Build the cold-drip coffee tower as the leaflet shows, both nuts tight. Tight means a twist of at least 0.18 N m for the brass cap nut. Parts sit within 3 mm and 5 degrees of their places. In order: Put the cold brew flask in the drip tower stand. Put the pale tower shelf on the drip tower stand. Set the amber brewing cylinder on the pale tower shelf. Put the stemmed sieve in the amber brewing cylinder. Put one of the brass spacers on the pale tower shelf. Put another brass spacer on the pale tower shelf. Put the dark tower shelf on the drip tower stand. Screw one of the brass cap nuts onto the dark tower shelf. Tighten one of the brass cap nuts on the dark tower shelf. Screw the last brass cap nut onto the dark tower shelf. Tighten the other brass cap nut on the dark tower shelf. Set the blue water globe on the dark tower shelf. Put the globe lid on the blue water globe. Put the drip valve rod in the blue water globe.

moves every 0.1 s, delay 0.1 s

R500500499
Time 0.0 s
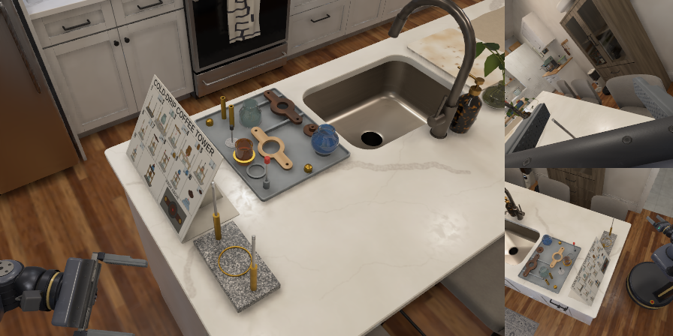C547 R452675335599507492490534407110e384634264

R500497499
R500490499e500491500
R500482499e500482500
R500477499e500478499
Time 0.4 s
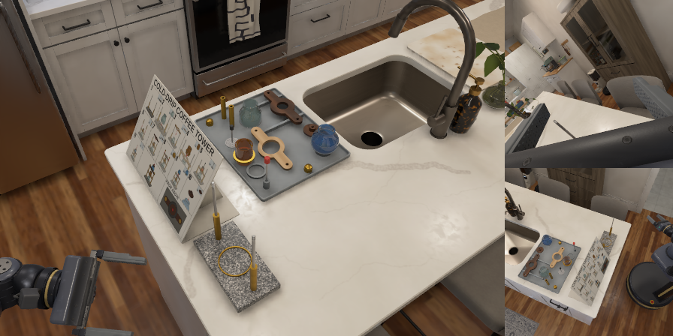C547 R452672335599507492490534407110e384633264

R500475499e500480498
R501477499e500480499
R501480499e500480500
R500483499e500479502
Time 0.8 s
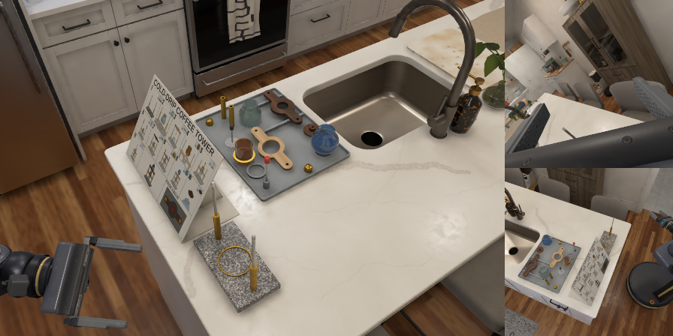C547 R452661335599507492490534407110e384622263

R500490499e501483504
hold
hold
hold
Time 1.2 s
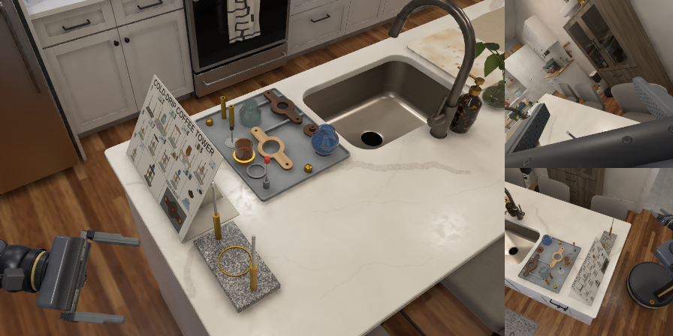C547 R452658335599507492490534407110e384617264

hold
R501500498
R507505492500501502500
R515510485499503505460
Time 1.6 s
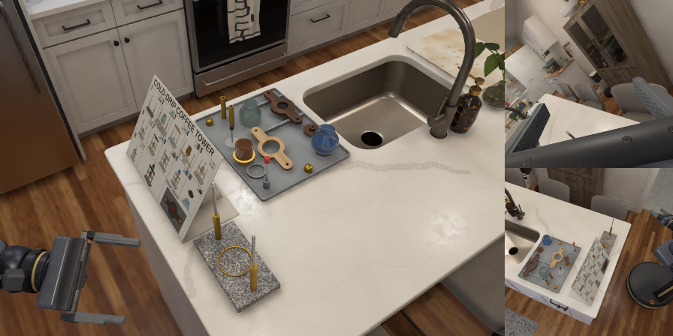C547 R453659334599507492490534407110e384617264

R522516479497506509460
R526521475497508512460
R525523474497509513467
R523523474496509514500
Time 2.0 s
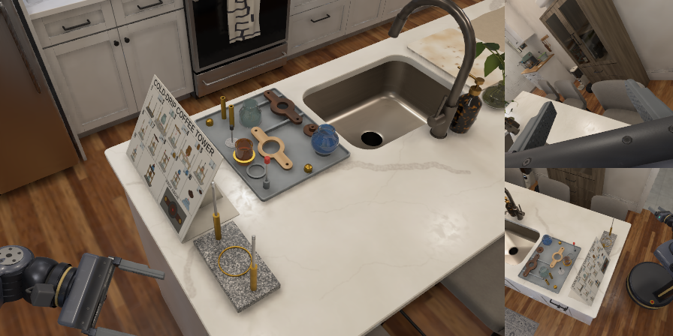C547 R464668323595523480474527407082e379618265

R522522475496508514500
R521521476497508514500
R522522476497509514500
R521522476496509513500
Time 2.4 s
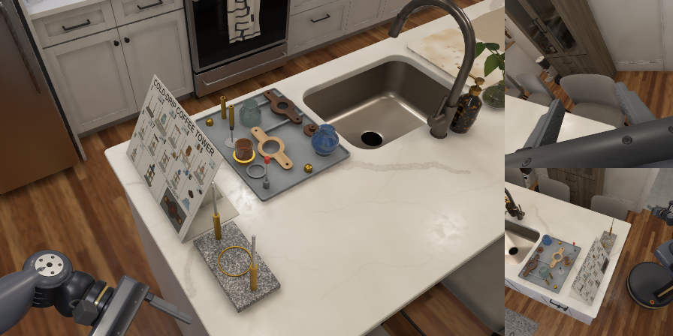C547 R473678313585541466457515411067e378616272

R522523474496509513500
R522523473497508512500
R518518477498505509500
R513511484499503506500
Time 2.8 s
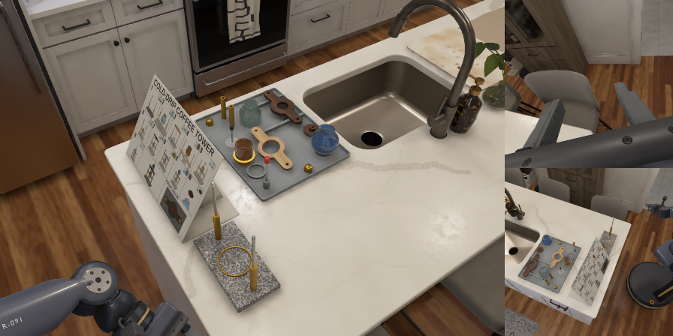C547 R483687302572553455446502416067e384616280

R506505492
R501501497499501500500
hold
hold
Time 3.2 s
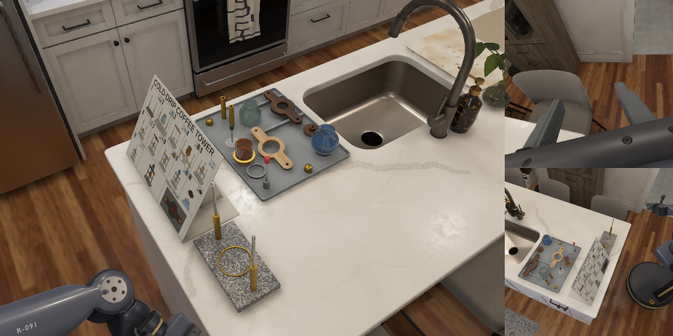C547 R484689300570554453444500417067e385616282

hold
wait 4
B499501500
B498504500
B495508499
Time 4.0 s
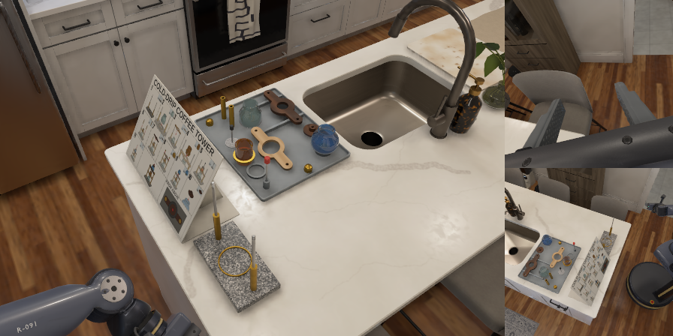C547 R484689300570554453444500417067e385616283

B492512499
R499499500 B490517499
B488521498
B485525497
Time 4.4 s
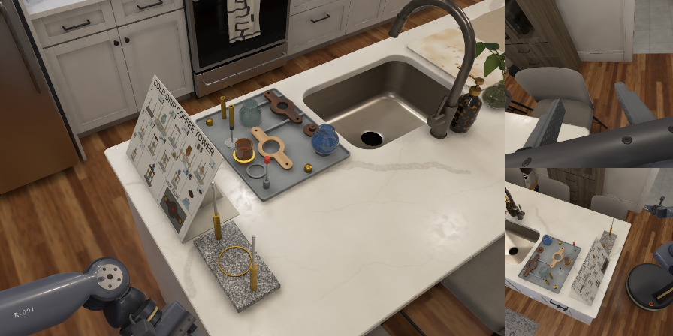C547 R481688308570554453444500417067e381616290

B482528497
B480532498
B479535497
B477538496
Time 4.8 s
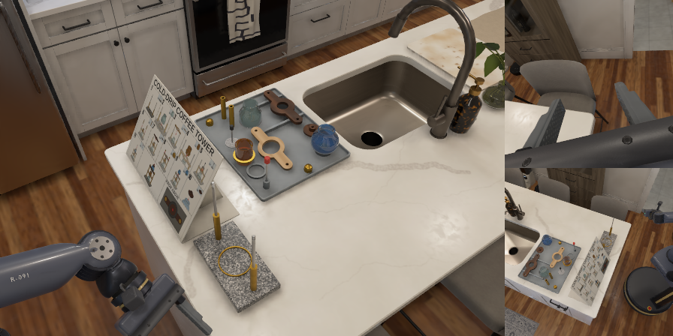C547 R475688319569554453443500418067e376616300

B474543496
B472546497
B470549496
B469550495
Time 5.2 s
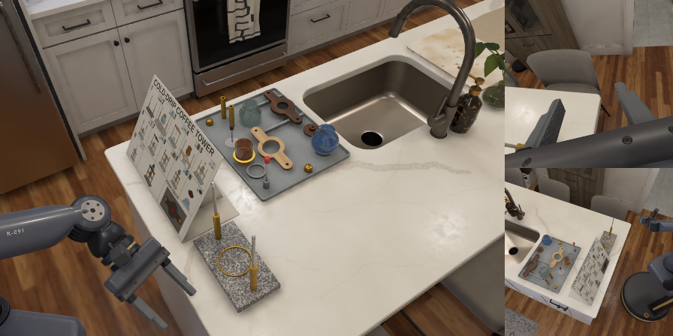C547 R464688341569554452442500418067e365616325

B467554495
B466555495
B466557495
B465558495
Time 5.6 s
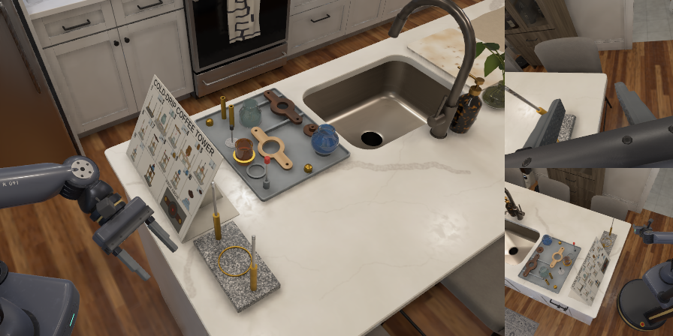C547 R454688363568554451441500419067e356616345

B464560495
B463562495
B462562495
B462563494
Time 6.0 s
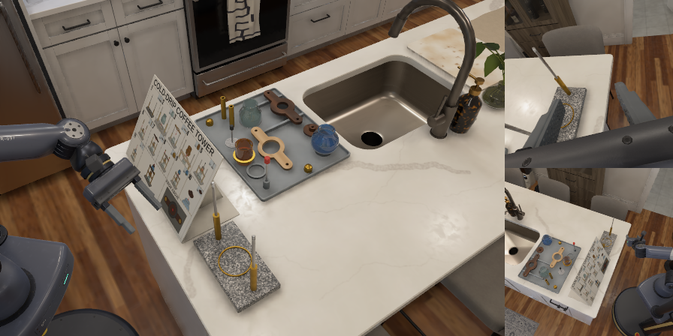C547 R441688393567554449440500420067e341616381

B462563494
B461563494
B462562495
B462562495
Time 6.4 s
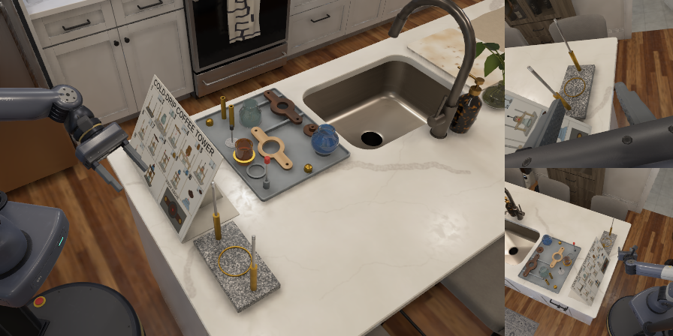C547 R430688418566554448438500421067e332616403

B463561495
B464559495
B465558495
B465558495
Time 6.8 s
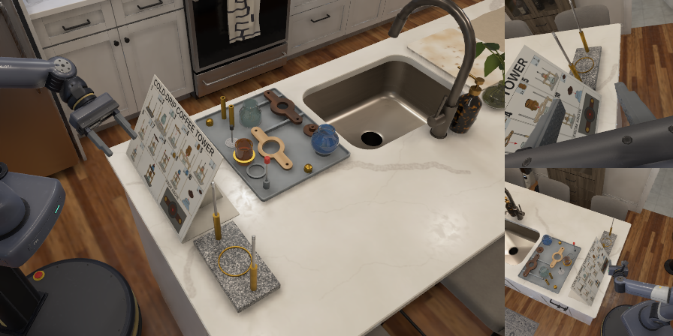C547 R419688445565554447437500422067e320616432

B467554495
B468553495
B470550496
B471548496
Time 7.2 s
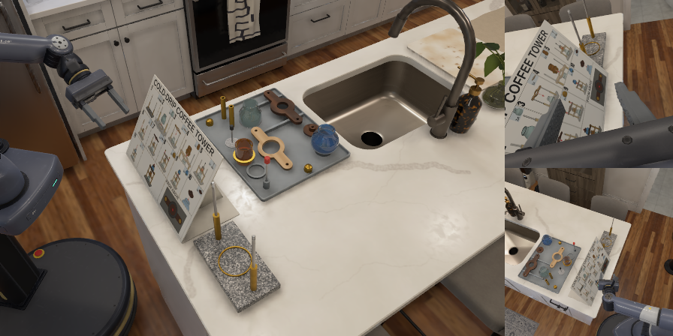C547 R409688470565554446436500423067e310616459

B473544496
B475540496
B477538496
B479534497
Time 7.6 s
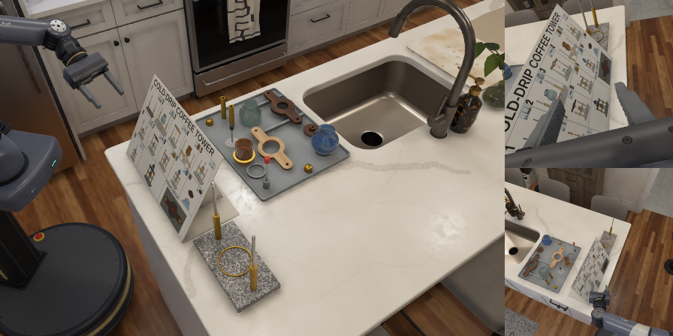C547 R402688490564554446435500424067e302616481

B481530498
B484527498
B486524498
B488520498
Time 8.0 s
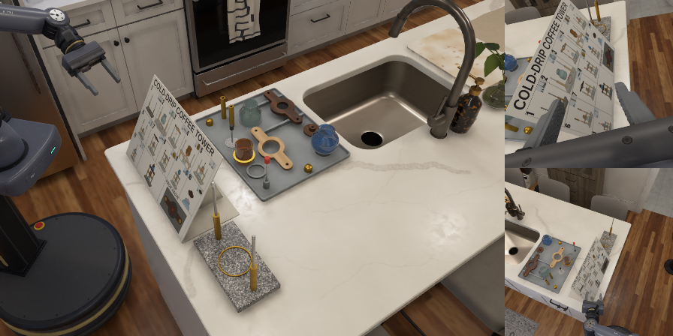C547 R396688505564554445435500424067e296616499

B491515498
B493511499
B496507500
hold
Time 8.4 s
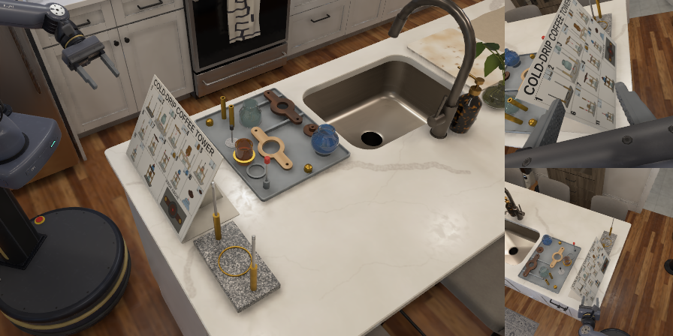C547 R394688511563554445434500425067e294616505

B500504499
B501511499
B503520499
B504528498
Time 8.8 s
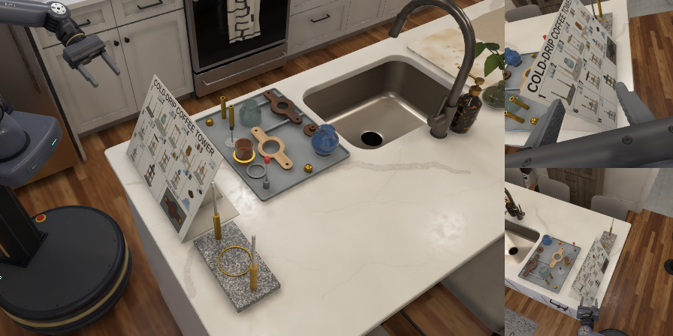C547 R396688514563554445434500425067e296616509

B505535497
B506542497
B507547497
B508554496
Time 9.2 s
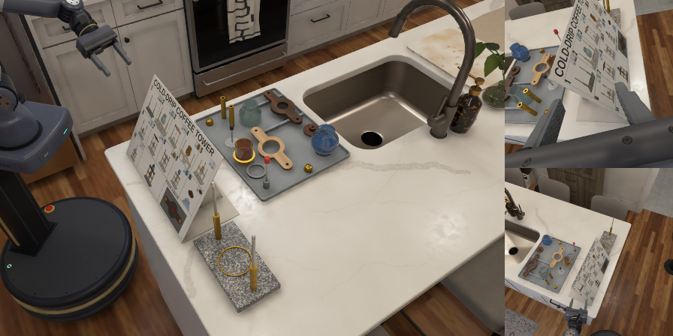C547 R402688528563554444434500425067e300616521

B508558496
B509562495
B509565495
B510568495
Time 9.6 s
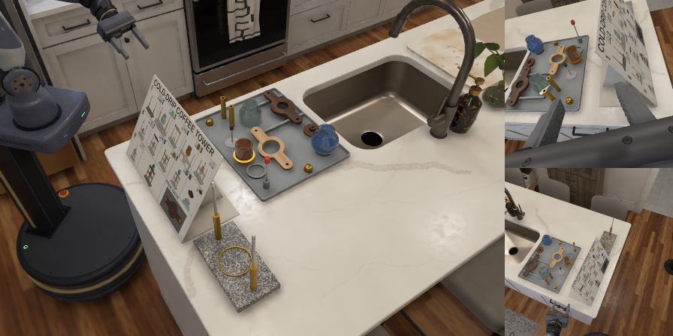C547 R413688554562554443432500426067e313616551

B510569495
B510568495
B509567495
B509567495
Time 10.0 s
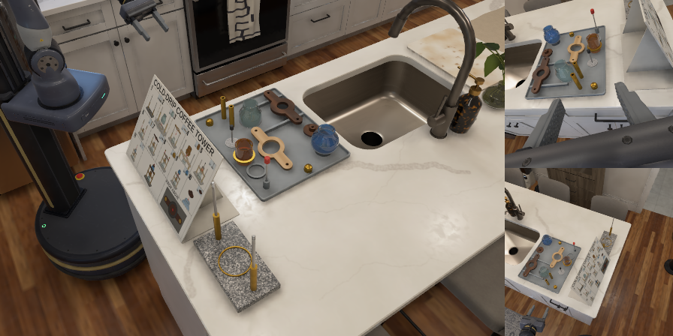C547 R424688577561554442431500427067e322616572

B509565496
B509559496
B508556496
B507550496
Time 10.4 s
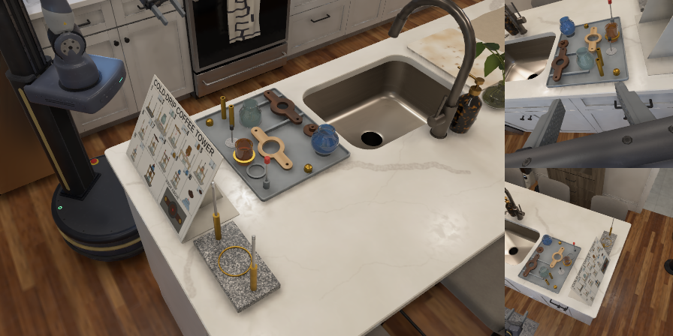C547 R435688602560554441430500428067e333616599

B506544497
B505536497
B504530498
B503523499
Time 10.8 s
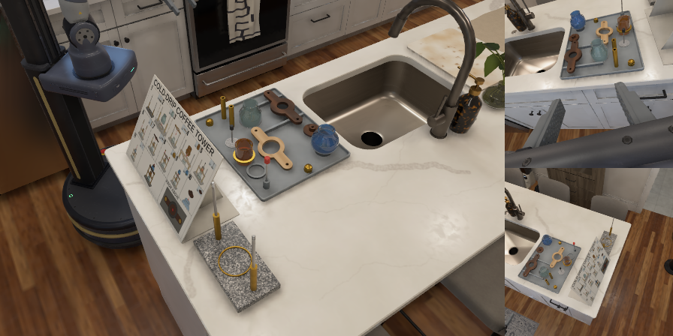C547 R443688619560554441430500429067e342616619

B502515499
B501506499
hold
hold
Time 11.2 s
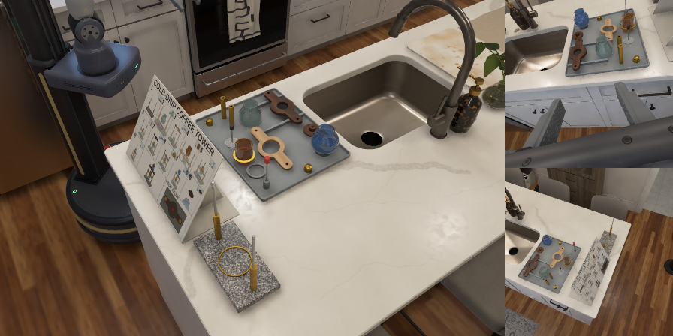C547 R445688622560554441429500429067e344616623

hold
hold
hold
hold
R507504489
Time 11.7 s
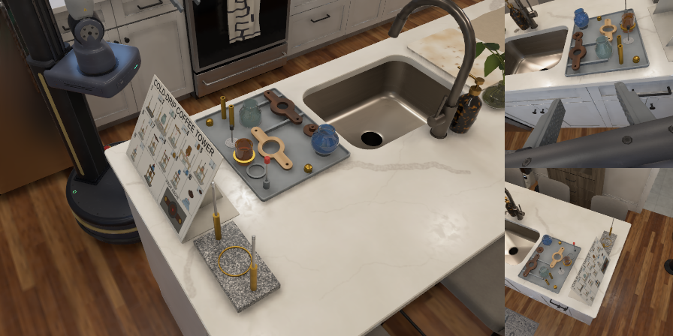C547 R445688622560554441429500429067e344616623

R515510479500501500500
R522516469500502500500
R526519463500503500500
R528521461500504500500
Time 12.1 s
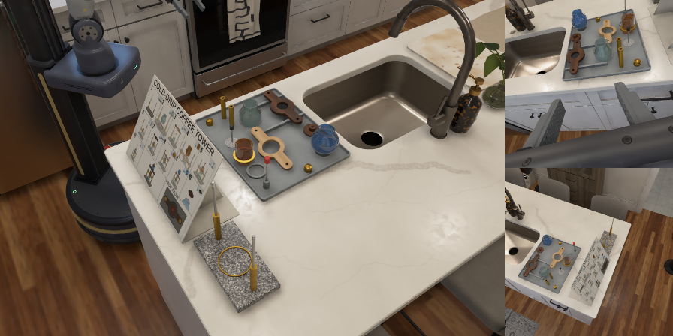C547 R452694612558554440428500431067e352616626

R528522461500504500500
R527522461500505500500
R527522460500505499500
R527522460500505499500
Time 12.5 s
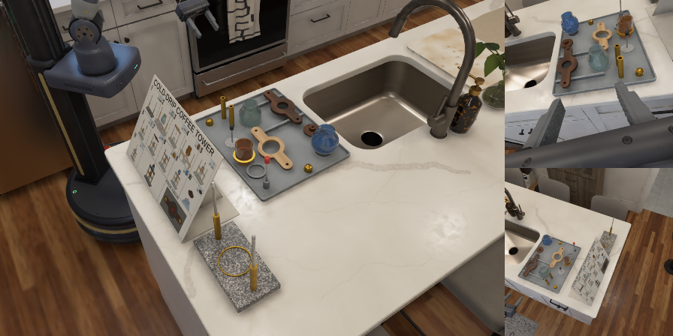C547 R463702597554555436424500435067e365618626

R527521461500505500500
R528521461500505500500
R528521460500505499500
R527522460500505499500
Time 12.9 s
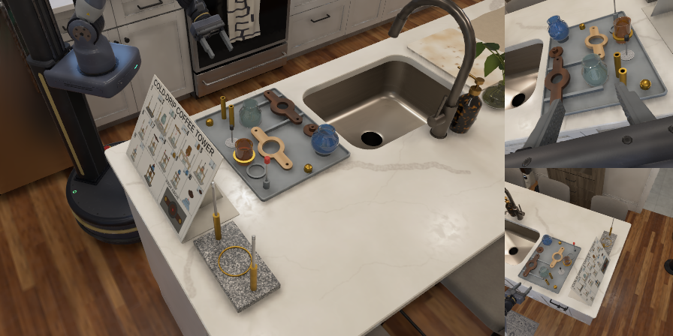C547 R477713578548555432418500442067e387626621

R527522460499505500500
R527520462499504500500
R526519463500504500500
R520516471
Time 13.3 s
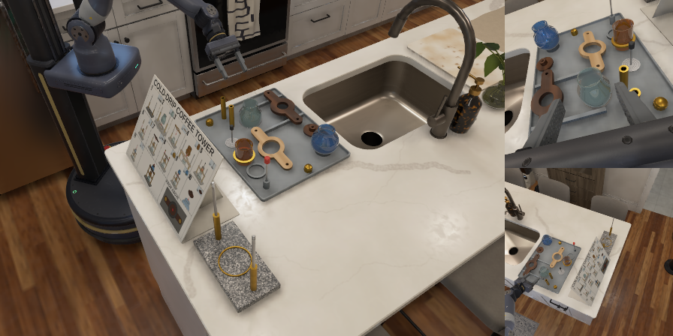C547 R489723560543555428414500448067e402637613

R513511481500501499500
R506504490
hold
hold
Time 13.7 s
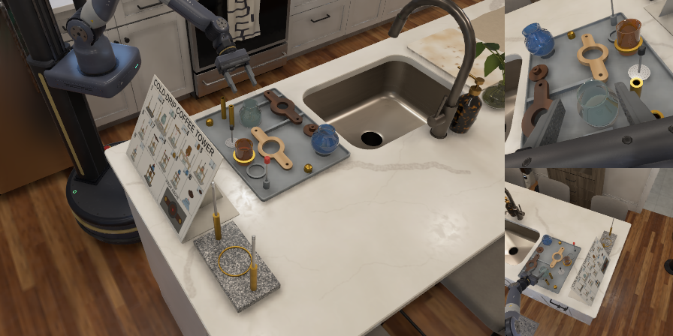C547 R494727553542555428413500450067e406641610

hold
hold
hold
R499499501
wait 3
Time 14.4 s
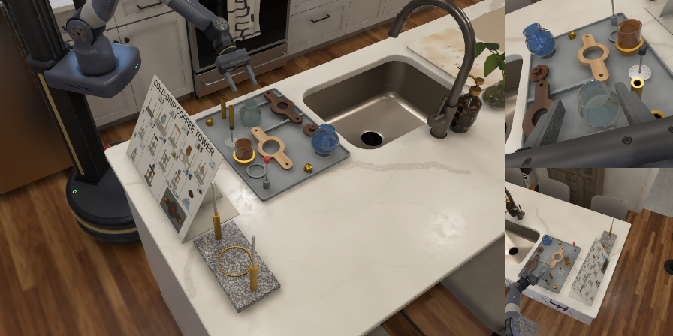C547 R494727553542555428414500450067e406641610

R501506495
R503513491
R504518489
R505519488
R505515489
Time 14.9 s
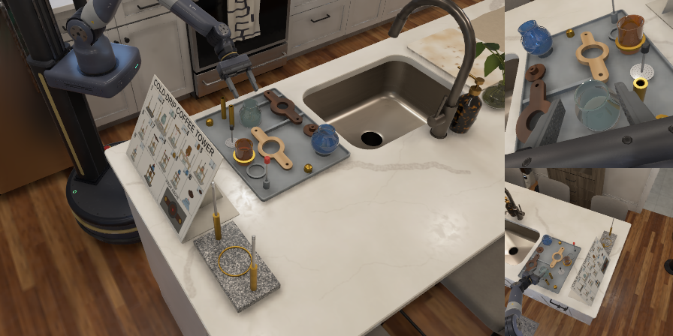C547 R496733550542555428414500450067e411646607

R504511491
R503508492
R502506494
R500503497
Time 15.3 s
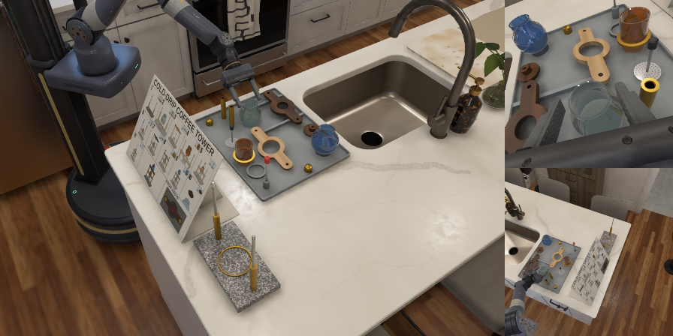C547 R498739545542555428413500450067e414650605

hold
R499499500
R499499500500501500460
R499499500500501500460
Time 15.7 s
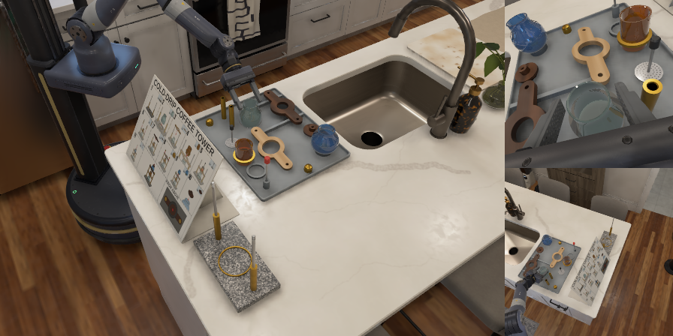C547 R498739545542555428413500450067e414650605

R499499500500500500460
R499499500500500500460
R499499500500500500490
R499499500500500500490
R499499500500500500490
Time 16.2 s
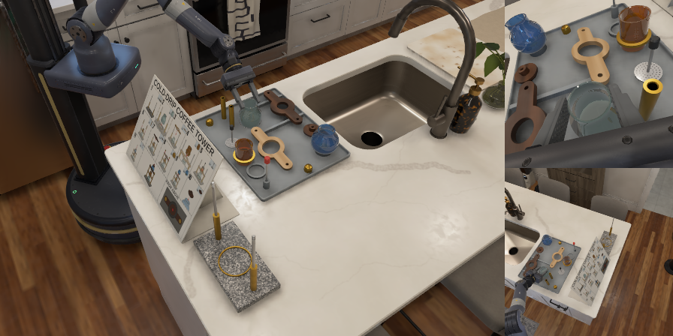C547 R499739545541555427413500450053e414650605

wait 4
R499491500
R499483500500499500500
R499476501500498499500
R499472502500496499500
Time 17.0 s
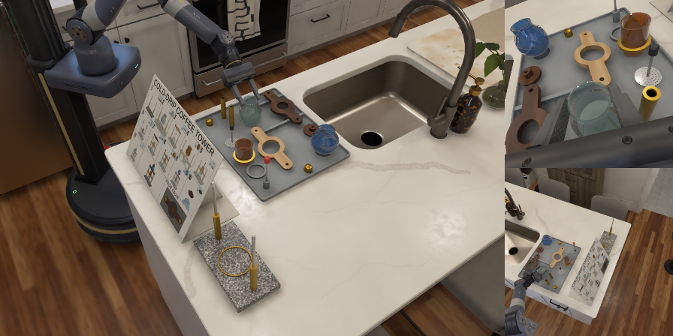C547 R499733545543555428414500449053e411647605

R499465504499494500500
R499459507500493500500
R499454511500491500500
R499452513500489500500
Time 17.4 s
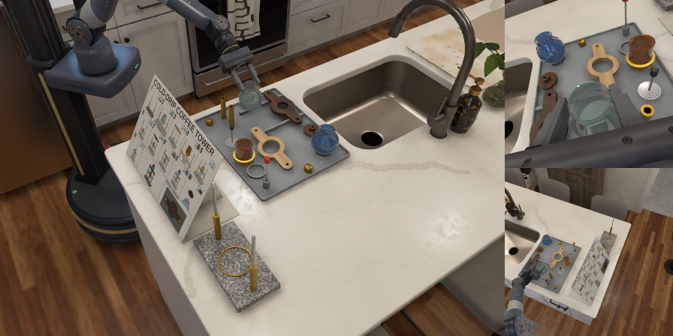C547 R499719548549555432419500442053e405640607

R499452516500488500500
R498452517500488500500
R497454519500488500500
R496454520500488500500
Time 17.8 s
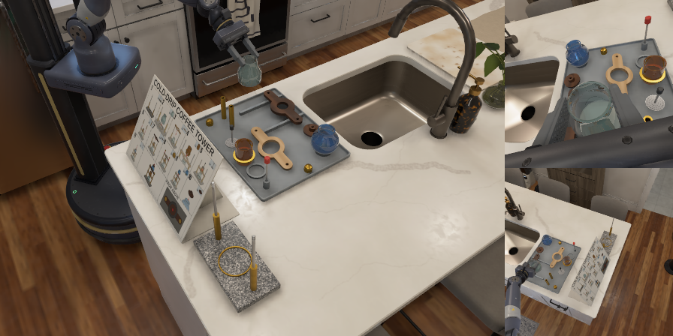C547 R498696556562555443432500426053e389628611

R495453520500488500500
R493454519500489500500
R492455516499490500500
R491457513499491500500
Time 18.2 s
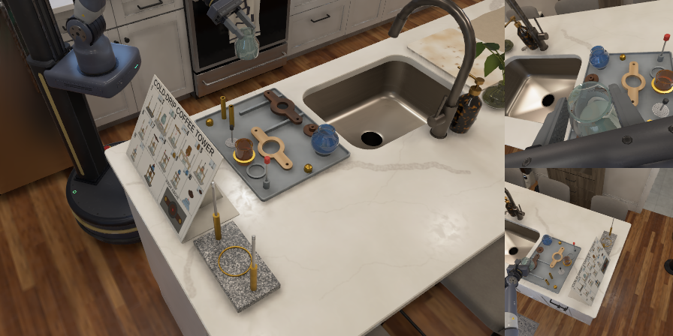C547 R496676565570555454445500416053e377622614

R492466509500494500500
R495476505500496500500
R498488502
hold
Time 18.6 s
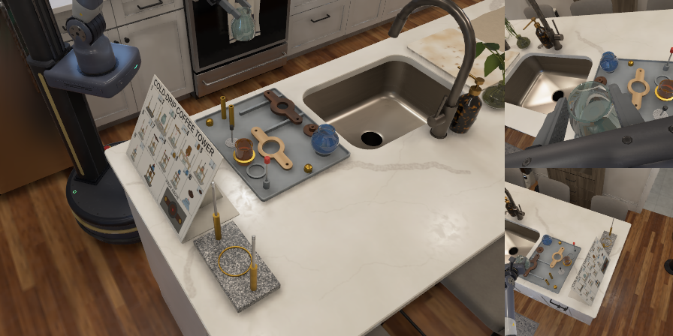C547 R494665567573555459451500413053e371620616

R499499500500500499500
hold
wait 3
R499500499
hold
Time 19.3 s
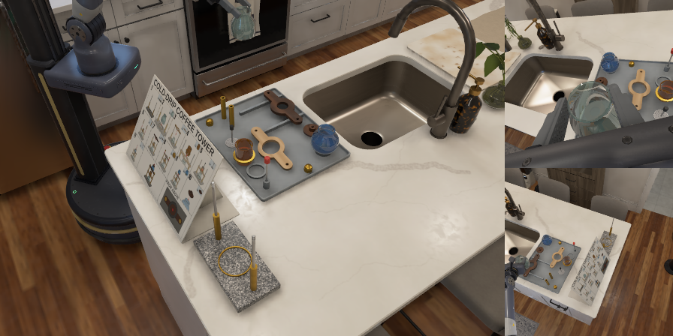C547 R494665568573554459451500413053e371620616

hold
hold
B500498500
B499492498
B499483496
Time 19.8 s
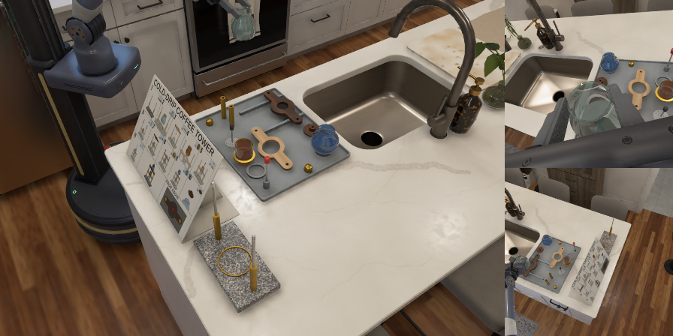C547 R494665567573554459451500413053e371620615

B498473494
B497465493
B496457491
B496451490
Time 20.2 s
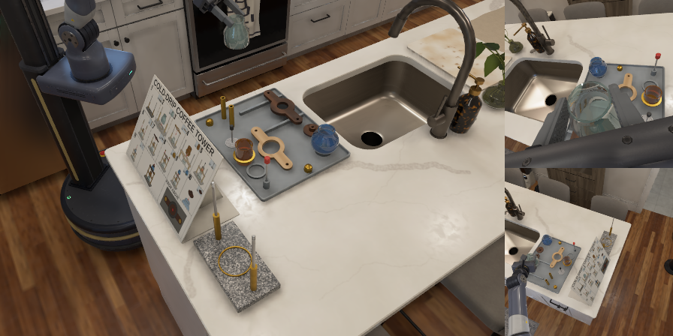C547 R487665549572554457449500414053e365620600

B496446489
B495440487
B494436486
B494433486
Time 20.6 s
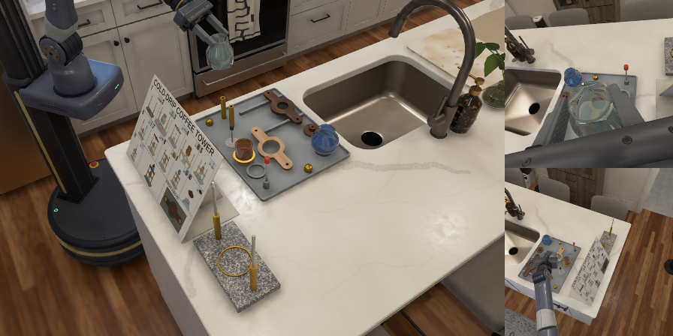C547 R473665518571554454446500416053e354620574

B494433486
B494432485
B494433486
B494435486
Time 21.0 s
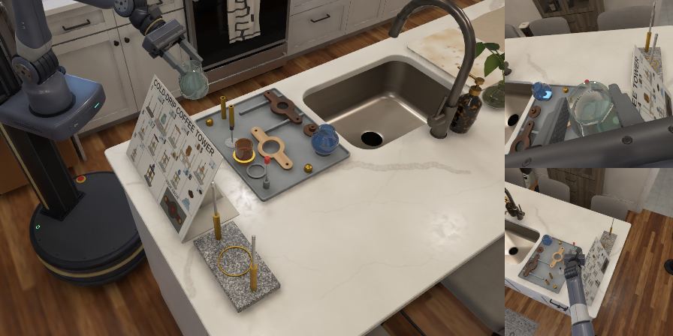C547 R457665484569554451442500418053e340620545

B495438487
B496443488
B496448489
B496456490
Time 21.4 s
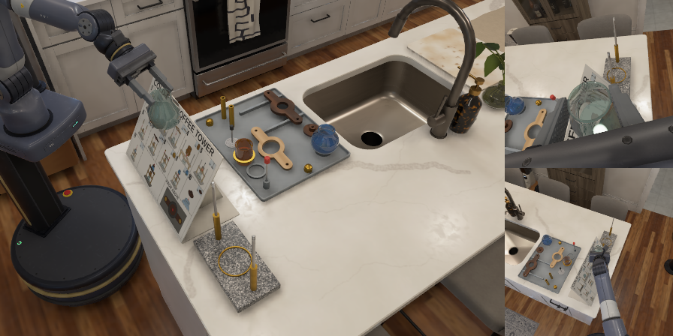C547 R443665458567554449440500420053e330620526

B497463492
B497471494
B498479496
B499488497
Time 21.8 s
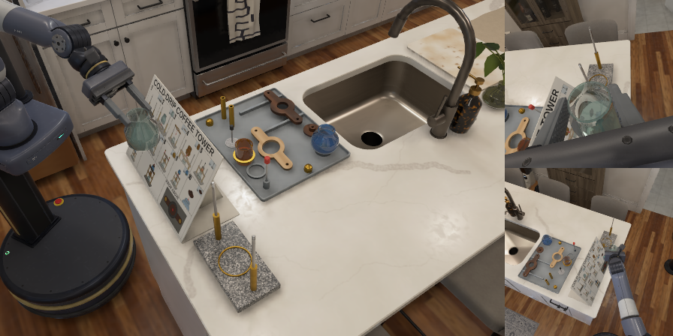C547 R433665441566554448438500422053e320620509

B501494498
B507491498
B515481496
B523469492
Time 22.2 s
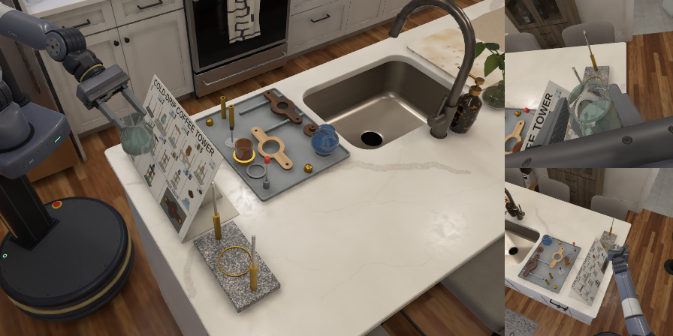C547 R433665435565554447437500422053e320620503

B530460490
B534455489
B534454489
B533454489
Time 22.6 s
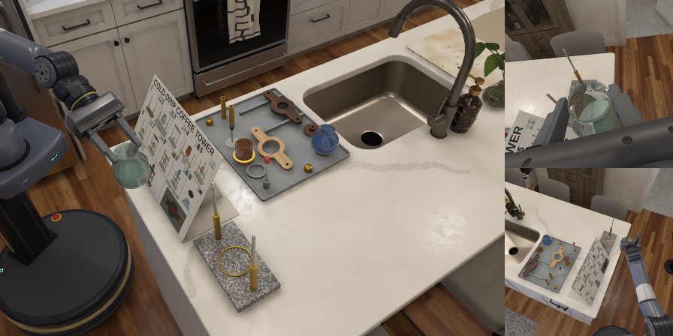C547 R434665405563554445434500425053e323620478

B530460490
B524468491
B517477494
B508489497
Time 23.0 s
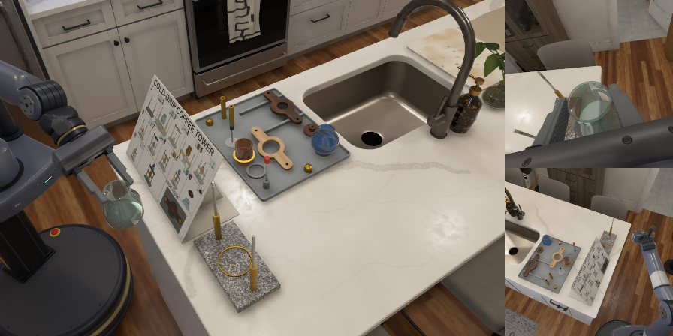C547 R434666383562554443433500426053e325620459

hold
hold
hold
hold
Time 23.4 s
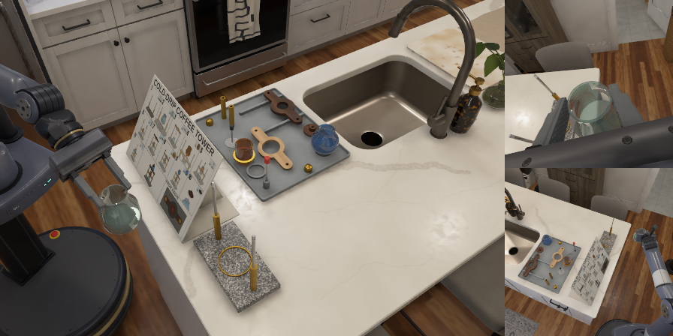C547 R433665383562554443432500426053e325620458

hold
hold
R507507506498499500500
R517516512495497499500
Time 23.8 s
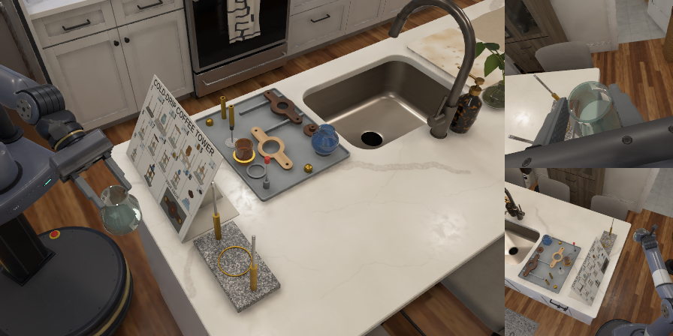C547 R435666383562554443433499426053e326620458

R526525516492495498500
R531531519490492497500
R533536520492488497500
R532538518494485497500
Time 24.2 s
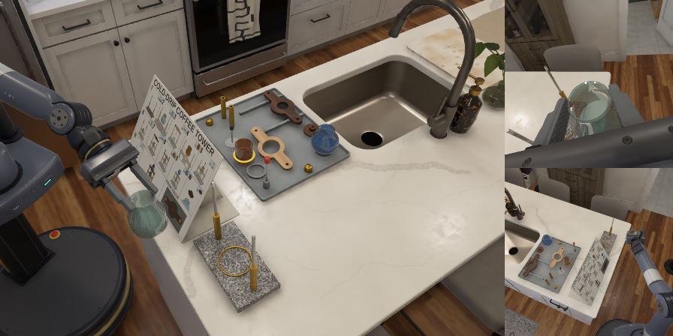C547 R448680391571544445442492419053e335623456

R531539514497483497500
R530541511500482498500
R529539506501482497500
R529537503501482497500
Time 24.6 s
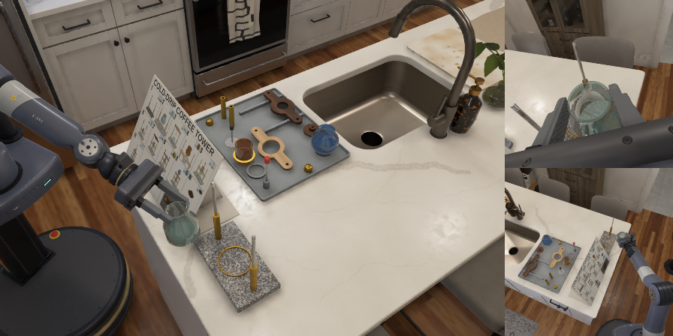C547 R462698396584541465465492407053e347631449

R528535501503482498500
R526533502504482500500
R526533502504483503500
R527532502504484505500
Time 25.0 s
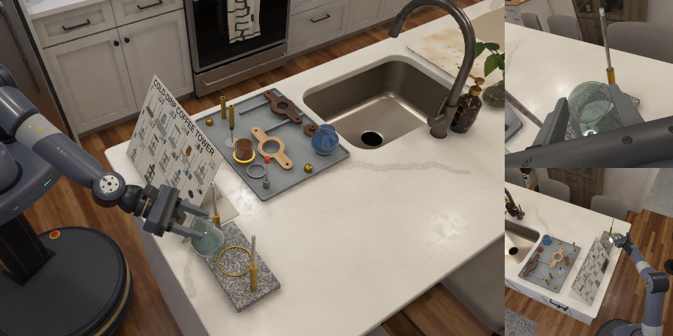C547 R473712398590541488489497401053e357641441

R528533503503485507500
R529534504501486508500
R524527505499490507500
R516518504498494505500
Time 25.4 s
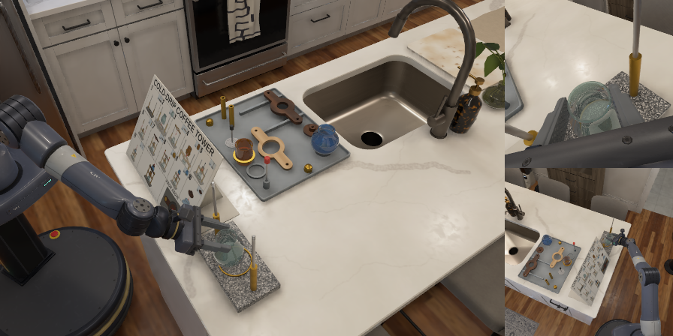C547 R486728400585552510511501401053e369659433

R508507502499497502500
hold
hold
hold
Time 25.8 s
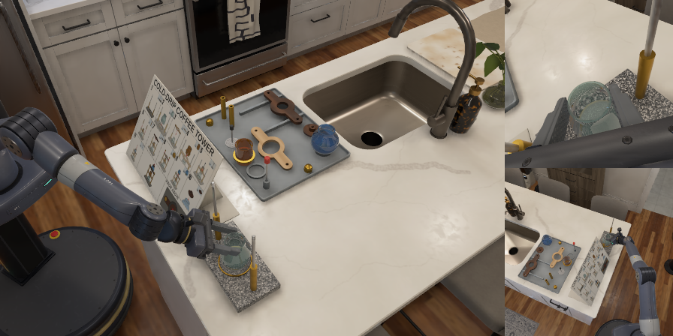C547 R490731401583555512515500401053e373666432

hold
hold
R499498501
R499497501
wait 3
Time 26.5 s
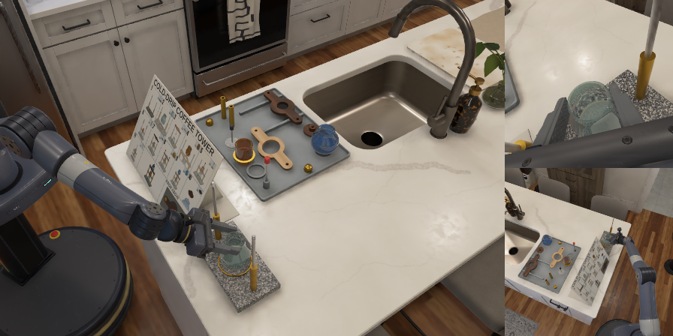C547 R490731401583555512515500401053e373666432

R499503499
R498508499
R498508499
R498505500
R499504500
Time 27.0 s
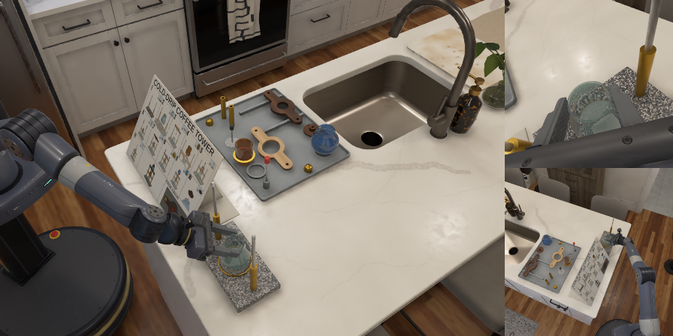C547 R490734400583555512515500401053e374667431

R499503500
R499501500
R498500500500500500500
hold
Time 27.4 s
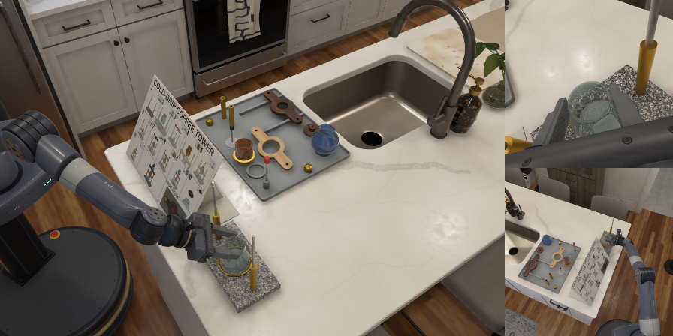C547 R490735400583554512515500401053e374668431

hold
R499500500500500501515
hold
hold
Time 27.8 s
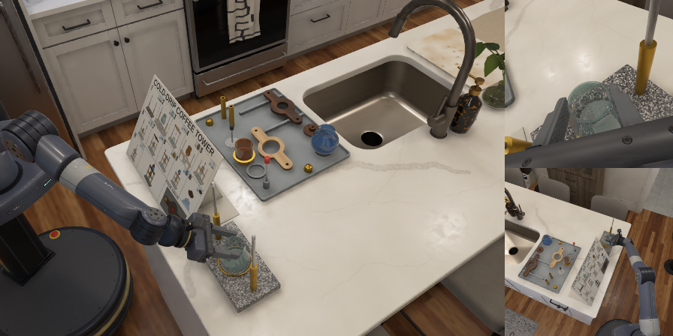C547 R490735400583555512515500401059e374669431

hold
hold
hold
R491492499
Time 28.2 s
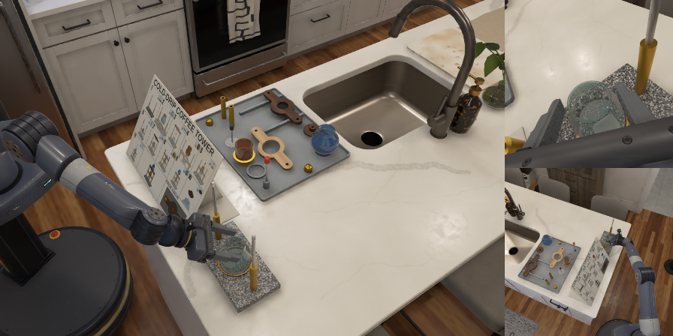C547 R490735400583555512515500401068e374669431

R484485498
R480481496500502498500
R479480495500505496500
R478477494500510495500
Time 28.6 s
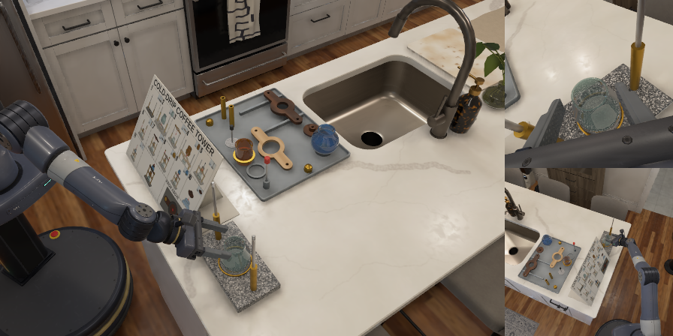C547 R483729399584553510512500401068e370661432

R476474492499514494524
R476476490497516494500
R476478489496517496500
R478479489496517498500
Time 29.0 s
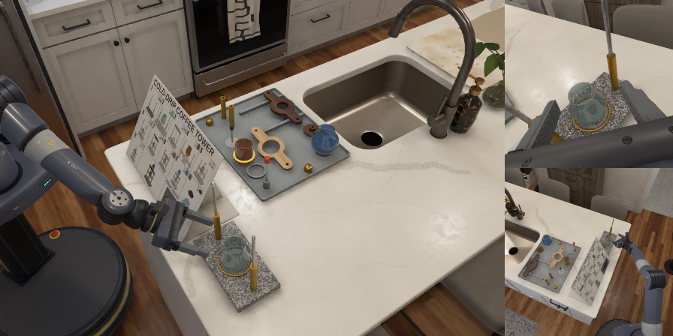C547 R472718395588545487487496401089e359645438

R479478489496517500500
R478478488496518502500
R478477488497518503500
R480476487498518502500
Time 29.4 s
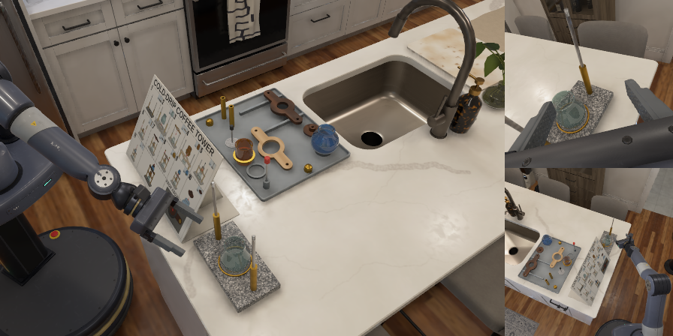C547 R464710390582545465465491407092e354638443

R482475486498518502500
R483474487499517502500
R483472486501517503500
R483471484504516505500
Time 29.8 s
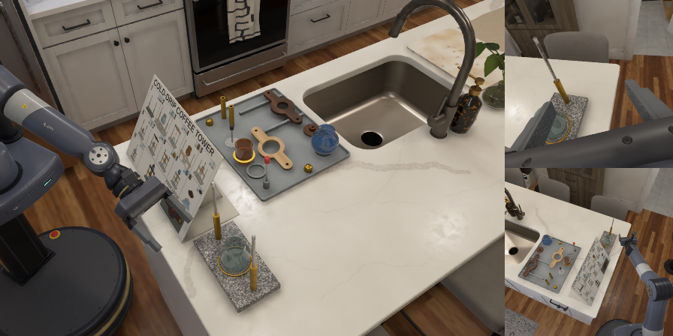C547 R456699384568547444442487420092e349632449

R483470483508515505500
R482470481512512504500
R482470480514509504500
R485475483512505502500
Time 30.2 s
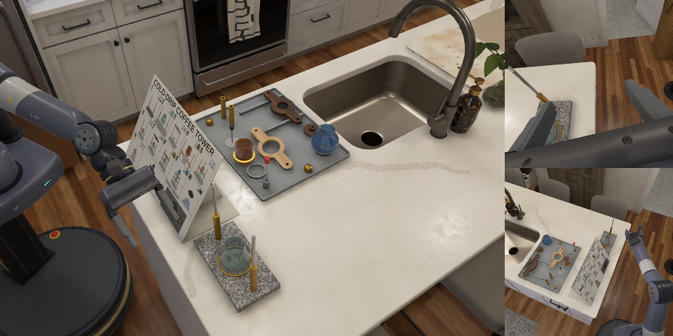C547 R449686376552560439427493432092e346630450

R490483488509502500500
R494491494
R497497498501500500500
hold
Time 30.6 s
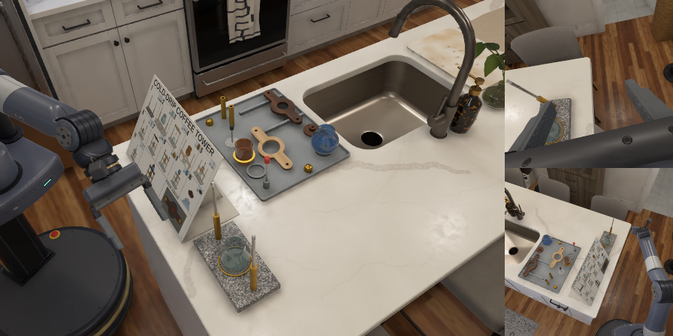C547 R446680372549567444425500433092e344630447

hold
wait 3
R498500500
hold
hold
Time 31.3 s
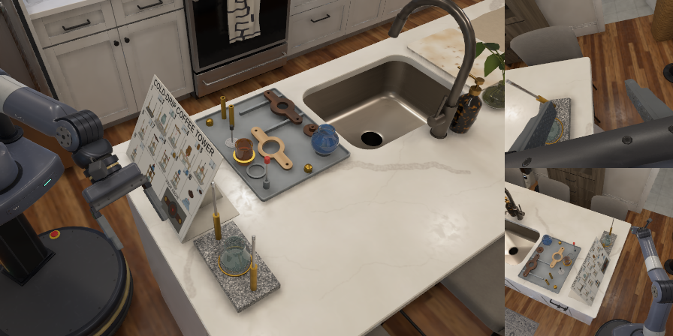C547 R446680372549567444425500433092e344630447

hold
B498502499
B492509496
B484519492
B476529488
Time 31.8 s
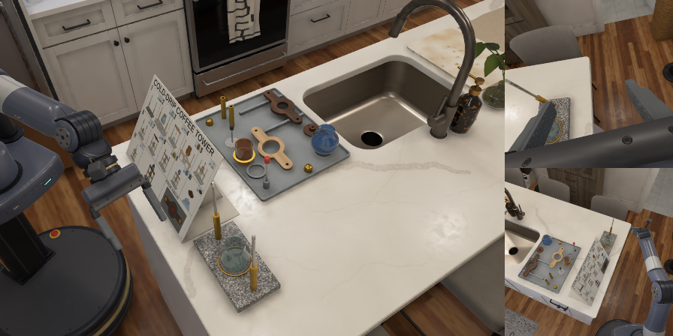C547 R445680372549567444425500434092e344630449

B470537486
B466542483
B462547481
B461549480
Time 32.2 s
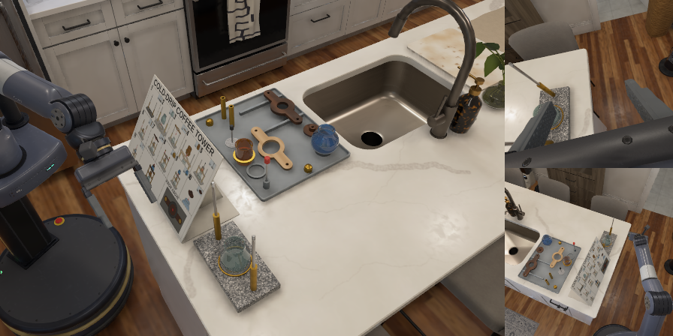C547 R436680388546567442422500438092e338630472

B462547481
B464544482
B467540483
B472534486
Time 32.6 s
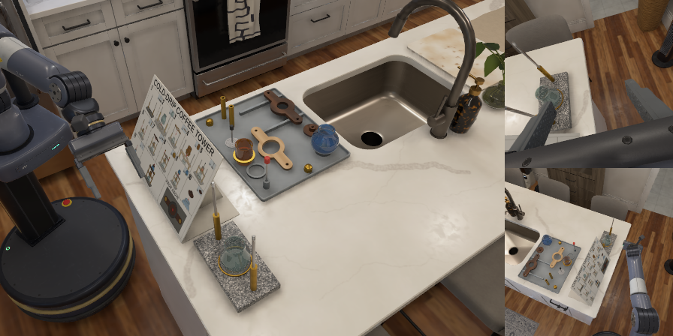C547 R428680404543567439419500442092e335630490

B479526489
B487516493
hold
B499503499
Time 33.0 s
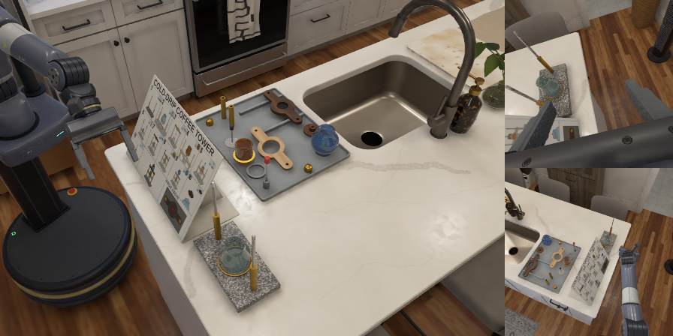C547 R422680415541567438417500445092e333630503

B500506498
B500511497
B500517495
B500522493
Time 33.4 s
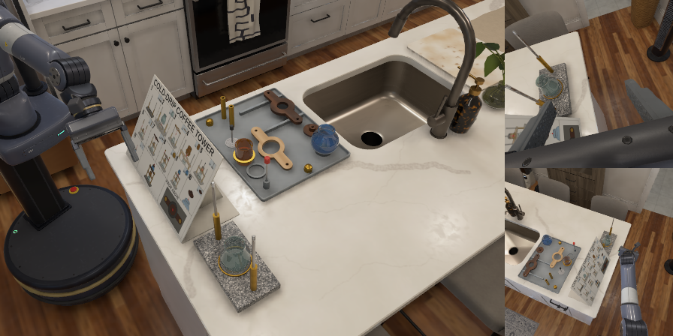C547 R423680416541567438416500445092e335630506

B501526492
B501530491
B500535489
B500539488
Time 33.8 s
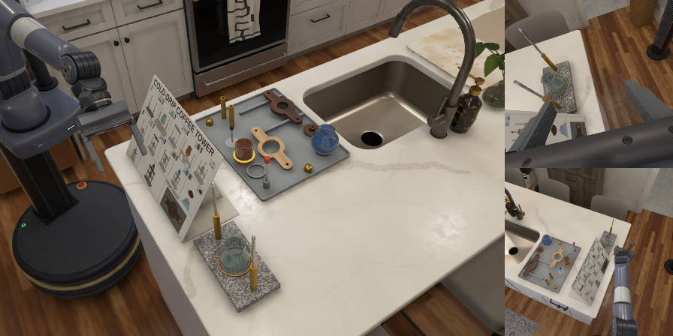C547 R427680421539567437415500447092e340630512

R499499501 B501542487
B501546486
B501551484
B501555483
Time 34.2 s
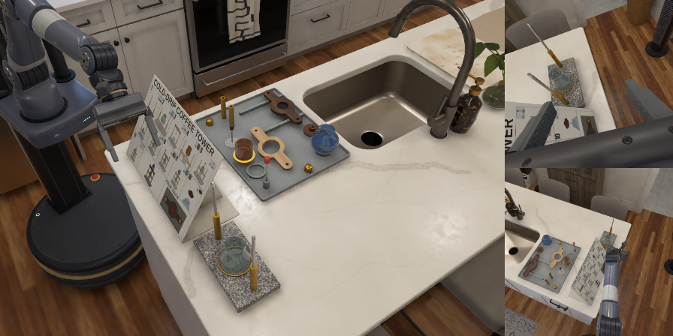C547 R435680430536567435413500451092e354630528

B501558482
B502560481
B502562480
B501564480
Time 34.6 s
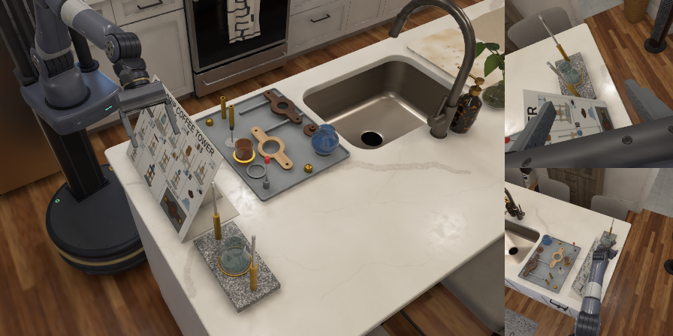C547 R445680442532567433410500456092e371630544

B501567479
B502570479
B502572478
B502572478
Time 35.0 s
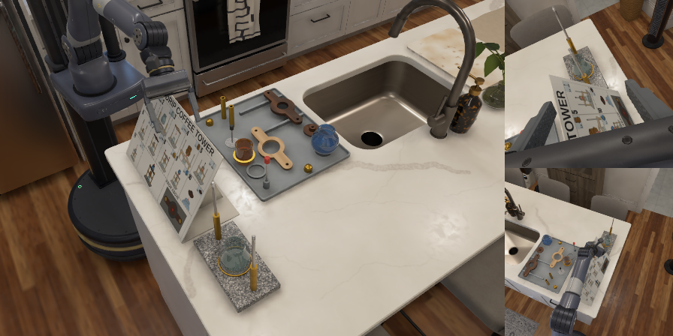C547 R458680454528567431407500462092e391630562

B502571478
B502574477
B502573477
B502574477
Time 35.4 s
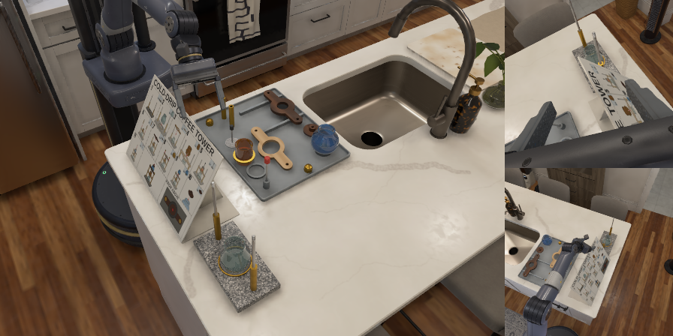C547 R471680465524567429405500468092e407630574

B502573477
B502572477
B502571478
B502571478
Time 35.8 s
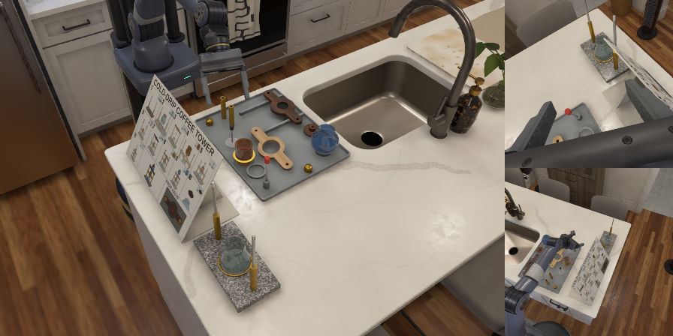C547 R486680477519567428403500475092e430630590

B502569479
B502571478
B500568481
B501563481
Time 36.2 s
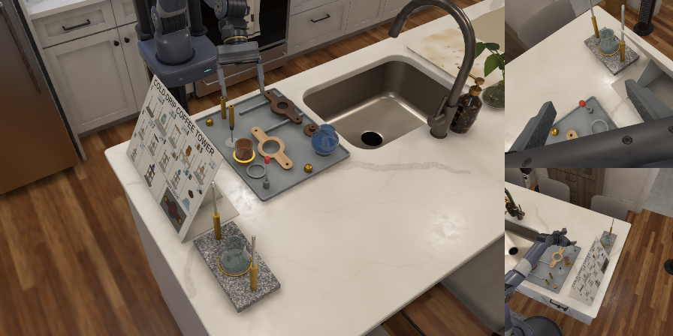C547 R498679485514567427402501481092e454630604

B502559481
B502555482
B501551484
B501548485
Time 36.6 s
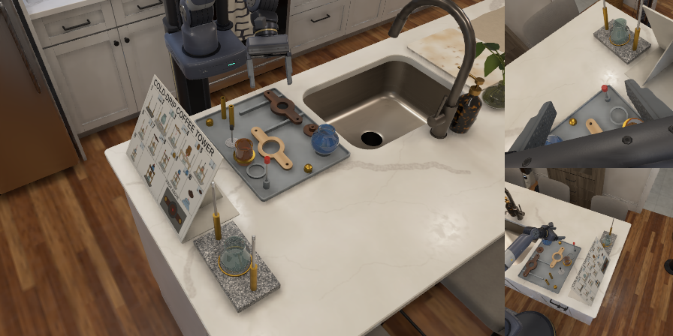C547 R516680495509567426401500488092e480630616

B501545486
B501541487
B500538488
B500533490
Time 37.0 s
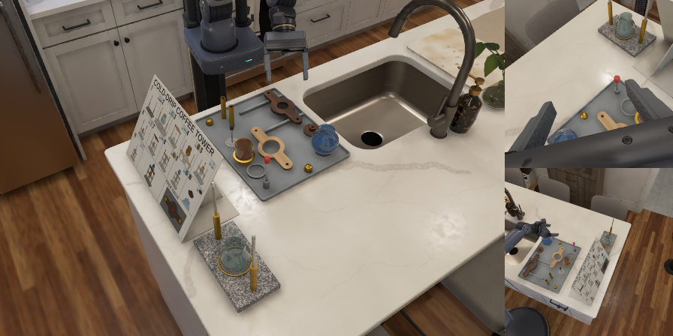C547 R525680499506567426400500491092e491630621

B500529491
B499526491
B498522493
B497516496
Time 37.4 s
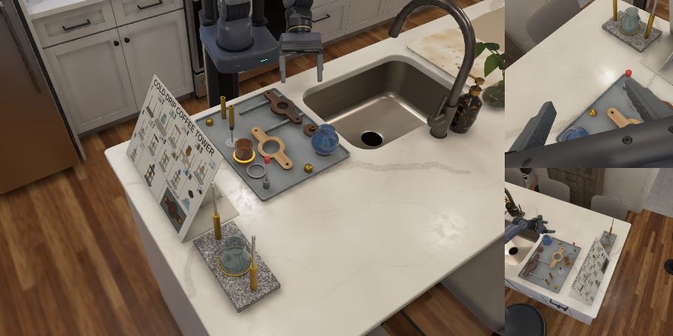C547 R534681500503567426400499494092e500628627

B499510498
B500505499
hold
hold
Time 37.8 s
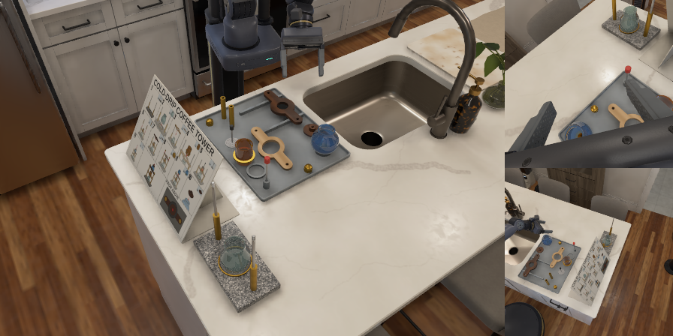C547 R535680504503567426400500495092e503627631

hold
hold
R495512506500503500500
R489524509500508500500
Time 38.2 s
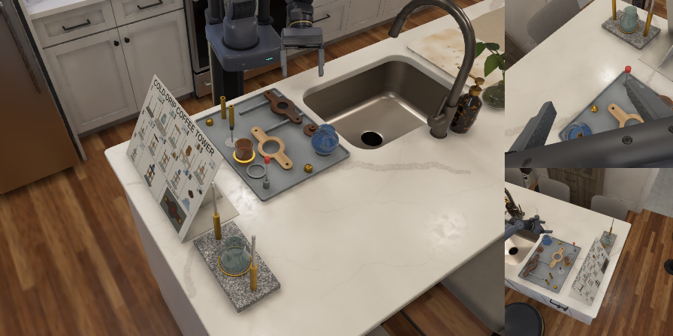C547 R535680504503567426400500496092e503627631

R486533511500512501500
R484538513500515501500
R484538514500517501500
R486536514500518501500
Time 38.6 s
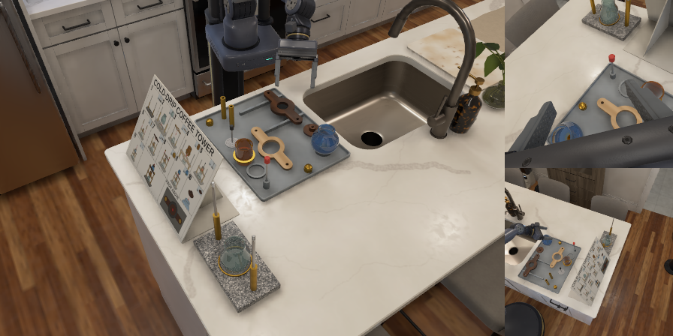C547 R529693508490567426401499512092e504627631

R487536514501518501500
R488533514501518501500
R489533515500518501500
R489533515500517501500
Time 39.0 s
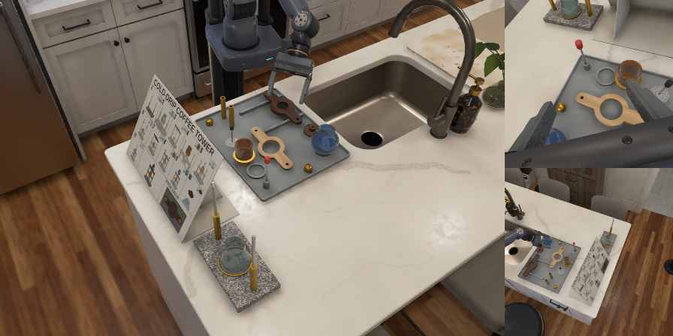C547 R523710514467567433409497541092e510632625

R489533515501517501500
R489533515501518501500
R489535516500518501500
R488536517500517501500
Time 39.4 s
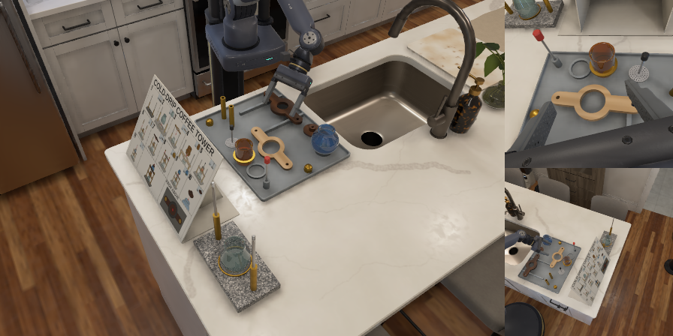C547 R519723519452567443421495561092e514637620

R488539518501517501500
R489539517501516501500
R491533514500512500500
R493523510500508500500
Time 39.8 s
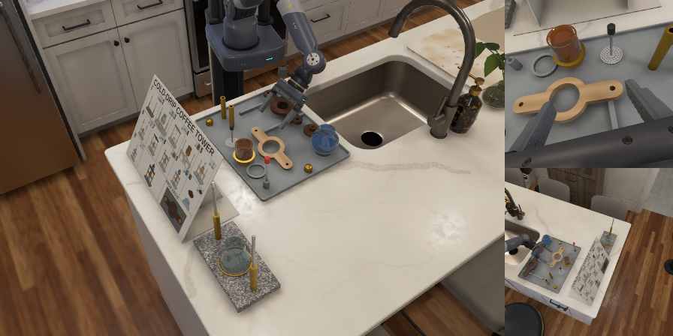C547 R514741526437566459441493580092e519647611

R496512506
R499504503500501500500
hold
hold
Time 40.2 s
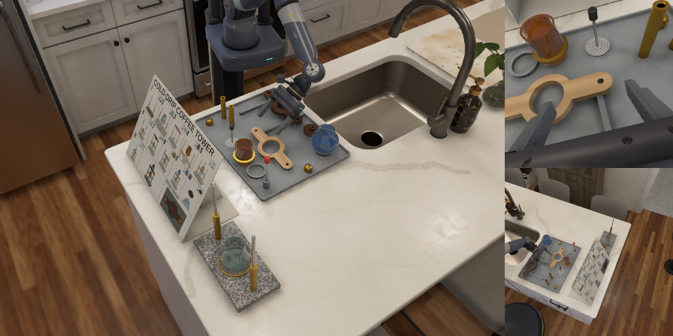C547 R512746528435566463445494583092e520649610

R490503495
R481506489500500499500
R480510488501500499500
R484512491
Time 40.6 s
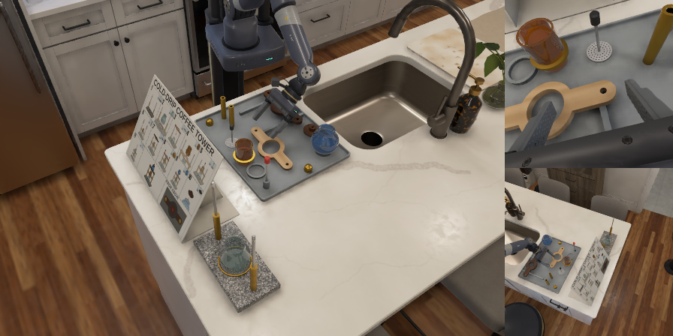C547 R507748525436567463445494583092e518650608

R491514496
R497513499
hold
R500502502
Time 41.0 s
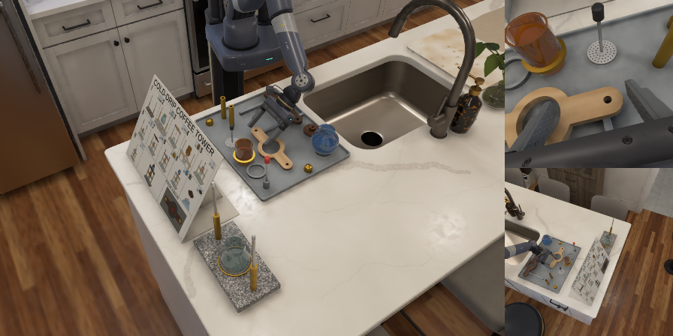C547 R504753522436567463445493583092e516653604

hold
R500501502500500499460
R499500502500500500460
R499500502500500500460
R500500502500500500460
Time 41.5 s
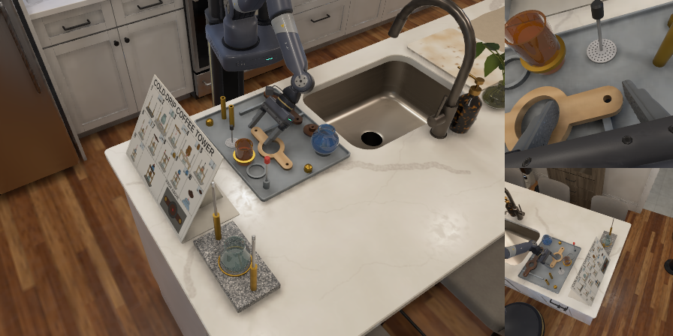C547 R504753522436568463445493583079e516654604

R500500502500500500490
R500500502499500500490
R500500502499500500490
hold
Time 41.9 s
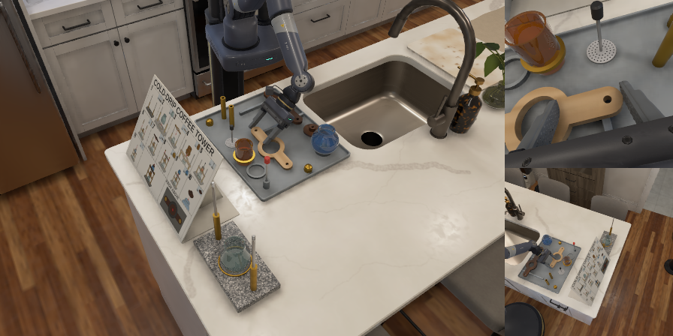C547 R504753522436568463445493583078e516653604

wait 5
R501501502
hold
hold
hold
R499495501
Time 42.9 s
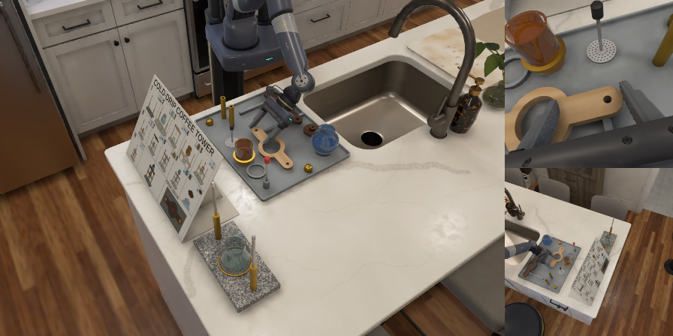C547 R504753522436567463445493583078e516654604

R499488501500499500500
R501482501498496500500
R504482501496494500500
R507483501495492500500
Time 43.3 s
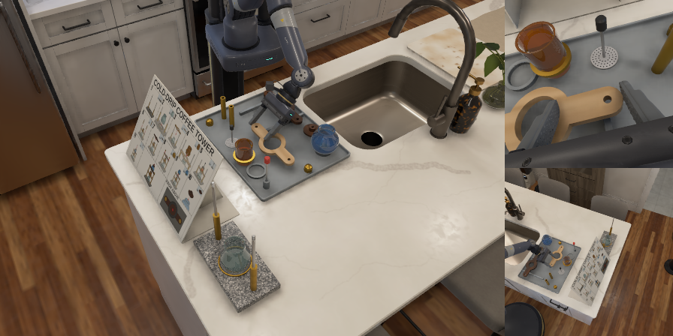C547 R505747522438567458441496580078e515649608

R508484501495491500500
R508485502495491499500
R508486502496491499500
R508486502496490499500
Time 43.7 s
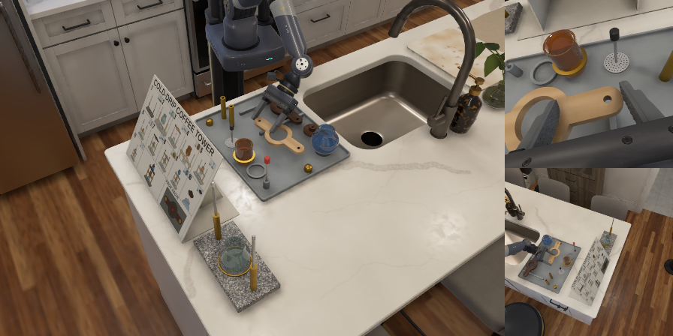C547 R508741522445564447431501573078e514644612

R508487502496490499500
R508487503496491499500
R508487502496491499500
R508487502496490498500
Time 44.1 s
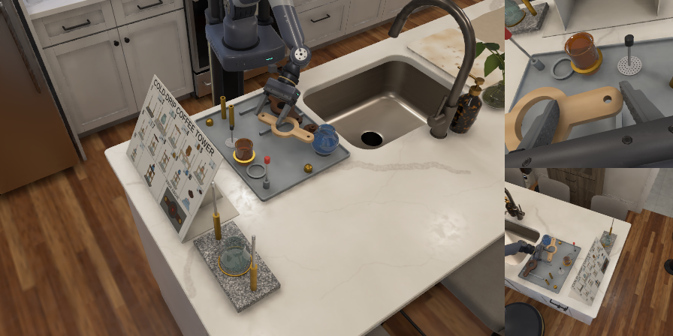C547 R512734522455561435421506560078e512637619

R508488503496490498500
R508489503497491498500
R509488503497491498500
R508488503497491498500
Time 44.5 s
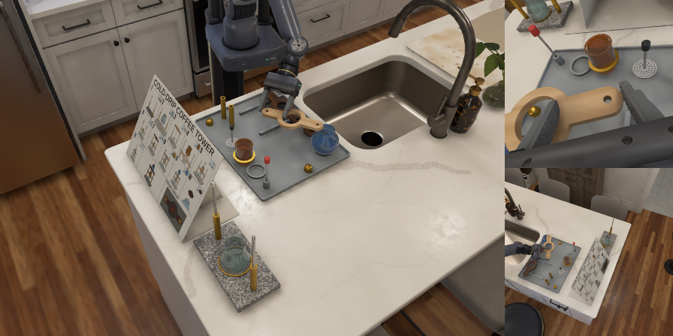C547 R516729523467559426413511548078e509632624

R508489503497490498500
R509489503497490497500
R509489504498490497500
R509489504498491498500
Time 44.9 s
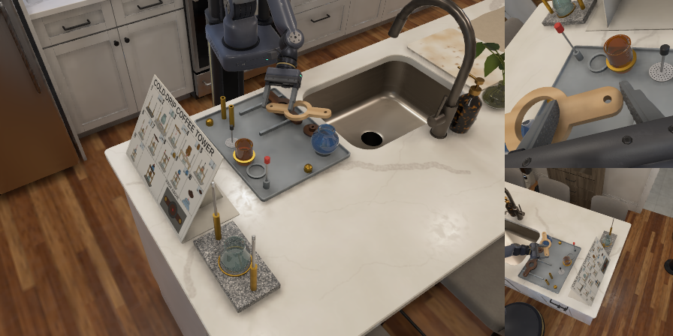C547 R520724523480557421408516535078e507630628

R509489504498491498500
R509489504498490498500
R509489504498490498500
R509491504499490498500
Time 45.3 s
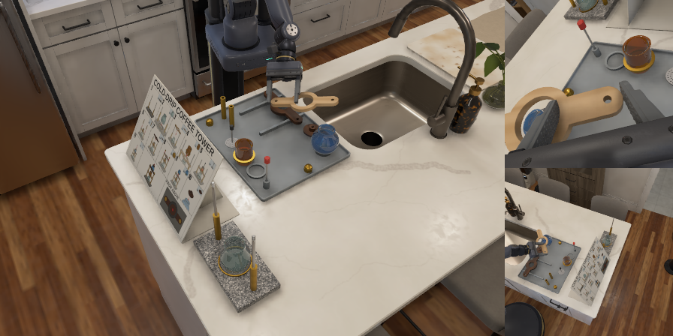C547 R524719524493556417404519520078e504626633

R509490505499490498500
R508491506499490498500
R508491505500491499500
R504496504500495499500
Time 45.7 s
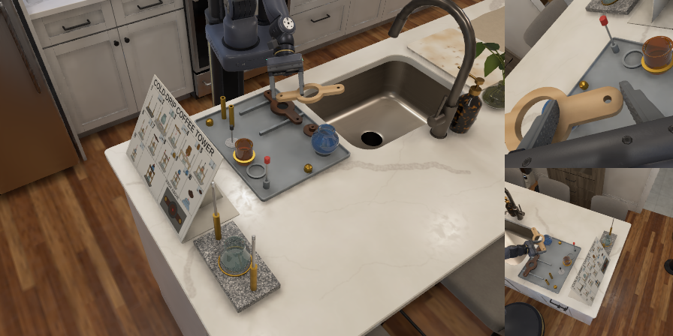C547 R528714525508555417403522506078e501624637

R501500503
hold
hold
R504498504500495500500
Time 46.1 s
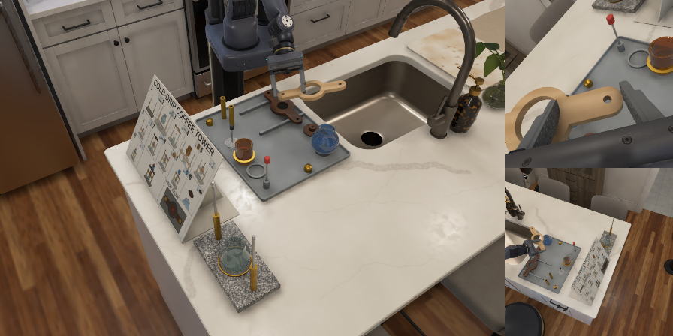C547 R529713526510555417403523503078e500623638

R508493505500491500500
R509492506500490500500
R509494506500490500500
R507495505500492499500
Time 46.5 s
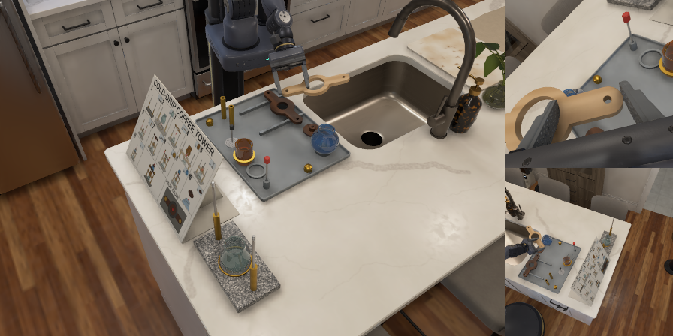C547 R534708527522555420403522489078e498622641

R504498504499494499500
R503499504499496499500
R503498504499496500500
R503497504500495500500
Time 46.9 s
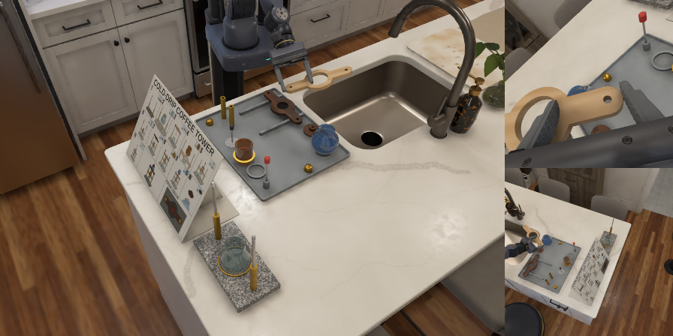C547 R536705527528554421404523482078e497621642

R506496505500493500500
R509493505500491501500
R510491505500490501500
R510491505499490500500
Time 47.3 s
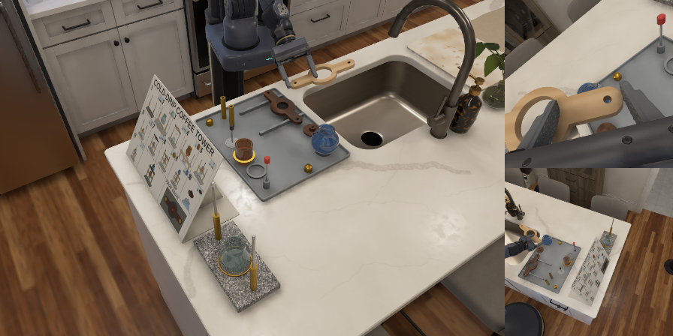C547 R540702528536555425407522471078e496621643

R511490504499490500500
R511490504500490501500
R511489504500490502500
R510489504500490503500
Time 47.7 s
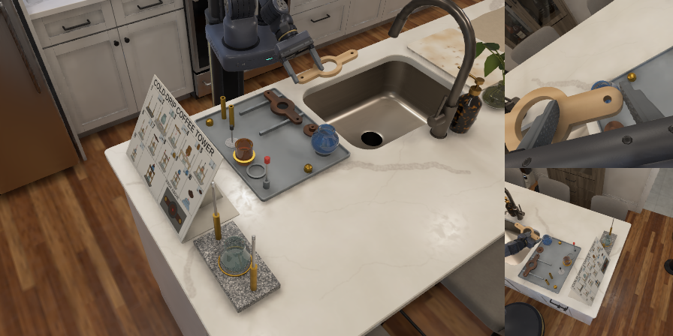C547 R545697529547555431412521457078e495620644

R511489504500490503500
R511489504500490503500
R511489504500490504500
R511488504500491504500
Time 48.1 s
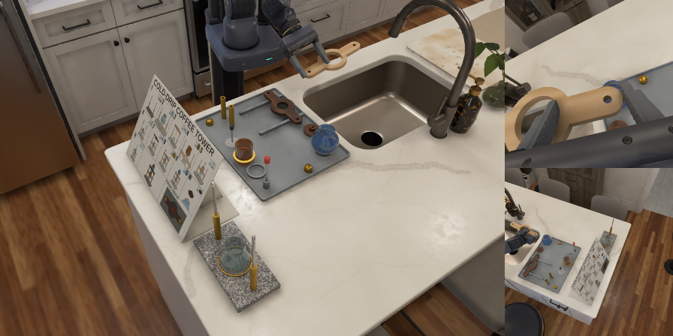C547 R550691530554559440420515443078e495621644

R512488504500492504500
R513488503499491505500
R513487503499491506500
R512487503500492506500
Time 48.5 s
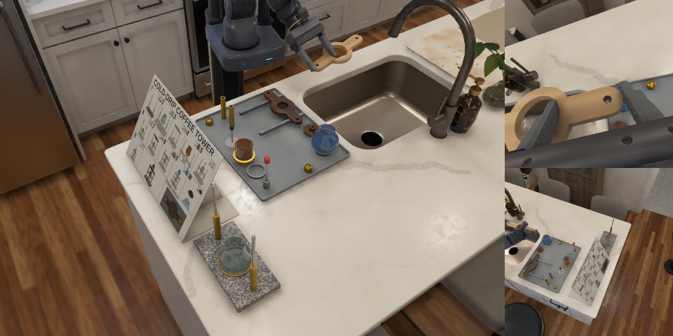C547 R555686530557562446426510433078e496621643

R513486503500492506500
R514485503499492506500
R513486503498494505500
R511488503499495504500
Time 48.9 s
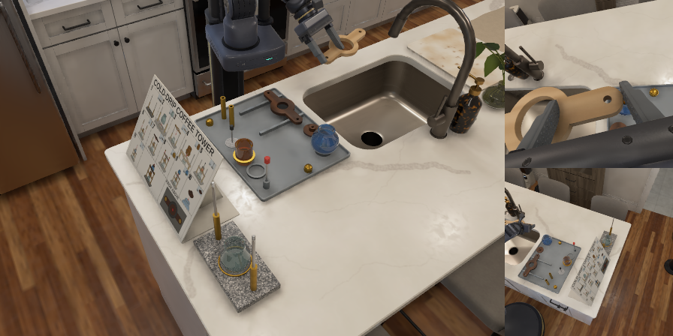C547 R561680531557567452434503425078e498621642

hold
hold
R500500502499500500500
hold
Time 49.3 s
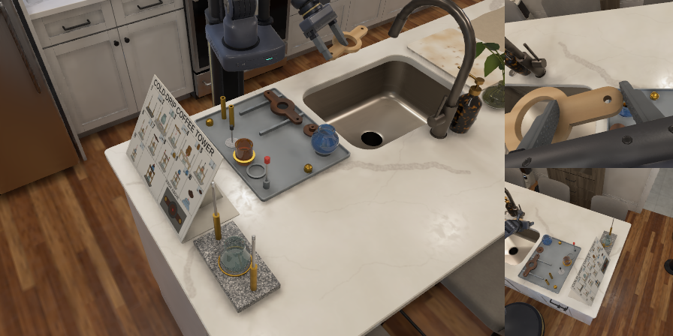C547 R563677531556568453436500423078e499622641

hold
hold
B499497501
B499492503
B500487504
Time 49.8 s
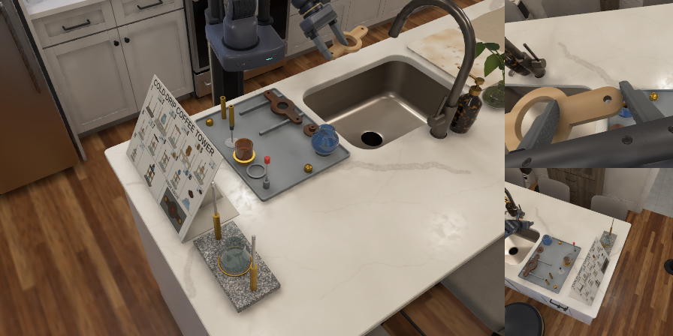C547 R563677531556568453436500423078e498622641

B500482506
B499477508
B499472509
B499468510
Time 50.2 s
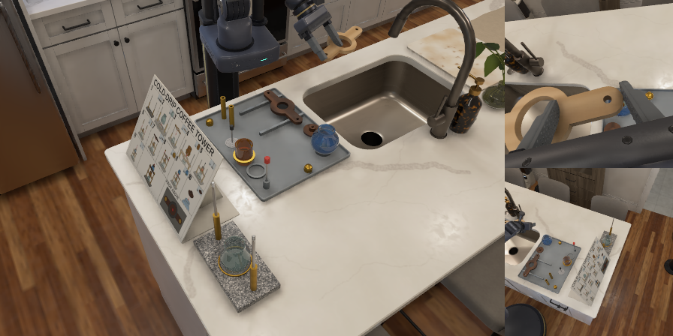C547 R558677529557568454438500422078e493622638

R505502499 B498464512
B499461513
B501457514
B503453514
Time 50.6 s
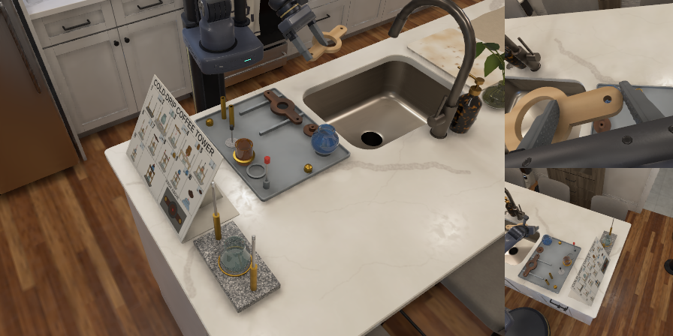C547 R547677527559568457441500419078e478624628

B503449515
B503445516
B503442518
B502439519
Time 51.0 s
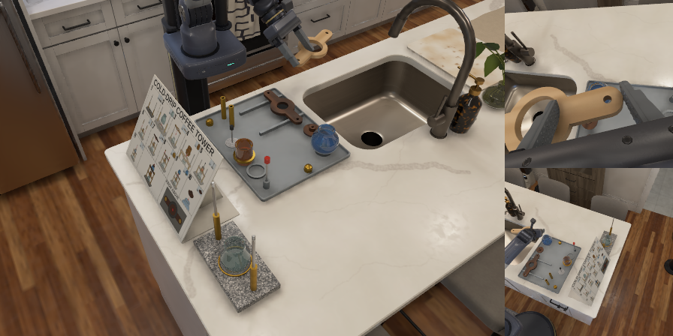C547 R536677522561568459445500417078e465624621

B501436520
B501434521
B502431522
B502429522
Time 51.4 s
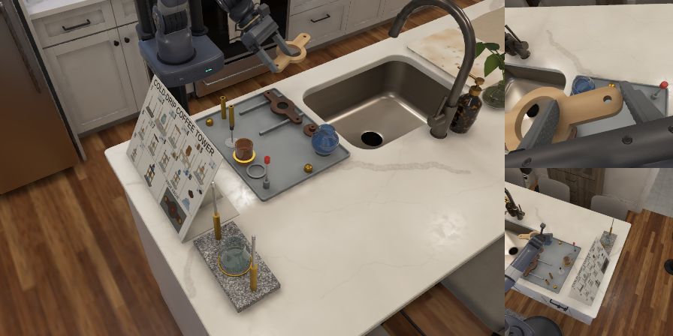C547 R518677514564568464451500413078e437624606

B502430522
B501431523
B501427523
B501426523
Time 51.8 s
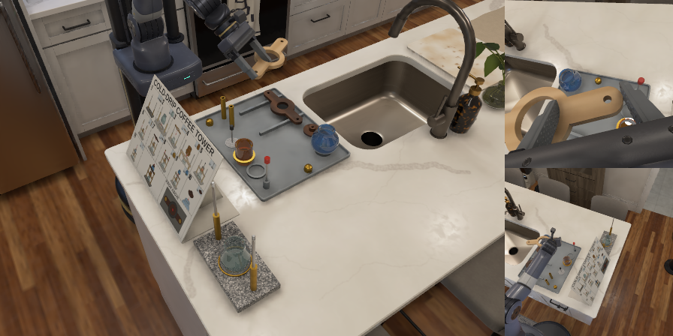C547 R504677507565568467456499410078e418624595

B502425523
B502426523
B502426524
B501429523
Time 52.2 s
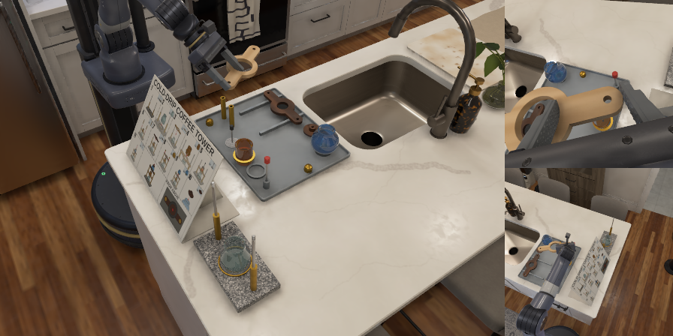C547 R486678495568568472462500407078e394624577

B501429522
B501430522
B502432522
B502435521
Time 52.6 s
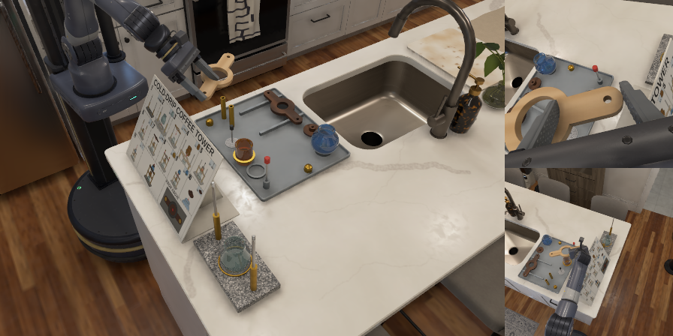C547 R470678484569568477469500405078e373624559

B501437520
B501440518
B501443518
B501446517
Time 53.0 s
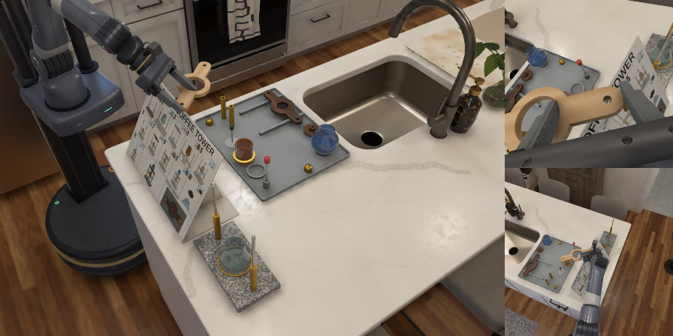C547 R455677472571568482476500403078e352624538

B501449516
B500453515
B500457514
B501461512
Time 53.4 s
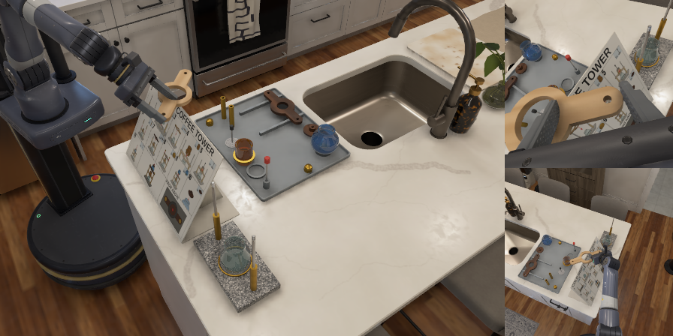C547 R446678463572568485480500402078e342624527

B501465511
B500470510
B500474508
B500479506
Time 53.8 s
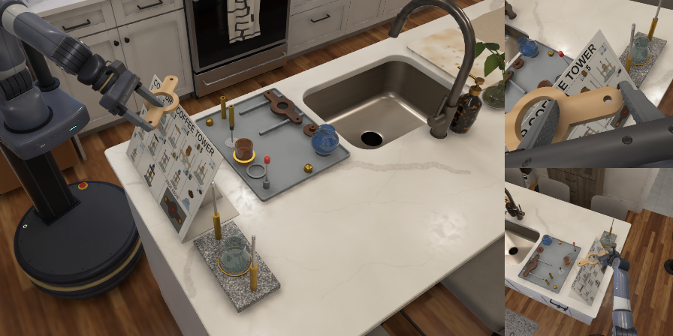C547 R440678456572568488483500401078e333624517

B500483505
B500489504
B500493503
B501497501
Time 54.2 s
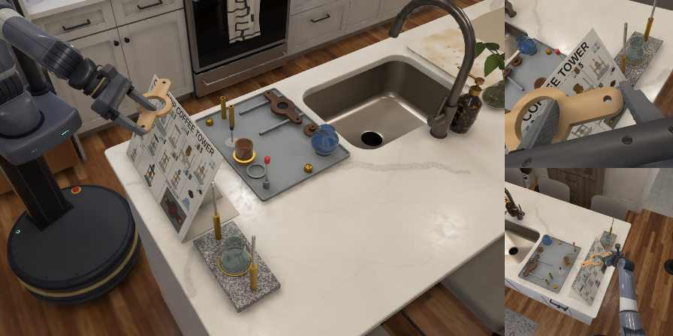C547 R436678453572568489485500401078e328624512

B504496502
B510490504
B517482507
B523476510
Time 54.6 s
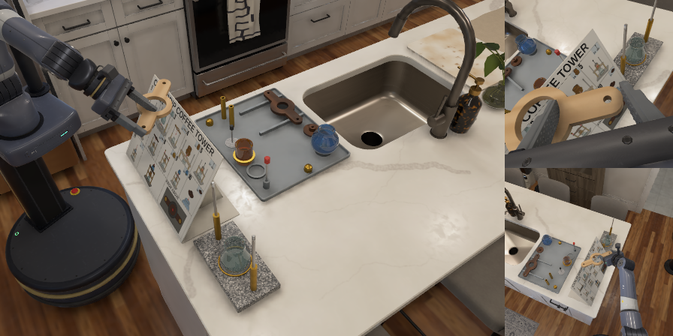C547 R437677452572568489486499401078e328624509

B528471512
B533467514
B538462517
B541459518
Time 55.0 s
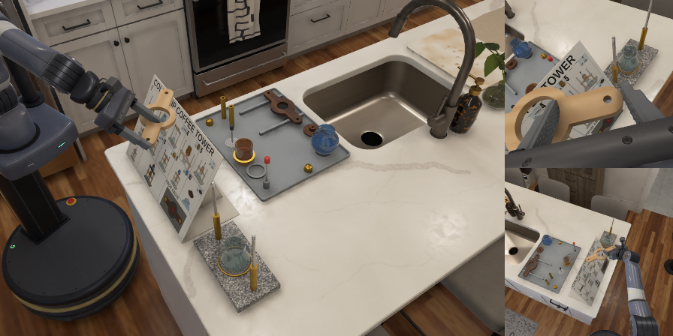C547 R442677440573568492489499401078e332624493

B544456519
B546453520
B548452521
B549451521
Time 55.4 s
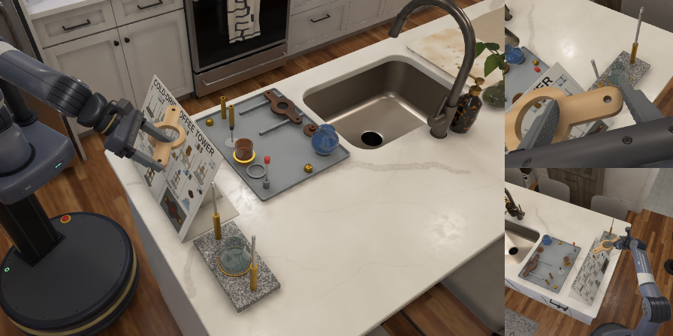C547 R453677419573568497496499400078e340624462

B547453520
B547453520
B545455520
B541459518
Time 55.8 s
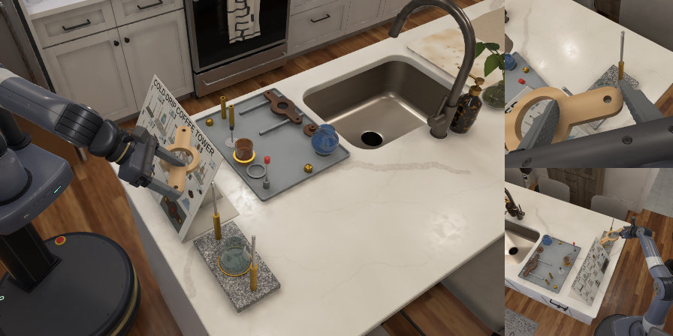C547 R464678400573568501502500400078e349624436

B536463516
B532467514
B527472512
B522478510
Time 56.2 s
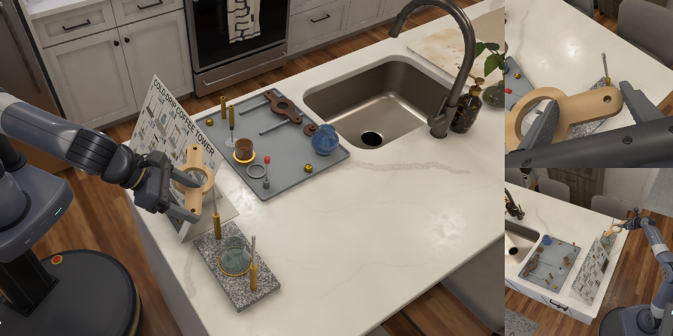C547 R473678387573568505507500400078e356624418

B516484507
B510490504
hold
hold
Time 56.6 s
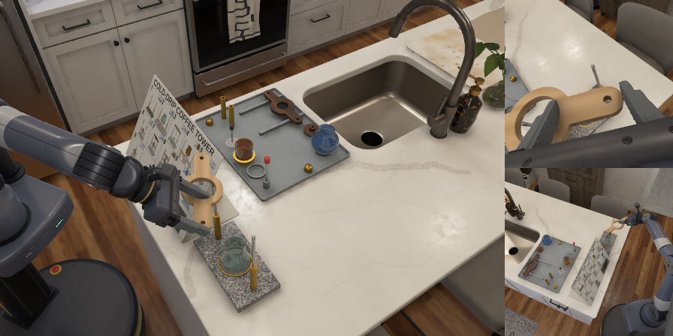C547 R477678382573568506509500400078e358624413

hold
hold
hold
hold
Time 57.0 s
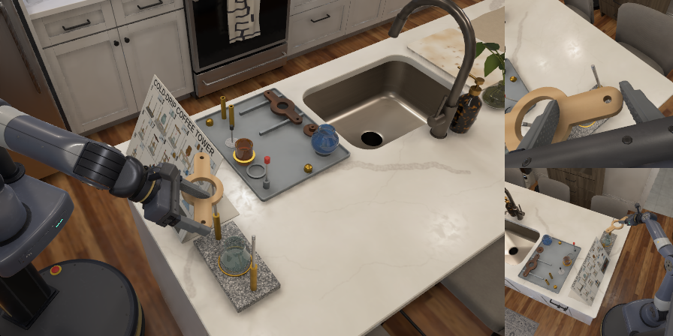C547 R477678382573568506509500400078e358624413

R500500500
R505503499501496499500
R510507499501491497500
R512509499501488496500
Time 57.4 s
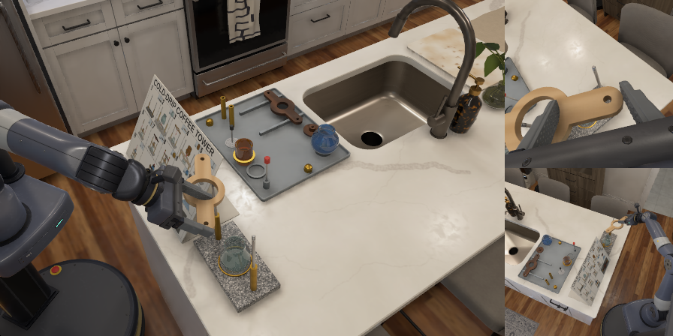C547 R479679382573567510513500401078e360625412

R513510500502486495500
R512511500502486495500
R510511500502486495500
R510511500502486495500
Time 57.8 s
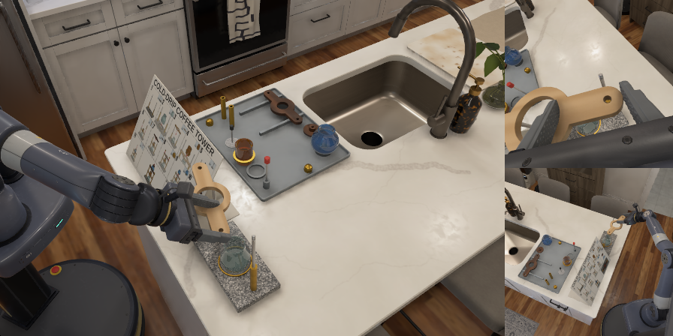C547 R485684382574561529536501407078e369632404

R511511499502486496500
R510511500501488497500
R507509500501492497500
R503504500501496498500
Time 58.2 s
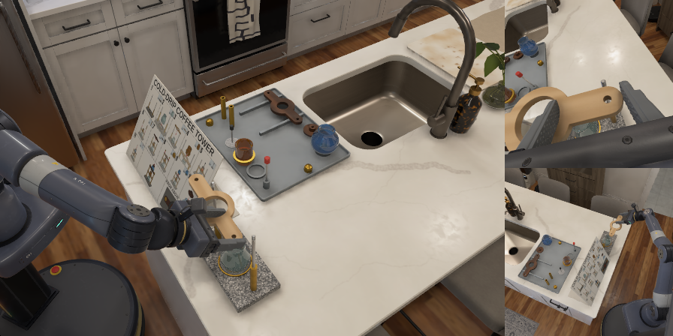C547 R490689382570557543552500415078e377640398

hold
hold
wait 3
R499498499
hold
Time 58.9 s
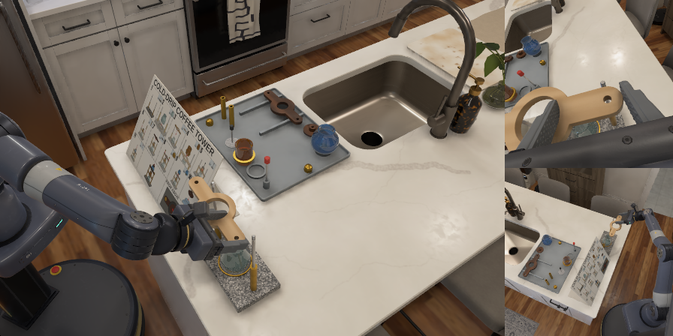C547 R491690381570556544553500415078e378640397

hold
hold
R506500505
R514500511
R518501513
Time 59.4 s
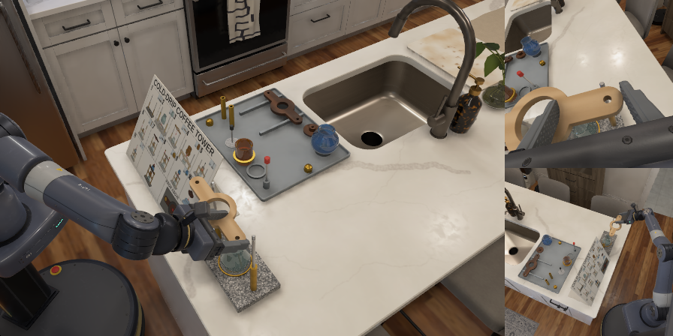C547 R493690383570556544553500415078e380642398

R517501512500499499500
R511504507
R503506503
R499505501
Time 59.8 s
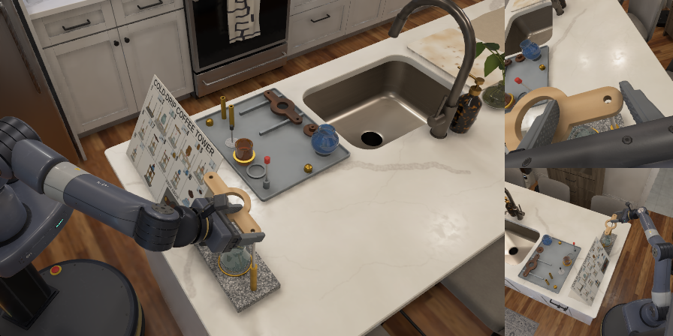C547 R500692387570556544554500416078e384645398

R499504500
R499504500
R498504500
R498502500
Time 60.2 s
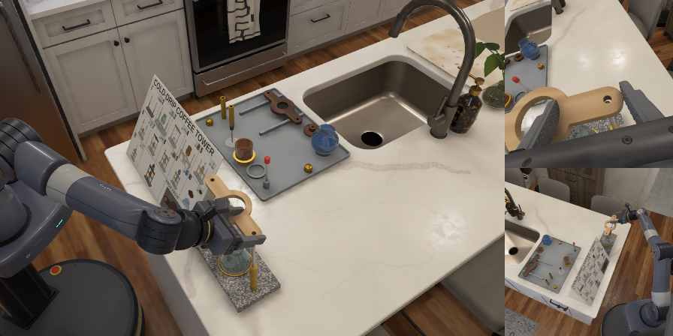C547 R500694387570556545554500416078e384646398

hold
hold
R499509500
R499519500
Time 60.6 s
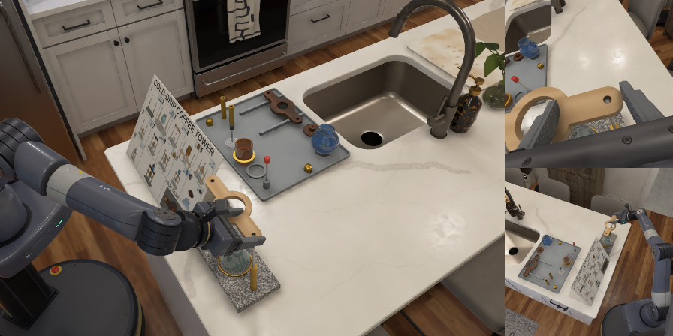C547 R500696387570556544554500416078e384646398

R499524500
R498525500
R498525500
R498526500
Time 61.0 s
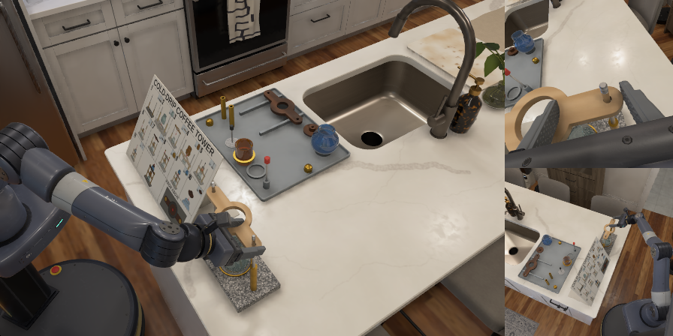C547 R500707387570556544554500416078e386649397

R498525500
R498525500
R499524500
R499522500
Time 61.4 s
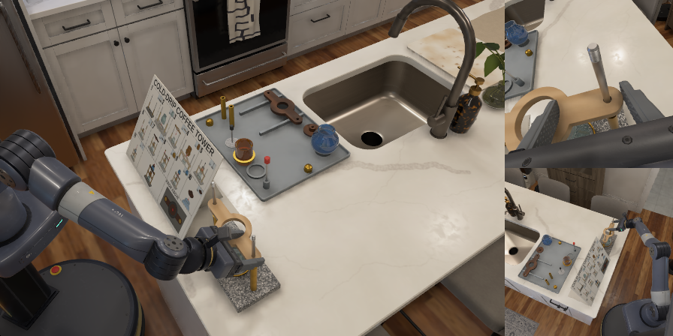C547 R499718387570556544554500416078e388651396

R499515500
R498509500
R498506500
R499504500
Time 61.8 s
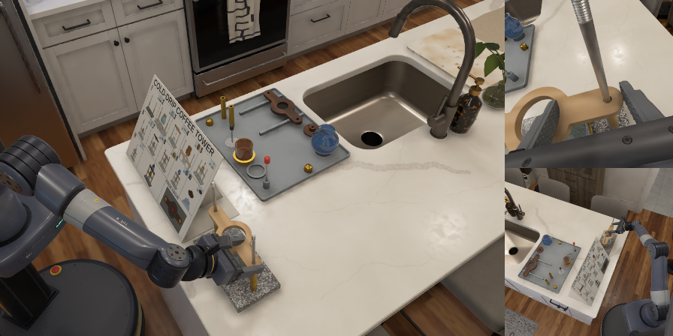C547 R499724387570556544554500416078e390654395

R499501500
hold
hold
R499500500
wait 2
R498500500500500500511
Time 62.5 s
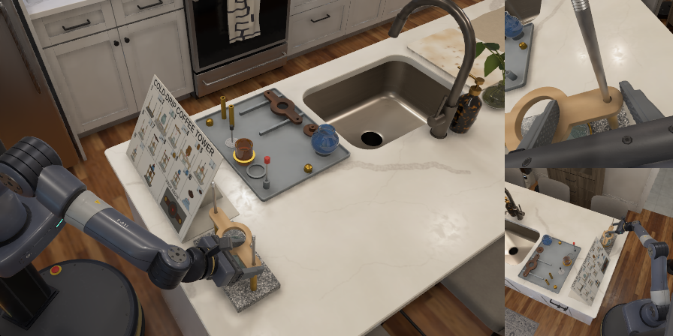C547 R500725387570556544554500416078e391655395

hold
hold
hold
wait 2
R499489500
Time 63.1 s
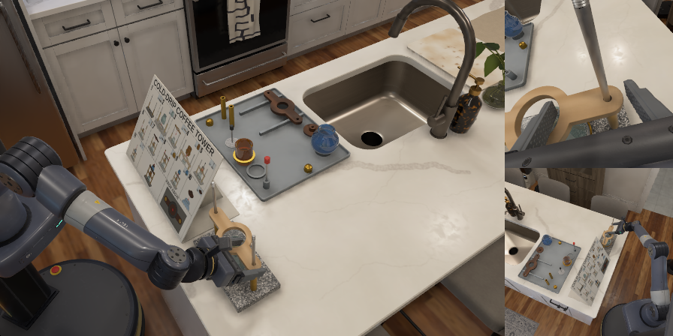C547 R499726387570556544554500416089e391655395

R499479500500501500500
R495472497500505500500
R491469495500509500483
R488465492500513500500
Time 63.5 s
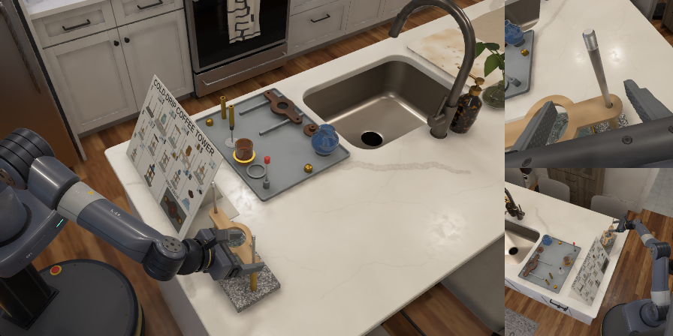C547 R498715386573556539547500412088e386648397

R486464490500516500500
R484465489500518499500
R484468489500518500500
R483469489500518500500
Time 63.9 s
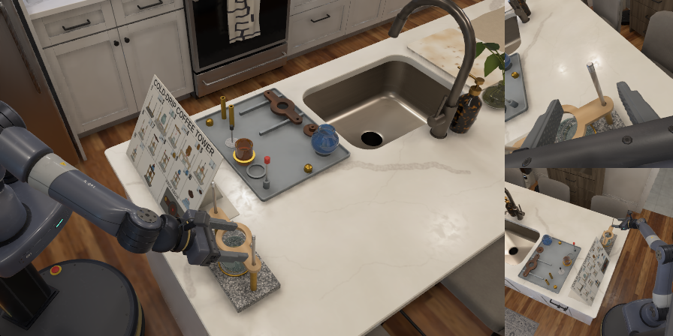C547 R491700381581556519523500403072e374635404

R482469488500517500500
R479467487500517500500
R478467487500517500500
R481473489500513500500
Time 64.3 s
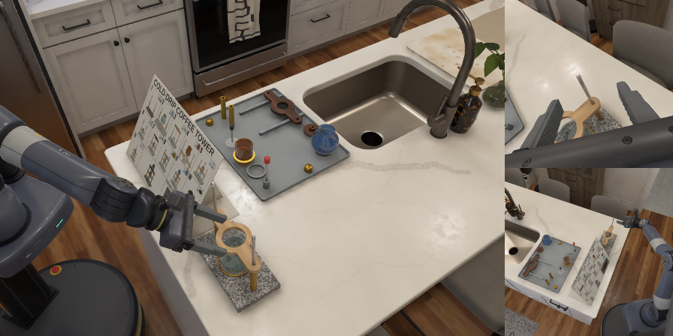C547 R484688376583555500500500400072e365628409

R485480491500509500500
R491490495
hold
hold
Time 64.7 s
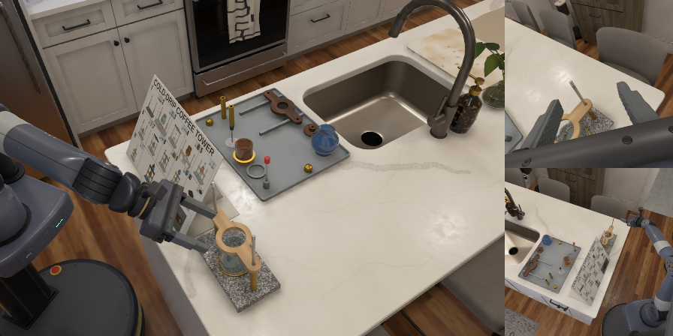C547 R479681373583556491489500401072e357623413

hold
R499499500
B496503498
B490509495
B482516492
B475522490
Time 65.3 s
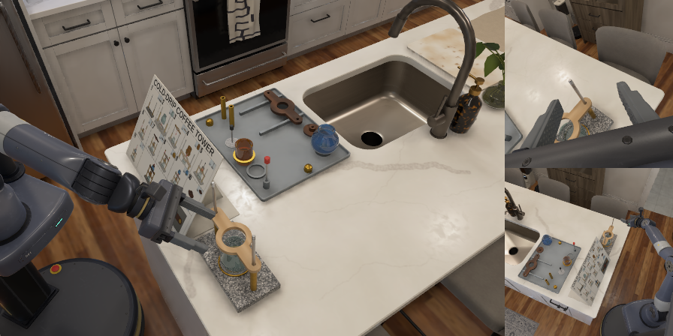C547 R477681375582556490488500401072e355623417

B469527487
B464531483
B460536481
B456540480
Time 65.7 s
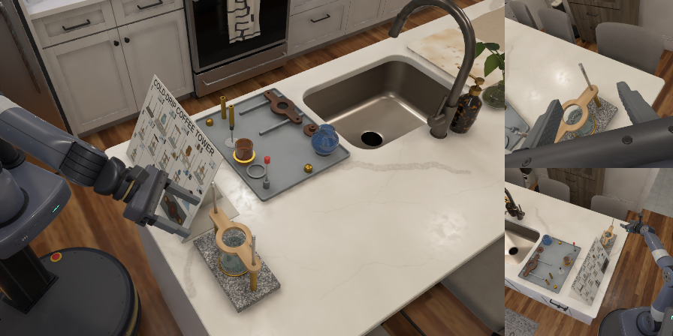C547 R466681385582556486483500401072e346623434

B452543478
B451544477
B449546477
B450545478
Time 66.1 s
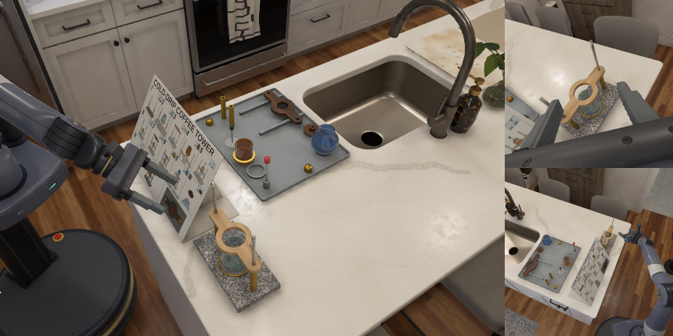C547 R454681399581556481478500403072e337624452

R499499500 B451544477
B454541478
B456539480
B460535482
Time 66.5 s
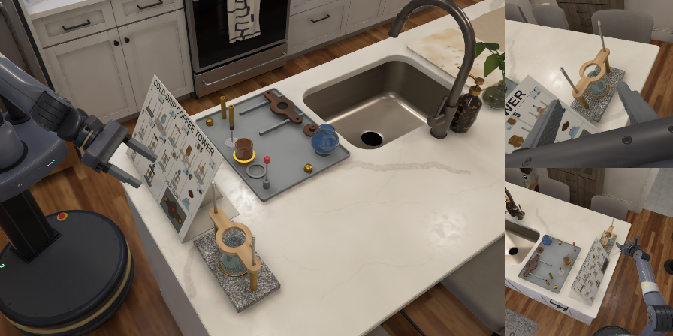C547 R440681416580556476471500404072e327624477

B465531484
B471526487
B477520490
B484514493
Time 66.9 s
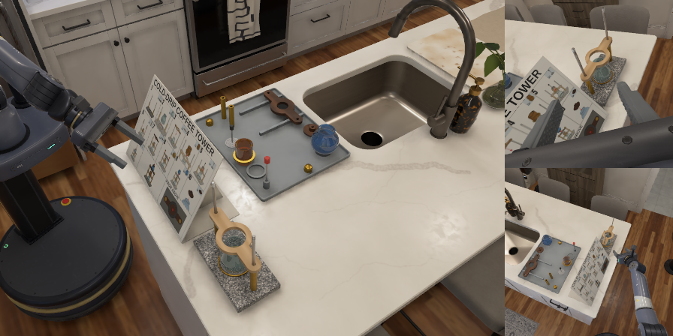C547 R430681429578555472466500406072e321624496

B490508495
B497503498
B500504499
B501509498
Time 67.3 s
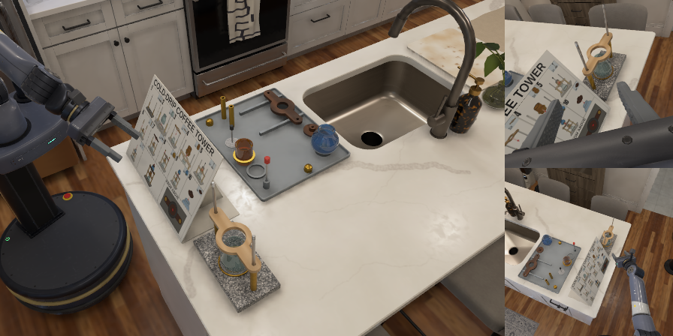C547 R427681433578555471465500406072e319624501

B500514495
B500519494
B500525492
B500529491
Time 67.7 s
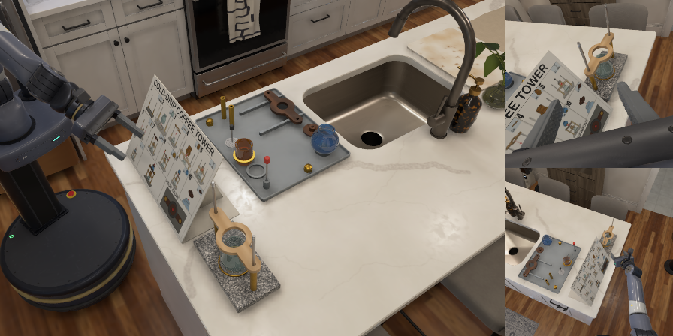C547 R430681435577556470464500407072e322624505

B500534489
B500538488
B500543486
B500546485
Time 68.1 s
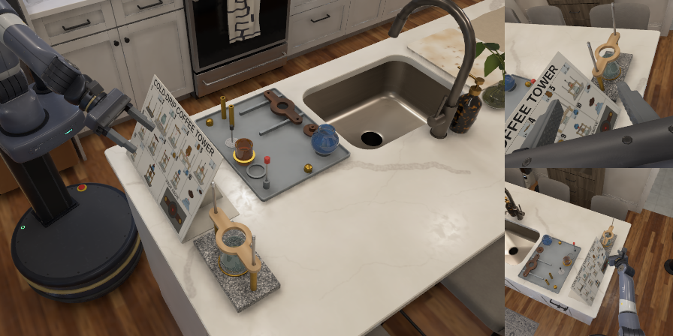C547 R437681443576556467460500408072e334624518

B501550484
B501554483
B501558482
B500560481
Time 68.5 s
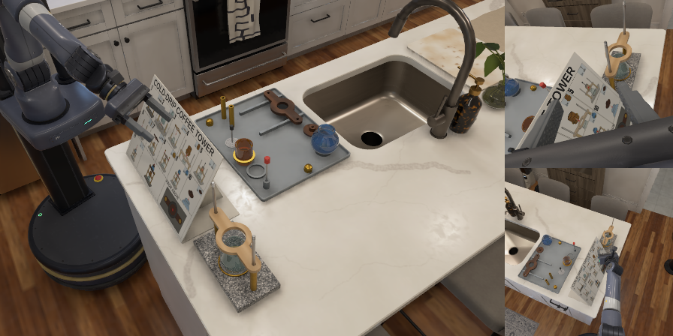C547 R445681451575556463456500410072e344624529

B500563480
B501566479
B502568478
B501570477
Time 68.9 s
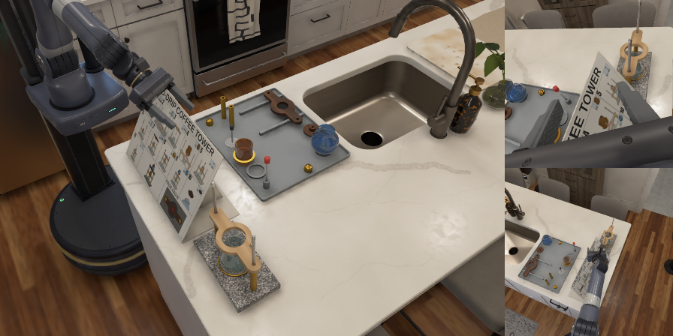C547 R460681464572556458450500413072e367624551

B501572477
B501572477
B501573477
B501574477
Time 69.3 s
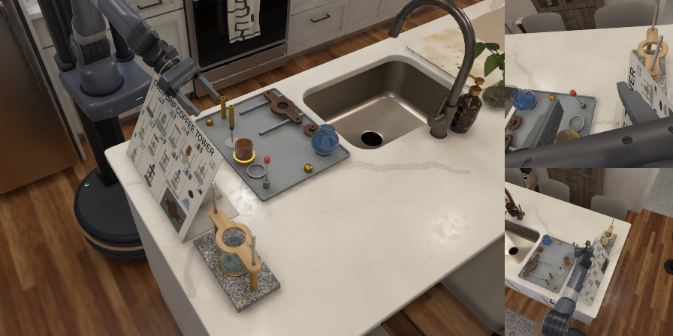C547 R475681475569556453444500417072e389624569

B501573477
B501572477
B501571477
B502571477
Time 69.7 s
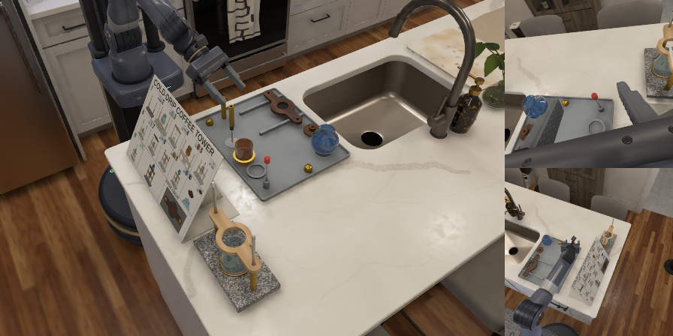C547 R490681485566556449439500421072e406624582

B502569478
B501568478
B500565479
B501564480
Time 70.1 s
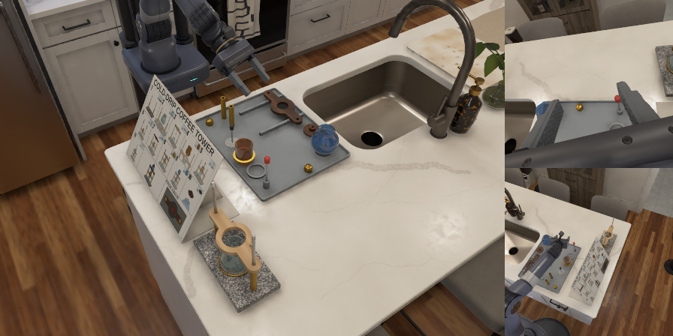C547 R506681493562556445433500425072e429624596

B502563478
B499560483
B499555484
B501550484
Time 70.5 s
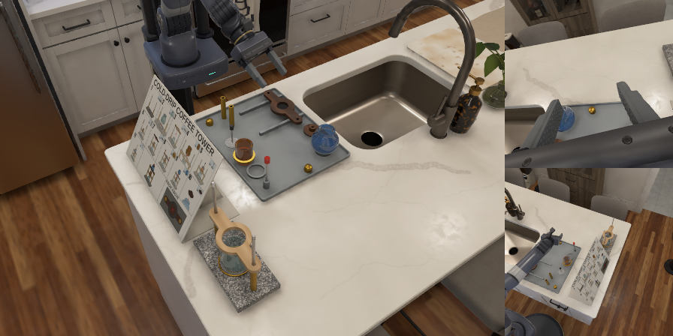C547 R519680501559555441429500429072e451623608

B501544486
B500540487
B499535488
B499531490
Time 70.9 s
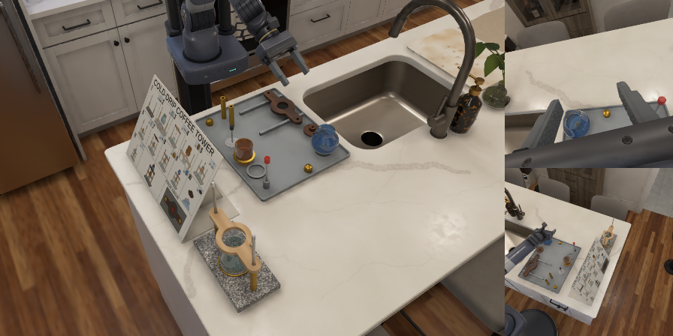C547 R533681504556556438426500433072e468623616

B499527492
B500523493
B501518494
B501513495
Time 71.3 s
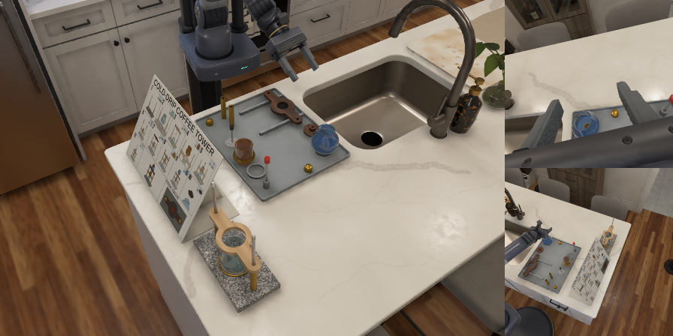C547 R539681508554556437424500435072e476623623

B501508497
hold
hold
hold
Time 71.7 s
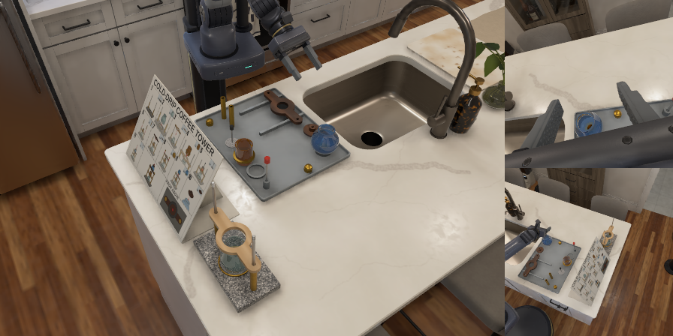C547 R541681508554556436423500436072e480622624

hold
R500502502500501500500
R492511502501504498500
R484520501501508495500
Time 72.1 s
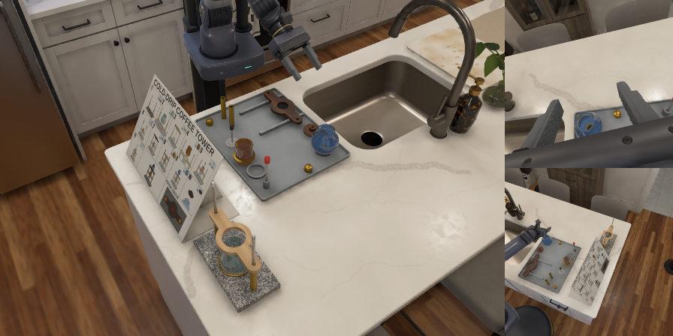C547 R540681508553556436423500436072e480622624

R480527501501512493500
R478532501501515492500
R478532501501517494500
R477531501501519497500
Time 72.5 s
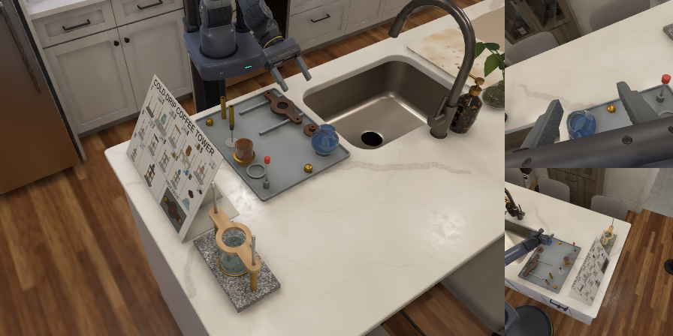C547 R532692508547552429414509450072e479622623

R479529502500519498500
R480528501499518498500
R479529501499519498500
R479527501499519500500
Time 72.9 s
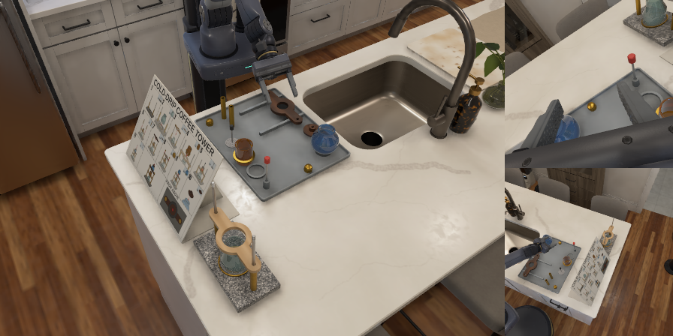C547 R522705508528550418404514476072e481624621

R479528501500519502500
R479526500501518503500
R478526500502518504500
R477525500502518505500
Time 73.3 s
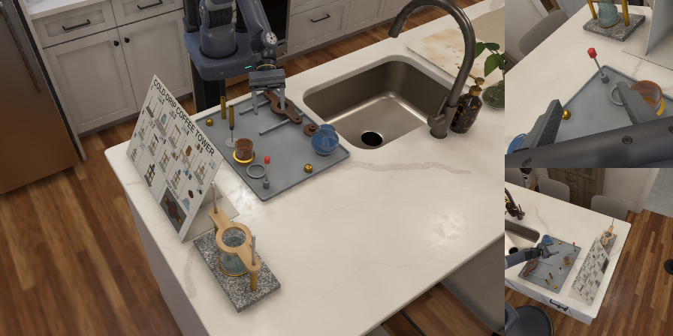C547 R511718507499551414401511507072e487629614

R476526500503518505500
R477526500504517505500
R480523500504515505500
R484518500503511504500
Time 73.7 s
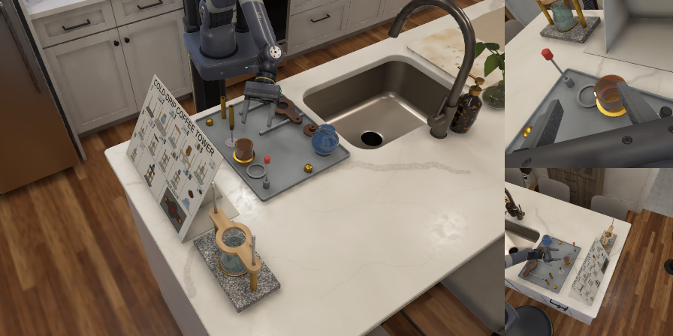C547 R501728506476553419405504531072e491633608

R491509500502506502500
R497502501
hold
hold
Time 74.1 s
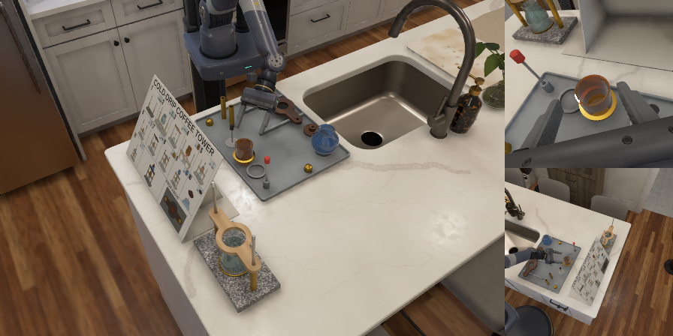C547 R496732506466555424409499541072e492636604

hold
hold
R502501502
R502502502
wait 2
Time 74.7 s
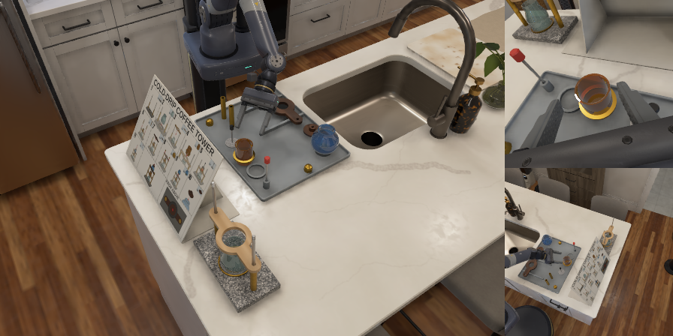C547 R497733506466555424409499540072e493637604

hold
R498507496
R495514491
R493519488500501499500
R492519488
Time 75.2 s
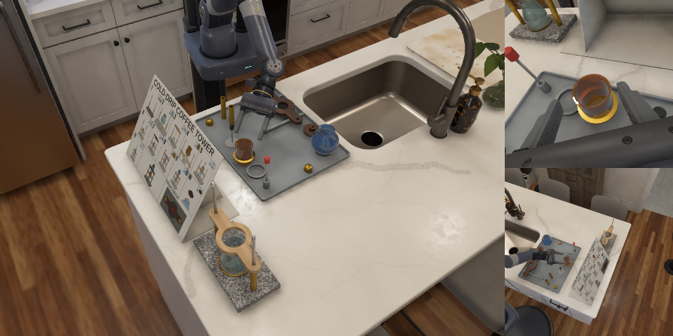C547 R495737503466555424409499541072e493639601

R493517490499500500500
R495513493
R497510495
R498509496
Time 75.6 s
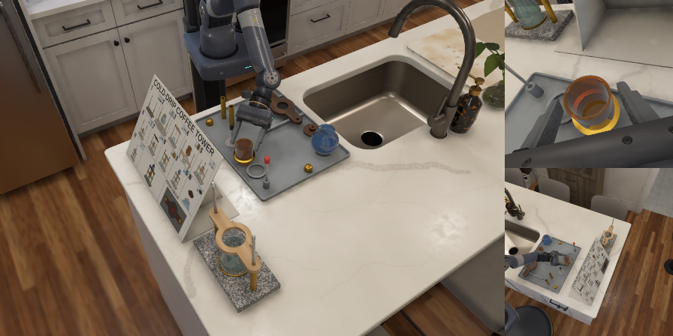C547 R492744497466555424409500541072e493645594

R500506498
R500502501
hold
R500500502500500500460
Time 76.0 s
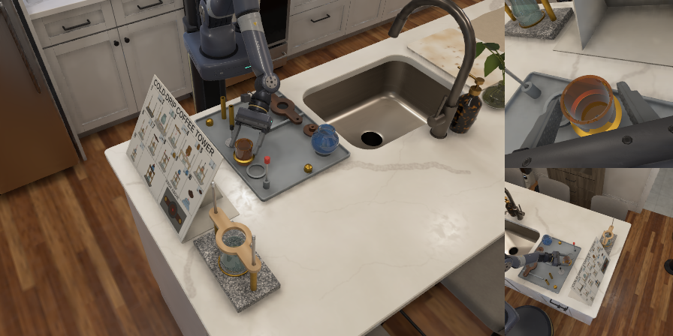C547 R492745497466555424409500541072e493646593

R501500502500500500460
R501500502500500500460
R501501502500500500460
R500501502500500500490
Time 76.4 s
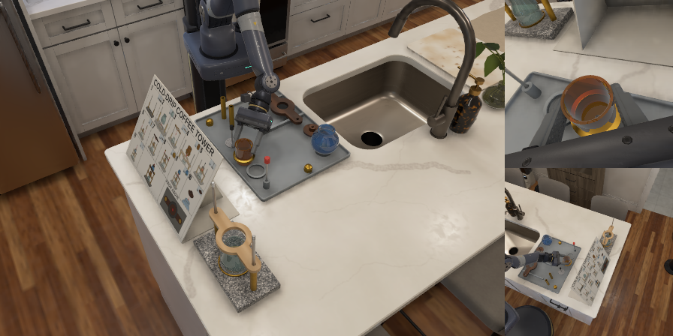C547 R492745497466555424409500541057e493646593

R500501502500500500490
R500501502500500500490
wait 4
R501492502
R501483501
R503476499500498500500
R505472498500496500500
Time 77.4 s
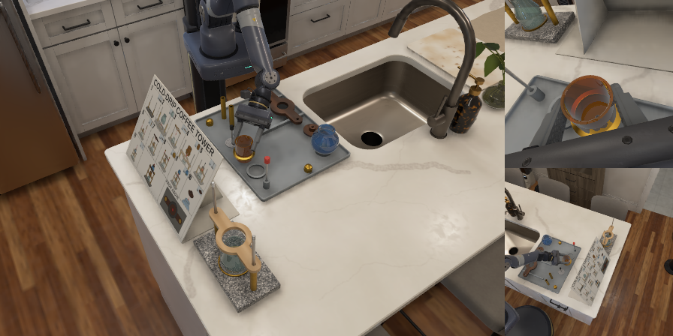C547 R492741496466555424409500541057e492644595

R507465496499494500500
R510459496499491500500
R512455496500489500500
R514452497500488500500
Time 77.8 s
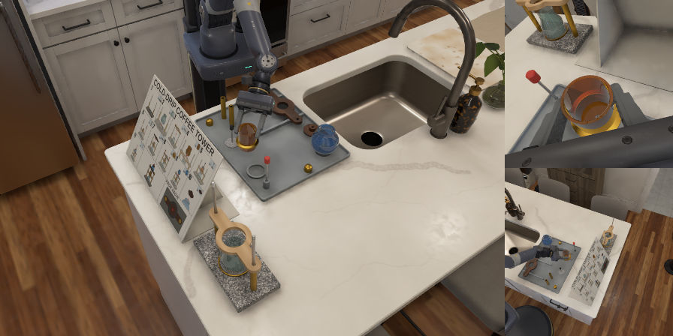C547 R496722494477555420404500528057e487634604

R516452500499488500500
R518452503499487501500
R521454507500487501500
R522455511500487500500
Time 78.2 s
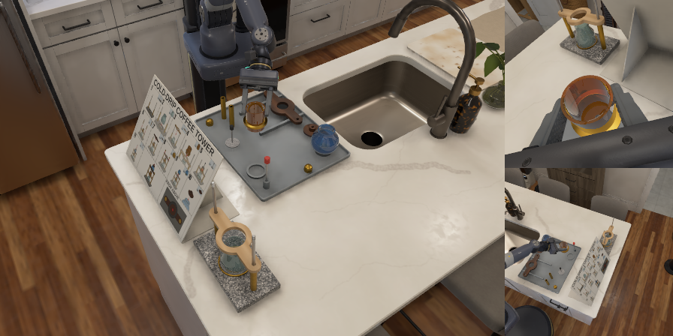C547 R504701494492555417400500509057e483627615

R522456515499487500500
R520457518499488500500
R517456517500489500500
R513457513500490501500
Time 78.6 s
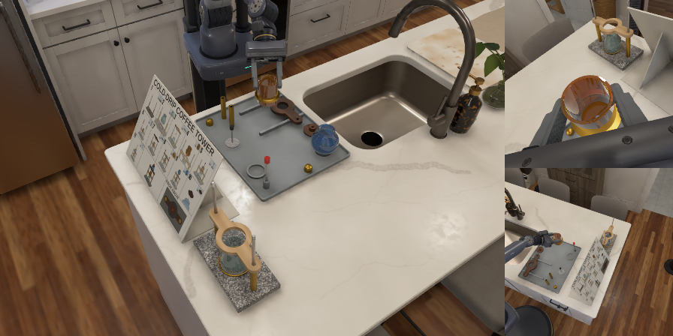C547 R512680500508555417400501491057e478621627

R509466508500493501500
R505477505500496500500
R503488503500498500500
hold
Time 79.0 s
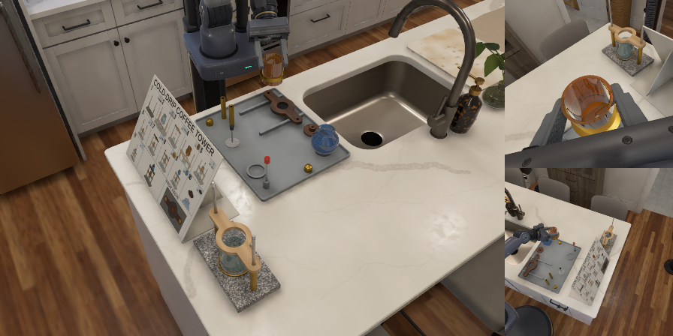C547 R514669502514555417401500484057e477620630

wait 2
R501501503
hold
B500499500
B500495502
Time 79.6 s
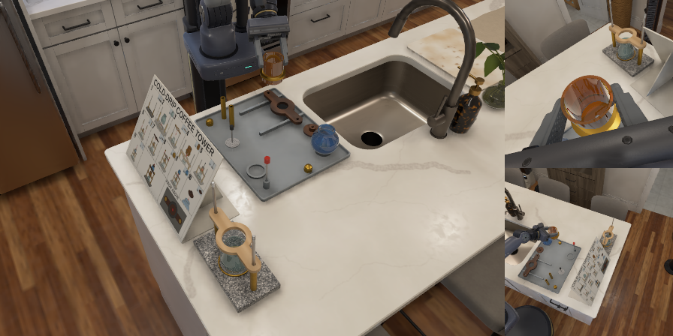C547 R514669502514555418401500483057e476620631

B500489504
B499483506
B499478508
B499473510
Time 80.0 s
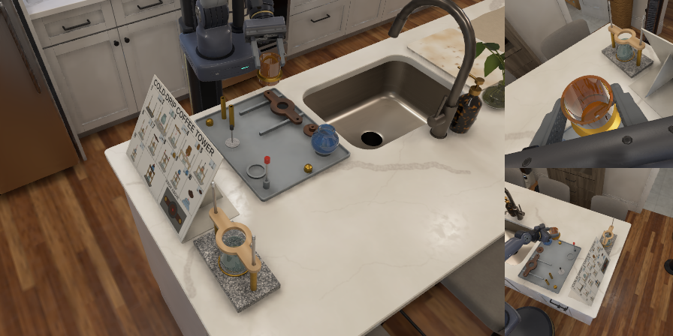C547 R511669500515555418402500482057e471620628

B500467512
B499462514
B498457517
B497453519
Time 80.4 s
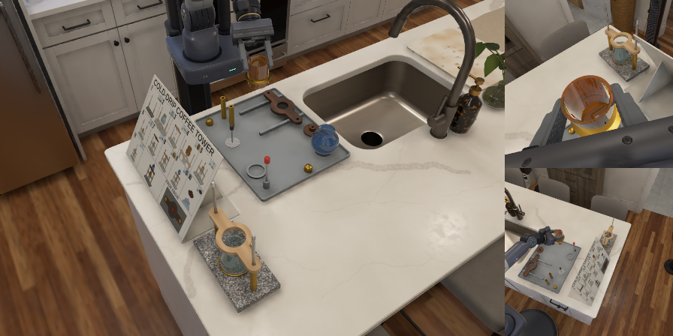C547 R503669497518555418402500478057e462620624

B497450520
B498446520
B500442521
B501438522
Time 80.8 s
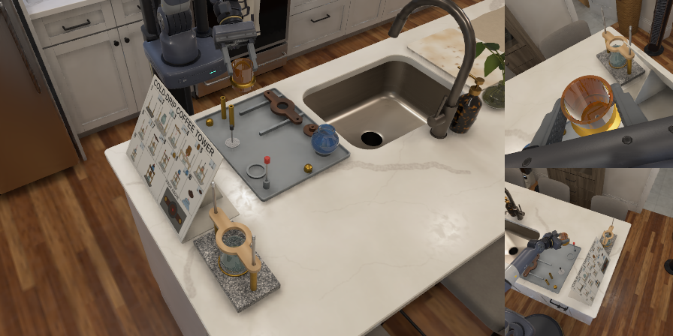C547 R491669492524555420404500471057e440621612

B501435523
B501433524
B500431526
B500428526
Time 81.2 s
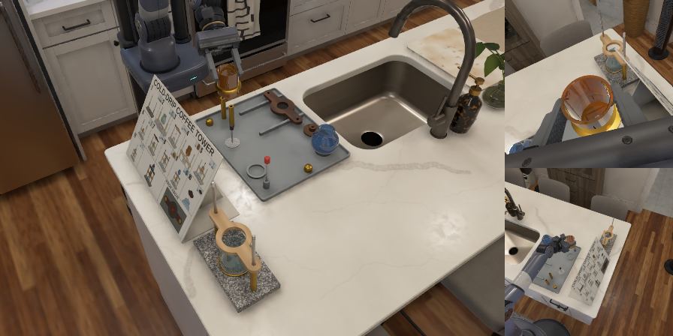C547 R481669486529555421406499465057e422620603

B500427526
B500427527
B499427527
B499428527
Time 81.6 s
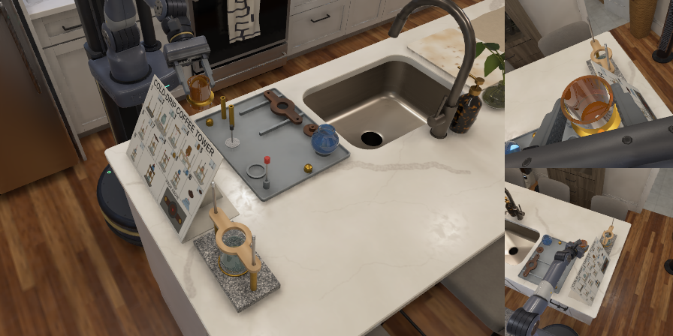C547 R463670473536555425410500457057e392621583

B500428526
B500429526
B499431526
B499433525
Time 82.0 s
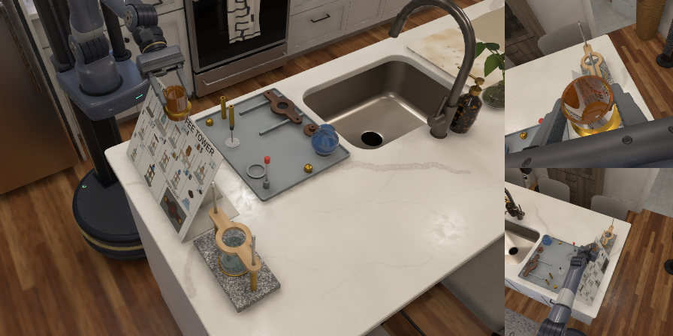C547 R452670463541555427413500450057e375621570

B500435524
B500438523
B499439522
B499443520
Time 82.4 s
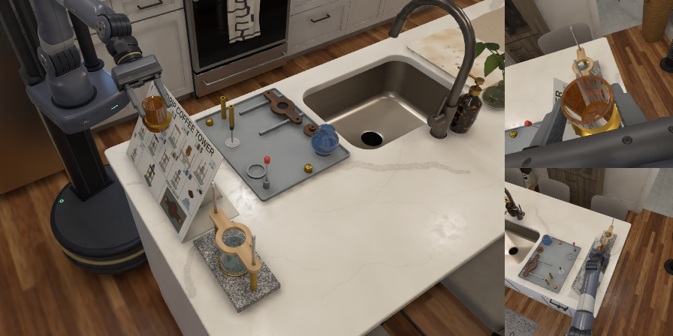C547 R441670452547555431417500444057e356621553

B499448519
B499453518
B499457516
B500461514
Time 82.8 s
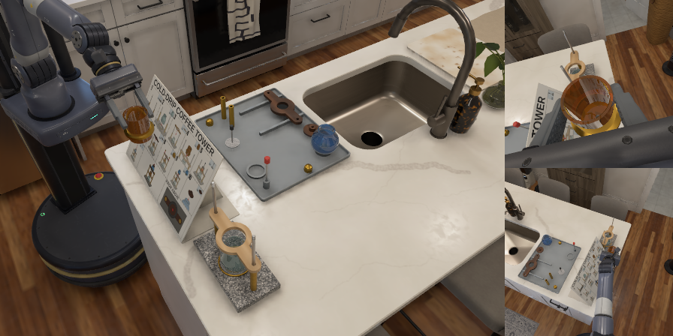C547 R431670442551555434421500439057e338621535

B500465513
B499470511
B499476509
B500482507
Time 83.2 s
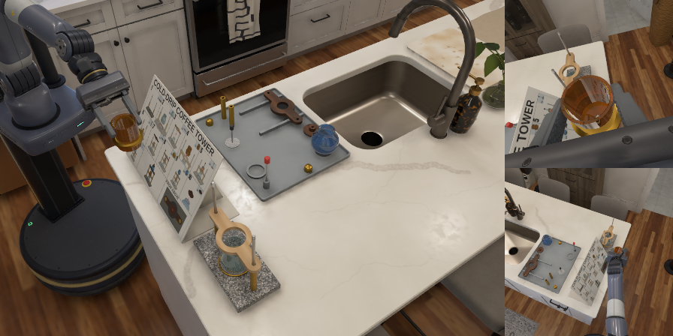C547 R426670436553555436423500436057e331621526

B500487505
B500493502
B500496501
B504493503
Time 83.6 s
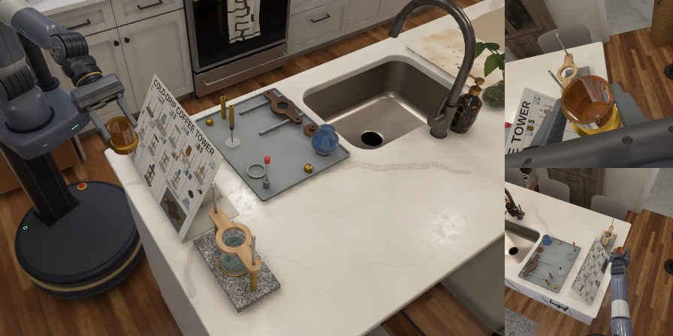C547 R425670434554555436424500436057e329621524

R499499500 B509483507
B514473511
B519465515
B524457519
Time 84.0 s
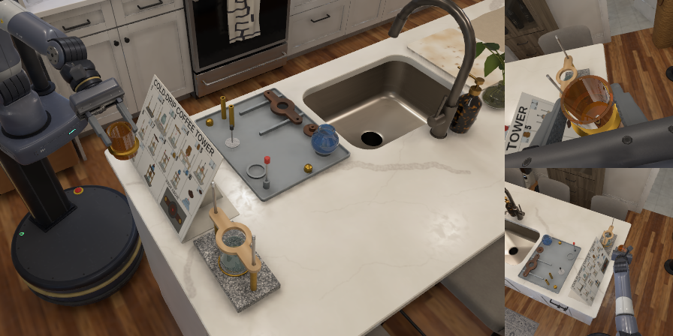C547 R426669429555555437425500434057e328621517

B526451520
B529446522
B531444524
B531444524
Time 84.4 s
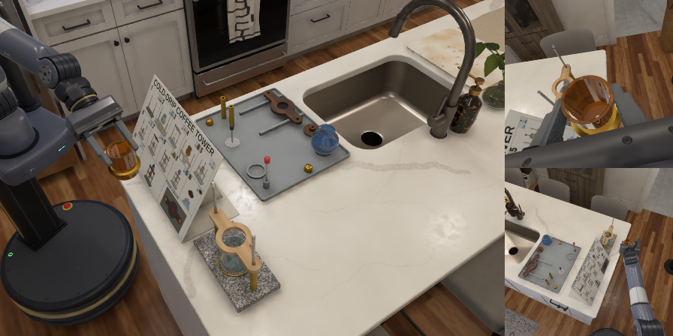C547 R430669412559555441430500429057e326621495

B531444524
B530446523
B528450522
B523456518
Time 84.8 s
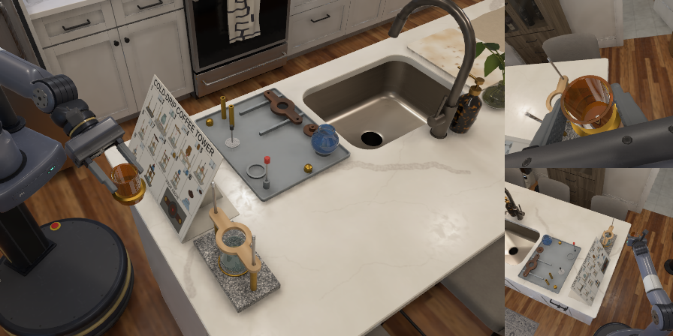C547 R437670393564555446436500423057e327621465

B520462516
B515471512
B511481508
B505490504
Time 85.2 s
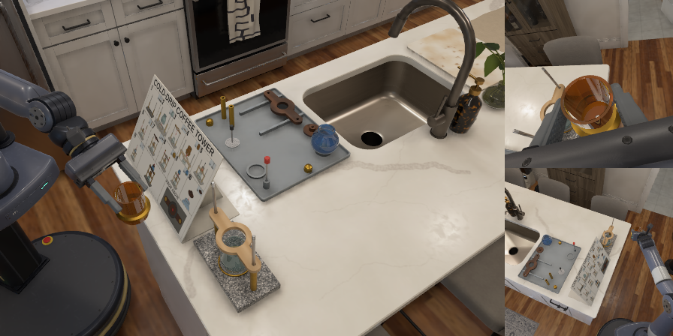C547 R441670383566555449439500421057e328621451

hold
hold
hold
hold
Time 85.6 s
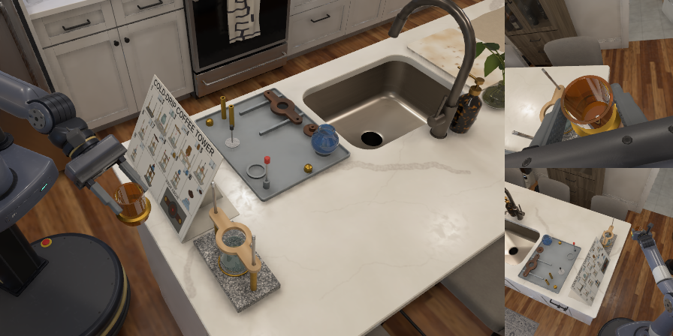C547 R441669384566555449439500421057e328621450

hold
hold
R509504504497499498500
R519509508493498496500
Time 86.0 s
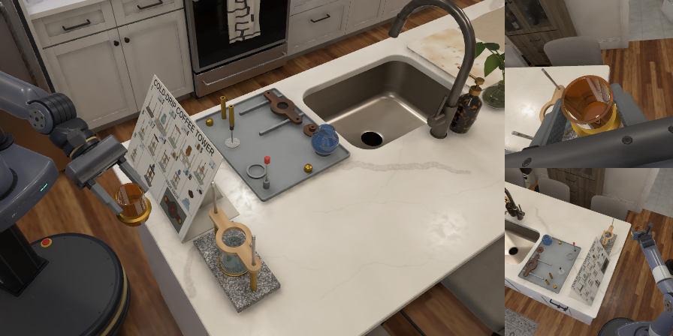C547 R442670384567553448439499421057e329621450

R525515510491496495500
R526517510491494493500
R526519510493491493500
R526522510495486494500
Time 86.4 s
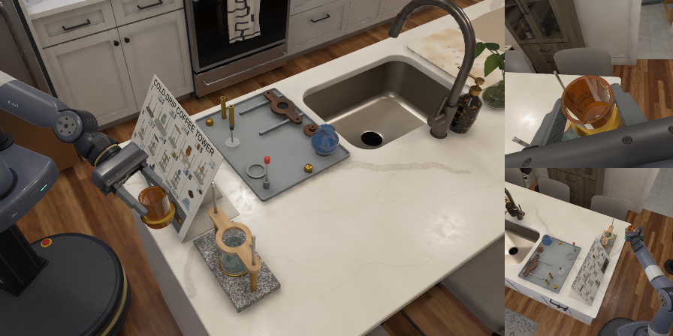C547 R454678388576540449446494416057e337624449

R526523509498484495500
R525524508500483495500
R523521507500483495500
R522520507501483496500
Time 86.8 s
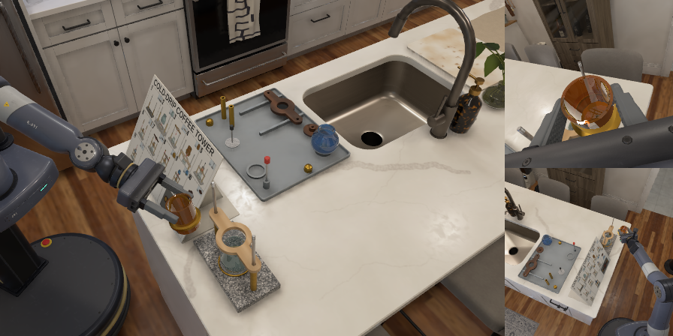C547 R466689392589533469469496405057e346630442

R521518507502484498500
R521518507503483501500
R520518507503484504500
R519518507503485507500
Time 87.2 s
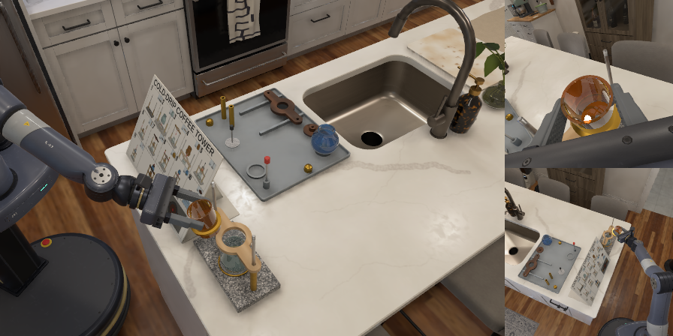C547 R476698396593535494493500400057e354639435

R521518509502486510500
R523518508500488512500
R522517508498491511500
R519513507498494509500
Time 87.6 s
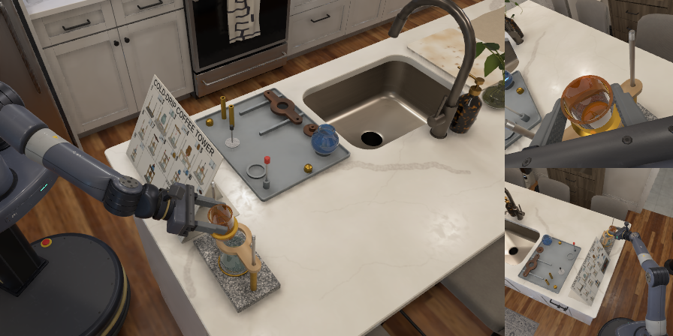C547 R485705399587549510511502401057e362648431

R513507505498497506500
R504502501
hold
hold
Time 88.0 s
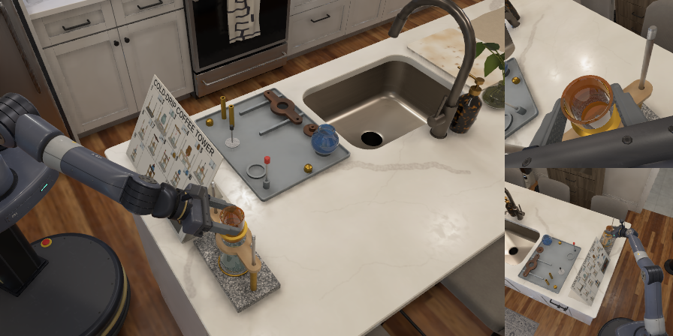C547 R490708401582556512515500401057e368655430

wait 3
R498498499
hold
R498498499
hold
hold
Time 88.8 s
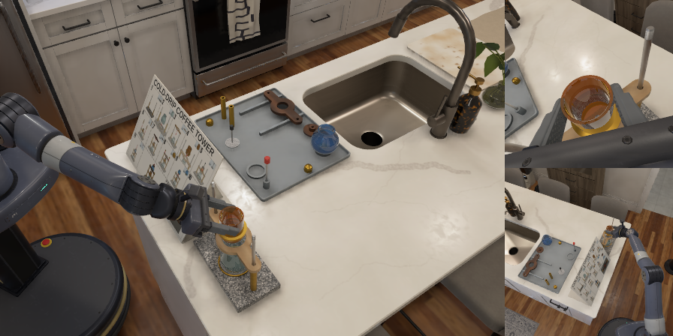C547 R490708400582555512515500401057e368655430

R500503500
R501508500
R500509500
R499506500
R499504500
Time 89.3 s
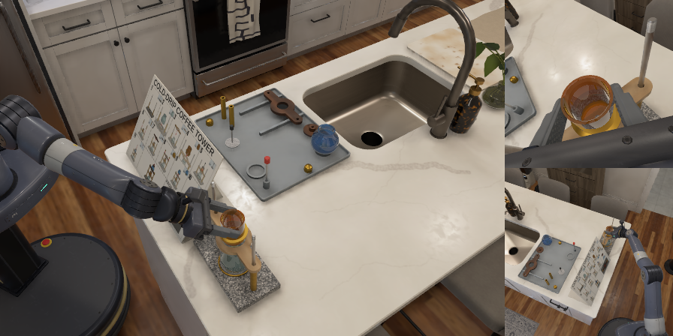C547 R490711400582556512515500401057e369656430

R499504500
R499504501
R498505501
R498505500
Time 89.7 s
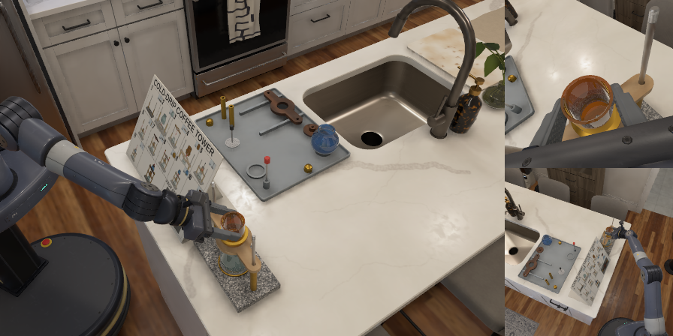C547 R490714400582555512515500401057e369657429

R499504500
R499504500501500499500
R499504500
R498502499500500500500
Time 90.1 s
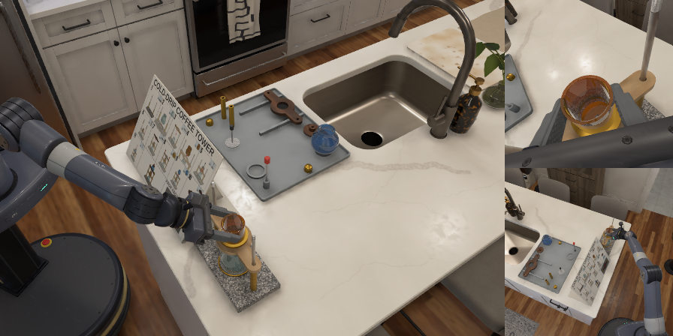C547 R490716400583555513515501401057e370658429

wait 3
R499500500
hold
hold
R499500500500500500515
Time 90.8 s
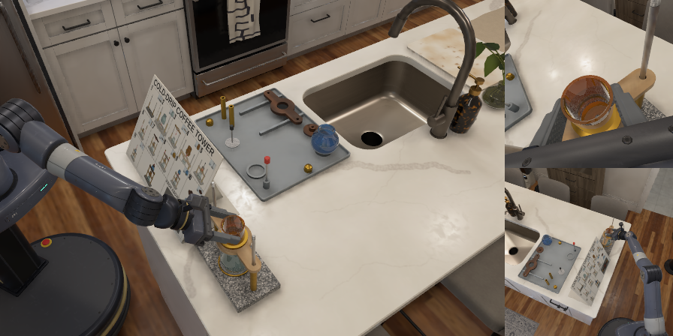C547 R490717400583555513515501401057e370658429

hold
hold
hold
hold
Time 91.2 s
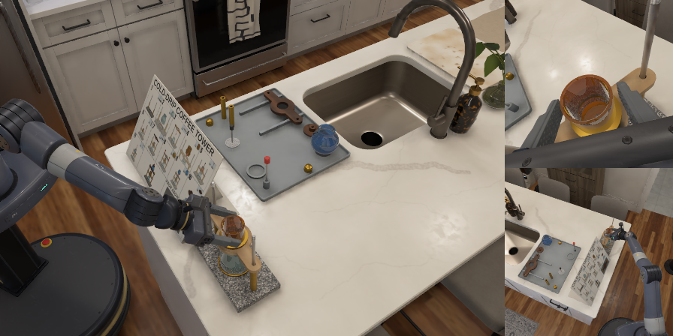C547 R490717400583555513515501401072e370658429

hold
R492493499
R485486498
R483479497500501500500
R485476496500503500466
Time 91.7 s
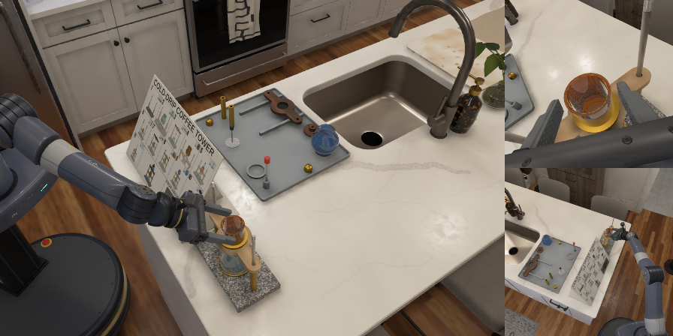C547 R486712399583555512514501401072e366653430

R490468494500507499500
R495459491500511499500
R497454490499513499500
R498453489499514499500
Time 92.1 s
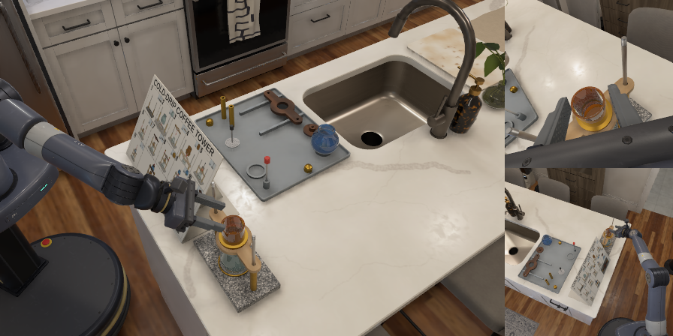C547 R483698396584554502502500400046e362646432

R499461491500511499500
R500473494500507500500
R500486497
R500495499500501500500
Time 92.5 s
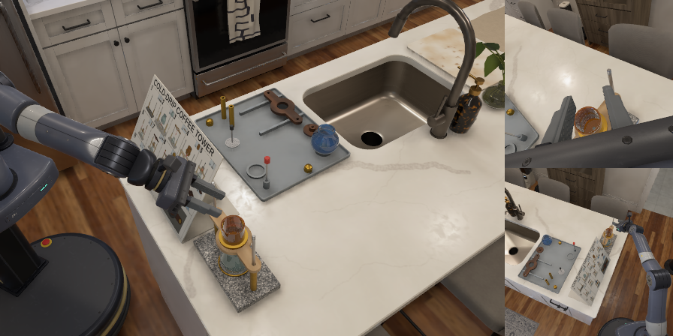C547 R483684393584554489488500401038e359642436

hold
hold
hold
hold
B499502501
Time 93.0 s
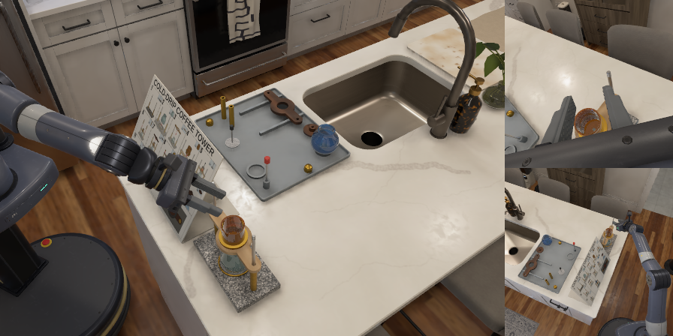C547 R484683393584554489487500401038e359642436

B497509505
R498499501 B493519511
B489528516
B486536520
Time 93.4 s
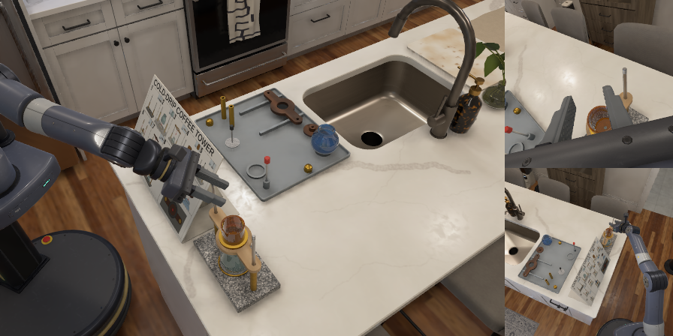C547 R486684403584554491490500401038e360642441

B483543525
B480550529
B478556532
B477559534
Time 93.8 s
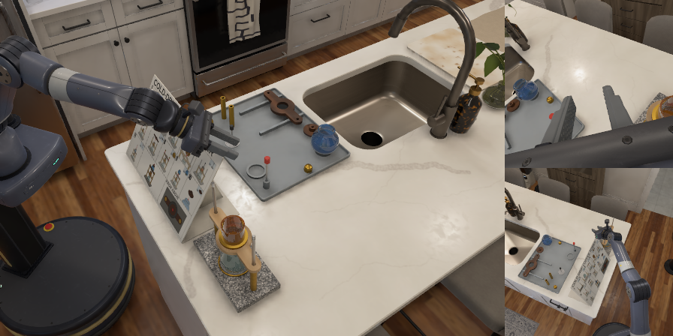C547 R492683447584554499499500400038e363642475

B475561536
B475561536
B476561535
B477559534
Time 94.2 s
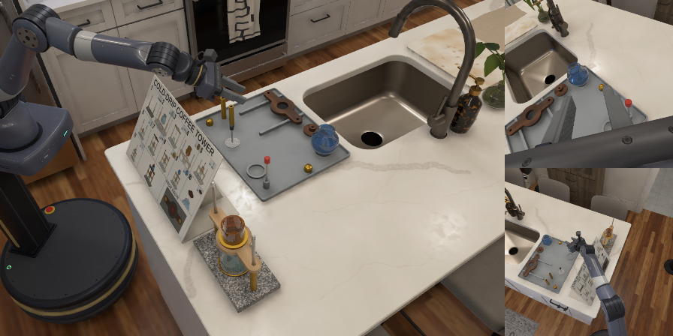C547 R495683499584554508510500400038e363642513

B478555532
B480551530
B482544526
B486536521
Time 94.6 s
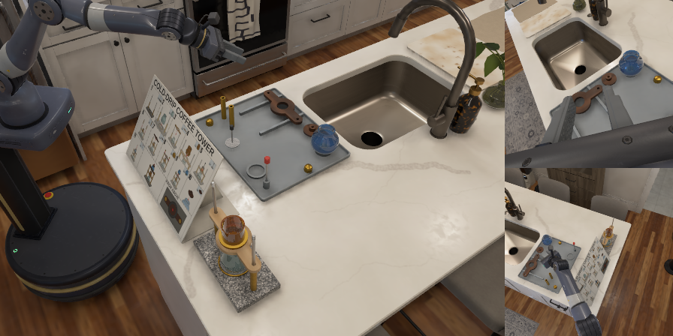C547 R493683539583554515518500402038e361642538

B489528516
B493520511
B496510506
hold
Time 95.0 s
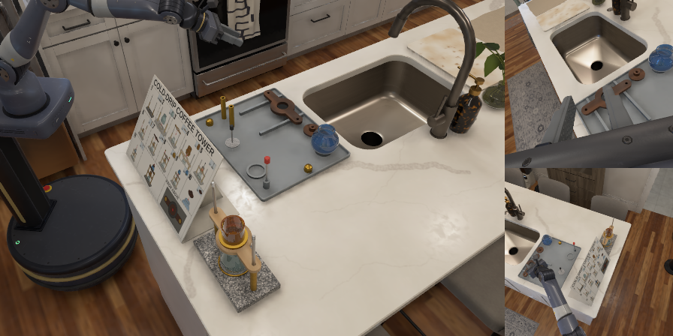C547 R490683560582554519522500403038e359642556

hold
hold
hold
hold
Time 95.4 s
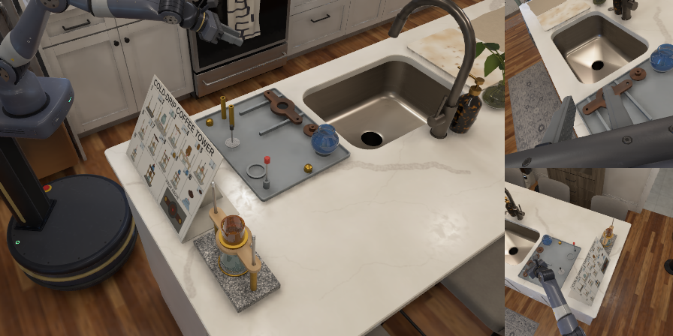C547 R491684559582554519523500403038e359642556

hold
R498500498
R495507491503501498500
R492514482506503496500
R490521474507507494500
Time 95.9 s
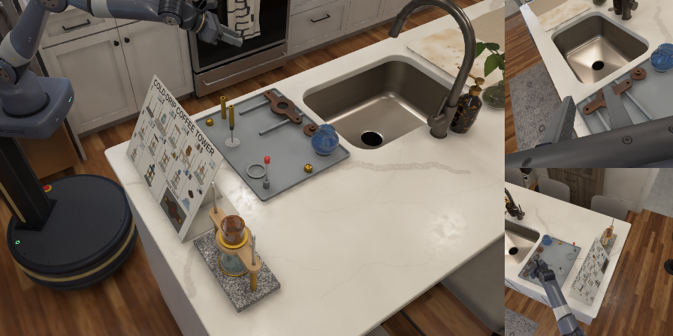C547 R490685558583553519522501402038e358641555

R489525471508511492500
R488527473506515493500
R488528474503517496500
R489526478501517499500
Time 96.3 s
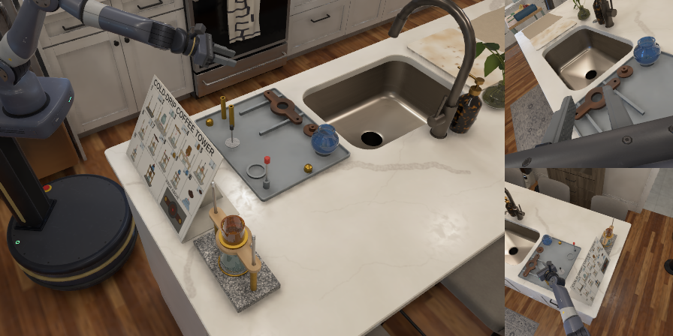C547 R486696546590542510507510401038e355639552

R489527480500518501500
R489528481499519502500
R490528481498518501500
R491529480498517502500
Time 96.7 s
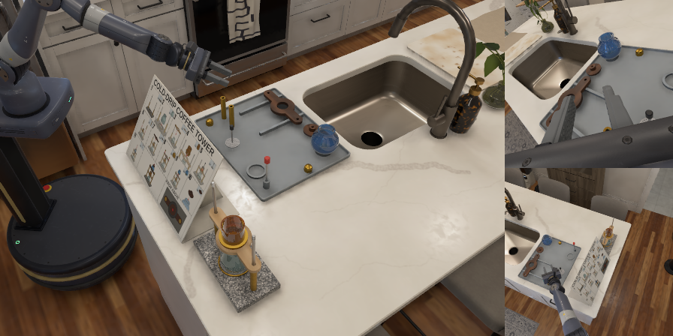C547 R481710536589543482476510403038e358641555

R492528479498517504500
R492528480498517506500
R492528480498516508500
R494525482499513507500
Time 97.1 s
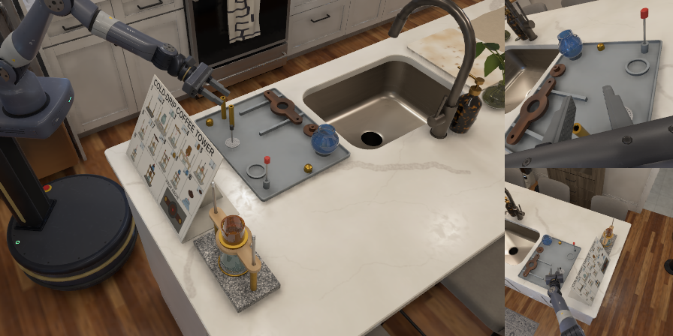C547 R478721528580547462455505411038e362645556

R496520485500510506500
R497511492
hold
hold
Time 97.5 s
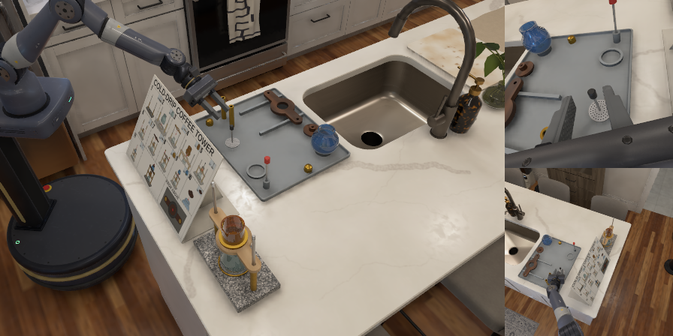C547 R476730522569553451442500418038e366651557

R499498499500500500500
hold
hold
R505507496
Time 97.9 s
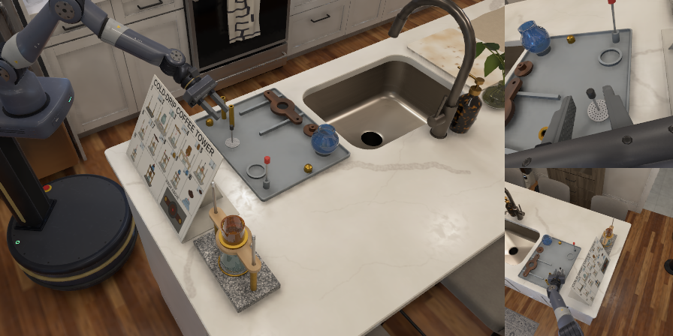C547 R476730522569553451442500419038e366651556

R511515492
R513516490
R511513491
R509510493500500500500
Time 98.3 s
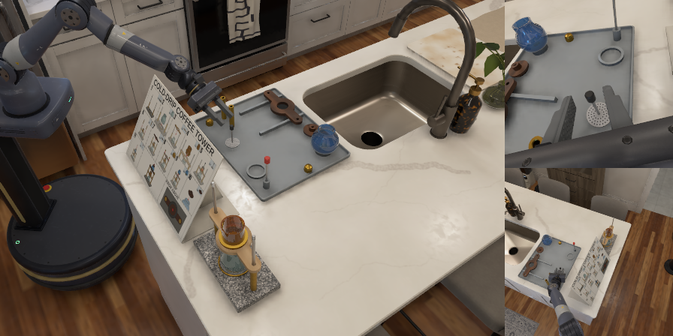C547 R480735519569553451442500419038e370656555

R507508494
hold
R500501499
hold
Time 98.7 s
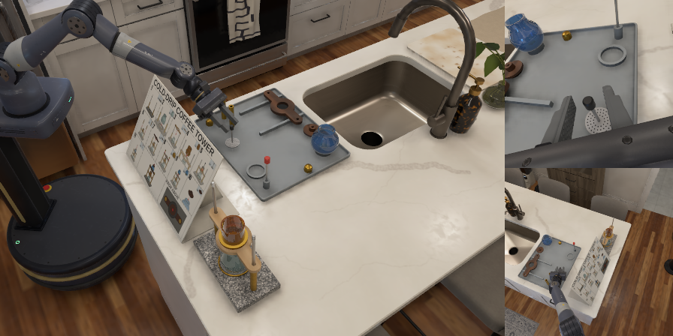C547 R484739516569553451442499419038e373661553

R499499500500500500462
hold
hold
hold
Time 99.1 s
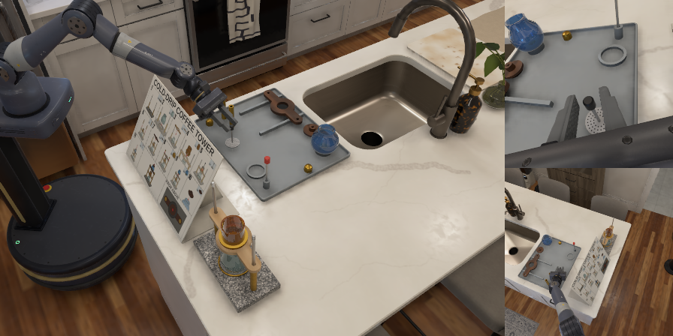C547 R484739517569553450442499419020e373661554

hold
hold
hold
hold
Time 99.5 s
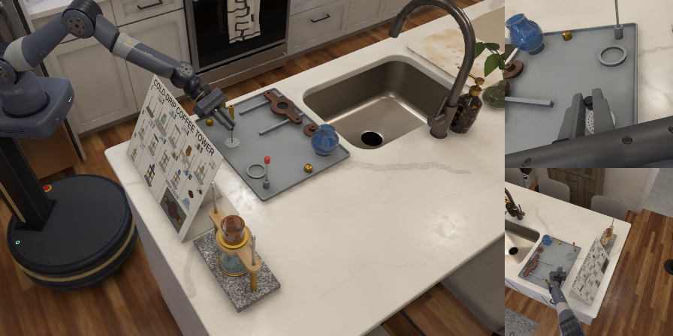C547 R484739517569553450442499419012e373661554

R499490500
R498482501
R493477505500499499500
R487477509500497498500
R483471515499493497500
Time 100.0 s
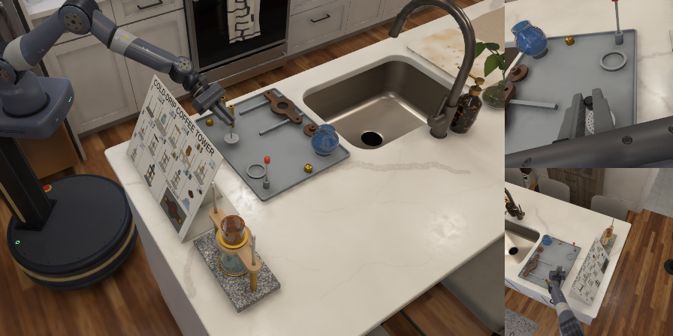C547 R482732518570552451443500418012e369654555

R480467519499489495500
R480465521501486495500
R480466522502484496500
R481467522503483497500
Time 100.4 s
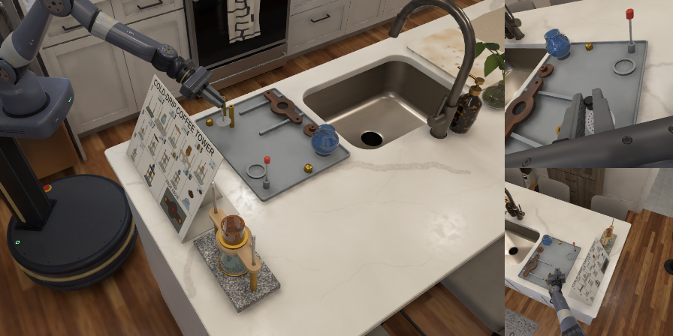C547 R475719526579548462456503410012e359643555

R482467523503483499500
R485467523502483499500
R488465524502483499500
R492466524502483498500
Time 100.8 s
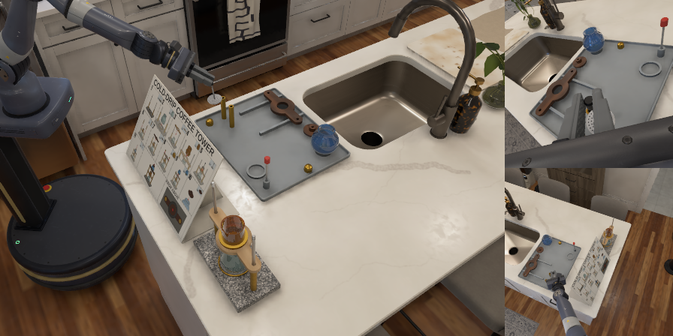C547 R467703537588546489483508402012e344630555

R498465526501483499500
R508467528499483501500
R517471530497484503500
R527479529495486504500
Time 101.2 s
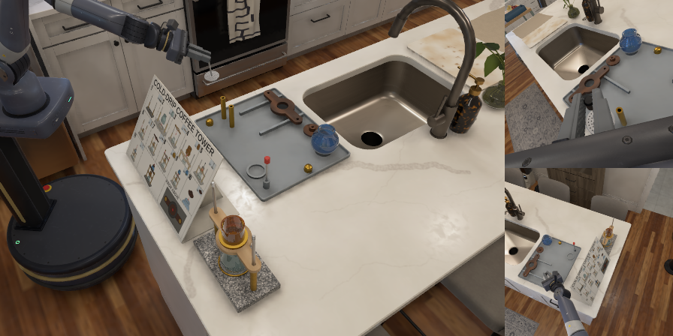C547 R467690548588546509506509401012e340628555

R532486525494490505500
R528493517494494504500
R520496512496497501500
R509498506498499500500
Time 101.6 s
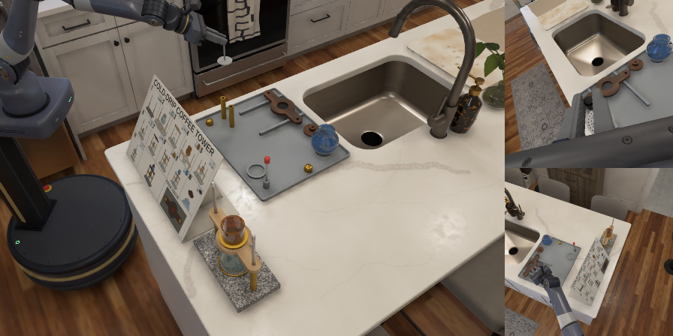C547 R480684558582553519521501402012e349634556

R501498501
hold
hold
B500499500
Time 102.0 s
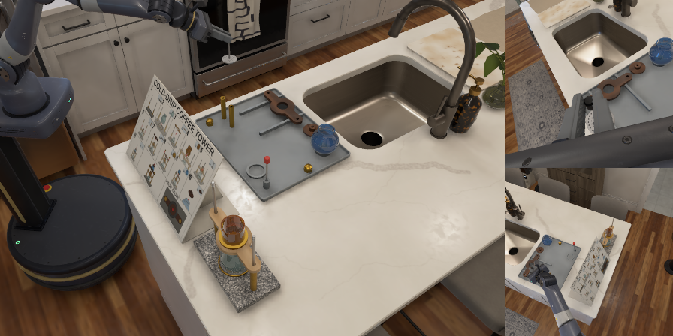C547 R483684560582554518522500402012e352636557

B502493498
B504483496
B507470493
R499499497 B509459490
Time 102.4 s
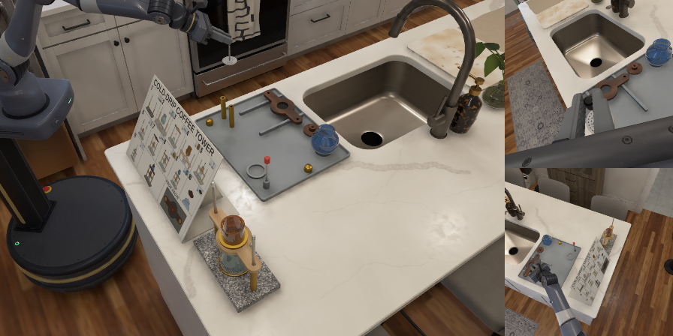C547 R483684554582554517521499402012e353636549

B511450488
B513443486
B514440485
B514439485
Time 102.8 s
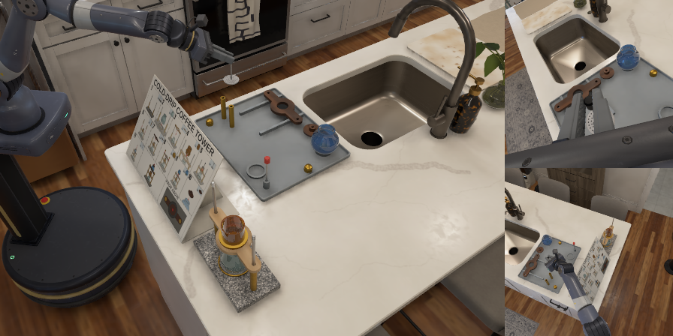C547 R486684522583554514517500402012e355636521

B513442486
B512446487
B511453488
B509462490
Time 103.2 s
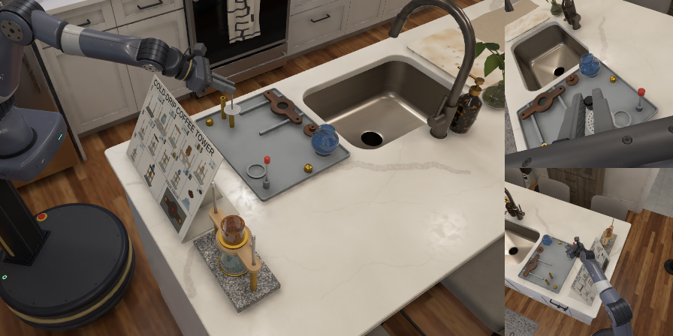C547 R487684487584554511513500401012e356636493

B506473493
B503485497
B503493498
B508489496
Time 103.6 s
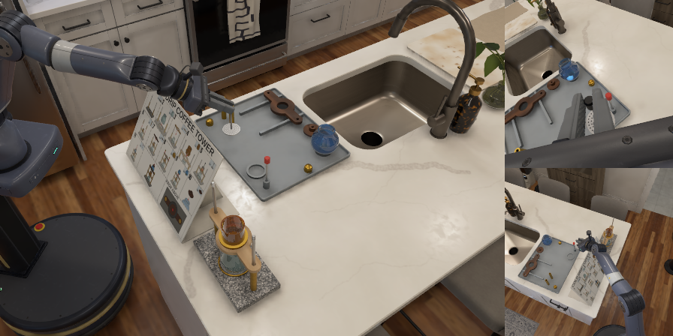C547 R487684473584554510512500401012e356636485

B516478493
B524466490
B529458488
B533454486
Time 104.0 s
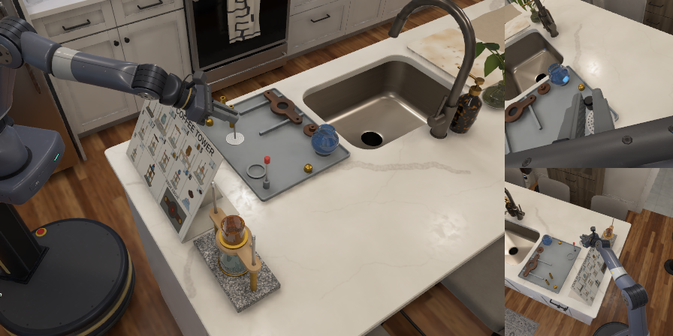C547 R492684456584554507509499400012e363636467

B531456486
B528460488
B522468490
B514480493
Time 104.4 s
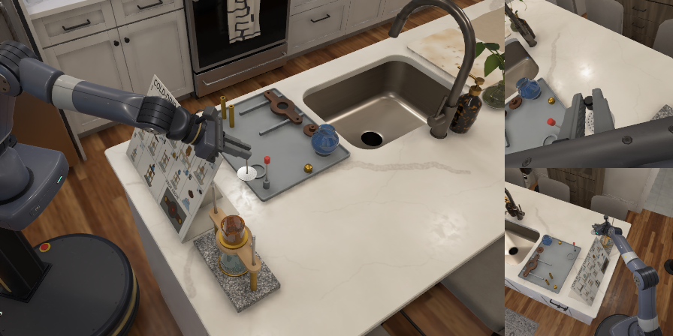C547 R499684426584554504505500400012e370636444

B506492497
hold
hold
hold
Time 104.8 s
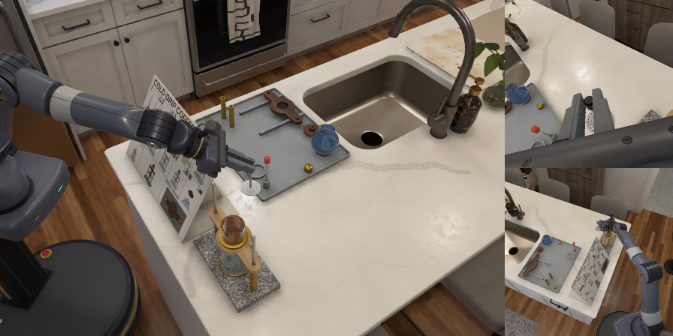C547 R500683421584554503504500400012e371636442

hold
hold
hold
hold
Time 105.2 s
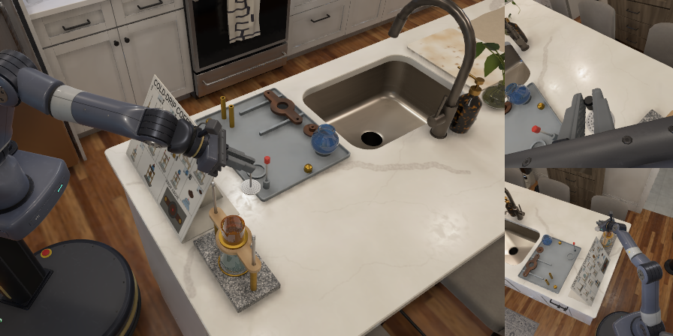C547 R500684421584554503504500400012e371636441

R493501488
R486503474
R480507463
R478511459
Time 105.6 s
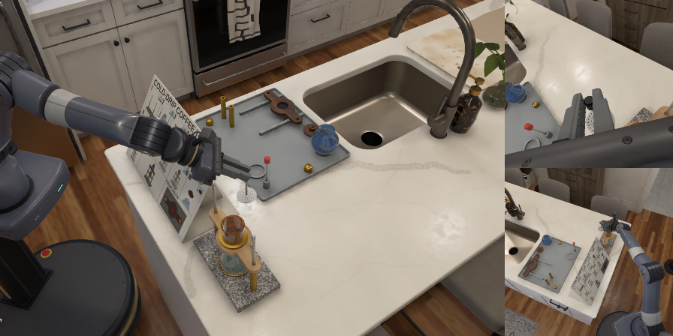C547 R497685414584554503504500400012e370635439

R481511465
R486507475
R492503489
hold
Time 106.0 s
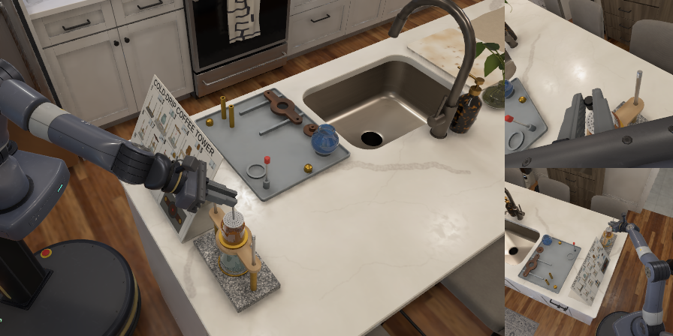C547 R490689400584554504504500400012e367635433

R499499500
hold
R499500500
R498504500500500499500
R498508500
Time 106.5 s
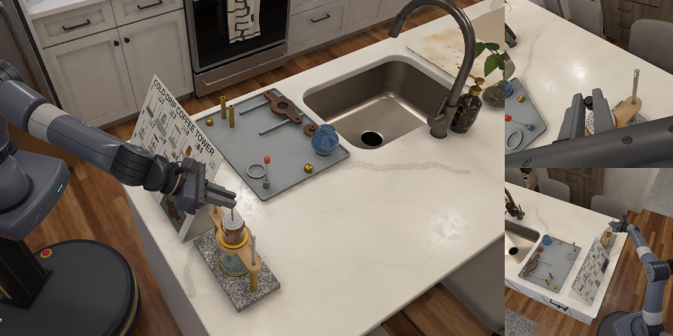C547 R490690400584554503504500400012e367635433

R498508500500500499500
R499506500
R499506500
R498508500
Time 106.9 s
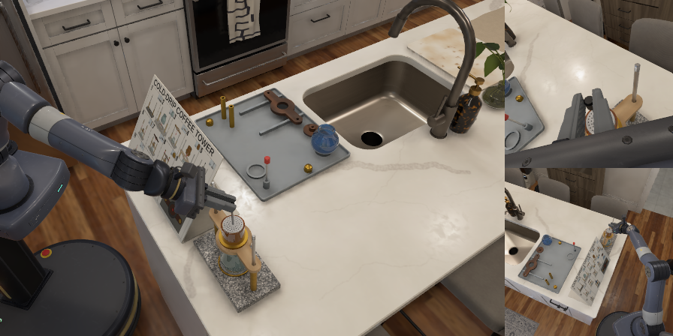C547 R490693400585553503504500400012e367636432

R498515501
R499523501
R500526501
R499523500
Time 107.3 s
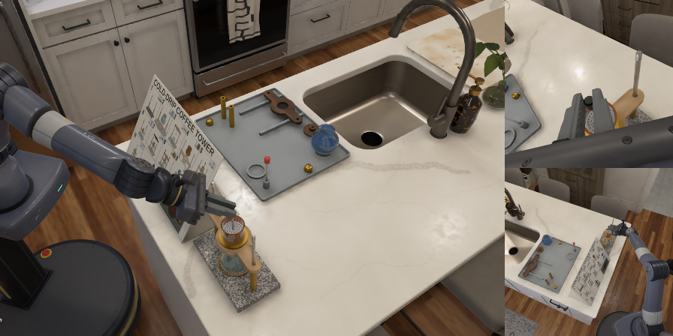C547 R489700400585553503504500400012e369637432

R499517500
R499510500
R498505500
R498504500
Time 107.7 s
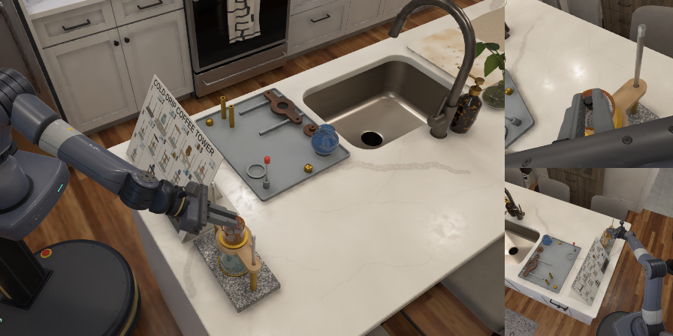C547 R490709400585553503504500400012e372640431

R499502500
hold
hold
R499500501501500500516
hold
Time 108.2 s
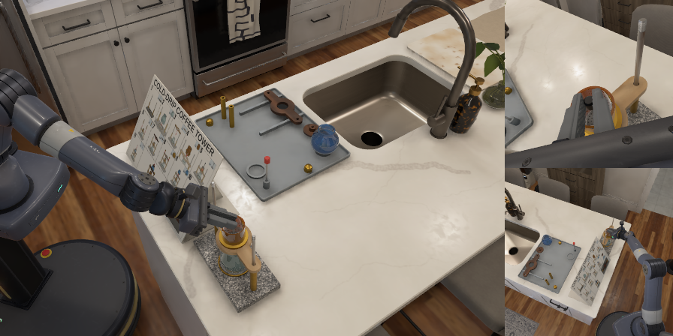C547 R490710400585553503504500400012e372640430

hold
hold
hold
hold
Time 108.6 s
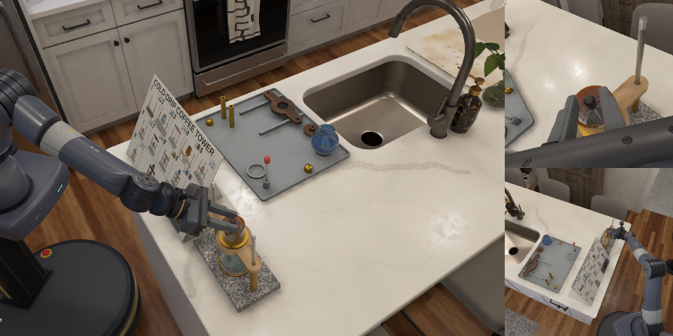C547 R490710400585553504504501400028e372640430

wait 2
R491492499
R484484499
R480478500499501498500
R482476502499502497500
R489468509499502495500
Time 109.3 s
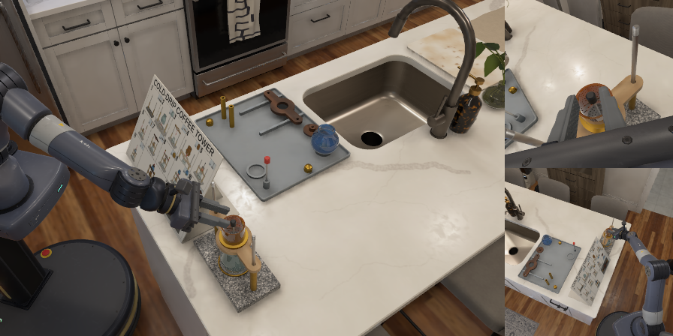C547 R484704400586552503504500400028e367635432

R496461519498501493500
R501461531498501491500
R504465540499500491500
R505471545499500493500
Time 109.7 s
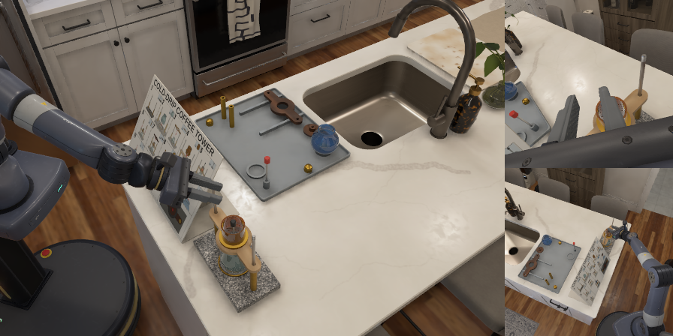C547 R482689408590543500501497400028e359628439

R504477549500500494514
R502483552501500495500
R501486552501500496500
R500490552501500498500
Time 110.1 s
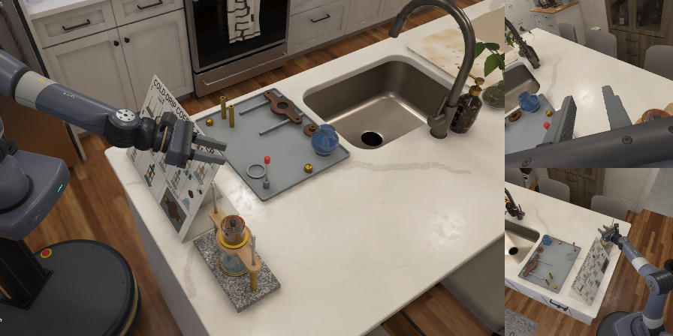C547 R484679430594534500501497400041e354625448

R499494554501501499500
R498497554502501500500
R497499553502500500500
R496501553502500499500
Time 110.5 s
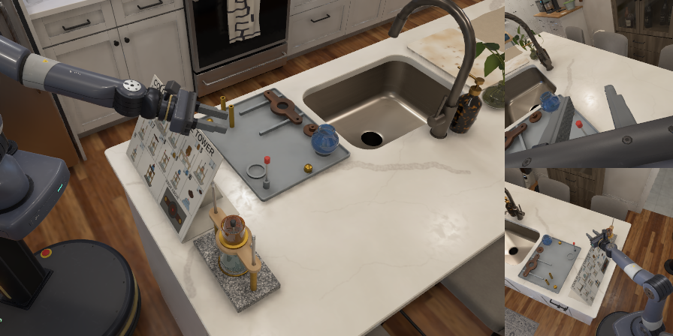C547 R484676456595532499499499400042e351623458

R495503553
R494506553501501500500
R494508551501501502500
R494509551501500503500
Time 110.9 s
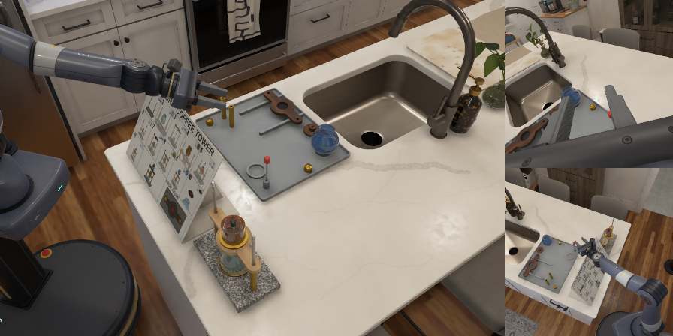C547 R483678477595532498498501400042e352623464

R493511551501500504500
R492514550501500505500
R491516551501500506500
R491518549500500507500
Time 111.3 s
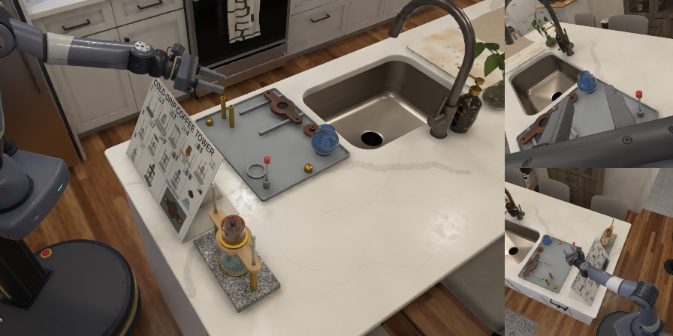C547 R480684503592539498497502400042e355627475

R490519548499499507500
R489522548499498507500
R489525546499498507500
R489527545499499506500
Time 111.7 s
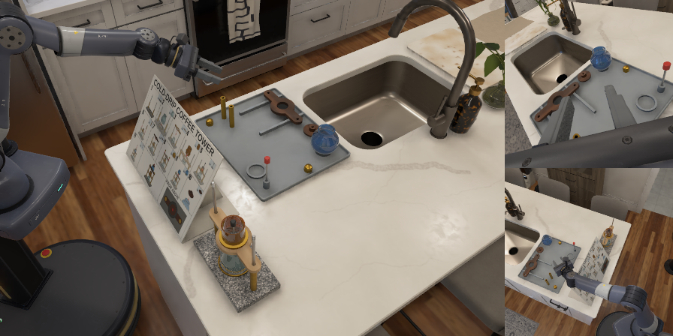C547 R476694525587549499499500400042e359632486

R489529542500499504500
R489533539500499502500
R490537535
R490541528
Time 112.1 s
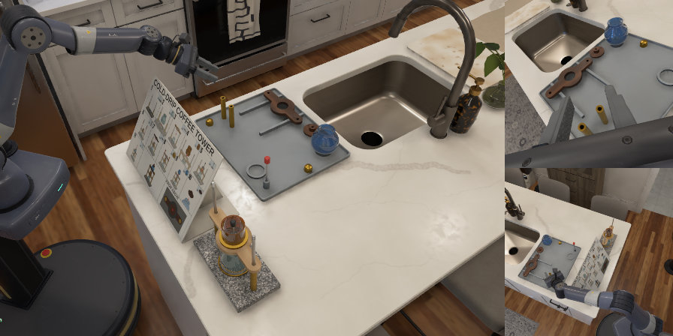C547 R471708543585553499500499400042e363640497

R490543520
R493537510
R496526502
R497513499
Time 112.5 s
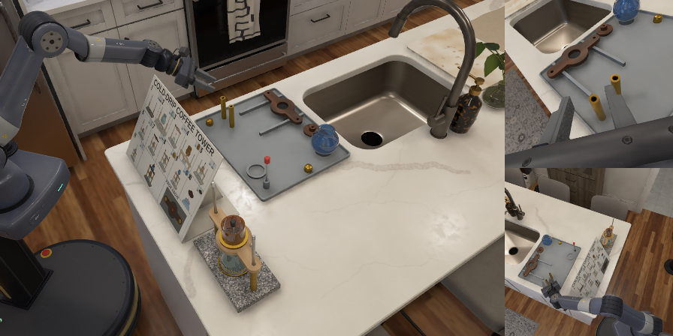C547 R468724551585553499500499400042e366647503

R498503499
hold
hold
hold
hold
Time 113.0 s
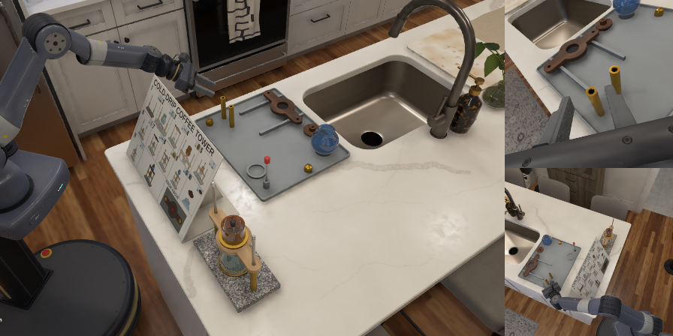C547 R468728551585553499500499400042e367648504

R500498498
hold
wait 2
R504507499
R510515499
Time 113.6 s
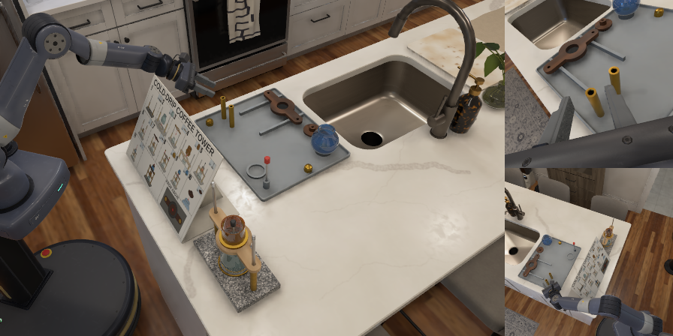C547 R468728551585553499500499400042e367649504

R513519499
R513519499
R511516500
R508513499
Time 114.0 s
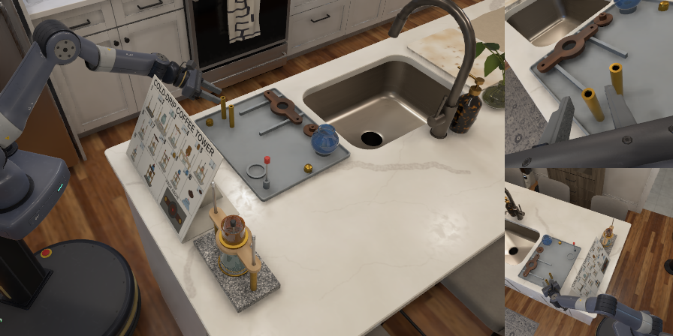C547 R473735551585553499500499400042e372654506

R507510499
R506507499
R502504499
hold
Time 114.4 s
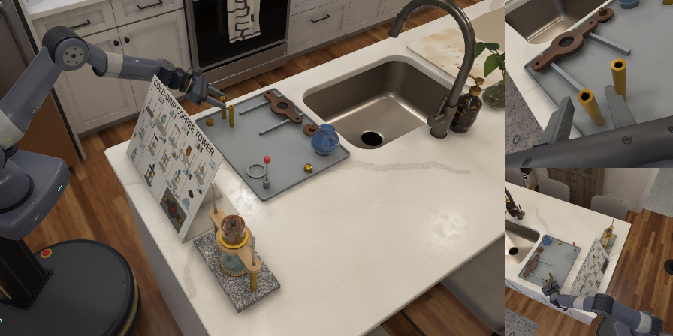C547 R477741551585553499500499400042e375659507

hold
R499499500500500500460
R499499500500500500460
R499499499500500500460
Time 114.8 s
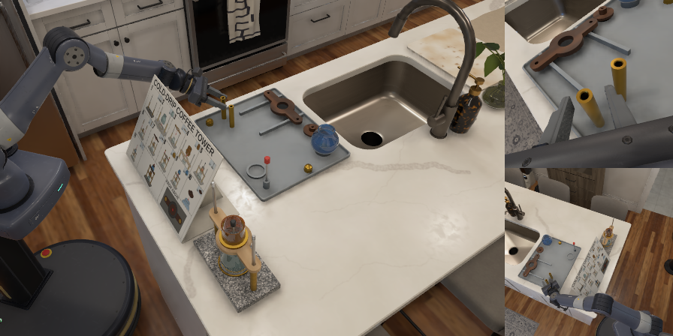C547 R477741551585553499500499400041e375659507

hold
hold
hold
hold
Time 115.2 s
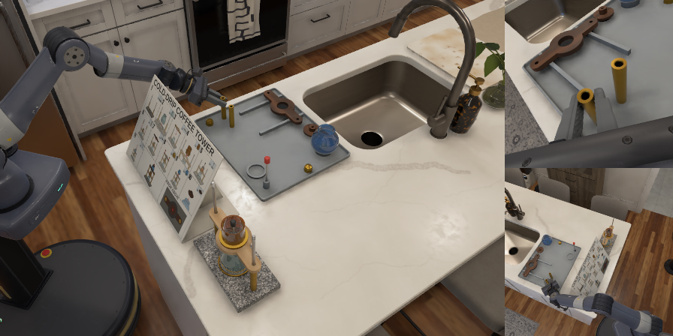C547 R477741551585553499500499400017e375659507

hold
R499490499
R499480499
R499475499
R500475498
R501470495500501500500
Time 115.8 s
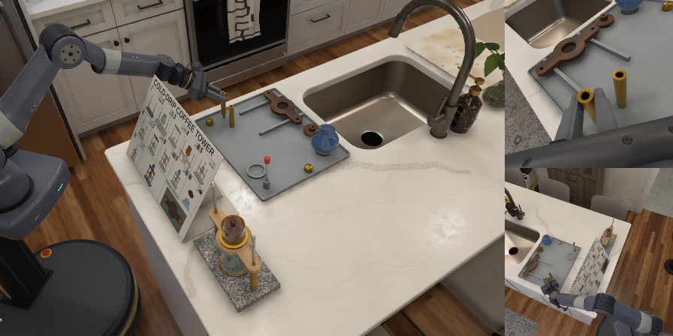C547 R477734550584554499500499400017e373656506

R501465490500503500500
R502458482500504500500
R504454475500504500500
R506454468500504500500
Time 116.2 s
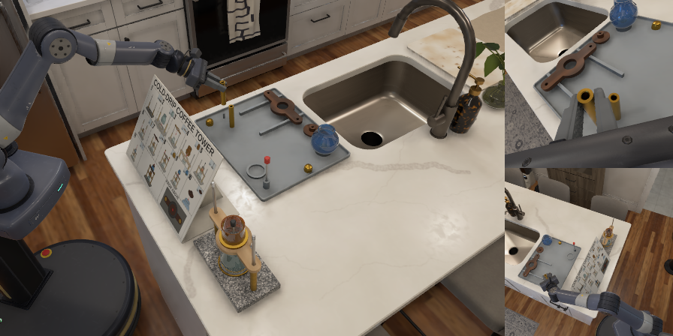C547 R478720546584554496496499400017e370649501

R506458465500505500500
R507461461500506500500
R507464459500506499500
R508466455500506499500
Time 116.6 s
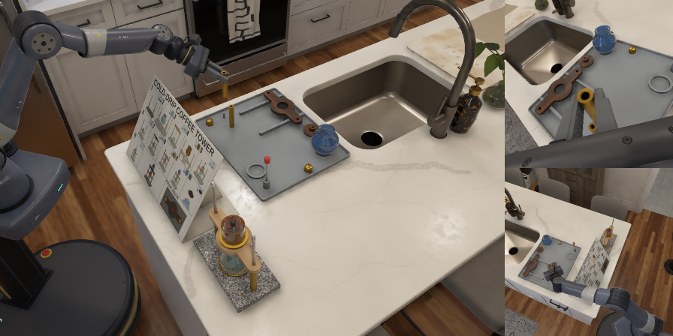C547 R482699529584554489488499401017e366638490

R508468453500506500500
R508471452500506500500
R508473450500506500500
R508477449500506500500
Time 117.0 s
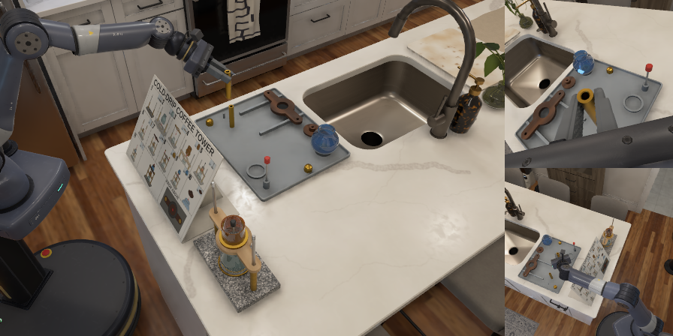C547 R485686509582554482479499402017e364633481

R508479448500507499500
R508482447500507499500
R508484446500506500500
R508488446500506500500
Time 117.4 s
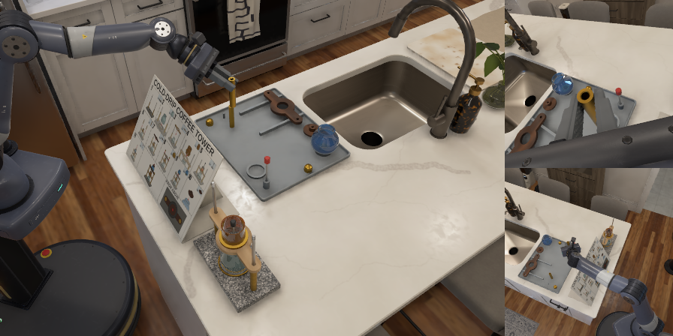C547 R489678486580553474470499405017e364631473

R508491445500507500500
R508493445500507500500
R507495446500506500500
R506498445499506499500
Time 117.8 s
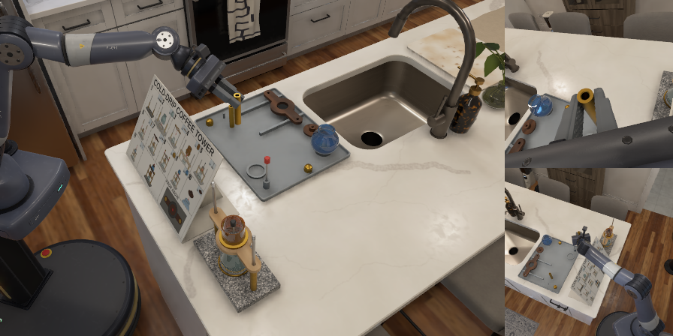C547 R493674465578554467462499408017e365631467

R506500445499506499500
R506502444500506500500
R506503445500505500500
R505505445500505500500
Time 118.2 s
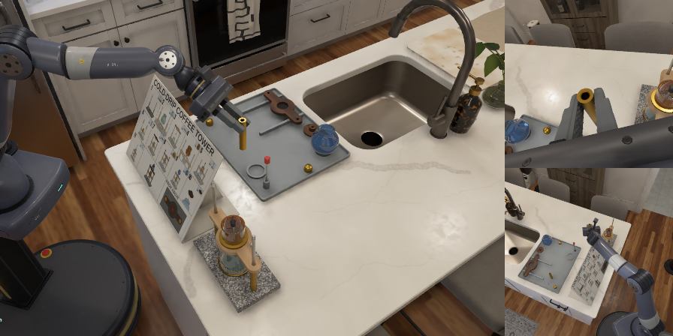C547 R497675440575554460453499411017e369633460

R504505445500505500500
R504504445500504499500
R504502445500504499500
R504500445500503500500
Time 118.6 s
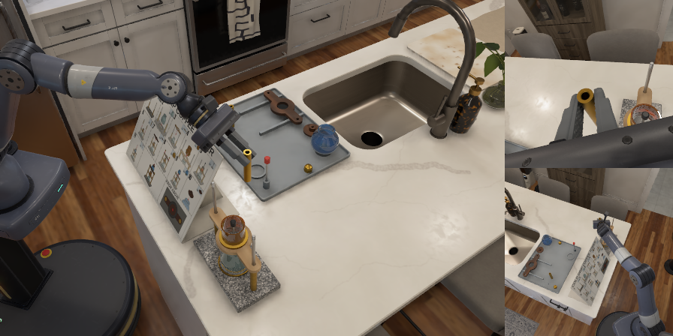C547 R499677416572553455448499415017e373637451

R503498446499502500500
R503495447
R503493450
R502493460
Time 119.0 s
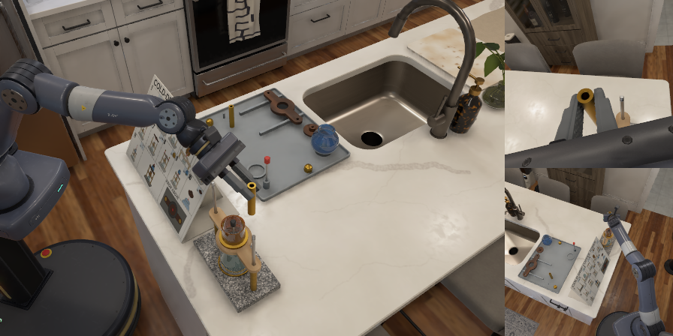C547 R502677389570553453445499417017e380645438

R501493472
R499495486
hold
hold
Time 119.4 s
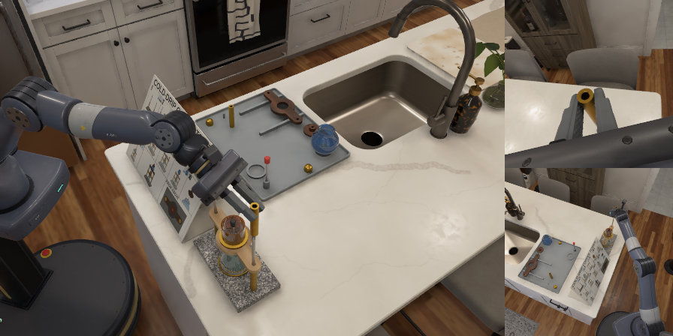C547 R503675379570553453445499417017e381648434

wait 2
R499499500
R499502501501500500500
R499508502
R498510502
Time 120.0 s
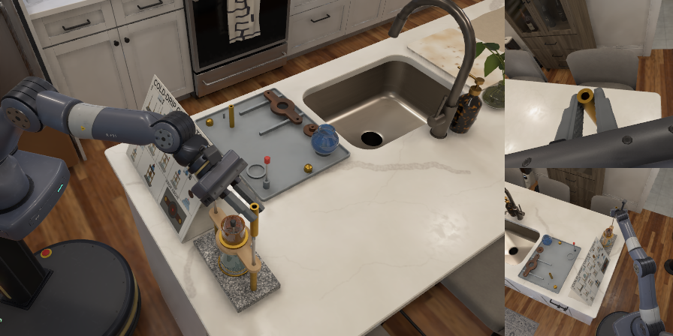C547 R503675379570553453445499417017e381648434

R498507501
R498505500
R499505500
R499511500
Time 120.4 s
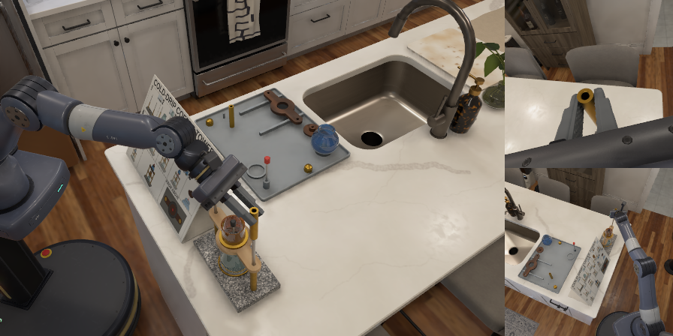C547 R503679380570554453445499417017e381647435

R499519500
R499524500
R499526500
R499528500
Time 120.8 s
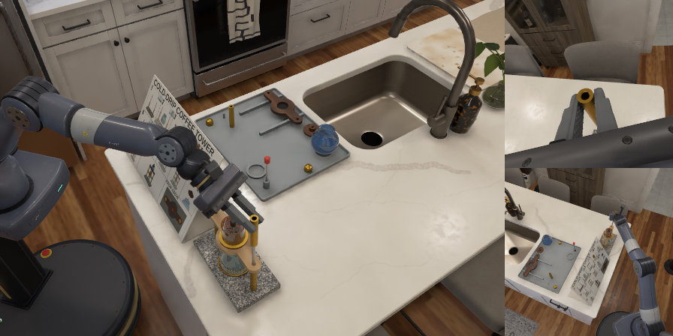C547 R503689380570554453445499417017e382648434

R499528500
R499527500
R499526500
R499521500
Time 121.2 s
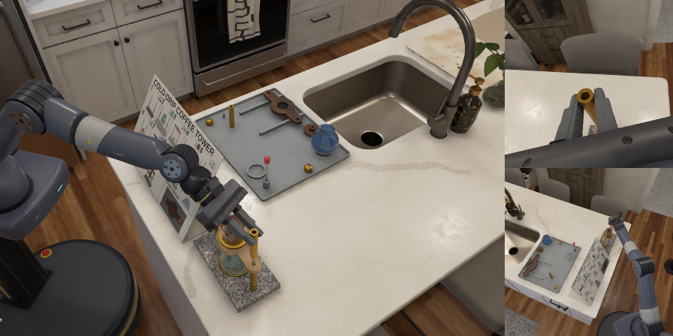C547 R502700380570554453445499417017e383650434

R499514500
R499508500
R499505500
R499503500
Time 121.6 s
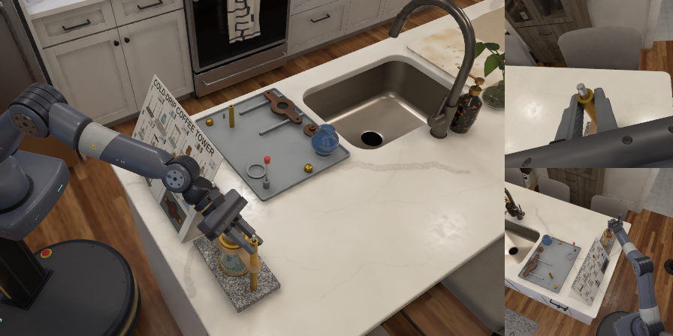C547 R502707380570554453445500417017e384652434

hold
hold
R499501499500500500515
hold
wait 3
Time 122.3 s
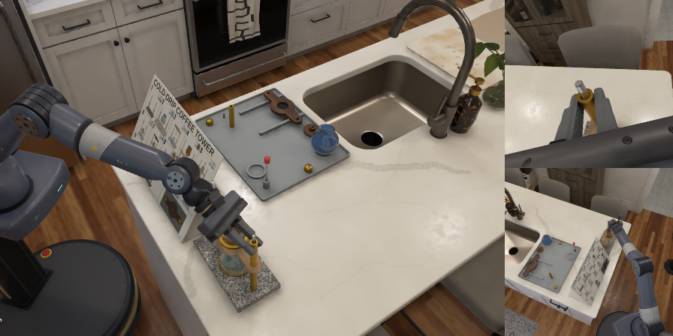C547 R502708380570553453445500417017e385652434

R499499500
hold
hold
hold
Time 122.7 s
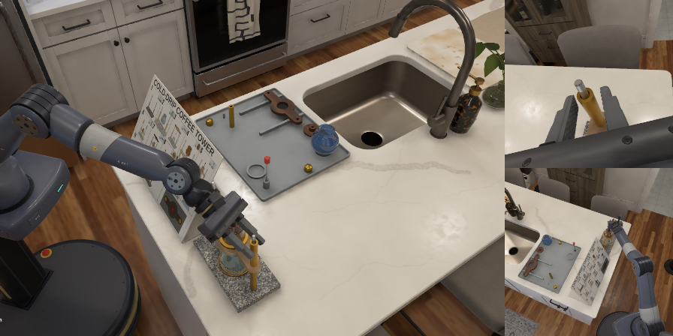C547 R502708380570553453445499417032e384652434

hold
hold
hold
R498499500
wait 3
R493493504
R487486509
R485481513
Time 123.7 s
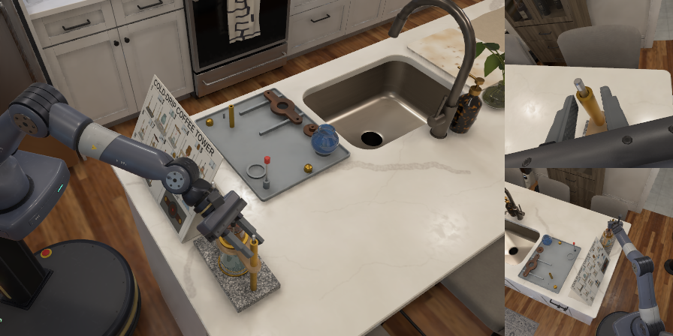C547 R501706381570553453445500417032e382648435

R486481516
R489479524
R492477533
R493476540
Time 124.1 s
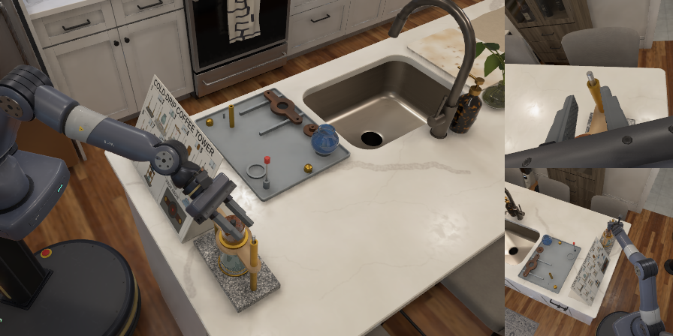C547 R496699388570553453445500417032e377642439

R493476544
R494478547
R494480548500500500510
R494484549
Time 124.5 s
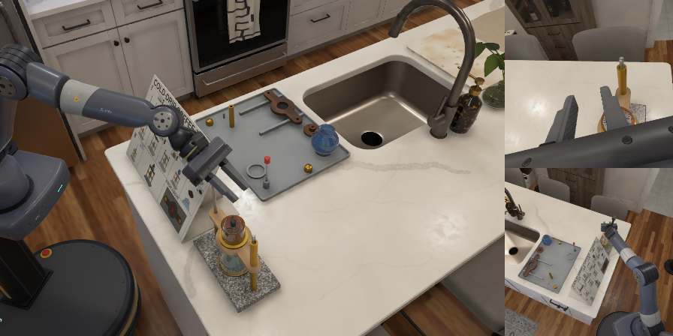C547 R493689407570553453445499417032e371635448

R495486549501499500500
R495489550
R495493550
R495496550500499500500
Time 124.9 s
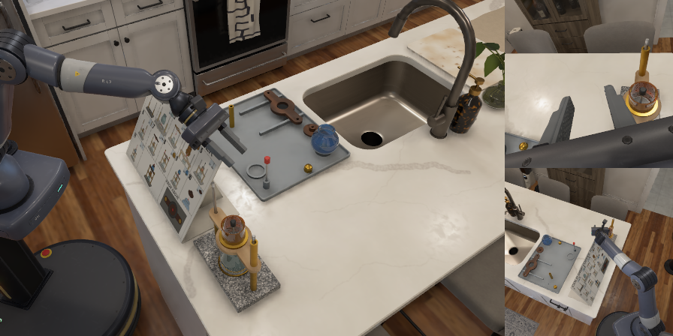C547 R492683429571554454445500416042e368632457

R494498551
R494501550
R495504550
R495508550500499500500
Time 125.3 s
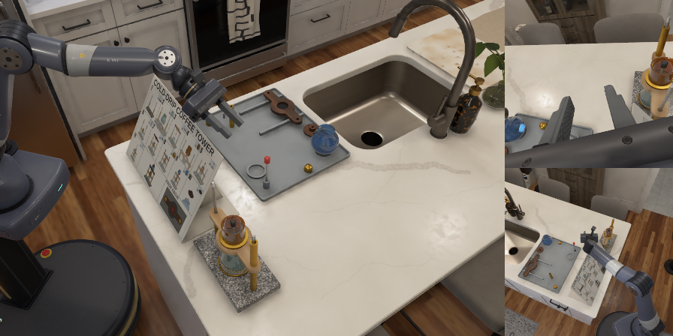C547 R489682455571553454446499416042e367632468

R495510549
R494513548500499500500
R494515548
R494518546
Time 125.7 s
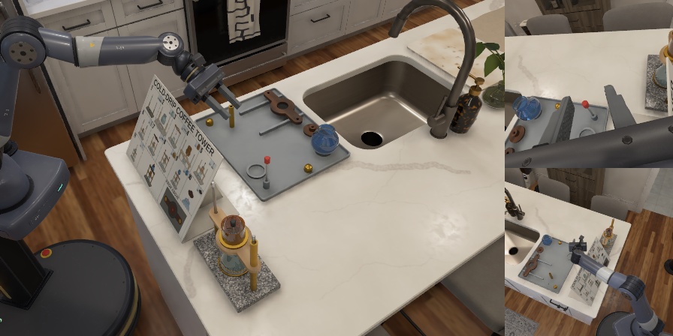C547 R487688477571553455447499415042e369636477

R494520546500499500500
R494522545
R493523544501499500500
R493526544
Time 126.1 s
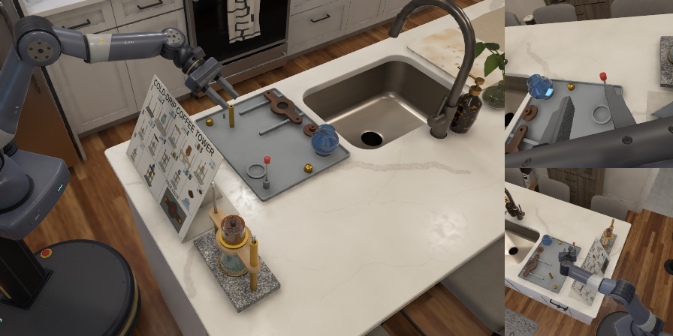C547 R485697498572553455448499415042e372642488

R493527543500499500500
R492528541
R491528540
R491529541
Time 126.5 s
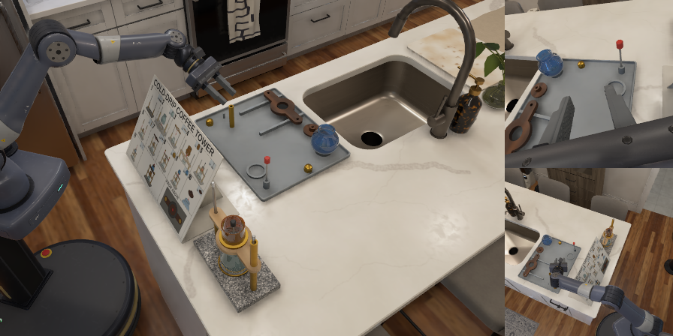C547 R482710517572553456448499414042e374651499

R491528540501499500500
R489528540
R488526538500499500500
R490520530
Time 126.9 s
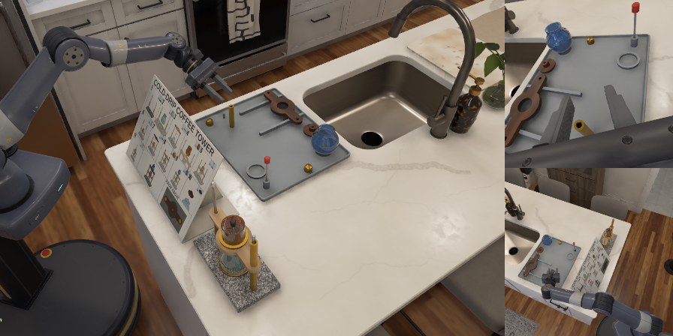C547 R479721533572554457449499414042e375660507

R493512520
R496505509
hold
hold
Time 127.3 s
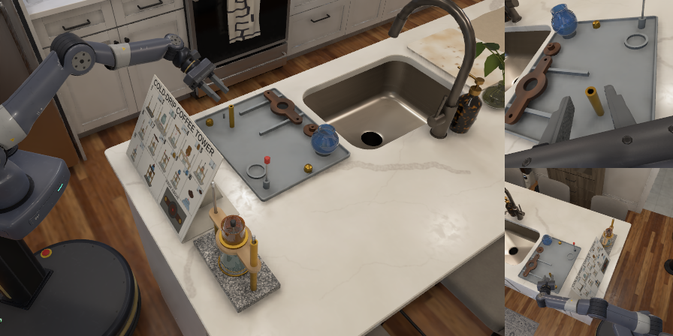C547 R476728543573554457449499414042e375667514

hold
hold
hold
R500499499
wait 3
R503507496
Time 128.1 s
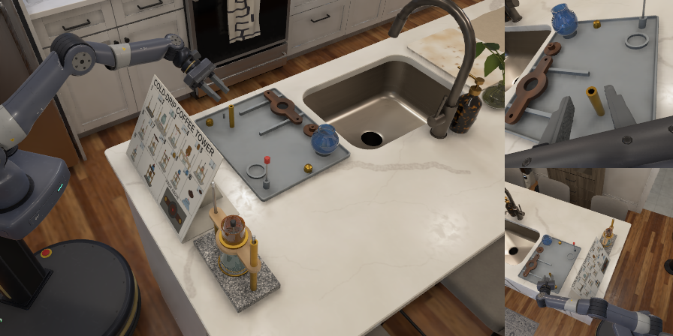C547 R476728543573554457450499414042e375668513

R508514493
R511519492
R511519492
R510517493
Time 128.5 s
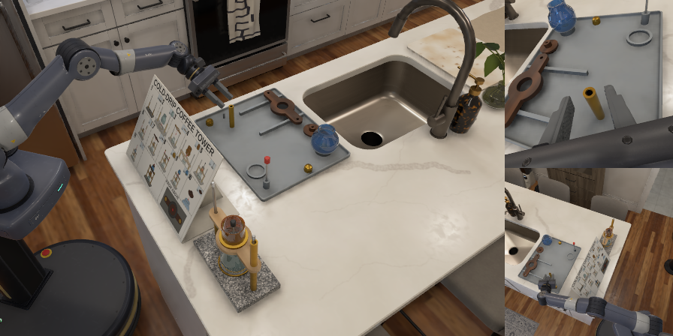C547 R480734541573554457450499414042e378671513

R508512494
R506510495
R505508496
R502504497
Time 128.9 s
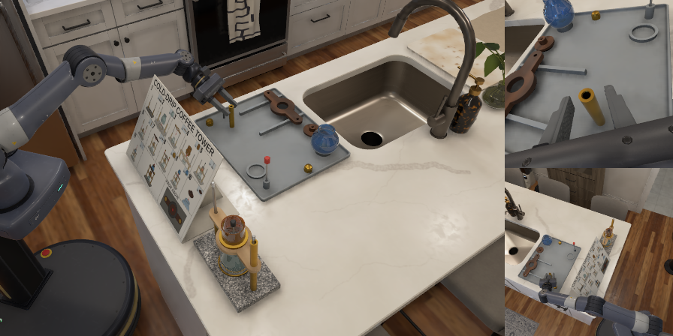C547 R484740538573554457450499414042e381677513

hold
hold
R499499499500500500460
R499499499500500500460
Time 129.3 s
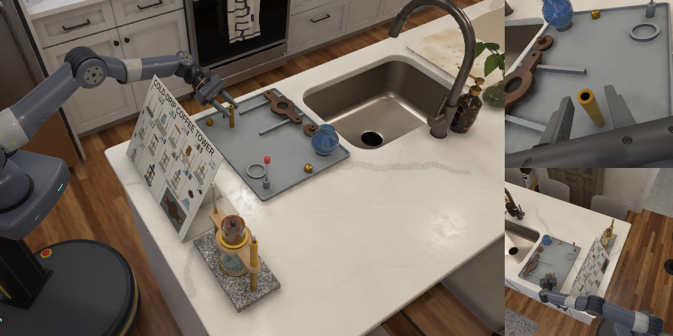C547 R484741538573554457450499414037e381678513

R499499499500500500463
hold
hold
hold
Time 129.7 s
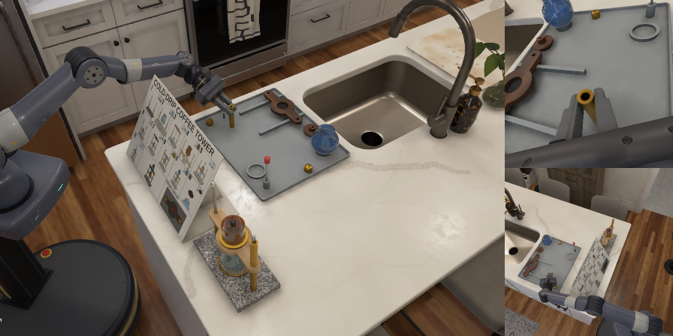C547 R484741538573554457450499414017e381678513

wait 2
R499490499
R499481499
R499477498
R499477495
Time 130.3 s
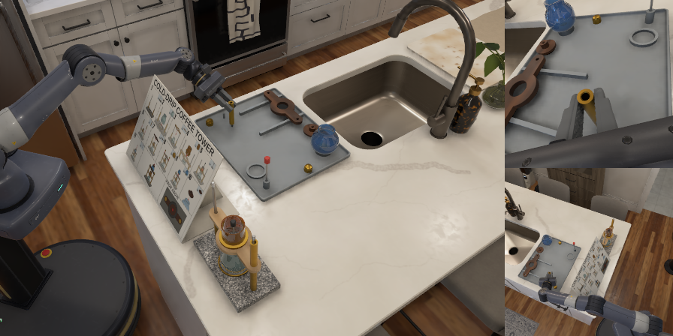C547 R484735538573554457450499414017e381674512

R499474487
R499472479
R499468470
R499465463
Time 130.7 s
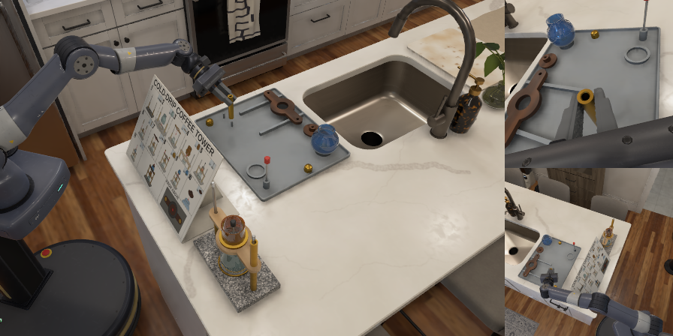C547 R485723529573554457450499414017e379663506

R499464460
R499464459500500500500
R499464459500499500500
R499465459
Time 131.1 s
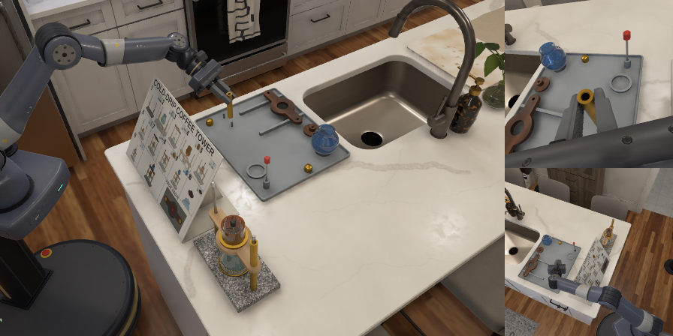C547 R485707512573554458451499413017e374647494

R499466459
R499465458
R498466457500500500500
R498467457
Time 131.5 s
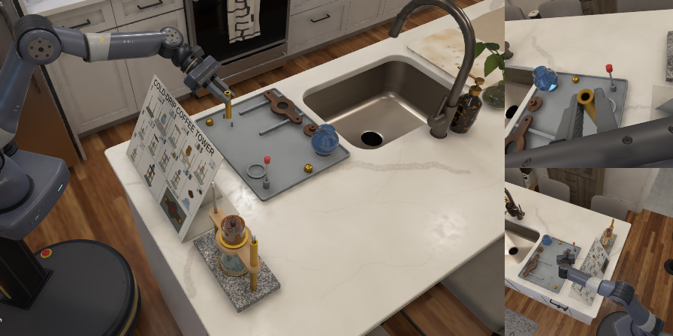C547 R485694496573554458451499413017e370639485

R498467457500499500500
R497468456
R496470455
R496471454
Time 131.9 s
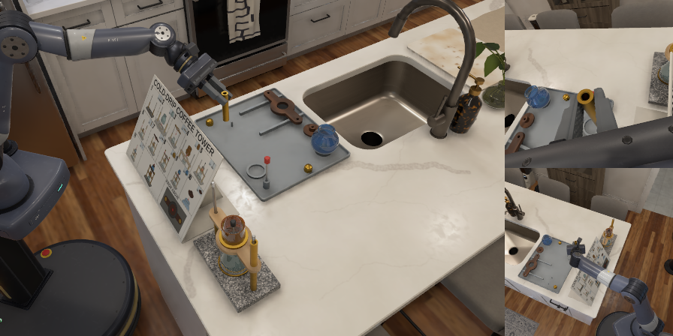C547 R484681477574554459452499412017e363631475

R496474453
R495478451500499500500
R495484449
R494490448
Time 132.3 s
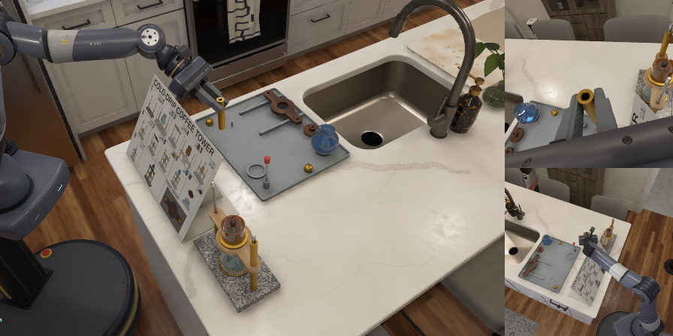C547 R482670456574554460453499412017e357626465

R494497446
R493503447
R493509448
R494512451
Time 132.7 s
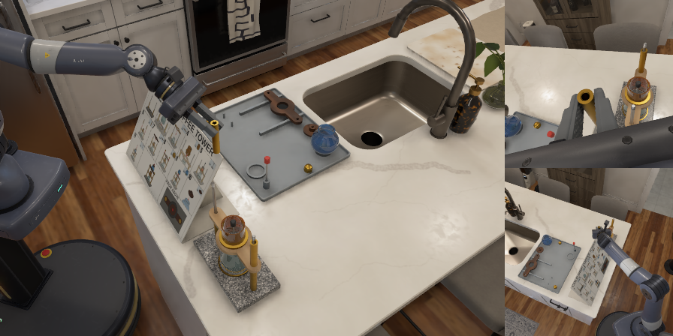C547 R480670433574554460453499412017e354624458

R495511461500500500500
R496508475
R498503487
hold
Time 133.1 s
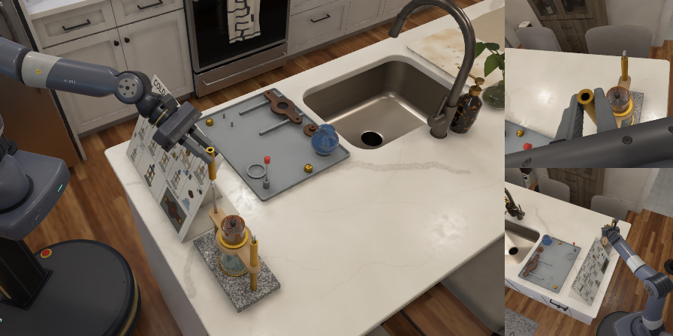C547 R479675418574554460453499412017e353624452

R499499500
hold
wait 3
R498500500
hold
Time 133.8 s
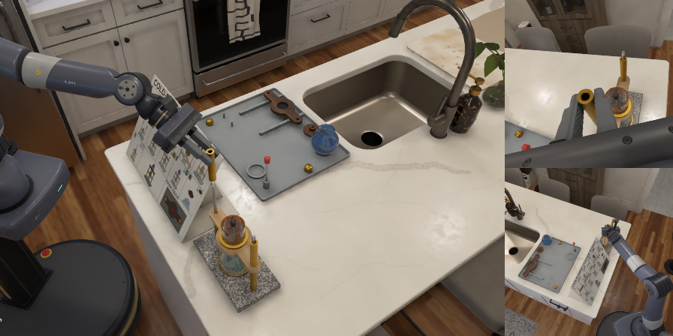C547 R479675418574554460453499412017e354624452

R499499500500499500500
hold
hold
R499505500
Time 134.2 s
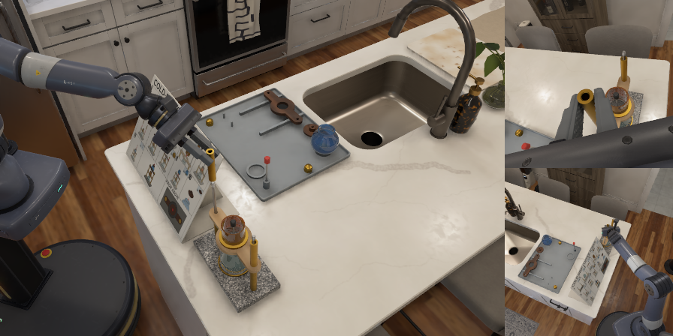C547 R479675418574554461454499411017e353624452

R499510500
R499509500
R499506500
R499506500
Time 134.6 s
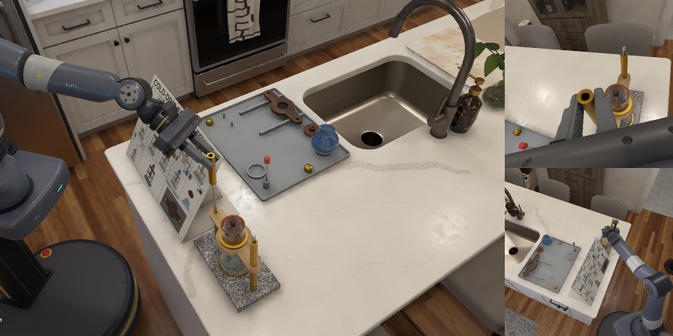C547 R479679418574554461454499411017e354624452

R498508499
R498515499
R499522500
R499526500
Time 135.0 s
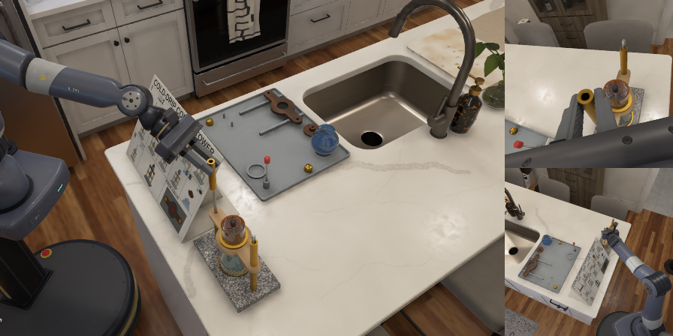C547 R479684418574554461454499411017e355625452

R499527500
R499527500
R499527500
R499527500
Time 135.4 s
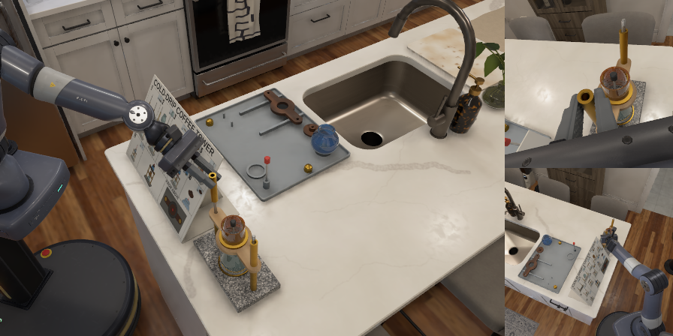C547 R478698418574554461454499411017e360628451

R499524500
R499517500
R499510500
R499506500
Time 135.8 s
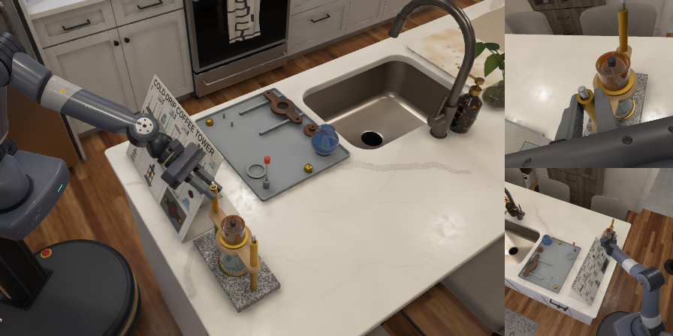C547 R478706418574554461454499411017e364630451

R499505500
R499503500
hold
hold
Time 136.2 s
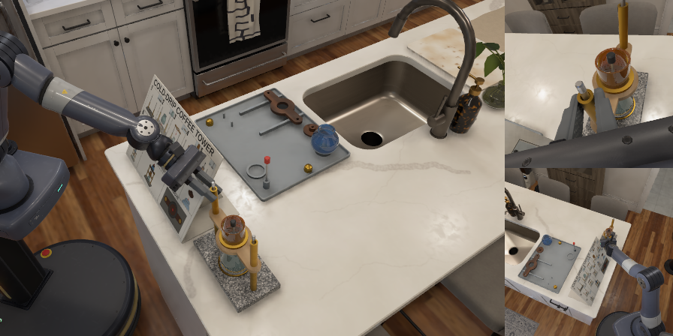C547 R478708418574554461454499411017e364630450

R499499500500500500500
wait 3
R499499500500500500515
hold
hold
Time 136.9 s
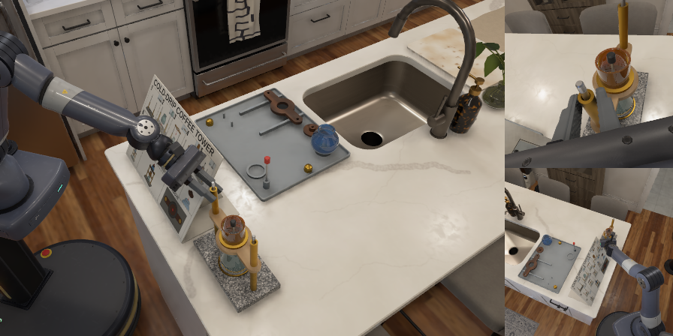C547 R478707418574554461454499411026e364630451

hold
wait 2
R493494502
R487488505
R485482506500498497500
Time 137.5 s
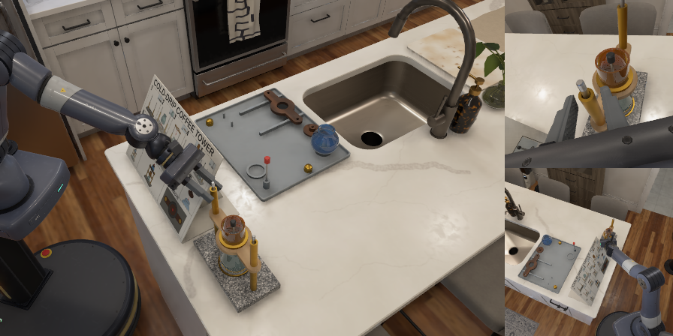C547 R477706419574554461454499411032e363629451

R487477505500496495540
R495472500499492492540
R504470496499488490540
R512473496500486491540
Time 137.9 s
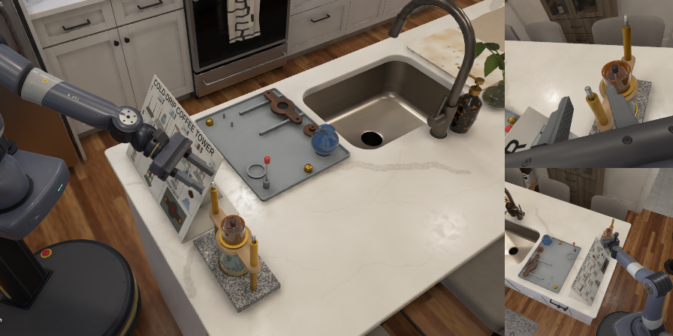C547 R474695420583546467462502407049e355625451

R518478498501485494540
R522483501501484494539
R524487504500483495500
R525490506499483499500
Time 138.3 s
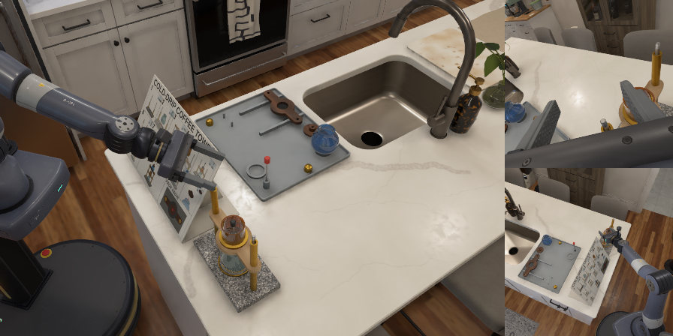C547 R482687420592538489485506401085e355625447

R524496508499484503500
R524501509498485507500
R524503509497488510500
R521504508496492510500
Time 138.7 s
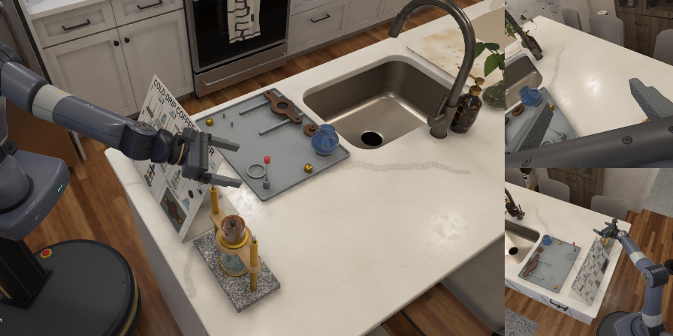C547 R494686424589544510509504400101e364631442

R516503507496495508500
R508501504497498504500
hold
R499499500500500500500
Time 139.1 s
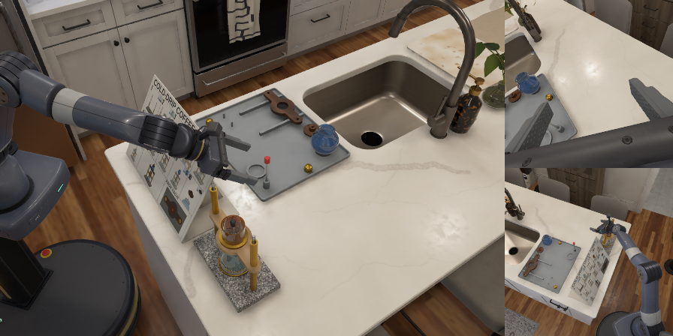C547 R500688426584553512515500401101e371636441

hold
hold
R498498500
B496505501
B490515503
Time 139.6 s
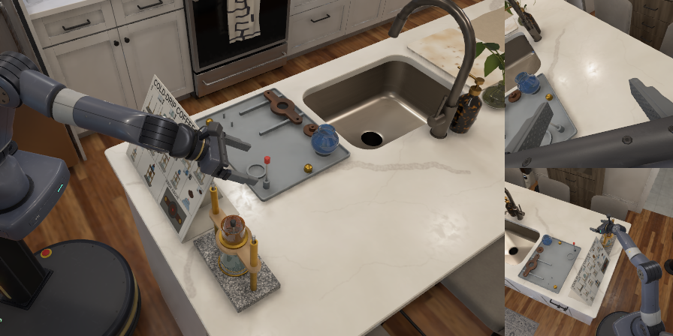C547 R500688426583554513515500401101e372637441

B483526505
B477534506
B472542508
B468547509
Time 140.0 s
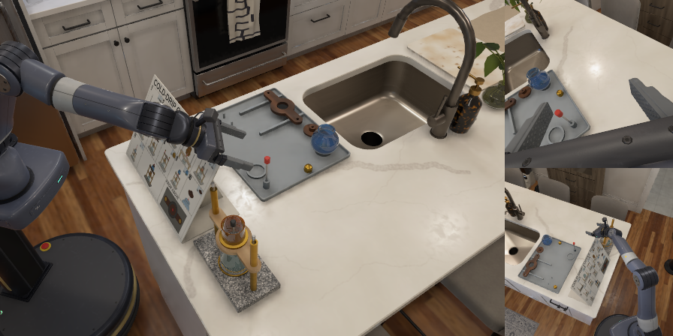C547 R496687440583554514516501401101e368636454

B465551510
B465551510
B466551510
B468548509
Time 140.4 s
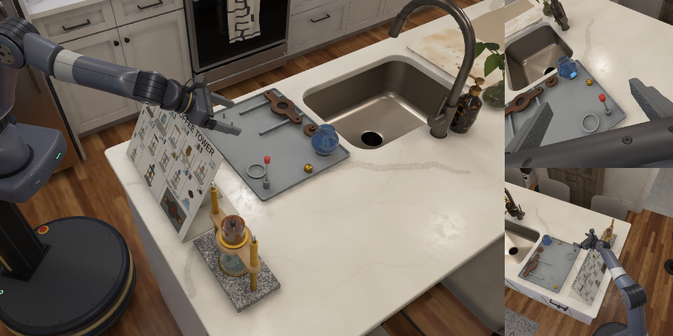C547 R488687472583553516519500402101e359636481

B471543508
B475537507
B481528506
B487519504
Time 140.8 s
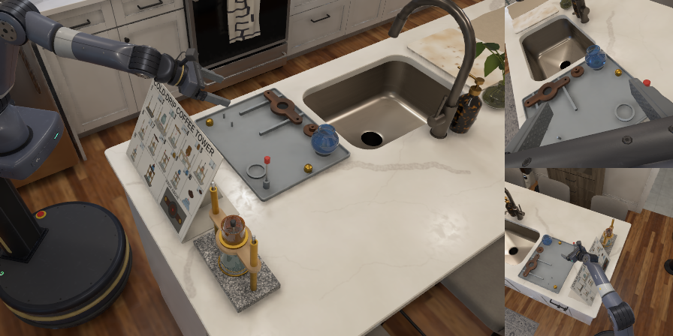C547 R480687499582554518521500402101e351636505

B494509502
B501506501
B508514502
B514527505
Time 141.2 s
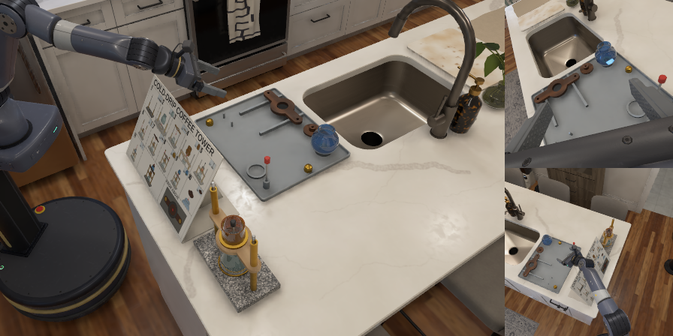C547 R479687506582553519522500403101e351636513

B518538507
B522547508
B525552509
B526554510
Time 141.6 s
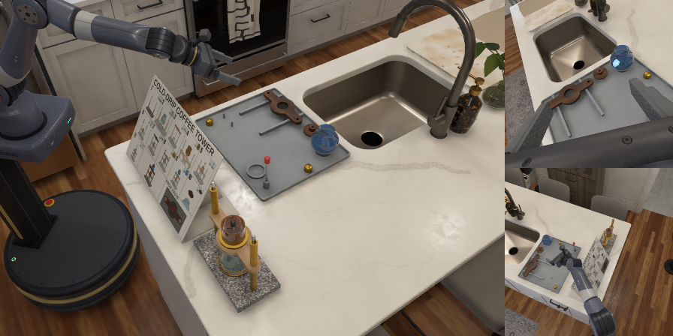C547 R491687527582553521525500403101e364636533

B526553510
B525552509
B522545508
B518537507
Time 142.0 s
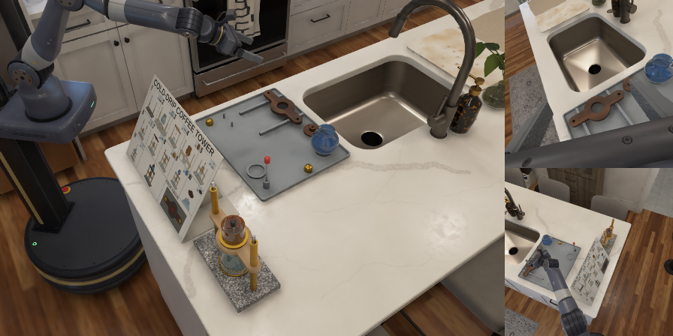C547 R505688552581554523527500404101e376636550

B513527505
B507515503
hold
hold
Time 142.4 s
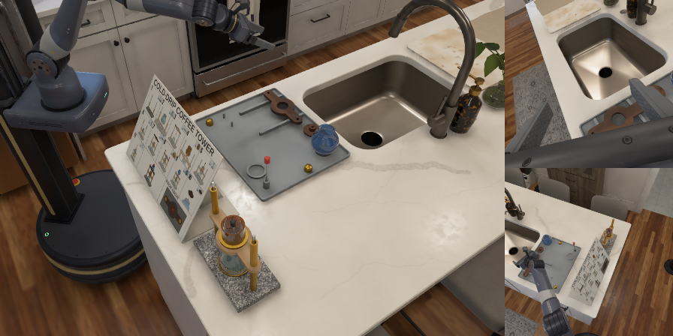C547 R513687567581554524529500404101e384636563

hold
hold
hold
hold
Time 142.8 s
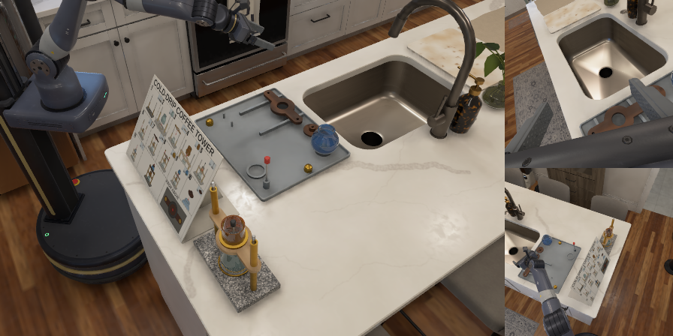C547 R513687566581554524529500404101e384636563

hold
R498511500
R498525501500499500500
R499539502500497500500
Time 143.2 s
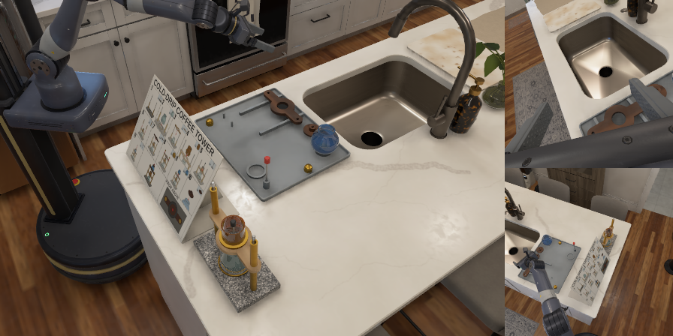C547 R513693567581554525529500404101e385637563

R499546502500494500500
R498552502500492500500
R497551502500491500500
R497551503500490500500
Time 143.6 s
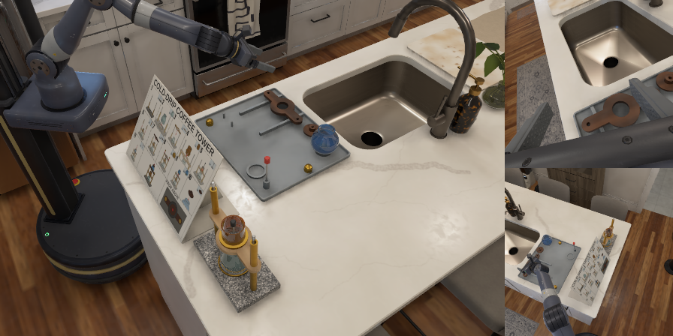C547 R513715568577554534540500408101e393645560

R497550503500490499500
R497550503500490499500
R498547503500491500500
R498536501500494500500
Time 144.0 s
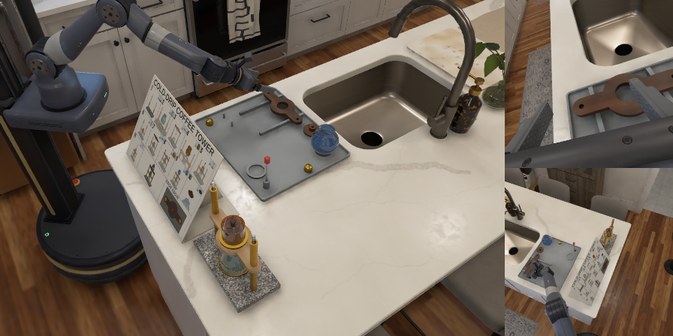C547 R512737569572553545553500415101e402657556

R498525501500497500500
R498511501
R499503500
hold
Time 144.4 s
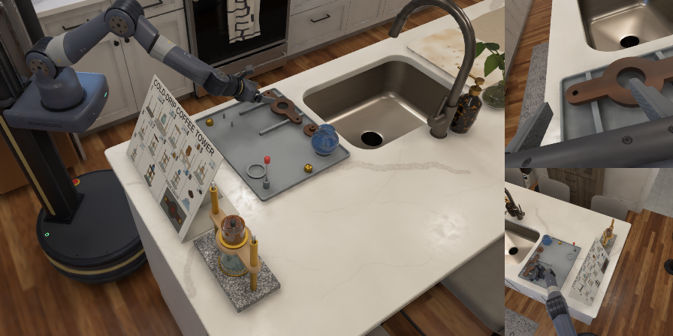C547 R512744570571553547555500416101e404662555

hold
R506501504
R513503509
R517506511499500500500
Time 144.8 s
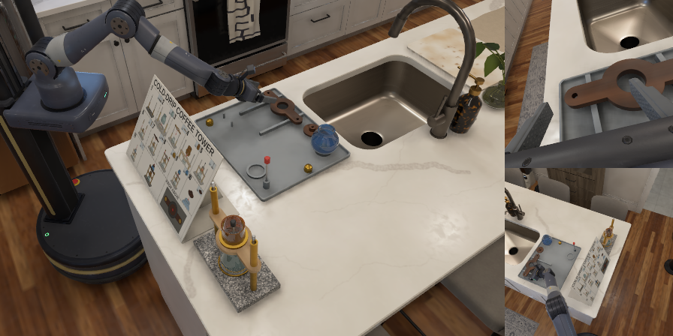C547 R514745571571553547555501416101e405663556

R517507510
R512509508
R506511504
R502510501
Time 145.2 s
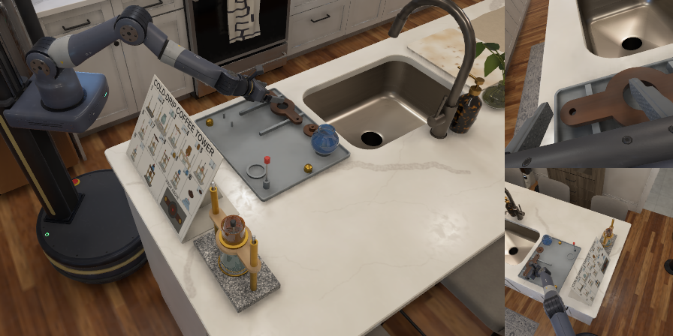C547 R521750575570554546555500416101e409671558

R500509500
hold
R499501500
hold
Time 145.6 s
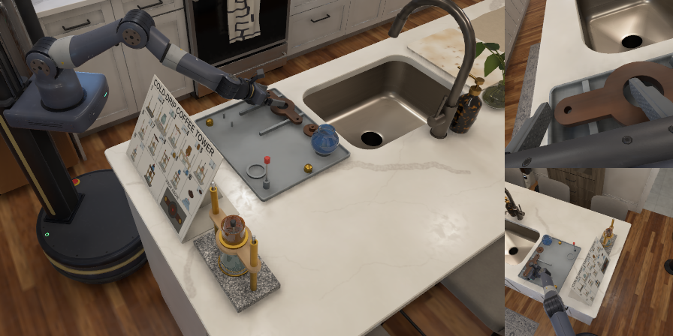C547 R521752575571554546555500416101e410673558

R499499500500500500460
R499499500500500500460
R499499500500500500460
R499499499500500500460
R498501500501500500490
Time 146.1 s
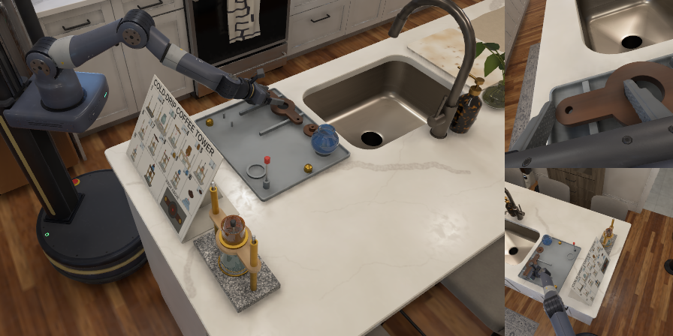C547 R521752575571554546555499416088e410673558

R498501500501500501490
R498501500501500501490
hold
hold
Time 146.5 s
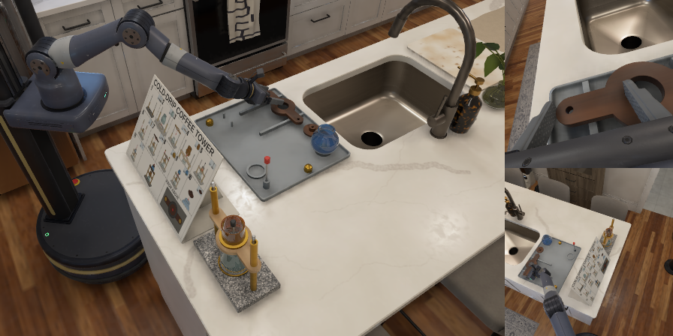C547 R521752575571554546555498416087e410673558

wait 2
R499492500
R498483500
R494476501
R490472502
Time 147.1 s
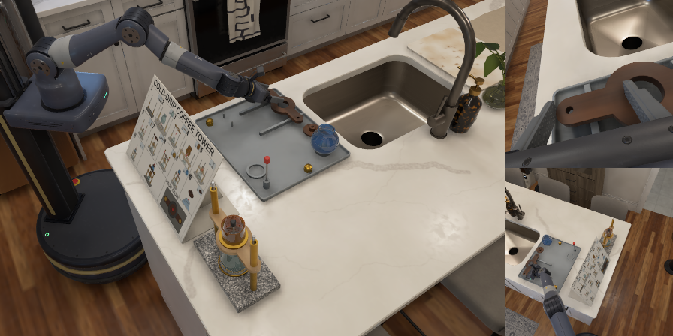C547 R521749575571554546555500416087e409671558

R486467504500499500500
R482461505500498500500
R479457506500497500500
R477455507500497500500
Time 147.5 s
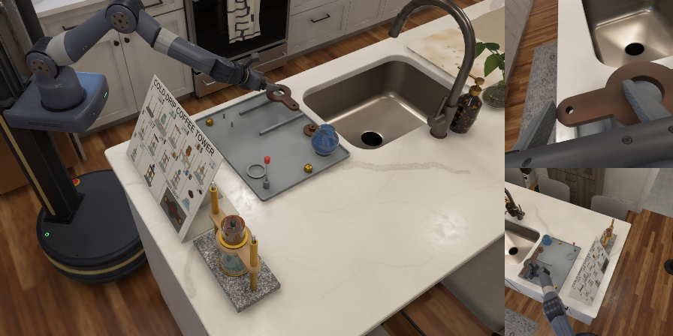C547 R514732577570554547556500417087e400655560

R477454507500497500500
R477454507500497500500
R477454507500496500500
R477455507500496500500
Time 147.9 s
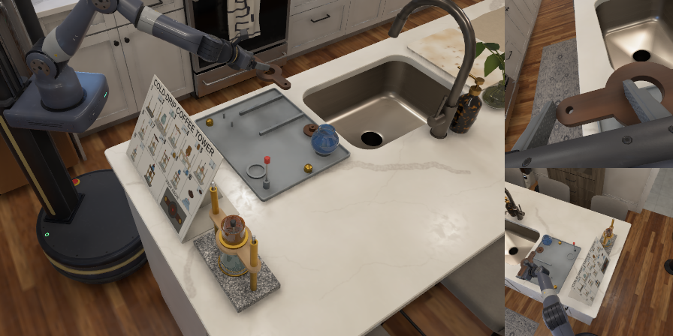C547 R506715580568554550559500419087e392644561

R477454508500497500500
R477455508500497500500
R477455508500497500500
R478457507500498500500
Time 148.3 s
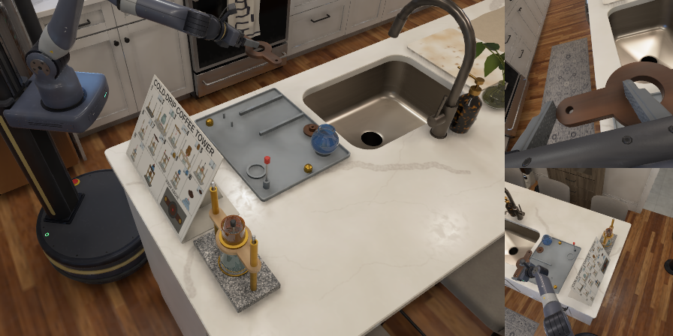C547 R496695584565554553563500422087e379633563

R483467505500498500500
R488478503
R494488501
hold
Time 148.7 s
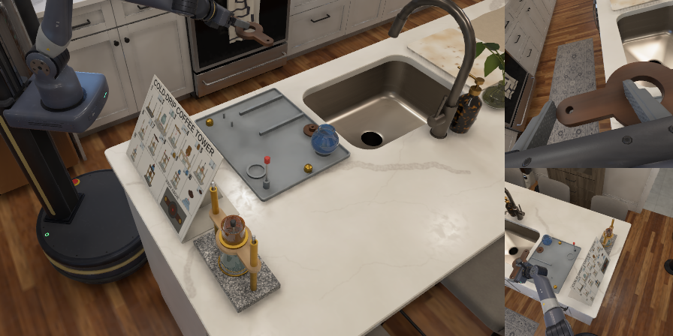C547 R489681586564554555565500424087e370627564

hold
R499500499500500499500
hold
hold
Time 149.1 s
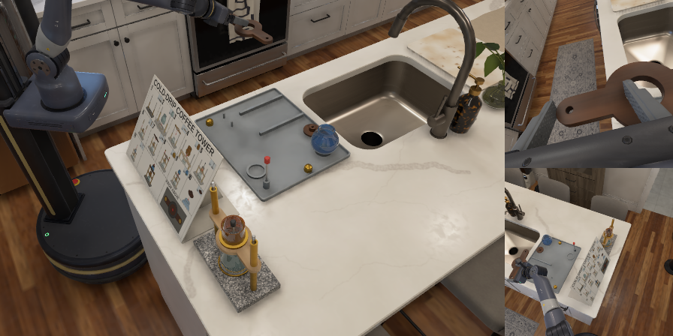C547 R488680586564554555565500424087e370627565

B500499500
B497493497
B493483491
B488471485
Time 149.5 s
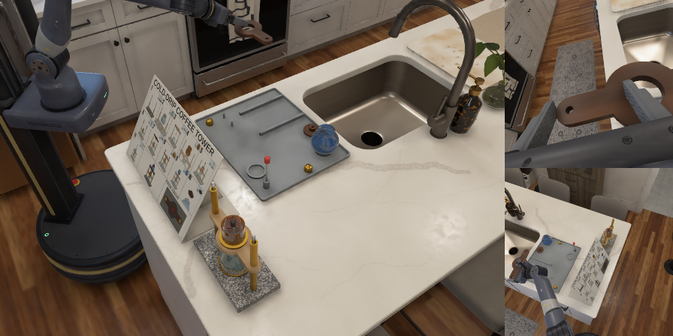C547 R487680584564554554565500424087e368627561

B483460479
B479453476
B476447472
B475445471
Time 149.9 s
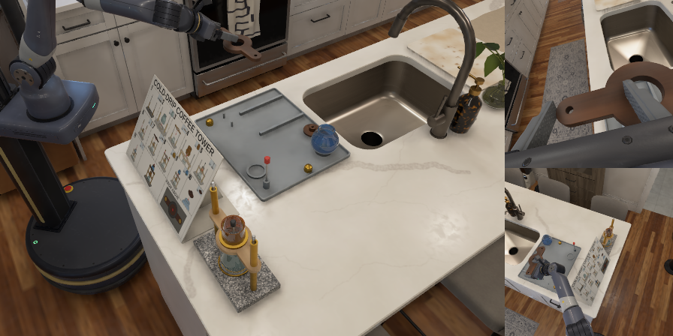C547 R479680559567554551560500420087e359627545

B476445471
B477446472
B479452475
B482460479
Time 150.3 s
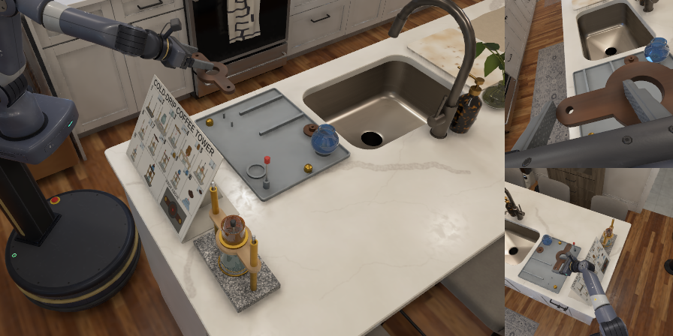C547 R463680521572554545553500415087e342627518

B487471485
B493482491
B498492496
B506494496
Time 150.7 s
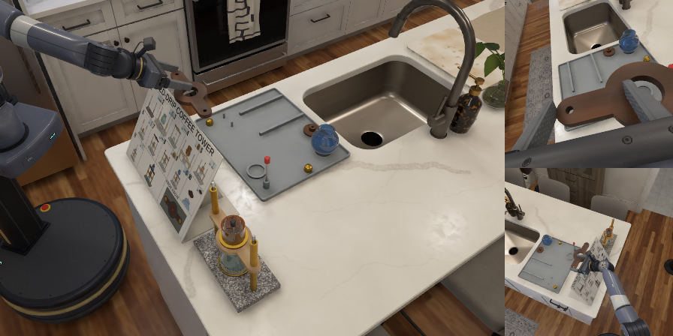C547 R452680501574553541549500413087e332627504

B515487490
B525477484
B533469479
B539463475
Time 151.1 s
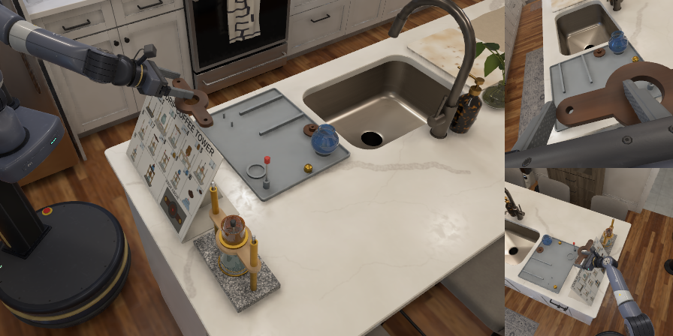C547 R456680486575554538545500411087e337627489

B542459472
B543457471
B542458471
B539462473
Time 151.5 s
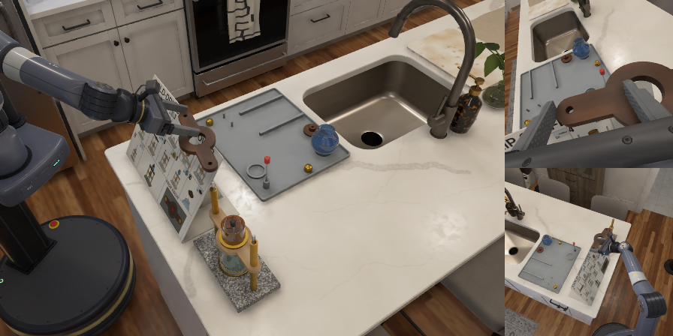C547 R463680452578554533539500408087e343627468

B534468477
B526476483
B517484489
B508493495
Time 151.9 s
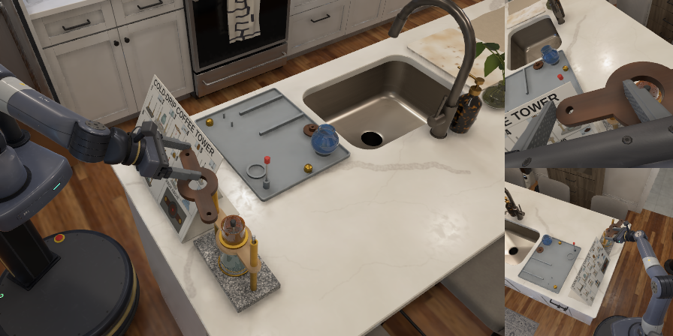C547 R467680419580554527532500405087e348627444

hold
hold
hold
hold
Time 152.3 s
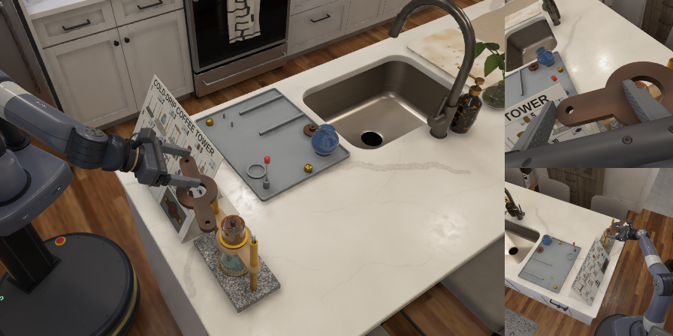C547 R467680416580554526531500405087e349627441

hold
hold
R503504495500496500500
R509510491500491499500
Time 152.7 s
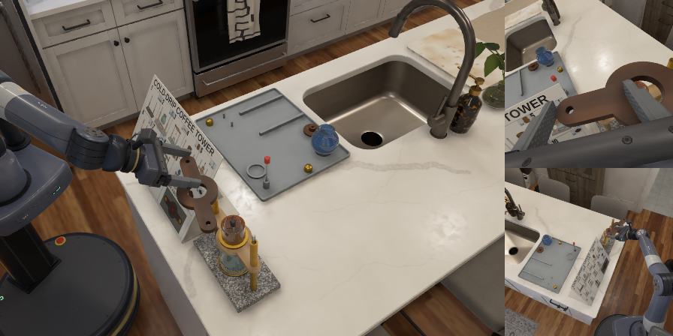C547 R467680416580554526531500405087e349627441

R512515488499488499500
R510516489499487499500
R507514490500489499500
R505511492500492499500
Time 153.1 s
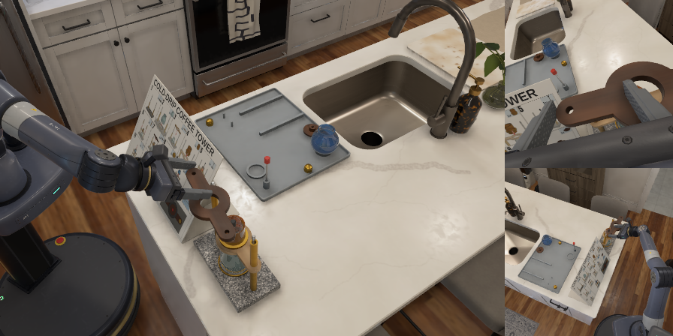C547 R472687411574553541548499413087e361637431

R502506496
hold
R498499500499499500500
hold
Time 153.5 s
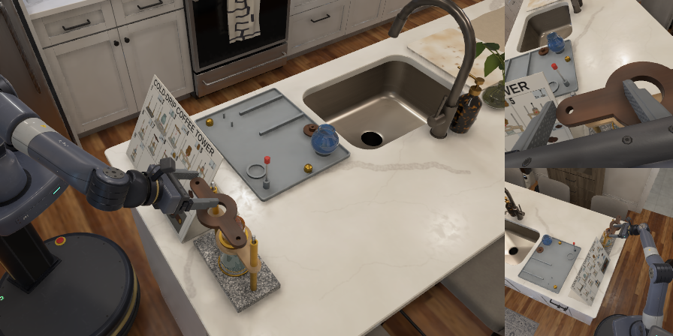C547 R474689409572553544553499415087e362639429

R499499500500500500500
R500499502
R506499506
R514500510
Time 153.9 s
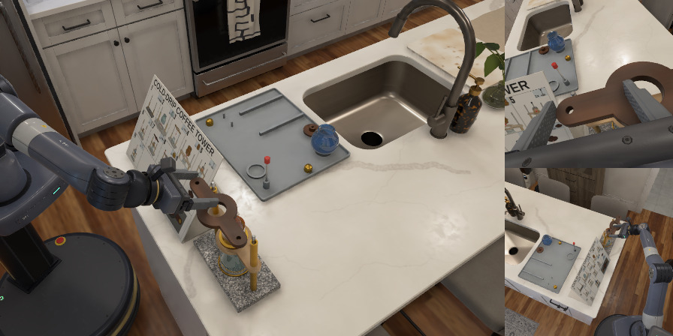C547 R474690410572553545554499416087e363639429

R517501512500501500500
R515502511
R509503507
R503505503
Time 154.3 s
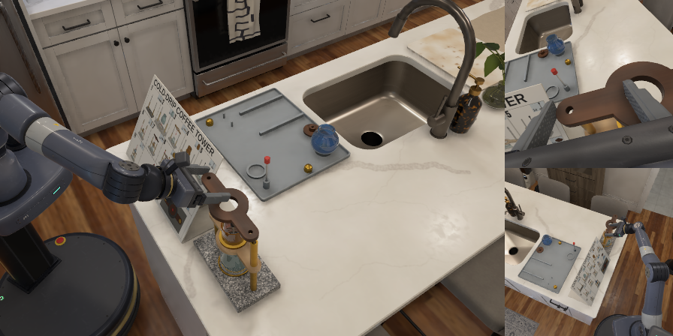C547 R481690414572553544553499415087e367642430

R500505501
R498505500
R498504500
R499503500
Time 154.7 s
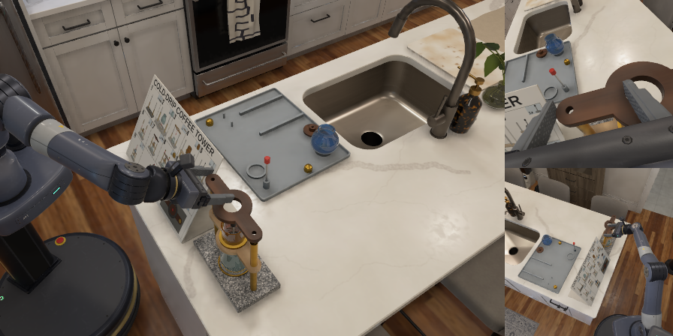C547 R482693415572553544553499415087e368643430

hold
R499500500
hold
R498499500
hold
R499501500
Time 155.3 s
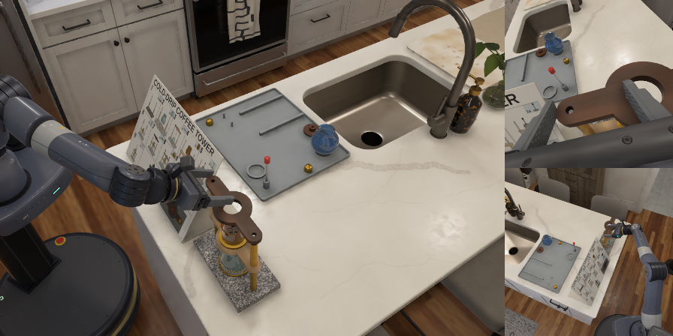C547 R482694415572553544553499415087e368643430

R499504500
R499505500
R498504500
R498505500500500500500
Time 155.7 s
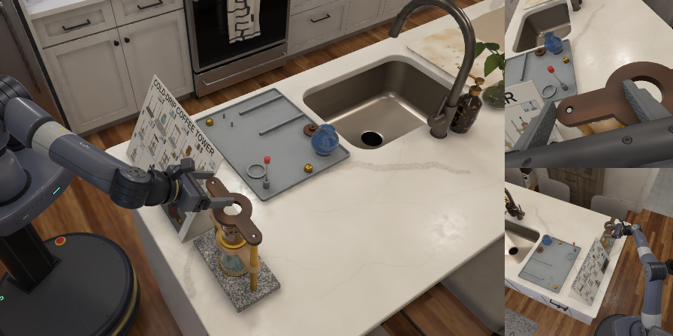C547 R482696415572553544553498415087e369644430

R499505500
R499504501
R498504501
hold
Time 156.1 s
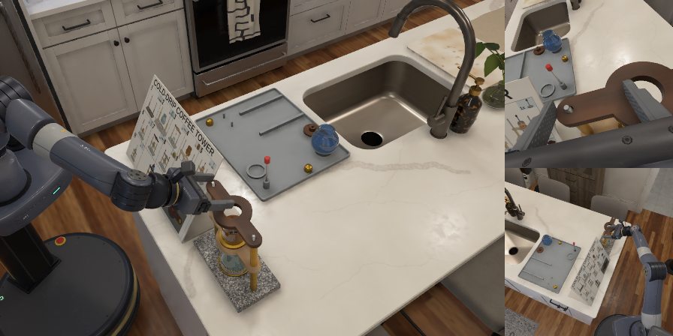C547 R482699415572553544553499415087e369644430

hold
hold
R499500500500500500512
hold
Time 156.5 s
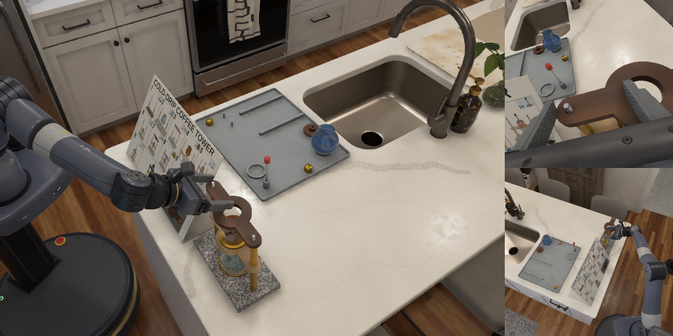C547 R482699415572553544553498415087e369644430

hold
hold
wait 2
R498489500
R498481499501501500500
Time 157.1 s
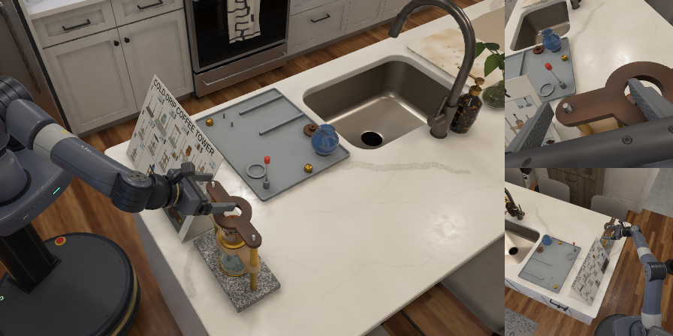C547 R482699415572553544553499415099e369644430

R494480497503507497500
R490485495507514495500
R485486492509522493500
R482488488510529492460
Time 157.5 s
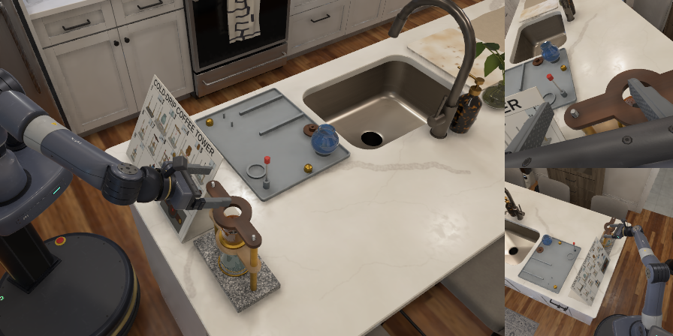C547 R479691413581547536539503408099e361636434

R480489486510533493460
R479491485509534495460
R478492485508535498500
R478493486508534500500
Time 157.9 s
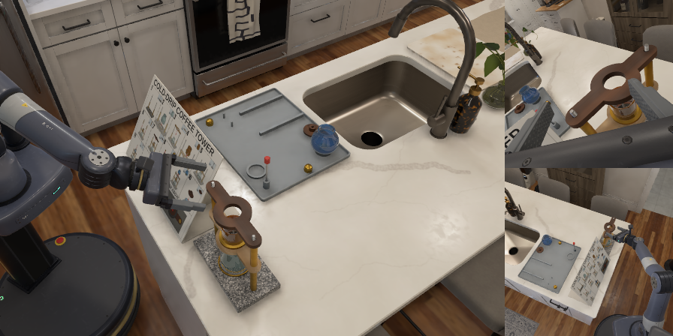C547 R471687407593536497491515402099e348625445

R481494488507528501500
R487497492505518501460
R494499496502509501460
R498500499500503500460
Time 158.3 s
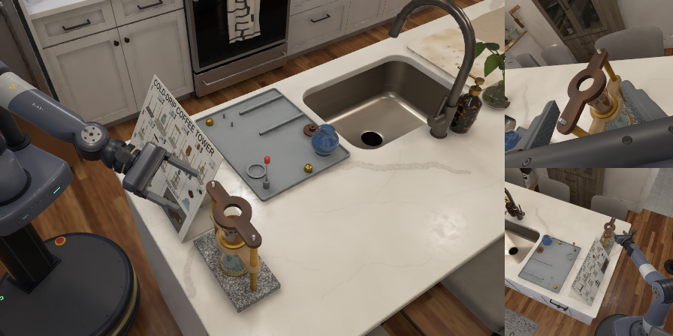C547 R464685403586539468457523413073e344623450

R499499500500500500468
hold
hold
hold
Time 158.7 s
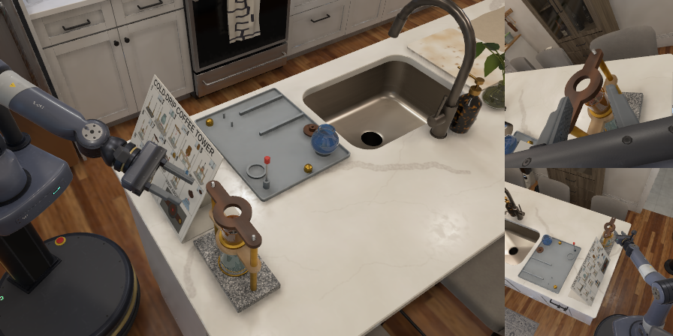C547 R464686403586539467456523413041e344623450

hold
hold
R494498498501505500500
R490497495503511501500
R486496494504516500500
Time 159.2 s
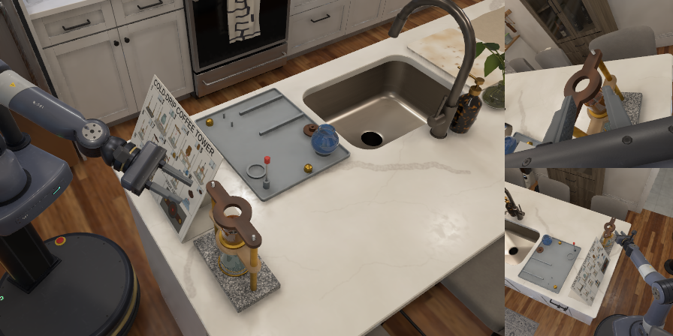C547 R462685402584540463451524416036e343622451

R484497493505520500500
R481496492507522502500
R479496491510524503500
R476497492513526504500
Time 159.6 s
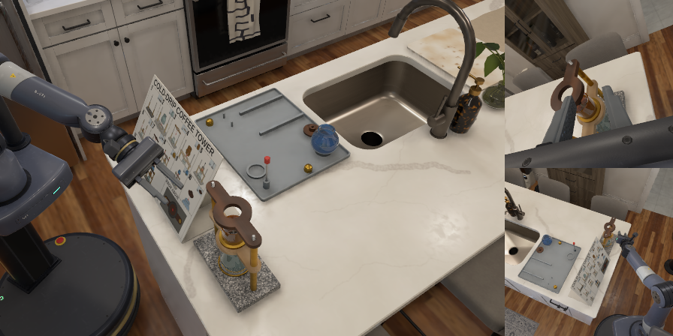C547 R456684399571544445431529434036e342621454

R474498492516528506500
R473498494520527508500
R473498495523526508500
R474499496525524509500
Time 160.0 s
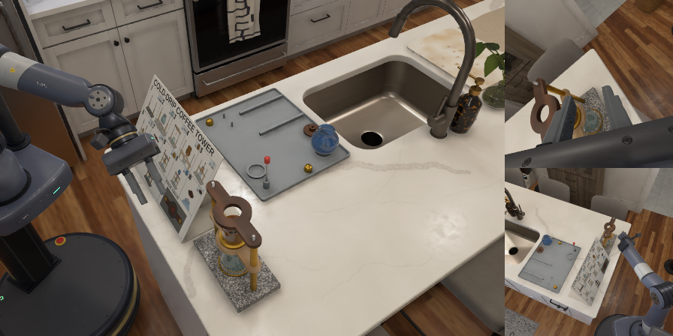C547 R445683396541564436409533475036e343621455

R475499497527521509500
R476498499528517509500
R478498500528513508500
R481498501526510507500
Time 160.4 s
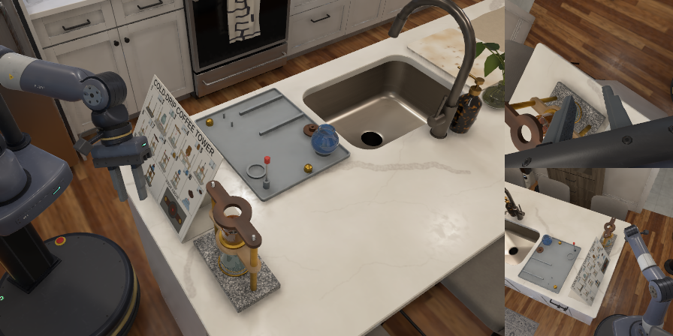C547 R434682396511592463404519520036e349625447

R483497501524507506500
R485497500520504505500
R488497500516502504500
R493498500509501502500
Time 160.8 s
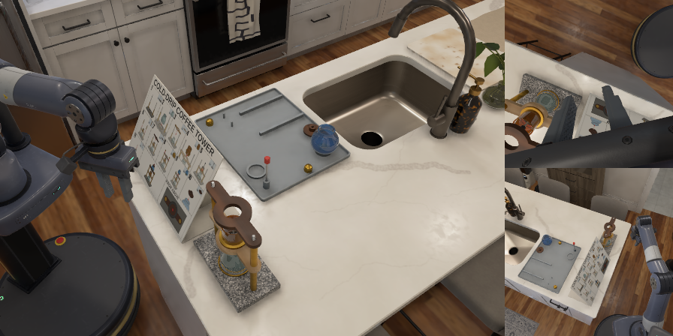C547 R427681397501600495405502532036e353629439

R497499500503501501500
hold
hold
B499501500
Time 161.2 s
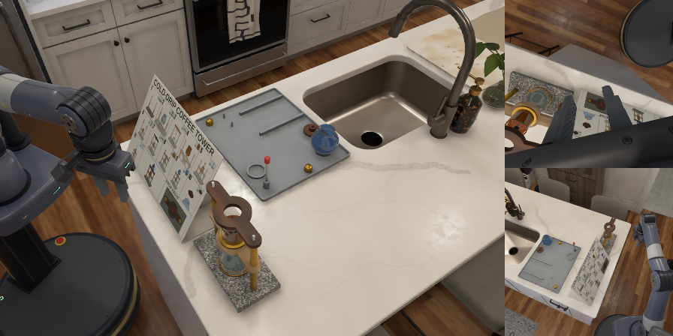C547 R426681397499600501406499533036e354630439

B494505504
B485513511
B474522519
B465529524
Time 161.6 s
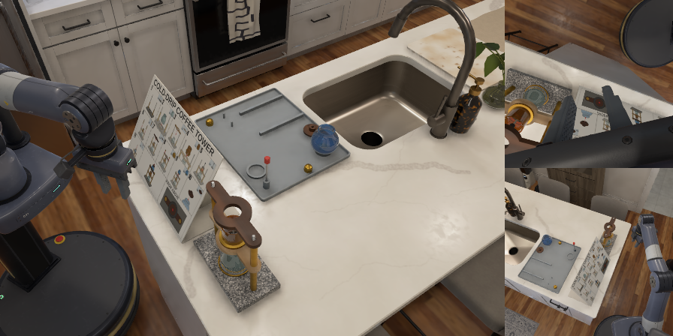C547 R426681402499600501405499532036e353630443

B459534529
B456537532
B455538533
B456536531
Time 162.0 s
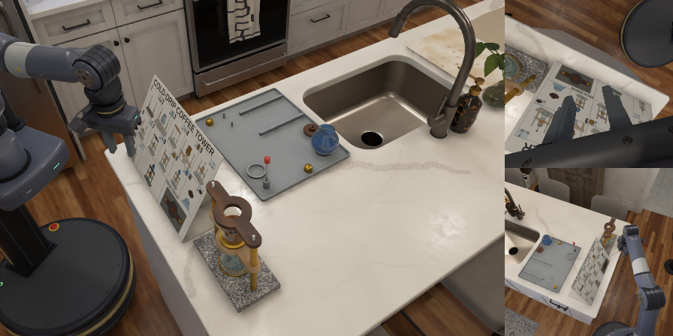C547 R423681439499600500403499522036e345630477

B461532528
B468526523
B477519516
B488510509
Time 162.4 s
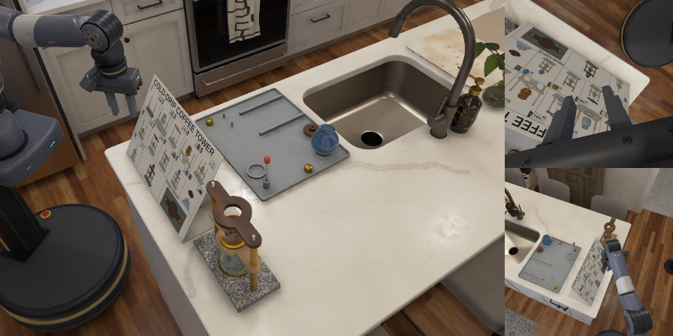C547 R418681467499600500401499515036e339630494

B498506504
B505512507
B509525513
B512538520
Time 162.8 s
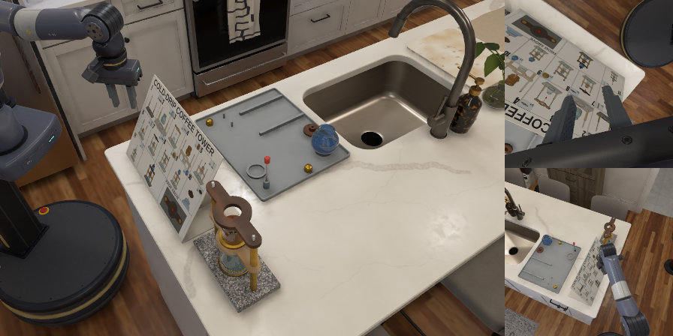C547 R418681474499600500401499513036e339630501

B514548526
B515554530
B516557531
B516556530
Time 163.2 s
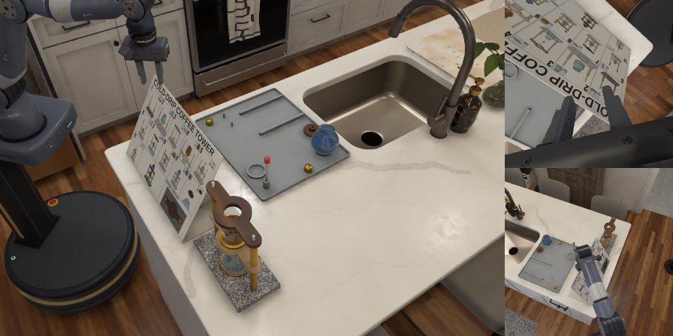C547 R435681508499600500400499504036e355630530

B516553529
B514545525
B511536520
B507525514
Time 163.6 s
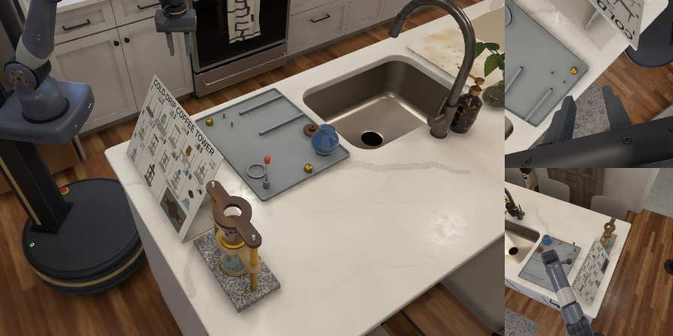C547 R447681537499600500400499497036e364630549

B503511506
hold
hold
hold
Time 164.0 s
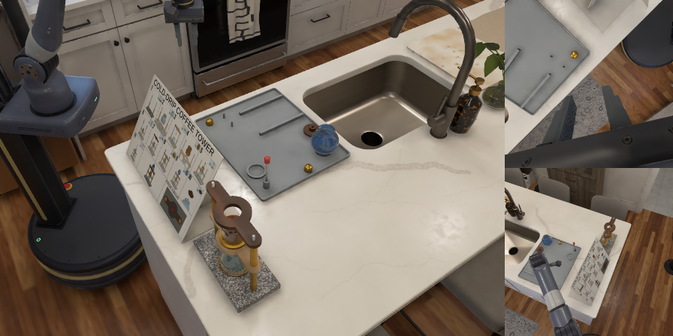C547 R450681546499600500400499494036e367630557

hold
hold
hold
R501510498
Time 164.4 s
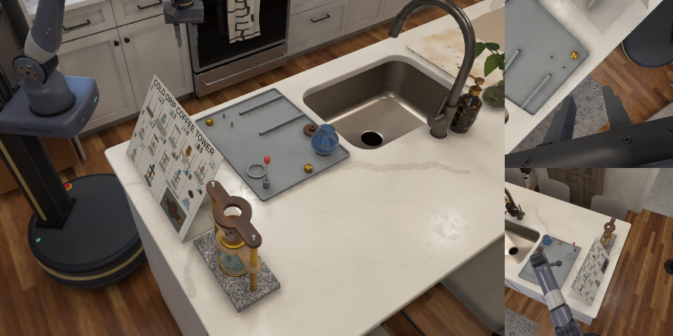C547 R450681547499600500400499494036e367630557

R503522497
R505533495500502500500
R506541494500504500500
R506546494500506500500
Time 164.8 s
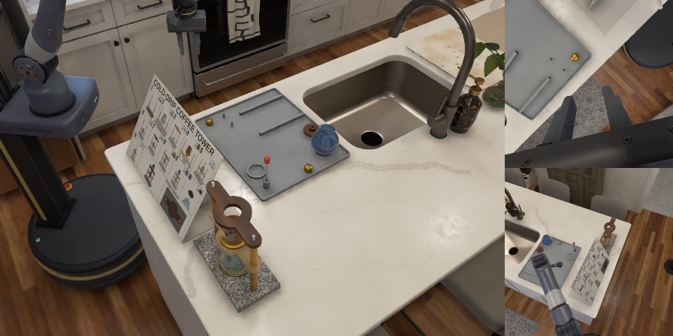C547 R452690545499600500400499495036e369631556

R506546494500507500500
R507546494500507499500
R507545494500507499500
R506545494500507500500
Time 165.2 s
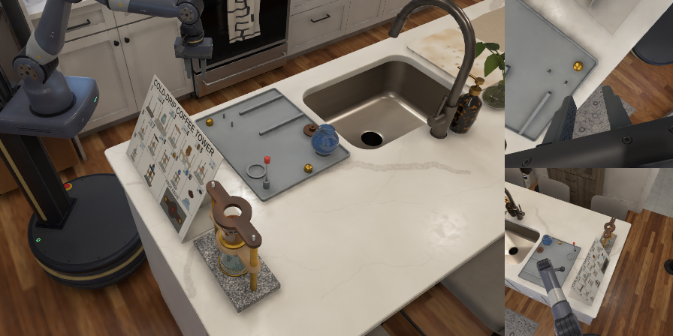C547 R455711543499600500400499505036e374635555

R506545494500507500500
R507545494500507499500
R506541495500506499500
R504532496500504500500
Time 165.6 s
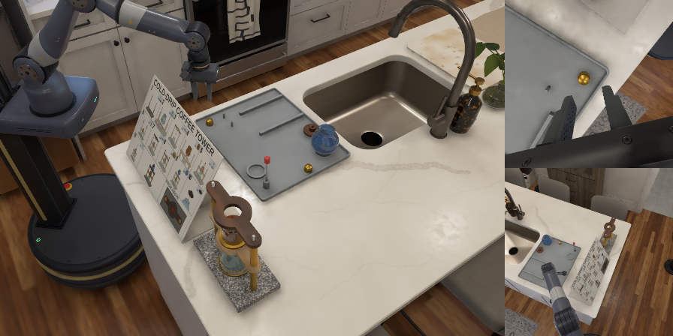C547 R459731540499600500401499516036e381641553

R503521497499502500500
R501509498
hold
hold
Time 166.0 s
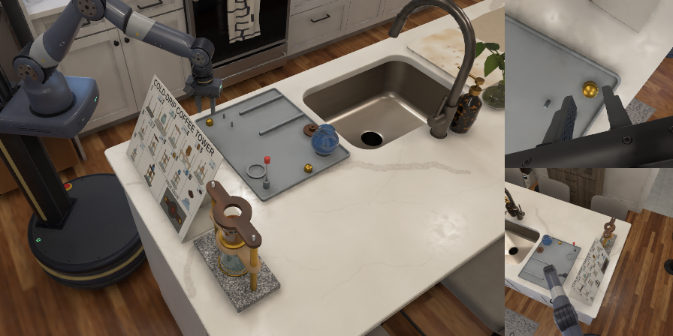C547 R460742539499600500402499520036e386646552

R499499500
R499501500
R500508503
R501516506
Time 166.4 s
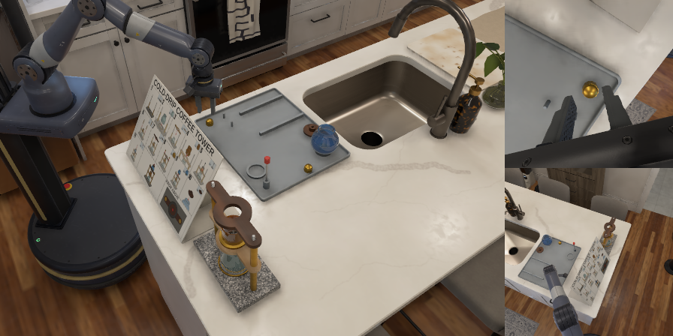C547 R461743540499600500402499520036e386647552

R502521507
R502521507501501499500
R500519505
R499515502500500500500
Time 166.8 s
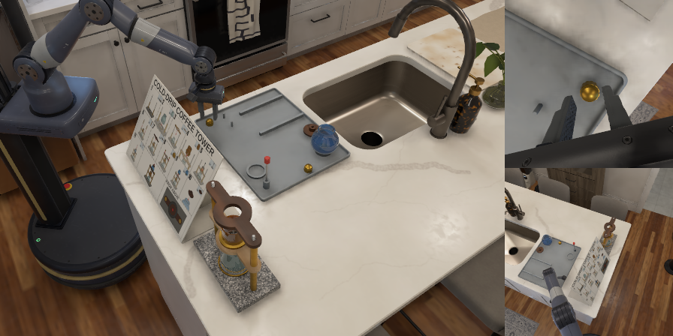C547 R462751542499600500402499521036e389650553

R499512501
R500510500
R499505500
hold
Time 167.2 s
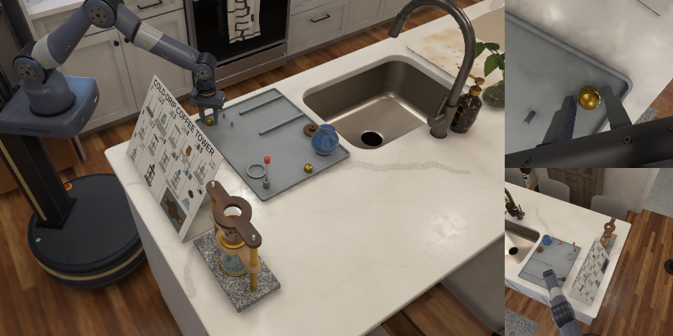C547 R462757543499600500402499520036e391653553

hold
R499499499500500500464
hold
hold
hold
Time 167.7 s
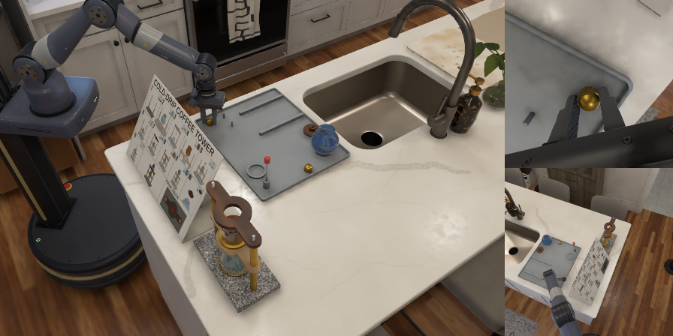C547 R462757543499600500402499520027e391653553

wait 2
R499491500
R499481500
R497473501
R495469501500497500500
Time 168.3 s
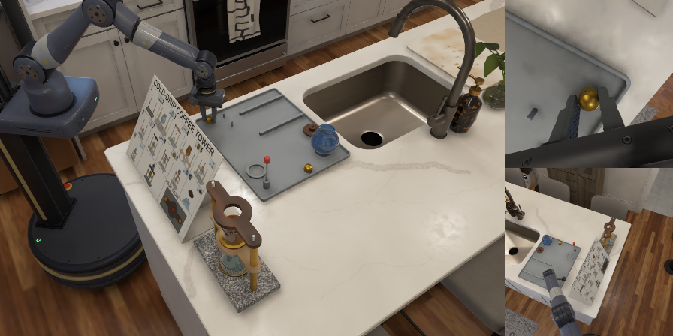C547 R462753543499600500402499520026e390651553

R493461501500491500500
R492455502500485500500
R491450503500479500500
R490449503501475500500
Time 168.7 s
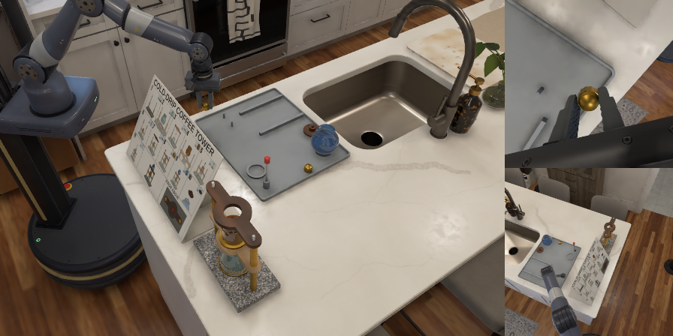C547 R459737544499600500400499507026e383643554

R490447502501473500500
R489448502500472500500
R490448503500472500500
R490448503500473501500
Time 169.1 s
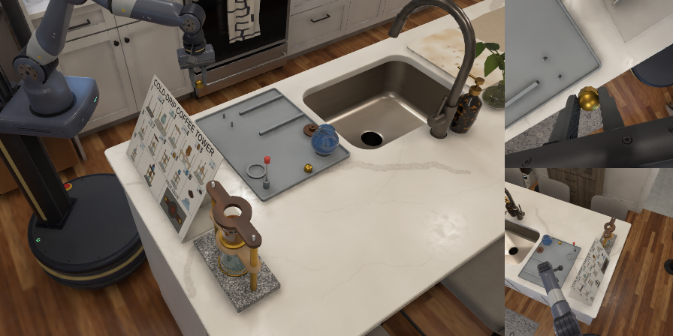C547 R455711545500600500408500462026e372633556

R490449502500475501500
R490452502500478500500
R492461502500484500500
R494473502500491500500
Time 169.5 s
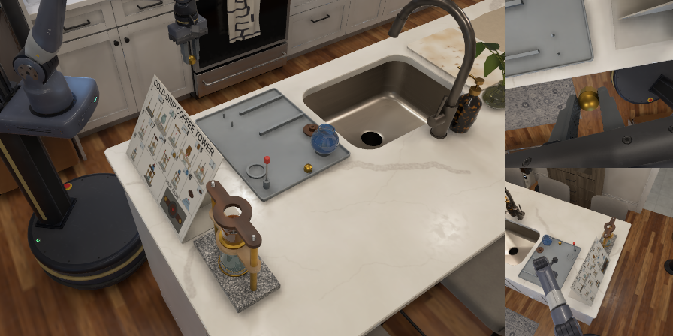C547 R451689546499600500427499432026e367630557

R497486500500496500500
hold
hold
R499500500
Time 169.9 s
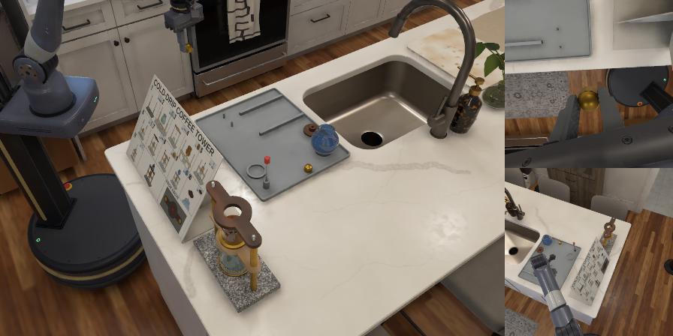C547 R450684547499600500431499428026e367630557

hold
hold
B499497500
B497489500
B494477501
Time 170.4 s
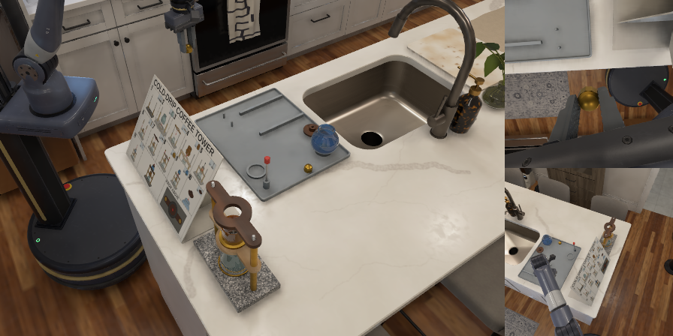C547 R450685546499600500431499428026e366630555

B492465501
B489456501
B487448501
B486443501
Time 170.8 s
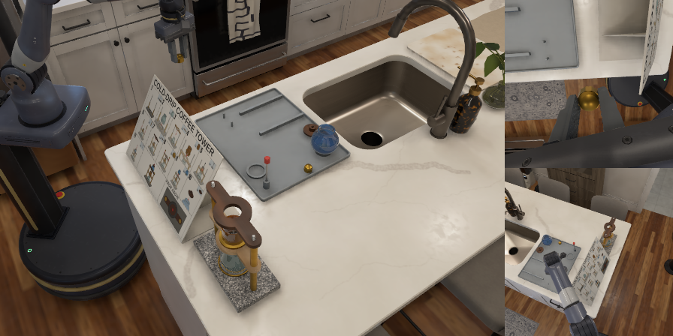C547 R443685527499600500431499428026e359630537

B485440501
B484439501
B485441501
B487446501
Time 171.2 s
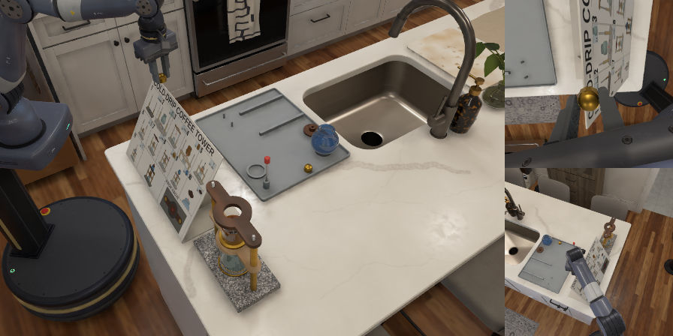C547 R434684505499600500431499427026e352630518

B488452501
B490461501
B493471500
B496482500
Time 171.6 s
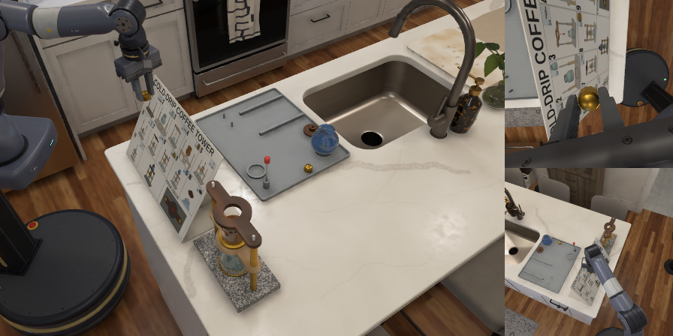C547 R427684486499600500431500427026e344630498

B499492500
B503495500
B508491501
B513484501
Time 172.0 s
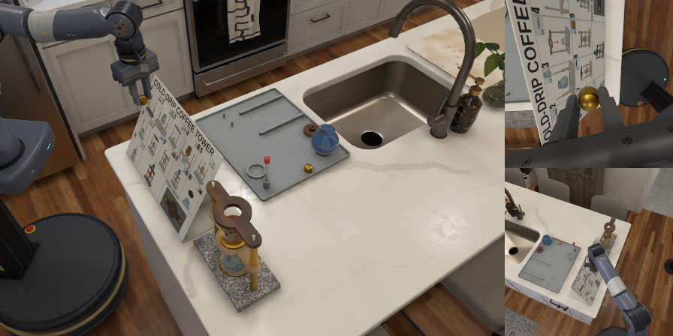C547 R427684482499600500432499427026e344630491

B519476501
B524470501
B528465501
B531461502
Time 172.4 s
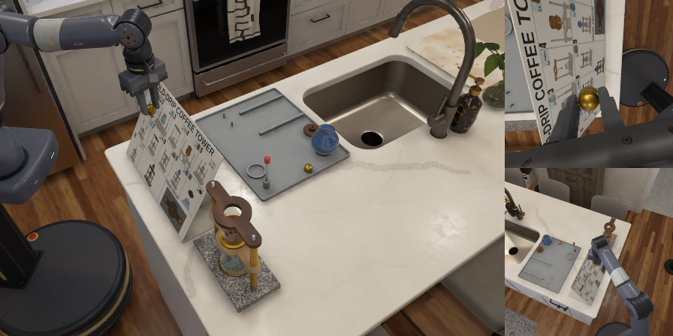C547 R434684470499600500432499427026e350630482

B535456502
B538452502
B541449502
B542448502
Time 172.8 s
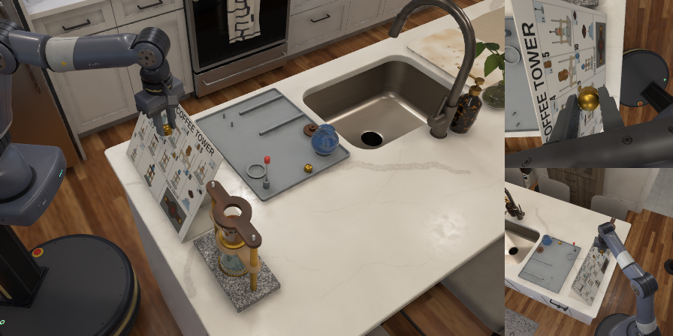C547 R450685447499600500432499426026e367630456

B543446502
B542447502
B543447502
B542449502
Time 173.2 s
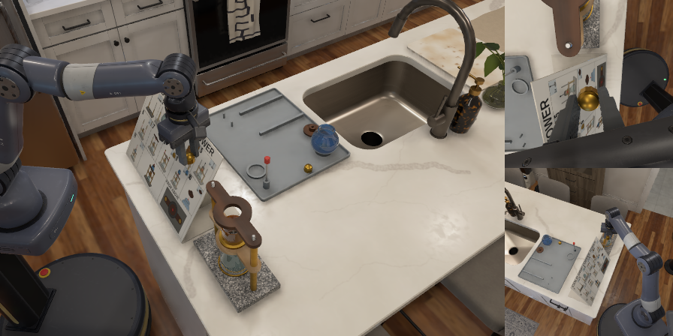C547 R467684422499600500433499426026e383630430

B540451502
B537454502
B534457502
B531461502
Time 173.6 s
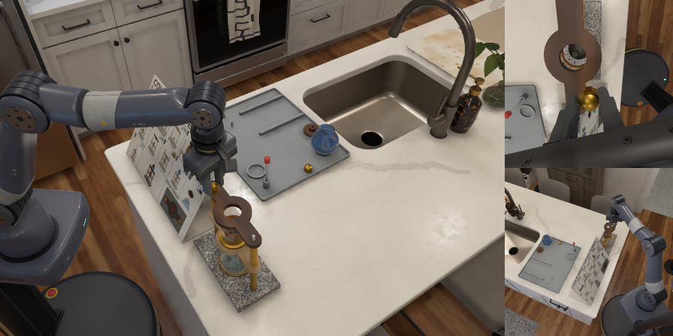C547 R480684403499600500433499426026e395630413

B527466502
B522472501
B517478501
B512485501
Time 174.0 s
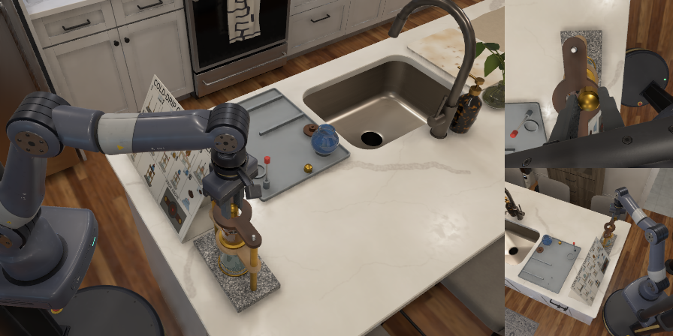C547 R491685387499600500433499425026e407630395

B507492500
hold
hold
hold
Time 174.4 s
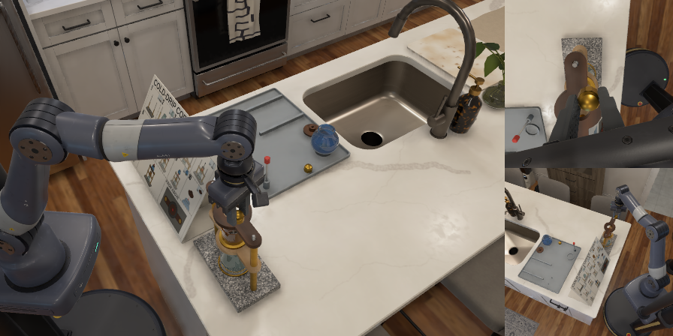C547 R492684385499600500434499425026e408630393

hold
R502503498500496500500
R505507496500492500500
R506510495500489500500
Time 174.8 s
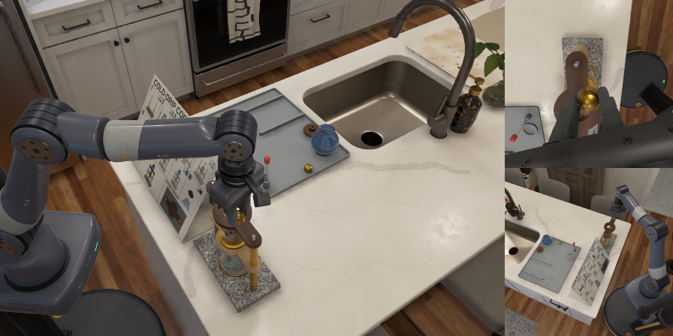C547 R493686385499600500438499421026e410631393

R506511496500487500500
R505510497500489500500
R503508497500493500500
R501504498500496499500
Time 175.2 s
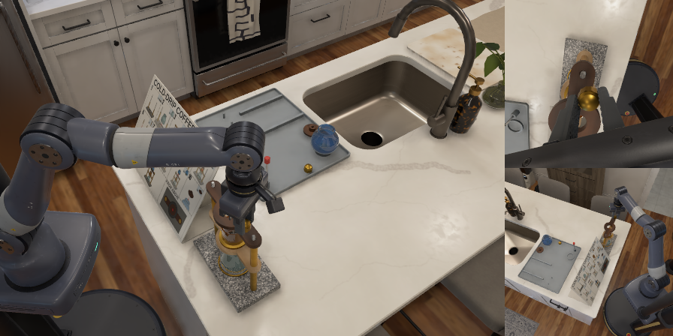C547 R496691383499600500451499413026e413632392

hold
hold
R505499497
R511500494
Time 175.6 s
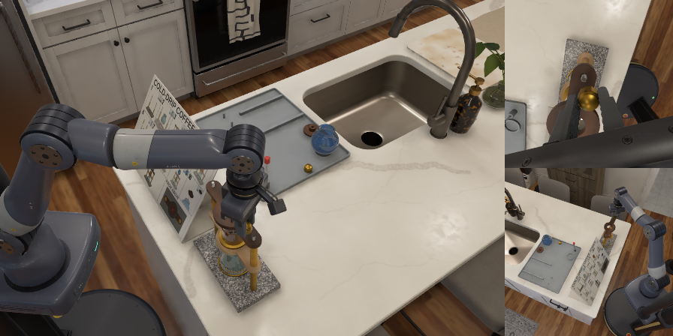C547 R497691383499600500452499412026e413633392

R510504494
R505505496501500500500
R501505498
R499505499
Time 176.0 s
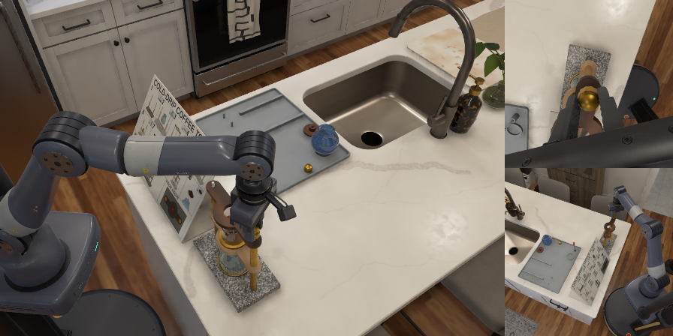C547 R501693381499600500452500412026e417636391

R499505500
R499504500
R499504500
R498503500
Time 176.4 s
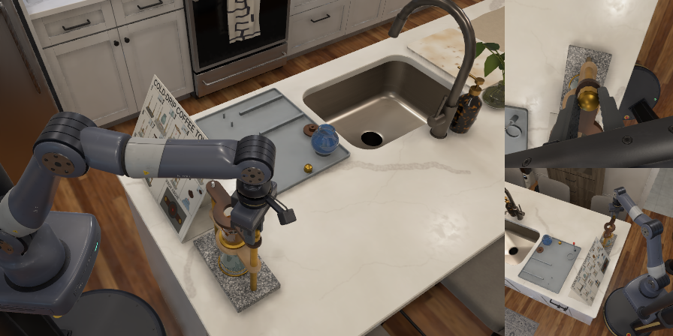C547 R501696381499600500452500412026e417636391

hold
hold
R499501500500524500500
R499501500500548500500
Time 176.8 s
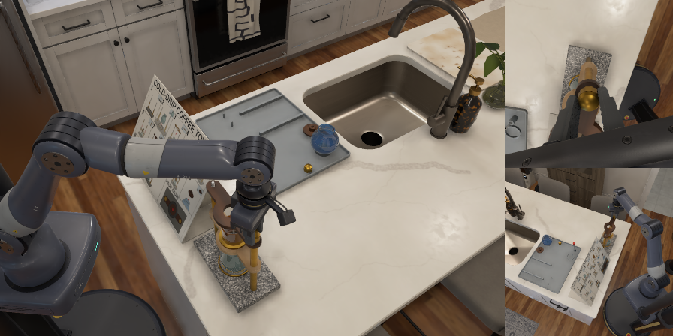C547 R501696381499600500440500420026e417636391

R499501500500556500500
R499501500500558500500
R499501500500558500500
R500501500499557500500
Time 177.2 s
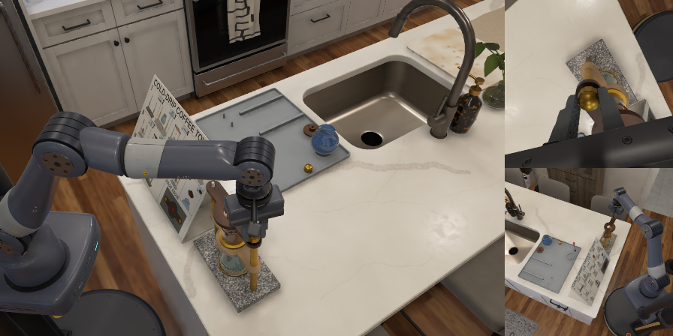C547 R500696381499600501400499493026e417636391

R500501500499558500500
R500501500500557500500
R500501499500558500500
R500501499500558500500
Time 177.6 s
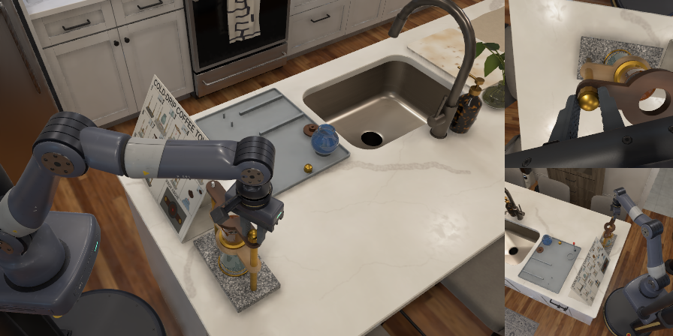C547 R500696381499600500430499571026e417636391

R500501499500558500500
R500501499500557500500
R500501499500558500500
R500501499500558500500
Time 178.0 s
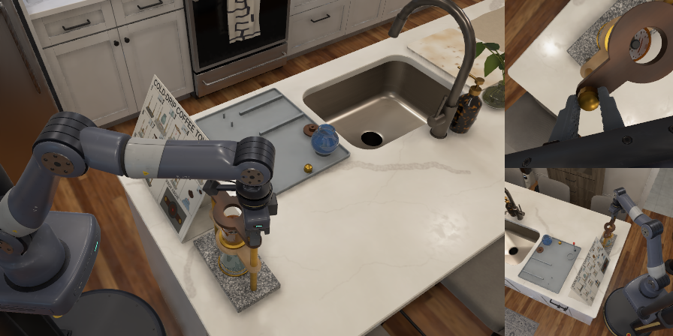C547 R500696381499600500498500600026e417636391

R500501499499557500500
R500501499499558500500
R500501499500558500500
R499501499500558500500
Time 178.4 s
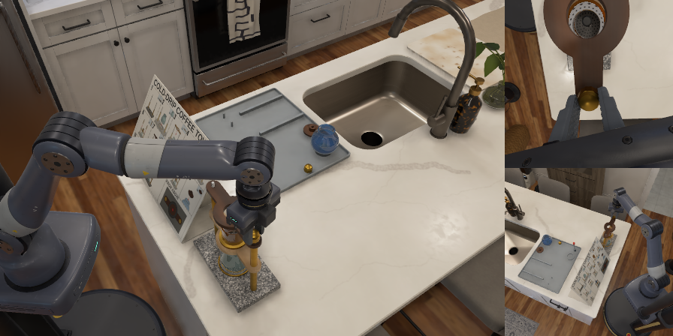C547 R500696381499600501582500558026e417636391

R499501499499558500500
R499501499499557500500
R499501499500557500500
R499501499500558500500
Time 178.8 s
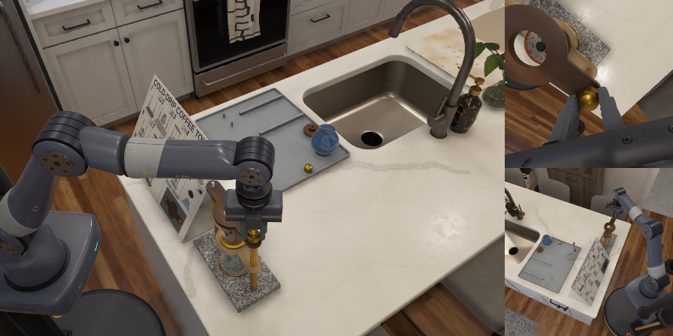C547 R500696381500600500599500486026e417636391

R499501499500558500500
R499501499500558500500
R499501499500558500500
R499501499500554501500
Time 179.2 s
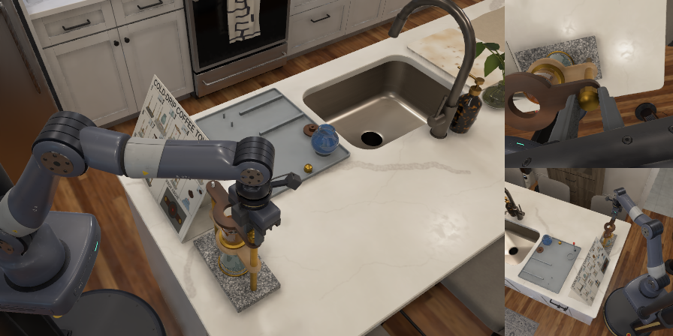C547 R501696381500600500553500415026e417636391

R499500499500533501500
R499500499500512500500
hold
hold
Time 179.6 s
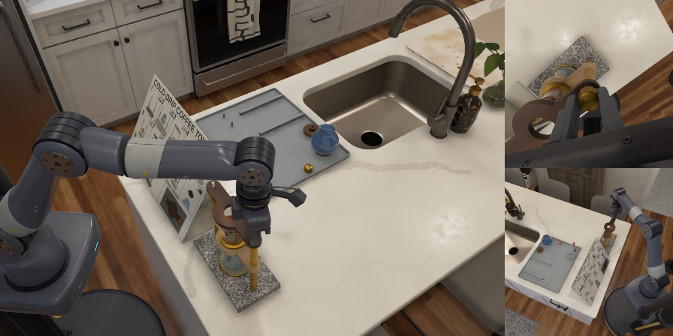C547 R501696381499600500515500401026e417636391

R499501499500500500510
hold
hold
hold
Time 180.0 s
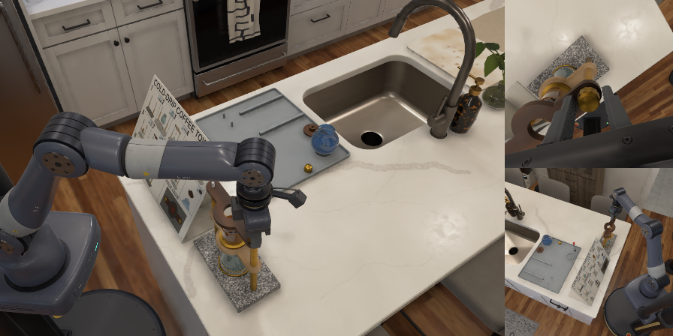C547 R501697381499600500515501401036e417636391

R499498500500496500500
R499498500500477500500
R499499500500456500500
R498500500500446500500
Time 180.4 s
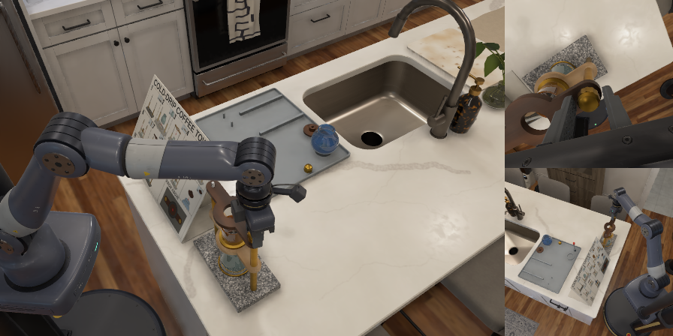C547 R501697381499600500548501412036e417636391

R498500499500444500500
R499499499501444500500
R499498499501444500500
R499499500500444500500
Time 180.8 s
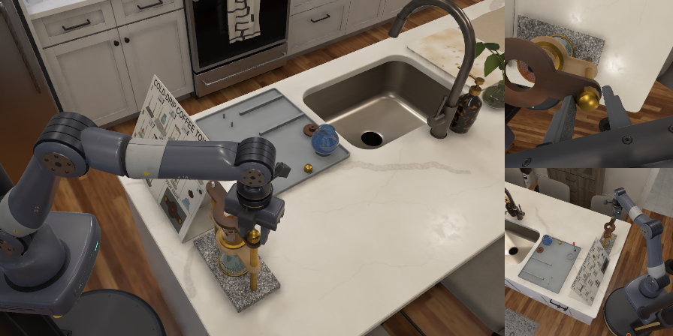C547 R501697381499600500598501478036e417636391

R499499500500444500500
R499499500501444500500
R499499499501444500500
R498500499500444500500
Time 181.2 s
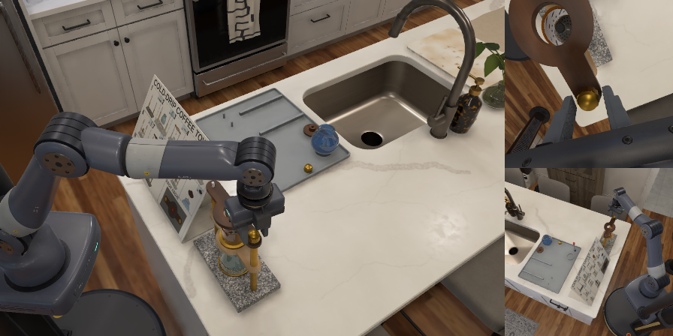C547 R501697381499600500587501550036e417636391

R498500500500443500500
R499499500501443500500
R499499500501444500500
R499499499500444500500
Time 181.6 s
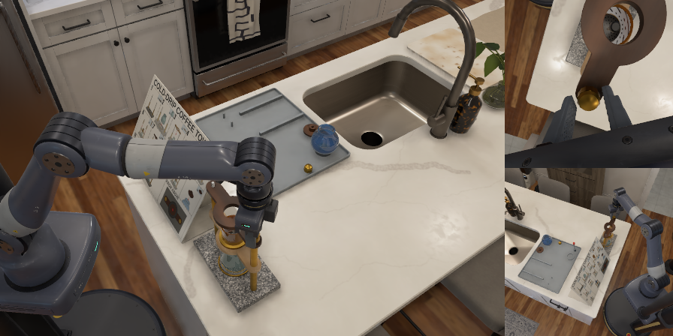C547 R501697381499600501508500600036e417636391

R499499500500445500500
R499499500500444500500
R498500500500444500500
R498499499501444500500
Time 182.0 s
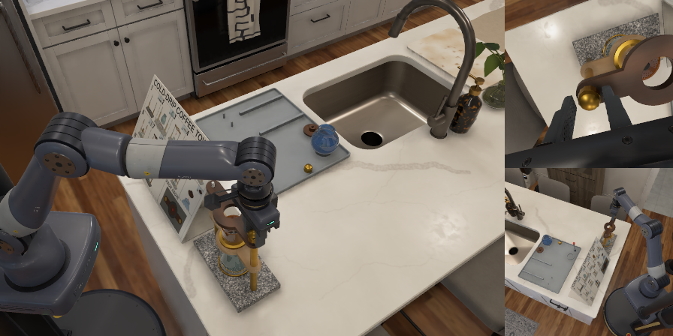C547 R501697381499600500438499579036e417636391

R499499499501444500500
R499499499500444499500
R499499500500444499500
R499499500500444500500
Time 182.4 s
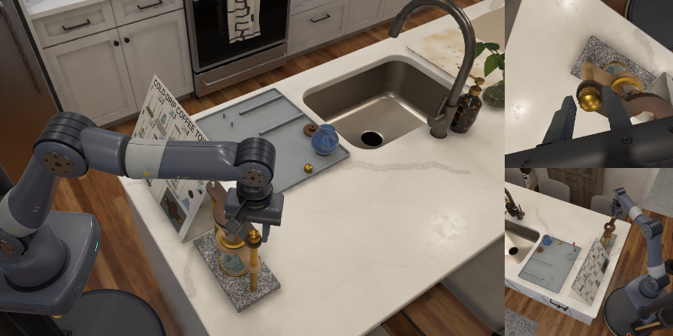C547 R501697381499600500400499495036e417636391

R499500500500448500464
R499500500500467500500
hold
hold
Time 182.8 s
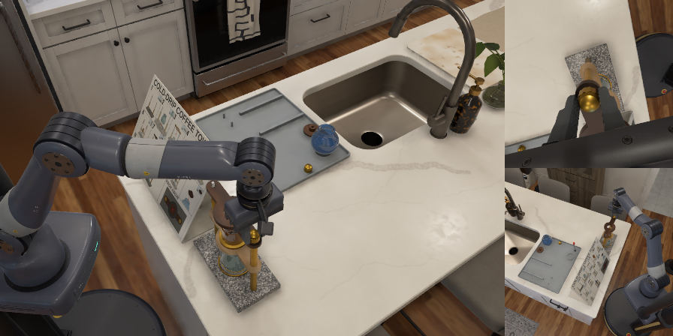C547 R501697381499600500415499448027e417636391

R499499499500500500500
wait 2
R499499500500524500500
R499499500500547500500
R499499500500555500500
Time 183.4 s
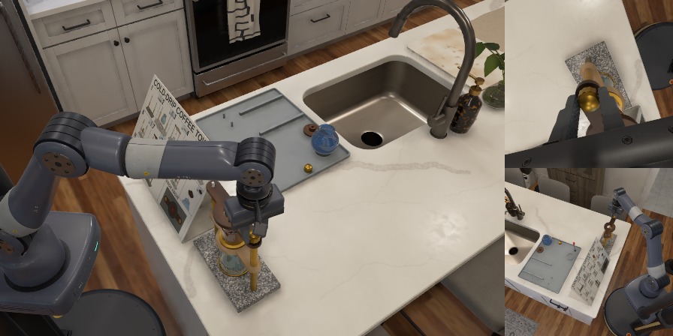C547 R500697381499600500404499470027e417636391

R499499500500556500500
R499499500500556500500
R499499499499556500500
R500499499499555500500
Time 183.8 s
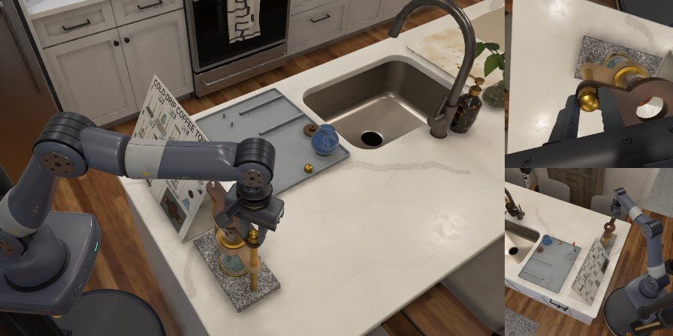C547 R500697381499600500421499561027e417636391

R500499499500556500500
R500499499500556499500
R500499499499555499500
R500499499499556500500
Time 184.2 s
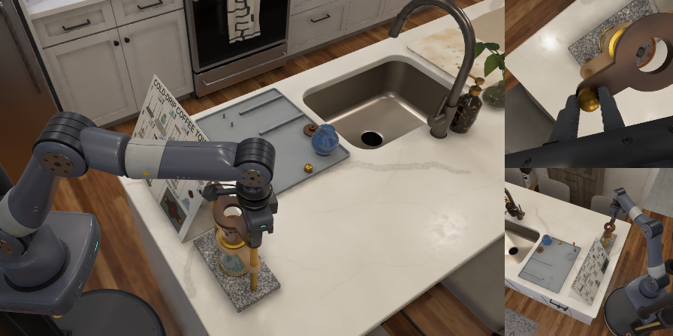C547 R500697381499600501493499600027e417636391

R500499499499557500500
R500499499499556500500
R500499499499556500500
R500499499499556500500
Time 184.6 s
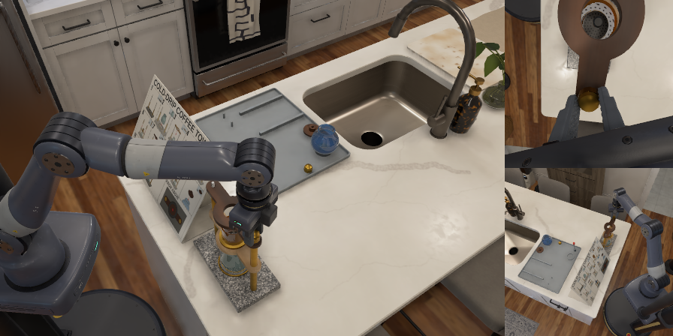C547 R500697381499600501570500571027e417636391

R500499499499556500500
R500499499499556500500
R499499499499556500500
R499499499499555500500
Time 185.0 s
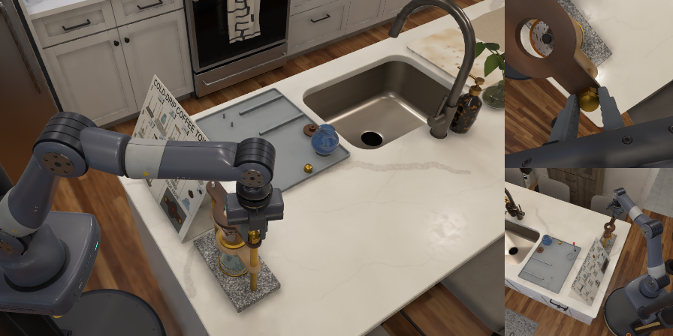C547 R500697381499600501600501493027e417636391

R499499499499555500500
R499499499500556500500
R499499499500557500500
R499499499499556500500
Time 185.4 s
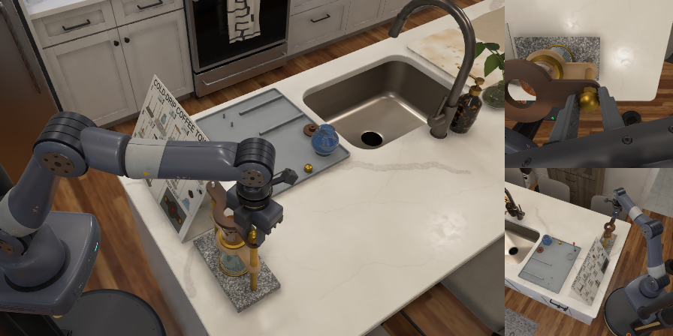C547 R501697381499600500568501427027e417636391

R499499499499551500500
R499499499500532500500
hold
hold
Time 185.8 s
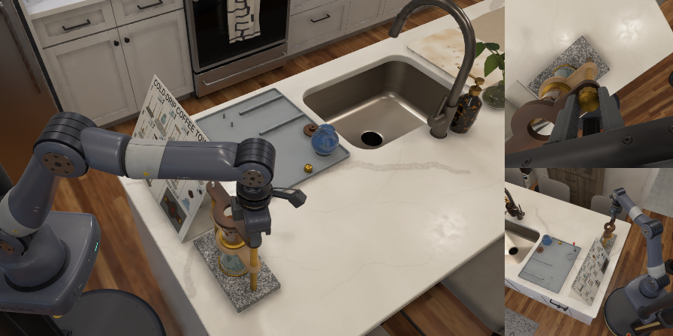C547 R501697381499600501515501401027e417636391

hold
R499499499500500500510
hold
hold
hold
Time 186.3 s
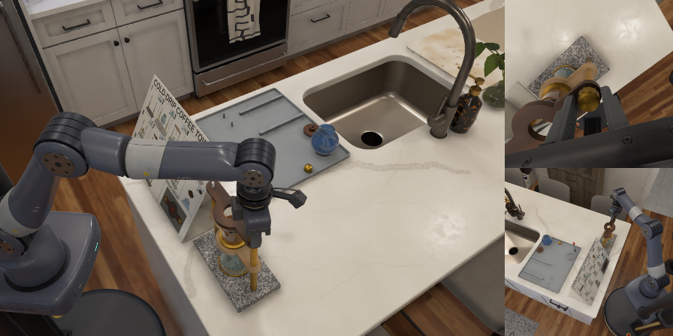C547 R501697381499600501515501401037e417636391

R499499500500487500500
R499499500500465500500
R499499500500450500500
R498499500500444500500
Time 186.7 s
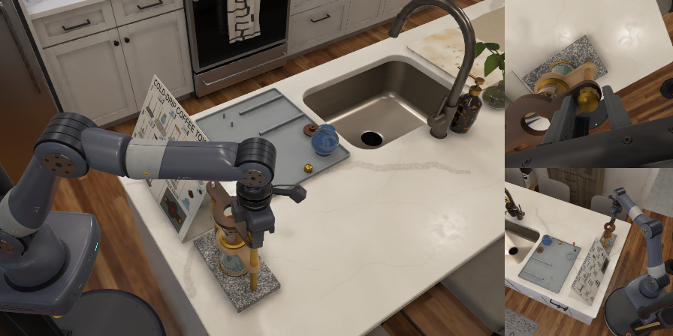C547 R501697381499600500548501412037e417636391

R498500500500444500500
R499500499501443500500
R499499499501444500500
R499499499500445500500
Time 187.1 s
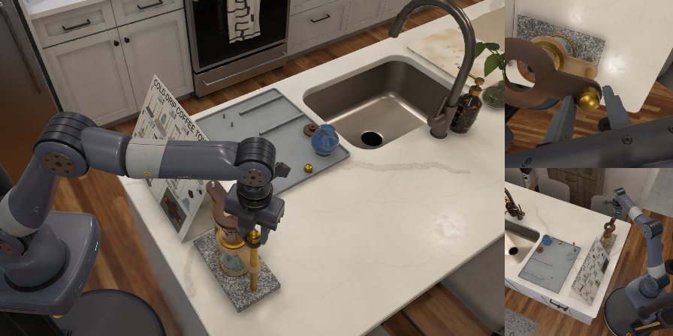C547 R501697381499600500598501479037e417636391

R498499500500444500500
R499499500501444500500
R499499500501444500500
R499499499500444500500
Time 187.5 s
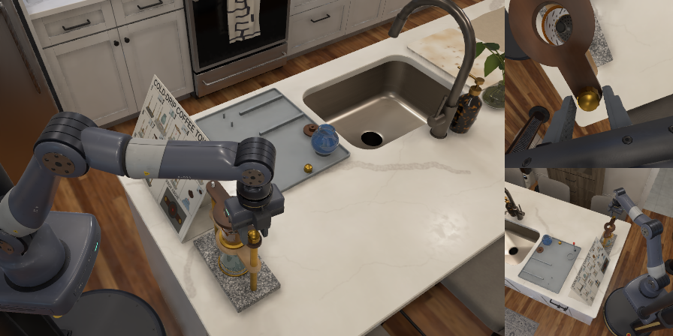C547 R501697381499600500586501550037e417636391

R498499500500444500500
R498499500501444500500
R499499500501444500500
R499499499500444500500
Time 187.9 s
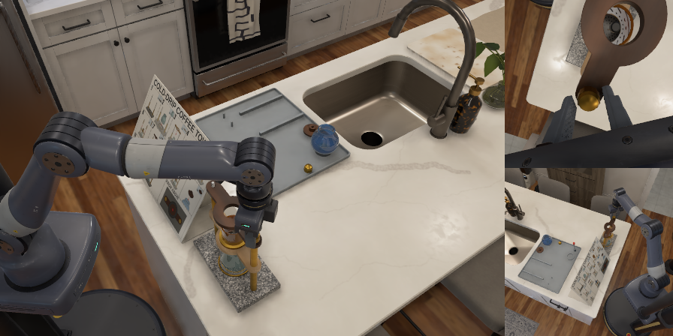C547 R500697381499600500519500598037e417636391

R499500499500445500500
R499500500500444500500
R499499500501444500500
R498499500501445500500
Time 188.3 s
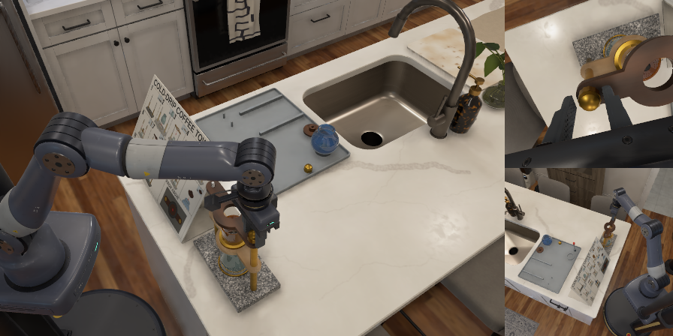C547 R501697381499600500430499572037e417636391

R498499499500444499500
R499499499500444499500
R499499500500444500500
R499499500500444500500
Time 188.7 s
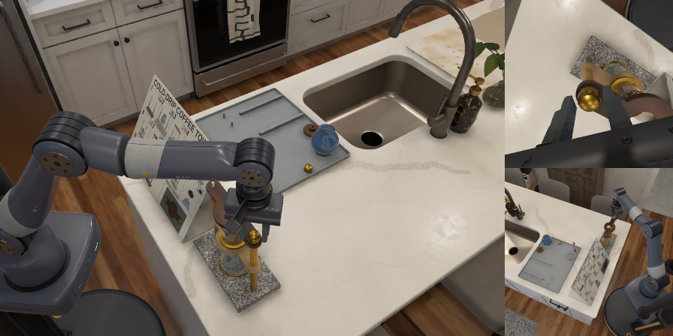C547 R501697381499600500400499495037e417636391

R499499500500456500463
R499499499500479500500
hold
hold
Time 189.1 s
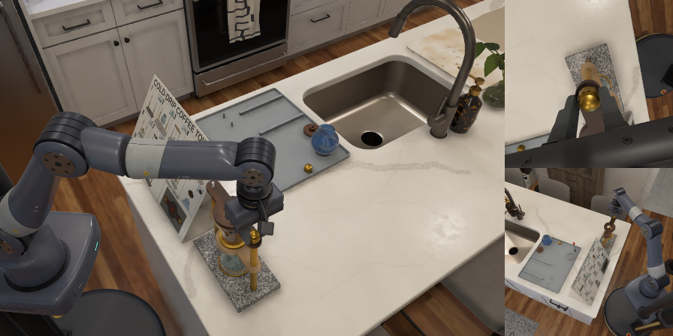C547 R501697381499600500415499447027e417636391

hold
hold
R499499499500524500500
R499500499500548500500
R499500500500555500500
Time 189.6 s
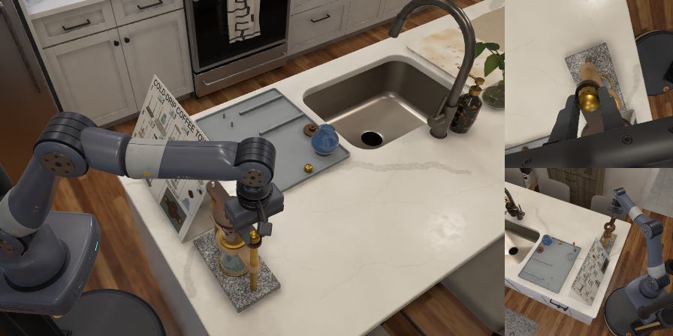C547 R500697381499600500408499460027e417636391

R499500500500556500500
R499500500499556500500
R499500499499556500500
R500500499500556500500
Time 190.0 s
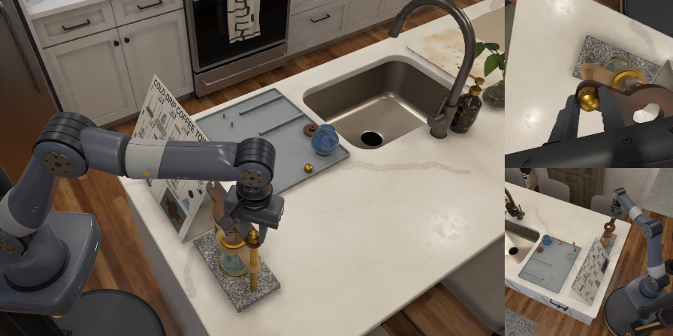C547 R500697381499600500414499551027e417636391

R500499499500557500500
R500499499499557500500
R500499499499556500500
R500499499499556499500
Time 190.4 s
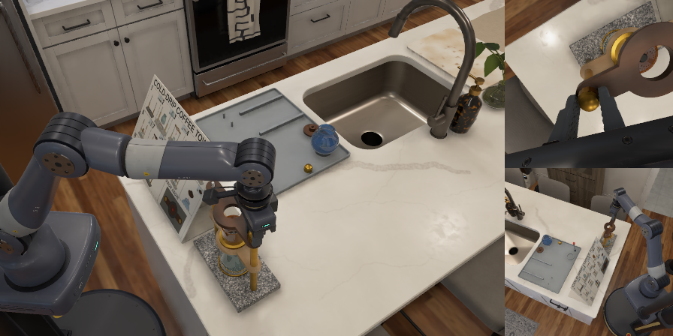C547 R500697381498600500483499598027e417636391

R500500499499556499500
R500500499499556500500
R500500499499556500500
R500500499499556500500
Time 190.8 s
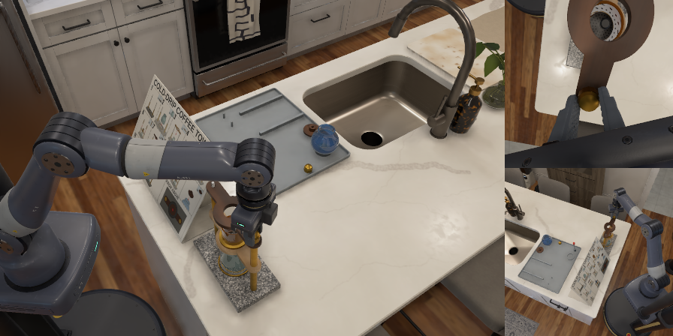C547 R500697381499600501554500584027e417636391

R500500499499556500500
R499500499499556500500
R499500499499557500500
R499499499499556500500
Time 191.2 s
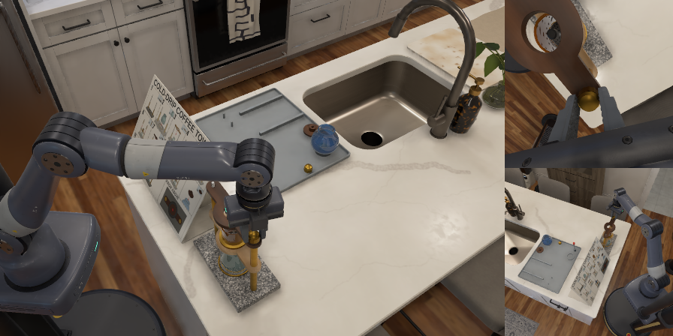C547 R500697381500600501600500503027e417636391

R499499499499555501500
R499499499500557501500
R499499499500556500500
R499499499500556500500
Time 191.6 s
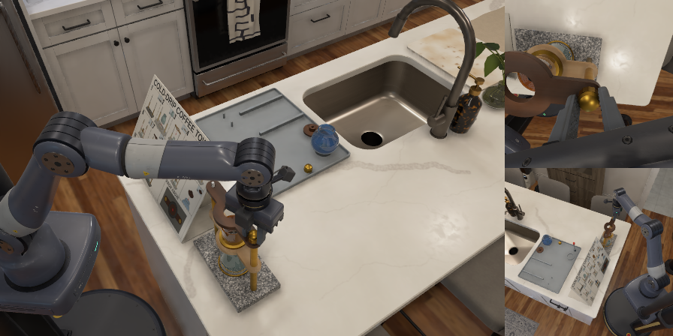C547 R501697381499600500576501435027e417636391

R499499499500552500500
R499499499500533500500
R499499499500512500500
hold
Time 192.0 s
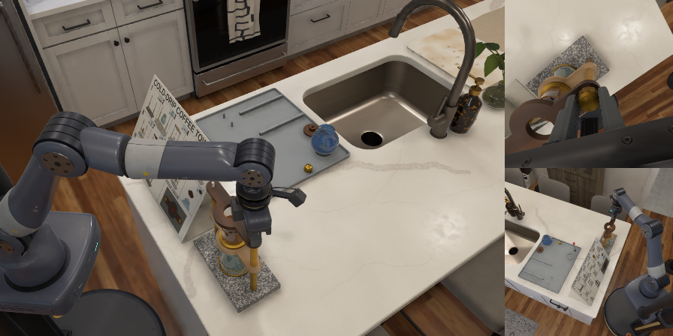C547 R501697381499600500515501401027e417636391

hold
R499499499500500500510
R499499499500500500509
hold
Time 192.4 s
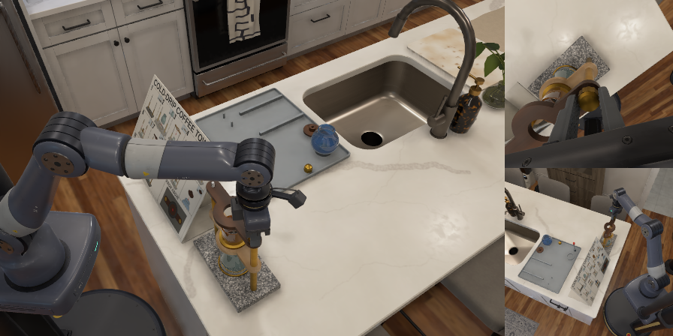C547 R501697381499600500514501401032e417636391

hold
R499500500500496500500
R499500500500476500500
R499499500500455500500
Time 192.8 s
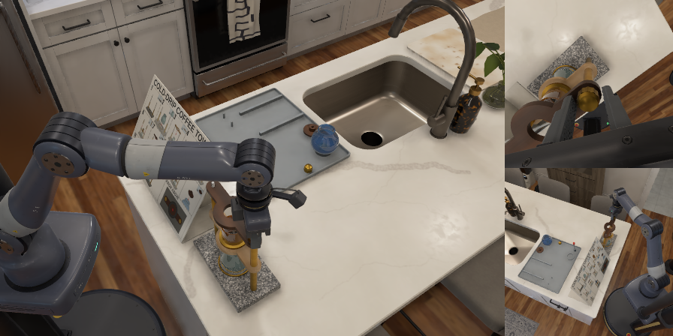C547 R501697381499600500521501402036e417636391

R499499500500445500500
R498499500500444500500
R498499500500445500500
R499499499501445500500
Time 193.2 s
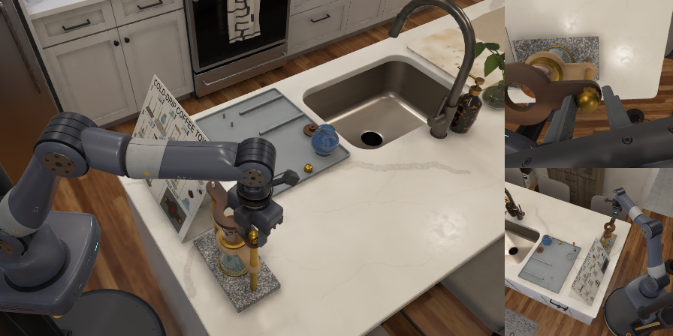C547 R501697381499600500580501440036e417636391

R499499499501444500500
R499500499500444500500
R499499500500444500500
R499499500500444500500
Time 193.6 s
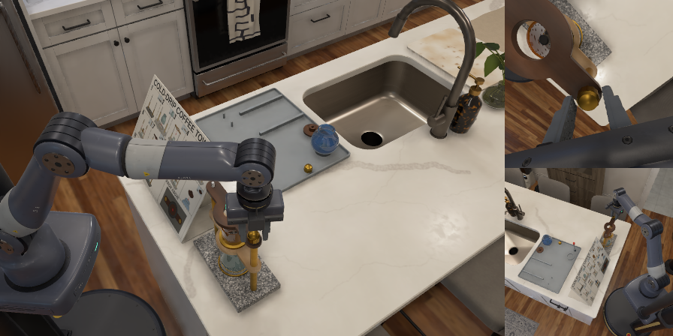C547 R501697381499600500598501520036e417636391

R498499500501444500500
R498500500501444500500
R499499499500444500500
R499499499500444500500
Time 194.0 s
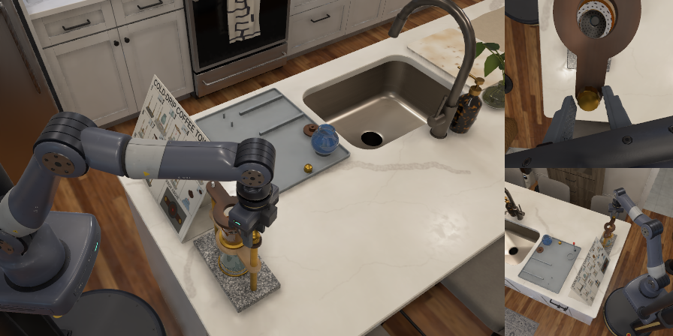C547 R501697381499600500549500587036e417636391

R499499500500444500500
R499500500500444500500
R499499500501443500500
R498499499501443500500
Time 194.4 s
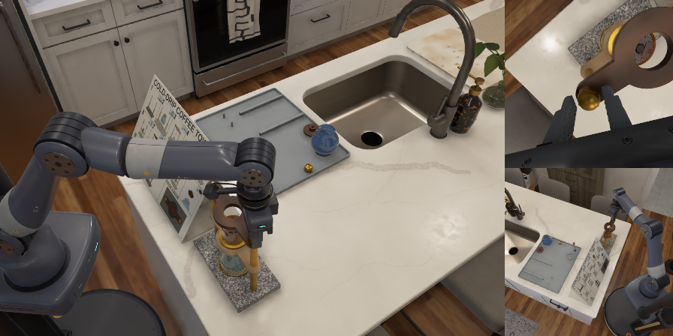C547 R501697381499600500457500590036e417636391

R498499499500444500500
R499499500500444500500
R499499500500444500500
R499500499500444500500
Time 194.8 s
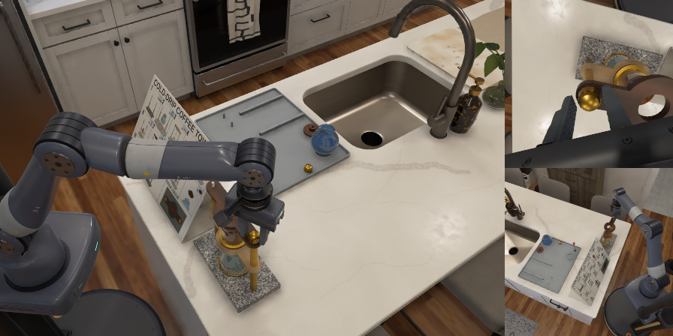C547 R501697381499600500404499527036e417636391

R499499500501444500500
R499499500501448500464
R498499499500467499500
hold
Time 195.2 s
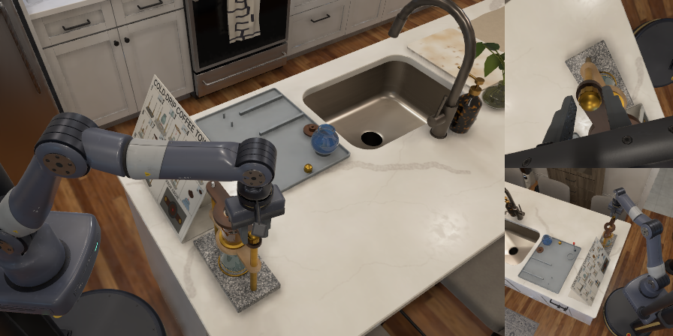C547 R501697381499600500413499451029e417636391

R499499500
R499499500500500500500
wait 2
R499499500500524500500
R499499500500548500500
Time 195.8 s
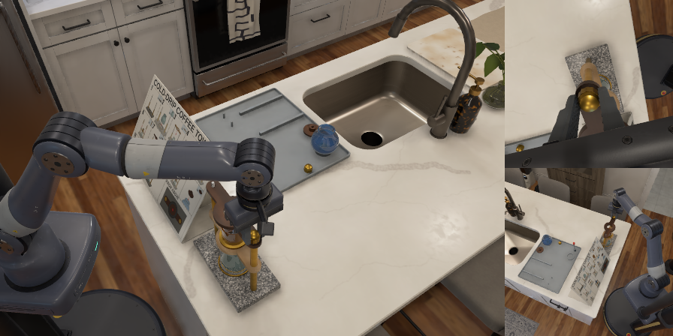C547 R501697381499600500415499447027e417636391

R499499500500555500500
R499499500500555500500
R499499500500555500500
R499499500500556500500
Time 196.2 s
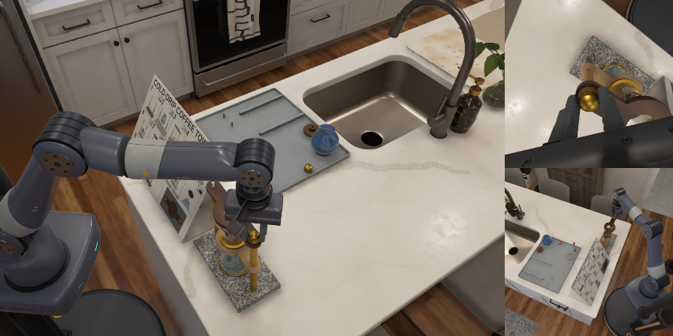C547 R500697381499600500405499533027e417636391

R500499500500556500500
R500499500500557500500
R500499500500556500500
R500499500500556500500
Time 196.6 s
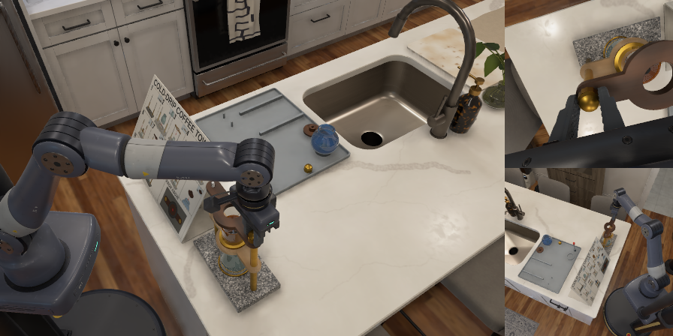C547 R500697381499600500463499593027e417636391

R500499499500556500500
R500499499499555500500
R500499499499556500500
R500499499499556499500
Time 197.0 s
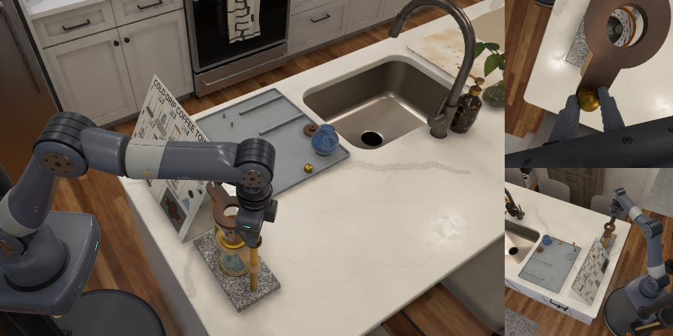C547 R500697381499600500545500589027e417636391

R500499499499555499500
R500499499499555500500
R500499499500556500500
R500499499499556500500
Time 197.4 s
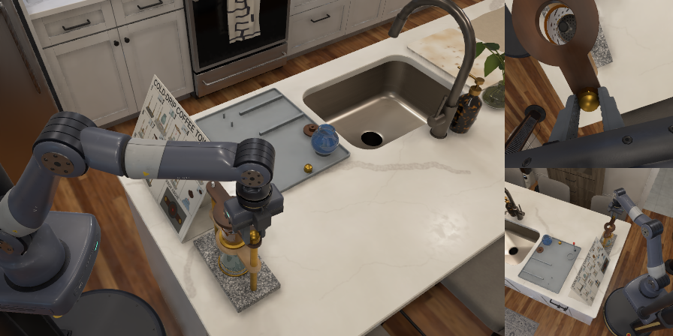C547 R500697381499600500594501535027e417636391

R499499499499556500500
R499499499500556500500
R499499499500556500500
R499499499499556500500
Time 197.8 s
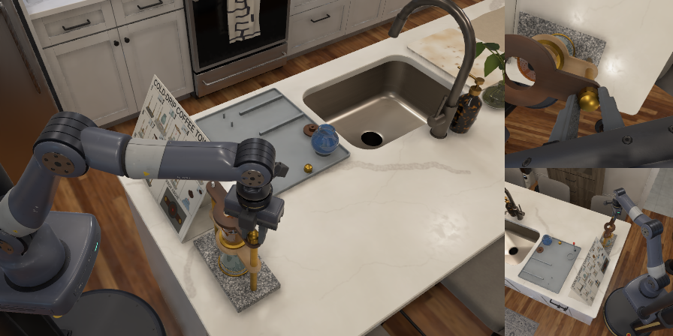C547 R501697381499600501582501443027e417636391

R499499499499556500500
R499499499500553500500
R499499499500532500500
R499499499500511500500
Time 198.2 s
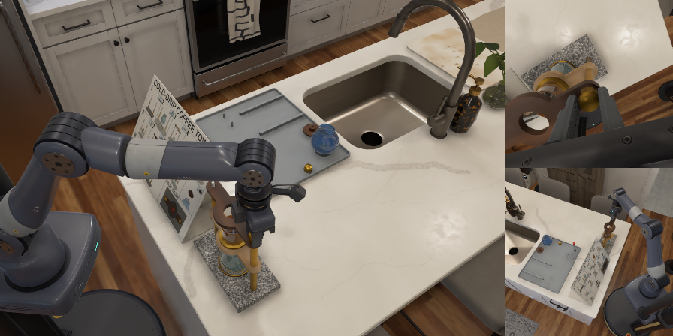C547 R501697381499600500518501402026e417636391

hold
hold
R499499499500500500510
hold
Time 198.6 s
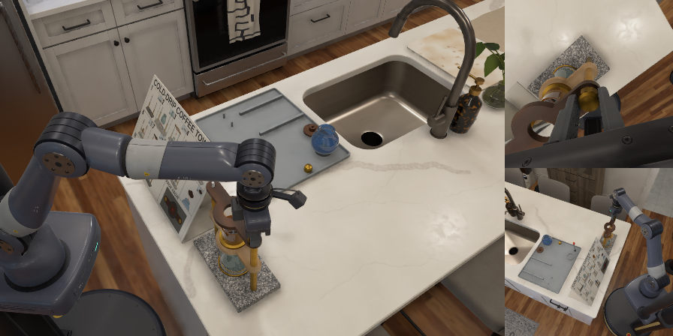C547 R501697381499600500514501401026e417636391

hold
hold
R499500500500496499500
R499499500500476499500
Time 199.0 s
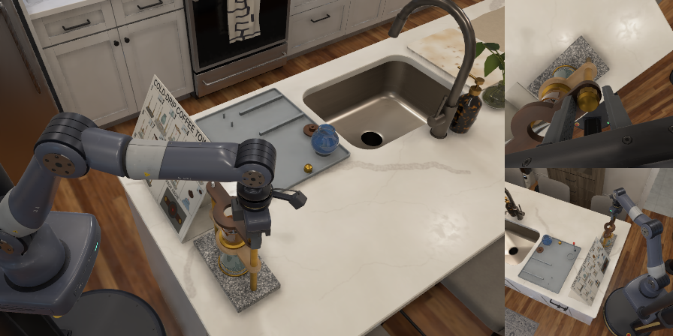C547 R501697381499600500515500401036e417636391

R498499500500455500500
R498499500500446500500
R499499500500444500500
R499499499500443500500
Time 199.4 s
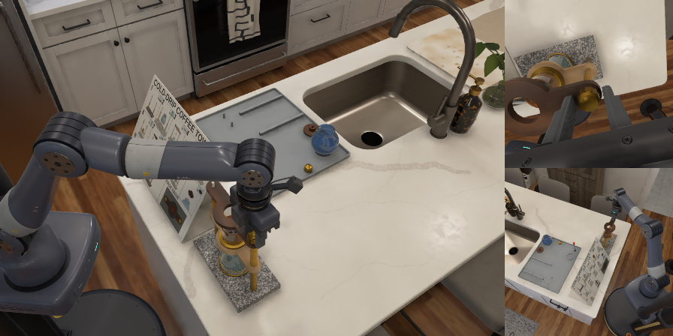C547 R501698381499600500565500424036e417636391

R499500499500444500500
R499499500501444500500
R498499500501445500500
R498499499500444500500
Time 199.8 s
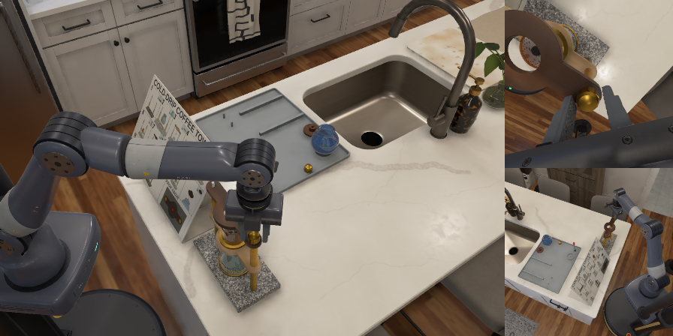C547 R501697381499600500600501499036e417636391

R499499499500445500500
R499499500500445500500
R499499500500445500500
R499499500500444500500
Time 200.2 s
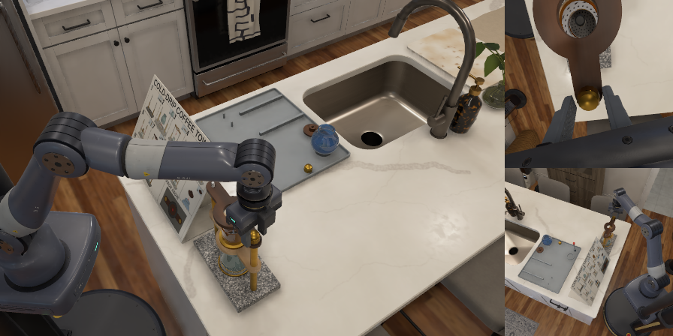C547 R501697381499600500567500574036e417636391

R499500500500444500500
R499500499500444500500
R498499499501444500500
R498499499501445500500
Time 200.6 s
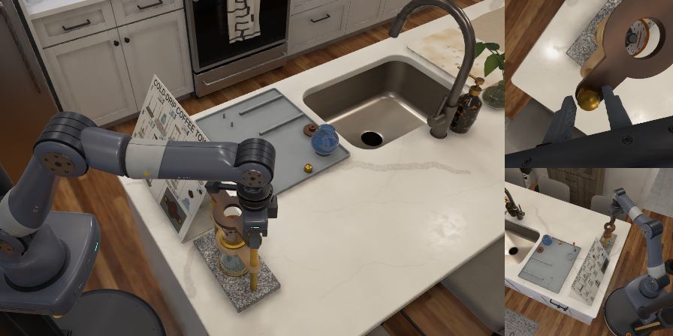C547 R501698381499600500477500597036e417636391

R499499500500444500500
R499499500500445500500
R499499500500444500500
R499499499500445500500
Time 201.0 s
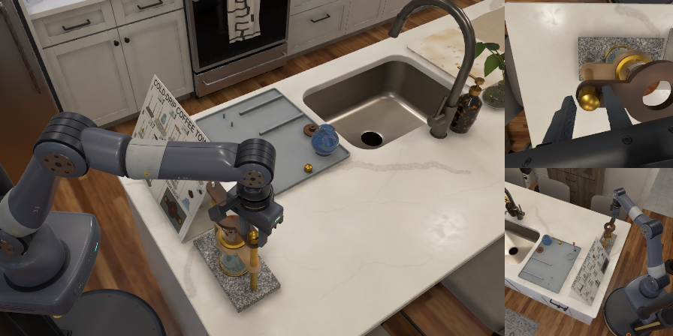C547 R501697381499600500412499547036e417636391

R499499500500444500500
R499499500500444500500
R498499500501448500464
R498500499501468500500
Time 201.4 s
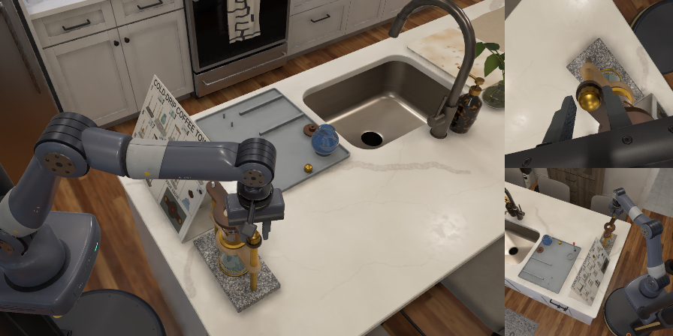C547 R501697381499600500406499465036e417636391

R499500499
R499499500500499499500
hold
hold
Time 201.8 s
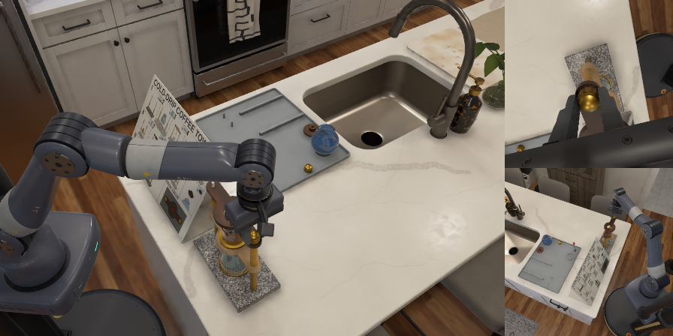C547 R501697381499600500415499448026e417636391

R499499500500525500500
R499499500500549500500
R499499500500557500500
R499499500499558500500
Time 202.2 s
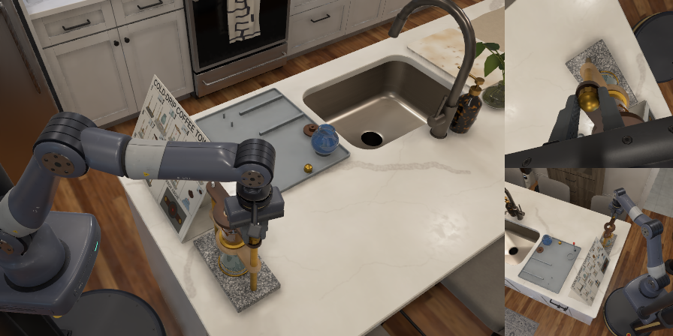C547 R501697381499600500402499482026e417636391

R499499500499558500500
R499499500500558500500
R500499500500558500500
R500499500500557500500
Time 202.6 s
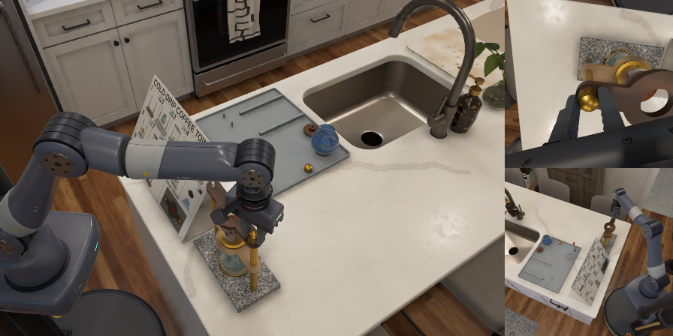C547 R500698381499600500431499572026e417636391

R500499500500558499500
R500499499499558499500
R500499499499557500500
R500499499499557500500
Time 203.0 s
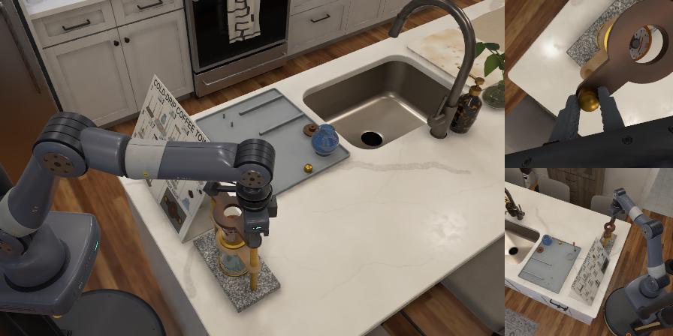C547 R500698381499600500511500599026e417636391

R500499499499558500500
R500499499499558500500
R500499499499558500500
R500499499499557500500
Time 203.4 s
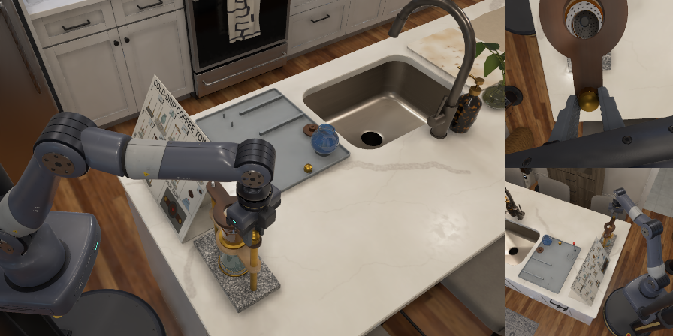C547 R500698381499600501578501563026e417636391

R500499499499558500500
R499499499499555500500
R499499499499541500500
R499499499499526500500
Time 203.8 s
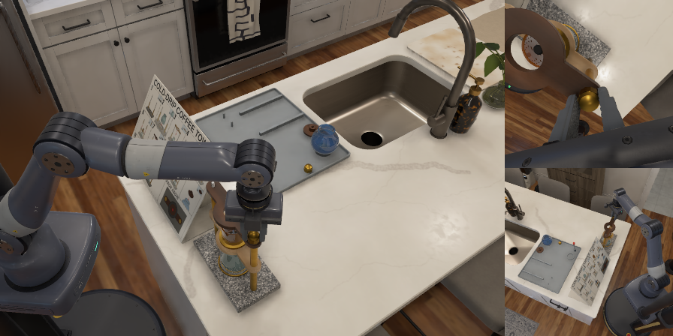C547 R501698381499600501598501482026e417636391

R499499499500521500500
R499499499500519500500
R499499499500519500500
R499499499500519500500
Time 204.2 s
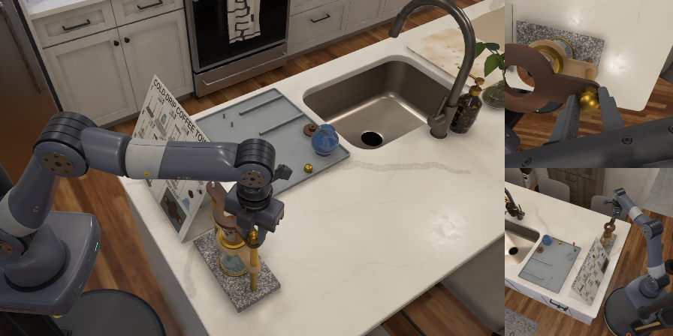C547 R501698381499600500586501449026e417636391

R499499499500519500500
R499499499500519500500
R499499499500514500500
R499499499500496500500
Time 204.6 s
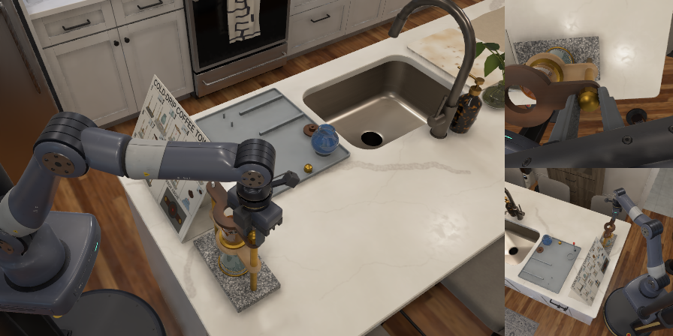C547 R501698381499600501567501426026e417636391

hold
hold
hold
hold
R499499499500499500515
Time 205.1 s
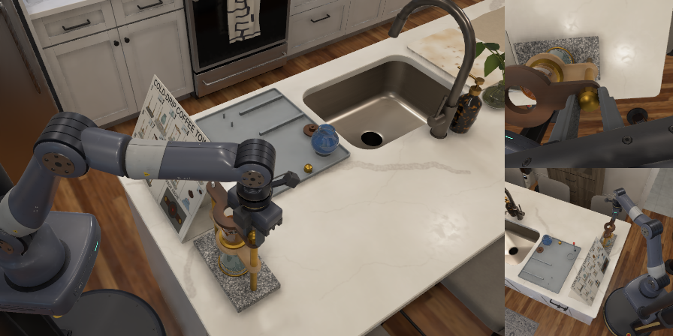C547 R501698381499600501571501429026e417636391

hold
hold
hold
hold
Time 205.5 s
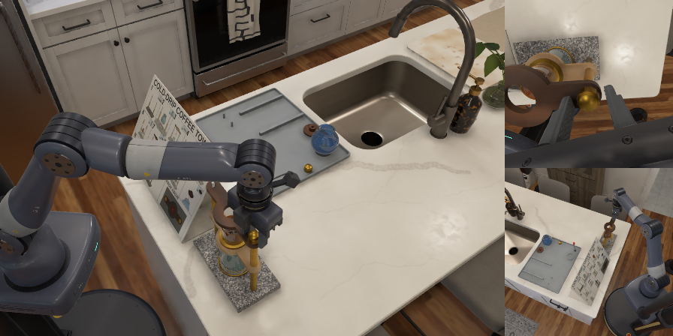C547 R501698381499600500571501430041e417636391

hold
R499491500
R498482500500499500500
R497479501500495500500
R496479501500490499510
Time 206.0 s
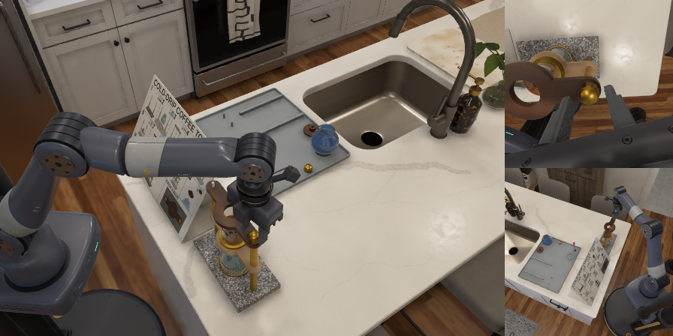C547 R500692381499600500574501432041e417636391

R492480503500483499500
R487480505500477500500
R485483506500475500500
R485487506500478500500
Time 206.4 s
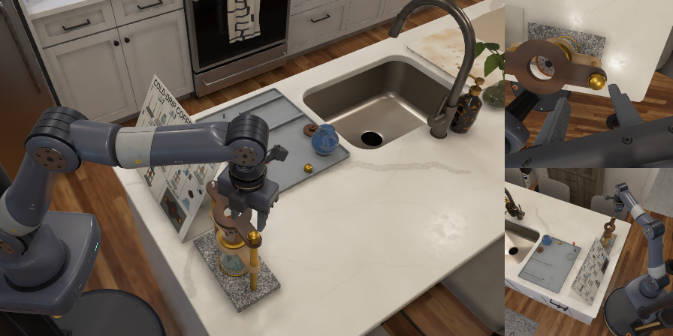C547 R496684383500600500591500458051e413632392

R487490505500484500500
R489493504500489500500
R494496502
R497498501
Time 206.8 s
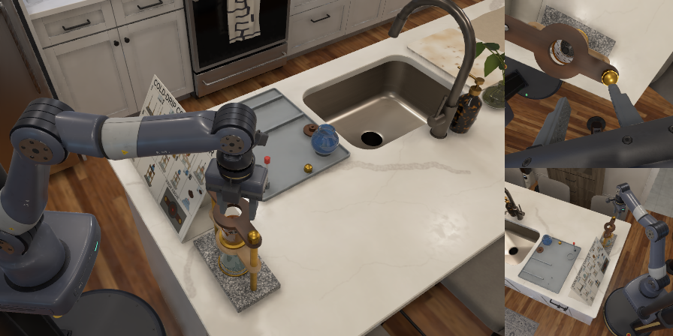C547 R492681385500600500597500475051e408630393

hold
hold
hold
B498503499
B493507498
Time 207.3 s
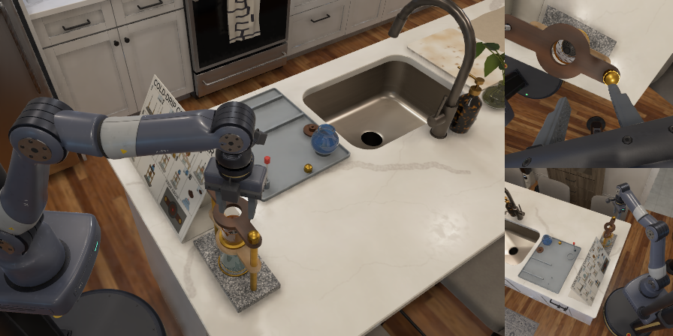C547 R492681385499600500597501475051e408630393

B488513496
R498498501500499500500 B484518494
R499499501 B480524492
R499500500500500500500 B476528491
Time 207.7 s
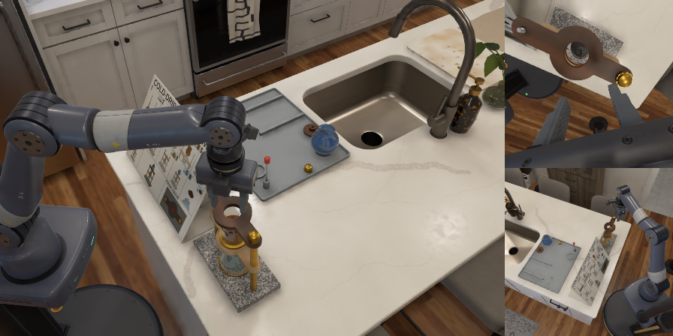C547 R487681390499600500597501474051e404630398

B472533490
B468537488
B464541487
B462544486
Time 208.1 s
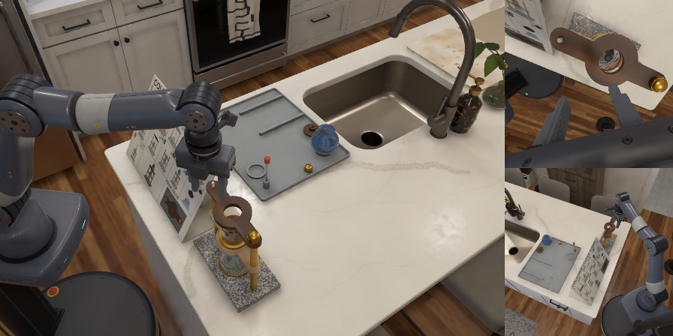C547 R473681403499600500595501470051e390630415

B459546485
B457549484
B456551484
B455553483
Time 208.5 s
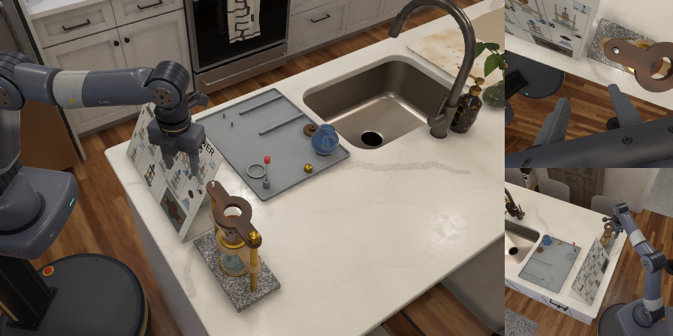C547 R458681418499600500594501466051e378630431

B454553483
B454554483
B454554483
B455552483
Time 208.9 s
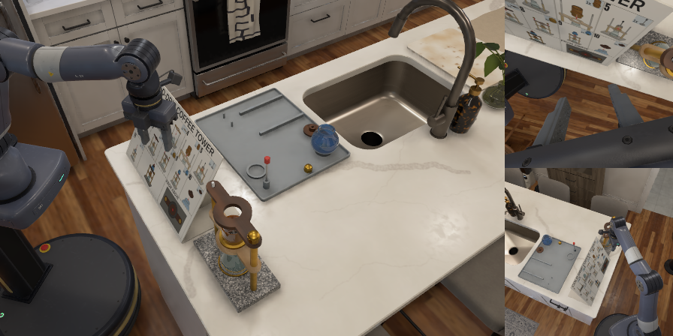C547 R441681438499600500592501461051e362630455

B456551484
B457549484
B459547485
B462545486
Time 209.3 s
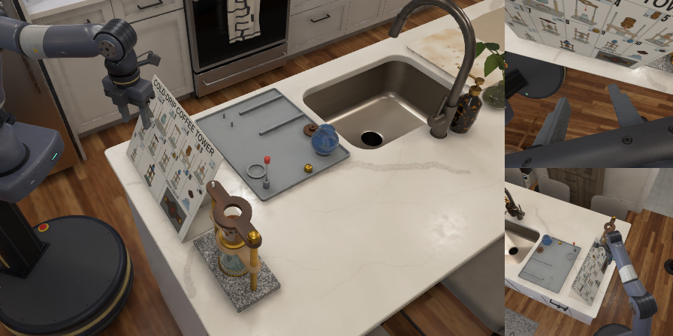C547 R424681459499600500590501456051e344630484

B465541487
B468537488
B471532490
B475528491
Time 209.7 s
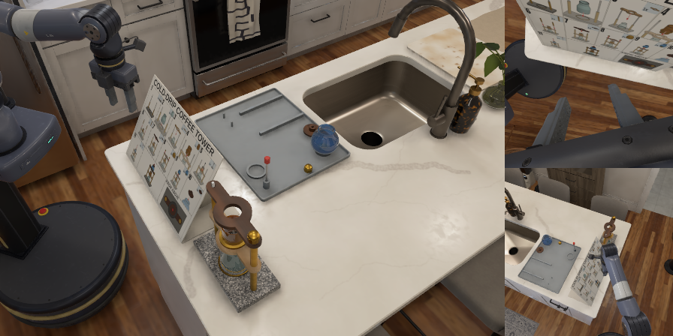C547 R415681473499600500588501453051e337630498

B479524492
B484519494
B489513496
B493508497
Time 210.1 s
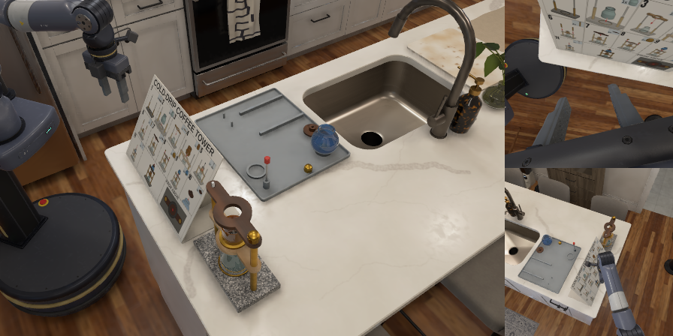C547 R409681482499600500587501451051e331630510

hold
B502504499
B506511497
B510520495
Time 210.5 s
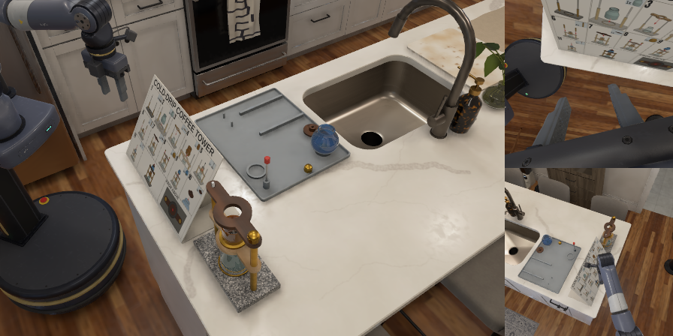C547 R409681483500600501587501451051e331630513

B513527493
B516533491
B520539489
B522544488
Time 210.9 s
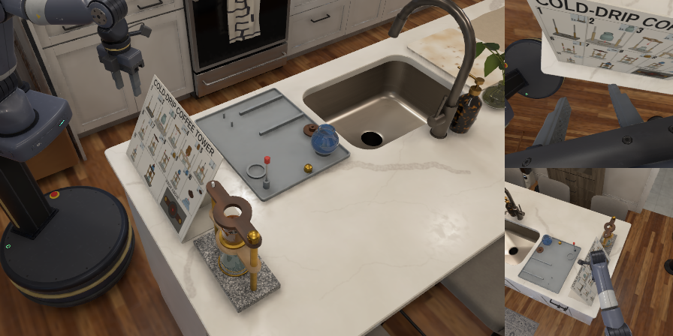C547 R420681491500600501586501448051e342630522

B525549487
B527553486
B529556485
B530559484
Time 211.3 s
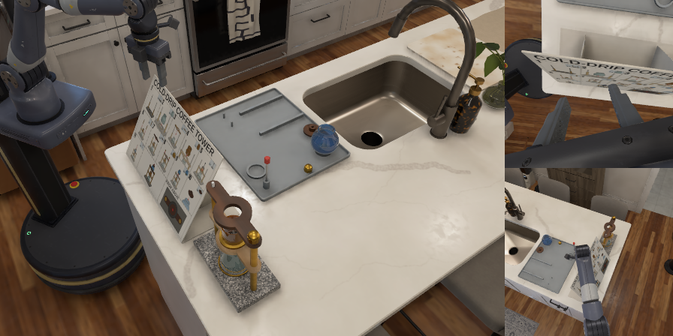C547 R435681501499600500584501445051e356630533

B531562483
B532562484
B532561484
B531559484
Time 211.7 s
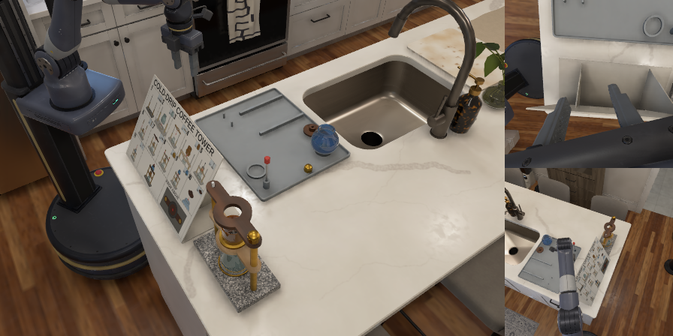C547 R456681513499600500581501441051e378630549

B530559484
B528555485
B526551486
B524548487
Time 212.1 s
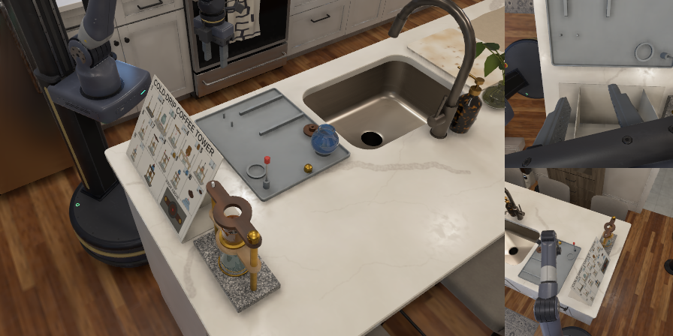C547 R478681524499600500577501437051e405630566

B521543488
R498499500 B518537490
B515529492
B512522494
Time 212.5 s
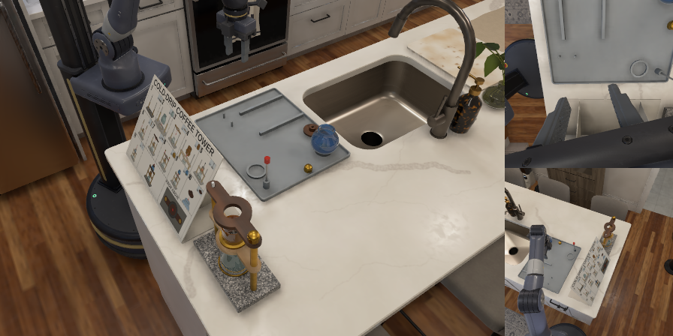C547 R490681530499600500576501435051e417630573

B508515496
B504509498
hold
hold
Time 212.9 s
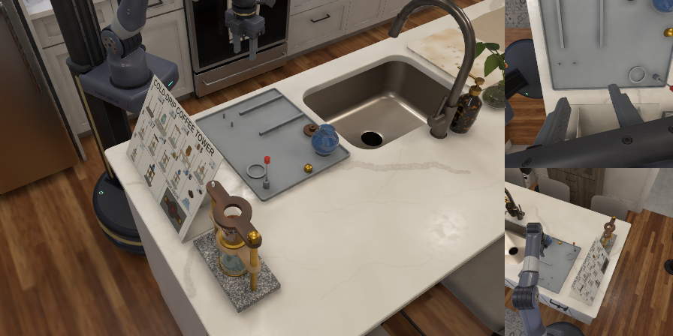C547 R494681532499600500575501434051e423630577

hold
hold
hold
hold
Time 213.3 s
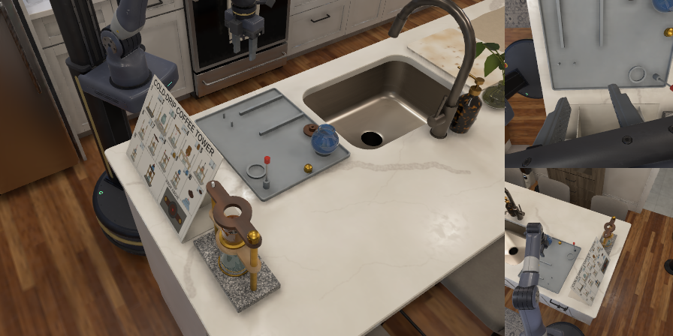C547 R494681532499600501575501434051e423630577

R502504496499494500500
R507509492497488499500
R511514488495480499500
R513517486494473499500
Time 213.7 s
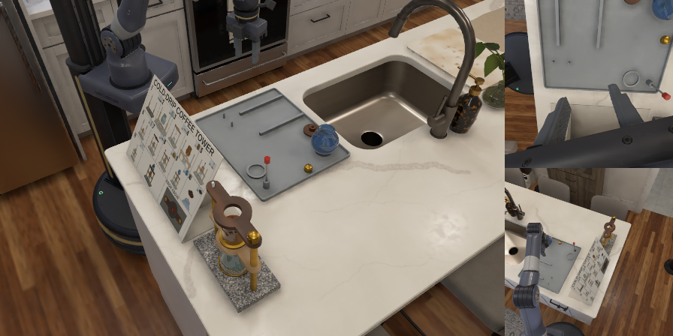C547 R497684529501600496586498449051e426631576

R514519484493468500500
R513519484492466501500
R513518485491465502500
R512517485491465502500
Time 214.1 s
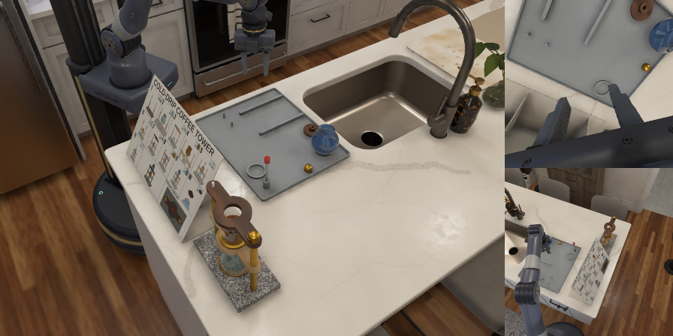C547 R503692523503599488599496490051e429634574

R512516486491464503500
R512515486490464504500
R511514487490465505500
R511514487490466506500
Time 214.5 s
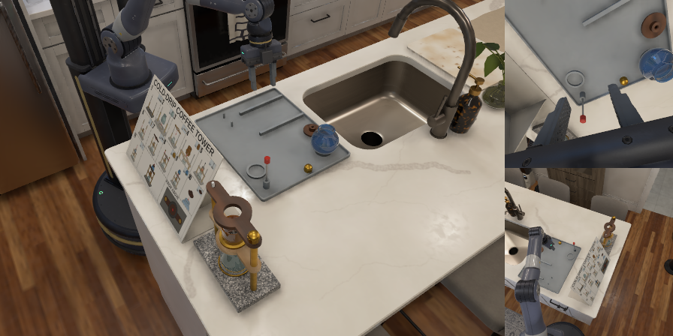C547 R510700516508597475587505549051e432637573

R511513487489465507500
R511512488489466507500
R510512488489466508500
R511512487488466509500
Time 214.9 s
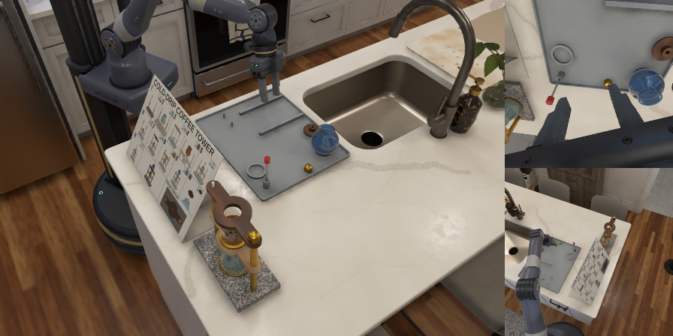C547 R515707510513593465549525584051e435639572

R511511488488466510500
R511511489488467510500
R511512489487467511500
R511512489487467511500
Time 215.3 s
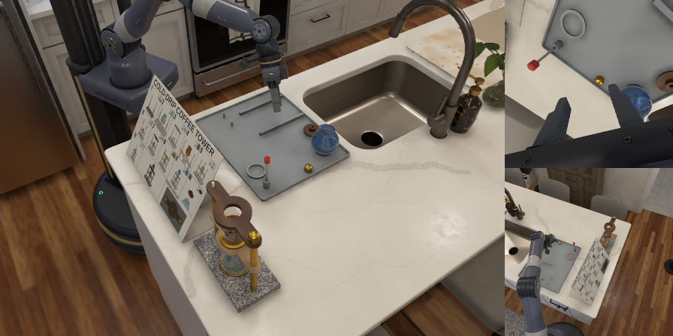C547 R521712505519588457497545589051e438642571

R511511488487468512500
R511511488486468512500
R512511489486468512500
R511512489485469513500
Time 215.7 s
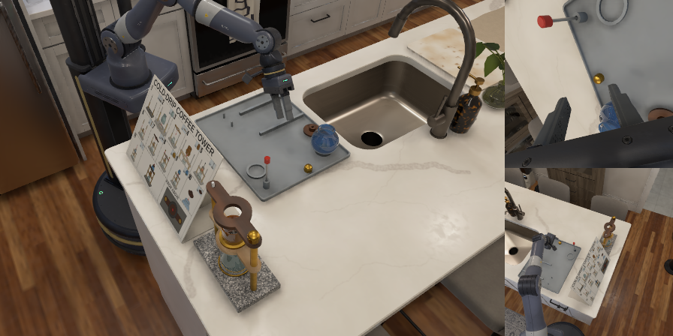C547 R526717500525583451454555570051e440644570

R512512489484470514500
R512512489484470514500
R513512489484470514500
R513512488484471514500
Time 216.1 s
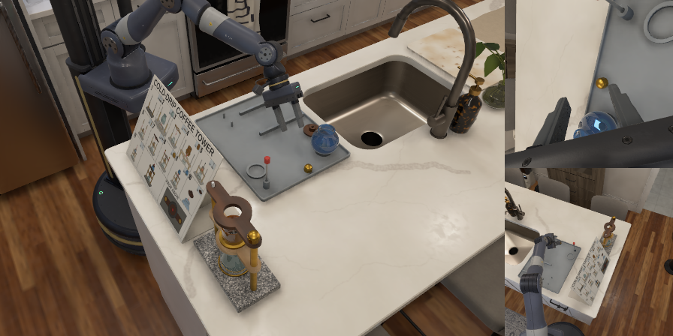C547 R531723495532577445419552526051e443649568

R514513488483471515500
R514514488482471515500
R515516488481472515500
R516515487481473514500
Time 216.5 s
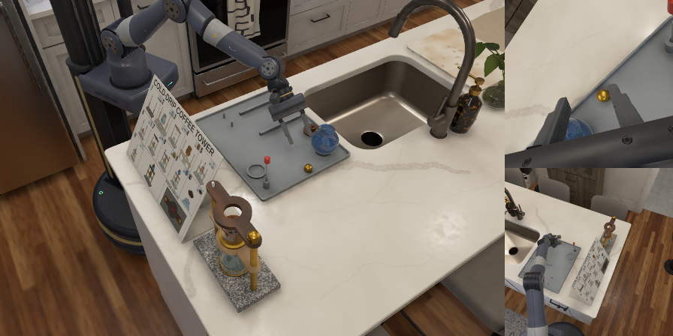C547 R538729490540571442409532475051e447655565

R516515487482476512500
R514514488484479511500
R510511491488485508500
R507507494492490505500
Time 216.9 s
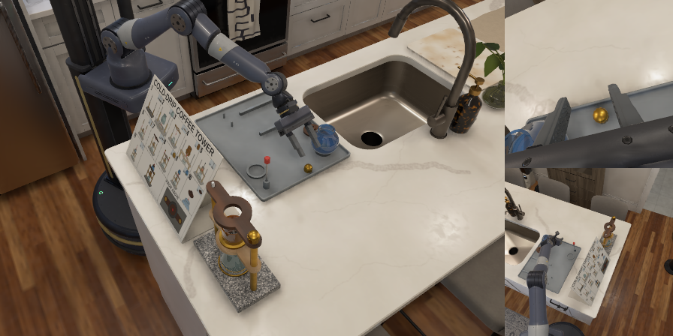C547 R545736484548564440420505440051e451664561

R503503497496495502500
hold
hold
R498508502
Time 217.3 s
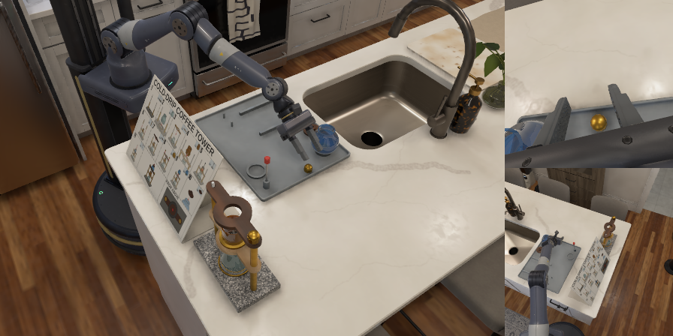C547 R547738483550562440424499435051e452667559

R497518504
R497524505
R497525504
R497522503
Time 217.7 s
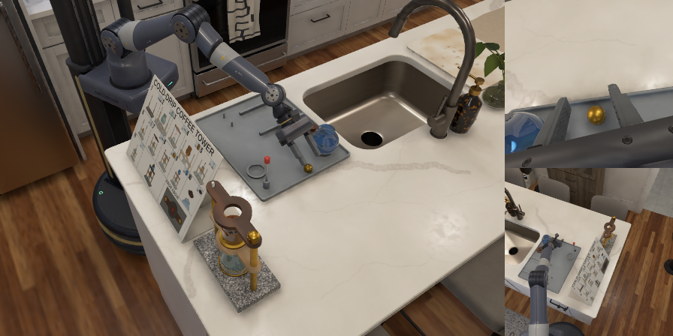C547 R546746485550562440424499435051e453669559

R498517502500501500500
R498512501
R499510500
R499506500
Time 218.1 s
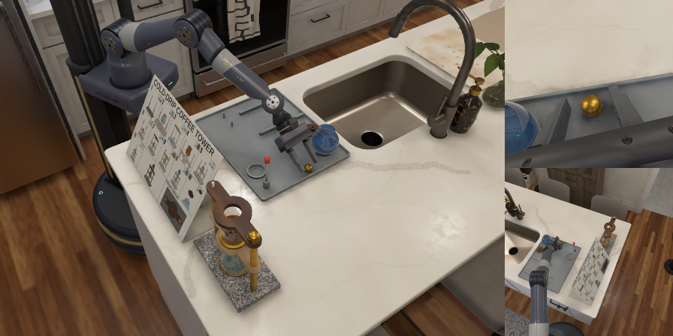C547 R546754485550562440423499436051e454673559

hold
hold
R499499500500500499460
R499499500500500499460
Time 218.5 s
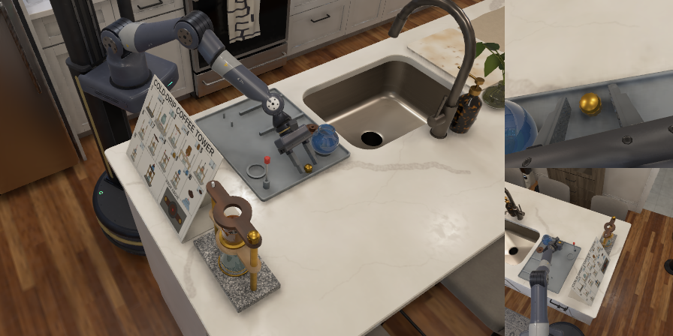C547 R546755485550562440423499436050e455674559

R498499500500500500460
R498499500500500500463
R499499500
hold
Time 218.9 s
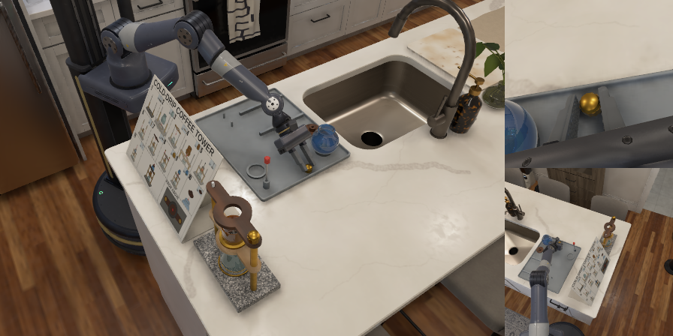C547 R546755485550562440423500436027e455674558

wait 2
R498491501
R497482501
R493476504
R488475507
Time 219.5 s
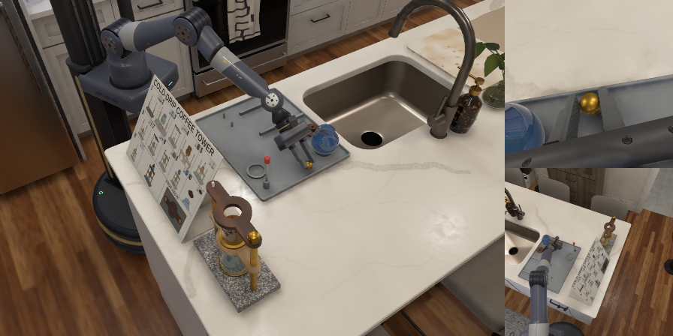C547 R545750486550562440423500436027e454671559

R483469511
R478465514500499500500
R475461517
R474459517500499501500
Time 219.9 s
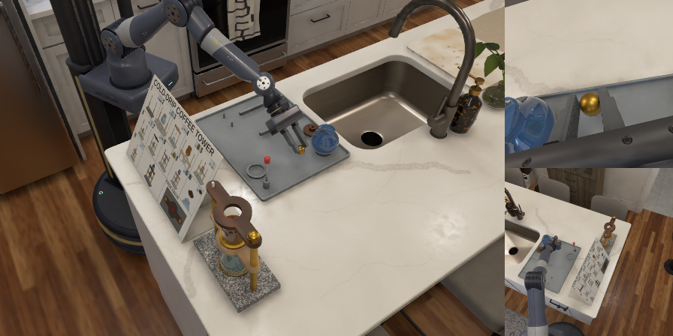C547 R536734492551562440424500435027e445653565

R474459518500498501500
R474460518500498500500
R474459517500498500500
R474459517501498500500
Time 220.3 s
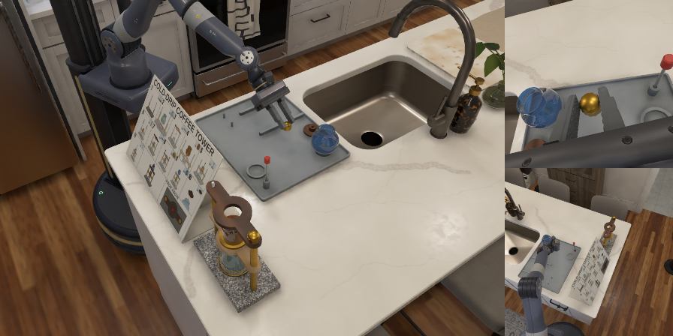C547 R525716500552562441426499433027e432637572

R474459518500497500500
R474460518500497500500
R474459518500498500500
R475459518500498500500
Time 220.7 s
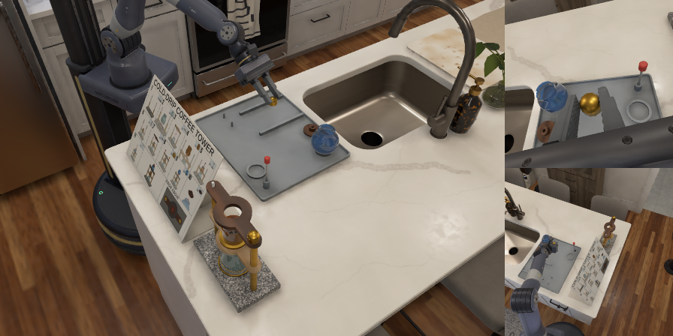C547 R515701507555562444428500430027e421628579

R475460518
R476463516500499500500
R481470513
R487480509501499500500
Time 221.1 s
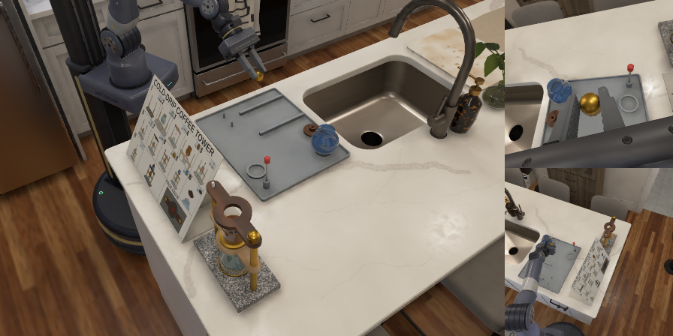C547 R504684514556562444430499429027e406620588

R493490504
hold
hold
hold
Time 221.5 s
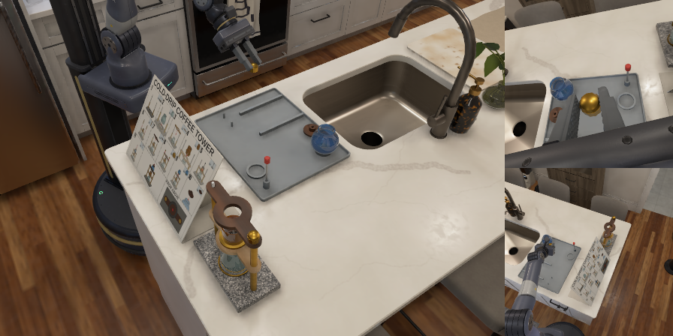C547 R502680516556562446430500428027e401618591

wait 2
B499498501
B496493503
B492486505
B488478508
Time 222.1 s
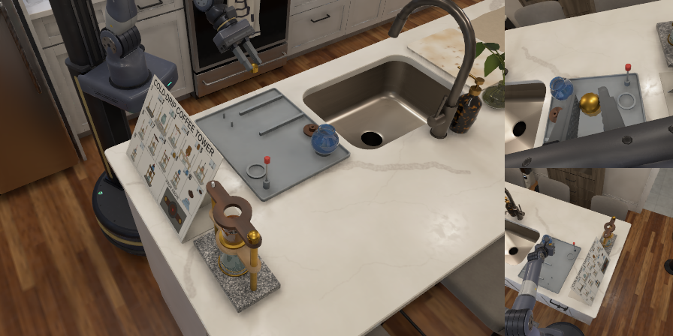C547 R501680516556562446431500428027e398618589

B485471512
B481464514
B478458516
B476453518
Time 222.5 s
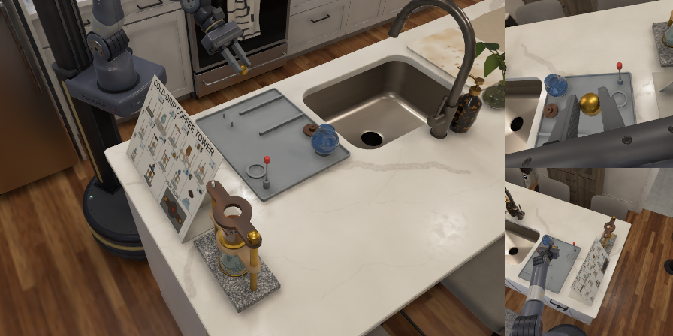C547 R493680513558562448433500426027e388618584

B474448520
B472445522
B470442523
B468439524
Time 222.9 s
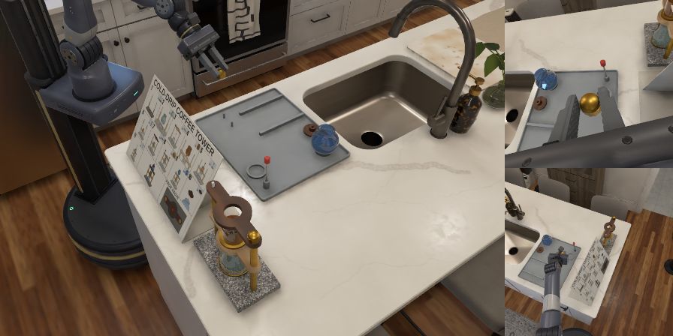C547 R477680508561562451438500422027e368618572

R498499499 B468439524
B468439524
B469440523
B470441523
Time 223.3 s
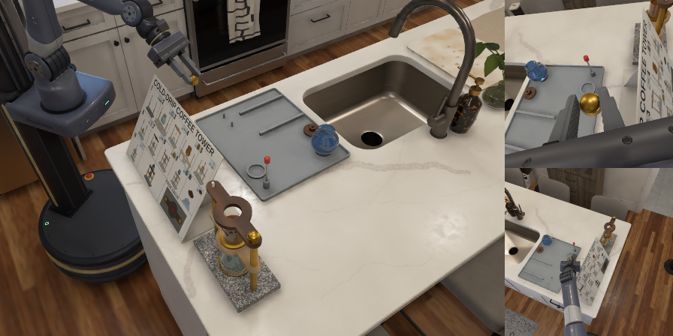C547 R455680499565562457445500417027e339618552

B472445522
B473448520
B475452518
B478458516
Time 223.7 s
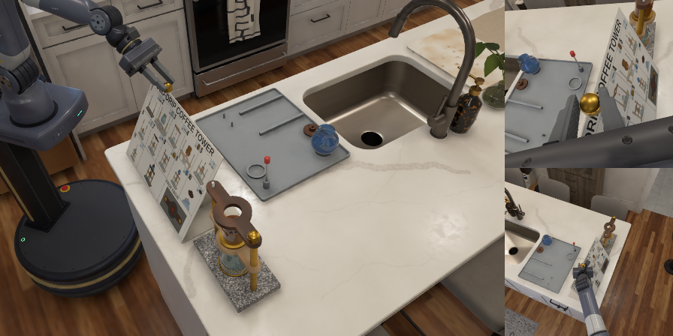C547 R441680492568562460449500414027e325618540

B481464515
B485471512
B488477509
B492485506
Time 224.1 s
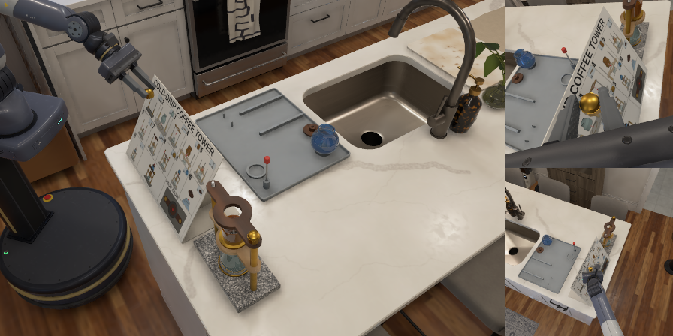C547 R429680485569562464454500411027e311618527

B496493503
R501500501499500500500 B500496501
B505493502
B510486505
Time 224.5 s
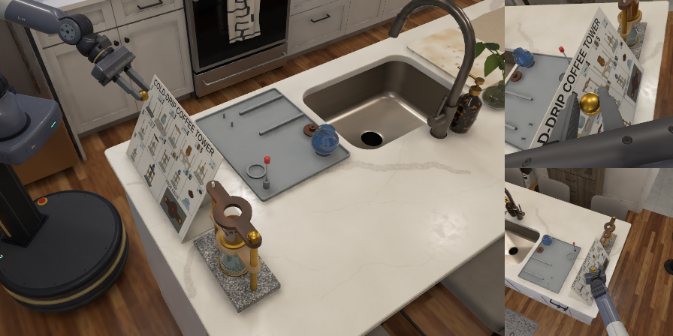C547 R428680484570562464455499411027e310618525

B514478509
B519471511
B523466513
R500500499 B526461515
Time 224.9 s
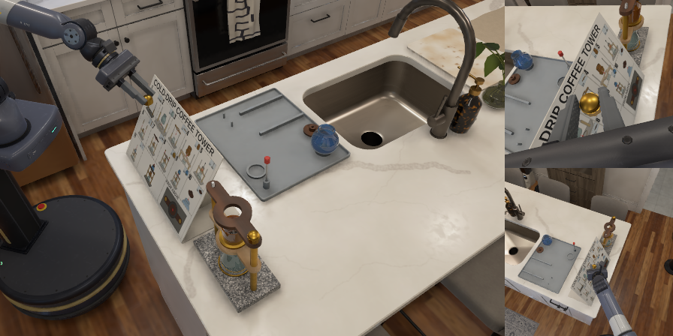C547 R433680476571562466457499410027e315618512

B530455517
B533451519
B535448521
B537446521
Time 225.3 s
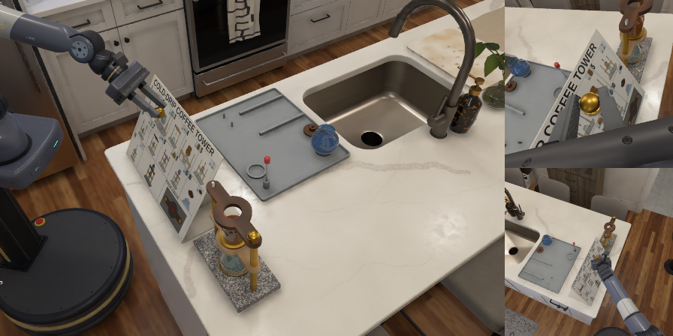C547 R443680464572562469461499408027e322618497

B538444521
B538443522
B539442523
B538444522
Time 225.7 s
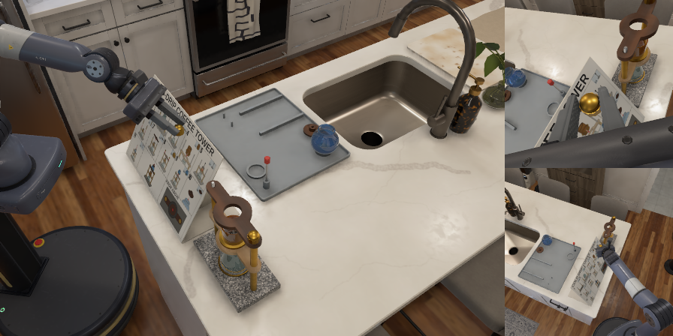C547 R458680447574562474468499405027e334618472

B537446521
B534449520
B532452519
B529457516
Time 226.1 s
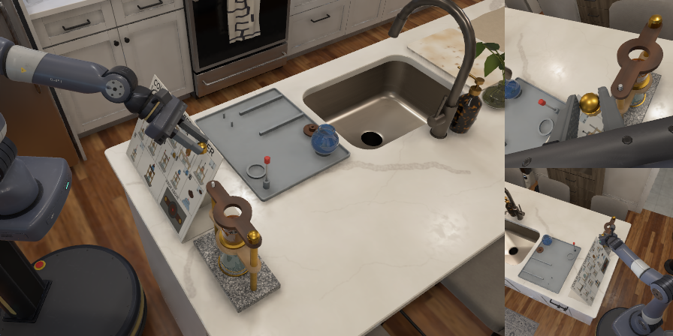C547 R473680432576562479474499403027e348618449

B525462514
B522467513
B518474510
B513481508
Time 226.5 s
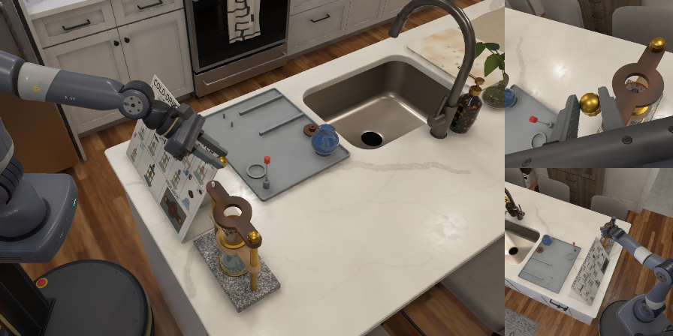C547 R485680421577562483479499402027e361618430

B508487505
B503494502
hold
hold
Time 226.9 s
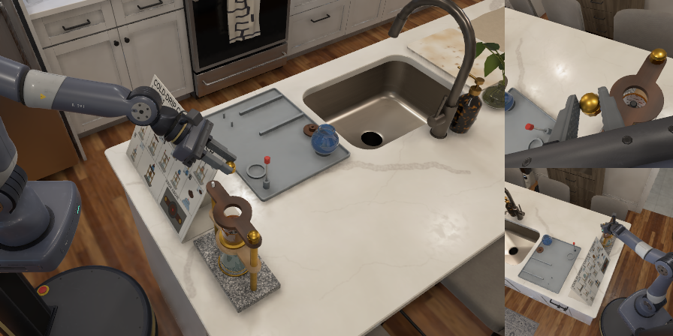C547 R488680418577562484480499402027e363618427

hold
hold
R488503500
R474507501500499500500
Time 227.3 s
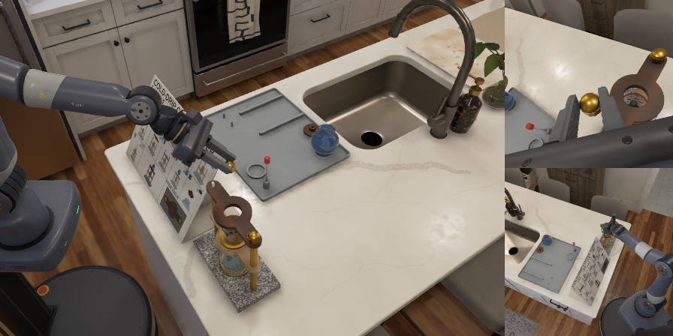C547 R488681418577562484480499402027e361618427

R463512502500498500500
R459518503501498500500
R467517503501498500500
R478512501
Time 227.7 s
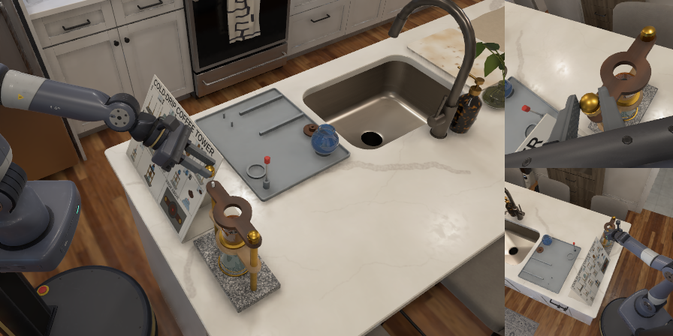C547 R472687420578562486483500402027e349616427

R489507500
hold
hold
hold
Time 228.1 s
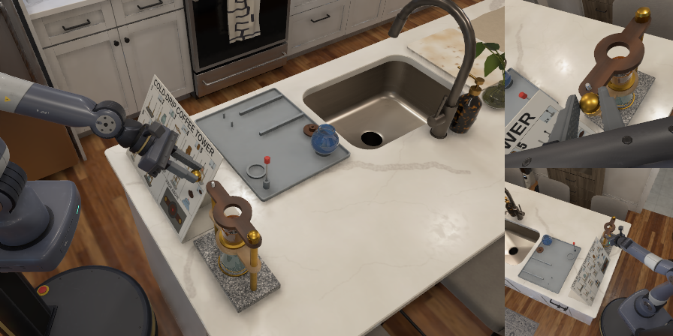C547 R468690420577562487483500401027e347616427

hold
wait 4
R510500498
R520501497
R522502497499500500500
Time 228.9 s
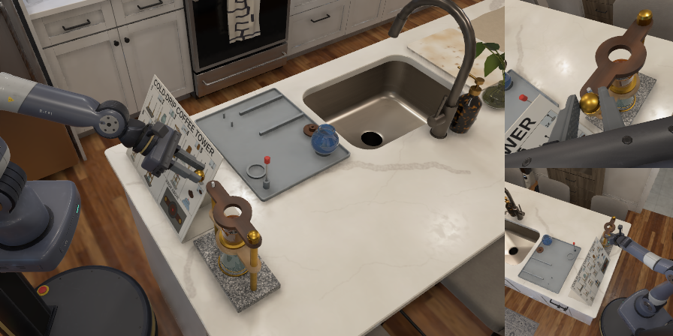C547 R472690419577562487483500401027e351616427

R519502497
R511504498
R504506499
R500507500
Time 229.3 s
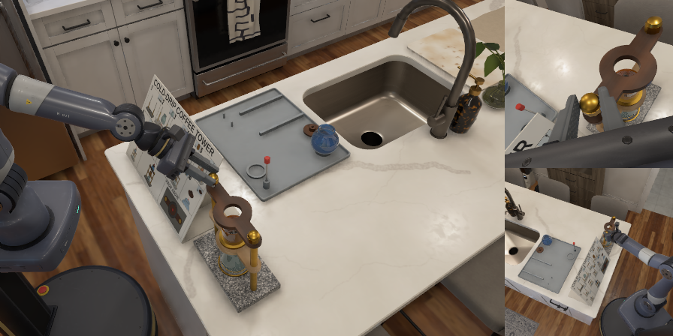C547 R478691419577562486483499401027e357617427

R499507500
R499506499
R500506499
hold
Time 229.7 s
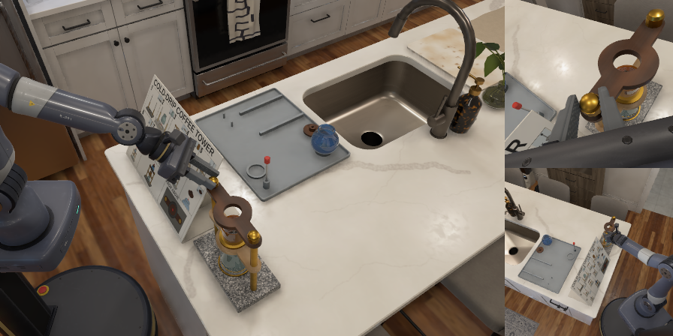C547 R478694419577562486483499401027e359617427

hold
R500500499500500500500
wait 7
R500500499500500500519
hold
hold
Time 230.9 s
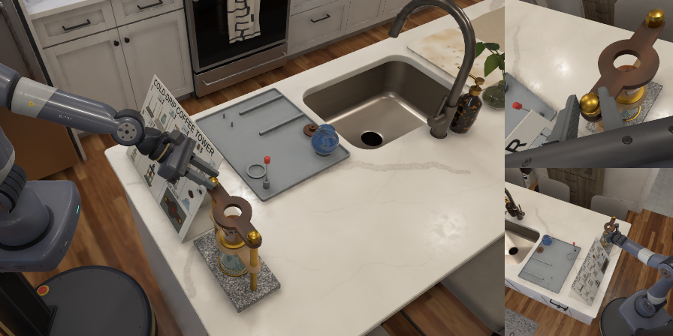C547 R478694419578562487483499401027e358617427

hold
R499499500
R499499500500501503500
R499500500501503507500
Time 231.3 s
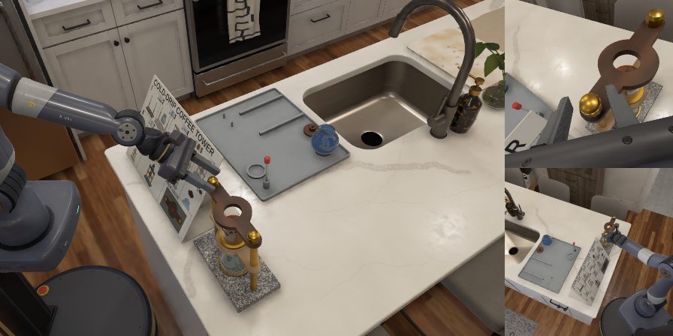C547 R478694419577562486483499401046e359617427

R500500500502506509500
R500499500503507511500
R499499499503507512500
R498498499504508513500
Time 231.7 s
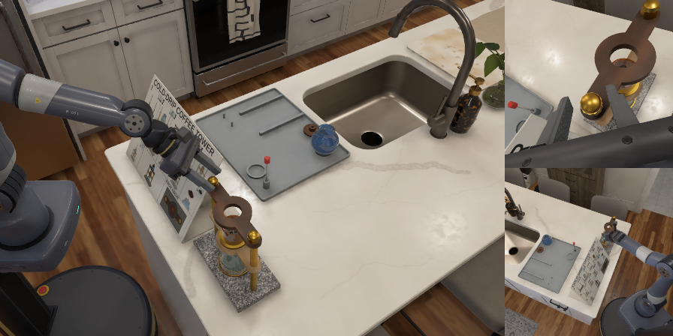C547 R478694419566573482475499403046e362618427

R498498500505509514500
R499498500505509514500
R498499500505508514500
R498498500506509515500
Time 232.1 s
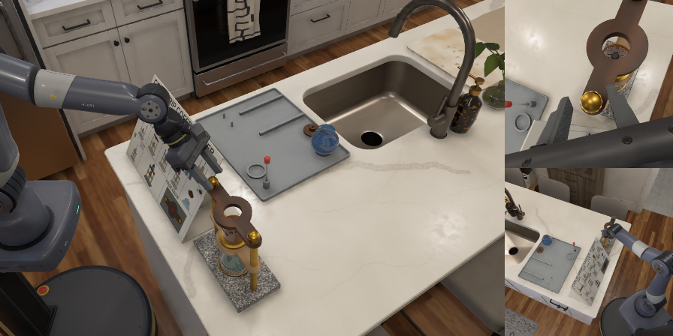C547 R478694419549585481464499407046e368620428

R498498499507509515500
R498500499508509514500
R498500499508509513500
R498499499507508513500
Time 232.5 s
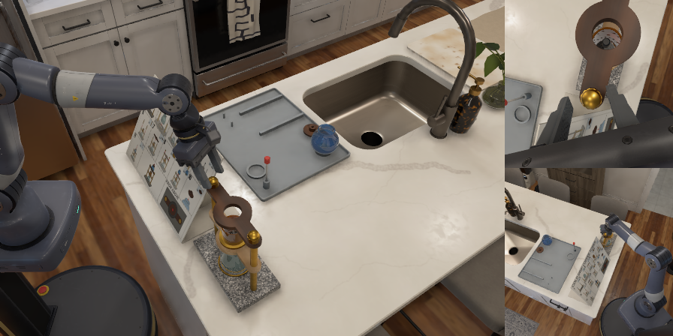C547 R477693419524596486450500413046e381625427

R498499500507508512500
R499500500507508510500
R499500499507507509500
R498500499506505508500
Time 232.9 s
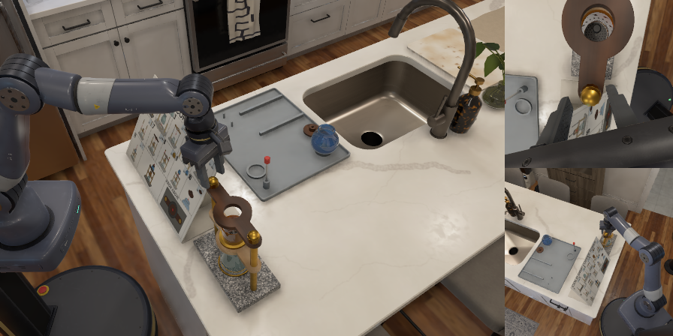C547 R477693419507600494441499419046e388629425

R498500499504504505500
R499500499502502502500
hold
R499499500
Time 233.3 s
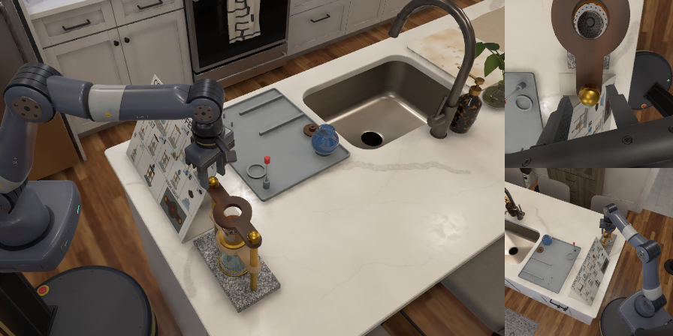C547 R477693419499600500436499423046e393632424

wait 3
R498499500
hold
hold
R499500499500500500492
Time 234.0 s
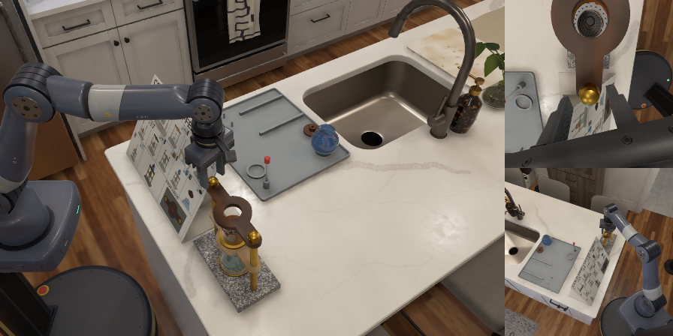C547 R476693419499600500437499423046e393632424

R499503499
R499506499
R499506500
R499505500
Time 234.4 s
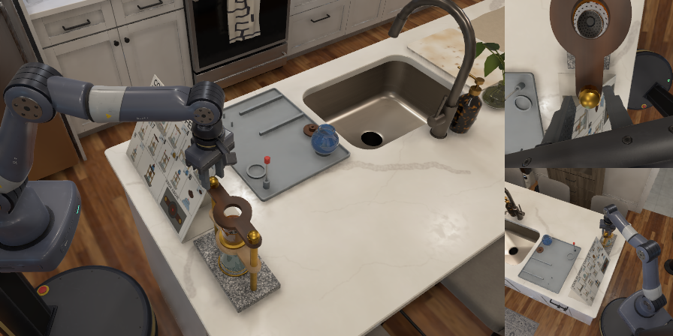C547 R477695419499600500437499423038e393632424

R499503499
hold
hold
R499499500500500499463
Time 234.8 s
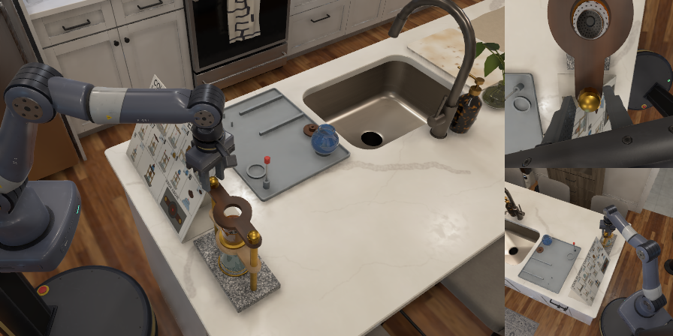C547 R477696419499600500437499423038e393632424

hold
hold
hold
hold
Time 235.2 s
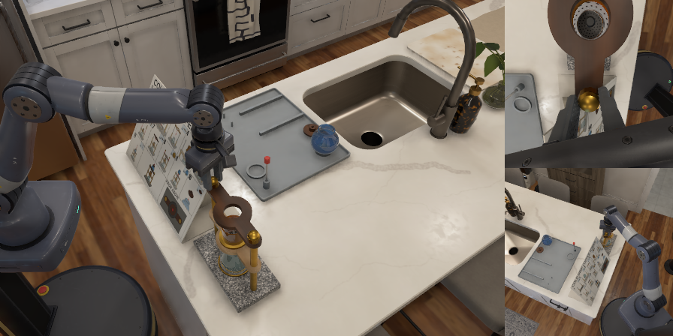C547 R476696419499600500437500423027e393632424

hold
R498499500500523500500
R498499500500546500500
R498499500500554500500
R498499500500555500500
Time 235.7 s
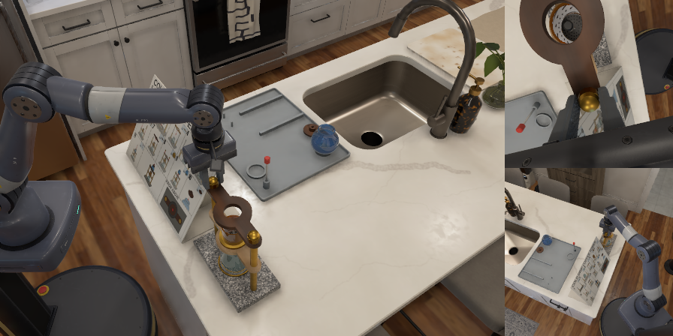C547 R476696419499600500409499457027e392632424

R498499500500554500500
R498499500500554500500
R499499500500554500500
R499499500500554500500
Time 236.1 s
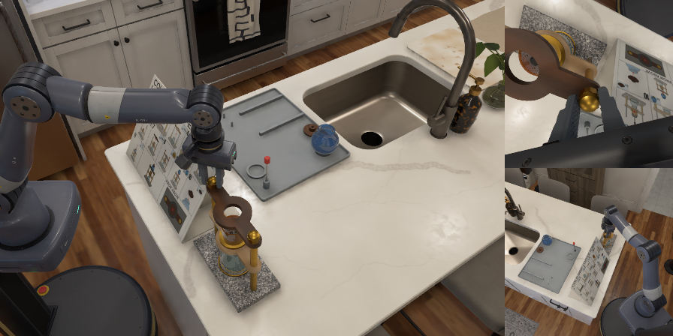C547 R476696419499600500408499538027e392632424

R499499500500554500500
R499499500500555500500
R499499500500555500500
R499499500499555500500
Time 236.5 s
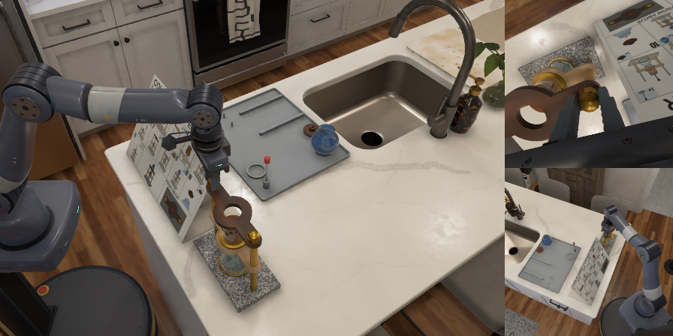C547 R476696419499600500475499597027e392632424

R499499500499555500500
R499499500500554500500
R499499500500554500500
R499499500499555500500
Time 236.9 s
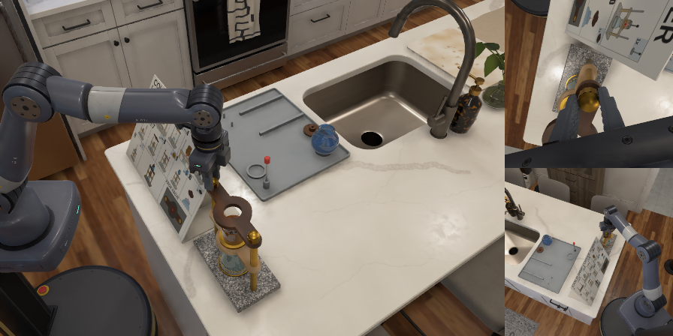C547 R476696419499600500546500589027e392632424

R499499500499554500500
R499499500499554500500
R499499500500554500500
R499499500500554500500
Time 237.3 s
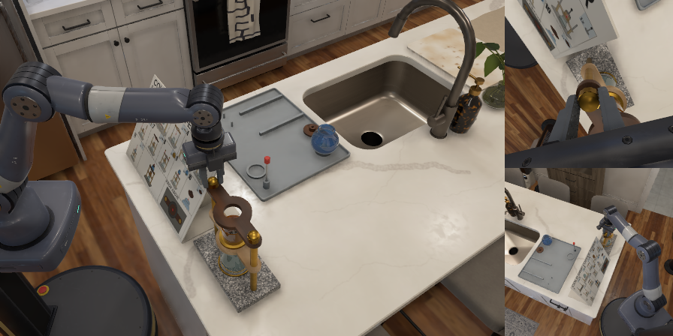C547 R476697419499600500599501515027e392632424

R499499500500554500500
R499499500500554500500
R499499499500554500500
R499499499500555500500
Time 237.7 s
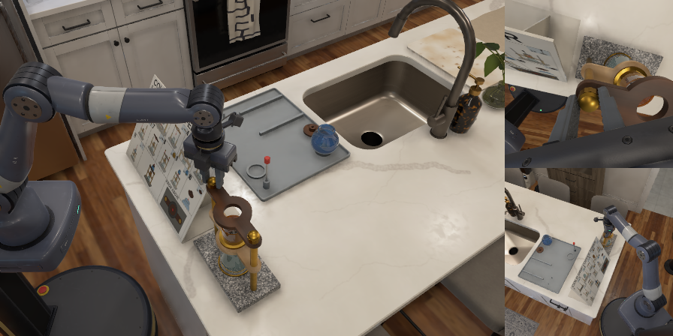C547 R476697419499600500584501446027e392632424

R499499499500554500500
R499499499500550500500
R499499500500531500500
R499499500500511500500
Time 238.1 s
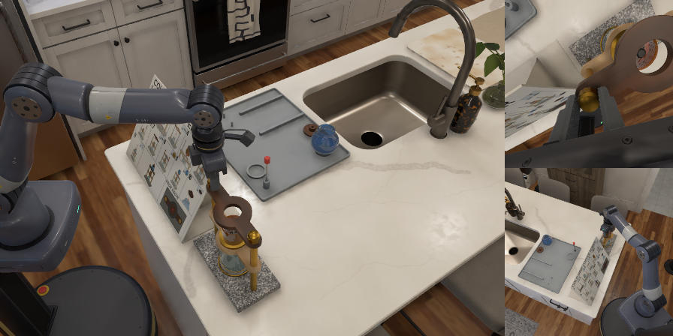C547 R477697419499600500524501403027e393632424

hold
hold
R498499500500500500510
hold
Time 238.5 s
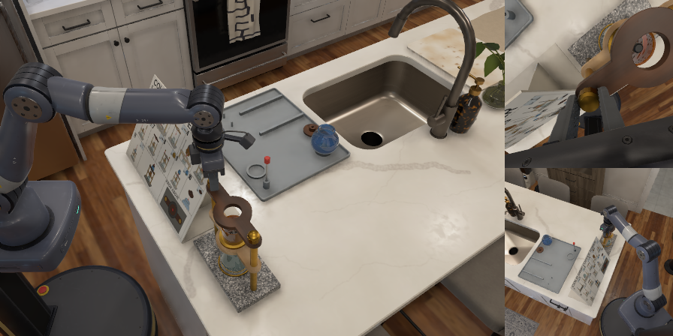C547 R477697419499600500520500402027e393632424

hold
hold
R499499499500496500500
R499499499500476500500
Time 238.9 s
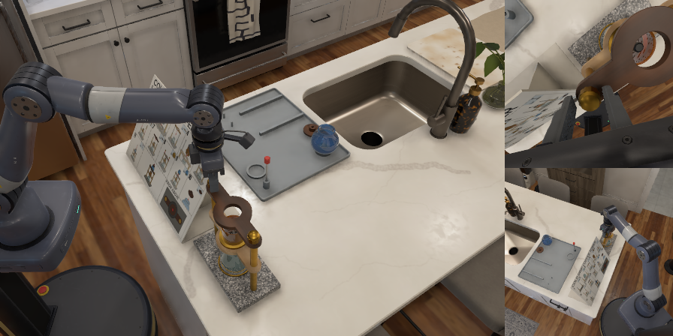C547 R476697419499600500521500402037e392632424

R499499500500454500500
R499499500500445500500
R499500499500444500500
R498500499500444500500
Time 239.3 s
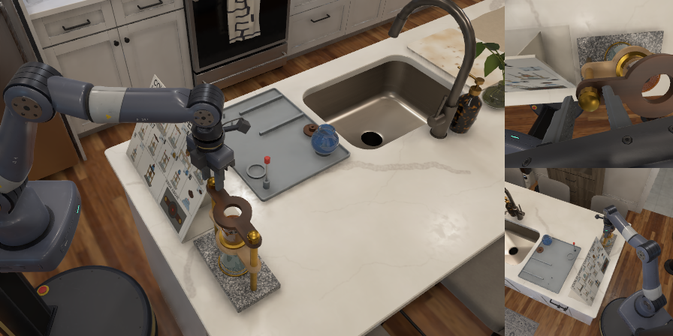C547 R476696419499600500577501437037e393632424

R498499499500443500500
R499498500501443500500
R499499499501444500500
R499500499500444500500
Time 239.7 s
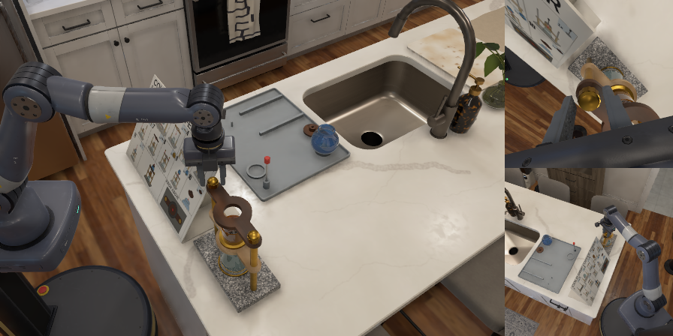C547 R476696419499600500596501528037e392632424

R499499500500443500500
R499499500500443500500
R499499499500444500500
R498499499500444500500
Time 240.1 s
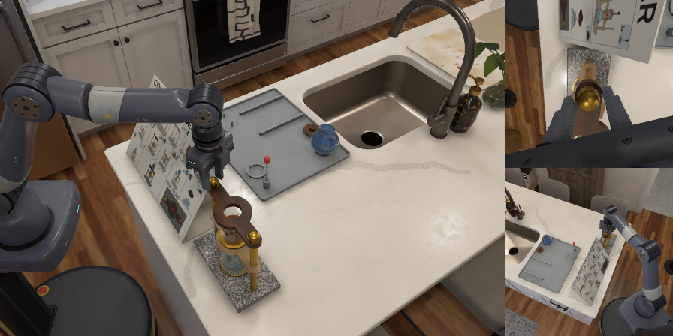C547 R476696419499600500550500586037e392632424

R498499500500444500500
R499499500500443500500
R499500500500444500500
R499500499500444500500
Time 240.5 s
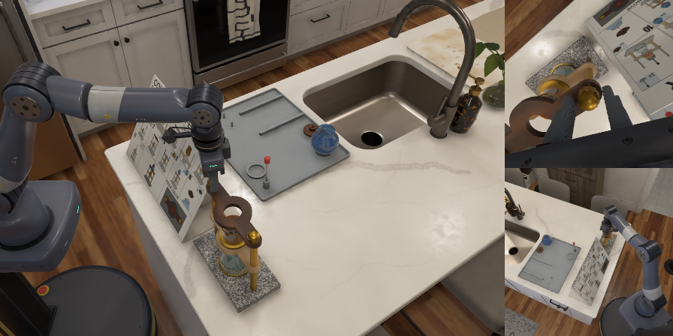C547 R476696419500600500457500590037e392632424

R499499499500444500500
R499499499500443500500
R499499500500443500500
R499499500500443500500
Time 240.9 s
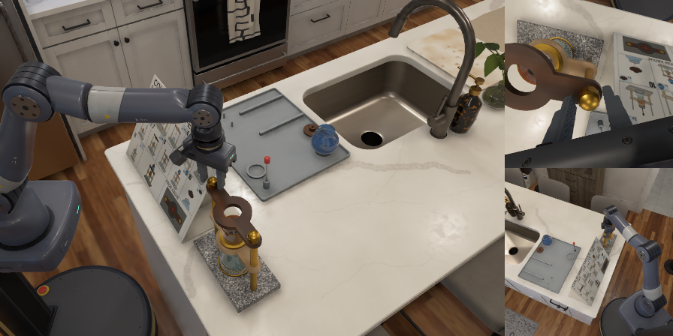C547 R476696419500600500407500537037e392632424

R499499500500443500500
R499500499500443500500
R499500499500447500464
R498499500500468500500
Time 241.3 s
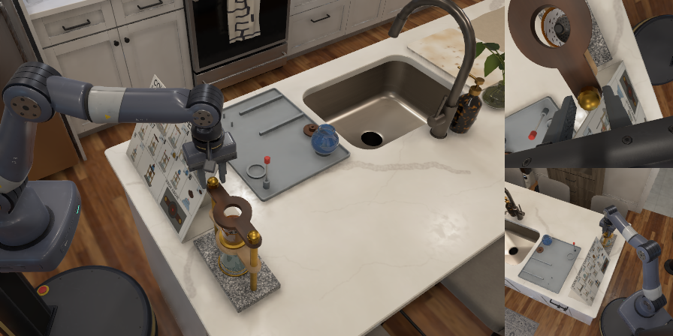C547 R476697419500600500416500446034e392632424

hold
R499499500
hold
R499499500500500500500
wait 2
R499499500500524500500
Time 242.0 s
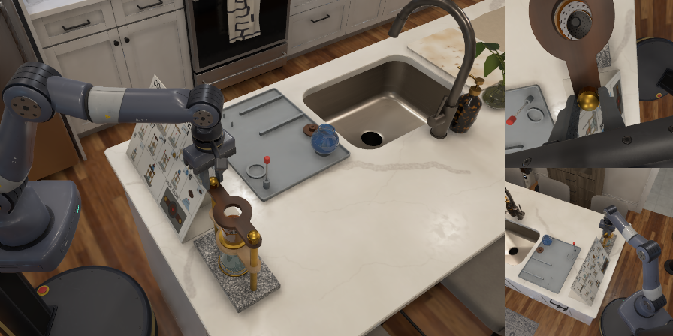C547 R476696419499600500422500438027e392632424

R499499500500548500500
R499499500500556500500
R499499500500556500500
R499499500500556500500
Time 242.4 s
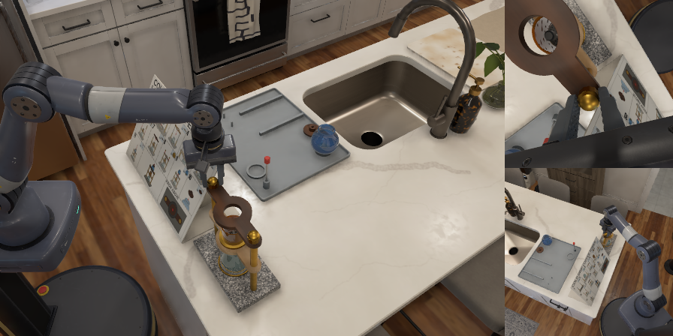C547 R476697419499600500400499490027e392632424

R499499500500556500500
R499499500500557500500
R499499500500557500500
R499499500500557500500
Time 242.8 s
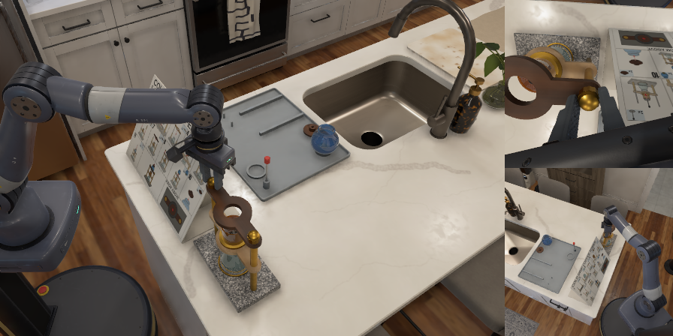C547 R476697419499600500428499569027e392632424

R499499500500557500500
R499499500500557500500
R499499500500556500500
R499499500499556500500
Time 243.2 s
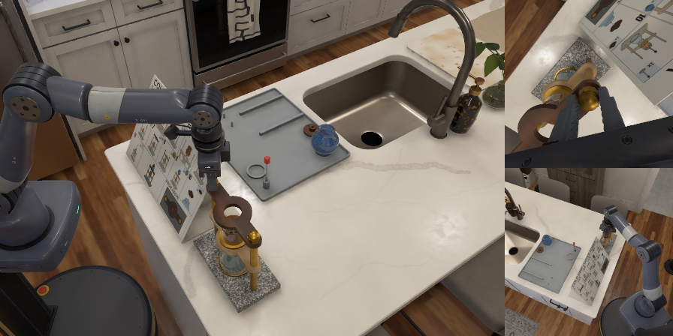C547 R476697419500600500516500599027e392632424

R499499500499558500500
R499499500500557500500
R499499500500556500500
R499499500500557500500
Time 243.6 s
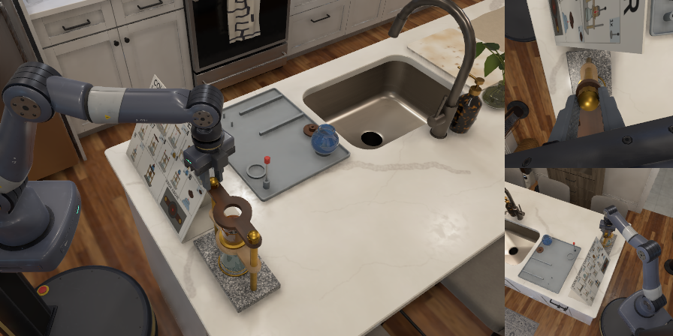C547 R476697419500600500579500561027e392632424

R499499500500557500500
R499499500500557500500
R499499500500557500500
R499499500500557500500
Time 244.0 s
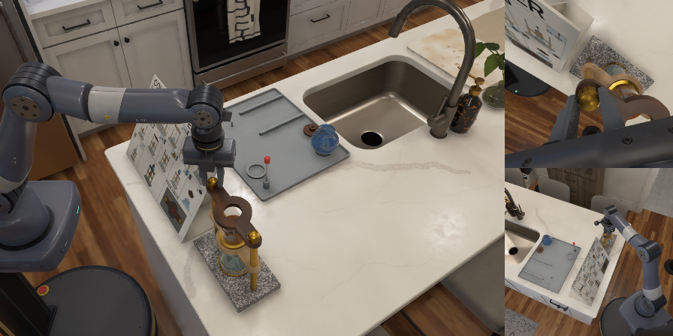C547 R476697419500600500595500468027e392632424

R499499500500556500500
R499499500500557500500
R499499500500552500500
R499499500500532500500
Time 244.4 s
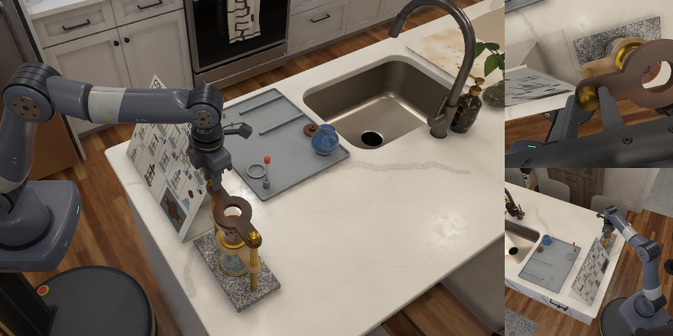C547 R476697419500600500539500408027e392632424

R499499500500512500500
hold
hold
R499499500500500500510
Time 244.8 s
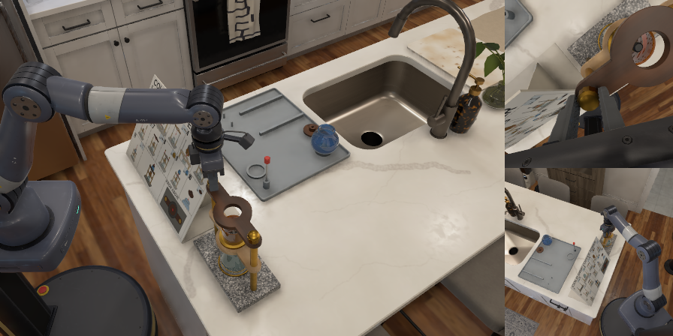C547 R476697419500600500520500402027e392632424

R499499500500500500509
hold
hold
R498499499500496500500
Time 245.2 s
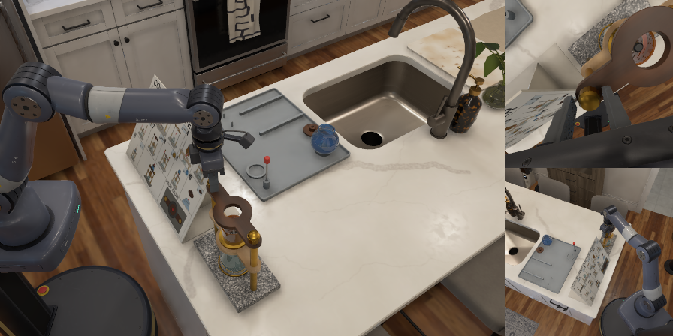C547 R476697419500600500520500402036e392632424

R498499499500476500500
R499499499500455500500
R499500499500445500500
R499500500500443500500
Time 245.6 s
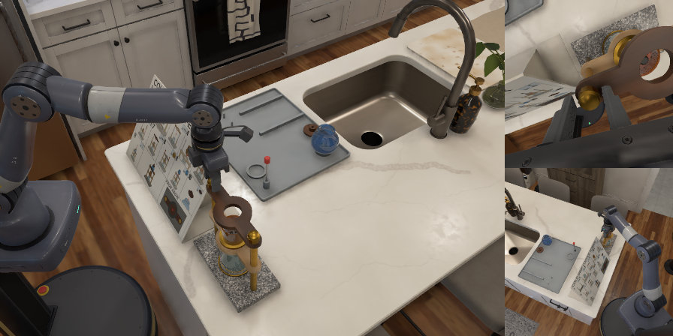C547 R476697419499600500562500421036e392632424

R499499500500444500500
R499499500500444500500
R499499499500444501500
R499499499500443501500
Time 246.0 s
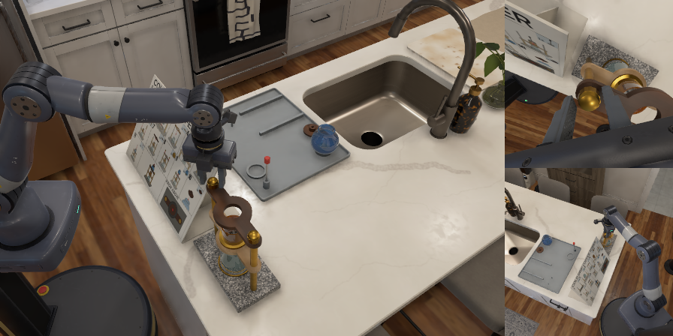C547 R476697419499600500600501496036e393632424

R499499499501443500500
R499499500501443500500
R499499500500443500500
R499500500500443500500
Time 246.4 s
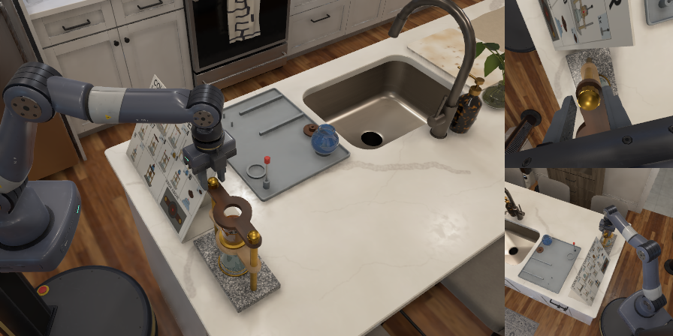C547 R476696419499600500575501566036e393632424

R498500499500443500500
R498499499500444500500
R499499500501444500500
R499499500501444500500
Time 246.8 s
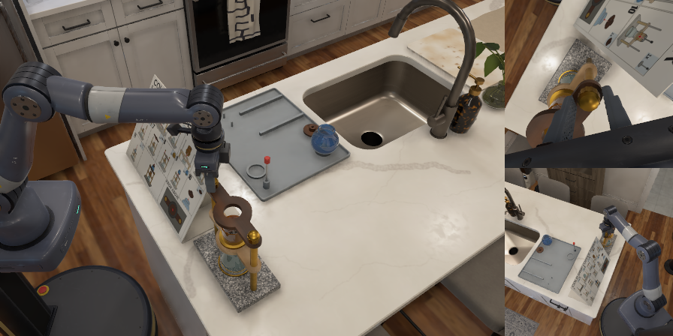C547 R476697419499600500488500599036e392632424

R499499499500444500500
R499499499500444500500
R499500500500443500500
R499500500500444500500
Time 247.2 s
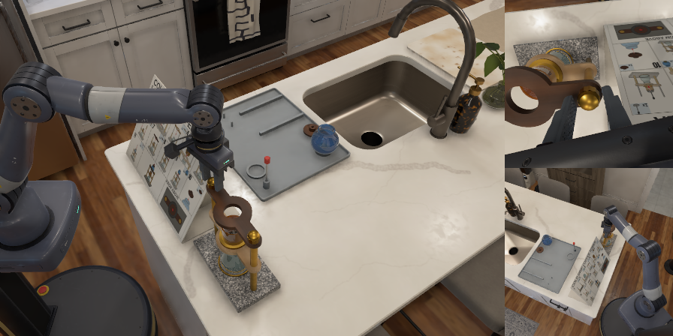C547 R476697419499600500417499556036e392632424

R499499500500444500500
R499499499500443500500
R499499499500444500500
R499499500501447500464
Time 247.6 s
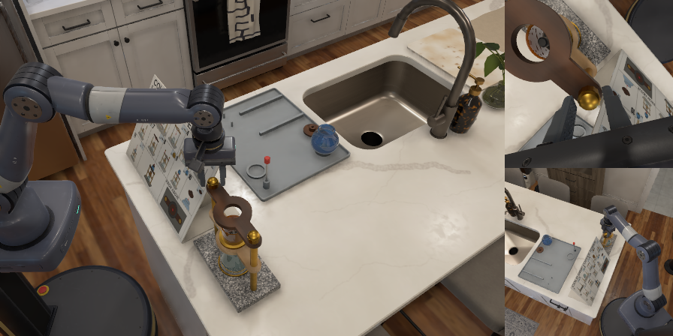C547 R476697419499600500401499484036e393632424

R499499500501467500500
R499500499500489499500
hold
R499500499500500500500
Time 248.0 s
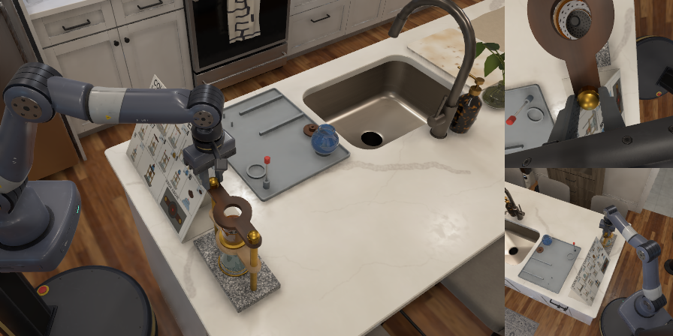C547 R476697419499600500422499438027e393632424

hold
hold
R499500499500524500500
R499500499500548500500
R499500499500556500500
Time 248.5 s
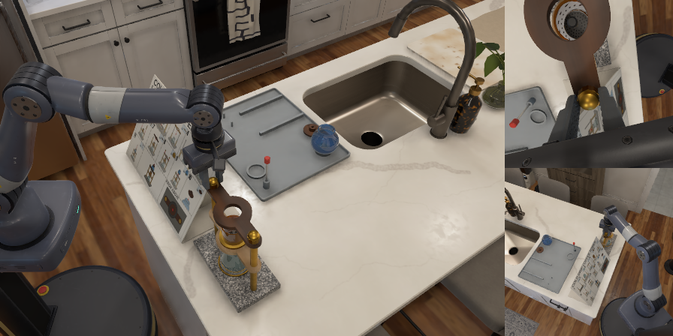C547 R476697419499600500409499459027e392632424

R499500499499556500500
R499500499499556500500
R499500499500556500500
R499500499500558500500
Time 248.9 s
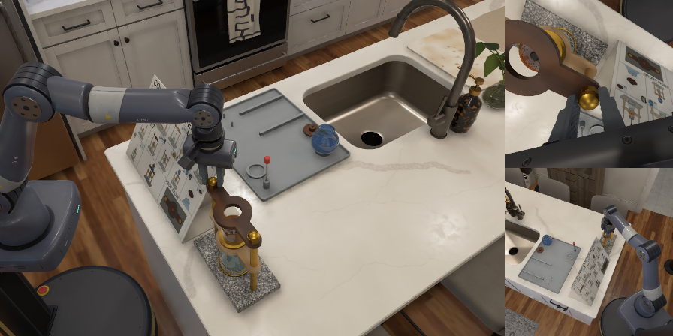C547 R476697419499600500409499542027e393632424

R499500499500557500500
R498500499500557500500
R498500499499557500500
R498500500499556500500
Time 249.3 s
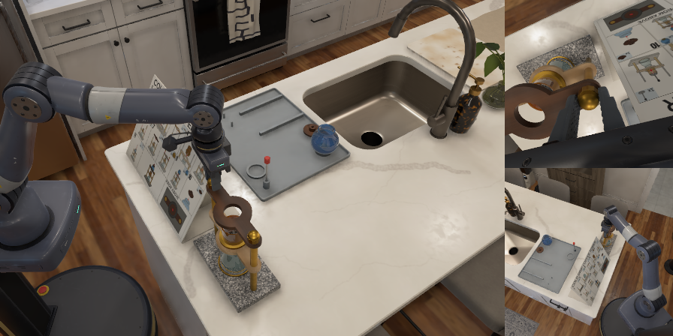C547 R476697419500600500473499596027e392632424

R498500500500557500500
R498500500500557500500
R498500500499557500500
R498500500499556500500
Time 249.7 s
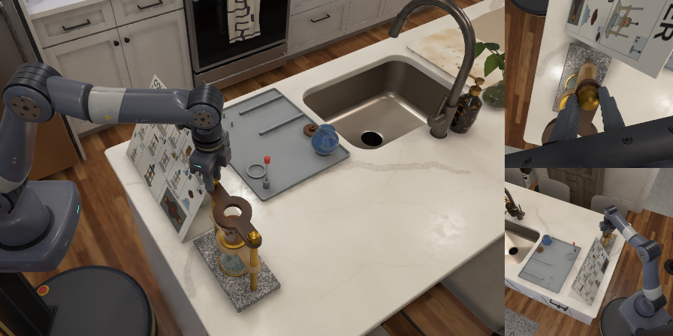C547 R476697419500600500547500588027e392632424

R498500500500556501500
R498500500500557501500
R498500500500557500500
R499500500500558500500
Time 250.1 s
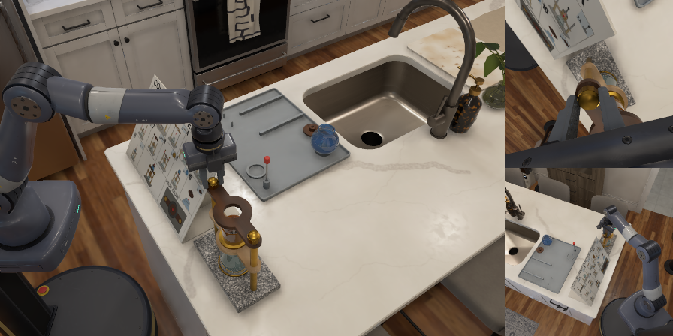C547 R476697419499600500597500523027e392632424

R499500500500558500500
R499500500500557500500
R499500500500556500500
R499500500500557500500
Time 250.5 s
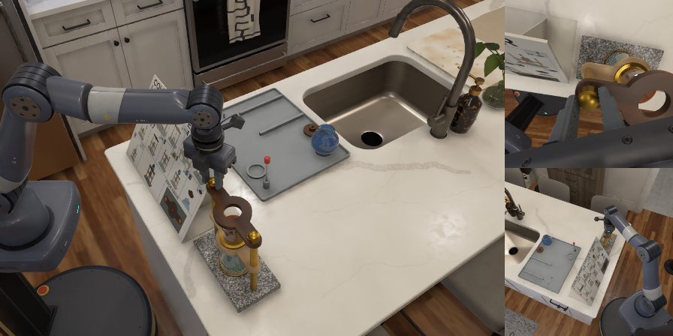C547 R476697419500600500573501432027e392632424

R499500500500552500500
R499500500500533500500
hold
R499500500500502501500
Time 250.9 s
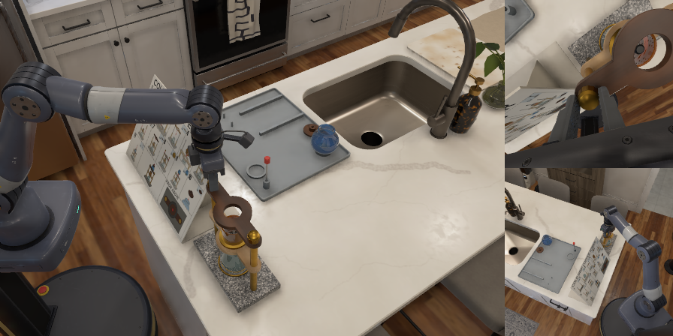C547 R476697419500600500522500402027e392632424

hold
R499500500500500500500
hold
hold
R499500500500500500510
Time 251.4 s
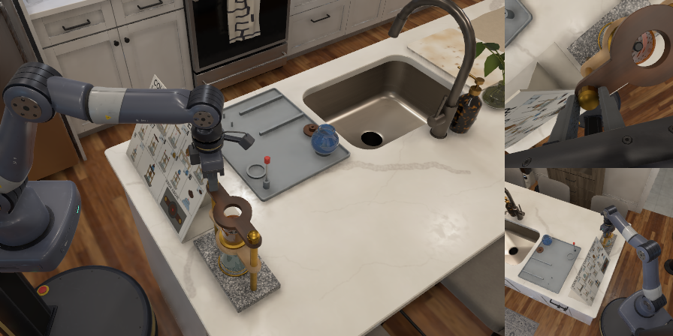C547 R476697419499600500520500402027e393632424

R499500500500500500509
hold
hold
R499498499500496499500
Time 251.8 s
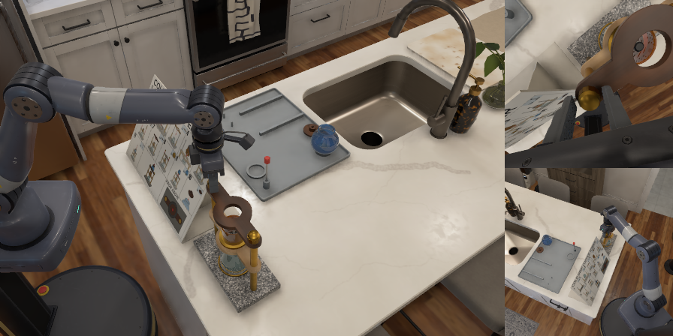C547 R476697419499600500520500402036e393632424

R499499499500476500500
R499499499500454500500
R499499500501446500500
R499499500501444500500
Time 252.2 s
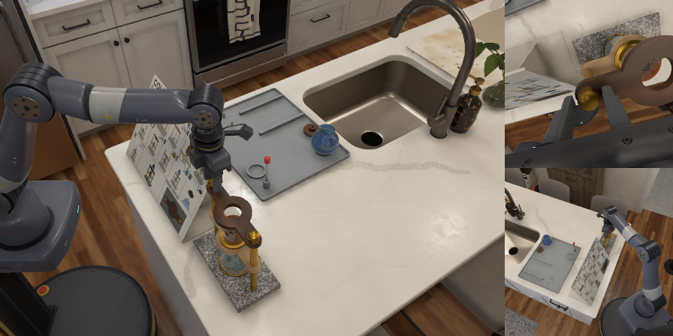C547 R476697419499600500570501428036e393632424

R499500499500443500500
R499500499500443500500
R499499500500443500500
R499499500501443500500
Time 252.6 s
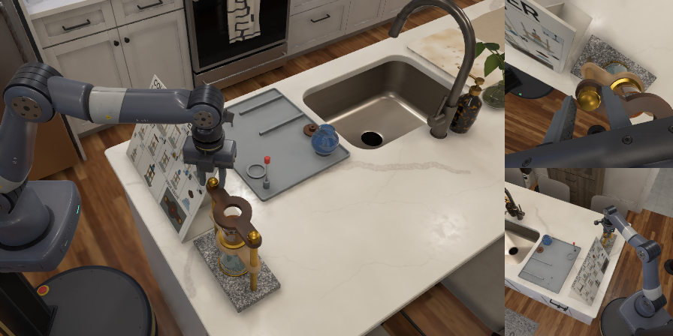C547 R476697419499600500600501496036e393632424

R499499500501443500500
R499499499500444500500
R499499499500443500500
R499499500500443500500
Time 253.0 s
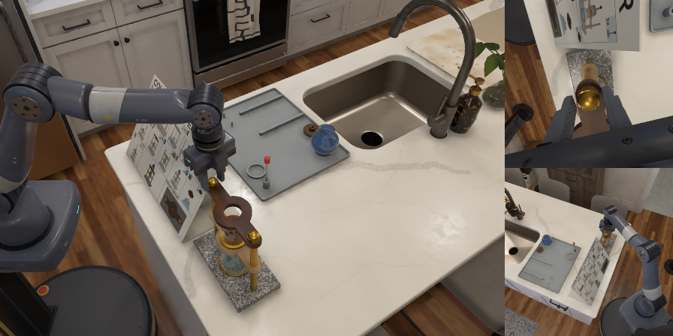C547 R476697419499600500560501580036e393632424

R499500500500443500500
R498500500500443500500
R498499499501444500500
R499499499501444500500
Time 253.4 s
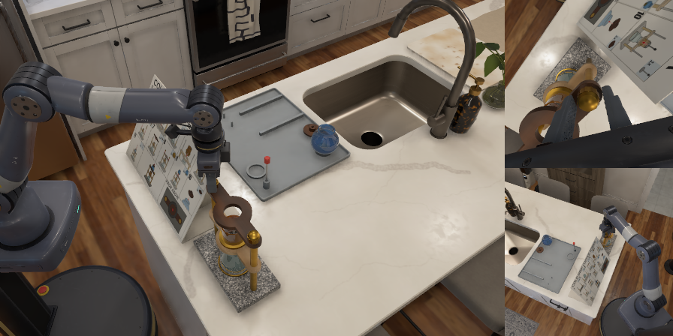C547 R476697419499600500478500598036e392632424

R499499499500444500500
R499499500500443500500
R499499500500444500500
R499500500500443500500
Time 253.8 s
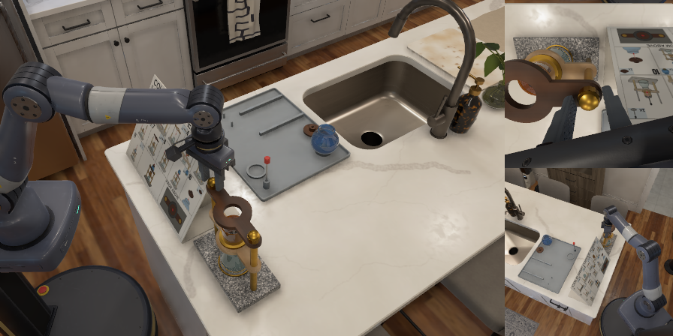C547 R476697419499600500412499547036e392632424

R499500500500443500500
R499499499500443500500
R499499499501444500500
R499499499501448500464
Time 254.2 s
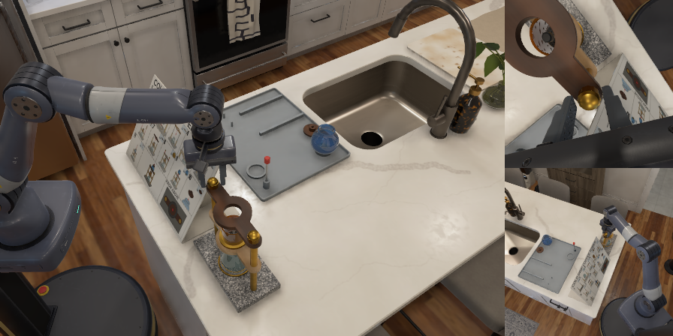C547 R476697419499600500407499464036e393632424

R499499500500467500500
hold
hold
hold
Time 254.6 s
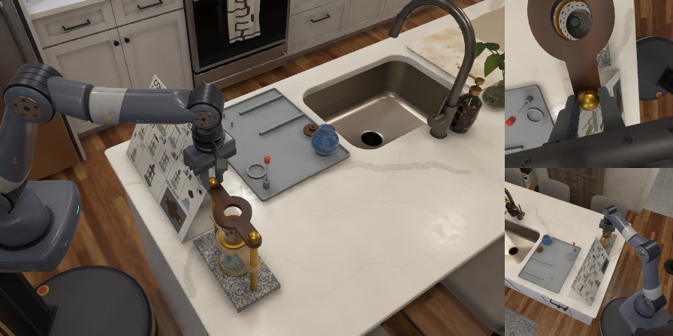C547 R476697419499600500421499438027e393632424

hold
R499500500500524500500
R499500500500547499500
R499500500500555500500
R499500500500556500500
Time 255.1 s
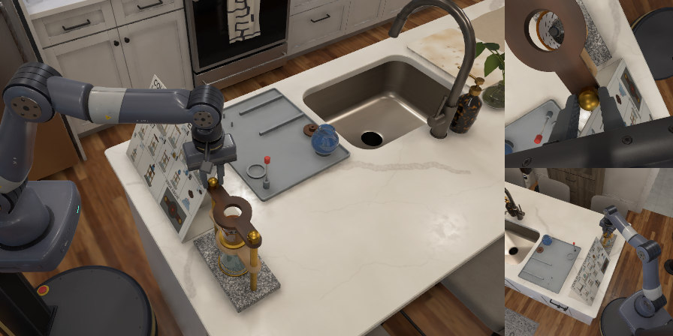C547 R476697419499600500402499479027e393632424

R499500500500557500500
R499500500500557500500
R499500500500557500500
R499500500500557500500
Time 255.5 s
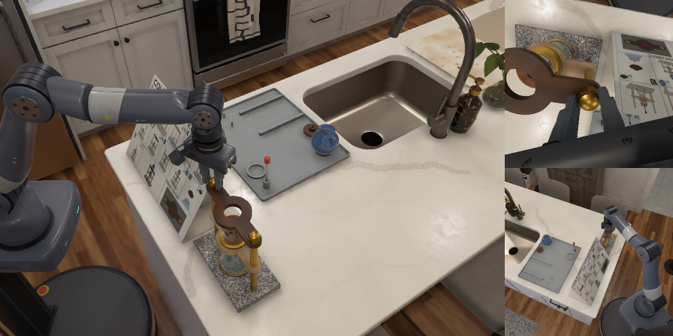C547 R476697419499600500421499561027e392632424

R499500500499556500500
R499500500499557500500
R499500500500557500500
R499500500500557500500
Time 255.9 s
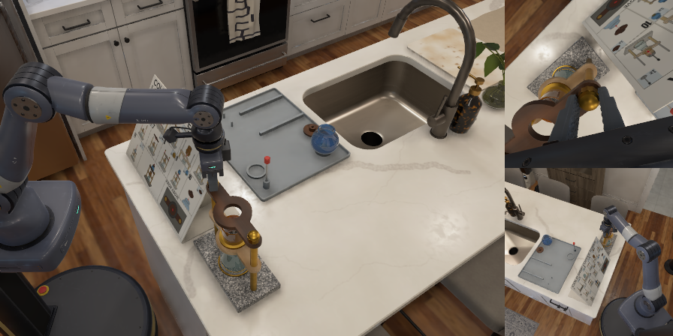C547 R476697419499600500495500600027e393632424

R499500500500557500500
R499500500499557500500
R499500500499556500500
R499500500499556500500
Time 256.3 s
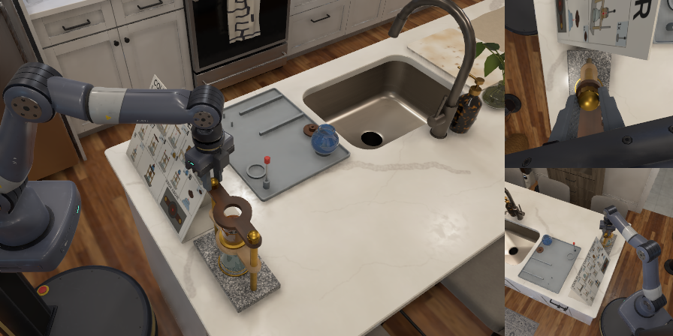C547 R476697419499600500580501560027e393632424

R499500500500556500500
R499500500500556500500
R499500500500557500500
R499500500500557500500
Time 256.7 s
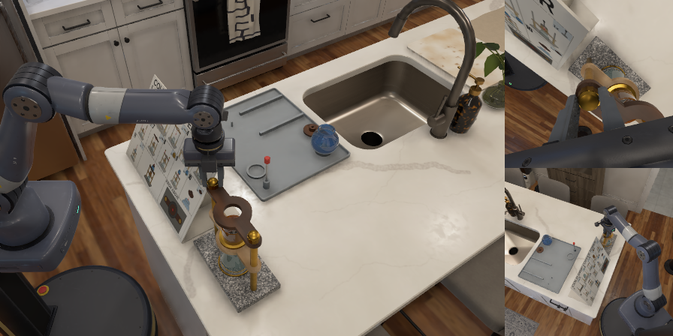C547 R476697419499600500598501479027e393632424

R499500500499557500500
R499500500499557500500
R499499500500556500500
R499499500500552500500
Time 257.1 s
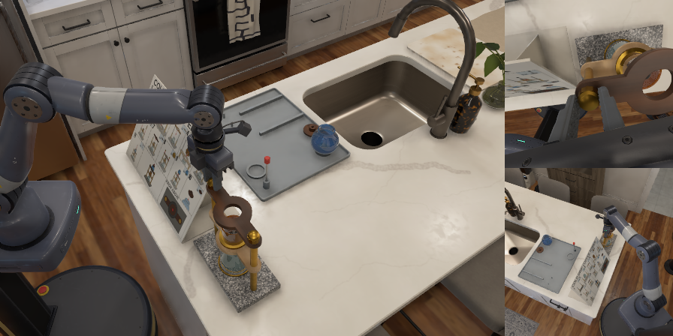C547 R476697419499600500548501412027e393632424

R499499500500533500500
R499499500500512500500
hold
hold
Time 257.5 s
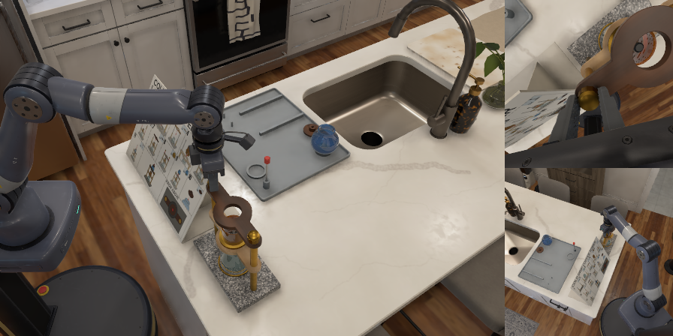C547 R476697419499600500520500402027e393632424

R499499500500499499510
hold
R499499500500500500500
hold
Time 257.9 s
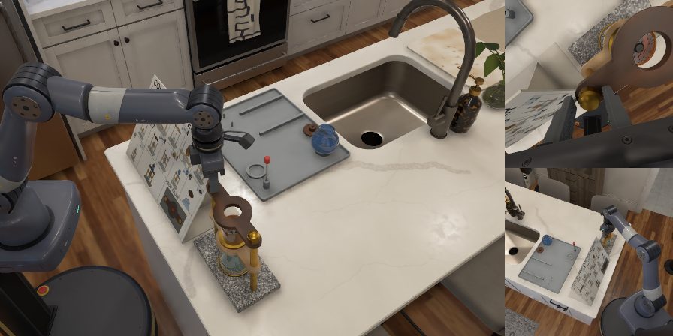C547 R476697419499600500521500402037e392632424

R499500499500496500500
R498500499500476500500
R498499499500455500500
R499499499500446500500
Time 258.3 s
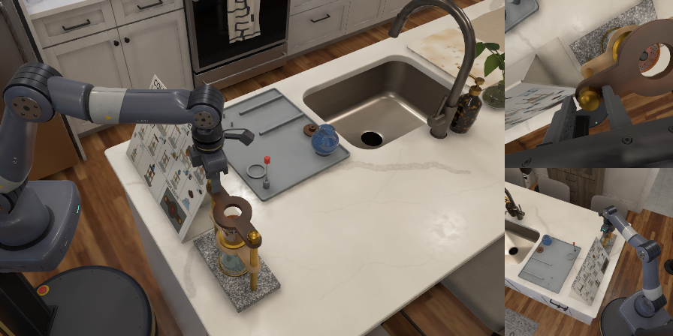C547 R476697419499600500554500416037e392632424

R499499500500444500500
R499499500501443500500
R499499499501443500500
R499500499500444500500
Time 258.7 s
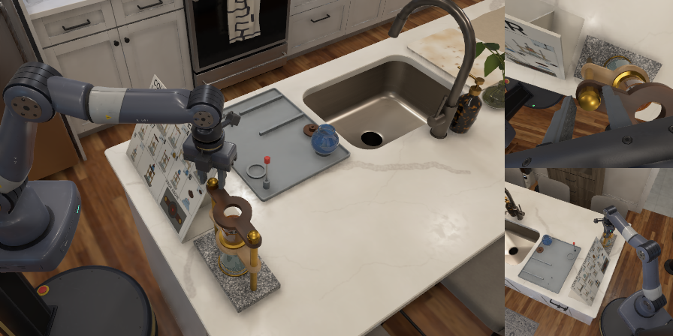C547 R476697419499600500597501474037e393632424

R499500500500443500500
R499499500500444500500
R499499499500443500500
R498499499500444500500
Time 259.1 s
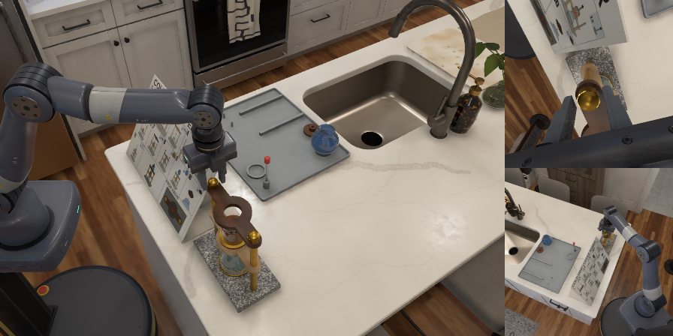C547 R476697419499600500575501566037e393632424

R498499500501444500500
R499499500501444500500
R500499499500443500500
R499500499500444500500
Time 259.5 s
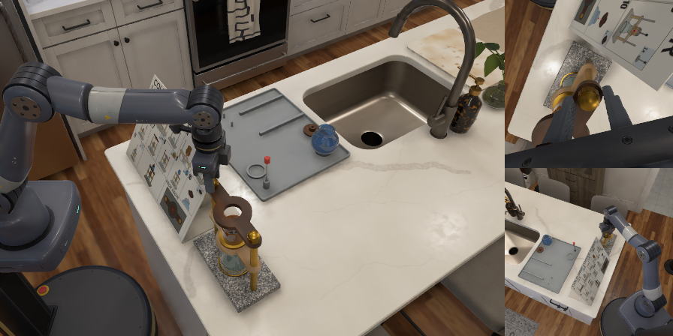C547 R476697419499600500510500600037e392632424

R499500500500444500500
R499499500500444500500
R499499500500444500500
R498499499500443500500
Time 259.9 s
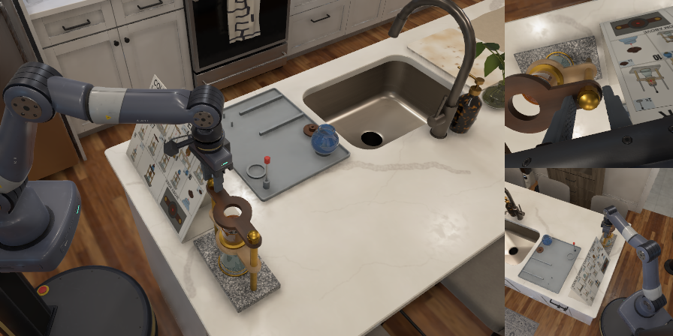C547 R476697419499600500431499573037e393632424

R498499499500443500500
R499499500500444500500
R499500500501444500500
R499500500501444500500
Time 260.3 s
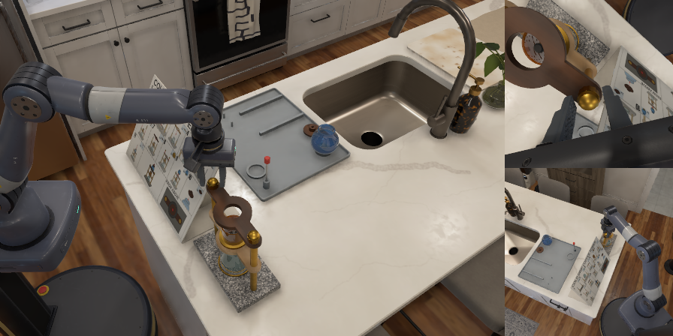C547 R476697419499600500400499495037e392632424

R499499499500448500464
R499499499500467500500
R499499500500489500500
hold
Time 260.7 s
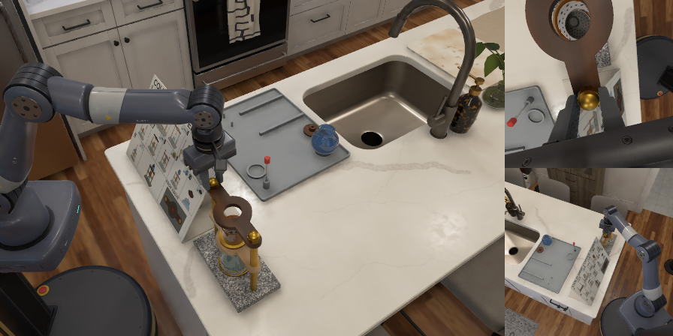C547 R476697419499600500421499438027e393632424

hold
hold
R499500500500524500500
R499500500500549500500
R499500500500559500500
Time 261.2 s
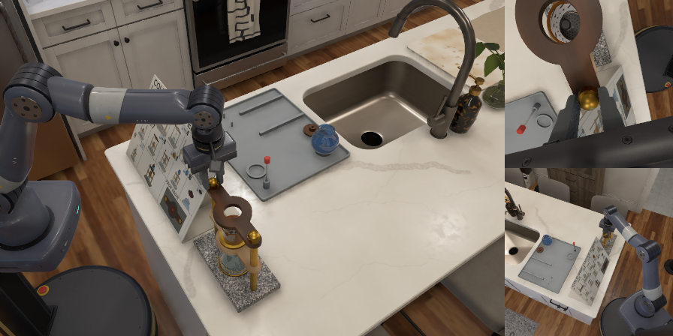C547 R476697419499600500408499460026e393632424

R499500500499558500500
R499500500499559500500
R499500500500559500500
R499500500500558500500
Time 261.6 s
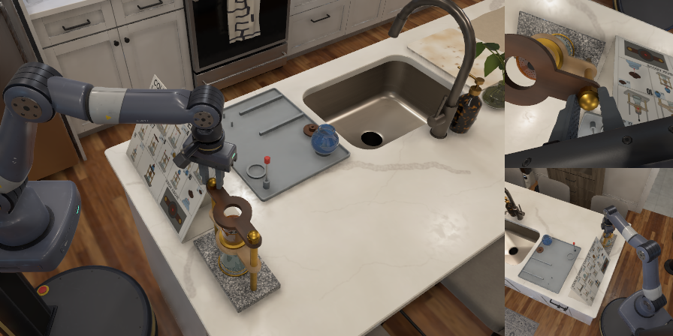C547 R476697419499600500417499556026e393632424

R499500500500559500500
R499500500500558500500
R499500500499558500500
R499500500499558500500
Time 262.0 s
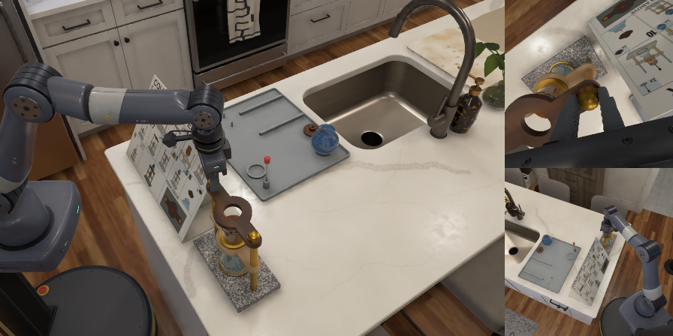C547 R476697419499600500481499598026e393632424

R499500500499558500500
R499500500499559500500
R499500500499558500500
R499500500499559500500
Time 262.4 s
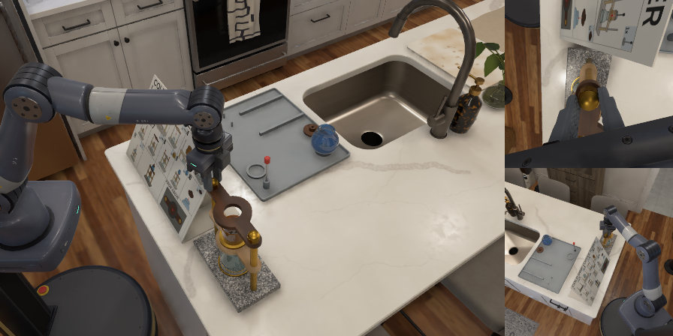C547 R476697419499600500572500569026e393632424

R499500500499559500500
R499500500500559500500
R499500500500556500500
R499499500500541500500
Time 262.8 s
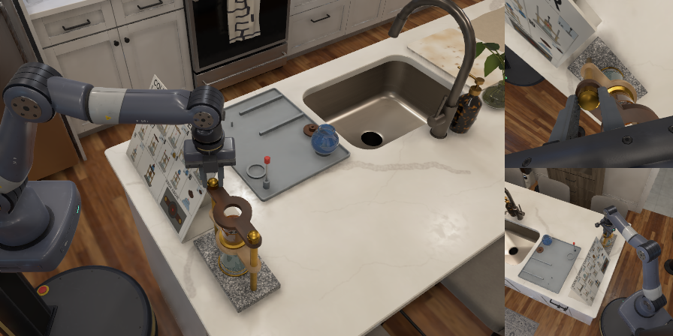C547 R476697419499600500600501498026e393632424

R499499500500527500500
R499499500500521500500
R499500500500519500500
R499500500500519500500
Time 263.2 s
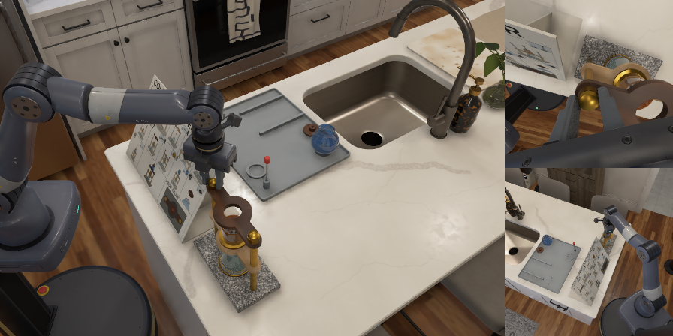C547 R476697419499600500589501454026e392632424

R499499500500519500500
R499499500500519500500
R499499500500518500500
R499499500500514500500
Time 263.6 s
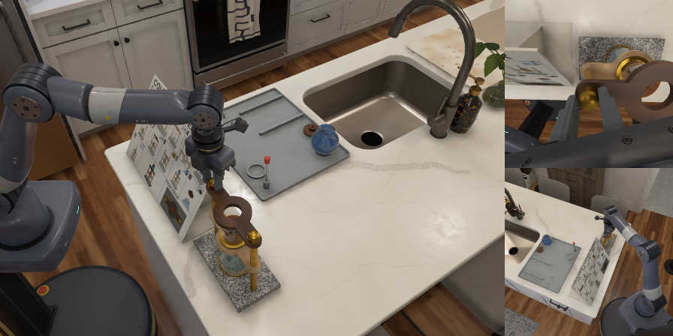C547 R476697419499600500573501432026e393632424

R499499500500510500500
R499499500500497500500
hold
hold
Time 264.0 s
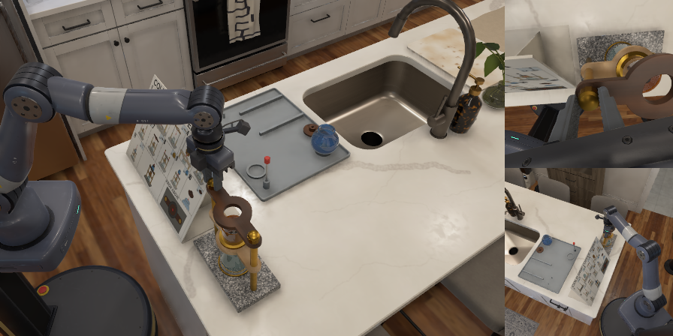C547 R476697419499600500571501430026e393632424

hold
hold
R498499499500498500515
hold
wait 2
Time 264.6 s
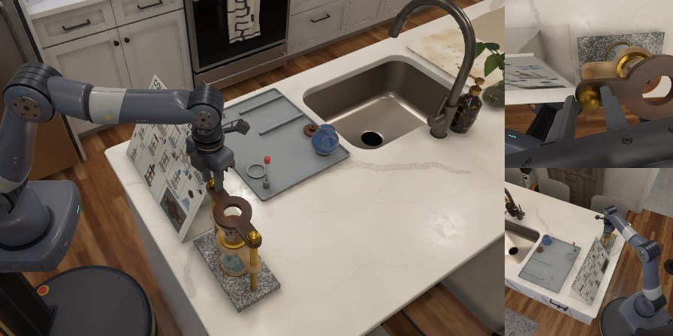C547 R476697419499600500572501431036e392632424

hold
hold
R499491500
R499483500
R499478502500501500500
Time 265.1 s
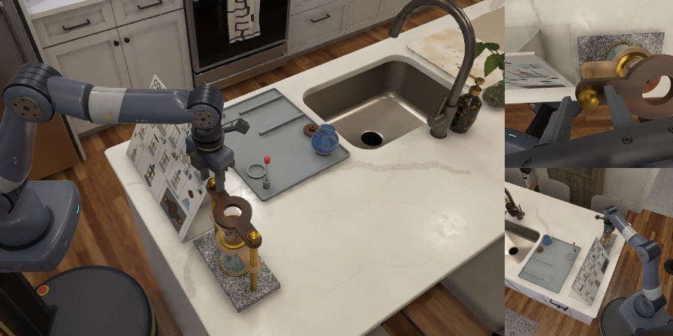C547 R476695419499600500573501431041e392632424

R498477505500503500539
R494477512500507500500
R491477517500509500500
R491481516500508500500
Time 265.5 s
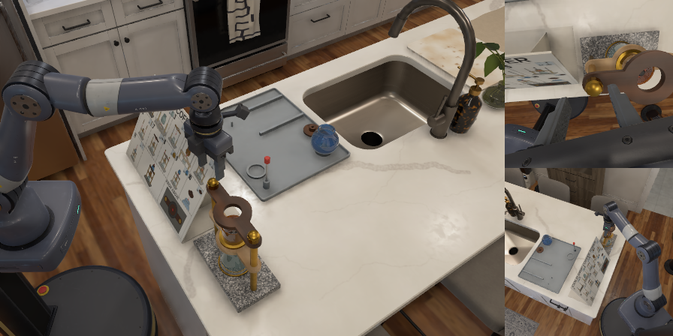C547 R475686422499600500569501427055e391631425

R493486512500505500500
R496493506500503500500
hold
hold
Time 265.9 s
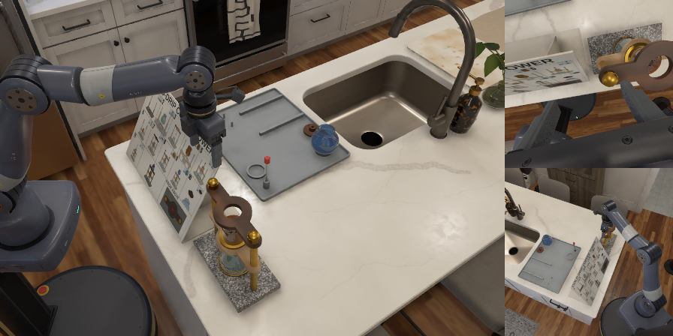C547 R473680428499600500562500422080e389630427

R499499499
hold
B499502499
B496506497
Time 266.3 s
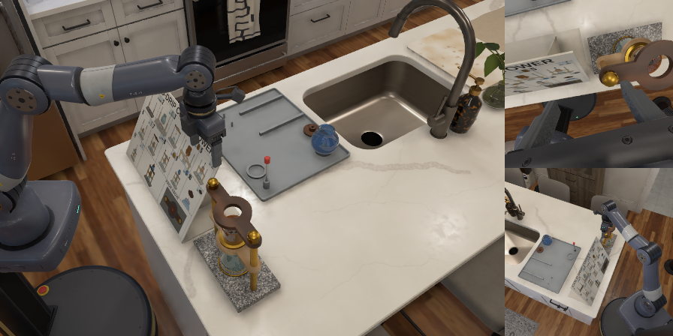C547 R473680428499600500562501421080e389630427

B491513495
B486521492
B481528489
B477533486
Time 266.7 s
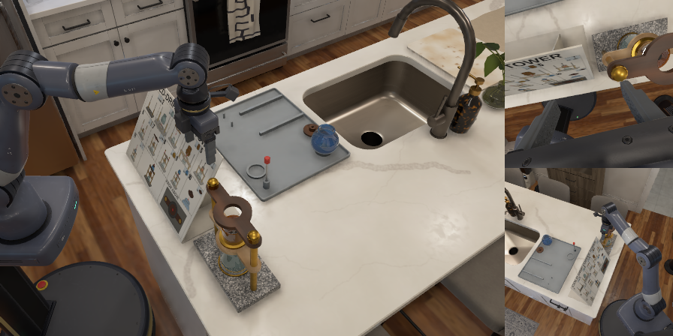C547 R468680431499600500560501420080e386630431

B474539484
B471543482
B468548480
B465552479
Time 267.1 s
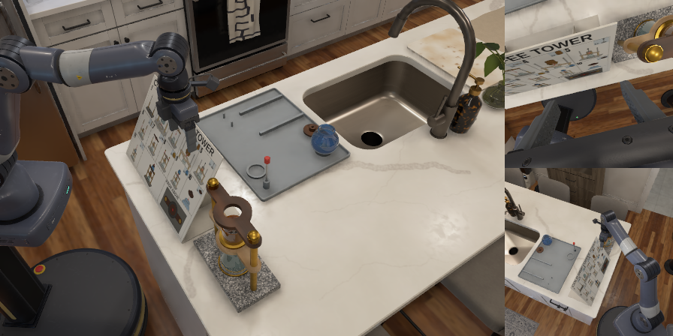C547 R454680443499600500555501417080e371630450

B464555478
B463557476
B463557476
B462557477
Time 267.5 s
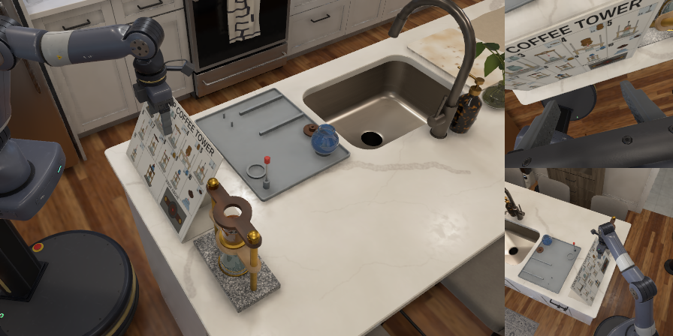C547 R439680460499600500549501413080e356630472

B462557477
B463556477
B465553478
B468549480
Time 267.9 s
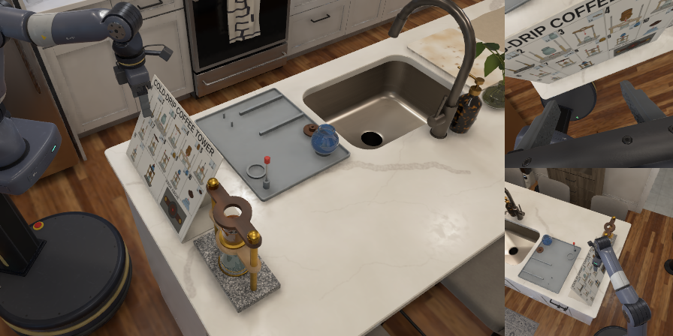C547 R426680474499600500544500410080e346630489

B470545481
B473540483
B477534486
B481529488
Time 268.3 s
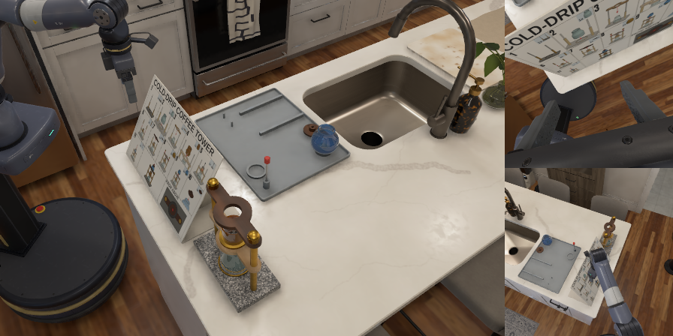C547 R415680489499600500538500408080e335630511

B485522491
B489515494
B494508497
B499504498
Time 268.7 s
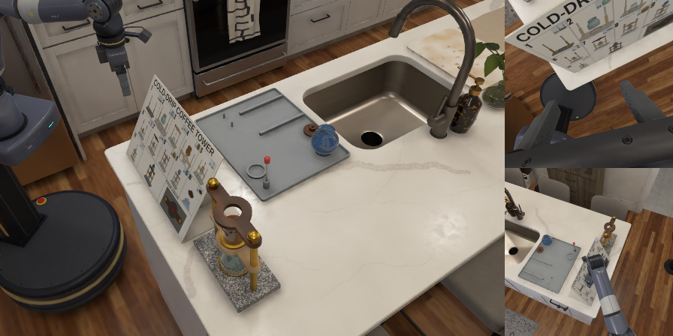C547 R412680494499600500536500407080e332630517

B503506497
B507514495
B511522492
B515529489
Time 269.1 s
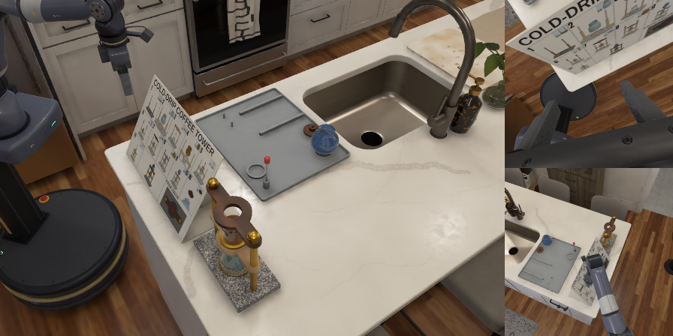C547 R414680496499600500535501406080e334630520

R500500501 B518536486
B520541484
B523546481
B526551479
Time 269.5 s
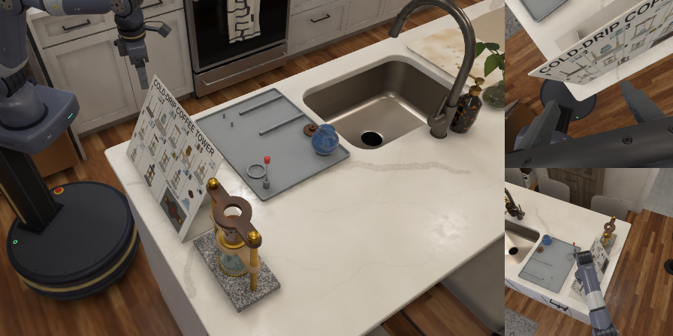C547 R425680503499600500531501405080e345630530

B528555478
B529558478
B531560476
B531561476
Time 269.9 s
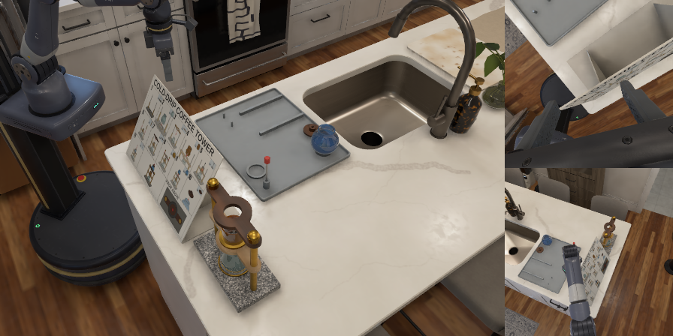C547 R442680512499600500524501403080e363630544

B532561475
B531560476
B530559477
B529557478
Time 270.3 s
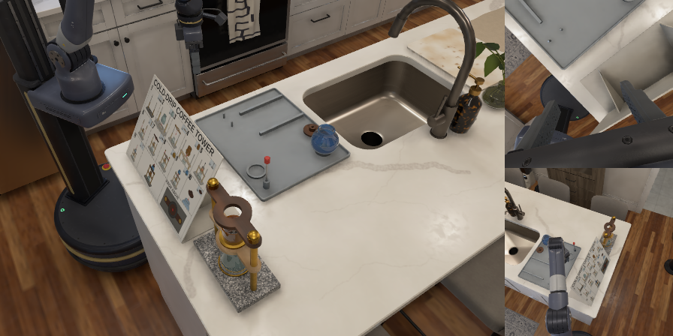C547 R463680522499600500516501401080e390630562

B527553479
B525549480
B522544482
R498499499500500499500 B519538485
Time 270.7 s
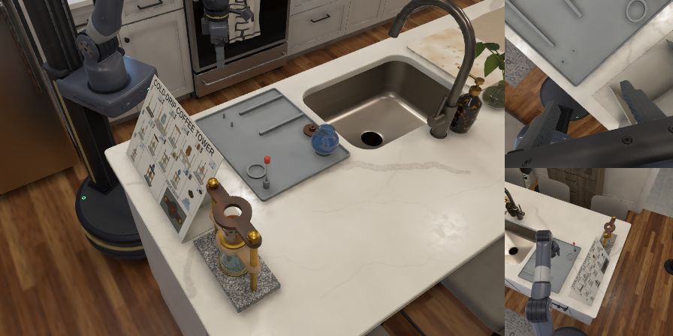C547 R478680528499600500511500401080e404630570

B515531488
B512524490
B509518493
B505510496
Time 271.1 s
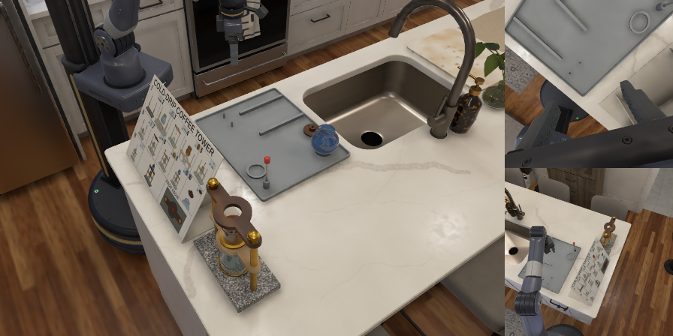C547 R488680531500600500507500400080e418630578

hold
hold
hold
hold
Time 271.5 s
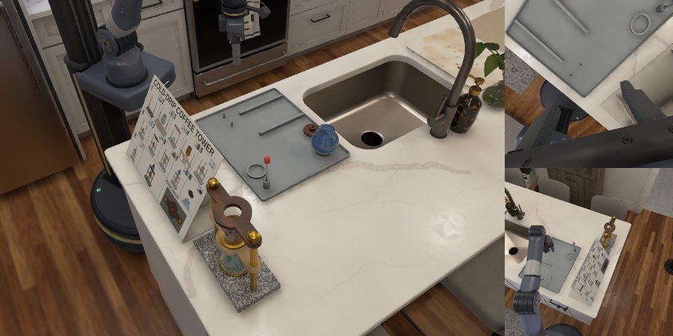C547 R488680531500600500507500400080e418630578

R509506498500500499500
R519514494500501497500
R529523491499503492500
R536528489498505486500
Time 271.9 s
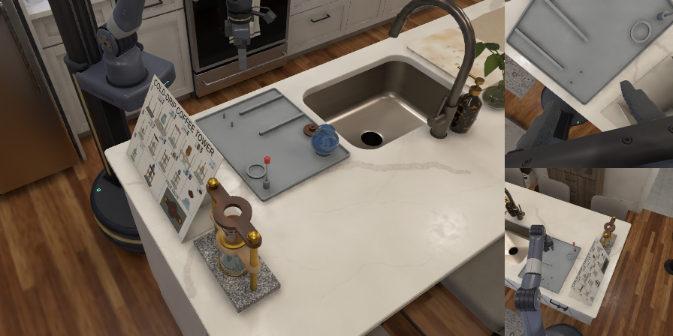C547 R494685529503600500506500400080e421632576

R539530488497506482500
R541530487497507480500
R541530488497508478500
R542530487497509476500
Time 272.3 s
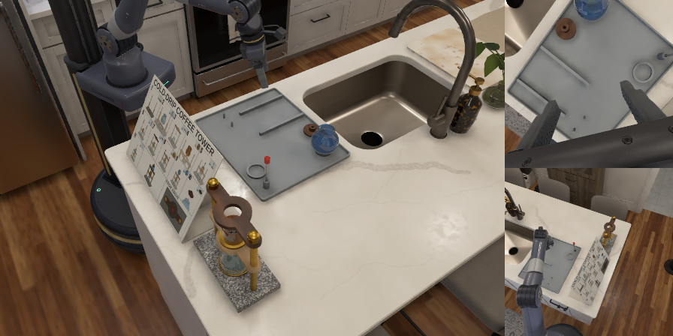C547 R512698524529595495495496400080e425635574

R541528487497509476500
R540527486497508476500
R541528486496508476500
R540527486496508477500
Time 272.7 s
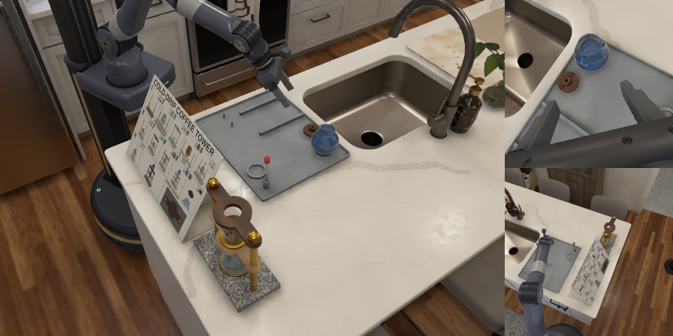C547 R531712518559579485481496402080e428638572

R539527486497507479500
R535525486498506482500
R527520489498505487500
R517514493498504492500
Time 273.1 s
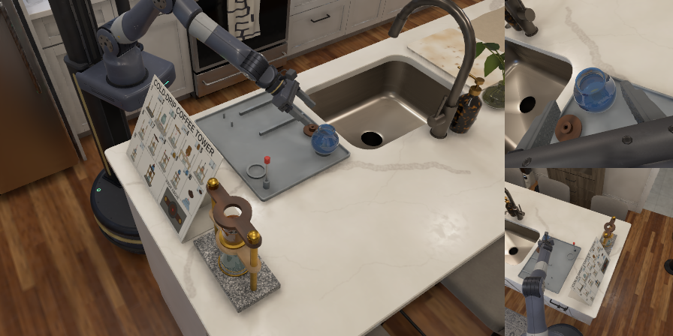C547 R549725512577558475470499405080e440652566

R508506497
hold
R499498499500500499500
hold
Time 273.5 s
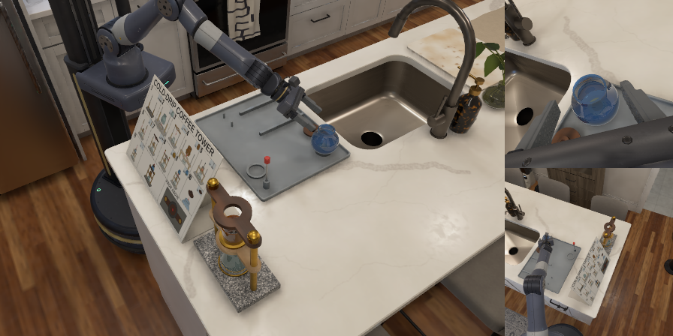C547 R551726511579555473468500405080e441654566

R499499500
R501500500
R507506498
R514514496
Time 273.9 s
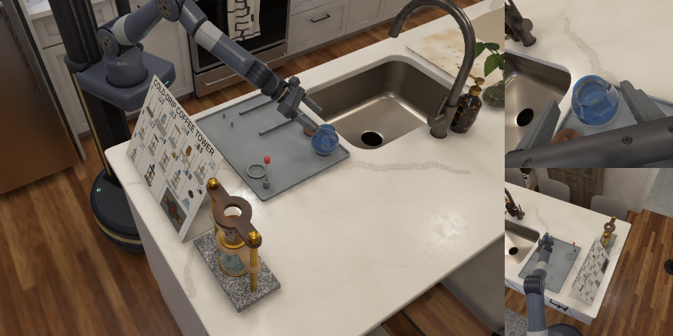C547 R553727510579555473468500405080e443656565

R517517496
R515514496
R511511497
R508509497
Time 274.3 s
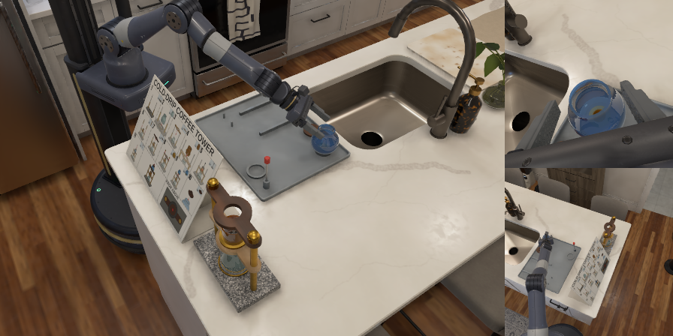C547 R560734508579555473468500405080e448665563

R504504498
hold
hold
R499499500500500500460
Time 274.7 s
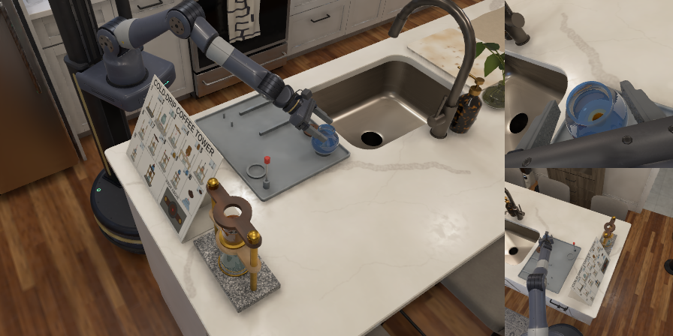C547 R561736508579555473468500405080e449667563

R499499500500500500460
R499499501500500500460
R499499501500500500460
R499499500500500500460
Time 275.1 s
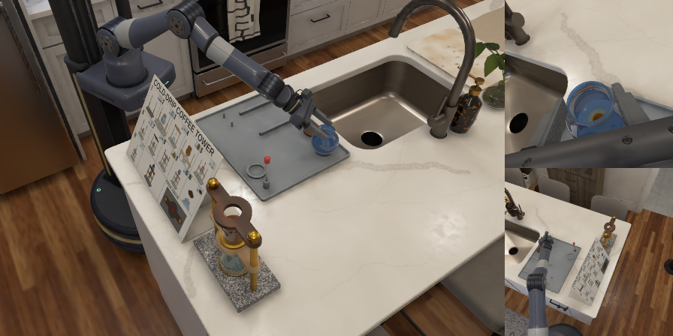C547 R561736508579555473468500405056e449667563

R498499500500500499490
R498499500500500499490
R499499500500500500490
hold
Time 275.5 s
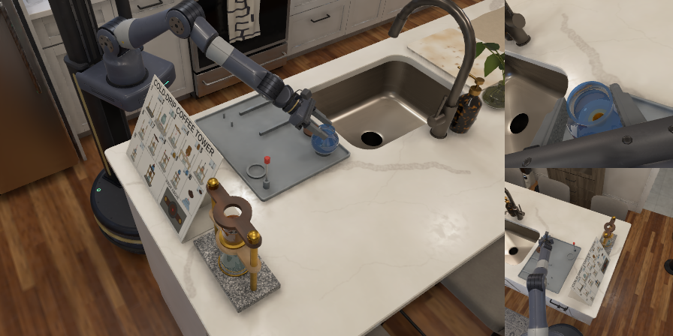C547 R561736508579555473468500405055e449667563

hold
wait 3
R499491500
R499482500
R497476501
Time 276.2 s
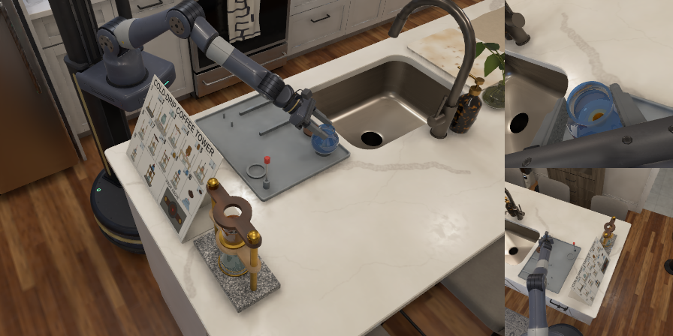C547 R561734508579555473468500405055e448666563

R493475502
R487473504
R482470506
R476464508
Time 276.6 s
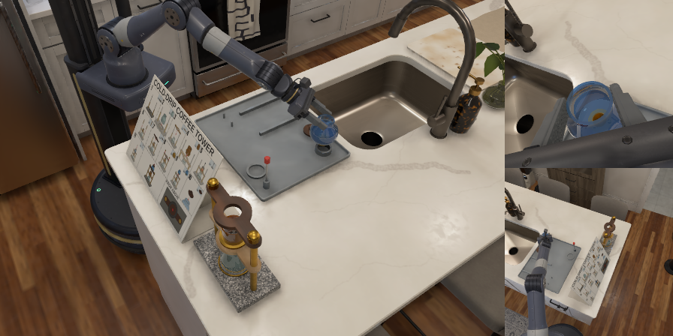C547 R557723509579555473468500405055e443656566

R472461509500501500500
R470458510
R470458511500501500500
R470457511500501500500
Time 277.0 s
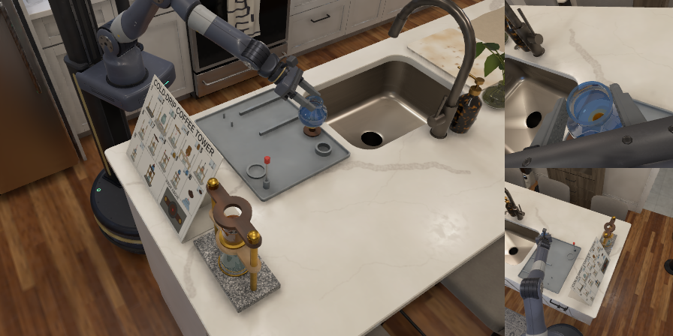C547 R546706514579555472467500406055e431640572

R471457511500501500500
R471457511500502500500
R471458512
R471457512500501500500
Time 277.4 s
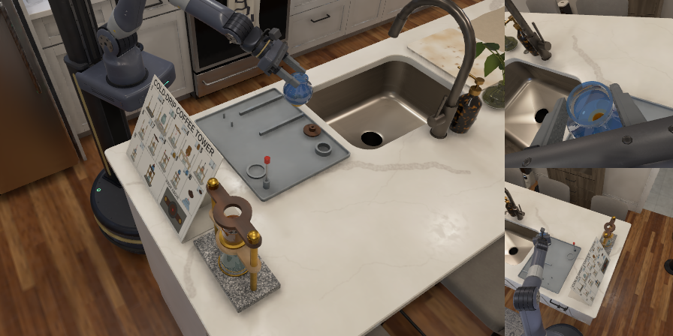C547 R533688518578555471465500406055e417628580

R471456511500501500500
R471457511500501500500
R473460510
R478469507
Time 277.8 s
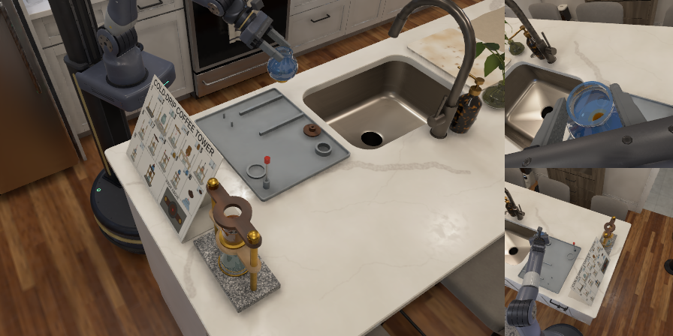C547 R522671523578555470464500407055e407622586

R484478504500501500500
R492489502
R498496501
hold
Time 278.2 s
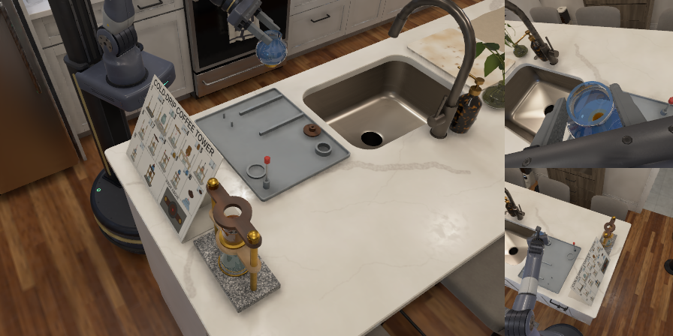C547 R515662525577555469463500407055e400620590

R499499500
hold
B498496501
B495488501
B492480502
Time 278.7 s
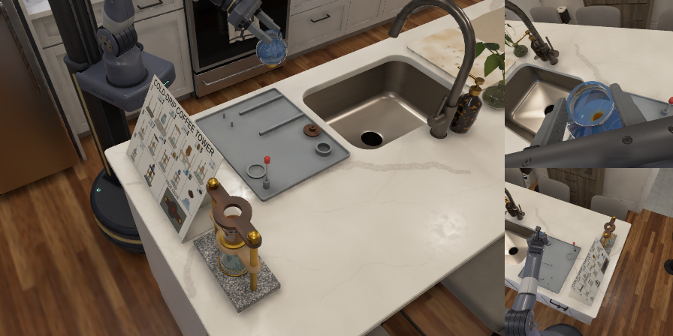C547 R515662525577556469463499407055e398620589

B488472504
B485465505
B482459505
B480454506
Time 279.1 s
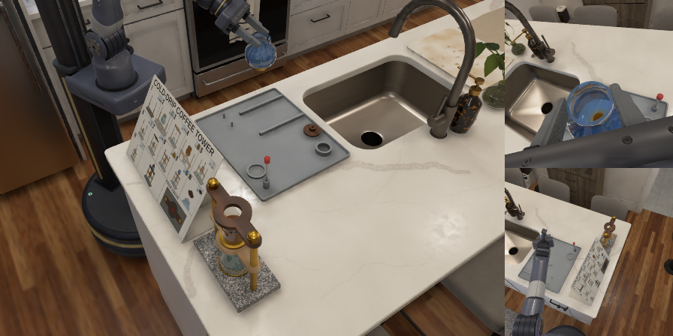C547 R506662520577555470464499407055e389620583

B478448507
B476444508
B474440508
B474438508
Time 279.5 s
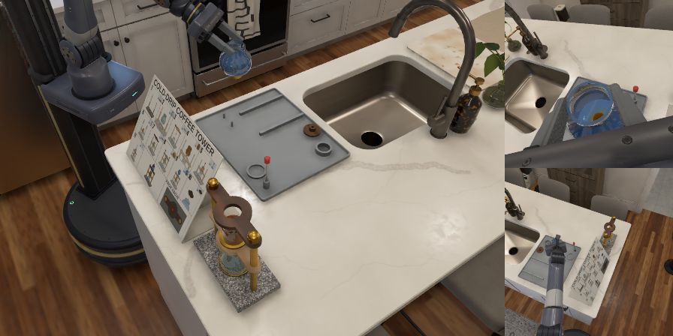C547 R487662509578555471466499406055e370620570

B474437508
B474437508
B474438508
B475441508
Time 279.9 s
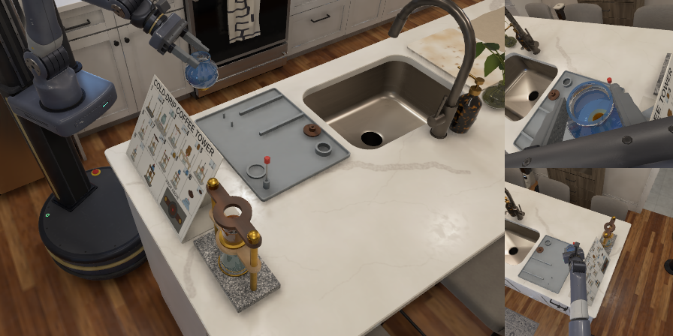C547 R464662496579555473468500405055e345620554

B476444508
B477447507
B479452506
B482458505
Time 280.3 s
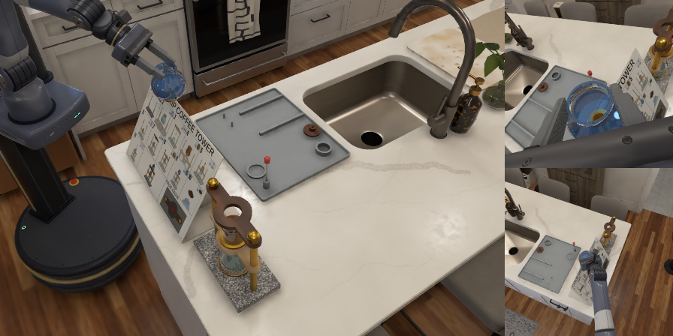C547 R442662482580555475471500404055e320620535

B485465505
B488472504
B491480503
B495488501
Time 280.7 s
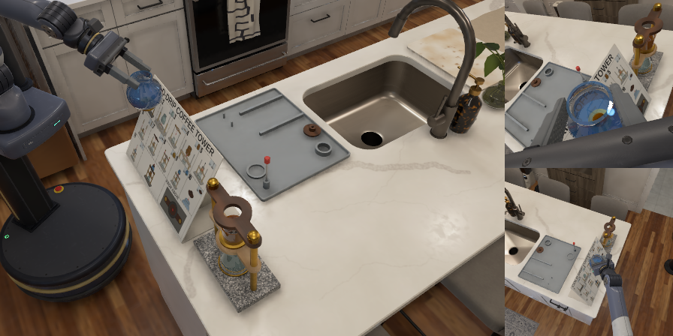C547 R431662474580555477472500404055e310620528

B499495501
B505495501
B512488502
B520479504
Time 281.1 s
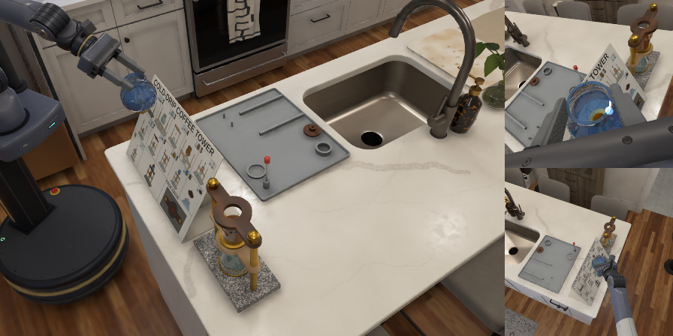C547 R429661473580555477472499404055e308620525

B528471505
B534465506
B539460508
B543457509
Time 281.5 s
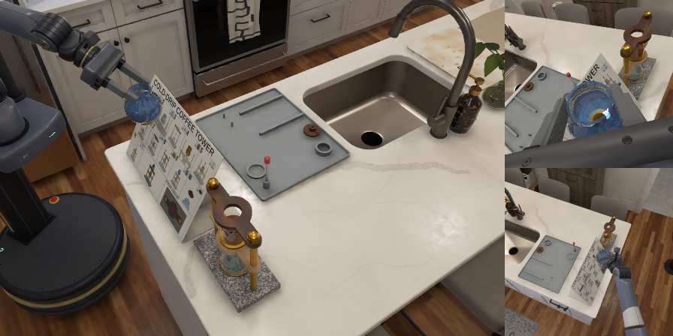C547 R435661459580555478474499404055e313620510

B545455509
B545455508
B545455508
B543456508
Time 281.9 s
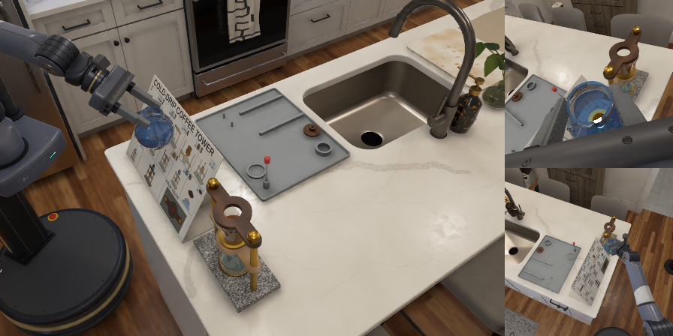C547 R445662437581555480476500403055e322620485

B538461507
B534466507
B527473505
B520479504
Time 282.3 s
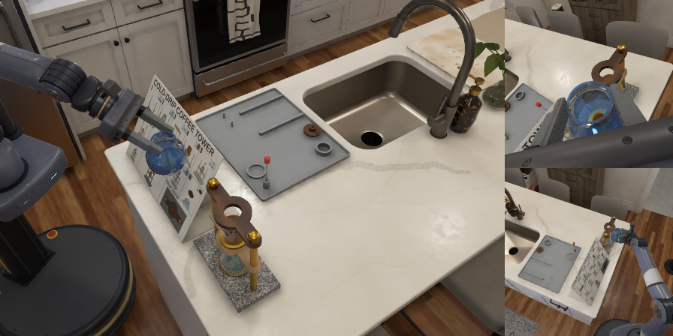C547 R455662417581555482479500402055e330620462

B512488502
hold
hold
hold
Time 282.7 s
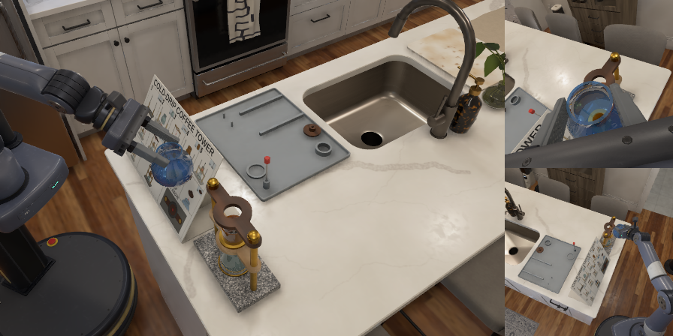C547 R458662410581555483479500402055e333619455

hold
R501500498
R511502495
R523506491500499500500
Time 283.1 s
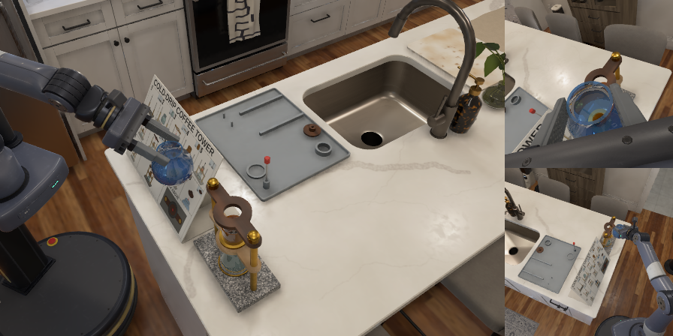C547 R458662411581555482479500402055e334620455

R536511486500498499500
R544514483500498499500
R546517483500498499500
R544518485
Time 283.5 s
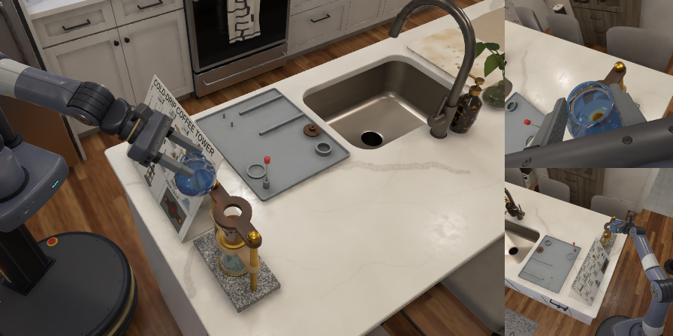C547 R476667404582555485482500402055e354630446

R534514488500499499500
R523509492
R511503495
hold
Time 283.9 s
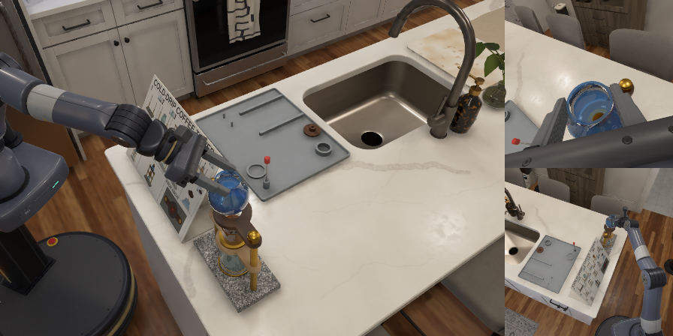C547 R490674399582555486483500401055e365639441

R498498500
hold
hold
hold
R498503501
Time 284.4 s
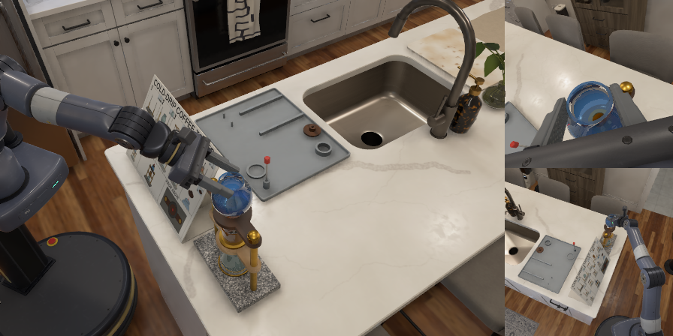C547 R490674399582555486483500401055e365639441

R498508502
R498508502
R498506501
R499505500
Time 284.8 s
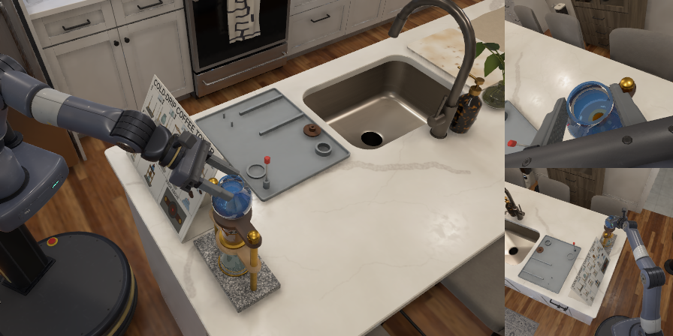C547 R490677400582555486483500401055e364638442

R499505500
R498506500
R498506500
R499505499
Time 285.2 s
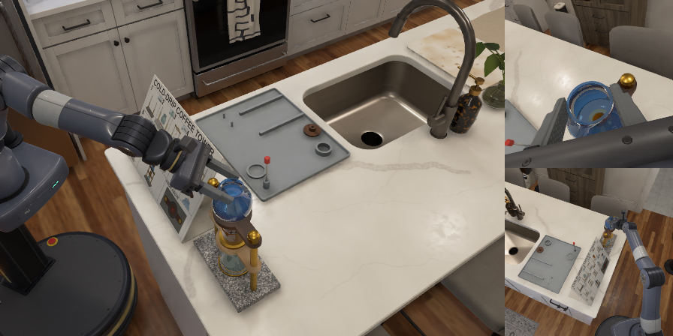C547 R490680400582555486483500401055e365639442

R499504499
hold
hold
R498501500500500500515
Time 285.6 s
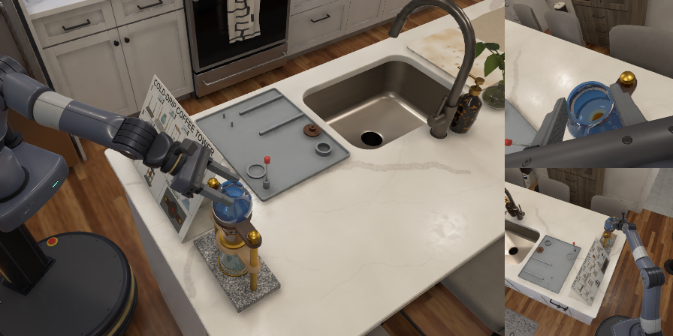C547 R490681400582555486483500401055e365639441

hold
hold
R499498500
hold
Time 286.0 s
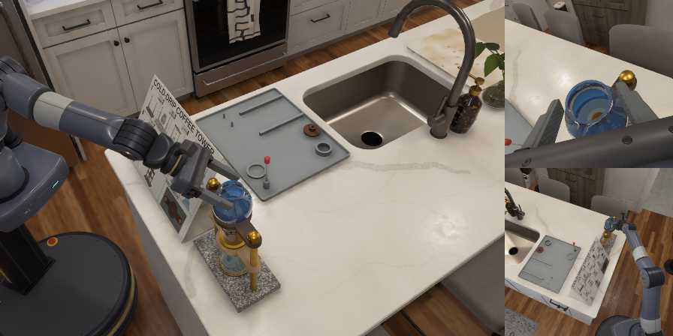C547 R490682400582555486483500401070e365639441

hold
R492493501
R485487502500500500478
R480483503
R480483503500501500500
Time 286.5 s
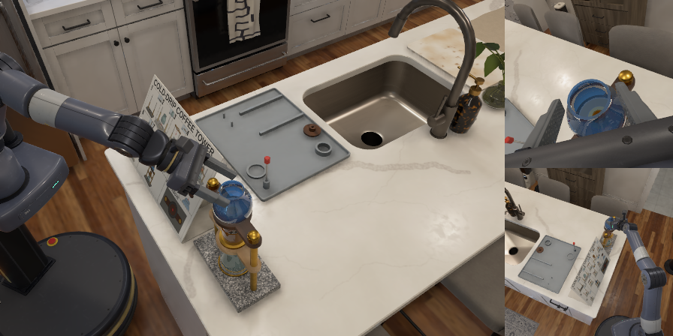C547 R486678400582555486483500401060e360635443

R480486502500503500500
R482490501500503500500
R489494500500502500500
hold
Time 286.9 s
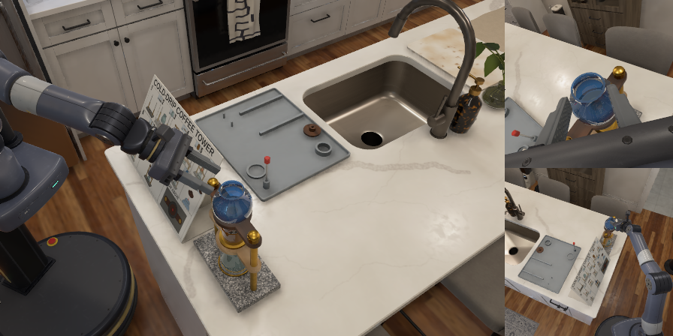C547 R479673401582555483480500402048e354630446

R499499500
hold
B499501500
B496505500
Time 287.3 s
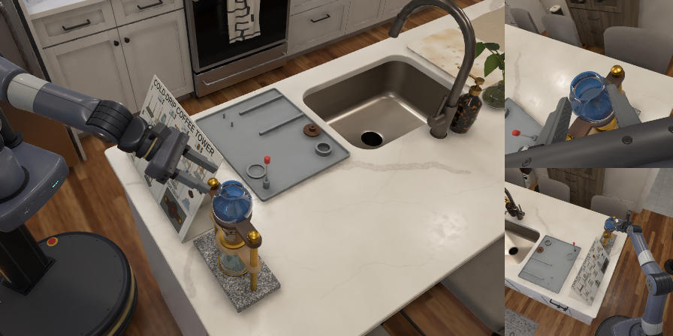C547 R479673401582555483479500402048e354630446

B490512500
B483521499
B476529499
B471536499
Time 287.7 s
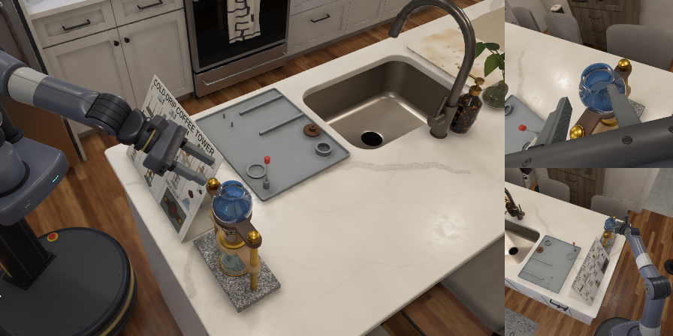C547 R476673409582555483479500402048e352630452

B466541499
B463545498
B460548498
B459550499
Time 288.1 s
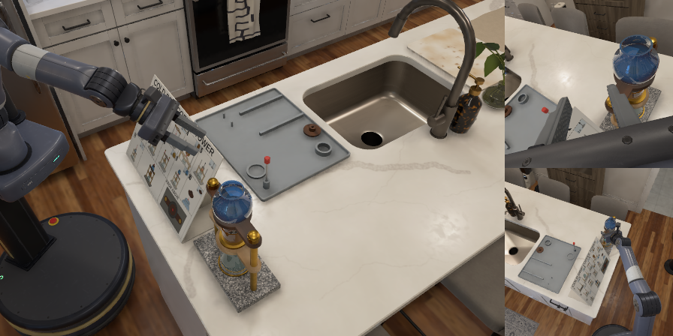C547 R469673432582555482479500402048e346630474

B459550499
B461548499
B463545498
B467540499
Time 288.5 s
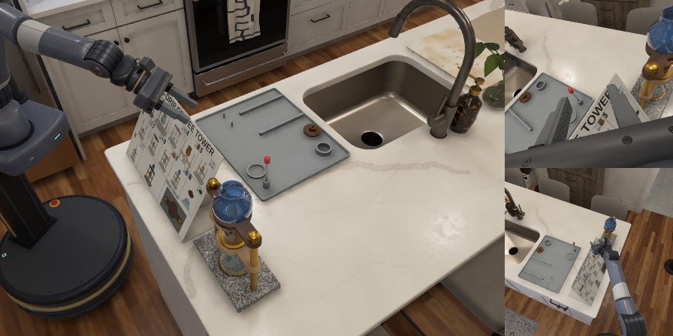C547 R462673459582555482478500402048e339630501

B472535499
B478527499
B484519499
B491510500
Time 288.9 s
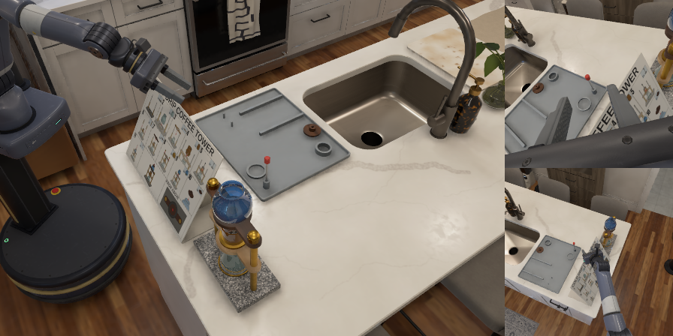C547 R457673477582555482478500402048e333630522

B499505500
B505508500
B510516500
B516526500
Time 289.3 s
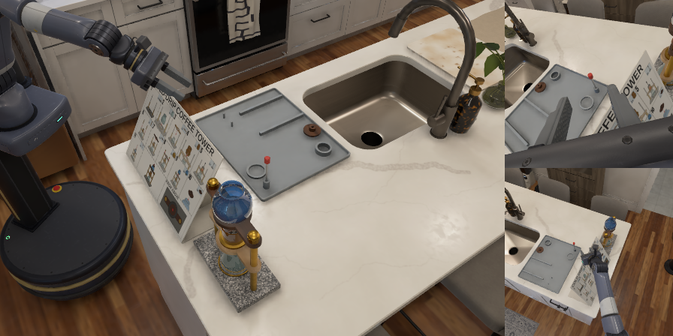C547 R458673478582555482478500402048e334630524

B521535499
B525542499
B528547499
B531552499
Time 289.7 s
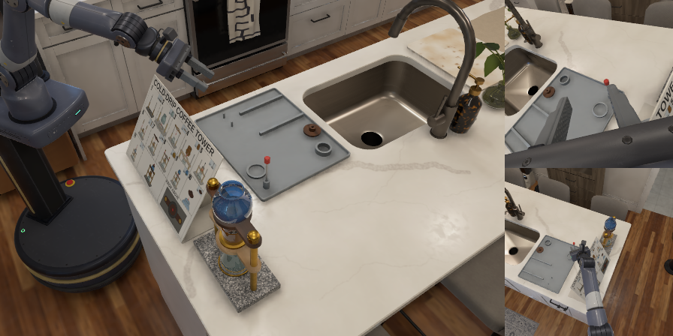C547 R474673489582555482478500402048e348630534

B533555499
B534556500
B533555500
B532553499
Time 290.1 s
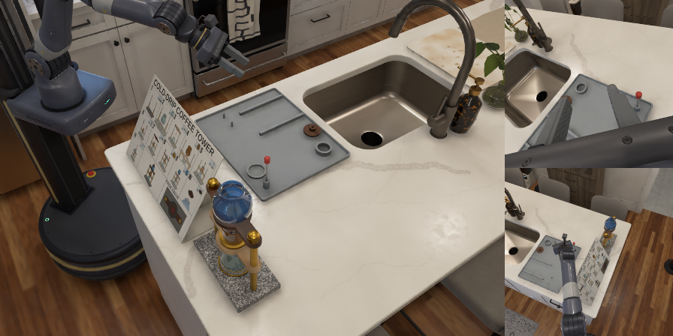C547 R501673506581555481478500403048e377630553

B531551499
B528547499
B524540500
B520532500
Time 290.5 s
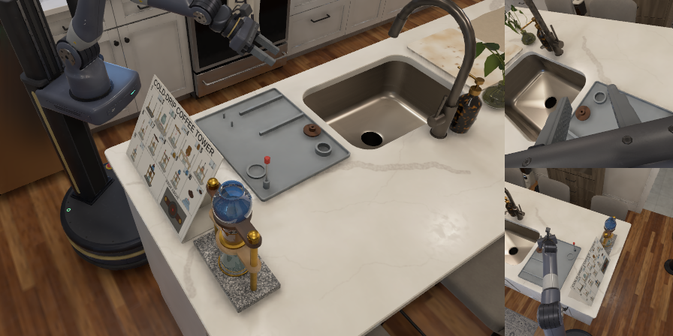C547 R519673518581555481477500403048e393630563

R497499498500500500500 B515524500
B509515499
B503506500
R497498499
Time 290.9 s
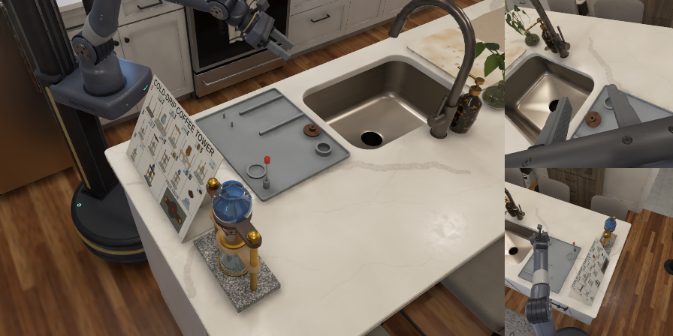C547 R528673524581555481477500403048e403630571

hold
hold
hold
R501509501
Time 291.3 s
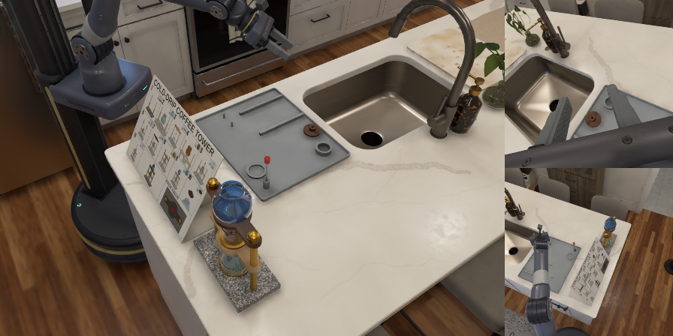C547 R527673524581555481477500403048e404630571

R504521502
R507534503500499500500
R508541504500497500500
R509545505500496500500
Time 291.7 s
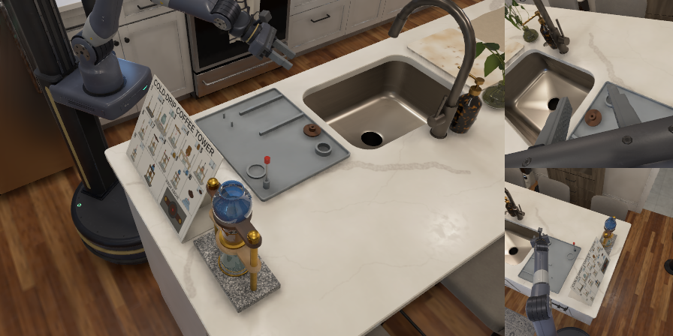C547 R531687525582555483480500402048e408633569

R509545505500496500500
R509546505500495499500
R509545505500494499500
R509545505500494500500
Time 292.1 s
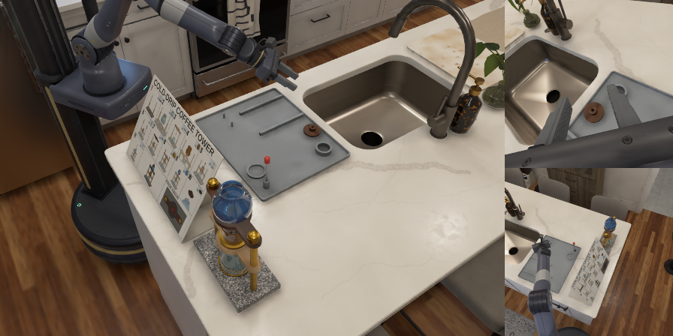C547 R535705527583555488486500401048e414638567

R510545506500494500500
R510544506500495500500
R509545505500495500500
R509544505500495500500
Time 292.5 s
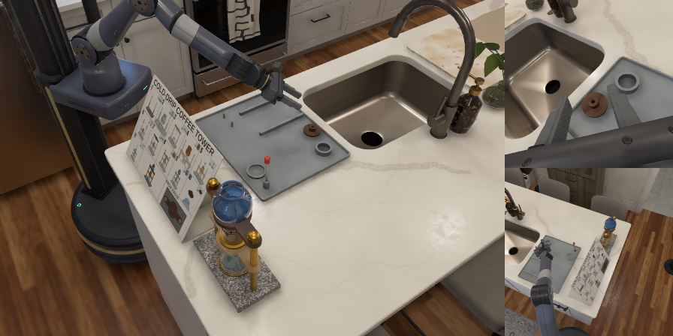C547 R540725530583555495494500400048e423649563

R508541505500496500500
R506532504500497499500
R504520503500498499500
R501509501
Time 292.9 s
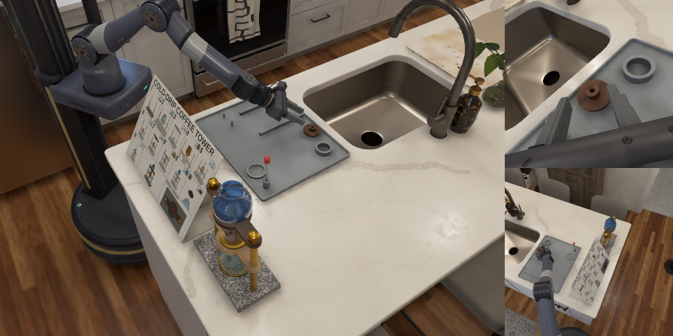C547 R543743531584555500500500400048e431661560

hold
R499499500
hold
R500501500
R507506499
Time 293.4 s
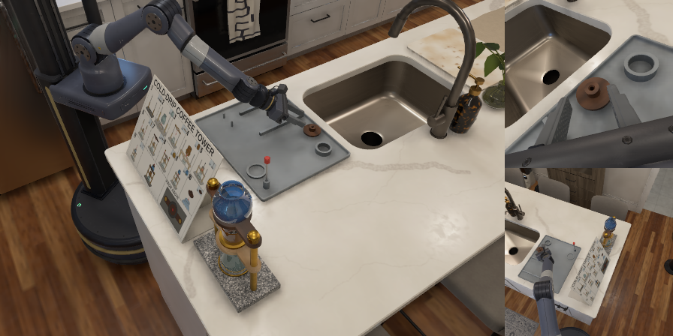C547 R544744532584555500500500400048e432662560

R514512499
R517514499
R515512499
R512510499
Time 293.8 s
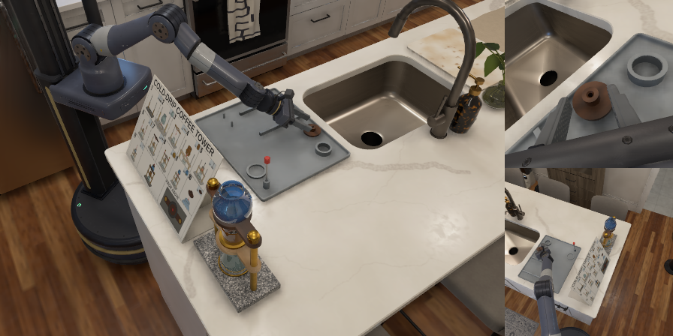C547 R550749531583555500500500400048e435669559

R509508500
R504504500
hold
hold
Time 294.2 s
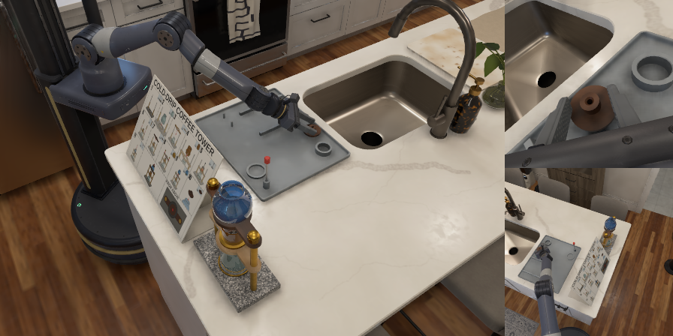C547 R554752531584555500500500400048e438675559

R499499500499500500460
R499499500500500500460
R499499500500500500460
hold
hold
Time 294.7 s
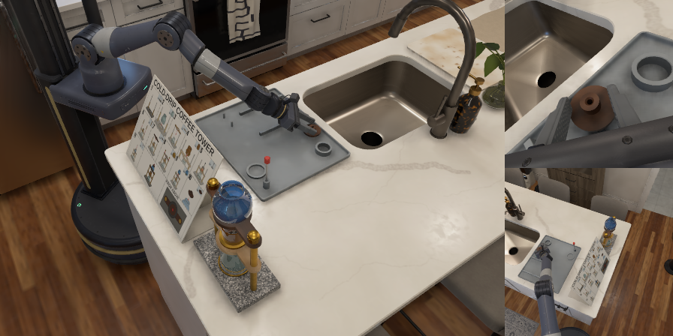C547 R554752531583555500500500400048e438675559

hold
R499499500500500500460
hold
hold
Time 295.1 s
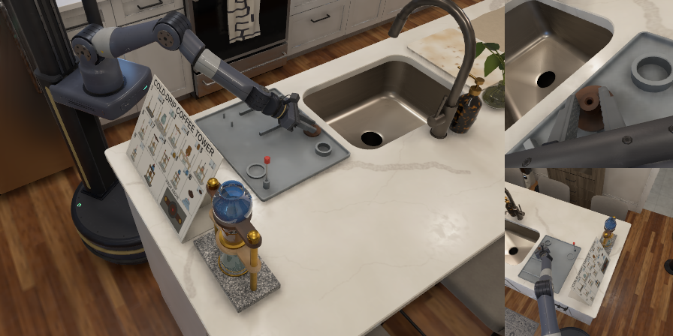C547 R554752531583555500500500400024e438675559

hold
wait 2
R498491500
R498482500
R495475501
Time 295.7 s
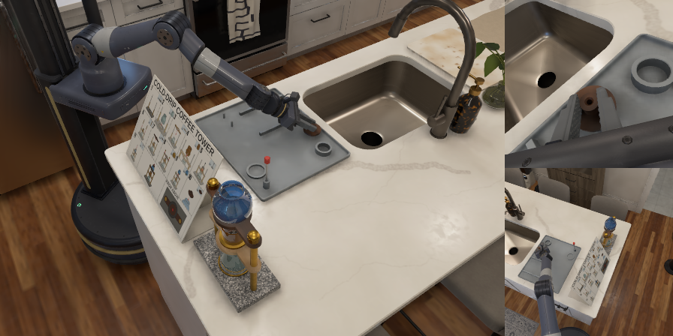C547 R554750531583555500500500400023e438675559

R491473502
R487467504500499500500
R484461505
R482457505500499500500
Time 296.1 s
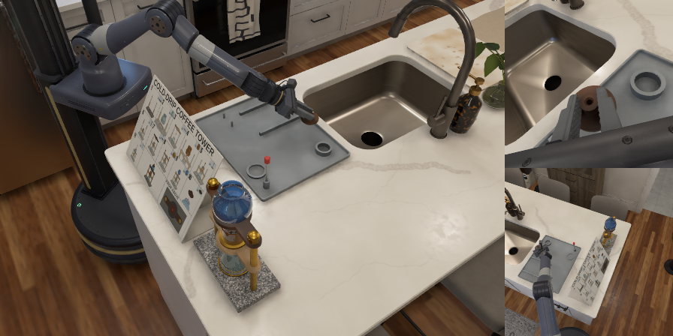C547 R550737532583555500501500400023e434665561

R481455506
R481453507500498500500
R481454507
R480455507500498500500
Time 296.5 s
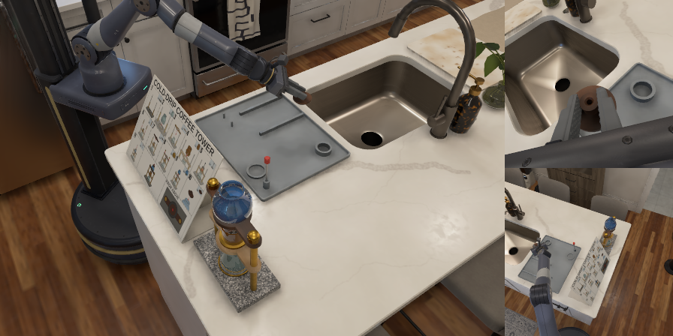C547 R542717535583555502503499400023e424649564

R480454507500498500500
R480454507501498500500
R481454507501498500500
R480454508500498500500
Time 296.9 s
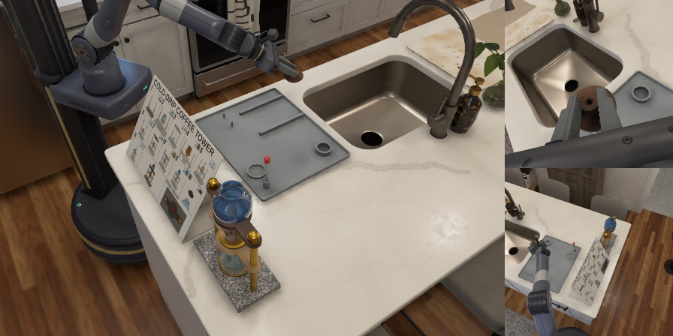C547 R533697538583555505505500400023e413637568

R480453508500498500500
R480455507500498500500
R481457505
R485467504
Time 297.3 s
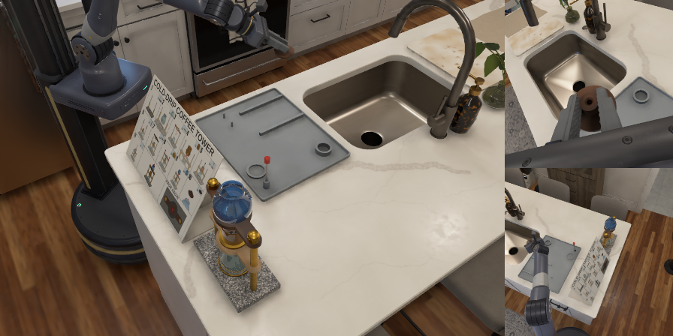C547 R525677542583555507508500400023e402629572

R490477503500499500500
R495489501
R498496500
hold
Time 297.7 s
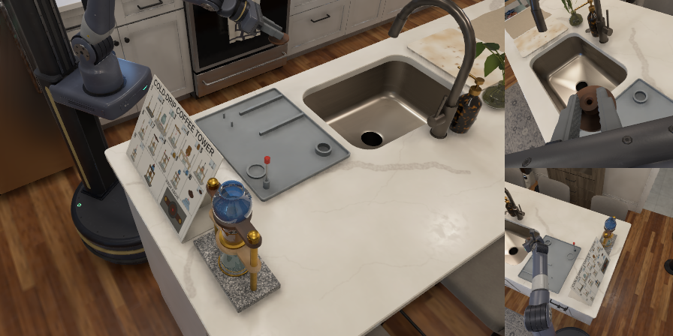C547 R522669543583555508509500400023e397626574

hold
B499498500
B495491500
B490482501
B485473501
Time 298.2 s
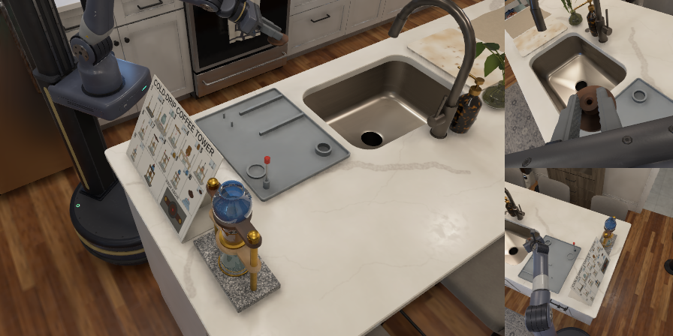C547 R520670542583555507509500400023e396626573

B481466501
B477458502
B474452502
B471447502
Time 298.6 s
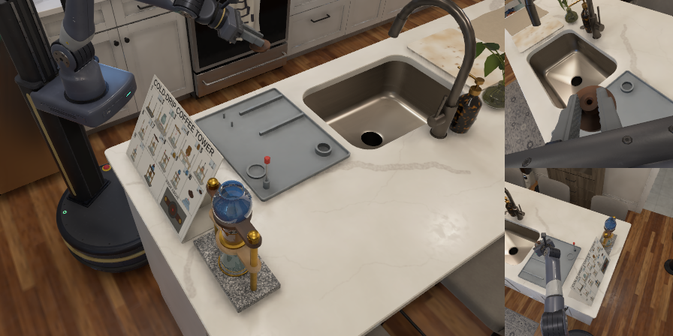C547 R505669531583555508510500400023e382626564

B469444502
B468443502
B467442502
B468443502
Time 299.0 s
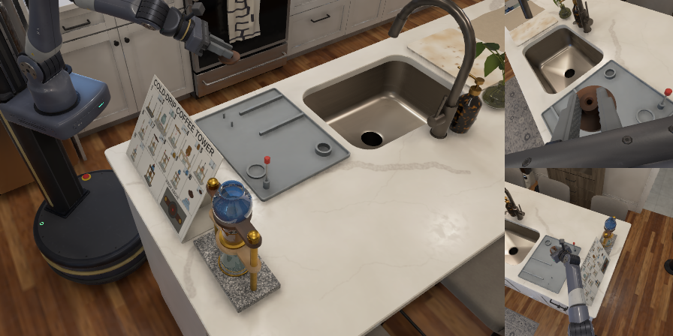C547 R479669513583555509510500401023e354626543

B470446502
B473450502
B476456502
B480463502
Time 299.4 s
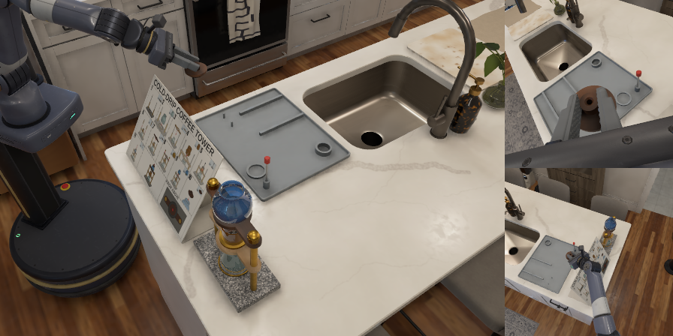C547 R461669500583555509511500401023e338626531

B484471501
B488479501
B493488501
B499495500
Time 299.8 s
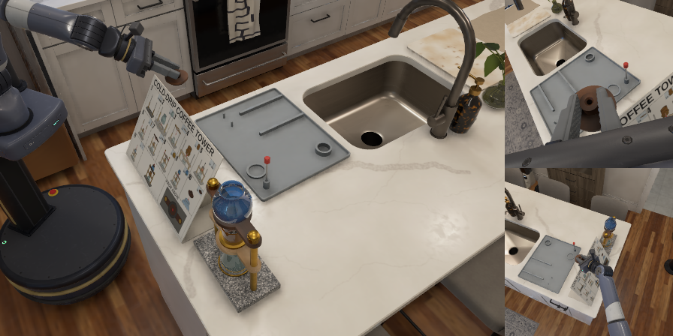C547 R450669493583555509511500401023e326626522

B506494500
B513486501
B521477501
B528469501
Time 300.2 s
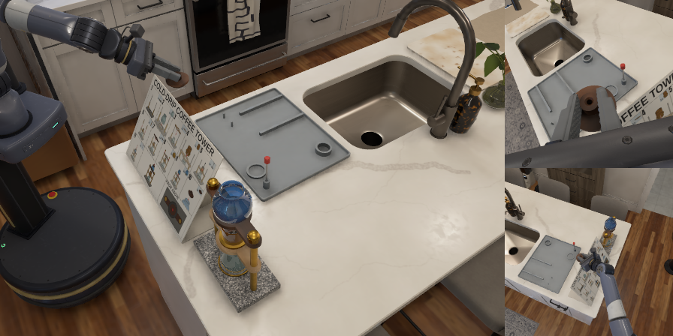C547 R452669487583555509511500401023e327626514

B533463502
B537458503
B540455503
B543453502
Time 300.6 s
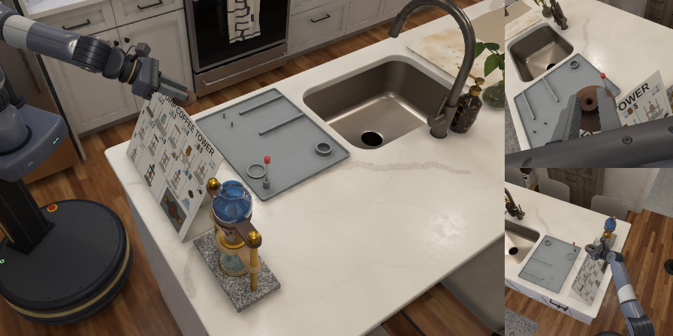C547 R459669468583555510512500401023e333626498

B543453502
B542453503
B540455503
B537459502
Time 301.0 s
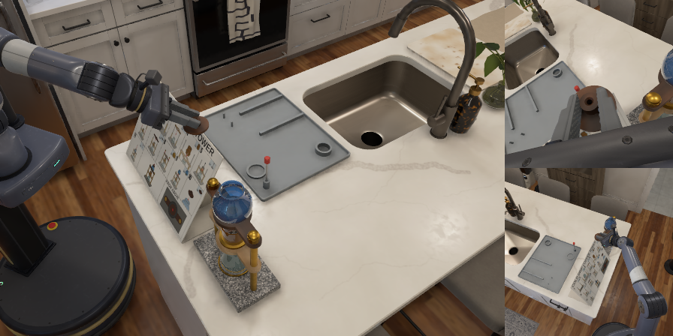C547 R469669442583555511513500401023e342626472

B531465502
B526471502
B520478501
B512486500
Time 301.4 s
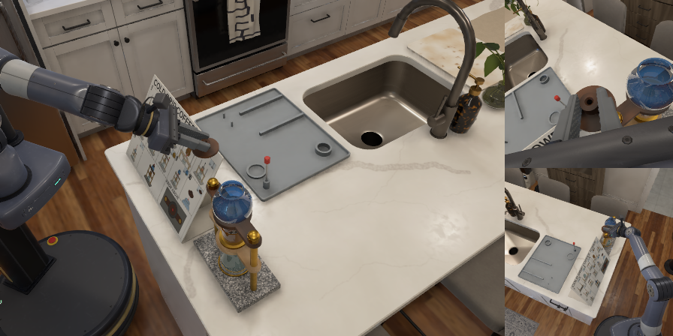C547 R475669424583555511513500401023e349626452

B505494500
hold
hold
hold
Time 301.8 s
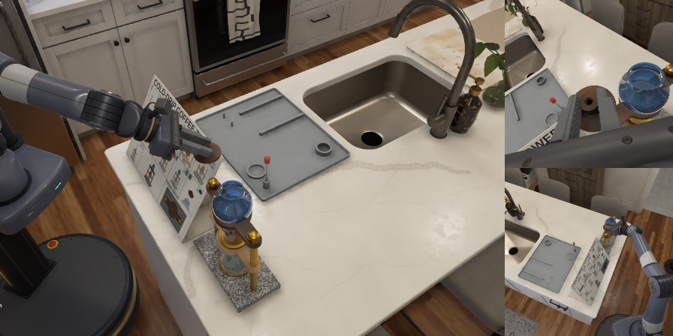C547 R476669421583555511513500401023e350626447

hold
hold
hold
R504498492500503500500
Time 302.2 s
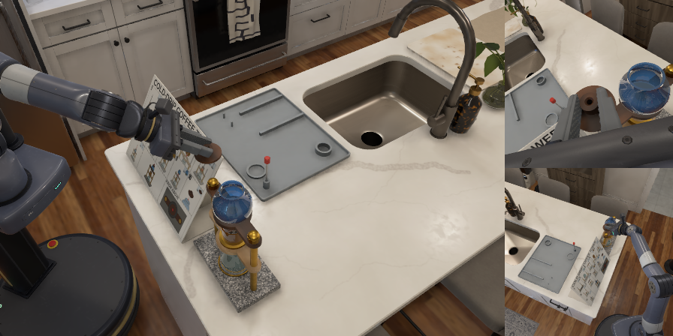C547 R477669421583555511513500401023e351626447

R510497483500506500500
R516497475500510500500
R519498469500513500500
R519500467499514499500
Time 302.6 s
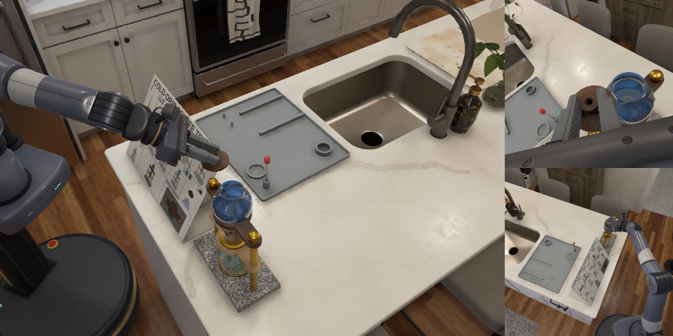C547 R482668413583556502502500400023e355628445

R517503469499513499500
R513504476500510500500
R508504484500507500500
R503501492
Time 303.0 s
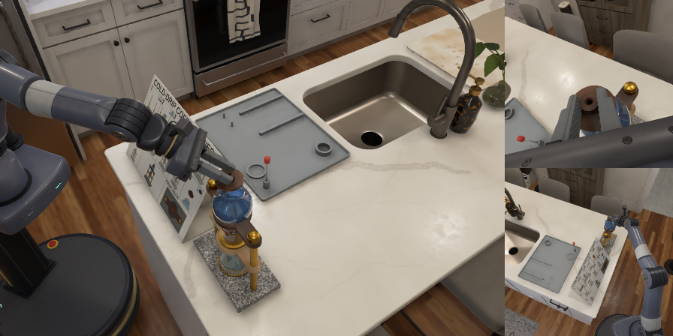C547 R490670401582556487485500401023e363634442

hold
hold
hold
R499504500
R498509501
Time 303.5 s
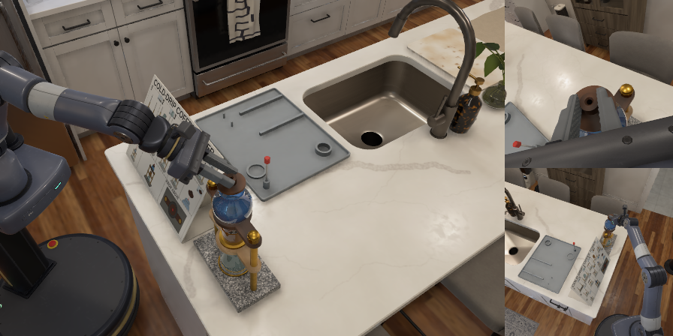C547 R490671400582555486483499401023e364635441

R498510501
R498506501
R498505500
R498504500
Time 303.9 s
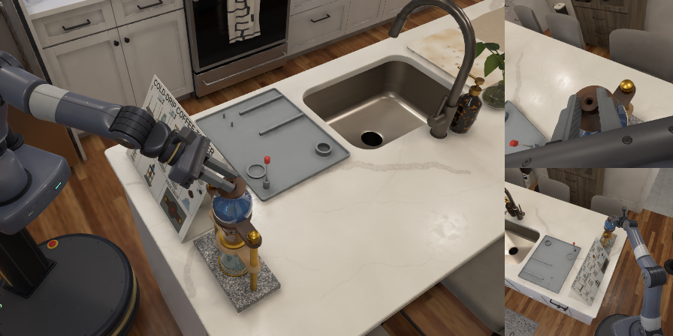C547 R490675400582555486483500401023e364635441

hold
R499500500
hold
hold
R499500500500500500515
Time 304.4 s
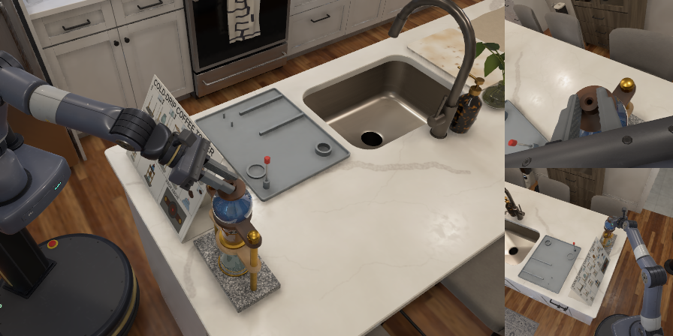C547 R490676400582555486483500401023e364636441

hold
hold
hold
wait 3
R493494501
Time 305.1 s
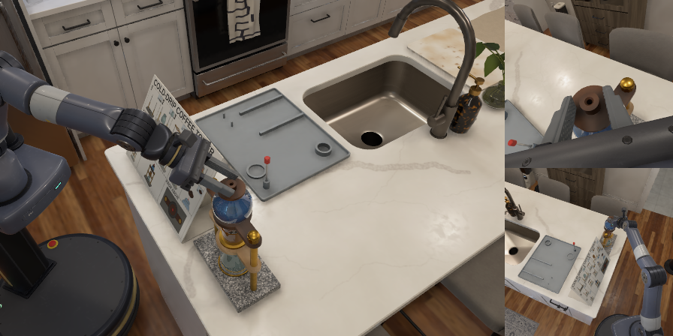C547 R490676400582555486483500401038e364636441

R487488502
R483485503
R482488503500500500504
R479494507500501500500
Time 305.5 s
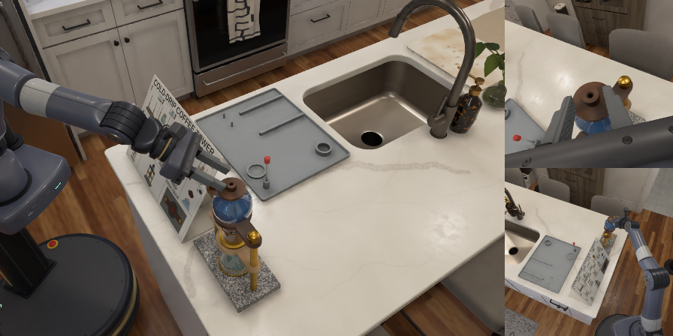C547 R484671401582555486483499401042e359631443

R477501510
R481504511
R486505509501501500500
R492503505
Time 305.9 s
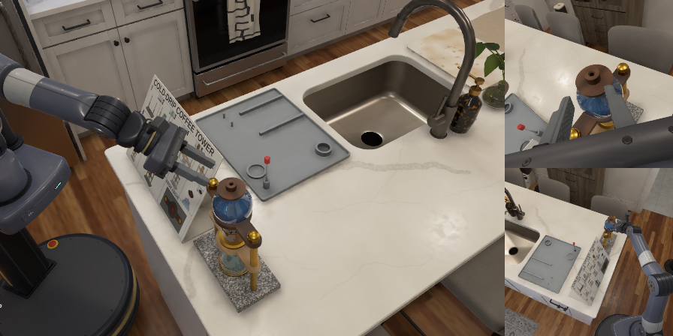C547 R477672405582555485482500402042e352627446

R497501502500500500500
hold
hold
B499501500
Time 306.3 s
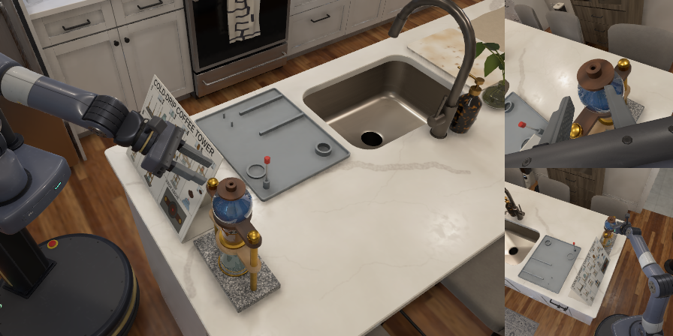C547 R476673406582555485482500402042e351626447

B495505497
B486513493
B475523488
B467531484
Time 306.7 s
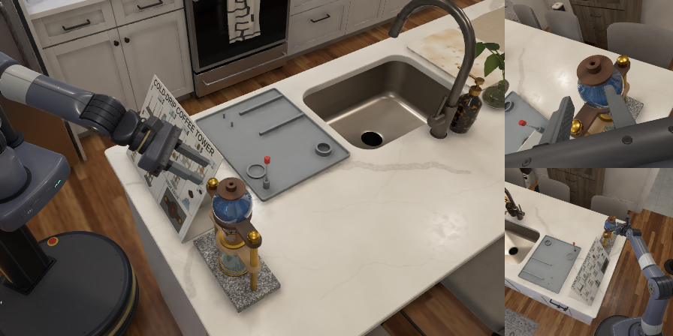C547 R473673408582555484480500402042e349626450

B461537481
B458540479
B456542478
B457541479
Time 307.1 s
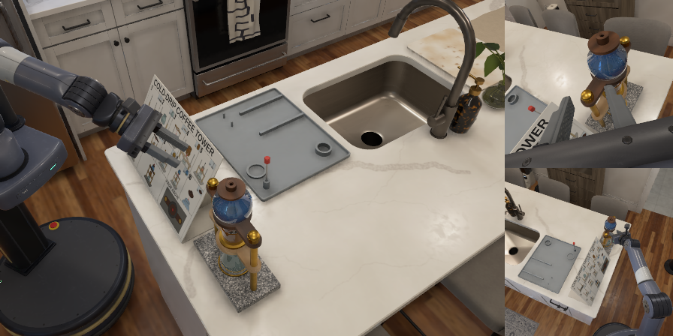C547 R459673420581555479475500403042e339626468

B462536482
B468530484
B476522488
B486514492
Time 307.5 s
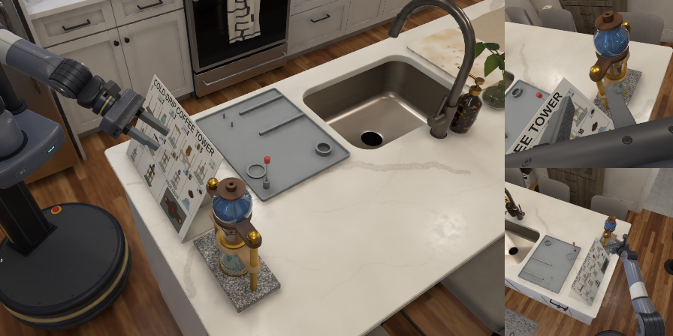C547 R448673432579555474469500405042e330626487

B495506497
R500501497 B499505498
B500511496
B499519493
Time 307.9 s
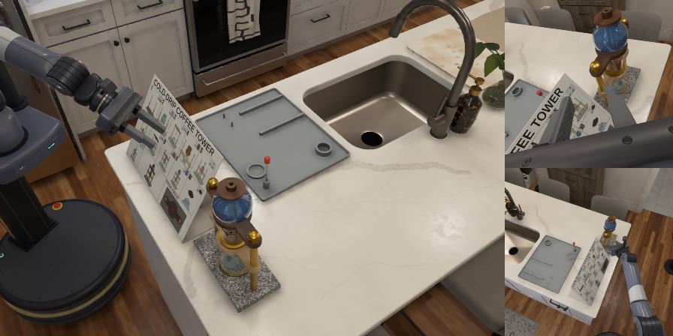C547 R446673433579555473468500405042e329626493

B498527491
B497535489
B497541486
B497546484
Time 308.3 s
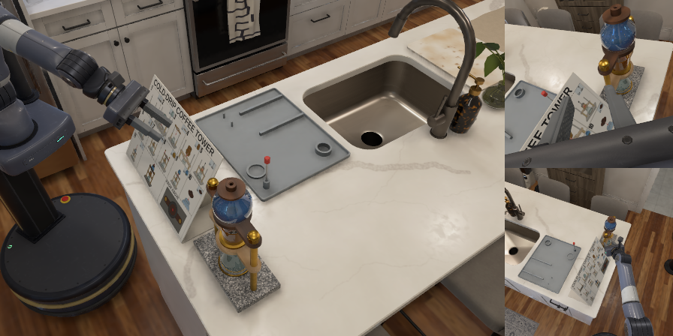C547 R449673440578555471465500406042e333626501

B497552482
B497556480
B497561478
B497563478
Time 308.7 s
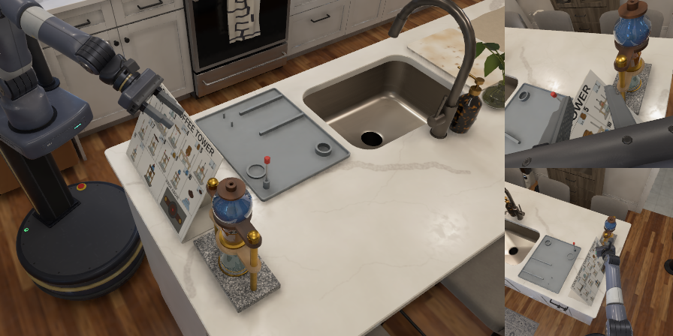C547 R455673451576555466460500408042e342626518

B497566477
B497569476
B496570476
B496570476
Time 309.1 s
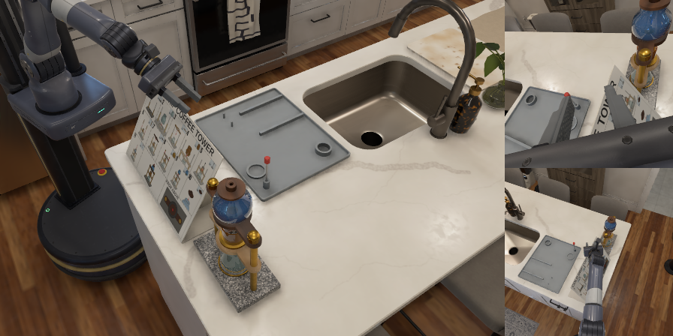C547 R466673467573555460453500412042e359626544

B496570476
B497567477
B497566477
B497564477
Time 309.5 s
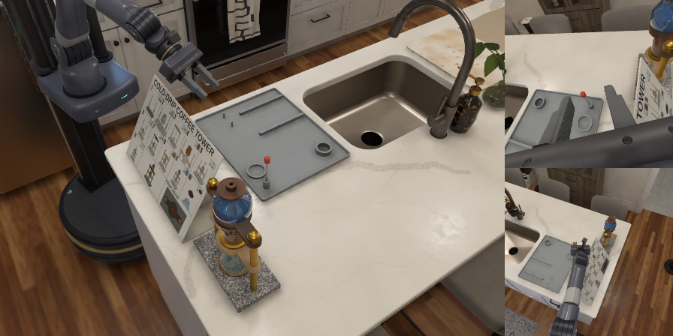C547 R475673478571555456447500415042e372626560

B496559479
B496555481
B497551483
B498545484
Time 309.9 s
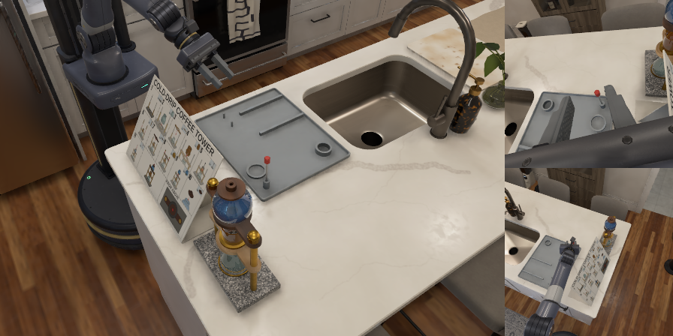C547 R484673489568555451442500419042e387626578

B498538486
B498531489
B498525492
B499518494
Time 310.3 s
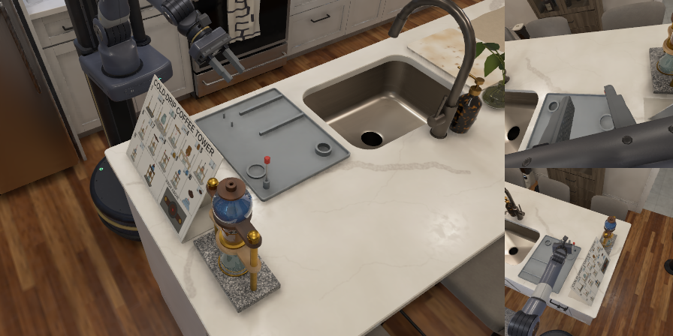C547 R490673496566555448438500421042e399626590

B499510496
hold
hold
hold
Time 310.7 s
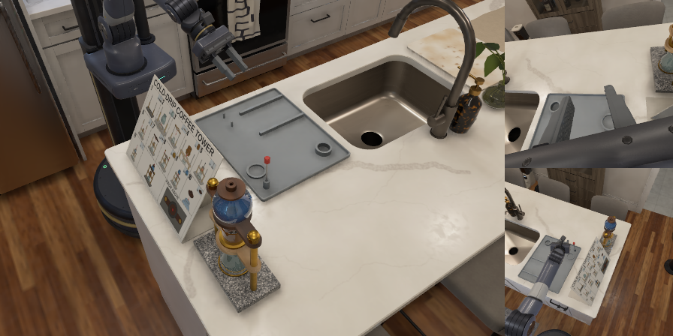C547 R491673497565555448438500422042e400626592

hold
R502509496
R505519490
R508530485
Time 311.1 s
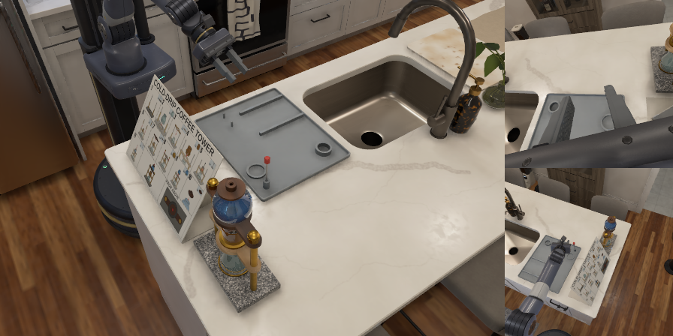C547 R492677494565555448438500422042e402628589

R510537483500501500500
R511542481500502500500
R511542481500502500500
R511541482500502500500
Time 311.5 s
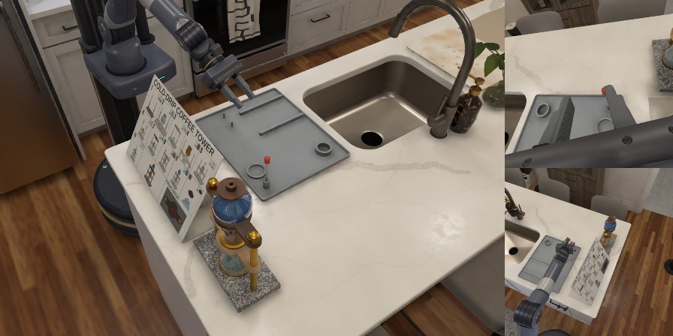C547 R497693487564556447436500423042e408634582

R510542481500503499500
R510540481499503499500
R509537483499502500500
R506529488
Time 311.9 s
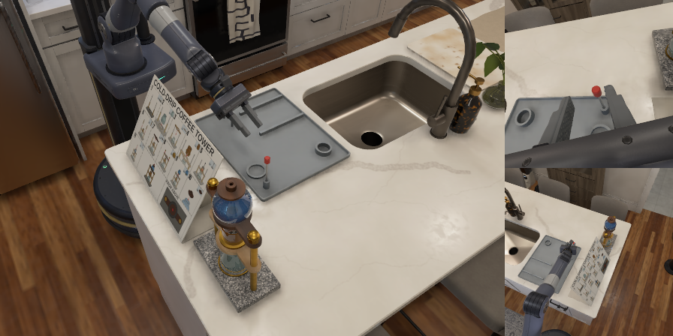C547 R503713478562555444433500425042e417647571

R503519492500501500500
R501508496
hold
hold
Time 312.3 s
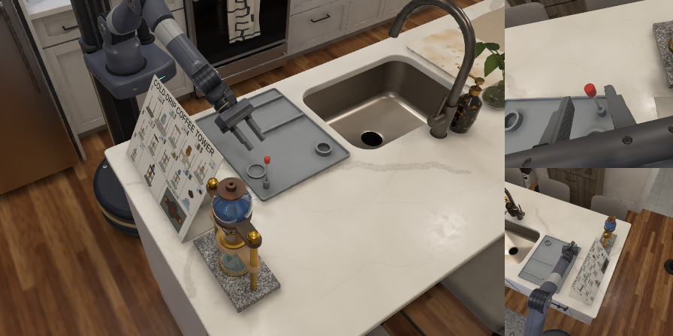C547 R504719475562555444433500426042e419651568

hold
R499499500
hold
R502503497
R509510492499500500500
R514516489498500500500
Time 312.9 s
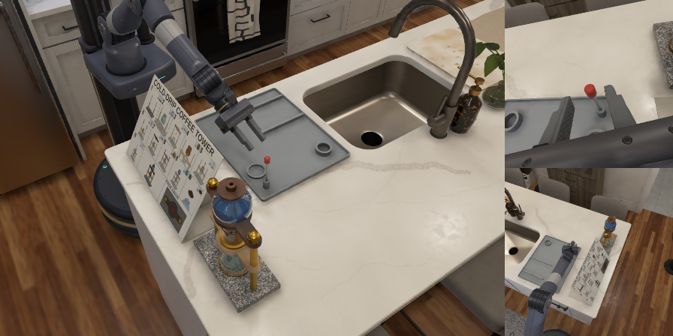C547 R505720474561555444433500426042e421654567

R514516489
R510513490499500500500
R507510492
R504506495
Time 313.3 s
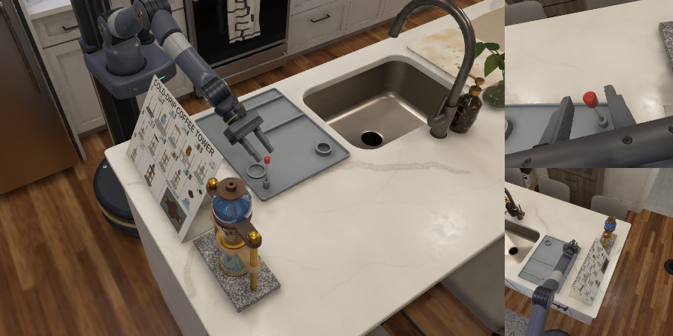C547 R510726470561555443433498426042e424662564

R501502499
hold
hold
R499499500500500500460
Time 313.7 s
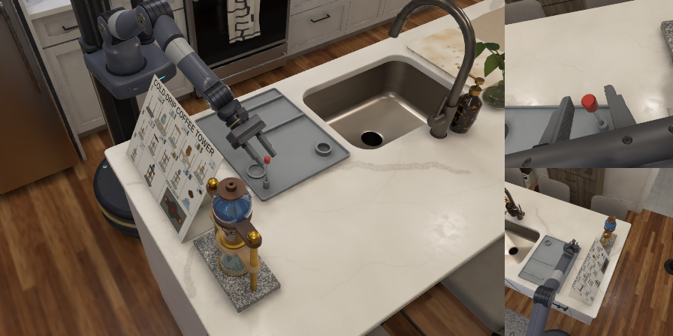C547 R512728468561554443433498426042e425665563

R499499500500500500460
R499499500500500500461
hold
hold
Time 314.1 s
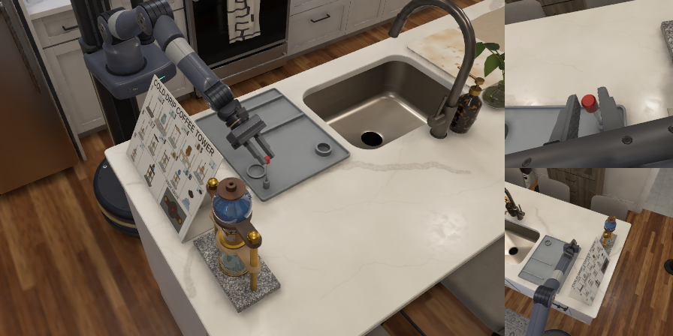C547 R512728468561554443433498426018e425665562

hold
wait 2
R499491501
R499482501
R499477501
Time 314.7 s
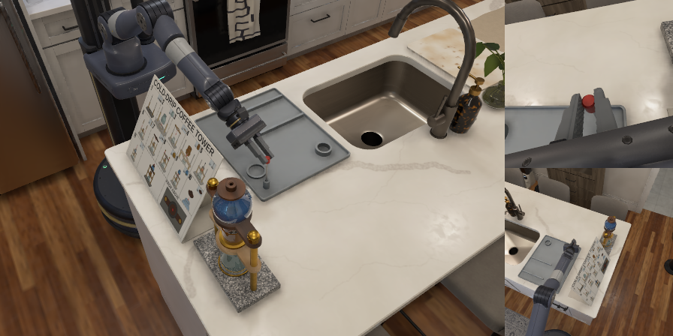C547 R512726468561554443433498426016e425663563

R498476502
R495476507
R490476512
R485472518500499500500
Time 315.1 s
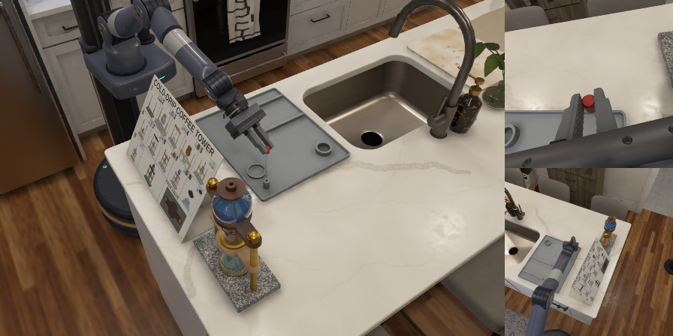C547 R511716470561554443433498426016e422656567

R480468524
R477464527501499500500
R477463529
R476463530501499500500
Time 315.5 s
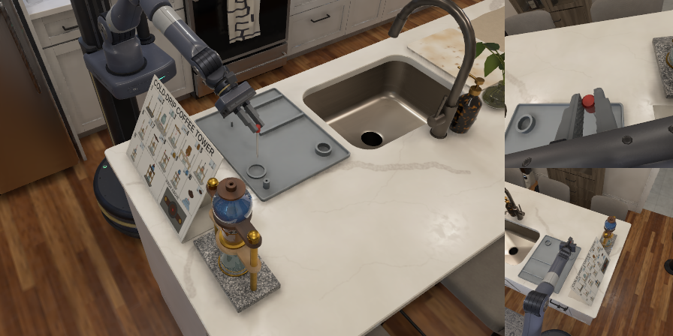C547 R503704479562554444434498425016e416644574

R476463530
R476461530500498499500
R476462530
R476462530
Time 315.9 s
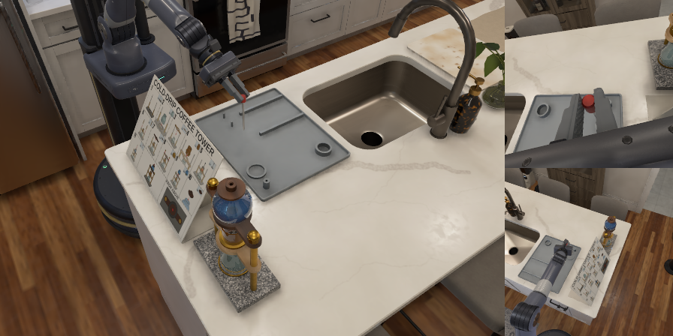C547 R493687493563554445435499424016e405630587

R476462531501499500500
R476462531501498500500
R476462530
R477462529500499500500
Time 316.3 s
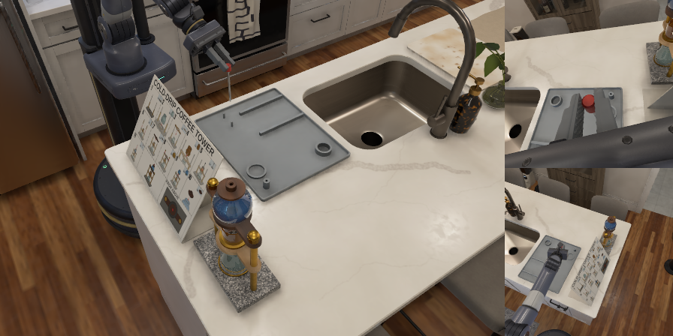C547 R483671506565554446436500423016e393621601

R479465528
R482472522
R487481515501499500500
R494490507
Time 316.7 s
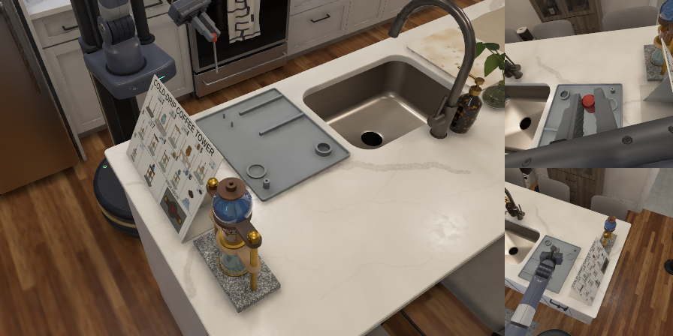C547 R474656518565554447437500422016e382617614

hold
R500500500
hold
hold
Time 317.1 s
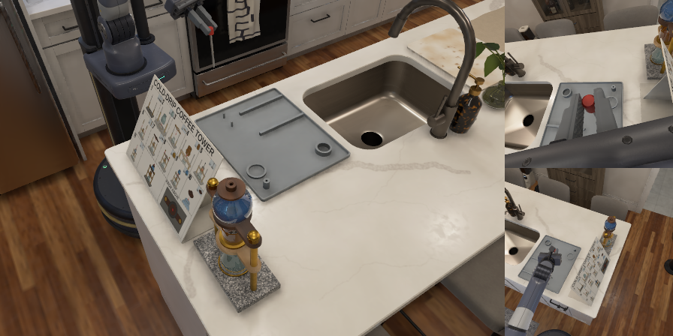C547 R473654520566554448438500422016e381616616

hold
hold
R499499499
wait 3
B500498501
B501493502
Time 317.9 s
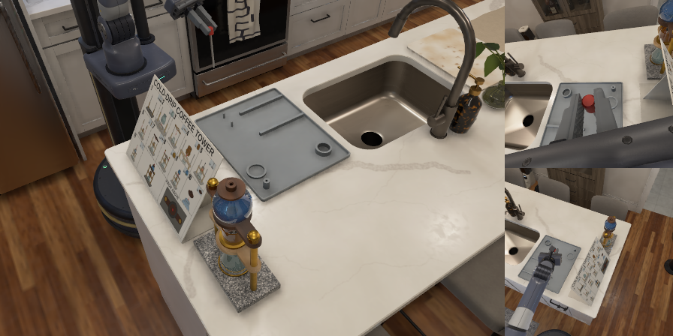C547 R473654519566554448438500422016e381616615

B501486504
R498500499 B502479507
B502472510
B503465512
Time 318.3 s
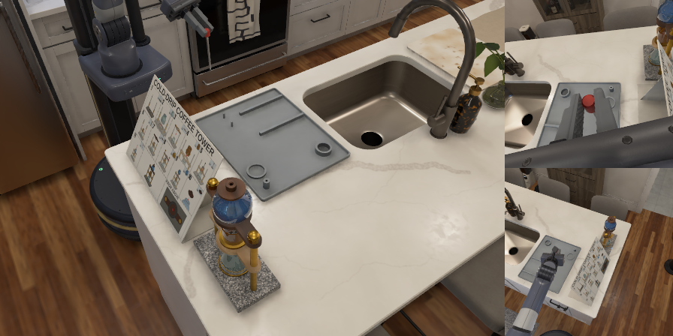C547 R470654517567554449439500421016e377616612

B504459513
B505453515
B505448518
B505443519
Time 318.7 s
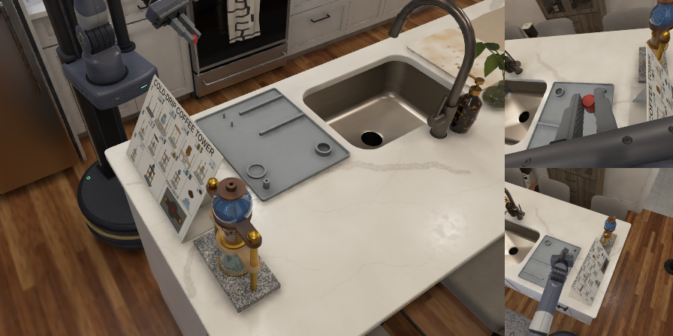C547 R460654506569554452443500418016e362616596

B506438520
B507437521
B507433523
B507431523
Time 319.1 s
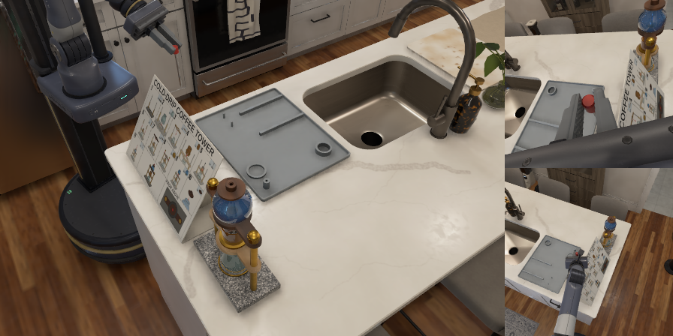C547 R449654493572554457449500414016e345616575

B507429524
B508430524
B508430523
B507431522
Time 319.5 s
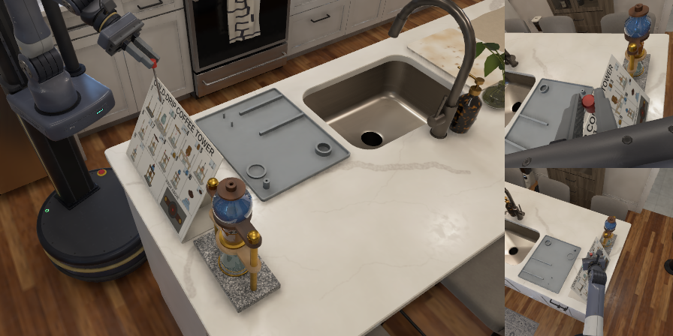C547 R437654476575554462455500411016e327616552

B506432523
B506436522
B506439521
B506444519
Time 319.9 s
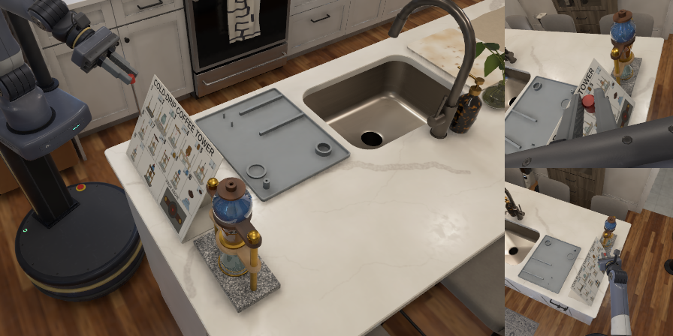C547 R428654463577554467461500408016e316616534

B506447517
B505452516
B504459514
B503465512
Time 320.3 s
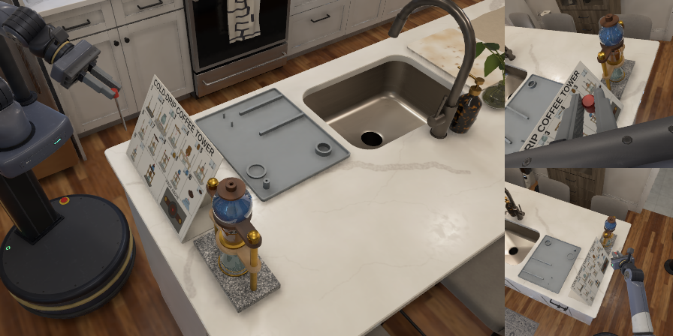C547 R421654450579554471466500406016e305616514

B502472509
B502479507
B501485505
B501492503
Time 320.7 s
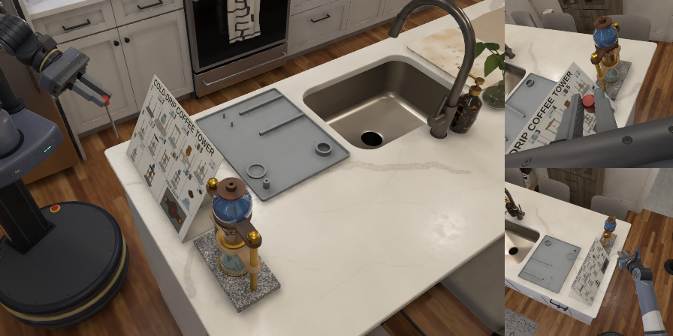C547 R418654443580554473468500405016e299616502

B503496502
B509494503
B518487507
B528480511
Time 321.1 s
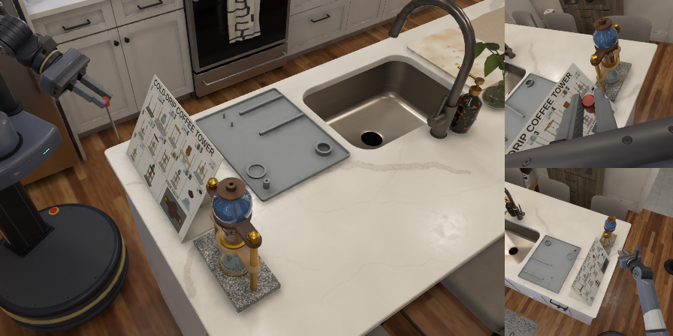C547 R420653441580554474469500405016e301616498

B536474515
B541470517
B547466520
B550464521
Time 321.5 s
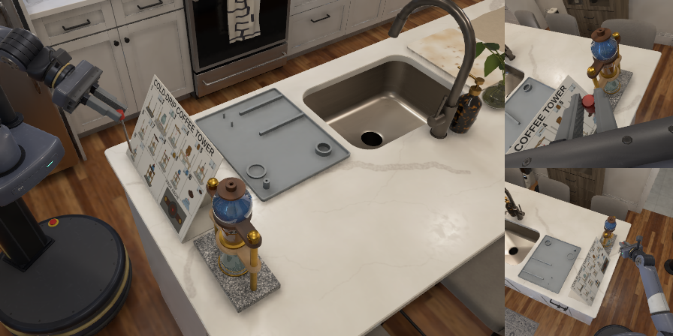C547 R431654430581554478473500404016e308616484

B552463521
B552463521
B551463521
B547466520
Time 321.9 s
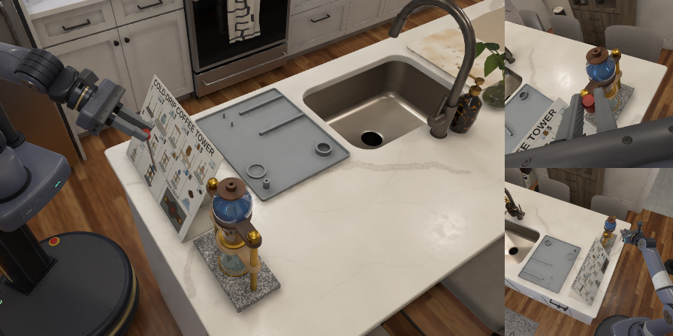C547 R451654412582554484481500402016e325616455

B542470518
B536474515
B528479512
B519486508
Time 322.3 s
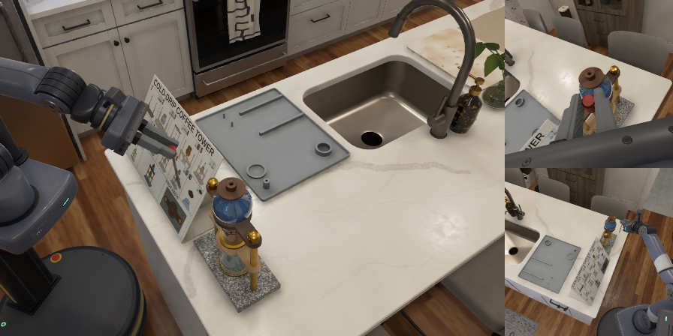C547 R463654403583555488485500401016e334616442

B510493504
hold
hold
hold
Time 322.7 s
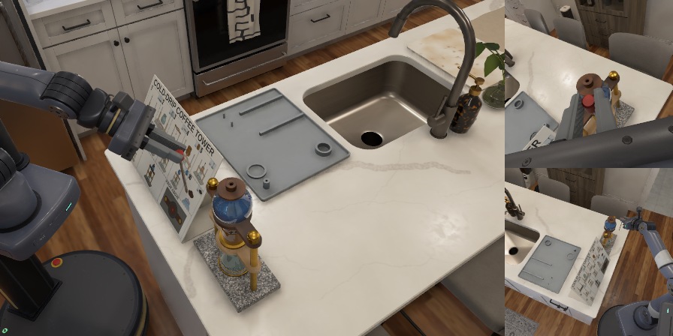C547 R465654401583554488486500401016e337616437

hold
hold
hold
hold
R507493499500498500500
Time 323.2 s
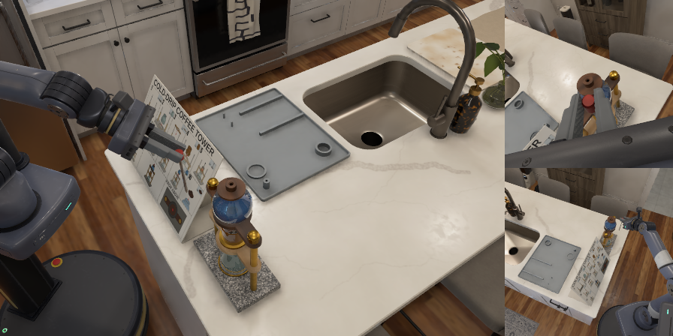C547 R465654401583554488486500401016e337616437

R517486499500496500500
R527479499500493500500
R533476499500491500500
R538477498500491500500
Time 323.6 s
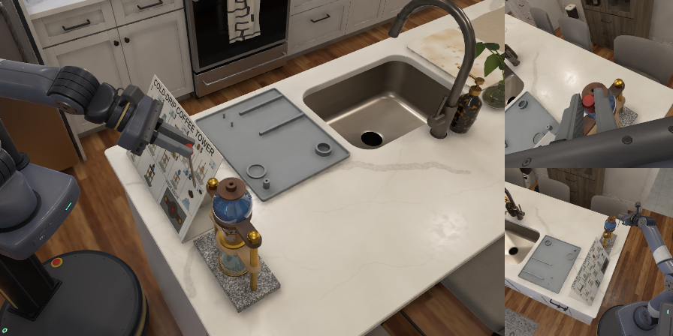C547 R472648401583555493492500400016e344618435

R537483498500492500500
R529491499500494500500
R520497499
R509499500
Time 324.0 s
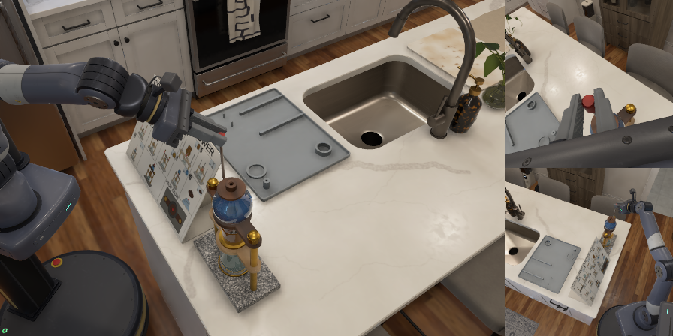C547 R488641400583556503504500400016e361624428

hold
hold
R498499499
hold
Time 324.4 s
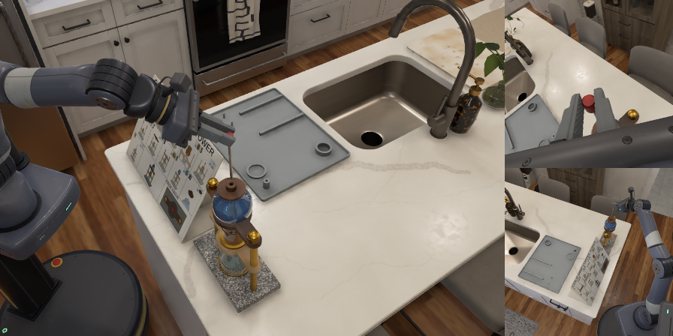C547 R491641400583555504504500400016e364625427

hold
hold
R498499500
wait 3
R498505500
R498510500
R499509500
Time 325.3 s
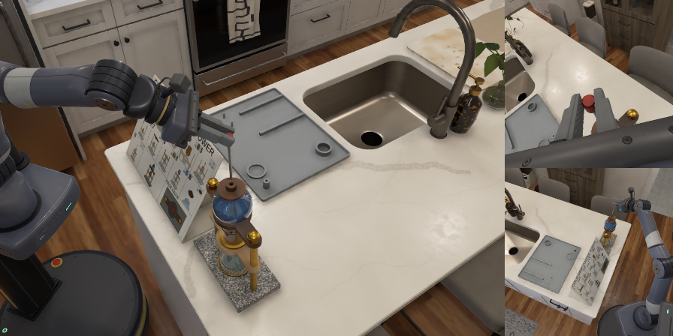C547 R490642400583555504504500400016e364625427

R499506500499500501500
R499506500
R498507500500500500500
R498513500
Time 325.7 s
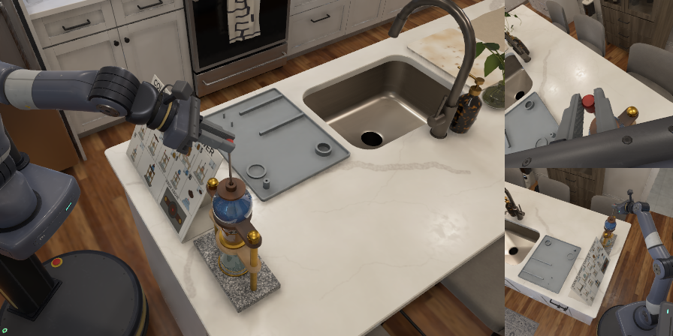C547 R491647400583556503504499400016e363624428

R498520499
R499525500
R499526500
R498526500
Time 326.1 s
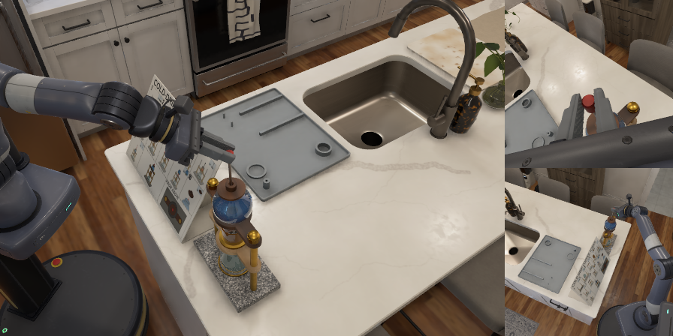C547 R490655400583556503504500400016e362624428

R498526500
R499525500
R499523500
R498516500
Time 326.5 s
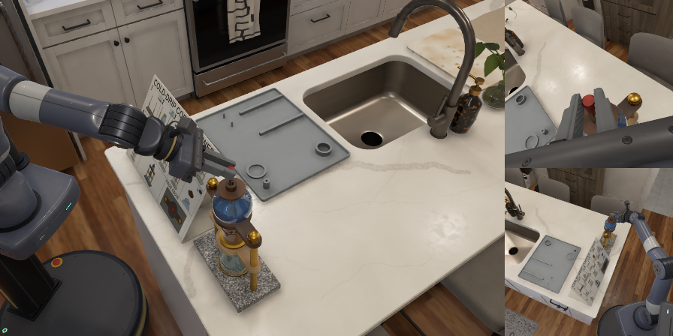C547 R490666400583556503504500400016e363624428

R498509500
R499506500
R499505500
hold
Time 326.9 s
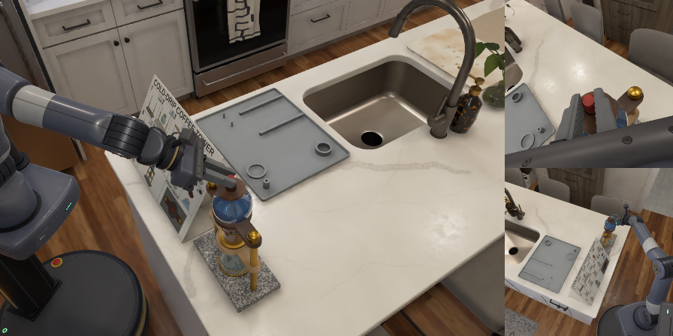C547 R490672400583556503504500400016e364625428

hold
R499499500500500500500
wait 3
R499499500500500500516
hold
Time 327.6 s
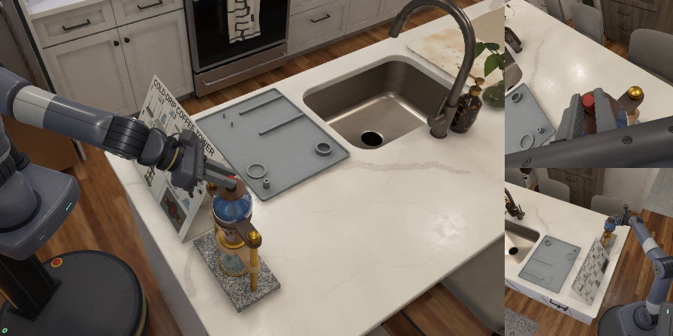C547 R490672400583556503504499400017e363625428

hold
hold
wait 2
R490493499
R481487498500500500528
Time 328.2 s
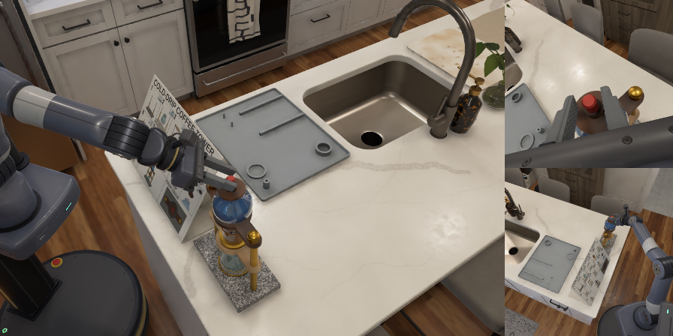C547 R490672400583556503504499400032e364625428

R472482498
R467480499
R463479499
R462480498
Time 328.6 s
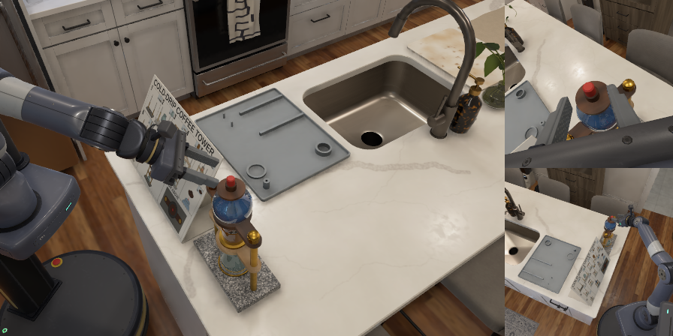C547 R480665400583555503504499400052e353620430

R467483498
R475488499
R486494499
hold
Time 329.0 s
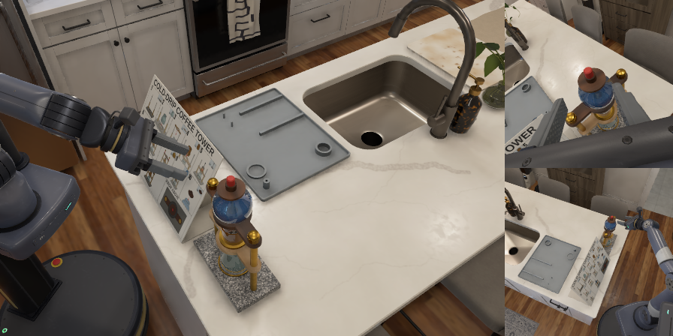C547 R465658399583555503504499400060e340617434

hold
hold
hold
R500499500
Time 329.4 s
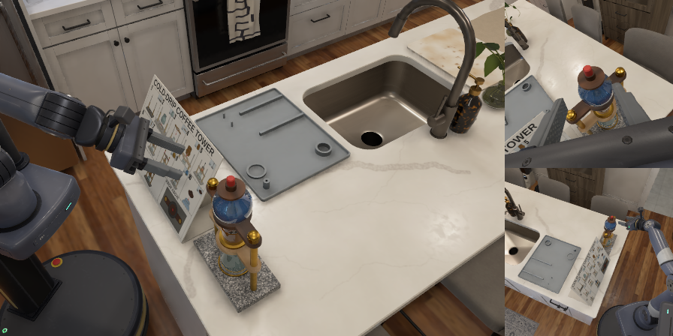C547 R465658399583556503504500400060e340617434

hold
hold
hold
hold
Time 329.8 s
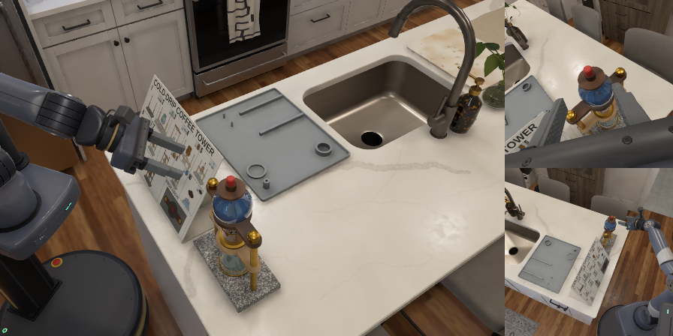C547 R465658399583556503504500400060e341617434

hold
hold
hold
hold
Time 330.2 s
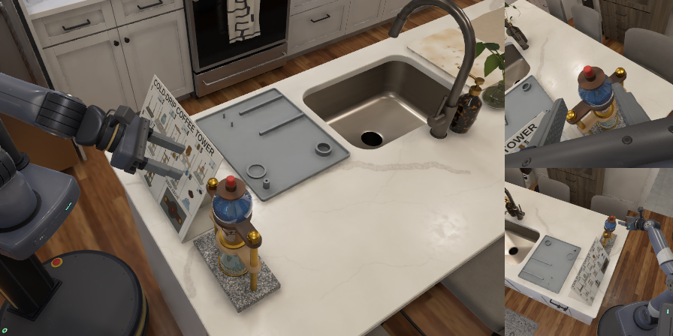C547 R465658399583556503504500400060e341617434

done
